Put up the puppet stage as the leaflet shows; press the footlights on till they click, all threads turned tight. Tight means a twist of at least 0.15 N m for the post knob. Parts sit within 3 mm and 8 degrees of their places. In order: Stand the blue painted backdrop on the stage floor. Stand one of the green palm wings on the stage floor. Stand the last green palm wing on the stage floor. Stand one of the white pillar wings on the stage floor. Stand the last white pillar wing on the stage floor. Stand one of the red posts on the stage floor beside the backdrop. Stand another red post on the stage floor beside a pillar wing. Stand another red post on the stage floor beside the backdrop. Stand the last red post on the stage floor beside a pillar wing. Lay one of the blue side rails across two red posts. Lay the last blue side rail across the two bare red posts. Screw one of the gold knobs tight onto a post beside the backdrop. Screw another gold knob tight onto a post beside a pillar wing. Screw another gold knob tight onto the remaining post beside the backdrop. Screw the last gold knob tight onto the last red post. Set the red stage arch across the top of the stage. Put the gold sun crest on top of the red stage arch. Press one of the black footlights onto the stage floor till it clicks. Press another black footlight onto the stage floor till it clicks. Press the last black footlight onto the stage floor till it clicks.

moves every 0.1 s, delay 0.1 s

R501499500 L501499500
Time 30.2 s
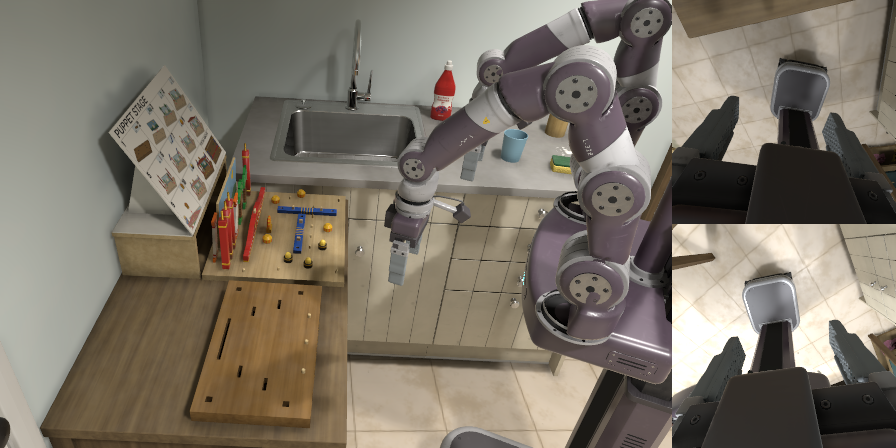C535 R582649530501600500538500592094e641558517 L538666462499600500539500592094e586563440

R501498500 L501498500
R501493499e500494500 L501493500e500494500
R501487499e500487500 L501487499e499487500
R501482500e499481500 L500481499e499481500
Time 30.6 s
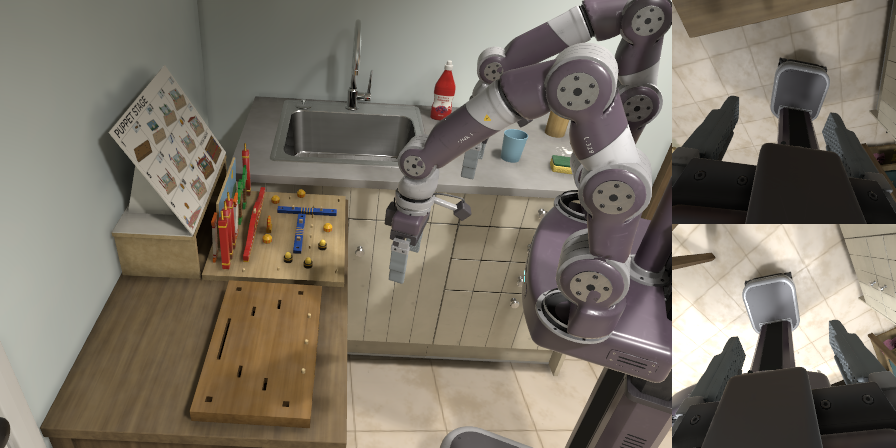C535 R582647530501600500539500592094e641557517 L538664462499600500539500592094e586562440

R501477500e501479500 L501477500e501479500
R501472500e502477500 L501473500e503478499
R501473500e501477500 L501473500e502477499
R501478499e500478500 L501477500e500478500
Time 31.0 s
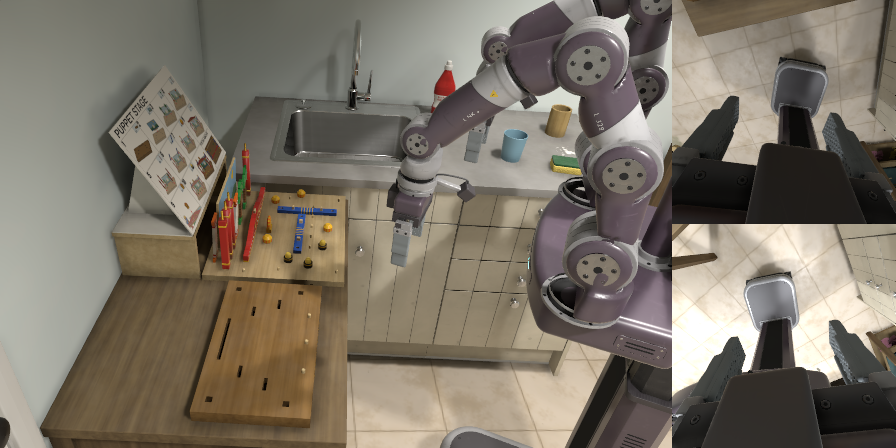C535 R582637531501600500538500592094e642548517 L538653462499600500539500592094e587553439

R501480499e500480500 L501480500e499479500
R500479500e500479500 L500479500e500479500
R500478500e500479500 L501478499e500479500
R501478500e500479500 L501478499e500478500
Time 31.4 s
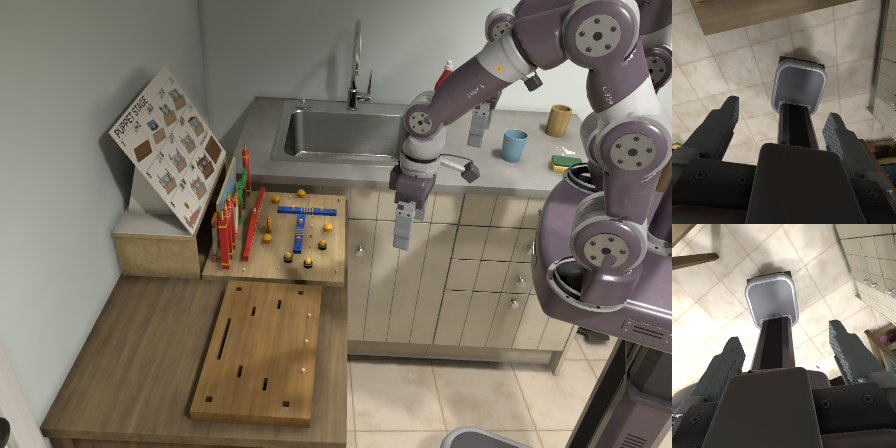C535 R582627530501600500538500592094e642538517 L538644462499600500539500592094e587544439

R501479500e500479500 L501479500e500479500
R501480500e500480500 L501479500e500480500
R501480499e500481500 L501480500e500480500
R501480499e500480500 L501480500e500480500
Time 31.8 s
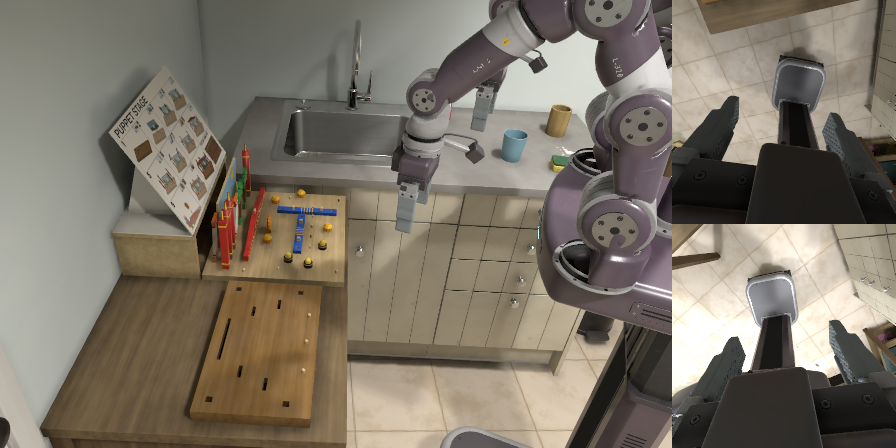C535 R582619531501600500539500592094e641529517 L538635462499600500539500592094e587535439

R501479500e500480500 L501479499e500480500
R501479500e500480500 L501479499e500479500
R501481500e500481500 L501481500e499480501
R501484500e498482500 L501485500e497482501
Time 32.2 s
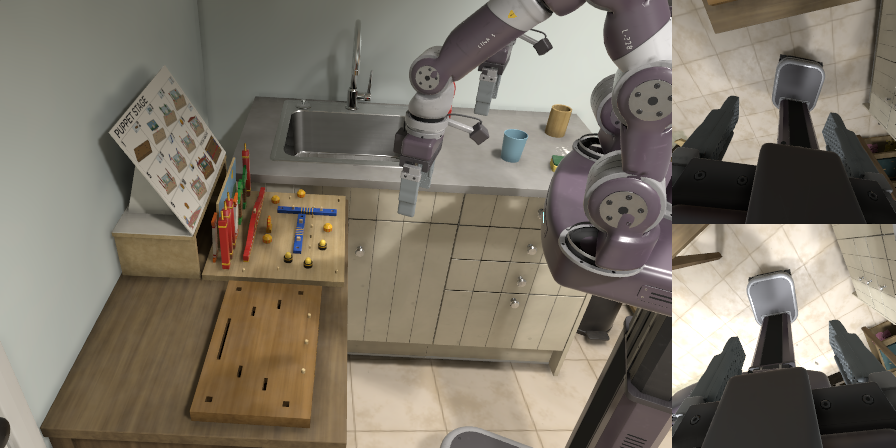C535 R582610530501600500539500592094e641520517 L538626462499600500539500592094e587526439

R501490500e498486500 L501490500e497487501
hold
hold
hold
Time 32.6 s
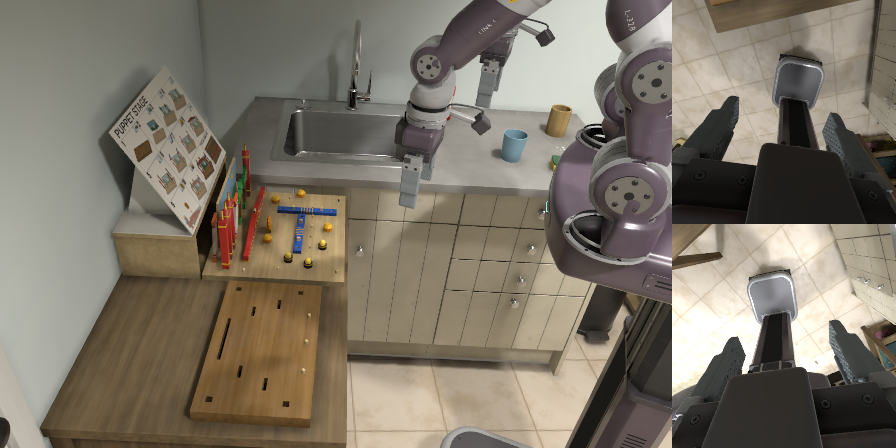C535 R582607531501600500539500592094e641515517 L538623462500600500539500592094e586520440

R501498499
hold
B501500501
B505499507
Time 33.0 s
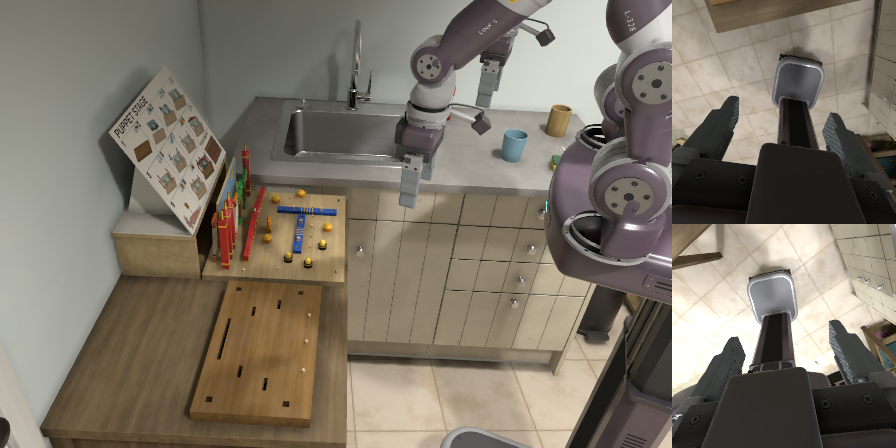C535 R582606530501600500538500592094e641515517 L538623462499600500539500592094e586520440

B511497518
B519496530
B526494540
B532493550
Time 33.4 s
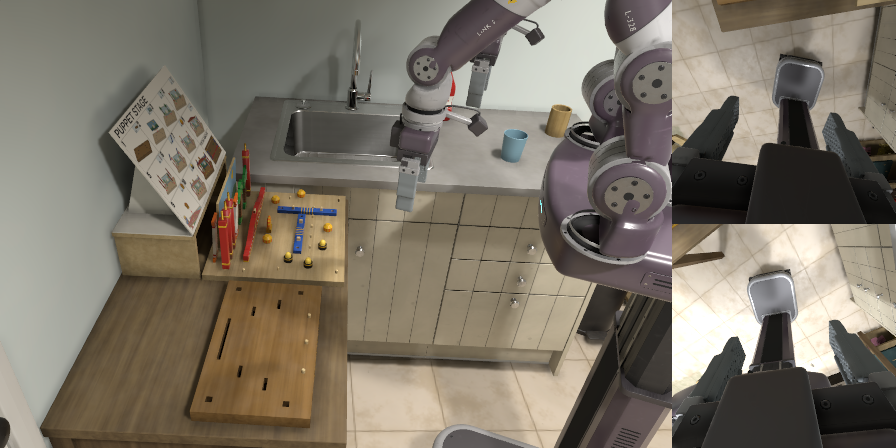C535 R574606529500600500532500595094e634515520 L534622458499600500533500595094e583520440

B538493559
B543492566
B546491570
B549491574
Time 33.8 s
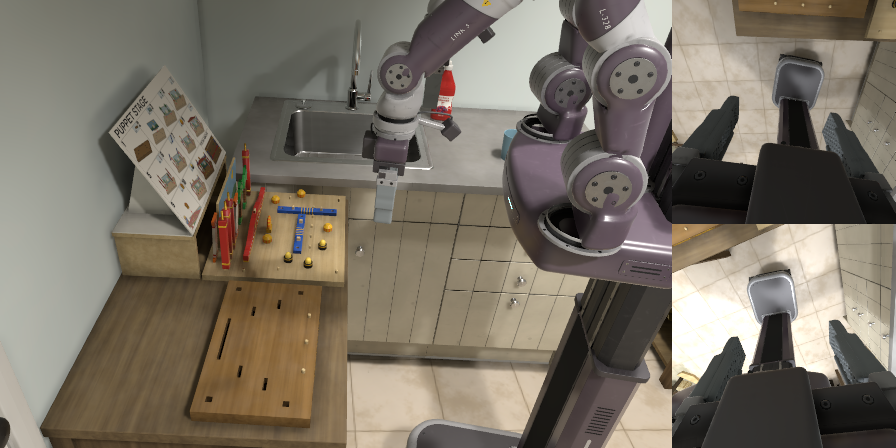C535 R548606526501600500514500599094e611515526 L522623448499600500515500599094e575520439

B550491577
B550491578
B550491576
B549492574
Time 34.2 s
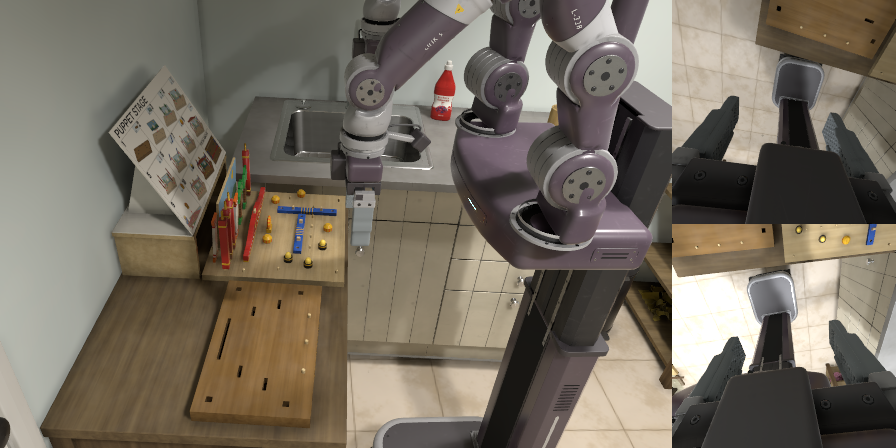C535 R517606513501600500491500600094e579515529 L510623432499600500491500600094e564520435

B545492570
B541492564
L503499499 B536493555
B531494547
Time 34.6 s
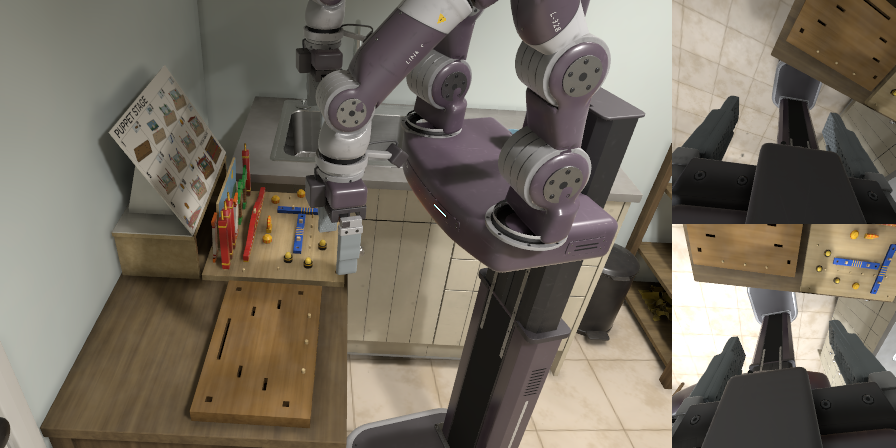C535 R493607496501600500471500596094e550515524 L503623415500600500471500596094e555520430

B523495536
B516496525
B509498514
hold
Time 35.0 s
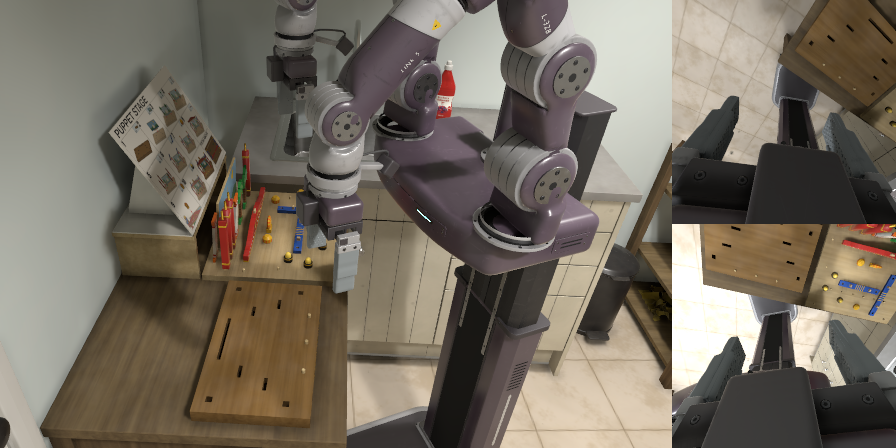C535 R483606487501600500461500592094e535515520 L500623407500600500462500592094e551520426

hold
hold
hold
hold
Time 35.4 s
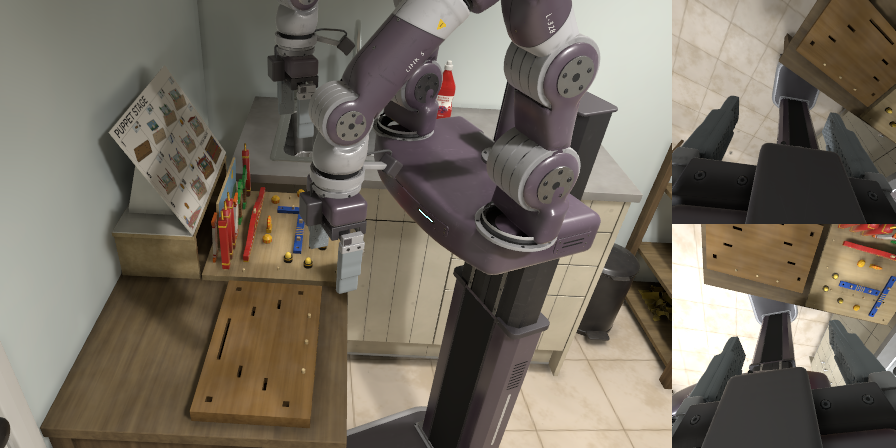C535 R484606486501600500461500592094e534515519 L501623407499600500461500592094e551520425

hold
hold
hold
hold
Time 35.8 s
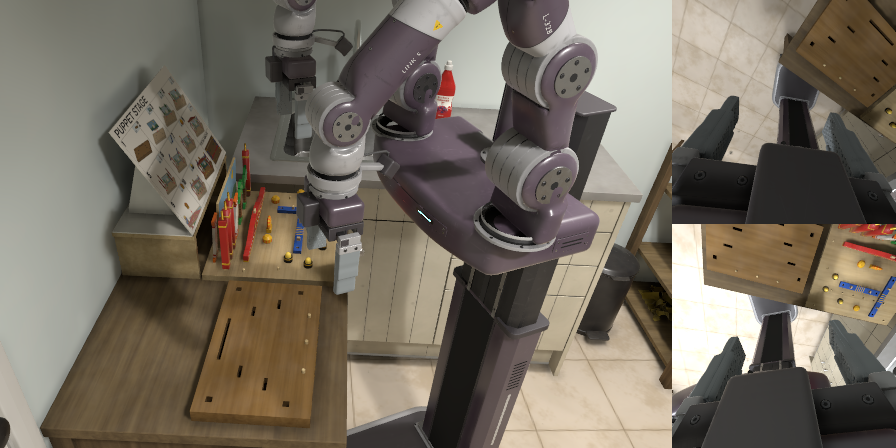C535 R483606486501600500461500592094e534515519 L501623407500600500461500592094e550520425

R498508507500497501460 L510499494500496500500
R494519515500493501460 L519499485500490500500
R489529524500489501460 L529499475500485500500
R485536532500486501463 L539500469500480500500
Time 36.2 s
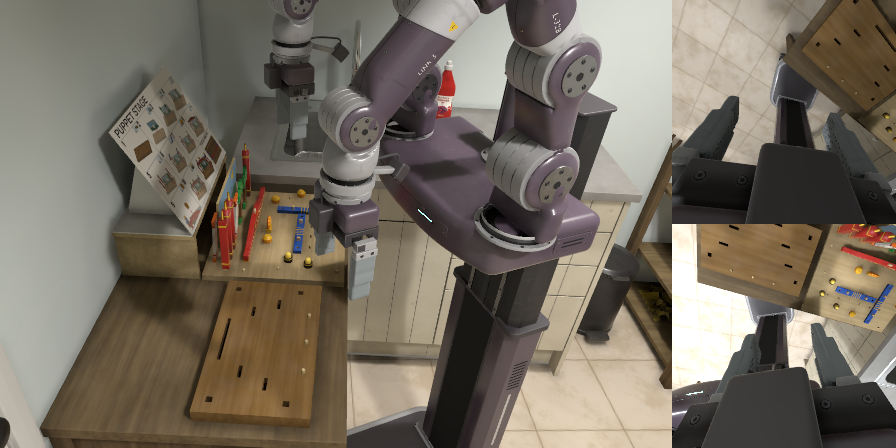C535 R481612491500600500455500589054e532515518 L506623402499600500453500588094e553520425

R482538539500485500500 L546500468500477499500
R480537544501485501500 L549499469500476499500
R480535547501485501500 L551499472499475499500
R479534548501485501500 L555499476499475498500
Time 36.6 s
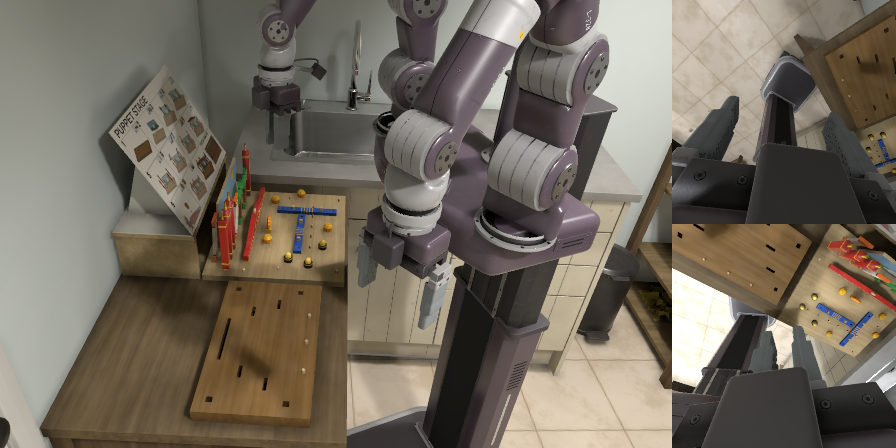C535 R473629507501600499436501577020e520518517 L526623388498600501426498567094e562518423

R478531549501486502500 L556499481499475498500
R478530550502487502500 L558499485499475498500
R478529550502487501500 L559499489499475498500
R478529550502486501500 L560500492500475498500
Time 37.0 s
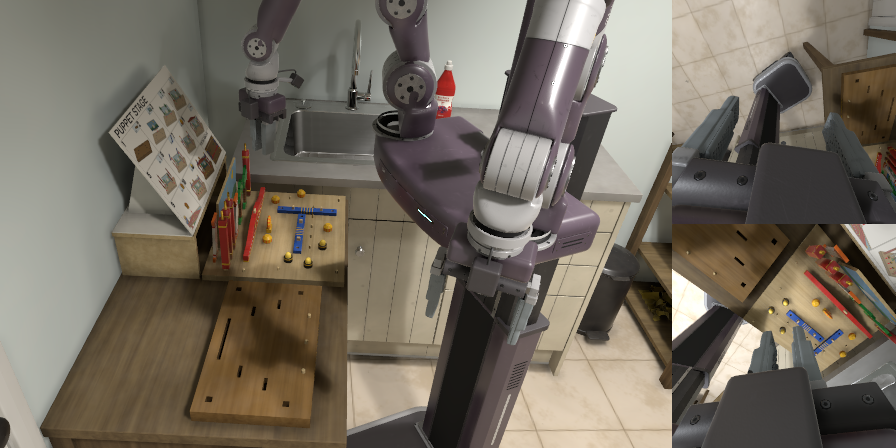C535 R464642528501600499422501562020e503525524 L550623380498600500406498535094e570517424

R477528551502486501500 L557500495500476498500
R477526551502487501500 L552500497499479498500
R477526550501486501500 L540500498499484498500
R477526550501486501500 L527500499500489498500
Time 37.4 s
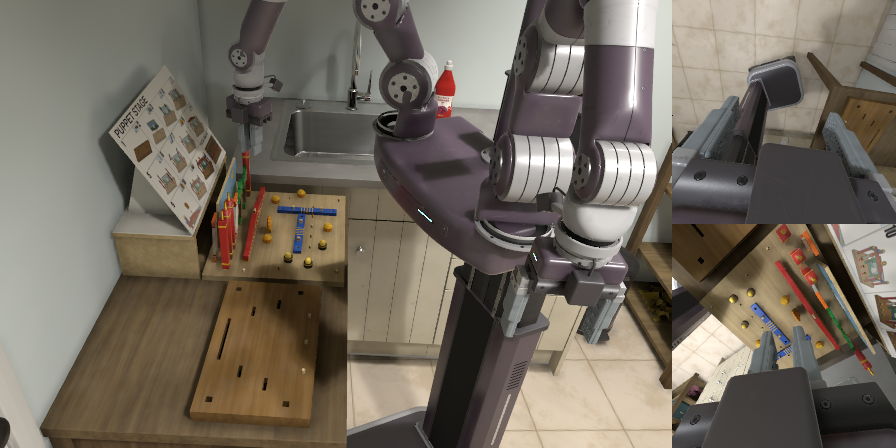C535 R454655549501600499411501545020e489536536 L573623378498600500400498502094e575517427

R477526551502486501500 L515499499
R477526551502485501500 L505499500500498498500
R477527550502484501500 L501500500
R478527549501484501500
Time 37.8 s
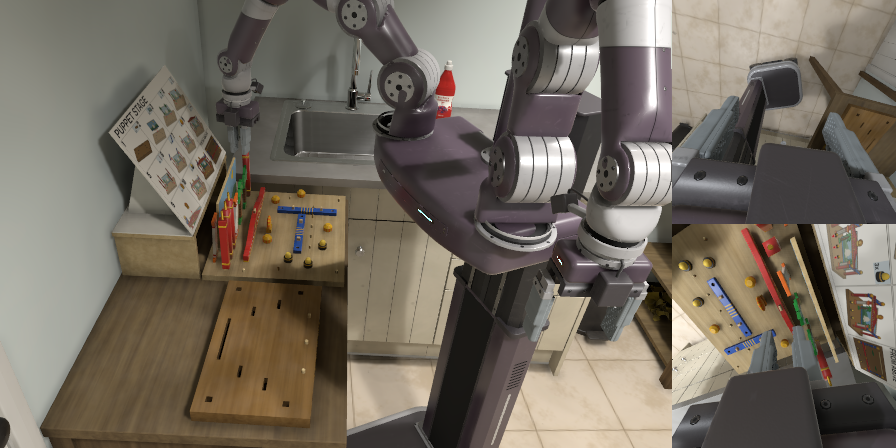C535 R444666571501600499403501524020e480551550 L578623378500600500400500494094e576517426

R480525544501485501500
R483524539502486501500
R485523534502491502500
R487522529
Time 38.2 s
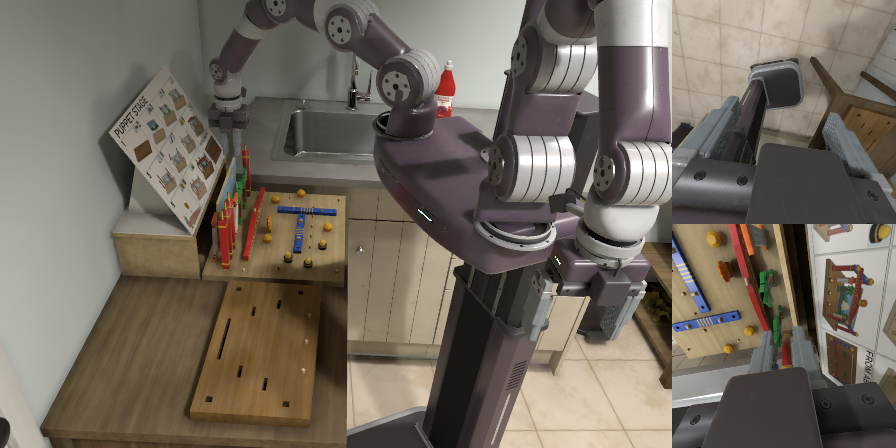C535 R435678589501600499400501503020e475568561 L578623378500600500400500494094e576517426

R490520522
R493517516
R497509508
hold
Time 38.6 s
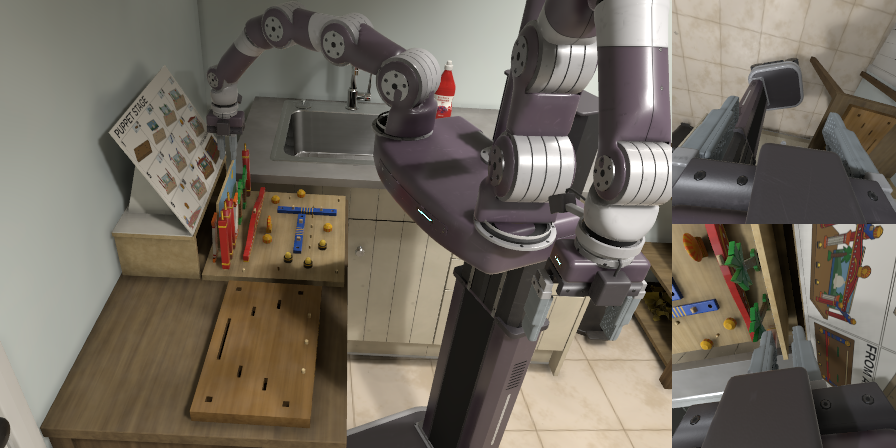C535 R431687598500600499400500502020e474583567 L578623378500600500400500494094e576517426

L502500498
R500498499
R500499499500500500500
hold
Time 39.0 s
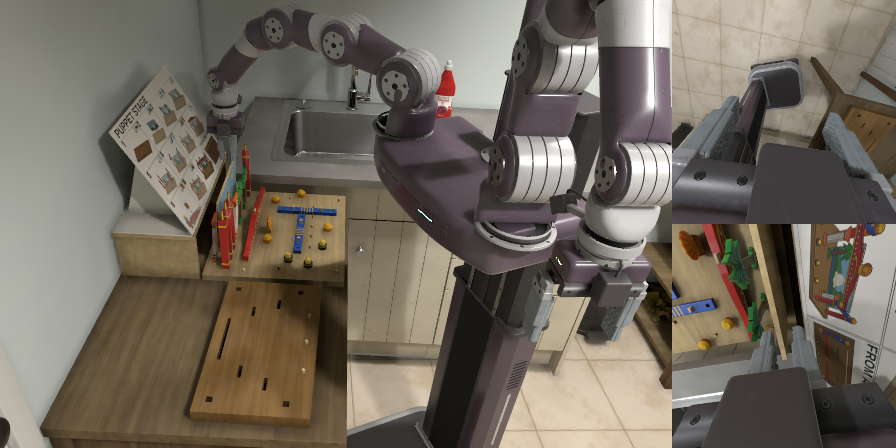C535 R431687598500600500400500502020e474584567 L578623378500600500400500494094e576517426

hold
L502500499
L502500498
hold
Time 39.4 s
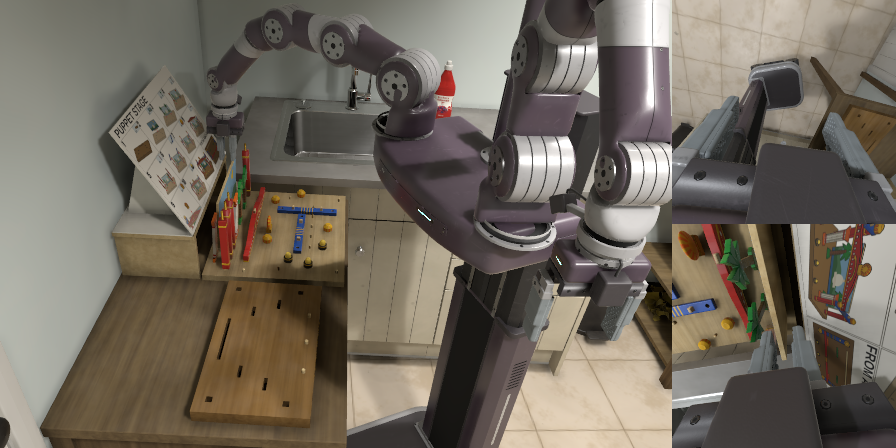C535 R431687598500600500400500502020e474584567 L578623378500600500400500495094e576517426

hold
hold
R502501490
R502503480
R502505473
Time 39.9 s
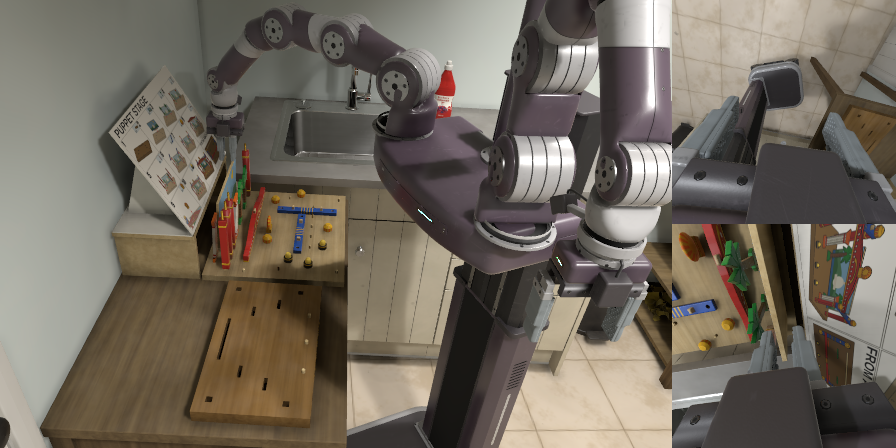C535 R431687597500600500400500502020e473583566 L578623378500600500400500494094e576517426

R503505470
R504506469
R503505472
R502505481
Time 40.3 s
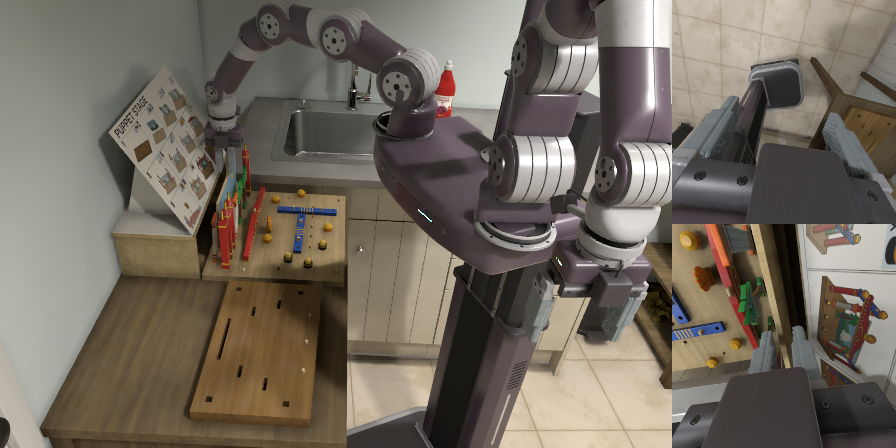C535 R432690585500600500400500502020e471580560 L578623377500600500400500494094e576517426

R501506489
R499507496
R499508499
R500510500
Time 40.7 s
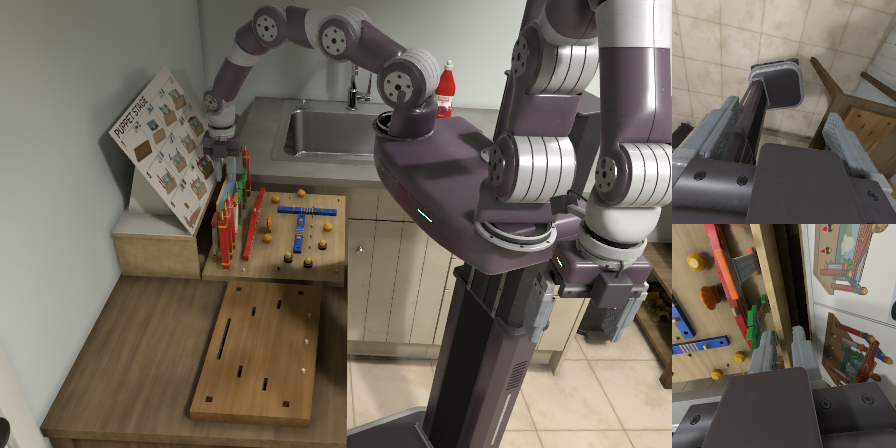C535 R432693579500600500400500502020e470581558 L578623377500600500400500495094e576517426

R500510500
R500507499
hold
hold
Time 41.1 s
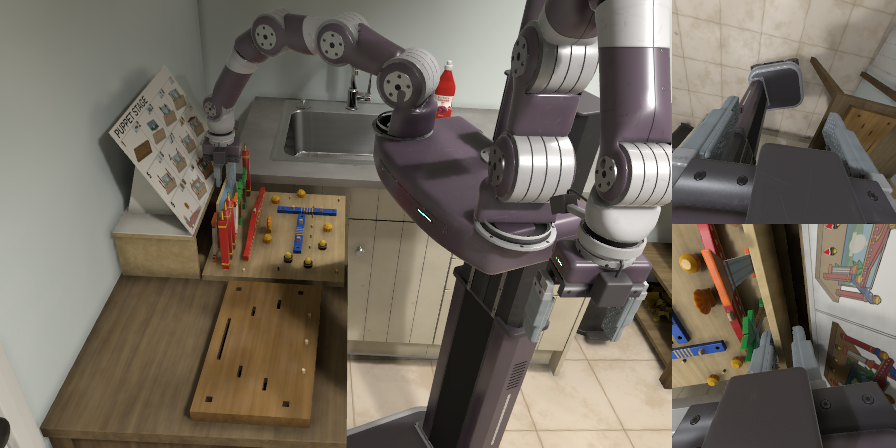C535 R431697579500600500400500502020e469585558 L578623377500600500400500494094e576517426

R502499500500500500480
hold
hold
hold
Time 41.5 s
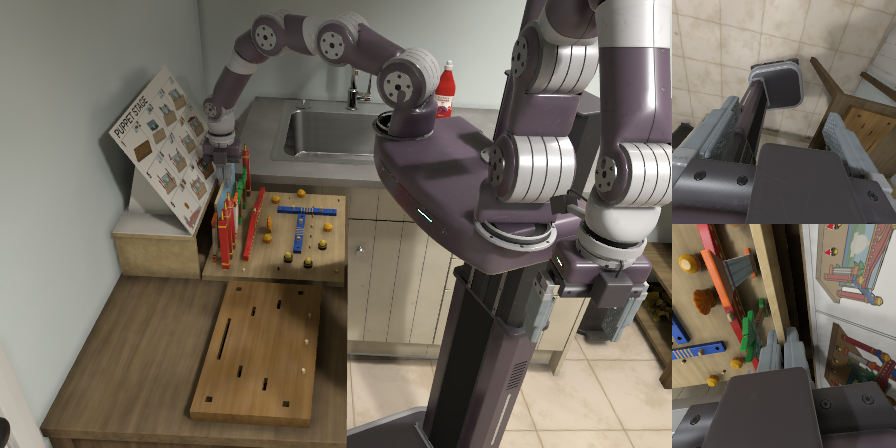C535 R431697579500600500400500502006e469585558 L578623377500600500400500494094e576517426

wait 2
R501498499
R501493499
R501488499e498488500 Le500501500
R501486500
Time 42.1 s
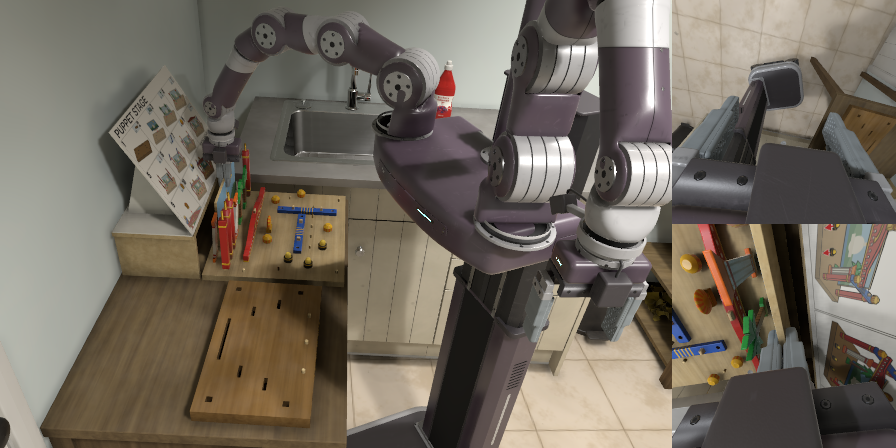C535 R431696579500600500400500502006e469584558 L578623378500600500400500494094e576517426

R501487500
hold
R501496499
hold
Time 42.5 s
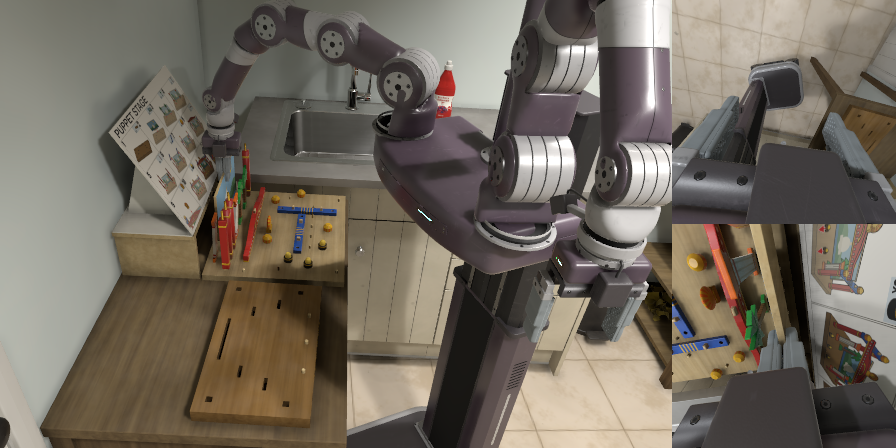C535 R431692579500600500400500502006e469580558 L578623377500600500400500494094e576517426

hold
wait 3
R502498499
hold
hold
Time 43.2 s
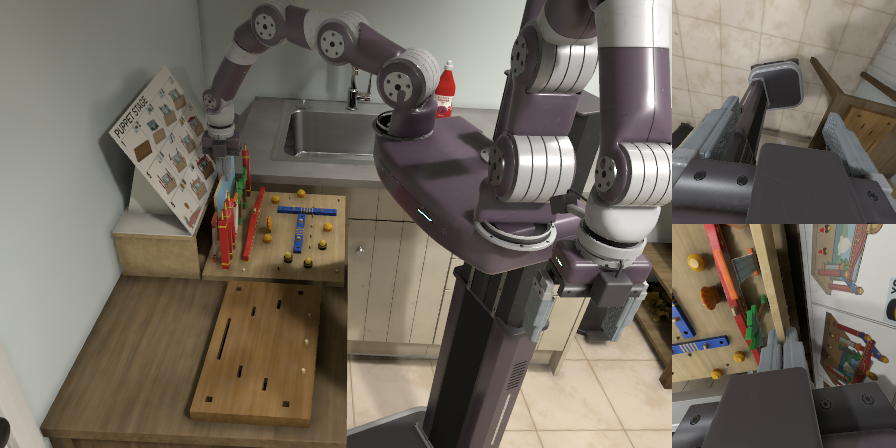C535 R432692579500600500400500502006e469579558 L578623377500600500400500494094e576517426

hold
R501486499
R501472498
R502457496
R503445494
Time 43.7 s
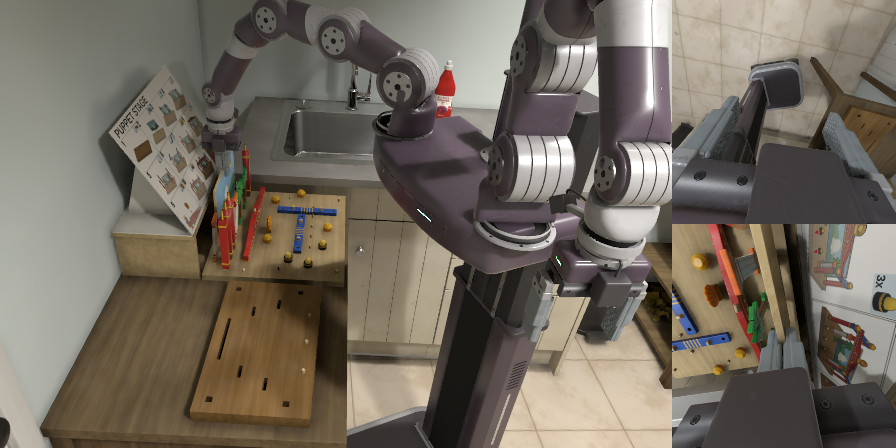C535 R431686579500600500400500502006e470574557 L578623378500600500400500494094e576517426

R504440489
R505439483
R507444477
R508449470
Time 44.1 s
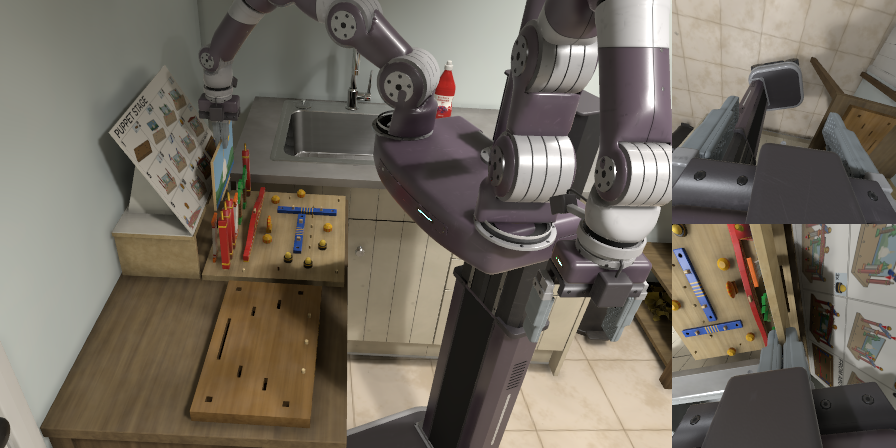C535 R432662574499600500400499502006e476555552 L578623377500600500400500494094e576517426

R510459463
R512468457
R516480451
R518491446
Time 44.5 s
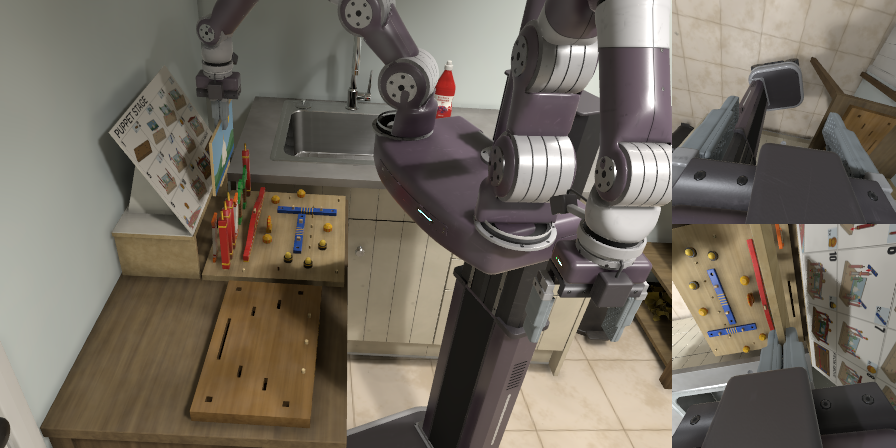C535 R436644559499600501400499502006e484539541 L578623377500600500400500494094e576517426

R520501442
R520508442
R519515442
R518520443
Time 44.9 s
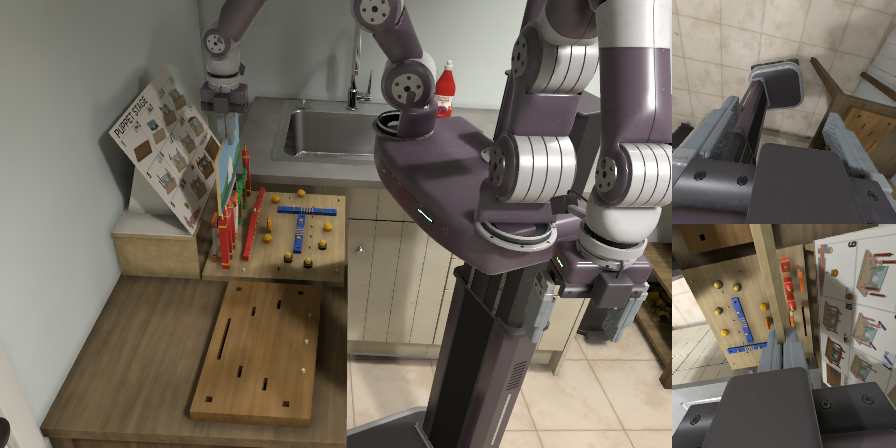C535 R444644535500600501400499502006e489533528 L579623377500600500400500494094e576517426

R517523443
R515524444
R513526443
R510527444
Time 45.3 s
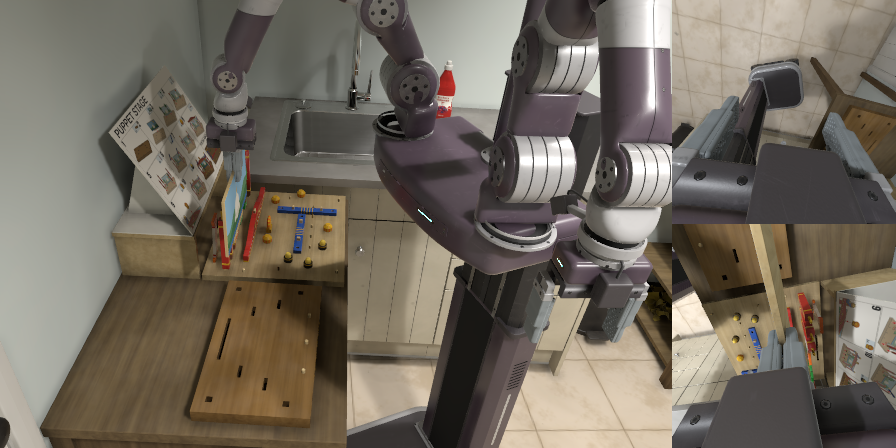C535 R451654511500600501400500502006e487536514 L578623377500600500400500495094e576517426

R506527444
R503529445
R500531446
R496533448
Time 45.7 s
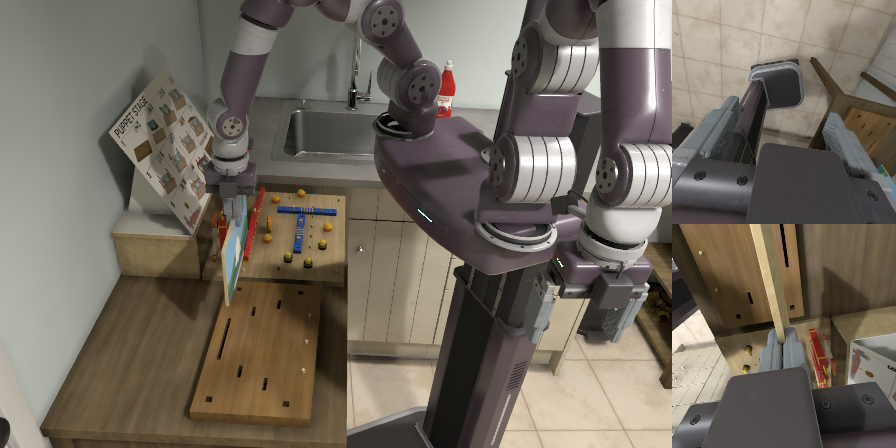C535 R453666487500600502400500502006e482546497 L579623377500600500400500495094e576517426

R493536454
R493538462498501500500
R495532477
R498524490499500501500
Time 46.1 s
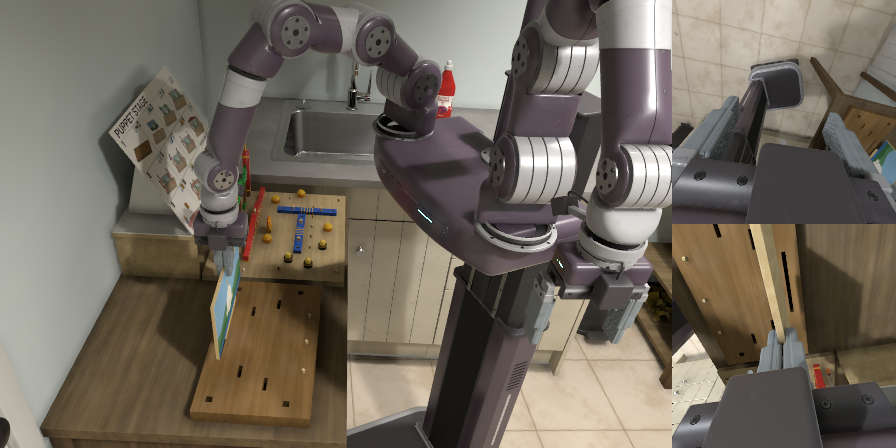C535 R450682467501600501400501502006e478563483 L578623377500600500400500495094e576517426

R500513498
hold
hold
hold
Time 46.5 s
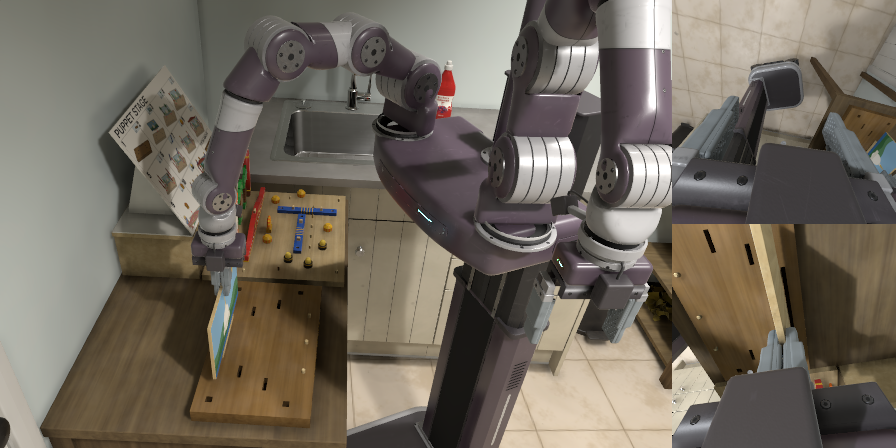C535 R449689464500600500400500502006e477569481 L579623377500600500400500494094e576517426

R500499500
hold
hold
hold
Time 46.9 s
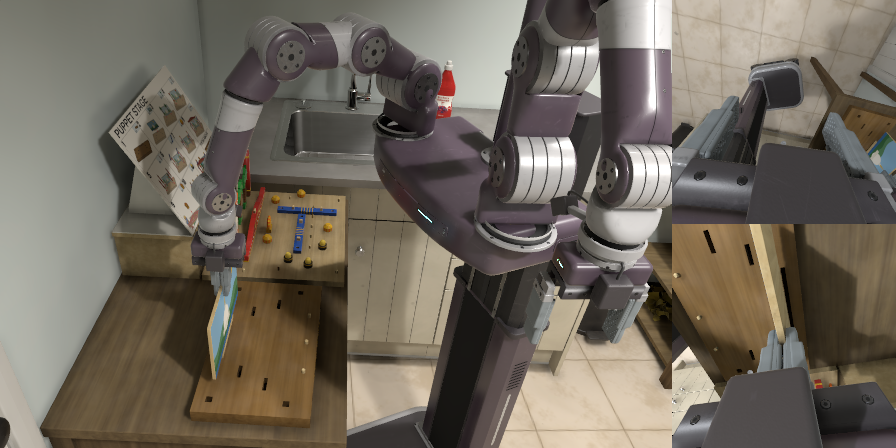C535 R449689464500600500400500502006e477569481 L578623377500600500400500494094e576517426

R501499502
R501499503
hold
hold
hold
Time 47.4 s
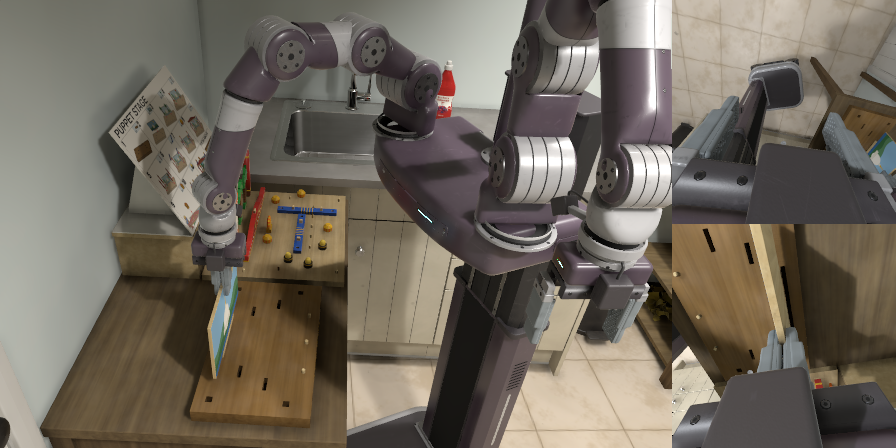C535 R449689464500600500400500502006e477569481 L578623377500600500400500494094e576517426

R499499502
R498500502
R497500503
R496500503
R497501503
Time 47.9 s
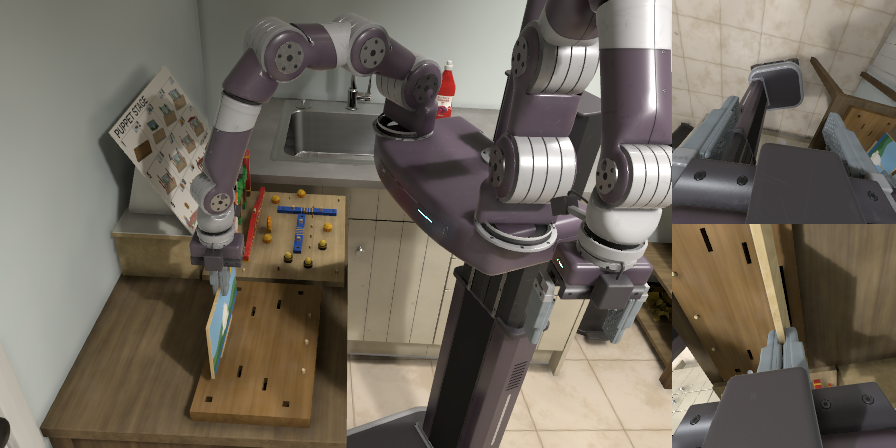C535 R448689465500600500400500502006e476570481 L578623377500600500400500494094e576517426

R499503502
R500504501
R501504501
R501503501
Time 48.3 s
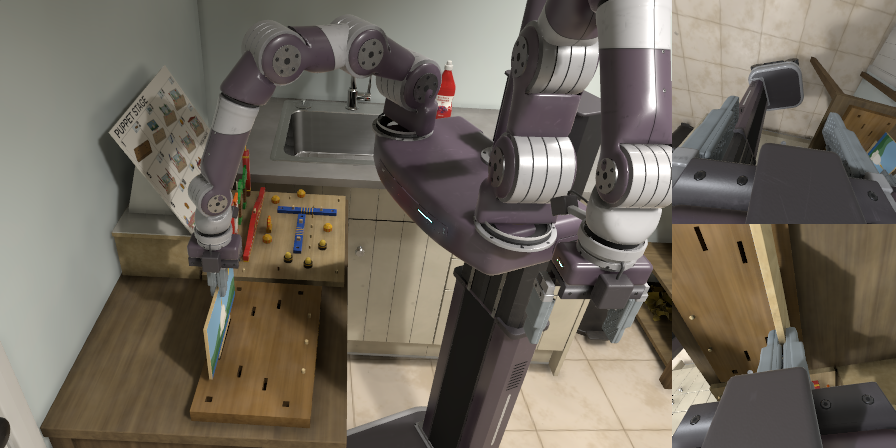C535 R447691465500600500400500502006e475571482 L578623377500600500400500495094e576517426

R500504501
R500504501
R500504501
R500504501
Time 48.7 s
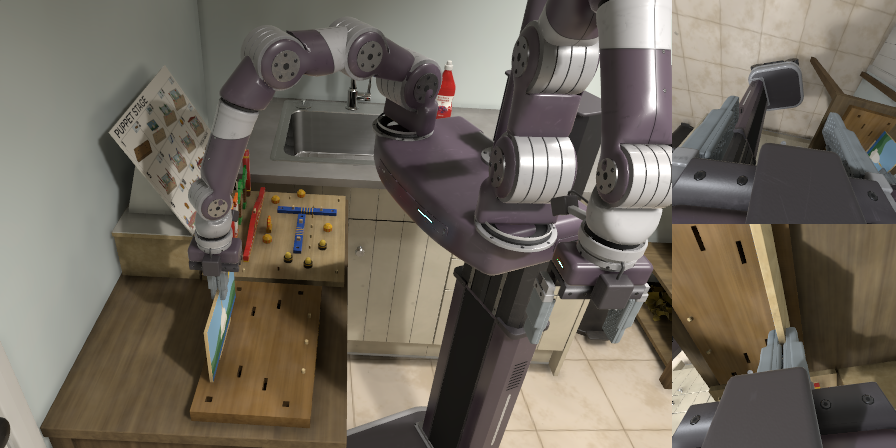C535 R447693465501600501400501503006e475573481 L578623377500600500400500494094e576517426

R501504501
R501503501
R501505501
R500499501
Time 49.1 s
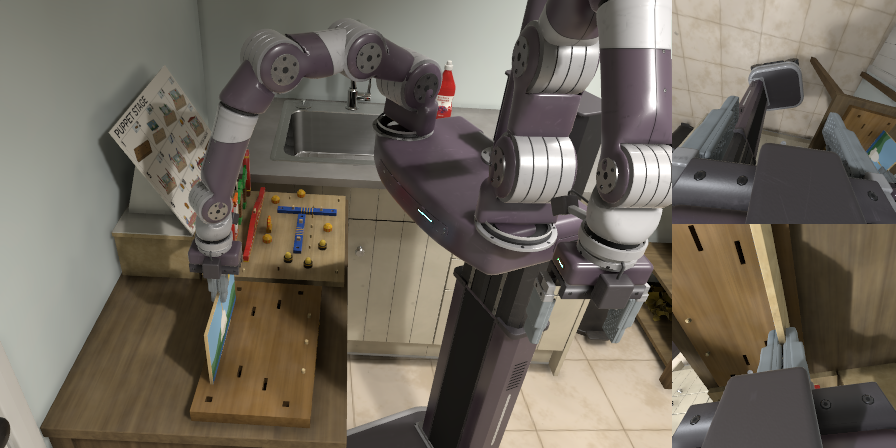C535 R447694465500600501400500503006e475575481 L579623377500600500400500494094e576517426

hold
hold
hold
hold
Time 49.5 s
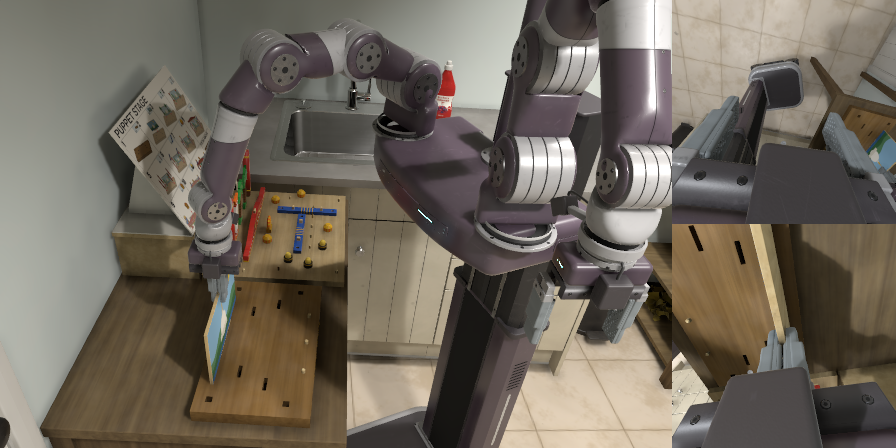C535 R447694465501600500400501503006e475575481 L578623377500600500400500494094e576517426

hold
R501499501500500501514
hold
hold
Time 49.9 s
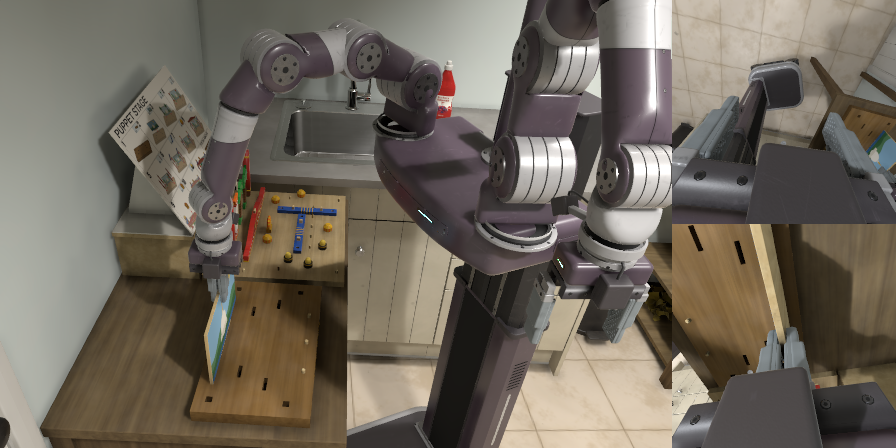C535 R447694465500600501400500503019e475575481 L579623377500600500400500494094e576517426

R501491501
R501479502
R500471510
R500469523
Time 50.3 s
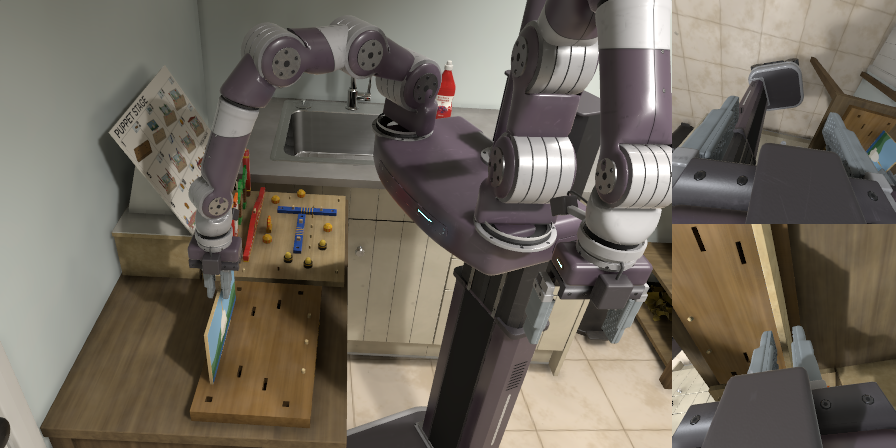C535 R447690465500600500400500503020e476571482 L578623377500600500400500495094e576517426

R499474539
R497482555500500499509
R496491562
R496496565
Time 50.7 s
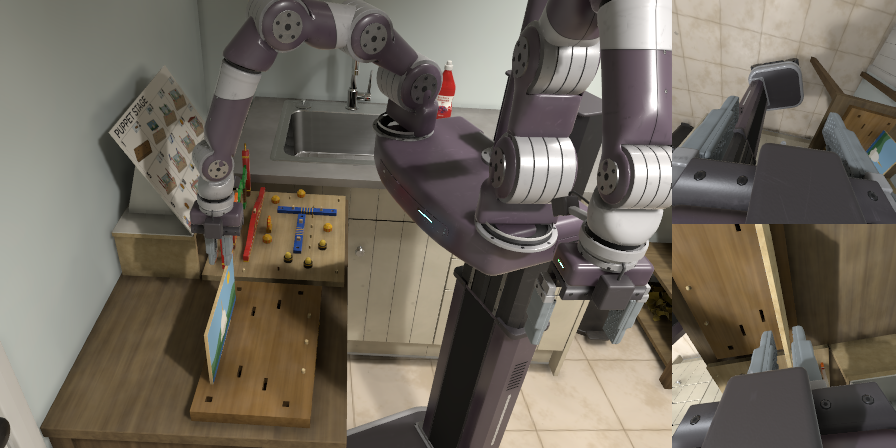C535 R447679480500600500400500502020e475559493 L579623377500600500400500494094e576517426

R496499566
R496499565
R497499565
R497499566501500501500
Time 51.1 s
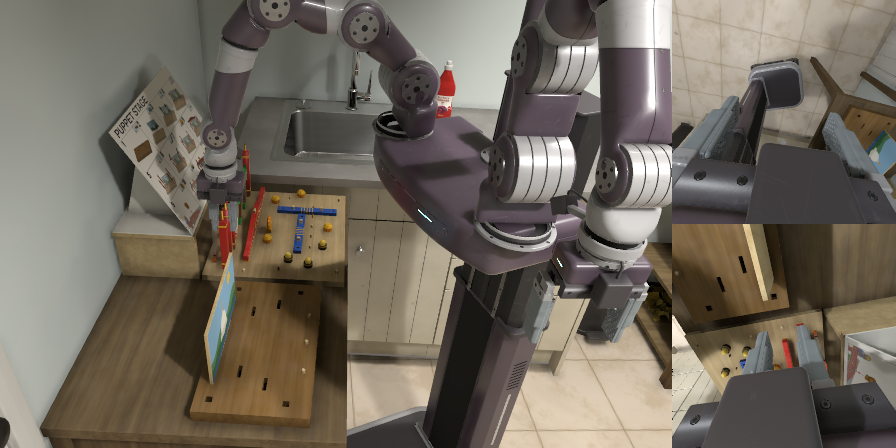C535 R444678508500600499400500502029e472556512 L578623377500600500400500494094e576517426

R497499566
R497499566
R497499566
R497499565
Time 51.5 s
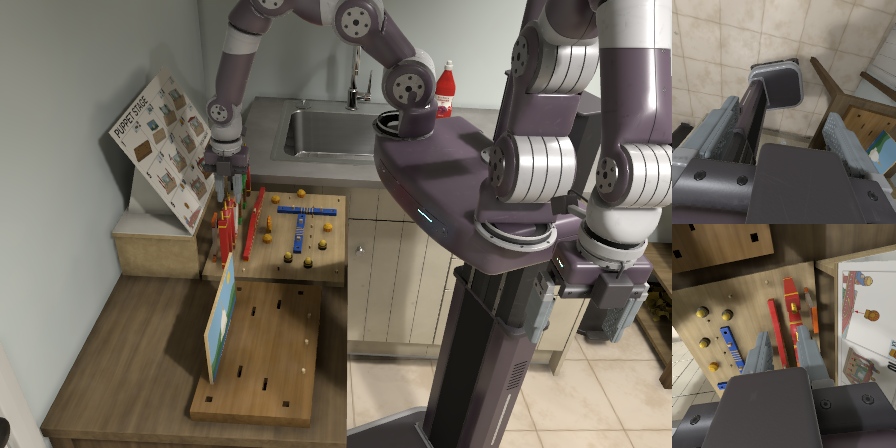C535 R443678536499600499400499502029e472557531 L578623377500600500400500494094e576517426

R497500564
R497502564
R497509560
R497517552
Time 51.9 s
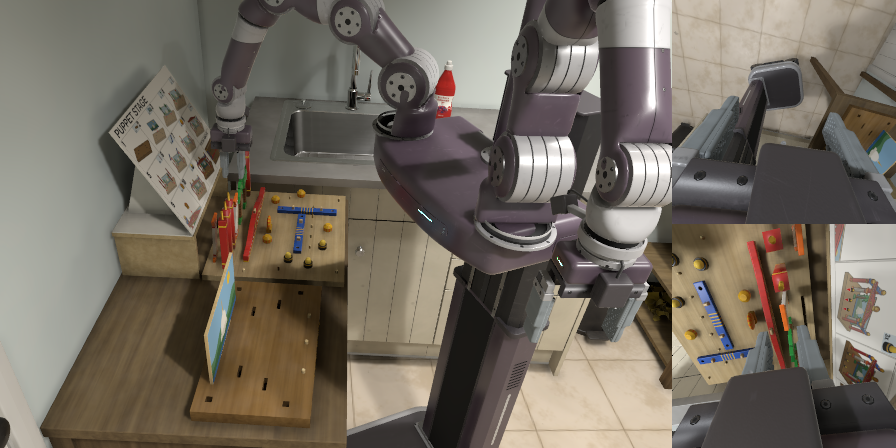C535 R441678563500600498400500502029e474561549 L578623377500600500400500494094e576517426

R499522536
R499522518
R500516506
hold
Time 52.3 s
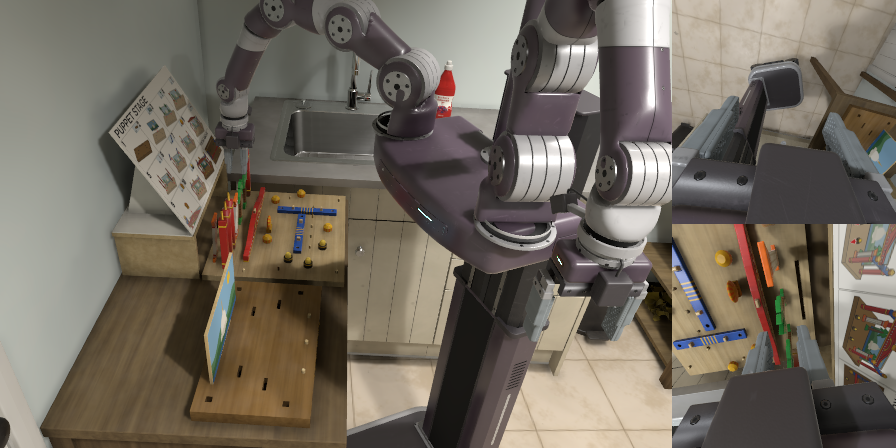C535 R440687579500600499400500502029e474571559 L578622378500600500400500494094e576517426

hold
hold
hold
R501500500500499500500
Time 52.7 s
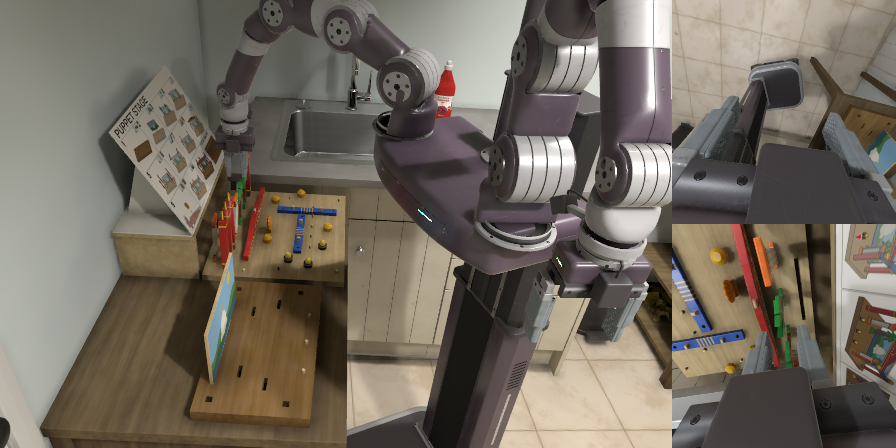C535 R440689580499600499400499502029e473573559 L578623377500600500400500494094e576517426

R501502500
R501509499
R501516498501500500500
R501519499
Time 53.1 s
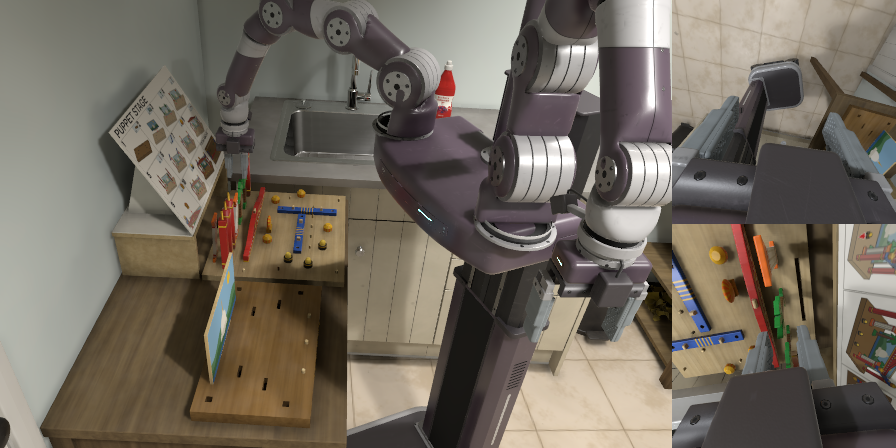C535 R440691580500600499400500502029e473575560 L578623377500600500400500494094e576517426

R501520499
R501522499500500500500
R500520500
R500518500
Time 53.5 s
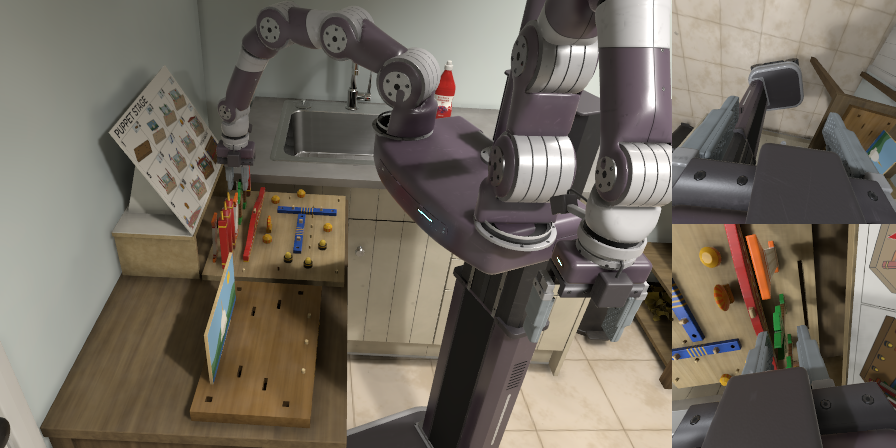C535 R440700579500600500400500501029e471583560 L578623377500600500400500494094e576517426

R501514500
R501507499
hold
hold
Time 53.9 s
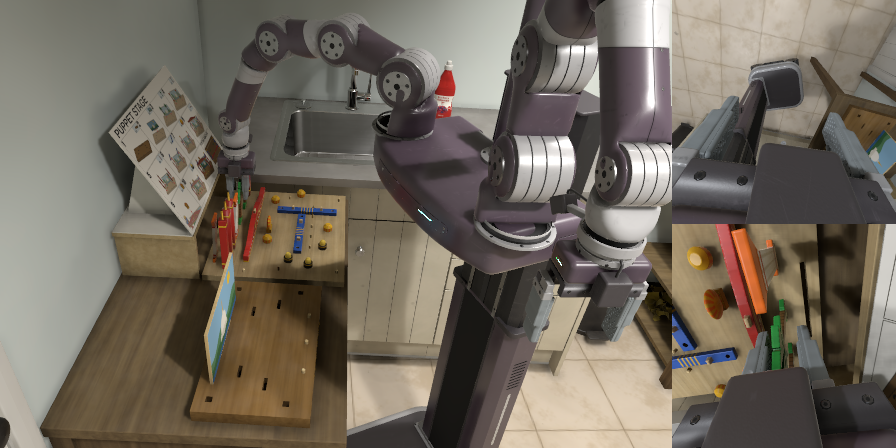C535 R440707579500600500400500501029e471589560 L578623378500600500400500494094e576517426

R501499500500500500471
R501499500
hold
hold
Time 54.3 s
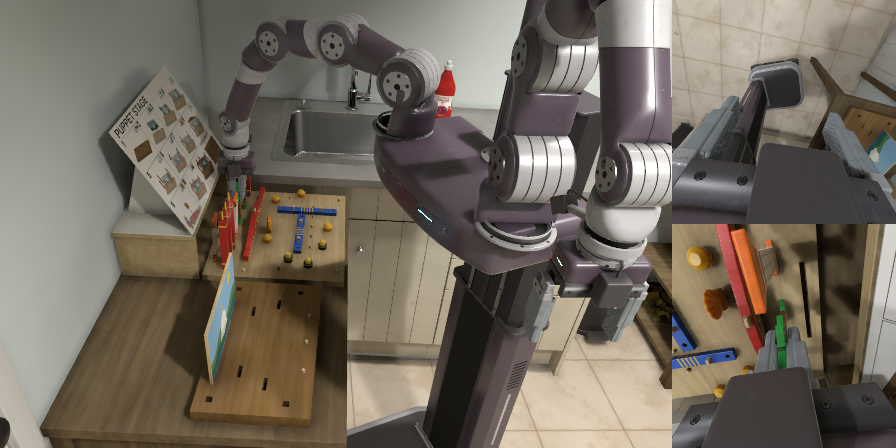C535 R440706579500600500400500501010e471589560 L578623377500600500400500494094e576517426

R501497499
R501492499
R501487499
R501486499
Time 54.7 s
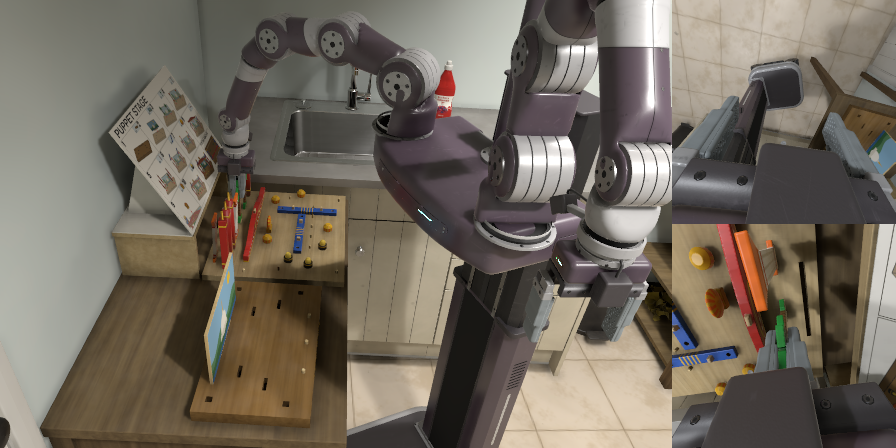C535 R440704579500600500400500501010e471588560 L578623377500600500400500494094e576517426

R501489500
R501494500
hold
hold
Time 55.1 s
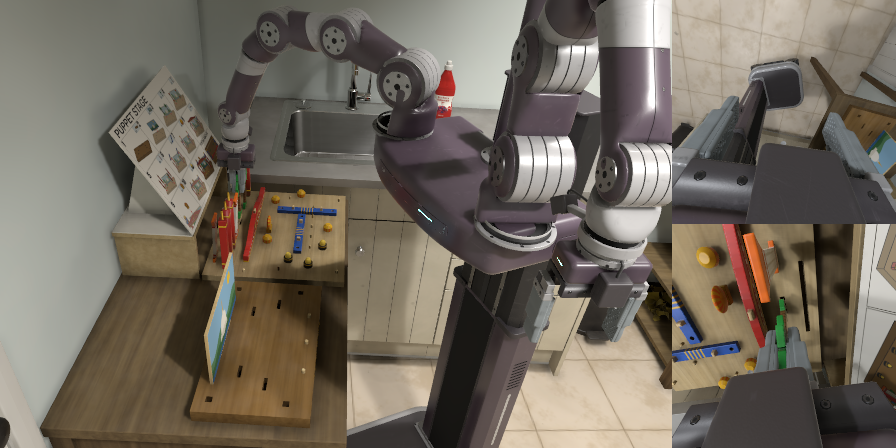C535 R440701579500600500400500501010e471584560 L578623377500600500400500494094e576517426

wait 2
R501498499
R501498498
R501499498
hold
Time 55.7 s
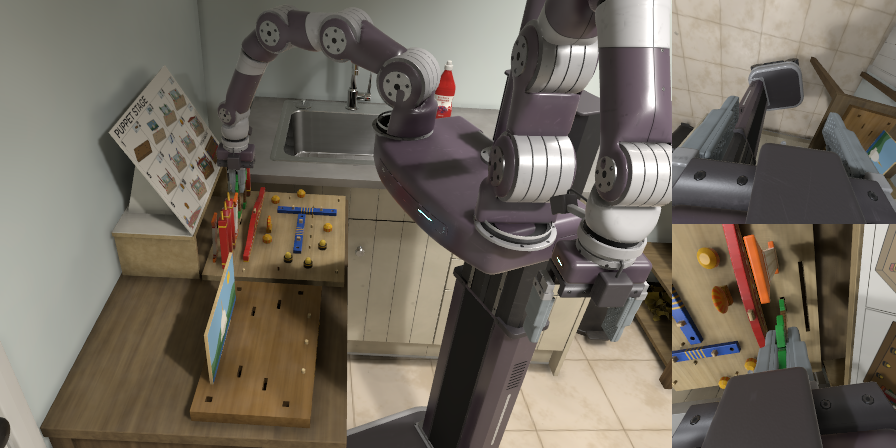C535 R440701579500600500400500501010e471583560 L578623377500600500400500494094e576517426

hold
R502487498
R505474495
R512466486
R521465475
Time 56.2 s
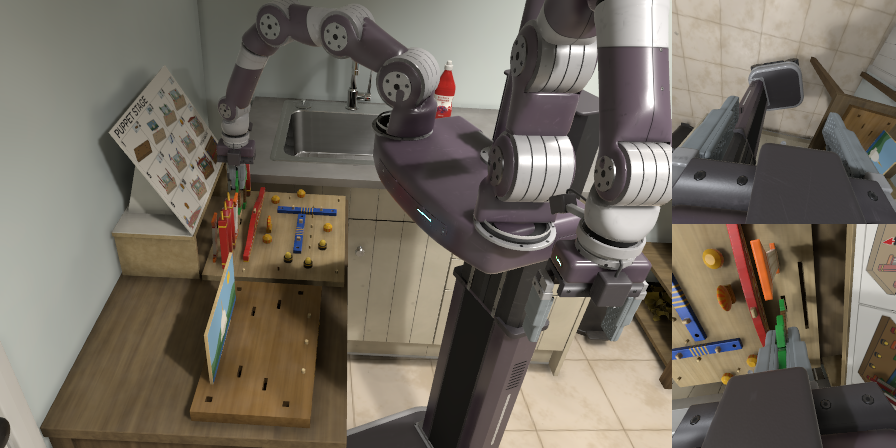C535 R441696578500600500400500501010e472578559 L578623378500600500400500494094e576517426

R528473463
R532485453
R531494445
R527500442
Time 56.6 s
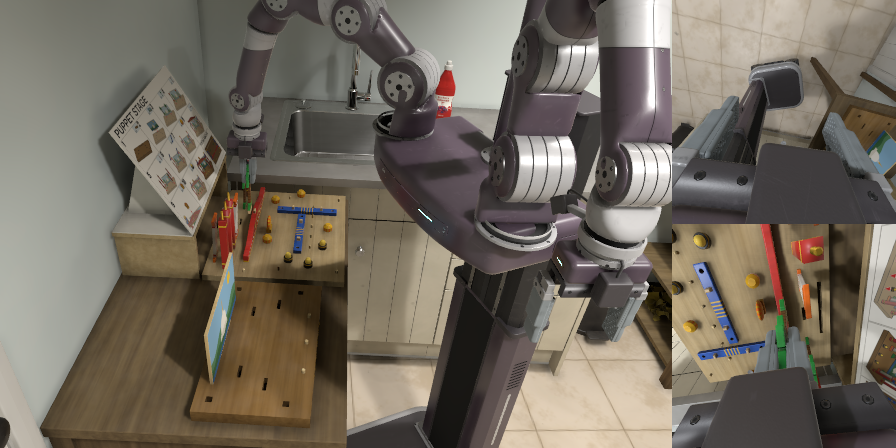C535 R452684563499600501400499502010e475562551 L579623377500600500400500494094e576517426

R521503440e491494463 Le500501500
R516503438
R511503437
R508503437e501503448 Le500499500
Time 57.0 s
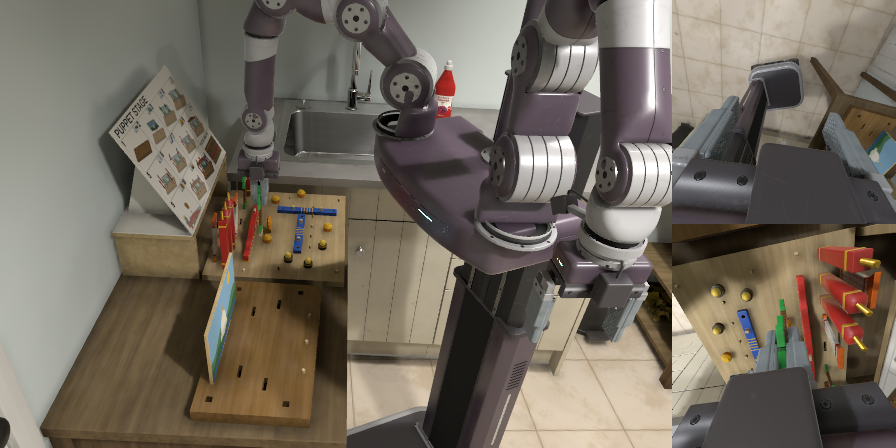C535 R461685538500600501400500502010e473558534 L578623377500600500400500494094e576517427

R504503436e506504446 Le500499499
R502502435500501500500e506503446
R499502436e506504447
R497502436e509506451 Le500500500
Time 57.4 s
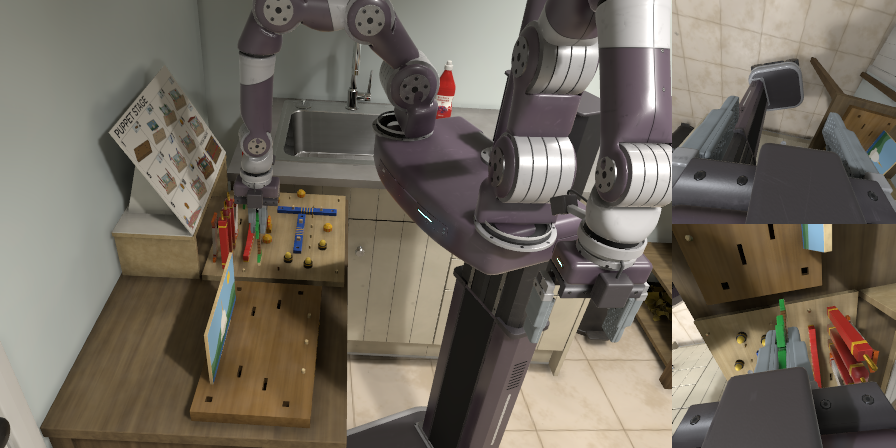C535 R462686511500600501400500502010e474560511 L579623377500600500400500494094e576517426

R496502435
R497502436
R497502437
R497502436
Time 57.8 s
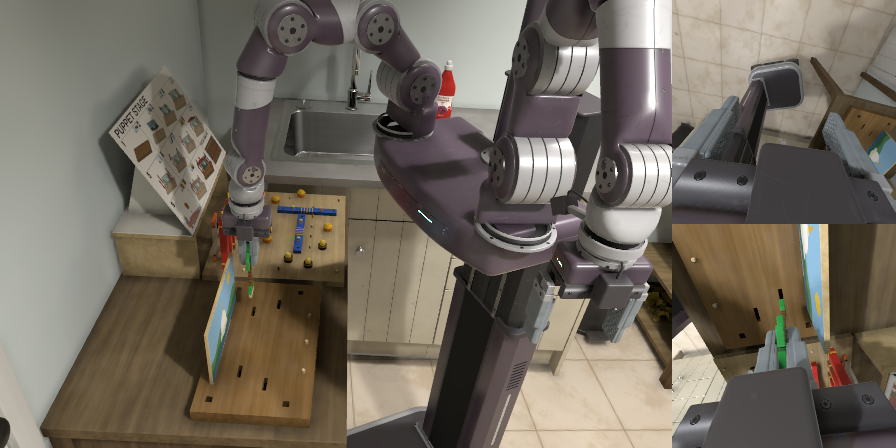C535 R460687483500600502400500503010e479563491 L578623377500600500400500495094e576517426

R499502436
R501503438
R503508444
R504514456
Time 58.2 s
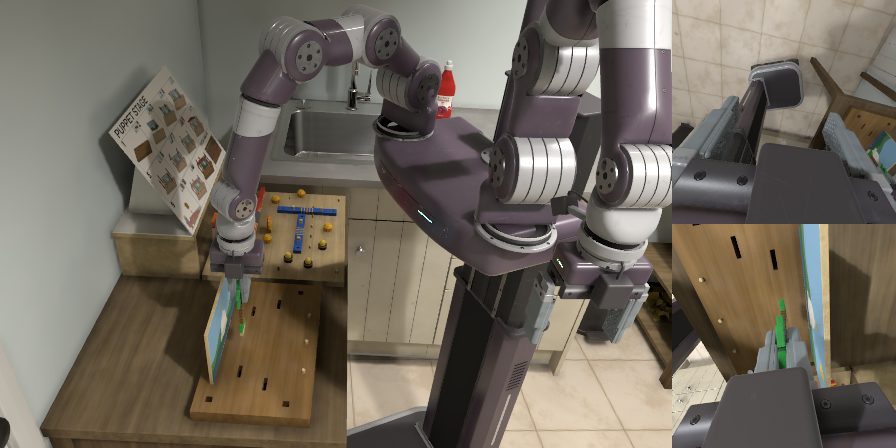C535 R459689456500600502400500503010e484569475 L578623377500600500400500495094e576517426

R503520473
R502520489
R501512497
hold
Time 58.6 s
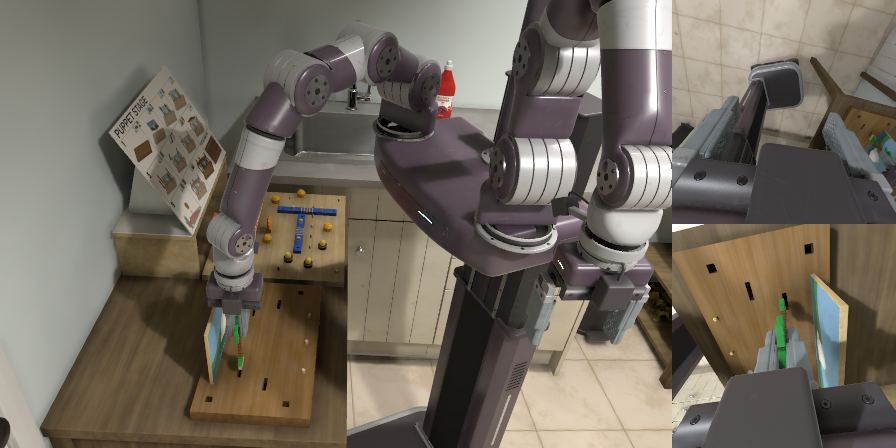C535 R460697443500600501400500502010e486579468 L579623377500600500400500495094e576517426

hold
hold
hold
R500500501
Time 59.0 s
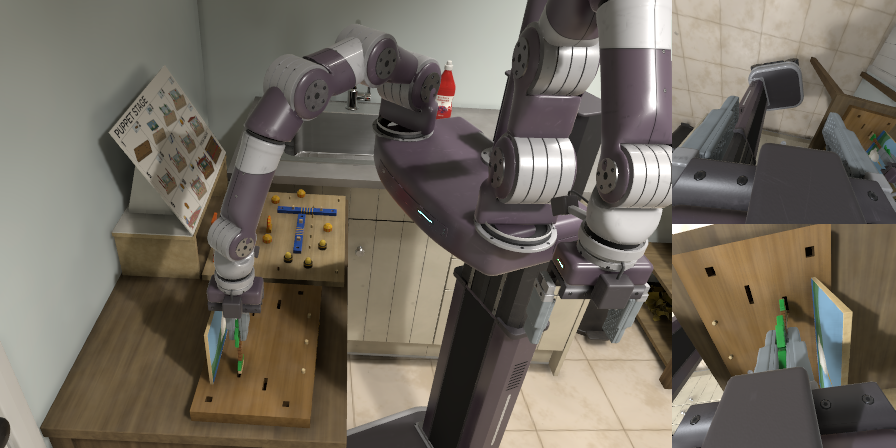C535 R460698443500600501400500502010e486580468 L579623377500600500400500494094e576517426

R499501502
R498501502499501500500
R498502501
R499504501
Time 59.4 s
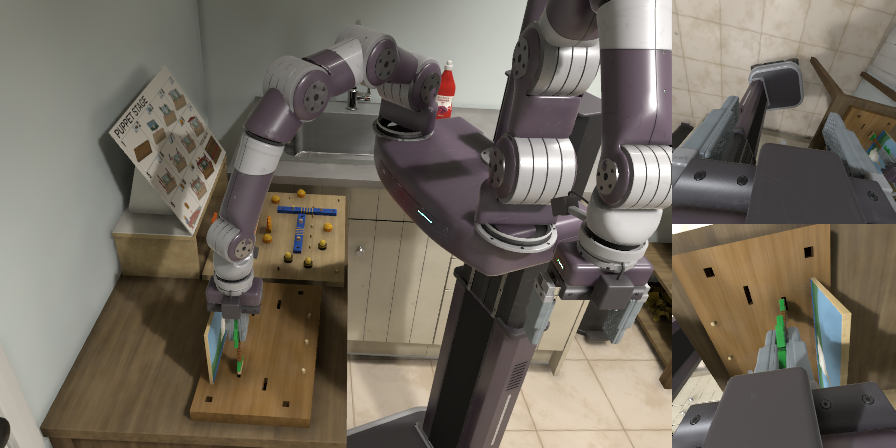C535 R459698443500600500400500503010e486581468 L579623377500600500400500494094e576517426

R500505502
R500504502
R500504501
R501505501
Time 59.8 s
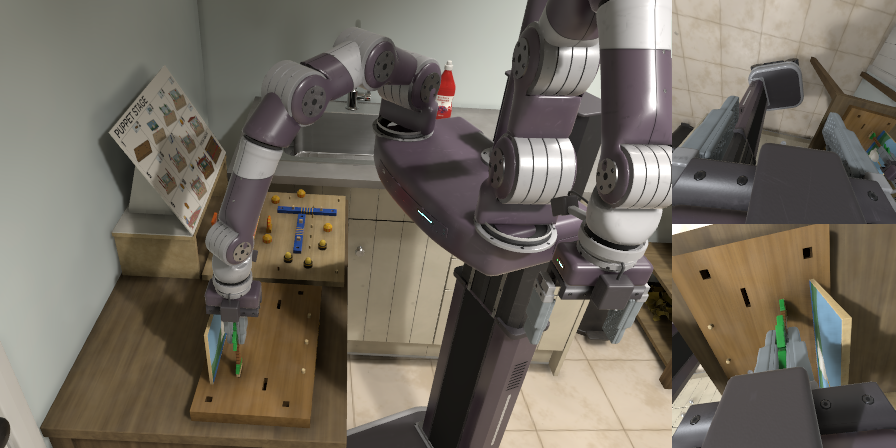C535 R459700443500600500400500503010e485583468 L578623377500600500400500494094e576517426

R501506501
R500505501
R500504501
R501505501
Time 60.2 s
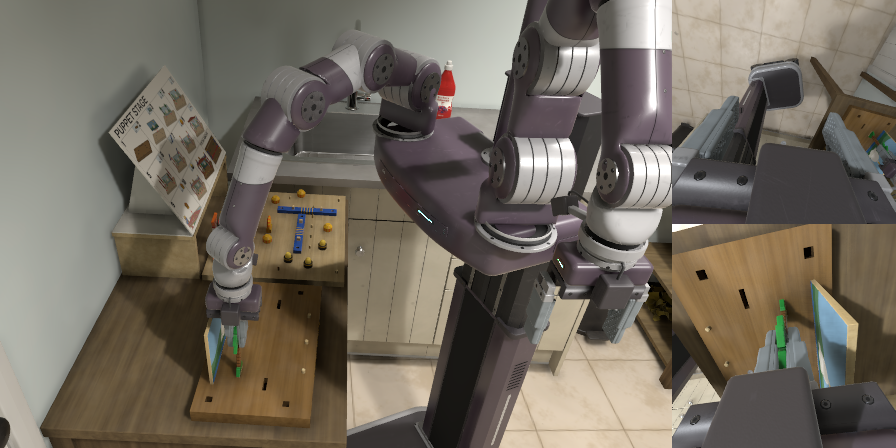C535 R459703443500600500400500503010e485585468 L579623377500600500400500495094e576517426

R501505501
R501505501
R500499501
hold
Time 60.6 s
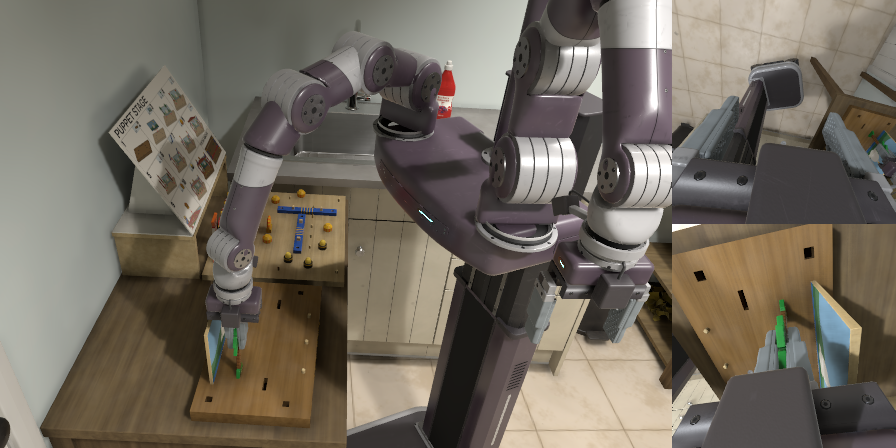C535 R459704443500600500400500503010e485586467 L579623377500600500400500494094e576517426

hold
hold
R501499501
hold
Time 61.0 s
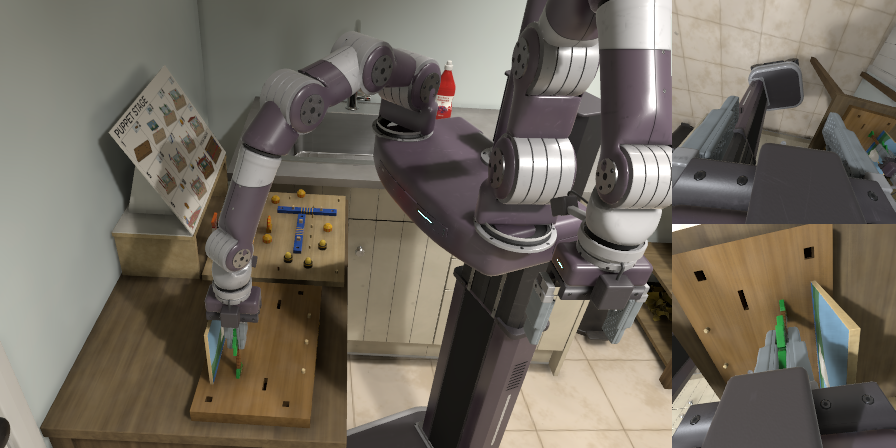C535 R459704443501600500400501503010e485586468 L578623377500600500400500494094e576517426

R501499501500500501510
hold
hold
hold
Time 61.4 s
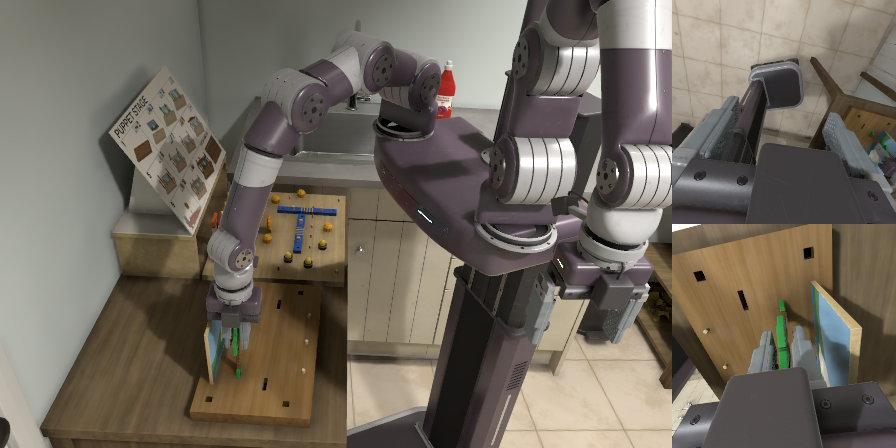C535 R459704443499600501400499503020e485586467 L579623377500600500400500494094e576517426

R501496501
R501485501
R501472502
R500461503
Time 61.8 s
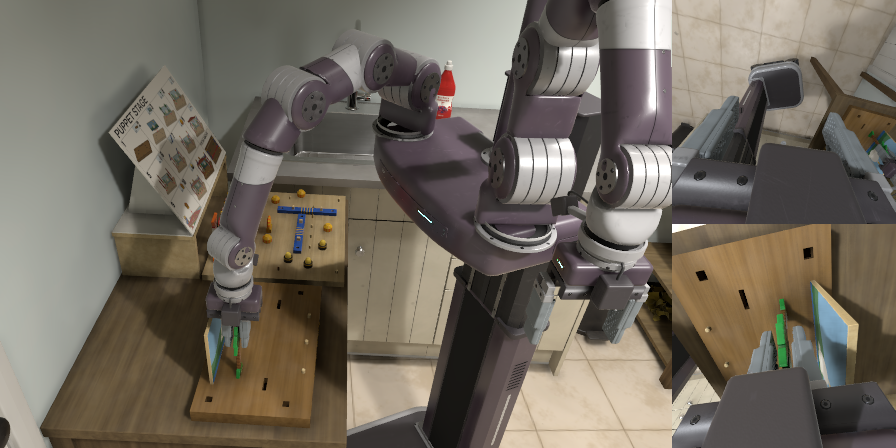C535 R459701443499600500400499503020e485583467 L578623377500600500400500494094e576517426

R500458509
R498463524
R496472540
R494482554
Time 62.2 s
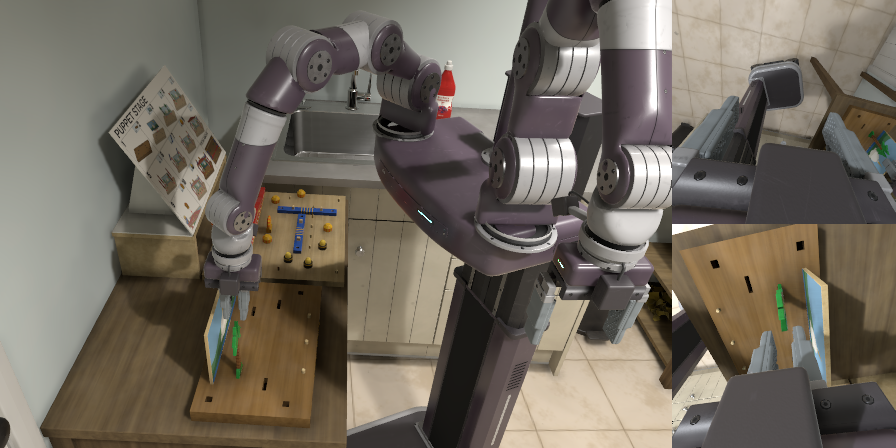C535 R458685447499600500400499503020e487568472 L579623377500600500400500494094e576517426

R492491561501500499508
R492496564
R493498565
R493499564
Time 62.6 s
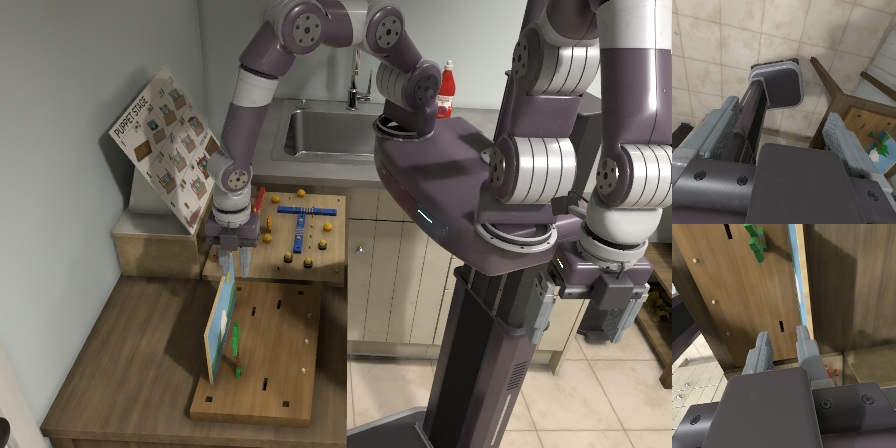C535 R455679471500600500400500503028e482559487 L578623377500600500400500495094e576517426

R493498565
R493499565501499500500
R493499564
R493499565
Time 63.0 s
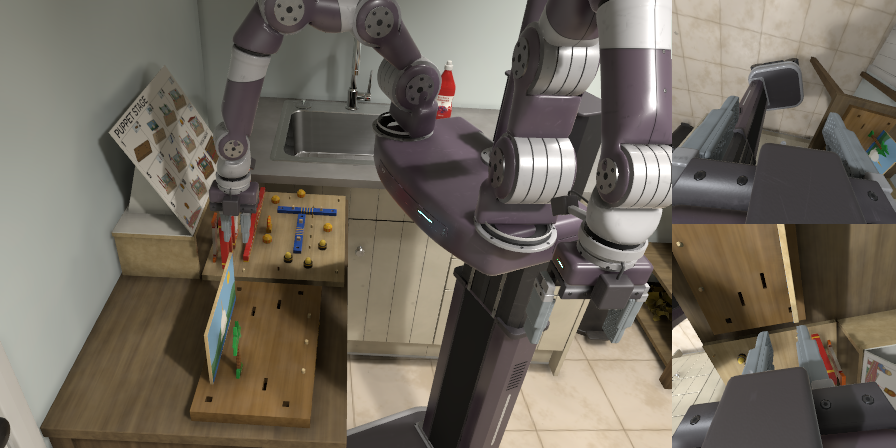C535 R452679499500600499400500503028e477556505 L579623377500600500400500494094e576517426

R493498565
R493498565
R494499564
R494499564
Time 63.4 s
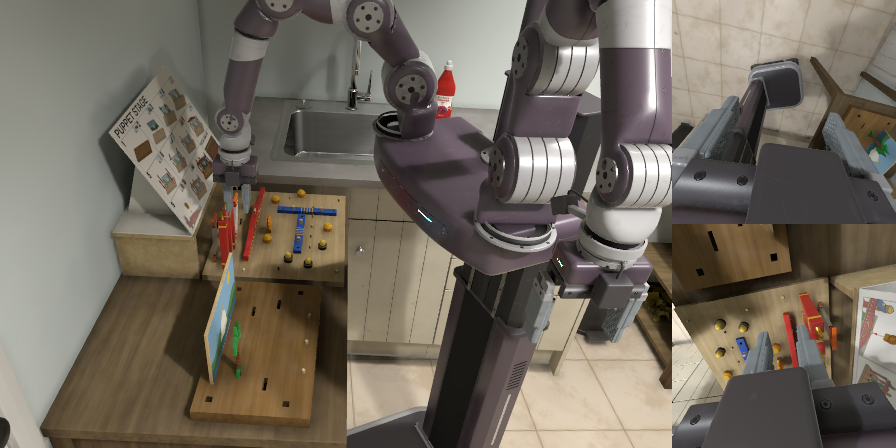C535 R449678526500600499400500502028e475556525 L578623377500600500400500494094e576517426

R493498565
R493498564
R493498564
R494498564502500501500
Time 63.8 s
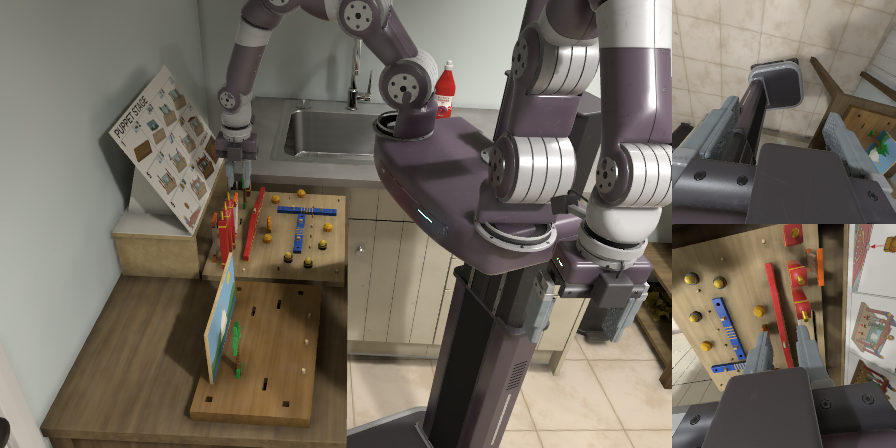C535 R446678553500600499400500502028e476558543 L578623377500600500400500494094e576517426

R494499564
R494501564
R494504562
R494512555
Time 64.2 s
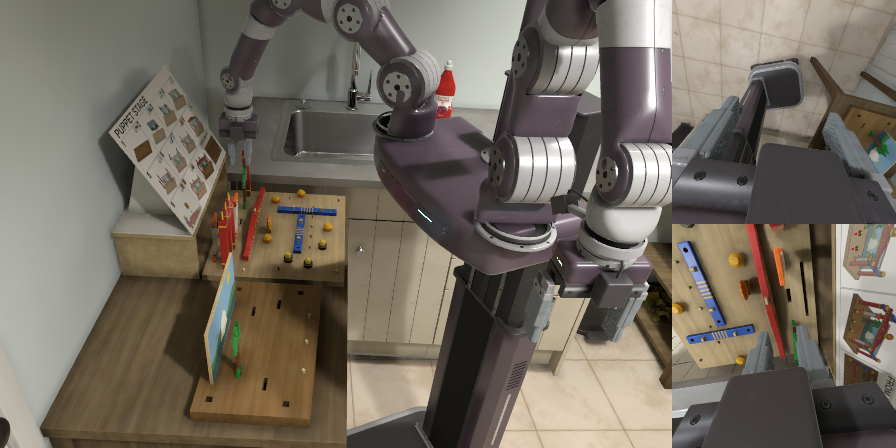C535 R443678580499600499400499502028e478564558 L579623377500600500400500494094e576517426

R495519544
R498523527
R500520511
R500510503
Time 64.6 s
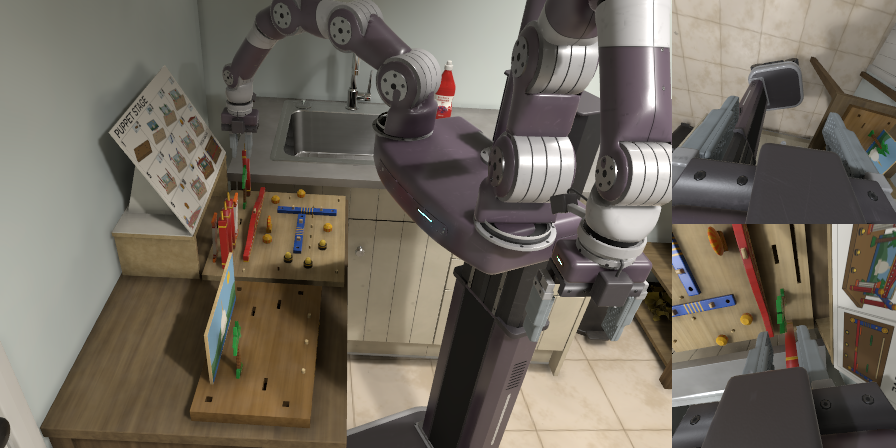C535 R441686599500600499400500502028e478578568 L578622378500600500400500494094e576517426

hold
R501499499
hold
hold
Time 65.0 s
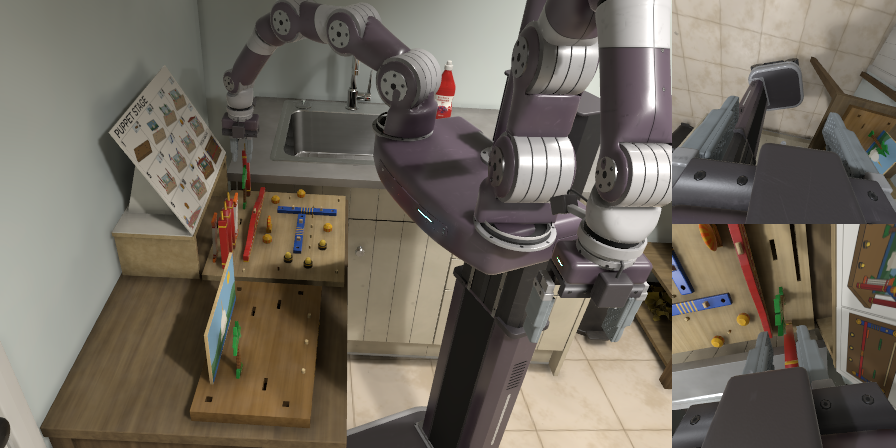C535 R441688600499600500400499502028e478580569 L578623377500600500400500494094e576517426

R500508501500499499500
R499516501
R500520499
R500521499
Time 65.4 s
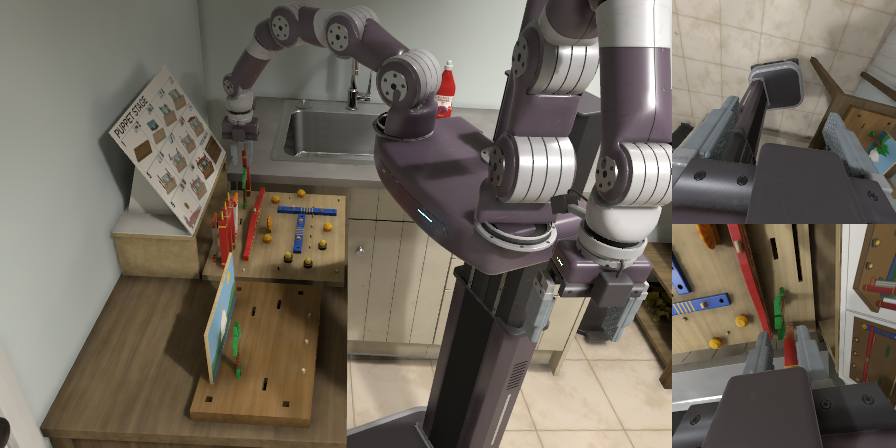C535 R441692600500600500400500501028e478584569 L579623378500600500400500495094e576517426

R500521500
R501521500
R501519499
R501515499
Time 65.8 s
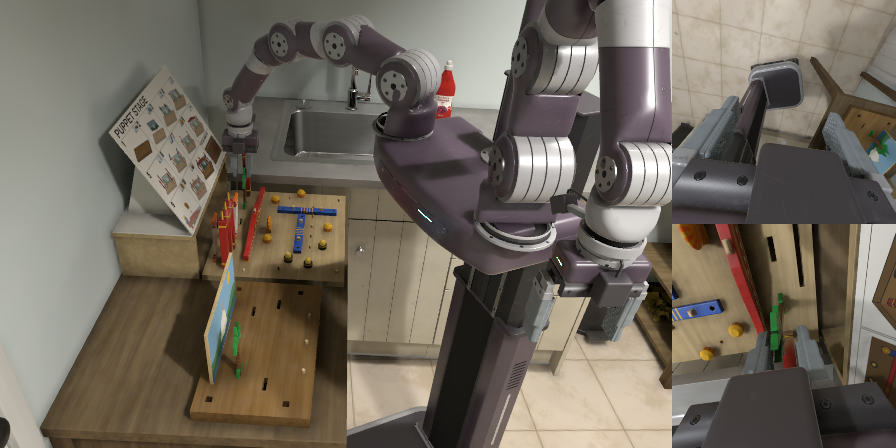C535 R440702600500600500400500501028e477593570 L578623378500600500400500494094e576517426

R501508499
hold
hold
hold
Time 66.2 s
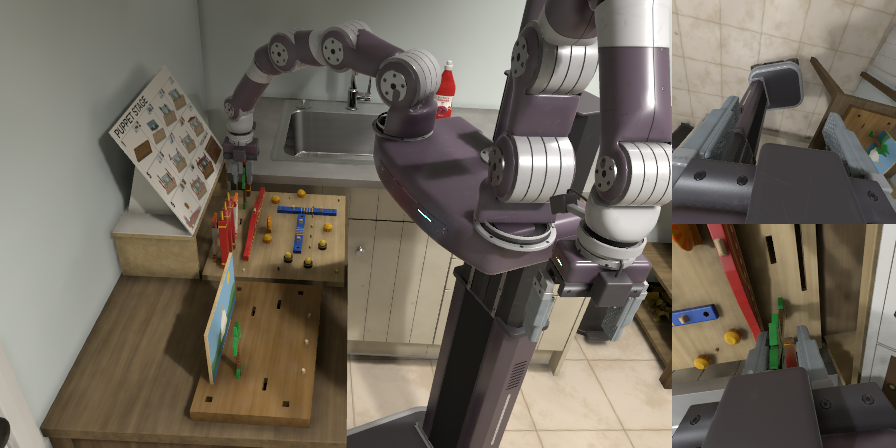C535 R440707600500600500400500501028e477598570 L578623378500600500400500494094e576517426

hold
R500499499500500500471
hold
hold
hold
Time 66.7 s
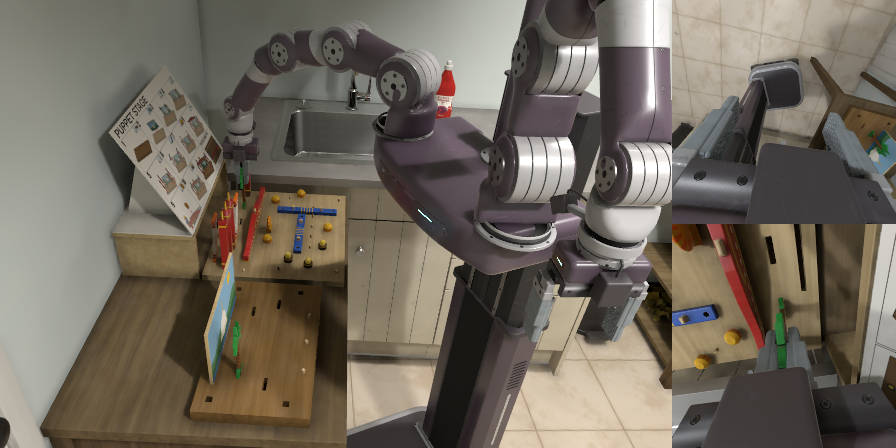C535 R440707600500600500400500501010e477598570 L578623378500600500400500494094e576517426

R501496500
R501490500
R501487499
R500486499
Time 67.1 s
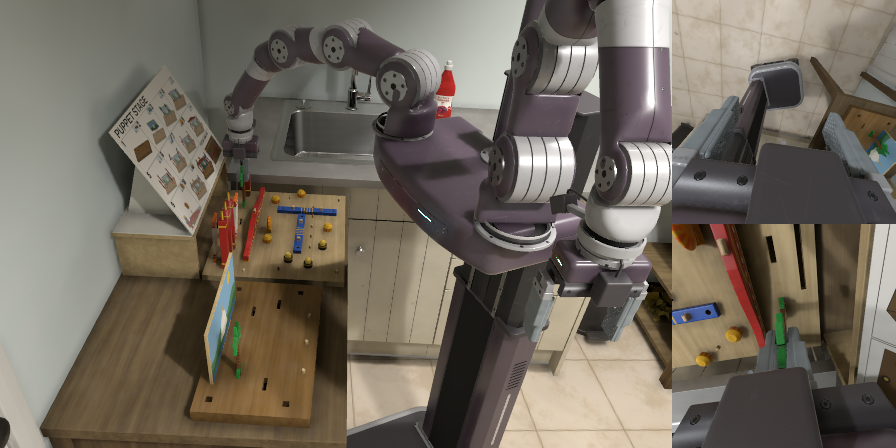C535 R440704600500600500400500501010e477596570 L578623378500600500400500494094e576517426

R500490499
R501495499
hold
hold
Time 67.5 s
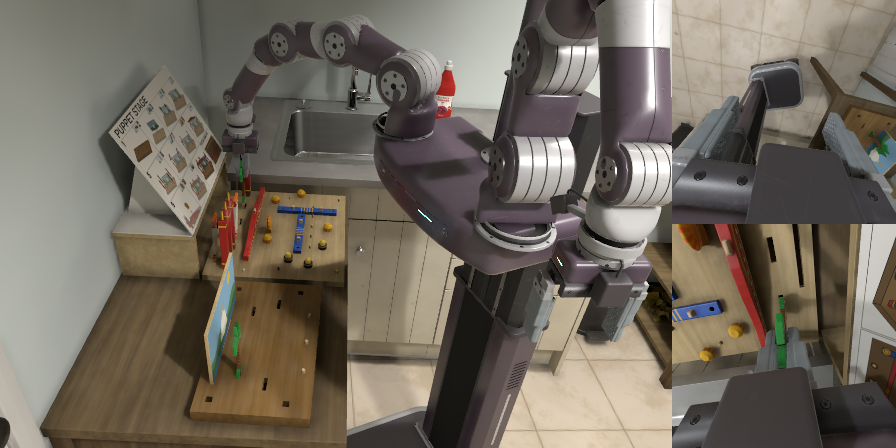C535 R440701600500600500400500501010e477592570 L578623377500600500400500494094e576517426

R502488497
R504475493
R509467481
R515467467
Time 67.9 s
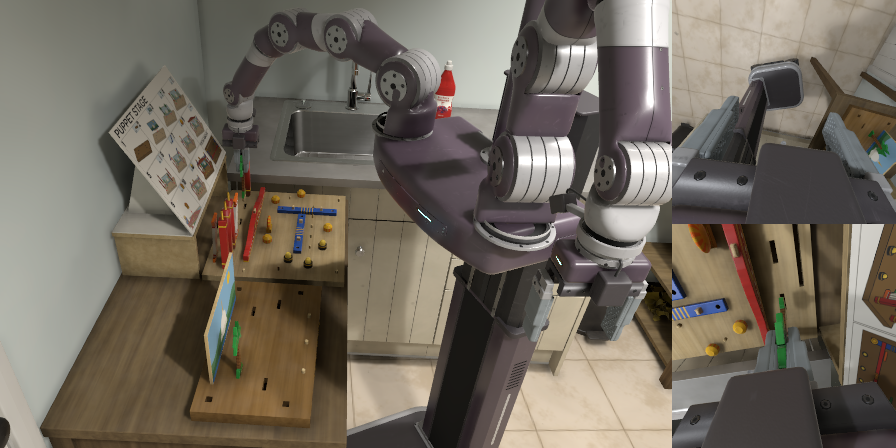C535 R441695598500600500400500501010e477586569 L578623378500600500400500494094e576517426

R519473455
R521481447
R521489442
R520496441
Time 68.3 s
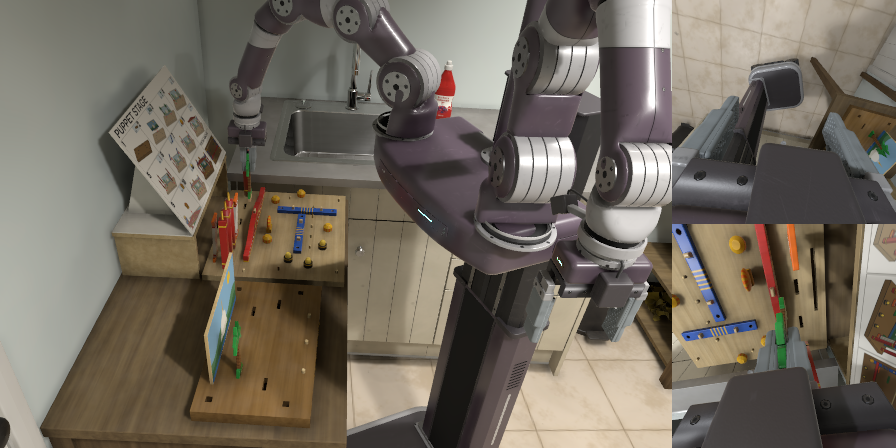C535 R449684578499600501400499501010e479568560 L579623377500600500400500494094e576517426

R518500439
R517502438498501500500
R515504438
R513506438
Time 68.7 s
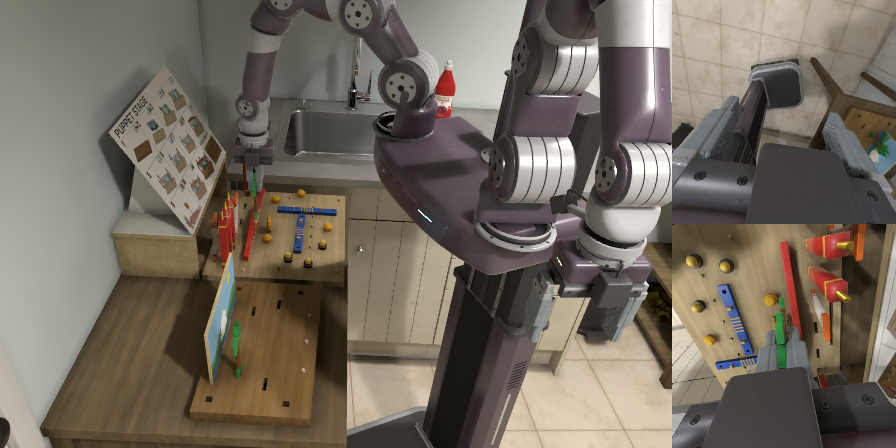C535 R456684552500600500400500502010e477561545 L578623377500600500400500494094e576517426

R511507438
R509507438
R507506438
R505506438
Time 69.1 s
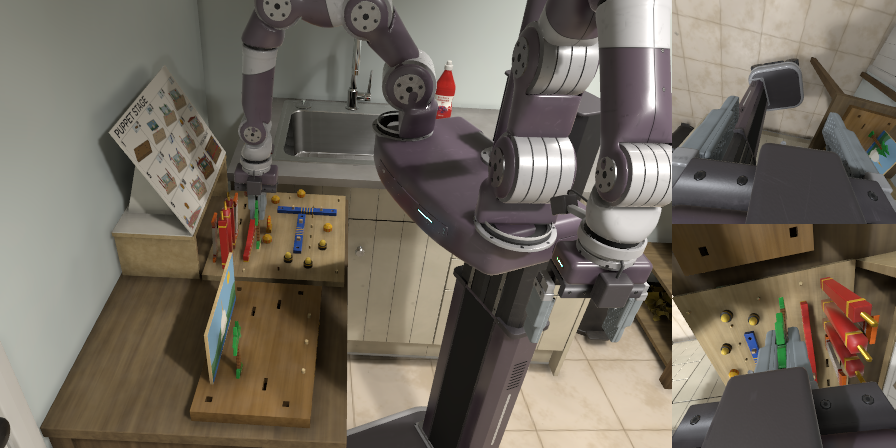C535 R460687526500600500400500502010e474561527 L578623377500600500400500495094e576517426

R503506438
R502507437
R501509441499501500500
R499512449
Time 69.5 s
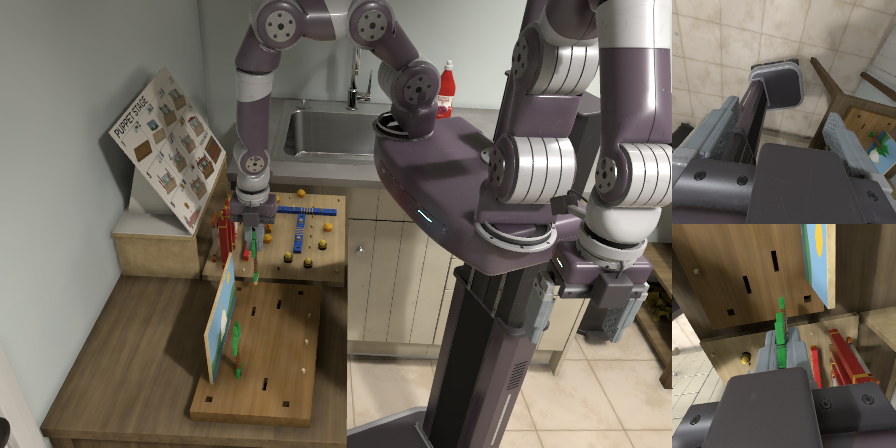C535 R461691500500600501400500503010e474564505 L578623377500600500400500495094e576517426

R499516467
R499517484
R500510494
R500503499
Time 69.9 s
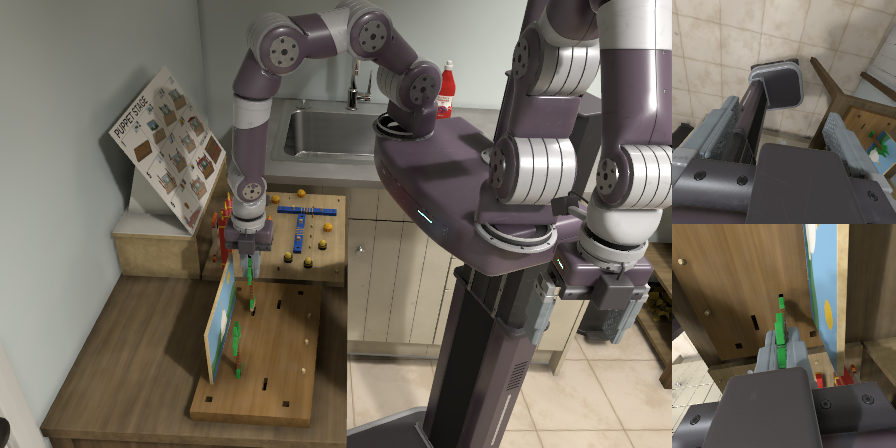C535 R461697487500600500400500503010e475571493 L578623377500600500400500495094e576517426

hold
hold
hold
hold
hold
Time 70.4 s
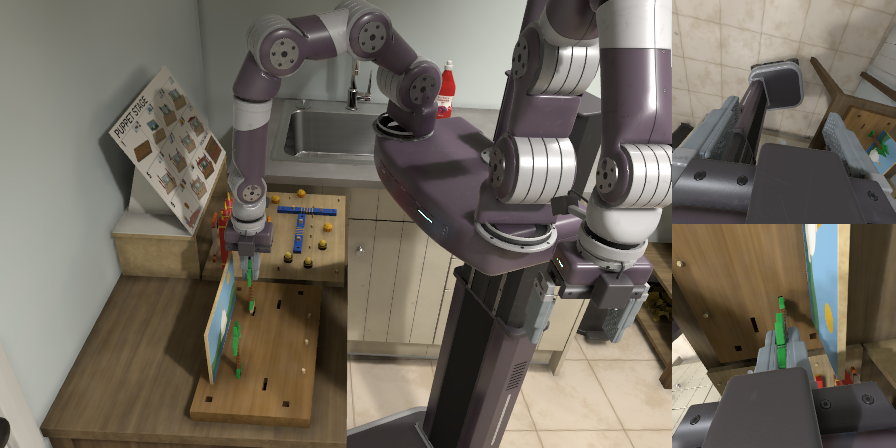C535 R461698487500600500400500503010e475572493 L579623377500600500400500494094e576517426

R500499502
hold
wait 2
R502501501
R503503500
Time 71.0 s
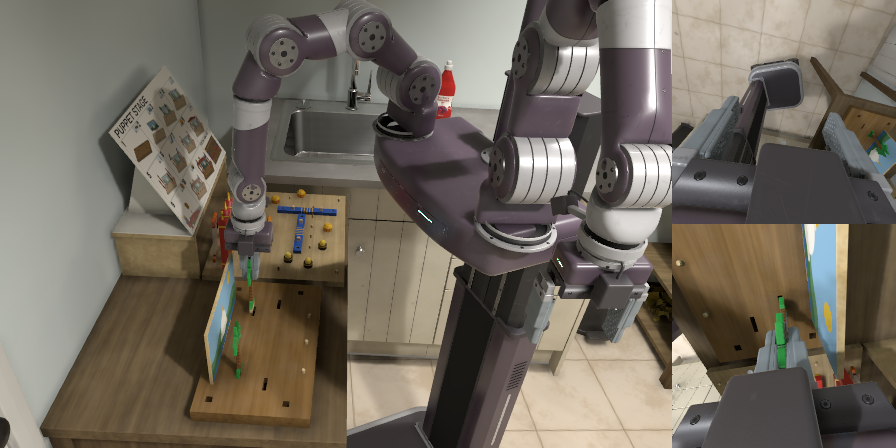C535 R460698488500600500400500503010e475572493 L578623377500600500400500494094e576517426

R503504500
R502504501
R501504501
R500505501
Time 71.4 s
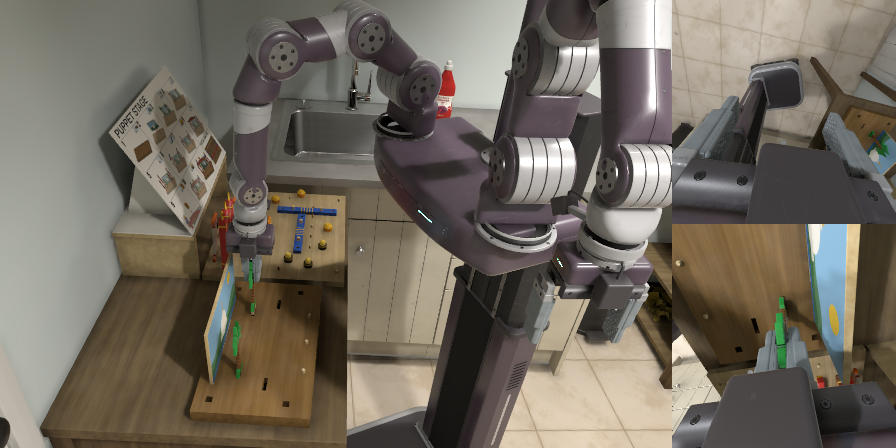C535 R461700487500600500400500503010e474573493 L578623377500600500400500494094e576517426

R500505500
R501505500
R501505501
R500505501
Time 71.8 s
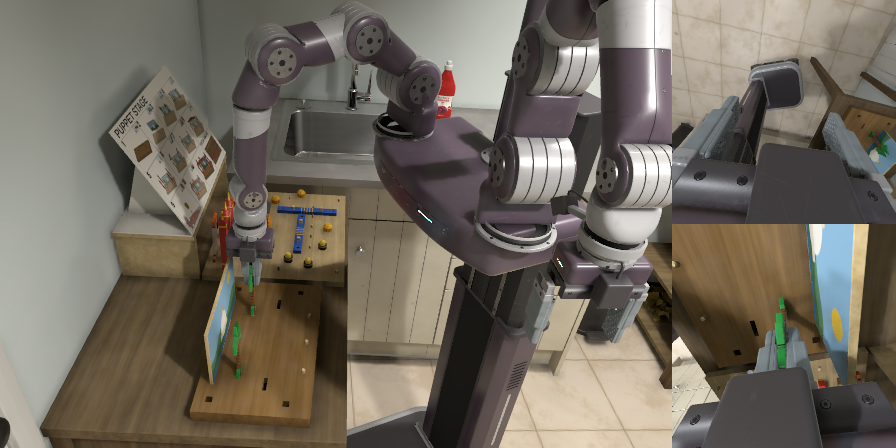C535 R461702487500600500400500503010e474576492 L578623377500600500400500494094e576517426

R500505500
R501499501
R501499501
hold
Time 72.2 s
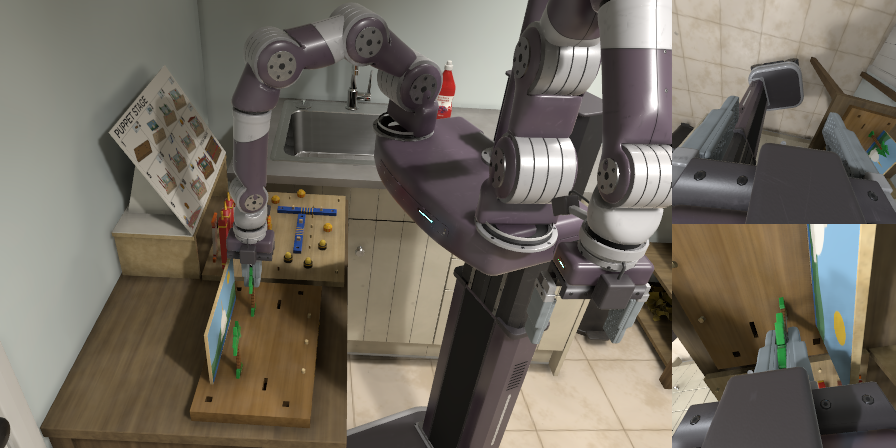C535 R461703487500600500400500503010e474577492 L579623377500600500400500494094e576517426

hold
hold
hold
R501499500500500500510
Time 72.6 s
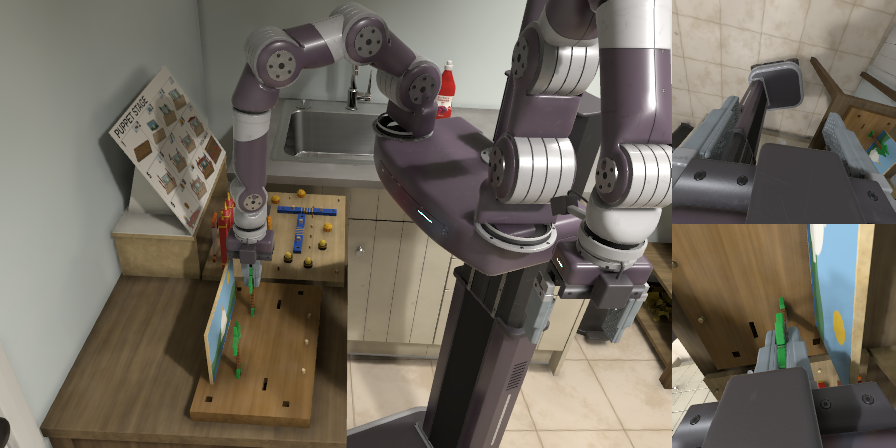C535 R461703488500600500400500503010e474577492 L578623377500600500400500494094e576517426

hold
R500498501
R500488501
R501475501
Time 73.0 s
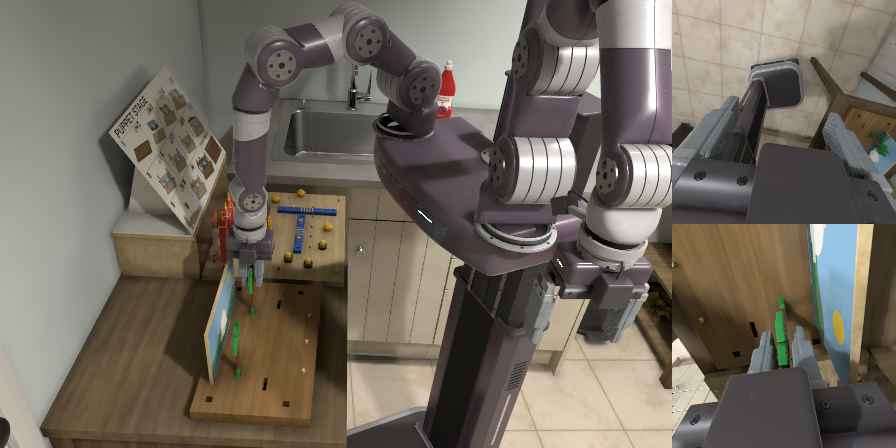C535 R461702487500600500400500503020e474577492 L578623377500600500400500494094e576517426

R501463503
R500457506
R496463520
R490473537500500499505
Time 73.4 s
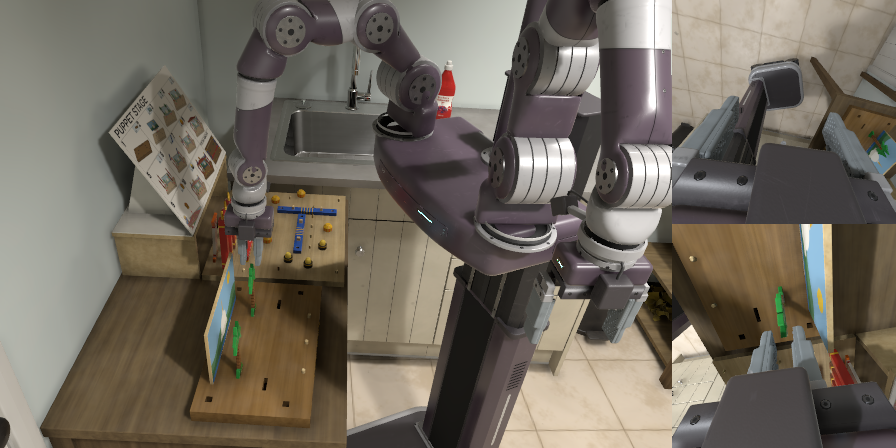C535 R460686489499600500400499503020e477563495 L579623377500600500400500494094e576517426

R485484551
R482491560501499500500
R482494564
R483494564
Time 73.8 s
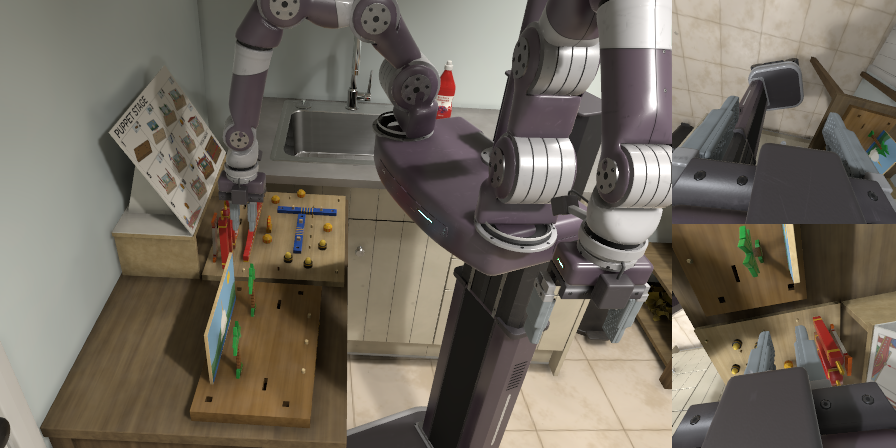C535 R454680511500600499400500502025e476556511 L578623377500600500400500494094e576517426

R483494565
R483494564
R482497564
R483502563
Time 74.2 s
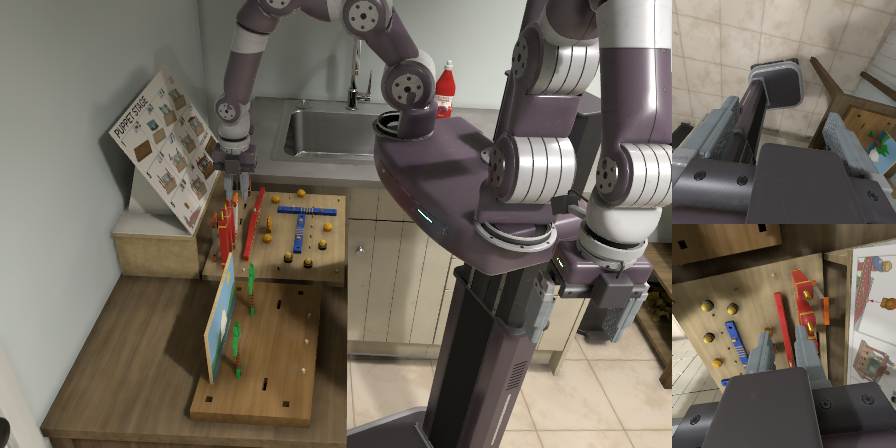C535 R446678538500600499400500502025e475556531 L579623377500600500400500494094e576517426

R485512555502499500500
R488523544
R493526527
R498524512
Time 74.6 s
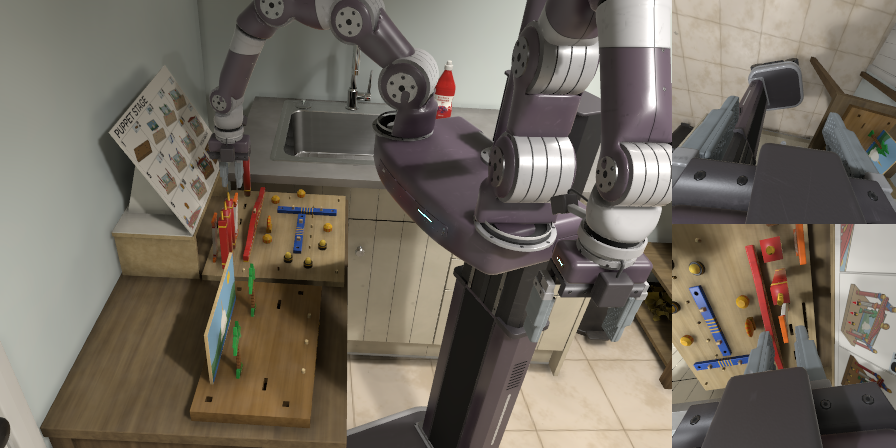C535 R440685559501600499400501501025e473565545 L578623378500600500400500494094e576517426

R500515504
hold
hold
hold
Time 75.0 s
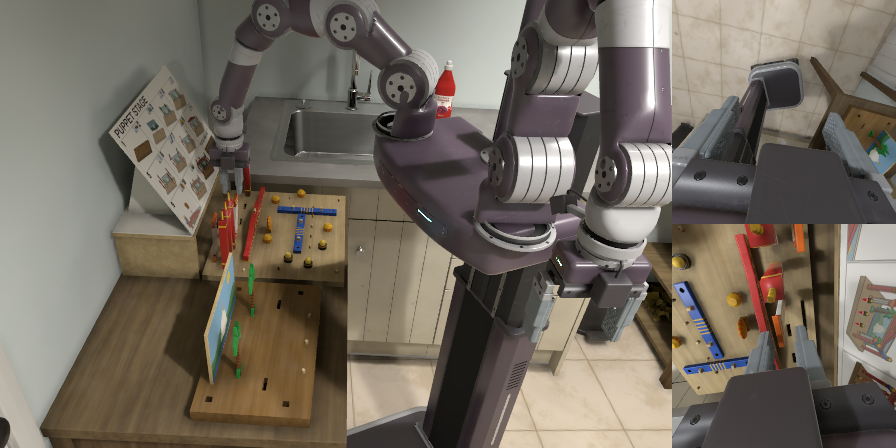C535 R440691561500600500400500501025e471572548 L578623377500600500400500494094e576517426

hold
hold
R501509499
R501519499
R500521499
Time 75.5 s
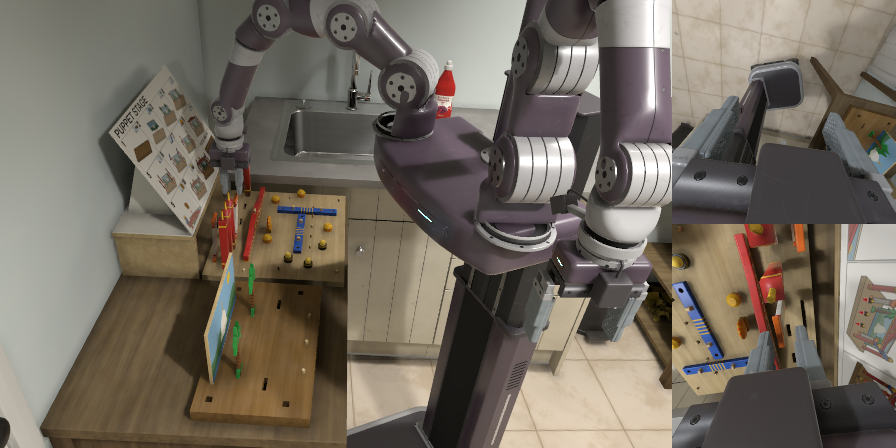C535 R440692561500600500400500501025e471573548 L578623377500600500400500494094e576517426

R501518500
R501511500
hold
hold
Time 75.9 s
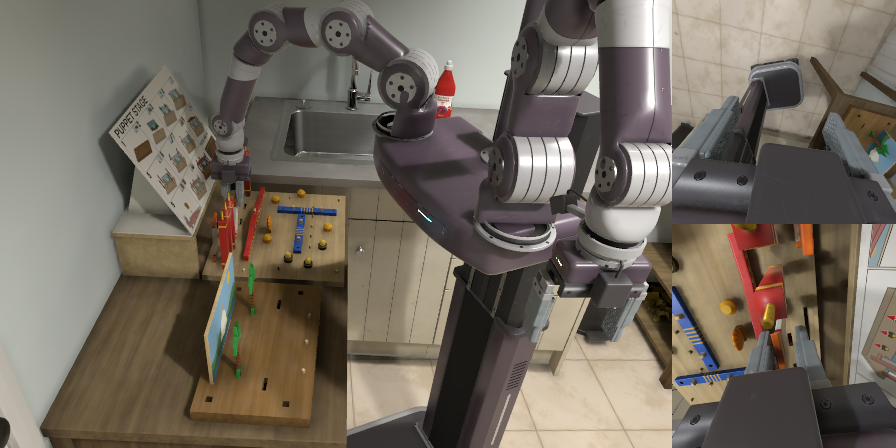C535 R440700561500600500400500501025e469580548 L578623377500600500400500494094e576517426

R501498499500501500474
hold
R501499500
hold
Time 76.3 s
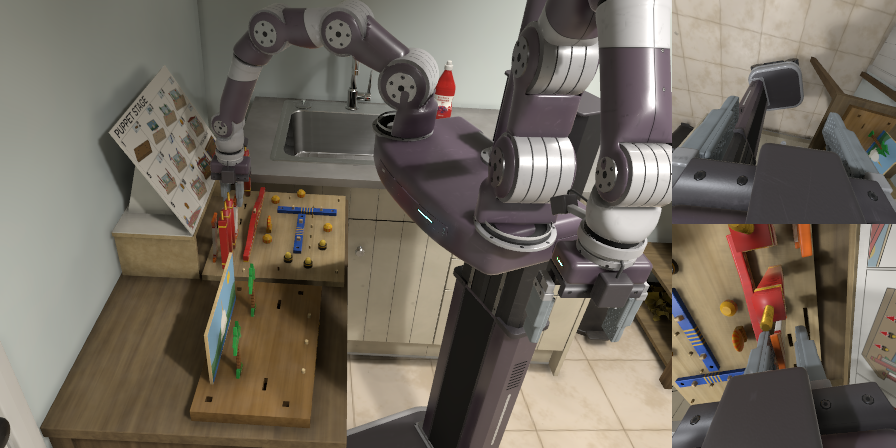C535 R440700561500600500400500502025e469580548 L578623377500600500400500494094e576517426

hold
hold
R501498500
R501493500
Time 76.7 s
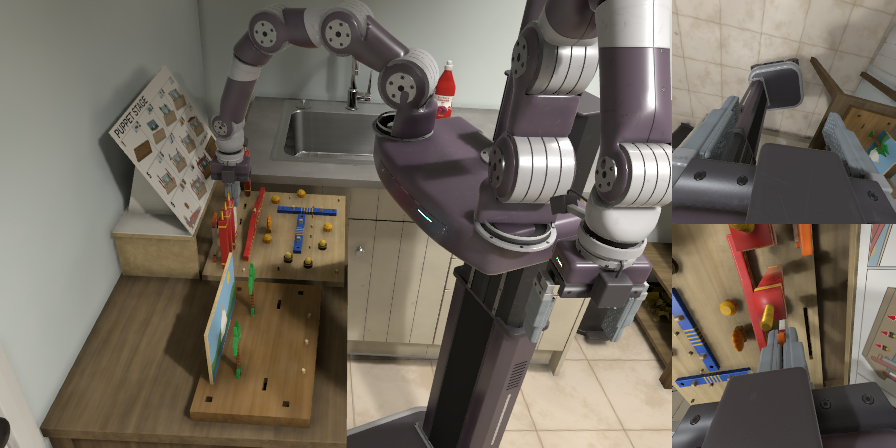C535 R440700561500600500400500502006e469580548 L578623377500600500400500494094e576517426

R501488500
R501487499
R501488499
R501492500
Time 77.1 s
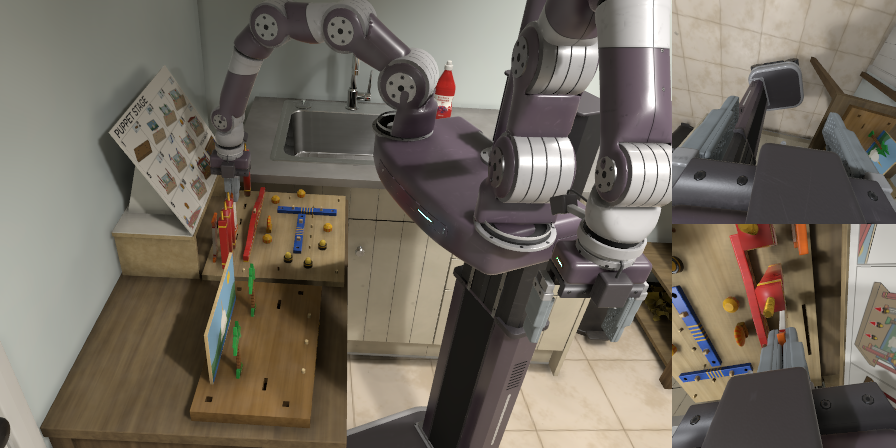C535 R440696561500600500400500502006e470577548 L578623377500600500400500494094e576517426

hold
hold
hold
R503487498
R508475494
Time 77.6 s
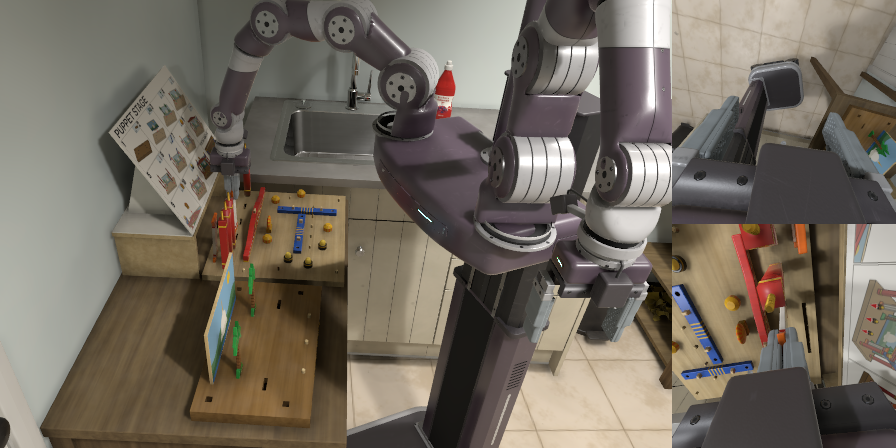C535 R440695561500600500400500502006e470575548 L578623377500600500400500494094e576517426

R520468483
R531467472
R537474461
R539482453
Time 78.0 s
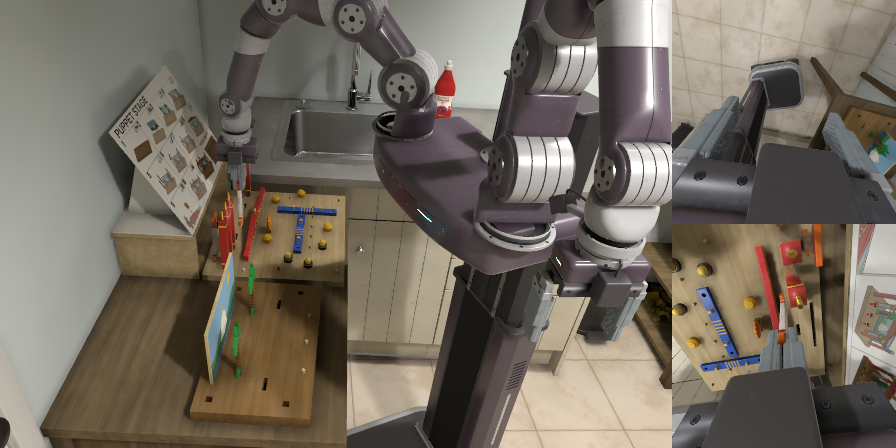C535 R447682554499600501400499502006e475561543 L578623378500600500400500494094e576517426

R535489447
R530494442
R525498439
R521501437498500500500
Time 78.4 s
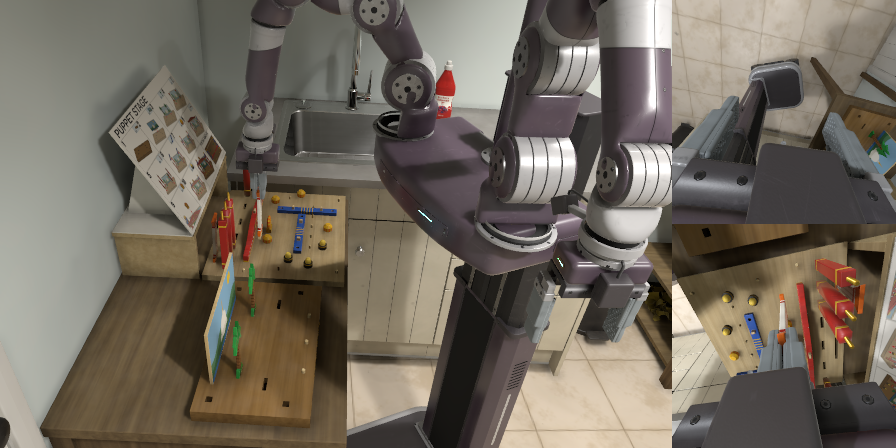C535 R462676532500600501400500502006e480552529 L579623377500600500400500494094e576517426

R516502436
R512503435
R507504435
R504504433
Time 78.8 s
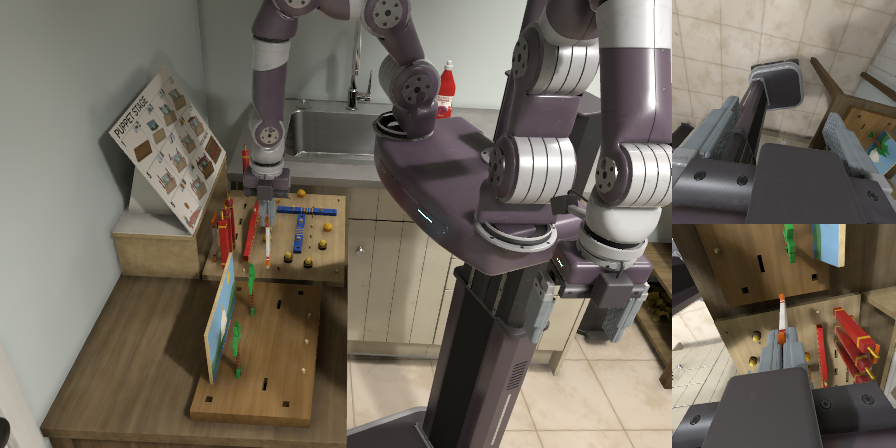C535 R469677505499600500400499503006e482551508 L579623377500600500400500495094e576517426

R504504434
R504504434
R503504434
R503504434
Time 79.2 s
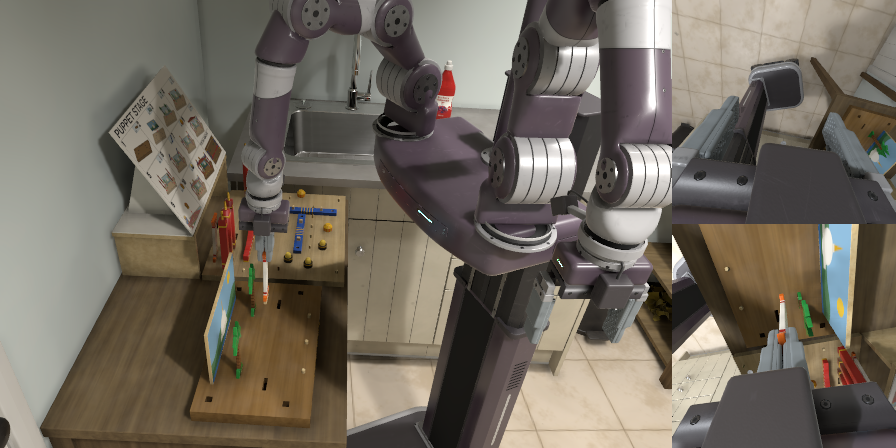C535 R470679477499600501400499503006e487555487 L579623377500600500400500495094e576517426

R506504435
R508505436
R509510443
R509516453
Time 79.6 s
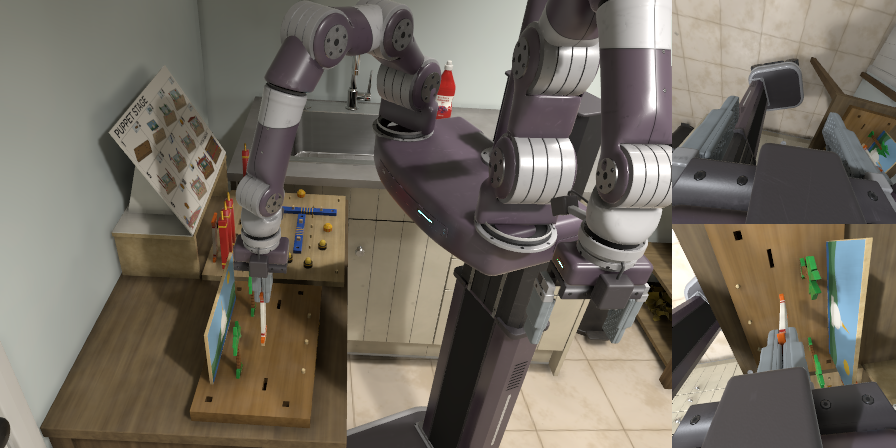C535 R471682449499600501400499502006e493562471 L579623377500600500400500495094e576517426

R506521470498501500500
R503521487
R502514497
hold
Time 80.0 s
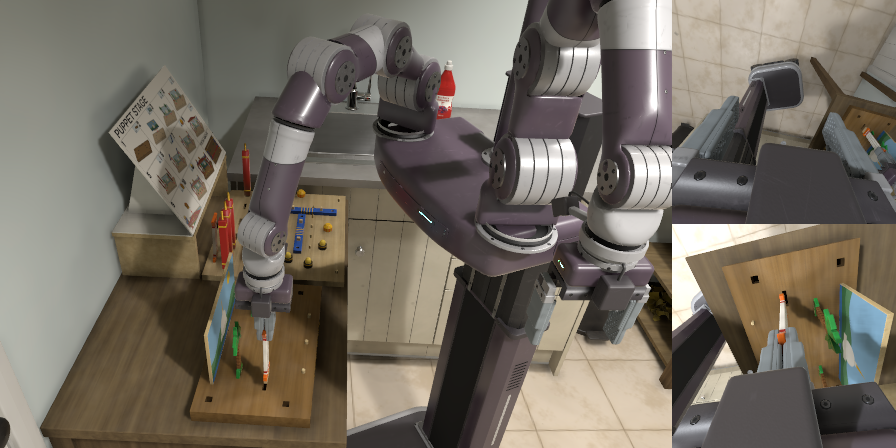C535 R473690435500600500400500503006e495572463 L579623377500600500400500495094e576517426

hold
hold
hold
hold
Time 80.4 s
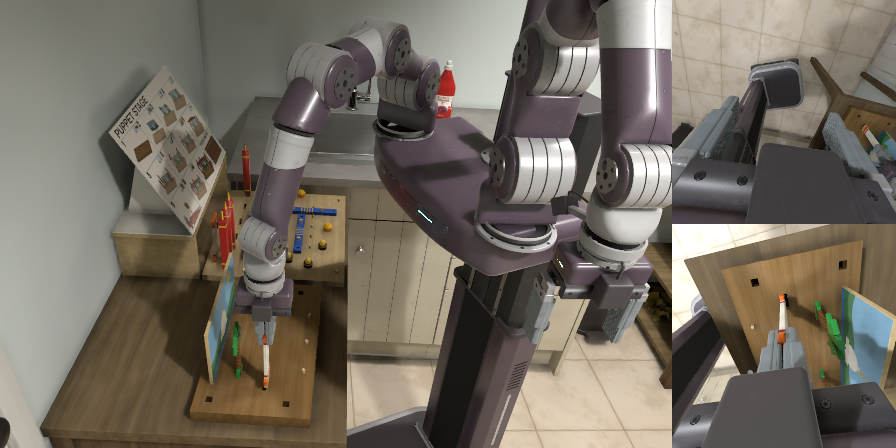C535 R474691435500600500400500503006e495573463 L579623377500600500400500494094e576517426

hold
R498500503
R497501504
R498503503
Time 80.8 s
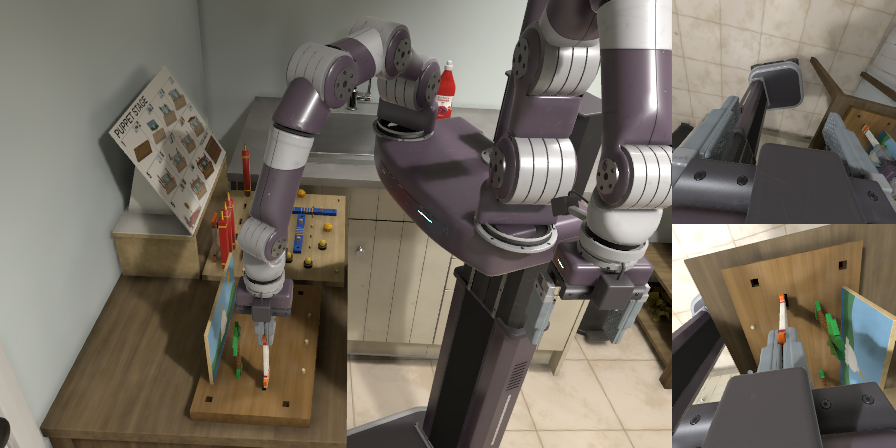C535 R473692435500600500400500503006e495573463 L579623377500600500400500494094e576517426

R499504502
R500504502
R500504502
R500505502
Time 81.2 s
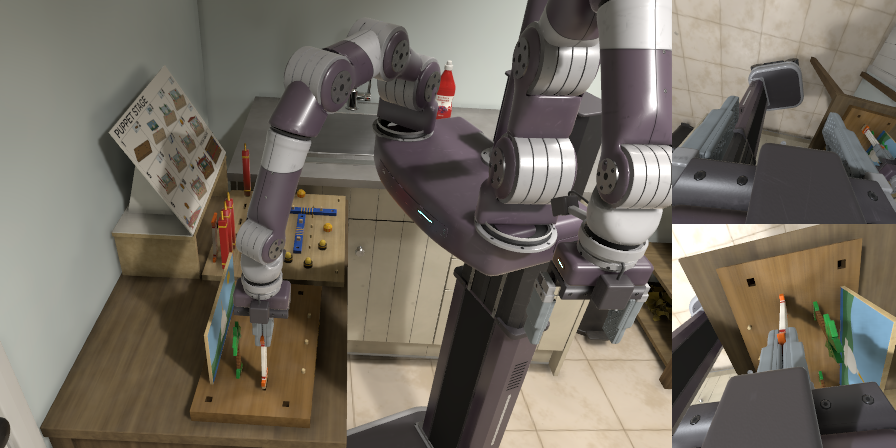C535 R472693436500600500400500503006e494575463 L579623377500600500400500494094e576517426

R500505501
R501505501
R501505501
R500504501
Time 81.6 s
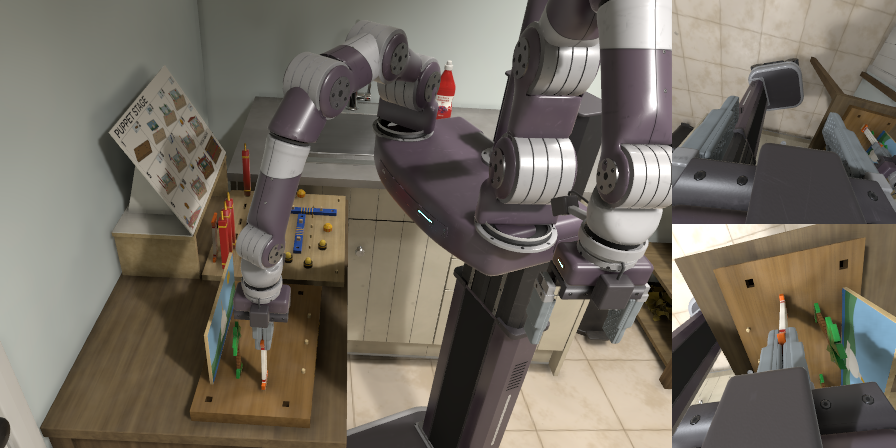C535 R472696436500600500400500503006e494577462 L579623377500600500400500494094e576517426

R500504501
R500505501
R501506502
R500499502
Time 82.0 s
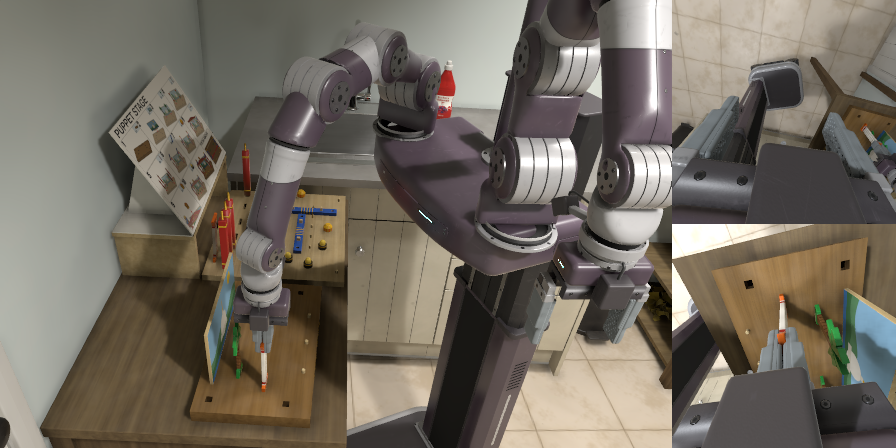C535 R472697435500600501400500503006e494579462 L579623377500600500400500494094e576517426

R500499502
hold
hold
hold
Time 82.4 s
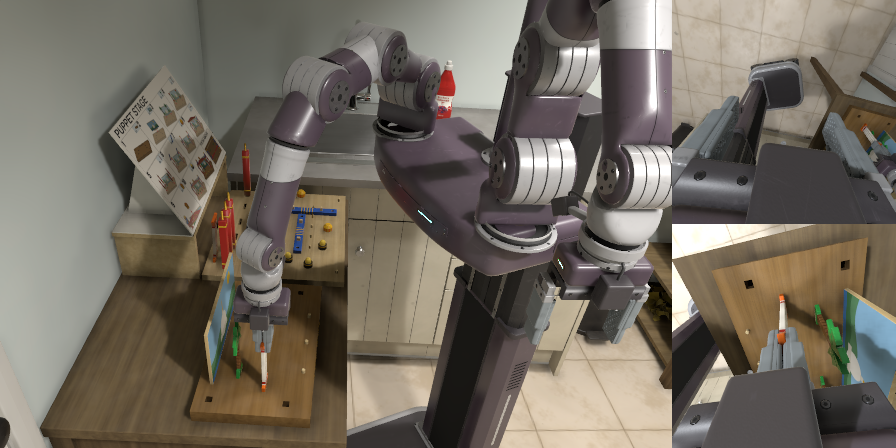C535 R472697436500600500400500503006e494579462 L578623377500600500400500494094e576517426

hold
R501499501500500500514
hold
hold
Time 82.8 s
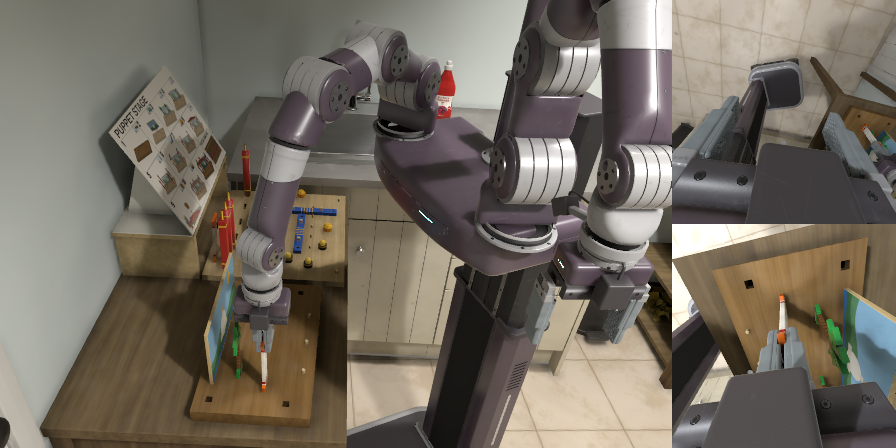C535 R472697436500600500400500503019e494579462 L579623377500600500400500494094e576517426

hold
R501495502
R501484502
R499475506
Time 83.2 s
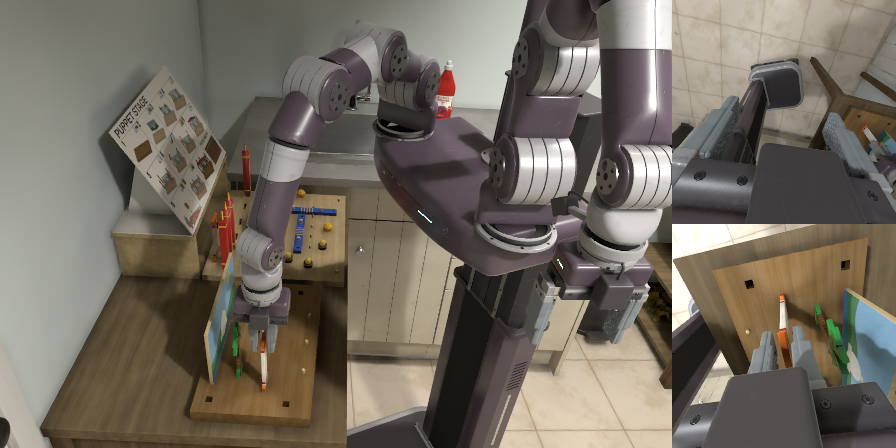C535 R472697436500600500400500503020e494578462 L578623377500600500400500494094e576517426

R495471514
R490474526
R483481541
R478489553501499500497
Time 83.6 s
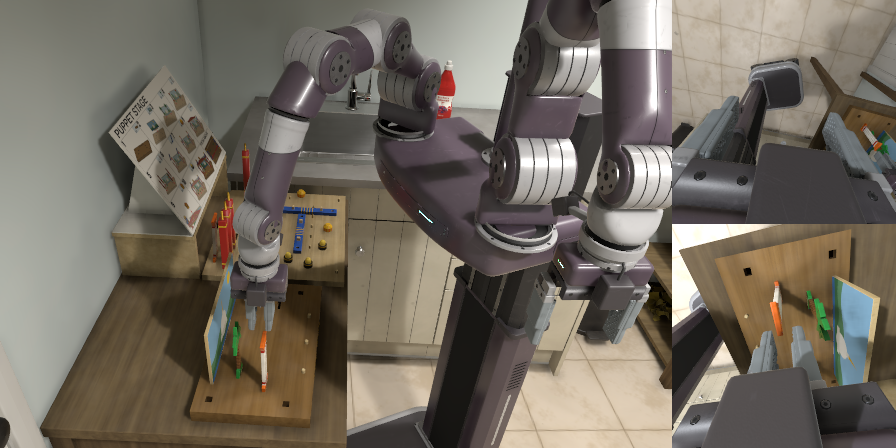C535 R470686441500600500400500503020e493567467 L579623377500600500400500494094e576517426

R475493557
R475495559
R476495559
R476494559
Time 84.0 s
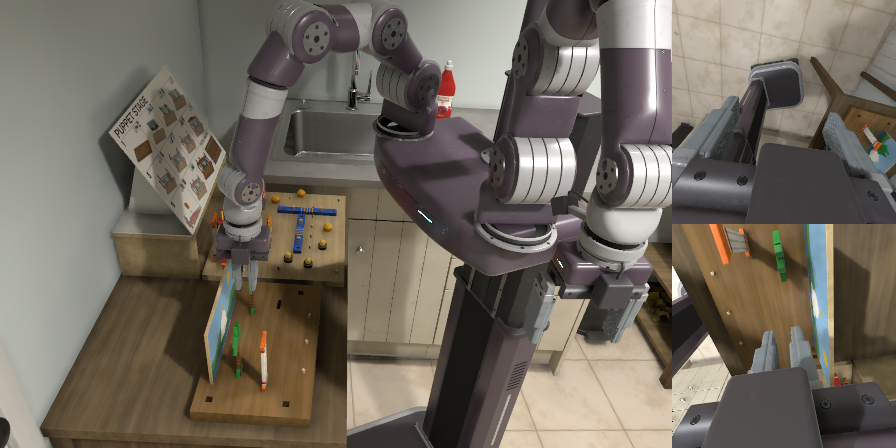C535 R460682464500600499400500502017e485561482 L578623377500600500400500495094e576517426

R476494559
R476494559
R476494559
R476495558
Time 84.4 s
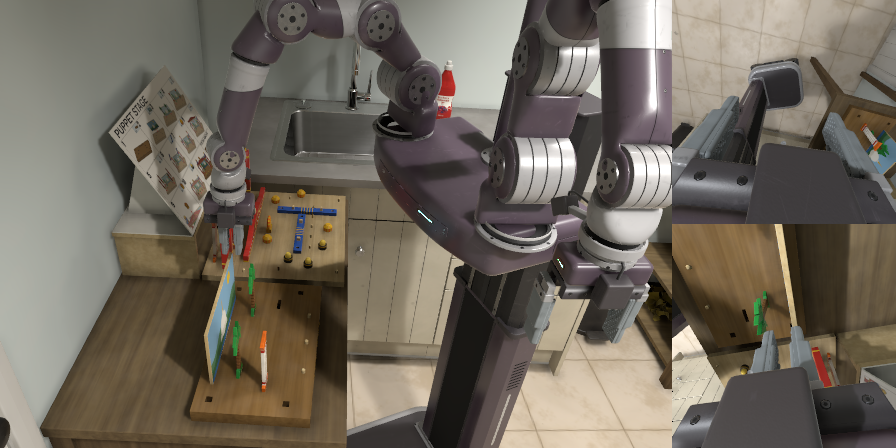C535 R450680489500600499400500502017e477558499 L579623377500600500400500494094e576517426

R475495559
R476495558
R476497558501499501500
R478502556
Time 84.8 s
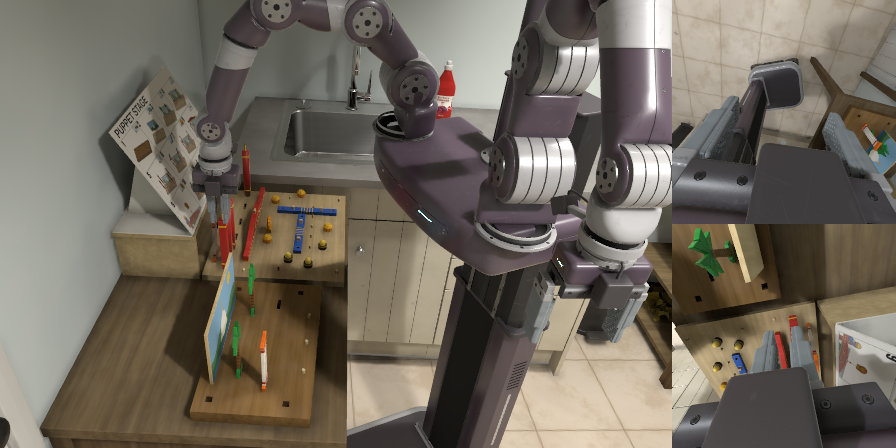C535 R440678513500600499400500502017e473558516 L578623377500600500400500494094e576517426

R481510550
R484516539
R491520523
R497518509
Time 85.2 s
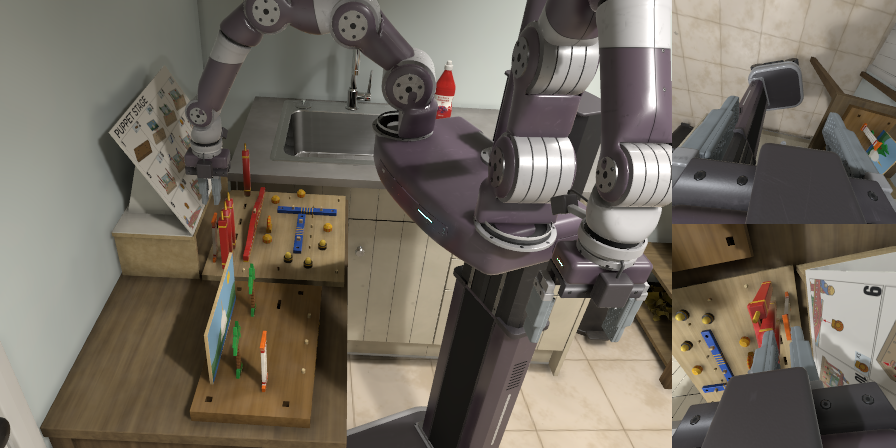C535 R431682534500600499400500501017e469565530 L578623377500600500400500494094e576517426

R500510503
hold
R501499500
hold
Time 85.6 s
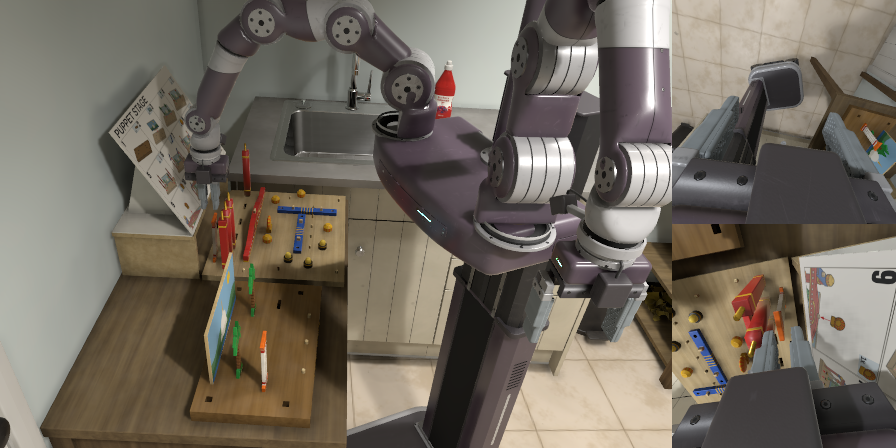C535 R430687537500600499400500501017e467570531 L578623377500600500400500494094e576517426

hold
R502510500
R503519500501500500500
R503519501
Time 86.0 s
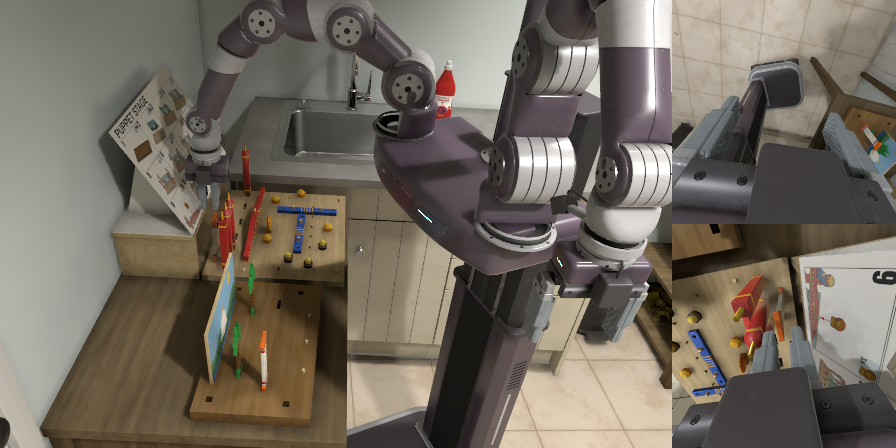C535 R430688537500600500400500501017e467571531 L578623377500600500400500495094e576517426

R502513501500500500500
R501510500
R499509500
R499511500
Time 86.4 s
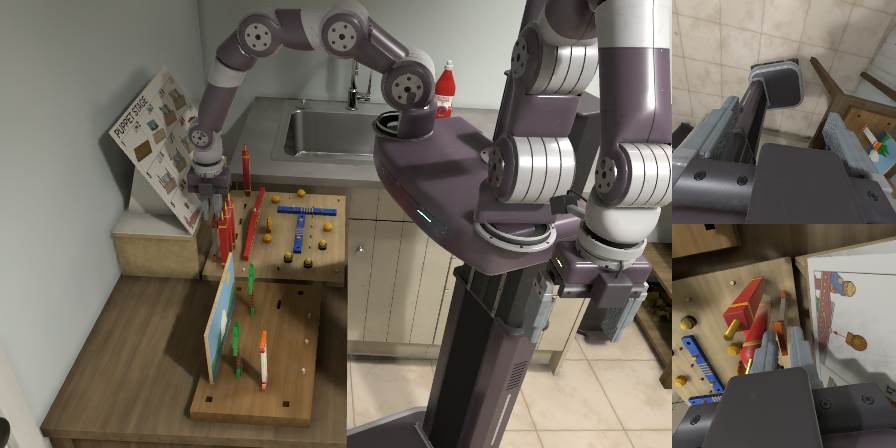C535 R431695537500600500400500501017e465577531 L578623377500600500400500494094e576517426

R499511500
R500507500
R501502500
hold
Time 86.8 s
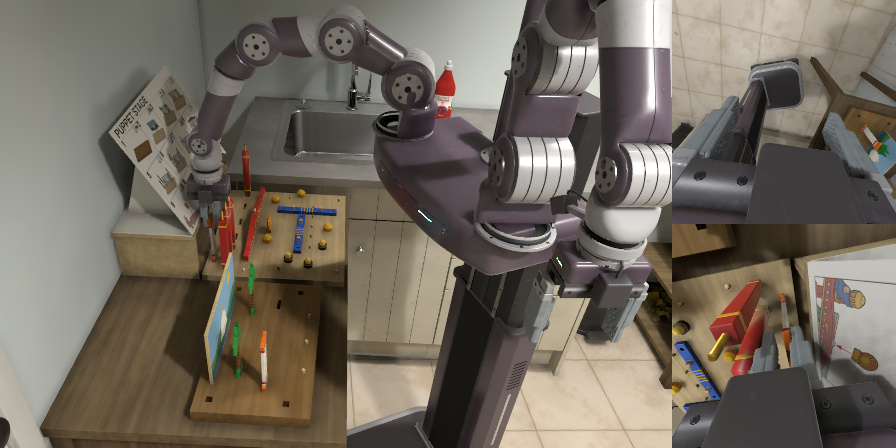C535 R430700537500600500400500501017e464581531 L578623377500600500400500494094e576517426

hold
hold
R501499500500500500483
hold
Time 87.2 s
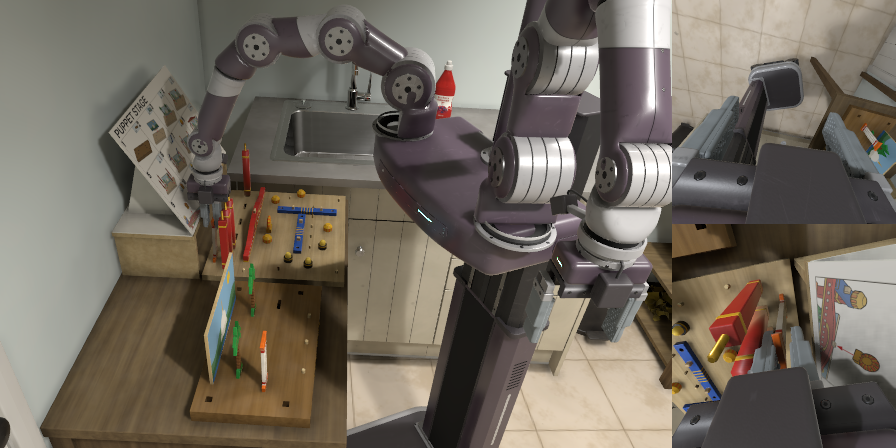C535 R430700537500600500400500501017e464582531 L578623377500600500400500494094e576517426

hold
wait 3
R501496500
R501491500
R501487500
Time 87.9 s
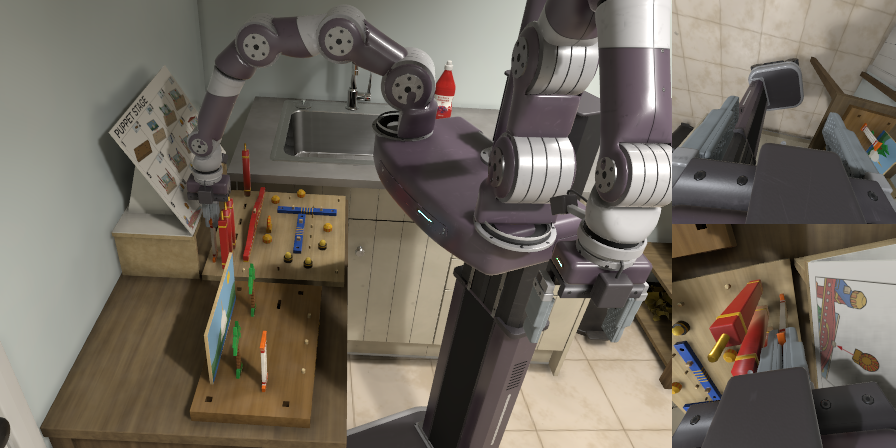C535 R430700537500600500400500501006e464581531 L578623377500600500400500494094e576517426

R501487500
R501490500
hold
R501498500
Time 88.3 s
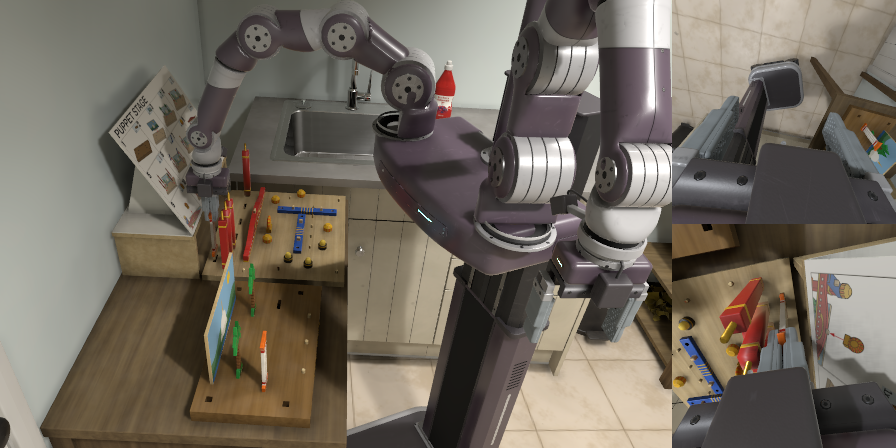C535 R430695537500600500400500501006e465577531 L578623377500600500400500494094e576517426

hold
hold
R501487500
R502473500
R502458500
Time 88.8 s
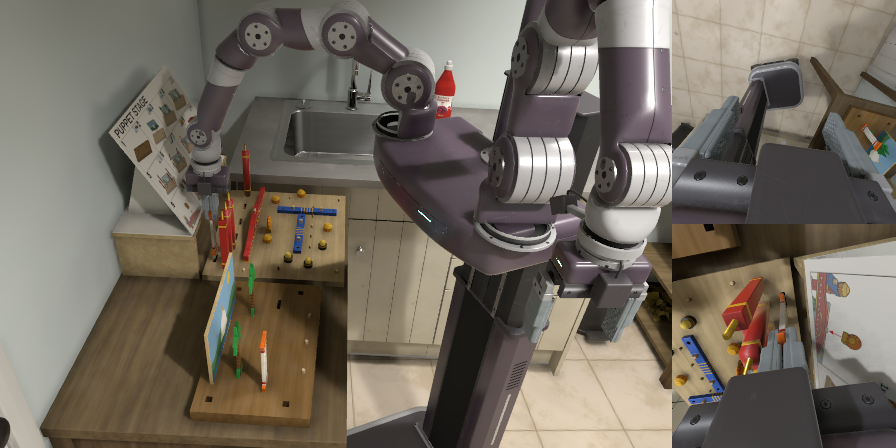C535 R430693537500600500400500501006e466575531 L578623377500600500400500494094e576517426

R504447498
R505440497
R507439495
R510439492
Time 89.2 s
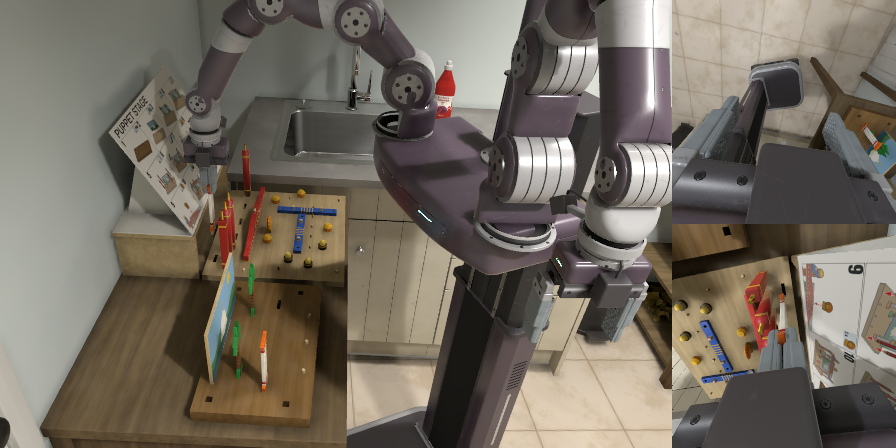C535 R431671536499600500400499501006e472557530 L578623377500600500400500494094e576517426

R514443488
R519456483
R524472478
R527495474
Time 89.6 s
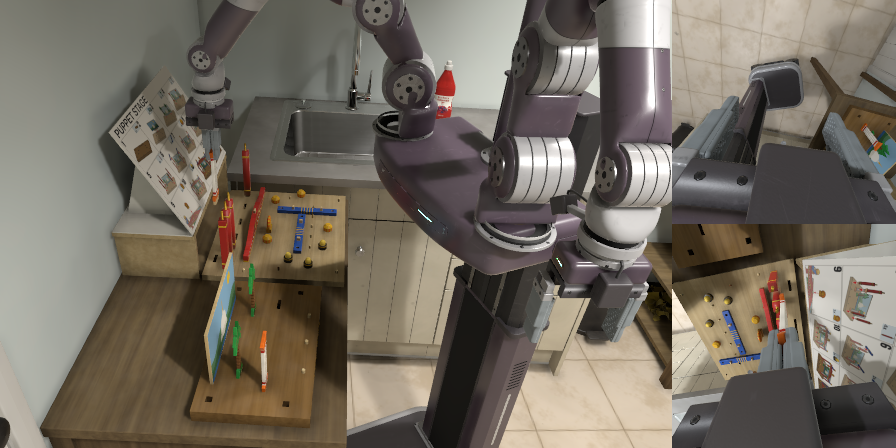C535 R437648531499600501400499501006e485540526 L578623377500600500400500494094e576517426

R530515470500501499500
R532531469
R531540469499500500500
R531543469
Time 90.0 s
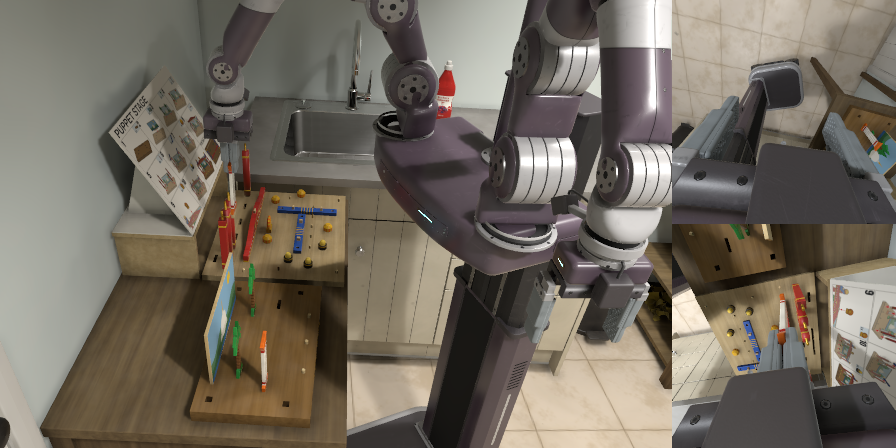C535 R449653518500600501400500502006e489538519 L579623377500600500400500494094e576517426

R533545469
R532544470499501500500
R532544470
R531542471
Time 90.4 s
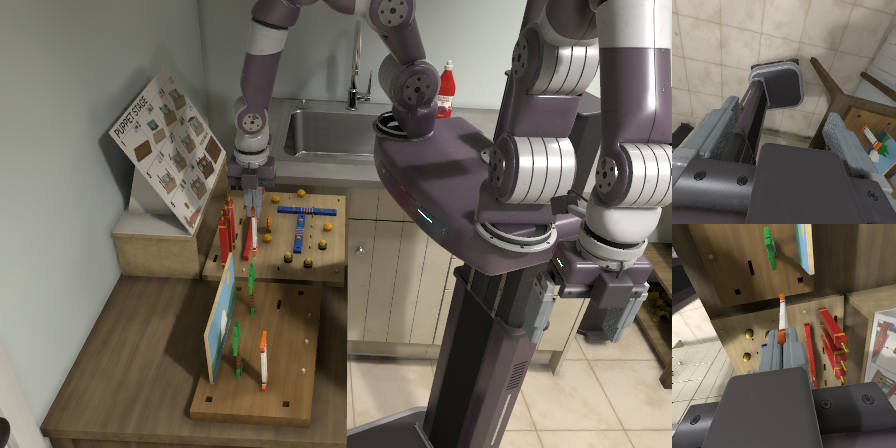C535 R462672505500600501400500503006e484548509 L578623377500600500400500495094e576517426

R528539474e500533473 Le500499500
R520531482e504529482 Le500499499
R513522490e504522490 Le500499499
R506512497
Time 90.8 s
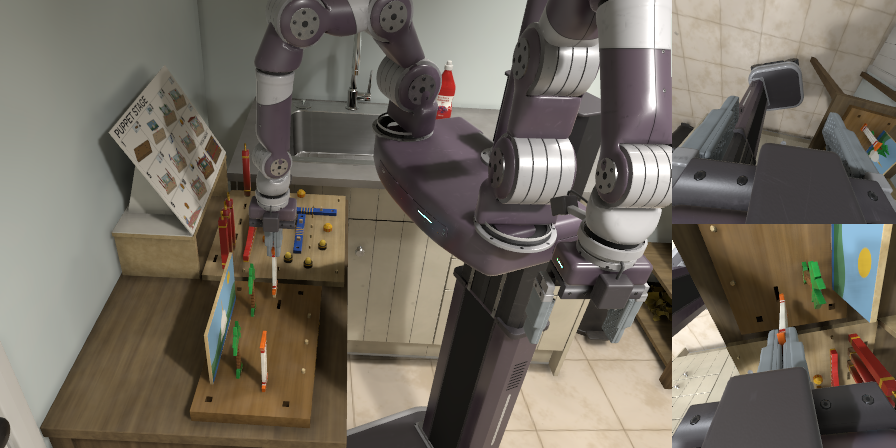C535 R473688494501600501400500503006e484562498 L578623377500600500400500495094e576517426

hold
hold
hold
R501500500
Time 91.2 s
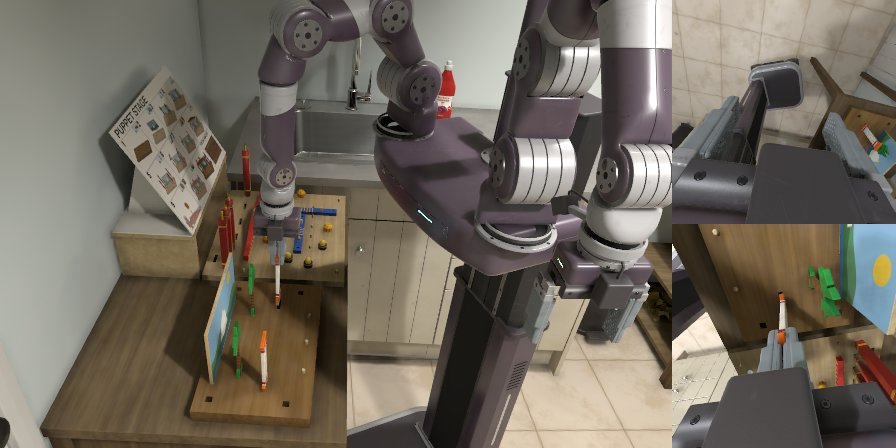C535 R475692493500600500400500503006e484565497 L579623377500600500400500494094e576517426

hold
hold
hold
R501501500
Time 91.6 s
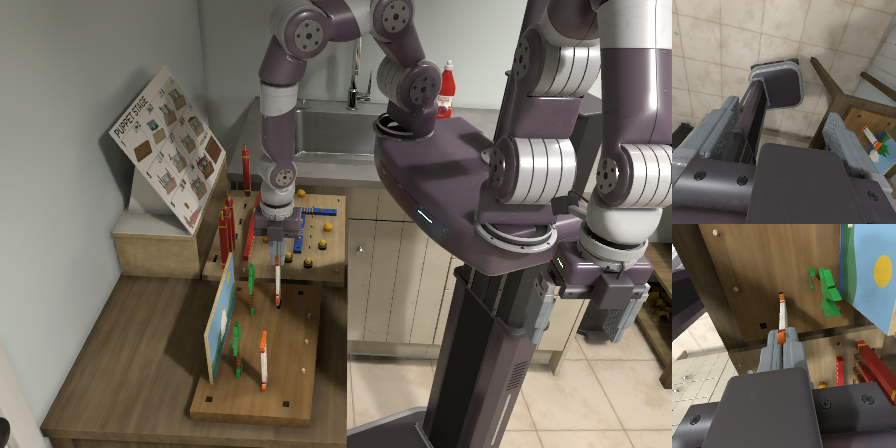C535 R475692493500600500400500503006e485565497 L579623377500600500400500494094e576517426

R502503499
R502504499
R501504500
R501504501
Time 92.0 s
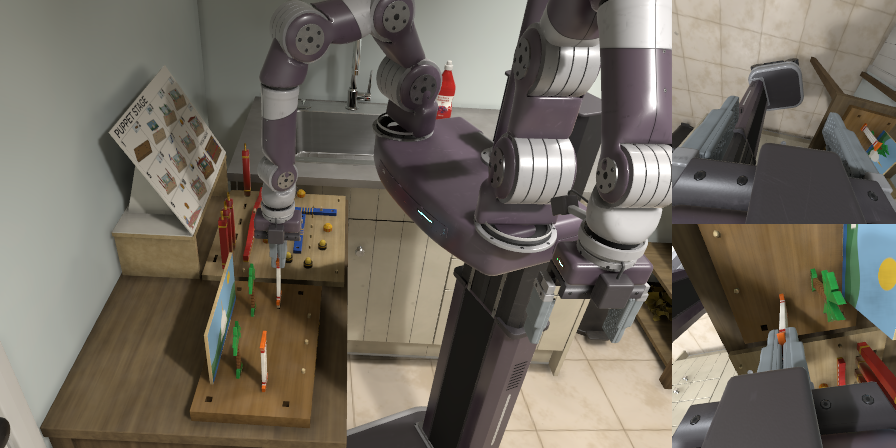C535 R475693493500600501400500503006e485566496 L579623377500600500400500494094e576517426

R500504501
R500505501
R500505501
R501505501
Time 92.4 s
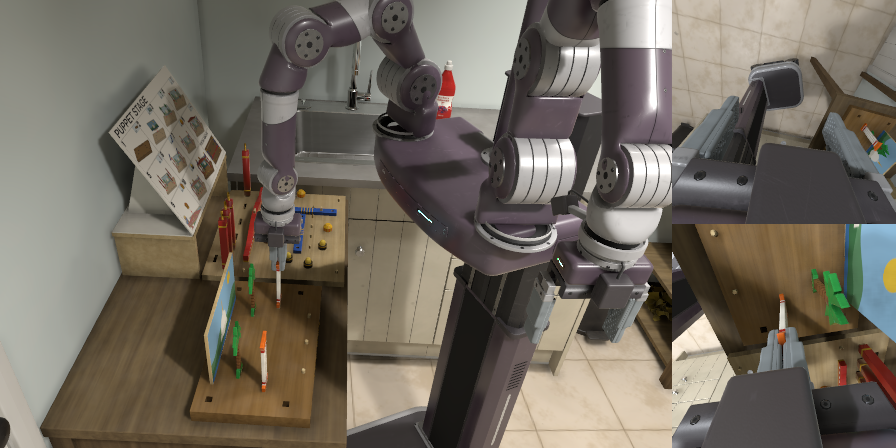C535 R475696493500600501400500503006e485569496 L579623377500600500400500494094e576517426

R501505500
R501504500
R501499501
hold
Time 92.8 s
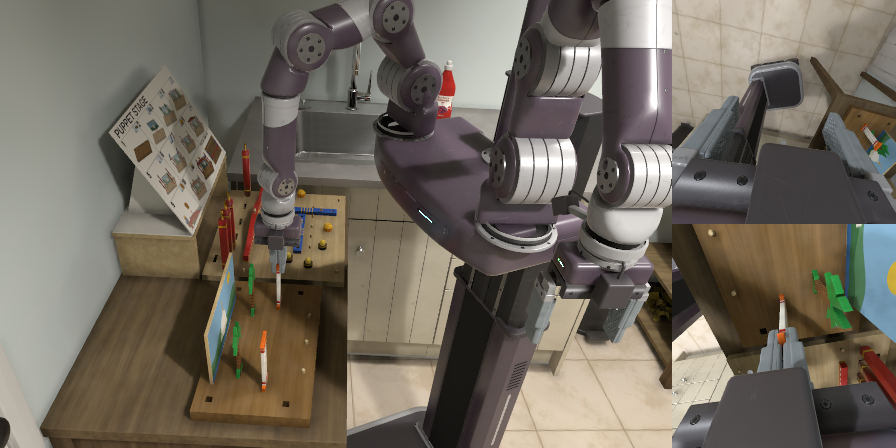C535 R475697493500600501400500503006e485570496 L579623377500600500400500494094e576516426

R500500501
hold
hold
hold
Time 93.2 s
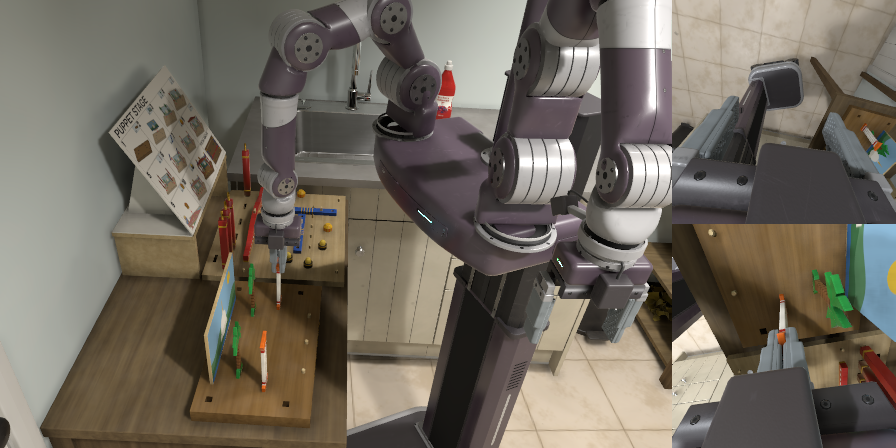C535 R475697493500600500400500503006e485570496 L578623377500600500400500494094e576517426

R500499501500500500514
hold
R501500500
R501500500
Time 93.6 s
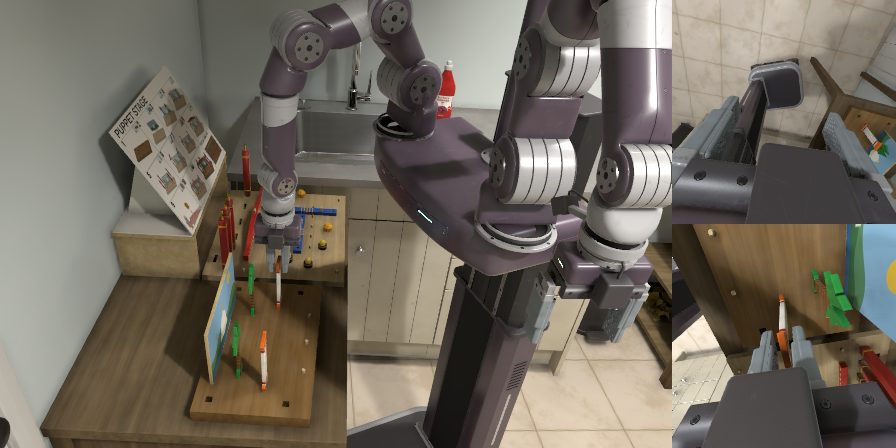C535 R475697493500600501400500503020e485570496 L579623377500600500400500494094e576517426

R500498501
R500488501
R500478502
R494471507e494471505 Le500501500
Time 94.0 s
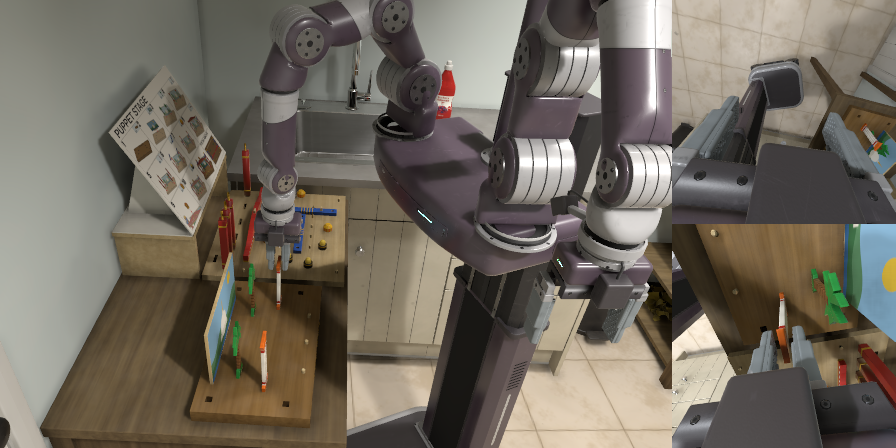C535 R475693493500600501400500503020e485568497 L578623377500600500400500494094e576517426

R487468514e494470514
R475472525e497477526
R464478534500500500516
R460481539
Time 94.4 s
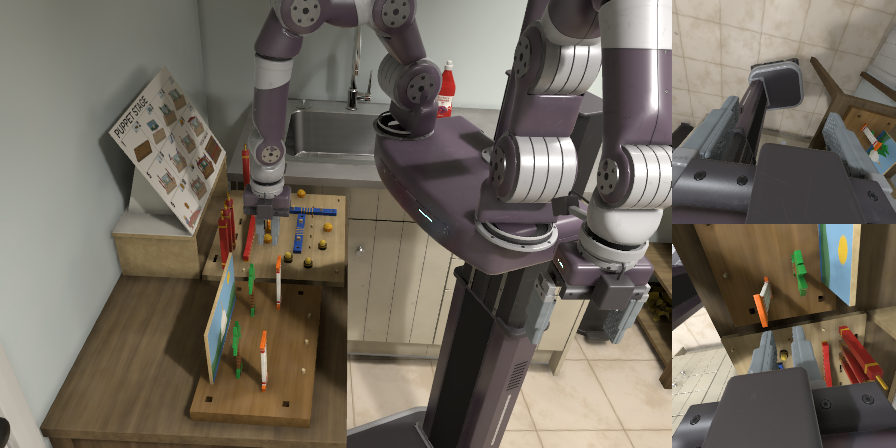C535 R467681500500600500400500503020e484557503 L579623377500600500400500495094e576516426

R458482540500499500500
R459483540
R460485539
R466493533
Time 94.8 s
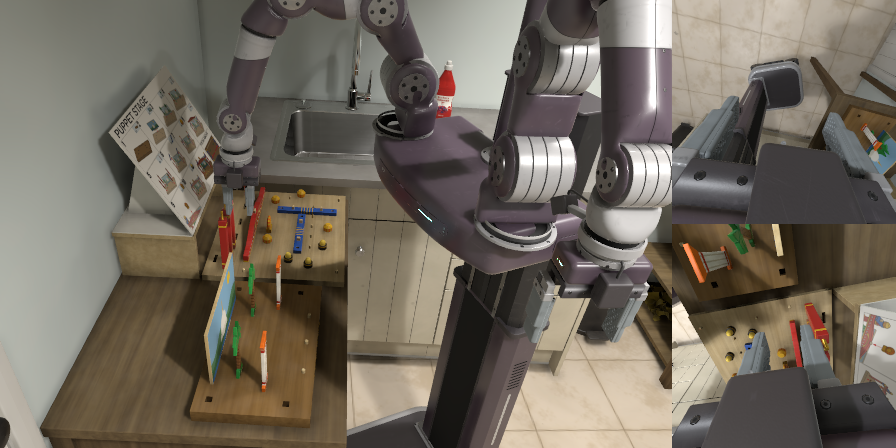C535 R450674517500600499400500502036e480553517 L578623377500600500400500494094e576516426

R474502526
R484511516501500501500
R492515508
R498510503
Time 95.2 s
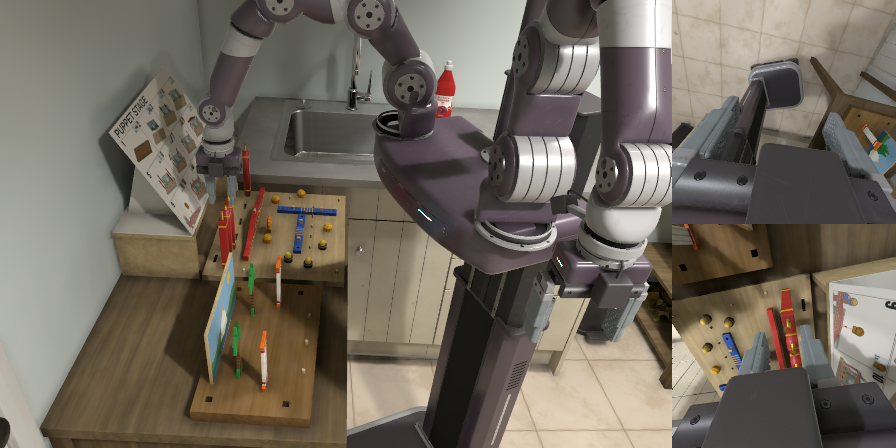C535 R440677526500600499400500502036e475558524 L578623377500600500400500494094e576516426

R500503501
hold
hold
hold
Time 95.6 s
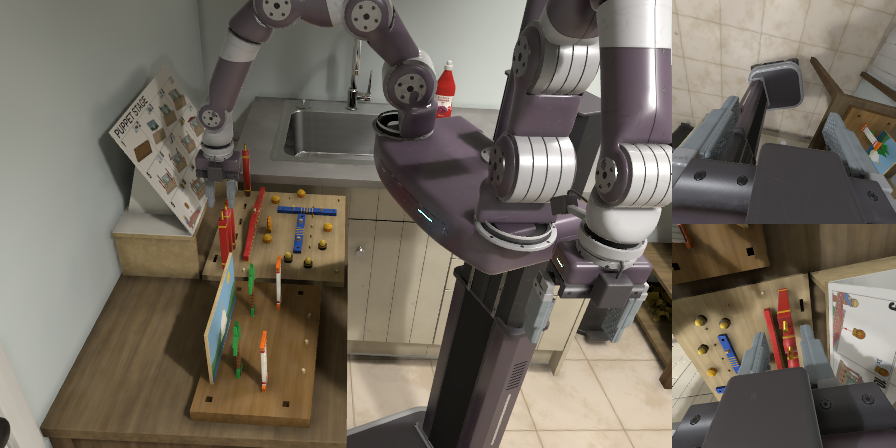C535 R439678527500600500400500502036e474560524 L578623377500600500400500494094e576516426

hold
R499509499500501500500
R498519498500502500500
R499524499
R500525500
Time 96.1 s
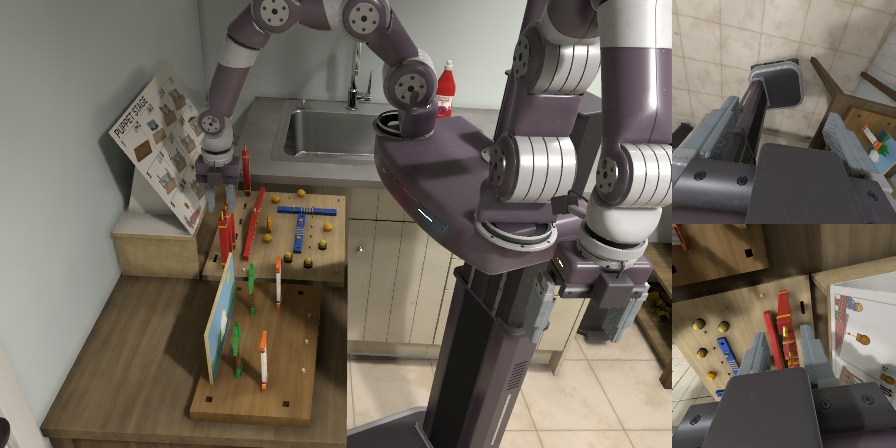C535 R439683526500600500400500503036e472564524 L579623377500600500400500495094e576516426

R500523500
R501519500
R501510500
R501503500
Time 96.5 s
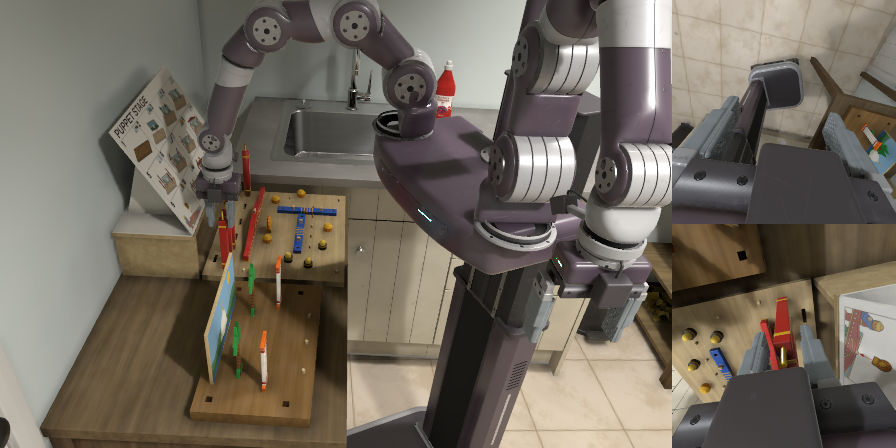C535 R439693526500600500400500504036e469572524 L578623377500600500400500494094e576516426

hold
R502499500500500500464
hold
hold
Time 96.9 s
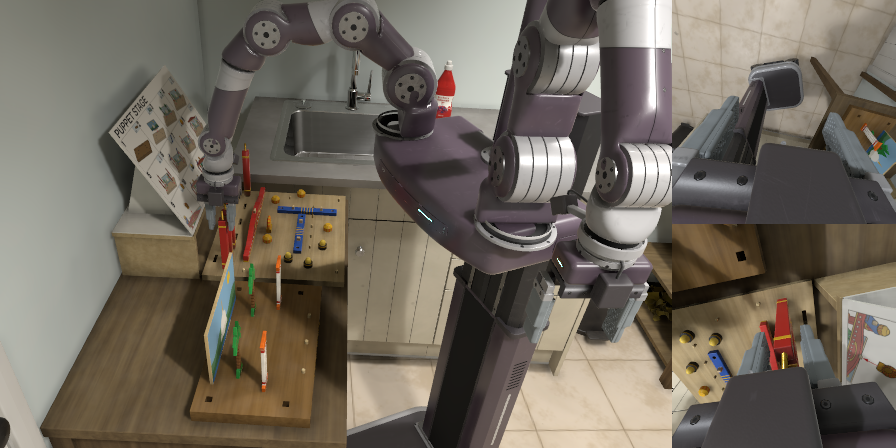C535 R439694526500600500400500504033e469573524 L578623377500600500400500494094e576516426

hold
R500498501
R500493501
R500487500
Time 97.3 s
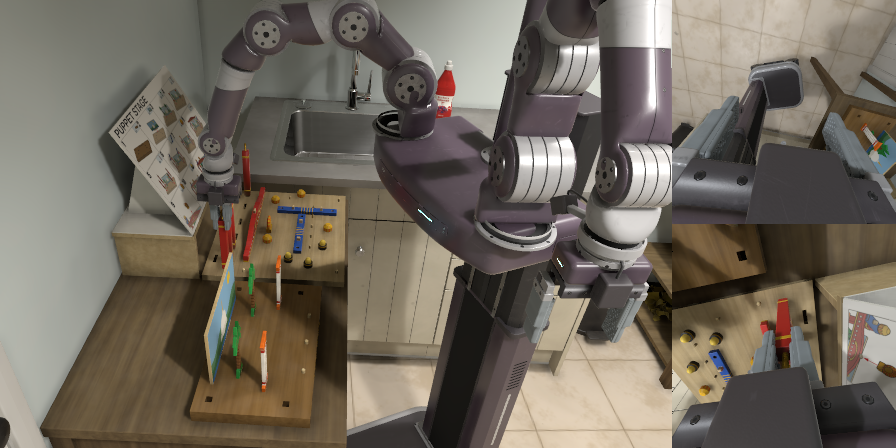C535 R439693526500600500400500504016e469573524 L578623377500600500400500494094e576516426

R501484500
R501486500
R501492500
hold
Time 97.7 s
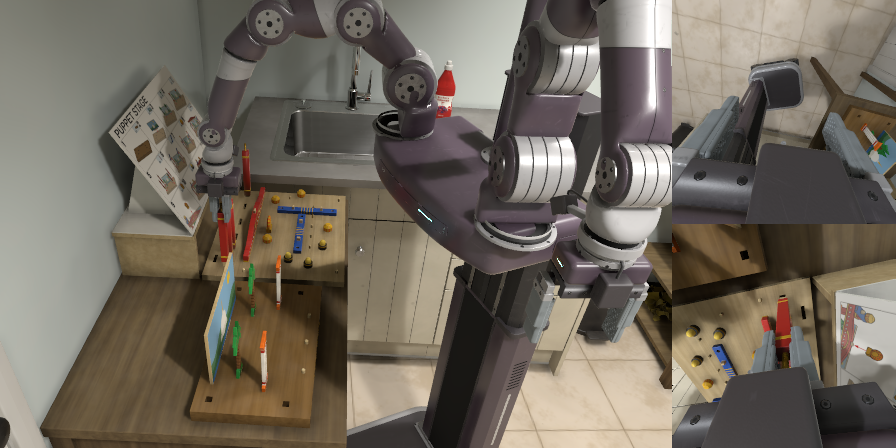C535 R439688526500600500400500504016e471568524 L578623377500600500400500494094e576516426

hold
R501499501
R501497500
R502488495
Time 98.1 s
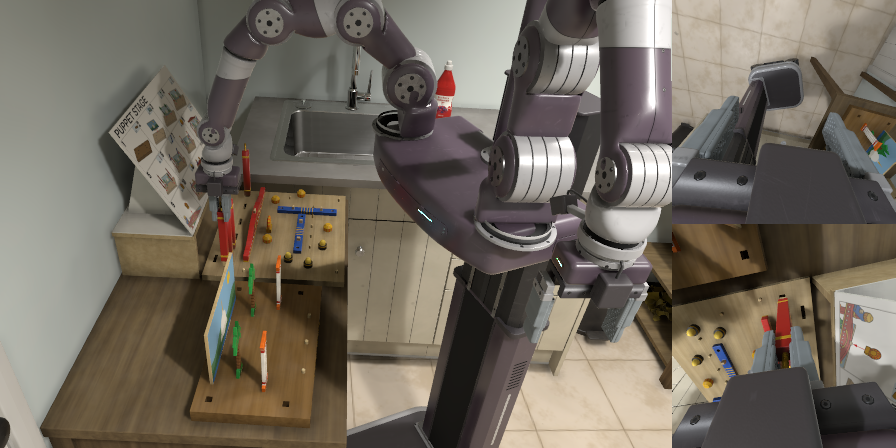C535 R439688526500600500400500504016e471568524 L578623377500600500400500494094e576516426

R502480488
R501480471
R499485454
R495491443
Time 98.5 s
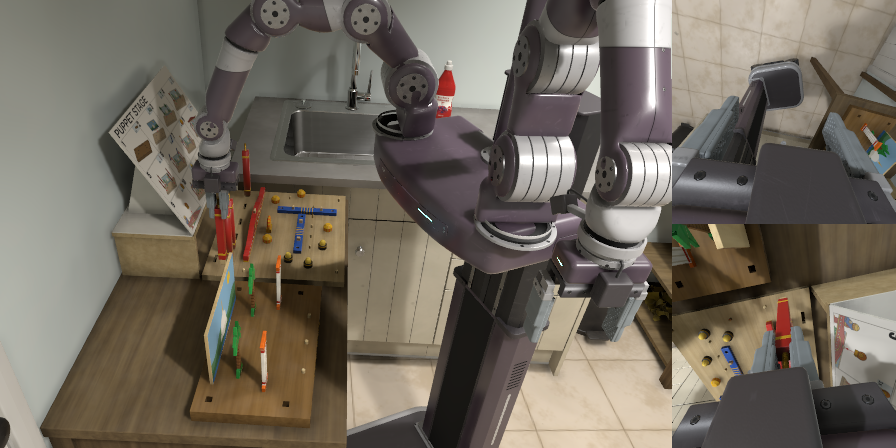C535 R438680517500600500400500504016e473563520 L579623377500600500400500494094e576516426

R491495438
R489497437
R488497437
R489497437
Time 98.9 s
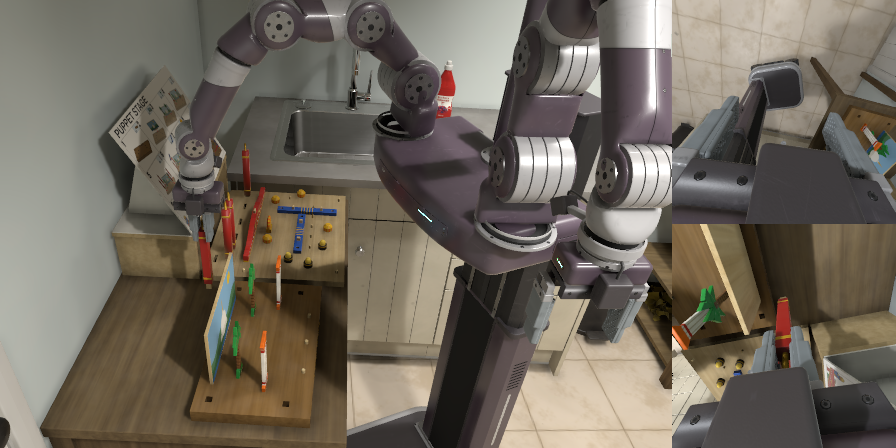C535 R434679491500600501400500504016e473564503 L578623377500600500400500495094e576516426

R490496437
R494496437
R499497437500500501500
R506497436
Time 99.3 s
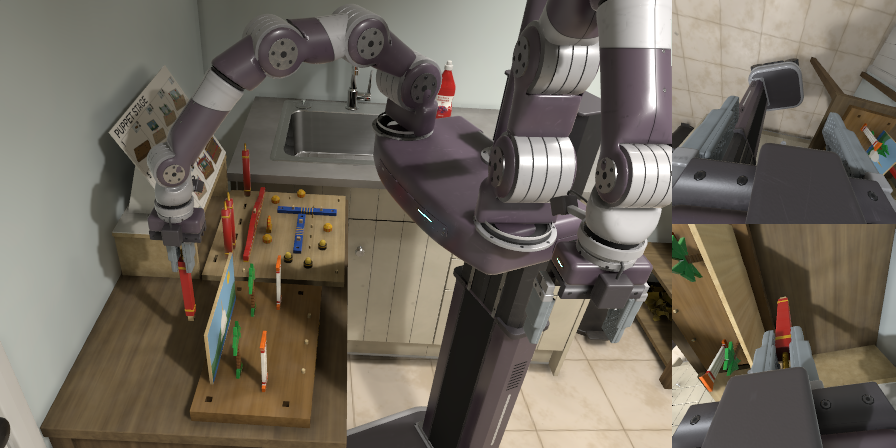C535 R430677463500600501400500504016e474571488 L578623377500600500400500495094e576516426

R513497438
R523496441
R531498446
R533504456
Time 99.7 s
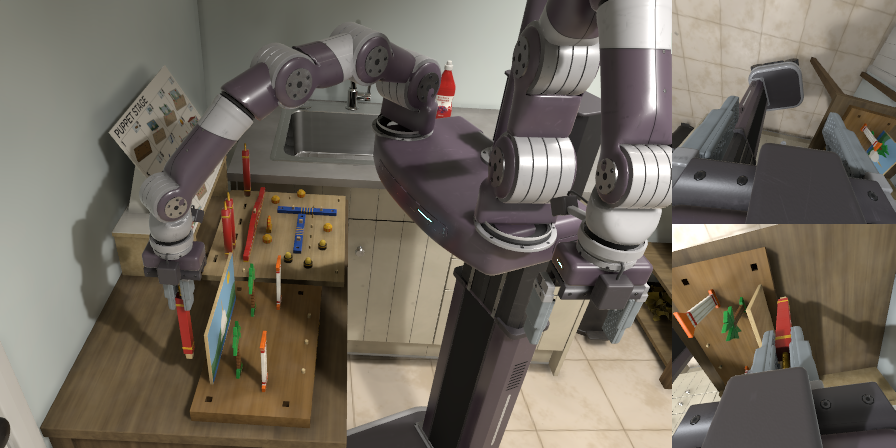C535 R437676437499600502400499504016e480578473 L578623377500600500400500494094e576516426

R530510467
R520517481
R509519492
R503514499
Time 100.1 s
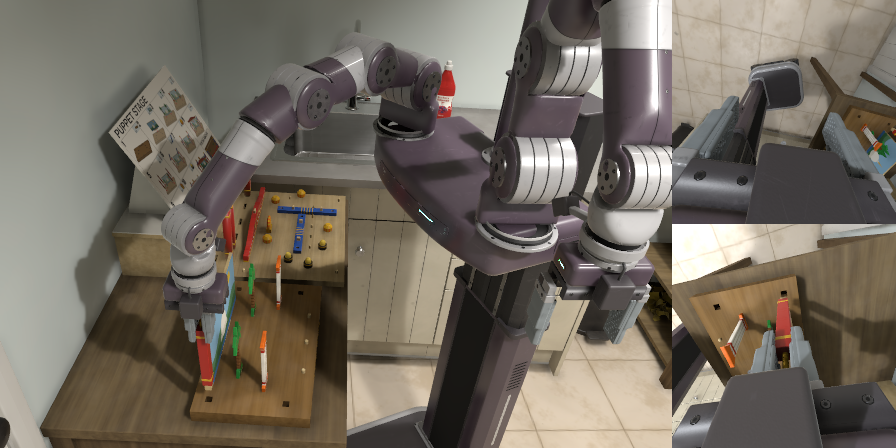C535 R447682424500600502400499504016e486583465 L579623377500600500400500494094e576516426

hold
hold
hold
hold
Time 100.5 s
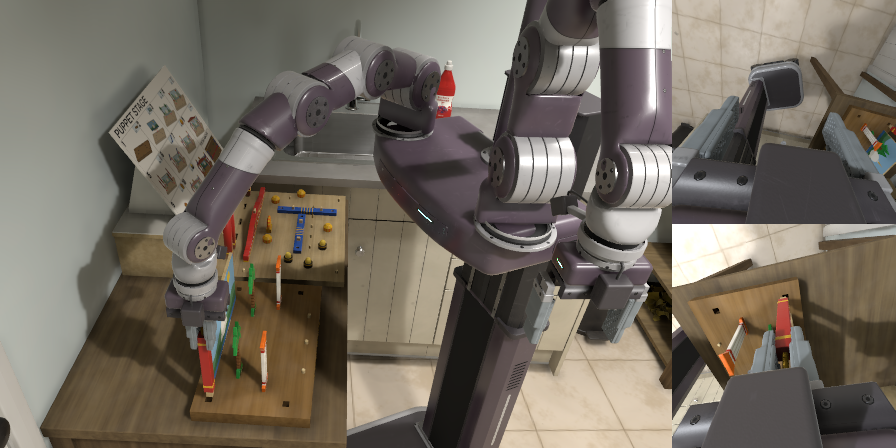C535 R447684424500600501400500504016e487586464 L578623377500600500400500495094e576516426

hold
hold
hold
hold
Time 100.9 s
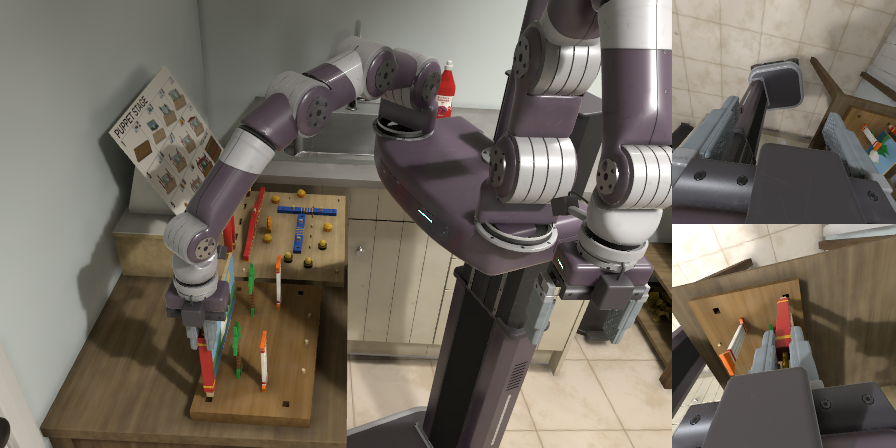C535 R448684424500600501400500504016e487586464 L578623377500600500400500494094e576516426

hold
R501499502
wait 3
R499499502
R497501502
R497503501500499500500
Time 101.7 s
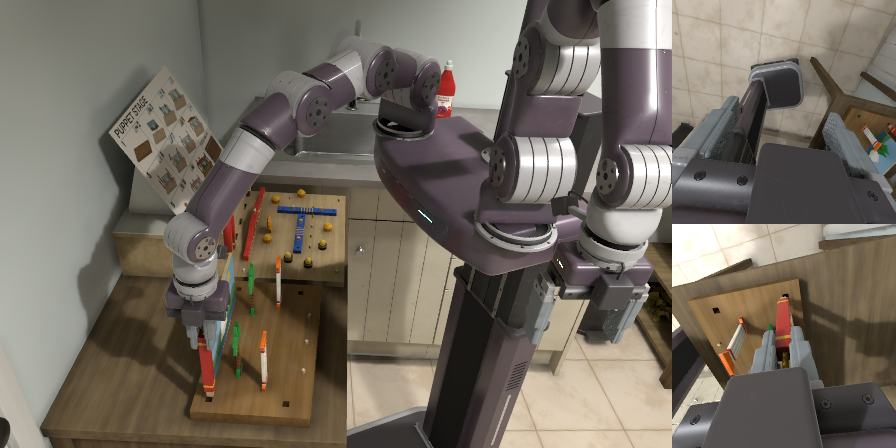C535 R447684424500600501400500504016e486586464 L579623377500600500400500494094e576516426

R498503501
R499503501
R500505501
R500505501
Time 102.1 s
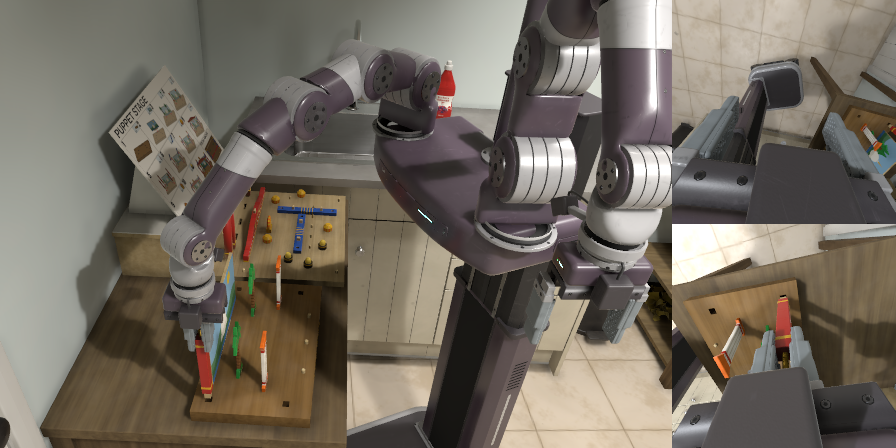C535 R446686424500600502400500503016e486588464 L578623377500600500400500495094e576516426

R500504501
R501505502
R501505502
R500505501
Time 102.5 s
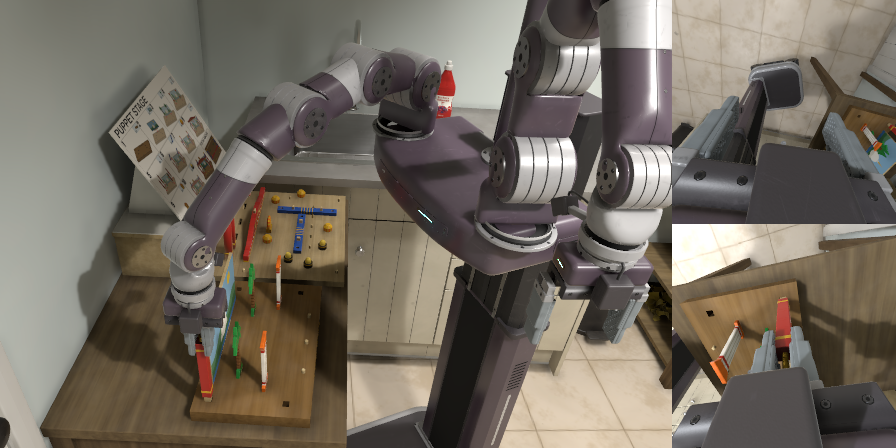C535 R446689424500600502400500503016e486591464 L579623377500600500400500494094e576516426

R500504501
R501505501
R501505501
R500504501
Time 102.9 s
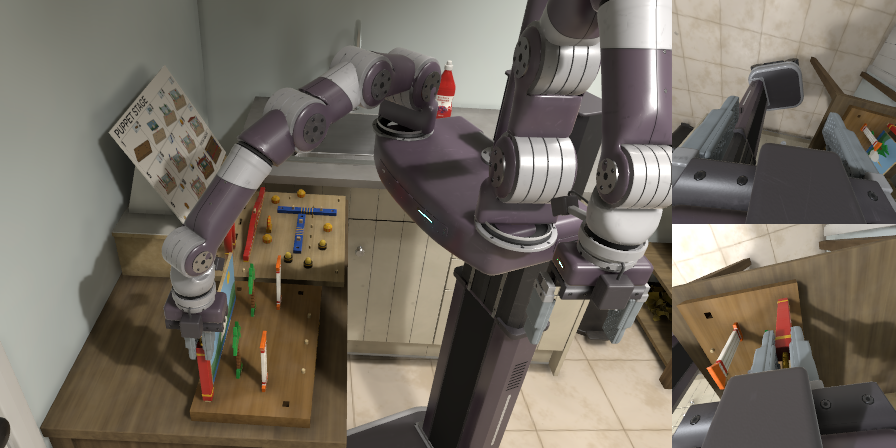C535 R446691424500600502400500503016e486593464 L579623377500600500400500494094e576516426

R500504501
R501504501
R501504502
R500499501
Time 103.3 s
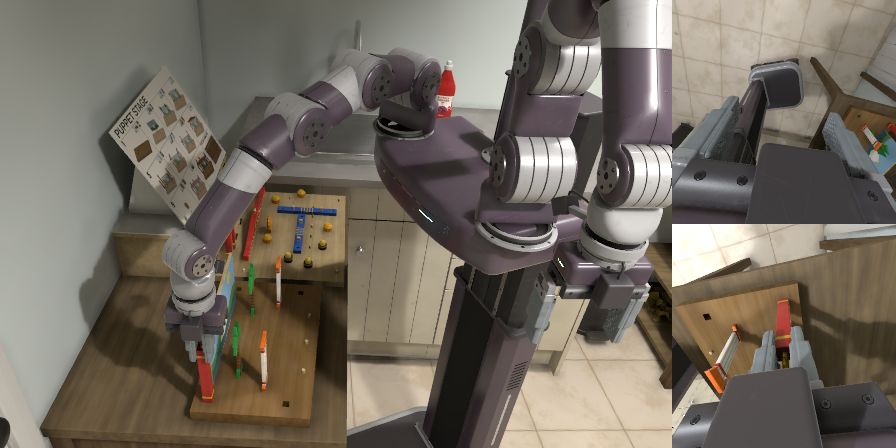C535 R446693424500600502400500503016e485595464 L579623377500600500400500494094e576516426

R500499501
hold
hold
hold
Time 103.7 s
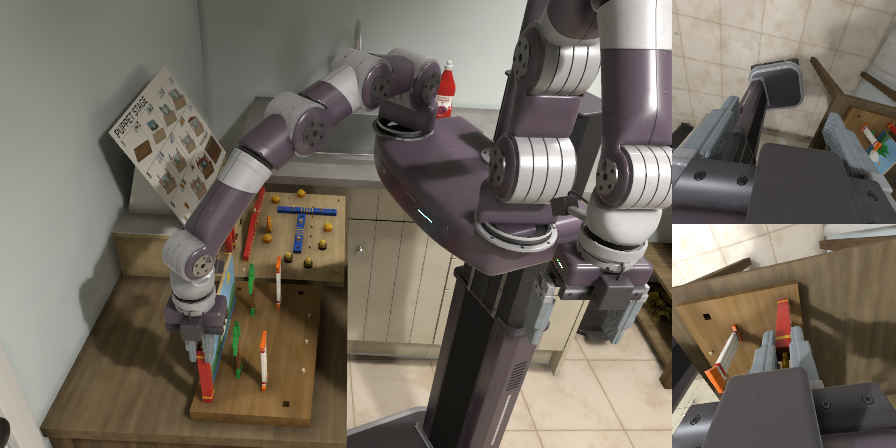C535 R446693424500600502400500503016e485595464 L578623377500600500400500494094e576516426

hold
R500499501500500500514
hold
R501499502
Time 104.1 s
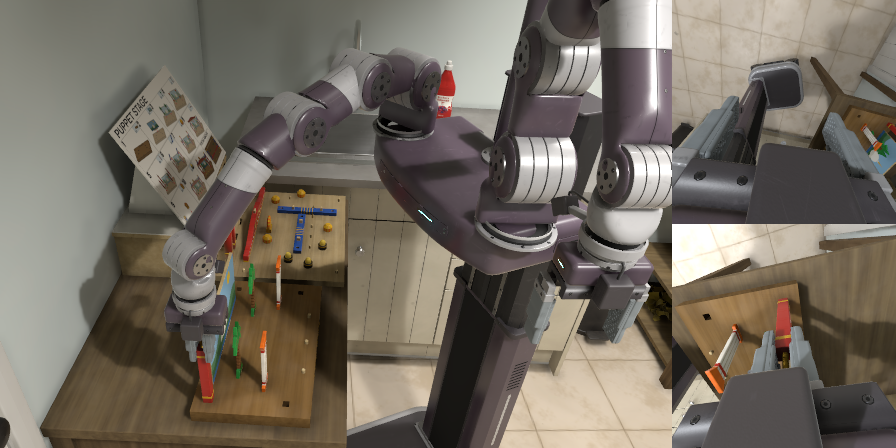C535 R446693424500600502400500503019e485595464 L579623377500600500400500494094e576516426

R501499502
R501494502
R501483502
R501472503
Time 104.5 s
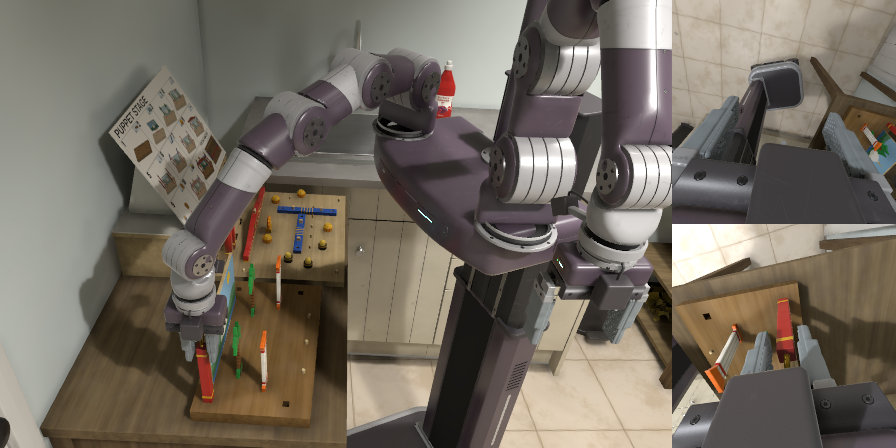C535 R446692424500600502400500503030e486594464 L578623377500600500400500495094e576516426

R501463505
R500463513
R498472529
R497483544500500499500
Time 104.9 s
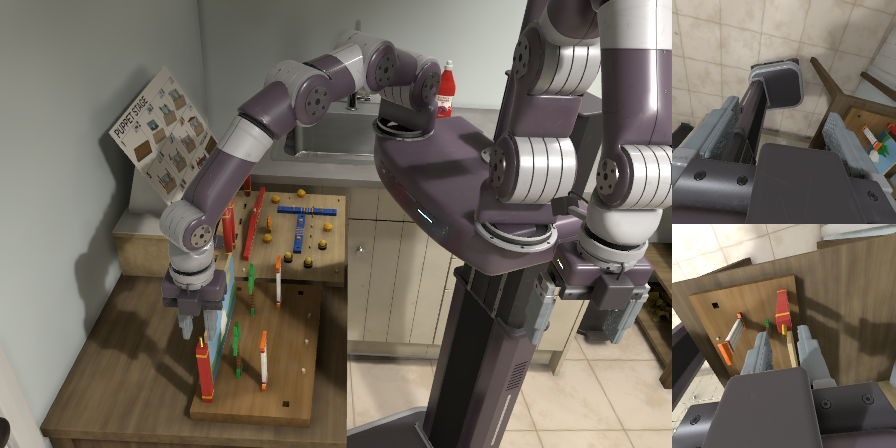C535 R446678426499600501400499503030e486580466 L579623377500600500400500494094e576516426

R496491555
R496496561500500500505
R496497563
R497497563
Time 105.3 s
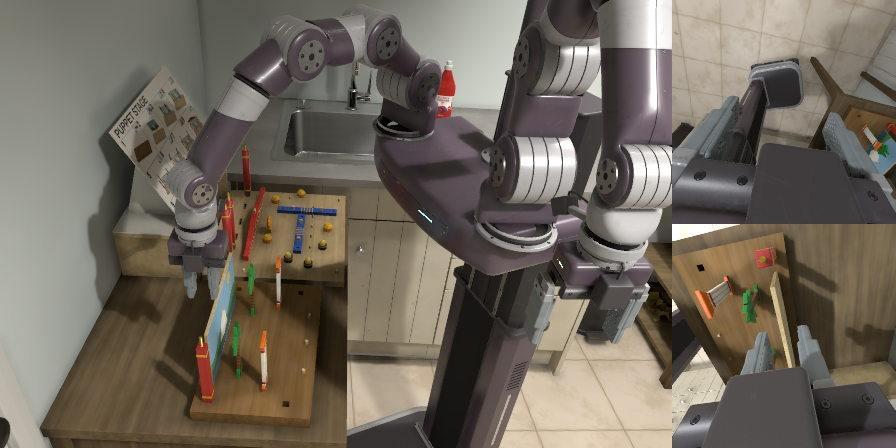C535 R444673448499600500400499503035e484566478 L578623377500600500400500494094e576516426

R497498563
R496498564
R496498563
R497498563
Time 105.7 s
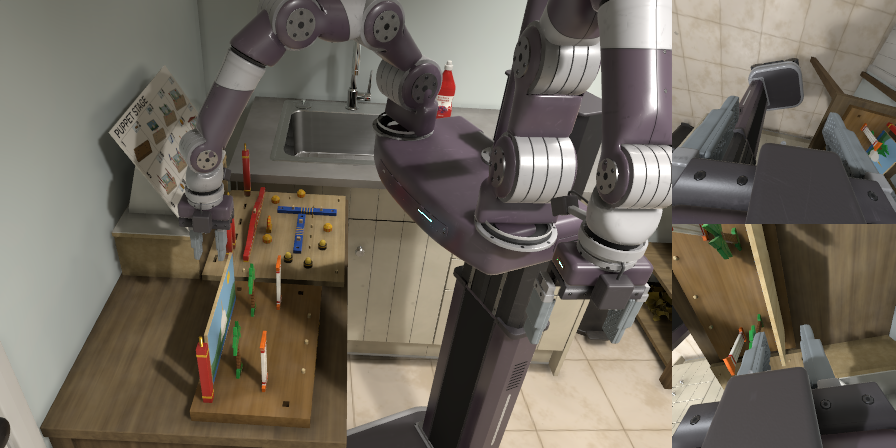C535 R443672474499600500400499503035e481558492 L579623377500600500400500494094e576516426

R497498563501499499500
R497498562
R497498563
R497497563
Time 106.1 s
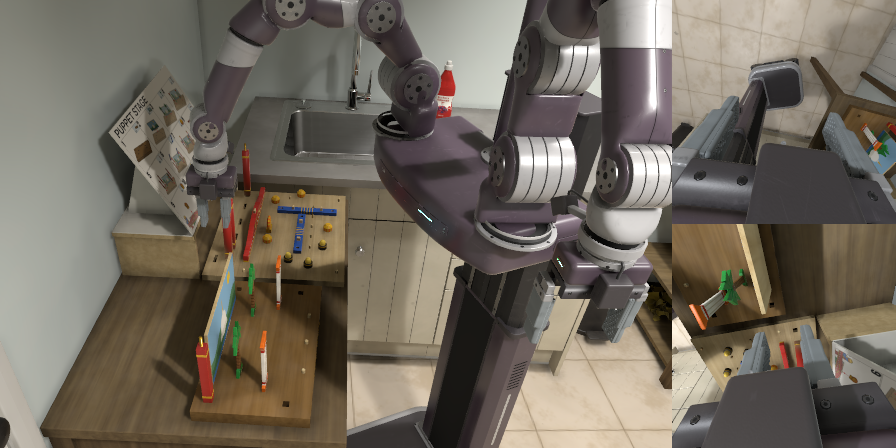C535 R441671501500600500400500502035e478555508 L578623377500600500400500494094e576516426

R496497563500500500500
R497501559
R497508551
R498514537
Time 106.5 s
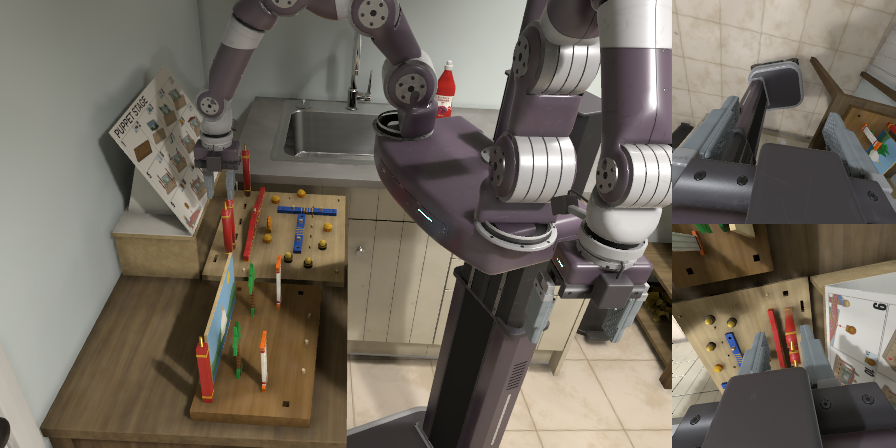C535 R440671527500600498400500502035e477555525 L579623377500600500400500494094e576516426

R500518520
R500516508
R500508502
R501501501
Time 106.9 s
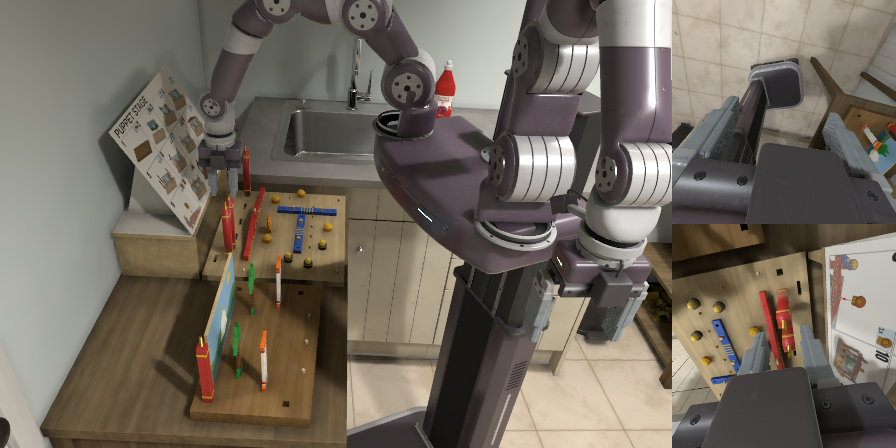C535 R439678537501600499400501502035e474560531 L578623377500600500400500494094e576516426

hold
hold
hold
hold
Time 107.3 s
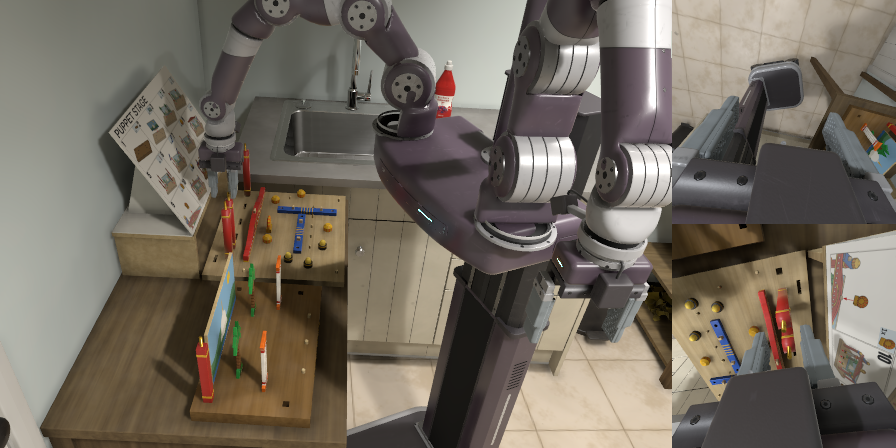C535 R439678537500600499400500502035e474561531 L578623377500600500400500495094e576516426

R501500499
hold
R501499499
hold
hold
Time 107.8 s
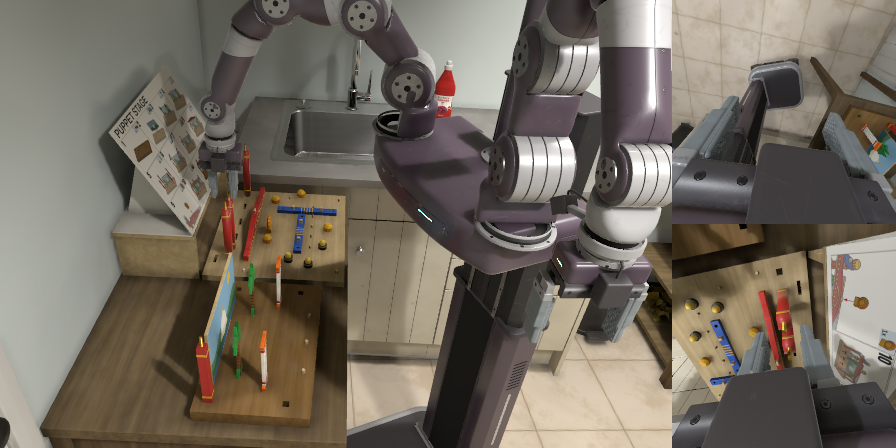C535 R439679537500600499400500502035e474561531 L578623377500600500400500494094e576516426

R501509499500502501500
R501519498501504501500
R501524498
R500524499500501500500
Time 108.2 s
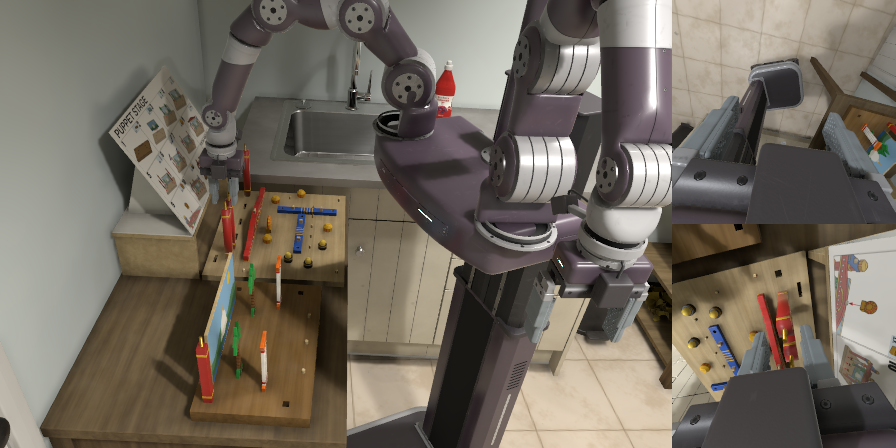C535 R439684537500600500400500505035e473564531 L579623377500600500400500495094e576516426

R501522500
R501519500
R501511500
hold
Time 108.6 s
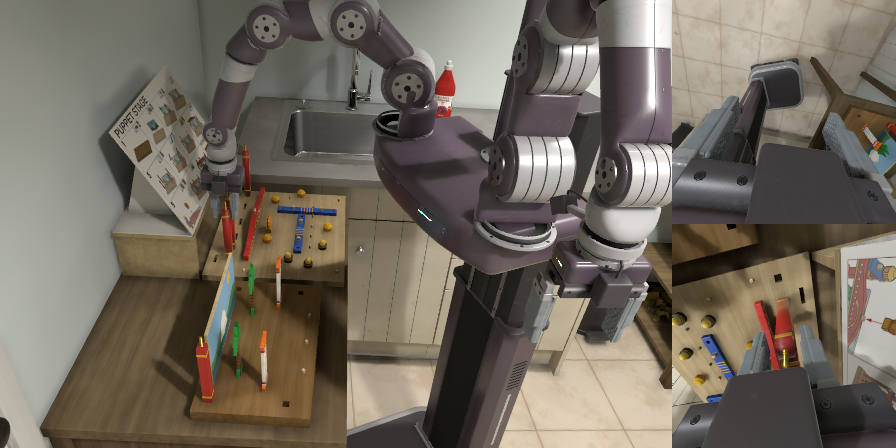C535 R439694536500600500400500506035e470572531 L578623377500600500400500494094e576516426

hold
R502499500500500500464
hold
hold
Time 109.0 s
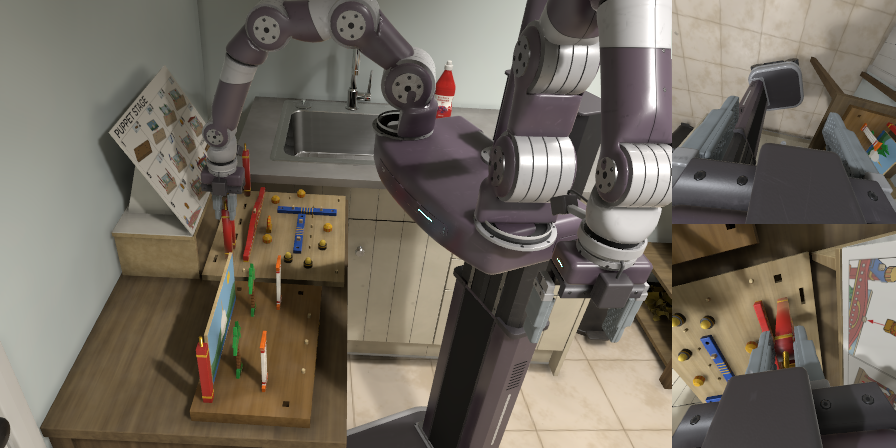C535 R439694536500600500400500506016e469573531 L578623377500600500400500494094e576516426

hold
R501498500
R501493500
R501487500
R501485500
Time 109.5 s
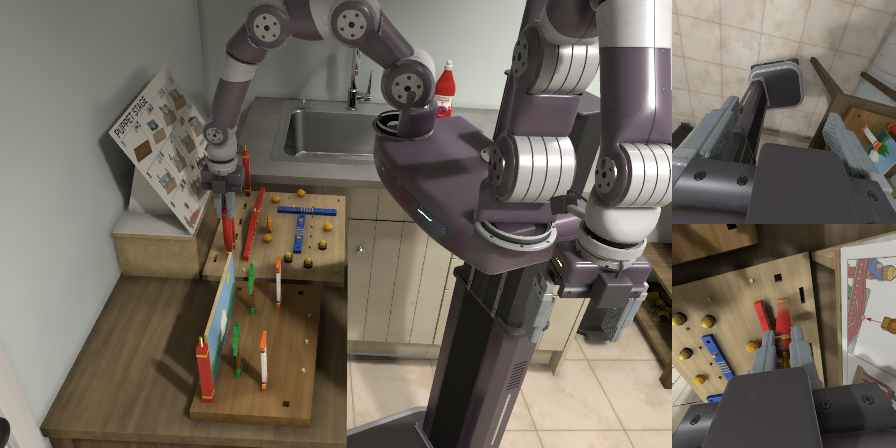C535 R439692536500600500400500506016e470572531 L578623377500600500400500494094e576516426

R501486500
R501491500
hold
hold
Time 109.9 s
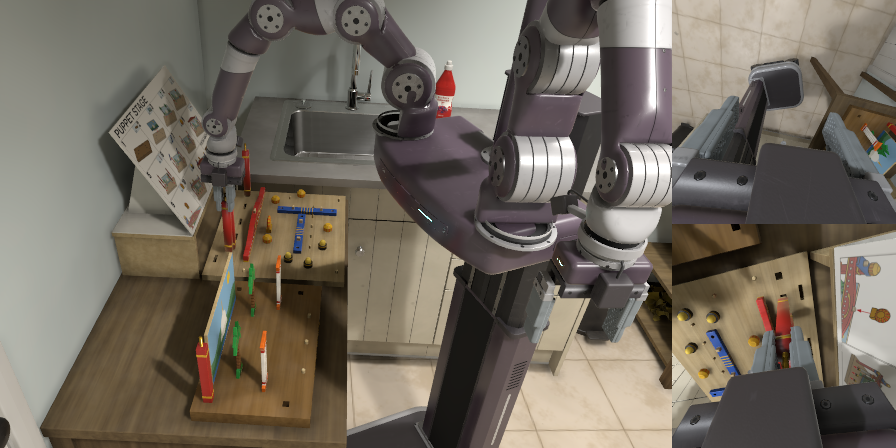C535 R439687536500600500400500506016e471568531 L579623377500600500400500494094e576516426

R500486499
R502472496
R507458488
R511449479500500500500
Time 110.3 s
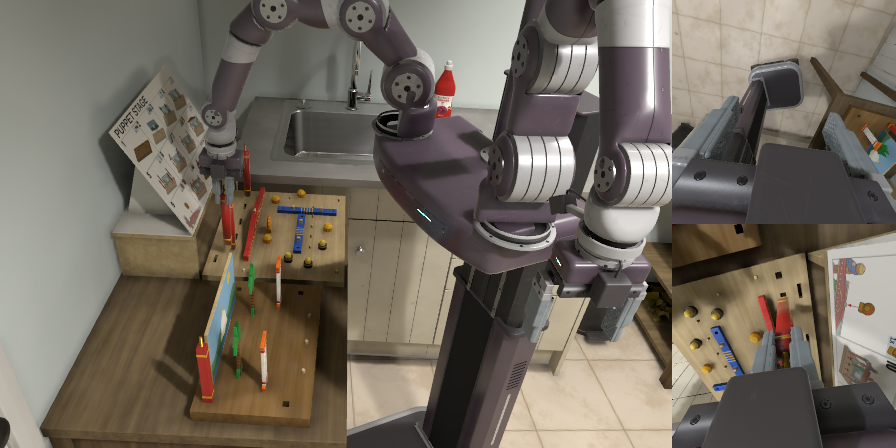C535 R440680535500600500400500506016e473563530 L578623377500600500400500494094e576516426

R515450467
R518455458
R521463451
R522470447
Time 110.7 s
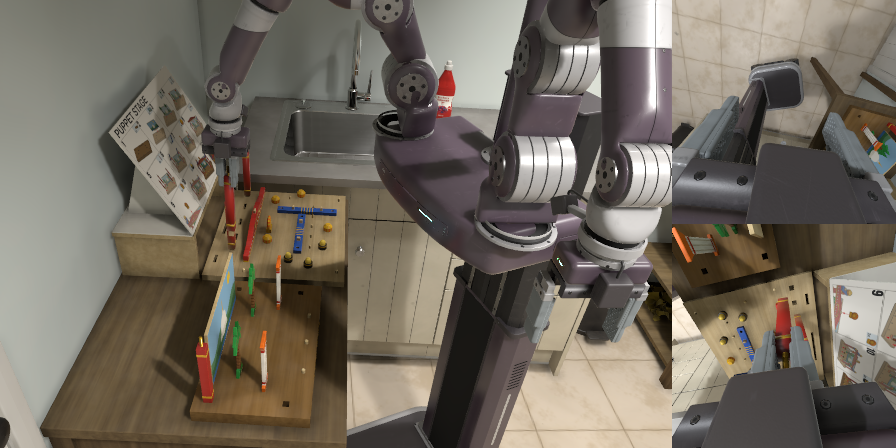C535 R446659520499600501400499506016e484545521 L579623377500600500400500494094e576516426

R523476444499499499500
R524480442
R525484441
R525486441
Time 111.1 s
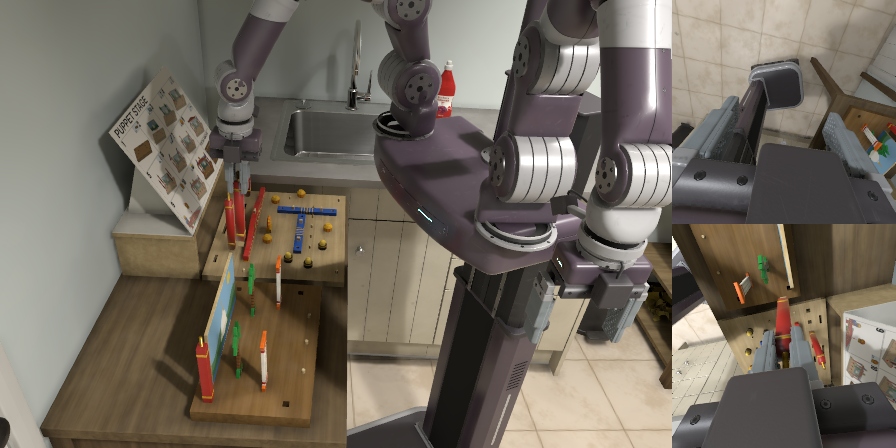C535 R455649495499600501400499505016e495536509 L579623377500600500400500494094e576516426

R524489441
R524492440499499499500
R525496440
R525500440
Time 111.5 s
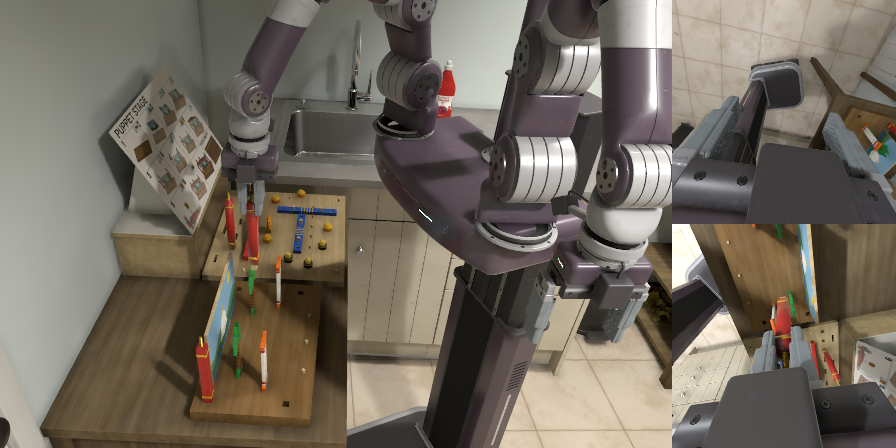C535 R466645469499600502400499504016e502535497 L579623377500600500400500495094e576516426

R525505440
R525511441
R523520444
R521529449
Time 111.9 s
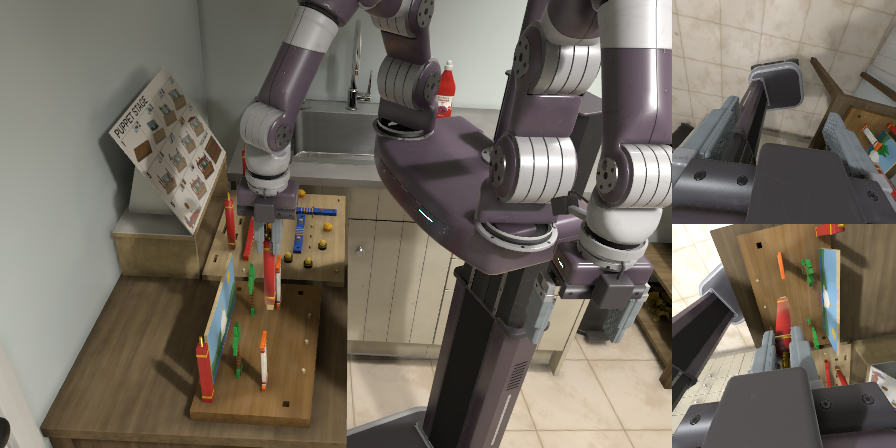C535 R476649444499600502400499504016e506540482 L579623377500600500400500495094e576516426

R518540457499499500500
R514548466
R510554476
R506554486
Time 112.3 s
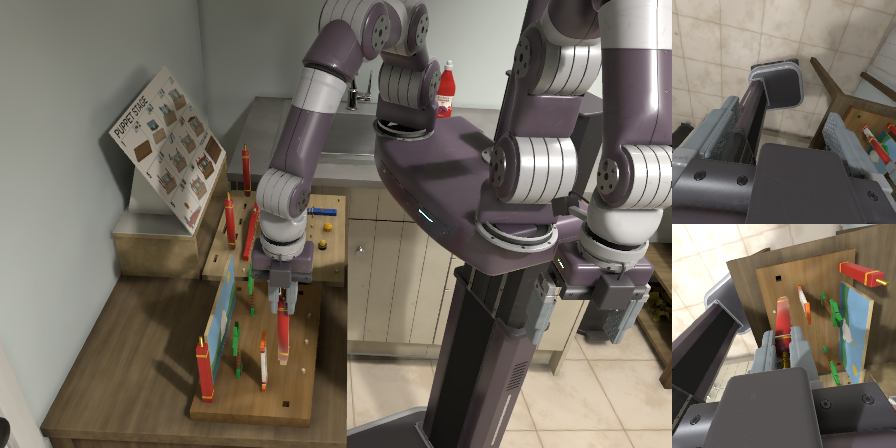C535 R483667426500600503400500503016e507555466 L579623377500600500400500494094e576516426

R503543494
R501530498
R501515500
hold
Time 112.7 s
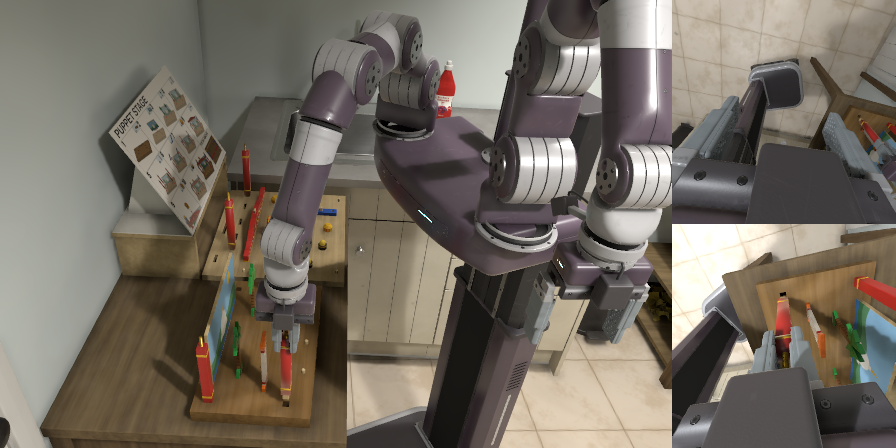C535 R484684423500600502400500503016e505570459 L578623377500600500400500495094e576516426

hold
hold
R500500501
hold
hold
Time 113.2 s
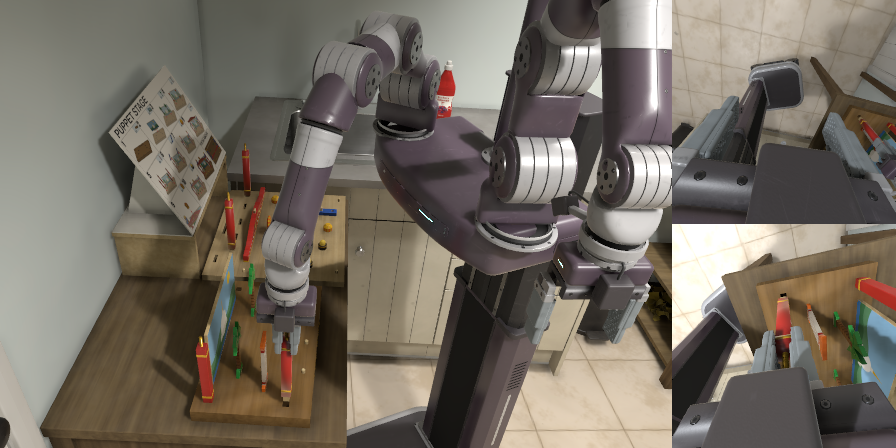C535 R484685423499600502400499503016e505571459 L579623377500600500400500494094e576516426

R500501500
R500503500
R500504500
R500505501
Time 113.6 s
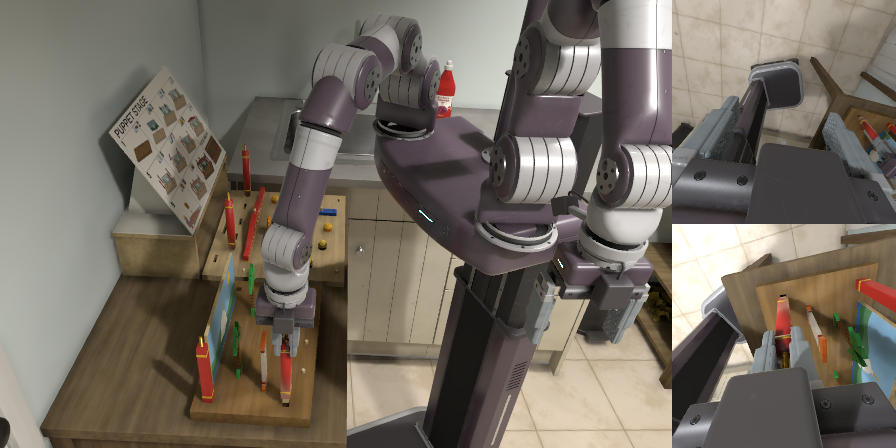C535 R484685423499600502400499503016e505572459 L579623377500600500400500494094e576516426

R500505501
R500504501
R500504501
R501505501
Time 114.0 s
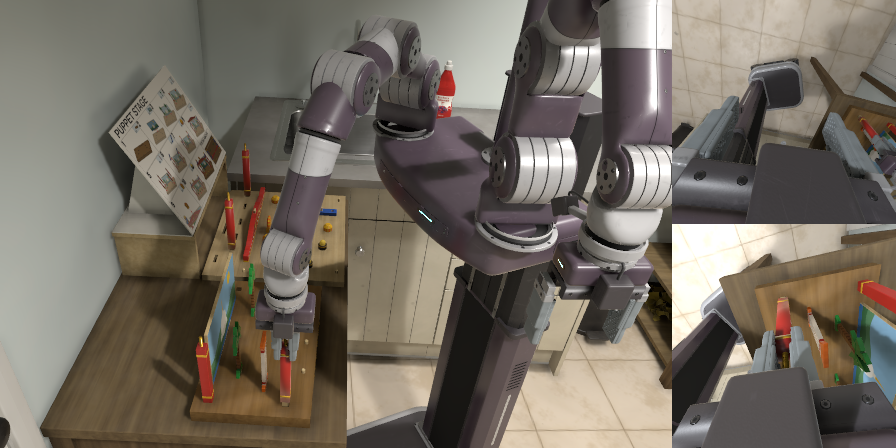C535 R483688423499600502400499503016e504574458 L579623377500600500400500494094e576516426

R501505501
R500504501
R500504501
R500505501
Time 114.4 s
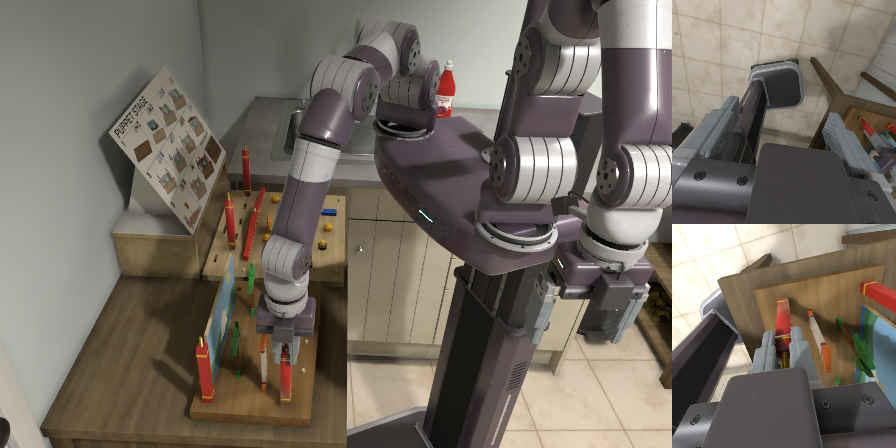C535 R484690423499600502400499503016e504576457 L579623377500600500400500494094e576516426

R500505501
R500504501
R501505501
R500499501
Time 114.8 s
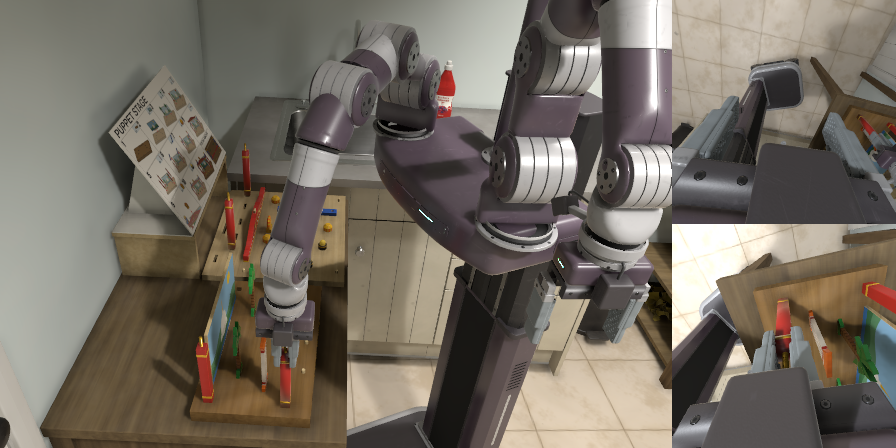C535 R483692423500600502400500503016e504578457 L579623377500600500400500494094e576516426

hold
hold
hold
hold
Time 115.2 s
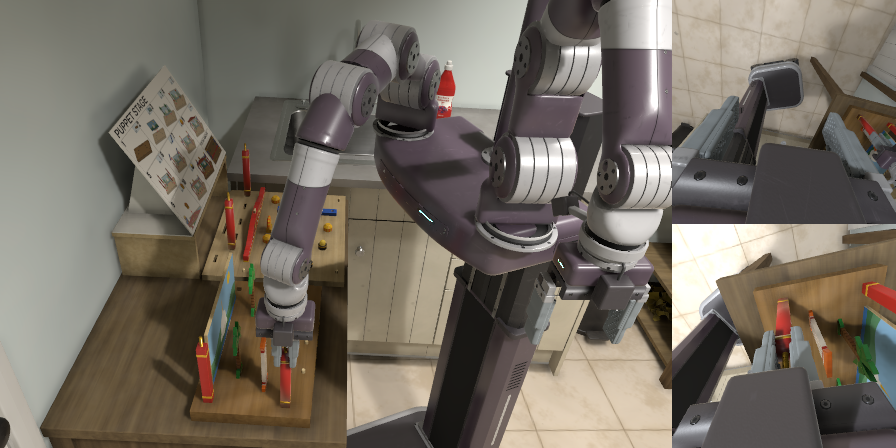C535 R483692423500600502400500503016e504578457 L579623377500600500400500494094e576516426

hold
R501499501499500500514
hold
R500500501500499500500
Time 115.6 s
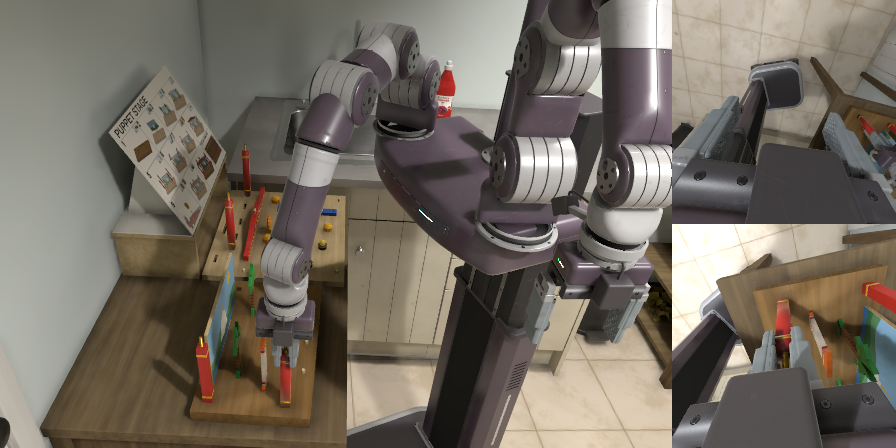C535 R484692423500600502400500503028e504578457 L579623377500600500400500494094e576516426

R500492502
R501480502
R500468503
R499462506
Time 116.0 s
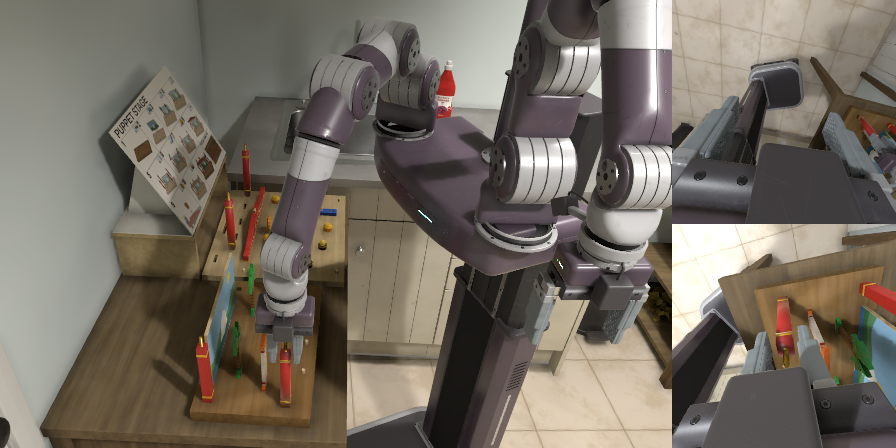C535 R483688423500600502400500502030e504574458 L578623377500600500400500494094e576516426

R495466518
R489476534
R483487548
R479494556500500500505
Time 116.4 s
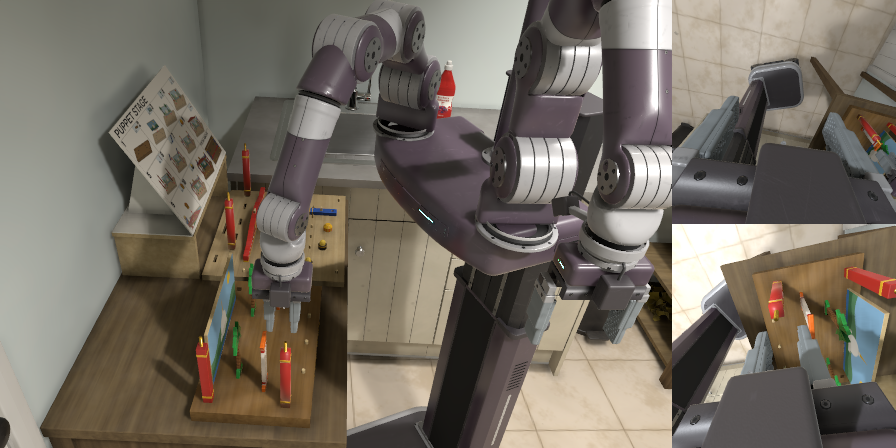C535 R481674430500600501400500502030e504561465 L579623377500600500400500495094e576516426

R478498560
R479499561
R479499562
R479498561
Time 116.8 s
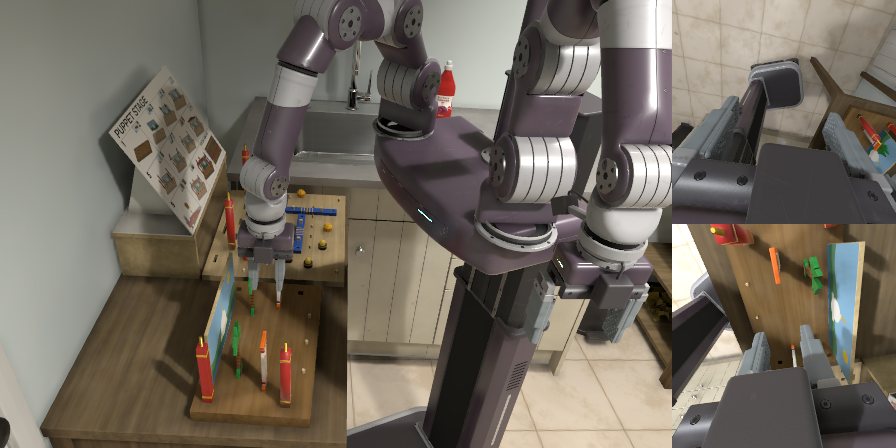C535 R472673454500600500400500502035e496554478 L578623377500600500400500495094e576516426

R479498561
R479499563
R478499562
R479499561501499500500
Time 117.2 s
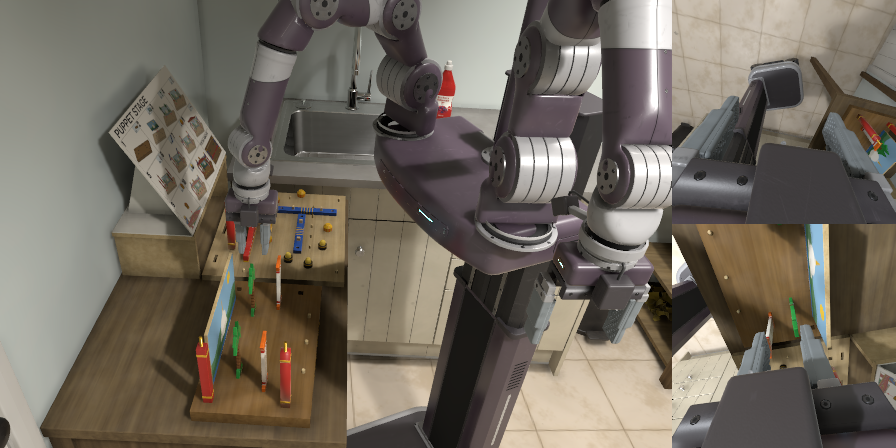C535 R463672480500600500400500502035e489551494 L579623377500600500400500494094e576516426

R479498562
R479498562
R479498562
R479498561501500501500
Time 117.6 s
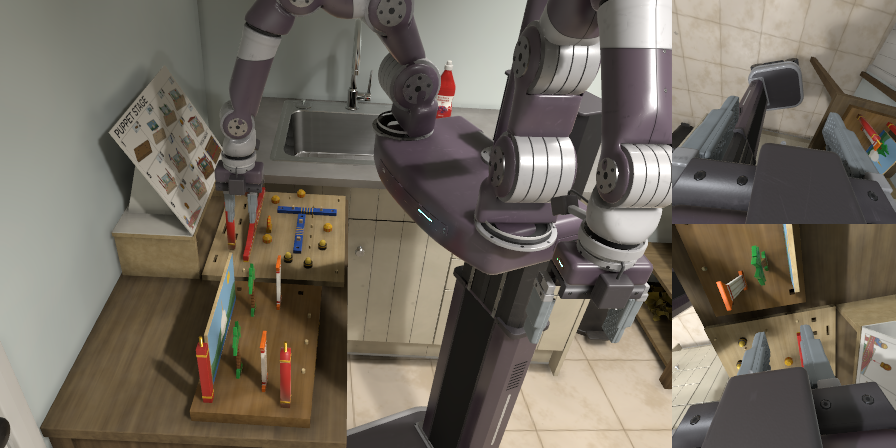C535 R454671506500600499400500501035e482550511 L578623377500600500400500494094e576516426

R479498562
R479498561
R481502556501500500500
R484509548
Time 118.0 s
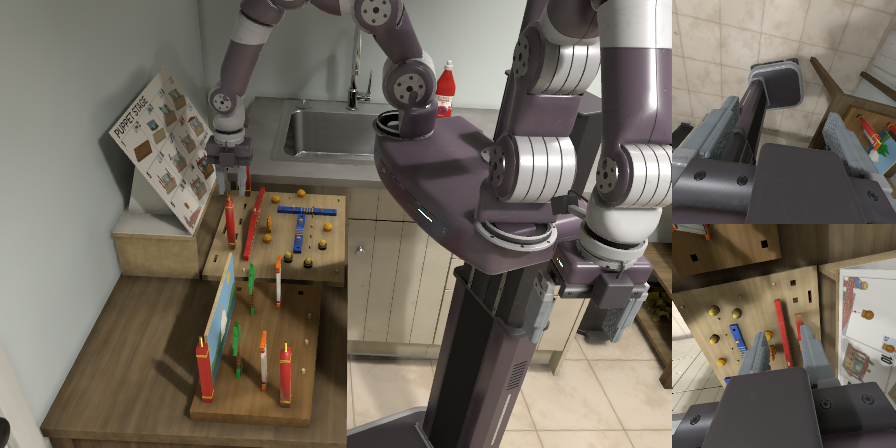C535 R444671532500600499400500501035e479552528 L578623377500600500400500494094e576516426

R489515534
R494519518
R498515507
R500507502
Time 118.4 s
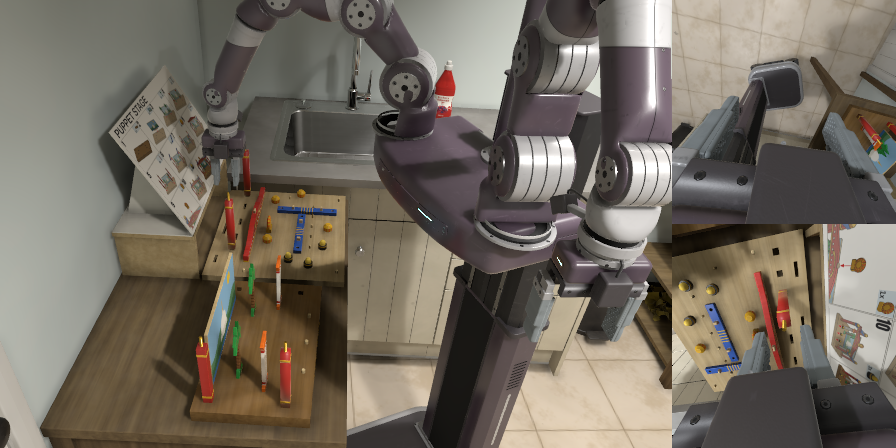C535 R439677547500600499400500501035e475560537 L578623378500600500400500494094e576516426

hold
hold
R501501500
R502509500
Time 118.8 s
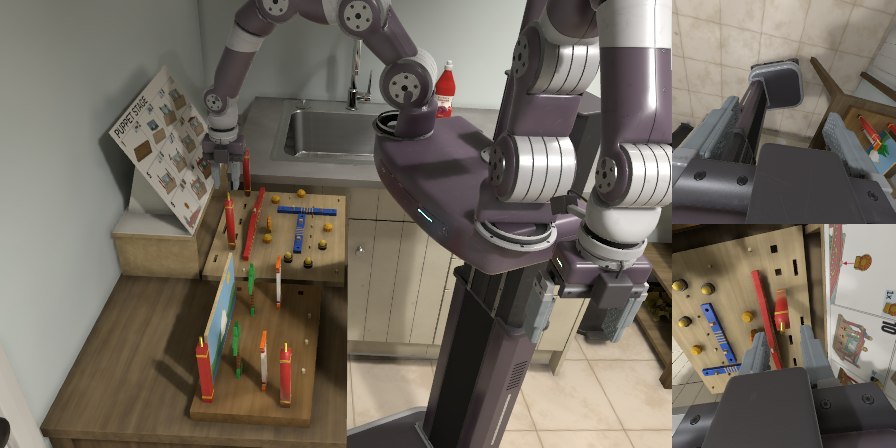C535 R439679547500600499400500501035e474561538 L578623377500600500400500495094e576516426

R503518501501501500500
R503523501
R501524500500501501500
R501522500
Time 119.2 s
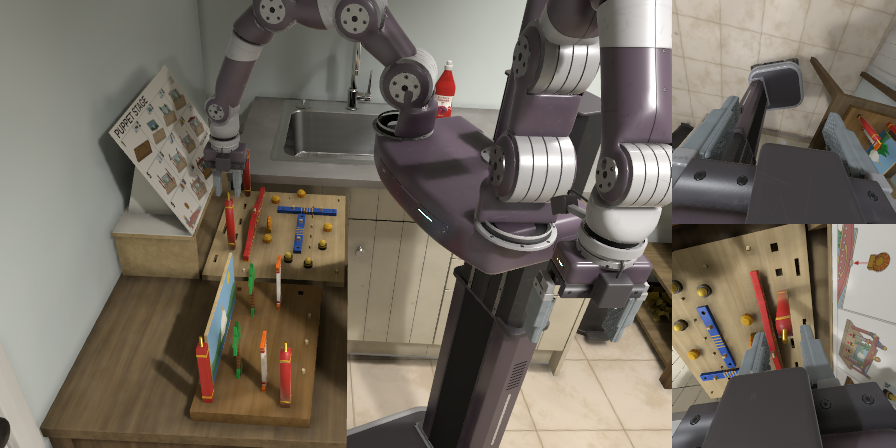C535 R440685548500600500400500502035e472567538 L578623377500600500400500495094e576516426

R501518500
R501511500
hold
hold
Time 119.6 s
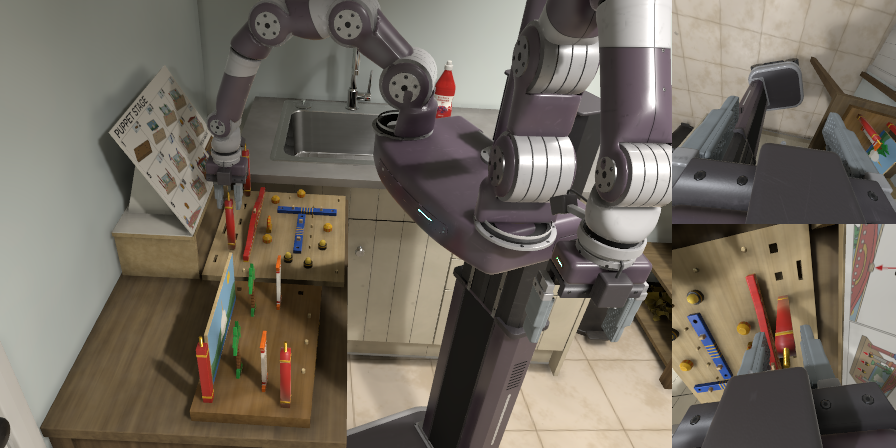C535 R440694548500600500400500503035e470574539 L578623377500600500400500494094e576516426

R501498500500500500464
hold
hold
hold
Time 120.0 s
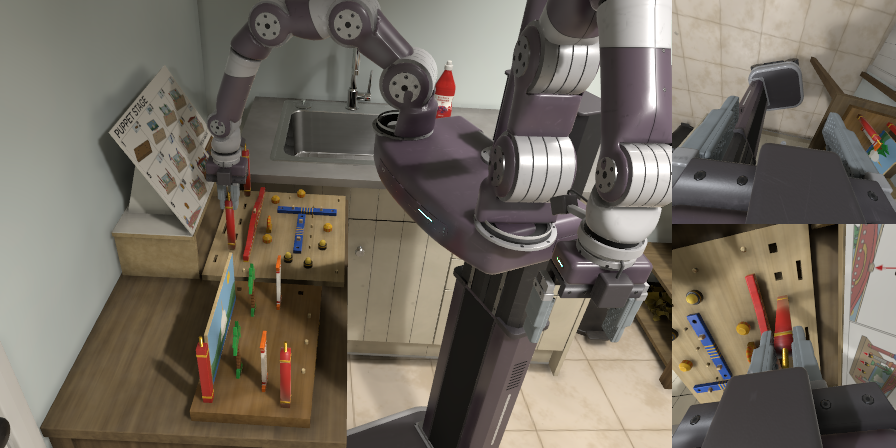C535 R440693548500600500400500503017e470573539 L578623377500600500400500494094e576516426

hold
R501493499
R501487499
R501484500
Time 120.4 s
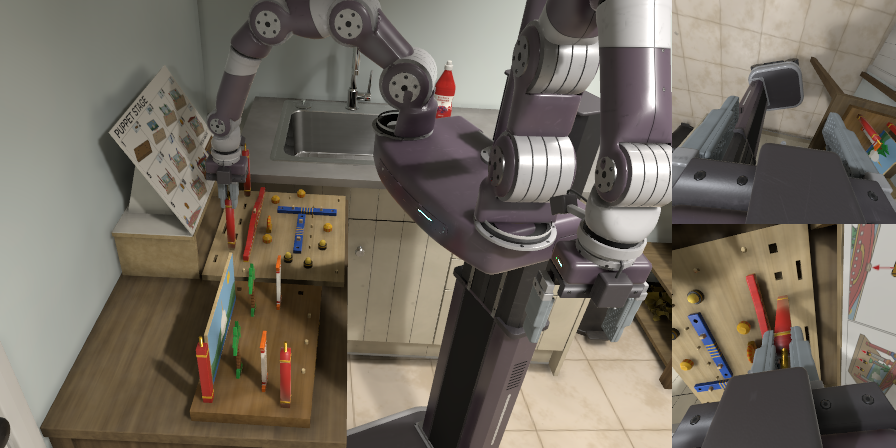C535 R440692548500600500400500503016e470573539 L578623377500600500400500494094e576516426

R501486500
R501492500
R501497500
hold
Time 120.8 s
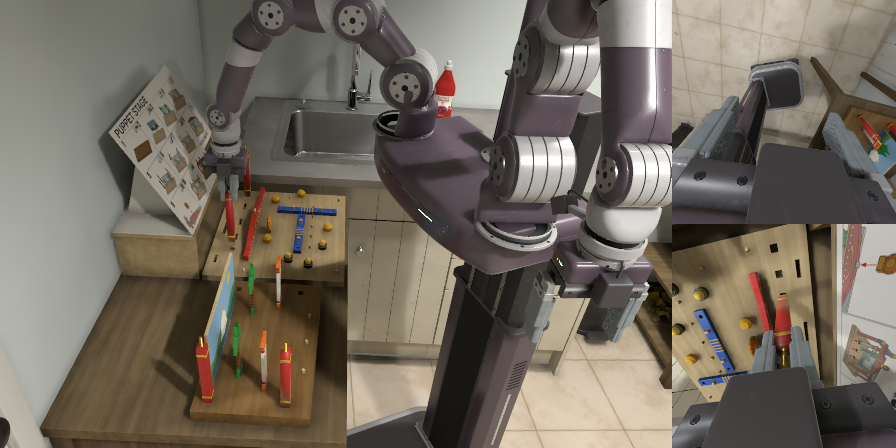C535 R440687548500600500400500503016e472568538 L579623377500600500400500494094e576516426

hold
R501490497
R503481491
R506479477
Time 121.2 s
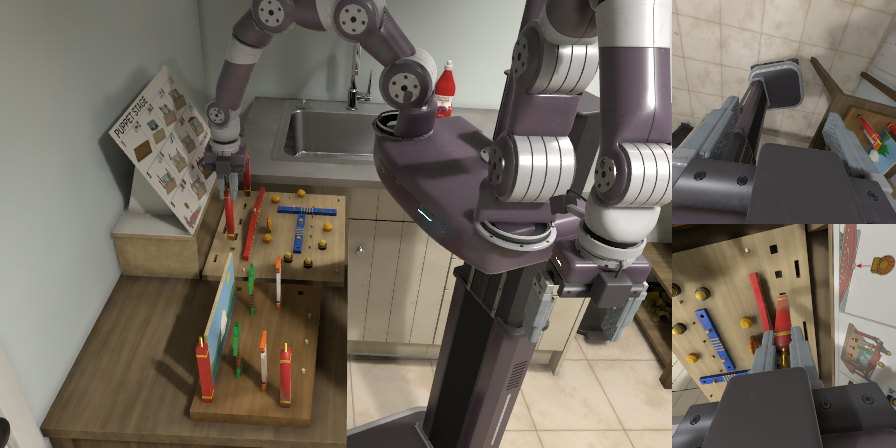C535 R440685547499600500400499503016e472567538 L578623377500600500400500494094e576516426

R509482463
R511488453
R512493447
R512495445
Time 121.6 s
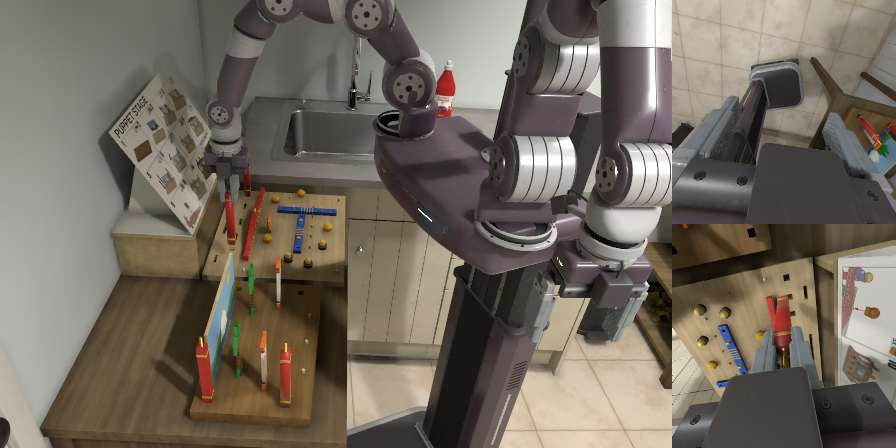C535 R443678530499600501400499503016e475559528 L579623377500600500400500494094e576516426

R512497446499500499500
R511504454
R509511465
R505516480
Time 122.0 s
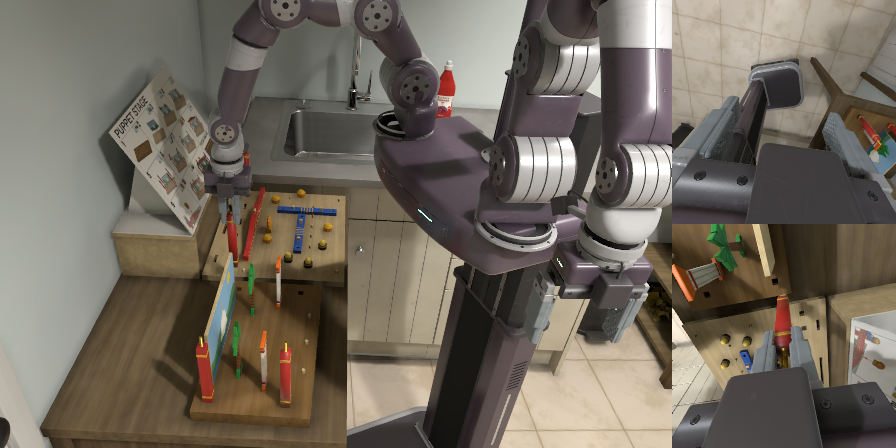C535 R448679509500600501400500503016e477557513 L579623377500600500400500495094e576516426

R502517492
R501511499
hold
R501500501
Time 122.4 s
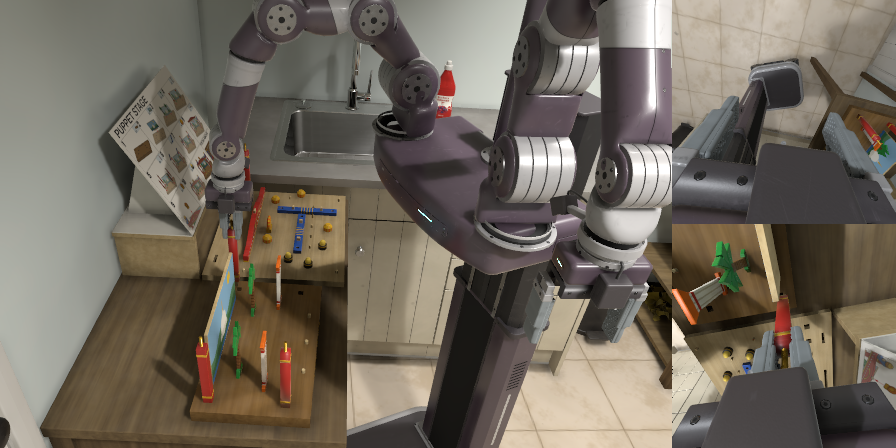C535 R448684505500600500400500503016e475562509 L578623377500600500400500495094e576516426

hold
R501499500
hold
hold
R503500500
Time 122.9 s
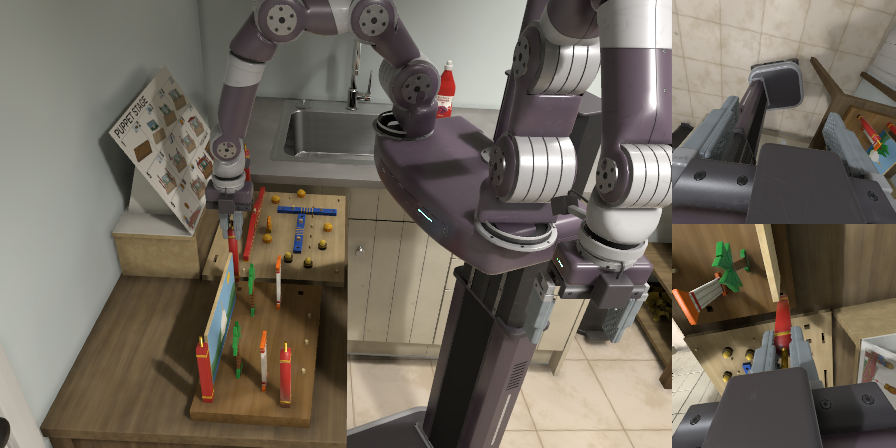C535 R448684505500600500400500503016e475562509 L578623377500600500400500494094e576516426

R505502500500501500500
R504503500
R503503500
R502504500
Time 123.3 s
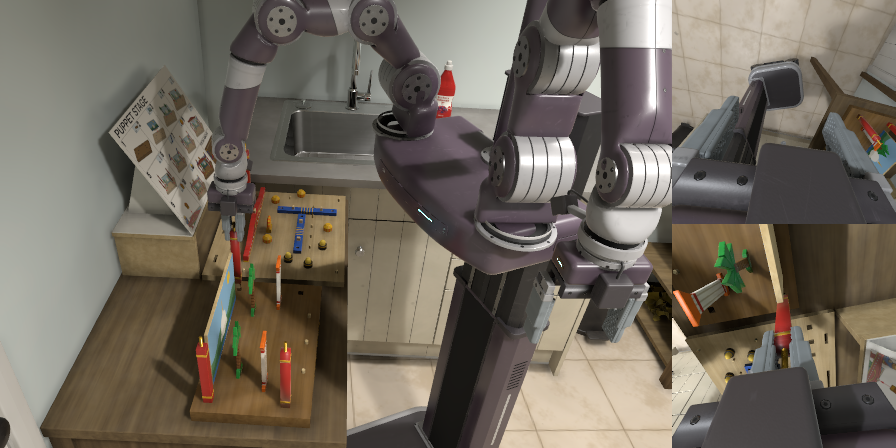C535 R450686505500600500400500504016e475563509 L578623377500600500400500494094e576516426

R501505500
R500505500
R501505501
R501505501
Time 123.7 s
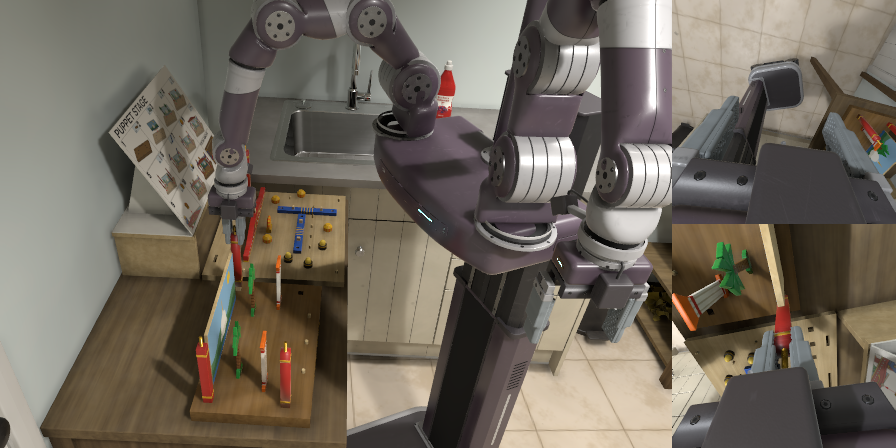C535 R450688505501600500400501504016e474565509 L578623377500600500400500494094e576516426

R501505500
R500505500
R500505501
R501504501
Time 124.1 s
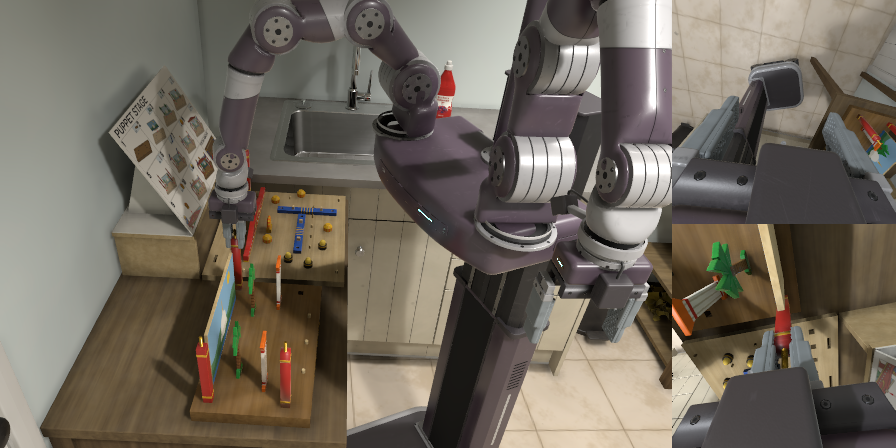C535 R450691505501600500400501504016e473567508 L578623377500600500400500494094e576516426

R501504500
R501505500
R501499501
hold
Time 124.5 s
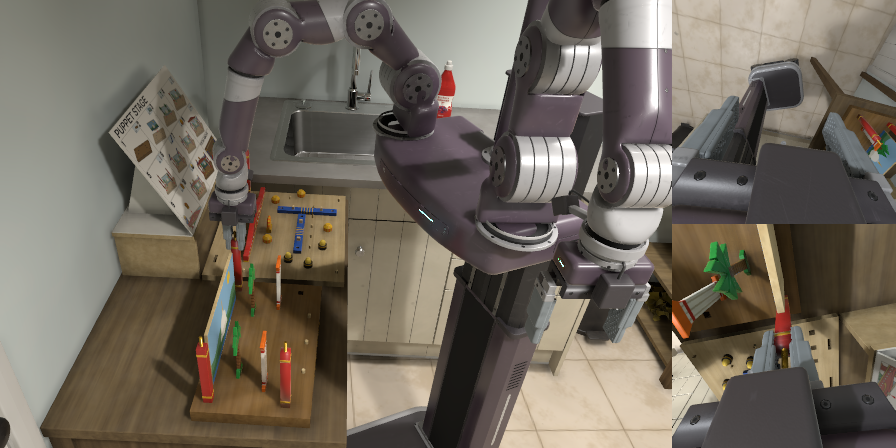C535 R450692505500600501400500504016e473568508 L579623377500600500400500494094e576516426

hold
hold
hold
hold
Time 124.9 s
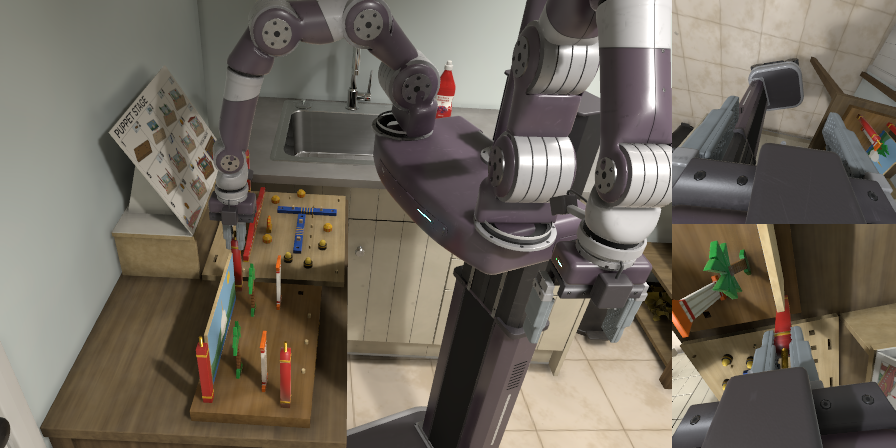C535 R450692505501600500400501504016e473568509 L578623377500600500400500494094e576516426

R501499500500500500514
hold
hold
hold
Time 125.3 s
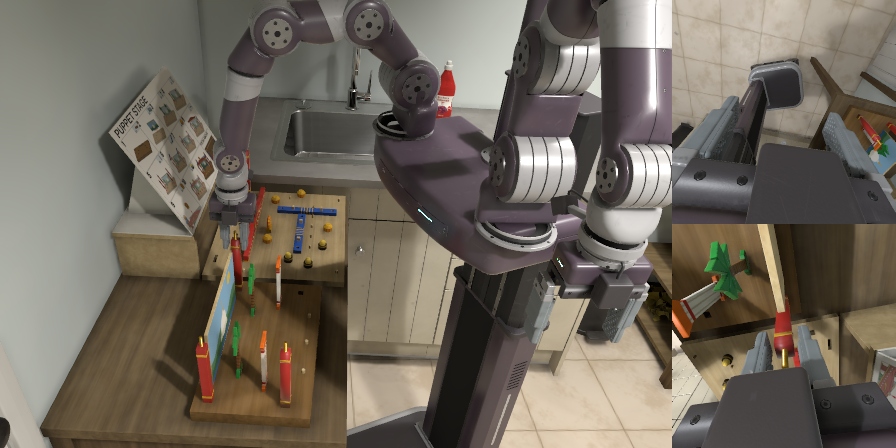C535 R450692505501600500400501504030e473568508 L578623377500600500400500494094e576516426

hold
R501492501
R501480501
R501469502
R501463504
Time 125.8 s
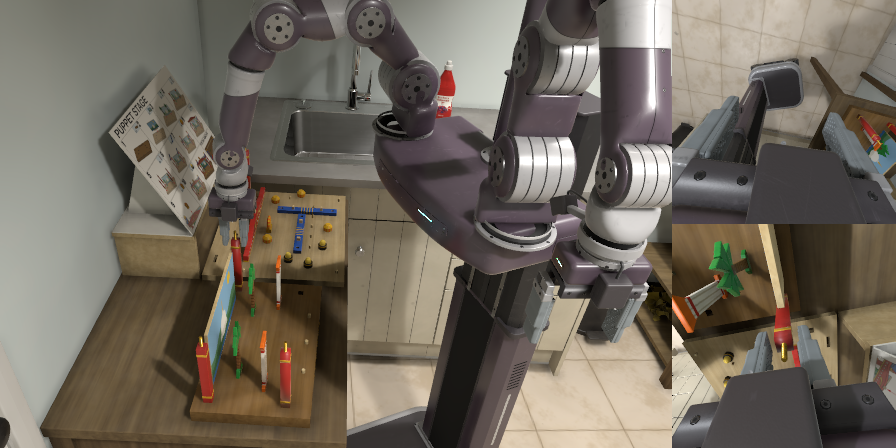C535 R450688505500600500400500504030e474565509 L578623377500600500400500494094e576516426

R500466516500500500500
R498475531
R497486545
R495494556500500500505
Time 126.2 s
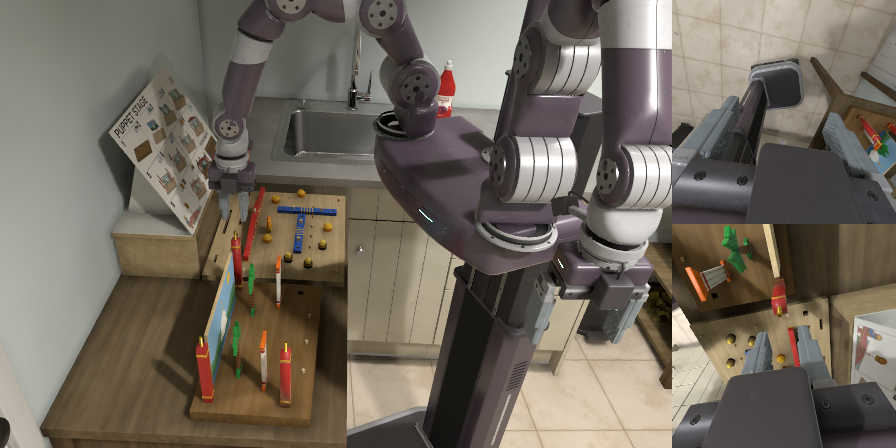C535 R450674512500600500400500504030e479553515 L579623377500600500400500495094e576516426

R495498561
R495498562
R495497561
R496498560
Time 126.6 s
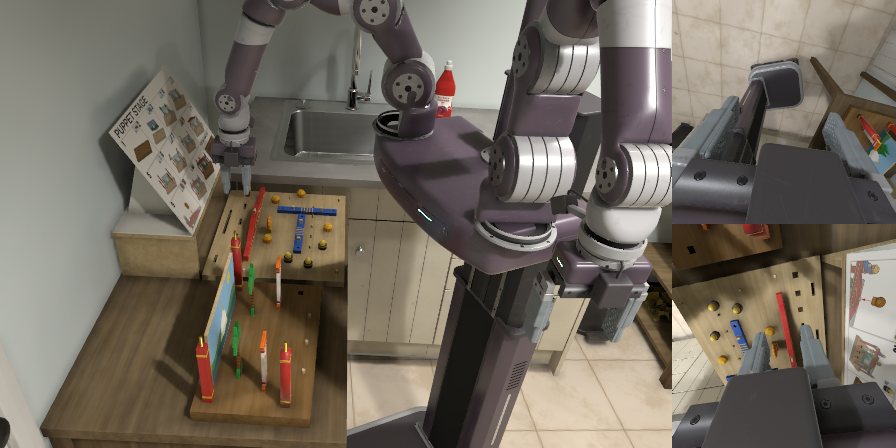C535 R447672536500600499400500503035e479553531 L578623377500600500400500494094e576516426

R496498561502499500500
R496498561
R495497561
R495497561
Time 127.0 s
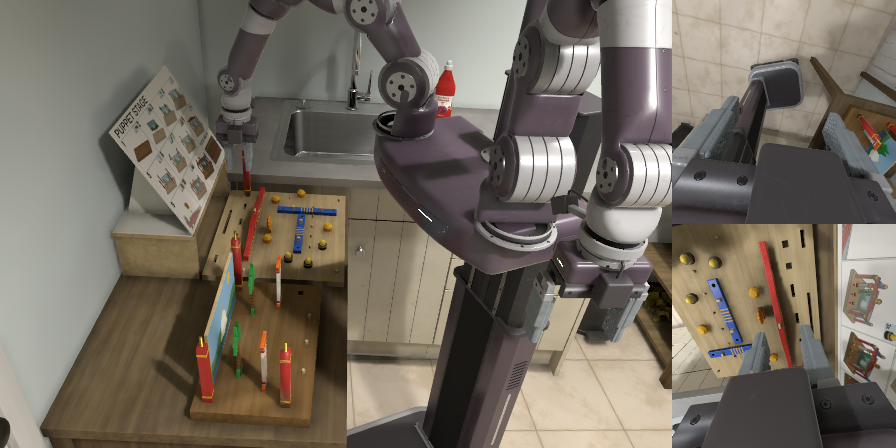C535 R445671562500600499400500503035e480556546 L579623377500600500400500494094e576516426

R496498562
R496498561
R496497560
R496498560
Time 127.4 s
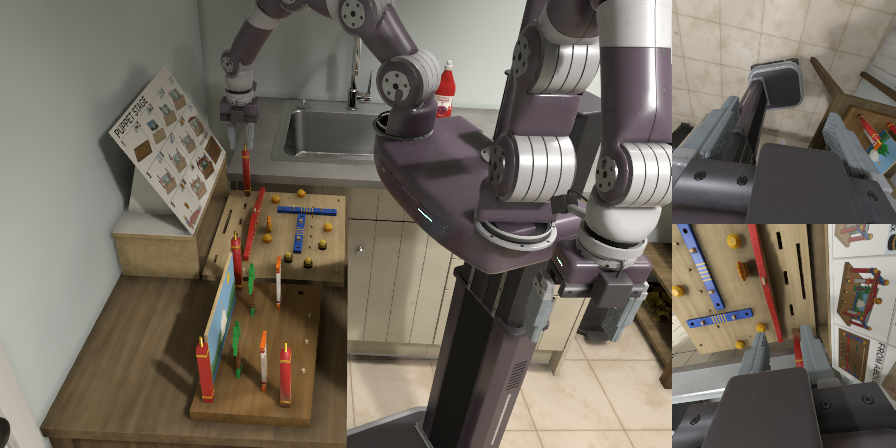C535 R443671588500600499400500502035e482562560 L578623377500600500400500494094e576516426

R496503554501499500500
R497510545
R498516530
R499519515
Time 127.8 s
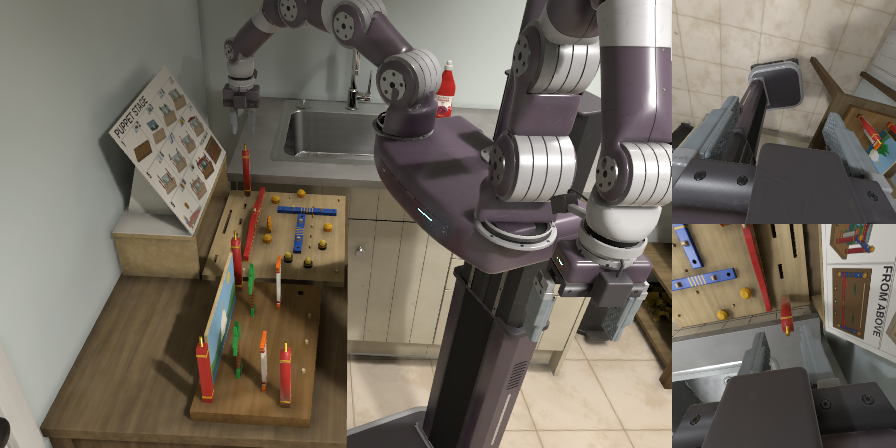C535 R441672611500600499400500502035e482575572 L579623378500600500400500494094e576516426

R500513504
R501505500
hold
hold
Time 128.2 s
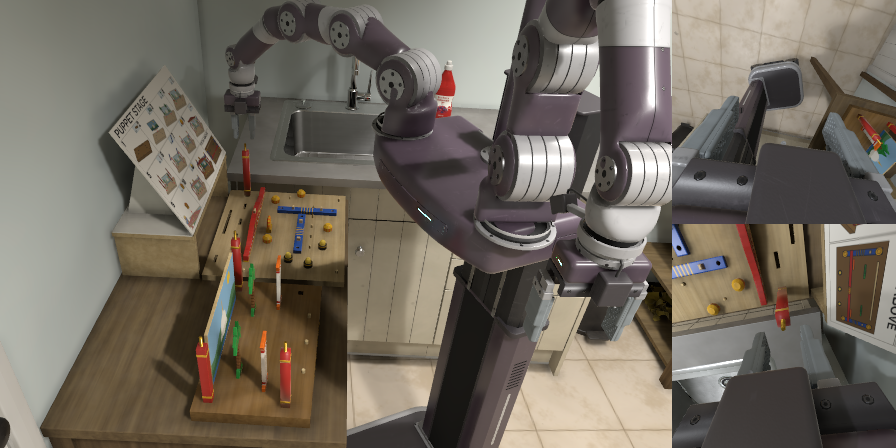C535 R441678615500600499400500502035e482582574 L578623378500600500400500494094e576516426

R500509496500501501500
R500519493500502501500
R500524495
R500524498501500500500
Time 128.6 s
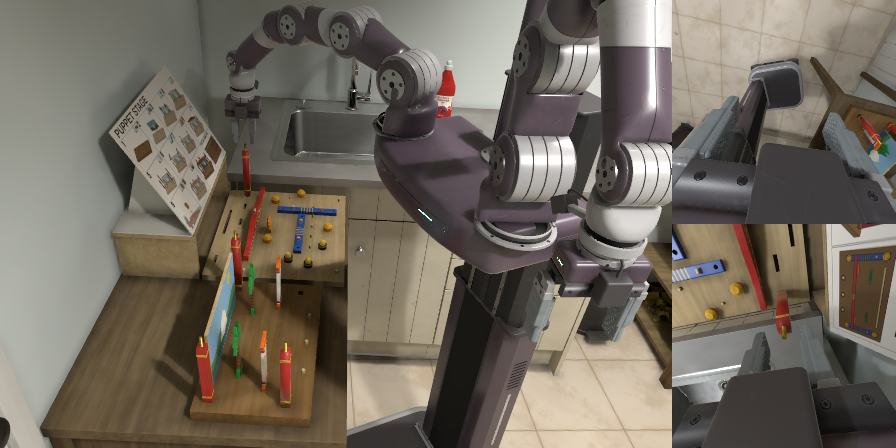C535 R441683614499600499400499503035e482585574 L579623378500600500400500495094e576516426

R501523499
R501520499
R501511499
hold
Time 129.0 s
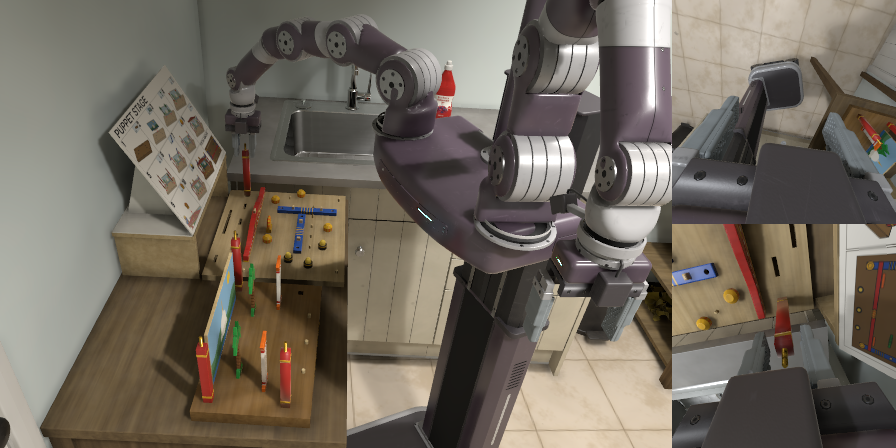C535 R441693613500600500400500503035e481594575 L578623378500600500400500495094e576516426

hold
hold
hold
R500499499500500500464
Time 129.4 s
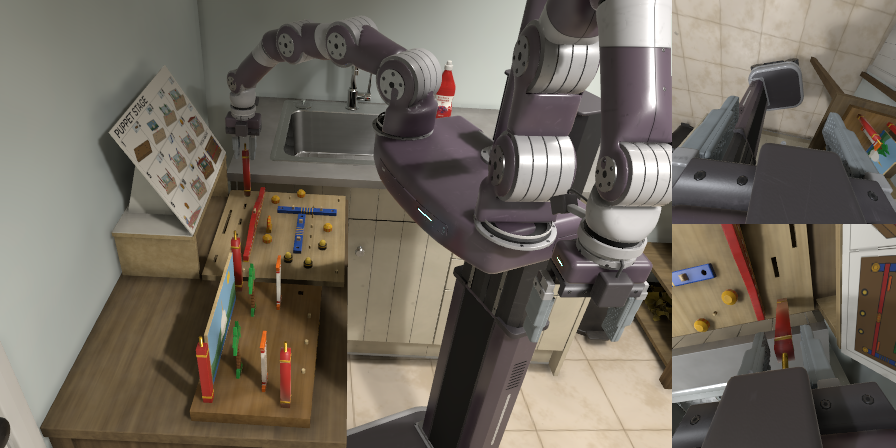C535 R441694613499600500400499503035e481594574 L579623377500600500400500494094e576516426

hold
hold
hold
R501495500
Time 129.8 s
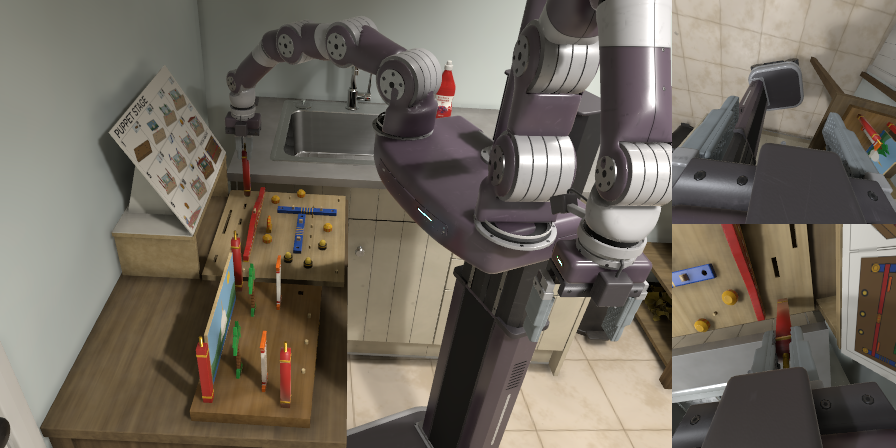C535 R441694613500600500400500503016e481594574 L578623378500600500400500494094e576516426

R501489500
R501485499
R501485499
R501488499
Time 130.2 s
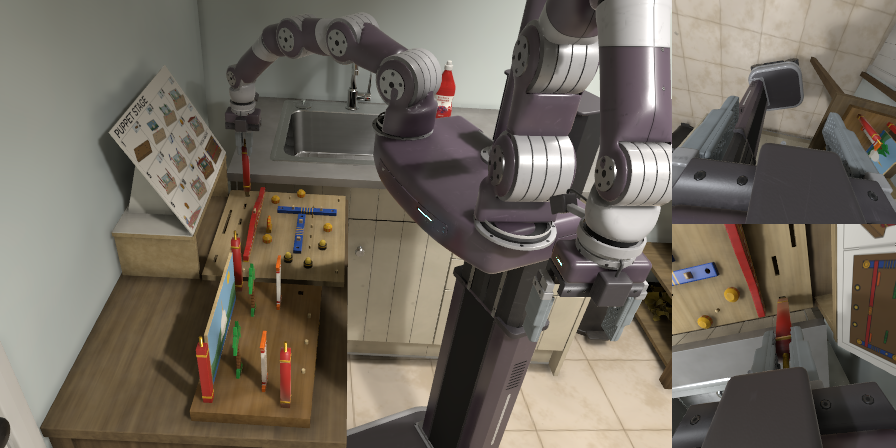C535 R441690613499600500400499503016e481591574 L578623378500600500400500494094e576516426

hold
hold
hold
R502487496
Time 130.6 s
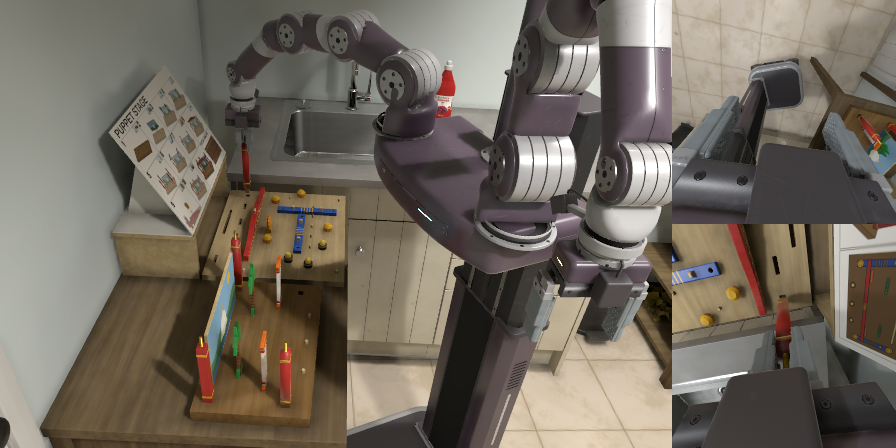C535 R441688613500600500400500503016e481589574 L578623378500600500400500494094e576516426

R504474491
R510468477
R517471461
R522479450
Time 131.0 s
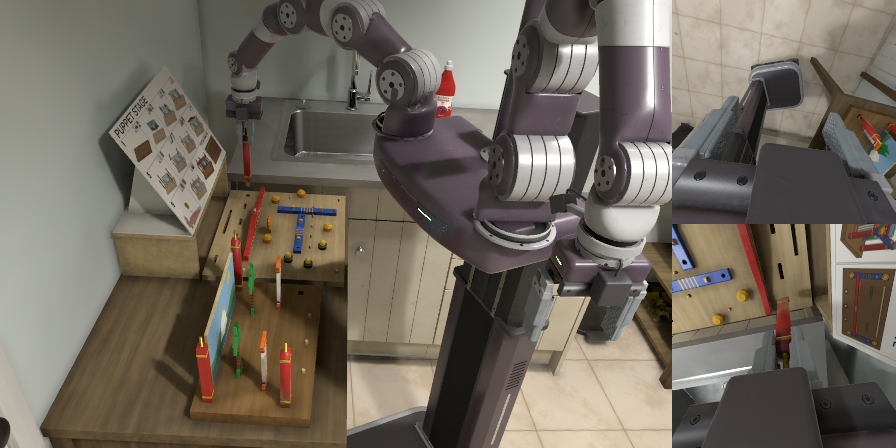C535 R443678607499600501400499503016e482577572 L578623378500600500400500494094e576516426

R525488443500500499500
R526495440
R526499440
R526500440
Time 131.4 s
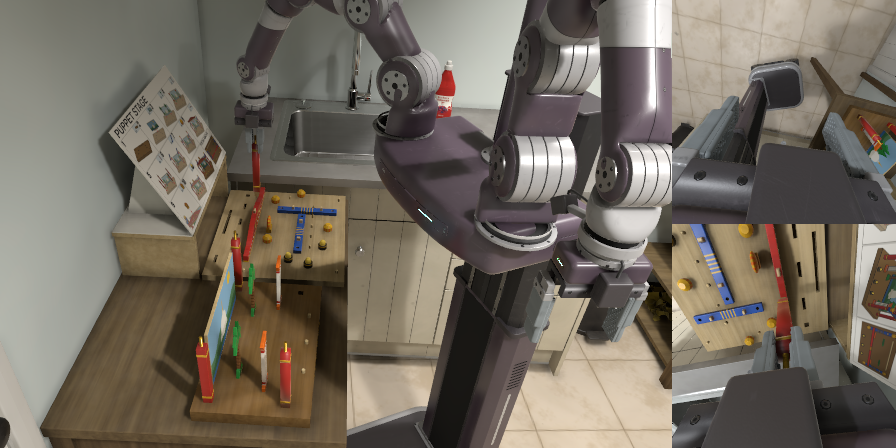C535 R453673583499600502400499503016e485559560 L579623377500600500400500494094e576516426

R527500440
R527499440500500499500
R527499439
R526500440
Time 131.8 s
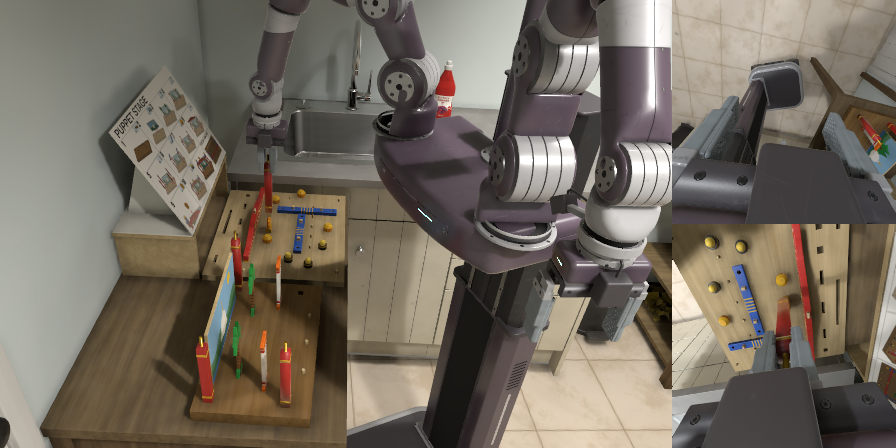C535 R464673557499600503400499503016e487551546 L579623377500600500400500494094e576516426

R526500440
R527500439
R527500439
R527502439499500500500
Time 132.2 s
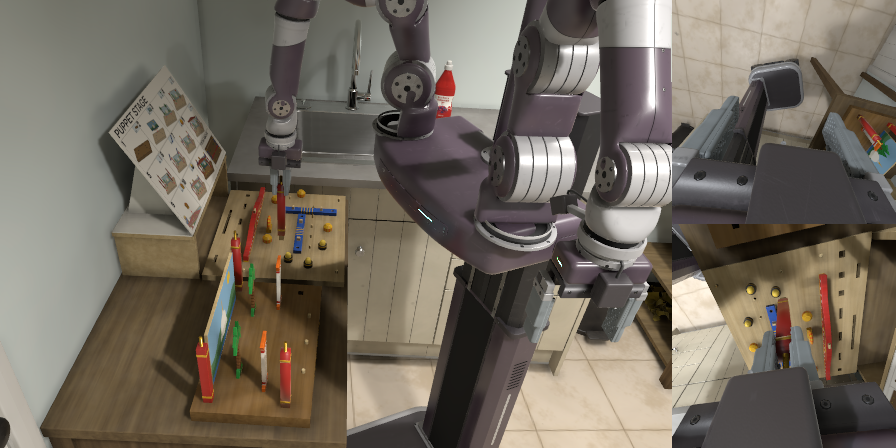C535 R475673531500600504400500503016e491548529 L578623377500600500400500494094e576516426

R528506440
R526514446499500499500
R522521455
R514525472
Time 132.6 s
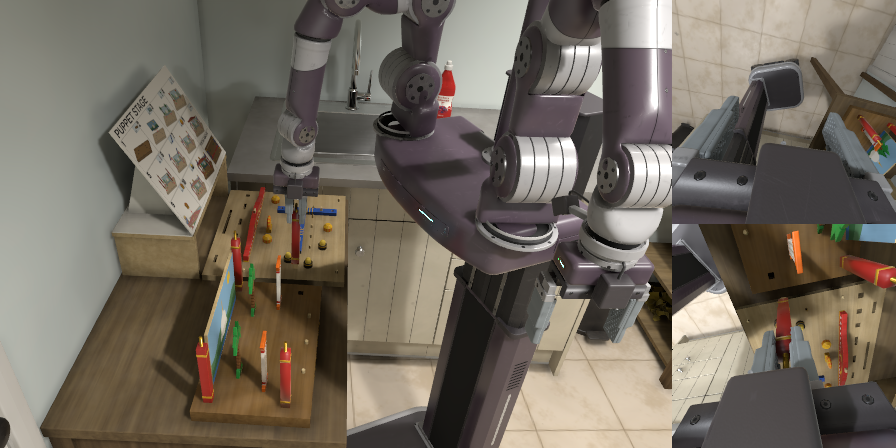C535 R485676508500600505400500504016e501550511 L579623377500600500400500495094e576516426

R507523487
R503514496
hold
R501500501
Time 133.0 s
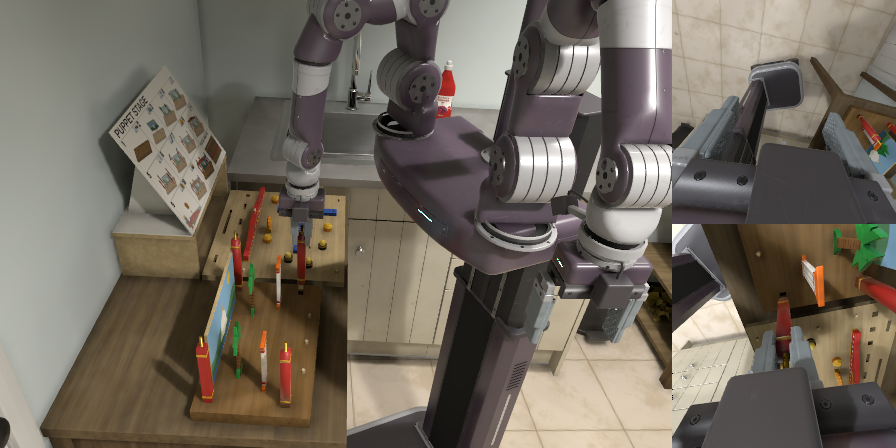C535 R488684502501600504400500504016e501558505 L578623377500600500400500495094e576516426

hold
hold
hold
hold
hold
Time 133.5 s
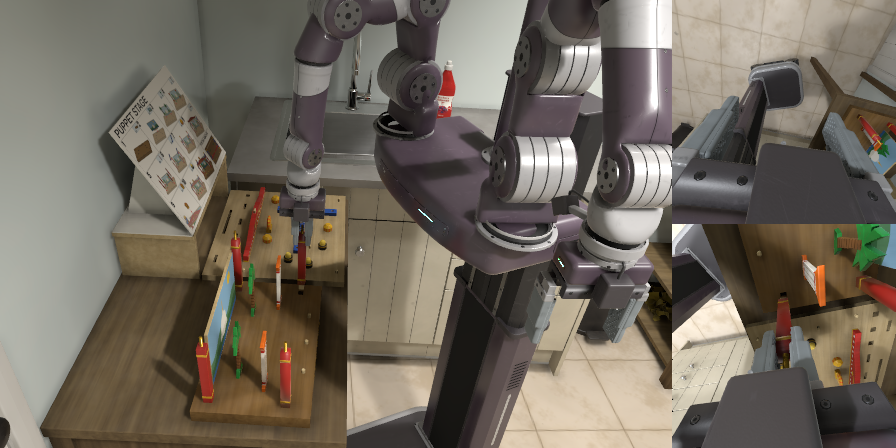C535 R488684502500600504400500504016e501558505 L579623377500600500400500494094e576516426

R499500501
hold
hold
hold
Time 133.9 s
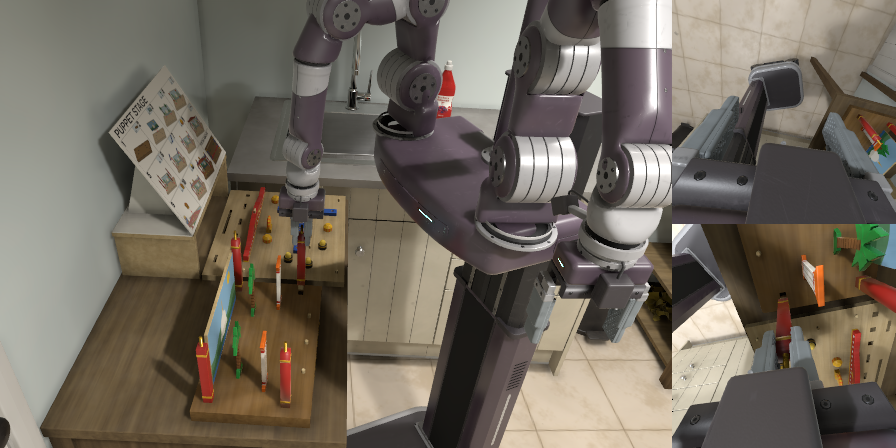C535 R487684502501600504400500504016e500559505 L579623377500600500400500494094e576516426

R501499499498500501500
R501498498497500501500
R501498500498500500500
hold
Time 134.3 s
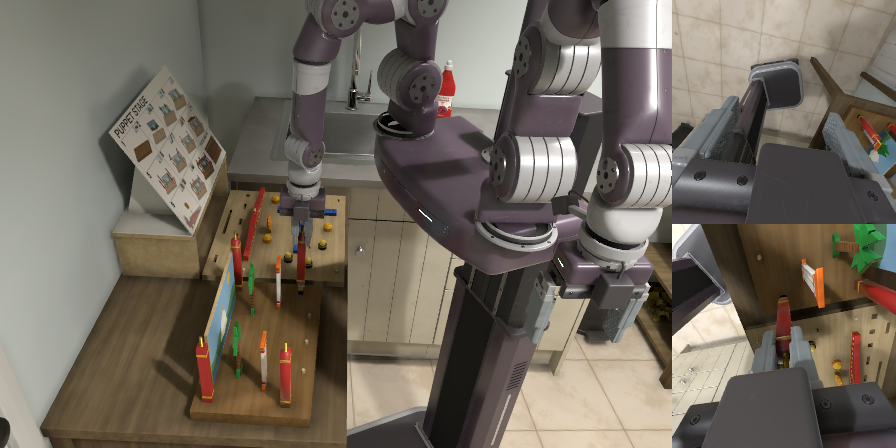C535 R487684502499600501400499504016e500558505 L579623377500600500400500494094e576516426

hold
hold
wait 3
R501499500
hold
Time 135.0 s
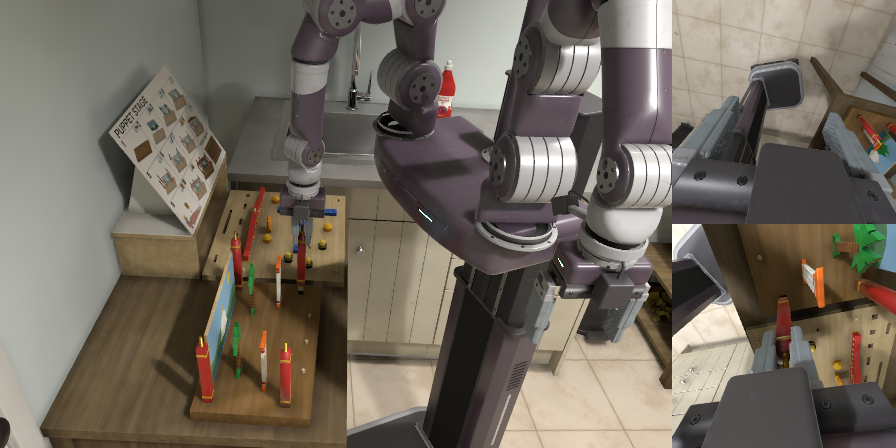C535 R488684502500600501400500504016e498557505 L579623377500600500400500494094e576516426

hold
hold
R500501501
R500503501
R500504501
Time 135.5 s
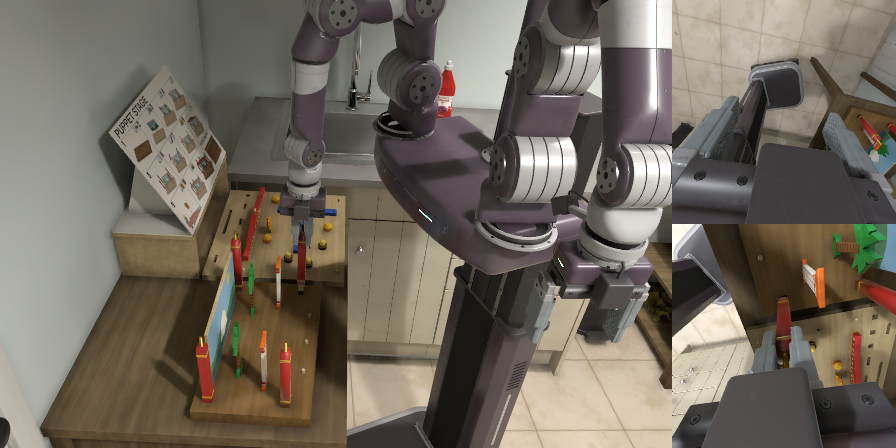C535 R488684502500600501400500504016e498558505 L579623377500600500400500494094e576516426

R500505500
R501505500
R500505501
R500504501
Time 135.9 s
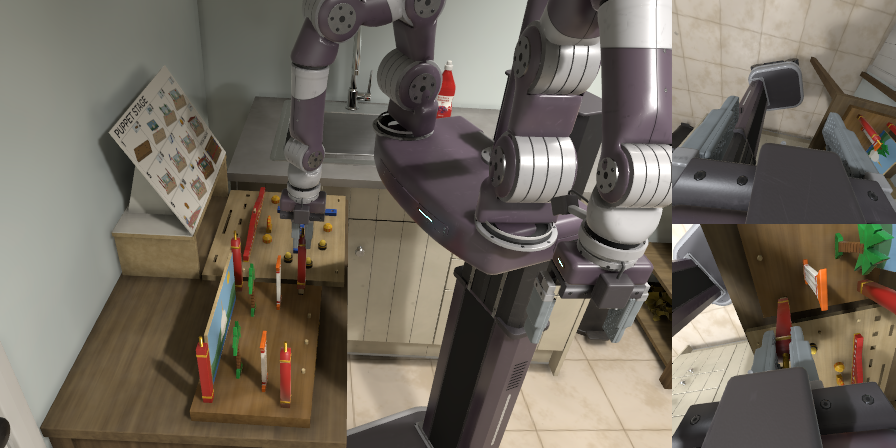C535 R488686502500600501400500504016e498560505 L579623377500600500400500494094e576516426

R500505501
R500505500
R500505500
R501504500
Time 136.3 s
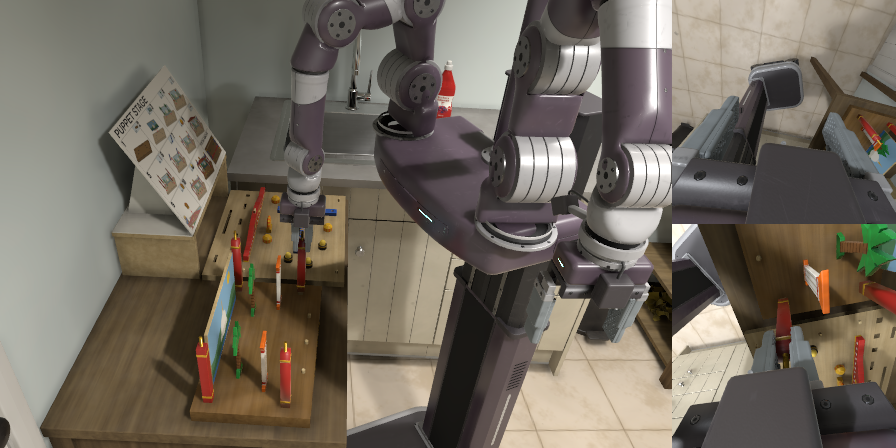C535 R488689502500600501400500504016e498562505 L579623377500600500400500494094e576516426

R501504501
R501505501
R500505501
R500505500
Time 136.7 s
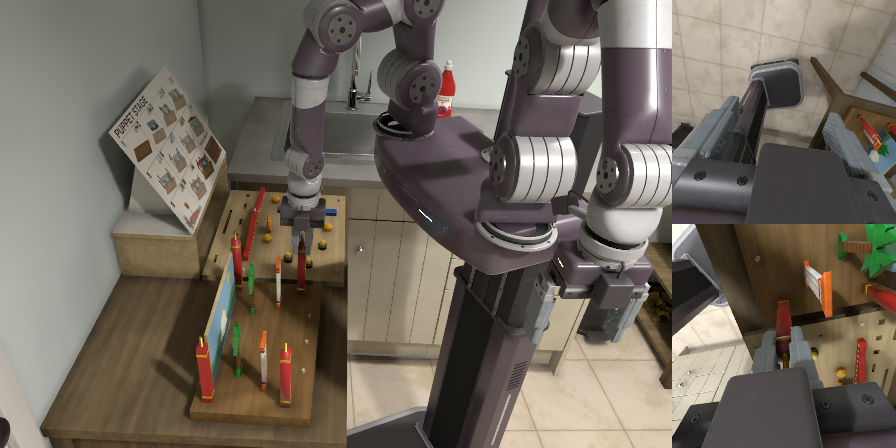C535 R488691502500600501400499504016e499565505 L579623377500600500400500494094e576516426

R500500500
hold
R500500501
hold
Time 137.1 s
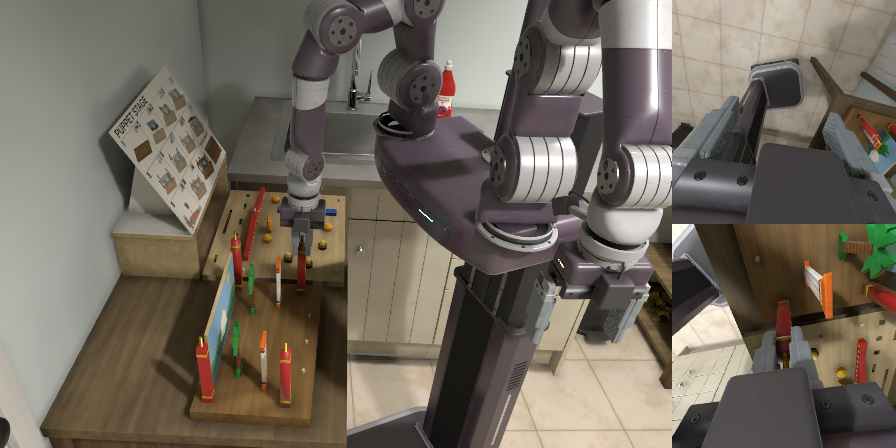C535 R488691502500600501400500504016e499565505 L579623377500600500400500494094e576516426

hold
hold
R500500500500500500514
hold
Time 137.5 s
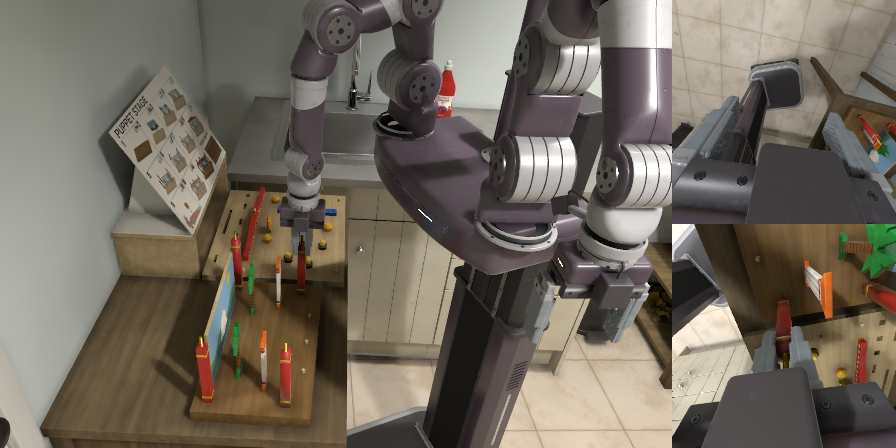C535 R488691502500600501400500504016e498565505 L579623377500600500400500494094e576516426

hold
R501499501
R501496501
R500485501
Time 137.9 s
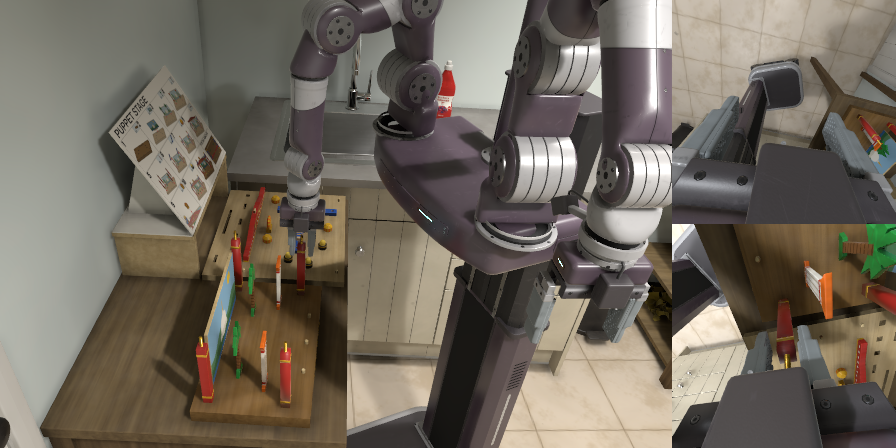C535 R488691502500600501400500504030e498565505 L579623377500600500400500494094e576516426

R500474501
R500467503
R500470509
R499485522
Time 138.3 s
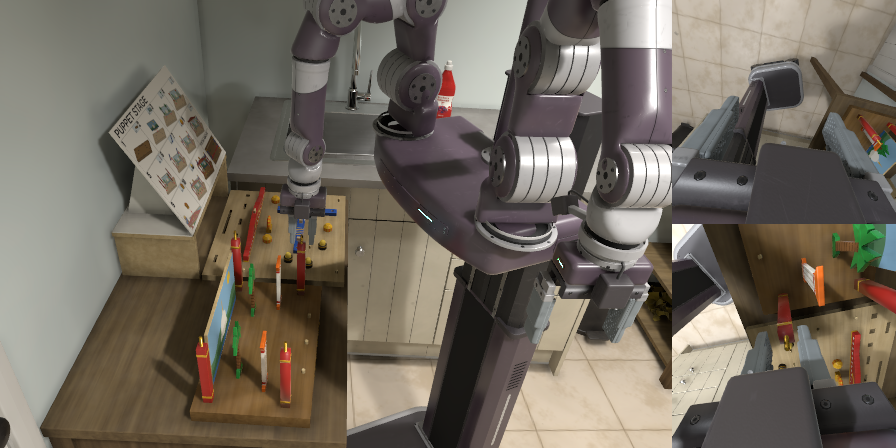C535 R488681502499600501400499504030e499555506 L579623377500600500400500494094e576516426

R497502536500499500503
R497516548
R496525556
R496529558
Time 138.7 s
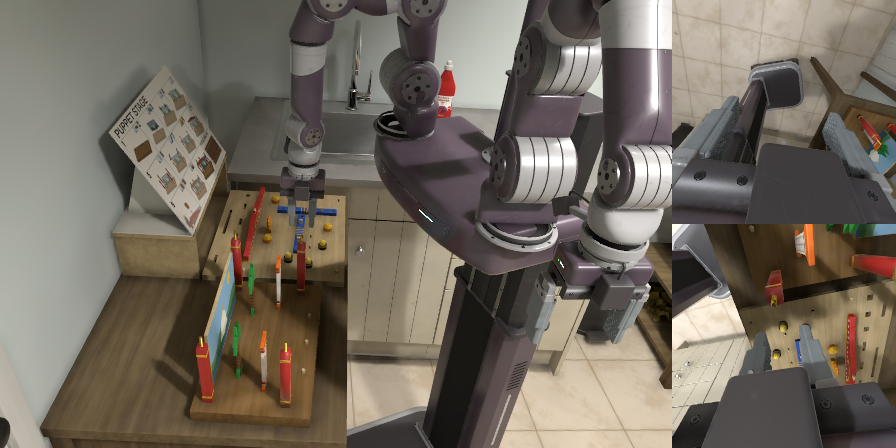C535 R487680515499600499400499503033e496554517 L579623377500600500400500495094e576516426

R496529558502500500500
R496528558
R496527558502499500500
R496528559
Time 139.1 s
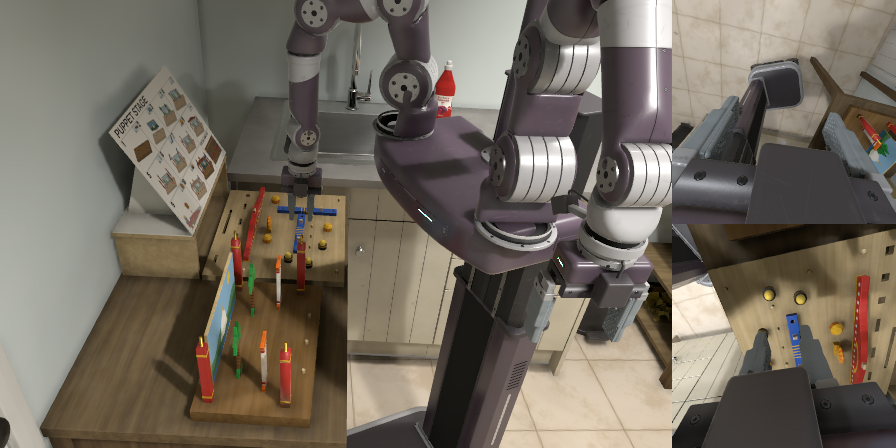C535 R485694540500600498400500502033e493567537 L579623377500600500400500494094e576516426

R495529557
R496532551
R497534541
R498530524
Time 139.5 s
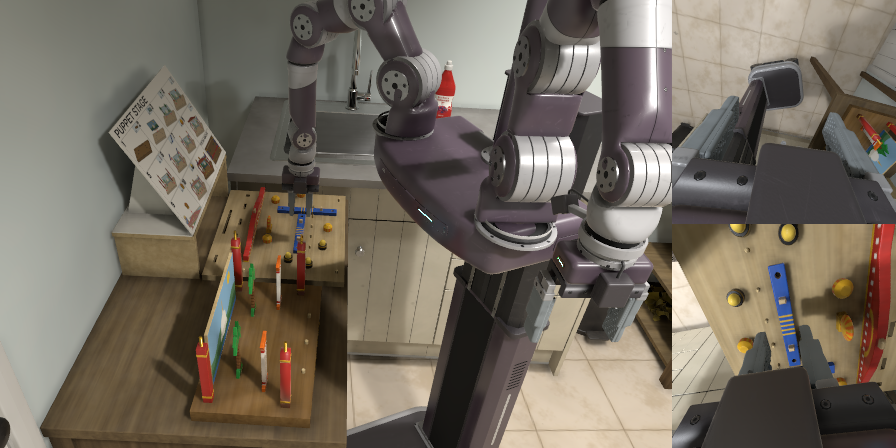C535 R484708563500600498400500502033e490580558 L579623377500600500400500494094e576516426

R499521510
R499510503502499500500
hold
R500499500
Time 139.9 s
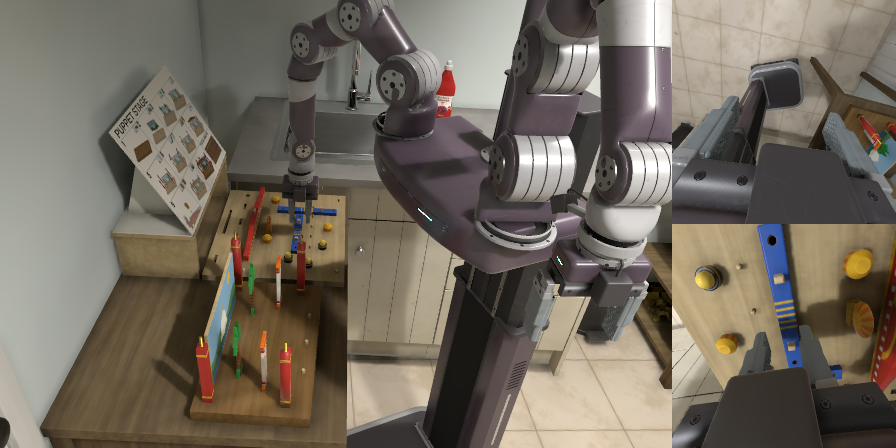C535 R483718569500600499400500501033e489591563 L579623378500600500400500494094e576516426

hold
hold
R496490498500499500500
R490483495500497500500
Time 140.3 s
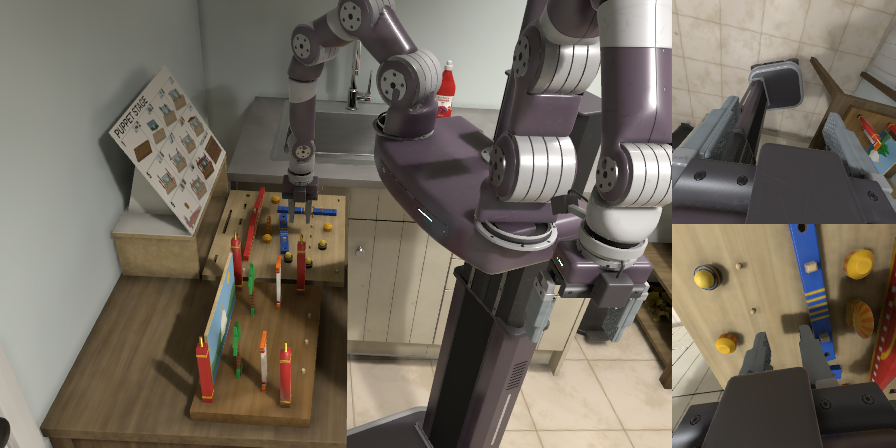C535 R483717569500600500400500501033e490591563 L579623377500600500400500495094e576516426

R480487489500495500500
R474497485500493500500
R481508489500494500500
R490514495
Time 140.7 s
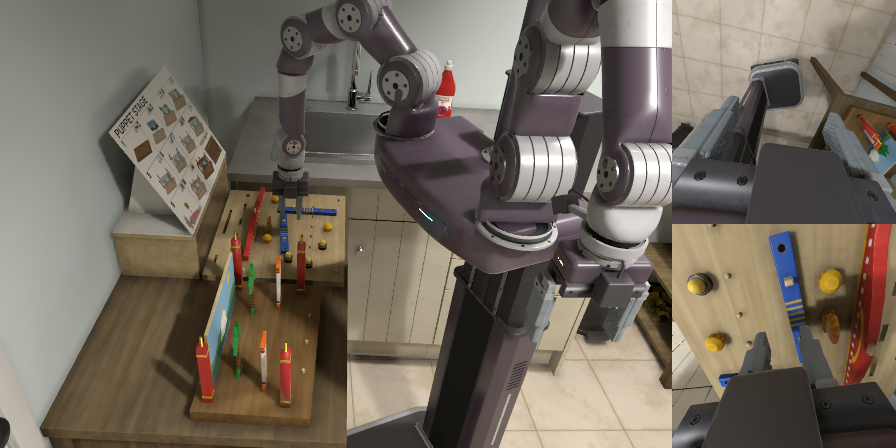C535 R476713565500600500400500494033e483586559 L579623377500600500400500495094e576516426

R497510498
hold
hold
hold
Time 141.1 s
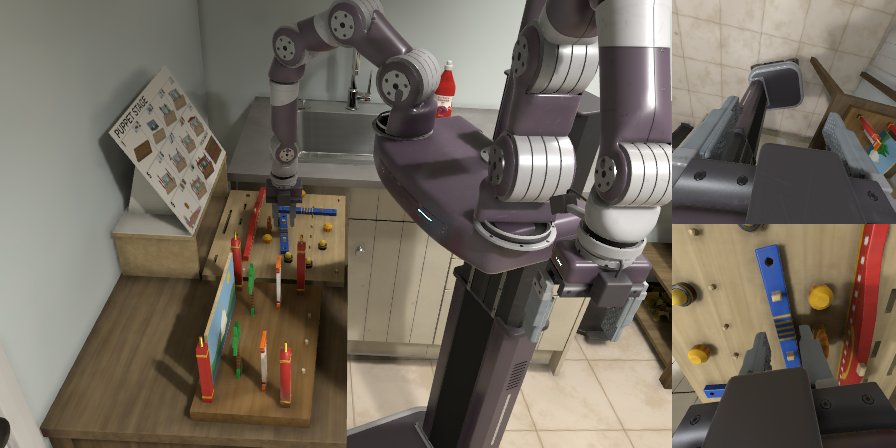C535 R473717564500600500400500491033e480590558 L578623378500600500400500494094e576516426

R500499500500499500500
R500500500
R500505499
R500513499500499500500
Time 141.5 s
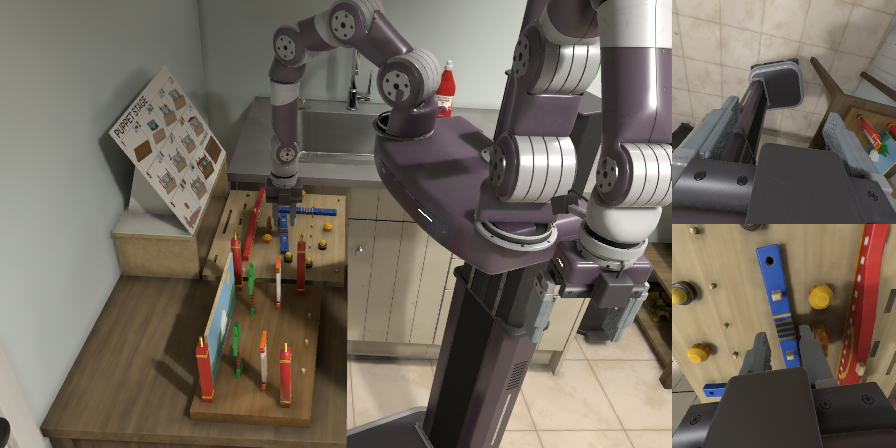C535 R473717564500600500400500490033e480590558 L579623377500600500400500494094e576516426

R500518500
R500519500500499500500
R500514500
hold
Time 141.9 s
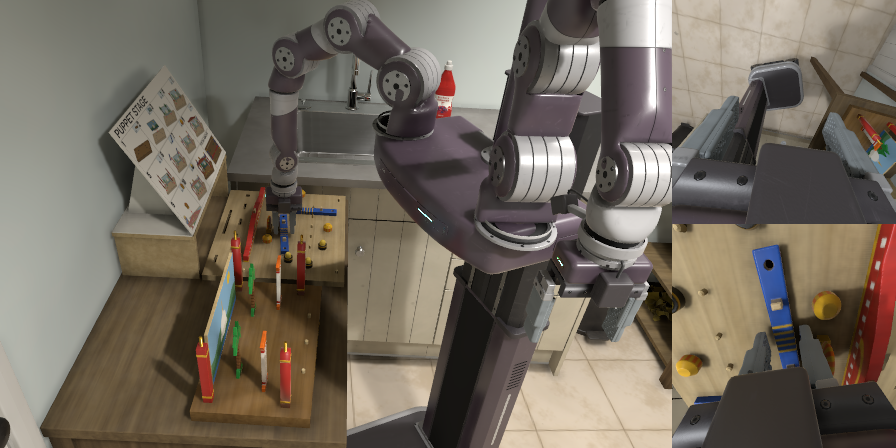C535 R473725564500600500401500489033e480598559 L579623377500600500400500494094e576516426

R500500500
hold
R500499500500500500466
hold
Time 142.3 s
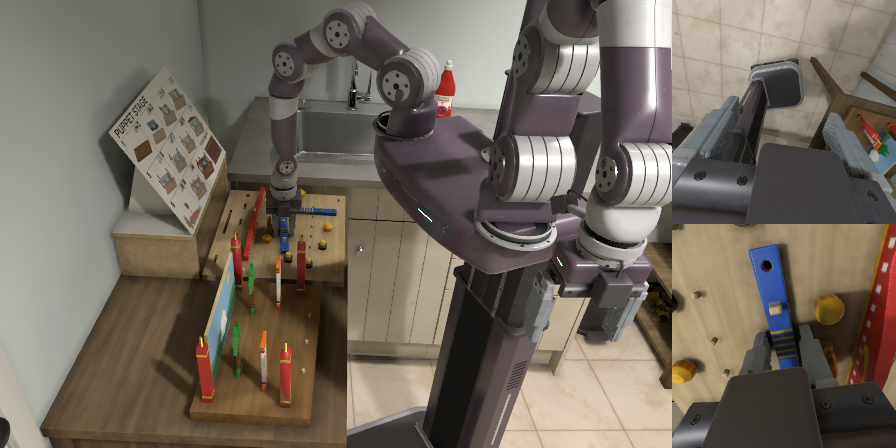C535 R473726564500600500401500489033e480599559 L579623377500600500400500494094e576516426

R501500499
hold
R501498500
R501492500
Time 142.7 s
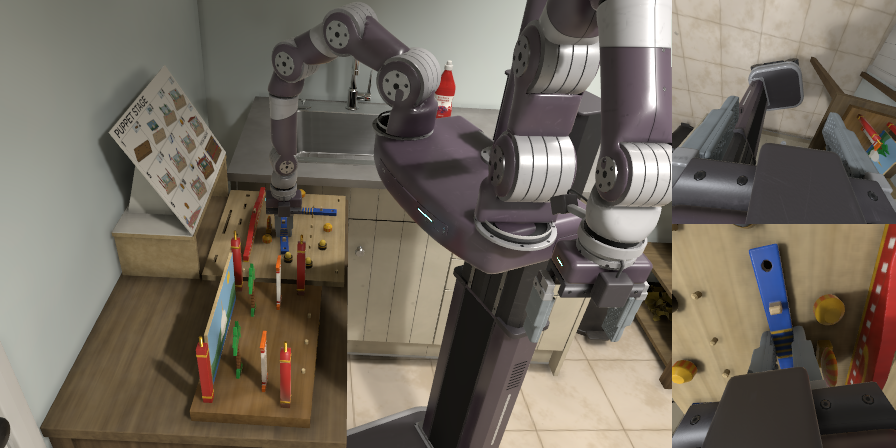C535 R473726564500600500401500489020e480599559 L579623377500600500400500494094e576516426

R500486500
R500489499
R501495499
hold
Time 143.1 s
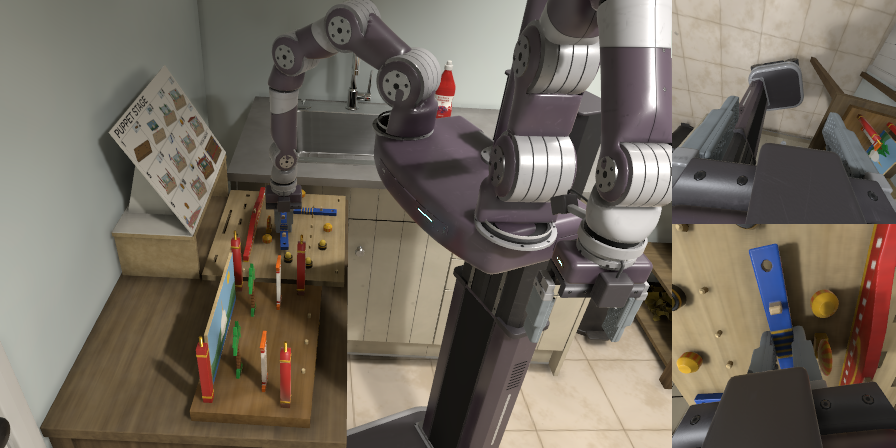C535 R473722564500600500401500489020e480595559 L579623377500600500400500494094e576516426

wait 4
R500499499
hold
hold
hold
R501488498
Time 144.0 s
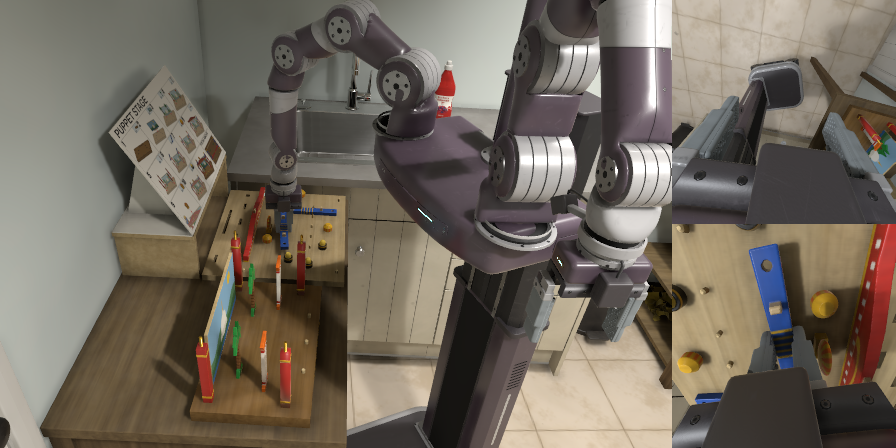C535 R473722564500600500401500489020e479595559 L579623377500600500400500494094e576516426

R501475494500502500500
R500463485500505500500
R500456474500509500500
R500455462499512500500
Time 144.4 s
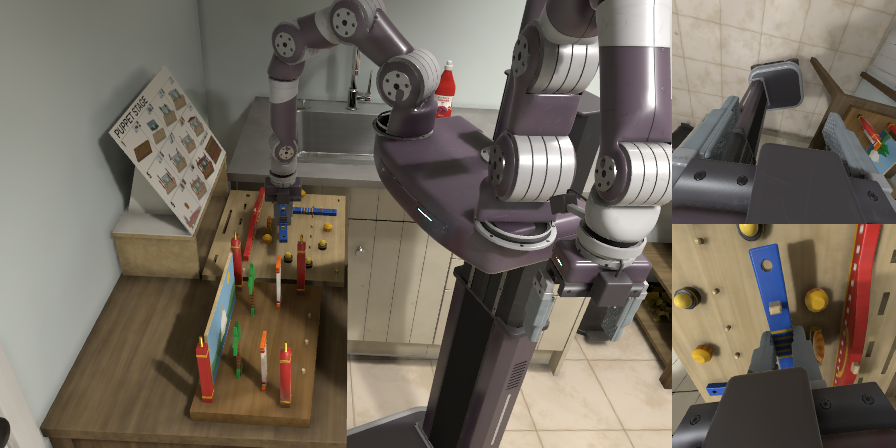C535 R472713561500600500400500493020e480586555 L578623378500600500400500494094e576516426

R501459453499515500500
R500464449499517500500
R500468446498518500500
R501472444498519500500
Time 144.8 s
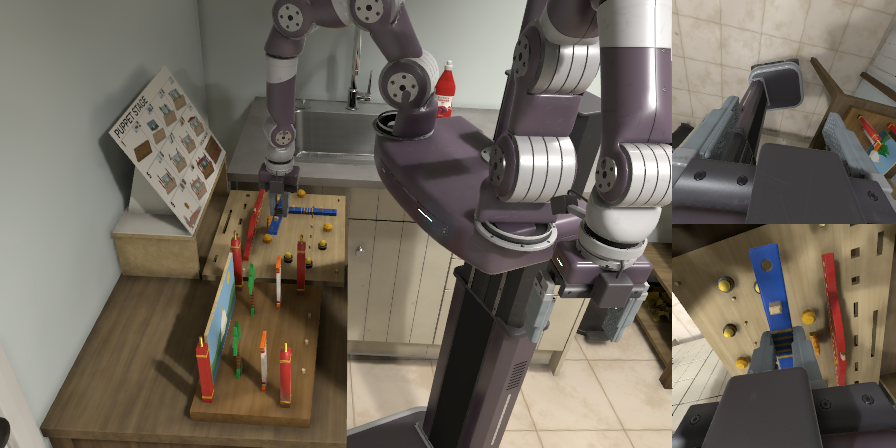C535 R471694543499600501401499514020e482568538 L579623377500600500400500494094e576516426

R500475443498519500500
R500477441498520499500
R501479440498520499500
R502482441498520500500
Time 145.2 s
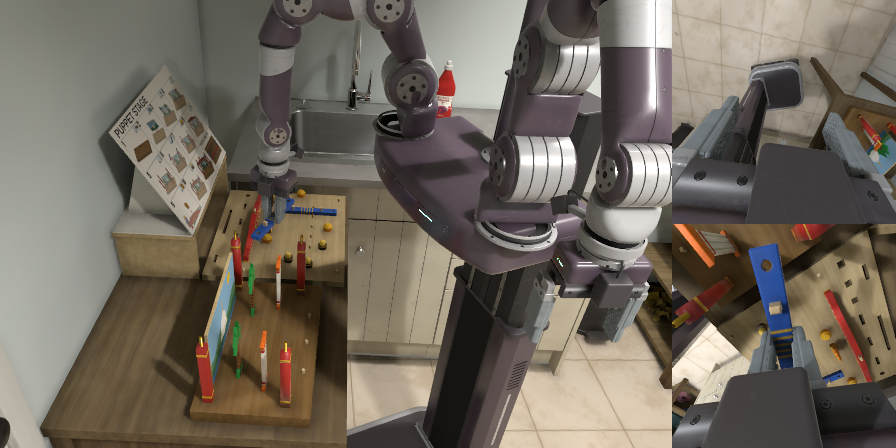C535 R470682519500600501410499543020e482556518 L579623377500600500400500495094e576516426

R502483441498521500500
R503484440498521500500
R502483439498521499500
R500483439499521499500
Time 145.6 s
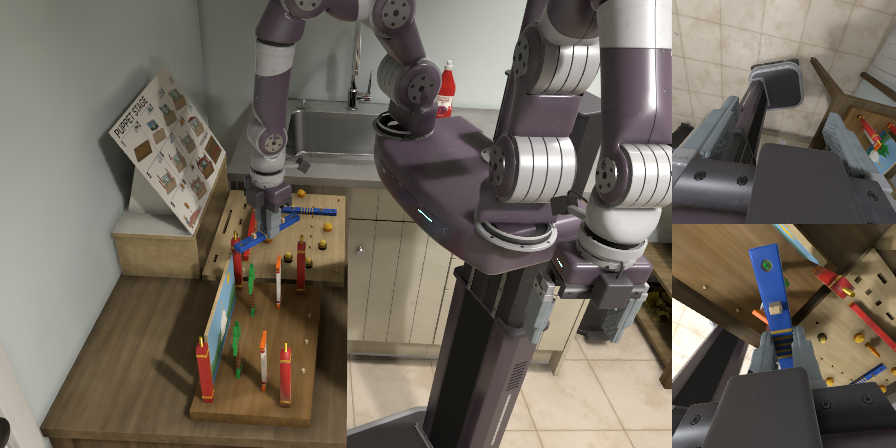C535 R469674494499600501427499568020e486549499 L578623377500600500400500495094e576516426

R499484439499521500500
R499486440498521500500
R500487440498521499500
R499489440498521500500
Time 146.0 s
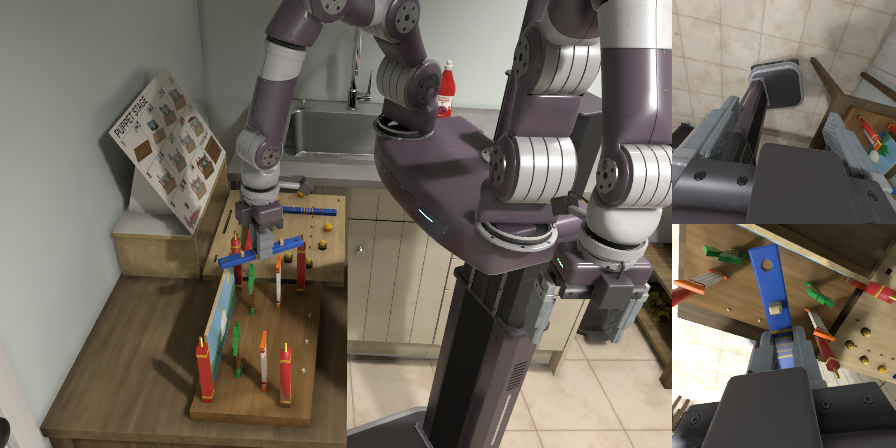C535 R469668468499600501452498588020e493547485 L579623377500600500400500495094e576516426

R499493439498521500500
R499498439499521500500
R499504441499521500500
R499515450498518500500
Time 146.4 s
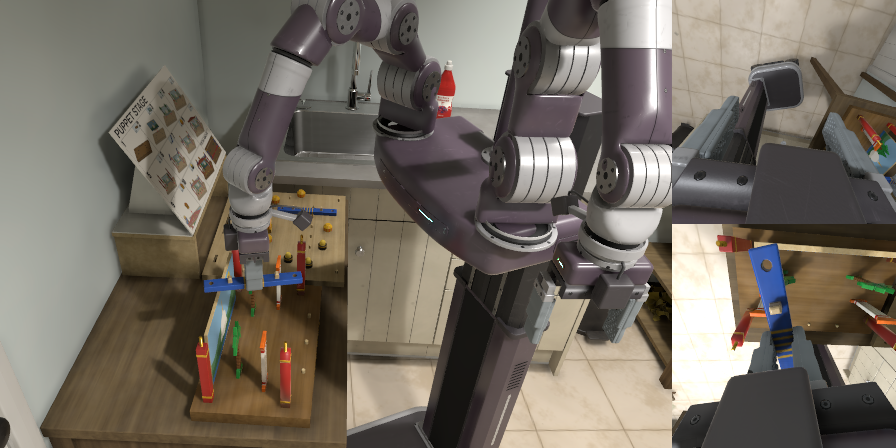C535 R468665441500600502482498598020e497553472 L579623377500600500400500495094e576516426

R499524463498513500500
R500525479498508500500
R500521492
R501512499499501501500
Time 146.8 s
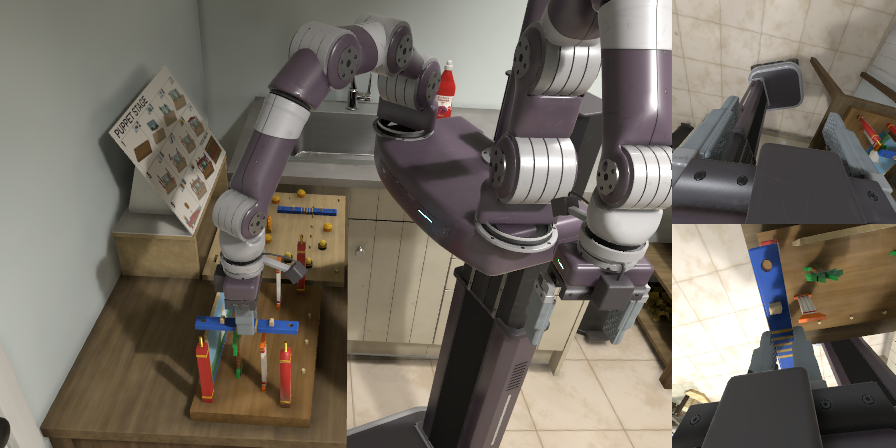C535 R467674424500600501503499600020e496567463 L578623377500600500400500494094e576516426

hold
hold
hold
hold
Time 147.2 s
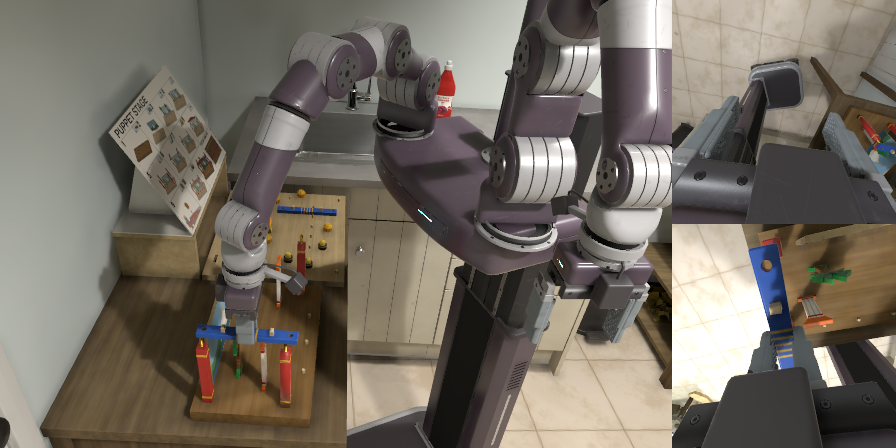C535 R467678424499600500503500600020e496569462 L579623377500600500400500494094e576516426

hold
hold
hold
R500499502
R500499503
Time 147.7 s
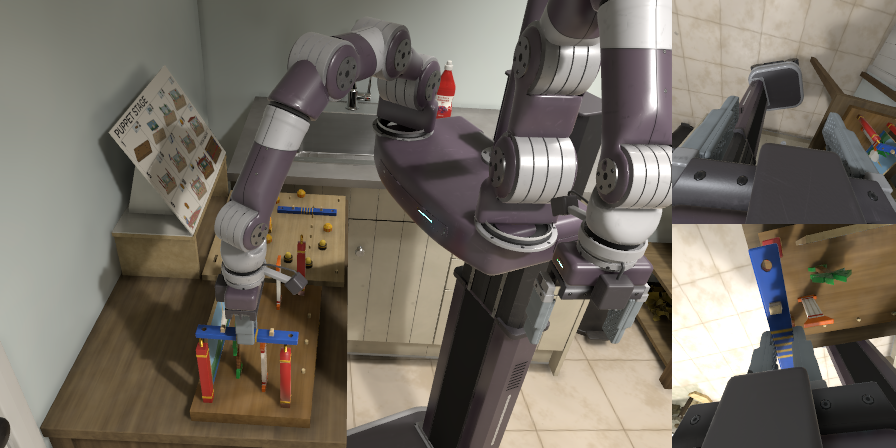C535 R467678424500600500503500600020e496569462 L579623377500600500400500495094e576516426

hold
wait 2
R500499502
R498500503
R496501503
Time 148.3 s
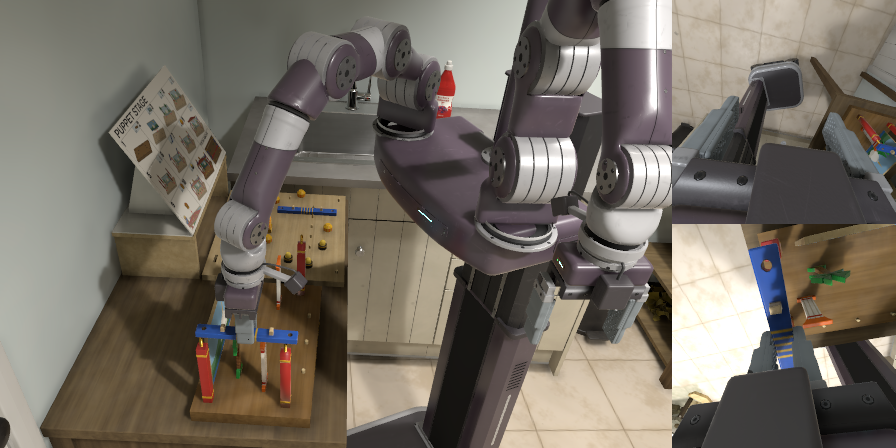C535 R467678424499600500503500600020e496569462 L579623377500600500400500494094e576516426

R495501503
R497502502
R499504502
R500505502
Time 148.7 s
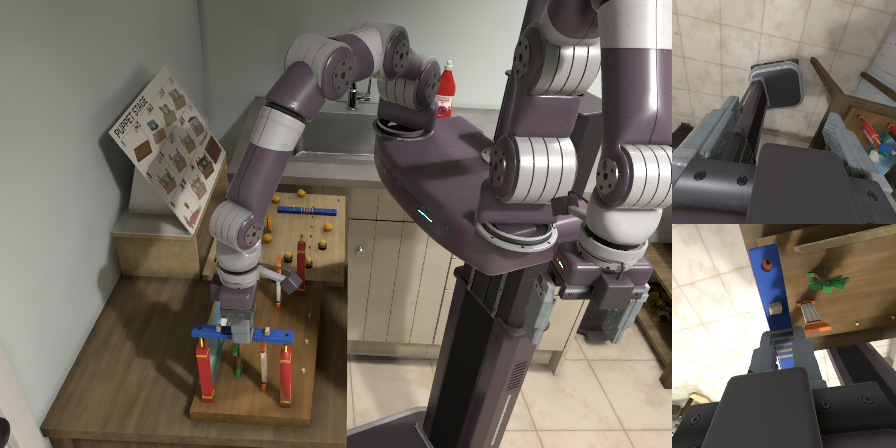C535 R465679425500600500503500600020e495570462 L578623377500600500400500494094e576516426

R501505501
R501504501
R501504501
R500505502
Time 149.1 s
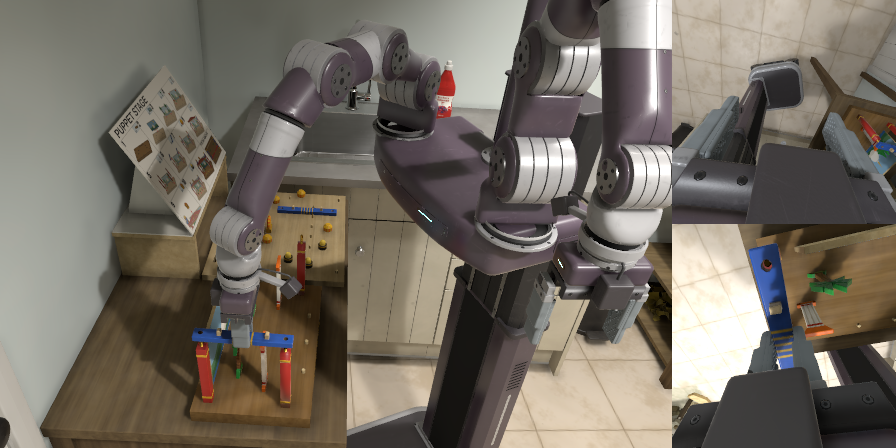C535 R465681425500600500503500600020e494572462 L579623377500600500400500494094e576516426

R500505501
R501505501
R501504501
R501504502
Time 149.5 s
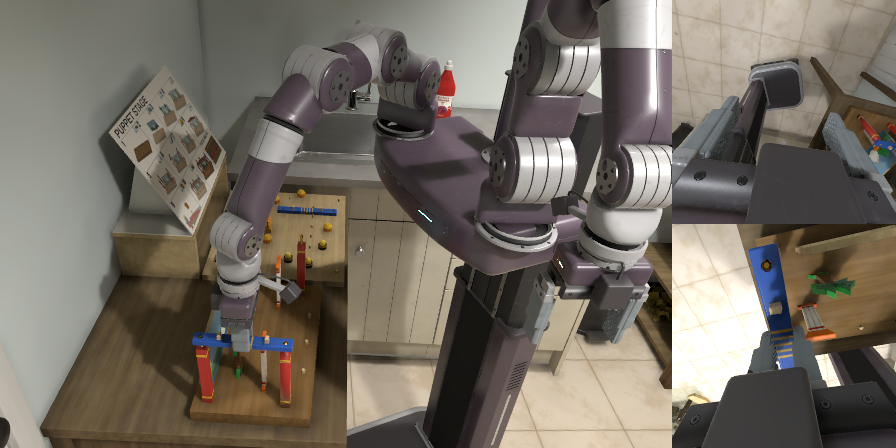C535 R465684425500600500503500600020e494574461 L578623377500600500400500494094e576516426

R500505502
R500505502
R501504501
R500499501
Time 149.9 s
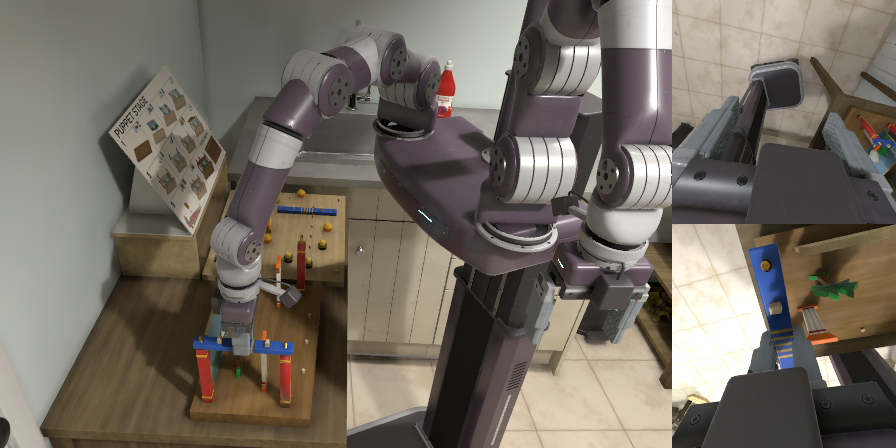C535 R465686425500600500503500600020e493576461 L579623377500600500400500494094e576516426

hold
hold
hold
hold
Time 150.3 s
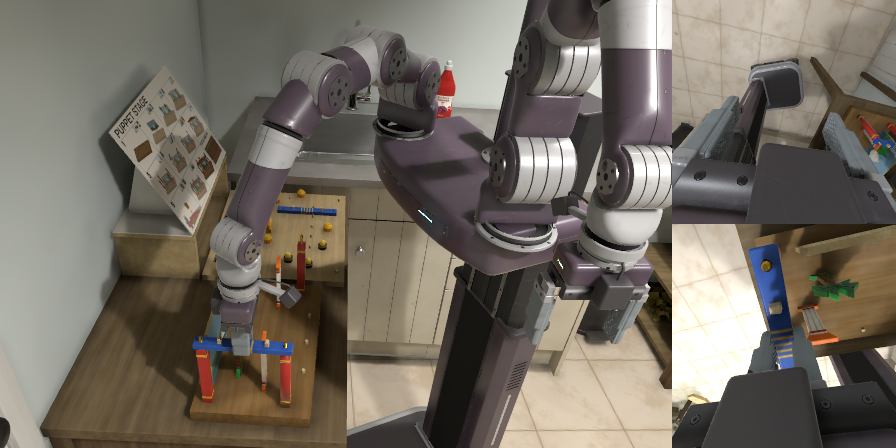C535 R465686425500600500503500600020e493576461 L579623377500600500400500494094e576516426

R501499502
R501499502500500500513
R501499501
hold
hold
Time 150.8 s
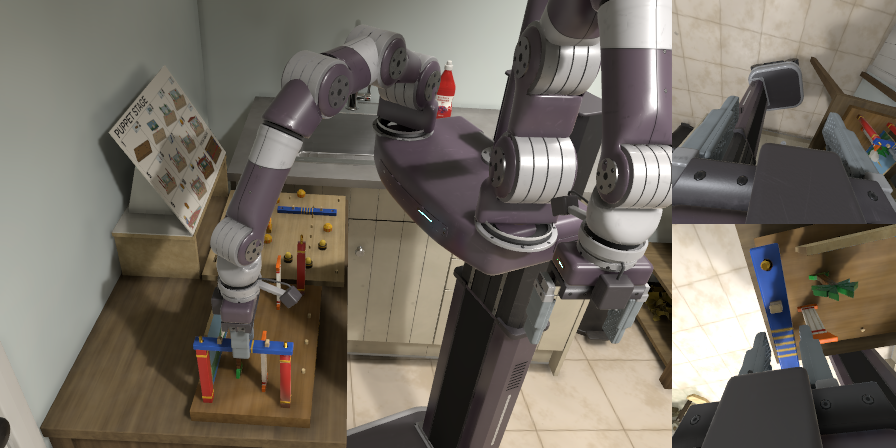C535 R465686425500600500503500600033e493576461 L579623377500600500400500494094e576516426

R500495502
R500485502
R501475505
R503470514
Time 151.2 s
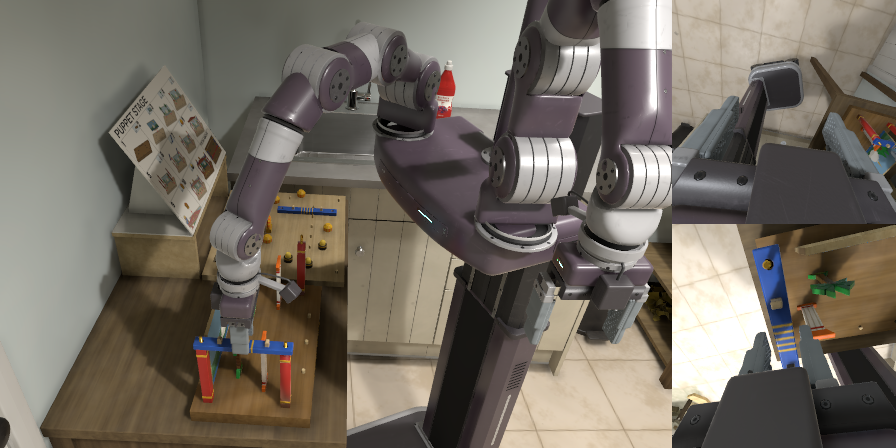C535 R465682425500600500503500600033e494574462 L578623377500600500400500494094e576516426

R504472526
R505482541
R506495554
R506505560
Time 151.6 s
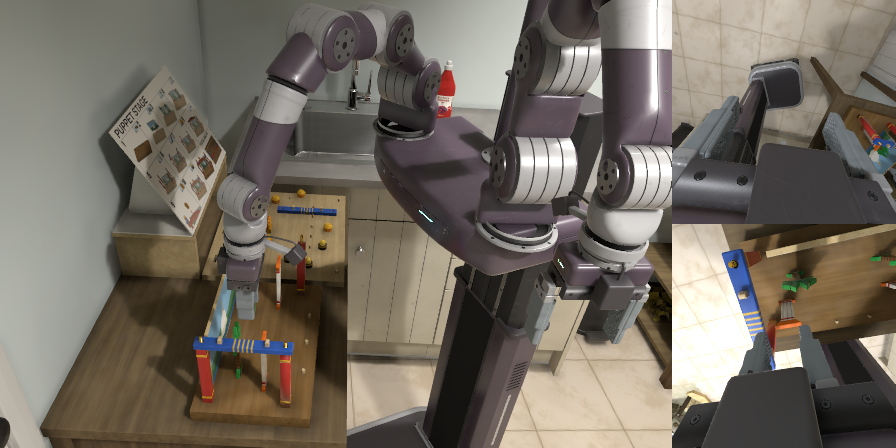C535 R466673438499600500503500600033e495560468 L579623377500600500400500494094e576516426

R506511561
R507514561
R507514561
R507514561
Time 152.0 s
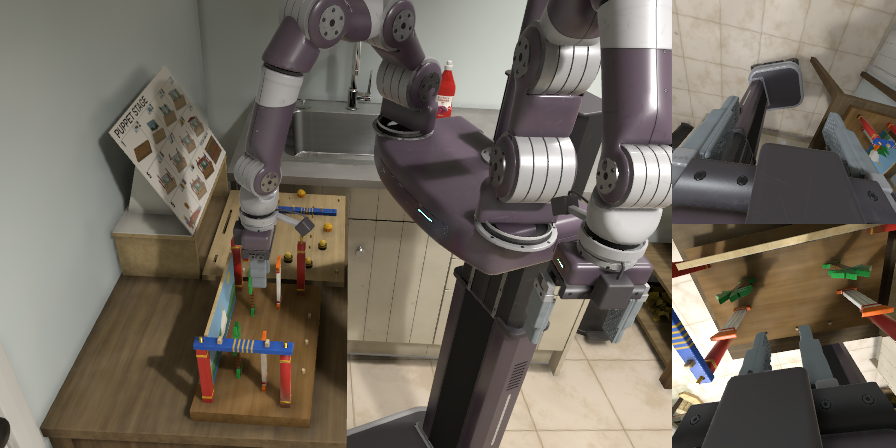C535 R469677464500600500503500600033e491555479 L579623377500600500400500494094e576516426

R507515562
R507515562
R507514561e477508534 Le500501500
R507514561e477510539
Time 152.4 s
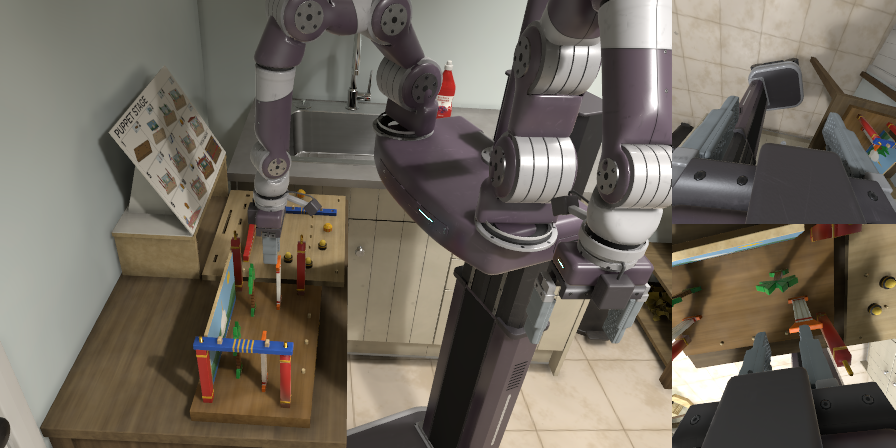C535 R473683490500600500503500600033e484557492 L579623377500600500400500494094e576516426

R506514560e482513548
R505514561e485514552
R508515561
R508514562
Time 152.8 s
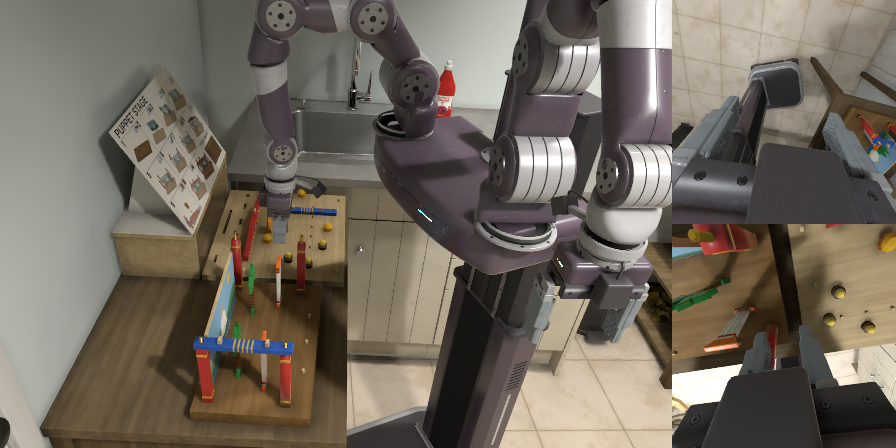C535 R476690516500600499503501600033e475562512 L578623377500600500400500494094e576516426

R508514561
R507514560502499500500
R507514560
R507514561
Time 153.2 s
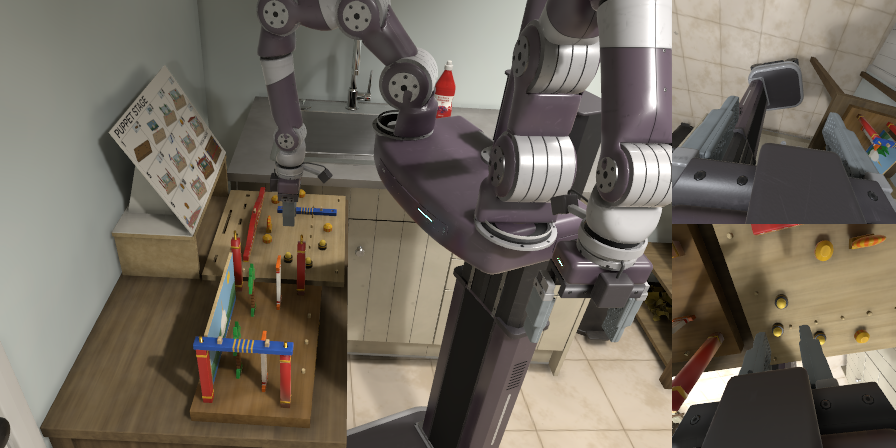C535 R479696542500600499502501600033e474568540 L579623377500600500400500494094e576516426

R508513560
R508513560
R507513561
R507513560
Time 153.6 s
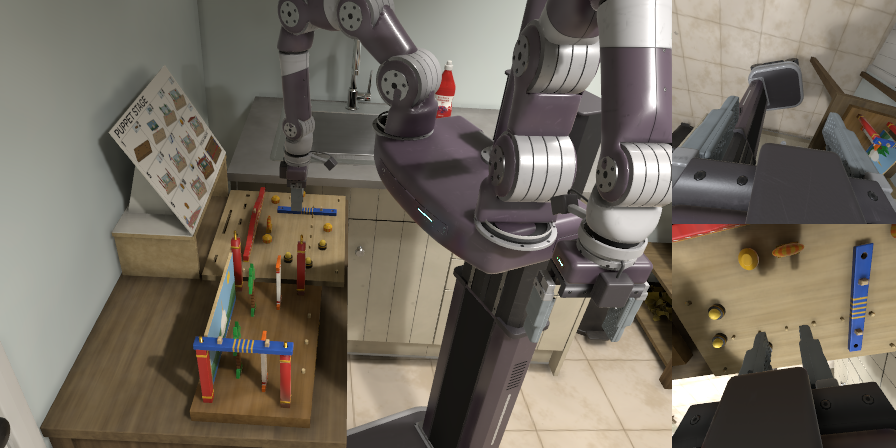C535 R482702567500600499502501600033e483574563 L579623377500600500400500494094e576516426

R507515558e526520530 Le500500499
R505520552e524526523 Le501499500
R504522542
R504523525
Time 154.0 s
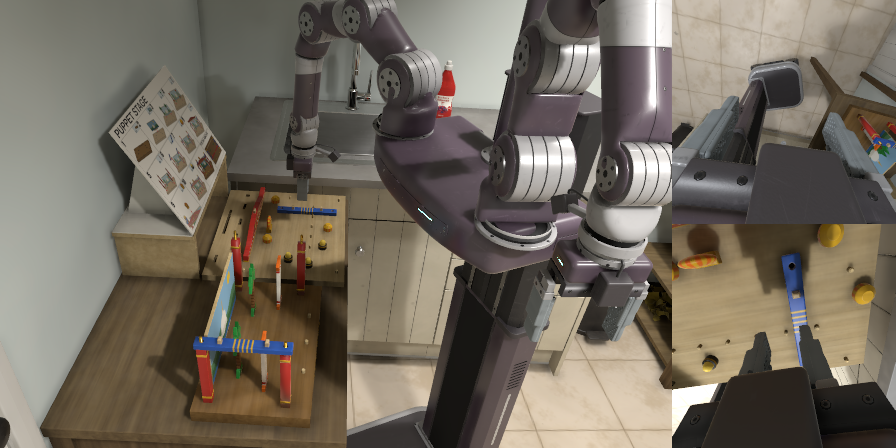C535 R485710591500600499502501600033e493583577 L579623378500600500400500494094e576516426

R502519510
R501511502
hold
hold
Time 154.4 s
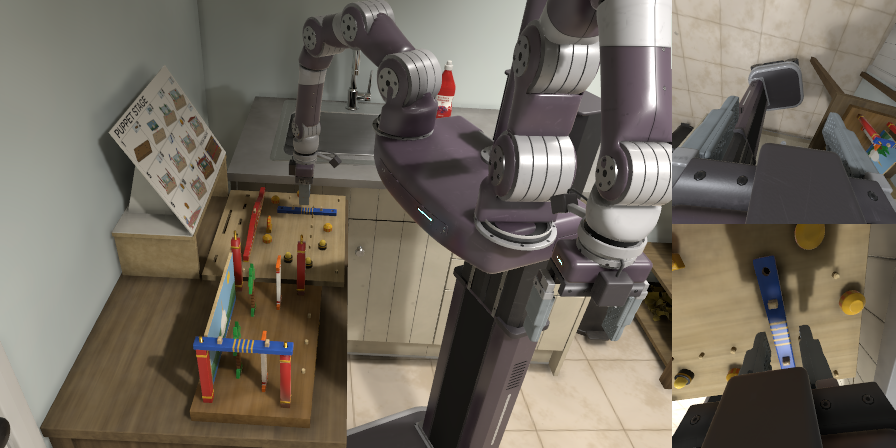C535 R485717595500600499502501600033e495592581 L579623378500600500400500494094e576516426

hold
hold
hold
R500499499
R500500498
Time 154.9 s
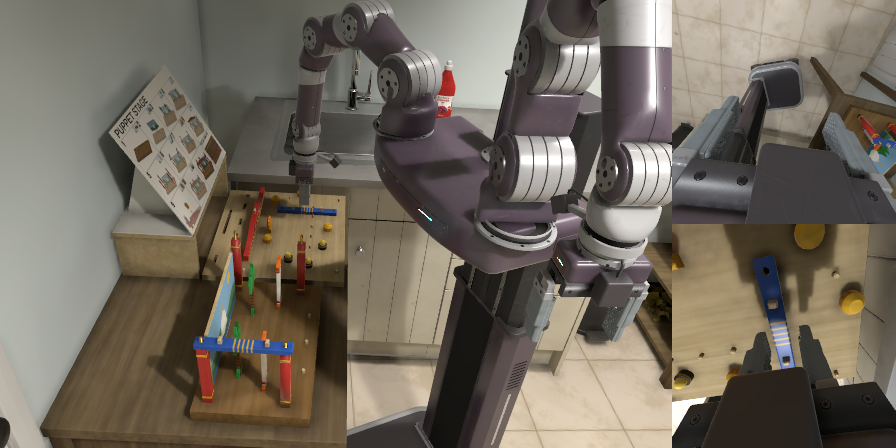C535 R486717595500600500502500600033e495592581 L579623378500600500400500495094e576516426

hold
hold
R500500499
R499507497
R499515495
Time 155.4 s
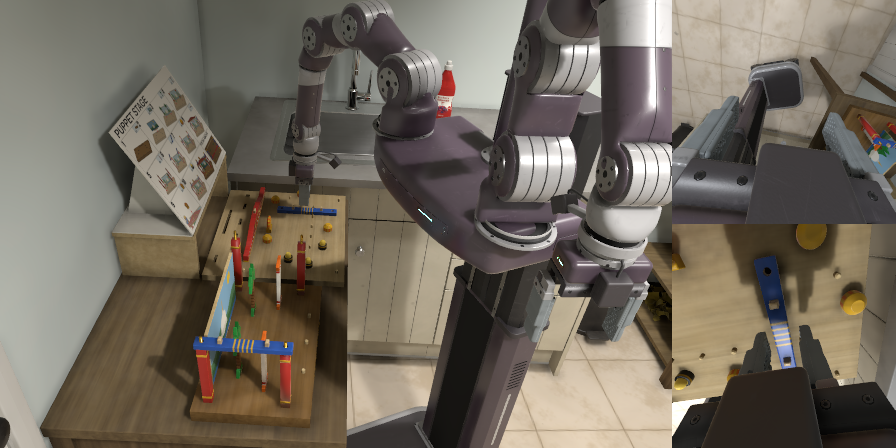C535 R485718595500600500502500600033e495592581 L579623378500600500400500494094e576516426

R499518496
R500517498
R500510499
R500502499501500500500
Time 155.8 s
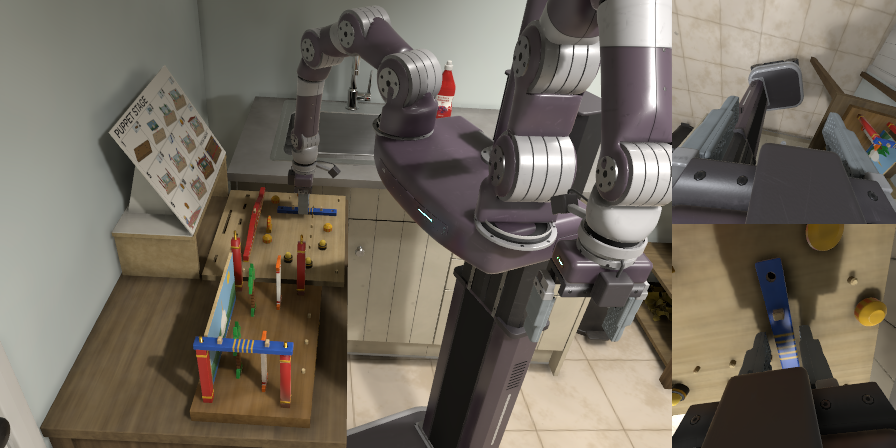C535 R485725593500600500502500600033e494599580 L579623378500600500400500494094e576516426

hold
hold
hold
R500499500500500500466
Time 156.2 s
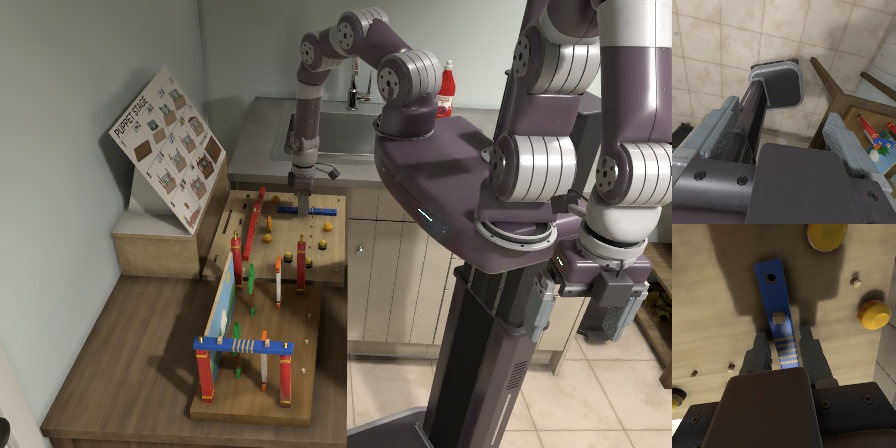C535 R485726593500600500502500600033e494600580 L579623378500600500400500494094e576516426

hold
hold
hold
R501495499
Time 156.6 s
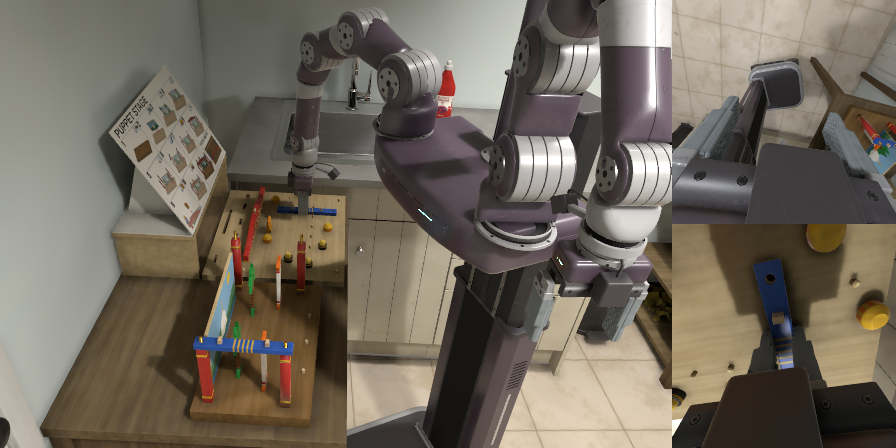C535 R485726594500600500502500600020e494600580 L579623378500600500400500494094e576516426

R501488499
R500486499
hold
hold
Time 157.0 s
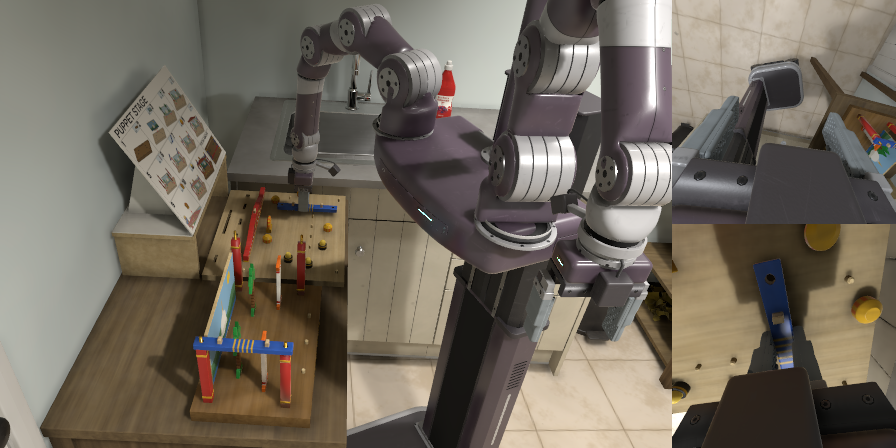C535 R485722593500600500502500600020e494596580 L579623378500600500400500494094e576516426

hold
hold
R500488496
R499477490
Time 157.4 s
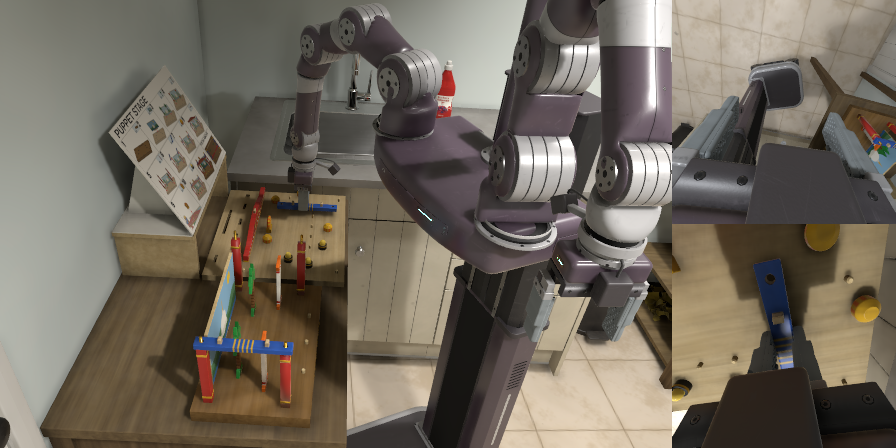C535 R485722593500600500502500600020e494596580 L579623378500600500400500494094e576516426

R495469476
R492467462
R490468451
R489471446e485471462
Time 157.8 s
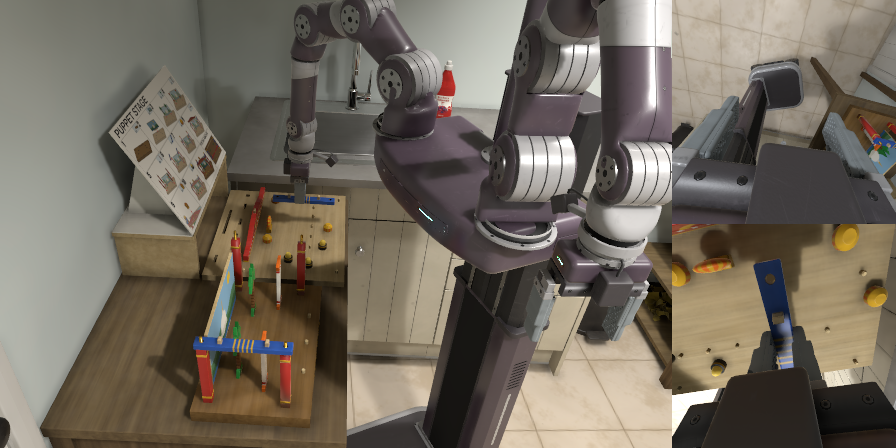C535 R482708582500600501502499600020e490583574 L579623378500600500400500494094e576516426

R489473444e489473455
R490473443e494474450
R490473444e496475450 Le500500499
R490473445e493475453 Le500498497
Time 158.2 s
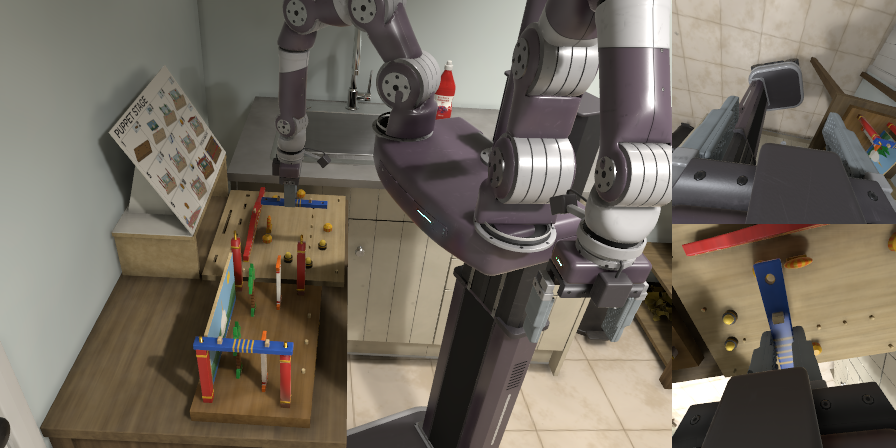C535 R477696558500600501502499600020e486571555 L578623377500600500400500494094e576517426

R489473444499500500500
R489474443
R489474444
R488473445
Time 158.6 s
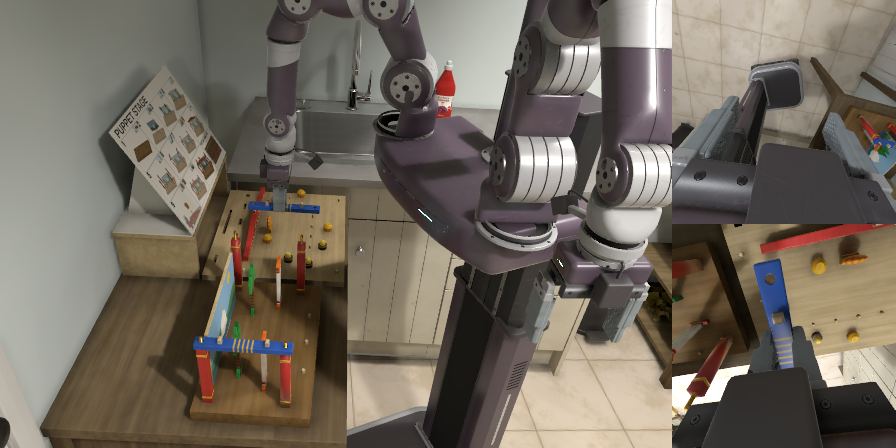C535 R472684535500600501503499600020e484560534 L579623377500600500400500495094e576516426

R489473446
R490475447
R492484454
R494495464498501500500
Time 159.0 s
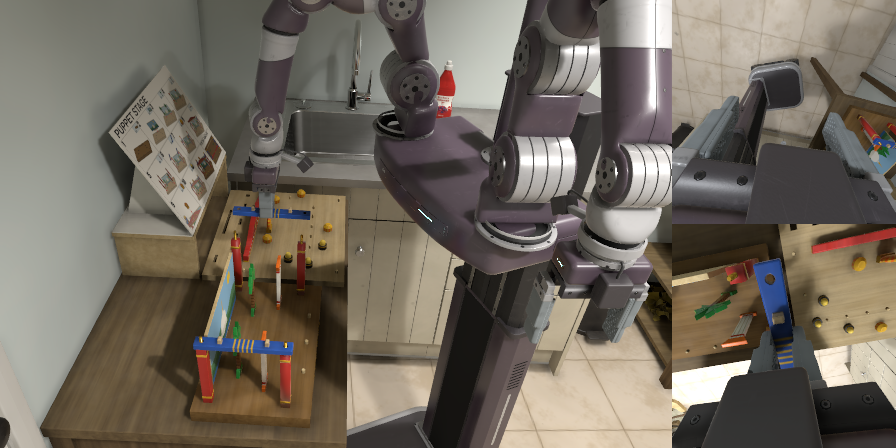C535 R467674513499600501502499600020e488550516 L579623377500600500400500495094e576516426

R495507478
R497514490499500500500
R500511497
hold
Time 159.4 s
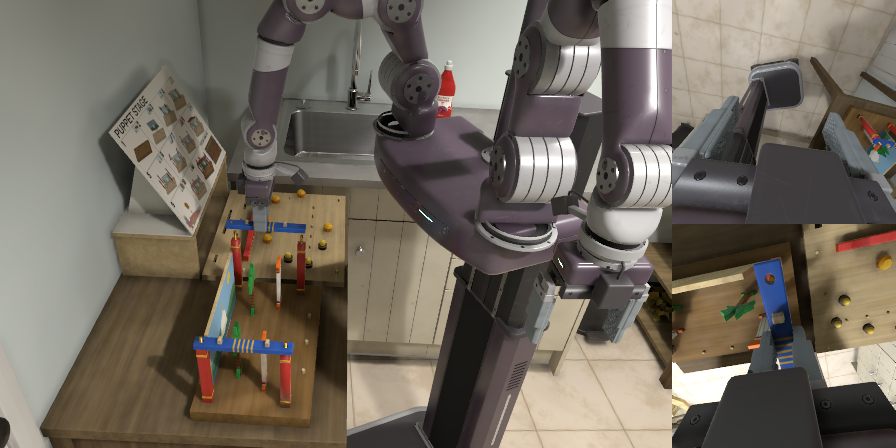C535 R465677504500600500503500600020e486553509 L579623377500600500400500495094e576516426

hold
hold
hold
hold
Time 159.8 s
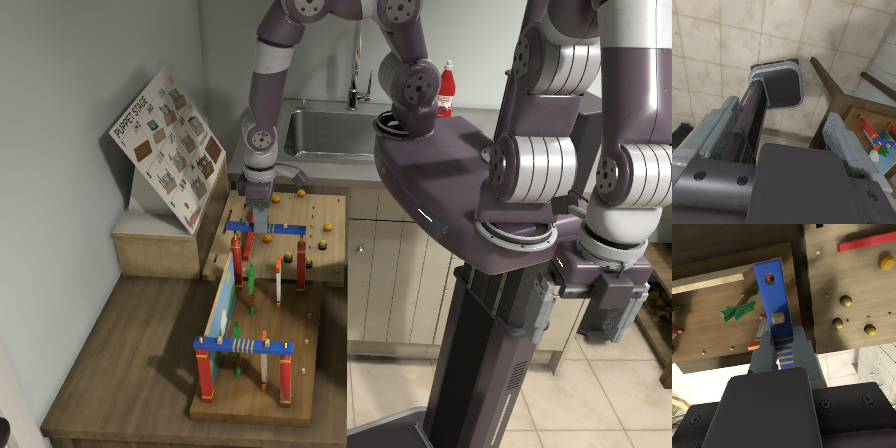C535 R465678504500600500503500600020e486553509 L579623377500600500400500494094e576516426

R500500501
hold
R500499501
hold
R501499501
hold
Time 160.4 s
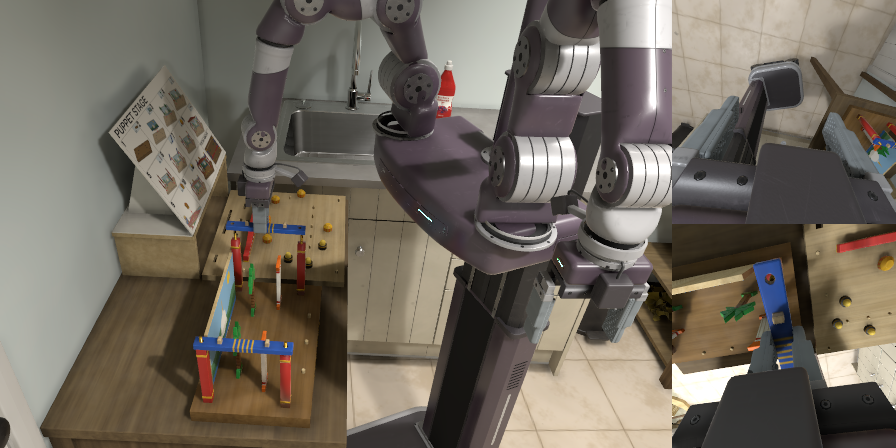C535 R465678505500600500503500600020e486553509 L579623377500600500400500494094e576516426

R502501500
R504502500
R504503500
R502504500
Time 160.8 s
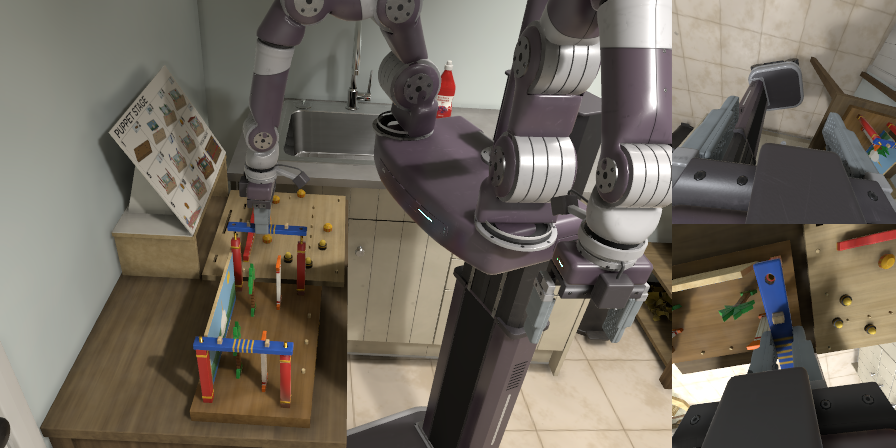C535 R466678505500600500503500600020e486554509 L579623377500600500400500494094e576516426

R501505500
R501505500
R500505501
R500505501
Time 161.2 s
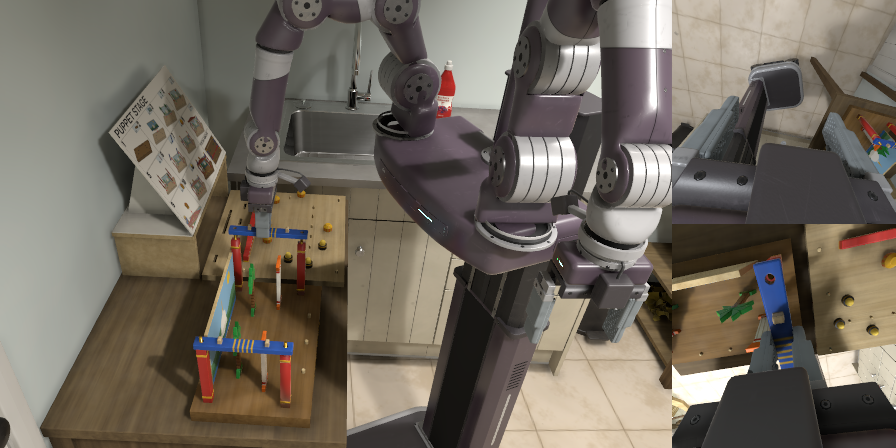C535 R466681504500600500503500600020e485556508 L579623377500600500400500494094e576516426

R501505500
R501505500
R500505501
R500505501
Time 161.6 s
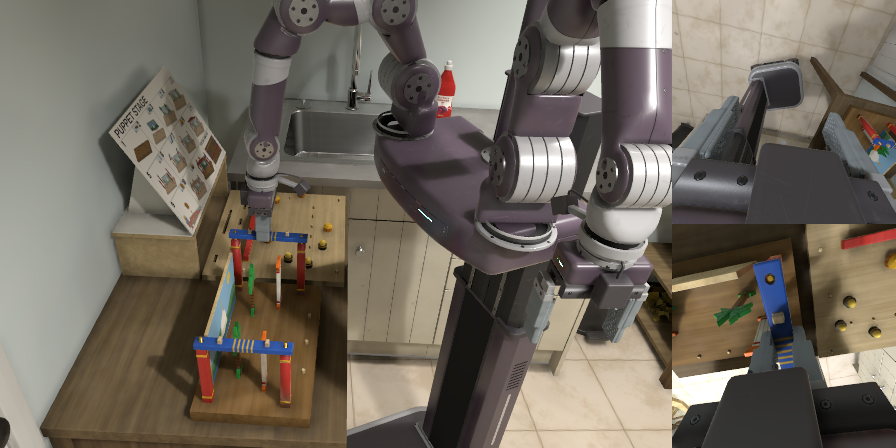C535 R466683504500600500503500600020e484558508 L579623377500600500400500494094e576516426

R500505500
R501505500
R501504501
R500499501
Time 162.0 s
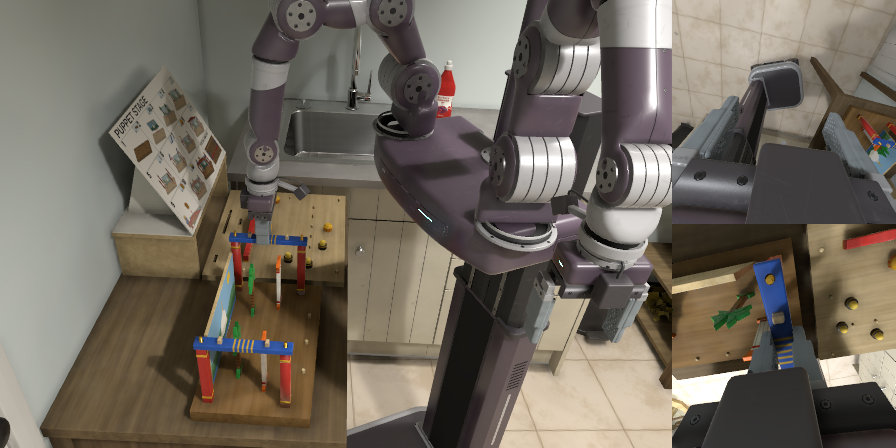C535 R466685504500600500503500600020e483560508 L579623377500600500400500494094e576516426

hold
hold
hold
hold
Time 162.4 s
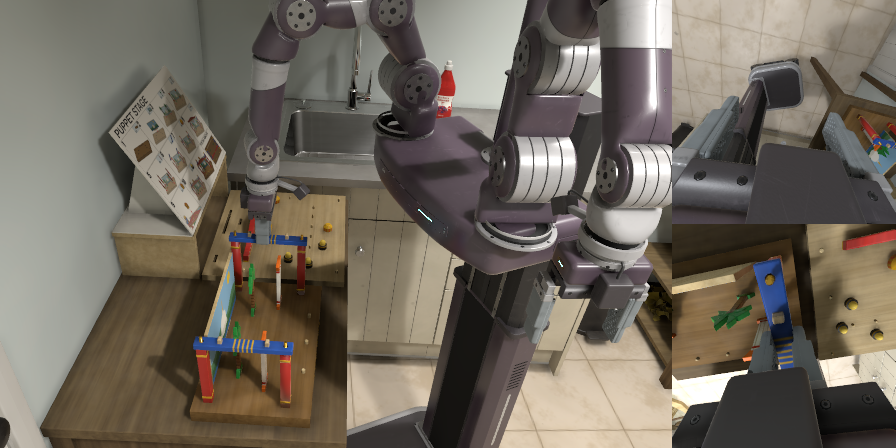C535 R466685504500600500503500600020e483560508 L578623377500600500400500494094e576516426

hold
R501499500500500500513
hold
hold
hold
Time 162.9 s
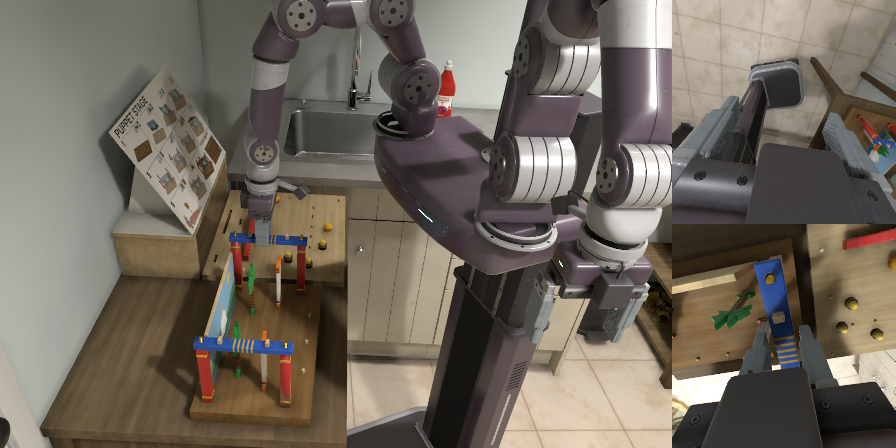C535 R466685504500600500503500600033e483560508 L579623377500600500400500494094e576516426

R501498501
R501489501
R501480502500499500500
R500477508500497500500
R500481517500494500500
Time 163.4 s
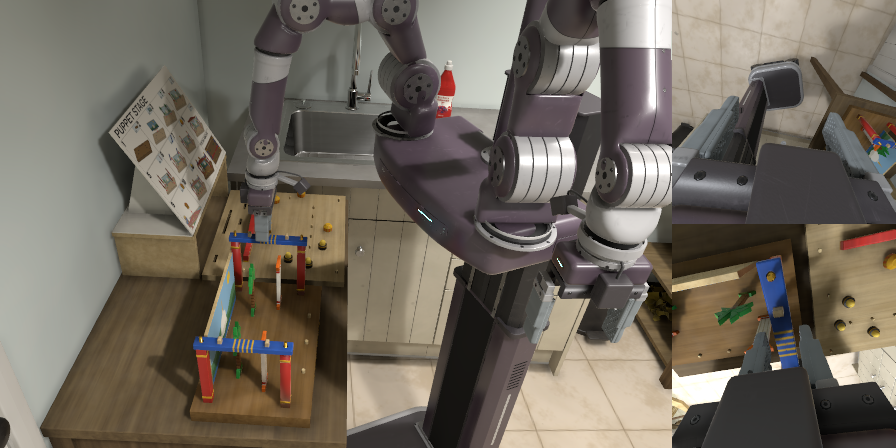C535 R466681505500600500502500600033e485556508 L578623377500600500400500494094e576516426

R498494529500490500500
R496509540500486500500
R495522547501484500500
R495530549501483500500
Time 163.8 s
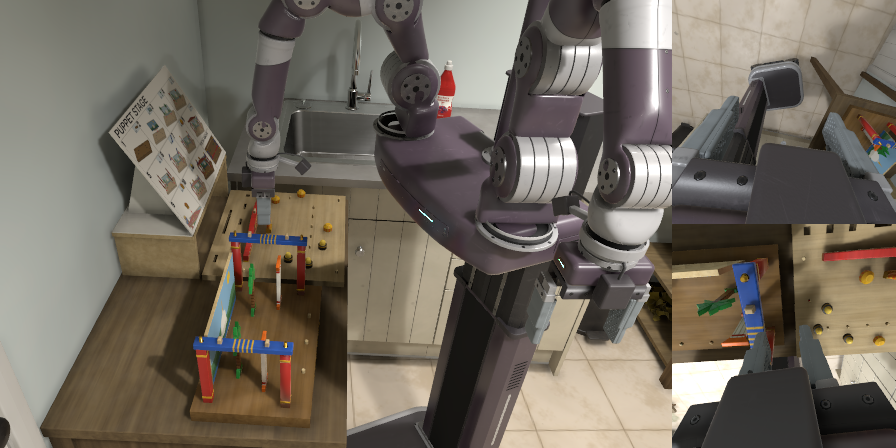C535 R465678516499600499488501599033e485553517 L579623377500600500400500495094e576516426

R496533548501483500500
R497535547501484500500
R498536547501484500500
R498535546501484501500
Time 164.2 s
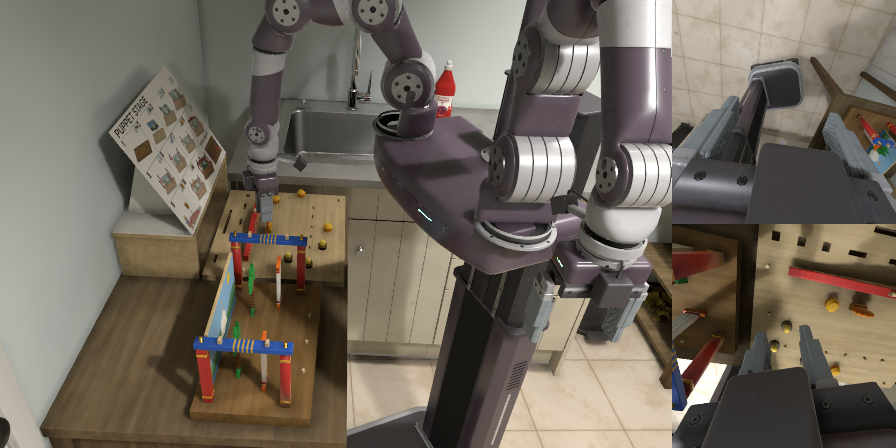C535 R463692536500600499463501593033e478566533 L578623377500600500400500494094e576516426

R498534543501485501500
R498534536501487500500
R499529522502492500500
R500522509502497501500
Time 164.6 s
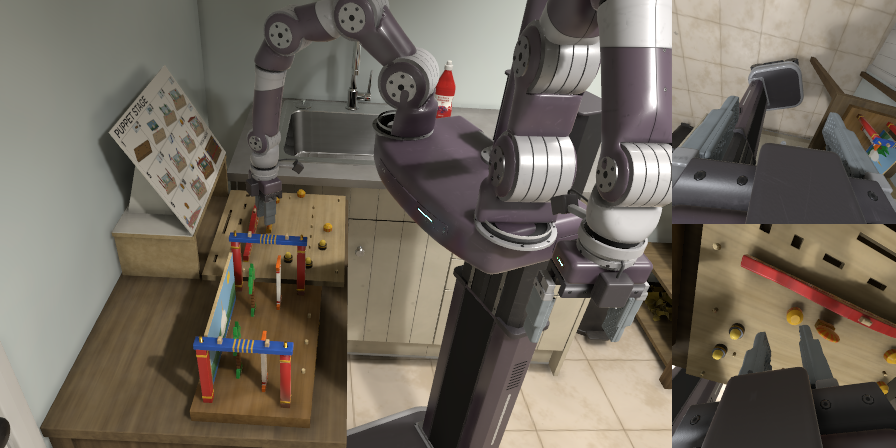C535 R462707554501600498444502583033e477582547 L579623377500600500400500494094e576516426

R500511503
R501503500
hold
hold
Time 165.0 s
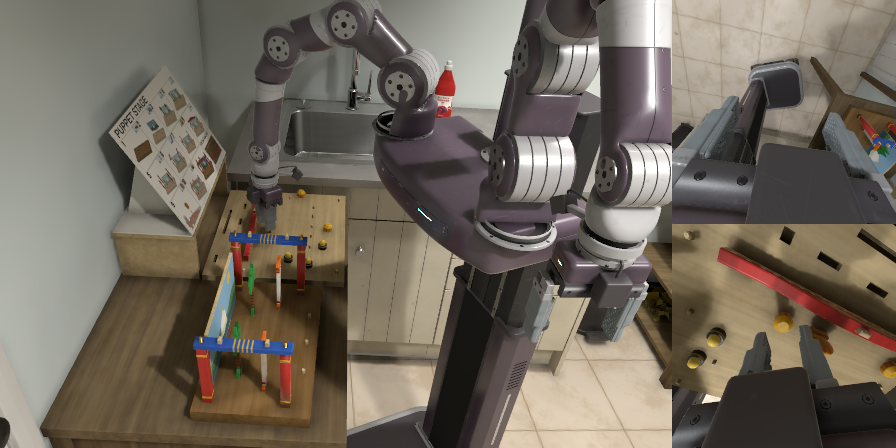C535 R462713556500600500441500581033e476588549 L578623377500600500400500494094e576516426

R500507501
R500516501
R501520500
R501521499
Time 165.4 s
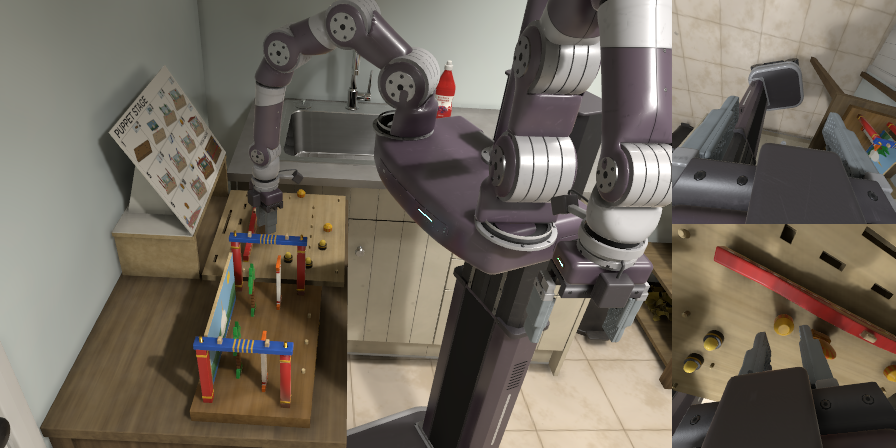C535 R462717556500600500441500581033e476591549 L579623377500600500400500495094e576516426

R501519499
R501514500
R500507500
R501501500
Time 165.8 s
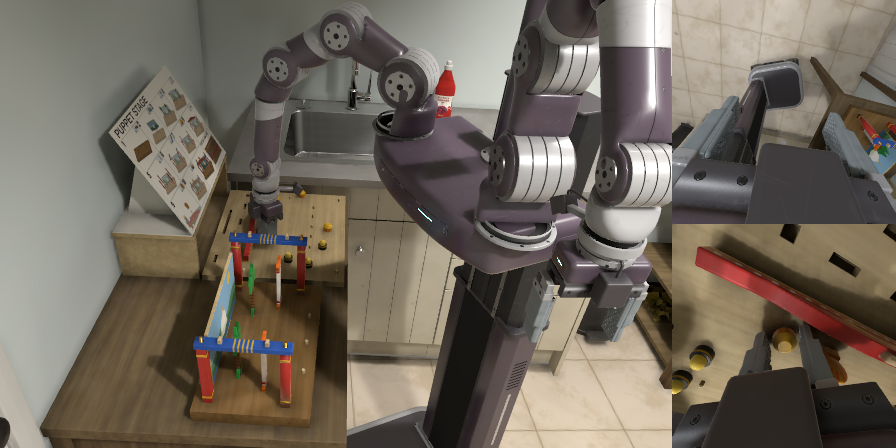C535 R462725556500600500441500581033e475599549 L578623377500600500400500494094e576516426

R501499500
hold
hold
R500499500500500500466
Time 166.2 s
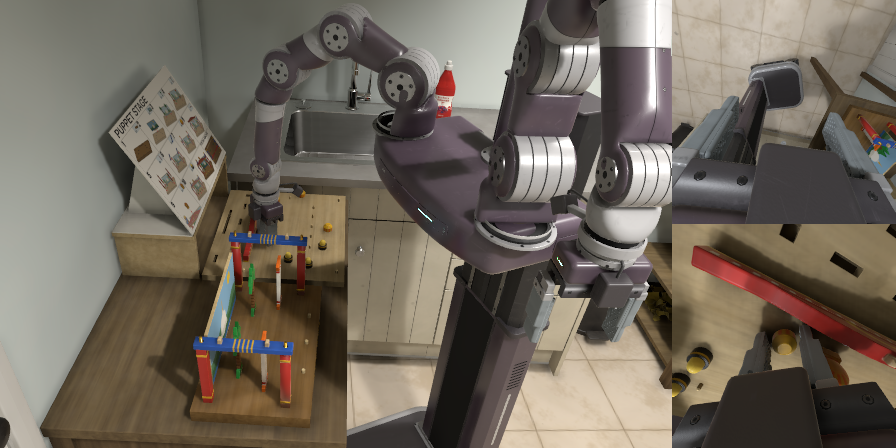C535 R462726556500600500441500581033e476600549 L579623377500600500400500494094e576516426

hold
hold
hold
R501495499
R501488499
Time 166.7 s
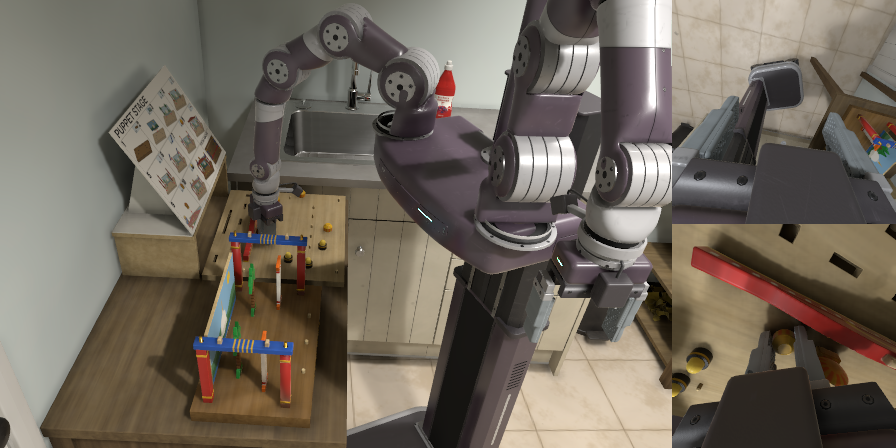C535 R462726556500600500441500581024e475600549 L578623377500600500400500494094e576516426

R501487500
R501493500
hold
hold
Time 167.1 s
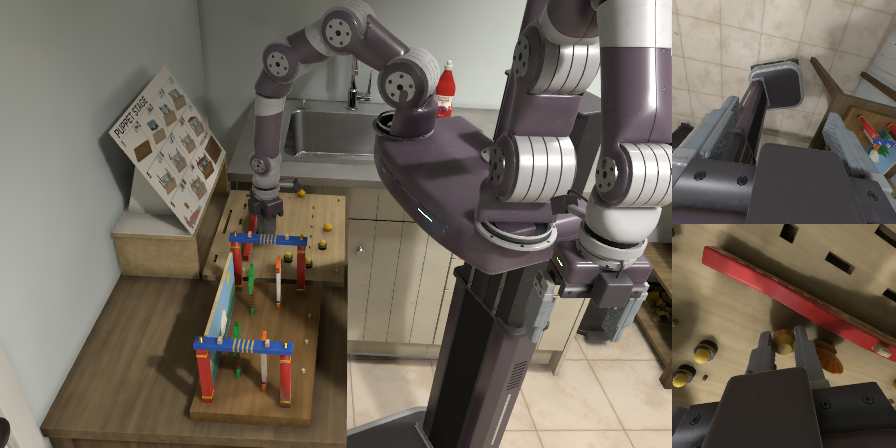C535 R462722556500600500441500581024e476596549 L579623377500600500400500494094e576516426

R500488499500499500500
R501475497500498500500
R500461492500495500500
R500452485500490500500
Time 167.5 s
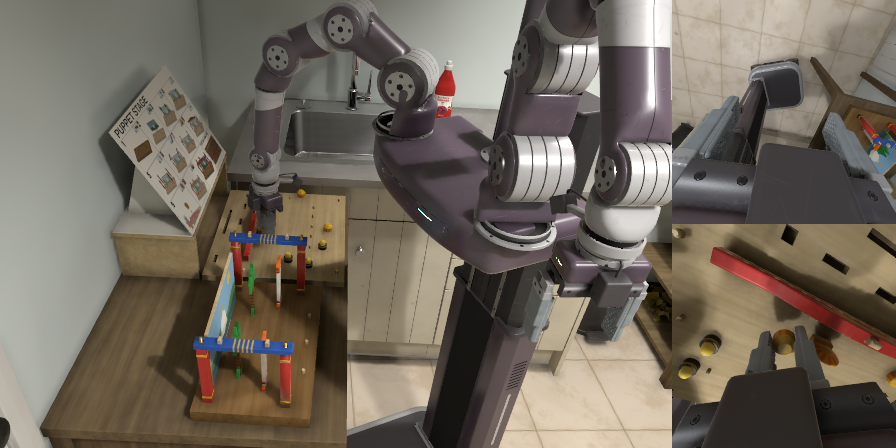C535 R462717556500600500440500580024e476591549 L578623377500600500400500494094e576516426

R499450475500484499500
R498451466499479499500
R497456459499474499500
R496462453499469499500
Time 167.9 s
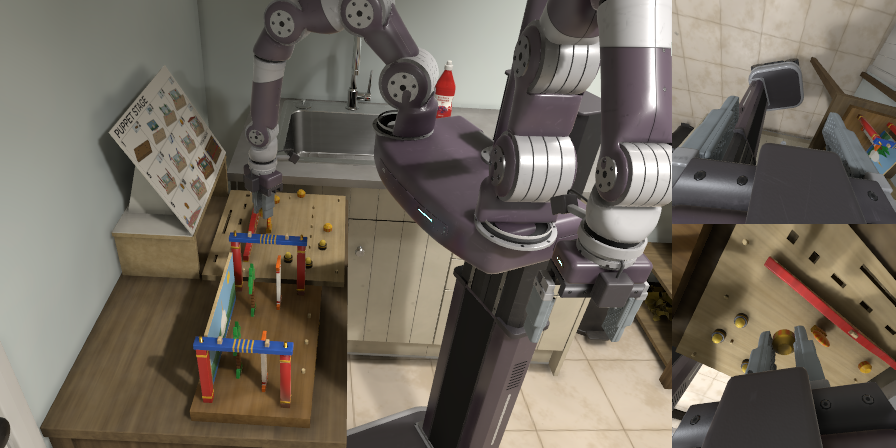C535 R461696546499600501424499565024e478570540 L579623377500600500400500494094e576516426

R495467448500466499500
R496471446500465499500
R496474443499463500500e511481462
R496478442498462500500e511486464
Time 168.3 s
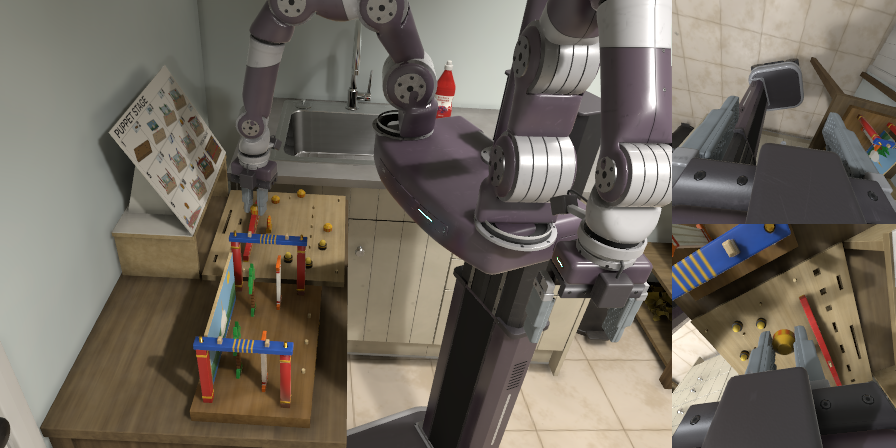C535 R459681525500600501402499521024e481557523 L578623377500600500400500494094e576516426

R495482442499461499500e509490465
R495484441499461499500e508493466
R495486439499461500500e508497466
R495487440499461500500
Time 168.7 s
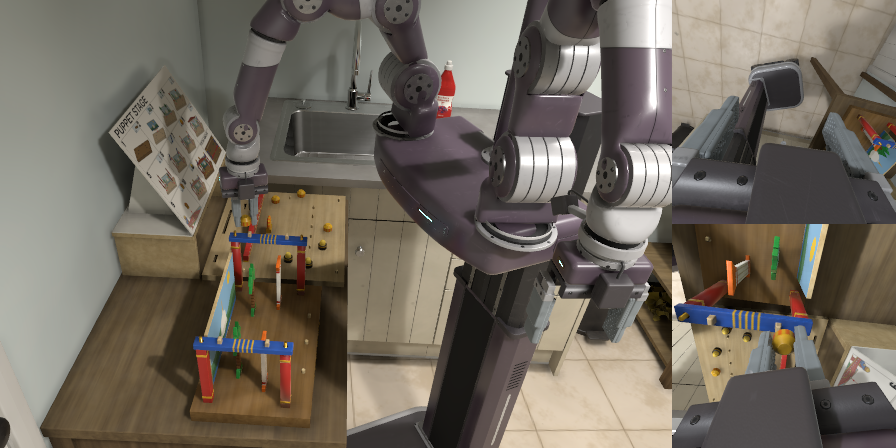C535 R456673500500600501407500464024e486552507 L579623377500600500400500495094e576516426

R495488440499460499500
R495488439499460499500
R495488440499460500500
R495488440499460500500
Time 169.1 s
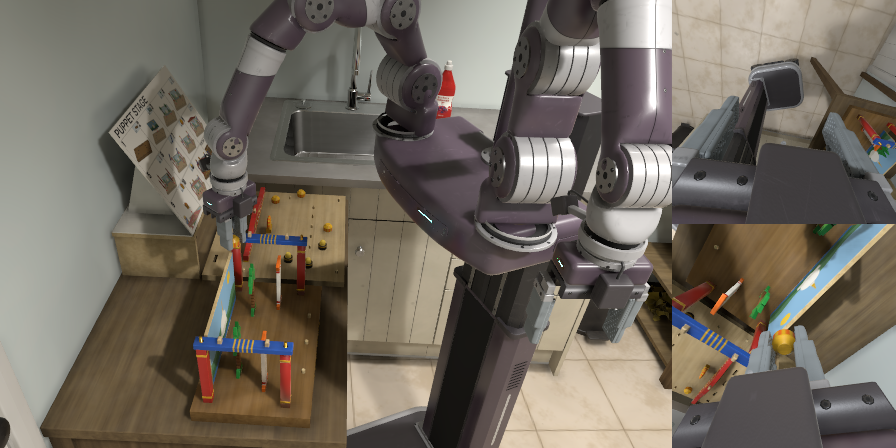C535 R453668474500600501442501418024e488553493 L579623377500600500400500495094e576516426

R495488440499460500500
R495489441499460500500
R495494441499460500500
R495500443499462500500
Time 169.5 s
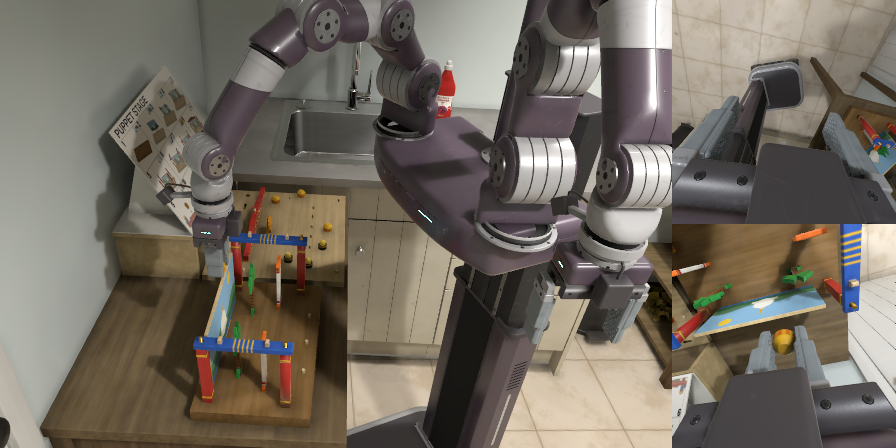C535 R451663448500600501499501400024e490558480 L579623377500600500400500495094e576516426

R496511452498468500500
R497521464498475501500
R499524480499486501500
R500521492499494501500
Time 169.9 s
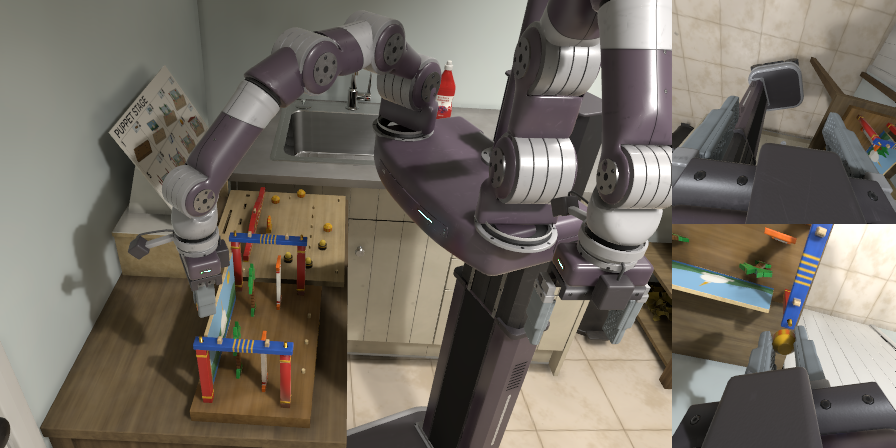C535 R449668427500600501545501411024e489572468 L578623377500600500400500495094e576516426

R500512499
hold
hold
hold
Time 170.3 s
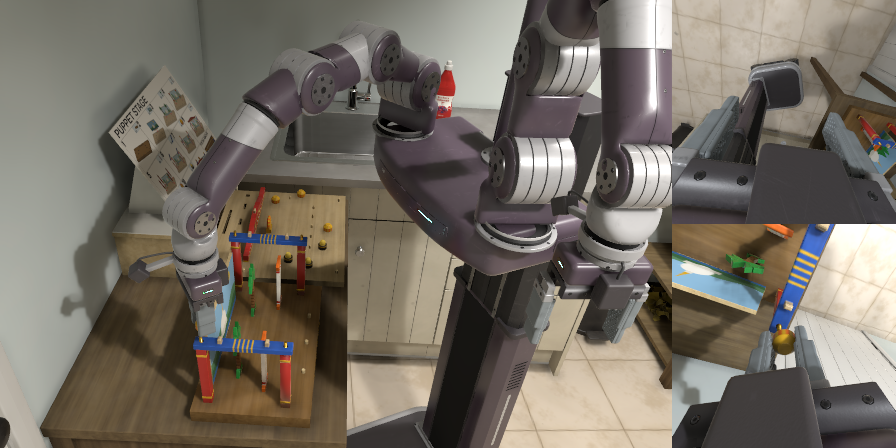C535 R448674424500600500550500413024e488577466 L579623377500600500400500494094e576516426

hold
R500501502
R499502502
R498503503
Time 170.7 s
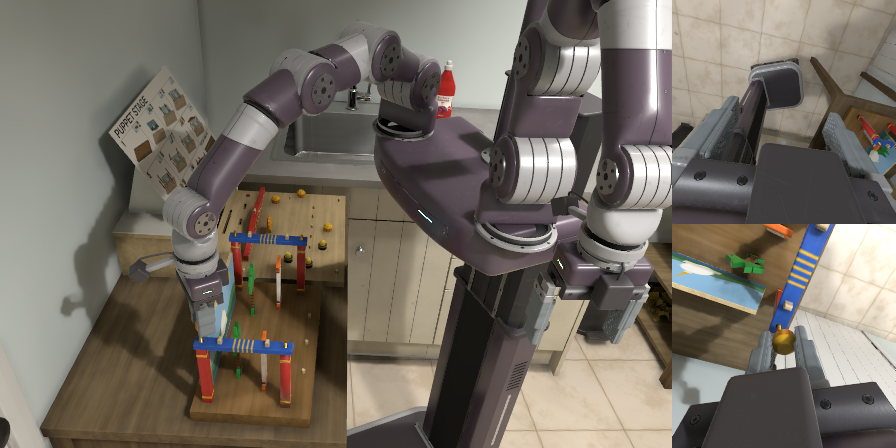C535 R448674424500600500550500413024e488578466 L579623377500600500400500494094e576516426

R498504503
R499505503
R498504503
R498504502
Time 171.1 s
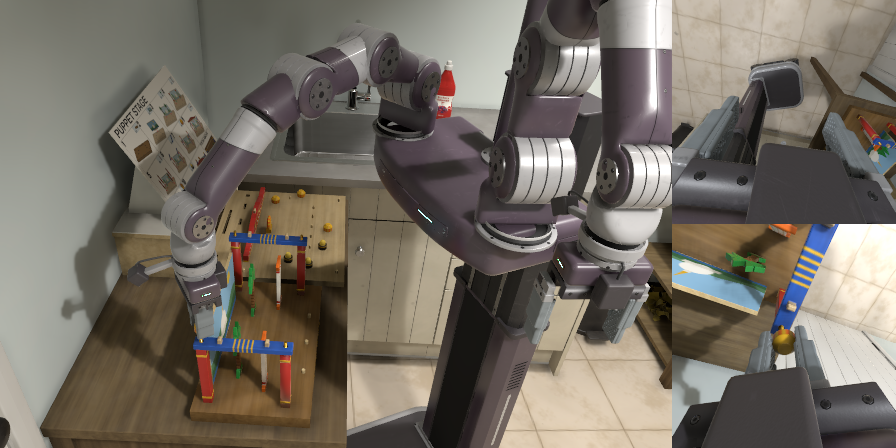C535 R447676425500600500550500413024e487579466 L579623377500600500400500494094e576516426

R499504502
R500505502
R500505502
R501504502
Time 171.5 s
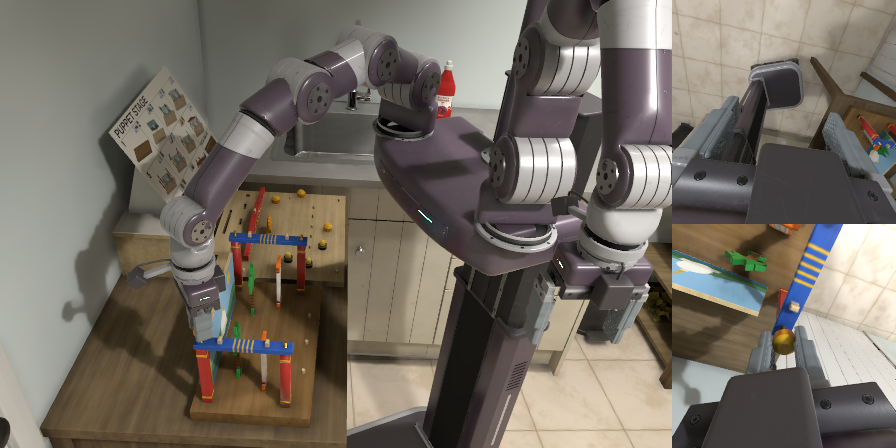C535 R447679425500600500550500413024e487581466 L579623377500600500400500494094e576516426

R501504501
R501505501
R501506502
R501499502
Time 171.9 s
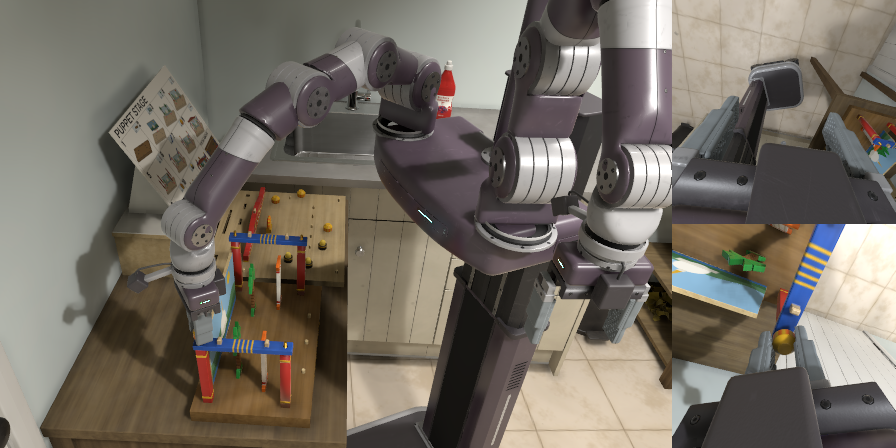C535 R446680425499600500550500413024e487583466 L579623377500600500400500494094e576516426

hold
hold
hold
hold
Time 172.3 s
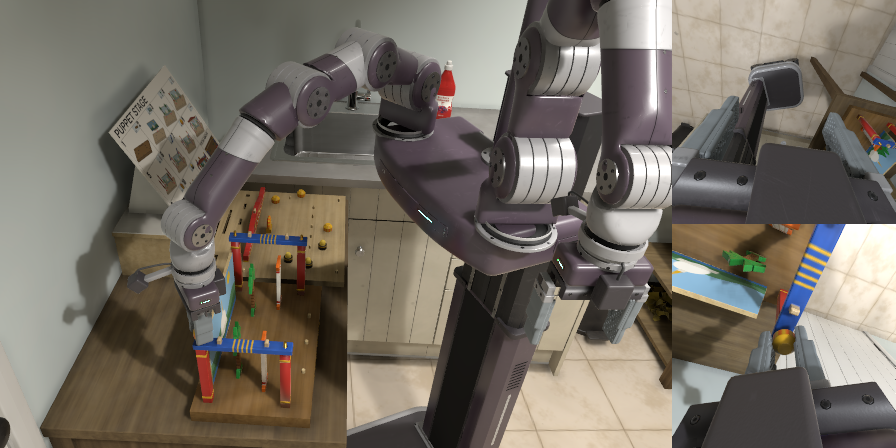C535 R446680425500600500550500413024e487583466 L578623377500600500400500494094e576516426

hold
R500497502
R499495502
R499495502
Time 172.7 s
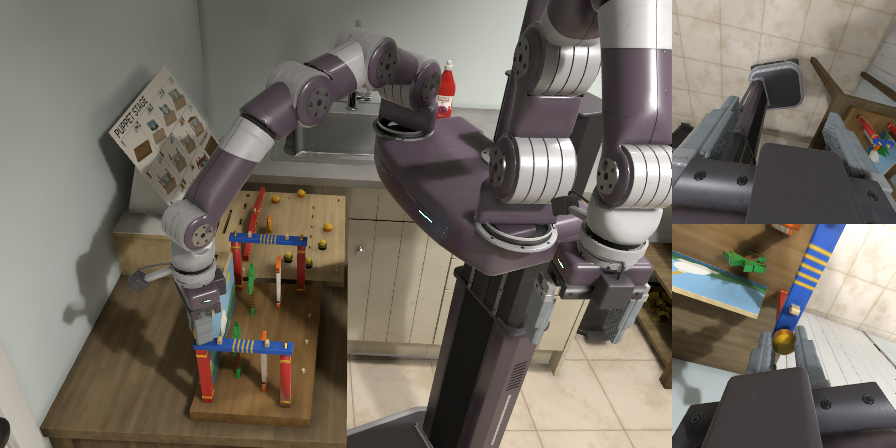C535 R447680425500600500550500413024e487582466 L579623377500600500400500494094e576516426

hold
hold
hold
hold
hold
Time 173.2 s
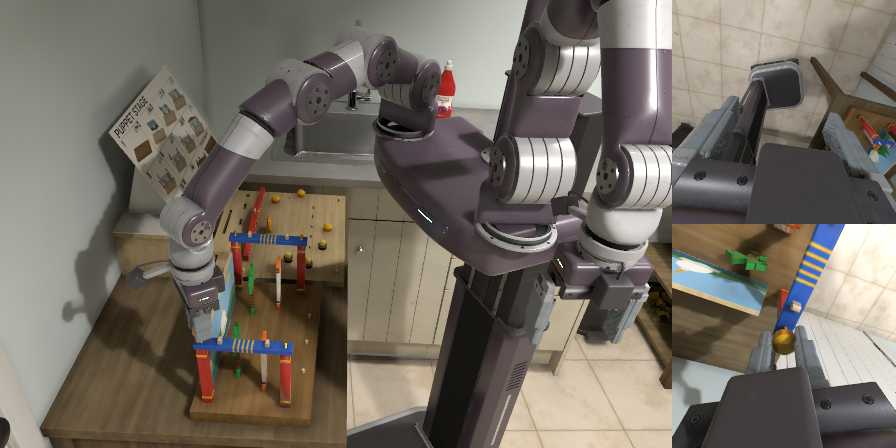C535 R446679426500600500550500413024e487581466 L579623377500600500400500494094e576516426

R501499502
hold
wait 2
R500501501
R500504501
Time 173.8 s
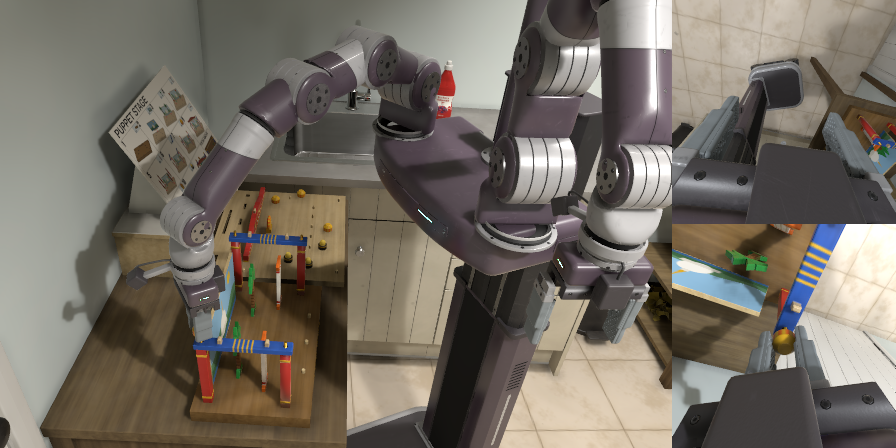C535 R446679426500600500550500413024e487581467 L579623377500600500400500494094e576516426

R500505501
R501505501
R501505501
R501505501
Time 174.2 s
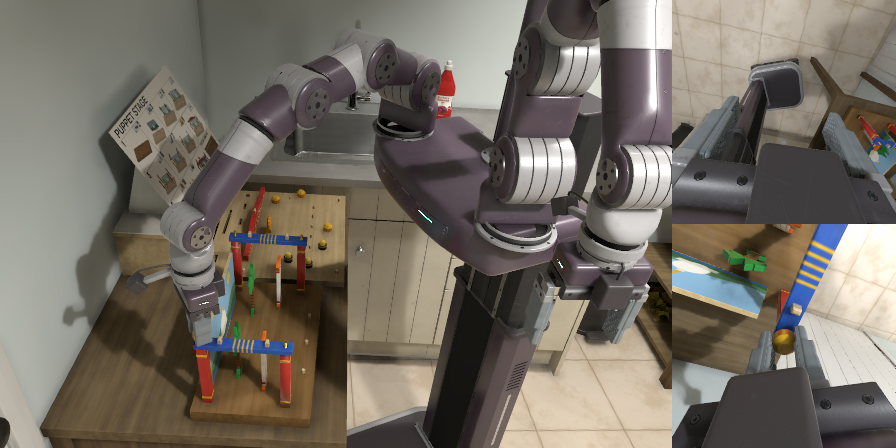C535 R446681425500600500550500413024e486583466 L578623377500600500400500495094e576516426

R501504502
R501504502
R500499501
R501499502
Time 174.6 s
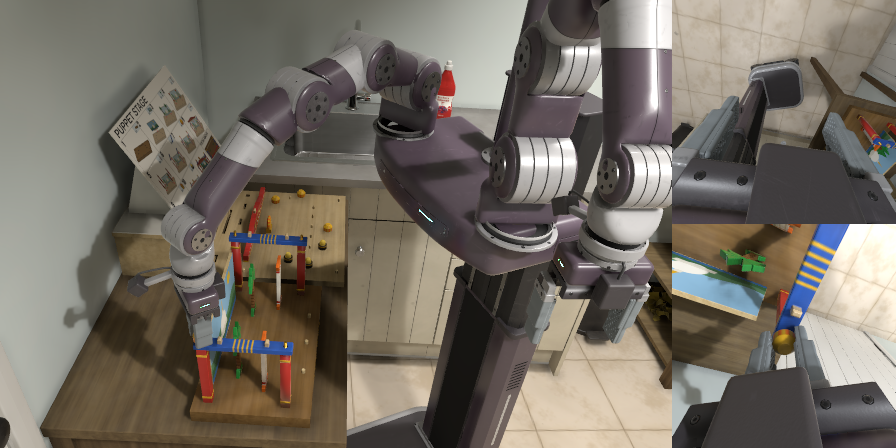C535 R446682425499600500550500413024e486585466 L579623377500600500400500494094e576516426

hold
hold
hold
hold
R501499502500522500500
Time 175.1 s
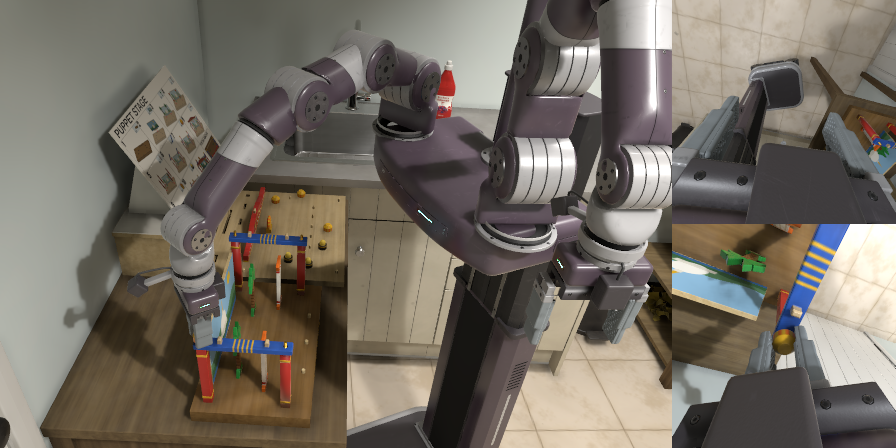C535 R446682425500600500550500413024e486584466 L578623377500600500400500495094e576516426

R500499502500544500500
R500499501500551499500
R501499501500552500500
R501499502500552500500
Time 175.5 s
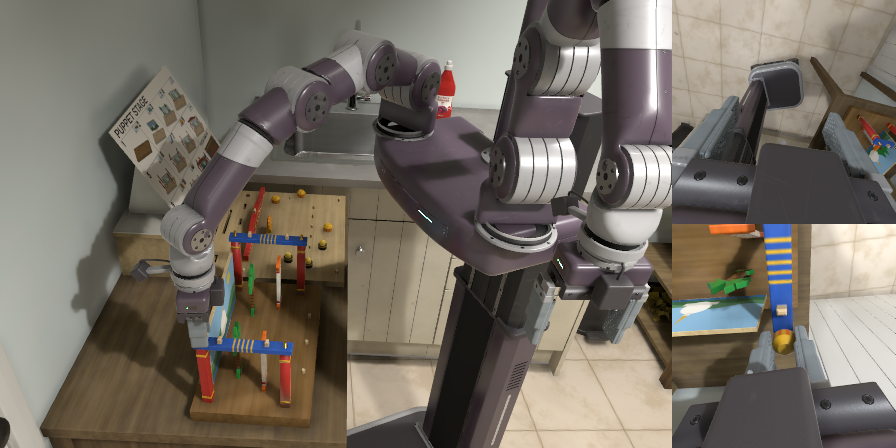C535 R446682425500600500500500400024e486585466 L578623377500600500400500494094e576516426

R501499502499552500500
R501499502499551500500
R501499501500552500500
R500499501500552499500
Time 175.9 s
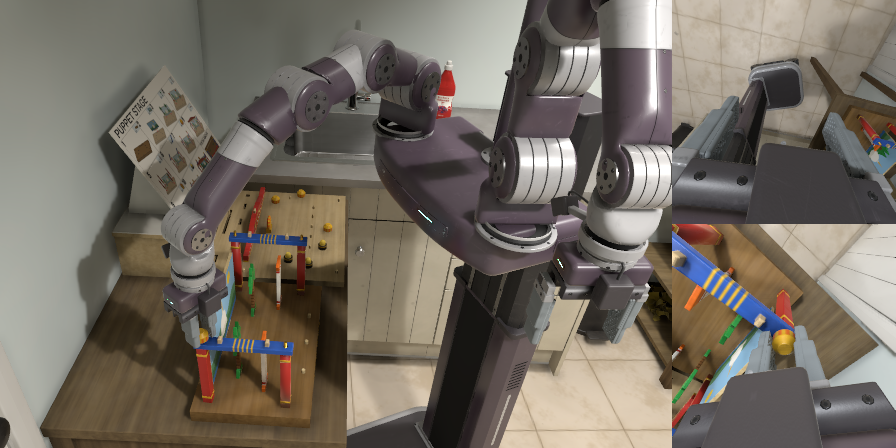C535 R446682426500600500429500430024e486584466 L579623377500600500400500494094e576516426

R500499501499552500500
R501500501499552500500
R501500501499551500500
R500500502499552500500
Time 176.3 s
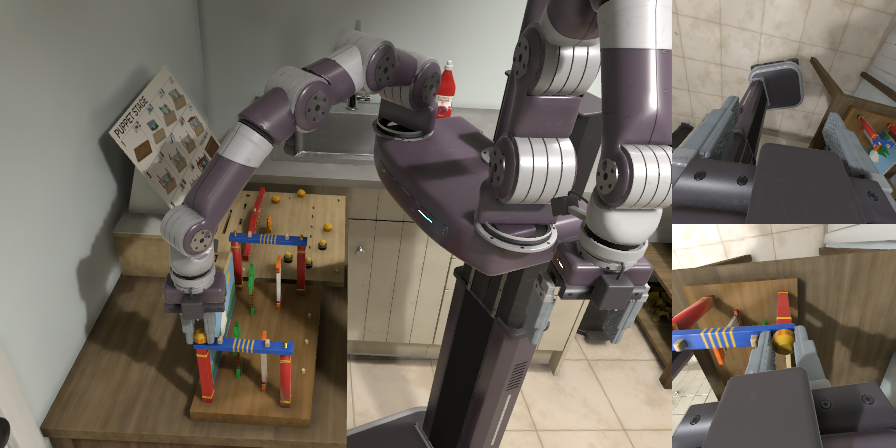C535 R446682425500600500400500501024e486584466 L579623377500600500400500494094e576516426

R500500502499553500500
R500500501499552500500
R501500501499552500500
R501500502499552500500
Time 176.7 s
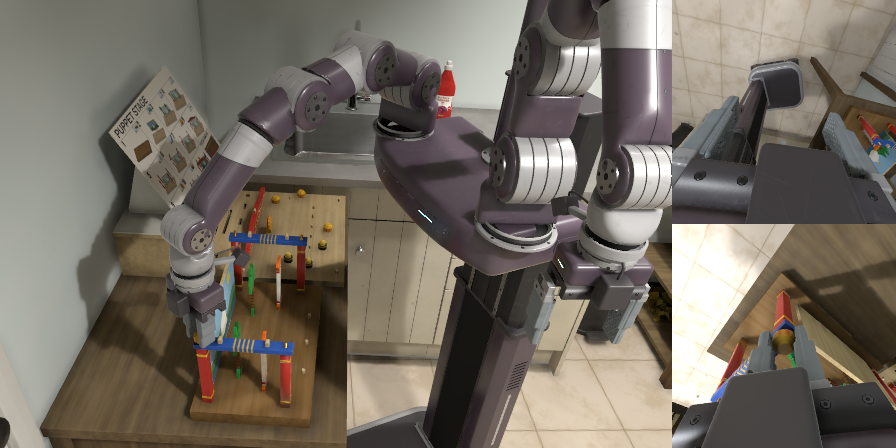C535 R446682425500600500431500572024e486584466 L579623377500600500400500494094e576516426

R501500502500553500500
R501500501500552499500
R501500501499552500500
R500500502499552500500
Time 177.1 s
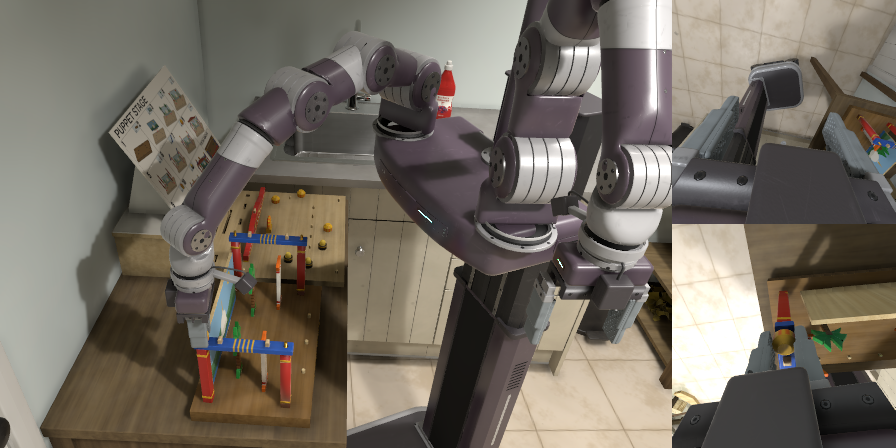C535 R446682425500600500503500600024e486585466 L579623377500600500400500494094e576516426

R500500502499552500500
R501500501499552500500
R501500501499552500500
R500500501499552500500
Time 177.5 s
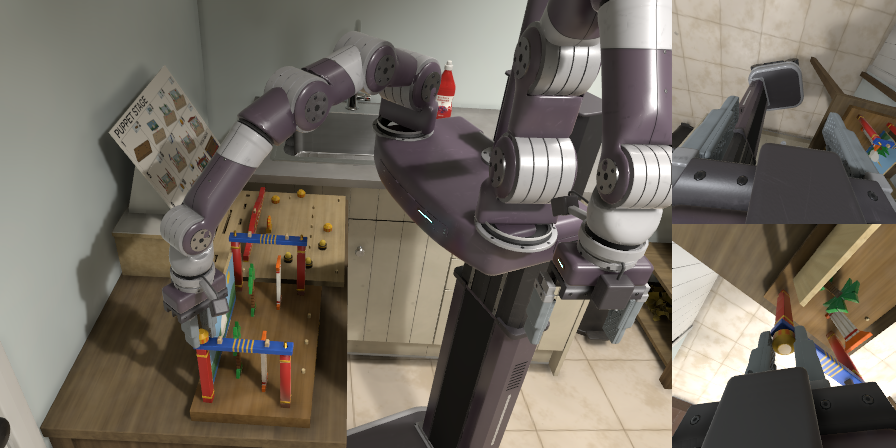C535 R446683426500600500573500568024e486584466 L579623377500600500400500494094e576516426

R500500501499552500500
R500500501499553500500
R501500501499550500500
R501500501500542500500
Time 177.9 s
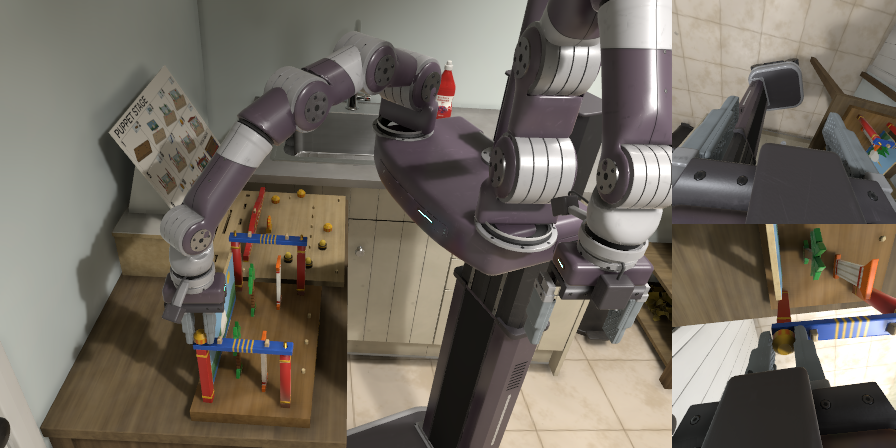C535 R446683426500600500600500496024e486584466 L579623377500600500400500494094e576516426

R500500501500530500510
R500500502500516500506
hold
R500498501
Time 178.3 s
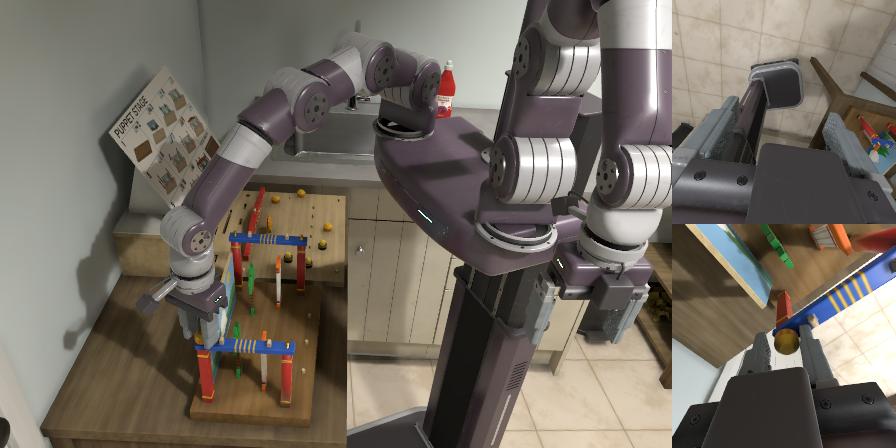C535 R446683426500600500587500451030e486585466 L578623377500600500400500494094e576516426

R500498500499496501500
R500499500500478501500
R500499501500458500500
R500499502500448500500
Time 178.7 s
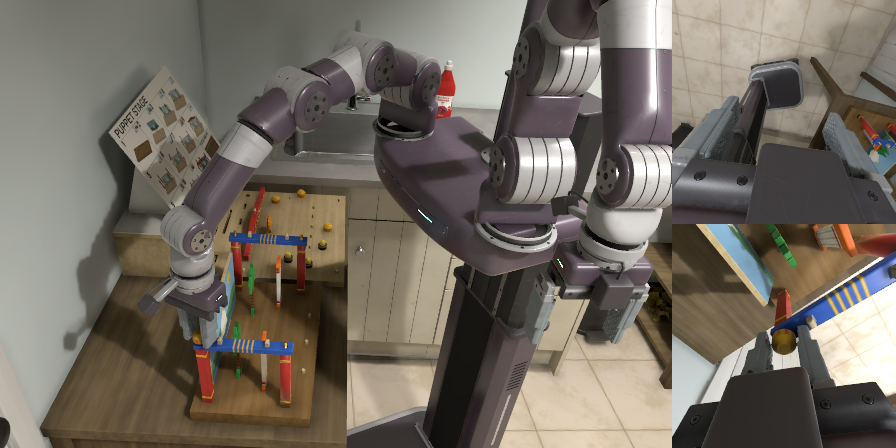C535 R446683425499600500593500463030e486585466 L579623377500600500400500494094e576516426

R500499502500447500500
R501499501501447500500
R501499501500446500500
R501499501500446500500
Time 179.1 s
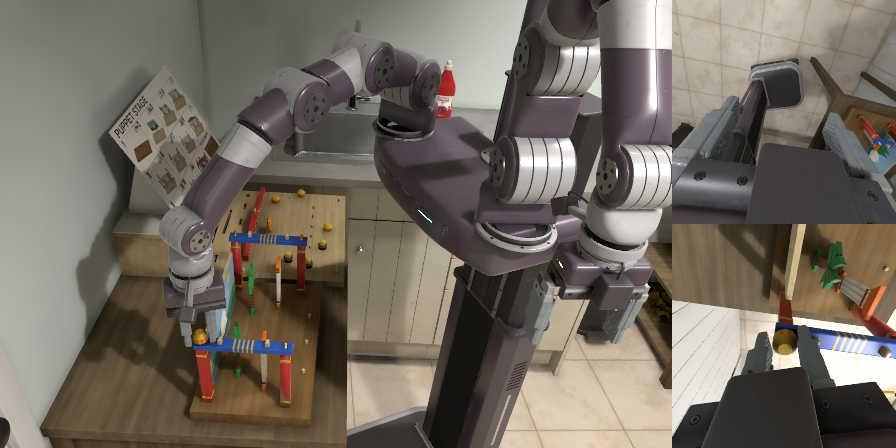C535 R446683425500600500591500540030e486585466 L578623377500600500400500495094e576516426

R501499502500447501500
R501499502500447500500
R500499502501447500500
R500499501501447500500
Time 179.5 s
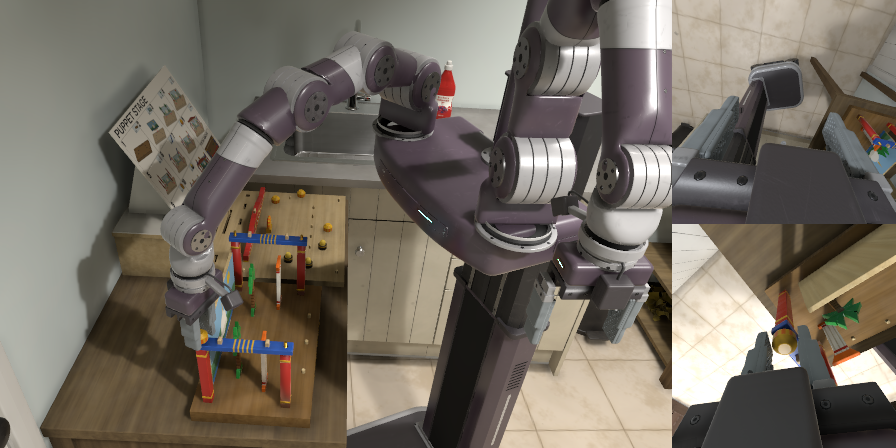C535 R446683425500600500533500594030e486584466 L579623377500600500400500494094e576516426

R501499501500447500500
R501499501500447500500
R501499502500447500500
R501499502500447501500
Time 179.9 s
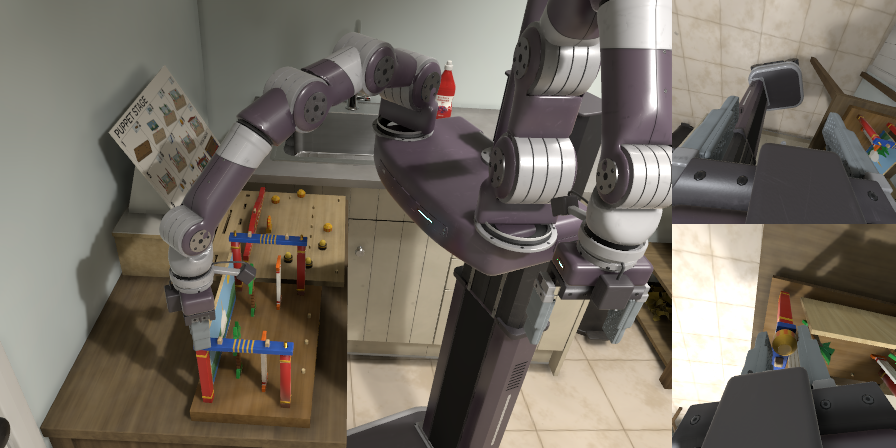C535 R446683425500600500455500589030e486585466 L579623377500600500400500494094e576516426

R500499502500447501500
R500499501501447500500
R501499501501447500500
R501499501500447500500
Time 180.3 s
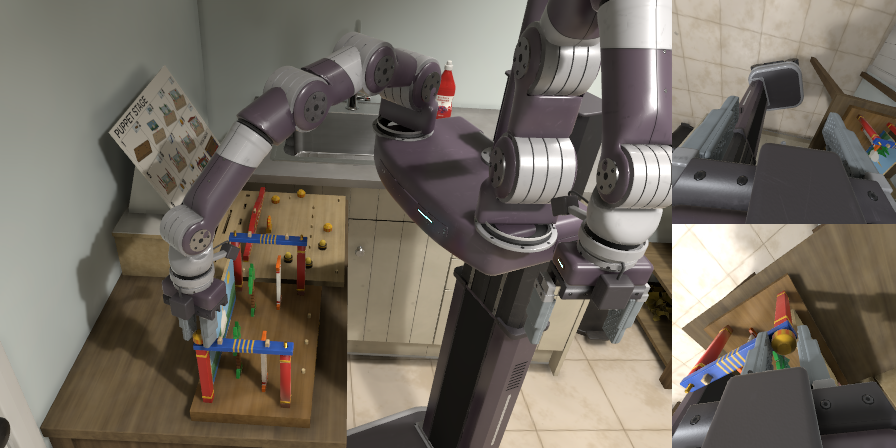C535 R446683425500600500404500529030e486585466 L579623377500600500400500494094e576516426

R501499502500447501500
R501499502500447501500
R501499501501448500500
R500499501500458500500
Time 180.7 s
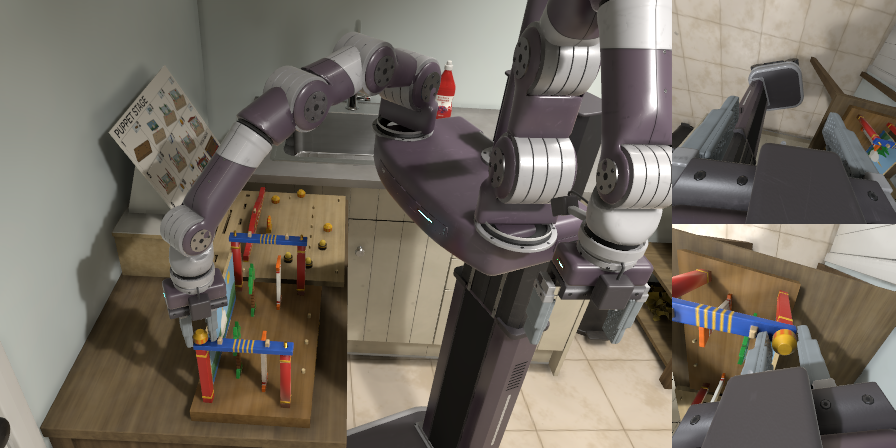C535 R446683425500600500413500451030e486584466 L579623377500600500400500494094e576516426

R500499502500470500500
R500499502500484501500
R501499501500495501500
hold
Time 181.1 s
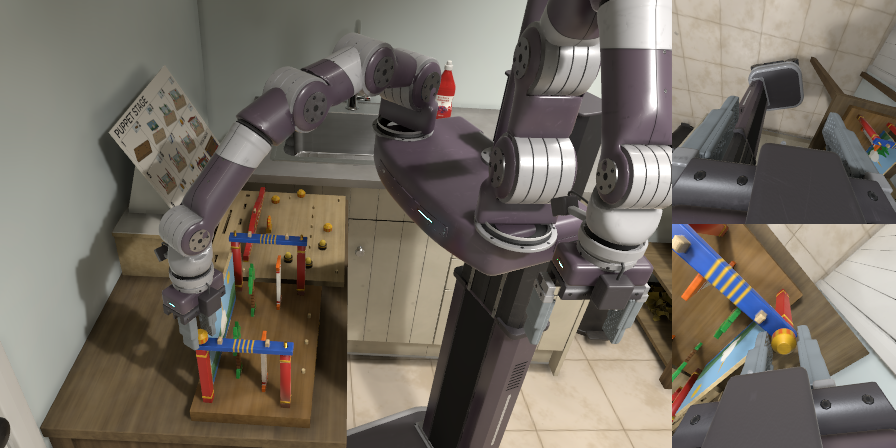C535 R446683425500600500445500416030e486584466 L578623377500600500400500495094e576516426

R501499502500500500470
hold
hold
hold
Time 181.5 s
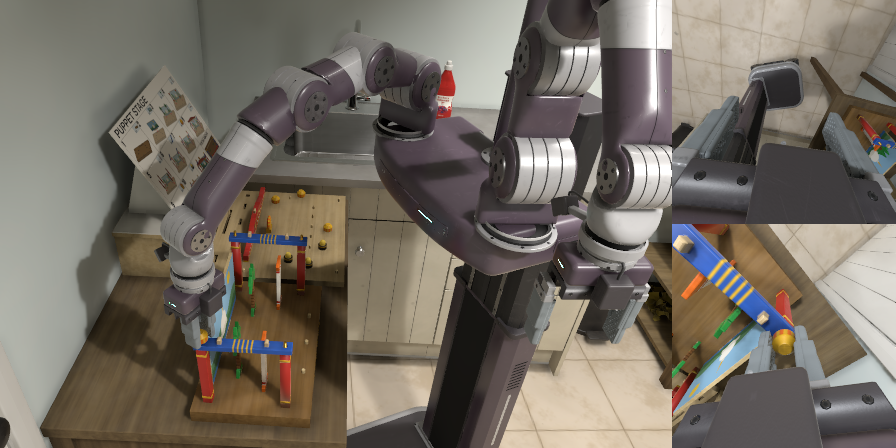C535 R446683425500600500446500416024e486584466 L579623377500600500400500494094e576516426

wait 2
R500499501499523500500
R500499501499545500500
R501500501499552500500
R501500501499553500500
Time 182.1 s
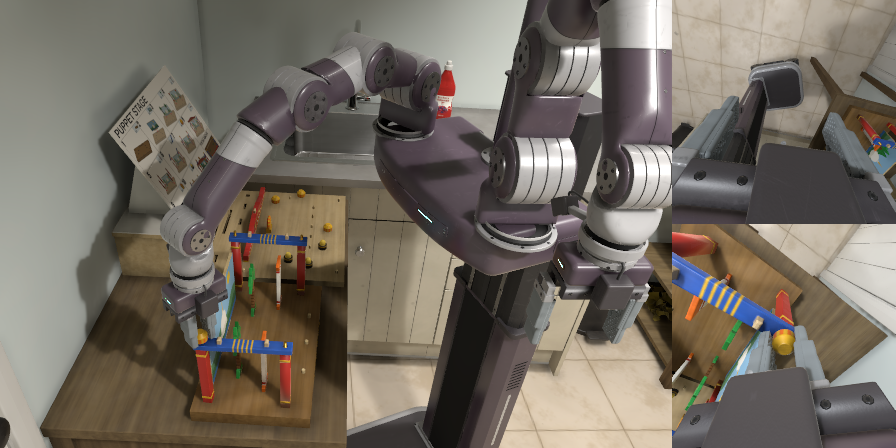C535 R446683425500600500421500438024e486584466 L579623377500600500400500494094e576516426

R500500501499554500500
R500500501499554499500
R500500501499553500500
R501500502499553500500
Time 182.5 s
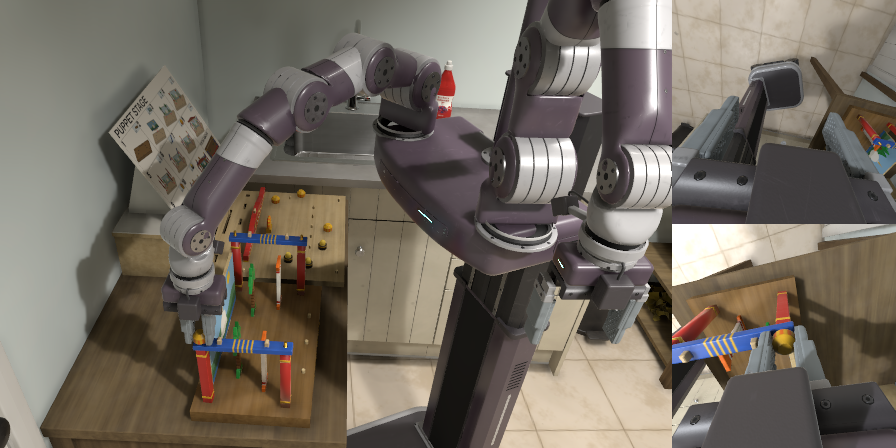C535 R446683425500600500401500514024e486585466 L579623377500600500400500494094e576516426

R501500502499553500500
R500500501499553500500
R500500501499553500500
R501500501499554500500
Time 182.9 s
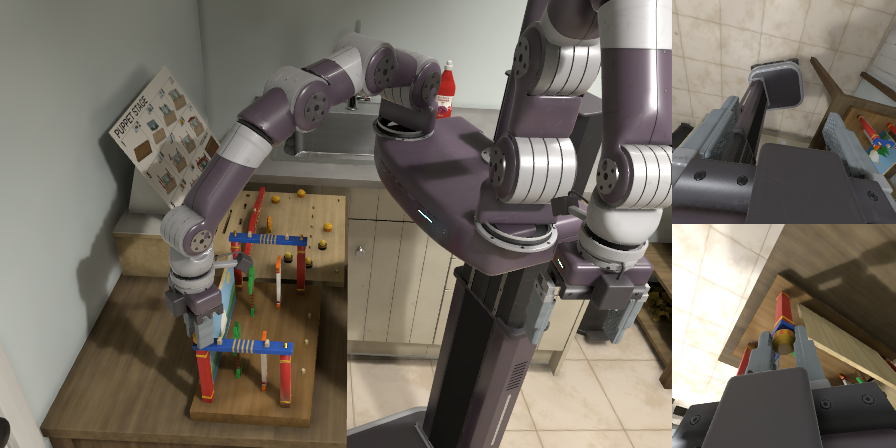C535 R446683425500600500442499581024e486584466 L579623377500600500400500494094e576516426

R501500501499554500500
R500500501499553500500
R500500501498553500500
R500500501498553500500
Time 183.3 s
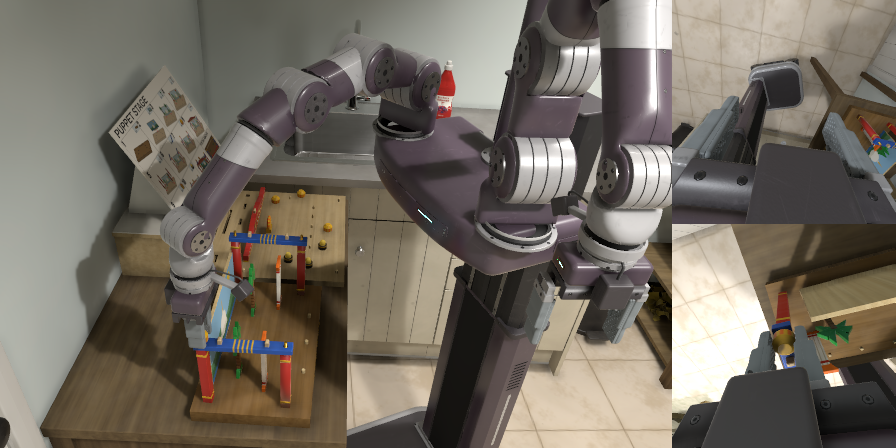C535 R446683425500600501519499598024e486585465 L579623377500600500400500494094e576516426

R500500501499553500500
R500500501499554500500
R500500501499553500500
R500500501499553501500
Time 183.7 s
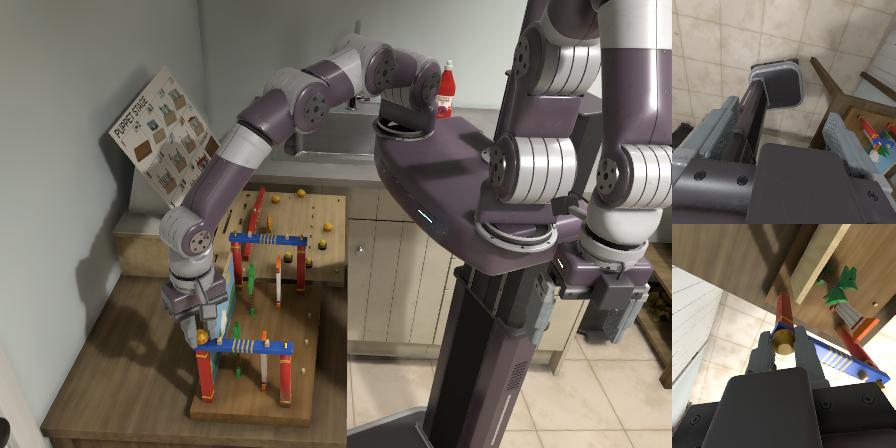C535 R446683425500600501585499553024e486585465 L579623377500600500400500494094e576516426

R500500500499554501500
R500500500499552501500
R500500501499542501500e502502502 Le500500499
R500500501499530501510
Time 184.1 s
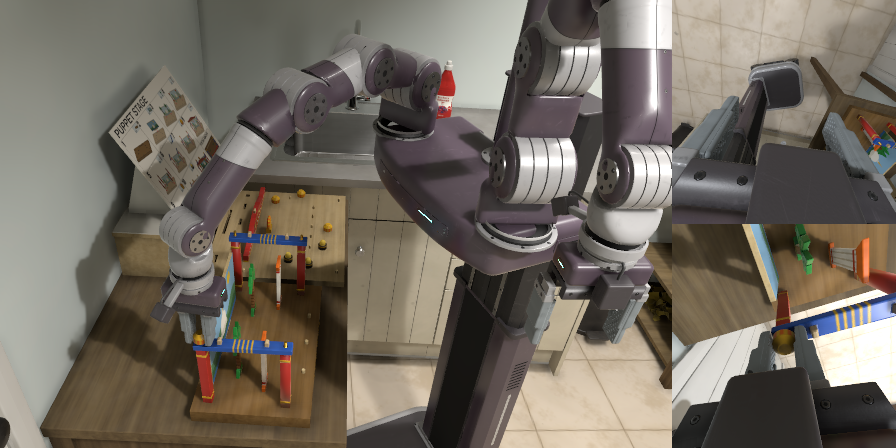C535 R446683425500600501597500477024e486585465 L579623377500600500400500494094e576516426

R500500501499516500506
hold
hold
R500498501500496501500
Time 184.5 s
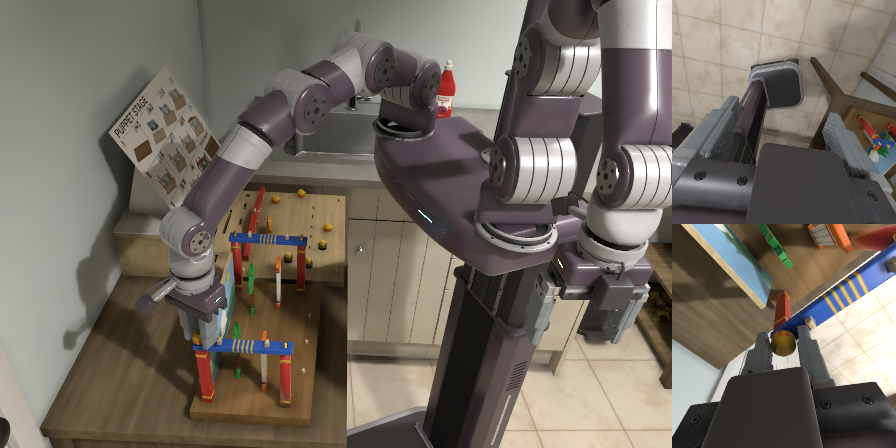C535 R446683425500600500587500450030e486586466 L578623377500600500400500494094e576516426

R501498501500478501500
R501498501500458500500
R500499502500448500500
R500499502500447500500
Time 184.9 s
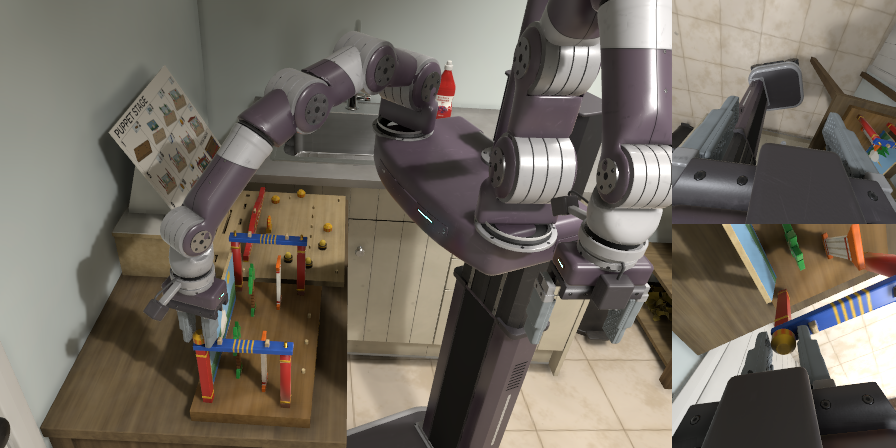C535 R446683425500600500598500481030e486585466 L579623377500600500400500494094e576516426

R500499501500446500500
R501499501500447500500
R501499502500447501500
R501499502500447501500
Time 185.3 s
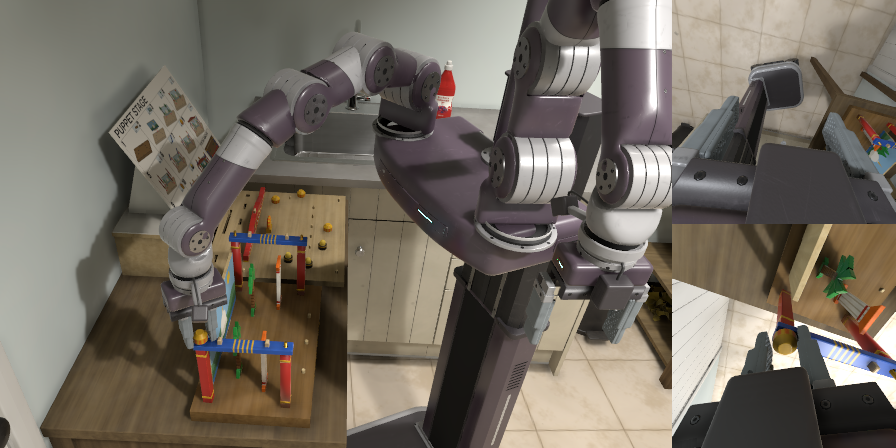C535 R446683425500600500581500559030e486585466 L578623377500600500400500495094e576516426

R501499502501446500500
R501499501501447500500
R500499501500447500500
R500499502500446500500
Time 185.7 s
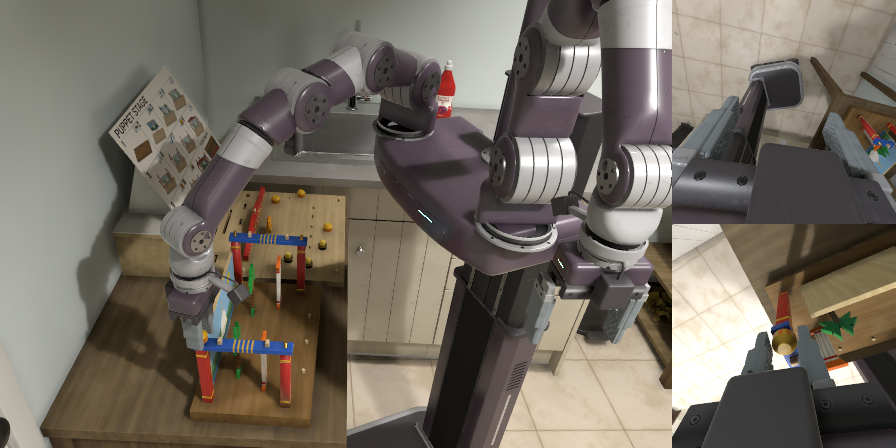C535 R446683425500600500514500599030e486585466 L579623377500600500400500494094e576516426

R501499502501447500500
R501499501501448501500
R501499501500447500500
R501499502500447500500
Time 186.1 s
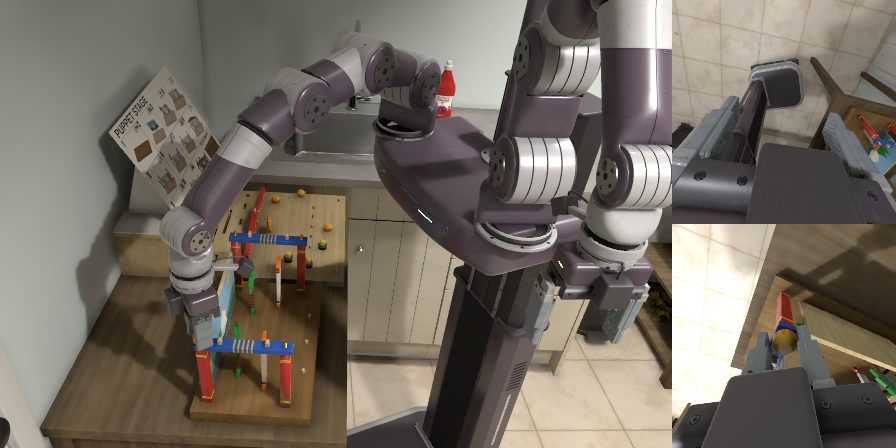C535 R446683425500600500438500578030e486585466 L578623377500600500400500495094e576516426

R500500502500446500500
R500500501501447501500
R501499501500447501500
R501499502500447500500
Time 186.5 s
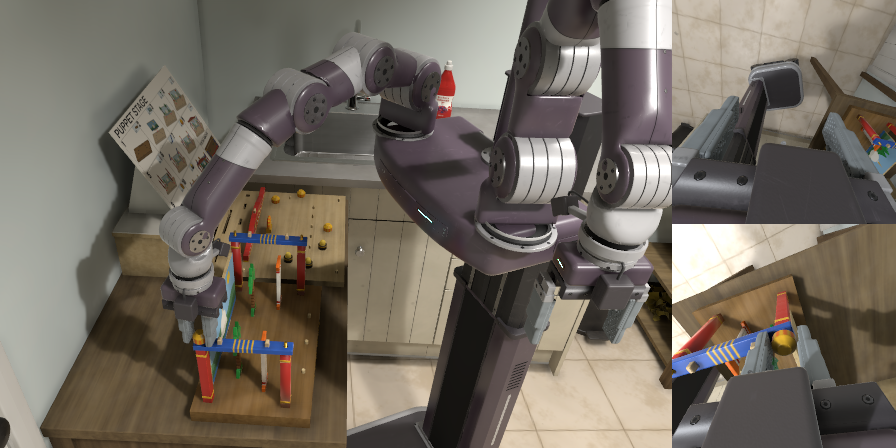C535 R446683425500600500400500508030e486585466 L579623377500600500400500494094e576516426

R501499502501447500500
R501499501500450501500
R500499501500458501500
R500498502500470500500
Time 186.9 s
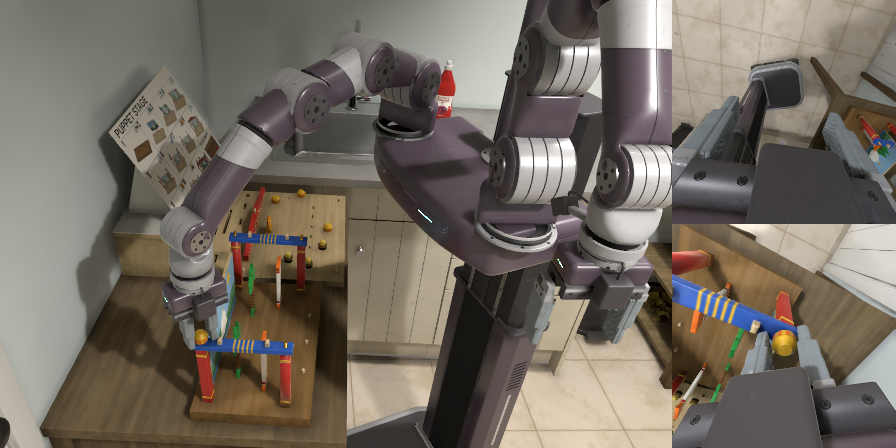C535 R446683425500600500424500435030e486585466 L579623377500600500400500494094e576516426

R501499501500484500500
R501499501500495500500
hold
R500499502500500500470
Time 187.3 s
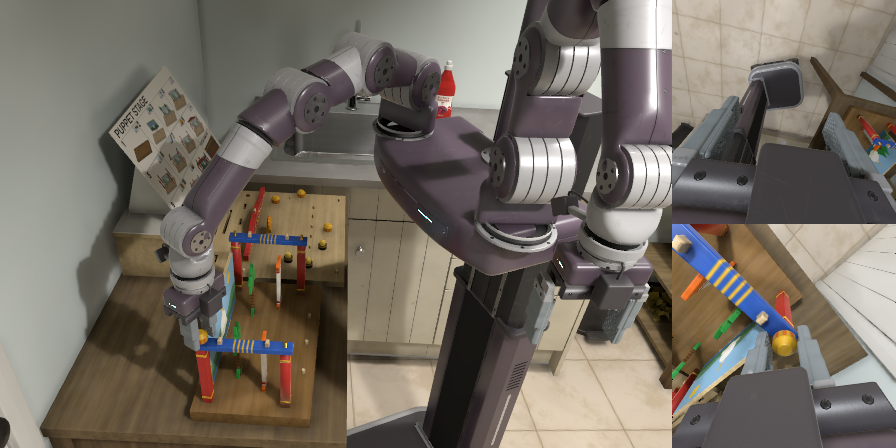C535 R446683425500600500446500416030e486585466 L579623377500600500400500494094e576516426

hold
hold
hold
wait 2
R501499501500523500500
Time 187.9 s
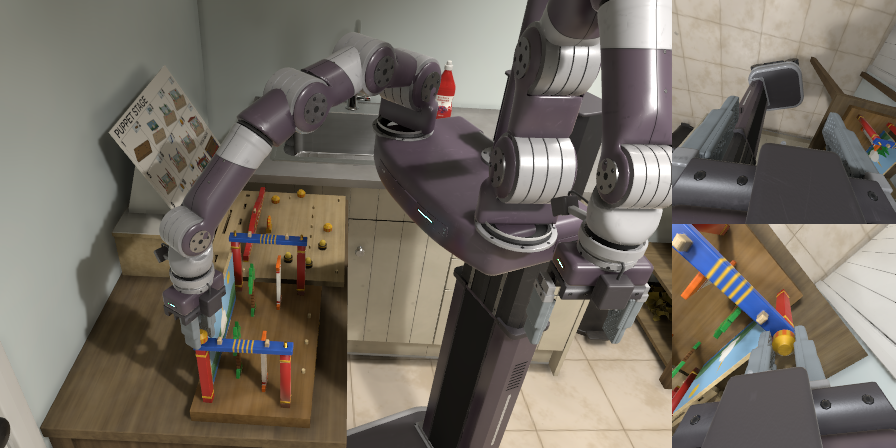C535 R446683425500600500446500416024e486585466 L579623377500600500400500494094e576516426

R501499501499545500500
R500499501499552500500
R500499501499554500500
R500499501499554500500
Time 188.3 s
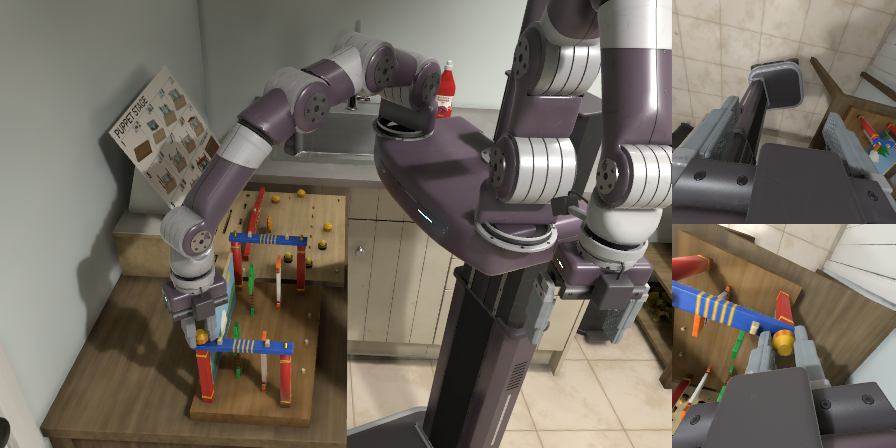C535 R446683425500600500411500455024e486585466 L579623377500600500400500494094e576516426

R500499501499553500500
R500499501499553500500
R500499501499553500500
R501499501499553500500
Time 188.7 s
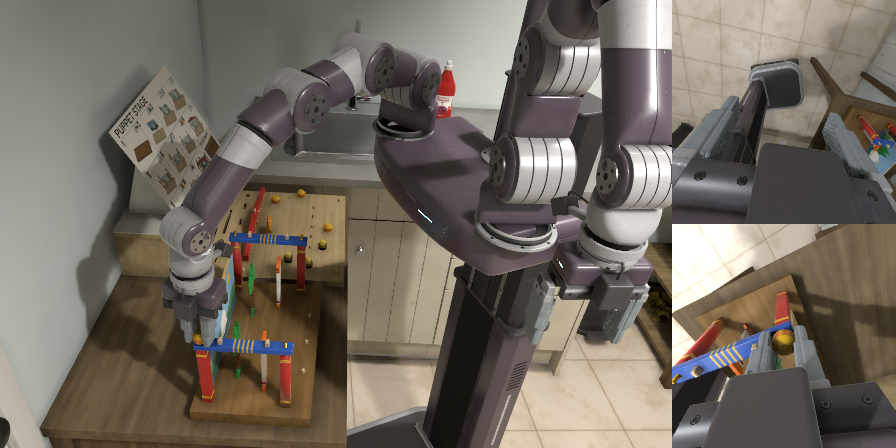C535 R446683425500600500406500534024e486585466 L578623377500600500400500494094e576516426

R501499501499553500500
R501499501499553500500
R500499501499553500500
R500499501499554500500
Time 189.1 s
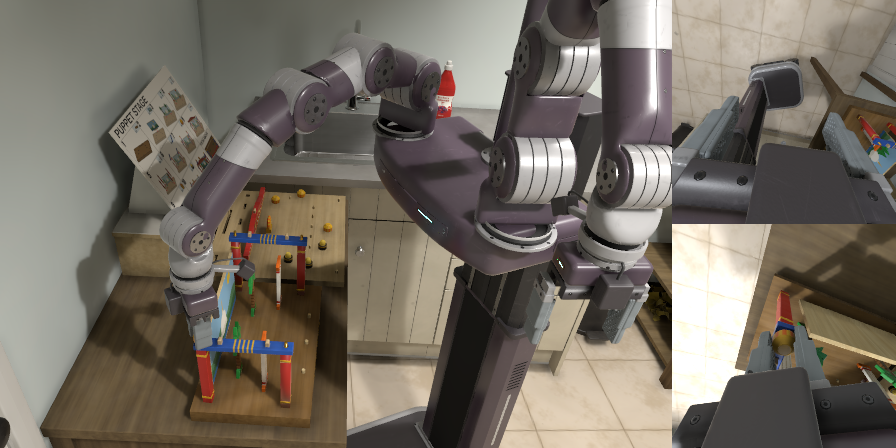C535 R446683425500600500459500591024e486585466 L579623377500600500400500495094e576516426

R500499501499553500500
R500499501499553501500
R500499501499554501500
R501499501499553501500
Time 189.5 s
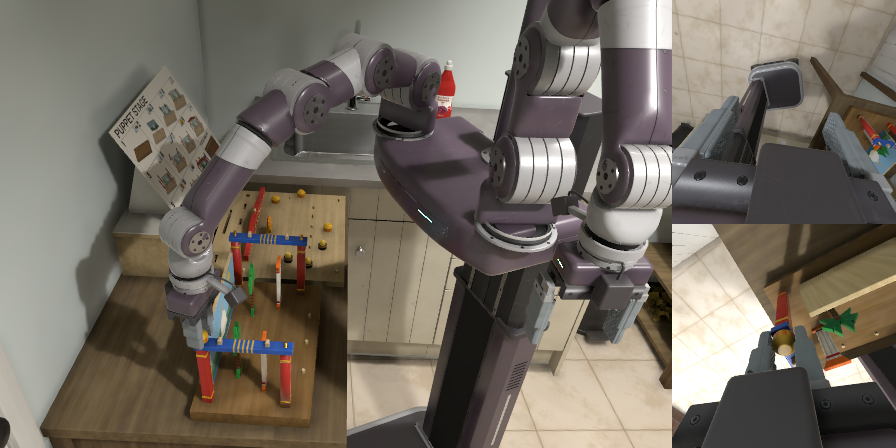C535 R446683425500600501539499592024e486585466 L579623377500600500400500494094e576516426

R500499501499553501500
R500499501499553500500
R500499501499554500500
R500499501499553501500
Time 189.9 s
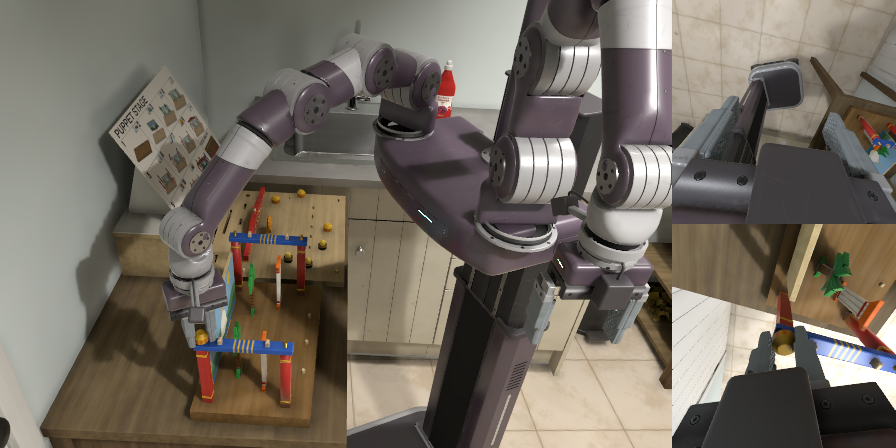C535 R446683425501600501594499535024e486585466 L579623377500600500400500494094e576516426

R500499501499551501500
R500499501499542501500
R500499501499531501510
R500499501500516501506
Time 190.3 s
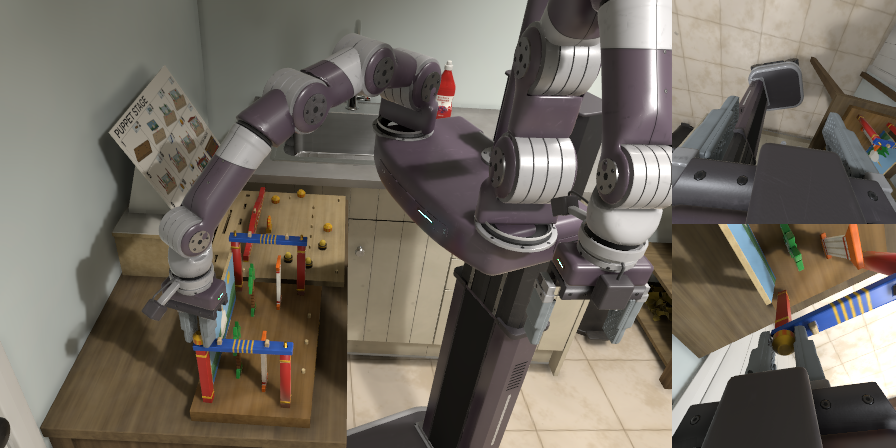C535 R446683425501600500593499463024e486585466 L579623377500600500400500494094e576516426

hold
hold
R501499502500496500500
R501499502500477500500
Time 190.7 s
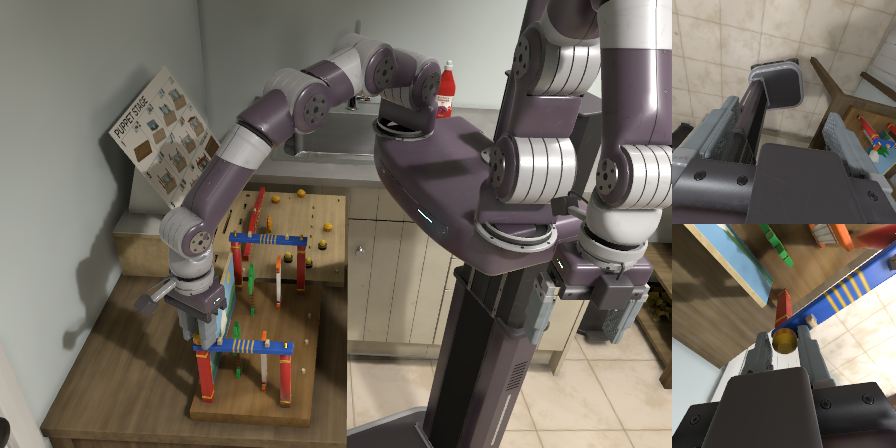C535 R446683425500600500587500450030e486585466 L578623377500600500400500495094e576516426

R501499502500457500500
R501499501500448500500
R501500501500445500500
R501500501500445500500
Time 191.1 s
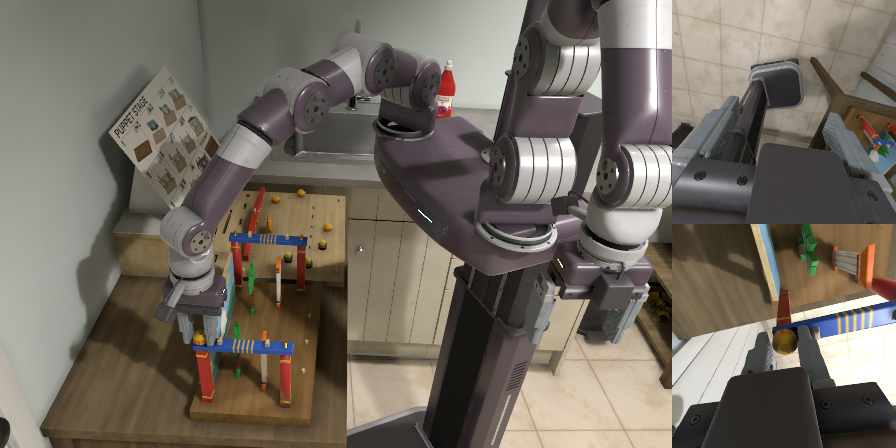C535 R446683425500600500600500502030e486585466 L579623377500600500400500494094e576516426

R500499502500446500500
R500499502500446500500
R501499502500446501500
R501499501500446501500
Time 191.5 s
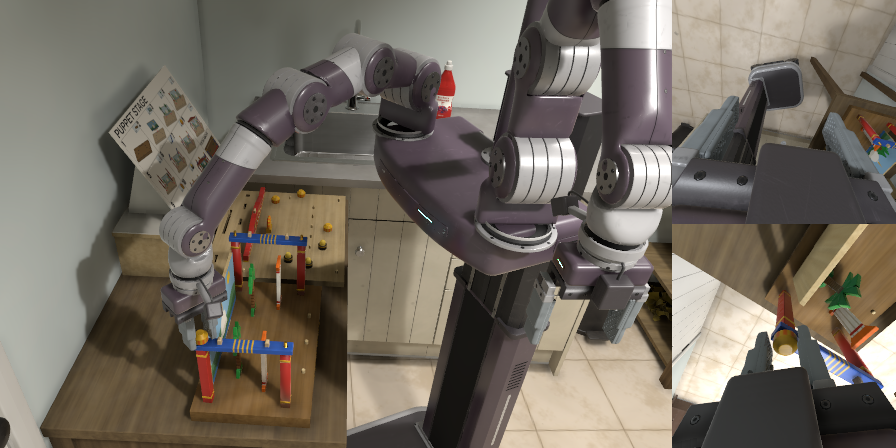C535 R446683425500600500565500576030e486585466 L579623377500600500400500494094e576516426

R501499501501445500500
R500499501501446500500
R501499502500446500500
R501499502500446500500
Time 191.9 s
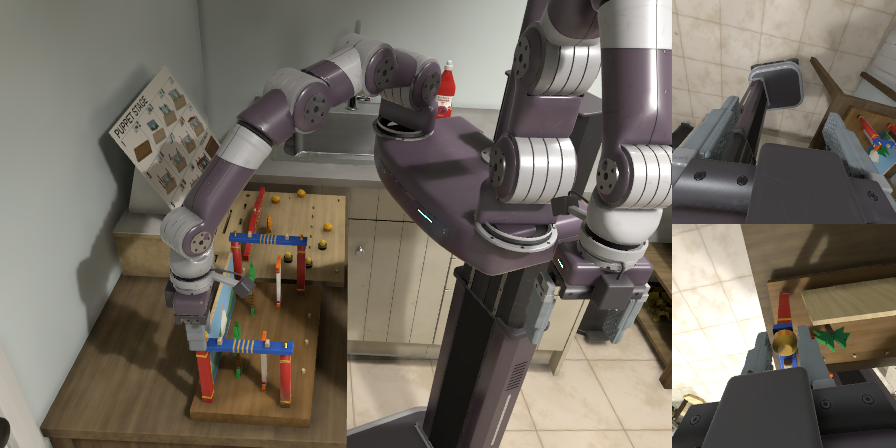C535 R446683425500600500488500599030e486585466 L579623377500600500400500494094e576516426

R500499502501445501500
R500499501501446501500
R501499501500445500500e501504501 Le500500499
R501499501500445500500
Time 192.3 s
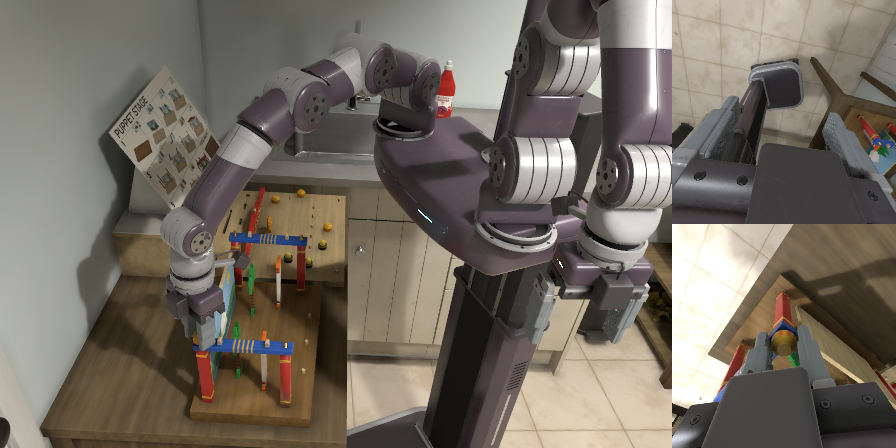C535 R446683425499600500419500559030e486585466 L579623377500600500400500494094e576516426

R500498501500446500500
R500498501501445501500
R500499501500446501500
R501499501500446500500
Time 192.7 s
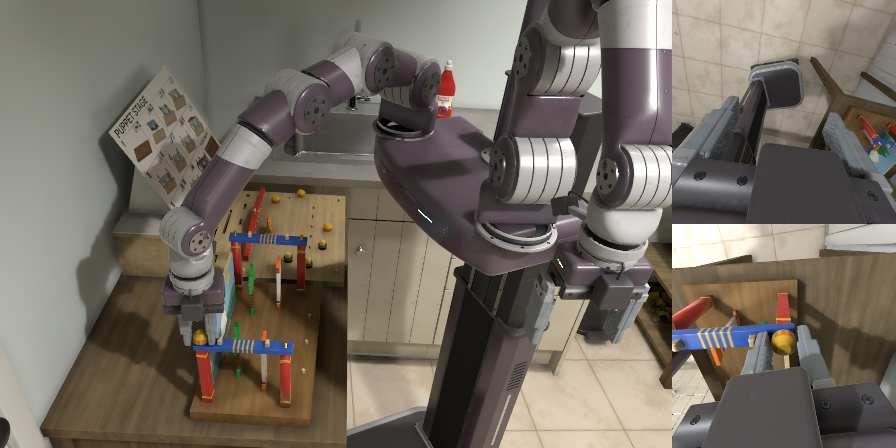C535 R446683425500600500402500479030e486585466 L579623377500600500400500494094e576516426

R501499502500446500500
R501499502500446501500
R500499501500448501500
R500499501501458500500
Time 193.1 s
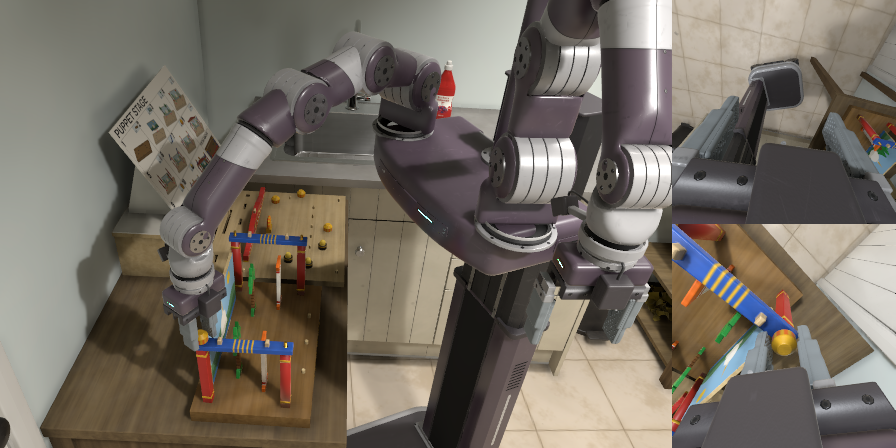C535 R446683425500600500449500414030e486585466 L579623377500600500400500494094e576516426

R501499502500470500500
R501499501500484500500
R500499501500495500500
hold
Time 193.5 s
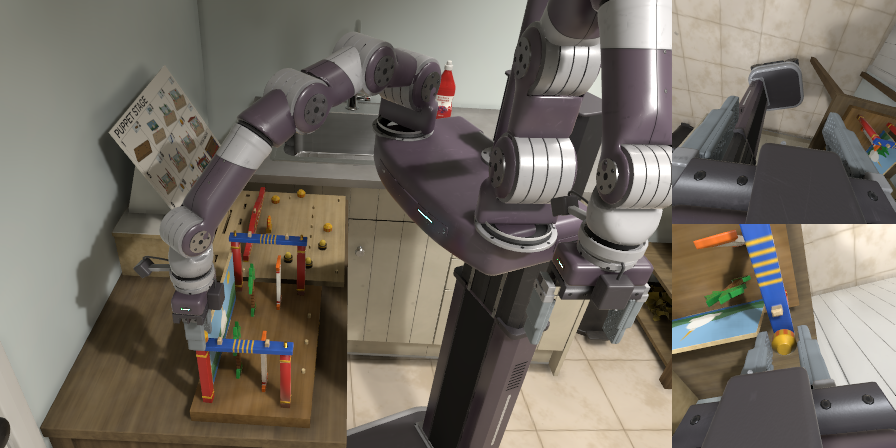C535 R446683425500600500495500400030e486585466 L579623377500600500400500494094e576516426

R501499502500500500470
hold
hold
hold
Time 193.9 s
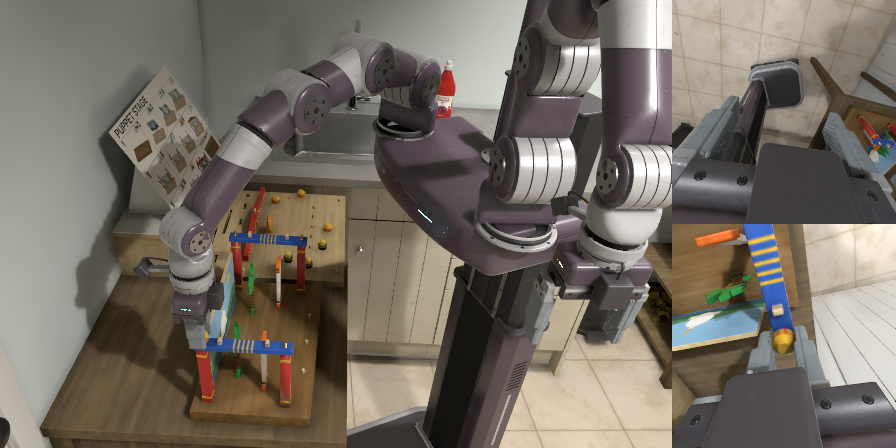C535 R446683425500600500495500400024e486585466 L579623377500600500400500494094e576516426

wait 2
R501499502499523500500
R501499502499545500500
R500499501500552500500
R500499501500553500500
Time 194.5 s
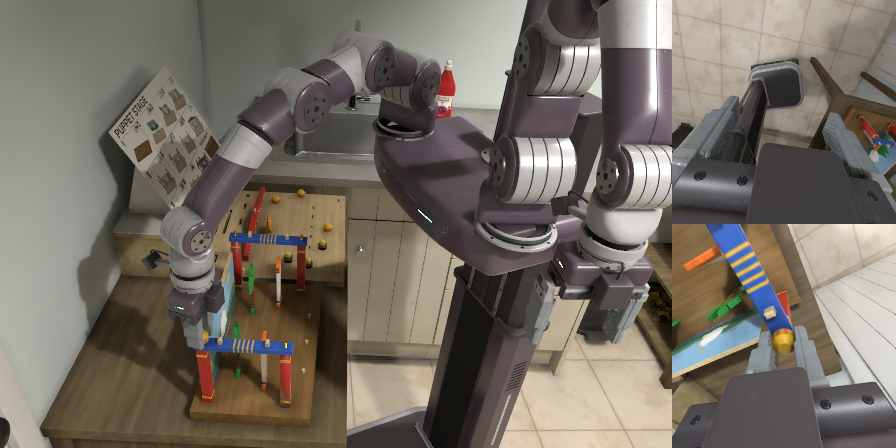C535 R446683425500600500463500407024e486585466 L579623377500600500400500494094e576516426

R501499501499553500500
R501500501499554500500
R500500501499554500500
R500500501499553500500
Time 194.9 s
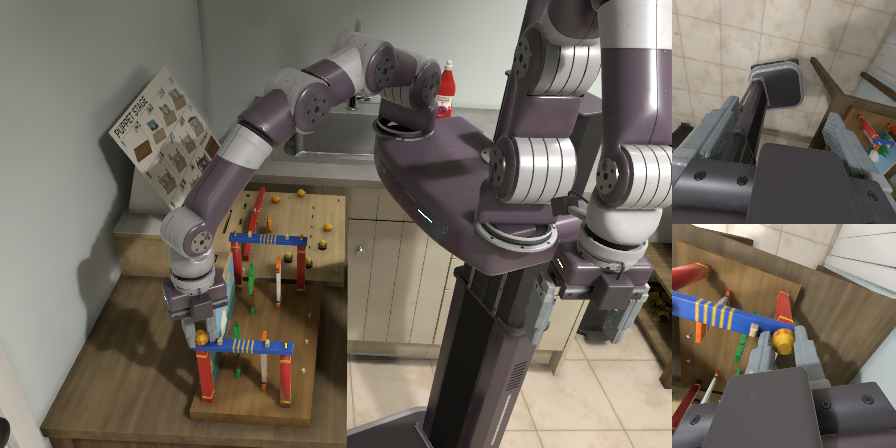C535 R446683425500600500407500463024e486585466 L579623377500600500400500494094e576516426

R500500501499552500500
R500500501499554500500
R500500501499553500500
R500500501499553500500
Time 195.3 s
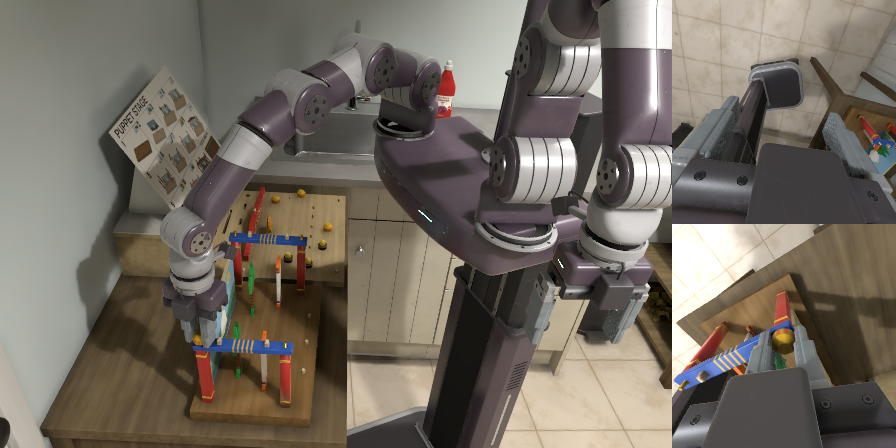C535 R446683425500600501409500542024e486586466 L579623377500600500400500494094e576516426

R500500501499553500500
R500500501499553500500
R500500501499553500500
R500500501499553501500
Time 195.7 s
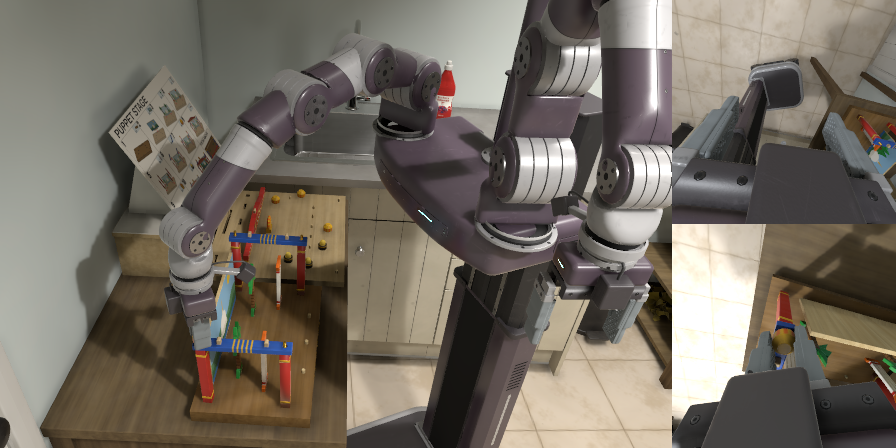C535 R446683425500600501468499595024e486586466 L579623377500600500400500494094e576516426

R500500501499554501500
R501500501499553500500
R500500501499553500500
R500500501499554501500
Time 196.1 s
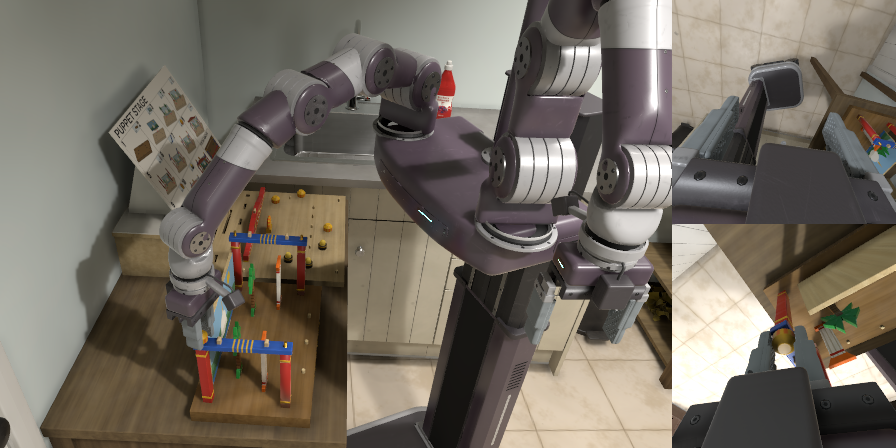C535 R446683425500600501546499589024e486586466 L579623377500600500400500494094e576516426

R500500501499554501500
R500500501499552501500
R500500501499542501500
R500500501499531501500
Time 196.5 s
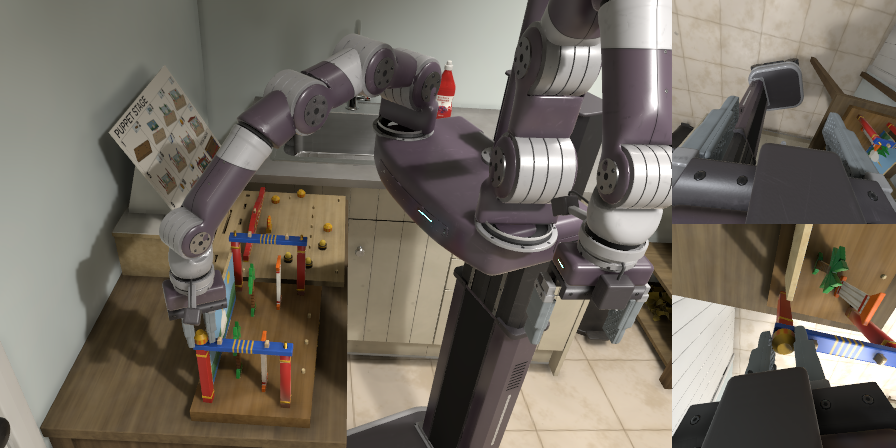C535 R446683425500600501596499529024e486586466 L579623377500600500400500494094e576516426

R500500501499516501500
hold
hold
R500500501500501500510
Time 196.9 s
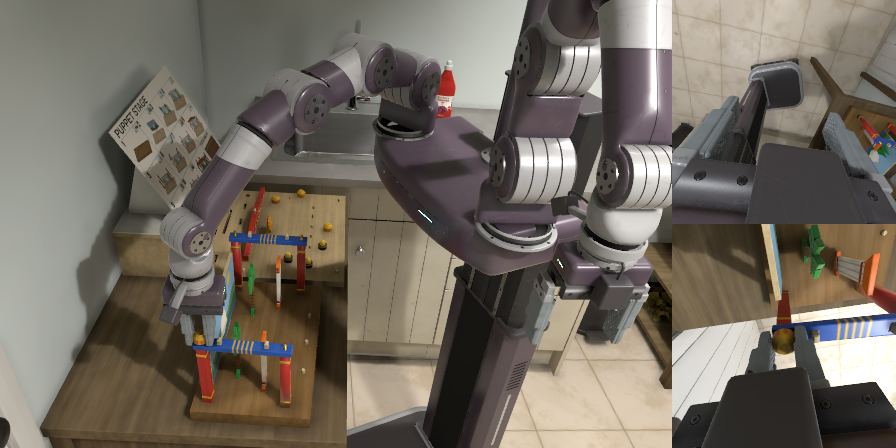C535 R446683425500600500600500501024e486585466 L579623377500600500400500494094e576516426

R500500501500501500507
hold
R501498502
R501496502
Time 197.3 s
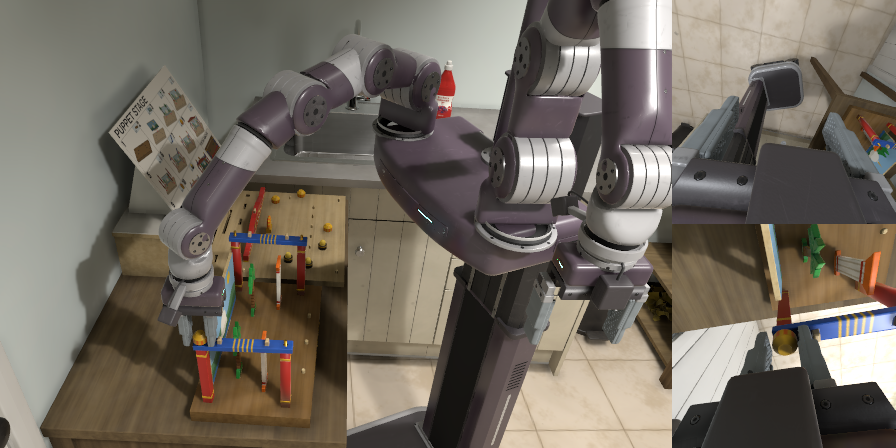C535 R446684425500600500600500500031e486586466 L578623377500600500400500494094e576516426

R501486502
R501475504500498500500
R503468515500493500500
R506469528500487500500
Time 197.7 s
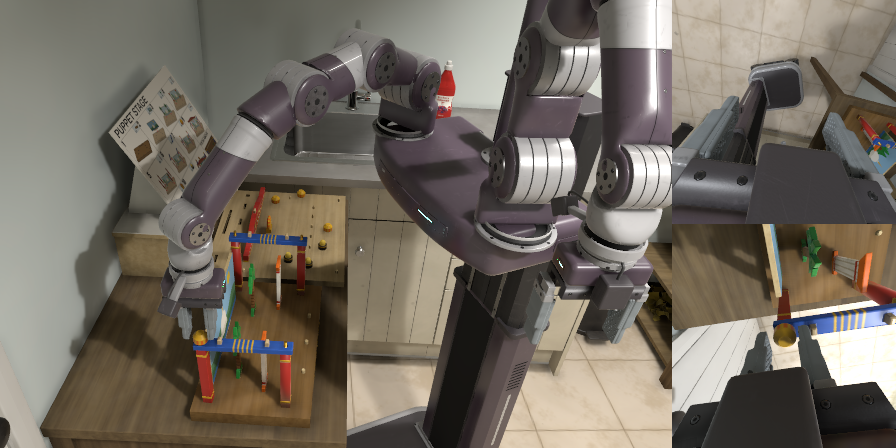C535 R446678426500600500600500501031e486580466 L578623377500600500400500494094e576516426

R510478544500479500500
R513489557501473500503
R515498563501470500500
R516504564501469499500
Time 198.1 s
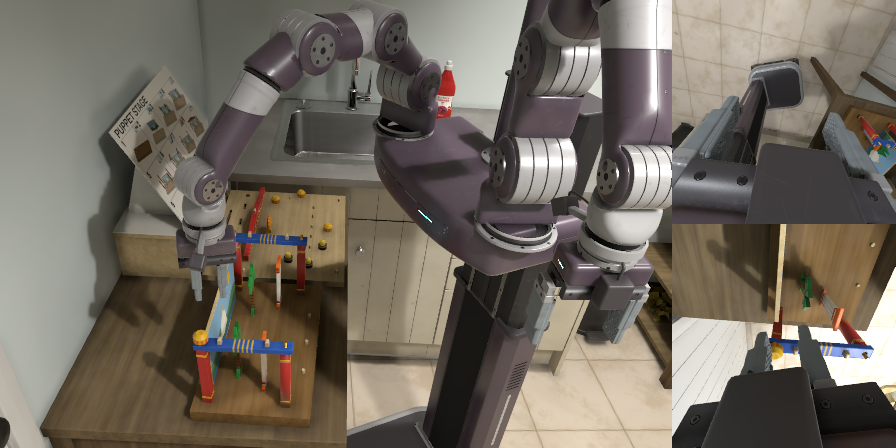C535 R450669443499600499595501530034e488562476 L579623377500600500400500494094e576516426

R517507563501469499500
R518508563501469500500
R519508563502469500500
R520508563502468500500e502493532
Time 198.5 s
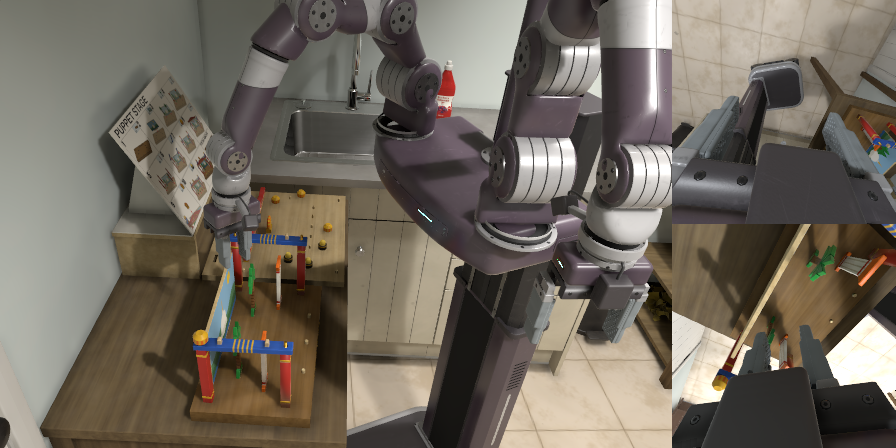C535 R457671470499600498572502570034e489554490 L578623377500600500400500494094e576516426

R521508562501469499500e501495533
R523508562501469499500e500496534
R524508562502469500500
R524509561502469500500
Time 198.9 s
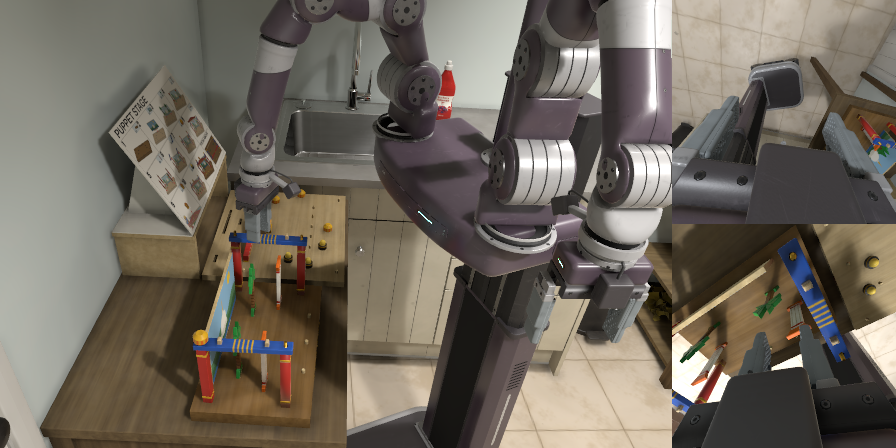C535 R466674496500600498532502595034e489551504 L579623377500600500400500494094e576517426

R525510560502469500500
R526511560501469500500e506507542 Le500499500
R527513559501470500500e516511544 Le500498500
R528514559501470500500e523514544 Le500498500
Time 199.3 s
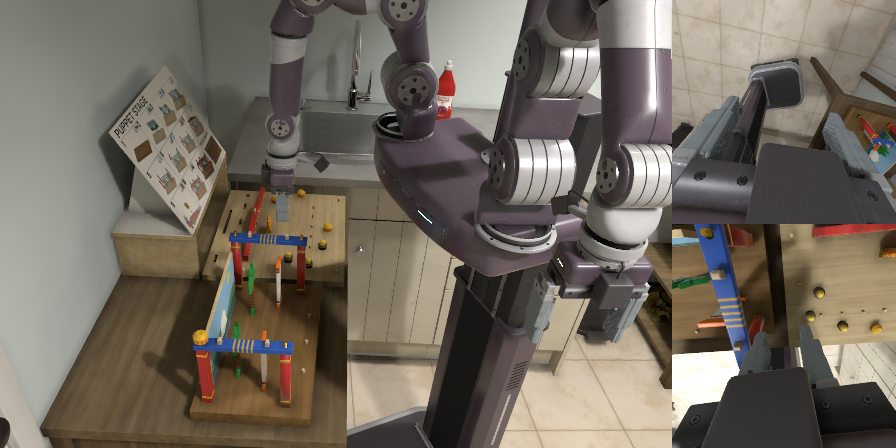C535 R477678522500600499486501599034e490552522 L578623377500600500400500494094e576517426

R530517558501470500500e525517543 Le500498500
R530519557501470500500e526520541 Le500498499
R530523555501470500500e523524540 Le500498499
R530528553501470500500e519527541 Le500498499
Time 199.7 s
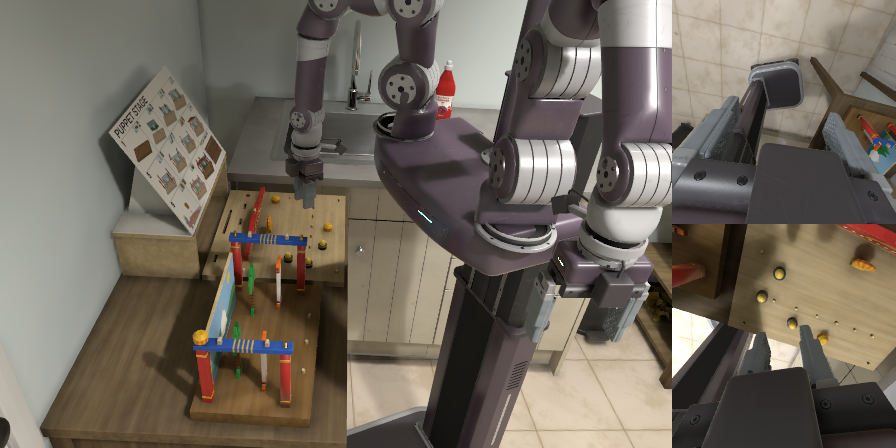C535 R489686546500600499445501584034e500560540 L579623377500600500400500494094e576516426

R529534549502472500500e514533542 Le500498499
R527540544502476500500
R522545534501482500500
R515545523501488501500
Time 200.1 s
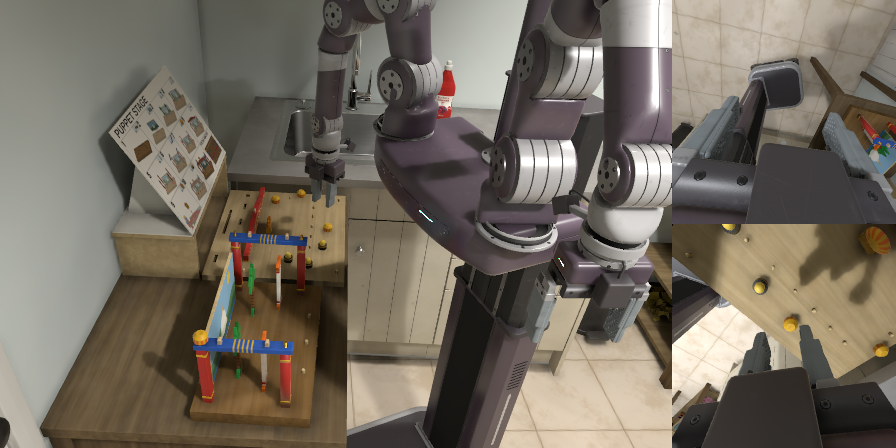C535 R500700566500600499416501555034e507574558 L579623377500600500400500494094e576516425

R507538513501493501500
R502527506501497501500
R500513502
R500503500e513507481 Le500503503
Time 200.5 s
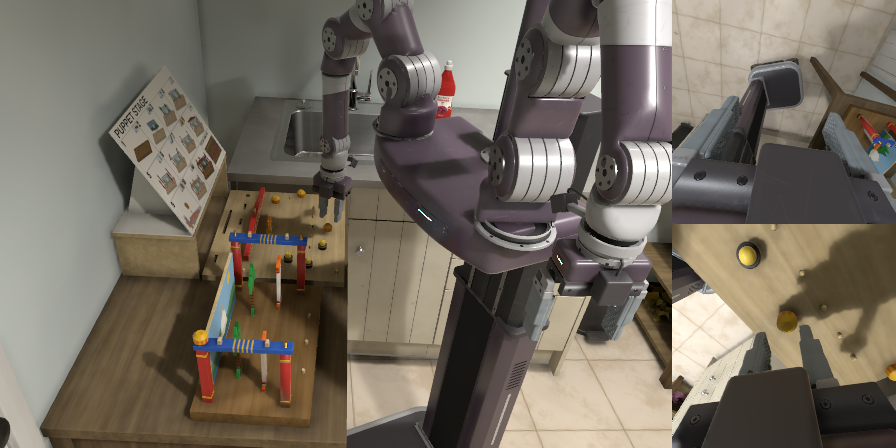C535 R504717572500600499410500544034e507590569 L579622378500600500400500494094e576516425

Re512503480
Re511503482
Re511503482
Re511503483
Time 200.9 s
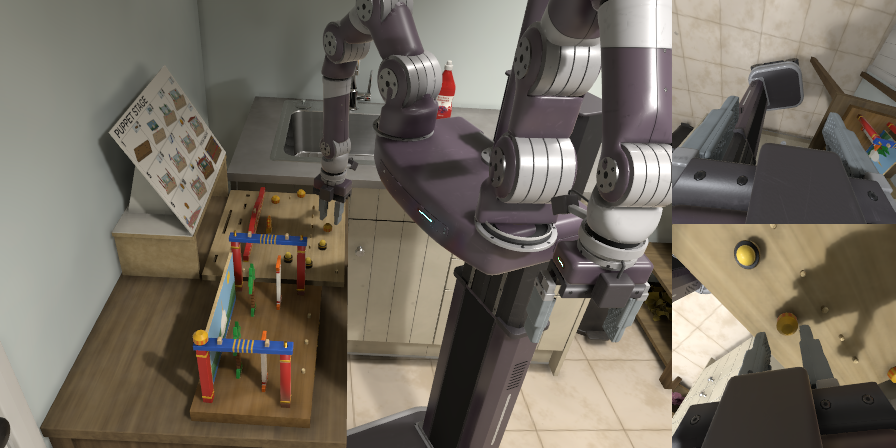C535 R505718572499600499410499544034e507591568 L579623377500600500400500495094e576516426

Re511503483
Re511503483
R500500499e512504480
Re512504480
Re512504480
Re512504480
Re512504480
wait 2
R497507497500500499500
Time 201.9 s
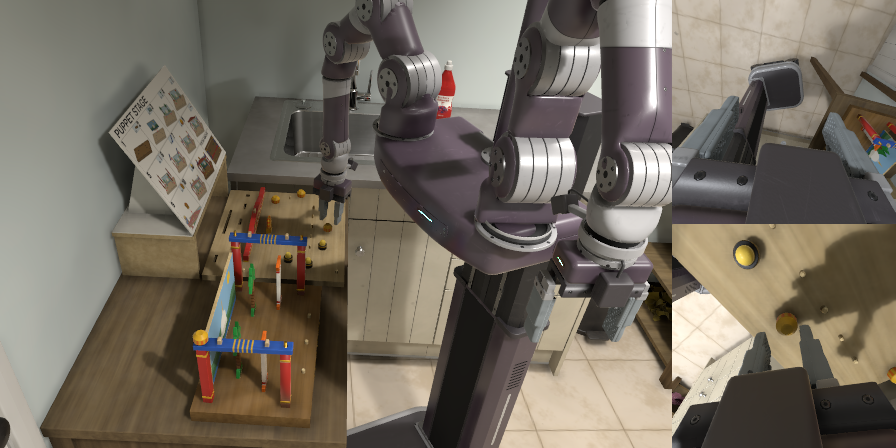C535 R504718572499600499410499544034e507591568 L579623377500600500400500494094e576516426

R495515495
R496517496e494517500
R498515499e493515505 Le500502502
R500509500e496509504
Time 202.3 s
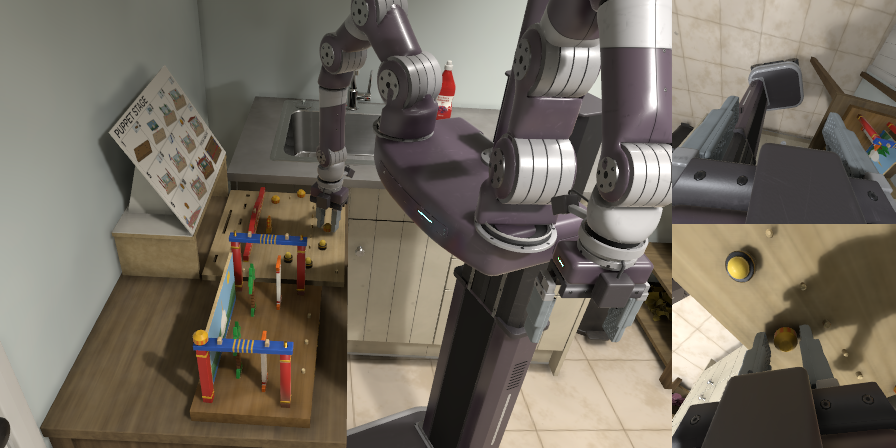C535 R503724571500600499410500544034e505596567 L579623377500600500400500495094e576517426

hold
hold
hold
hold
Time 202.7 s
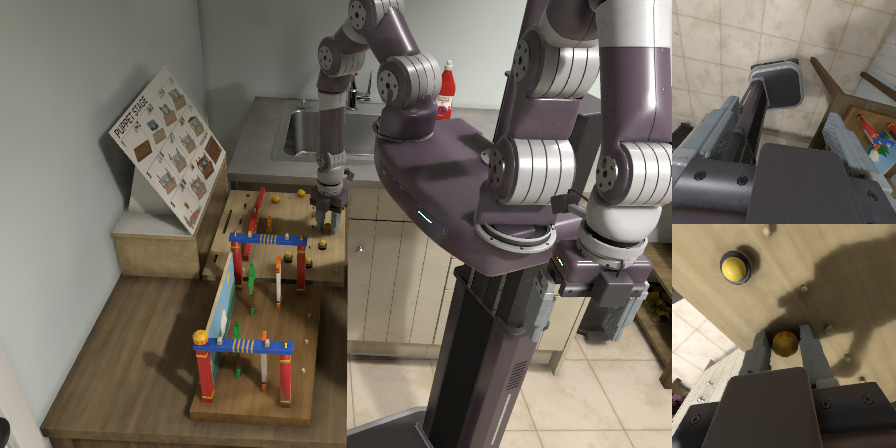C535 R503726571500600499410500544034e505599568 L579623378500600500400500494094e576517426

R500500500500500500466
hold
hold
R500499499
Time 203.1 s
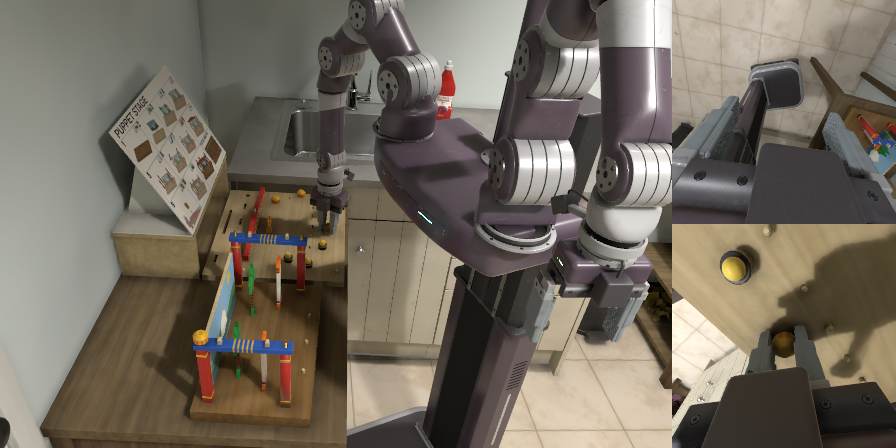C535 R503726571500600499410500544024e505599568 L579623377500600500400500494094e576517426

R500495499
R500488499
R500487500
R500492500
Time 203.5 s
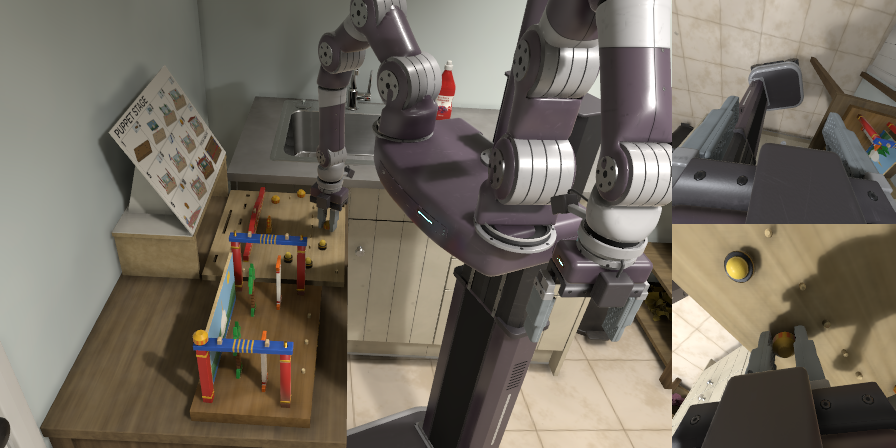C535 R503723571500600500410500544024e505596568 L579623378500600500400500494094e576517426

hold
R500500499
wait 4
R500499499
hold
hold
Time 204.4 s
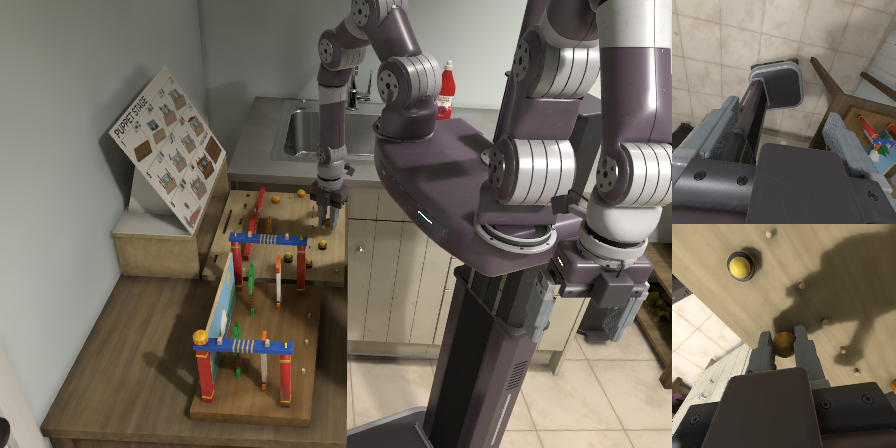C535 R503722571500600499410500544024e505595567 L579623377500600500400500494094e576517426

R500487498500499500500
R499473496500498500500e498473497 Le500499500
R497459489500494500500e494460493 Le500498500
R494451481500489500500e490451487 Le500499499
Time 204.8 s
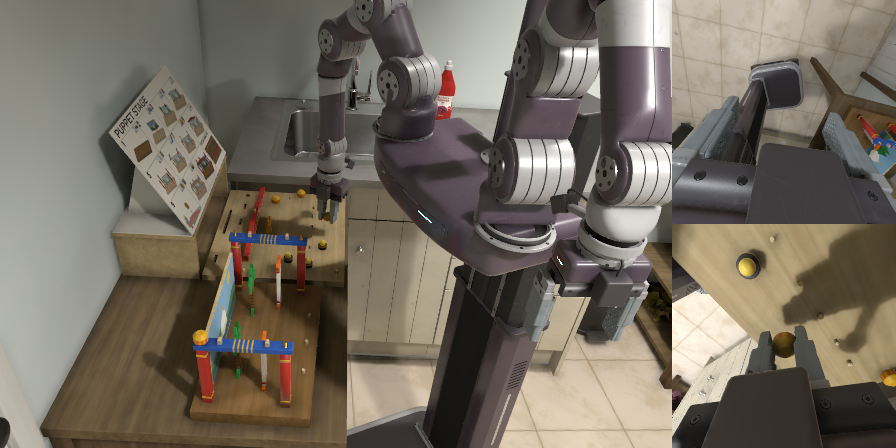C535 R502714570500600500409500542024e504589567 L579623378500600500400500494094e576517426

R491450470500484499500e488451476 Le500500501
R488454460499479499500e488455465 Le500501502
R486460452499474500500
R485466446499470500500
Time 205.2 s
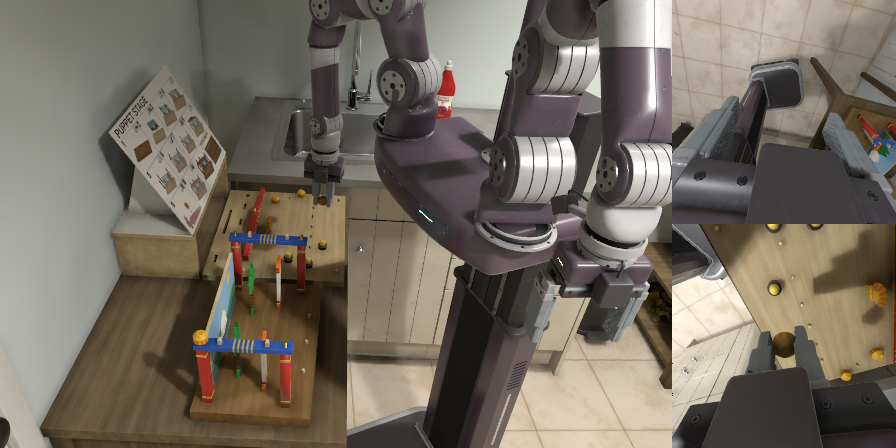C535 R498693556500600501401500517024e499568556 L579623377500600500400500494094e576517426

R486472442498469500500
R486476440498468500500e490477448 Le500501500
R487480440498468500500
R489483438499467500500 Le500497497
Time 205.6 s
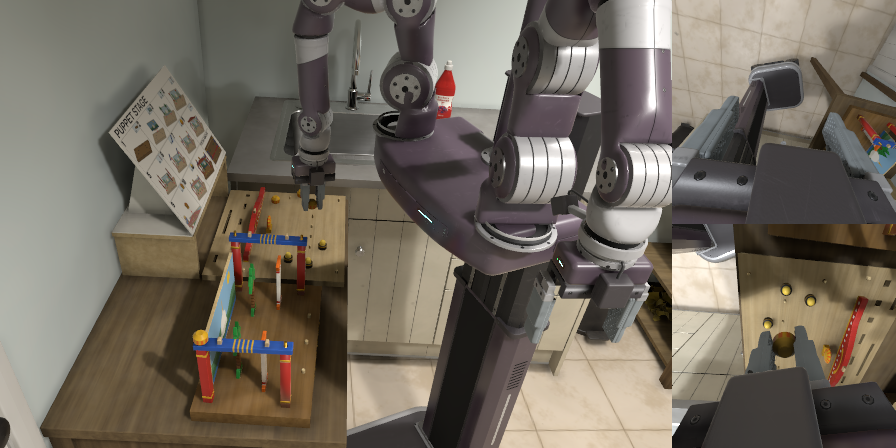C535 R492681531500600501405501468024e495555532 L579623377500600500400500494094e576517427

R490486438499468500500
R492489439499468499500
R491490437499466500500
R492490436500465500500e510495456 Le500501500
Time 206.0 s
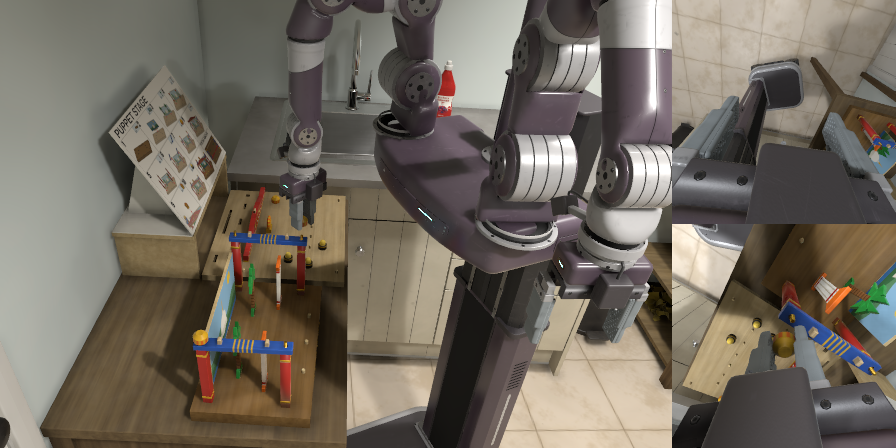C535 R487675504500600500432501426024e495549509 L579623377500600500400500495094e576516426

R494491434500465500500
R496491433499465500500
R498492434498466499500
R499492434498465499500
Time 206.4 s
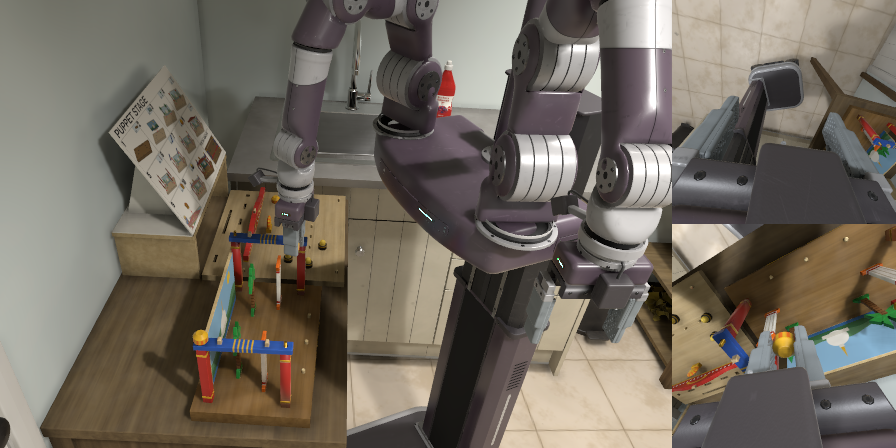C535 R484672476500600502478501402024e501548491 L579623377500600500400500495094e576517426

R500492436499465499500
R500491435499465499500
R502491435499465500500
R503492437498466500500
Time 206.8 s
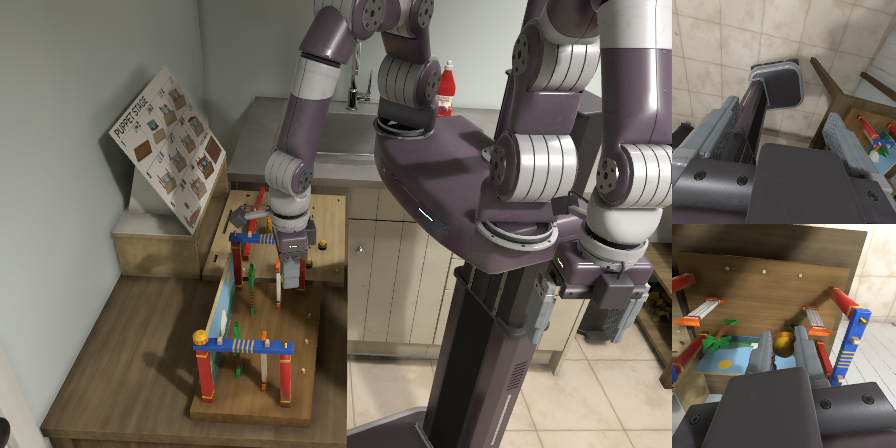C535 R483669448500600502530502405024e505551478 L579623377500600500400500495094e576517426

R504499443498469499500
R504507453499474499500
R502514471499484500500
R501518487498492500500
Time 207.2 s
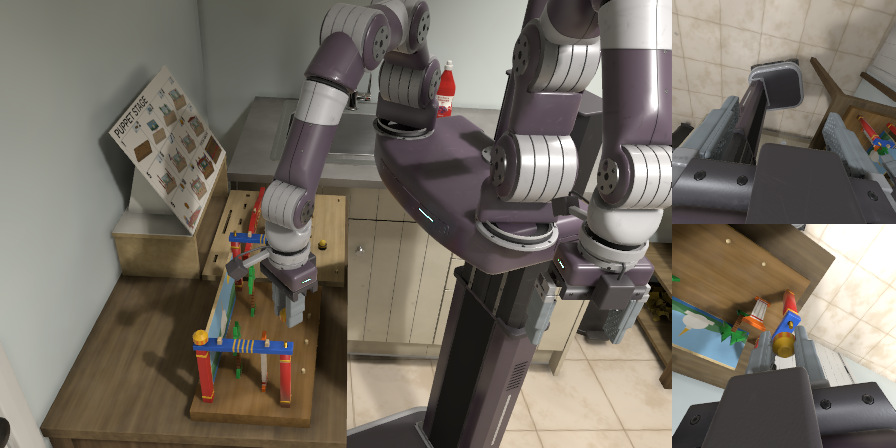C535 R485670426501600502566501425024e507559466 L579623377500600500400500494094e576517426

R500512497
hold
R501499501500500501500
hold
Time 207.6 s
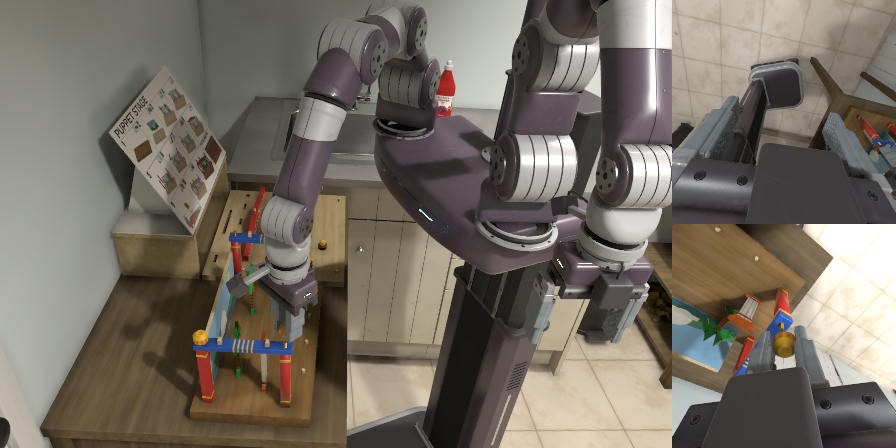C535 R484675424500600500569500428024e507564463 L578623377500600500400500494094e576517426

hold
hold
hold
hold
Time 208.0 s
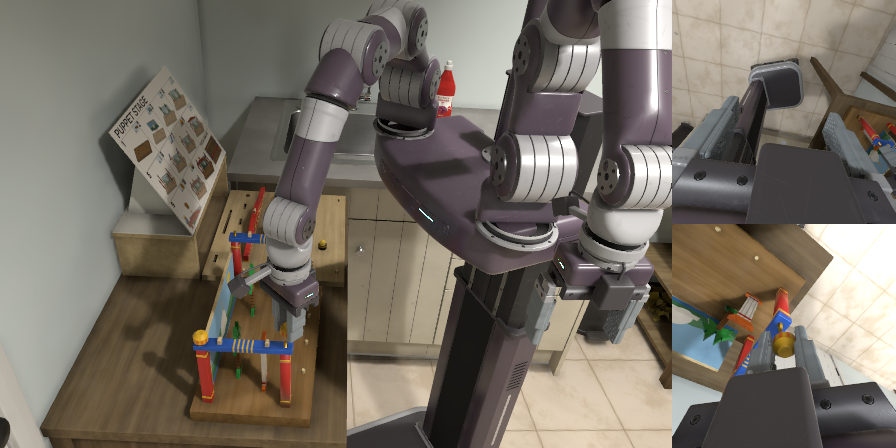C535 R485675424500600501569501428024e507564463 L579623377500600500400500494094e576517426

hold
hold
R500499503
hold
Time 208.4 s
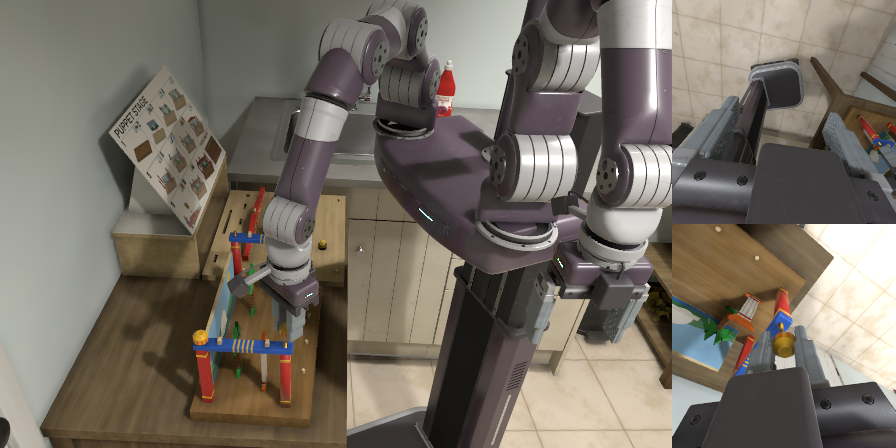C535 R485675424500600500569500428024e507564463 L579623377500600500400500494094e576517426

hold
hold
R500501502
R500503502
R499504502
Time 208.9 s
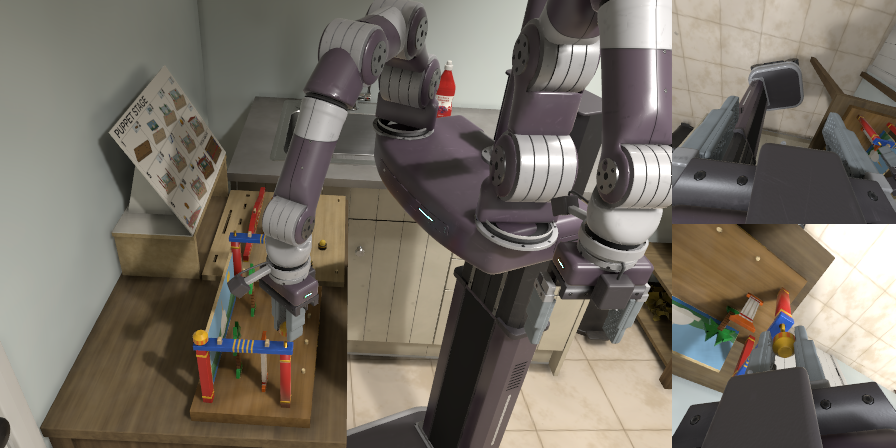C535 R484675424500600501569501428024e507564463 L579623377500600500400500494094e576517426

R499504501
R499504501
R499504502
R499504502
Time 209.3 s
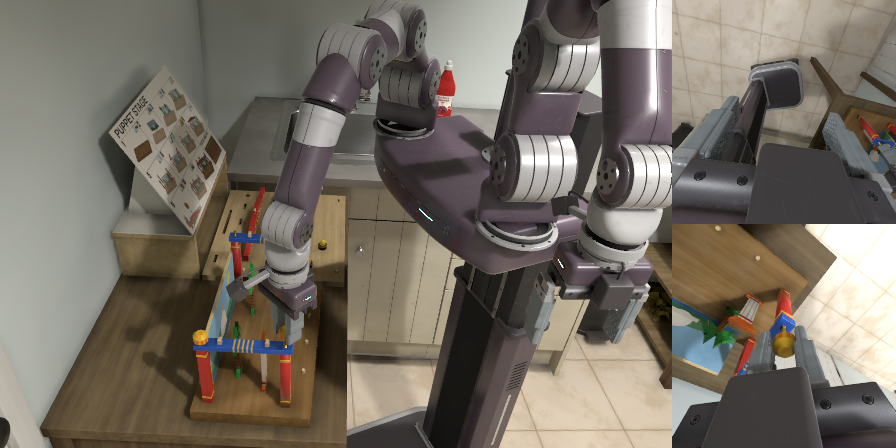C535 R484677424500600501569501428024e506565463 L579623377500600500400500494094e576517426

R500504501
R500504501
R500504501
R500504501
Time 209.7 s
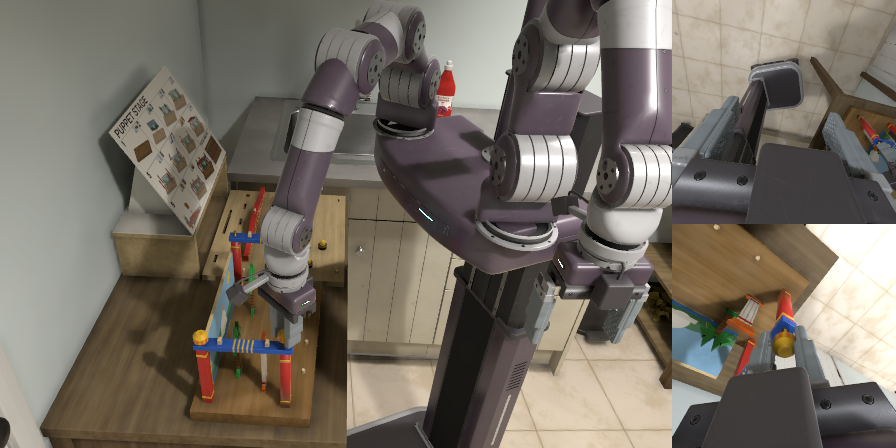C535 R484679425500600501569501428024e506567462 L579623377500600500400500494094e576517426

R501504501
R501504502
R500505502
R500505501
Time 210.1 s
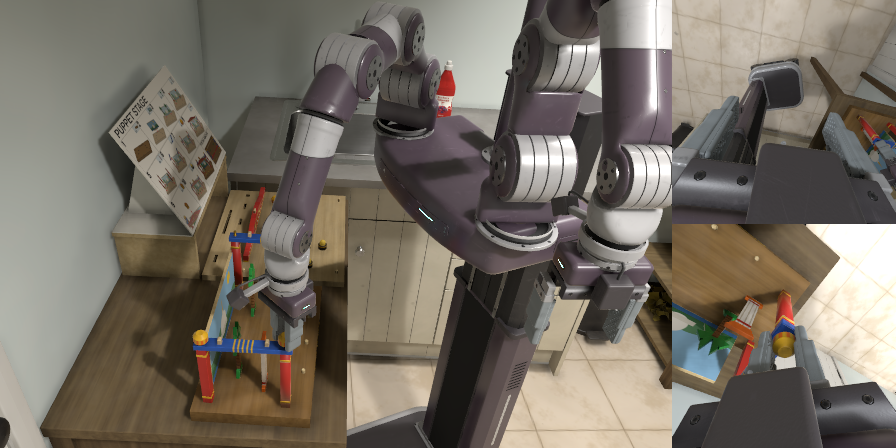C535 R484682425500600501569501428024e505569462 L579623377500600500400500494094e576517426

R500504501
R500503501
R500499501
hold
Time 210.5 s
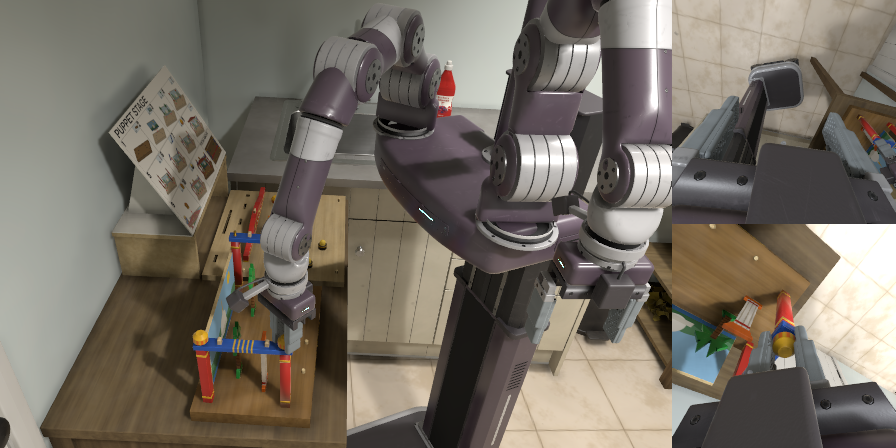C535 R484683424500600500569500428024e505570461 L579623377500600500400500494094e576516426

hold
hold
R501499502
hold
R500499502500501500500
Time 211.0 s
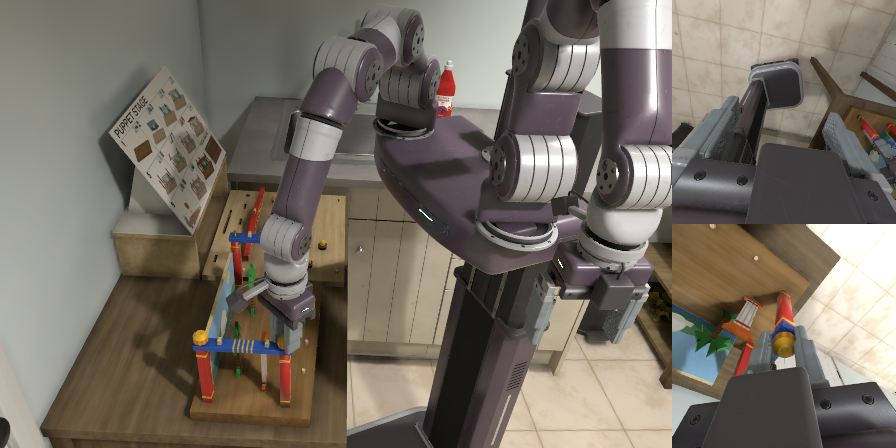C535 R484683424500600500569500428024e505570461 L579623377500600500400500494094e576517426

R500499502500518500500
R500499502500539500500
R500499502500549500500
R500499502500551500500
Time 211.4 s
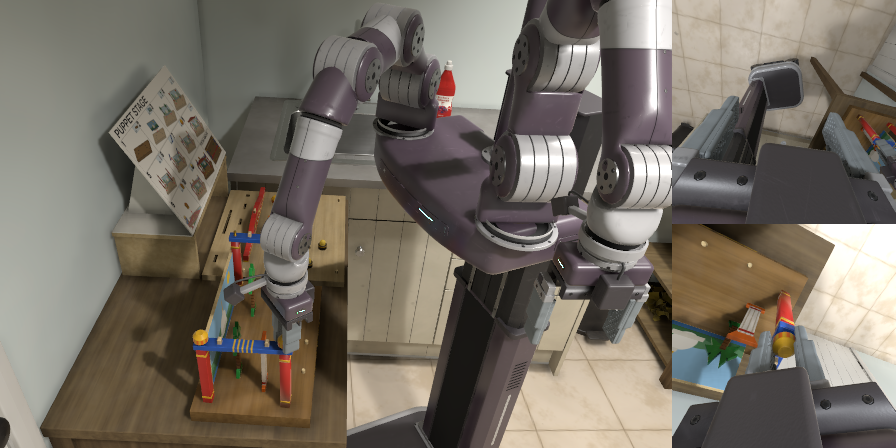C535 R484683424500600500546500411024e505570461 L579623377500600500400500494094e576517426

R501499502501552500500
R501500501501552500500
R500500501501552500500
R500500502500553500500
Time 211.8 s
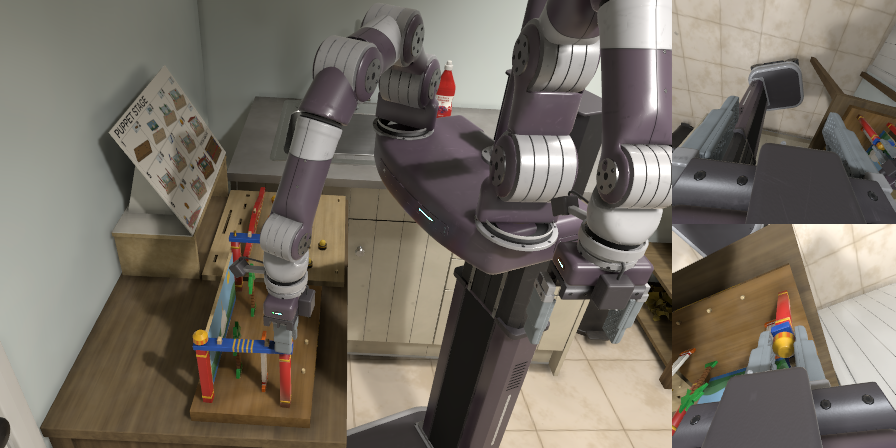C535 R484683424500600500470500405024e505570461 L579623377500600500400500494094e576517426

R501500503500552500500
R501500502501551500500
R501500502501552500500
R500500502500553500500
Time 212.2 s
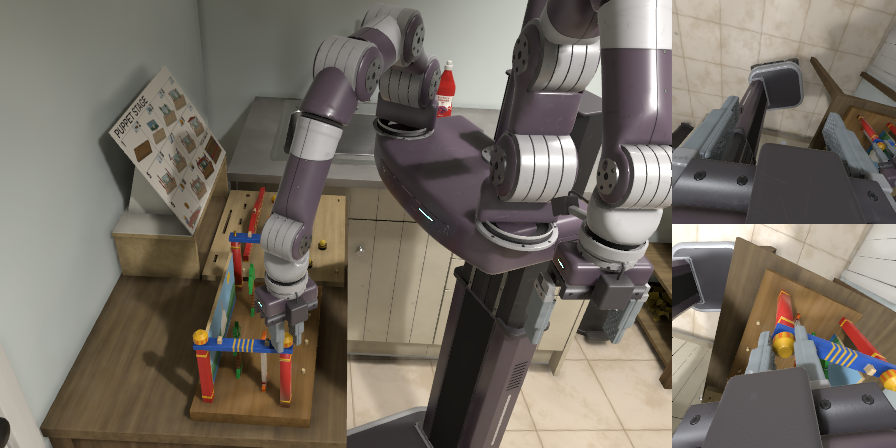C535 R484683424500600500411500454024e505570461 L579623377500600500400500494094e576517426

R500500502500552500500
R500500501500552500500
R501500501500552500500
R501500502499552500500
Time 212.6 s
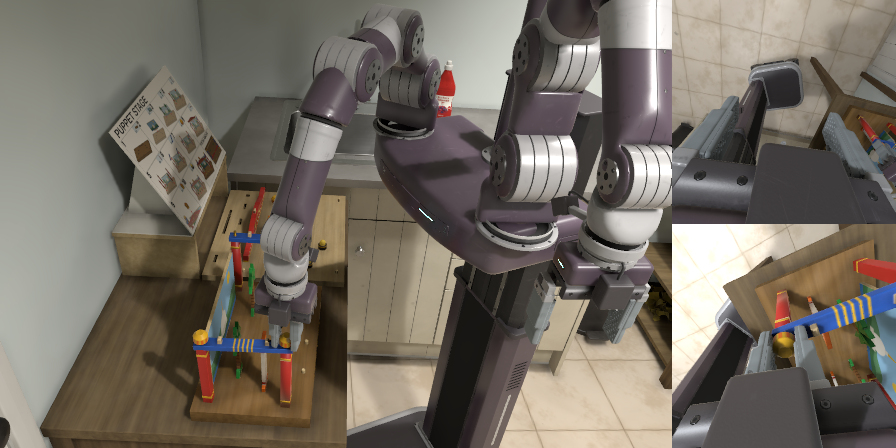C535 R484683424500600501405500532024e505570461 L579623377500600500400500494094e576517426

R500500502499552501500
R500500502500553500500
R500500501500551500500
R500500501500552500500
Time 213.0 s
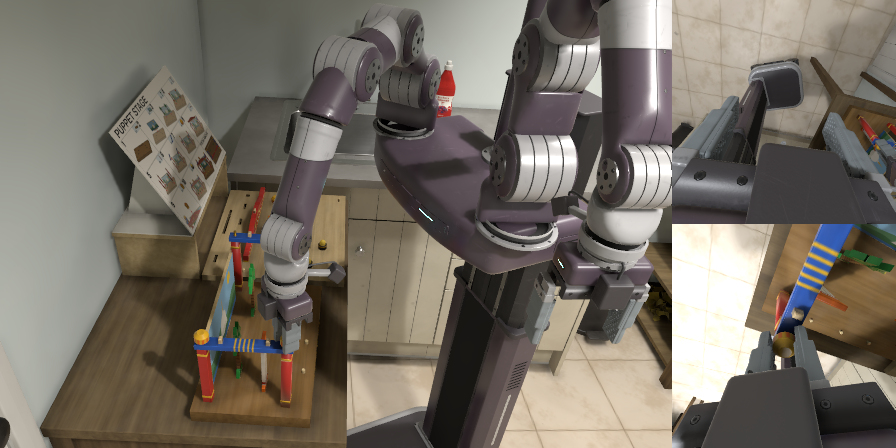C535 R484683425500600500456500590024e505570461 L579623377500600500400500494094e576517426

R501500502500552500500
R501500502500552501500
R501500502500552501500
R500500502500551500500
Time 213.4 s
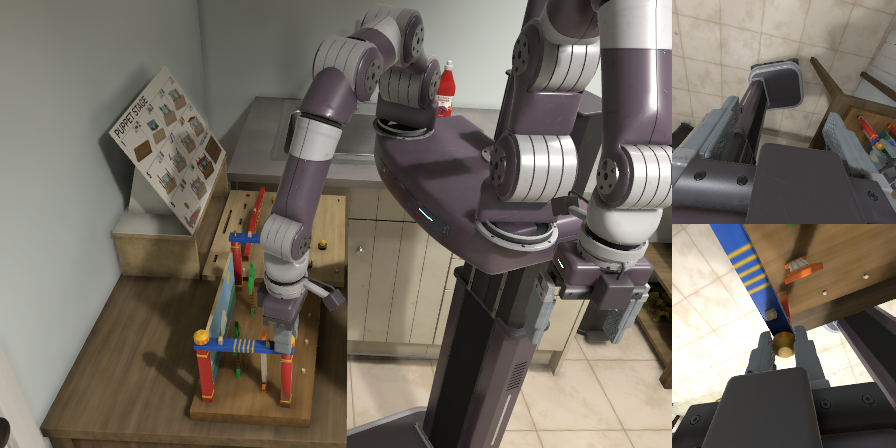C535 R484683424500600500534500594024e505570461 L579623377500600500400500494094e576517426

R500500501500552500500
R500500501500553500500
R501500501500552500500
R500500502500551500500
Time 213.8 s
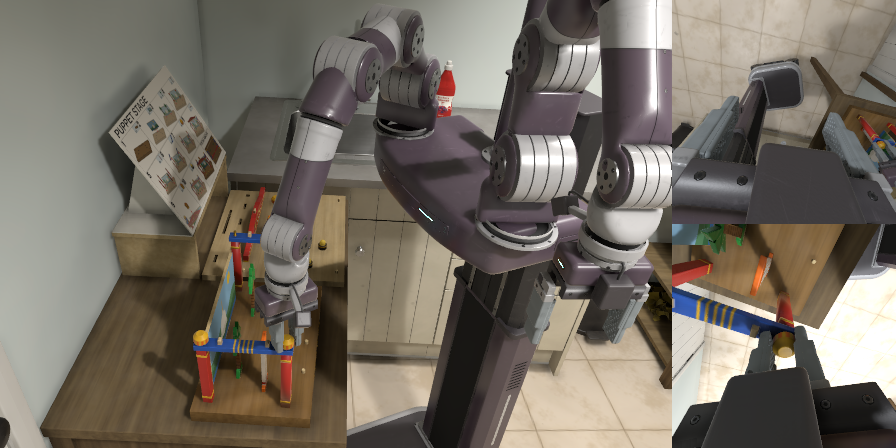C535 R484683424500600500591500542024e505570461 L579623377500600500400500494094e576517426

R500500502500543500500
R500500501500533500510
R500500501500519500506
hold
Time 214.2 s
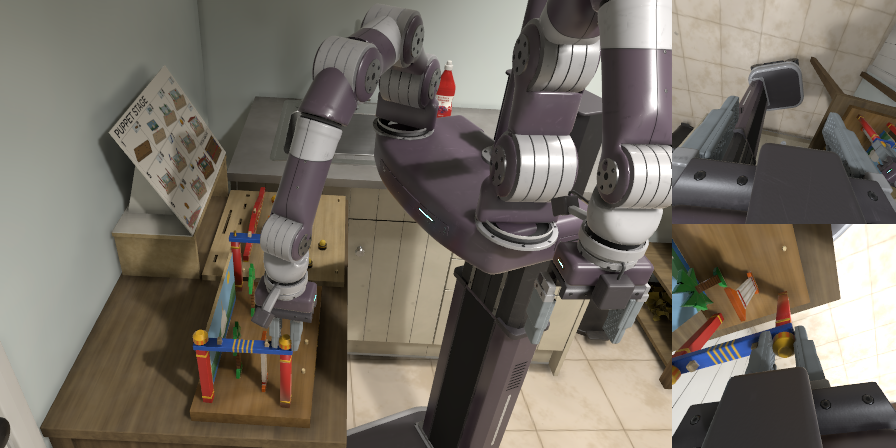C535 R484683425500600501598500479024e505570461 L579623377500600500400500494094e576517426

hold
hold
hold
R500499501500498500500
R500499501500482500500
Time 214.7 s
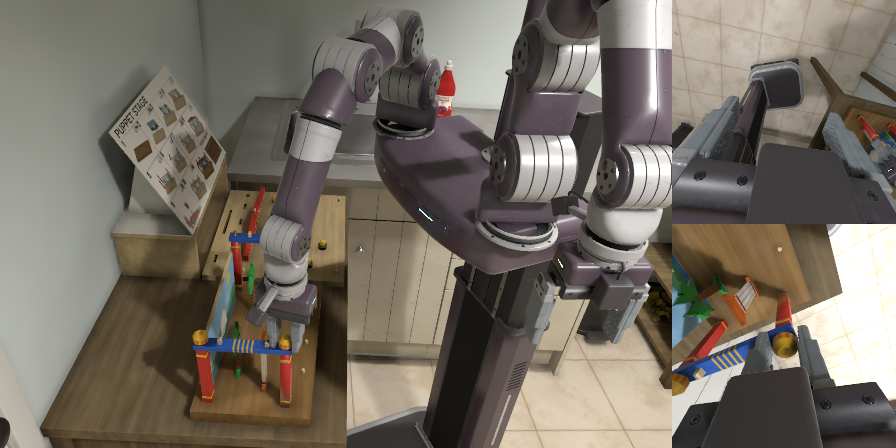C535 R484683425500600501596500474030e505570461 L579623377500600500400500494094e576517426

R500499501500461500500
R500499501500450500500
R500499501500447500500
R500499501500446500500
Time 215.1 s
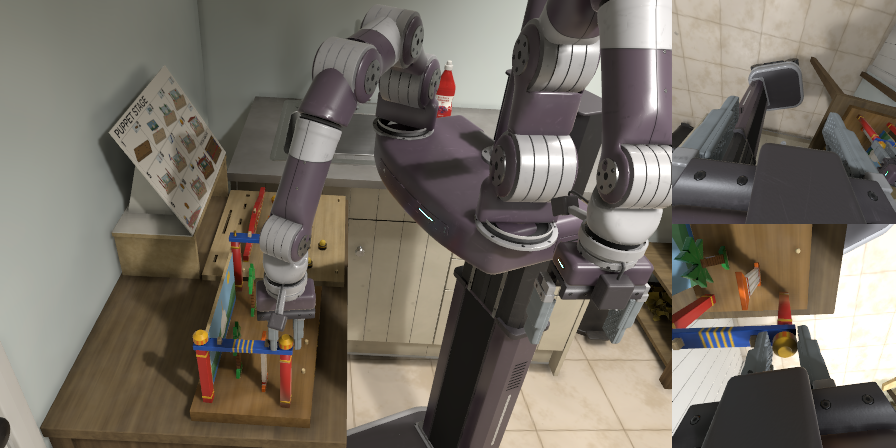C535 R483683424500600501598500522030e505570461 L579623377500600500400500494094e576517426

R501499501500447500500
R501499501500447500500
R500499501500447500500
R500499501500447500500
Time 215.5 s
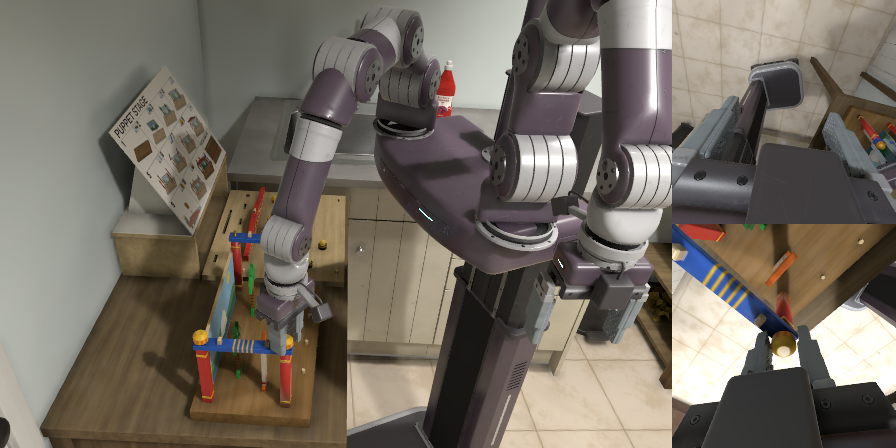C535 R484683424500600501551499586030e505570461 L579623377500600500400500494094e576517426

R500499502500447500500
R500499501500447500500
R500499501500447500500
R500499501500446500500
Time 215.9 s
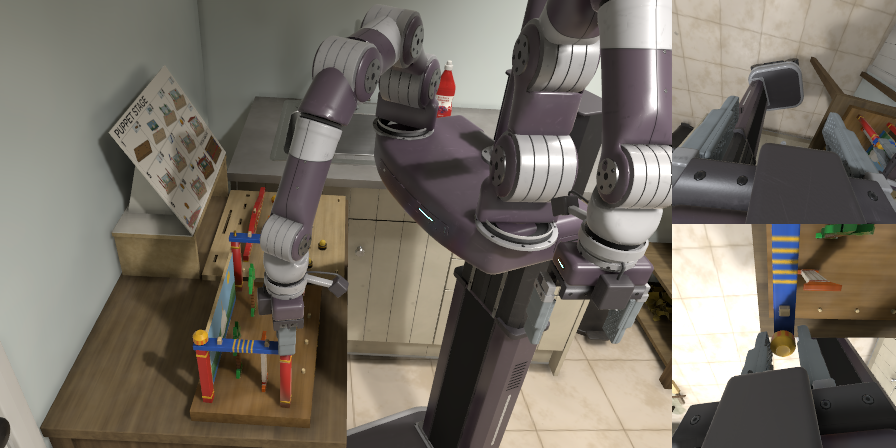C535 R483683424500600500473500596030e505570461 L579623377500600500400500494094e576517426

R500499501500447500500
R501500502501447500500
R501500502501447500500
R500499501500447500500
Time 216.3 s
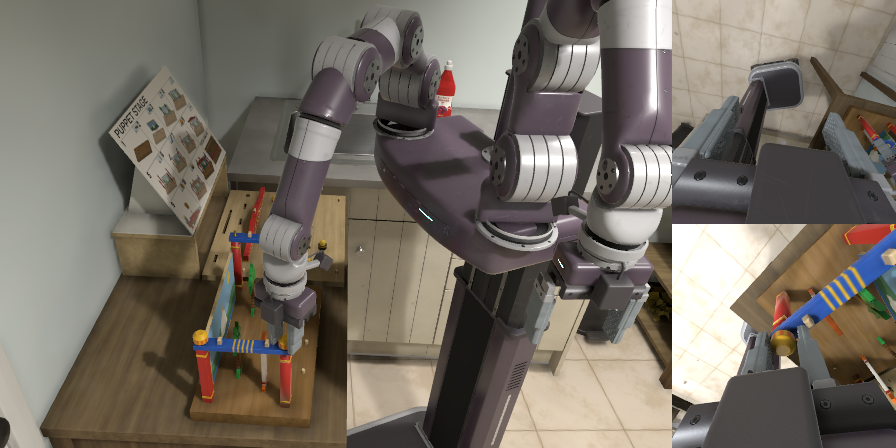C535 R483683424500600500411500546030e505570461 L579623377500600500400500494094e576517426

R500499501500447500500
R501499501500447500500
R501499502500447500500
R500499502500447500500
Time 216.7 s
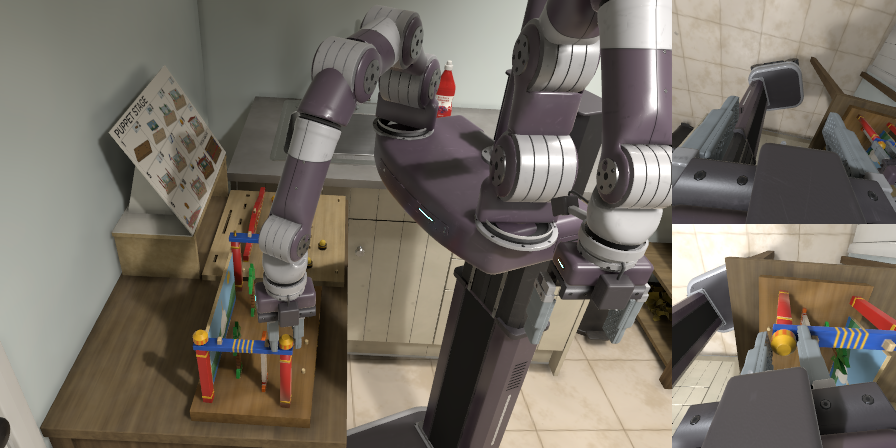C535 R483683424500600501405501467030e505570461 L579623377500600500400500494094e576517426

R500500501500448500500
R501500501500455501500
R501499502500467501500
R500499502500482500500
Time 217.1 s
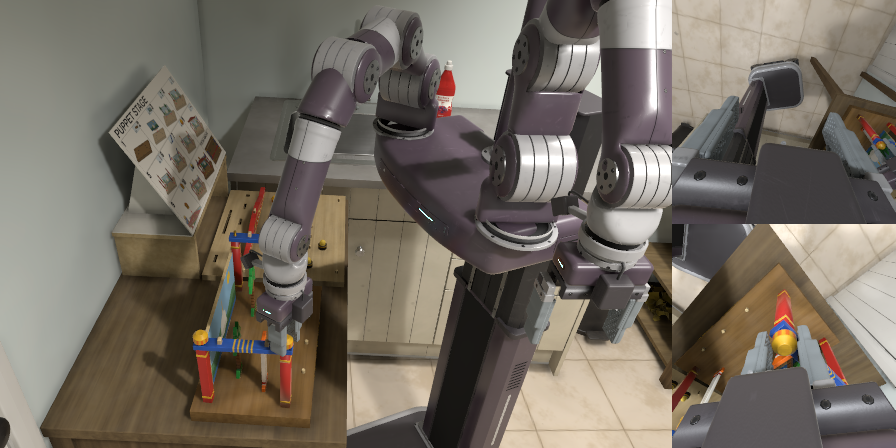C535 R483683424500600501454501411030e505570461 L579623377500600500400500494094e576517426

hold
R500499501500499500500
R501499501499500500470
hold
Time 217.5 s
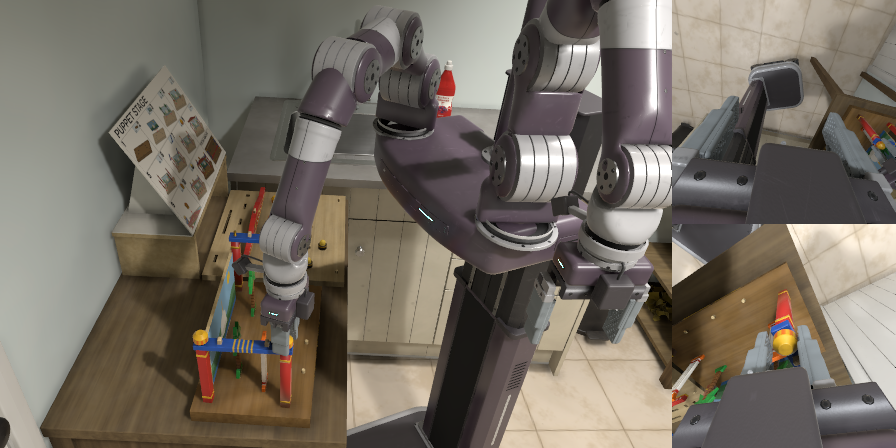C535 R483683424500600501469501405030e505570461 L579623377500600500400500494094e576517426

R500499501500500500500
R500499501
hold
hold
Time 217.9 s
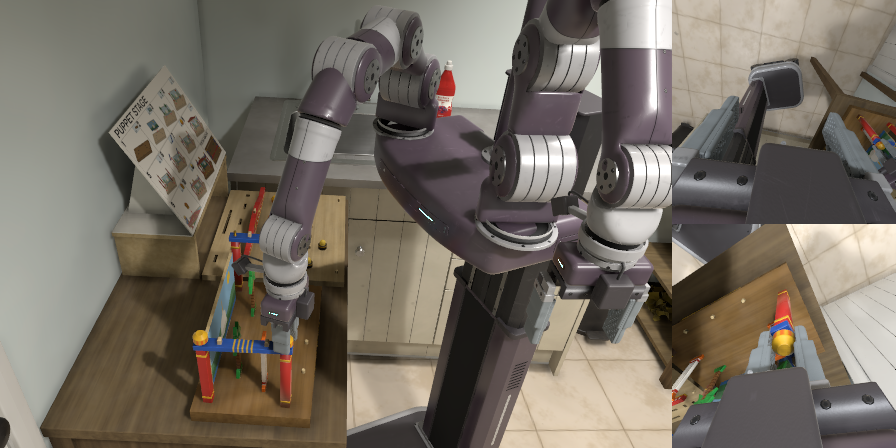C535 R483683424500600501469501405024e505570461 L579623377500600500400500494094e576517426

R500499501500523500500
R501499501500545500500
R501500501499553500500
R500500502499553500500
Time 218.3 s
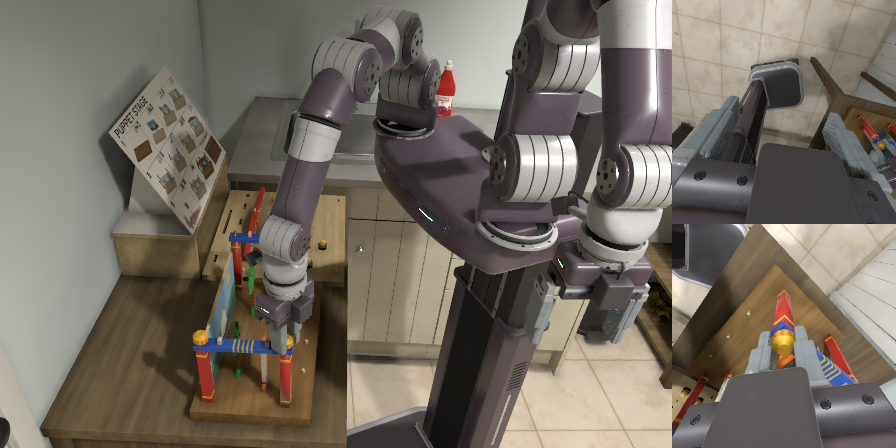C535 R483683424500600501432501427024e505570461 L579623377500600500400500494094e576517426

R500499502500553500500
R500500501500553500500
R500500501500553500500
R500500501500554500500
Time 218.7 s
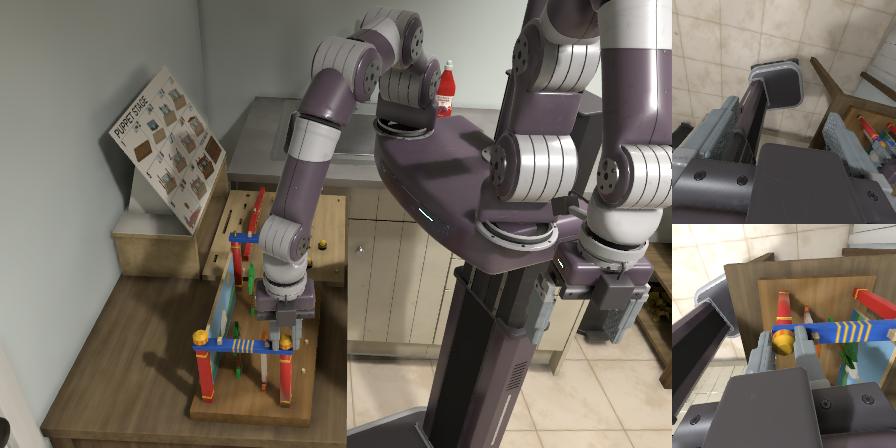C535 R483683424501600500400501499024e504570461 L579623377500600500400500494094e576517426

R500500501500554501500
R500500502500553501500
R500500502500553500500
R500500502500554500500
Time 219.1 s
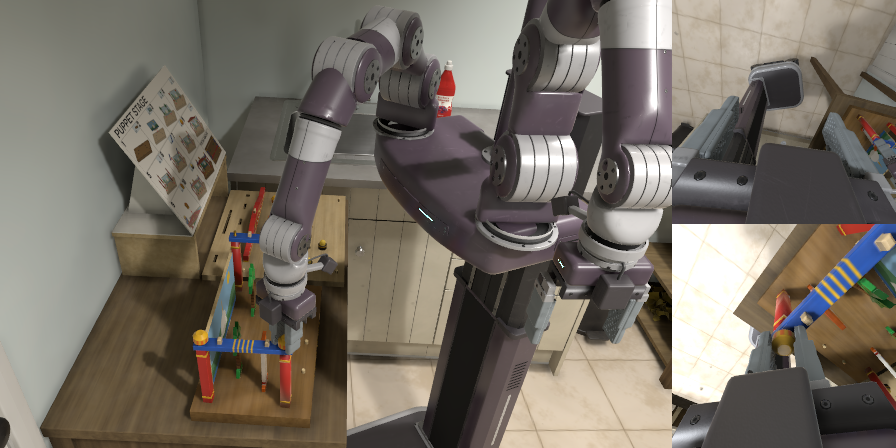C535 R483683424500600500430500572024e505570461 L579623377500600500400500494094e576517426

R500500502500553500500
R500500502500553500500
R500500502500553500500
R500500502500553500500
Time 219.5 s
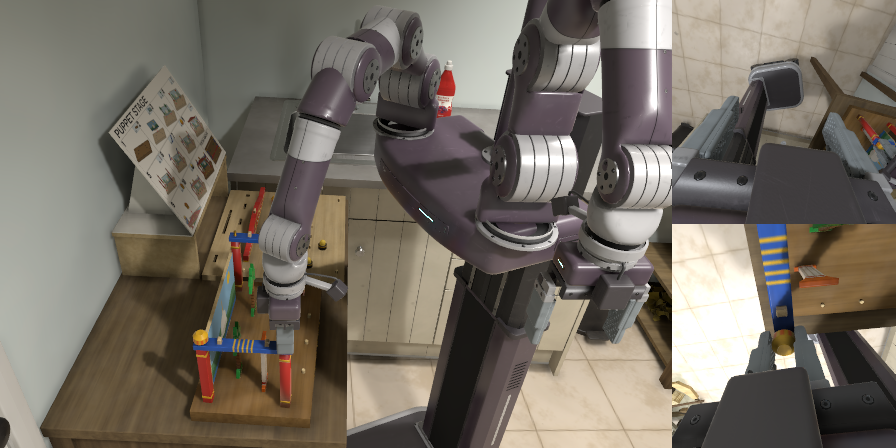C535 R483683424501600500504500600024e504570461 L579623377500600500400500494094e576517426

R500500501501553500500
R500500501501554500500
R501500502500554501500
R501500502500553500500
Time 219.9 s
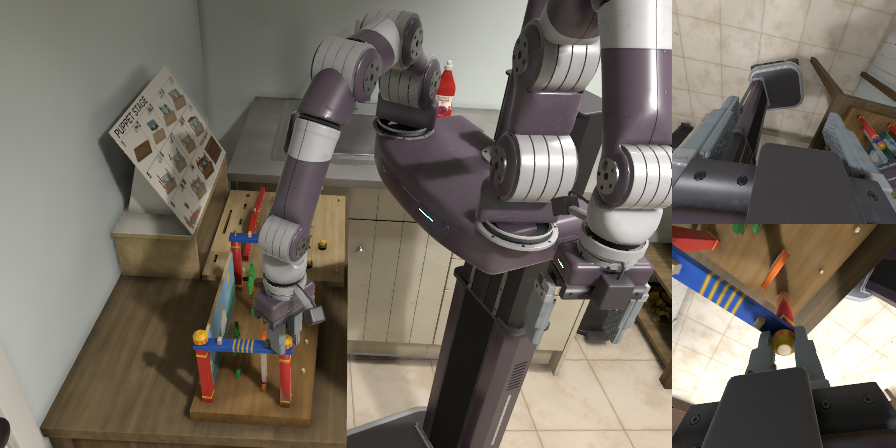C535 R483683424500600500576500565024e504570460 L579623377500600500400500494094e576517426

R500500502500553500500
R500500502500552500500
R501500502500542500500
R501500501500530500510
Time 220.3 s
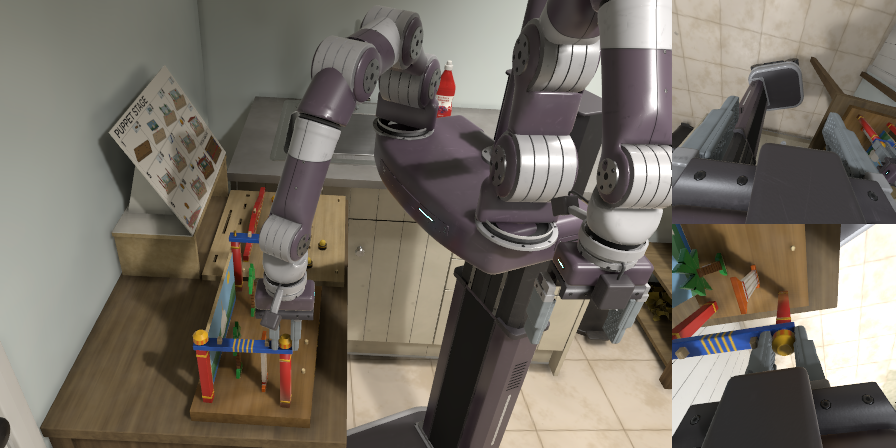C535 R483683424500600500600500494024e504570461 L579623377500600500400500494094e576517426

R500500501501516500506
R500499501500501500500
R500499501500478500500
R500499501500457500500
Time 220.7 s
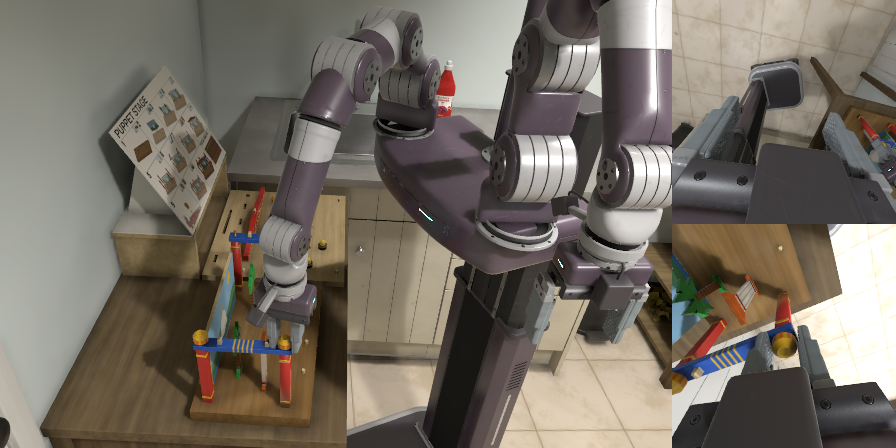C535 R483683424500600500598500480030e504570460 L579623377500600500400500494094e576517426

R501499501500448500500e502502502 Le500500498
R501499501500447500500
R500499501500447500500
R500499501500446500500
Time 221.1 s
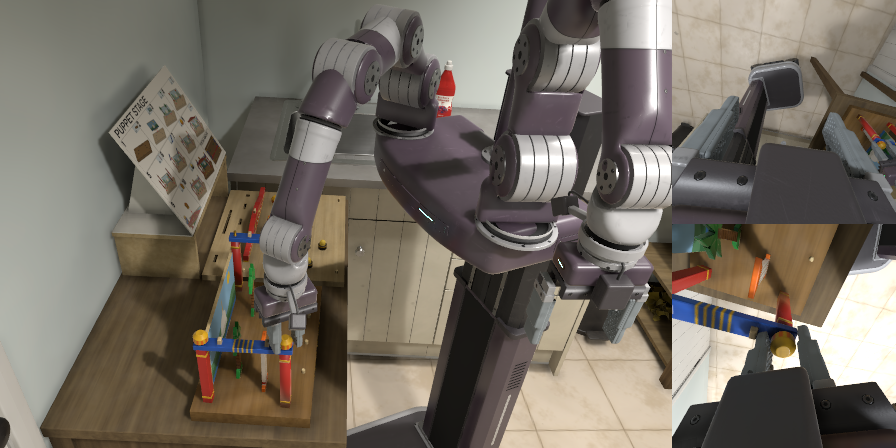C535 R484683424500600501584499554030e505570461 L579623377500600500400500494094e576516426

R500499501500446500500
R500499502500447500500
R500499502500447500500
R501499501500448500500
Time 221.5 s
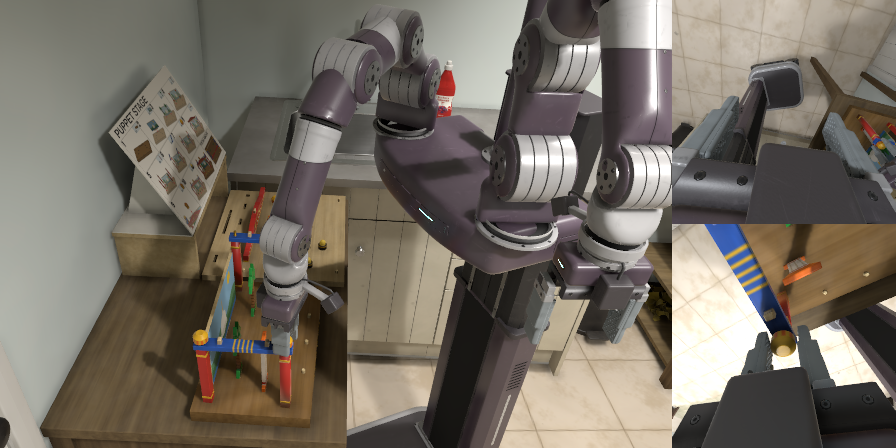C535 R483683424500600501518499598030e505570461 L579623377500600500400500494094e576516426

R501499501500447500500
R500499501500447500500
R500499501500446500500
R500500502500447500500
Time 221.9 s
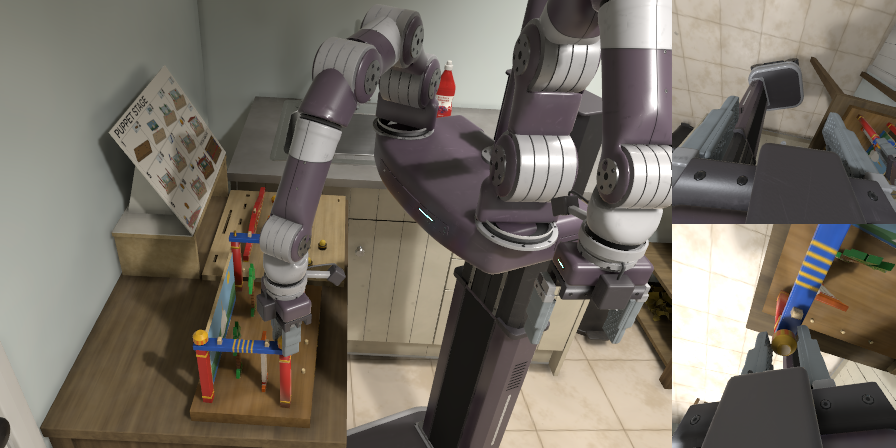C535 R483683424500600500442500581030e505570461 L579623377500600500400500494094e576516426

R500499502500447500500
R501499501500447500500
R501499501500447500500
R500499501500447501500
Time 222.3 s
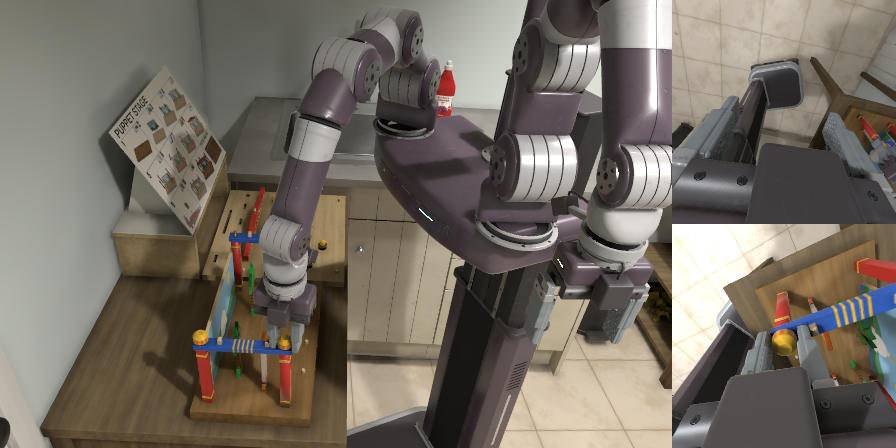C535 R483683424501600500401501513030e505570461 L579623377500600500400500494094e576516426

R500499501500447501500
R501499501500447500500
R500499502500447500500
R500499502500449500500
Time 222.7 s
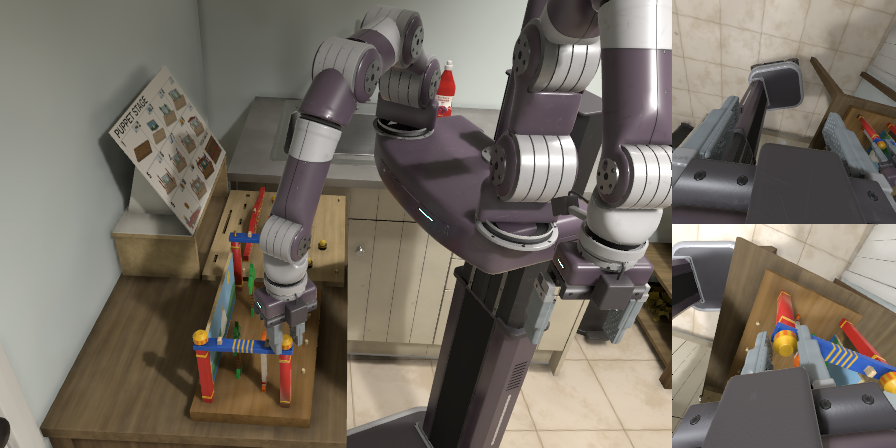C535 R484683424500600500422501437030e505570461 L579623377500600500400500494094e576516426

R500499501500458500500
R500500501500470501500
R500500501500484501500
R501499501500495500500
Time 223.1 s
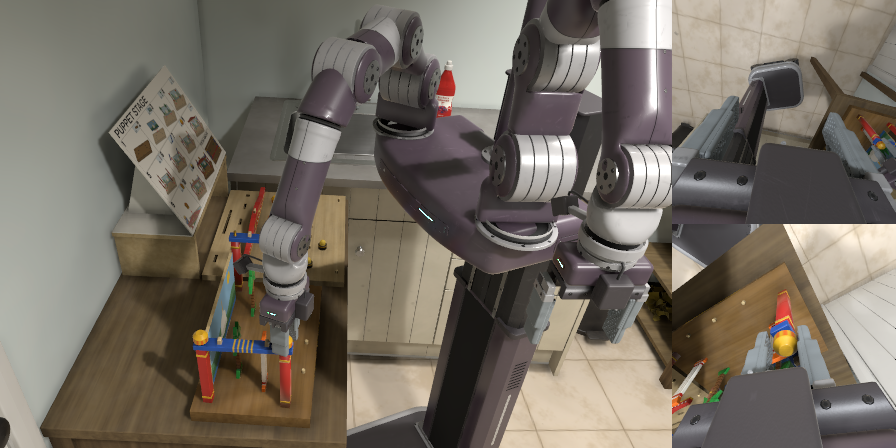C535 R483683424500600501468500405030e505570461 L579623377500600500400500494094e576516426

hold
R500499501500501500470
hold
hold
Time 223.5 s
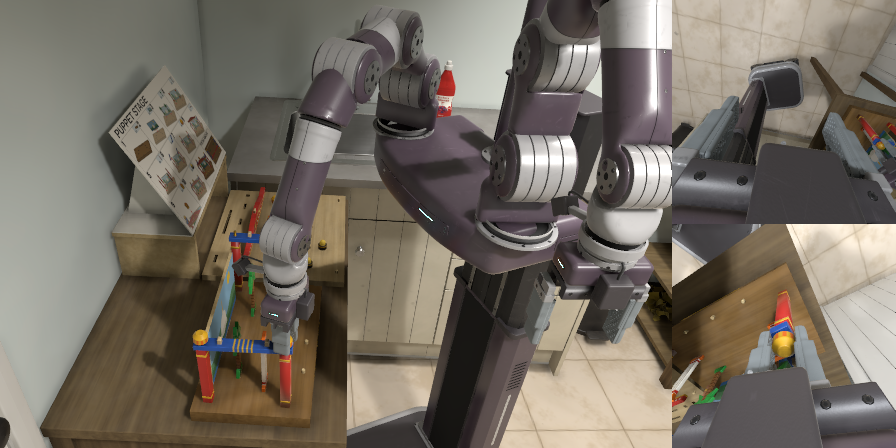C535 R483683424500600501469501405024e505570461 L579623377500600500400500494094e576516426

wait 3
R501499502499522500500
R501499502499545500500
R500499501500553500500
R500499501500553500500
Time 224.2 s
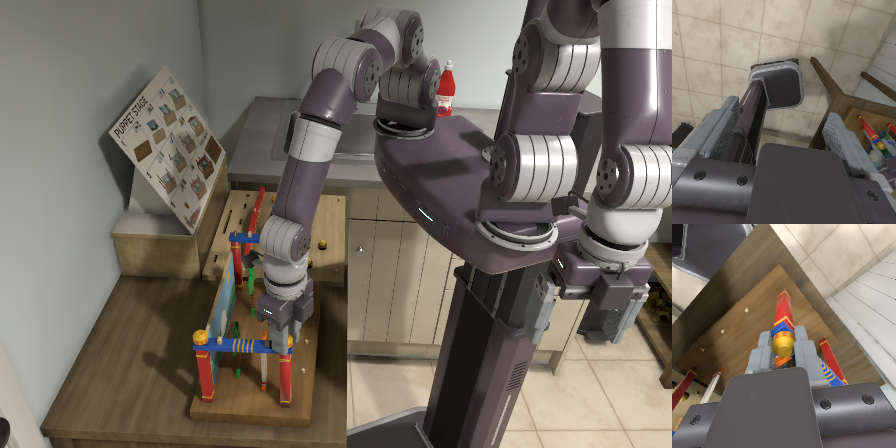C535 R483683425500600500440500420024e505570461 L579623377500600500400500494094e576516426

R500499501500553500500
R500499501500553500500
R500499501500553501500
R500499502500553501500
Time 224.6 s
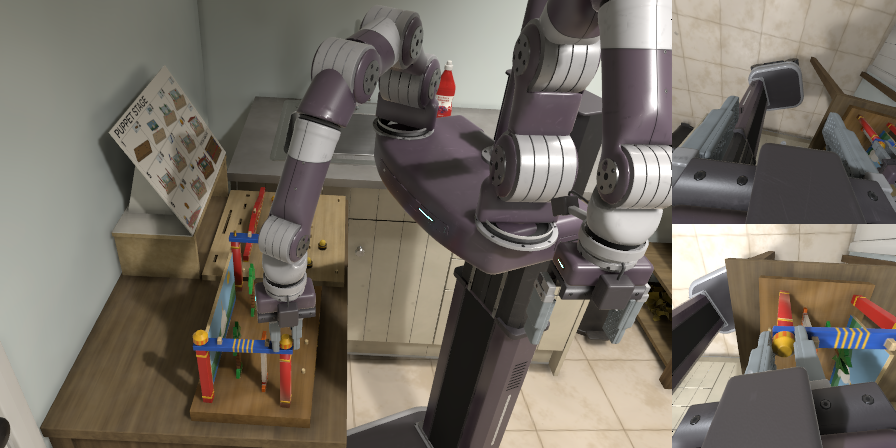C535 R483683424501600500401501489024e504570461 L579623377500600500400500494094e576516426

R501500502500553500500
R500500502500553500500
R500500502500553501500
R500500502500553501500
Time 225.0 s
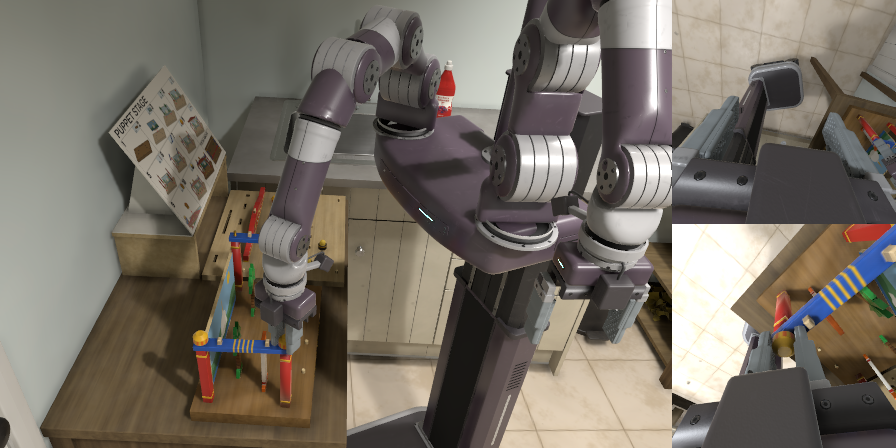C535 R483683424501600500424500565024e504570461 L579623377500600500400500494094e576516426

R501500501500553500500
R501500501500553500500
R500500502500553500500
R500500502500554500500
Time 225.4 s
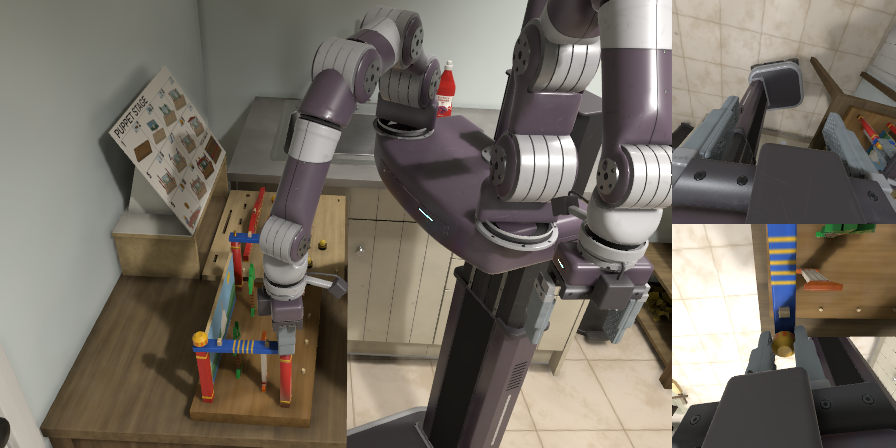C535 R483683424500600500494500600024e505570461 L579623377500600500400500494094e576516426

R501500502500553500500
R501500502500553500500
R500500502500554500500
R500500501500553500500
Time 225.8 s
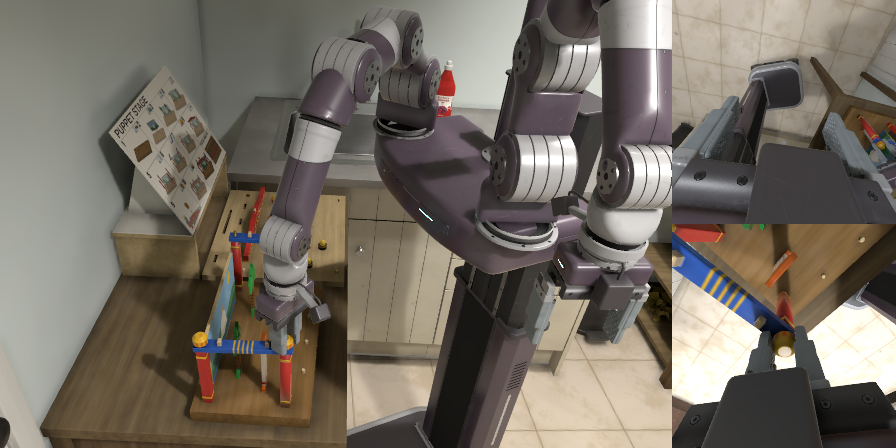C535 R483683424500600500568500573024e505570461 L579623377500600500400500494094e576516426

R501500501500553500500
R501500502500552500500
R500500502500543500500
R500500501500531500510
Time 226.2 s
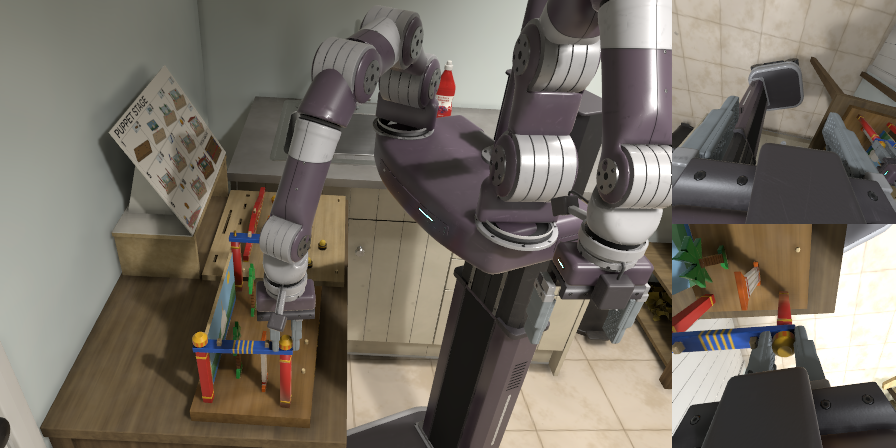C535 R483683424500600500600500502024e505570461 L579623377500600500400500494094e576516426

R500500501500516500506
hold
hold
R501499501500496500500
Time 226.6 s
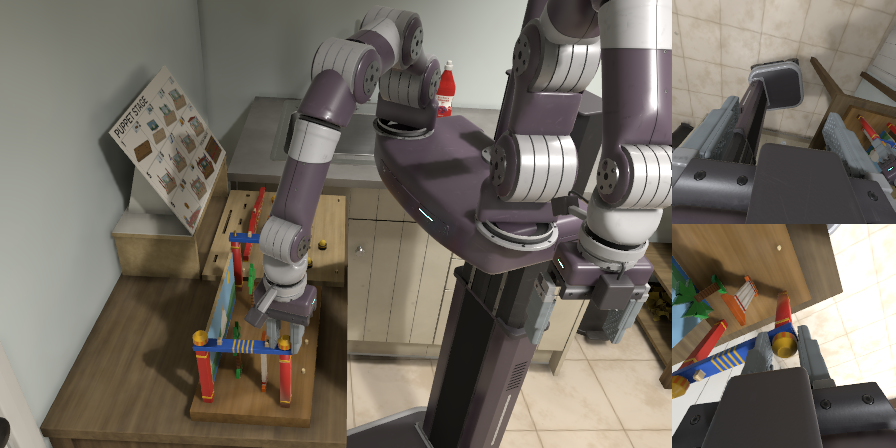C535 R483684424500600500596500473030e504570461 L579623377500600500400500494094e576516426

R501499501500477500500
R500499501500456500500
R500499502500447500500
R500499502500446500500
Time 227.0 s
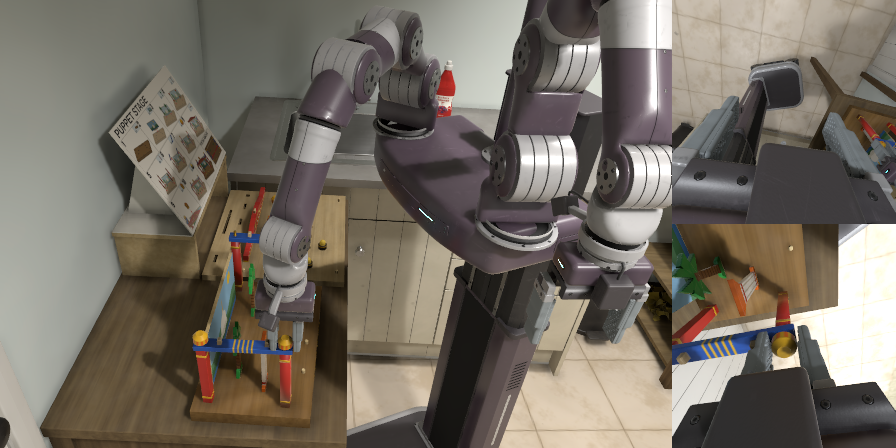C535 R483684424500600500600500508030e504570460 L579623377500600500400500494094e576516426

R500499501500445500500
R501499501500445500500
R501499501500446500500
R500499501500446500500
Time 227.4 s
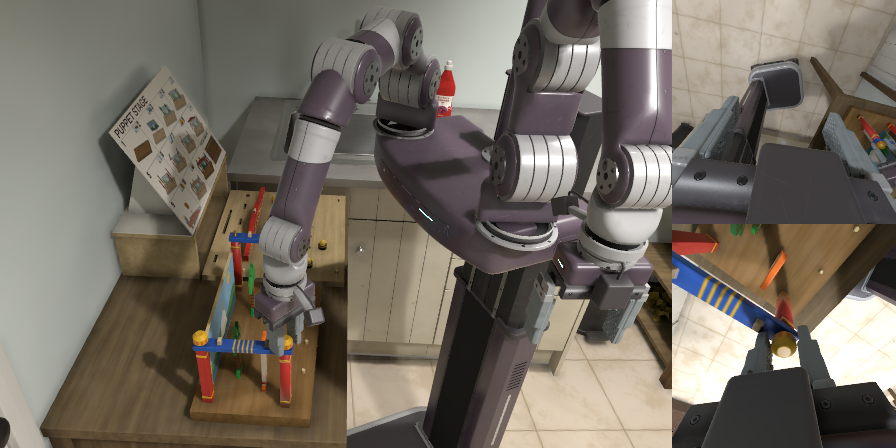C535 R483684424500600501562499579030e505570460 L579623377500600500400500494094e576516426

R500499502500445500500
R500499502500445500500
R501499501500445500500
R501500501500446500500
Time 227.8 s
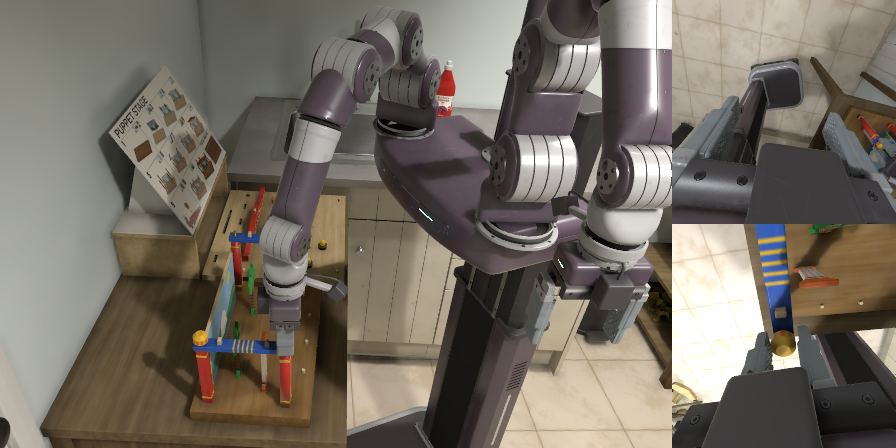C535 R483683424500600500483500599030e504570460 L579623377500600500400500494094e576516426

R500500502500446500500
R500499502500446500500
R500499501500446500500
R501499501500445500500
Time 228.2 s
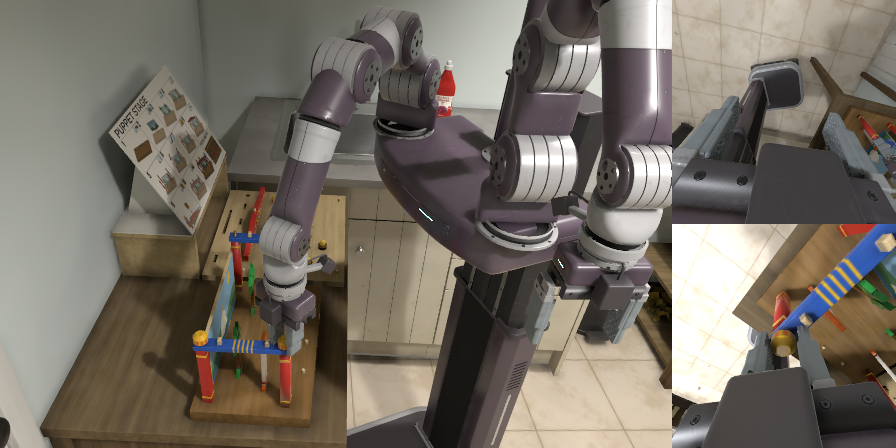C535 R483684424500600500416500555030e504570461 L579623377500600500400500494094e576516426

R501499501500445501500
R500499501500446501500
R500499502500445500500
R500499502500446500500
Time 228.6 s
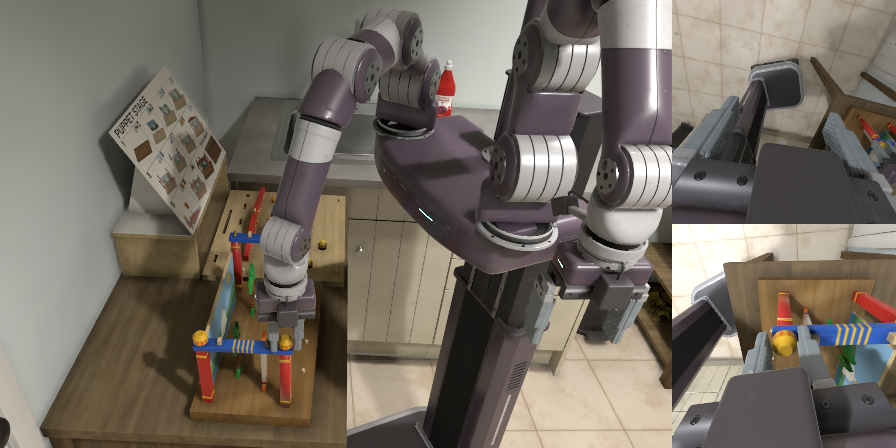C535 R483684424500600500403500475030e505570460 L579623377500600500400500494094e576516426

R500499501500446500500
R501499501500446500500
R501499501500446501500
R500499501500447501500e502503502 Le501500499
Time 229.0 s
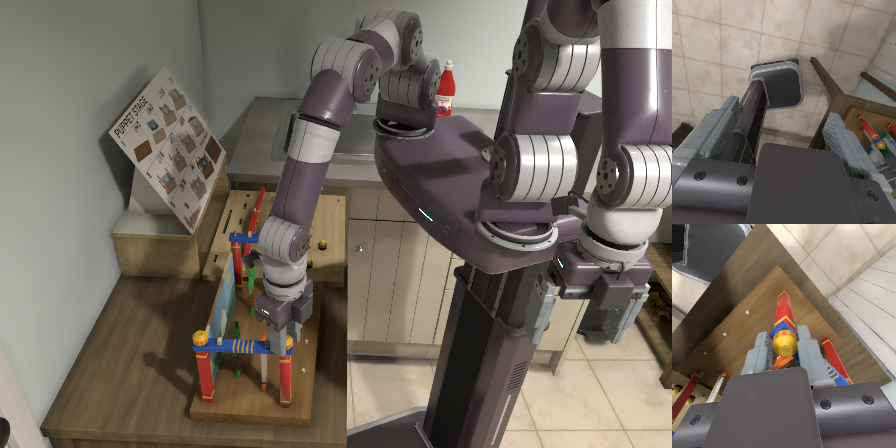C535 R483684424501600500453501412030e504570460 L579623377500600500400500494094e576516426

R500499501500457500500
R500499501500469500500
R500499501500483500500
hold
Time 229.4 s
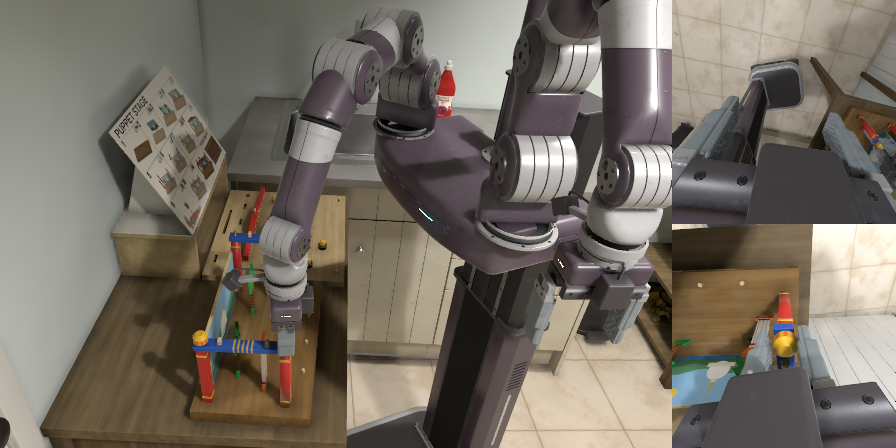C535 R483684424500600501516501401030e505571461 L579623377500600500400500494094e576516426

hold
R501499502499501500470
hold
R500499501500500500500
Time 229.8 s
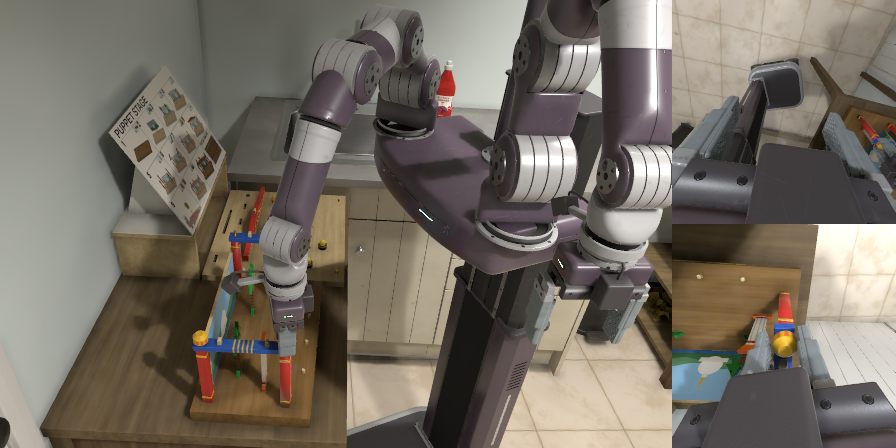C535 R483684424500600500521500402025e505571461 L579623377500600500400500494094e576516426

hold
hold
hold
R501499501500523500500
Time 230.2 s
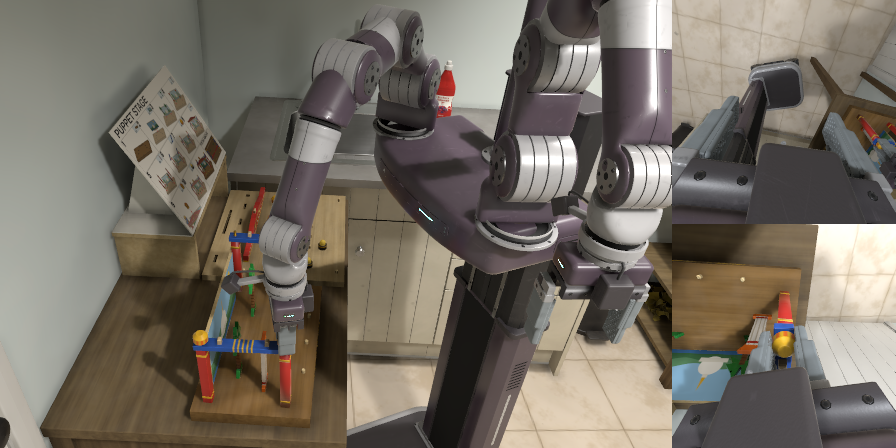C535 R483684424500600501521500402024e505571461 L579623377500600500400500494094e576516426

R501499502500545500500
R500499502500553500500
R500499501500553500500
R500499501500553500500
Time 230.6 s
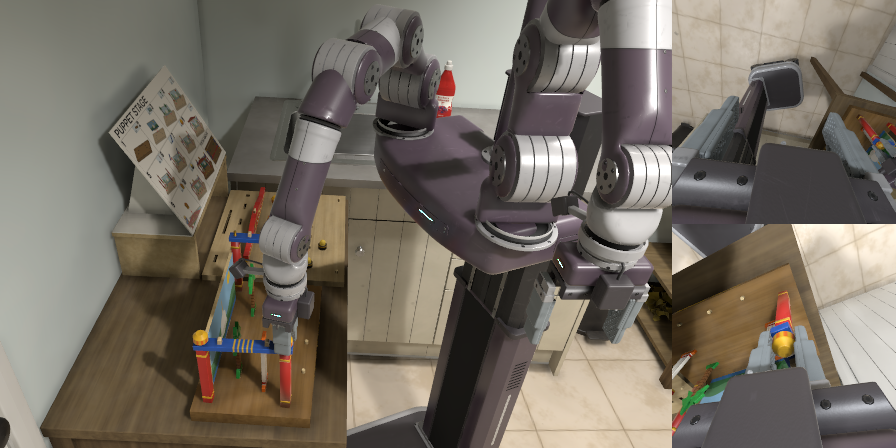C535 R483684424501600500468501405024e505571461 L579623377500600500400500494094e576516426

R501499502500553501500
R501500502500553501500
R500500501500554500500
R500500501500554500500
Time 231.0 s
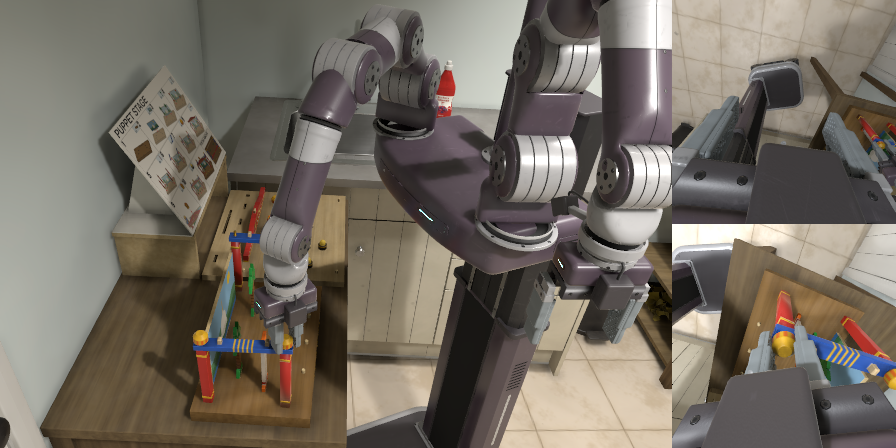C535 R483684424500600500409500458024e505570461 L579623377500600500400500494094e576516426

R500500502500553500500
R500500502500553500500
R500500502500554500500
R500500502500553501500
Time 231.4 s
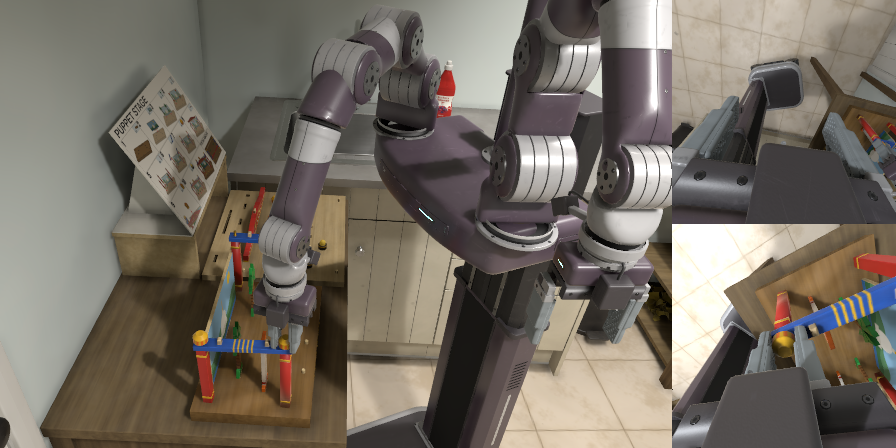C535 R483684424501600500407501537024e505571461 L579623377500600500400500494094e576516426

R501500502500552501500
R501500501500553500500
R500500501500553500500
R500500502500553500500
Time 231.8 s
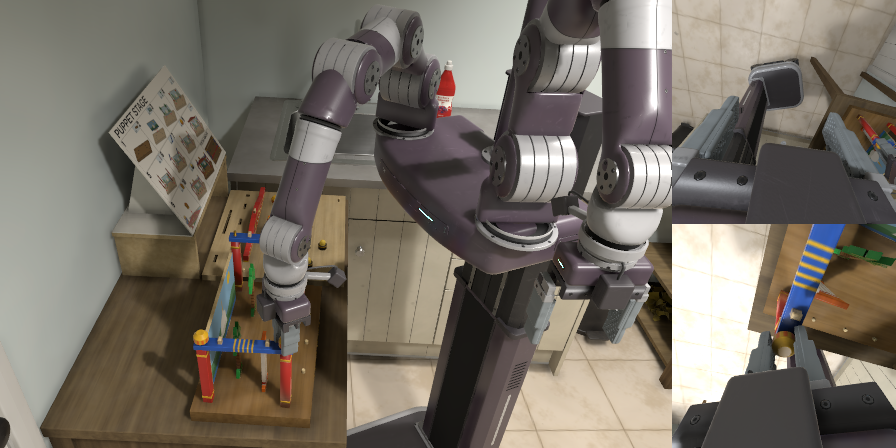C535 R483684424500600500463500593024e505570461 L579623377500600500400500494094e576516426

R500500502500554500500
R500500502500554500500
R501500502500553500500
R501500502500553500500
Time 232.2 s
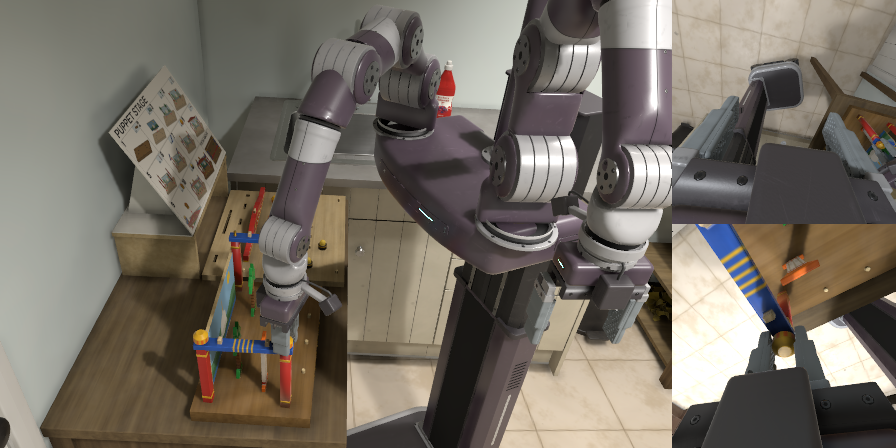C535 R483684424501600500542500591024e505571461 L579623377500600500400500494094e576516426

R501500501500551500500
R500500501500542500500
R500500501500531500500
R500500502500517500500
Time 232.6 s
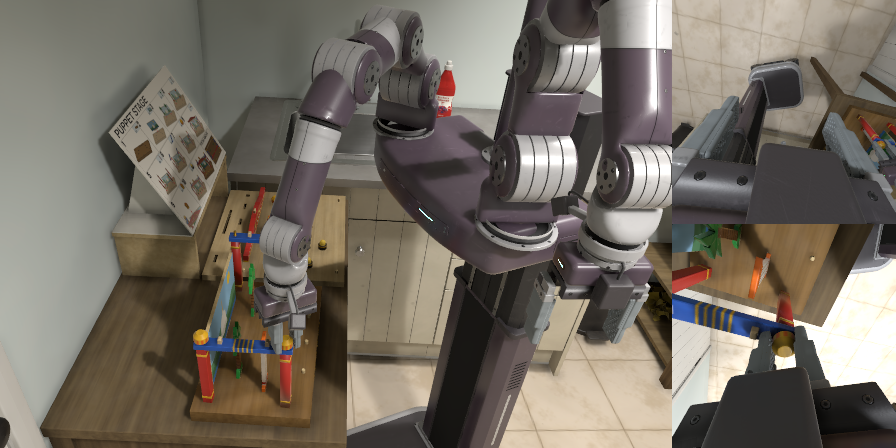C535 R483684424500600500592500539024e505570461 L579623377500600500400500494094e576516426

hold
hold
hold
R500500501500500500510
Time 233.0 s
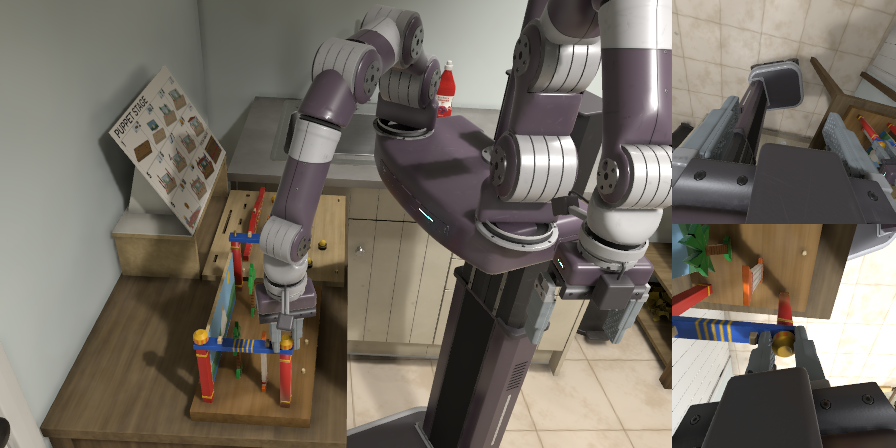C535 R483684424500600500597500526024e505570461 L579623377500600500400500494094e576516426

R500500501500500500507
hold
hold
R500493501
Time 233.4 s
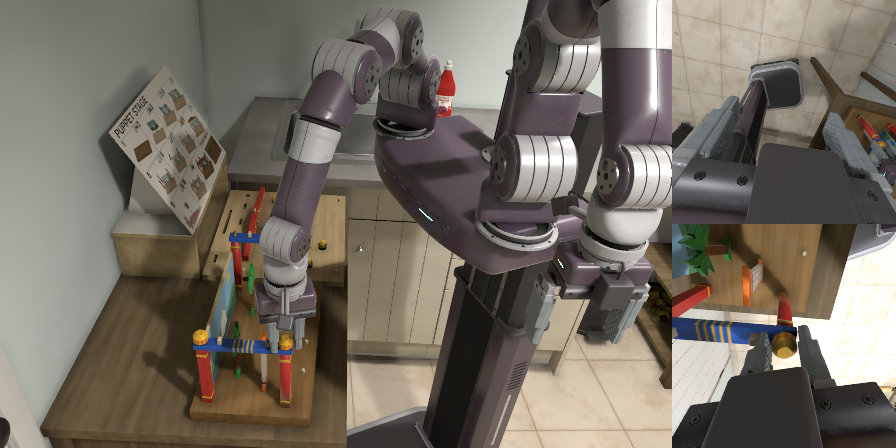C535 R483684424500600500597500526031e505571461 L579623377500600500400500494094e576516426

R501481502
R500472508500498500500
R499468519500494500500
R497473534501489500500
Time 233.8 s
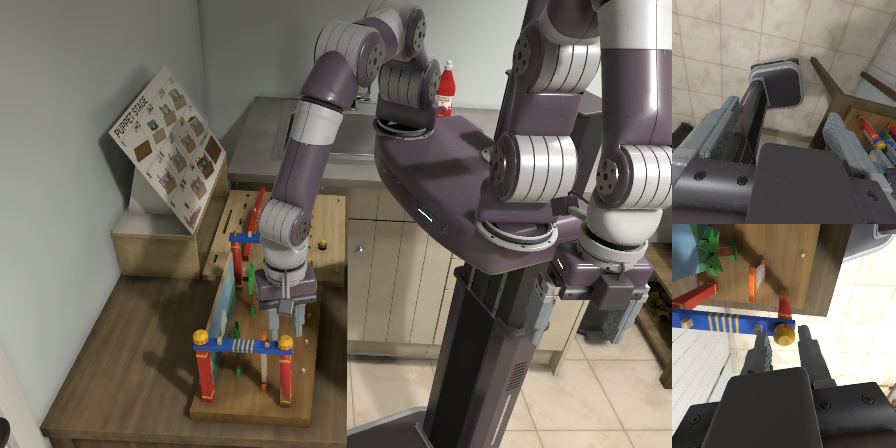C535 R483675426500600500596500528031e505565463 L579623377500600500400500494094e576516426

R494482549501483500500
R493493558501480500500
R493501562501479500500
R493506563501478500503
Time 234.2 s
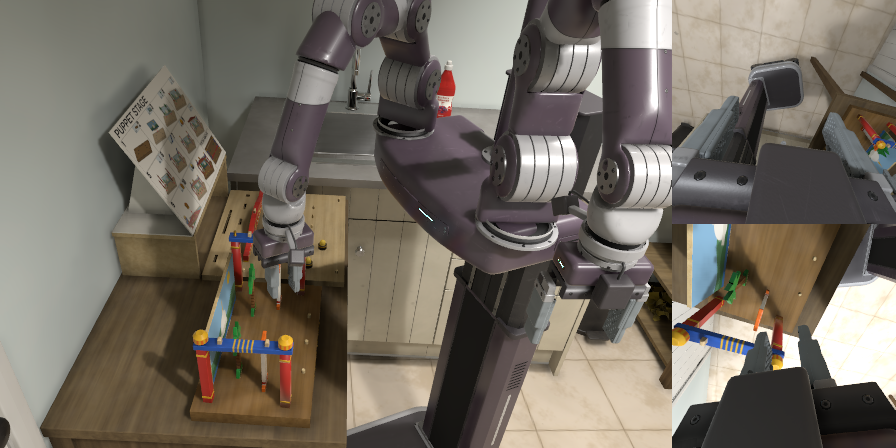C535 R481669448500600500586500551031e504553474 L579623377500600500400500495094e576516426

R493508563501478500500
R493508564501478500500
R493508565501478500500
R493508564501479500500
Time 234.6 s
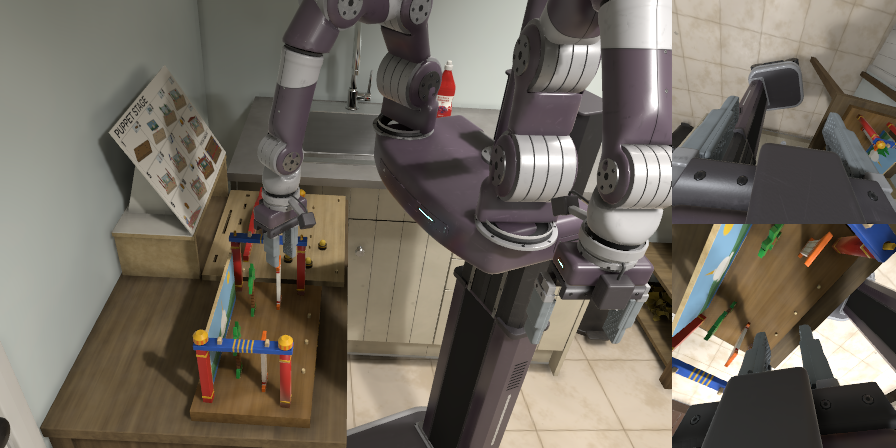C535 R478672474500600499565501576034e498549487 L579623377500600500400500494094e576516426

R493508564502479500500
R493508563502478501500
R493508564501478501500e486504542
R493507564501478500500e488505545
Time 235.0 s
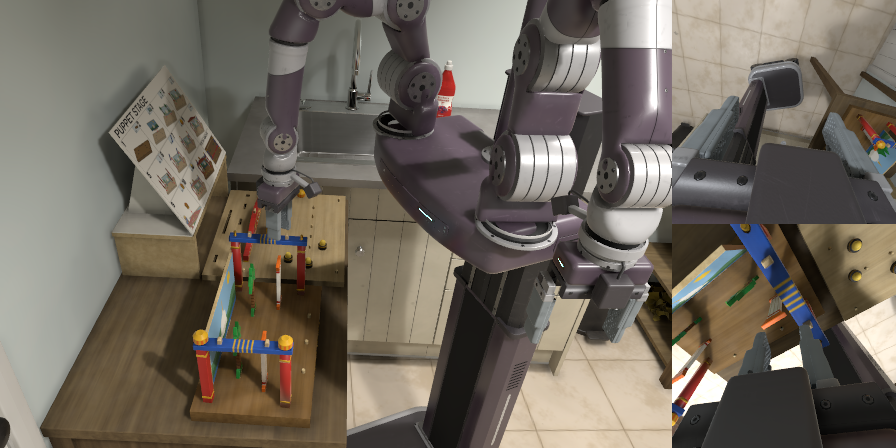C535 R475676501500600500537500593034e490550503 L579623377500600500400500494094e576516426

R493507565502478500500e489506547
R493508564502479500500e489507547
R493508564501479500500e493510550
R491508563501478500500e496509550 Le500499498
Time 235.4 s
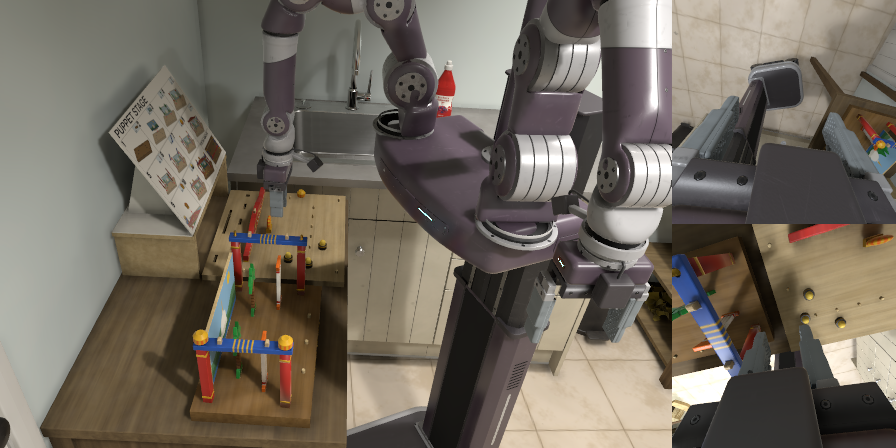C535 R473679528500600500506500600034e483552524 L579623377500600500400500494094e576516426

R492508563501478500500e497511549 Le500501500
R493510562501479500500e503513546
R492511563501479501500
R493512563501479500500
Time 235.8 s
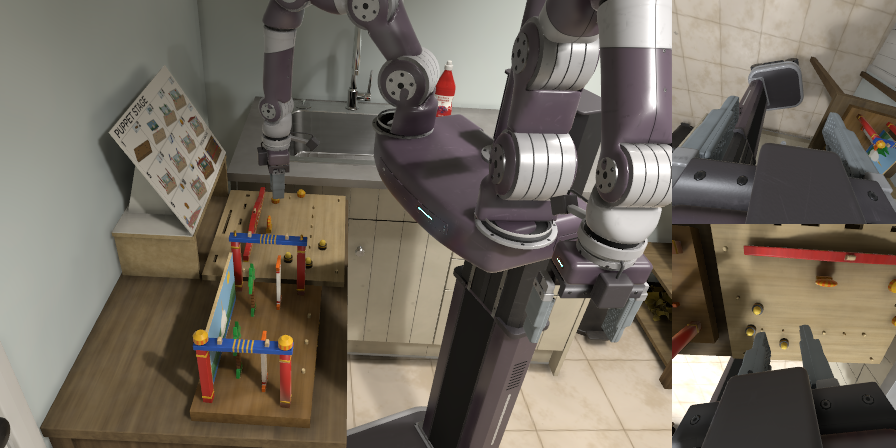C535 R469684554500600499474501597034e481557545 L578623377500600500400500494094e576516426

R494514562501479500500
R494518561502479500500
R494521560502479500500
R494524557502480500500
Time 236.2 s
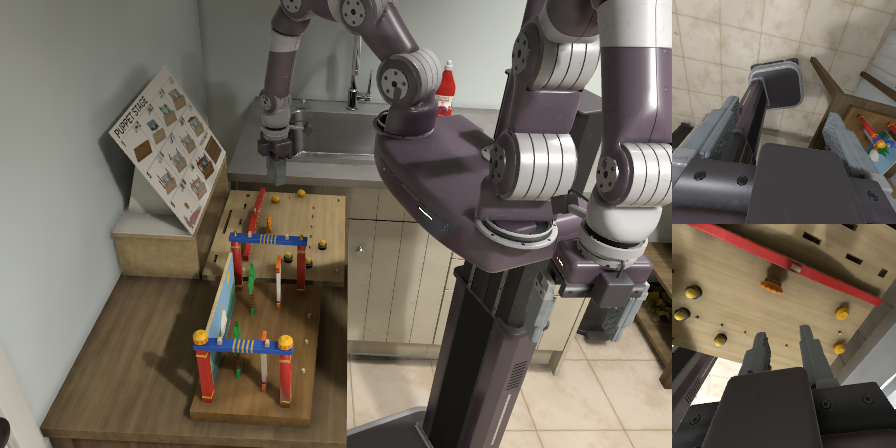C535 R466692580500600499446501584034e484567563 L579623377500600500400500494094e576516426

R495529555502481500500
R496534547502484501500
R497538537501487501500
R498537525501491500500
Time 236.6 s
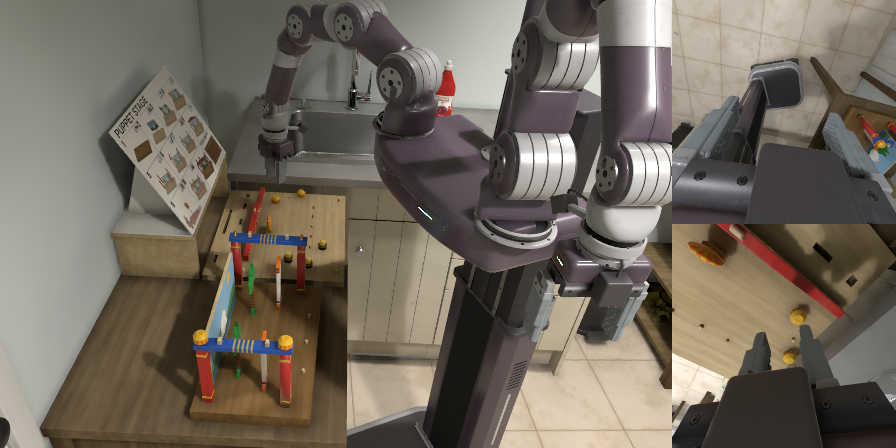C535 R464706602500600499426501567034e486584576 L579623378500600500400500494094e576516426

R499529512502496500500
R500519504
hold
R500501500501499501500
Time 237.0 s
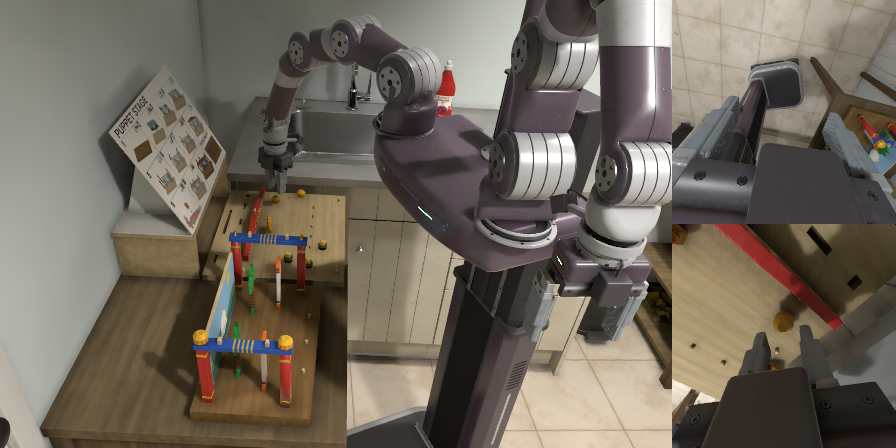C535 R464717607501600500422501563034e487600579 L578623378500600500400500494094e576516426

hold
hold
hold
hold
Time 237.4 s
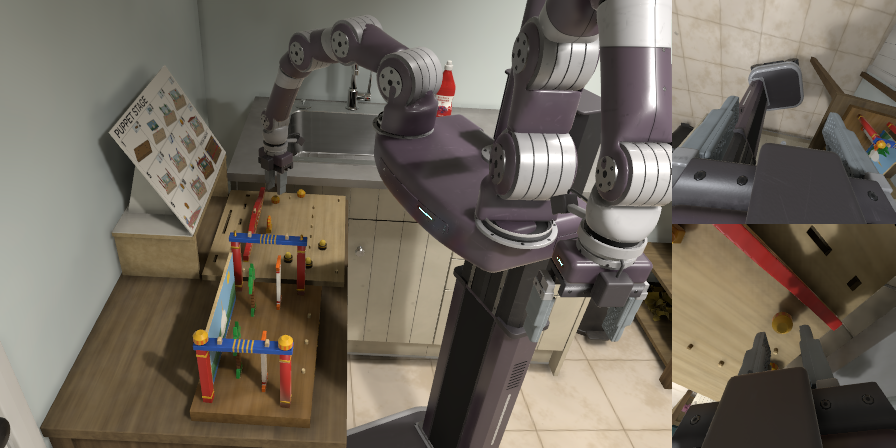C535 R464717607500600500422500562034e487600579 L579623378500600500400500494094e576516426

R501499498
R501499497
hold
hold
hold
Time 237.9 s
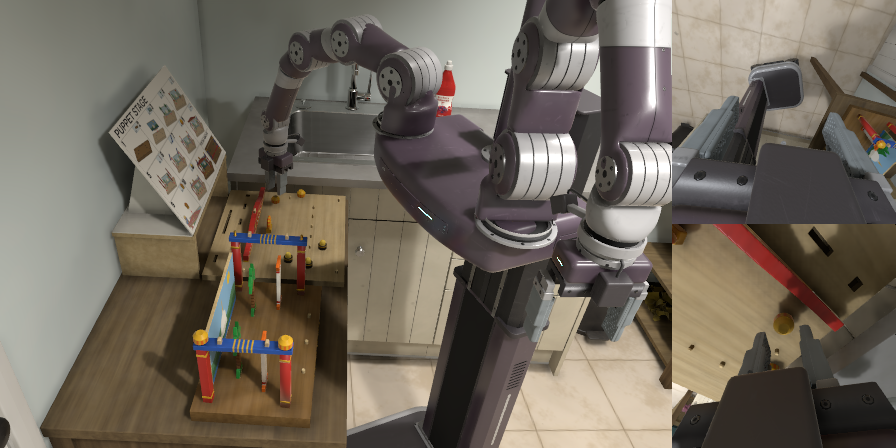C535 R464717606500600500422500562034e487600578 L579623378500600500400500494094e576516426

R499508498
R499517497
R499520497
R499517499
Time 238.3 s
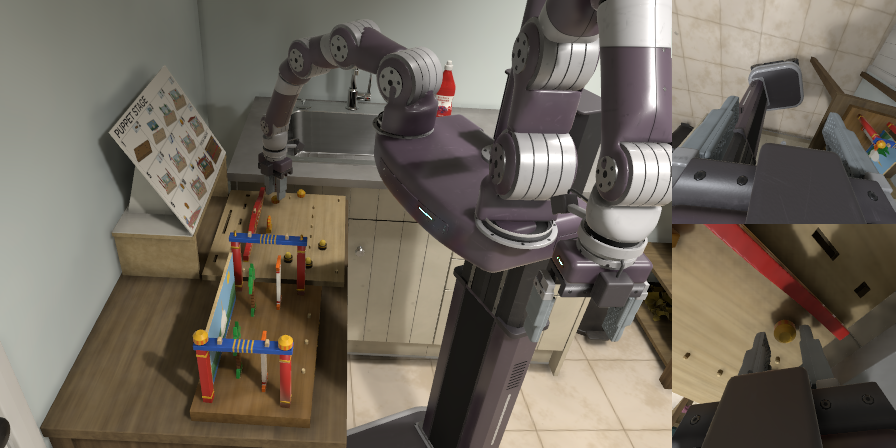C535 R463722606500600500422500562034e487604578 L579623378500600500400500495094e576516426

R500510499
hold
hold
R501498499
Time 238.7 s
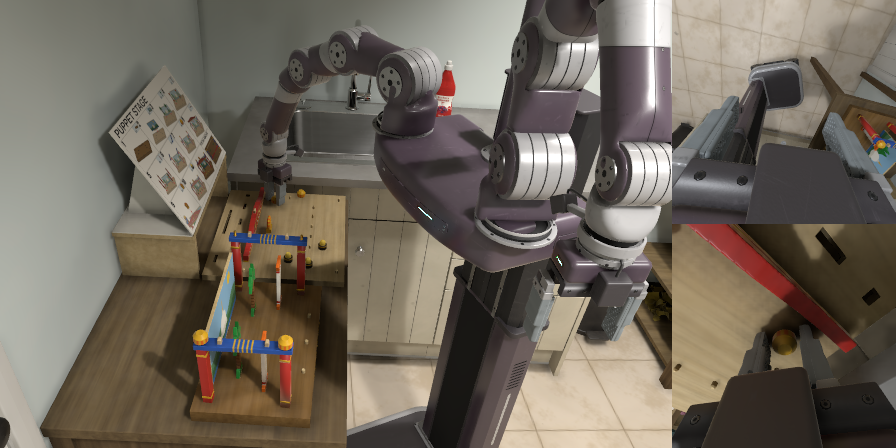C535 R463726606500600500422500562034e487609577 L578623378500600500400500494094e576516426

hold
R500499499500500500466
hold
hold
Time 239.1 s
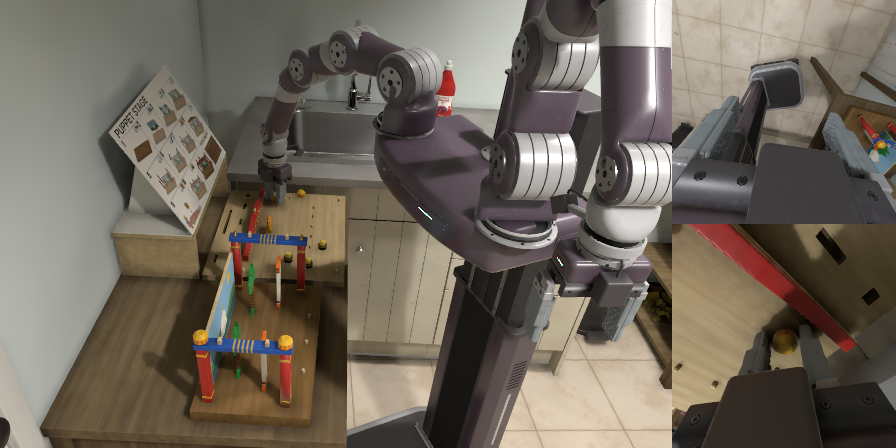C535 R463726606500600500422500562024e487609577 L579623378500600500400500494094e576516426

hold
R501498500
R501491500
R501485499
R501489498
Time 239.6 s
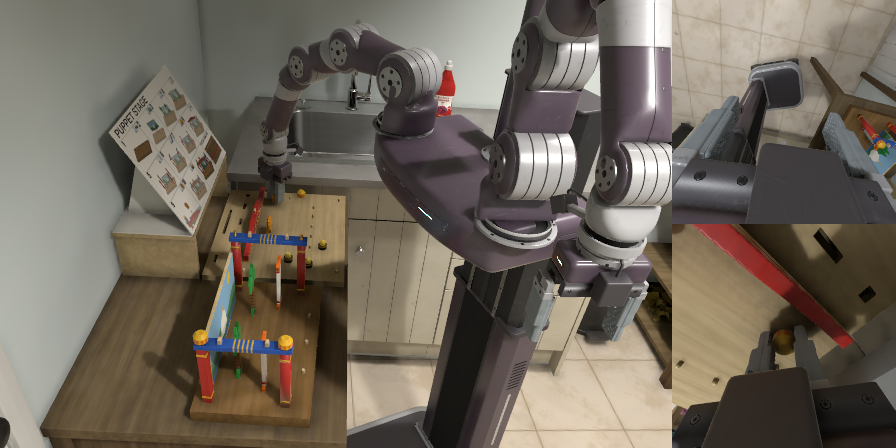C535 R463724606500600500422500562024e487608578 L578623378500600500400500494094e576516426

hold
hold
R500499500
hold
hold
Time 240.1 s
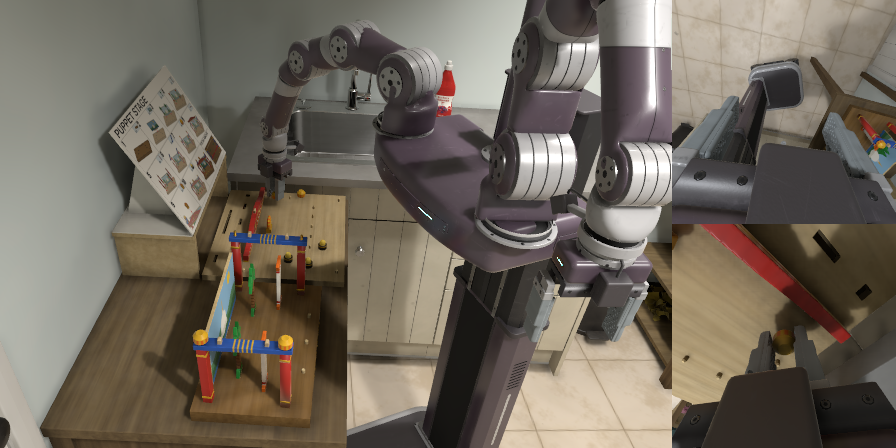C535 R463722606500600500422500562024e487605578 L579623378500600500400500494094e576516426

R500488496500498500500
R499477490500495500500
R497470476500487500500
R496468462500478500500
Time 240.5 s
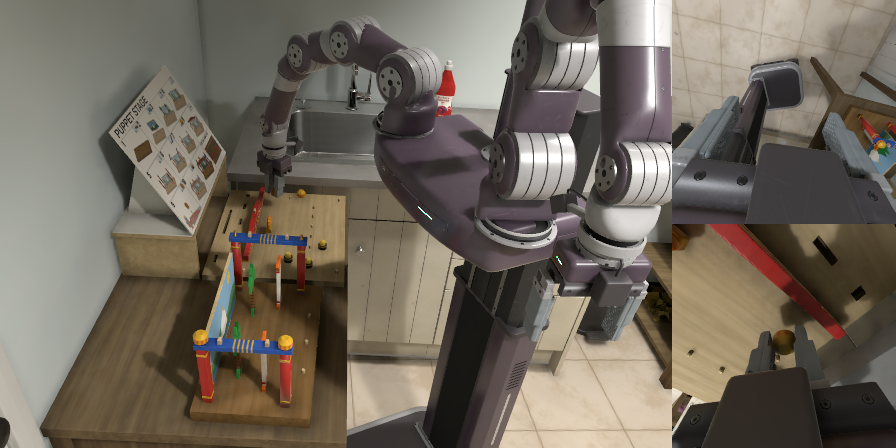C535 R463717604500600500419500559024e486599577 L578623378500600500400500494094e576516426

R494469452499472499500
R493472447499469499500
R493474445499467499500
R494474444499467499500
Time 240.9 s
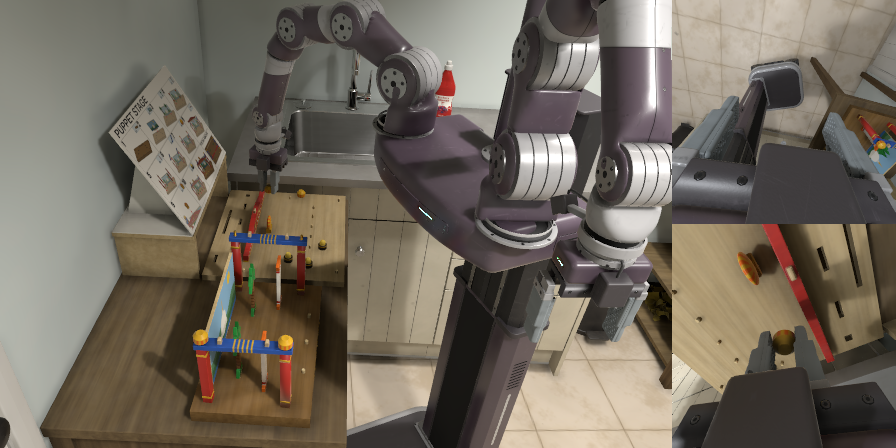C535 R460704585500600501403499524024e480582567 L579623377500600500400500494094e576516426

R494474445499468500500
R493473445499467500500
R494474445499467499500
R494474444499467499500
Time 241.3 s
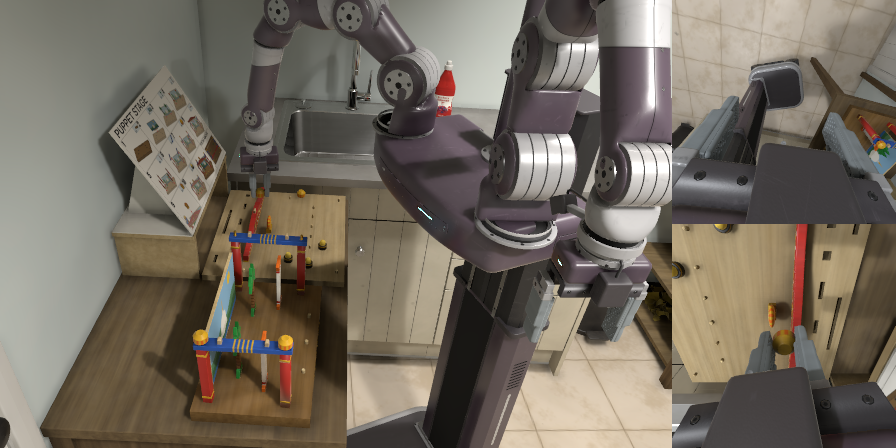C535 R457693562499600501403500475024e476569551 L578623377500600500400500494094e576516426

R494474445499468500500
R493473445499467500500
R494473445499467499500
R494473445499468499500
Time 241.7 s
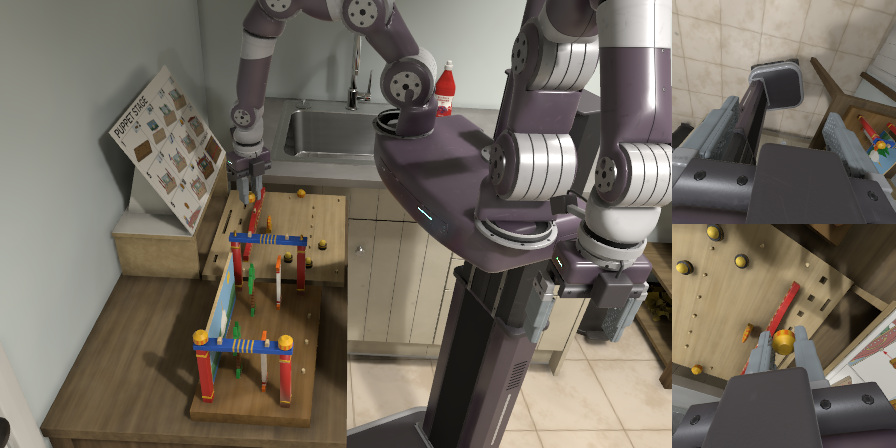C535 R453682539499600501427500432024e476558533 L578623377500600500400500494094e576516426

R494473445499467500500
R494476447499468500500
R495485454499472499500
R496496463499478499500
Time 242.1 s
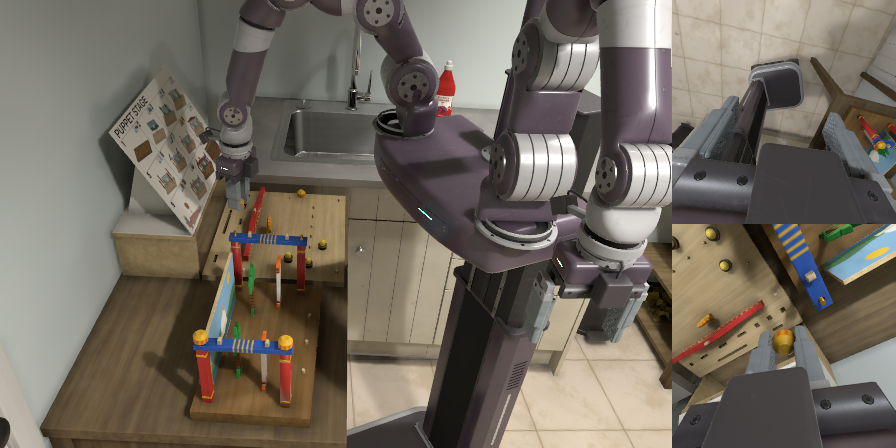C535 R450671516499600501466501406024e479549517 L578623377500600500400500494094e576516426

R497507478498486500500
R498514491499494500500
R500511498499498500500
hold
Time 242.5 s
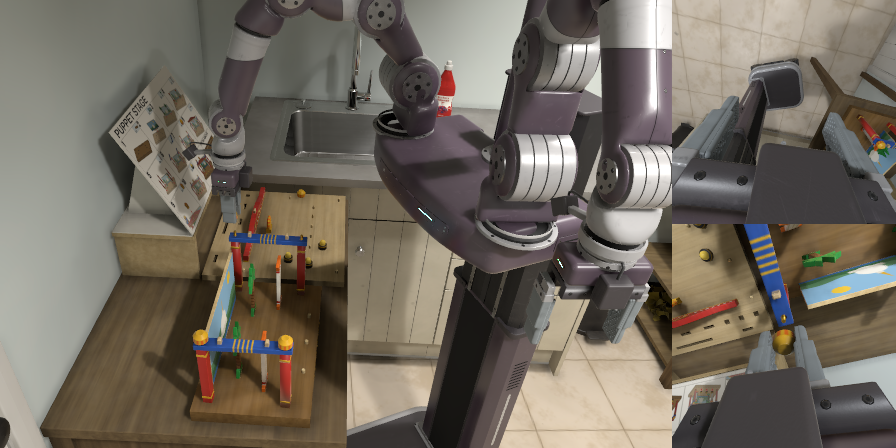C535 R449673505500600500488500401024e478552510 L579623377500600500400500495094e576516426

hold
hold
R501499500
hold
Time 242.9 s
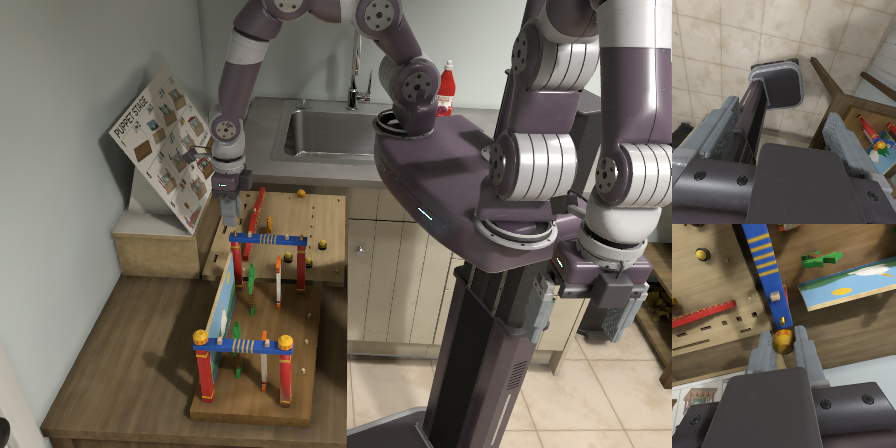C535 R449674505500600500489500401024e478553510 L579623377500600500400500494094e576516426

hold
hold
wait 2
R501499502
hold
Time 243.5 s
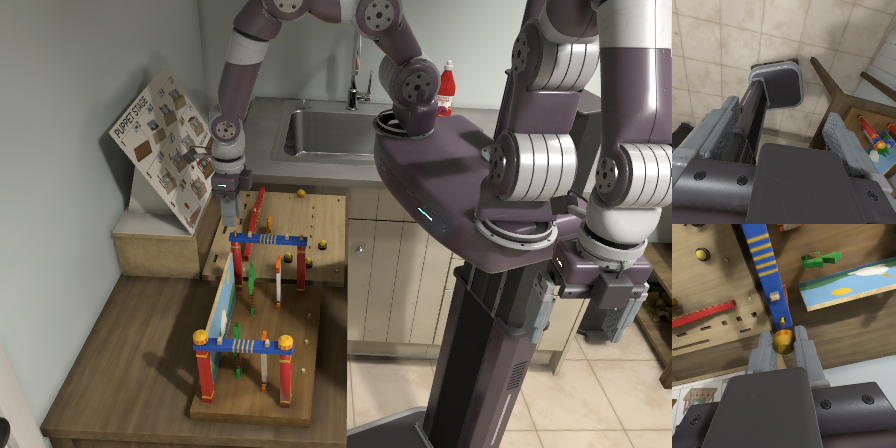C535 R449674505500600500489500401024e478553510 L578623377500600500400500494094e576516426

hold
hold
R502501500
R503503500
R503504500
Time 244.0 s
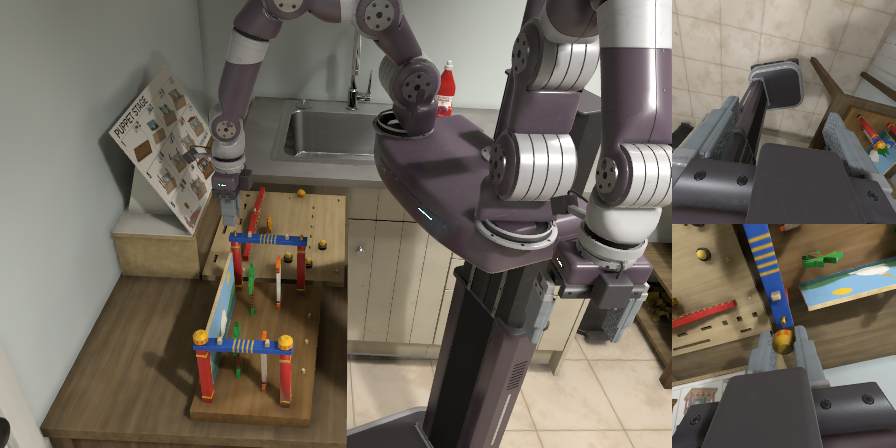C535 R449674505500600500489500401024e478553510 L578623377500600500400500494094e576516426

R503504500
R503504500
R503504500
R502504500
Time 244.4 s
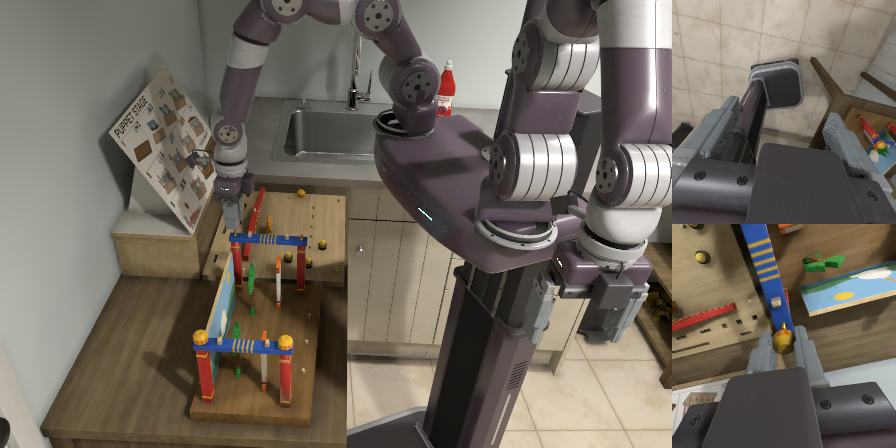C535 R450676505500600500489500401024e477554509 L578623377500600500400500494094e576516426

R501504500
R501505500
R501505501
R501505501
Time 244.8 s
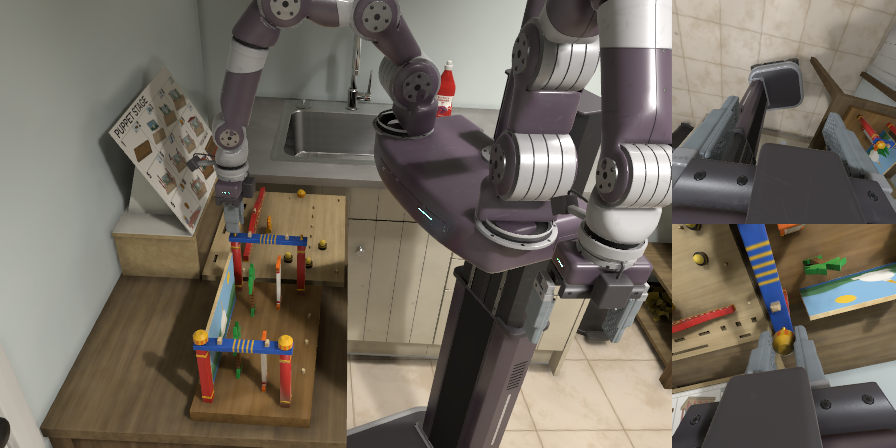C535 R450678505500600500489500401024e476556509 L578623377500600500400500494094e576516426

R500504501
R500504500
R501505500
R501505501
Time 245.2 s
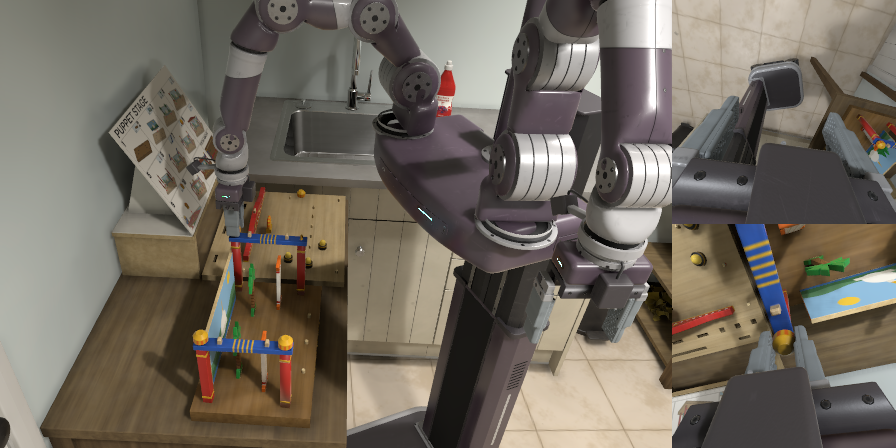C535 R450681505500600500489500401024e475558509 L578623377500600500400500494094e576516426

R501505501
R501499500
hold
hold
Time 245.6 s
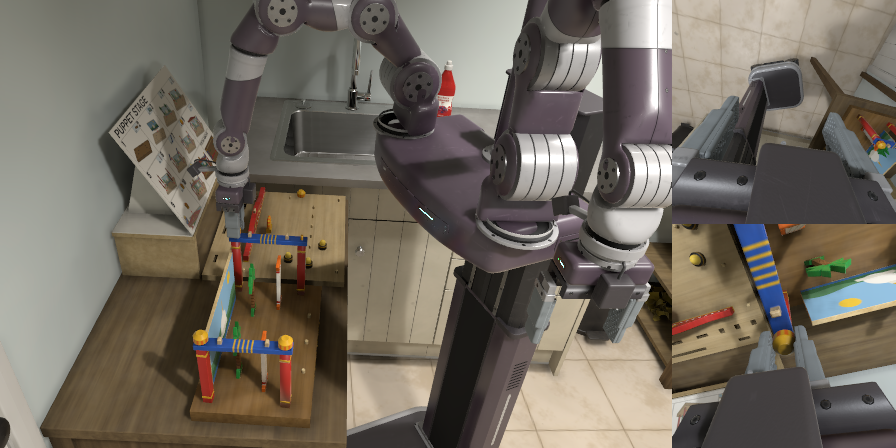C535 R451681505500600500489500401024e475559509 L579623377500600500400500494094e576516426

hold
hold
hold
R501499500500522500500
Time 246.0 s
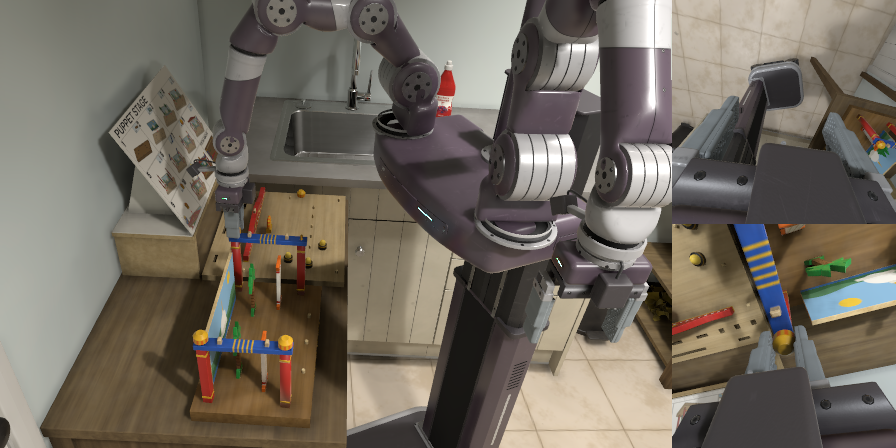C535 R450681505500600500489500401024e475559509 L578623377500600500400500494094e576516426

R501499500499544500500
R501500500499551500500
R501500501499551500500
R501499500499552500500
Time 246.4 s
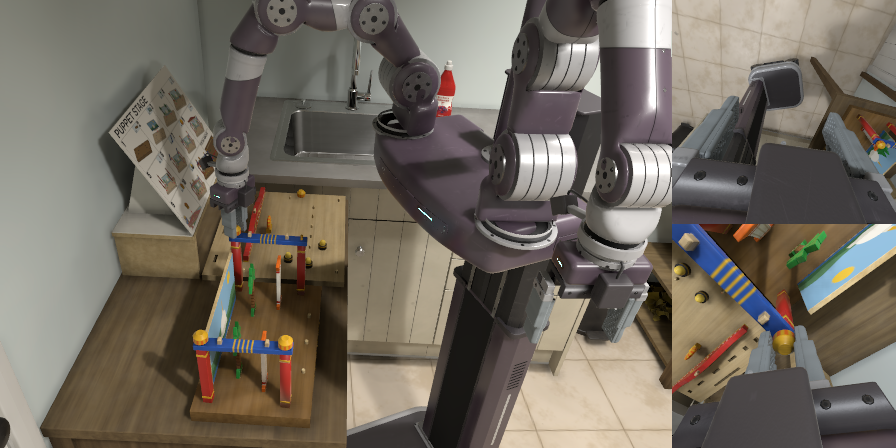C535 R450682505500600500441500419024e475559509 L578623377500600500400500494094e576516426

R501500500499552500500
R501500500499552500500
R501500500499552499500
R501500500499552499500
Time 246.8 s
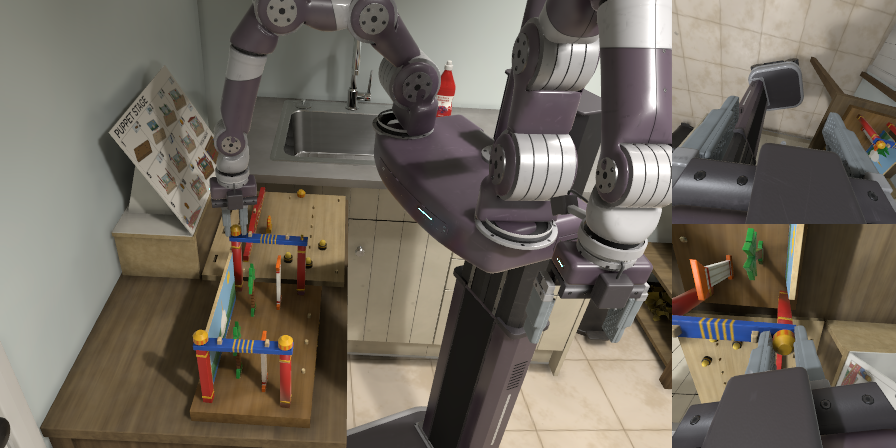C535 R450682505499600500401499485024e475558509 L578623377500600500400500494094e576516426

R501500501499551500500
R501500501499552500500
R501500500499553499500
R501500500499552499500
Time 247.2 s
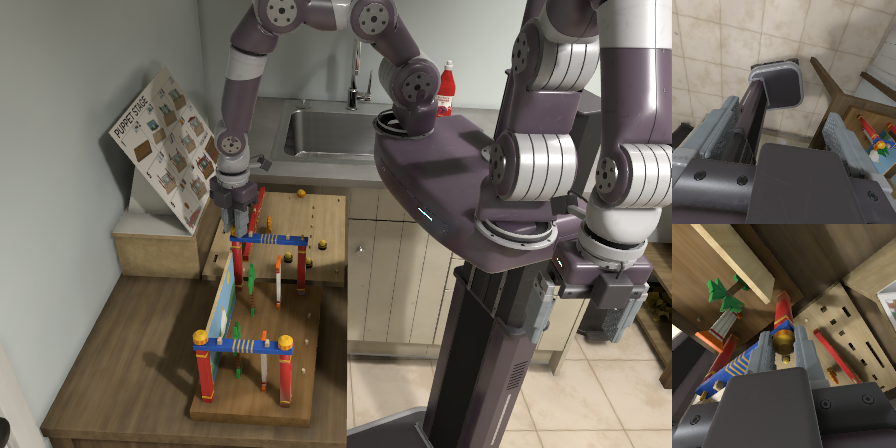C535 R450682505499600500420500560024e475558509 L578623377500600500400500494094e576516426

R501500500499551499500
R501500500499552499500
R501500500499552499500
R501500500499552499500
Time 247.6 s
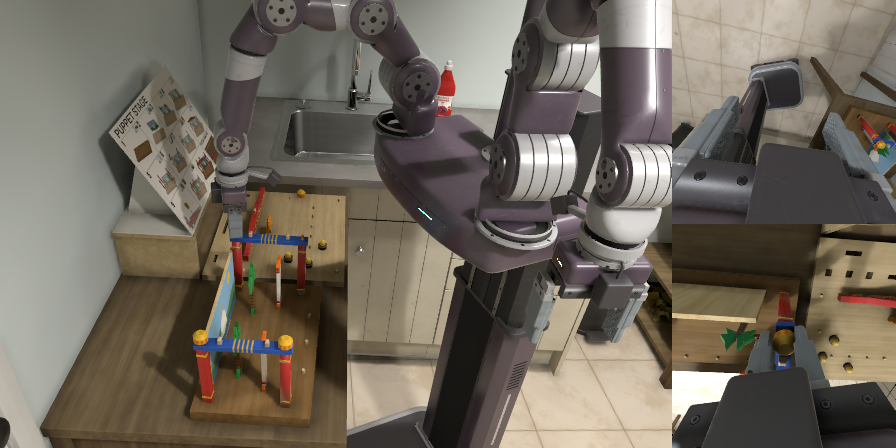C535 R450682505500600500487500599024e475558509 L578623377500600500400500494094e576516426

R501500500499553500500
R501500500499552500500
R501500500499552500500
R501500500499551500500
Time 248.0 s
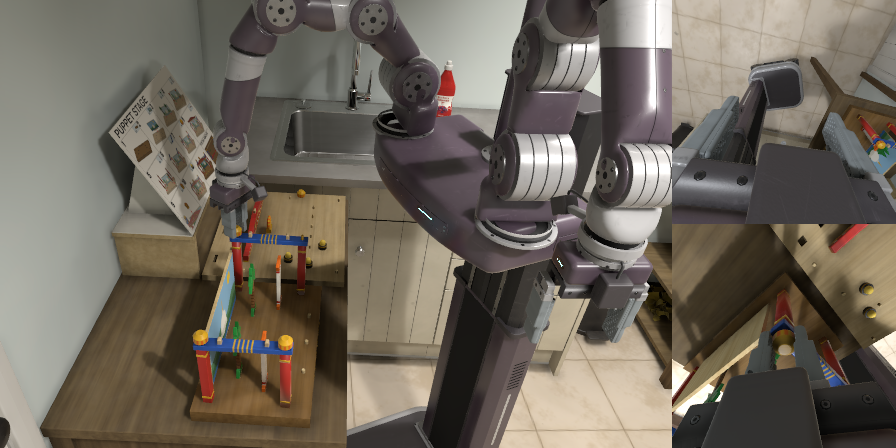C535 R450682505500600500562500579024e475559509 L578623377500600500400500494094e576516426

R501500500499552500500
R501500500499552500500
R501500500499552500500
R501500500499552500500
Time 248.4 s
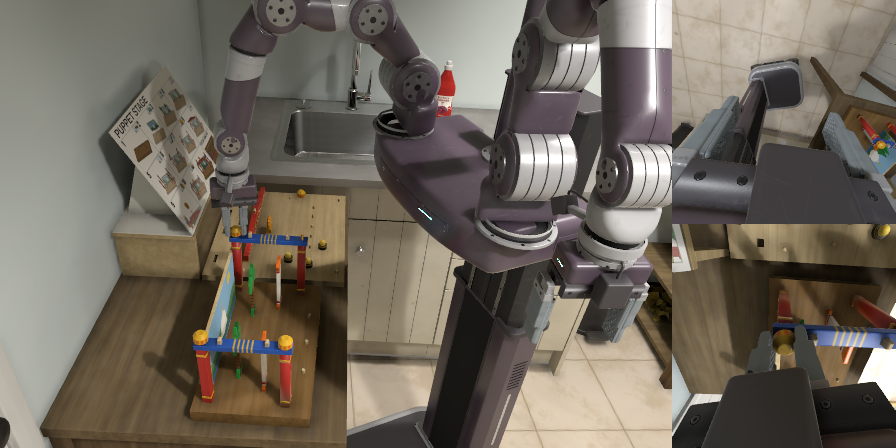C535 R450682505500600500599500512024e475558509 L578623377500600500400500494094e576516426

R501500500499552499500
R501500500499552499500
R501500501499550500500
R501500500499541500500
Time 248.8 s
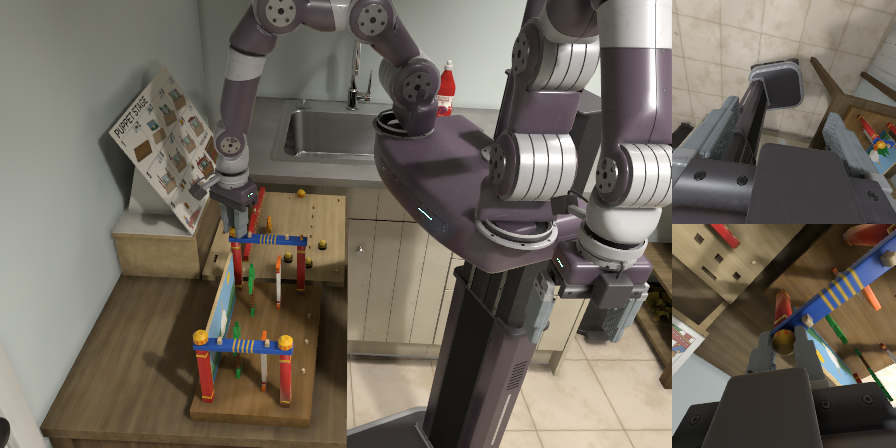C535 R450682505500600500578500438024e474559509 L578623377500600500400500494094e576516426

R501500500500530499510
R501500500500516499506
hold
hold
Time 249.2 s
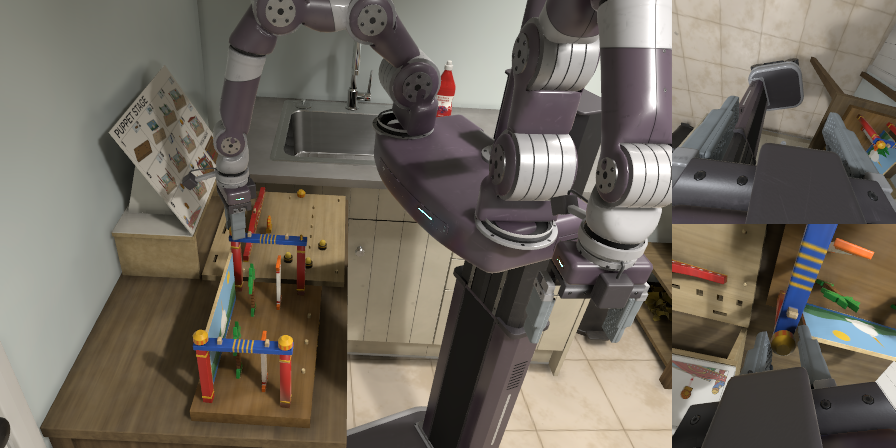C535 R451682505500600500542500409030e474559509 L579623377500600500400500494094e576516426

hold
R500499501
R499499501500496501500
R500499500500477501500
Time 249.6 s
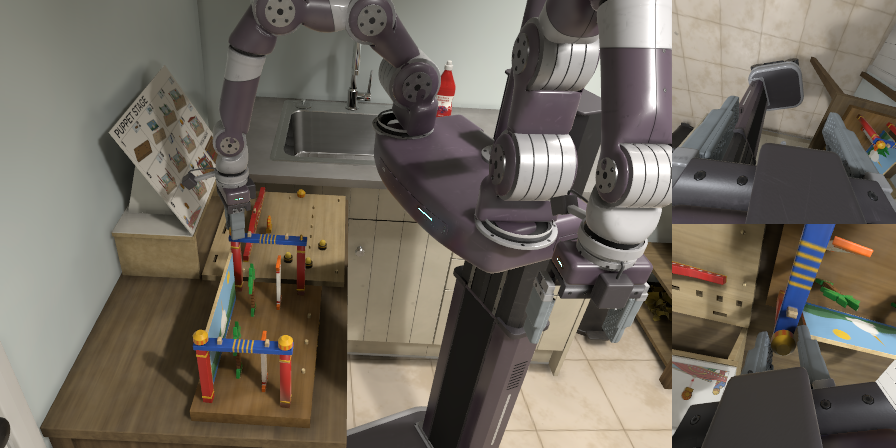C535 R450682505500600500543500410030e474559509 L578623377500600500400500494094e576516426

R501499500500458500500
R500499501501449500500
R500500501501446500500
R501500500500446500500
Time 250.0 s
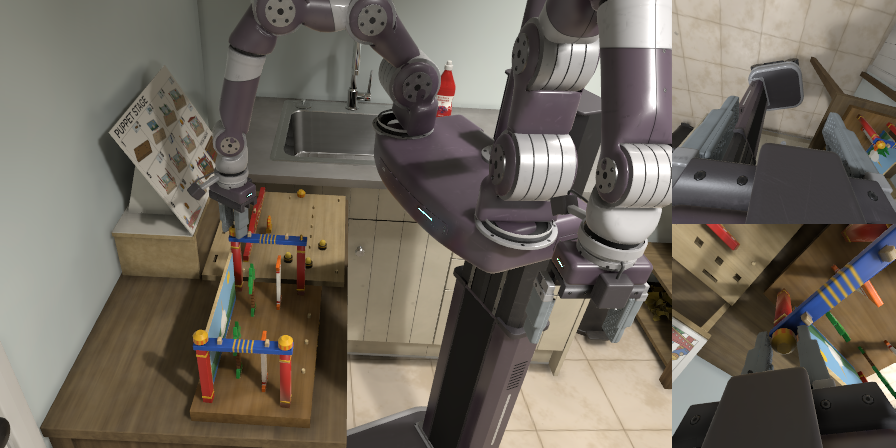C535 R450682505500600500588500452030e474559509 L578623377500600500400500494094e576516426

R501499500500446500500
R501499501500447500500
R501499501500447500500
R501499501500447500500
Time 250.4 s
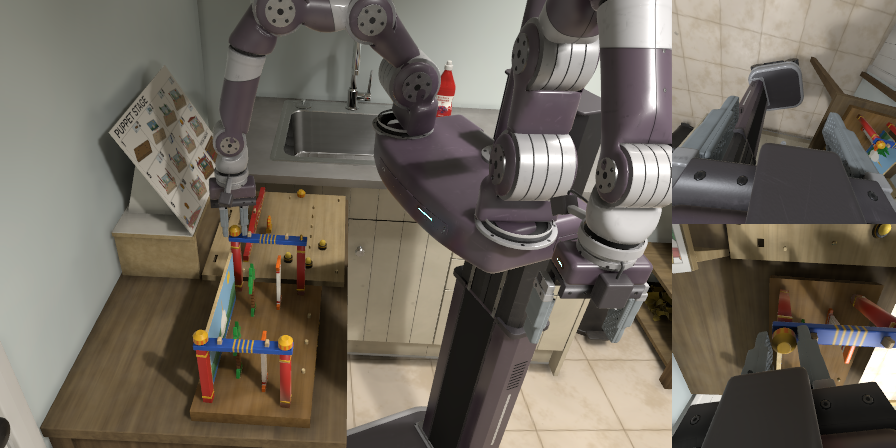C535 R450682505500600500595500531030e474559509 L578623377500600500400500494094e576516426

R501499500501446500500
R501500500501446500500
R501500500500447500500
R500499501500447500500
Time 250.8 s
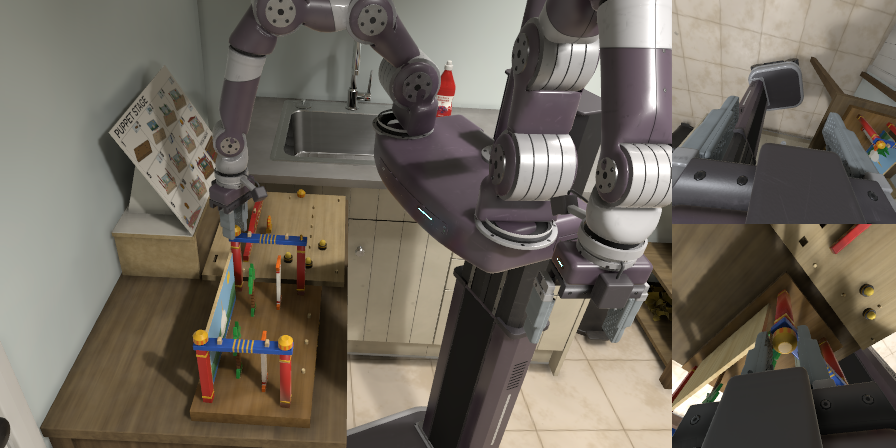C535 R450682505500600500543500590030e474559509 L578623377500600500400500494094e576516426

R501499501500447500500
R501499501501446500500
R501499501501447500500
R501499500500447500500
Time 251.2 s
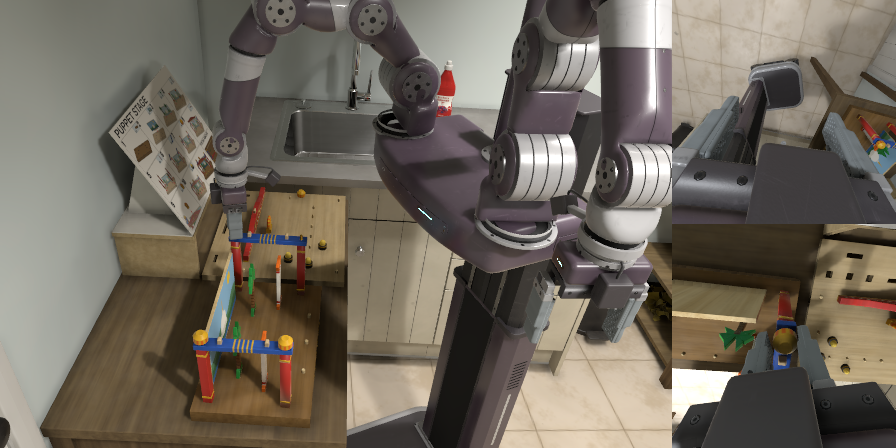C535 R450682505500600500464500593030e474559509 L578623377500600500400500494094e576516426

R501500500500447500500
R501500501501447501500
R501499501501446501500
R501499501500446500500
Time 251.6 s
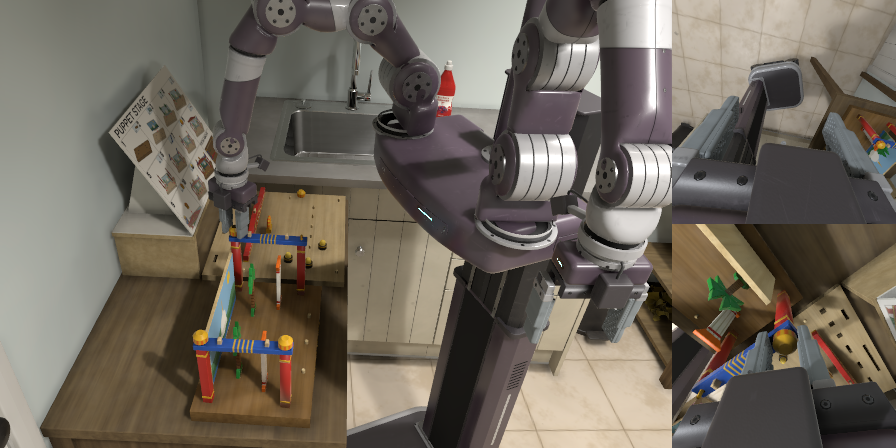C535 R450682505500600500408500539030e475559509 L578623377500600500400500494094e576516426

R500499500500449500500
R500499500500458500500
R501499501501470500500
R501500501500484500500
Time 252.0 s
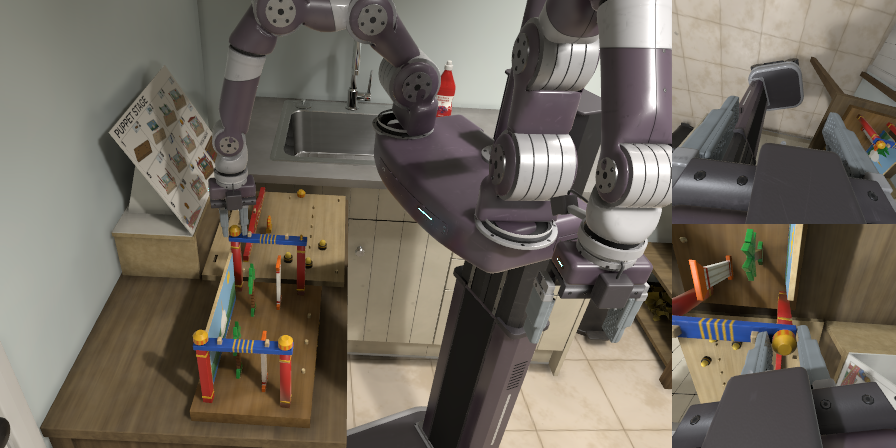C535 R450682505500600500404500470030e475559509 L578623377500600500400500494094e576516426

hold
hold
R501499501500501501470
hold
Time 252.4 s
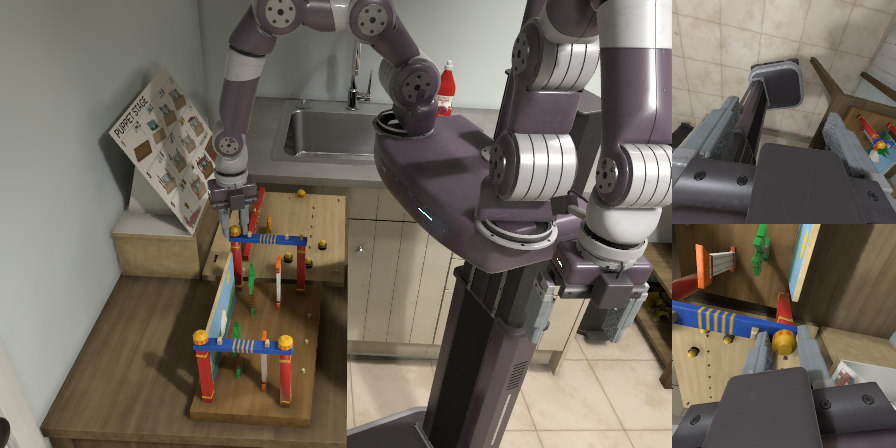C535 R450682505500600500407500462030e474559509 L578623377500600500400500494094e576516426

R501499500500500500500
hold
hold
hold
R501499501500522500500
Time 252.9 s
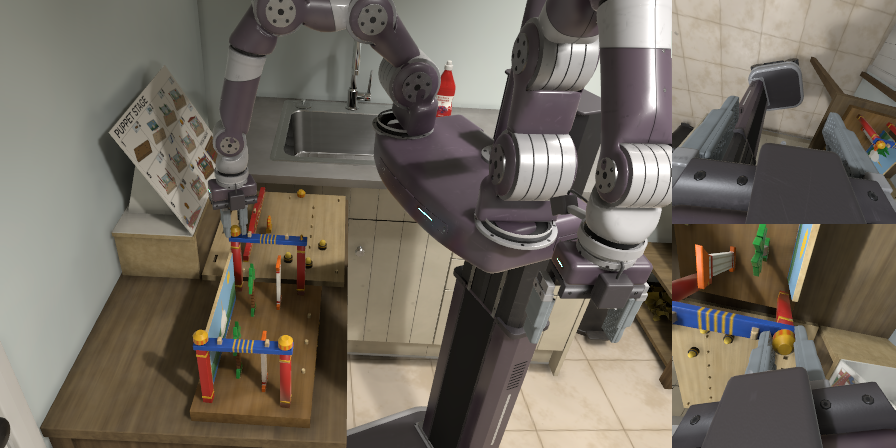C535 R450682505500600500407500462024e475559509 L578623377500600500400500494094e576516426

R501499501500545500500
R501499501500553500500
R501499500499553499500
R501499500499553499500
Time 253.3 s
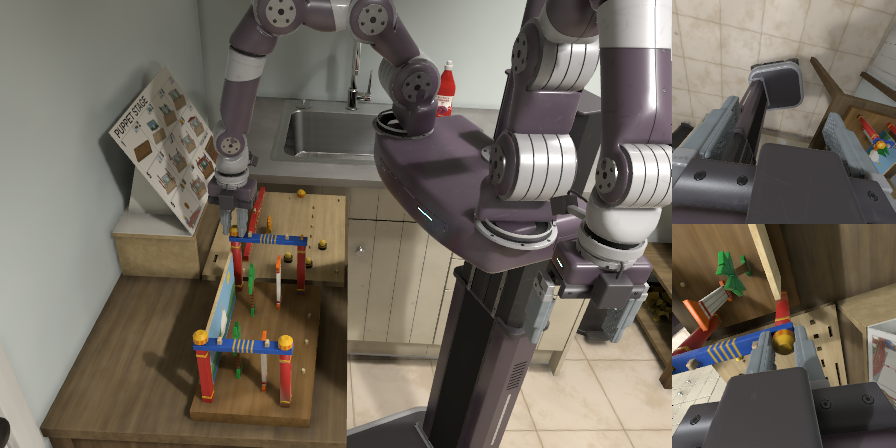C535 R450682505499600500403499525024e475559509 L578623377500600500400500494094e576516426

R501499501499553500500
R501499500499553500500
R501499500499553499500
R501499500499554499500
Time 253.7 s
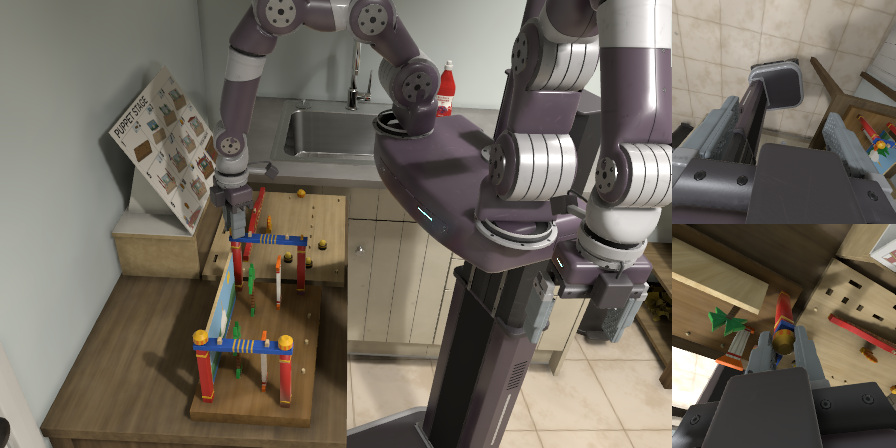C535 R450682505500600500451500587024e475559509 L578623377500600500400500494094e576516426

R501500500499554500500
R501500500499553500500
R501499500499553500500
R501499500499554500500
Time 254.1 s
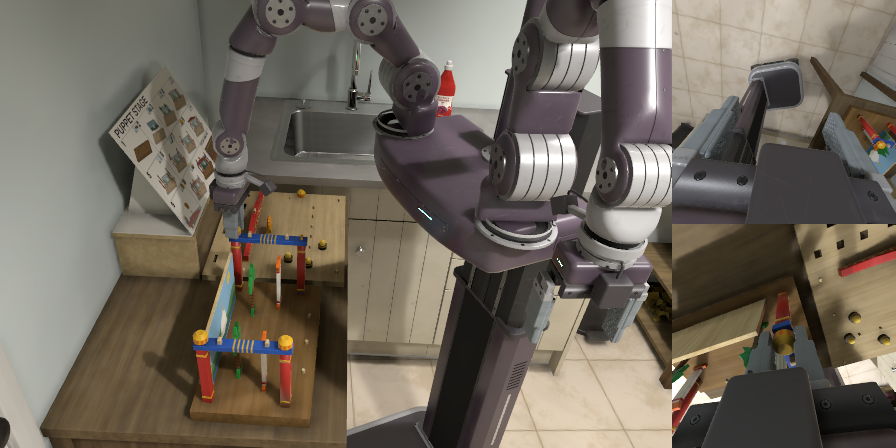C535 R450682505500600500529500596024e474559509 L578623377500600500400500494094e576516426

R501500500499553500500
R501500500499553500500
R501500500499553501500
R501500500499554501500
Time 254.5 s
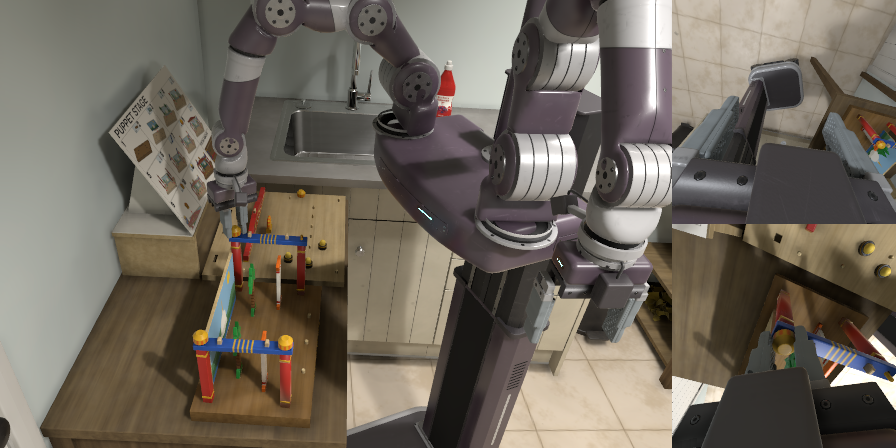C535 R450682505500600500590499545024e474559509 L579623377500600500400500494094e576516426

R501500500499554500500
R500500500499553500500
R500500500499553501500
R501500500499554501500
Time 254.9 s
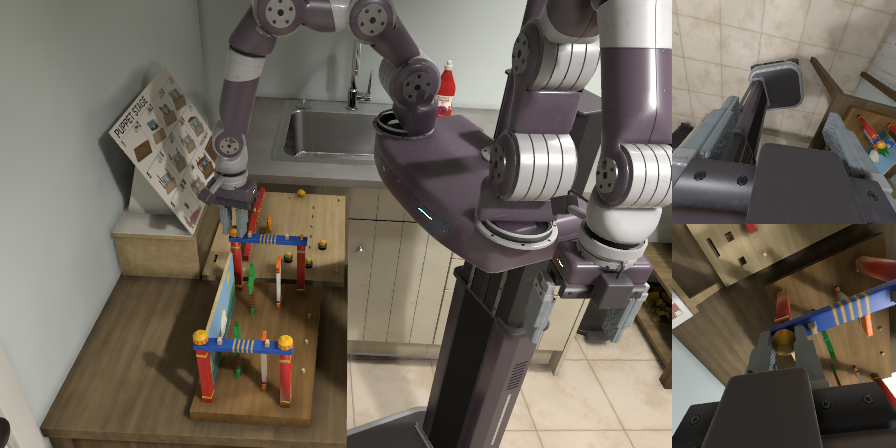C535 R450682505500600500594500465024e474559509 L579623377500600500400500494094e576516426

R501500500500551500500
R500500500500542500500
R500500500500530500510
R501500500500516500506
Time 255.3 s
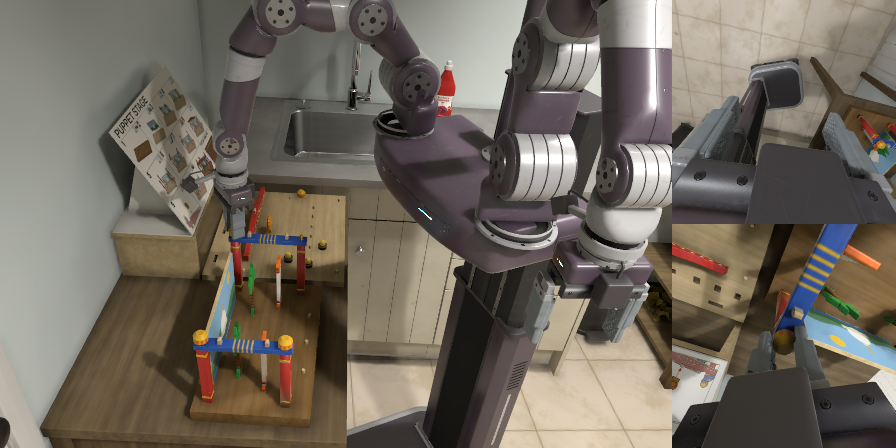C535 R450682505500600500550500413024e474559509 L579623377500600500400500494094e576516426

hold
R501499501
R501499501500496500500
R501499501500477500500
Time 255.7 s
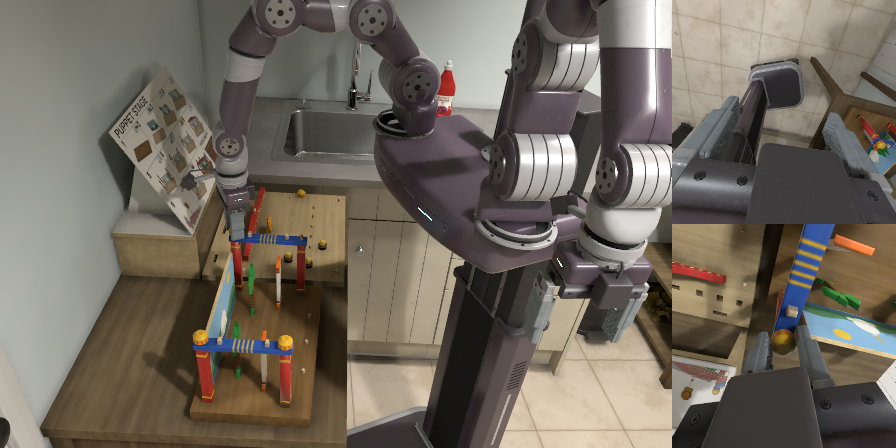C535 R450682505500600500543500409030e474559509 L578623377500600500400500494094e576516426

R500499501500457500500
R500499500500449500500
R501499500500447500500
R501499501500446500500
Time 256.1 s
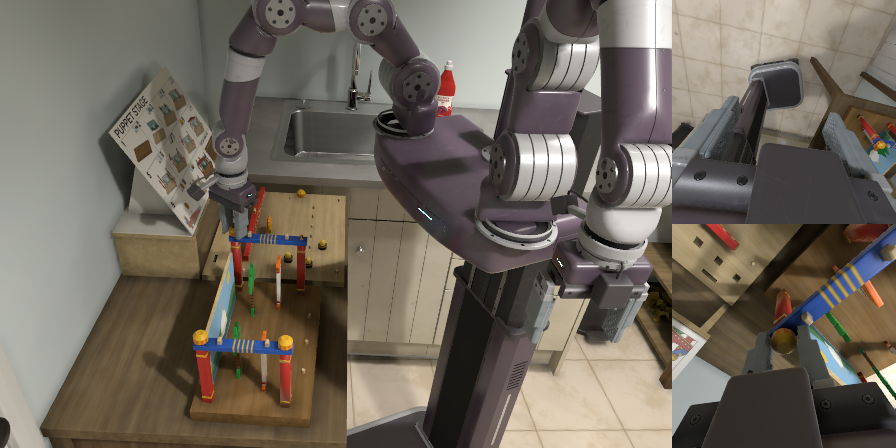C535 R450682505500600500588500452030e474559509 L578623377500600500400500494094e576516426

R501500501500446500500
R501500500500447500500
R501499500500447500500
R501499501500447500500
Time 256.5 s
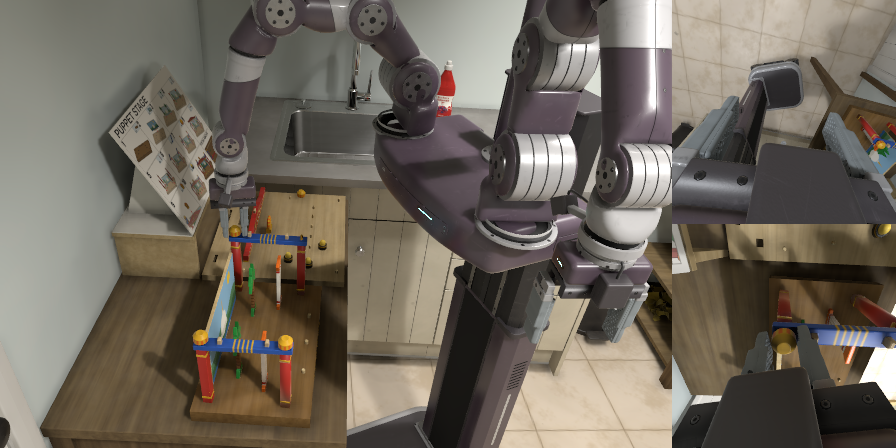C535 R450682505500600500595500530030e474559509 L578623377500600500400500494094e576516426

R501499501500446500500
R500499501500446500500
R500499500500447501500
R501499500501448501500
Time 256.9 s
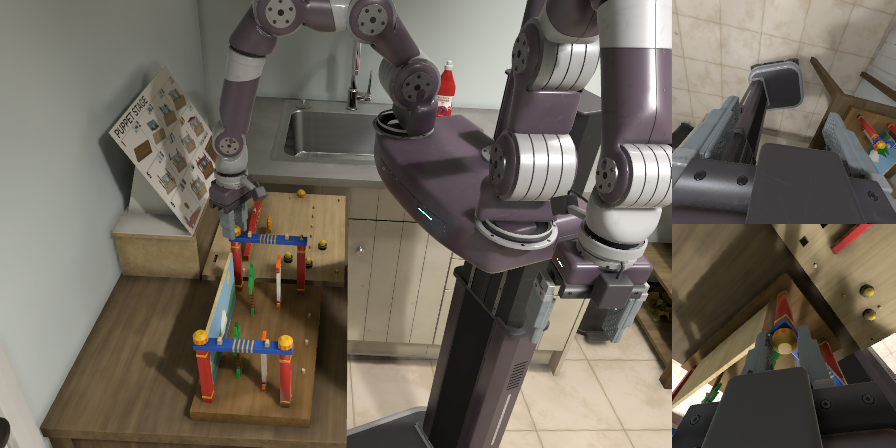C535 R450682505500600500543500590030e474559509 L578623377500600500400500494094e576516426

R501499501501447500500
R501499501500447500500
R500500500500446500500
R500500500501447500500
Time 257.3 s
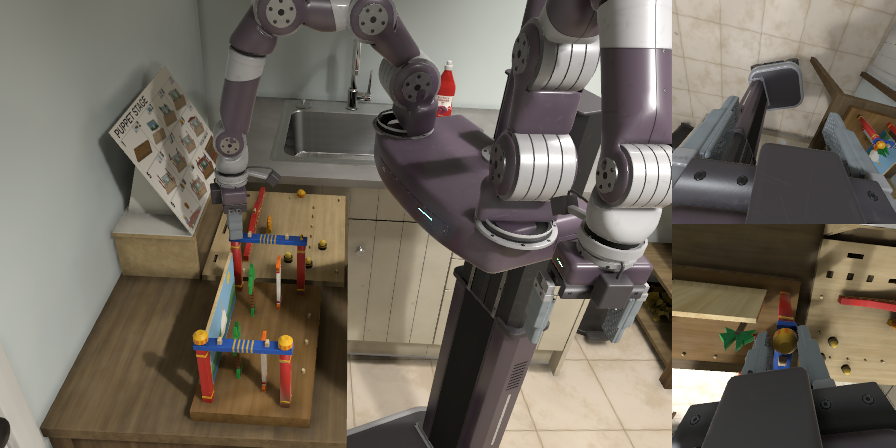C535 R450682505500600499464500593030e475559509 L578623377500600500400500494094e576516426

R501499501501447500500
R501499501500447500500
R501499501500447500500
R501499501501447501500
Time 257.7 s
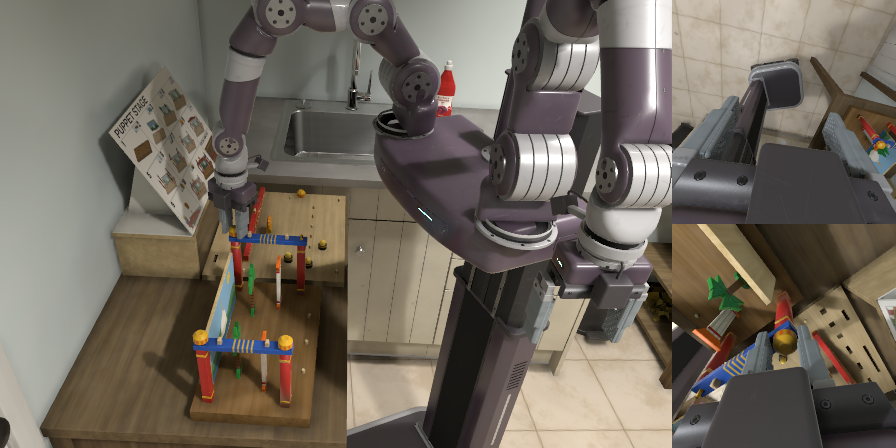C535 R450682505500600500408501539030e475559509 L578623377500600500400500494094e576516426

R501499500500448501500
R501500500500458500500
R501500501500470500500
R500499501500484500500
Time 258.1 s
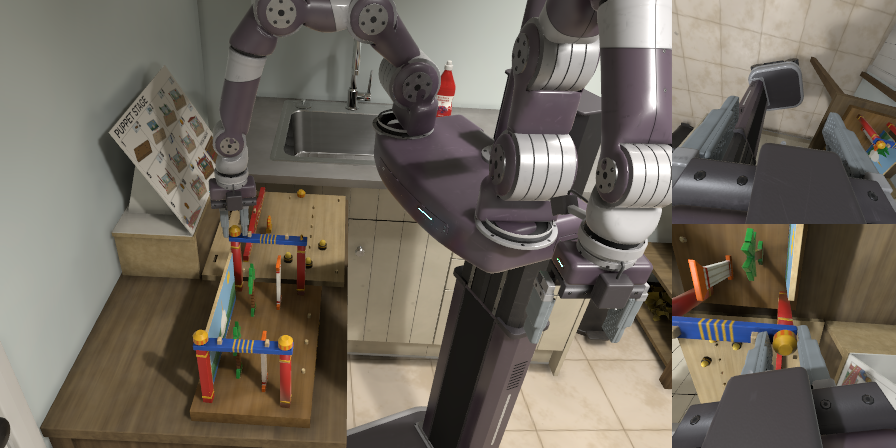C535 R450682505500600500404500470030e475559509 L578623377500600500400500494094e576516426

hold
hold
R501499500500500500470
hold
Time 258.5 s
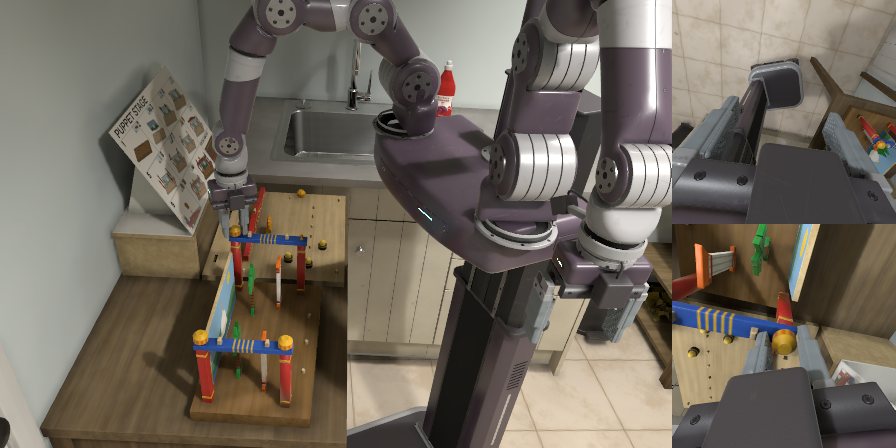C535 R450682505500600500407500462026e475559509 L578623377500600500400500494094e576516426

hold
hold
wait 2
R501500501500523500500
R501500501500545500500
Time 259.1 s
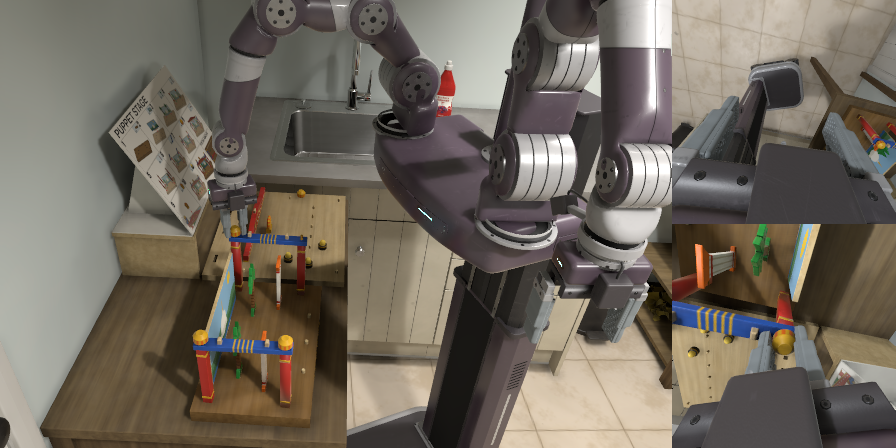C535 R450682505500600500406500466024e475559509 L578623377500600500400500494094e576516426

R501500500500552500500
R501500500500554500500
R501500501499554500500
R501500501499553500500
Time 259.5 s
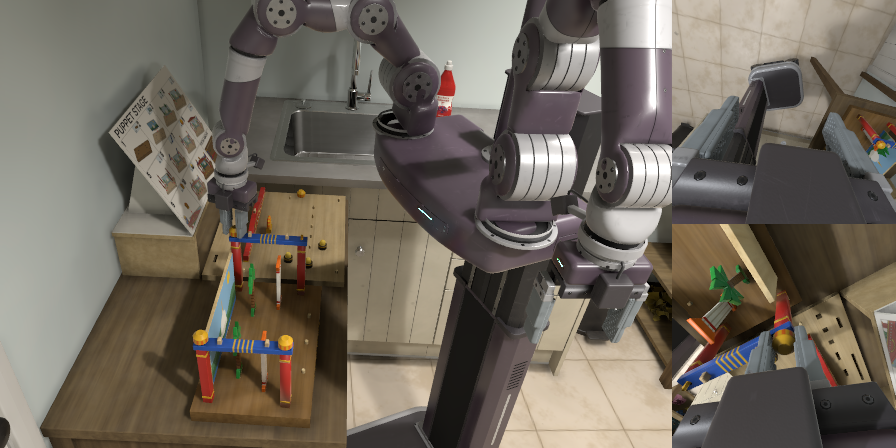C535 R450682505500600500410500544024e475559509 L578623377500600500400500494094e576516426

R501500500499553500500
R501500500499553500500
R501500500499553500500
R501500500499553500500
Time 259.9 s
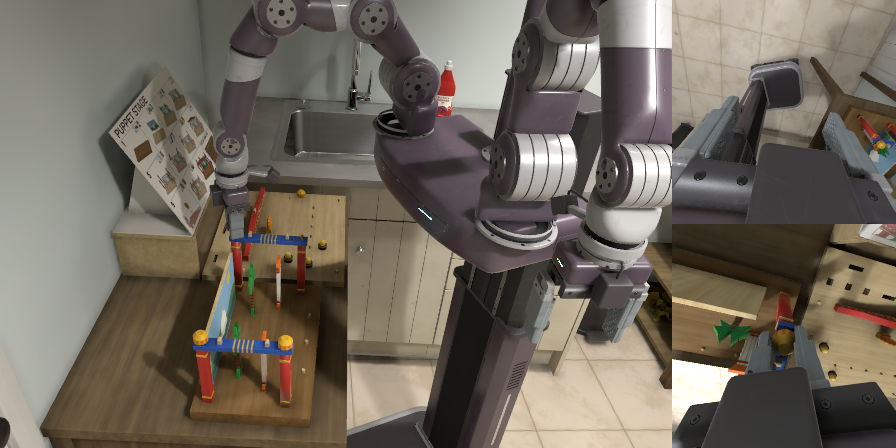C535 R450682505500600500469500595024e475559509 L579623377500600500400500494094e576516426

R501500500499554500500
R501500500499554500500
R500500500499554500500
R500500500499553500500
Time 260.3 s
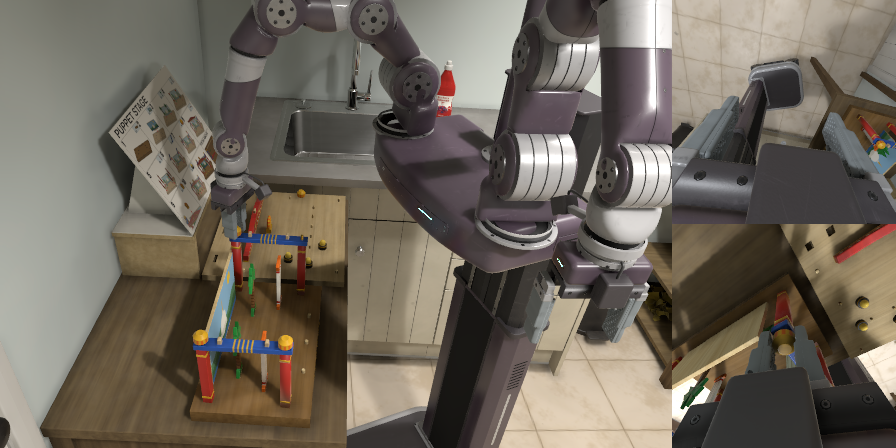C535 R450682505500600501549500587024e475559509 L578623377500600500400500494094e576516426

R501500500499553500500
R501500500499553501500
R501500500499553501500
R500500500499553500500
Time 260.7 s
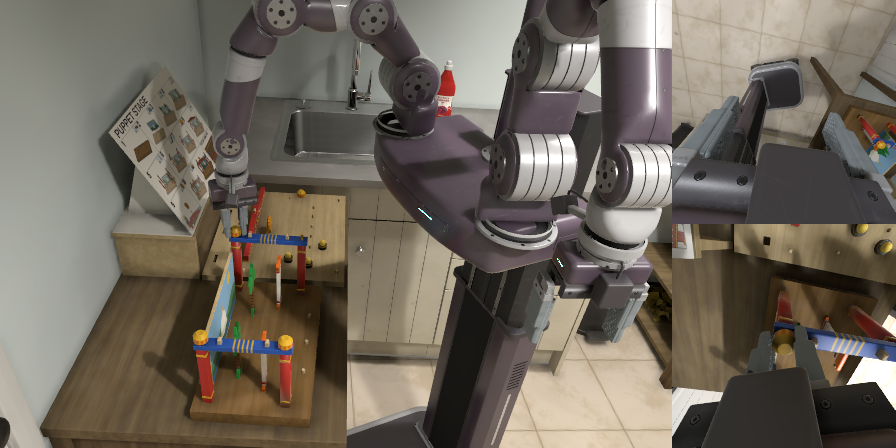C535 R450682505500600501597500525024e475559509 L579623377500600500400500494094e576516426

R500500500499553500500
R500500500499553501500
R500500500499553501500
R500500500499552500500
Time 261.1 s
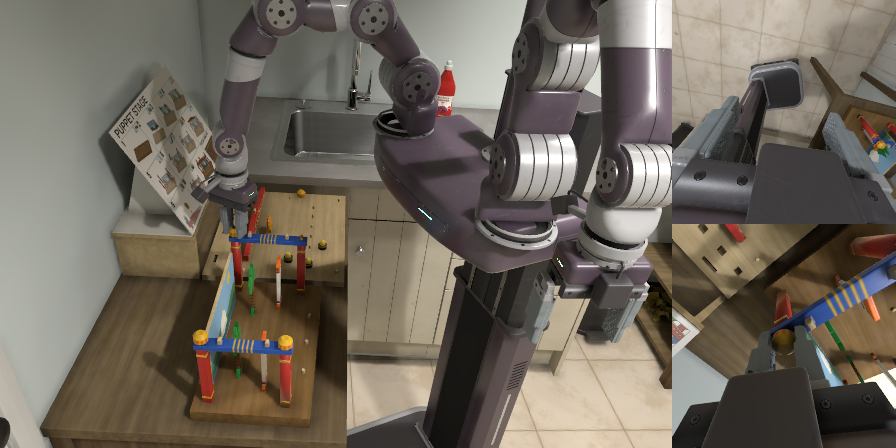C535 R450682505500600500585500447024e475559509 L579623377500600500400500494094e576516426

R501500500500542500500
R501500500500530501510
R501500500500516501506
R500500501500501500500
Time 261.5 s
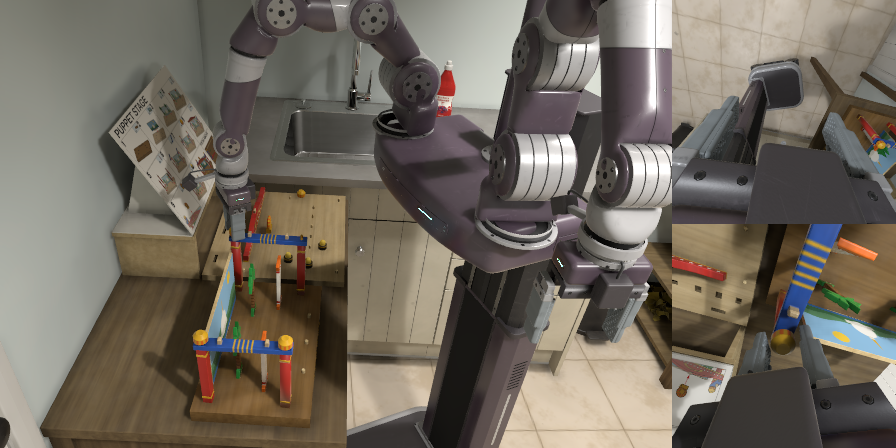C535 R450682505500600500543500410034e475559509 L578623377500600500400500494094e576516426

R500499501500478500500
R501499500500456500500
R501499500500446500500
R501499501500446500500
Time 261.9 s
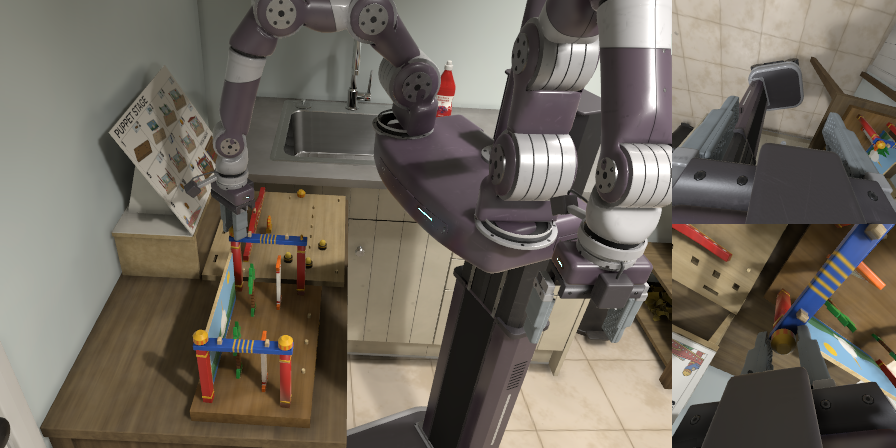C535 R450682505500600500577500436030e475559509 L578623377500600500400500494094e576516426

R501499501500445500500
R501499501501445500500
R501499500501445500500
R501500500500445500500
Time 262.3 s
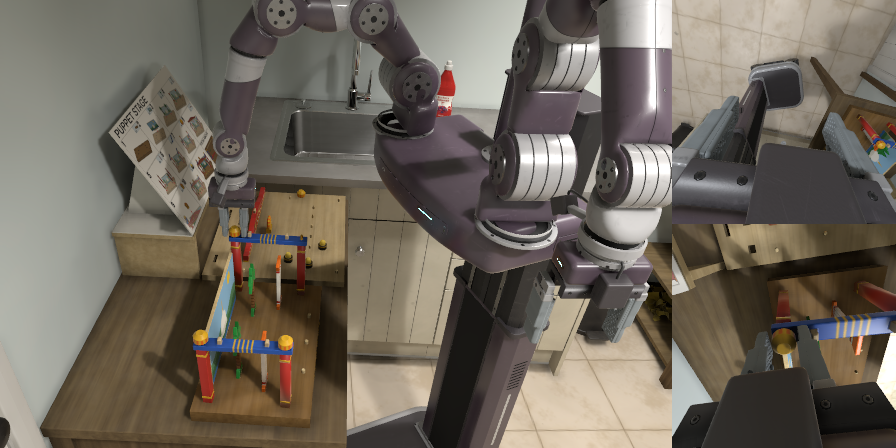C535 R450682505500600500599500513030e475559509 L578623377500600500400500494094e576516426

R501500501500446500500
R500499501500446500500
R500499500500445500500
R501499500501446500500
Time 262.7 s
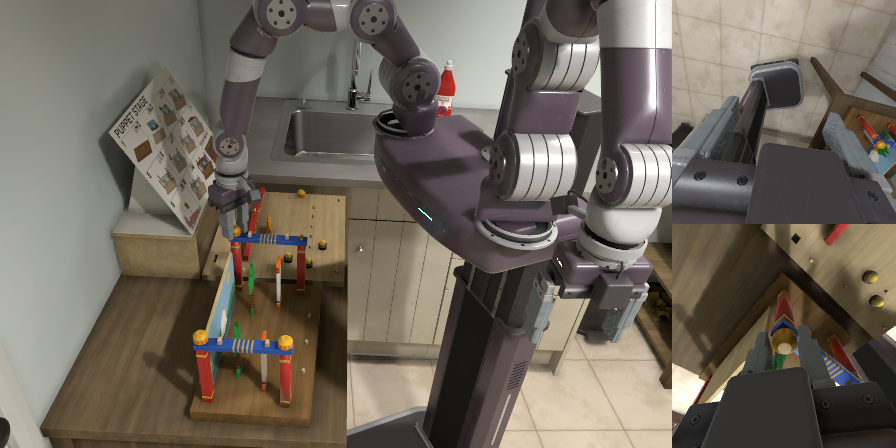C535 R450682505500600500557500582030e475559509 L578623377500600500400500494094e576516426

R501499501501446500500
R501499501500446500500
R501500501500446500500
R501500501500445500500
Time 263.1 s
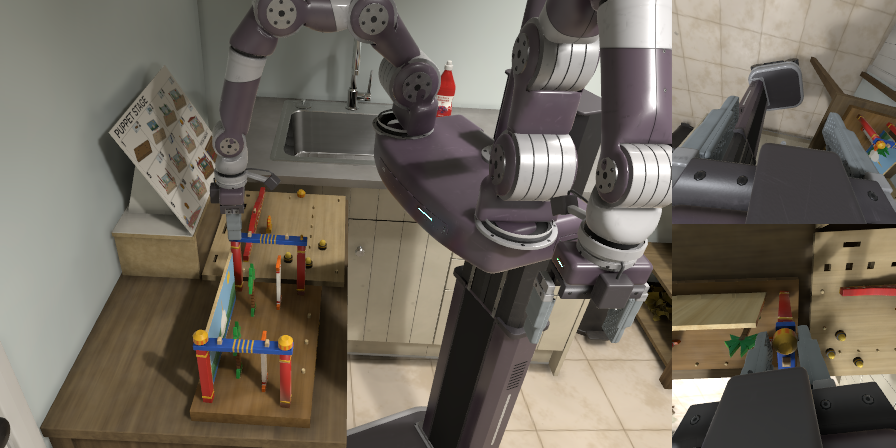C535 R450682505500600500478500597030e475559509 L578623377500600500400500494094e576516426

R501499500501445500500
R501499500501446501500
R501499500500446500500
R501499501500445500500
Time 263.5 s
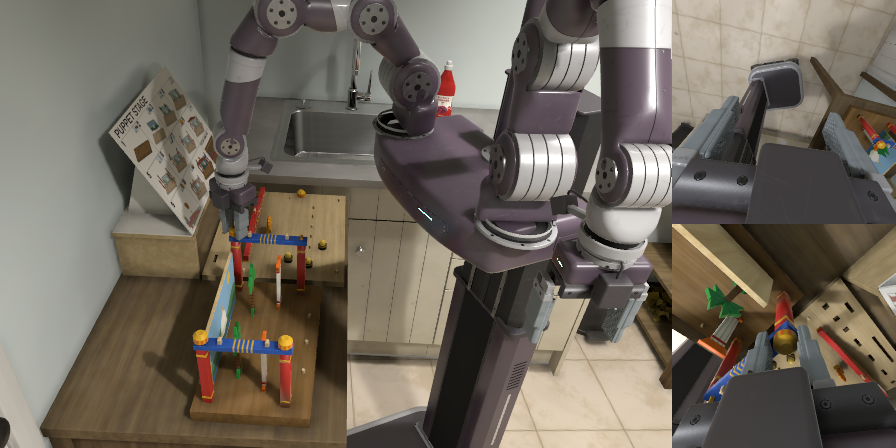C535 R450682505500600500413500549030e475559509 L578623377500600500400500494094e576516426

R500500501500446500500
R500500501501445500500
R501499501501445501500
R501499500500447501500
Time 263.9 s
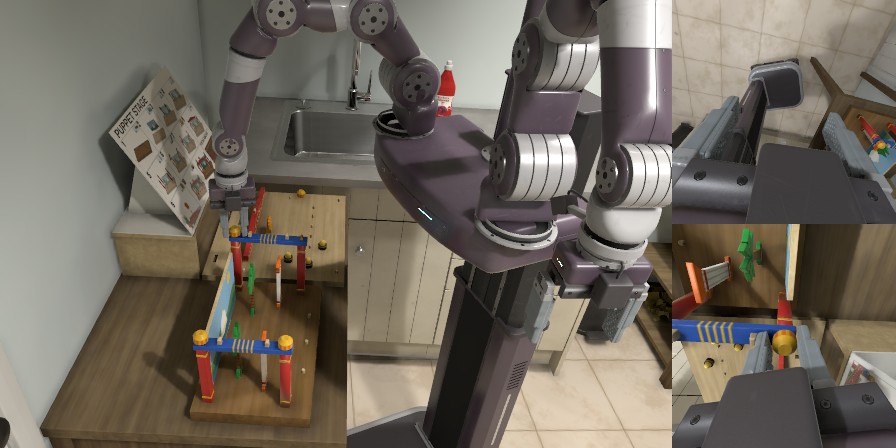C535 R450682505500600500405500469030e475560509 L578623377500600500400500494094e576516426

R501499500500457500500
R501499501500470500500
R501499501500484500500
R500500500500495500500
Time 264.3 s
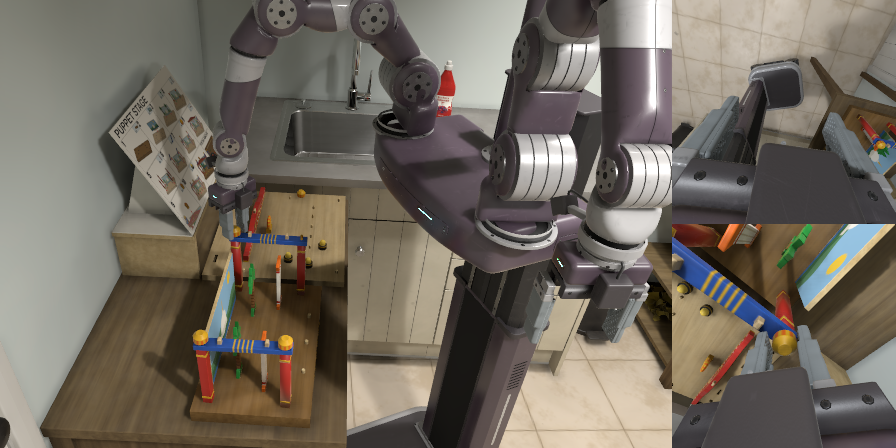C535 R450682505500600500437500422030e475559509 L578623377500600500400500494094e576516426

R500500500
R501499501500500500470
hold
hold
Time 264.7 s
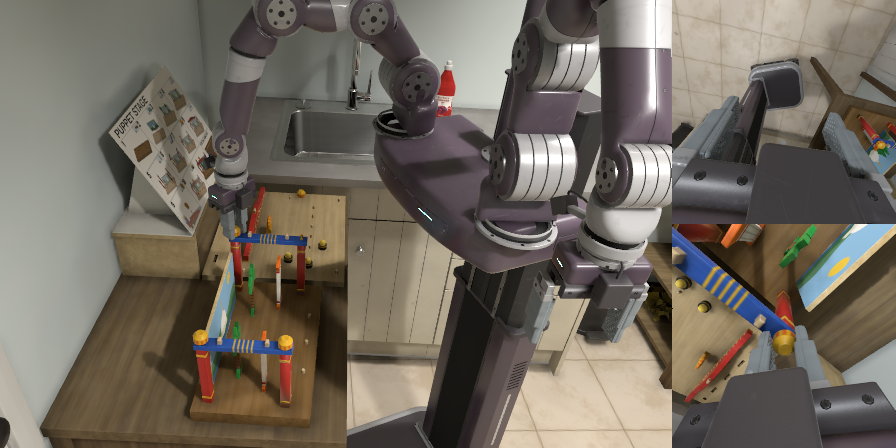C535 R450682505500600500439500421024e475560509 L578623377500600500400500494094e576516426

hold
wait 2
R501499500500523500500
R501499500500545500500
R501499501500552500500
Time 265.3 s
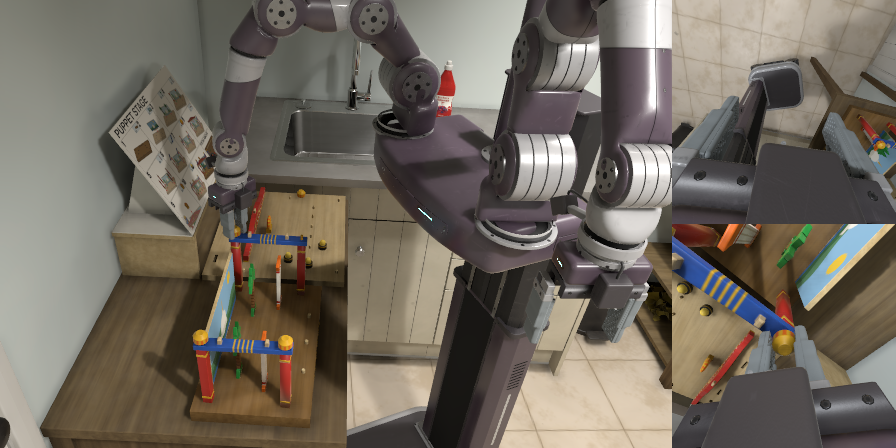C535 R450682505500600500428500430024e475560509 L578623377500600500400500494094e576516426

R501499501499553500500
R501499500499553500500
R501500500499554500500
R501500500499553500500
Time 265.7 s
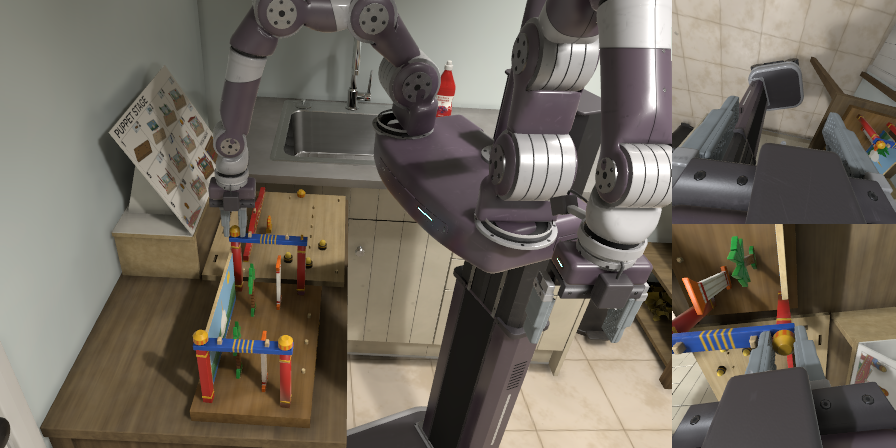C535 R450682505500600500400500503024e475560509 L578623377500600500400500494094e576516426

R501499500499553500500
R501499500499554500500
R500499500499553499500
R500499500499553500500
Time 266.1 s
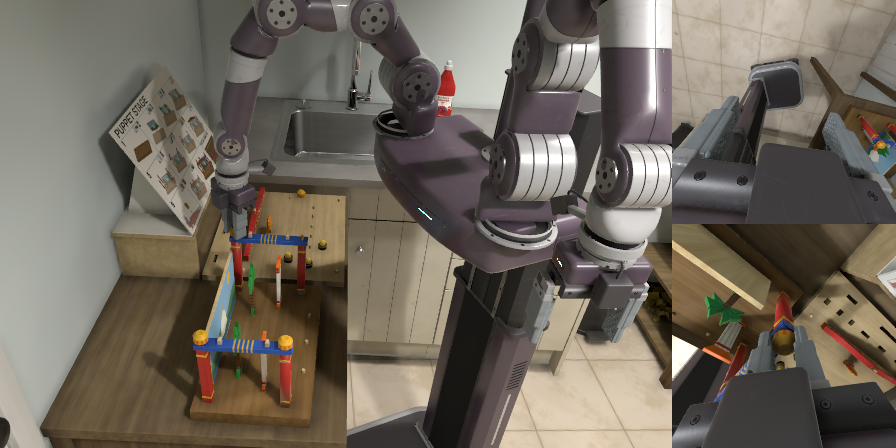C535 R450682505499600500433499575024e475560509 L578623377500600500400500495094e576516426

R501500500499553500500
R501500500499554500500
R501499500499554500500
R501500500499554500500
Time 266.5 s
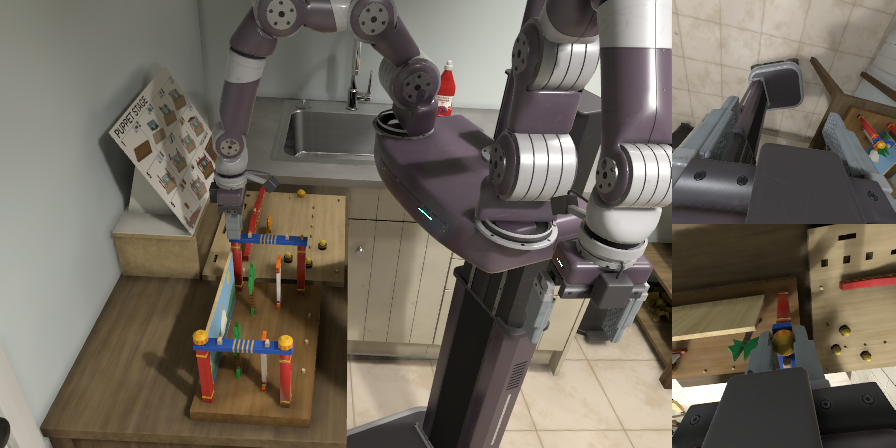C535 R450683505500600501508499600024e475560509 L579623377500600500400500494094e576516426

R501500500499553501500
R501500500499553501500
R501500500499553501500
R501500500499553501500
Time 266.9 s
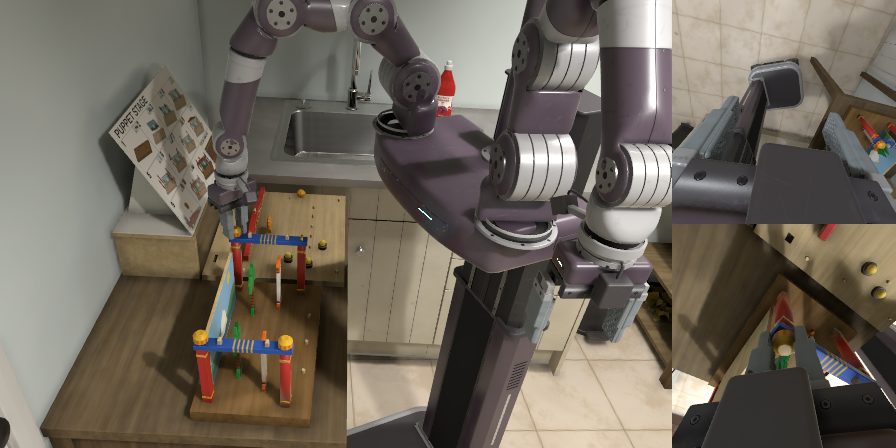C535 R450683505500600501578499562024e475560509 L578623377500600500400500494094e576516426

R501500500499554501500
R501500500499553500500
R501500500499552500500
R501500500499542501500
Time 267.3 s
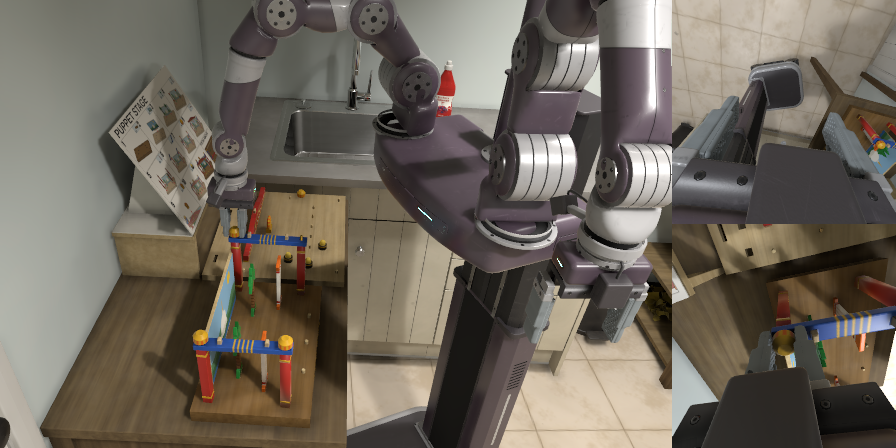C535 R450683505500600500599500486024e475560509 L578623377500600500400500494094e576516426

R501500500499530501500
R501500500500517500500
hold
hold
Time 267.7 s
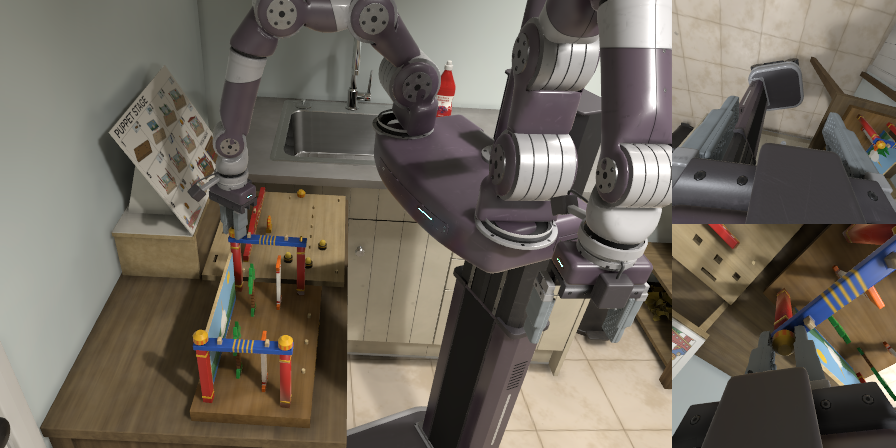C535 R450683505500600500582500443024e475560509 L579623377500600500400500494094e576516426

hold
R501500501500500500510
R501500501500500500507
hold
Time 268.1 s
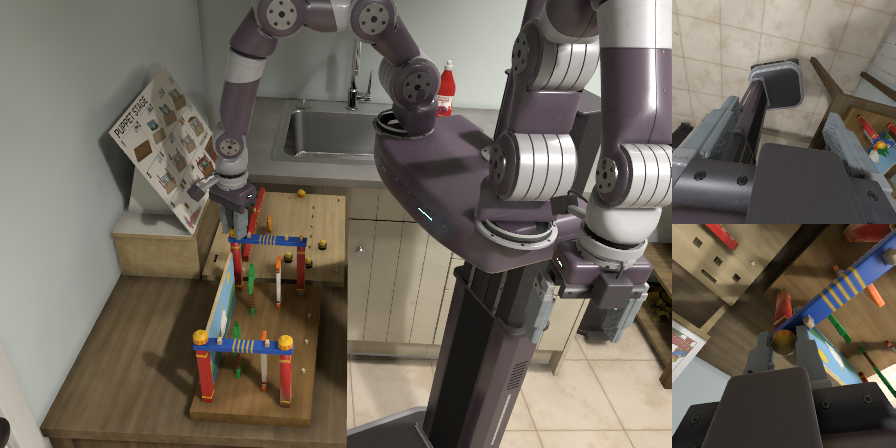C535 R450683505500600500582500443034e475560509 L578623377500600500400500494094e576516426

R501499500
R501493500
R501483501
R503478507500495500500
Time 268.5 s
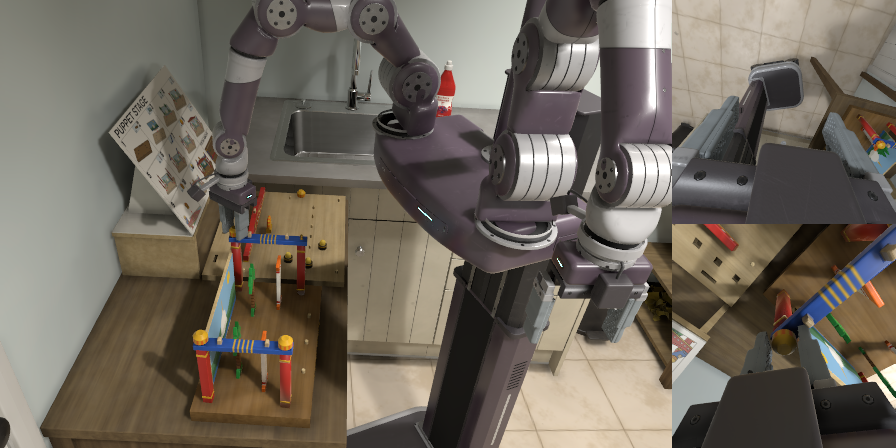C535 R450682505500600500582500442031e475559509 L578623377500600500400500494094e576516426

R505480517500486500500
R509491531500474500500
R513505545500462500500
R515514553501455500503
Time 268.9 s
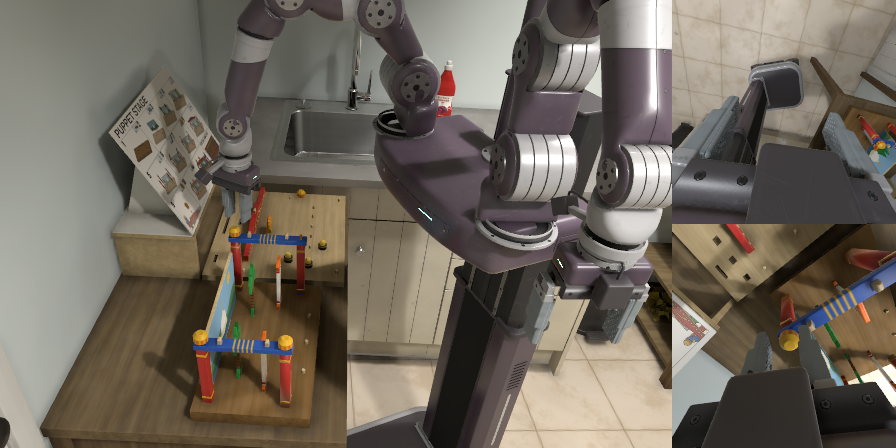C535 R452675512500600500592500461031e479552514 L579623377500600500400500495094e576516426

R516518557501452500500
R516519556501452500500
R517519557501451500500
R517519556502451500500
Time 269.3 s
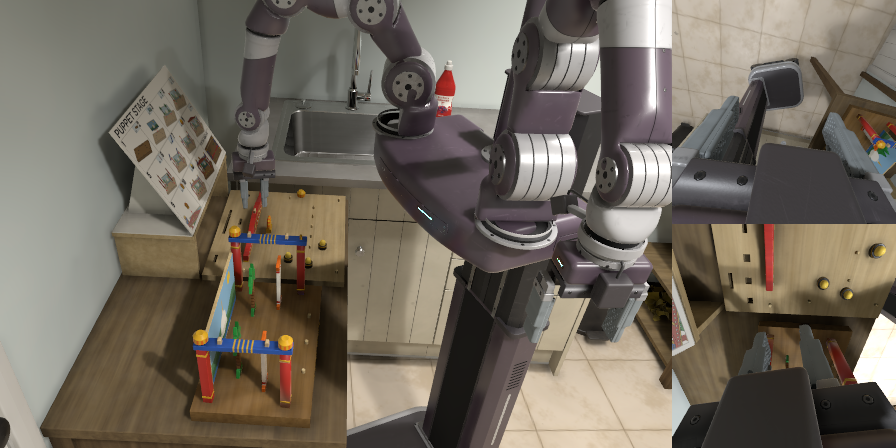C535 R459682535500600499595501530034e477557532 L578623377500600500400500494094e576516426

R518519556502451500500
R517518557501452500500
R517518558501451500500
R517519557502451500500
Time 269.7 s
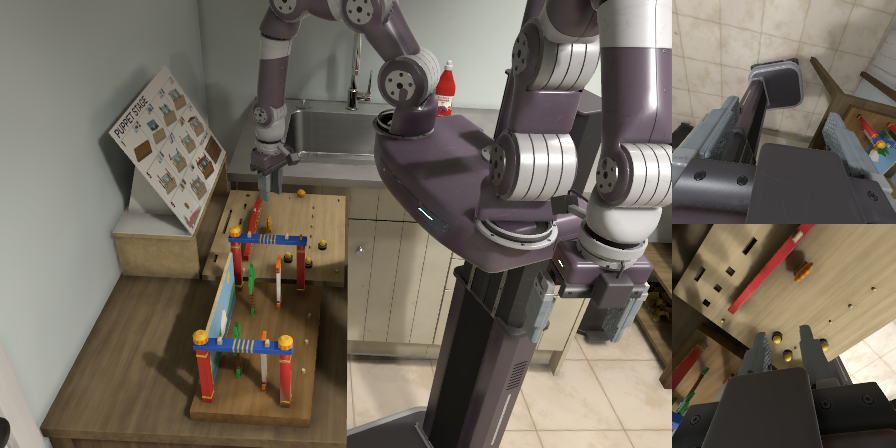C535 R466690559500600499550501587034e480565552 L579623377500600500400500494094e576516426

R518519557502451500500
R518518556502451500500
R517518556502451500500
R517518556502451500500
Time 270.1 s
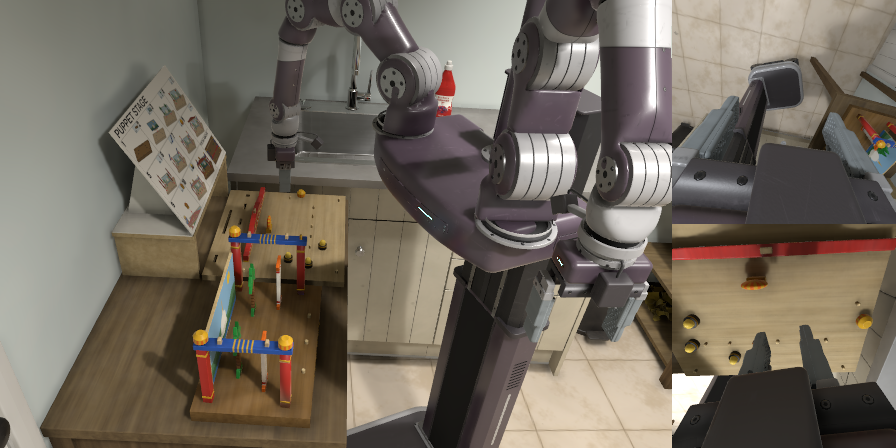C535 R473698583500600498478501598034e488574569 L579623378500600500400500494094e576516426

R517518556502452500500
R516521552502455500500
R515526546502459500500
R510526533502471500500
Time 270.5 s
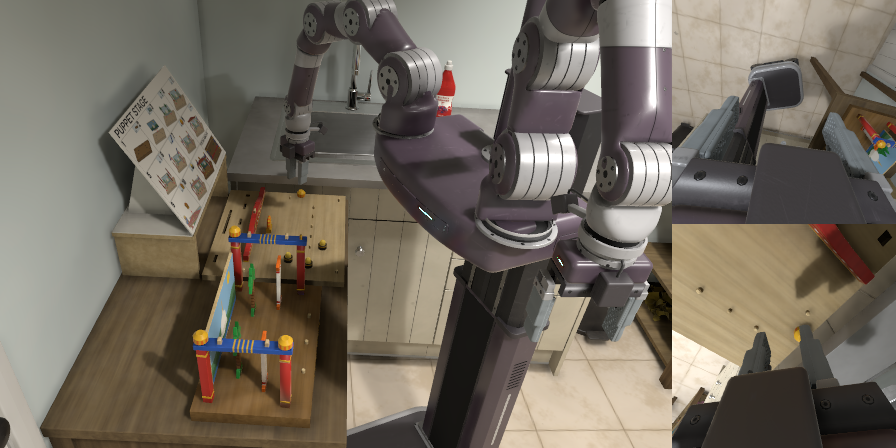C535 R480707607500600498419501559034e496586582 L579623378500600500400500494094e576516426

R505524517502485500500
R502517506502494500500
R501508501
R500501500501500500500
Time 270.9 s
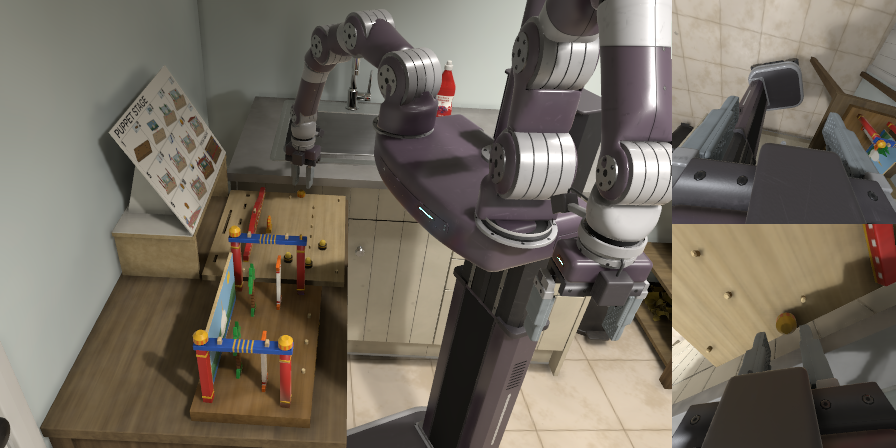C535 R483718616500600499406500533034e500599586 L579622378500600500400500494094e576516426

hold
hold
hold
hold
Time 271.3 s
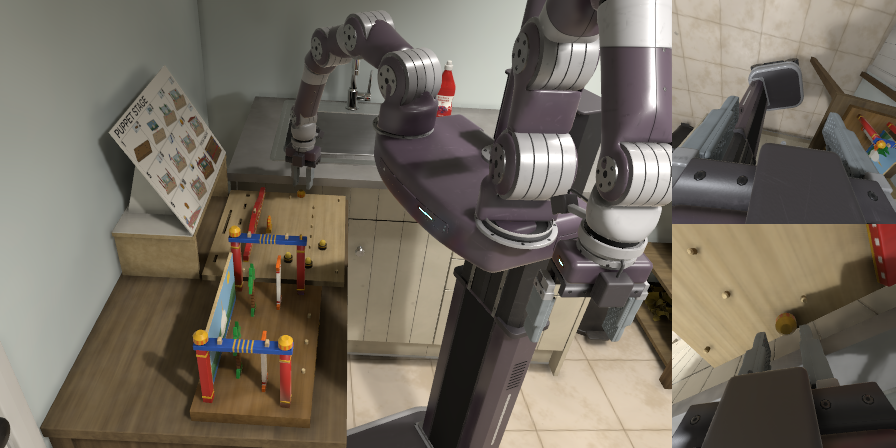C535 R483718616500600500406500533034e500600586 L579623378500600500400500494094e576516426

R499499498
hold
R500499498
hold
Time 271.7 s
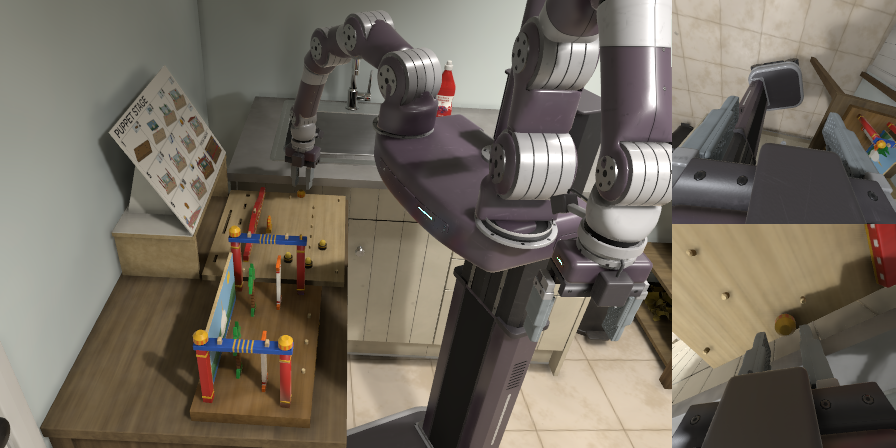C535 R483718616500600500406500533034e499600586 L579623378500600500400500494094e576516426

hold
R499507499
R498515498
R499518498
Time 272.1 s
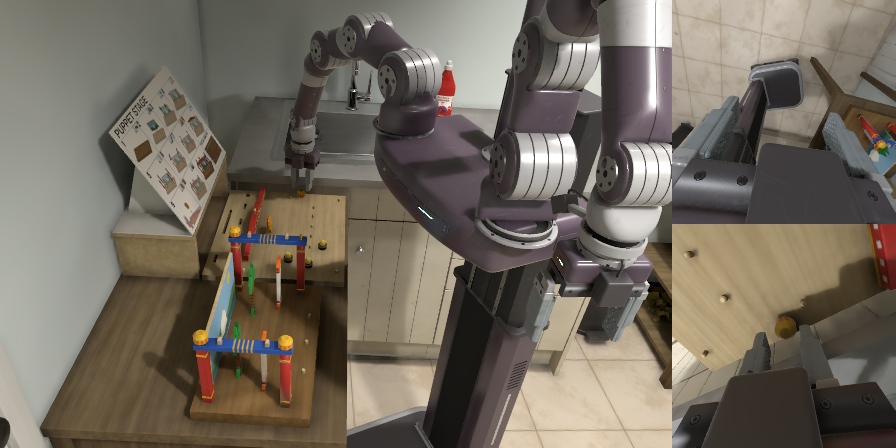C535 R482721616500600499406500533034e499601586 L579623378500600500400500494094e576516426

R499515499
R500509499
hold
hold
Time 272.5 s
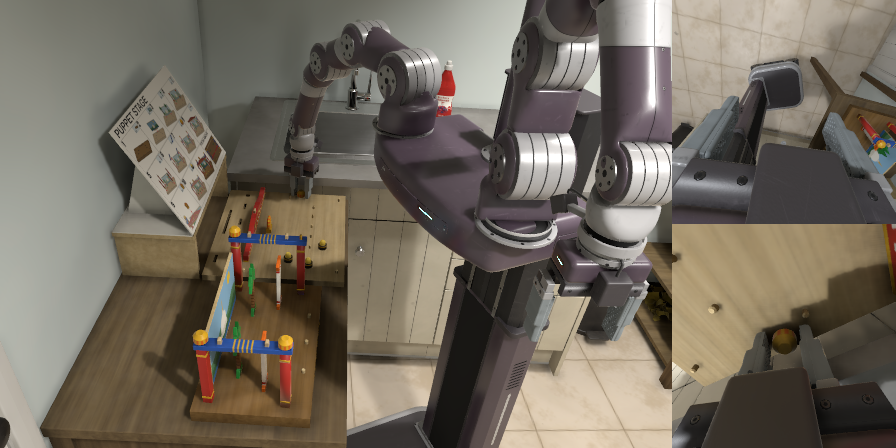C535 R482726616500600499406500533034e499608585 L579623378500600500400500494094e576516426

hold
hold
R500499499500500500466
hold
hold
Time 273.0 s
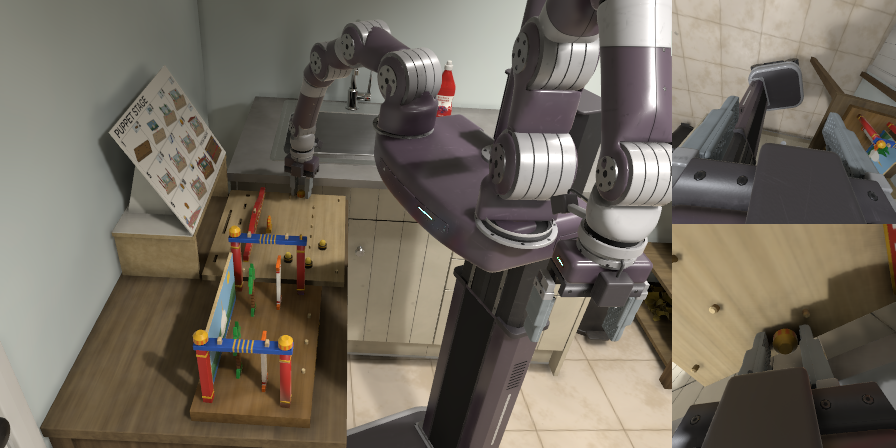C535 R482726615500600500406500533032e499608585 L579623378500600500400500494094e576516426

hold
R500495499
R500487499
R500486499
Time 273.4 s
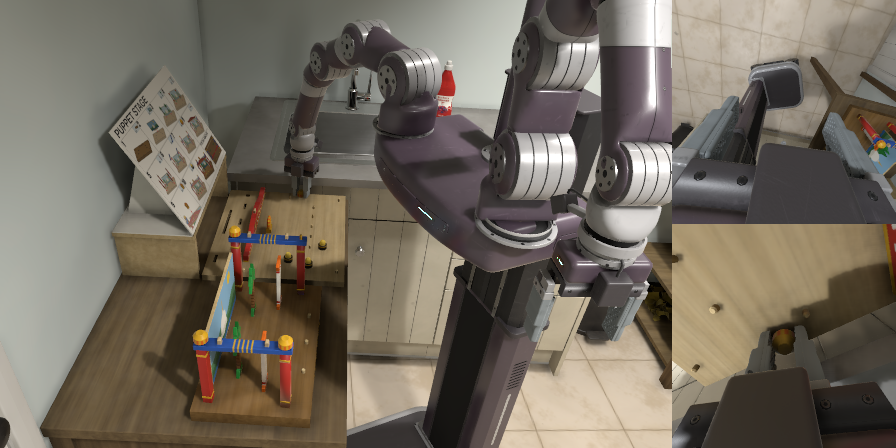C535 R482726615500600500406500533024e499607585 L579623378500600500400500494094e576516426

hold
R501498499
hold
hold
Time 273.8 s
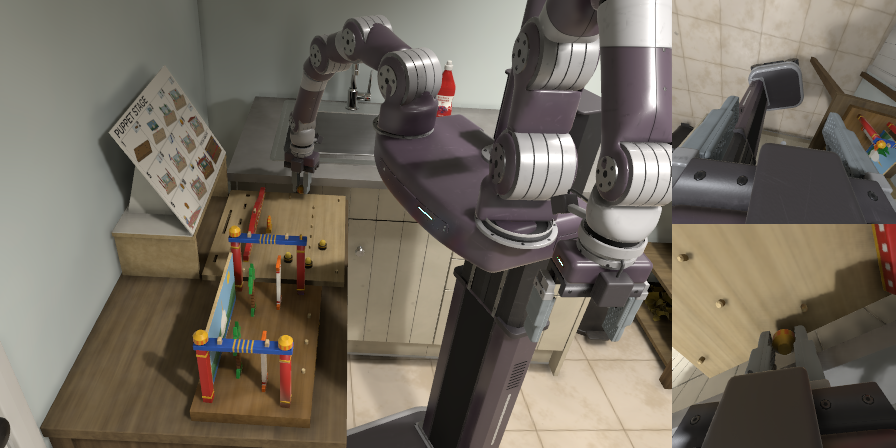C535 R482722615500600500406500533024e499604586 L579623378500600500400500494094e576516426

R500487495500498500500
R501475488500495500500
R501469472500487500500
R502468456500479500500
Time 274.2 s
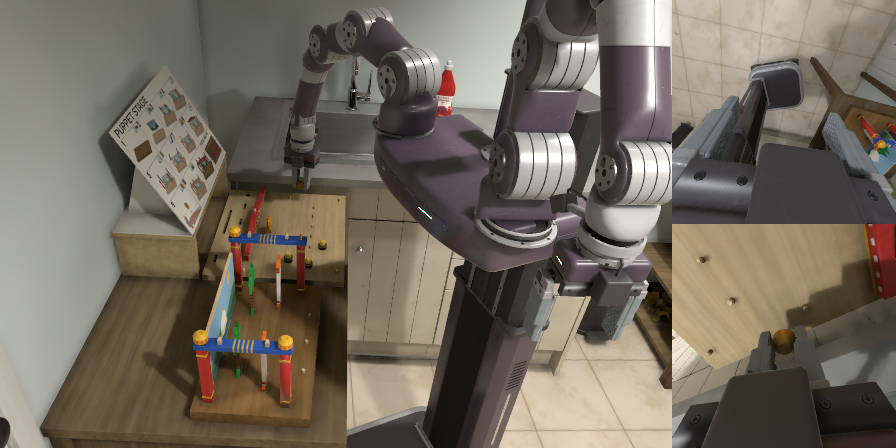C535 R482716612500600500404500528024e498597585 L579623378500600500400500494094e576516426

R503470446500473499500
R504473442499471499500
R503474439499470499500
R504475439499470499500
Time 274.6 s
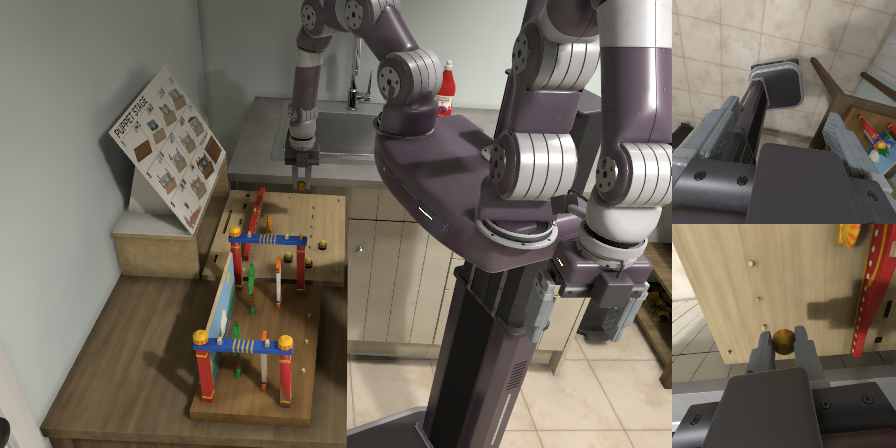C535 R483703589500600501401500488024e494579577 L579623377500600500400500494094e576516426

R504475440499470500500
R504475440499471500500e498473456 Le500499500
R505475438500471499500
R506475438500470499500
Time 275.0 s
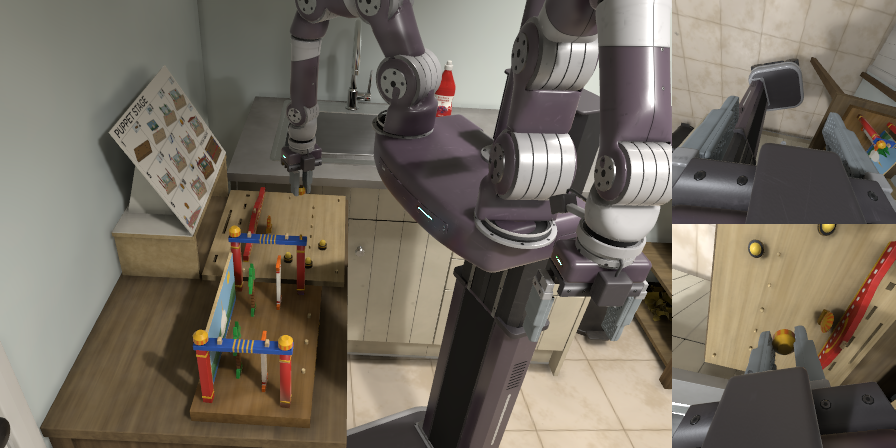C535 R484691564500600501416500446024e492566559 L578623378500600500400500494094e576516426

R506475437499470500500
R505476438498471500500
R505476438498470499500
R505476439499470499500
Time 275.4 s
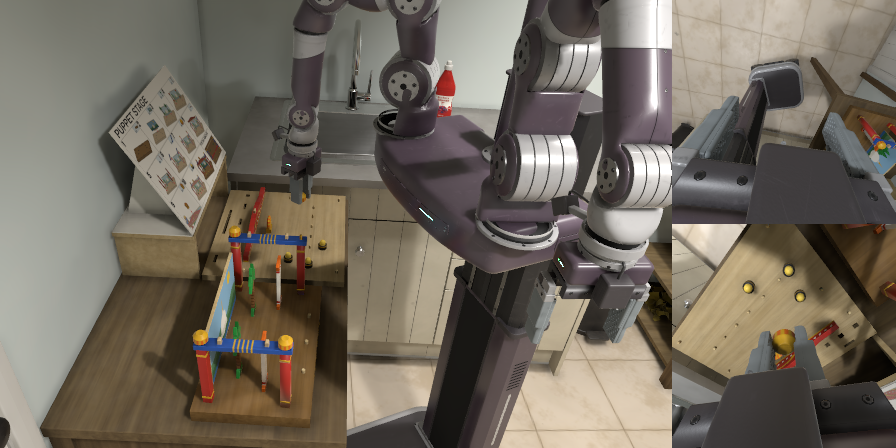C535 R485680538500600502447501415024e498555536 L579623377500600500400500494094e576516426

R506477439498470500500
R507478441498471499500
R506487447498474499500
R506498457498479499500
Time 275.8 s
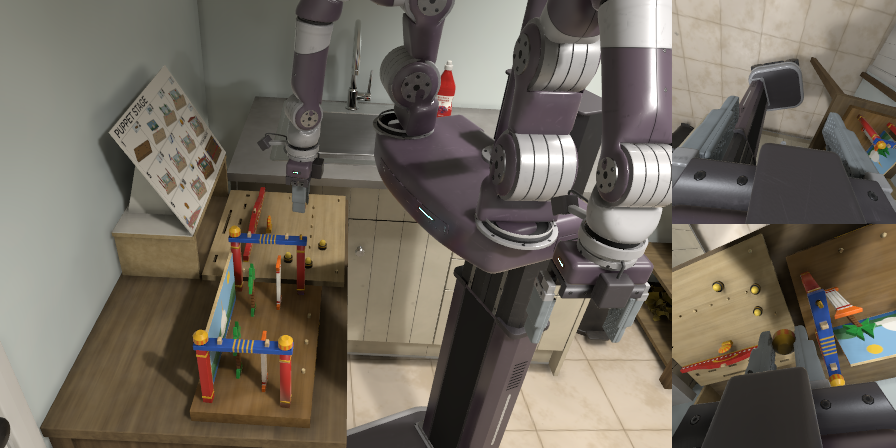C535 R486669513499600502488502401024e501544516 L579623377500600500400500495094e576516426

R504510474498487499500
R503517489499494500500
R502513498499498500500
hold
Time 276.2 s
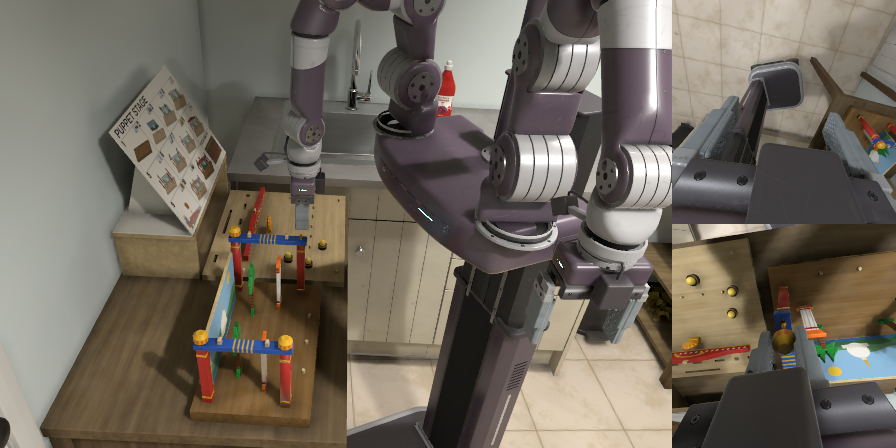C535 R488673503500600501505501400024e498546506 L578623377500600500400500495094e576516426

hold
hold
hold
R500501500
R500503500
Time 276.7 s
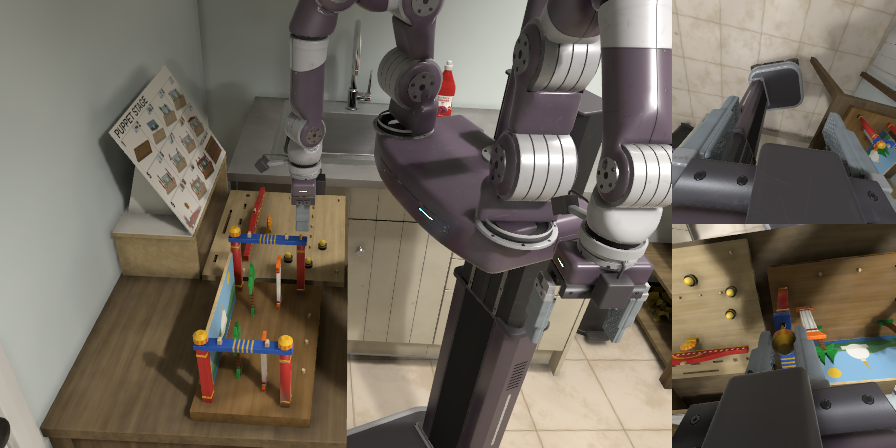C535 R488674503500600500505500400024e497547506 L579623377500600500400500494094e576516426

R500504501
R499505501
R500505501
R500504501
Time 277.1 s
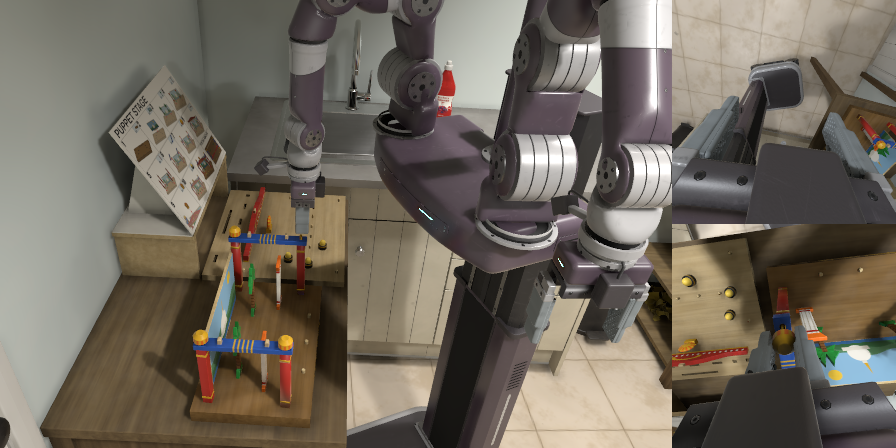C535 R488676503500600500505500400024e497549506 L579623377500600500400500494094e576516426

R500504501
R500505501
R500505500
R500504500
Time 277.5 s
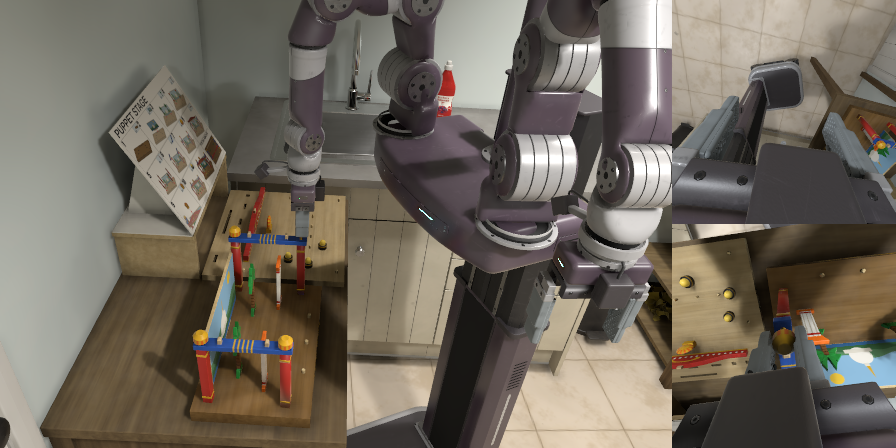C535 R487678503500600500505500400024e497551506 L579623377500600500400500494094e576516426

R500504500
R501505501
R500505501
R500504501
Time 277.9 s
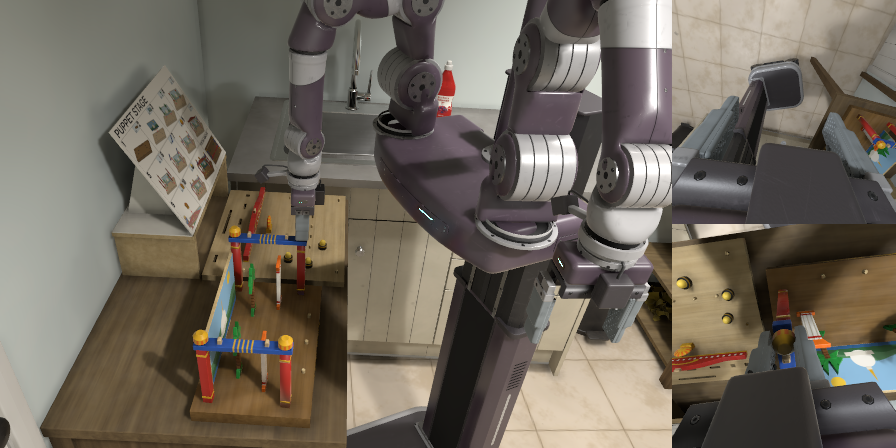C535 R488680503500600500505500400024e497554506 L579623377500600500400500494094e576516426

R500504500
R500500501
R500500501
hold
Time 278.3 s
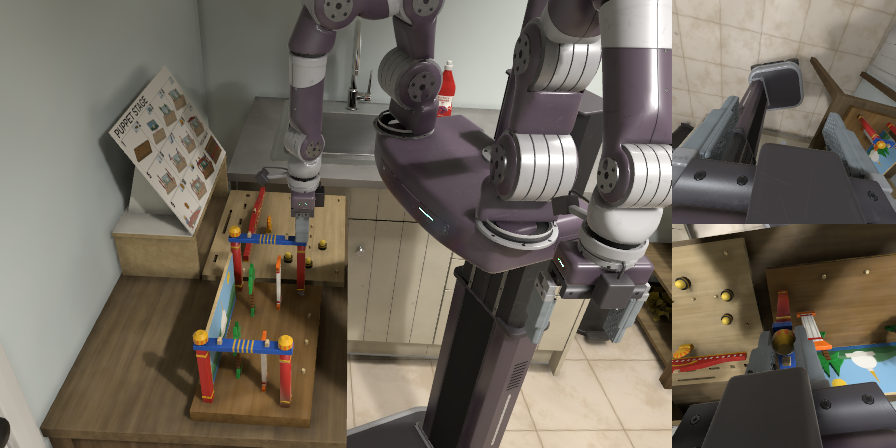C535 R488681503500600500505500400024e497555506 L579623377500600500400500494094e576516426

hold
hold
hold
R500500500500522500500
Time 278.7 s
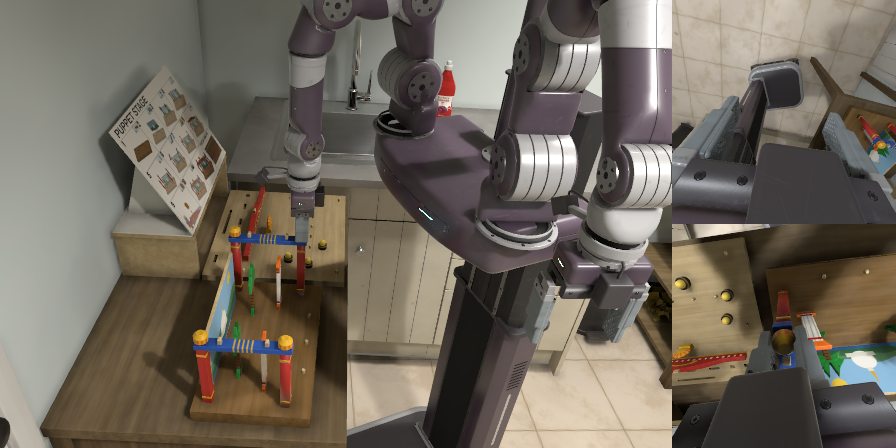C535 R488681503500600500505500400024e497555506 L579623377500600500400500494094e576516426

R500500500500544500500
R500500500499551500500
R500500500499552500500e509502504 Le500499500
R500500500500552500500e510502503
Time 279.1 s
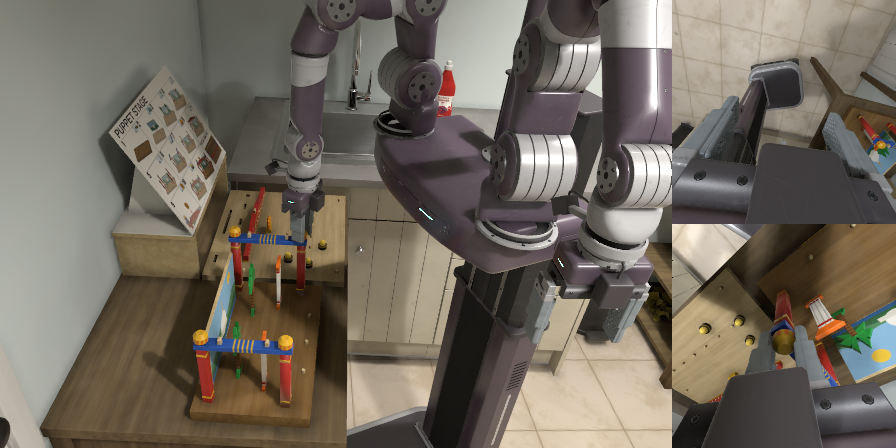C535 R487681503500600500446500416024e498555507 L579623377500600500400500494094e576516426

R501500500500551501500
R500500500499551501500
R500500500499551500500
R500500500499552500500
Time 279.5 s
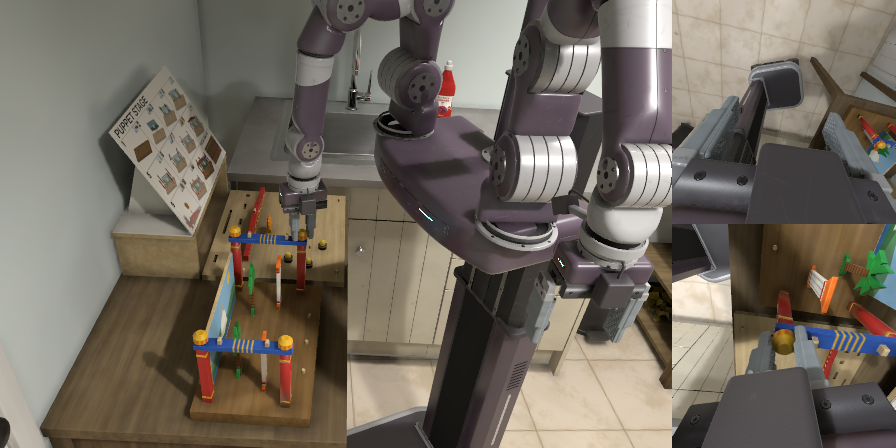C535 R488681503500600500402500479024e502556508 L579623377500600500400500495094e576516426

R500500500499552500500
R500500500499552500500
R500500500499553500500e502501501 Le500499500
R500500500500552500500
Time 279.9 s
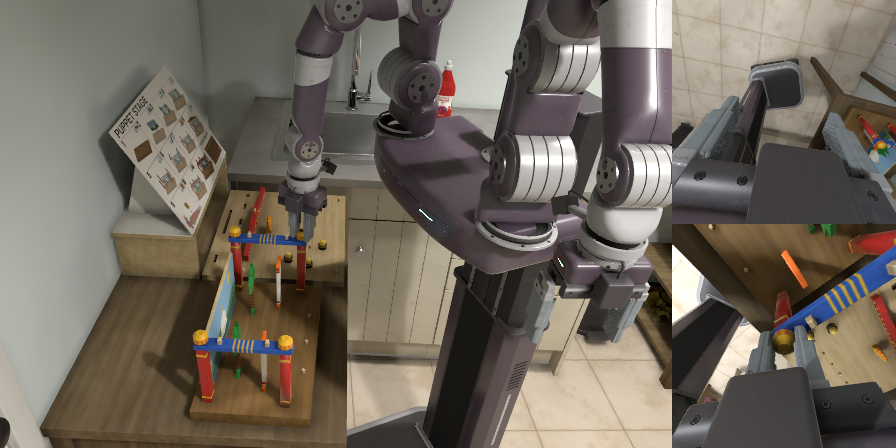C535 R487681503500600500417500555024e501556508 L579623377500600500400500494094e576516426

R500500500500551500500
R500500500499552500500
R500500501499552500500
R500500501499552500500e503501501 Le500499500
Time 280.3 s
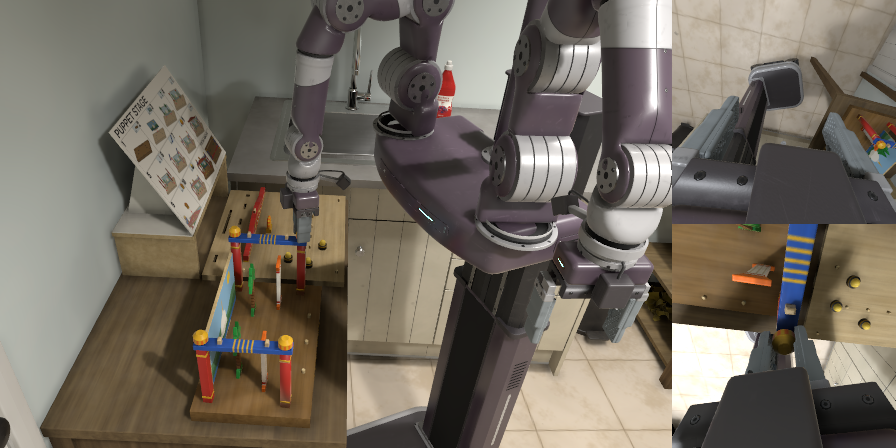C535 R487681503500600500481500598024e502556508 L579623377500600500400500494094e576516426

R500500500500552500500
R501500500500552500500
R501500500499552501500
R500500500499552500500
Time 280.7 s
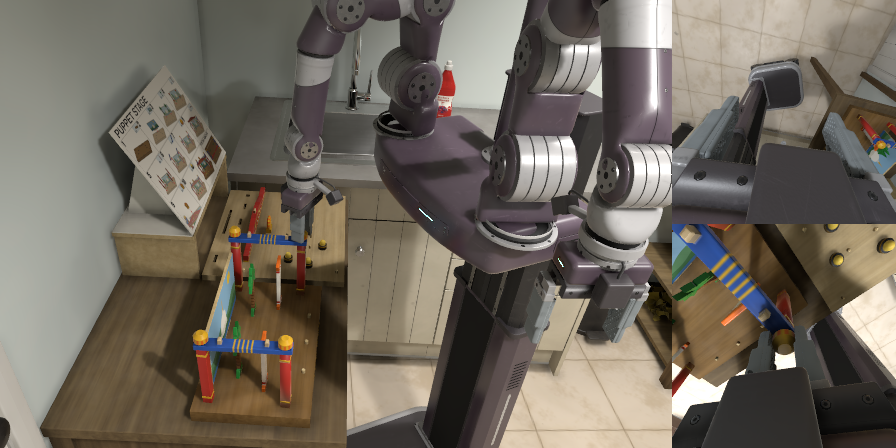C535 R487681503500600500556500583024e502556508 L579623377500600500400500494094e576516426

R500500500499552500500
R500500500499552500500
R500500500499552500500e501501500 Le500499500
R500500500500552500500e505501501
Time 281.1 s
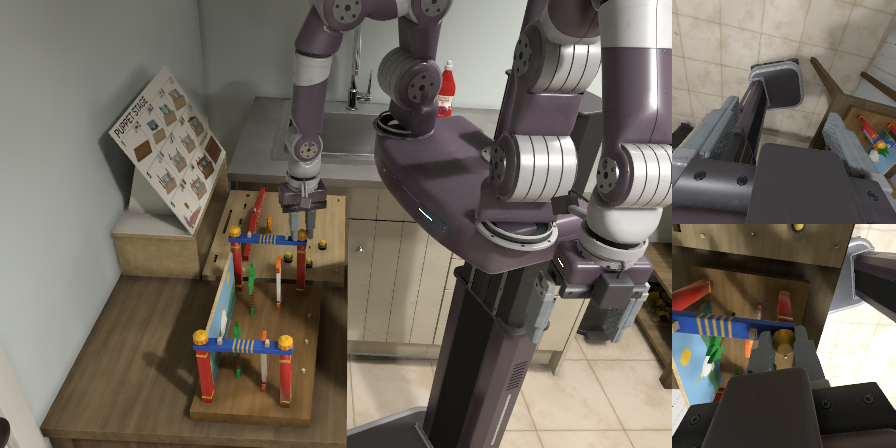C535 R487681503500600500598500518024e501556508 L579623377500600500400500495094e576516426

R501500500500551501500
R500500500500552501500
R500500500499551500500e498500499
R500500500499541500500
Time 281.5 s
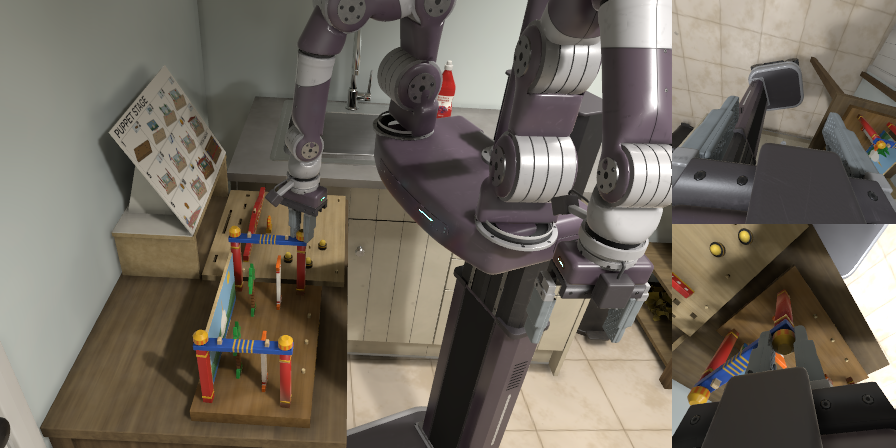C535 R488681503500600500582500443024e503556508 L579623377500600500400500494094e576516426

R500500500500530500510
R500500500500516500506
hold
hold
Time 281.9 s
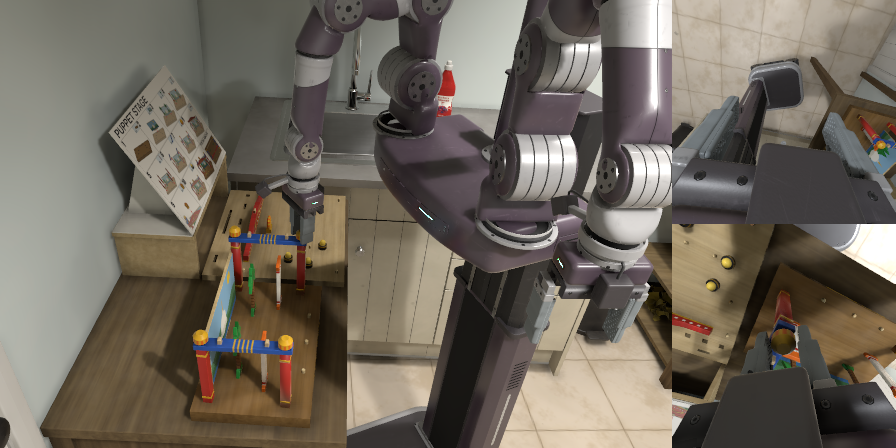C535 R487682503500600500556500417030e501556508 L579623377500600500400500494094e576516425

R500499501500496500500
R500500501500477500500
R500500501500458500500e499500499
R500500500500449500500
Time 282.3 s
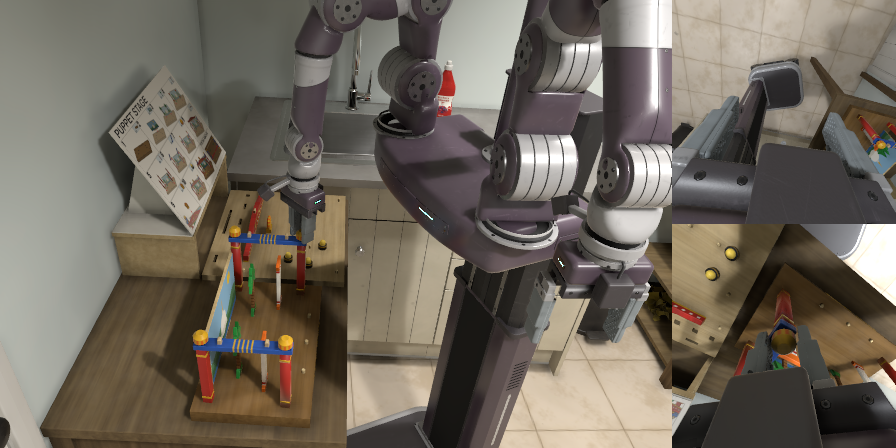C535 R487682503500600500574500432030e501556508 L579623377500600500400500494094e576516425

R501499500500446500500
R501500501501447500500
R500500501501447500500
R500500501500446500500
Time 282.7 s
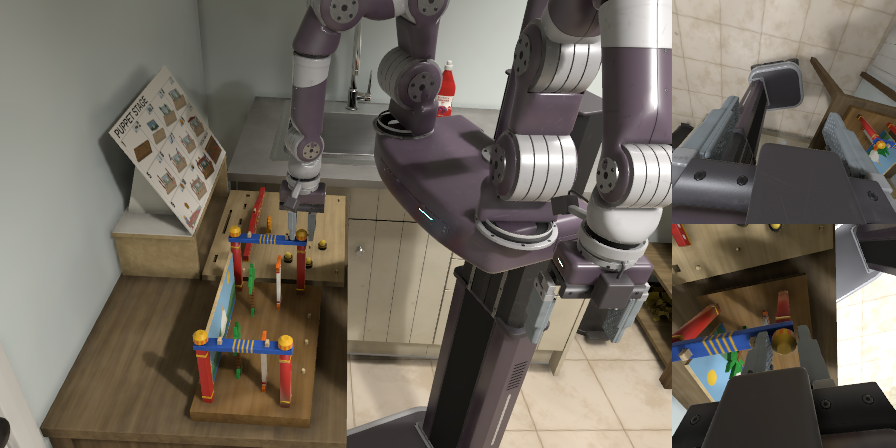C535 R487682503500600501600500506030e500556507 L579623377500600500400500494094e576516425

R500500501500446500500
R499500501501447500500
R499499501501448500500
R500499501501448500500
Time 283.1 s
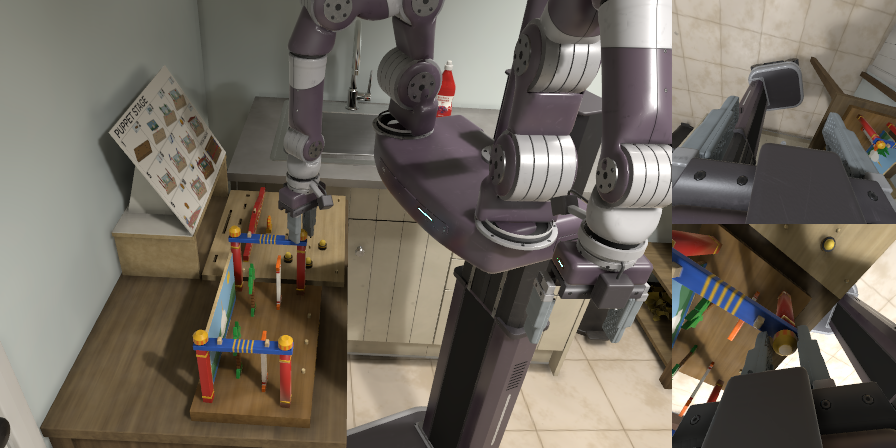C535 R487682503500600500563500577030e497555506 L579623377500600500400500494094e576516425

R500500501501447500500
R500500501501447500500
R500500501501447499500
R500499500501448499500
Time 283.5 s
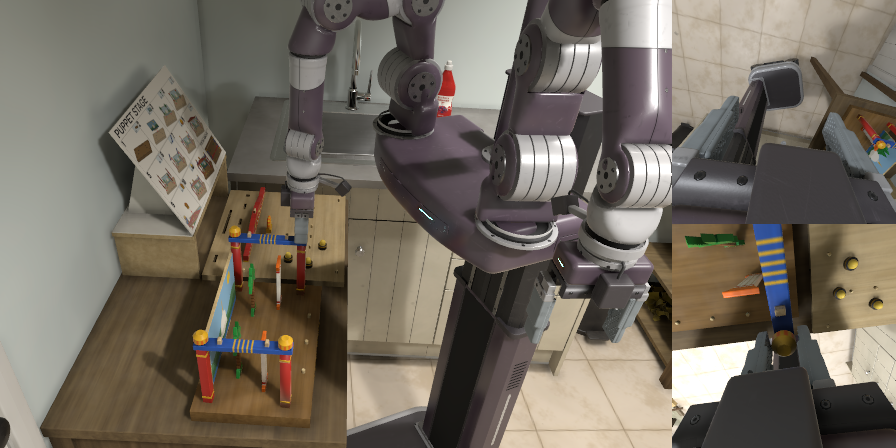C535 R487682503500600500487500599030e497555506 L579623377500600500400500494094e576516425

R499499500501448500500
R499500501501448500500
R500500501501447500500
R500500500501448500500
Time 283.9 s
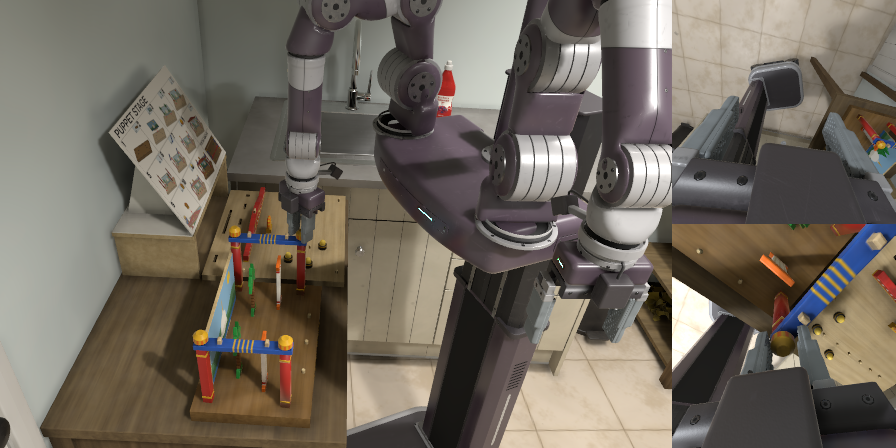C535 R487682503500600500419500559030e496555506 L579623377500600500400500494094e576516425

R500499500501448500500
R499499500501447500500
R499500500501449500500
R500500500501459500500
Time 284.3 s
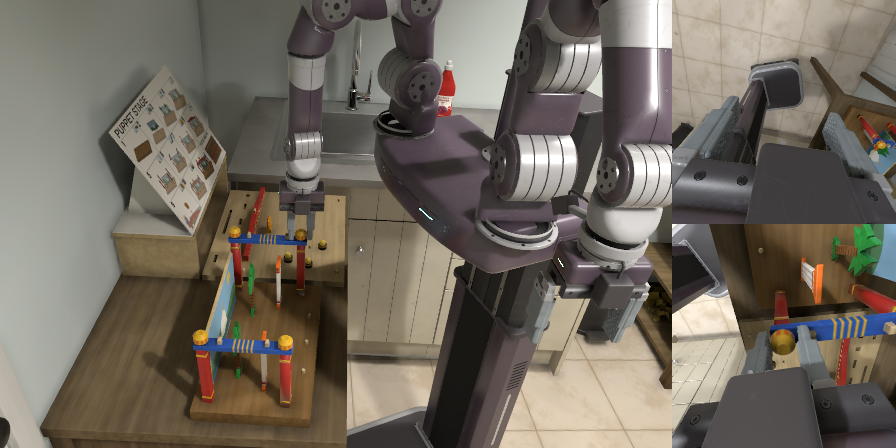C535 R487682503500600500402500483030e496555506 L579623377500600500400500494094e576516425

R500500500500470500500
R500500500500485500500
R500499500500496500500
hold
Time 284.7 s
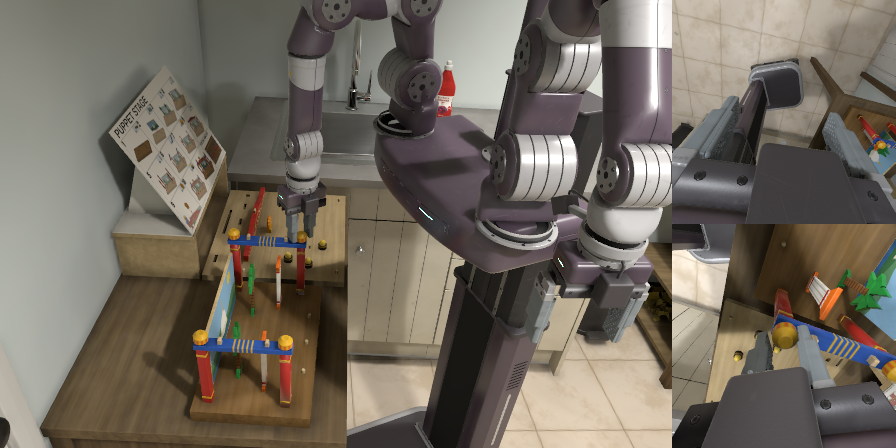C535 R488682503500600500415500448030e496555506 L579623377500600500400500494094e576516425

R499500500500500500470
hold
hold
hold
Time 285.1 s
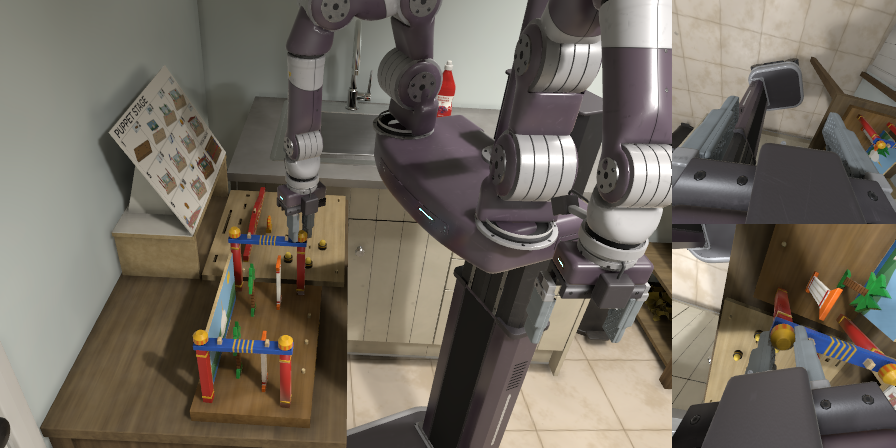C535 R487682503500600501415501447024e496555506 L579623377500600500400500494094e576516425

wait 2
R500500500499523501500
R501500501499546501500
R501500500498553500500
R500500500498553500500
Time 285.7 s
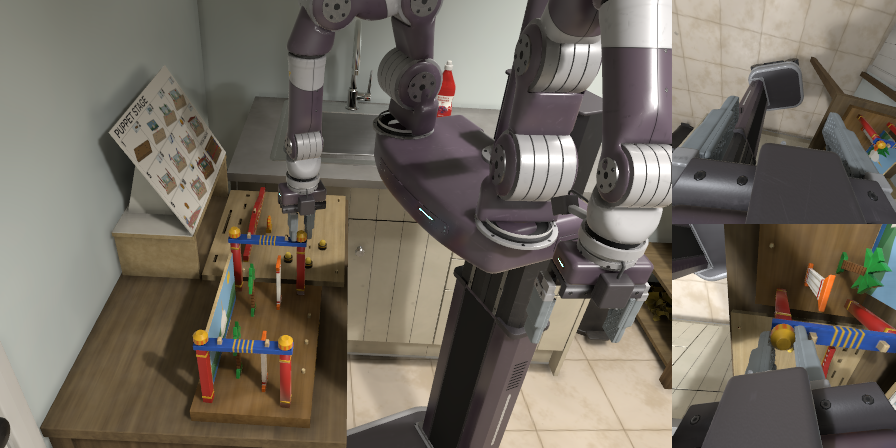C535 R488682503500600501402500479024e496555506 L579623377500600500400500494094e576516425

R499500500499552500500
R499500500499553501500
R500500500499553501500
R499500500499552501500
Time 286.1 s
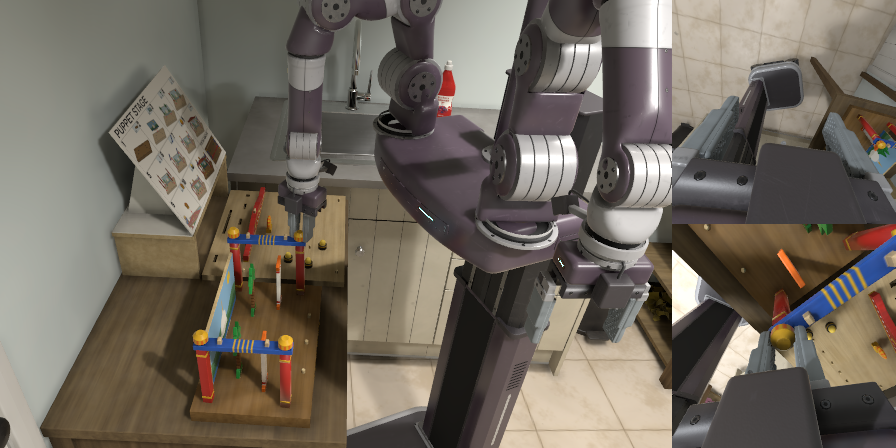C535 R488682503500600501418500557024e496555506 L579623377500600500400500494094e576516425

R499500500499552501500
R498500500498553500500
R498500500498553500500
R498500500499552501500
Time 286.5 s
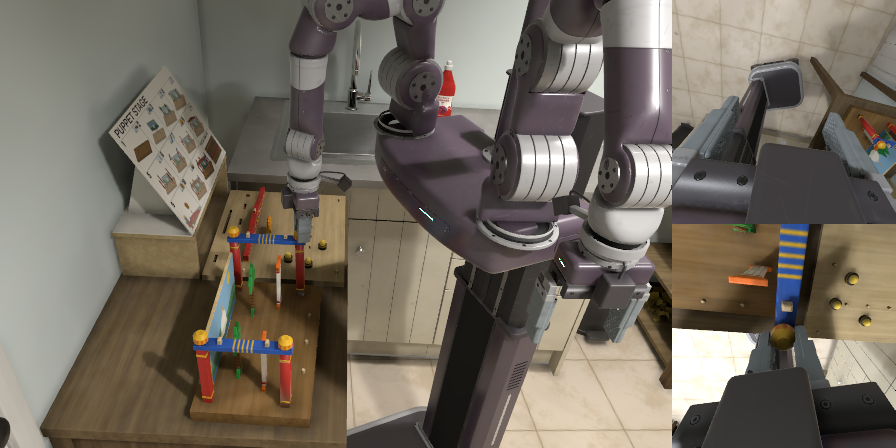C535 R488682503500600501485499599024e496555506 L579623377500600500400500495094e576516425

R499501500499553501500
R499501500499553501500
R499500500499553500500e501501501
R499500500499552500500
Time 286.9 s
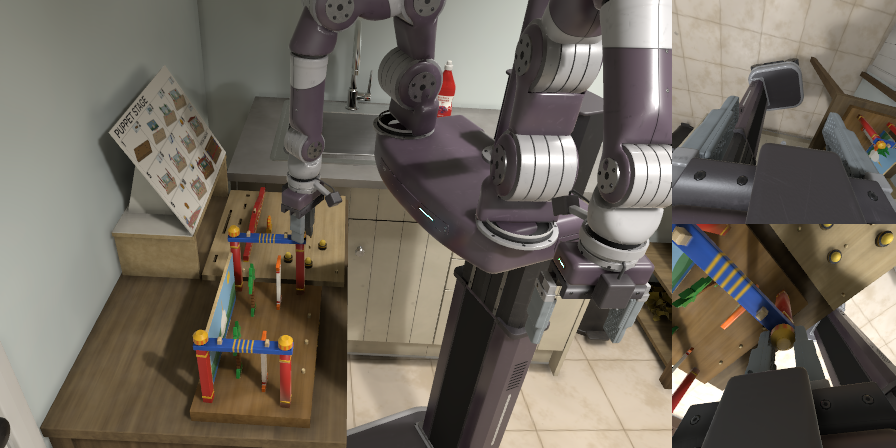C535 R488682503500600501561499579024e498555506 L579623377500600500400500494094e576516425

R499500500499552501500e504501502
R501500500499553501500e507501502
R501500500499553501500e509502503 Le500502503
R501500500500553501500e507502501
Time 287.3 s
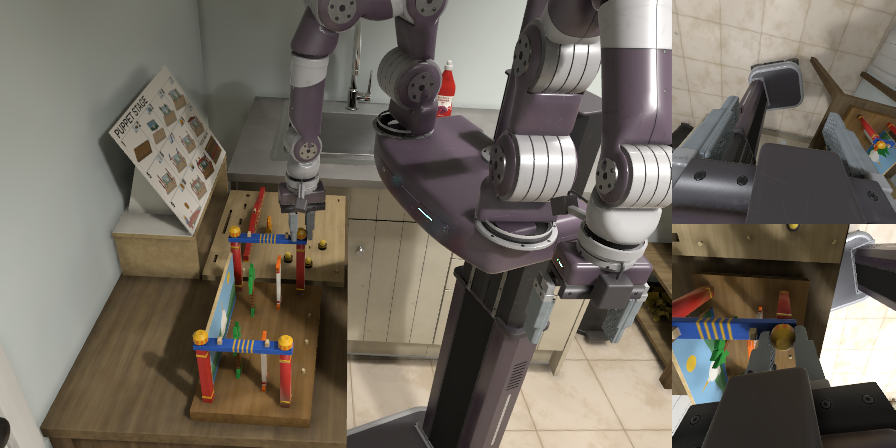C535 R487682503501600500599499511024e499556507 L579623377500600500400500494094e576516426

R500500500500553500500
R500500500499552500500e505501502 Le500499500
R500500501499542501500
R501500501500530501510
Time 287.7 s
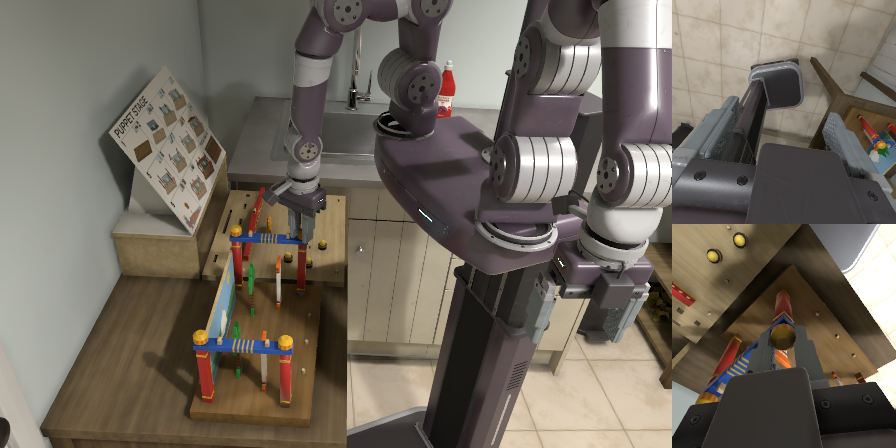C535 R487682503500600500577500436024e501556508 L579623377500600500400500495094e576516426

R501500500500516500506
hold
hold
R499499501500496500500
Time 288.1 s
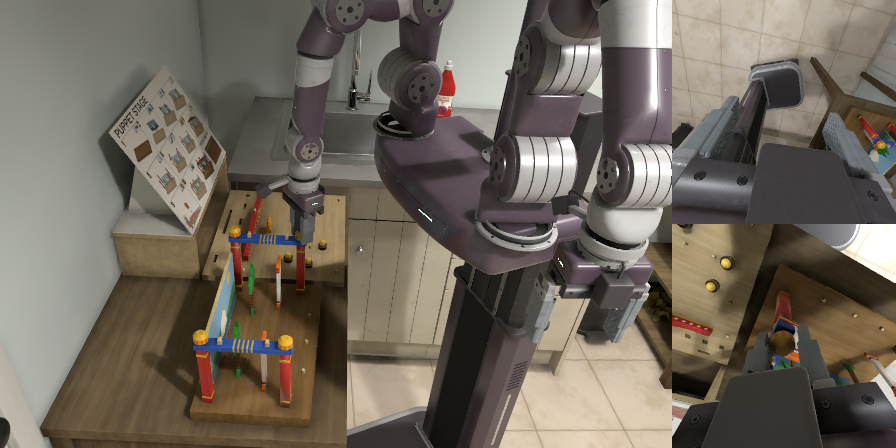C535 R488682503500600500556500417030e502556508 L579623377500600500400500494094e576516426

R500499501500477500500
R500500501500457500500e499500499
R500500500500448500500
R500499500500446500500
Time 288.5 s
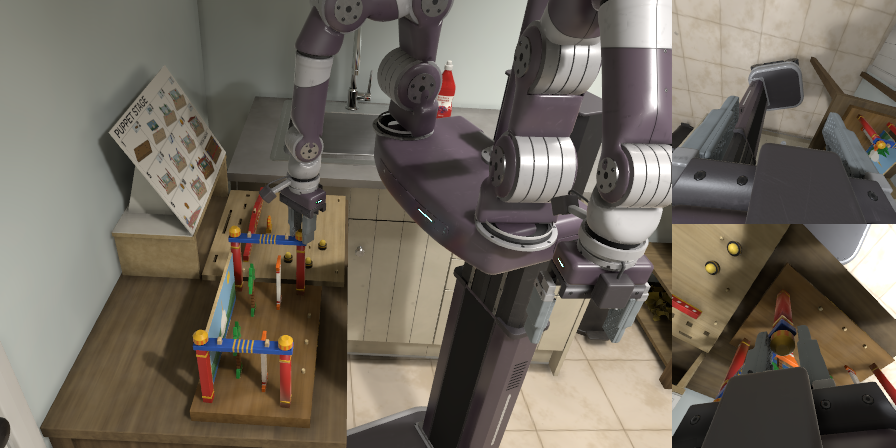C535 R487682503500600500580500440030e501556508 L579623377500600500400500494094e576516426

R500500501501446500500
R500500501501447500500
R500500500500447500500
R500500501500448500500
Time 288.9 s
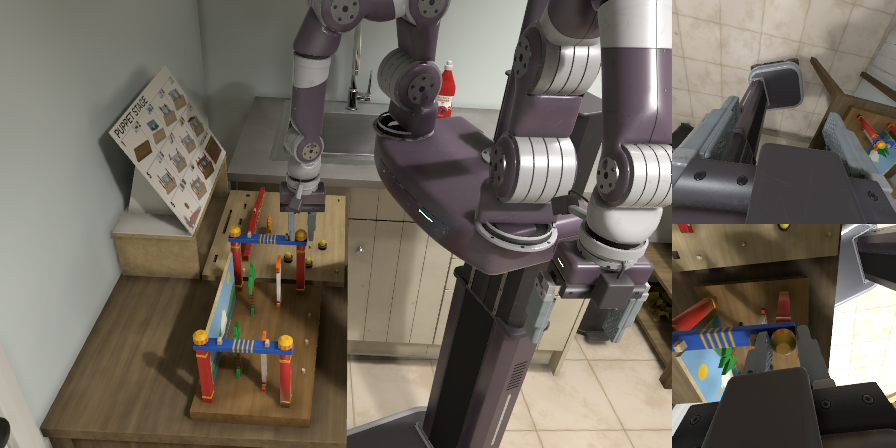C535 R487682503500600501598500518030e499556507 L579623377500600500400500494094e576516426

R500500501501448500500
R500499501501448500500
R500499501501447500500
R500500501501447500500
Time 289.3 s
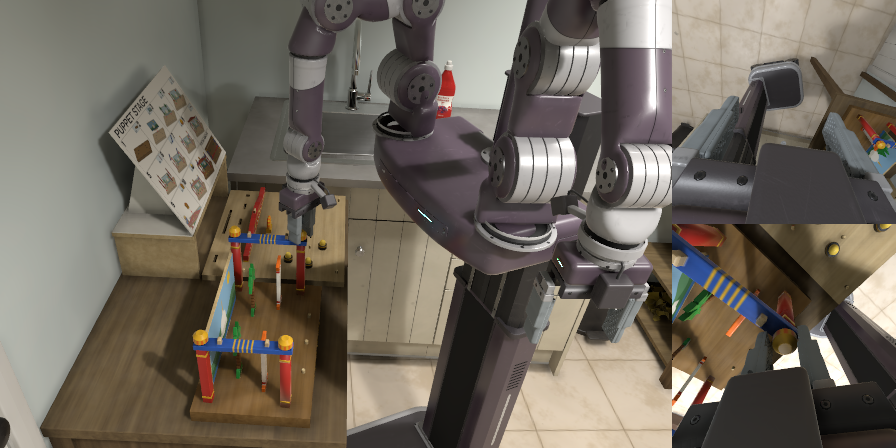C535 R487682503500600500555500583030e497555506 L579623377500600500400500494094e576516426

R499500501501447500500
R500500501501447500500
R500499501501447500500
R499499500501448500500
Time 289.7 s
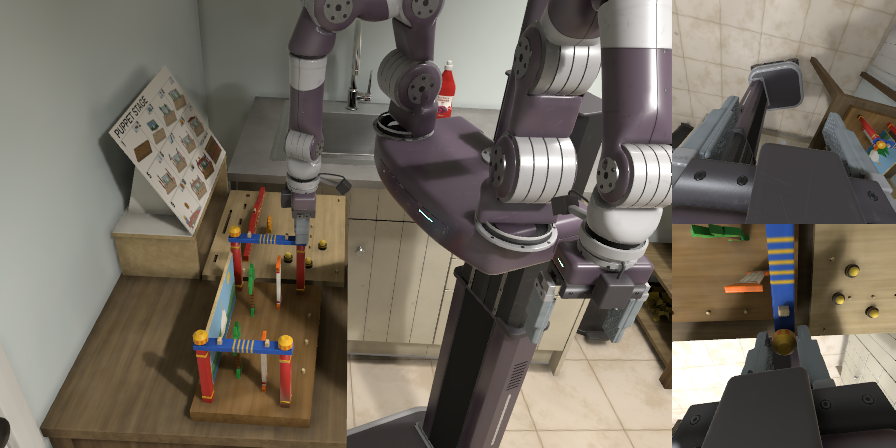C535 R487682503499600500477500597030e497555506 L579623377500600500400500494094e576516426

R500500500501448499500
R499500501501448500500
R499500501501447500500
R500499500501448500500
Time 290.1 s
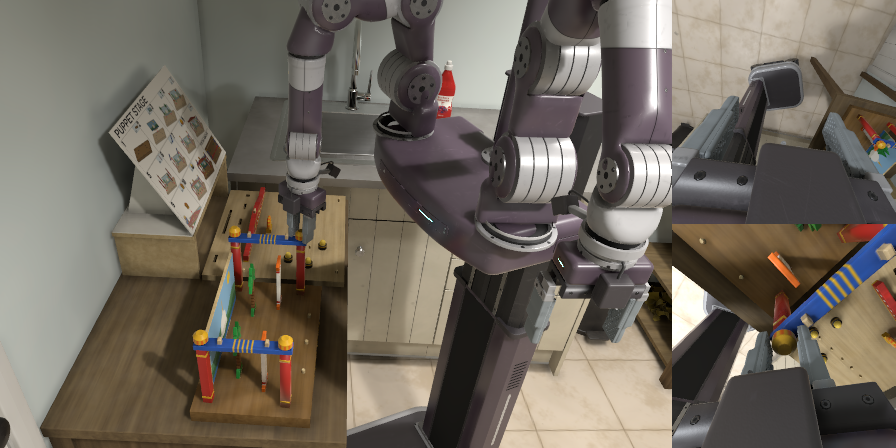C535 R487682503500600500414500550030e496555506 L579623377500600500400500495094e576516426

R500499500501448500500
R500500500501449500500
R500500501501458500500
R499500501501470500500
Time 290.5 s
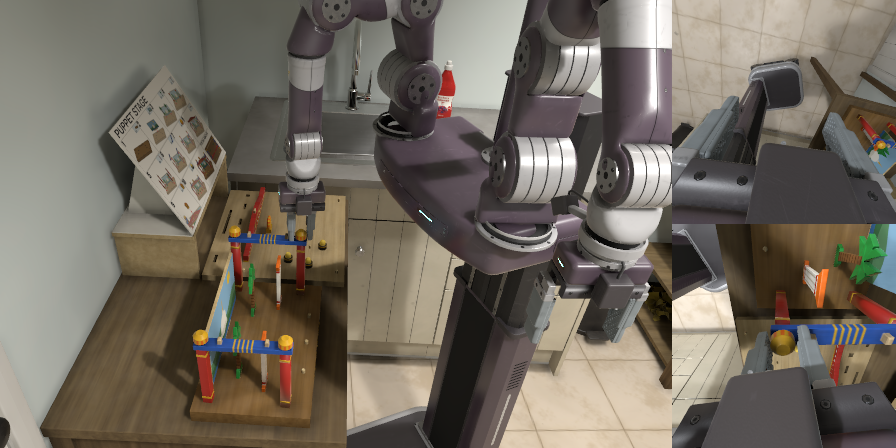C535 R488682503500600500404500474030e496555506 L579623377500600500400500494094e576516426

R499500500500485500500
hold
hold
R500500500500500500470
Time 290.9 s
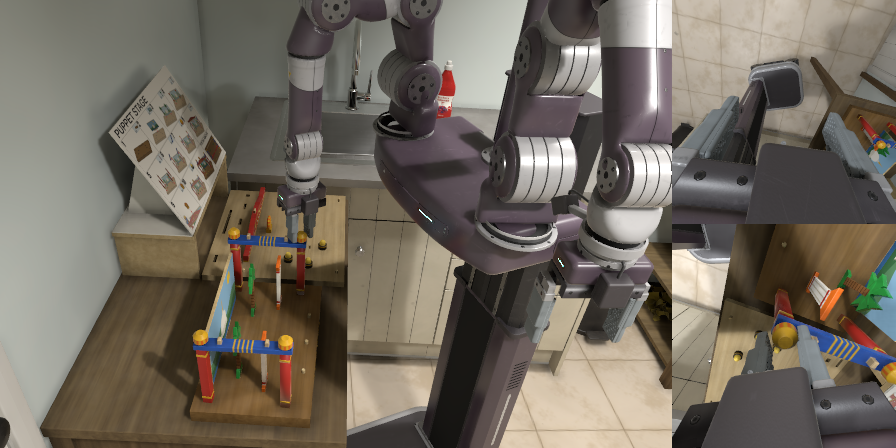C535 R487682503500600500415500448030e496555506 L579623377500600500400500495094e576516426

hold
hold
hold
hold
hold
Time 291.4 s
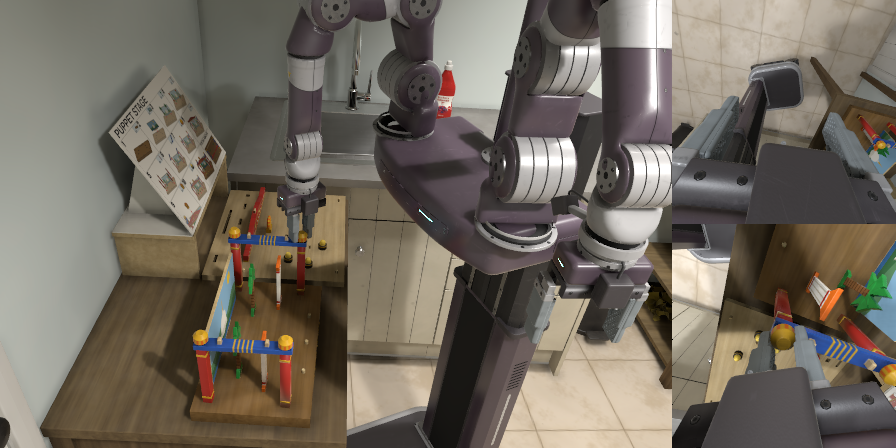C535 R487682503500600500415500448024e496555506 L579623377500600500400500494094e576516426

R500500500499523501500
R500500500499545501500
R500500500499553500500
R500500500498554500500
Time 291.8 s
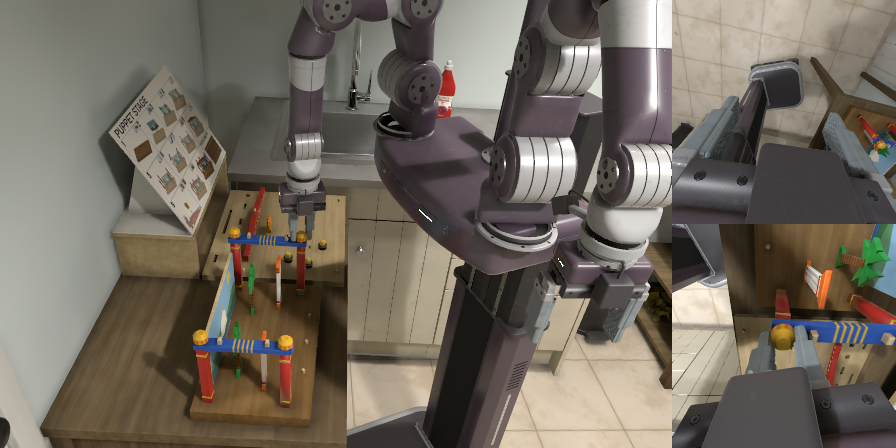C535 R488682503500600501401500488024e496555506 L579623377500600500400500494094e576516426

R499500500498553501500
R499500500499553501500
R499500500499553501500
R499500500499553501500
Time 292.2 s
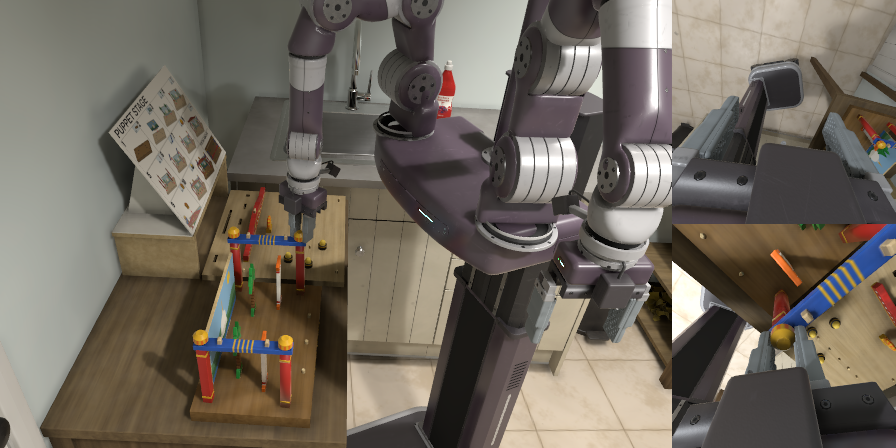C535 R488682503500600501423499564024e496555506 L579623377500600500400500494094e576516426

R498500500498553500500
R498500500498553500500
R498501499499553501500
R498501499499553501500
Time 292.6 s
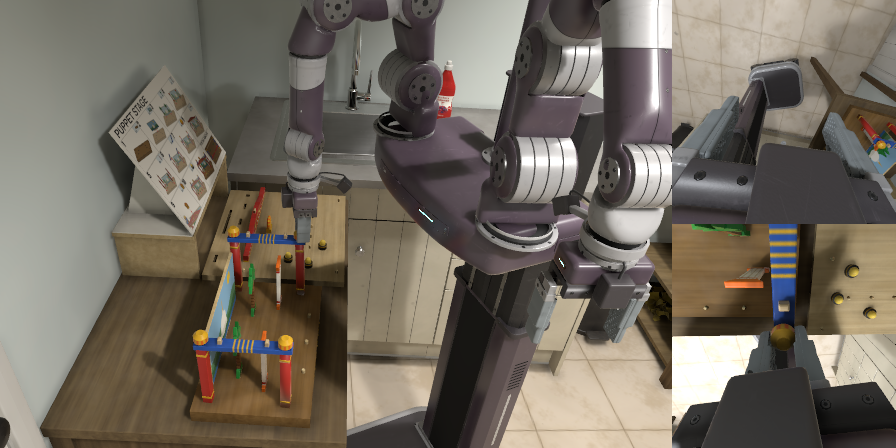C535 R488682503500600501494499600024e496555506 L579623377500600500400500494094e576516426

R498501500498553501500
R498501500498552501500e497500501
R498501500499553500500
R499501500499553500500
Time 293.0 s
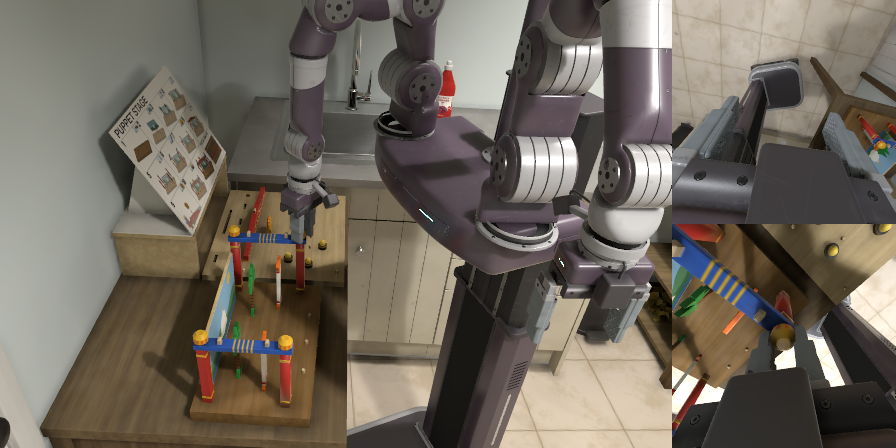C535 R488682503500600501568499573024e497555506 L579623377500600500400500495094e576516426

R499500500499553501500e508502503 Le500499500
R500500500499552501500e512502505 Le500498500
R501500500499552501500e510502503
R501500501499553501500e508502503 Le500501501
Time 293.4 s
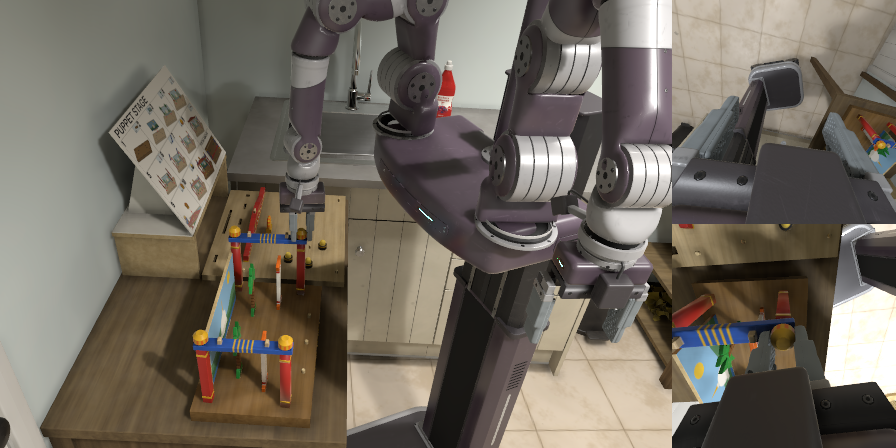C535 R487682503501600500600499501024e499556507 L579623377500600500400500494094e576516425

R500500501500553501500e507502502 Le500499501
R500500500500551500500
R500500500500542500500
R500500501500530500510
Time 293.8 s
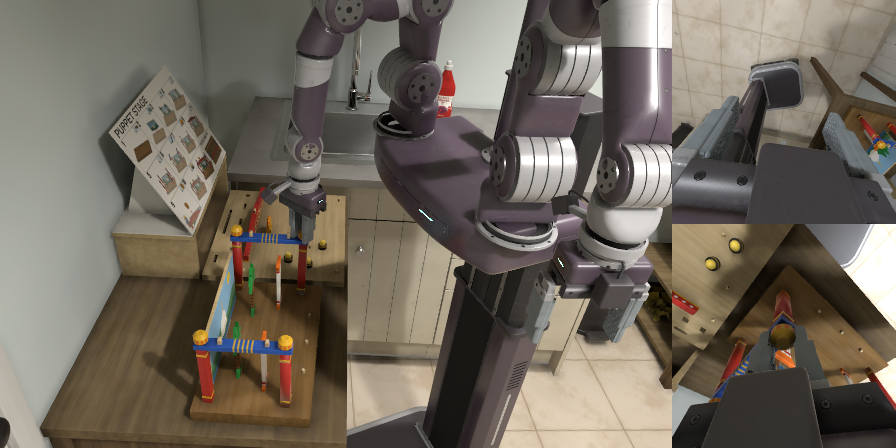C535 R487682503500600500572500430024e502557508 L579623377500600500400500494094e576516425

R500500501500516501506
hold
hold
R500499500500496500500
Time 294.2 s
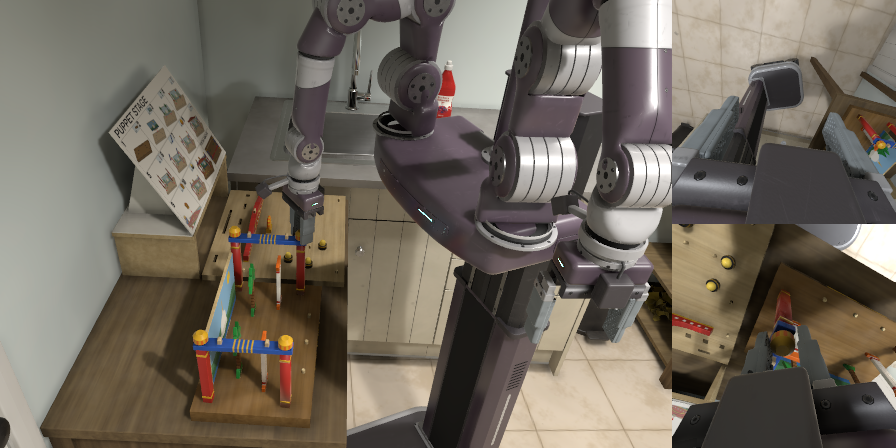C535 R487682503500600501556501417030e502557508 L579623377500600500400500494094e576516425

R500500500500477500500e498500499
R500500501500456500500e497500500
R500500501500447500500
R500499500500445499500e494499498
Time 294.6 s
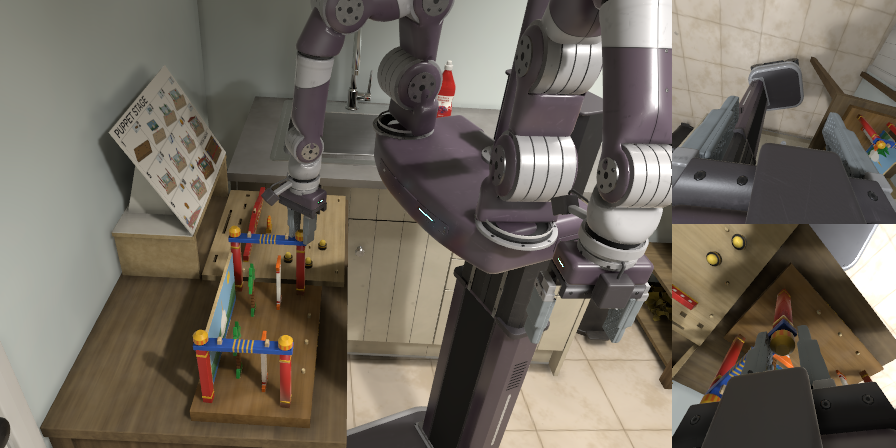C535 R487682503499600500586501449030e502557508 L579623377500600500400500495094e576516425

R500500500501446500500
R500500501501446500500
R501499501500445500500
R500500501500446500500
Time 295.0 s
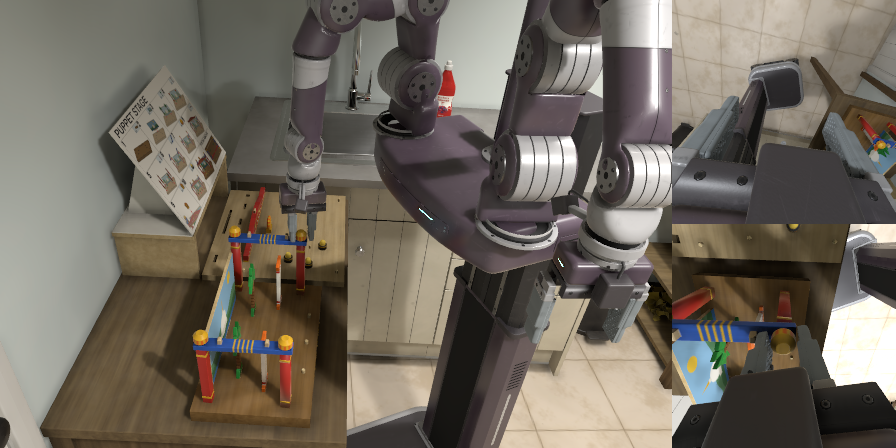C535 R487682503500600500595500530030e499556507 L579623377500600500400500495094e576515425

R499500501501446500500
R500500501501446500500
R500499501501446500500
R500499501501446500500
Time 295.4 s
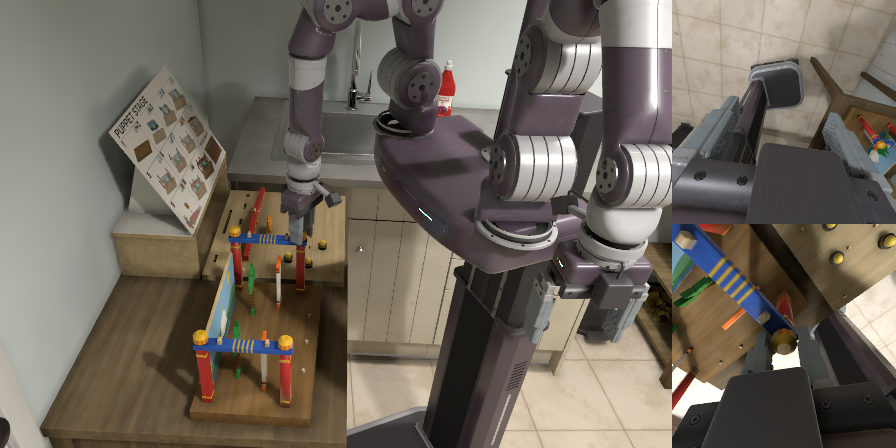C535 R488682503500600500542500591030e497556506 L579623377500600500400500494094e576515425

R499500501501446500500
R499500501501447500500
R500500501501446500500
R500499500501446500500
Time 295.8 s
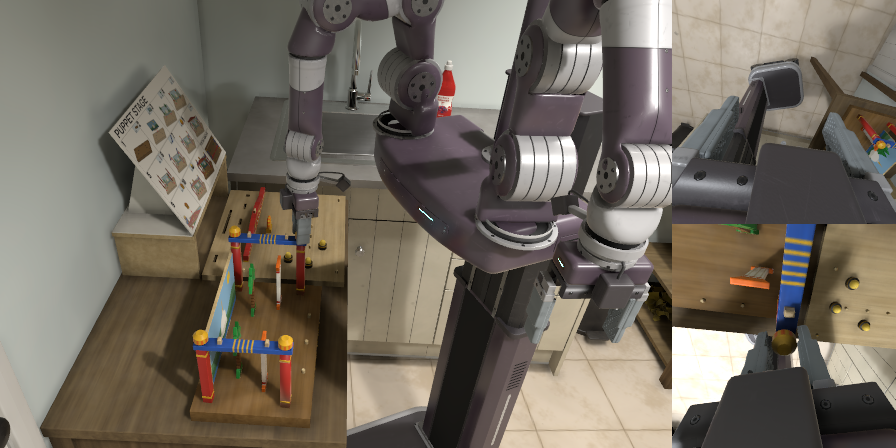C535 R487682503500600500461500592030e497556506 L579623377500600500400500494094e576515425

R499499500501447500500
R500500501501446500500
R500500501501446500500
R499500500501446500500
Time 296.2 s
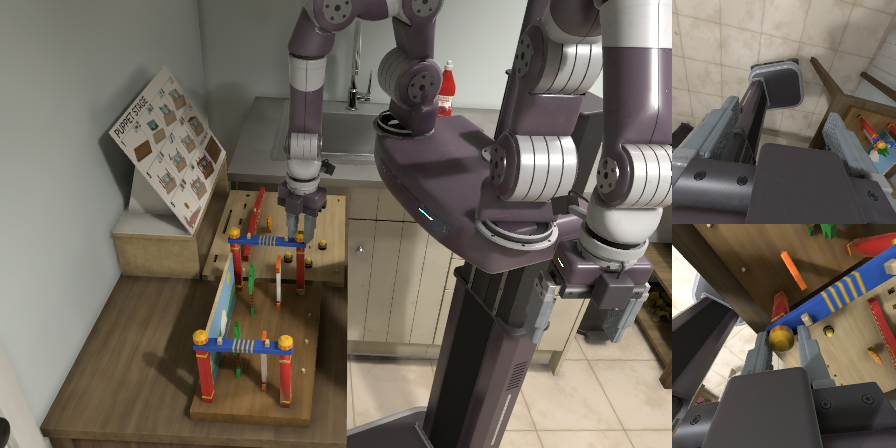C535 R488682503500600500406500534030e497556506 L579623377500600500400500495094e576515425

R499500500502446500500
R500499500501447500500
R499499500501446500500
R499500501501448500500
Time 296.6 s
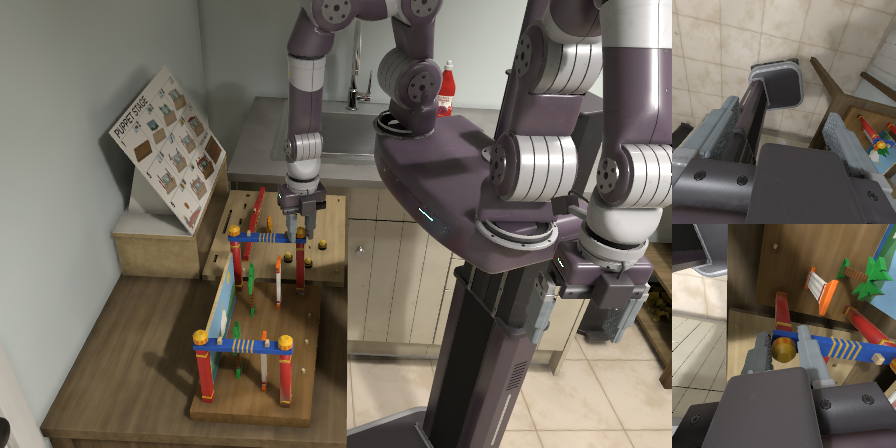C535 R488682503500600500411500454030e496556506 L579623377500600500400500494094e576515425

R499500501501457500500
R499500500501470501500
R500499500500484501500
hold
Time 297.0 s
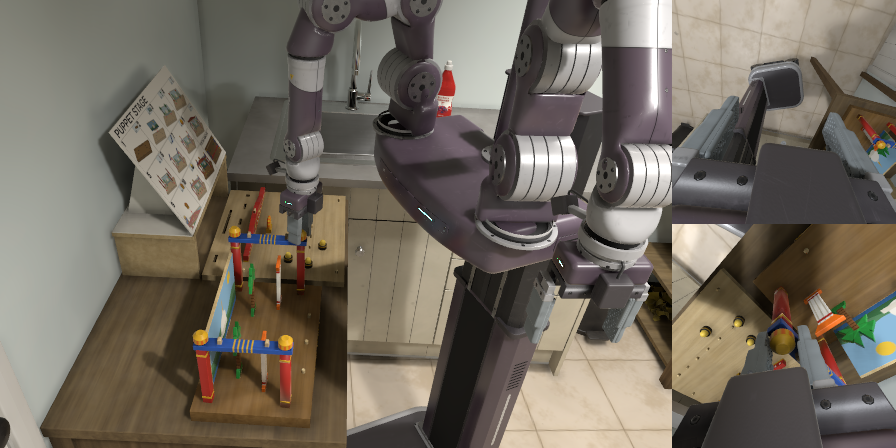C535 R487682503500600500451500413030e496556506 L579623377500600500400500494094e576515425

hold
R500500501500501500470
hold
hold
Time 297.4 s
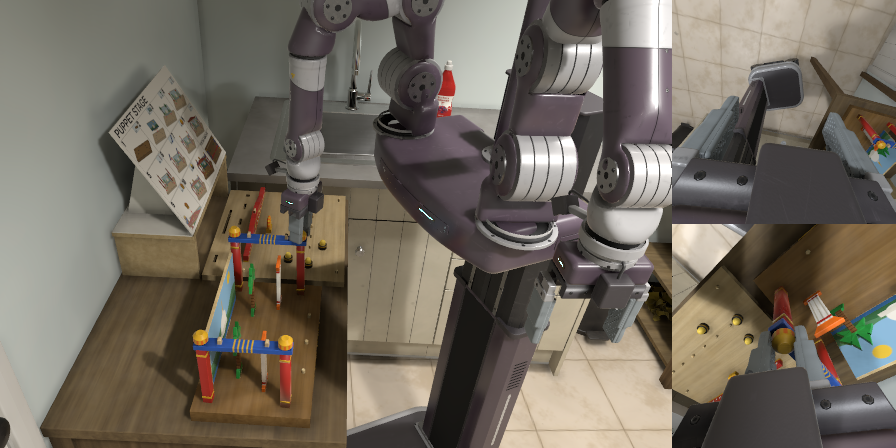C535 R487682503499600500452500412024e497556506 L579623377500600500400500494094e576515425

R500500500
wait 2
R500500501499522500500
R500500501499545500500
R500500500499552500500
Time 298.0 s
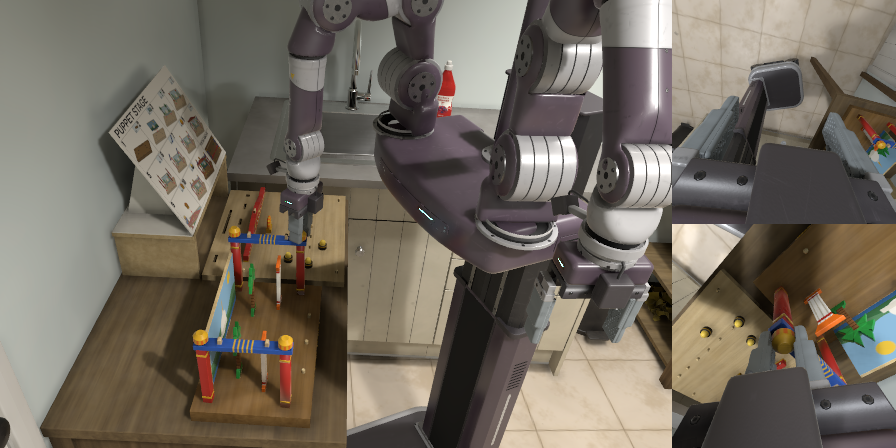C535 R487682503500600500441500420024e497556506 L579623377500600500400500494094e576515425

R501500500498553500500
R500500500498554500500
R500500500498553500500
R500500500498552501500
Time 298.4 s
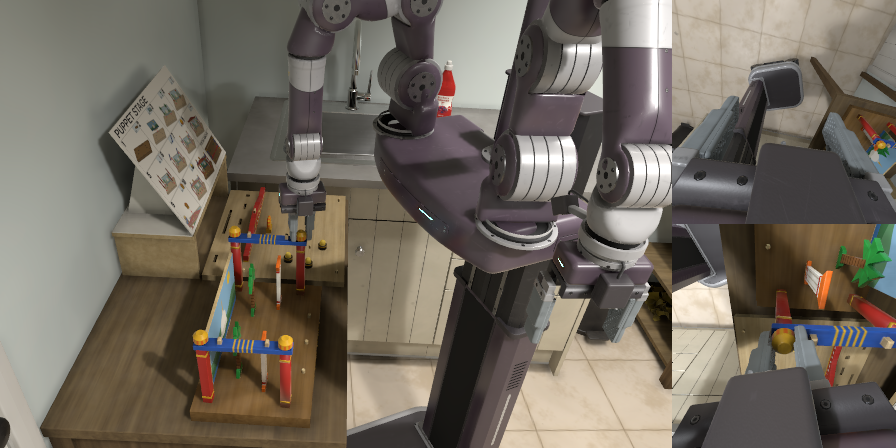C535 R488682503500600501401500488024e496556506 L579623377500600500400500494094e576515425

R500500500499552501500
R500500500499552500500
R500500500499553500500
R500500500499552501500
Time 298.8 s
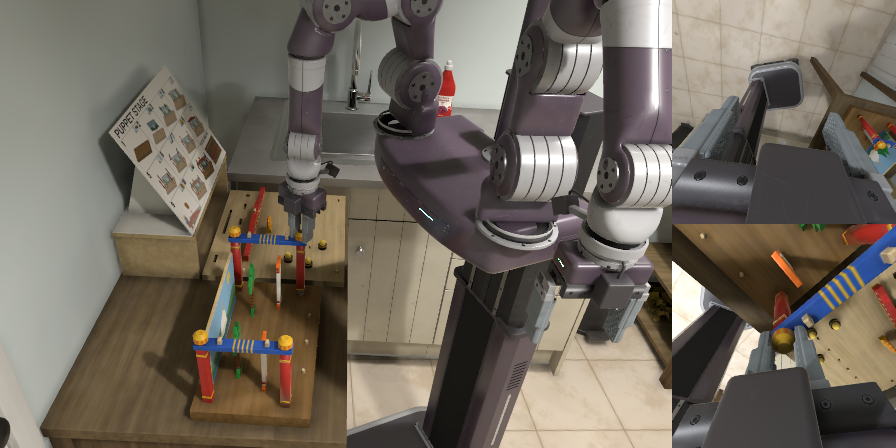C535 R488682503500600501423500564024e496556506 L579623377500600500400500494094e576515425

R500500500499553501500
R500500500499552500500
R500500500498552500500
R500500500498553501500
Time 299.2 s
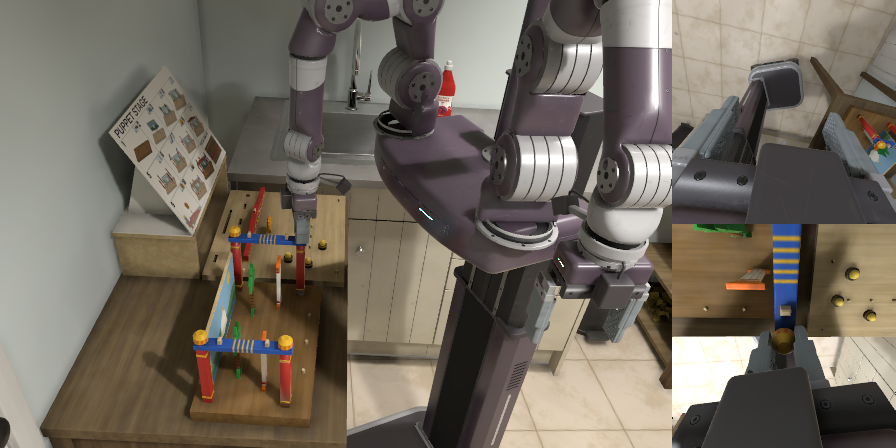C535 R487682503500600501492499600024e497556506 L579623377500600500400500495094e576515425

R500500500499552501500
R500500500499553500500e499500500 Le500500501
R500500500498553500500
R501500499498553501500
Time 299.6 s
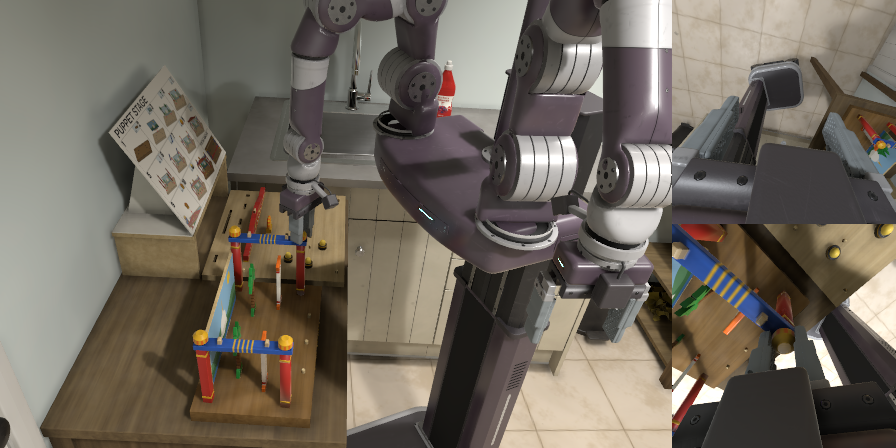C535 R487682503500600501567499574024e498556506 L579623377500600500400500494094e576516425

R501500499499552501500
R501500500499553500500
R500500500499551500500
R501500500499541500500
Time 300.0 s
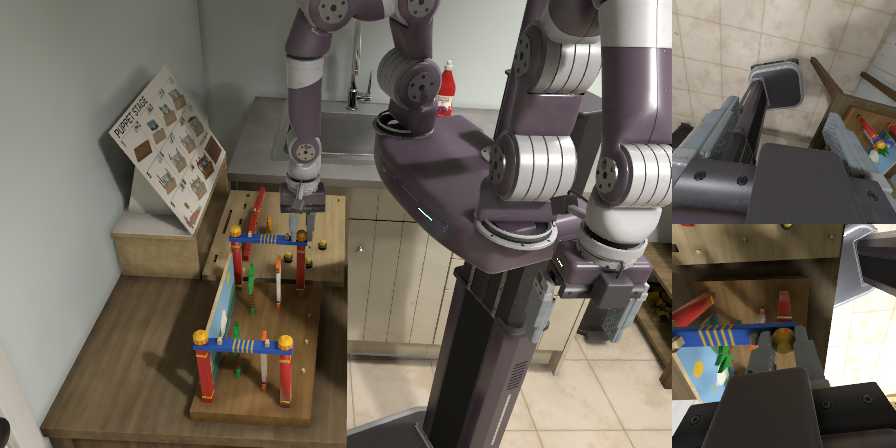C535 R487682503500600500600500502024e496556506 L578623377500600500400500494094e576516425

R501500500499529500500
R501500500500516500500
hold
hold
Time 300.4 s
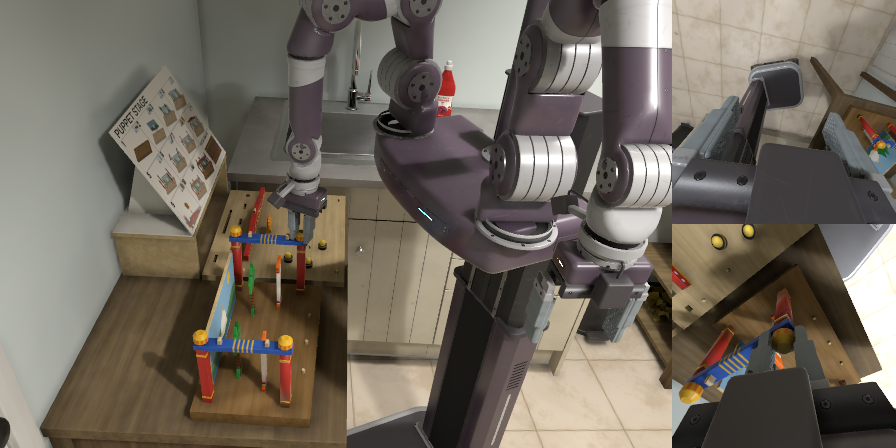C535 R487682503499600501590501457024e496556506 L579623377500600500400500494094e576516425

R501500500499500499510
R501500500499500499507
R501500500500500500500
hold
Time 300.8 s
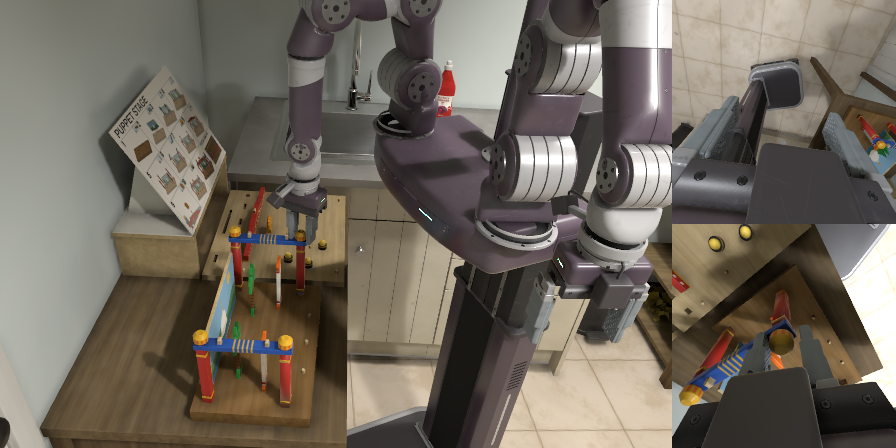C535 R487682503500600500590500456032e496556506 L579623377500600500400500494094e576516425

R500498501
R500489501
R499480503500497500500
R496480510500487500500
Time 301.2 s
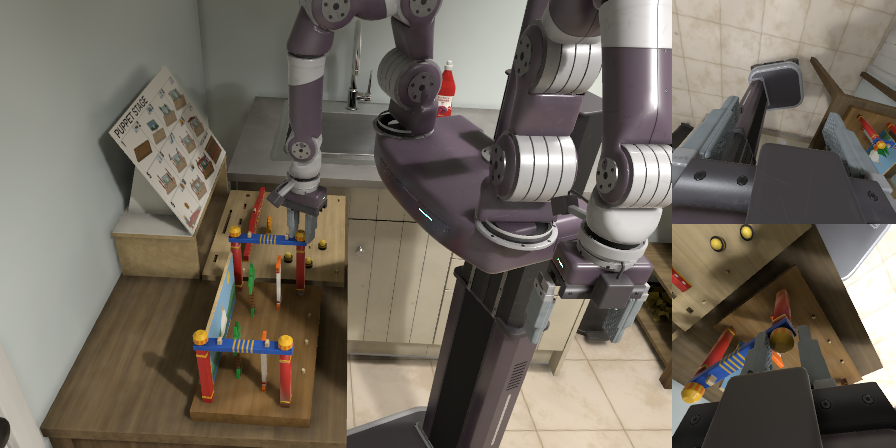C535 R487680503500600500590501456031e496554506 L579623377500600500400500494094e576516425

R491484518500476500500
R487493527501464500500
R484502534501455500500
R483509536501451500500
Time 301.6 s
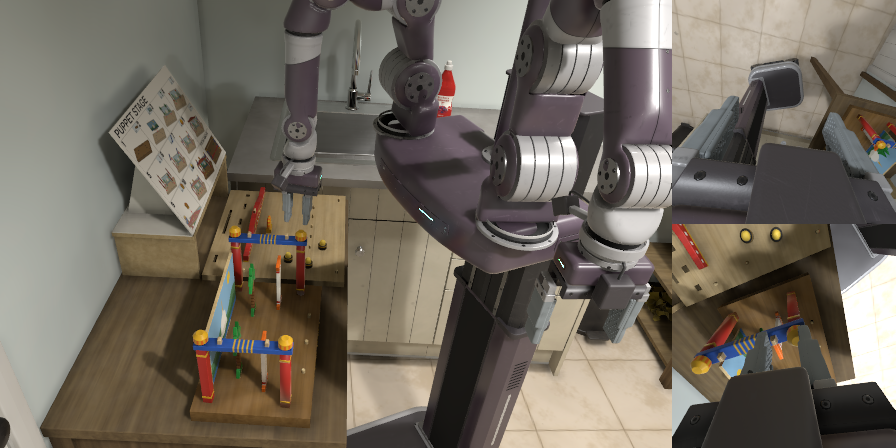C535 R484674510500600500599500489031e494547512 L579623377500600500400500495094e576516425

R483512536501450500500e494515528 Le500499500
R484515537501450500500e499518528 Le500498500
R484515537501451500500e496517527
R484515537501451500500e491518526 Le500501501
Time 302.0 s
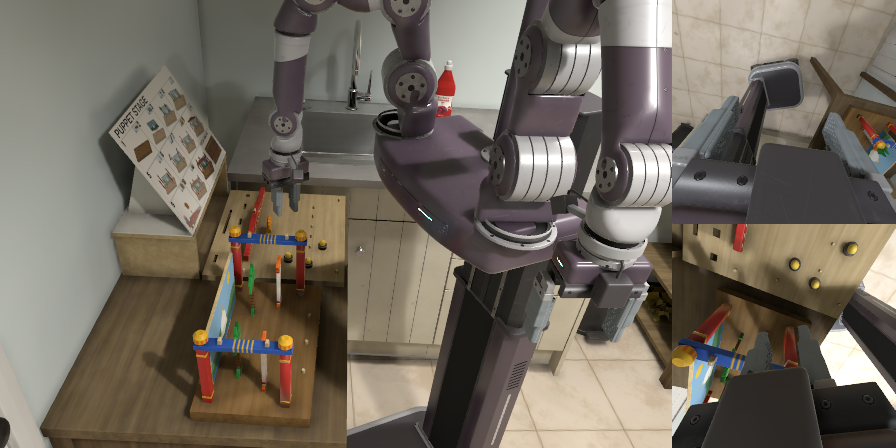C535 R476679525500600500581500559031e490553524 L578623377500600500400500494094e576515425

R483515537501450500500e492518526 Le500499501
R482515536501450500500e492518525 Le500498499
R483516536501451501500
R483516536501450501500
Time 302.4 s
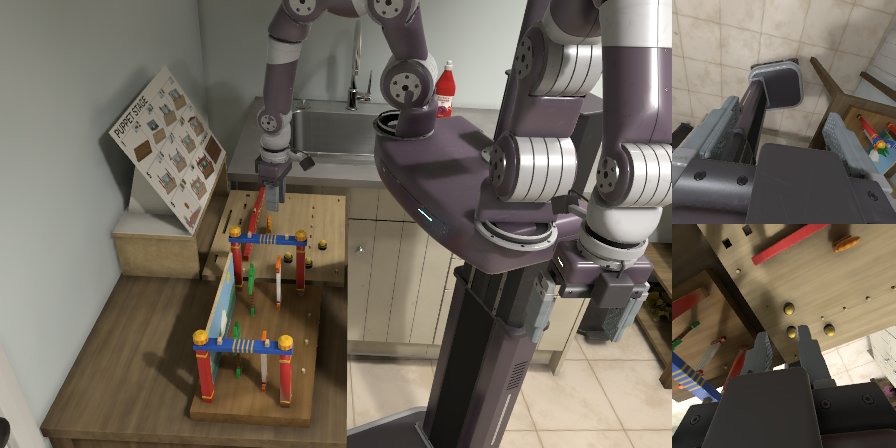C535 R469686540501600499520501598031e486561535 L579623377500600500400500494094e576515425

R483515536501450500500
R484515536501450500500
R484516536501450501500
R483516536501450501500
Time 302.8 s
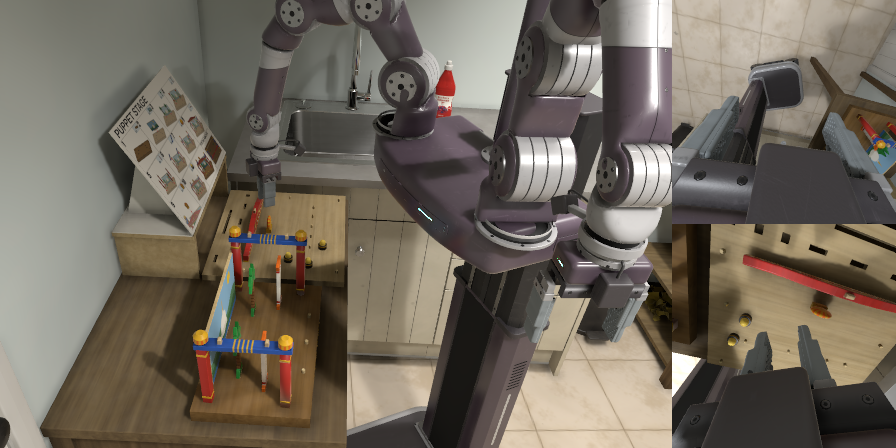C535 R462693555501600499448502585031e483570546 L579623377500600500400500495094e576515425

R484516535501451501500
R485521534501453501500
R486526530501459501500
R491527519501473501500
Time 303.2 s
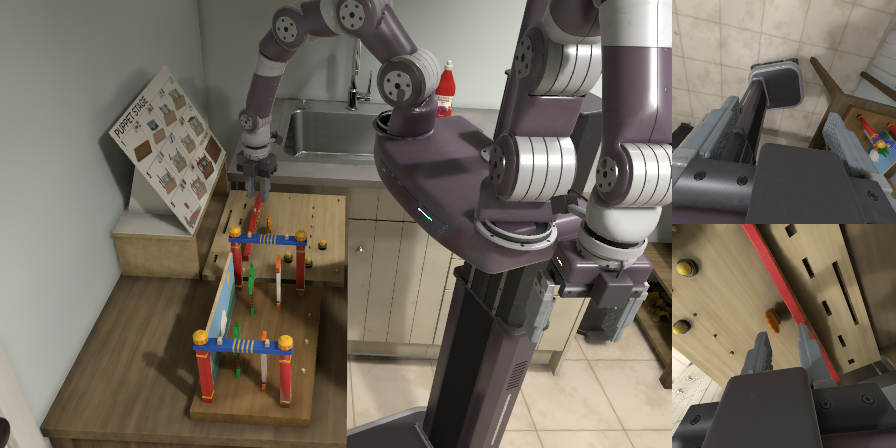C535 R455701570501600498404501528031e480581555 L579623377500600500400500495094e576515425

R496522509501487501500
R499512503
hold
R501499499501500500500
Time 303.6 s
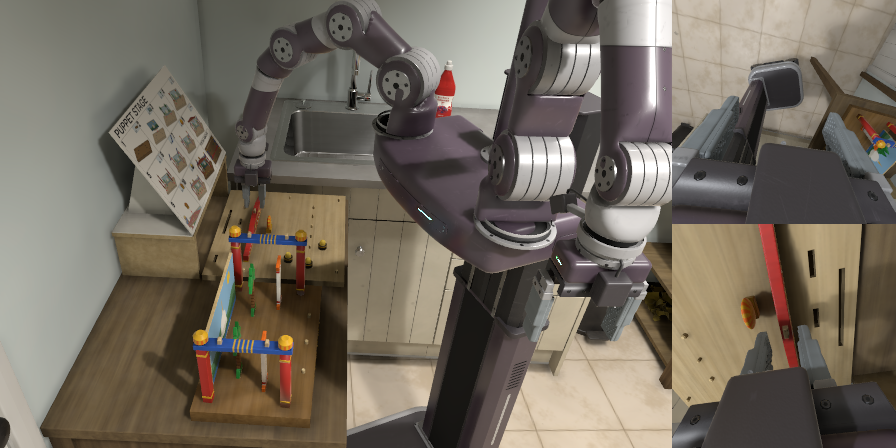C535 R452711576501600499400501502031e479591558 L578623378500600500400500494094e576515425

hold
hold
R500507501501499501500
R500514502
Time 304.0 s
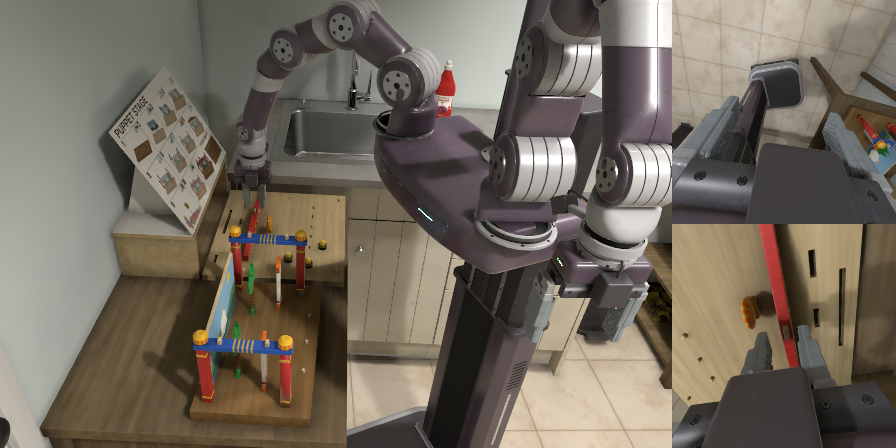C535 R452711575501600499400501502031e479591558 L579623377500600500400500495094e576515425

R500518501500500501500
R500518500
R500516500
R501514500
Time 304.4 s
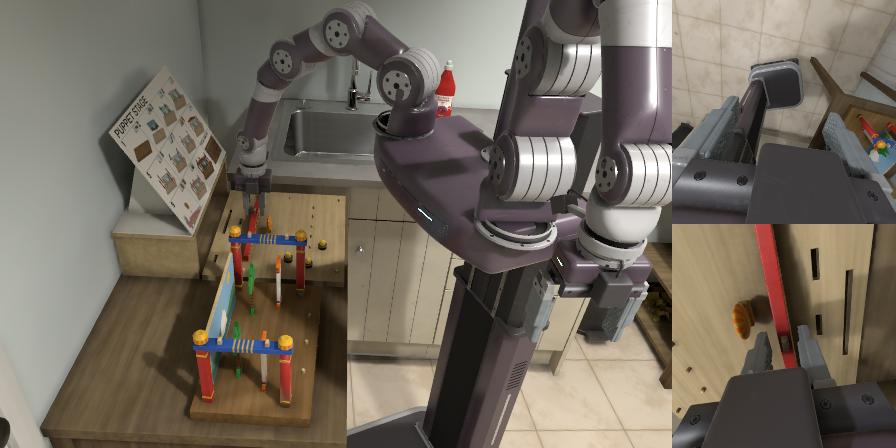C535 R451718576500600500400500501031e479599558 L578623377500600500400500495094e576515425

R501507500
R501501500
hold
hold
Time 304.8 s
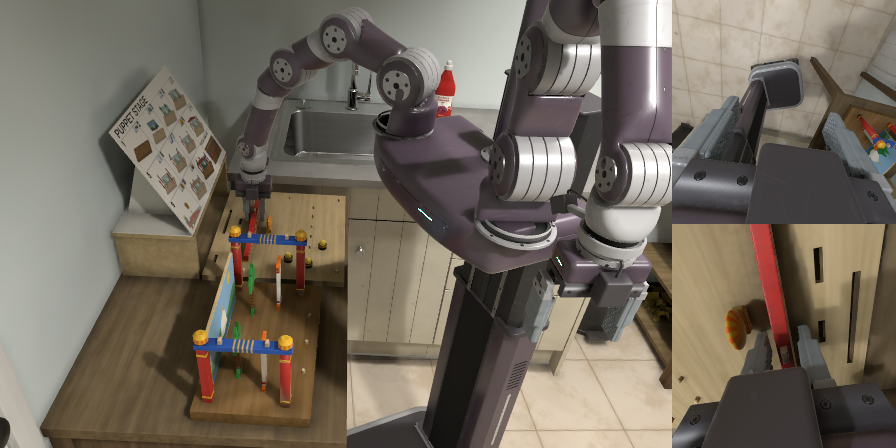C535 R452722576500600500400500501031e479602558 L578623377500600500400500494094e576515425

R500499499501500500469
hold
hold
R501499500
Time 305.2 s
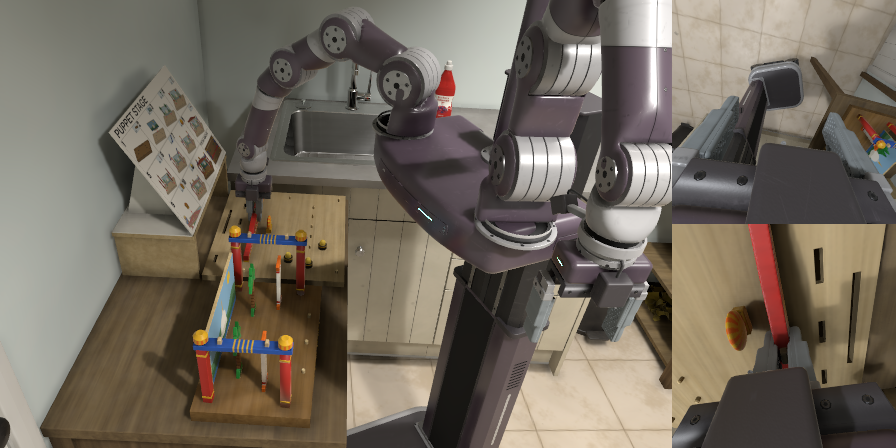C535 R452722576500600500400500502013e478602558 L578623377500600500400500494094e576515425

R501498500
R501491500
R501485500
R501489499
R501496499
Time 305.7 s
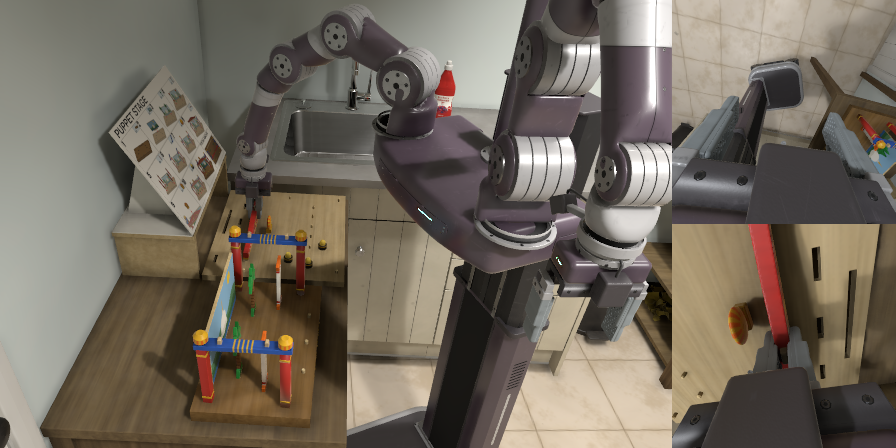C535 R452719576500600501400500501013e479599558 L578623377500600500400500494094e576515425

hold
hold
hold
hold
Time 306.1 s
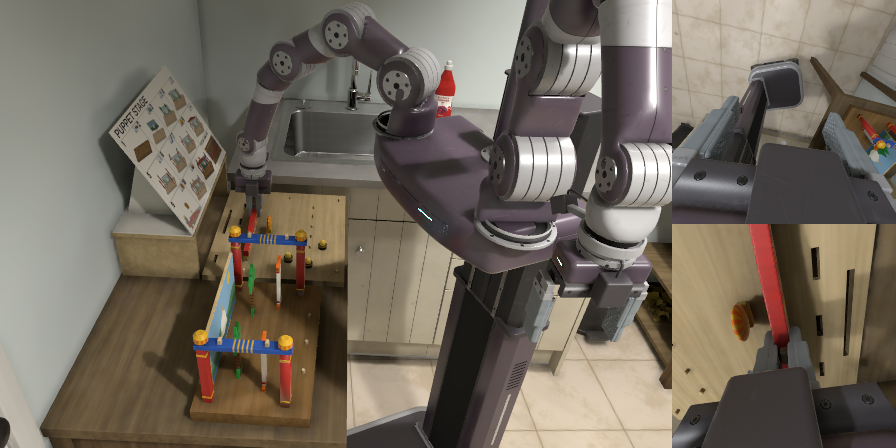C535 R452718576500600501400500501013e478599558 L578623377500600500400500494094e576515425

R502498500
hold
hold
hold
R501488499
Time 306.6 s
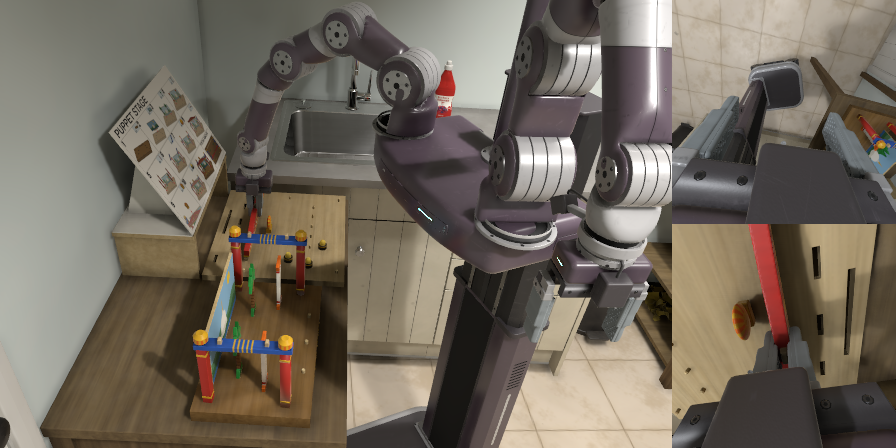C535 R452718576500600501400500501013e479598558 L578623377500600500400500494094e576515425

R501474498
R501458496
R503448493499500500500
R504442488
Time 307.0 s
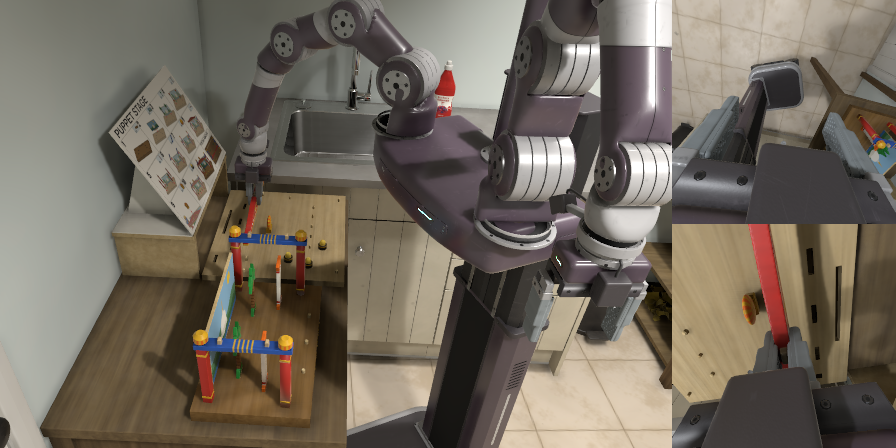C535 R452705575499600501400499501013e479588557 L578623378500600500400500494094e576515425

R506441482
R507444475
R508449468
R510455460
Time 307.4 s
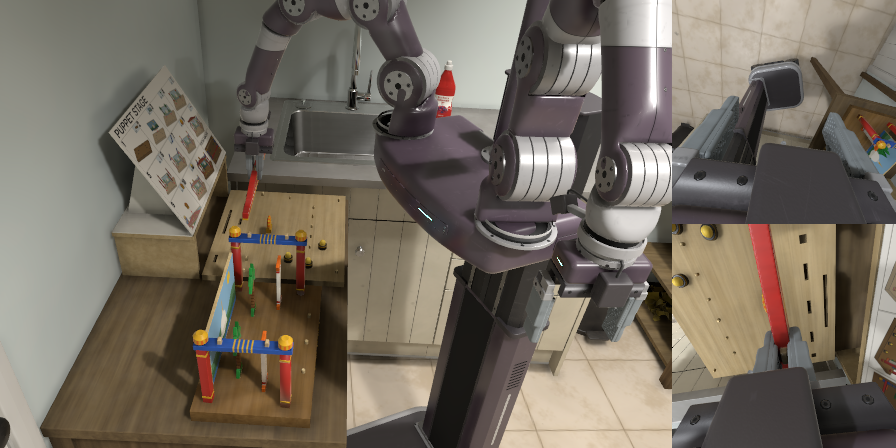C535 R454680567499600501400499502013e484565551 L579623377500600500400500494094e576515425

R512463454
R514472447
R514479443
R514487441
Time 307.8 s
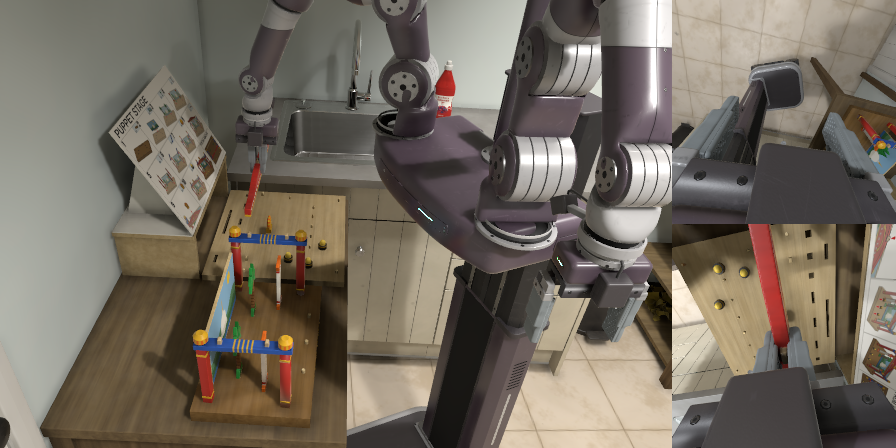C535 R459666546499600501400499502013e492549537 L579623377500600500400500494094e576515425

R515494439498500499500
R516499439
R515503440
R515505439
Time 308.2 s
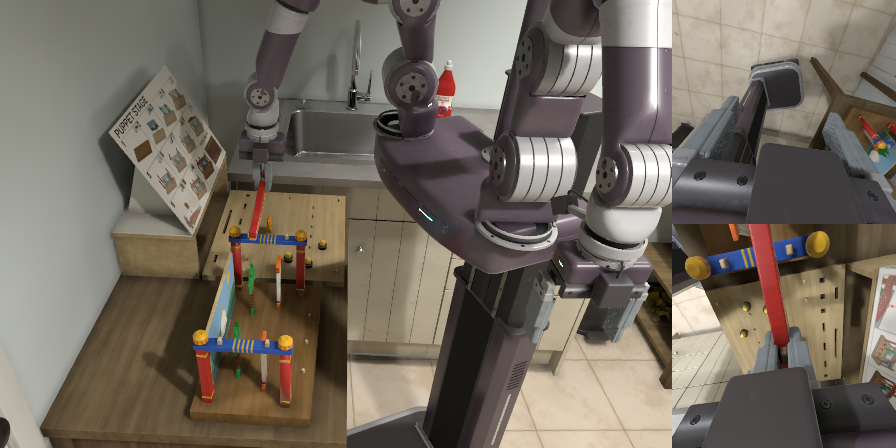C535 R465664520499600501400499502013e496544522 L579623377500600500400500495094e576515425

R515505439
R516505440
R516505440498501500500
R516505440
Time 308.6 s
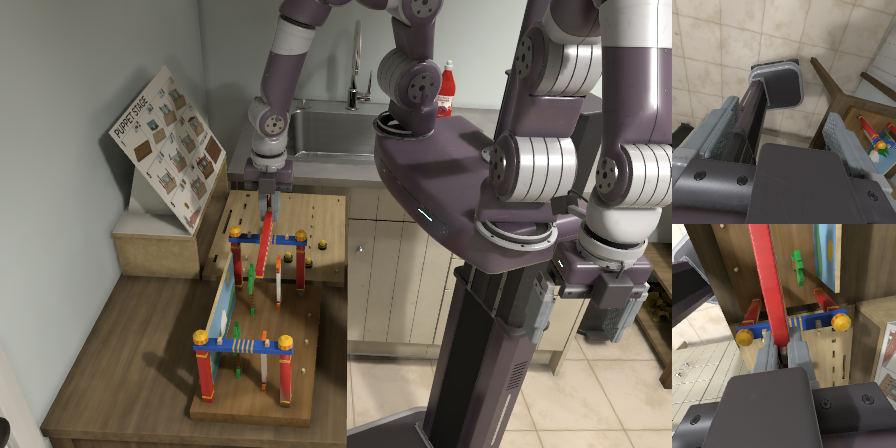C535 R471666494499600502400499502013e498545506 L579623377500600500400500495094e576515425

R516506440498500499500
R514506446
R512506453
R509510470
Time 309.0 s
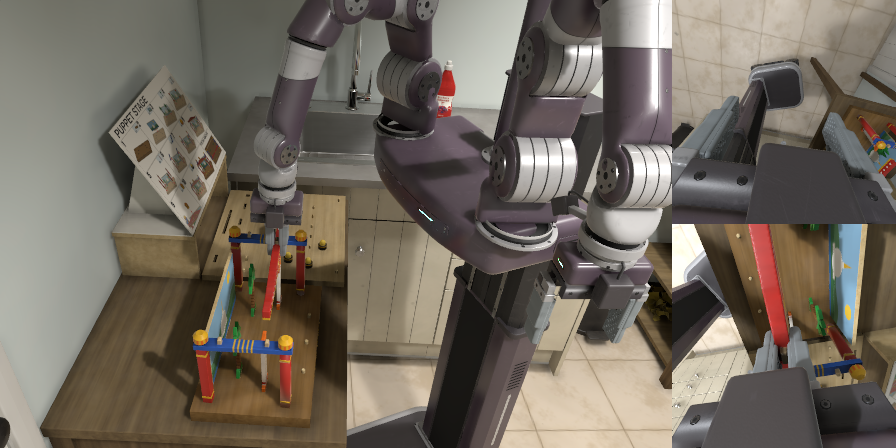C535 R477669470499600501400499502013e501548491 L579623377500600500400500495094e576515425

R505513485
R501509496
R500502500
R501499501499500500500
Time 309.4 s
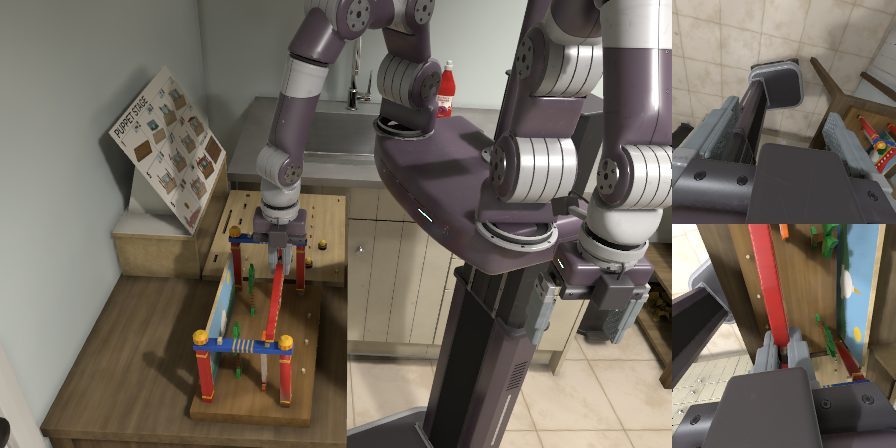C535 R478673464500600500400500502013e501553485 L579623377500600500400500495094e576515425

R501499501
hold
hold
hold
hold
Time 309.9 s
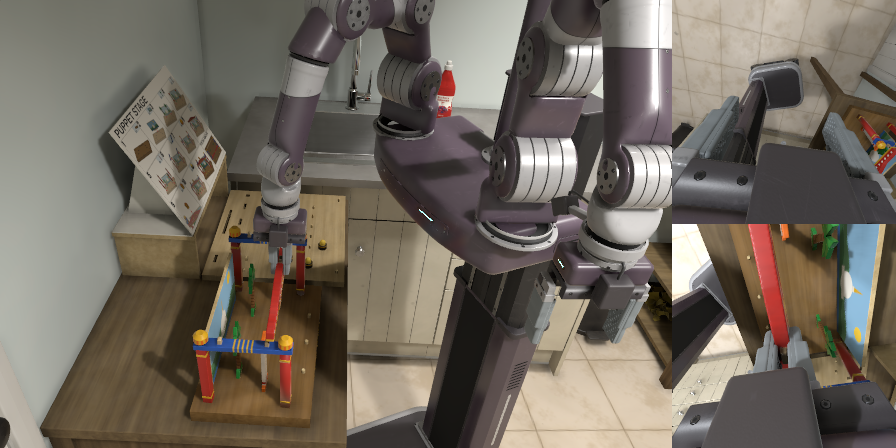C535 R478673464500600500400500502013e501553485 L579623377500600500400500494094e576515425

R500500502
hold
R500499502
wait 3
R499500501
R498501502
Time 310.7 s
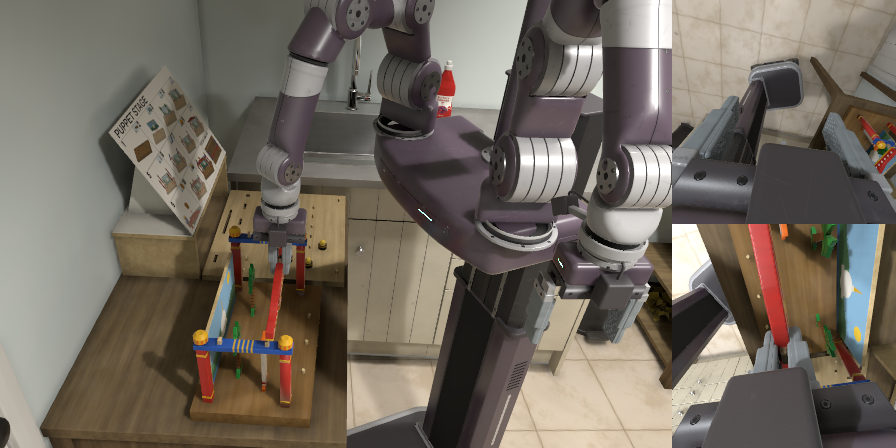C535 R478673464500600500400500502013e501553485 L579623377500600500400500494094e576515425

R497503503
R498504503
R499504502
R500504501
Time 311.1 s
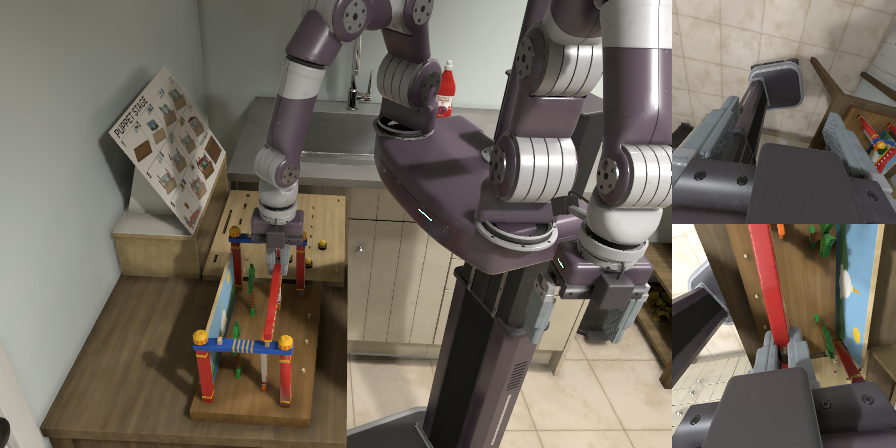C535 R477675465500600500400500502013e500554485 L579623377500600500400500495094e576515425

R500504501
R500505500
R500506500
R500497502500500500500
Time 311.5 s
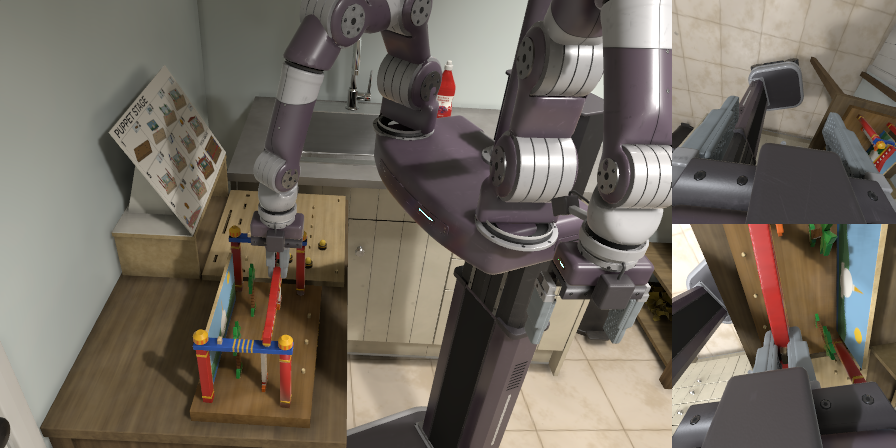C535 R477677464500600501400500503013e499556484 L579623377500600500400500494094e576515425

hold
hold
hold
hold
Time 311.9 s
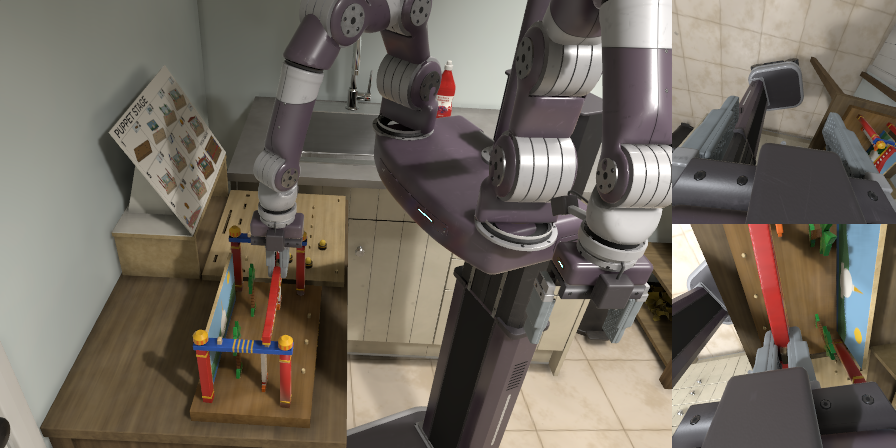C535 R477676465500600501400500503013e499555484 L579623377500600500400500494094e576515425

hold
R500498501499500500500
R501496501
R501496500
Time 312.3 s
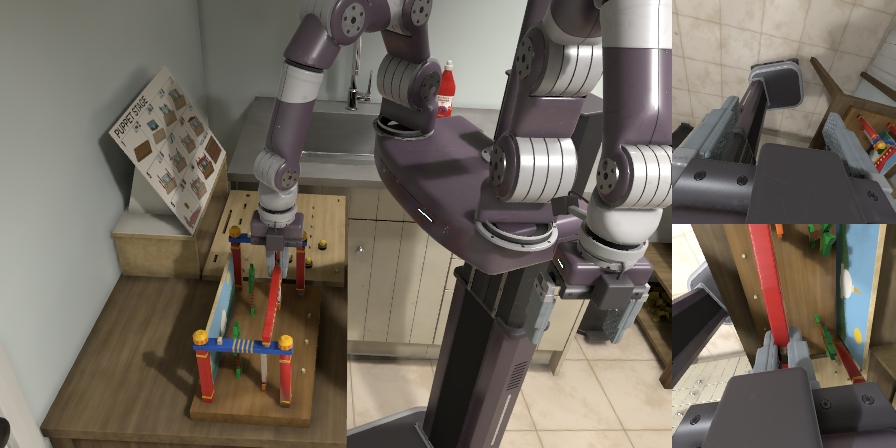C535 R477676465500600500400500503013e499555484 L579623377500600500400500494094e576515425

R501498499
R500500499
R500503500
R500504501
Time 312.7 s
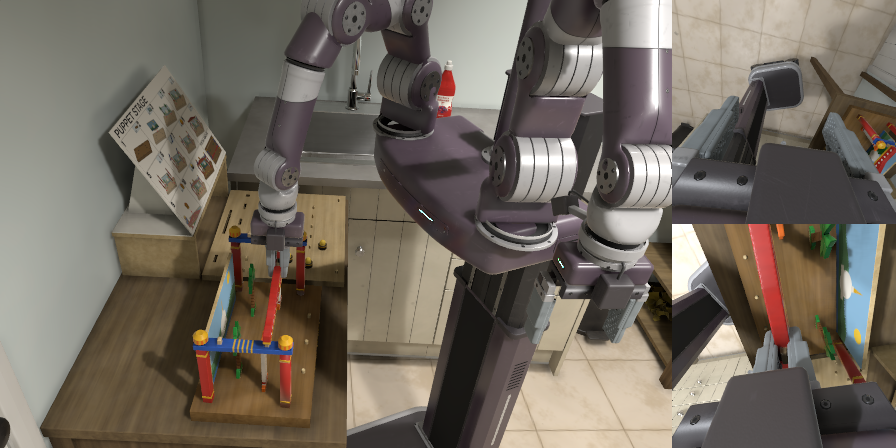C535 R477675464500600500400500503013e499555484 L579623377500600500400500494094e576515425

R500504501
R500505501
R501505501
R501504501
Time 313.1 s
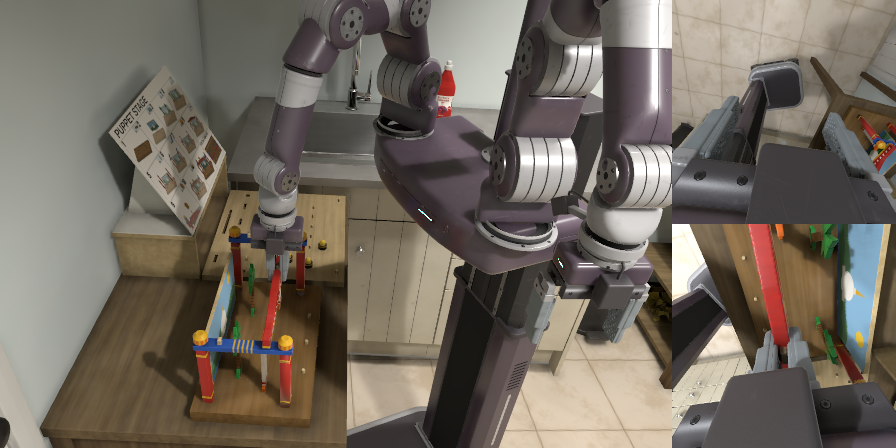C535 R477678464500600500400500503013e499556484 L579623377500600500400500494094e576515425

R500505500
R500504500
R500499501
hold
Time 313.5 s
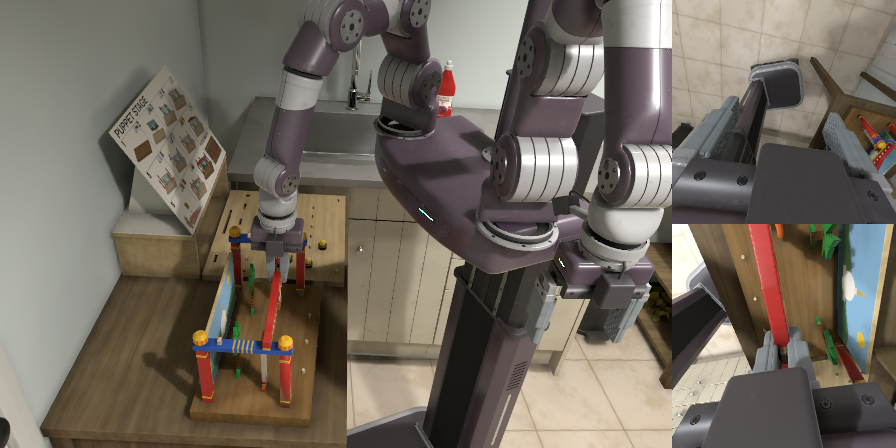C535 R477678464500600501400500503013e498557483 L579623377500600500400500495094e576515425

hold
hold
R501499501
hold
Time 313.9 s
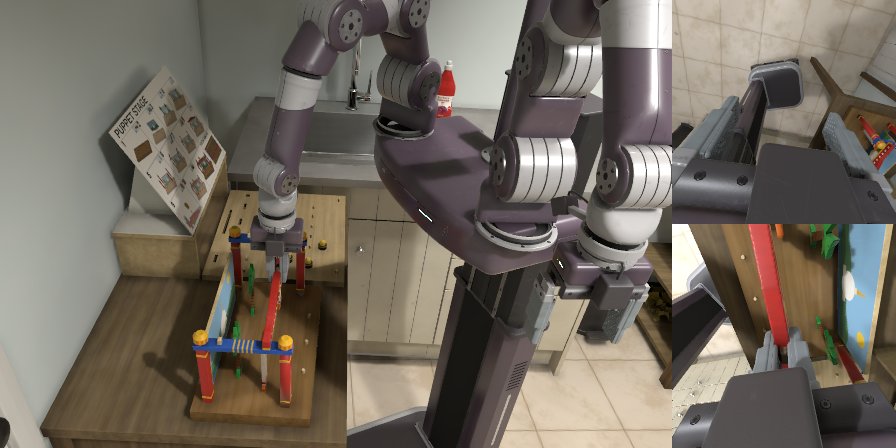C535 R477678464500600501400500503013e498557483 L579623377500600500400500494094e576515425

R500500501499500500514
hold
hold
hold
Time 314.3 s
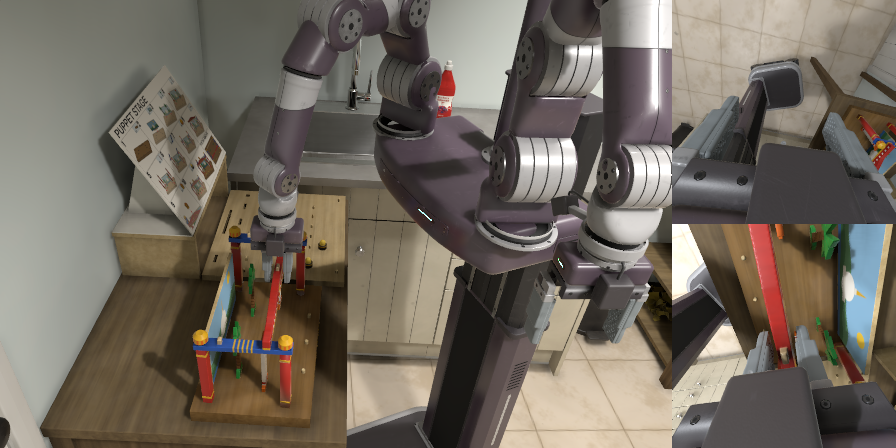C535 R477679464500600500400500503027e498557483 L579623377500600500400500494094e576515425

R501493501
R501482501
R501472504
R500466509
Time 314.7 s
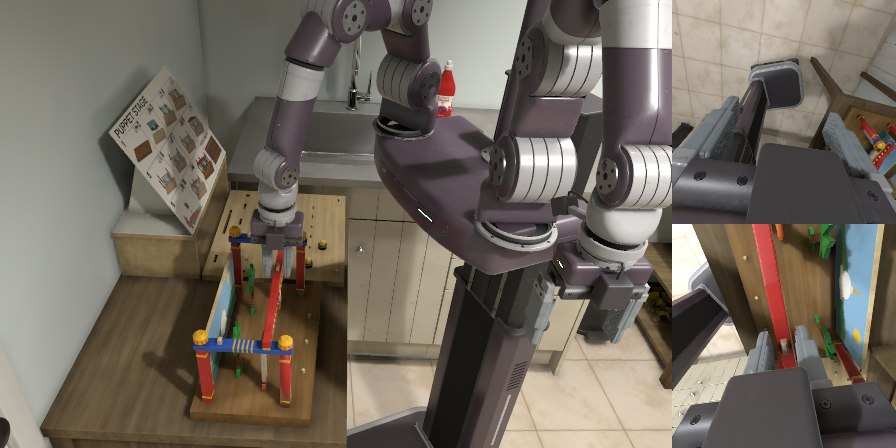C535 R477673464500600500400500503027e500554484 L578623377500600500400500494094e576515425

R497469521
R495481537
R492496549
R491508556
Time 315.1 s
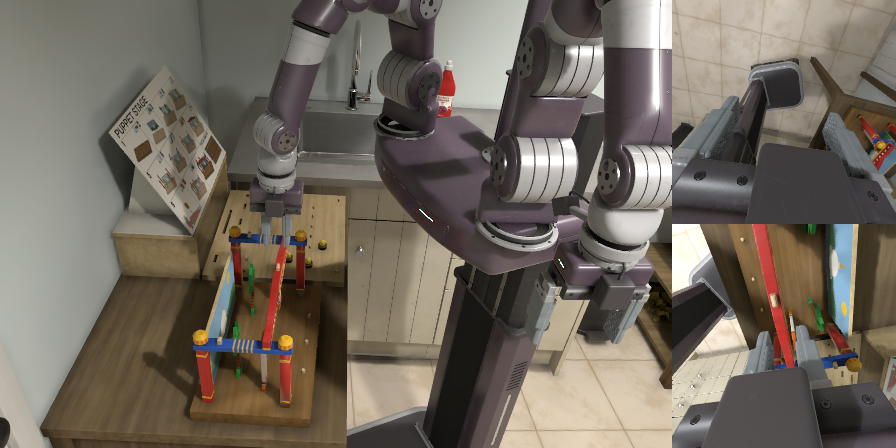C535 R476663475500600499400500503027e503544493 L579623377500600500400500495094e576515425

R491515559501499500500
R491518560
R491519560
R492520559
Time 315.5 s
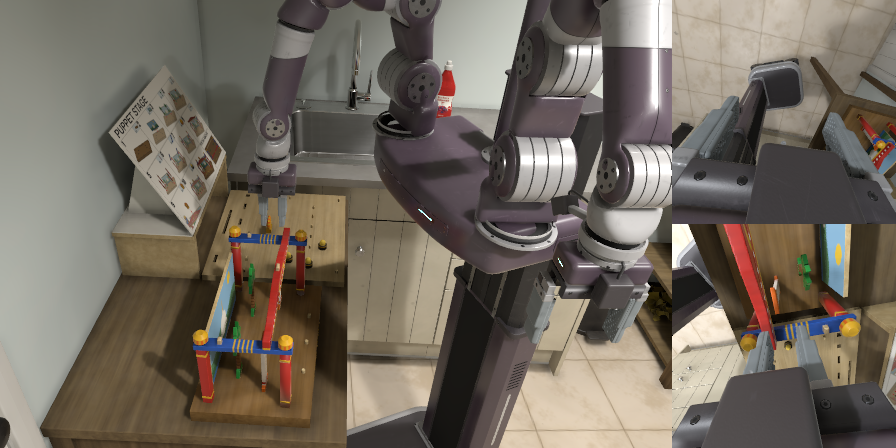C535 R472669500500600498400500502027e496546506 L579623377500600500400500494094e576515425

R492520559501500501500
R492520560
R492521560
R493523559
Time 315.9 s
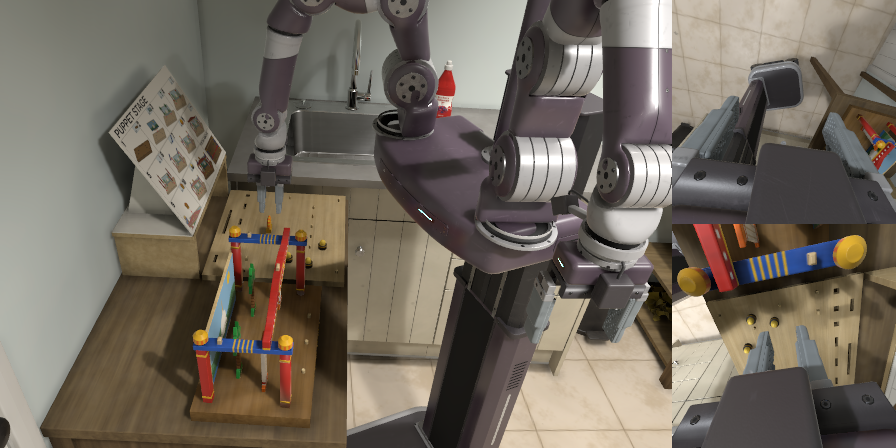C535 R468678525500600498400500502027e489553522 L579623377500600500400500494094e576515425

R493524558
R493525557
R493528555
R493532553
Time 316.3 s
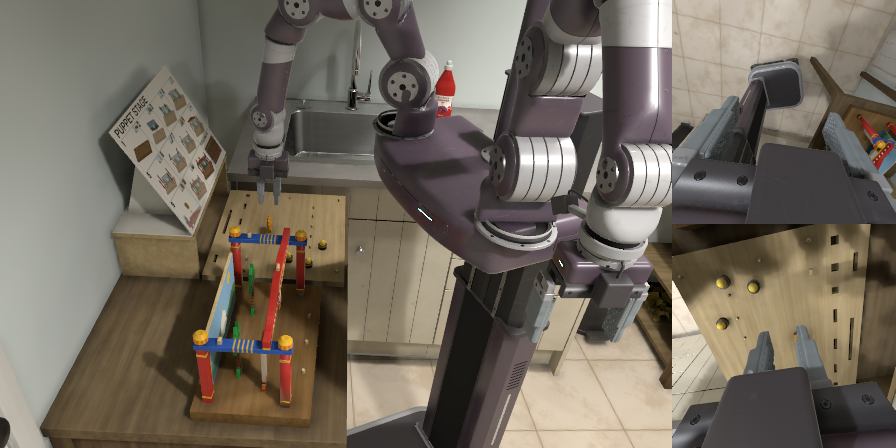C535 R465689549500600497400500502027e485563540 L579623377500600500400500494094e576515425

R494535547
R495539539
R497537527
R499530514
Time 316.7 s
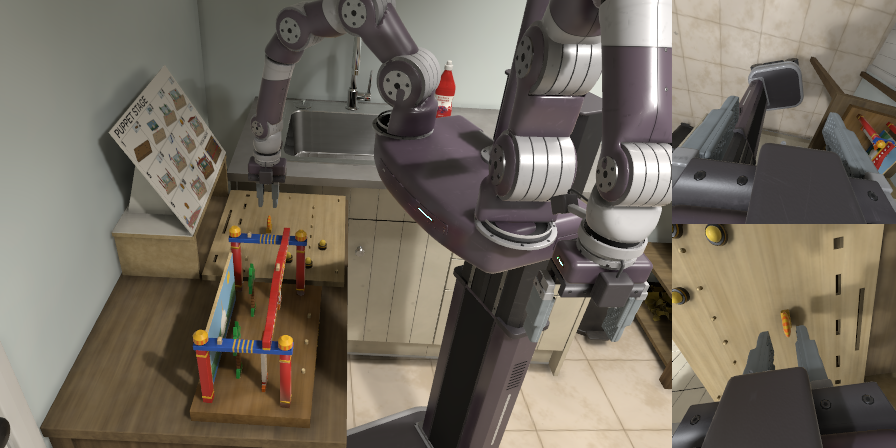C535 R462705567500600497400500502027e483580554 L578623378500600500400500494094e576515425

R501519505
R501508501
hold
hold
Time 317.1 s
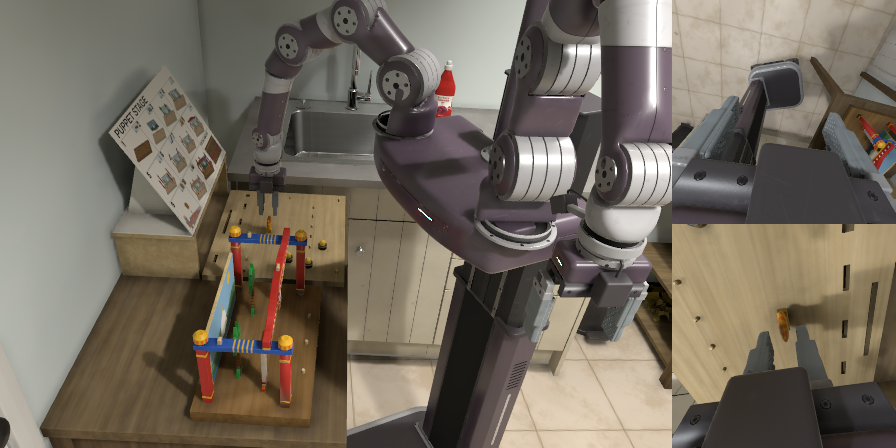C535 R462712570500600498400500502027e482589557 L578623377500600500400500494094e576515425

hold
R500499500500499500500
R500501500
R501508500501501500500
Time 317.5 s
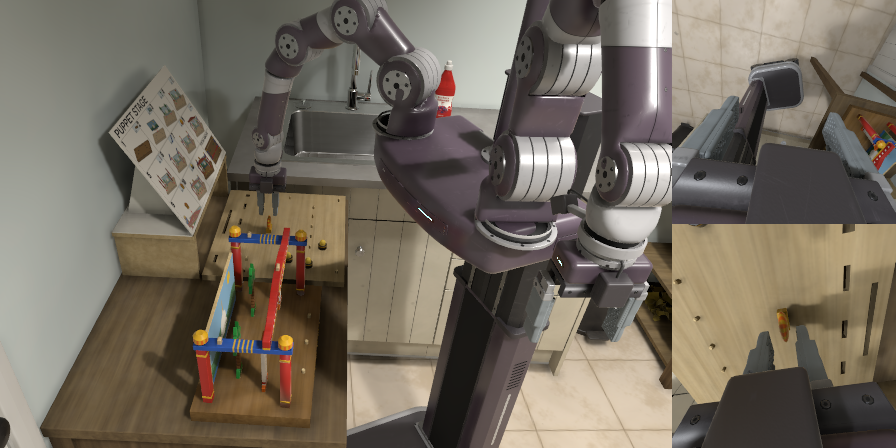C535 R462712570500600499400500501027e482589557 L579623377500600500400500495094e576515425

R502516501502503500500
R501521500
R501523500
R500521500
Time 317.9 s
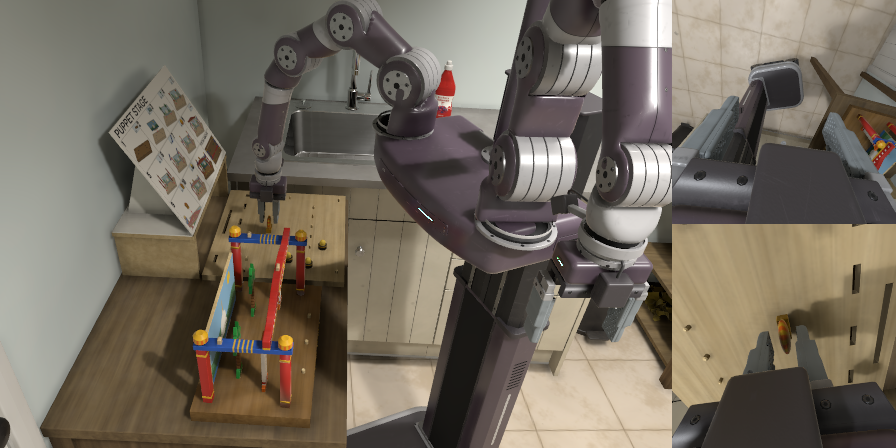C535 R462720570500600500400500504027e481595557 L579623377500600500400500495094e576515425

R500517500
R501509499
hold
hold
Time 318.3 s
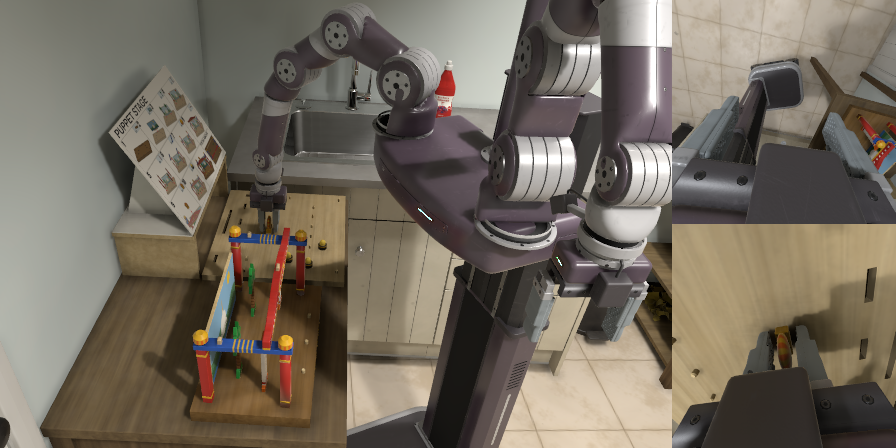C535 R462726570500600500400500504027e481602557 L578623377500600500400500494094e576515425

hold
hold
R500499500500500500473
hold
hold
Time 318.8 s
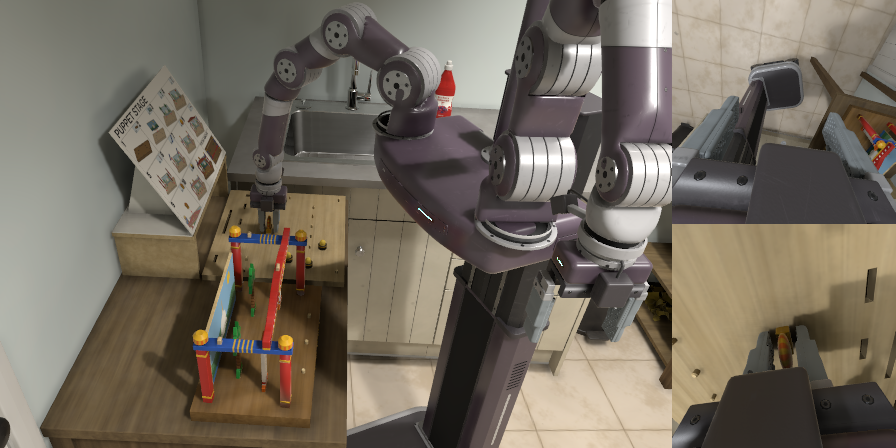C535 R462726570500600500400500504015e481602557 L579623377500600500400500494094e576515425

hold
R501495500
R501488500
R500487500
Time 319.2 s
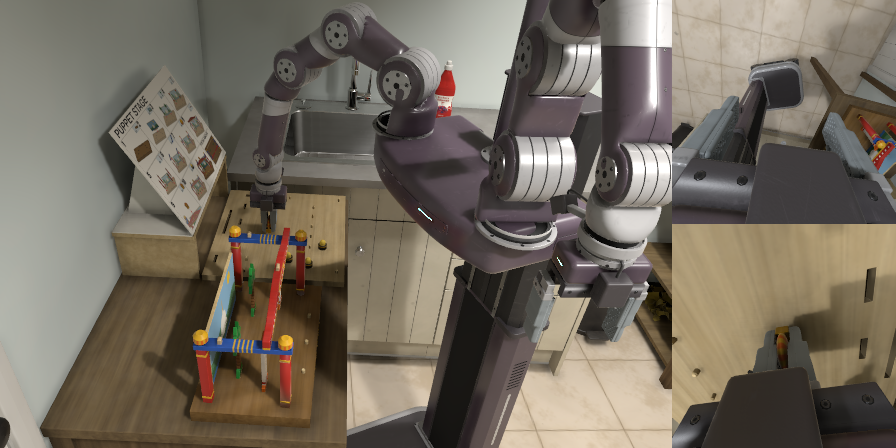C535 R462725570500600500400500504013e481602557 L578623377500600500400500494094e576515425

R501493499
R501498499
hold
hold
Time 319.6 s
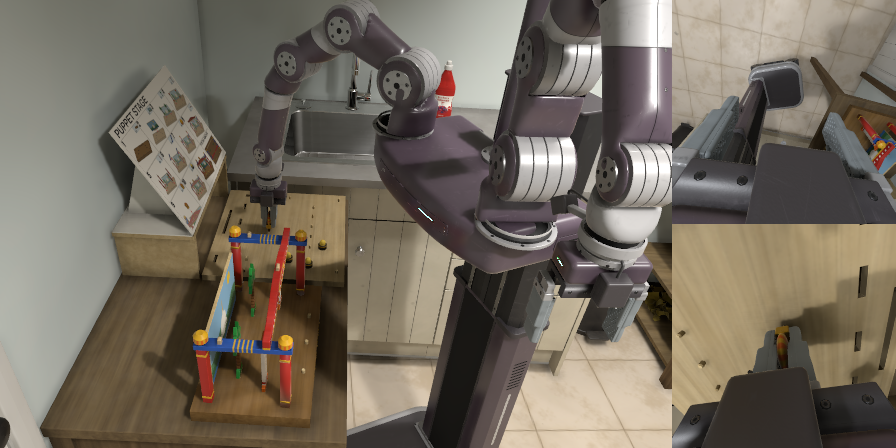C535 R462722570500600500400500504013e481598557 L579623377500600500400500494094e576515425

hold
hold
R501499499
R501499498
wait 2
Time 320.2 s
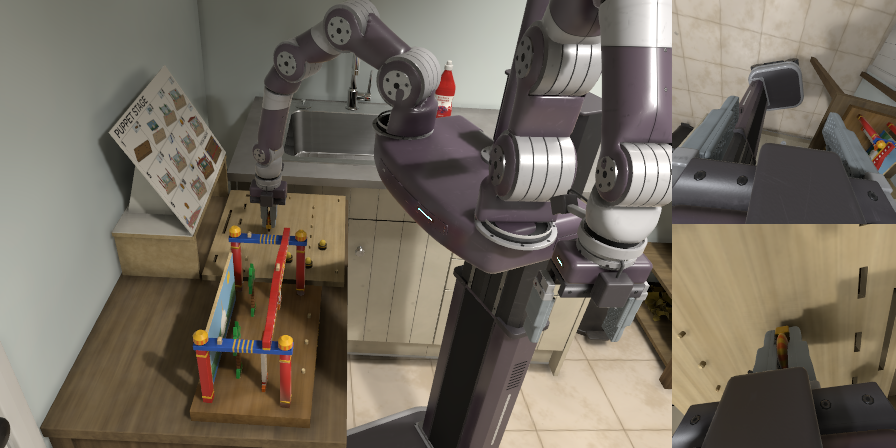C535 R462722569500600500400500504013e481598557 L579623377500600500400500494094e576515425

hold
R501488497
R502477491
R504467480
R506461468
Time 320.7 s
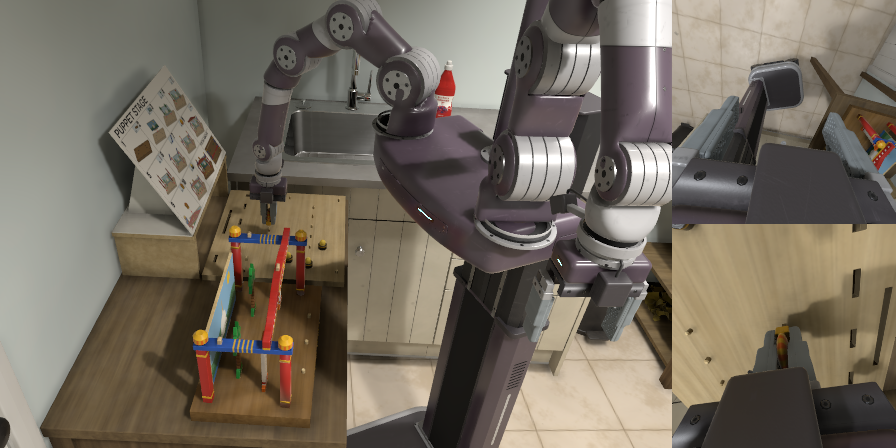C535 R462717568499600500400499504013e481593556 L578623378500600500400500494094e576515425

R507459459
R507461454
R508464452
R509466450e511467463
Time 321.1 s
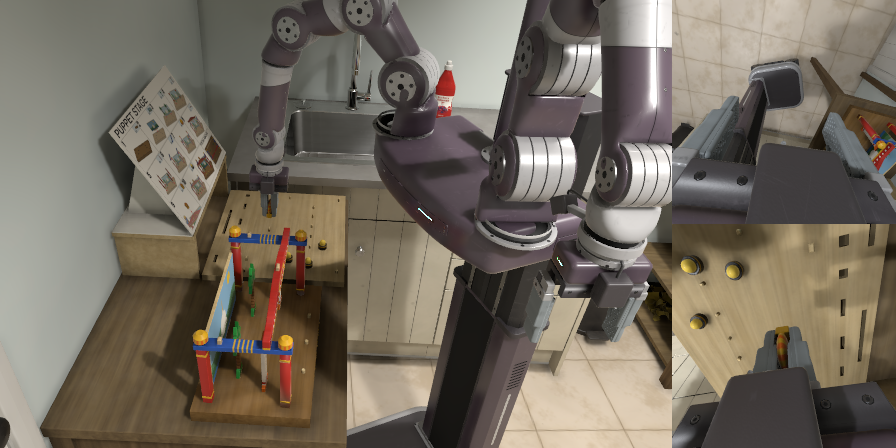C535 R465700552499600501400499504013e481575544 L579623377500600500400500494094e576515425

R508467450e512468462 Le500500499
R509467449
R509468447
R509469447
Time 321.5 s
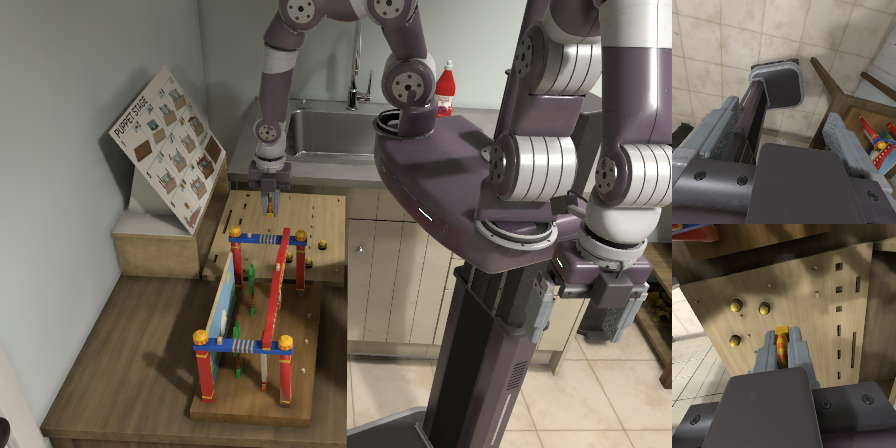C535 R468685530499600501400499504013e486560527 L579623377500600500400500494094e576515425

R509469447
R509470447498499499500
R509470447
R509470448
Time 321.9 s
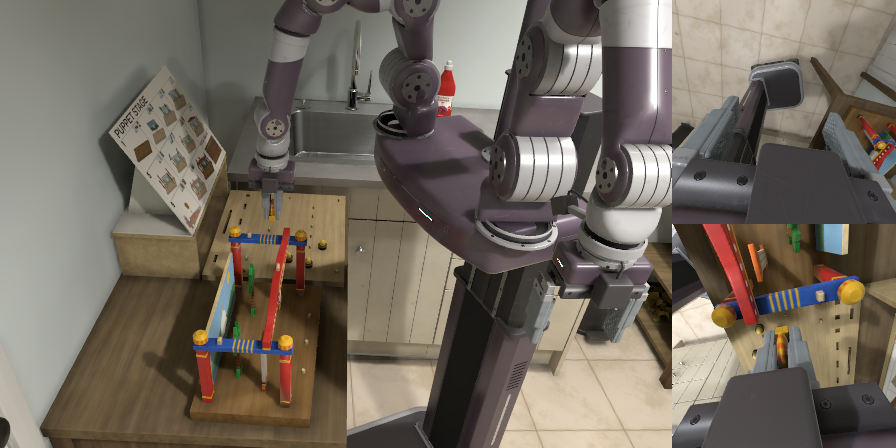C535 R471672508499600502400499503013e495549512 L579623377500600500400500494094e576515425

R509469447
R509470447
R509474447
R509481448
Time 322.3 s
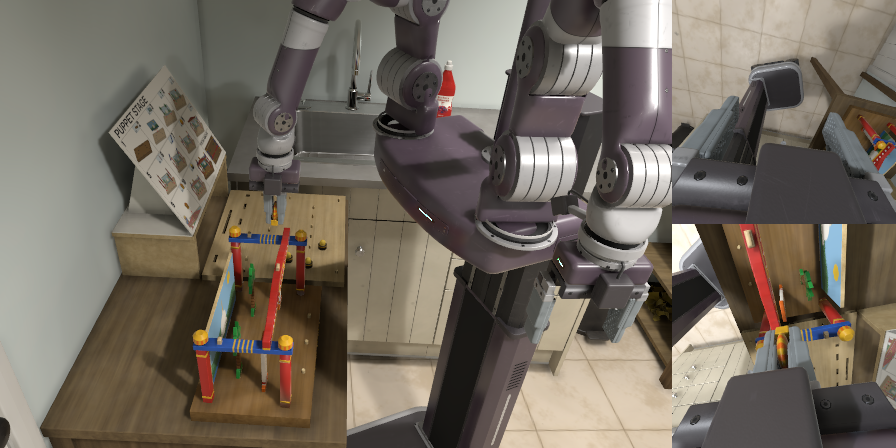C535 R474659485499600501400499503013e505541501 L579623377500600500400500495094e576515425

R508495456
R505508467
R502516481
R501518493
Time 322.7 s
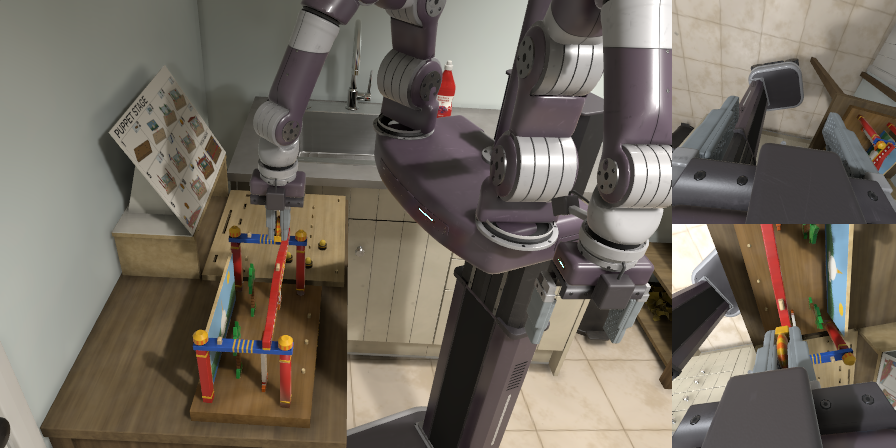C535 R477656466500600501400500503013e507542492 L579623377500600500400500495094e576515425

R501512499
hold
R501500501499500500500
hold
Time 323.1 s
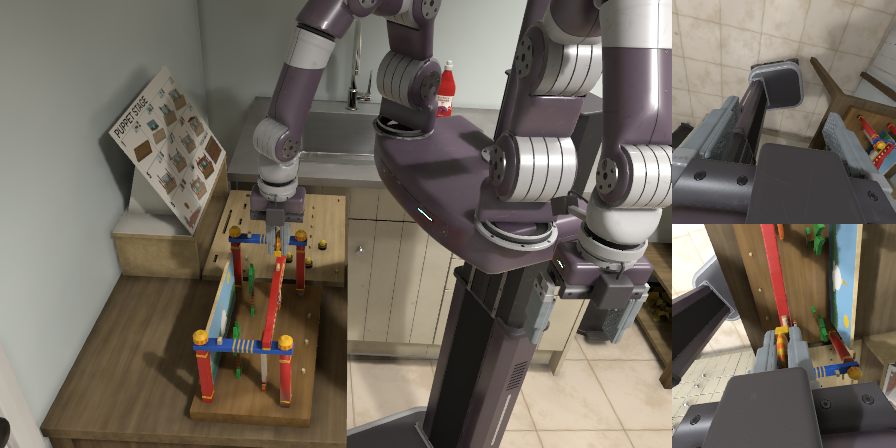C535 R478661464500600501400500503013e505545489 L578623377500600500400500494094e576515425

hold
hold
hold
hold
R499499502
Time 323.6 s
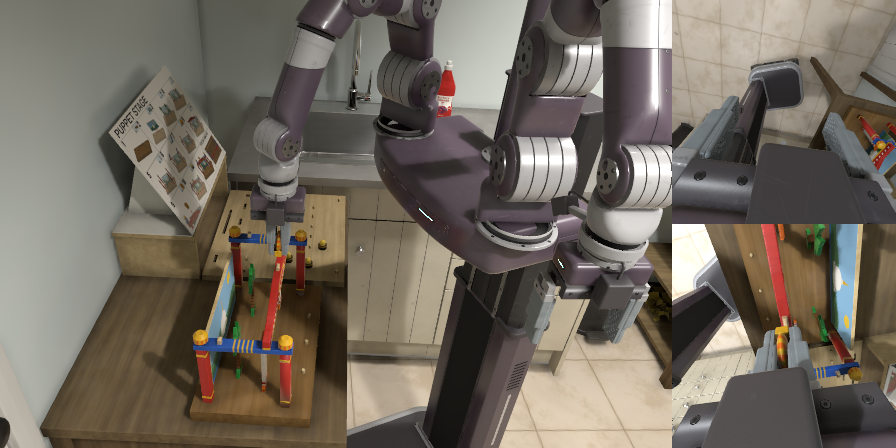C535 R478662464500600500400500503013e505545490 L579623377500600500400500494094e576515425

hold
R500500502
hold
hold
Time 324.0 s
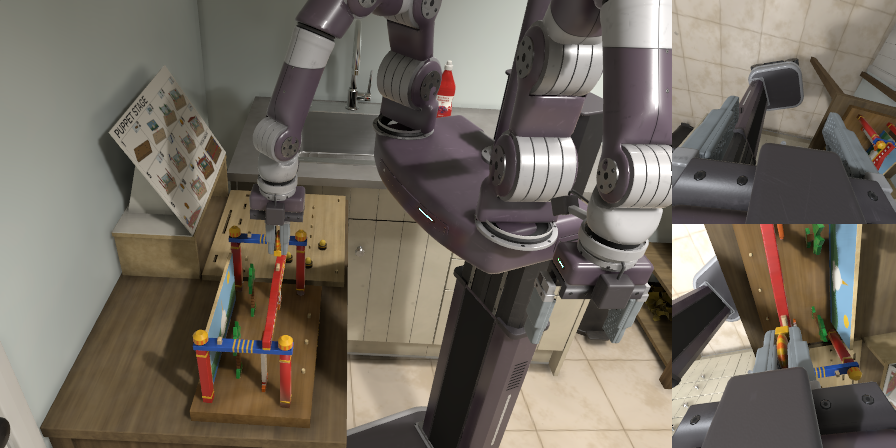C535 R477662464500600500400500503013e505545490 L579623377500600500400500494094e576515425

hold
R500501501
R500504501
R500505501
R500504500
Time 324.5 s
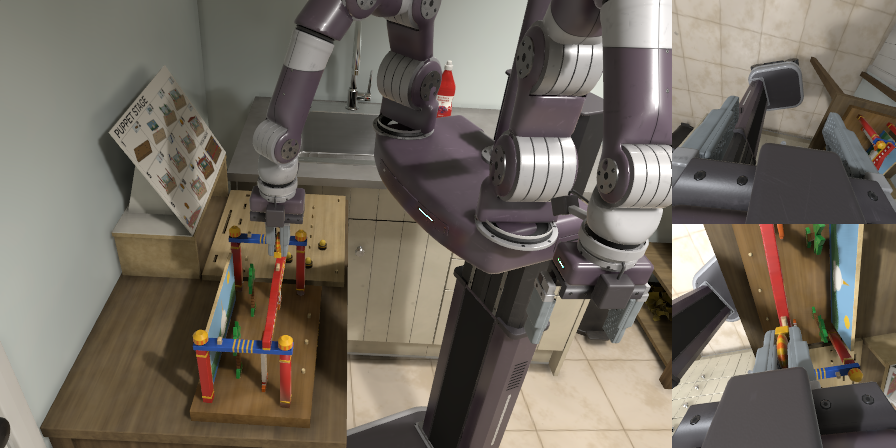C535 R477663465500600500400500503013e504546489 L579623377500600500400500494094e576515425

R500504500
R500505501
R500505501
R500504501
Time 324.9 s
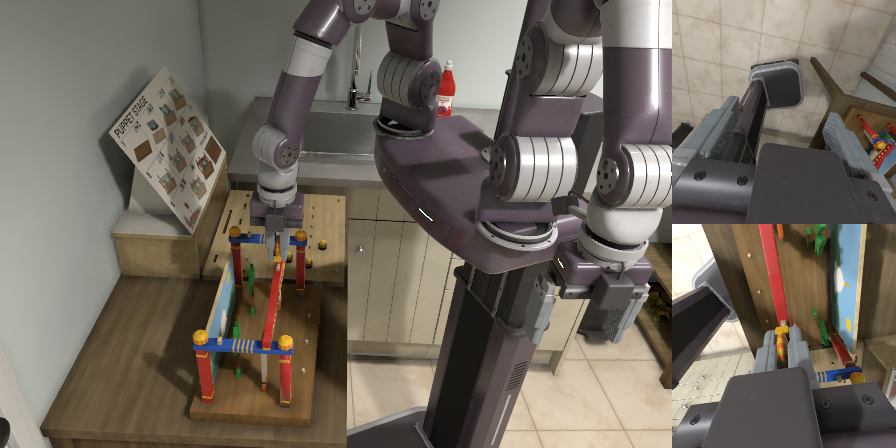C535 R477665464500600500400500503013e503547488 L579623377500600500400500494094e576515425

R500504500
R500505500
R500505501
R500504502
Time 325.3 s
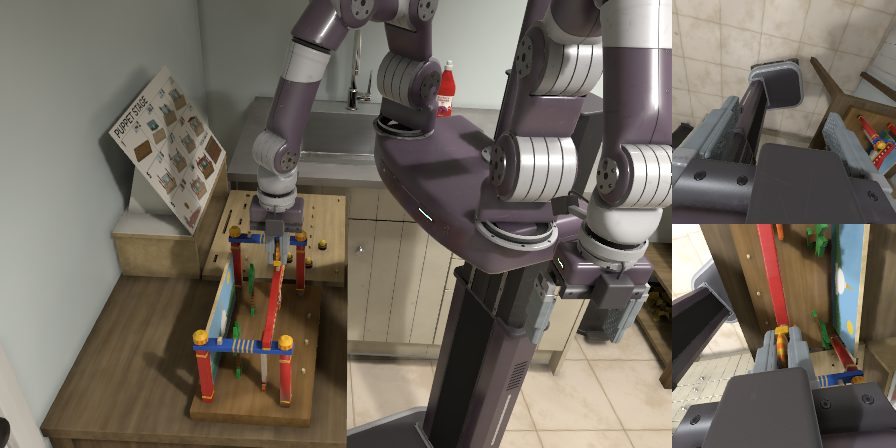C535 R477668464500600500400500503013e503549487 L579623377500600500400500494094e576515425

R501504501
R501505501
R500505501
R500505501
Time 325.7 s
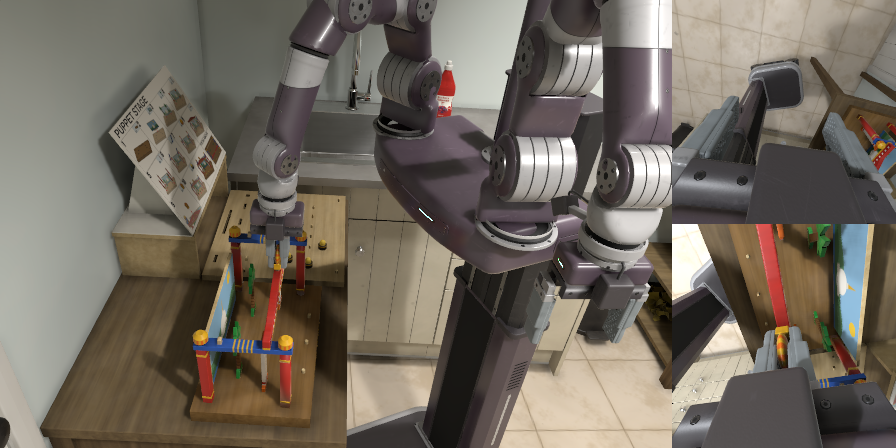C535 R477670464500600500400500503013e502551487 L579623377500600500400500494094e576515425

R500504501
R500504501
R500504501
R501504501
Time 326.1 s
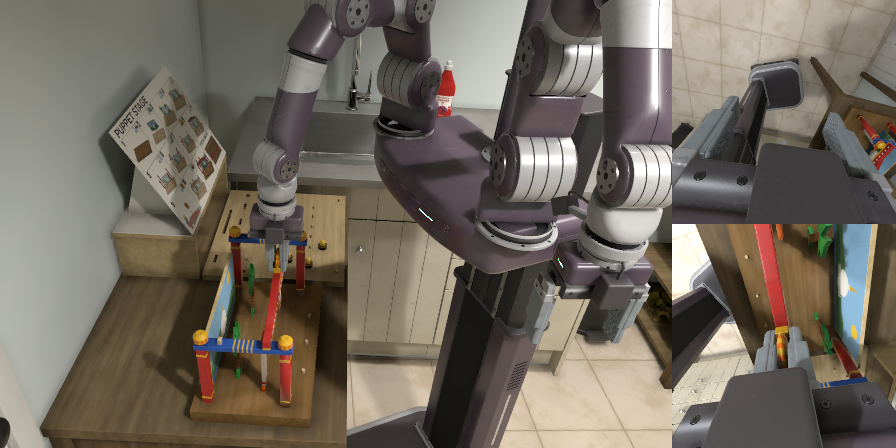C535 R477672464500600500400500503013e501552486 L579623377500600500400500494094e576515425

R500499501
hold
R500500501
hold
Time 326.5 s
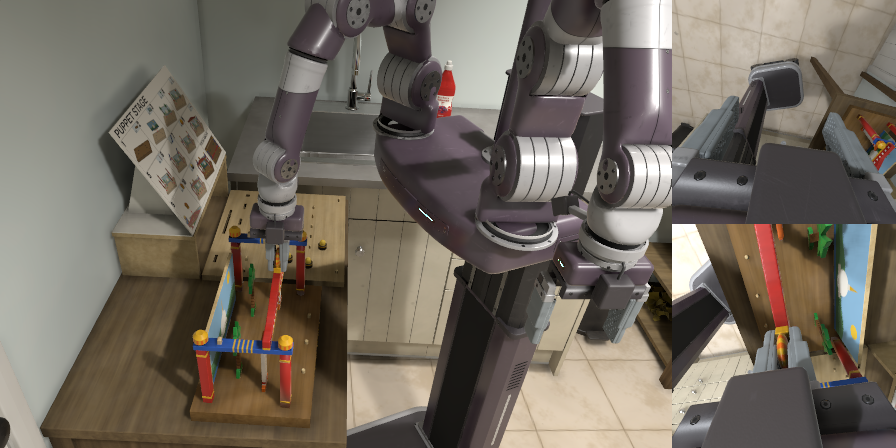C535 R477672464500600500400500503013e501552486 L579623377500600500400500494094e576515425

hold
hold
R500500501500500500514
hold
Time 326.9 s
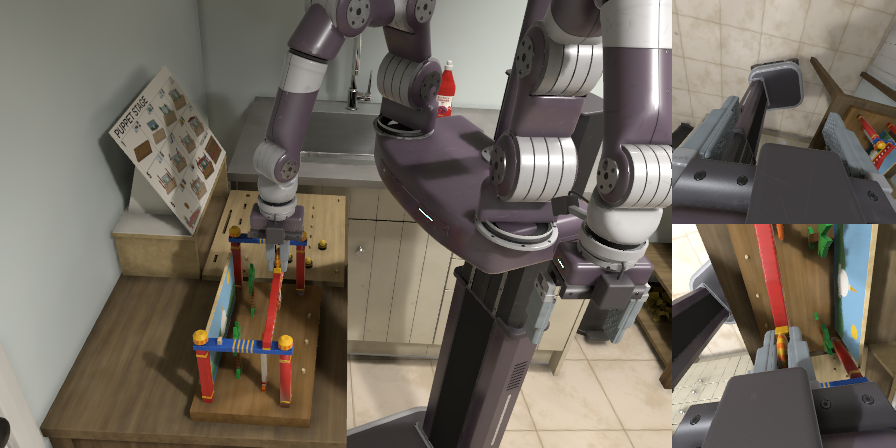C535 R477672464500600500400500503013e501552486 L579623377500600500400500494094e576515425

hold
hold
R501493502
R501482502
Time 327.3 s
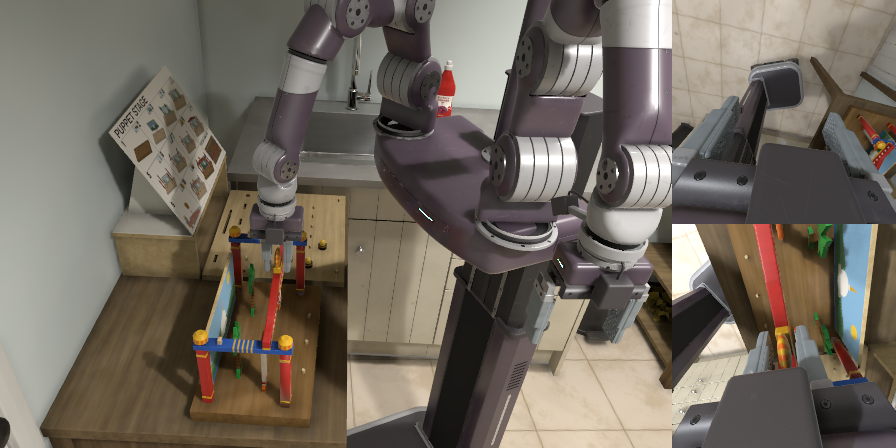C535 R477672464500600500400500503027e501552486 L579623377500600500400500494094e576515425

R501472502
R501466504
R502471512500501500500
R505484525500504500500
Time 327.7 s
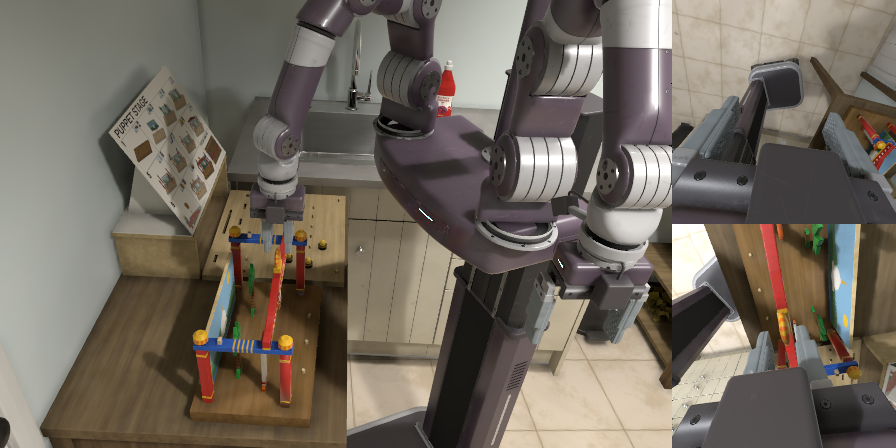C535 R477659465500600500400500503027e505544490 L579623377500600500400500494094e576515425

R507498538500506500505
R509510549501507499500
R510517556501508499500
R510519558501509500500
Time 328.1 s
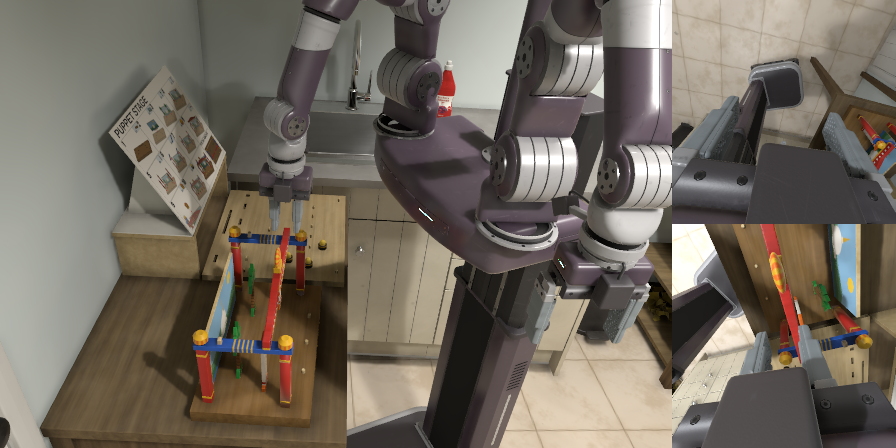C535 R481660482500600500401500512032e507540499 L579623377500600500400500495094e576515425

R510520557501509501500
R511522557501509500500
R511526556501509500500
R510531552501508500500e486524530 Le500500499
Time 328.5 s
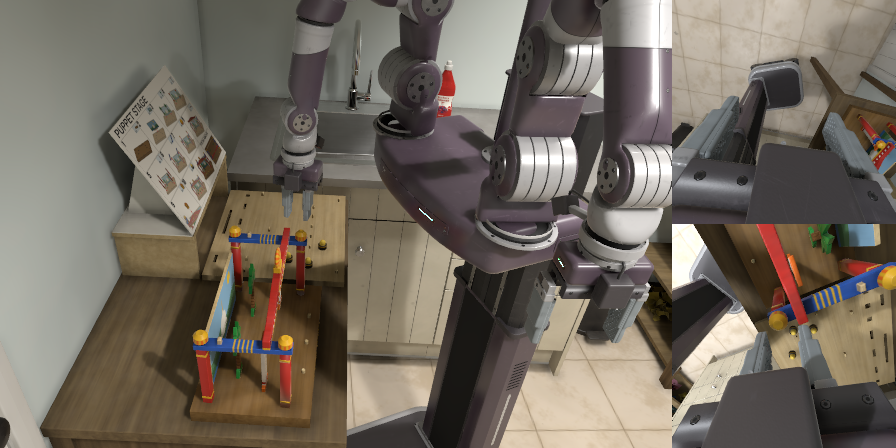C535 R486669507500600499403501525032e502543510 L579623377500600500400500495094e576515425

R509537546501507500500e486532531 Le501499500
R508541540501506500500e476538531
R506546533500505501500e475544531 Le500500500
R503551527501504502500
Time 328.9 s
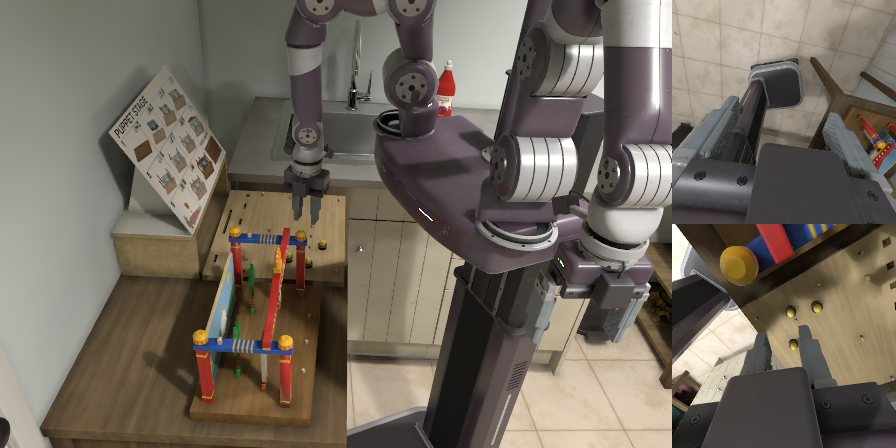C535 R489686525501600499406501535032e493556523 L579623377500600500400500494094e576515424

R505554520501503501500
R504553513
R502546507501501501500
R501533502
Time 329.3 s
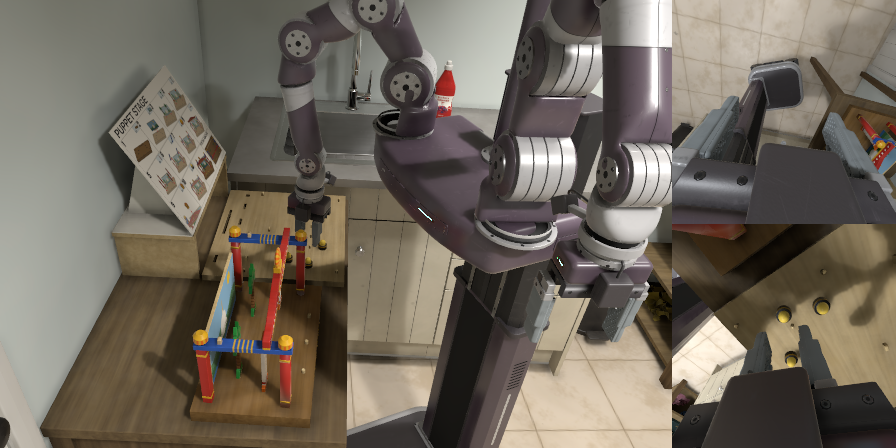C535 R491709532501600499408501538032e485580533 L579623377500600500400500495094e576515424

R501520500
R501508500
hold
hold
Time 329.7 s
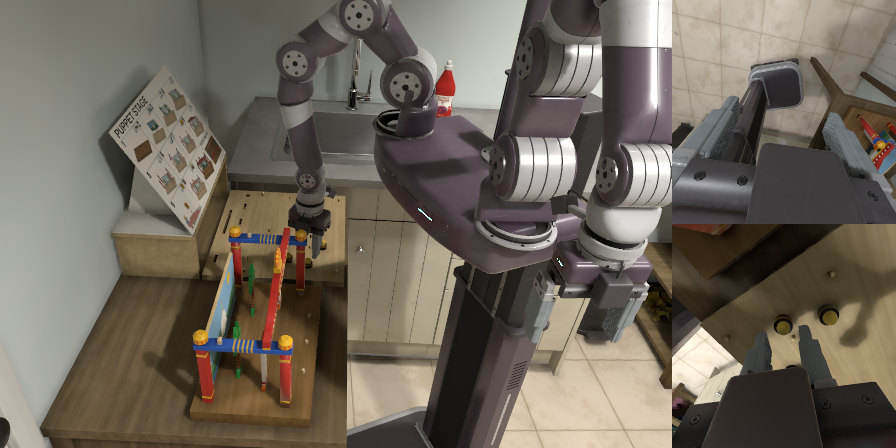C535 R491717533500600500408500539032e484590534 L579623377500600500400500494094e576515424

hold
R500509499
R500518498
R500520499
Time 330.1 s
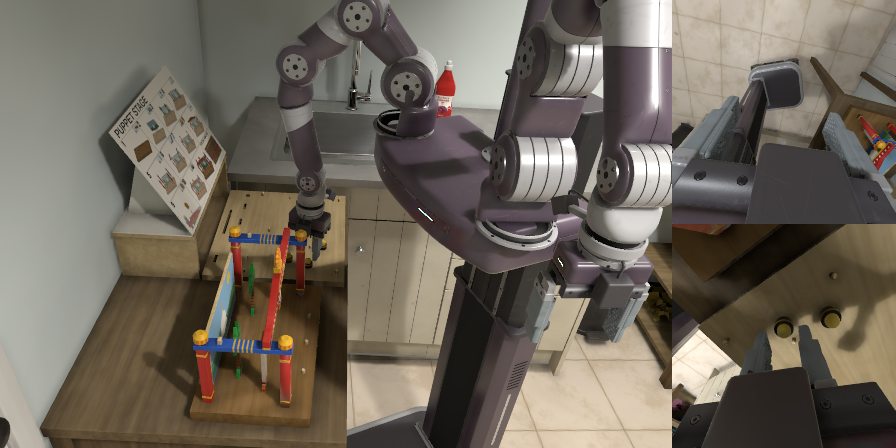C535 R491719532500600500408500539032e484591534 L579623377500600500400500495094e576515424

R499517500
R500510500500500500500
hold
hold
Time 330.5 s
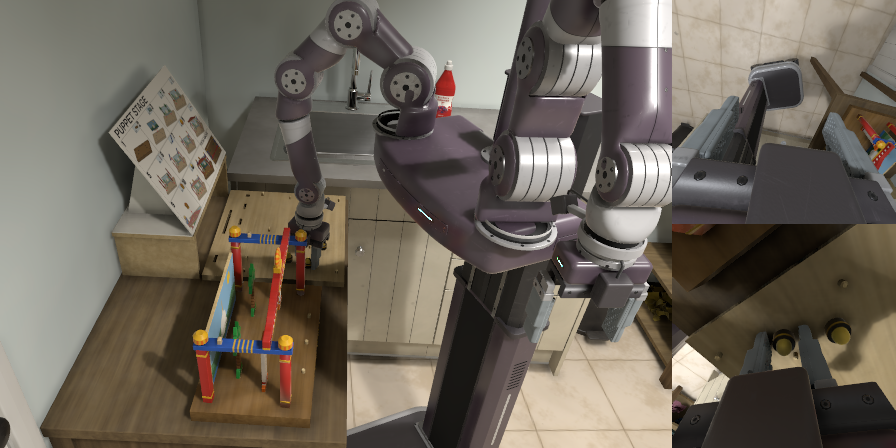C535 R491726532500600500408500539032e483599533 L578623377500600500400500494094e576515424

R501499500500500500468
hold
hold
hold
R500498500
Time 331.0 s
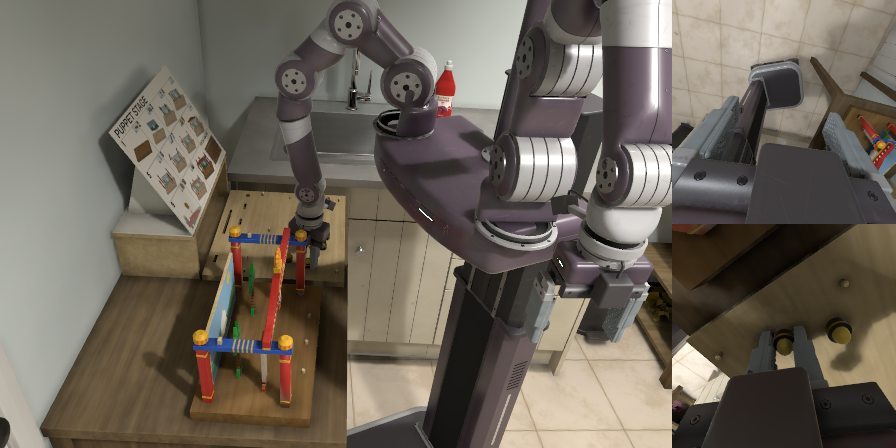C535 R491726532500600500408500539022e483599533 L579623377500600500400500494094e576515424

R500492500
R501486500
R501489500
hold
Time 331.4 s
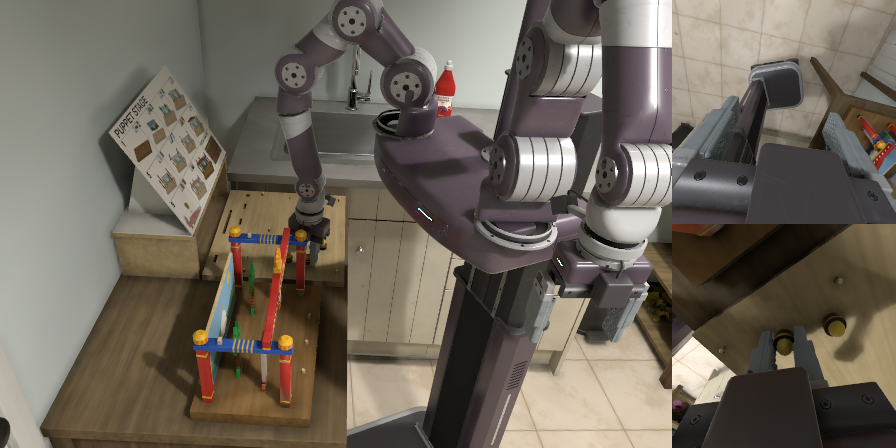C535 R491722532500600500408500539022e483595533 L579623377500600500400500494094e576515424

hold
hold
R500488500
R499473499
R499458497500502500500
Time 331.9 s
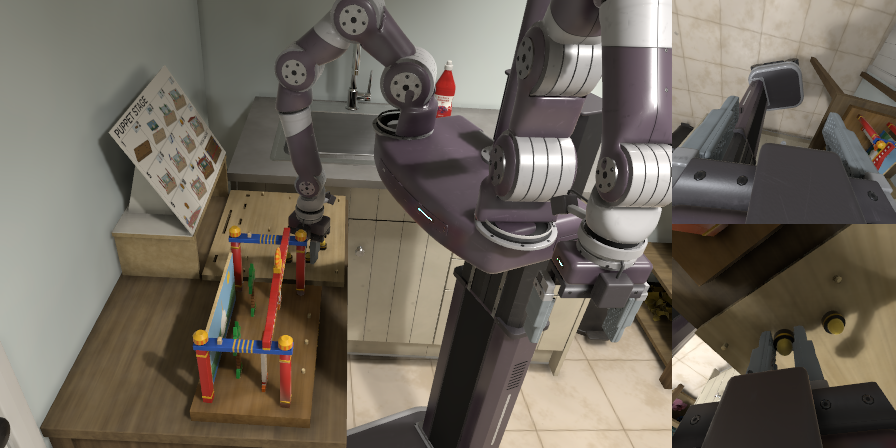C535 R491720532500600500408500539022e483593533 L578623377500600500400500494094e576515424

R497447494500503499500
R495443488500505499500
R492442483500507499500
R490444476499510499500
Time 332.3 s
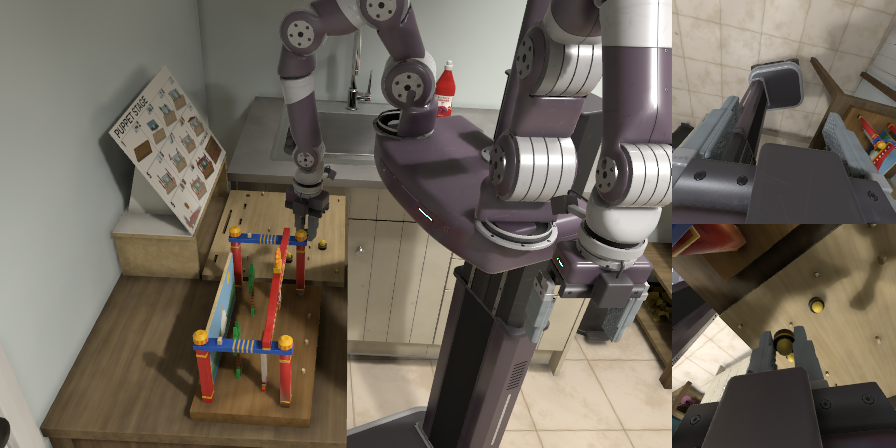C535 R489698529500600501410499543022e486571529 L579623377500600500400500494094e576515424

R488448468499513499500e517451472 Le499500500
R488455460499516499500e505457467 Le500501500
R490462452499518499500e499463461 Le500501500
R493470445499520499500e503471457 Le500501500
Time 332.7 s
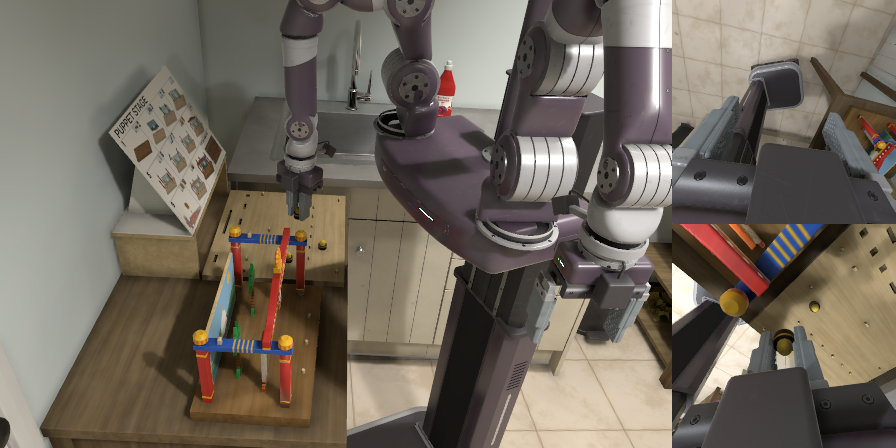C535 R485676516499600501419499559022e490549516 L579623377500600500400500495094e576515424

R497476443498520499500
R501484450498518499500
R504490460499515499500
R504493466499513500500
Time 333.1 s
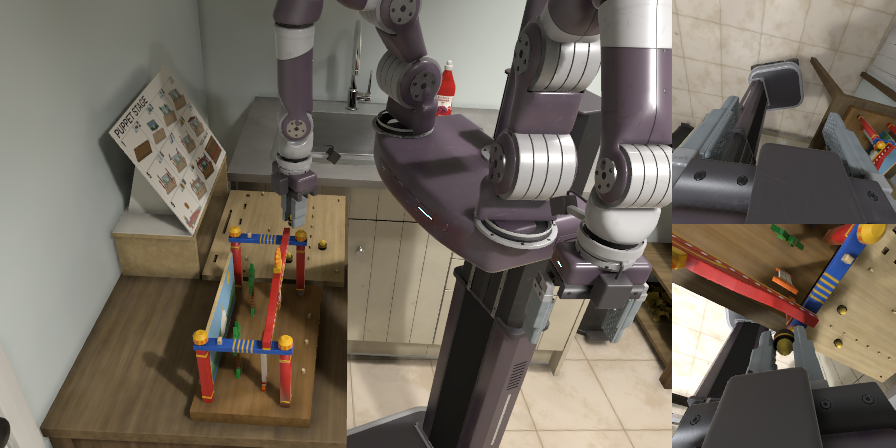C535 R483666494500600501440499580022e491539497 L578623377500600500400500495094e576515425

R503494468499511500500
R503497473499510499500
R504500480499508499500
R504500483499507500500
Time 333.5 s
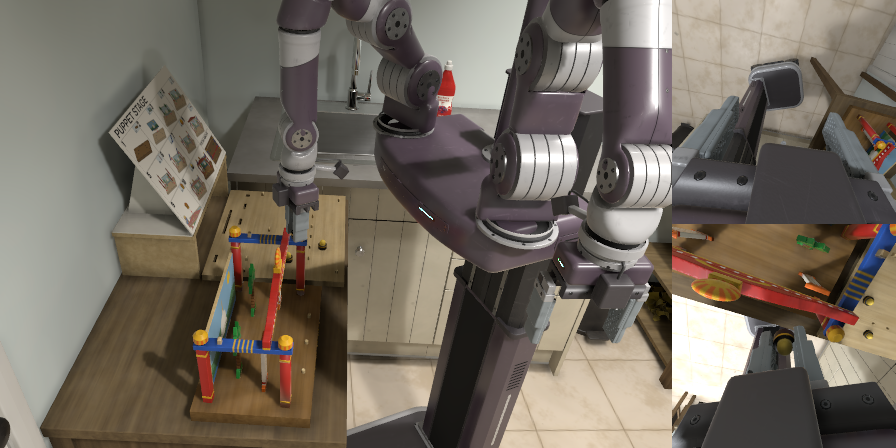C535 R486665481500600501454500589022e493538486 L579623377500600500400500495094e576515425

R503500484500506500500
R502499483500506500500
R503500483501507500500
R504501482501507500500
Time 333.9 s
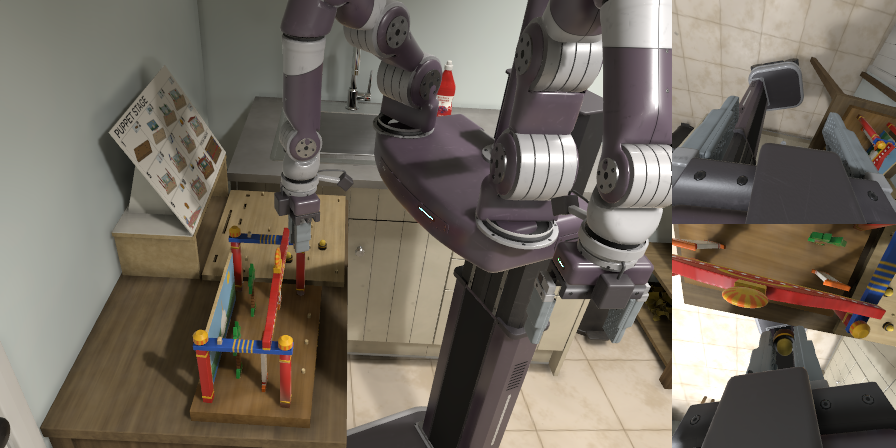C535 R487666474500600500463500593022e495539481 L579623377500600500400500495094e576515425

R506509471501511501500
R509521456500517501500
R510534453500518500500
R508544459499516500500
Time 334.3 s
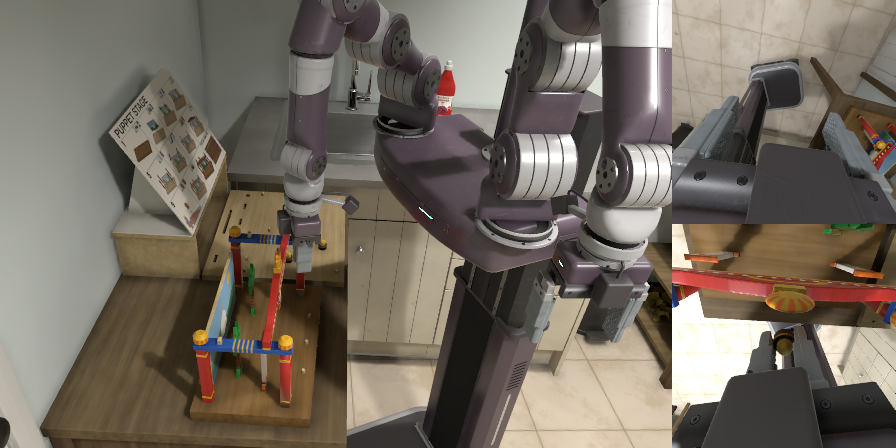C535 R489671461500600501480499598022e499545471 L579623377500600500400500494094e576515425

R505551468498513500500
R503556477498509500500
R501558487498506500500
R501556493499504501500
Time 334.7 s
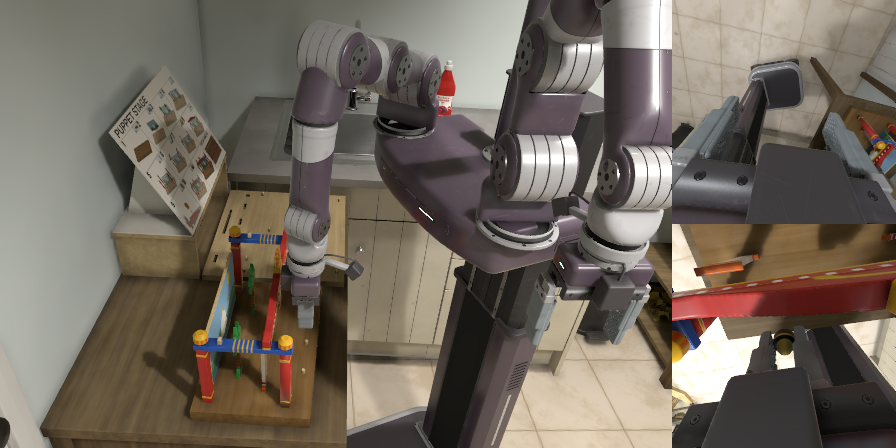C535 R492693446501600501499499600022e499567457 L579623377500600500400500495094e576515425

R501545497499502501500
R501531499
R500516501
R500506502
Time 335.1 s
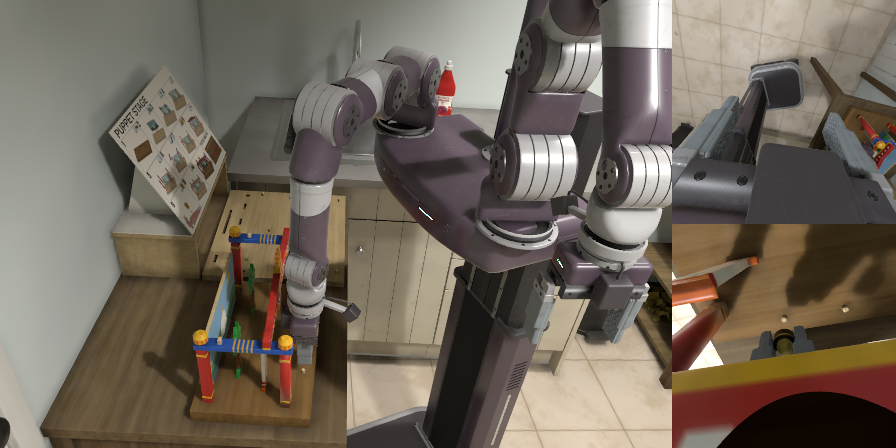C535 R492713444500600501502499600022e498586453 L578623377500600500400500495094e576515425

hold
hold
hold
hold
R500501501
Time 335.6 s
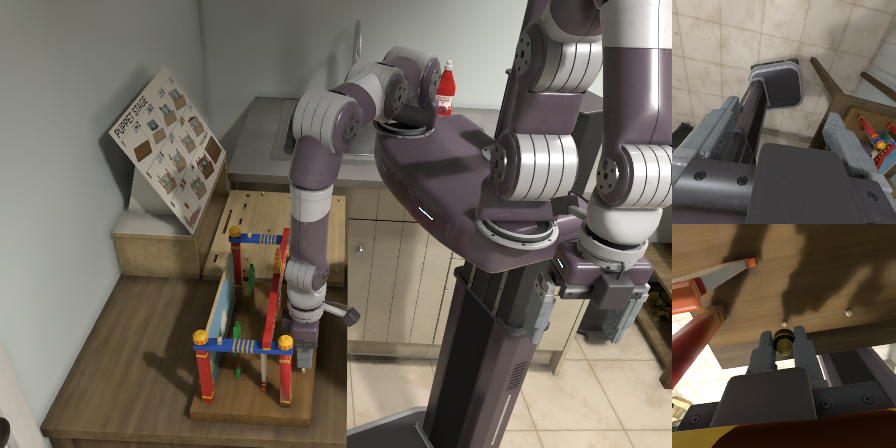C535 R492714444500600500503500600022e498588453 L579623377500600500400500494094e576515425

R500503502
R499505502
R499505502
R500505502
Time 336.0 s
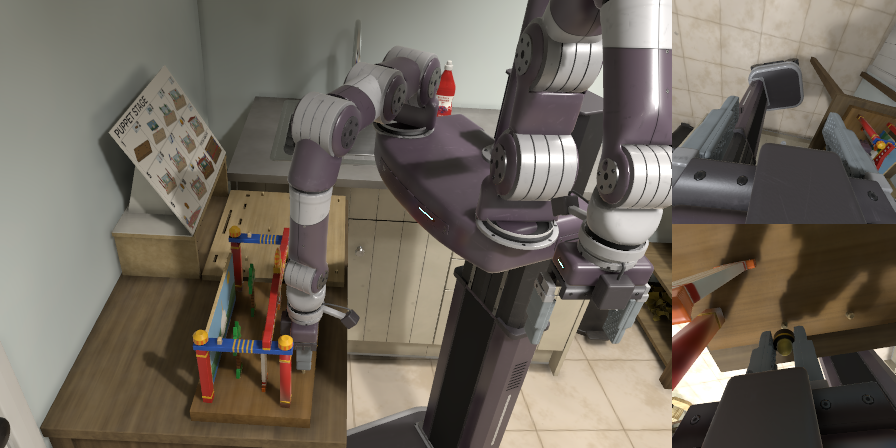C535 R491716444500600501503499600022e498589453 L579623377500600500400500494094e576515425

R500505502
R500505501
R500505501
R500504501
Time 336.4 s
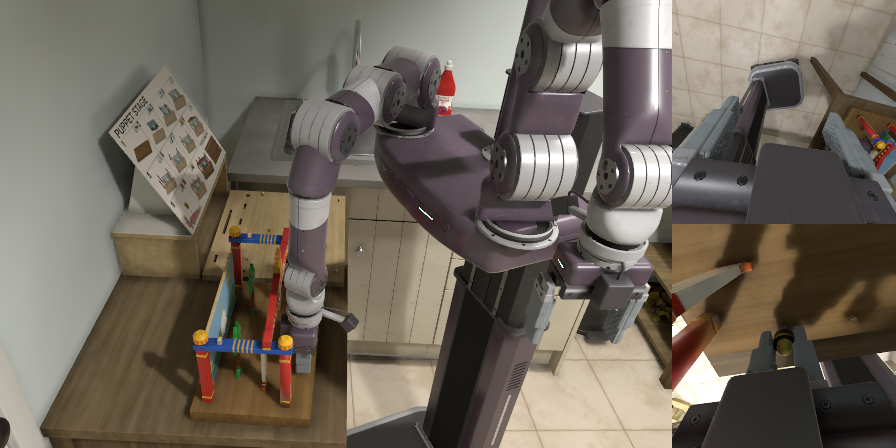C535 R491719444500600501503499600022e497592453 L579623377500600500400500494094e576515425

R500504501
R500505501
R500505501
R500505501
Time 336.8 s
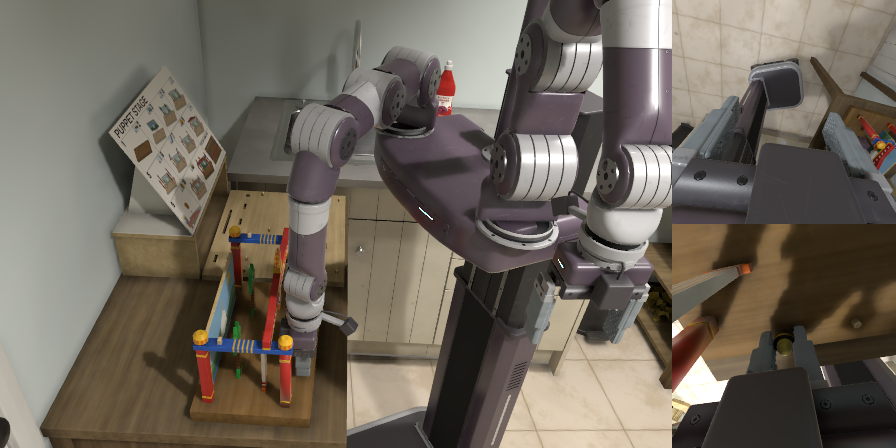C535 R491721444500600501503499600022e497594453 L579623377500600500400500494094e576515425

R501505502
R501505501
R501505501
R501507501
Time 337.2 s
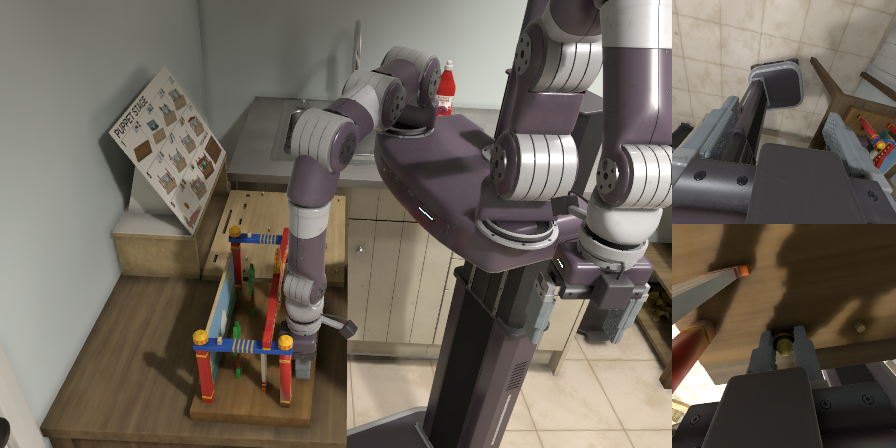C535 R491723444500600501502499600022e497596453 L579623377500600500400500495094e576515425

R501509502
R500500500
R500499501
hold
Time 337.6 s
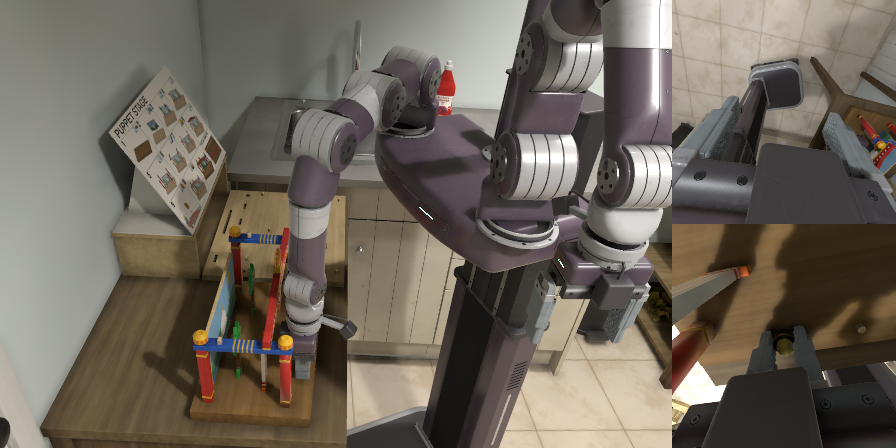C535 R491723444500600501503499600022e497596453 L579623377500600500400500494094e576515424

hold
hold
hold
R501499501500500500510
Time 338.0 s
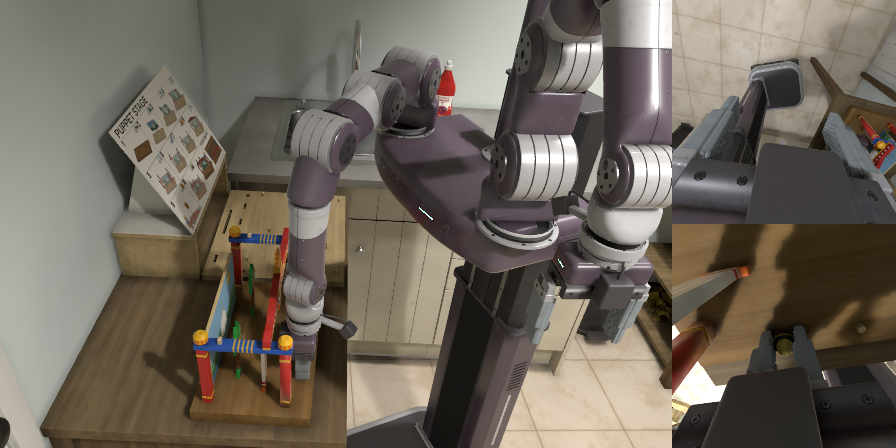C535 R491723444500600500503500600022e497596453 L579623377500600500400500494094e576515425

hold
hold
R501491502
R501480502
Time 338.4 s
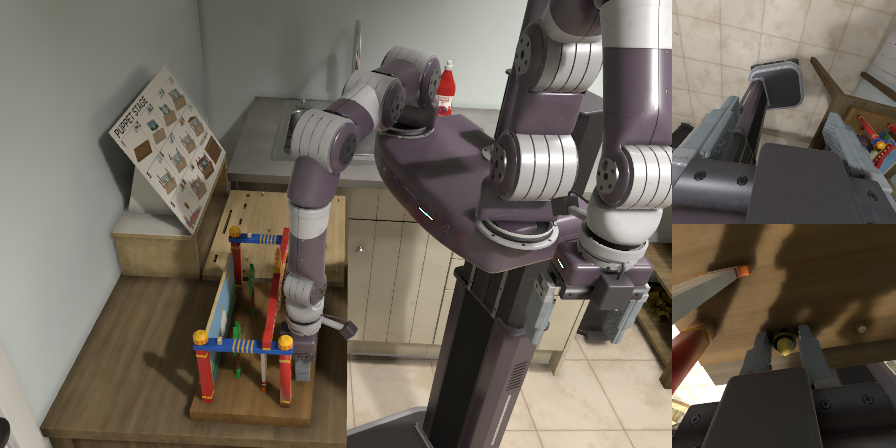C535 R491723444500600501503499600032e497596453 L579623377500600500400500494094e576515425

R500465502
R500452504
R500444507
R499441511
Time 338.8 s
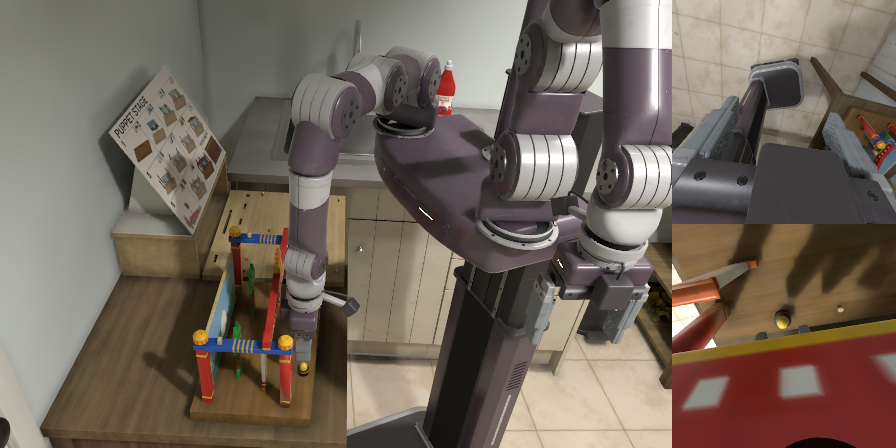C535 R491706445500600500503500600032e497582453 L579623377500600500400500494094e576515425

R498441516
R498444522
R496447530
R495453537
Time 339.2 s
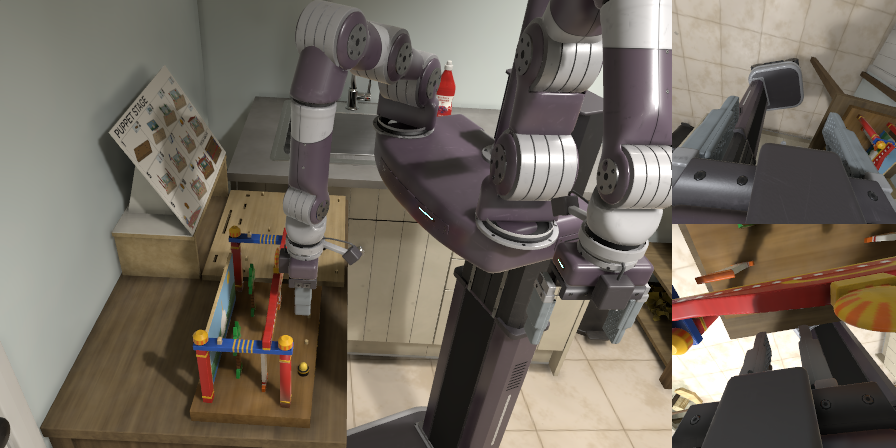C535 R490681452500600500502500600032e499557462 L579623377500600500400500494094e576515425

R494462545
R492471552
R491481557
R491491560e486489542 Le500499500
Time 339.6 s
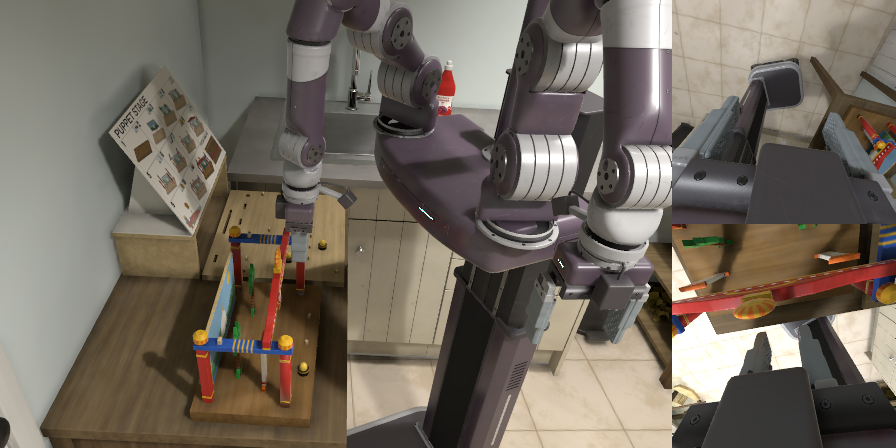C535 R487665472500600500503500600032e497540478 L579623377500600500400500495094e576515425

R491499561
R491504561
R489509560
R489514560
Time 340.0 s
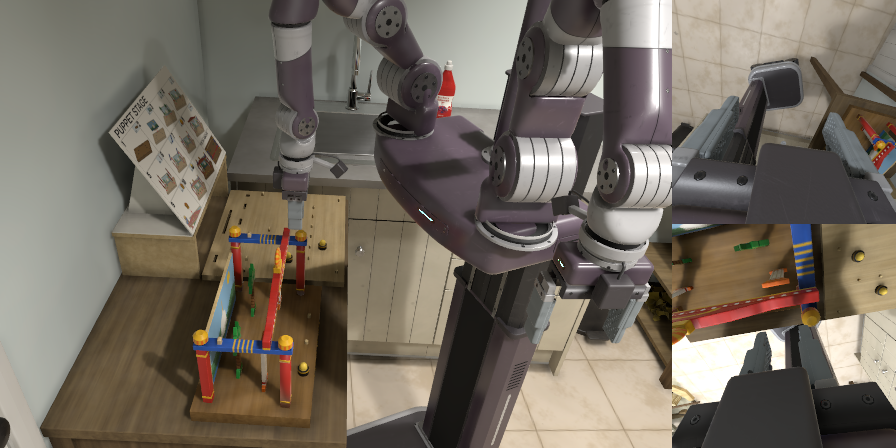C535 R484666498501600499503501600032e488538496 L579623377500600500400500494094e576515425

R491522557501500501500
R492529554
R493536549
R494543543
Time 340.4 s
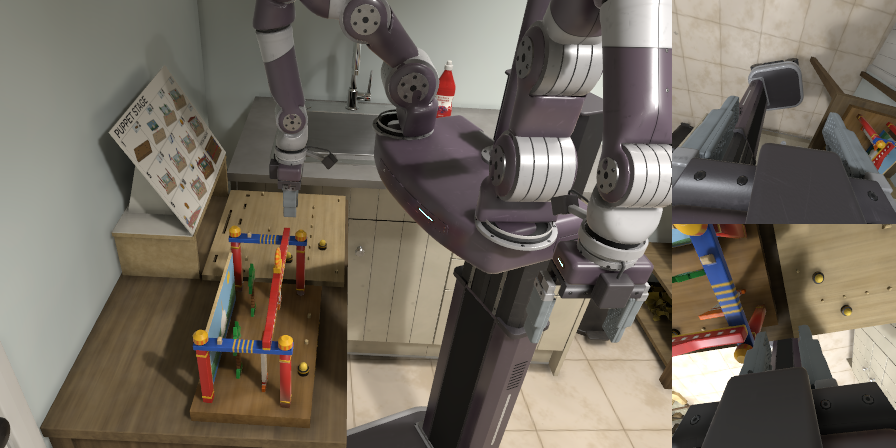C535 R480677521501600498502502600032e475548519 L579623377500600500400500494094e576515425

R495549535
R496553526
R498554518e494555519 Le500499500
R499553512
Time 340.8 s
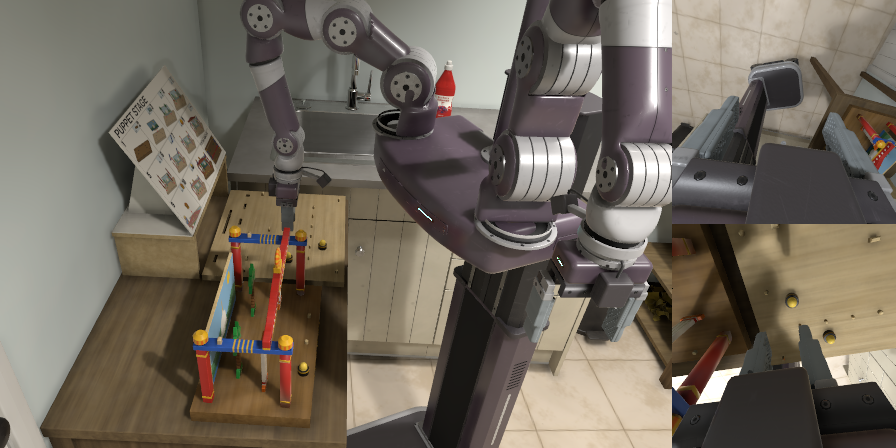C535 R478699535501600499503501600032e466569536 L578623377500600500400500494094e576515425

R501543506
R501531502
R501517501
hold
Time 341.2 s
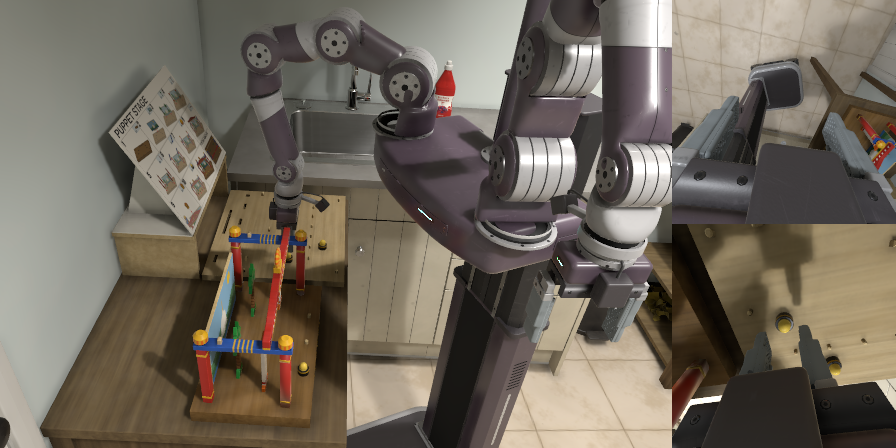C535 R478716537500600499502501600032e465588540 L578623377500600500400500494094e576515424

hold
hold
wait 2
R500500499
hold
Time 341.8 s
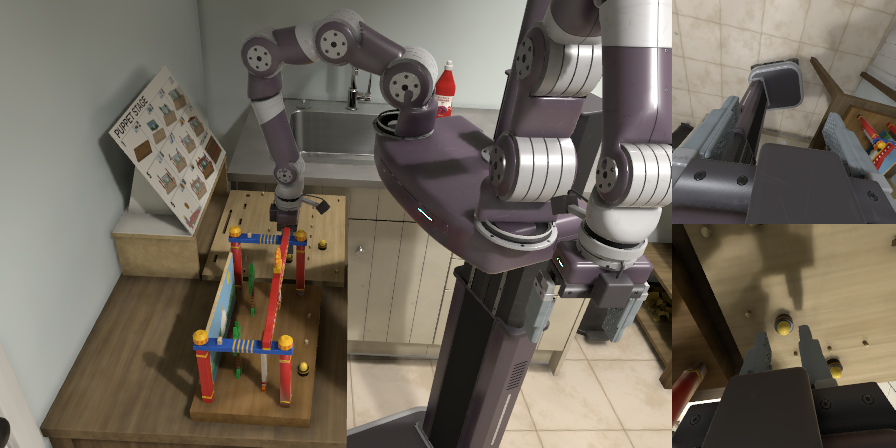C535 R478716537500600500503500600032e465590540 L579623377500600500400500495094e576515424

hold
R501508500
R500518501
R500520501
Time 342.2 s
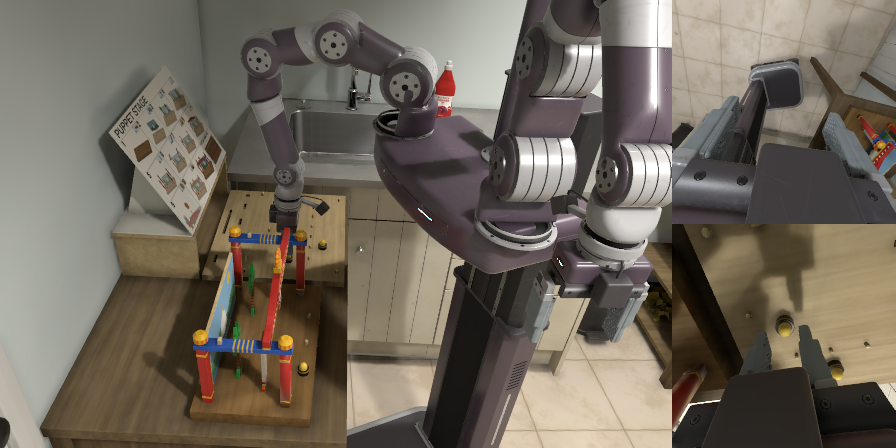C535 R478718537500600500503500600032e465592540 L579623377500600500400500494094e576515424

R500517500
R501510500
hold
hold
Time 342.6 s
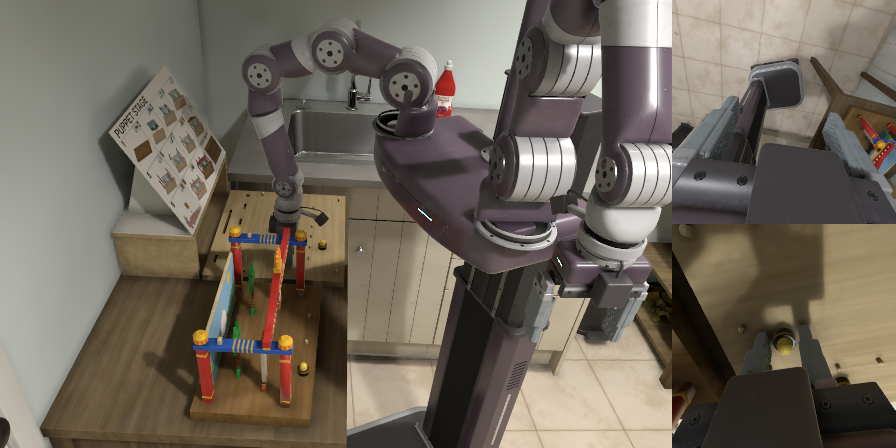C535 R478725537500600499503501600032e465599540 L578623377500600500400500494094e576515424

R501499500501500500467
hold
hold
hold
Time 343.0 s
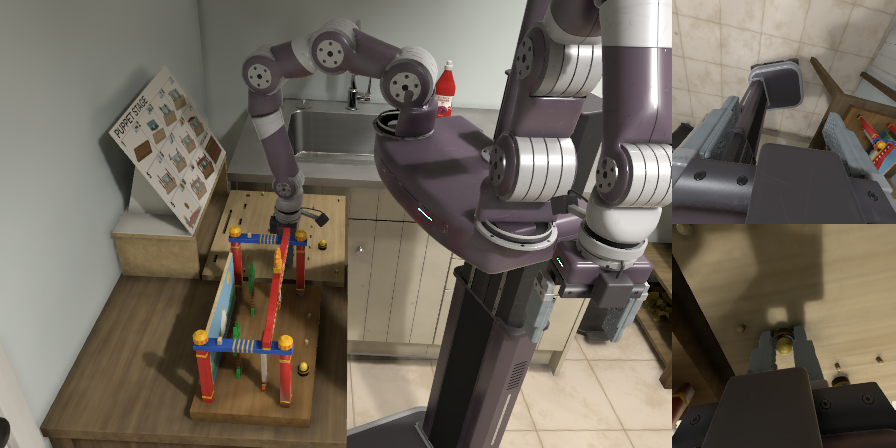C535 R478725537500600500503500600022e465599539 L579623377500600500400500494094e576515424

R500498500
R500492500
R501486500
R501489500
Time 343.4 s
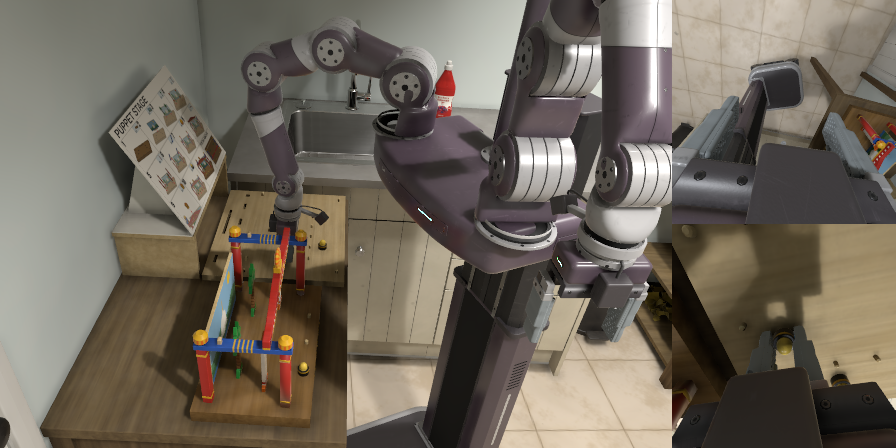C535 R478723537500600500503500600022e465598539 L578623377500600500400500494094e576515424

hold
hold
hold
R500487499
R500473498
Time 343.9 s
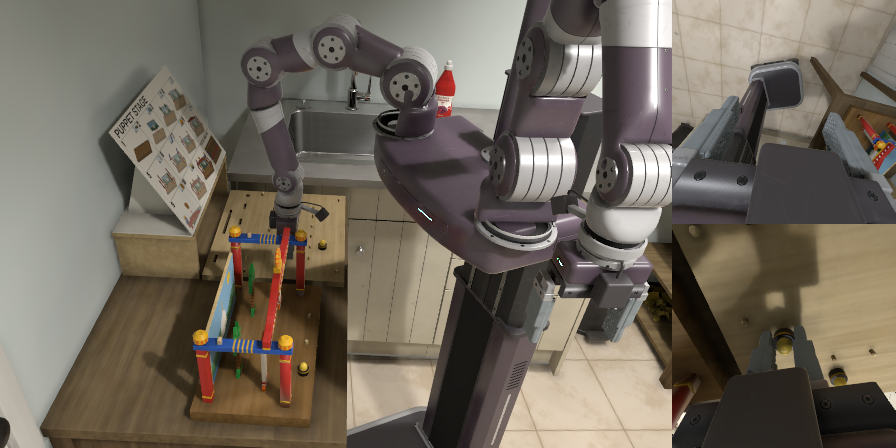C535 R478721537500600500503500600022e465595539 L578623377500600500400500494094e576515424

R500459495
R498448491
R495443484499500500500
R494443477
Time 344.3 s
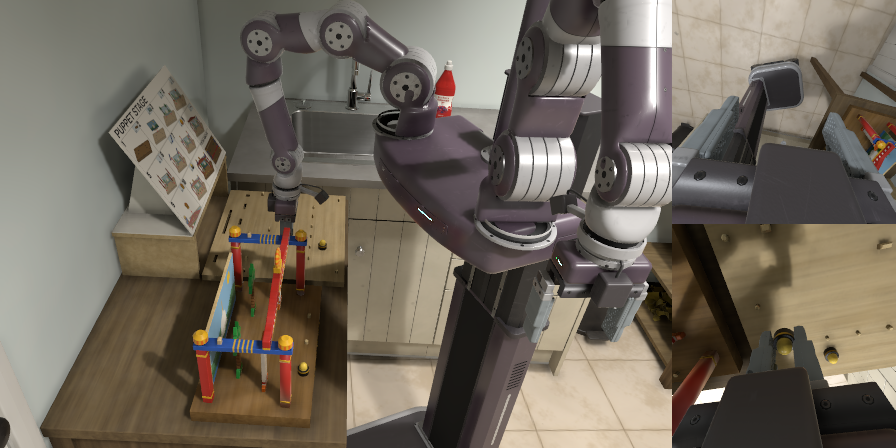C535 R477705535499600501503499600022e466578536 L578623377500600500400500494094e576515424

R494446470
R494450464
R499454458
R504458454
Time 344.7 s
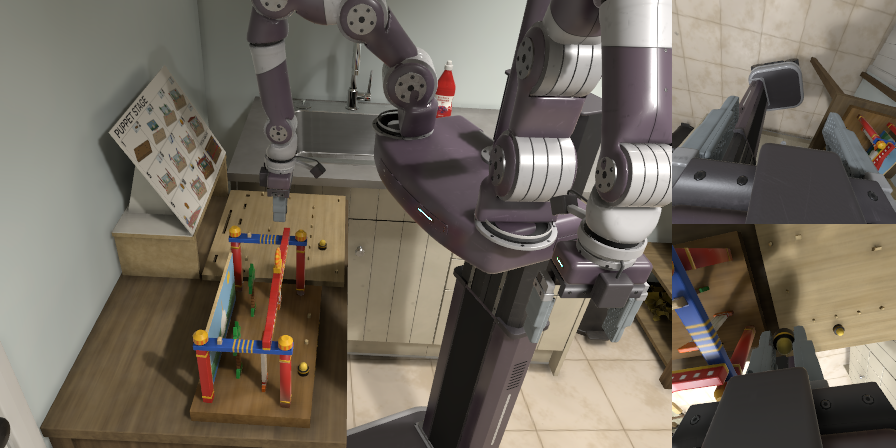C535 R473681523499600501503499600022e474554522 L579623377500600500400500494094e576515424

R510463451
R516467449
R520473448
R522479447
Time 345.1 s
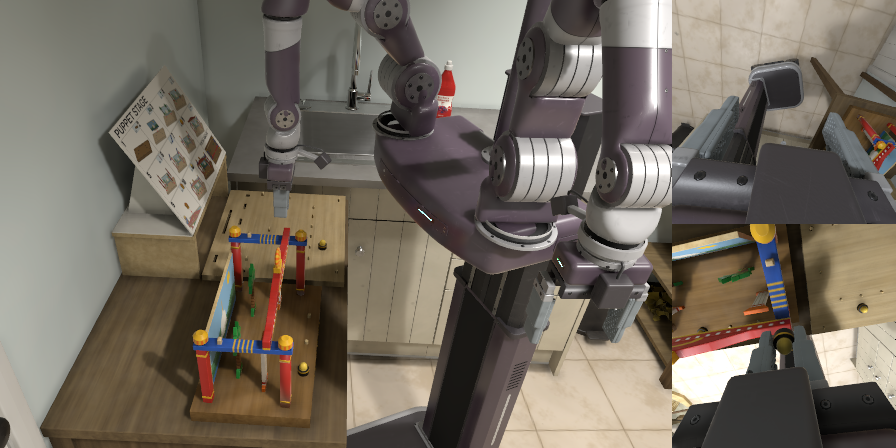C535 R477665502499600500503500600022e487538505 L579623377500600500400500494094e576515425

R524492449
R524505452499501499500
R521522458498501499500
R516536464
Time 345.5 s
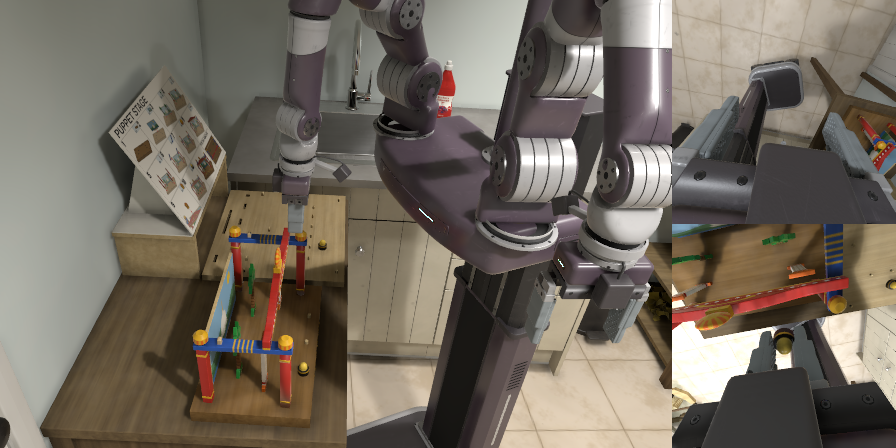C535 R486661481499600501503499600022e499535489 L579623377500600500400500495094e576515425

R511548471
R507554478
R504558484e489557467
R503560490e488559472
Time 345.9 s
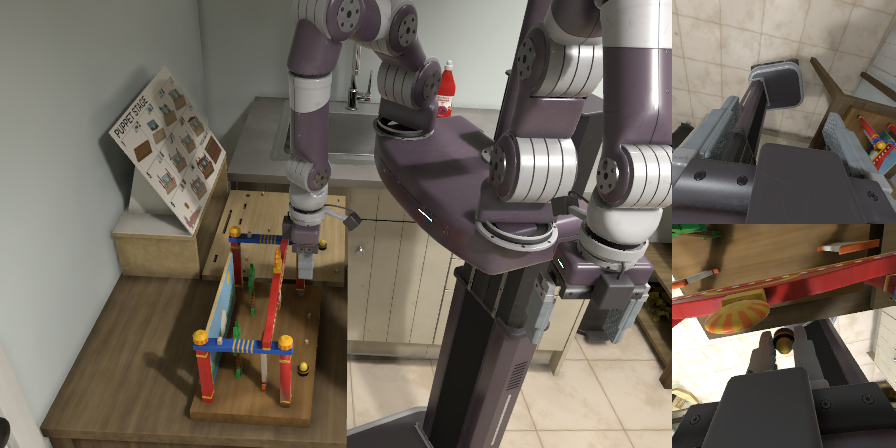C535 R491681468500600501504499600022e496553472 L579623377500600500400500495094e576515425

R502558495
R501555497
R501542500
R501529501
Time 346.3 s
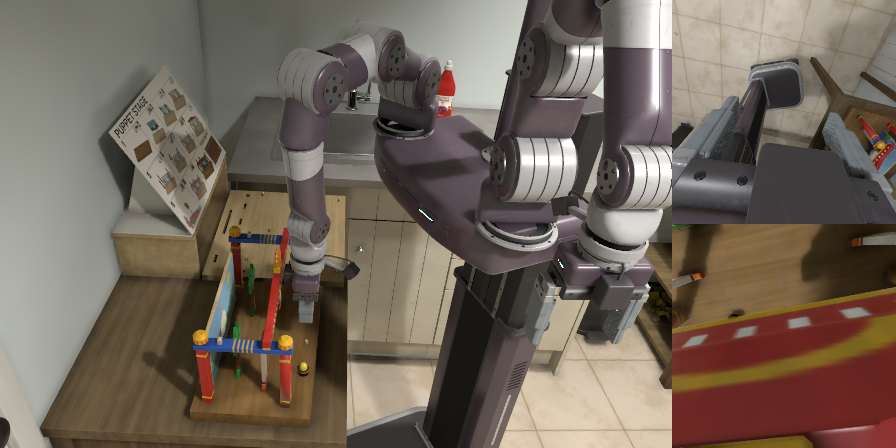C535 R492706464500600500504500600022e492579462 L579623377500600500400500495094e576515424

R501514501
hold
hold
hold
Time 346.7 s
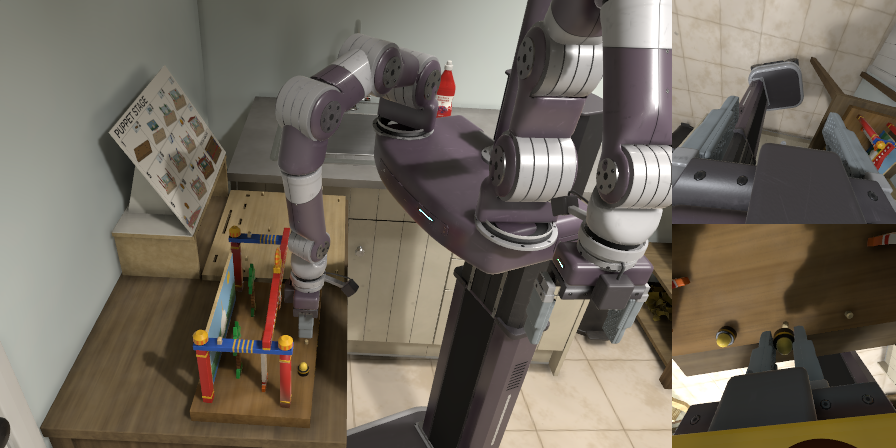C535 R492714464499600500503500600022e491586461 L579623377500600500400500494094e576515424

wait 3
R500500502
hold
hold
R500499502
hold
hold
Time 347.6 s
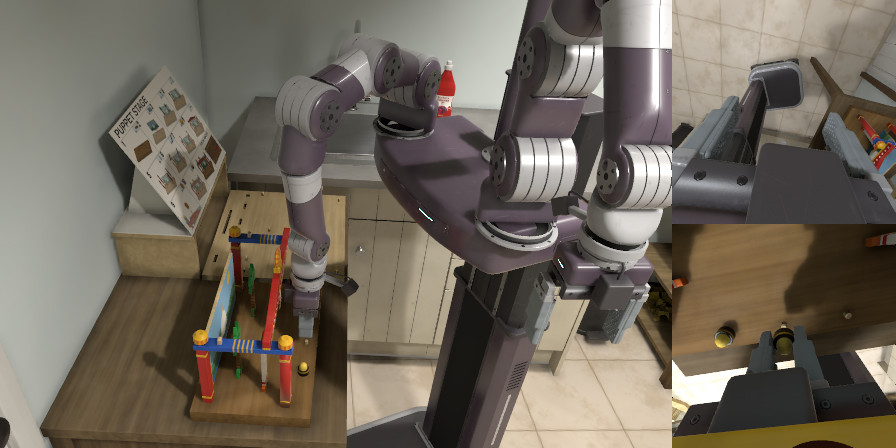C535 R492714464500600500504500600022e491586462 L579623377500600500400500494094e576515424

R501502501
R501504501
R501505501
R501505501
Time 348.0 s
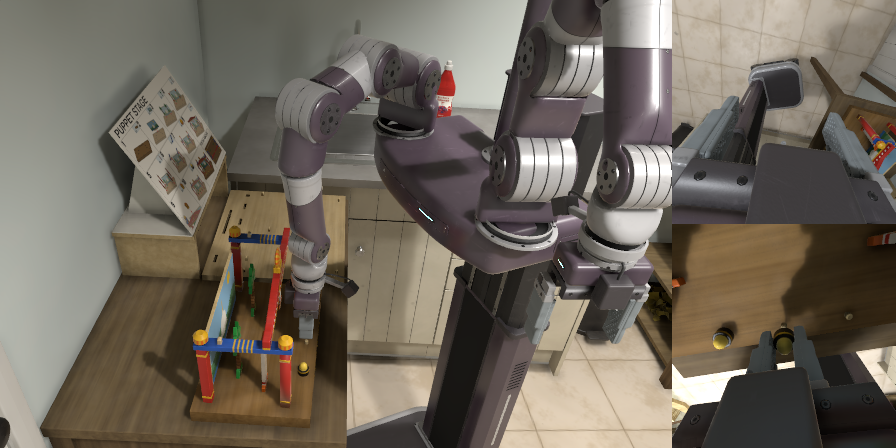C535 R492715464500600500504500600022e491588462 L579623377500600500400500494094e576515424

R501505501
R501505501
R501505501
R500505501
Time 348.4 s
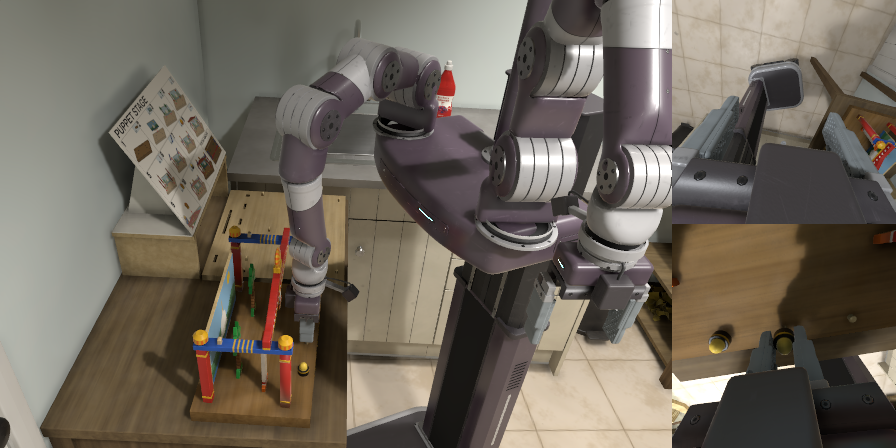C535 R492718464500600500503500600022e491590461 L579623377500600500400500494094e576515424

R500505501
R500505501
R500505501
R500505501
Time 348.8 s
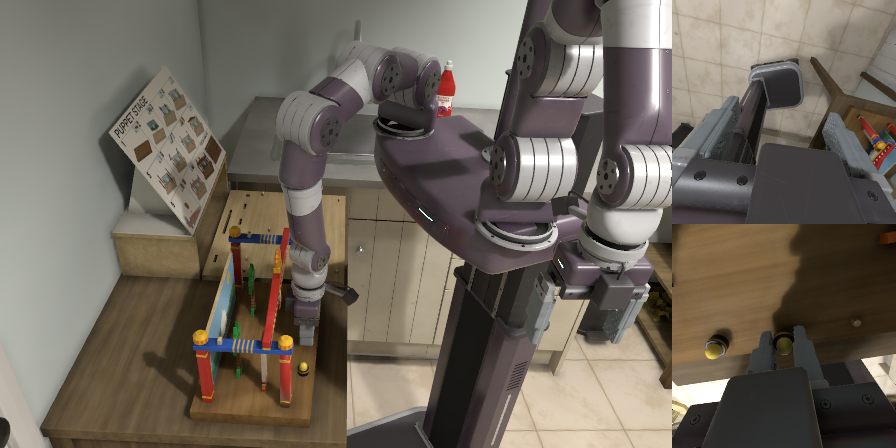C535 R492720464500600500503500600022e491593461 L579623377500600500400500494094e576515424

R500505502
R500505502
R501505501
R501505501
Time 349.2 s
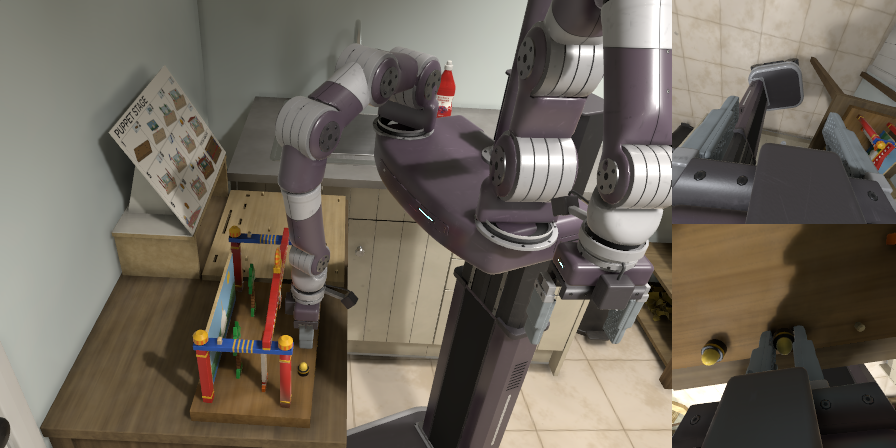C535 R492722464500600500504500600022e491595461 L579623377500600500400500494094e576515424

R501508501
R500510502
R500499501
R500498501
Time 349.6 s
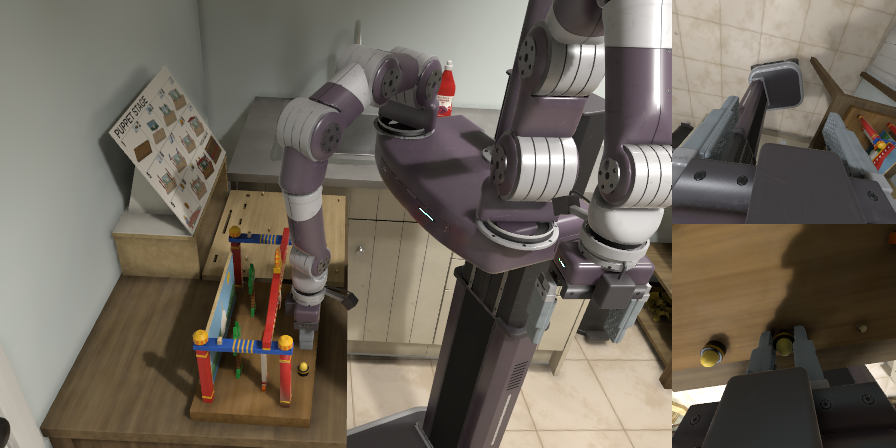C535 R492723464499600500504501600022e491596461 L579623377500600500400500494094e576515424

hold
hold
hold
hold
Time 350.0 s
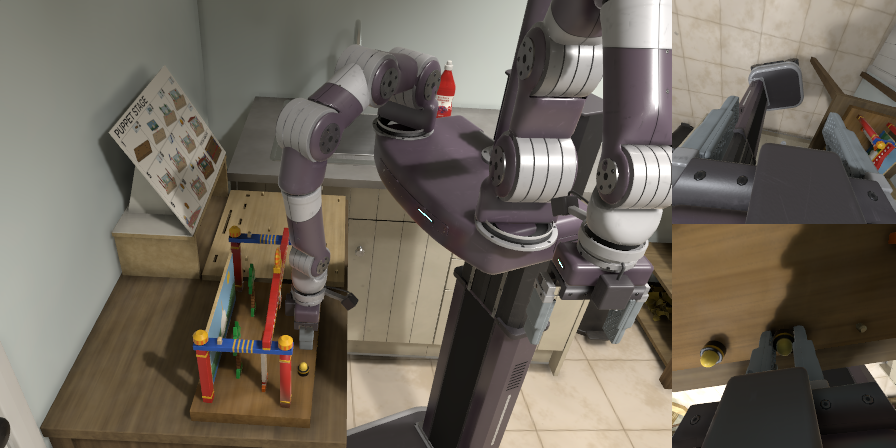C535 R492723464499600500504500600022e491596461 L579623377500600500400500494094e576515424

R500499501
hold
hold
hold
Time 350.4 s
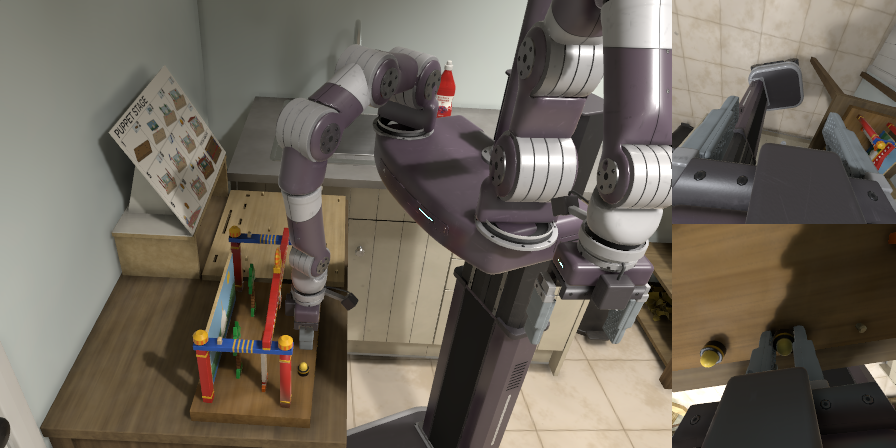C535 R492723464499600500504500600022e491596461 L579623377500600500400500494094e576515424

hold
hold
hold
hold
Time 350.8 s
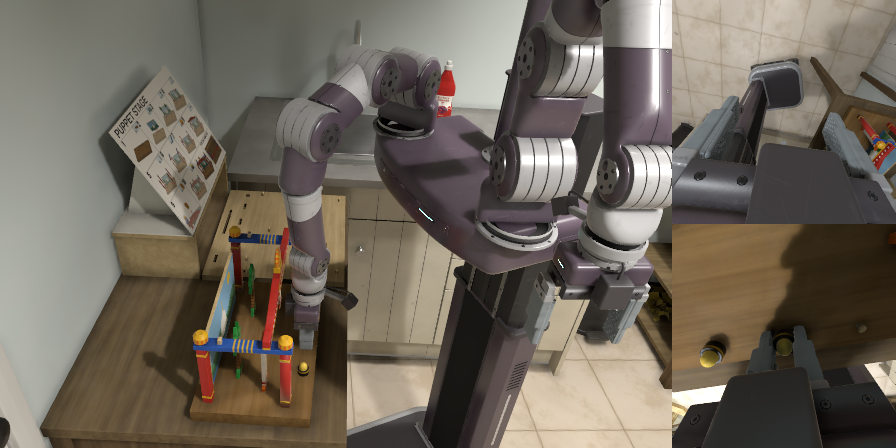C535 R492723464499600500504500600022e491596461 L579623377500600500400500494094e576515424

R500499501500500500510
hold
hold
R501489502499500500500
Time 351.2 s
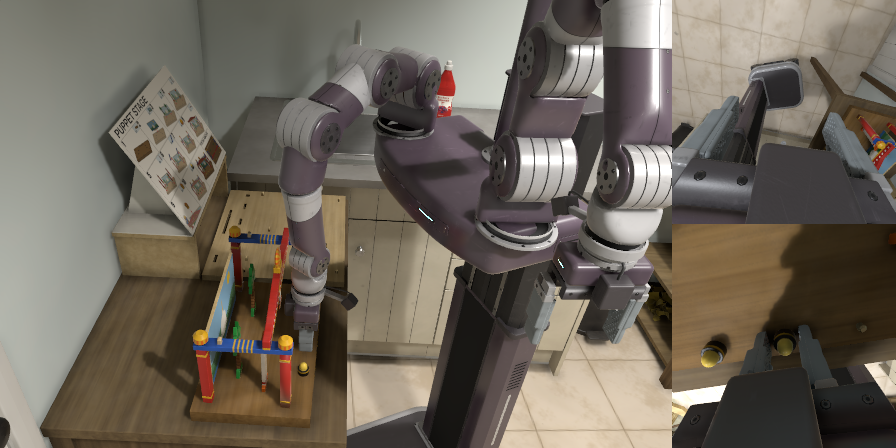C535 R492723464499600500504500600032e491596461 L579623377500600500400500494094e576515424

R501475502
R500459503
R500446503
R500439503
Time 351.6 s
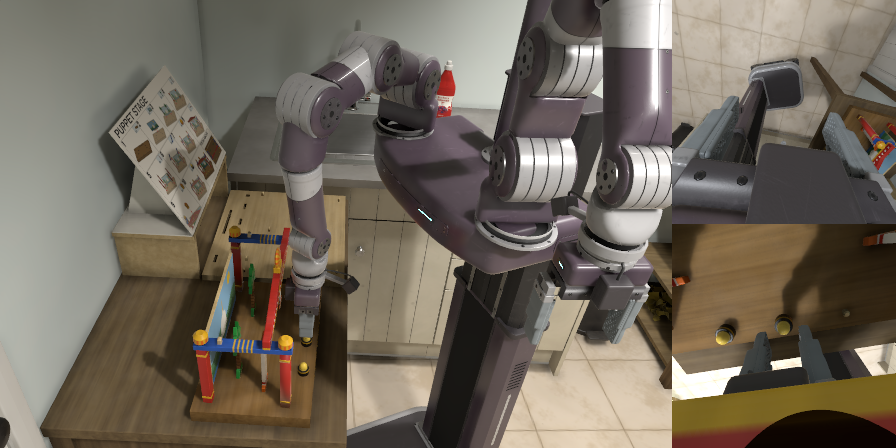C535 R492709464499600499504501600032e491585462 L579623377500600500400500494094e576515424

R499437504
R497436506
R495436508501499499500
R492437512
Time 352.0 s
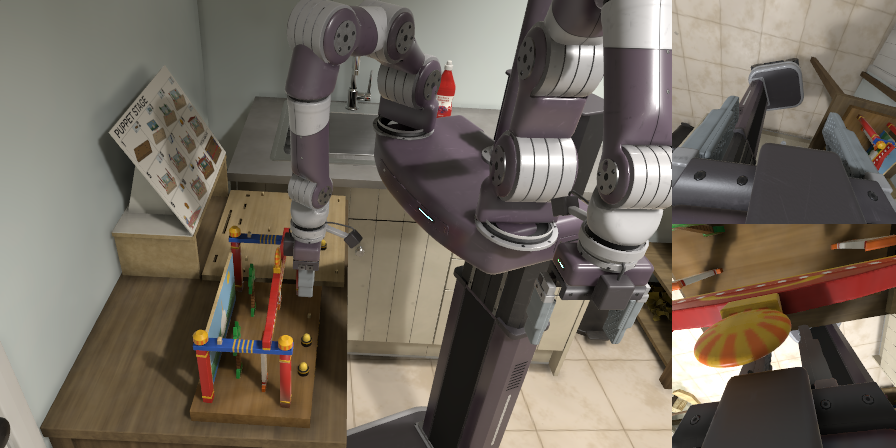C535 R491682466499600499503501600032e495558469 L579623377500600500400500494094e576515424

R490439515501499500500e514446536 Le500501500
R486446521501498500500
R481456527501498499500
R478476533501498499500
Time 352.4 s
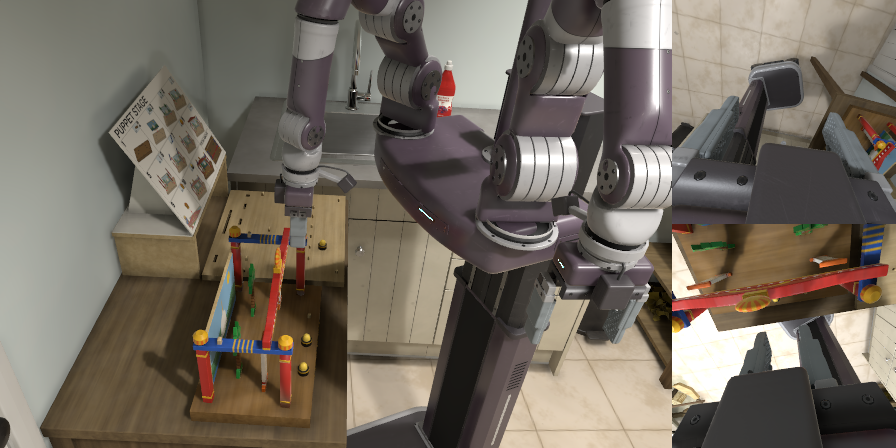C535 R486657473499600499501501600032e501535485 L579623377500600500400500495094e576515424

R477496539501497500500
R476513546501497500500
R478524551501497500500
R484527550501497500500
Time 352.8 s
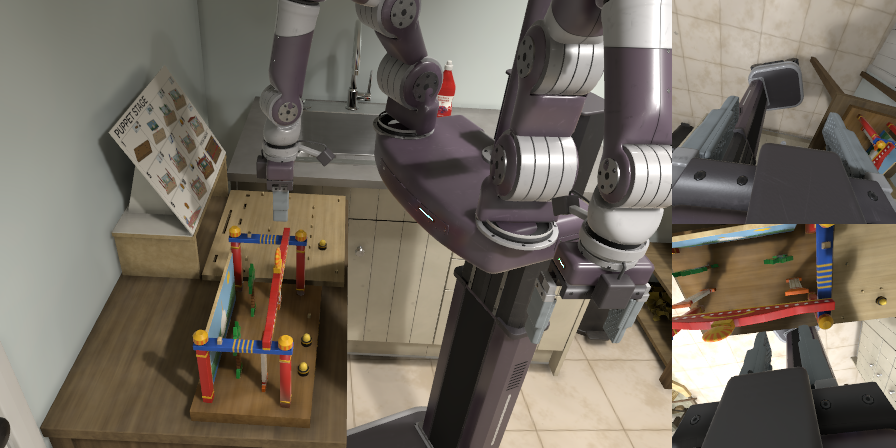C535 R476657490500600499497501600032e496532498 L579623377500600500400500495094e576515424

R491525547501497500500
R496523545502497501500
R503527549501497501500
R510531553500497501500e480528542 Le500500499
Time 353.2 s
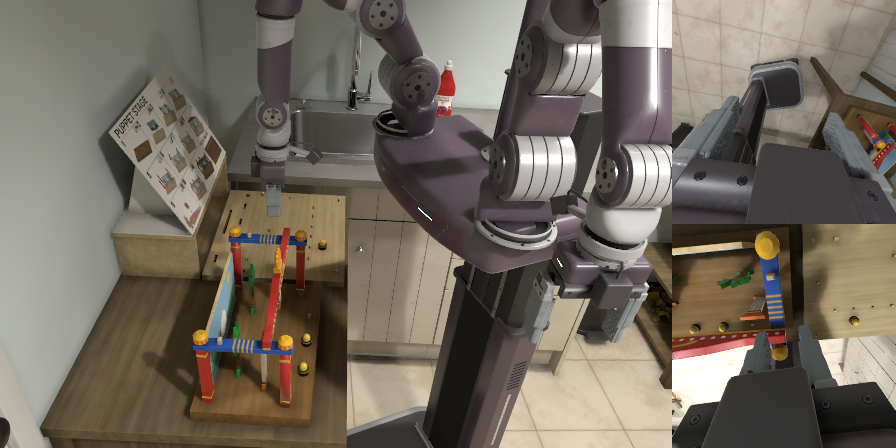C535 R472668510500600500492500600032e483540509 L578623377500600500400500494094e576515424

R517532554500496500500e485531549
R521533552501496500500e489533551 Le500500501
R527535549501497500500
R531537544501497501500
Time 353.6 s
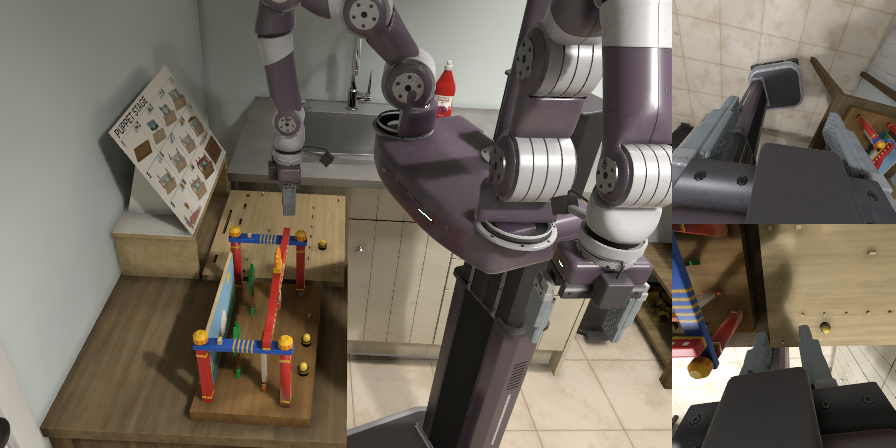C535 R480683532500600498486502599032e475554530 L578623377500600500400500494094e576515424

R534540540502497501500
R535543536502497500500
R532545529502497500500
R526546522
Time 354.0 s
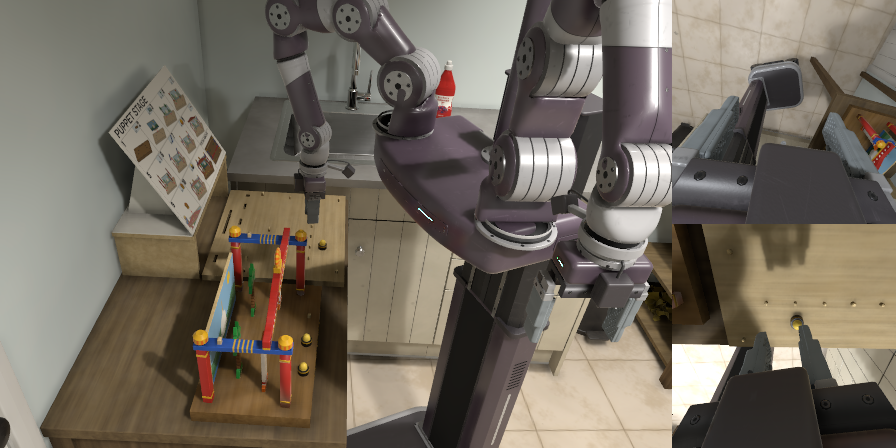C535 R494701548500600498482502598032e477573555 L579623377500600500400500494094e576515424

R517538513501499500500
R508527506
R503514501
hold
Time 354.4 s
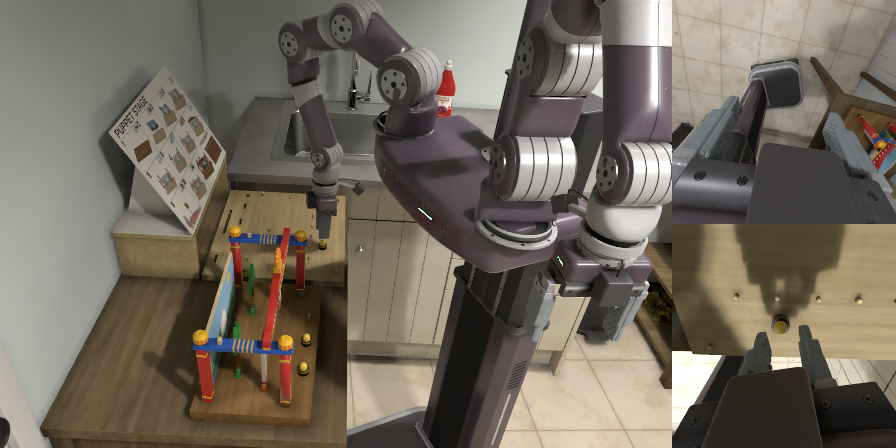C535 R500716553500600498480502598032e482591567 L579623378500600500400500494094e576515424

R501500499
hold
hold
hold
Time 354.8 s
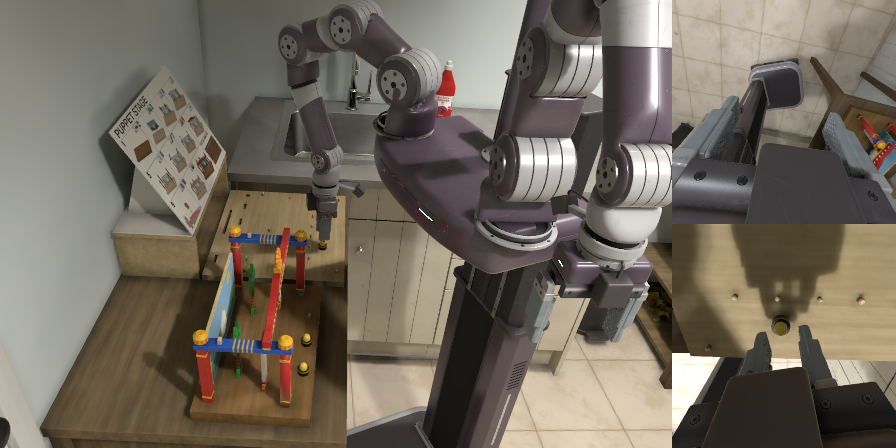C535 R500716553500600499480501598032e482593567 L579623377500600500400500495094e576515424

R500499499
hold
hold
hold
R501509497501498500500
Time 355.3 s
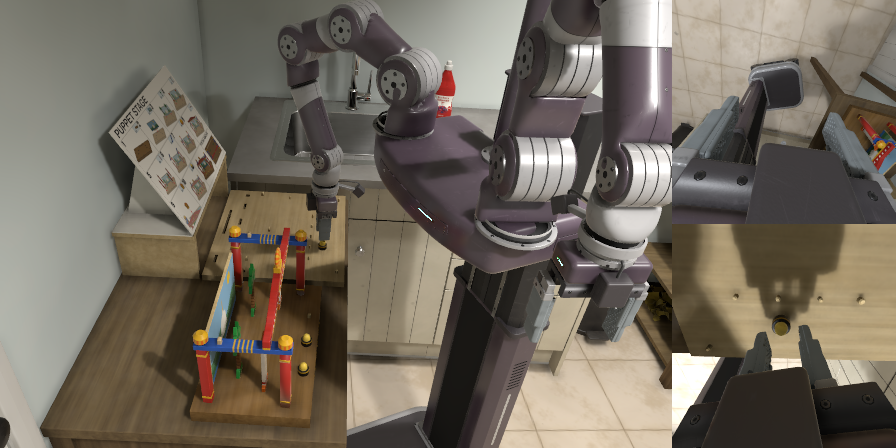C535 R500716553500600499480501598032e482592567 L579623377500600500400500495094e576515424

R501518495
R500520497501498500500
R500518499
R500511500
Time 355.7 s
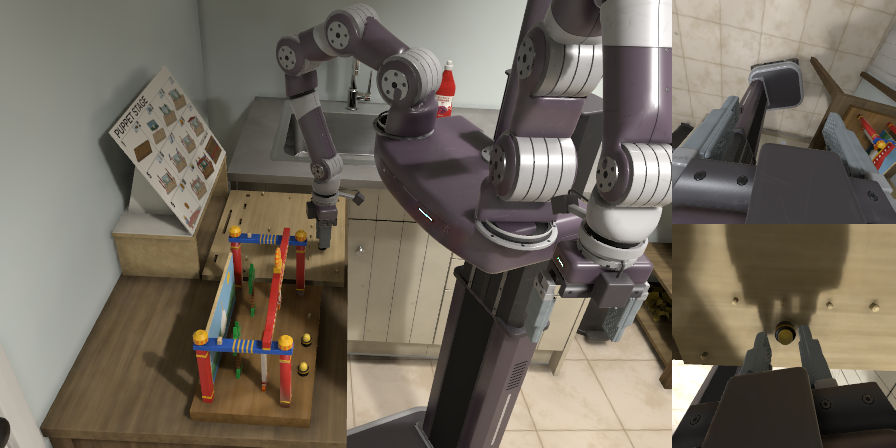C535 R500722551500600500478500597032e481599565 L579623377500600500400500495094e576515424

hold
hold
R500499499500500500467
R500499499
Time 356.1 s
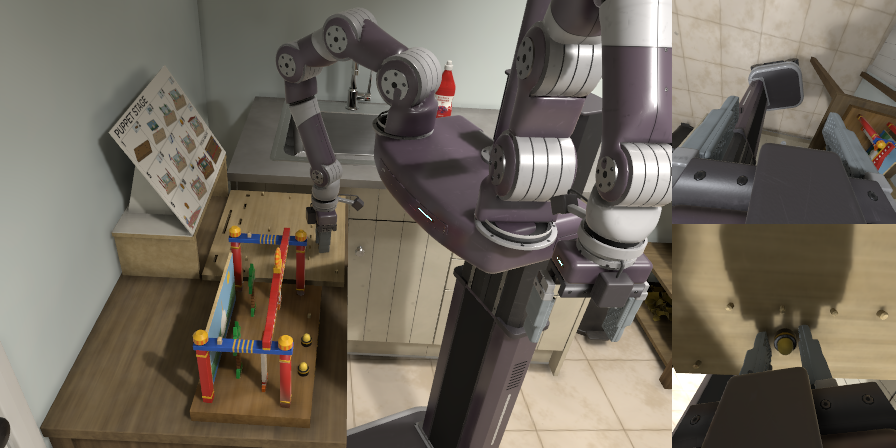C535 R500725551500600500477500597032e481602565 L579623377500600500400500494094e576515424

hold
hold
R500498500
R501492500
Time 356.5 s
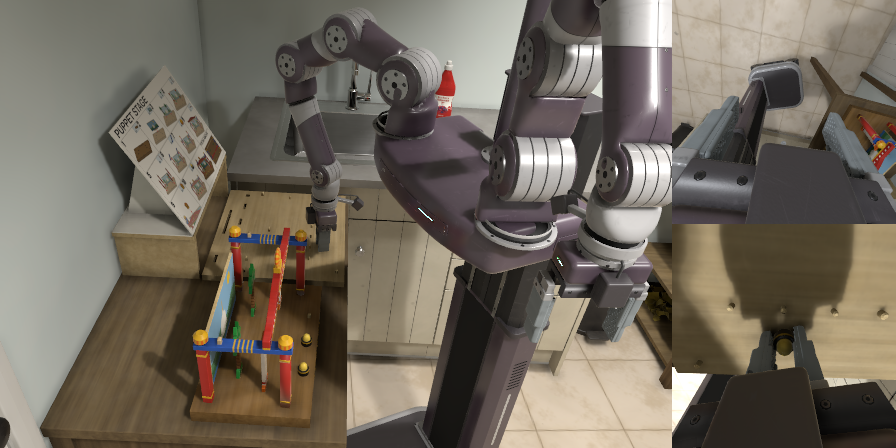C535 R500725551500600500477500597022e481602564 L579623377500600500400500494094e576515424

R501486500
R500489500
hold
hold
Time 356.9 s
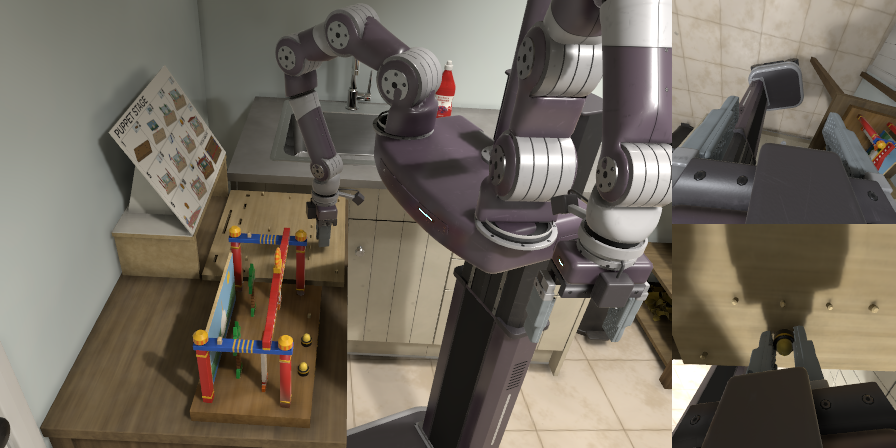C535 R500721551500600500477500597022e481598565 L579623377500600500400500494094e576515424

hold
R499488498
R496474496500501500500
R487463491500502500500
R479455486500502500500
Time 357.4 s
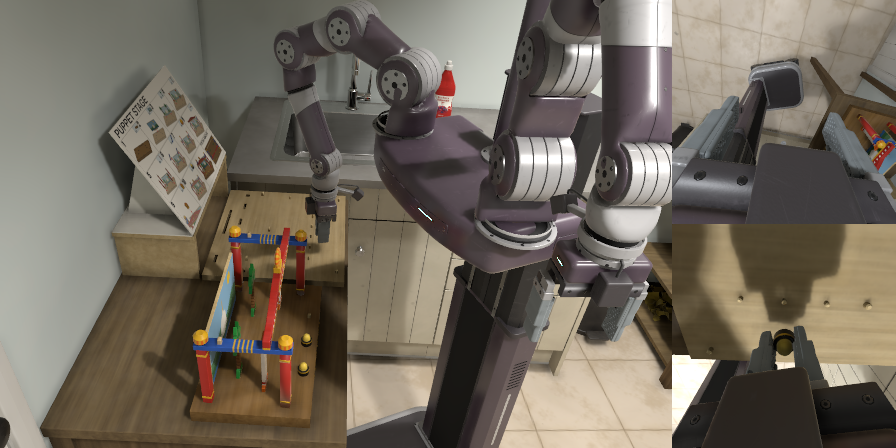C535 R499716551500600501478499598022e480592563 L579623378500600500400500494094e576515424

R472453479499503500500
R468454474499504500500
R467456470499503500500
R468458466499503499500
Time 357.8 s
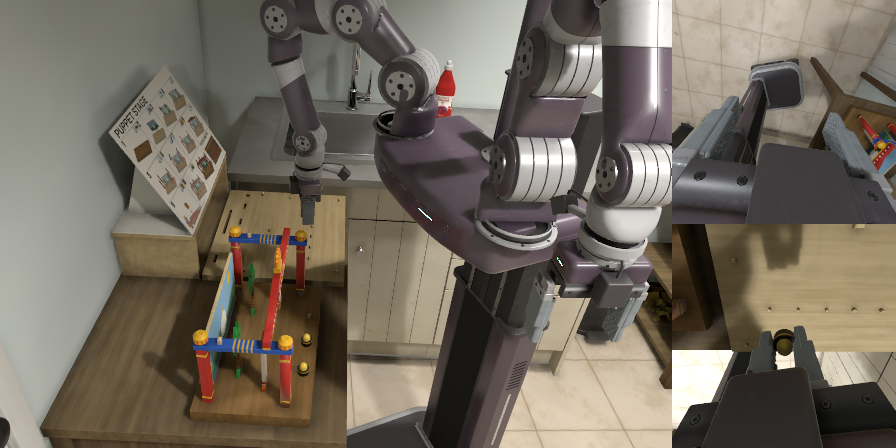C535 R487696543500600501483499598022e474570547 L579623377500600500400500494094e576515424

R473460462499504500500
R477462457498505500500
R485465455498504500500
R493468455499504500500e515470461 Le501500500
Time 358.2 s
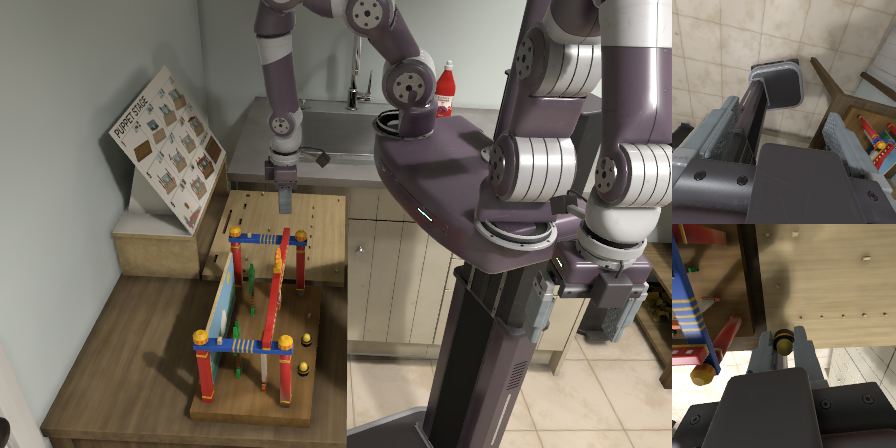C535 R475679527500600501488499599022e477551525 L578623377500600500400500494094e576515424

R503472454499504500500e513474461 Le500501500
R511476453499504499500e516478461
R518484454499504499500
R522493456499504499500
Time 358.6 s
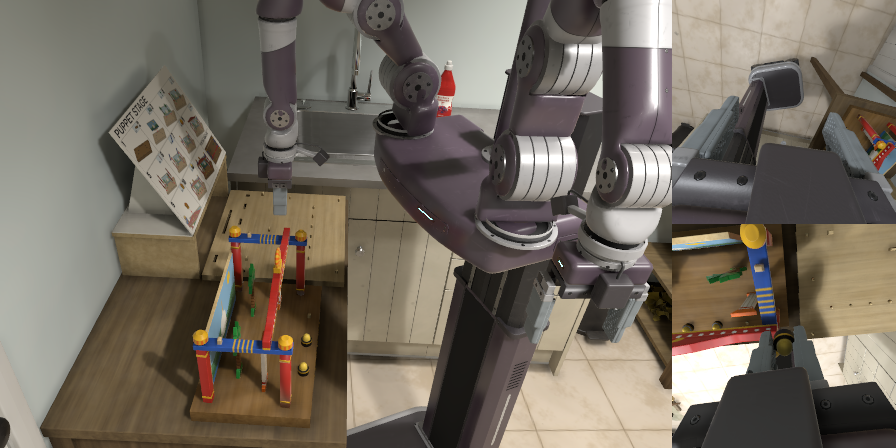C535 R476667507500600501495499600022e483540508 L579623377500600500400500495094e576515424

R524507463499504500500e520508468
R524520469499504500500e510520466
R521535475499503499500e501534466 Le500501502
R517548480499502499500
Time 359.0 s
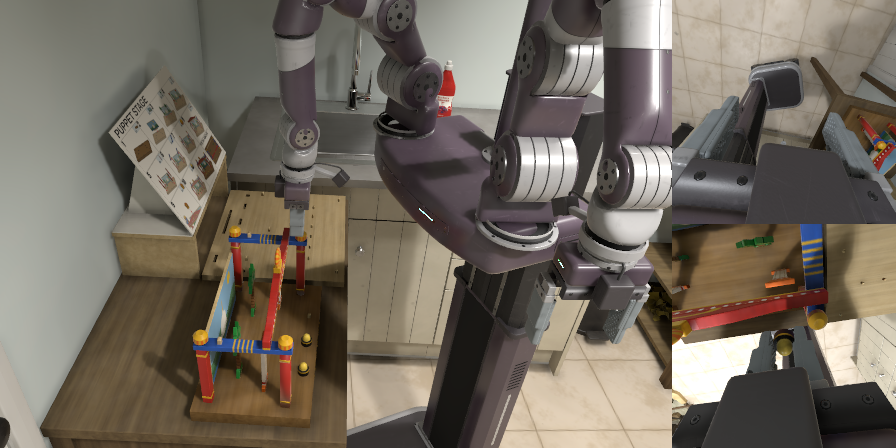C535 R486671491500600501501499600022e490543492 L579623377500600500400500495094e576515425

R513556487
R510559492498501500500
R506558496
R504553499499501501500
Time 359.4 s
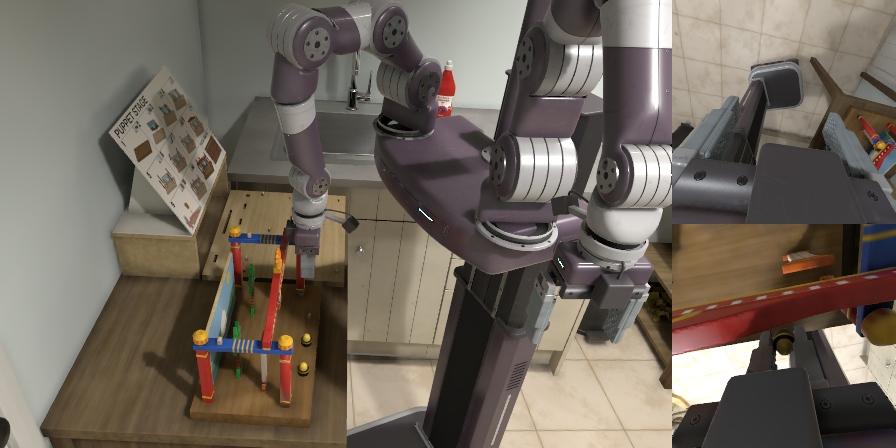C535 R492694484501600501503499600022e485567478 L579623377500600500400500495094e576515425

R503541500
R502528501
R501514501
hold
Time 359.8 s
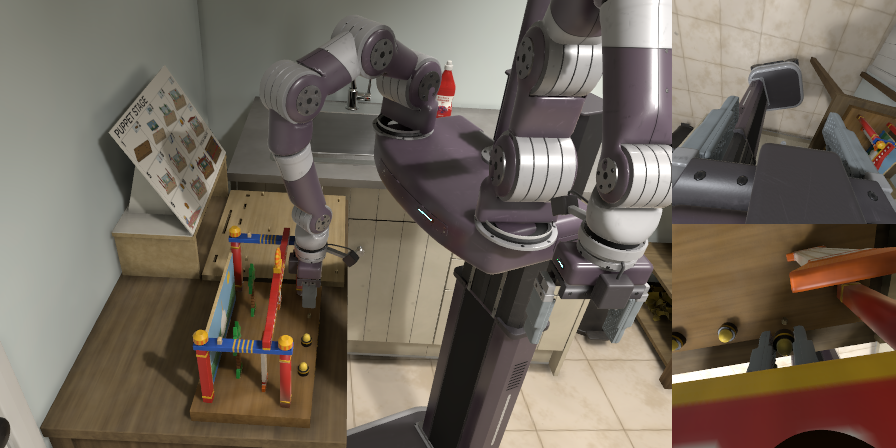C535 R493712484500600500504500600022e483586474 L579623377500600500400500495094e576515425

hold
hold
hold
R500500501
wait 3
R501502502
R501504502
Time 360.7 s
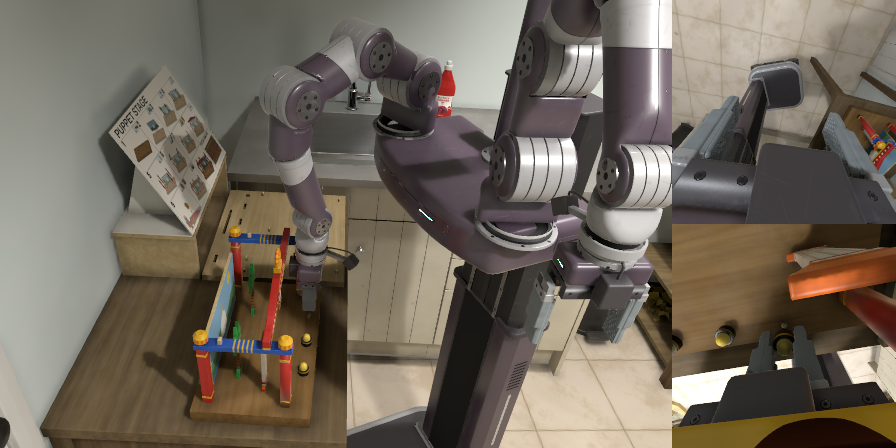C535 R493713484500600500504500600022e483587474 L579623377500600500400500494094e576515424

R501505501
R501505501
R500505501
R500505501
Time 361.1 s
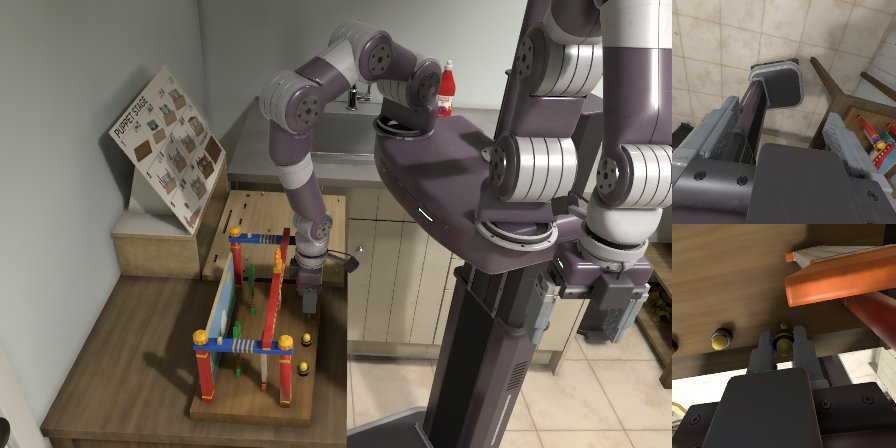C535 R493716484500600500504500600022e483590474 L579623377500600500400500494094e576515424

R501505501
R501505501
R500505501
R500505501
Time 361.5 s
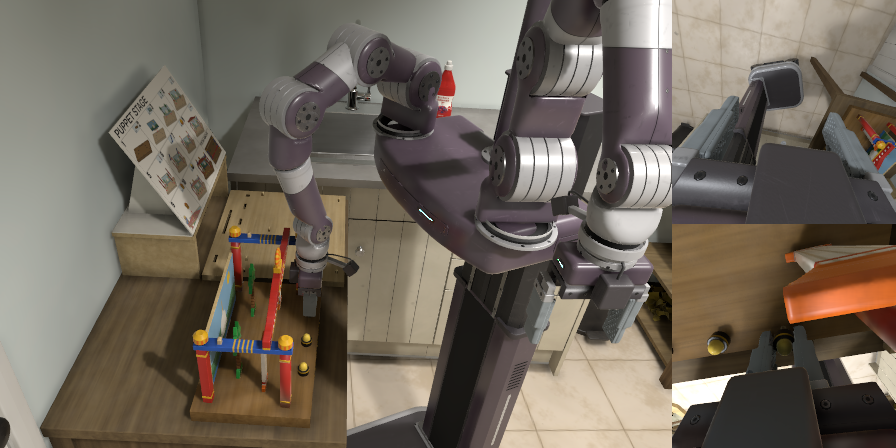C535 R493718484500600500504500600022e483592474 L579623377500600500400500494094e576515424

R500505501
R500505501
R501505501
R501505501
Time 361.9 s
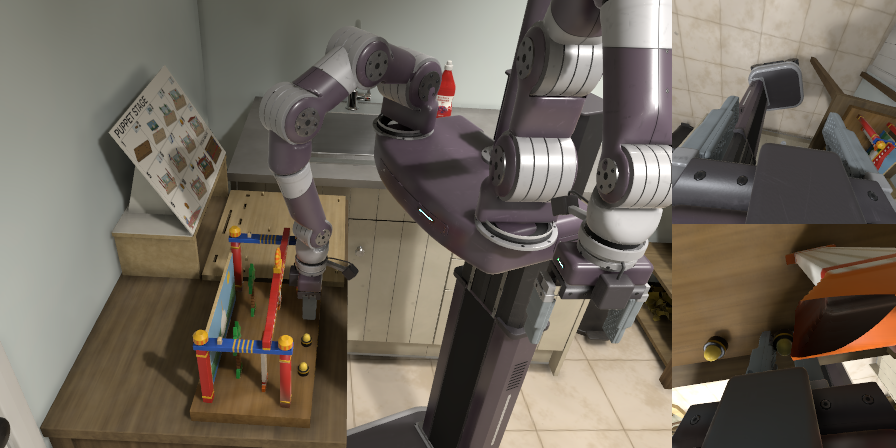C535 R493721484500600500504500600022e483595474 L579623377500600500400500494094e576515424

R501506501
R501505501
R501506501
R501508501
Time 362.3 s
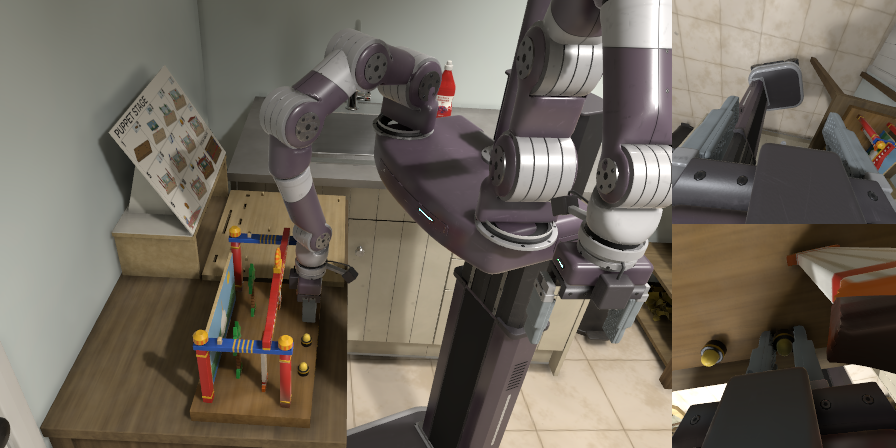C535 R493722484500600500504500600022e483597474 L579623377500600500400500494094e576515424

R500500501500500500500
R501499501
hold
hold
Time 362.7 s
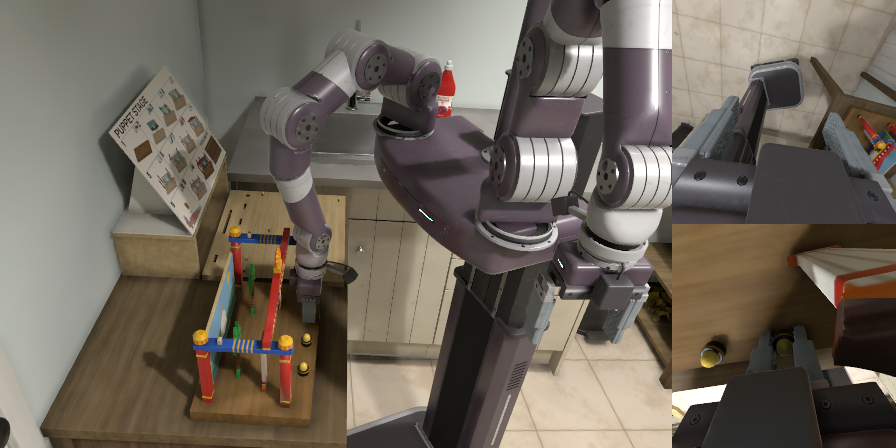C535 R493723484500600500504500600022e483597474 L579623377500600500400500494094e576515424

hold
hold
R501499501500500500510
R502499501500500499509
R501499501
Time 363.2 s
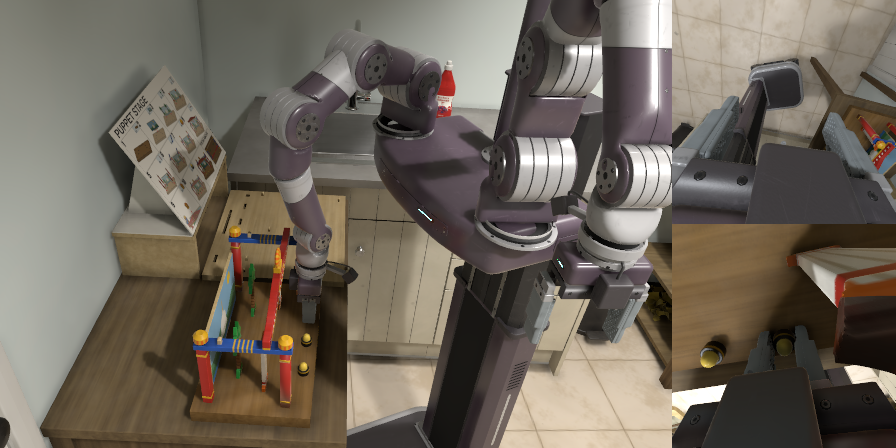C535 R493723484500600501504499600032e483597474 L579623377500600500400500494094e576515425

R500493501
R500481501
R500467502
R500454502
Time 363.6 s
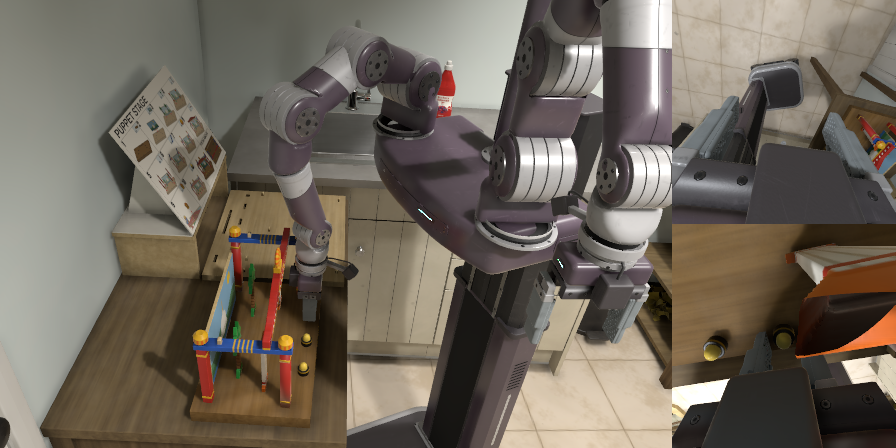C535 R493719484500600500504500600032e483593474 L579623377500600500400500494094e576515424

R499446503
R498441505500500500500
R495440508
R493441512
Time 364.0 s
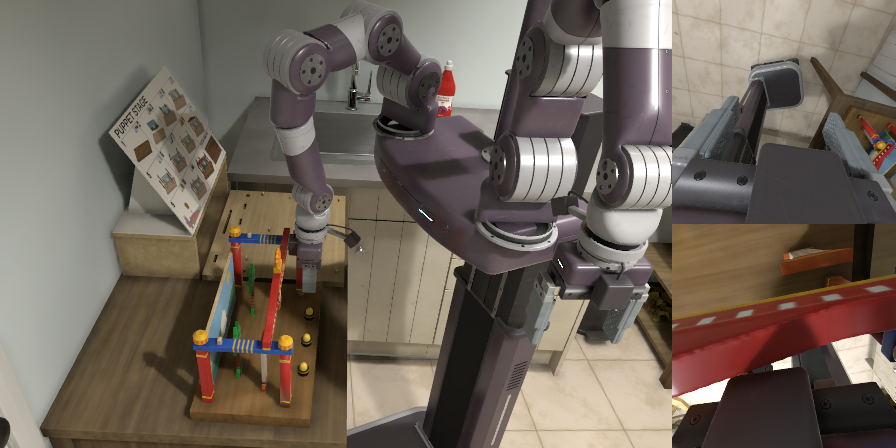C535 R493696485500600500504500600031e485570478 L579623377500600500400500494094e576515424

R490444517
R487448522
R484459530
R481474537
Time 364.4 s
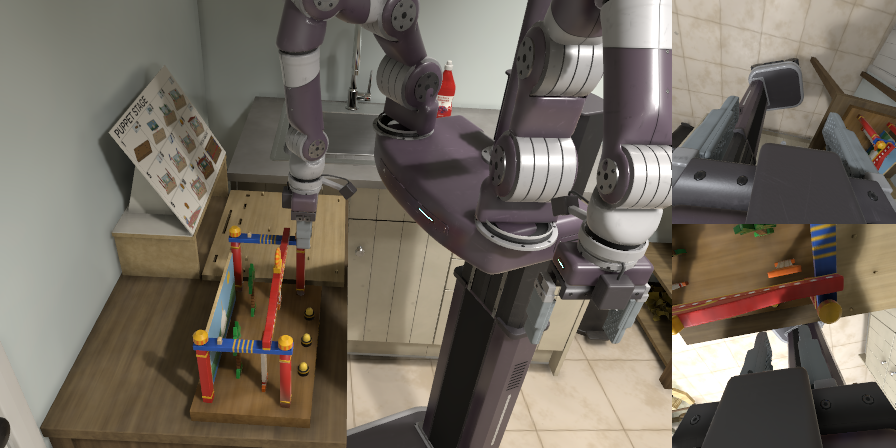C535 R488672491500600499504501600031e491544493 L579623377500600500400500495094e576515424

R480490545
R480503551
R482511555
R486515558501499500500
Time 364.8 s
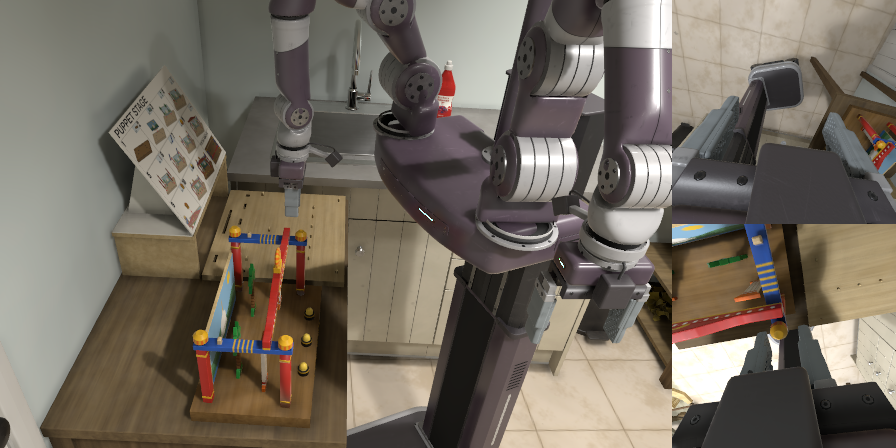C535 R481667509500600499504501600031e486540511 L579623377500600500400500495094e576515424

R492517559
R497520558502500500500
R501526552
R503531544
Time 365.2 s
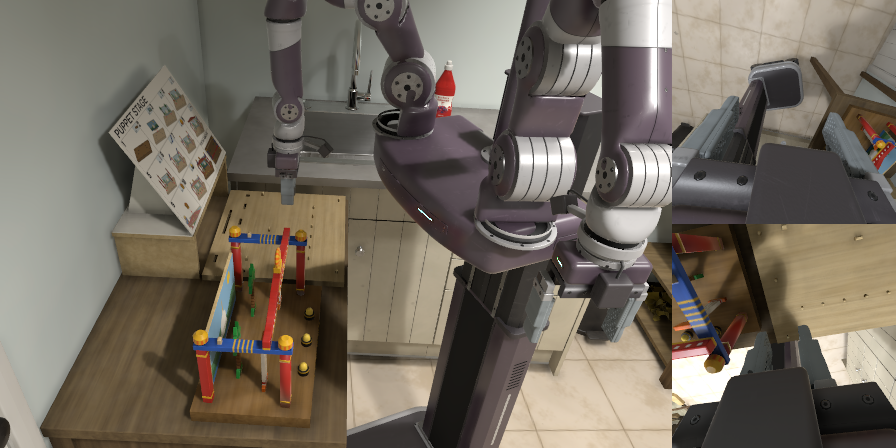C535 R478676533501600498503502600031e483549533 L578623377500600500400500494094e576515424

R502530530
R500525516
R499515507
R500505502
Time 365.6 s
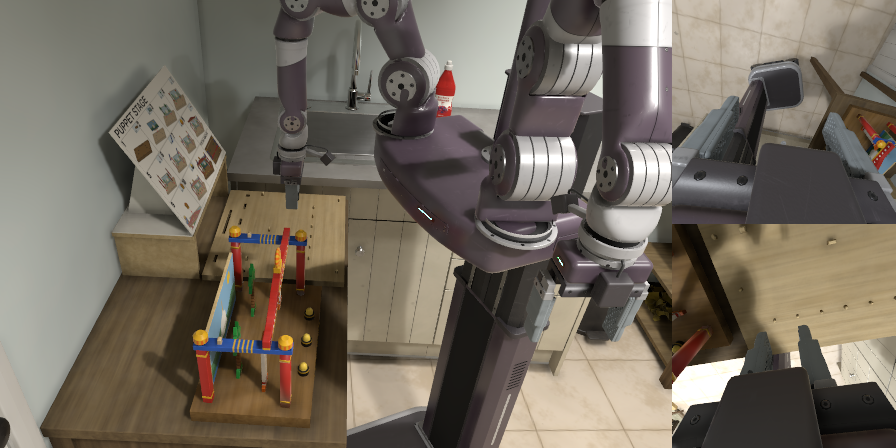C535 R480689546501600499503501600031e485562544 L579623378500600500400500494094e576515424

hold
hold
hold
hold
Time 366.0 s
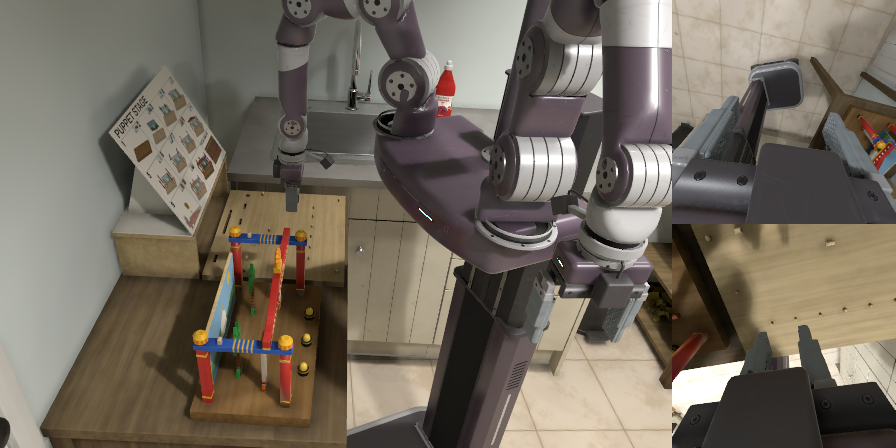C535 R480691547501600500503500600031e487564543 L579623377500600500400500495094e576515424

hold
R500500500
hold
hold
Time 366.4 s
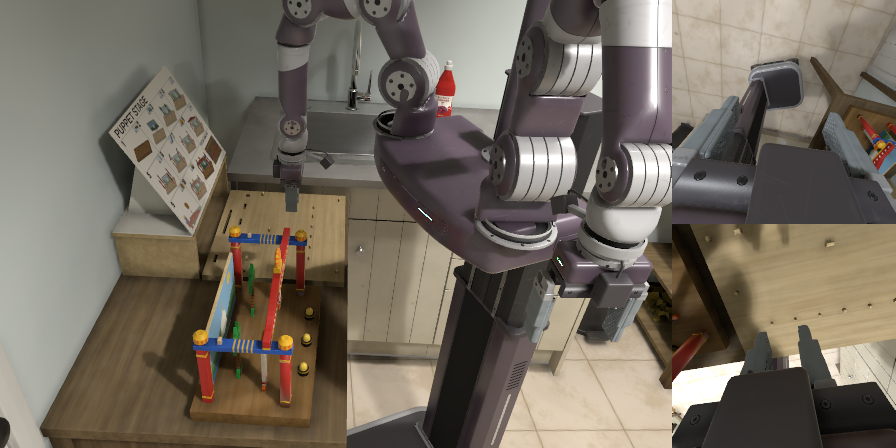C535 R479691547501600500503500600031e487564543 L579623377500600500400500495094e576515424

hold
hold
hold
hold
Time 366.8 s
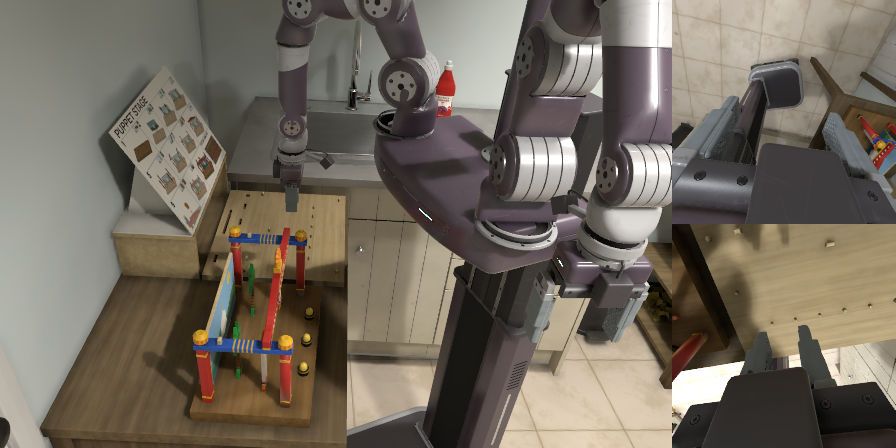C535 R480691547501600500503500600031e487564543 L579623377500600500400500494094e576515424

done
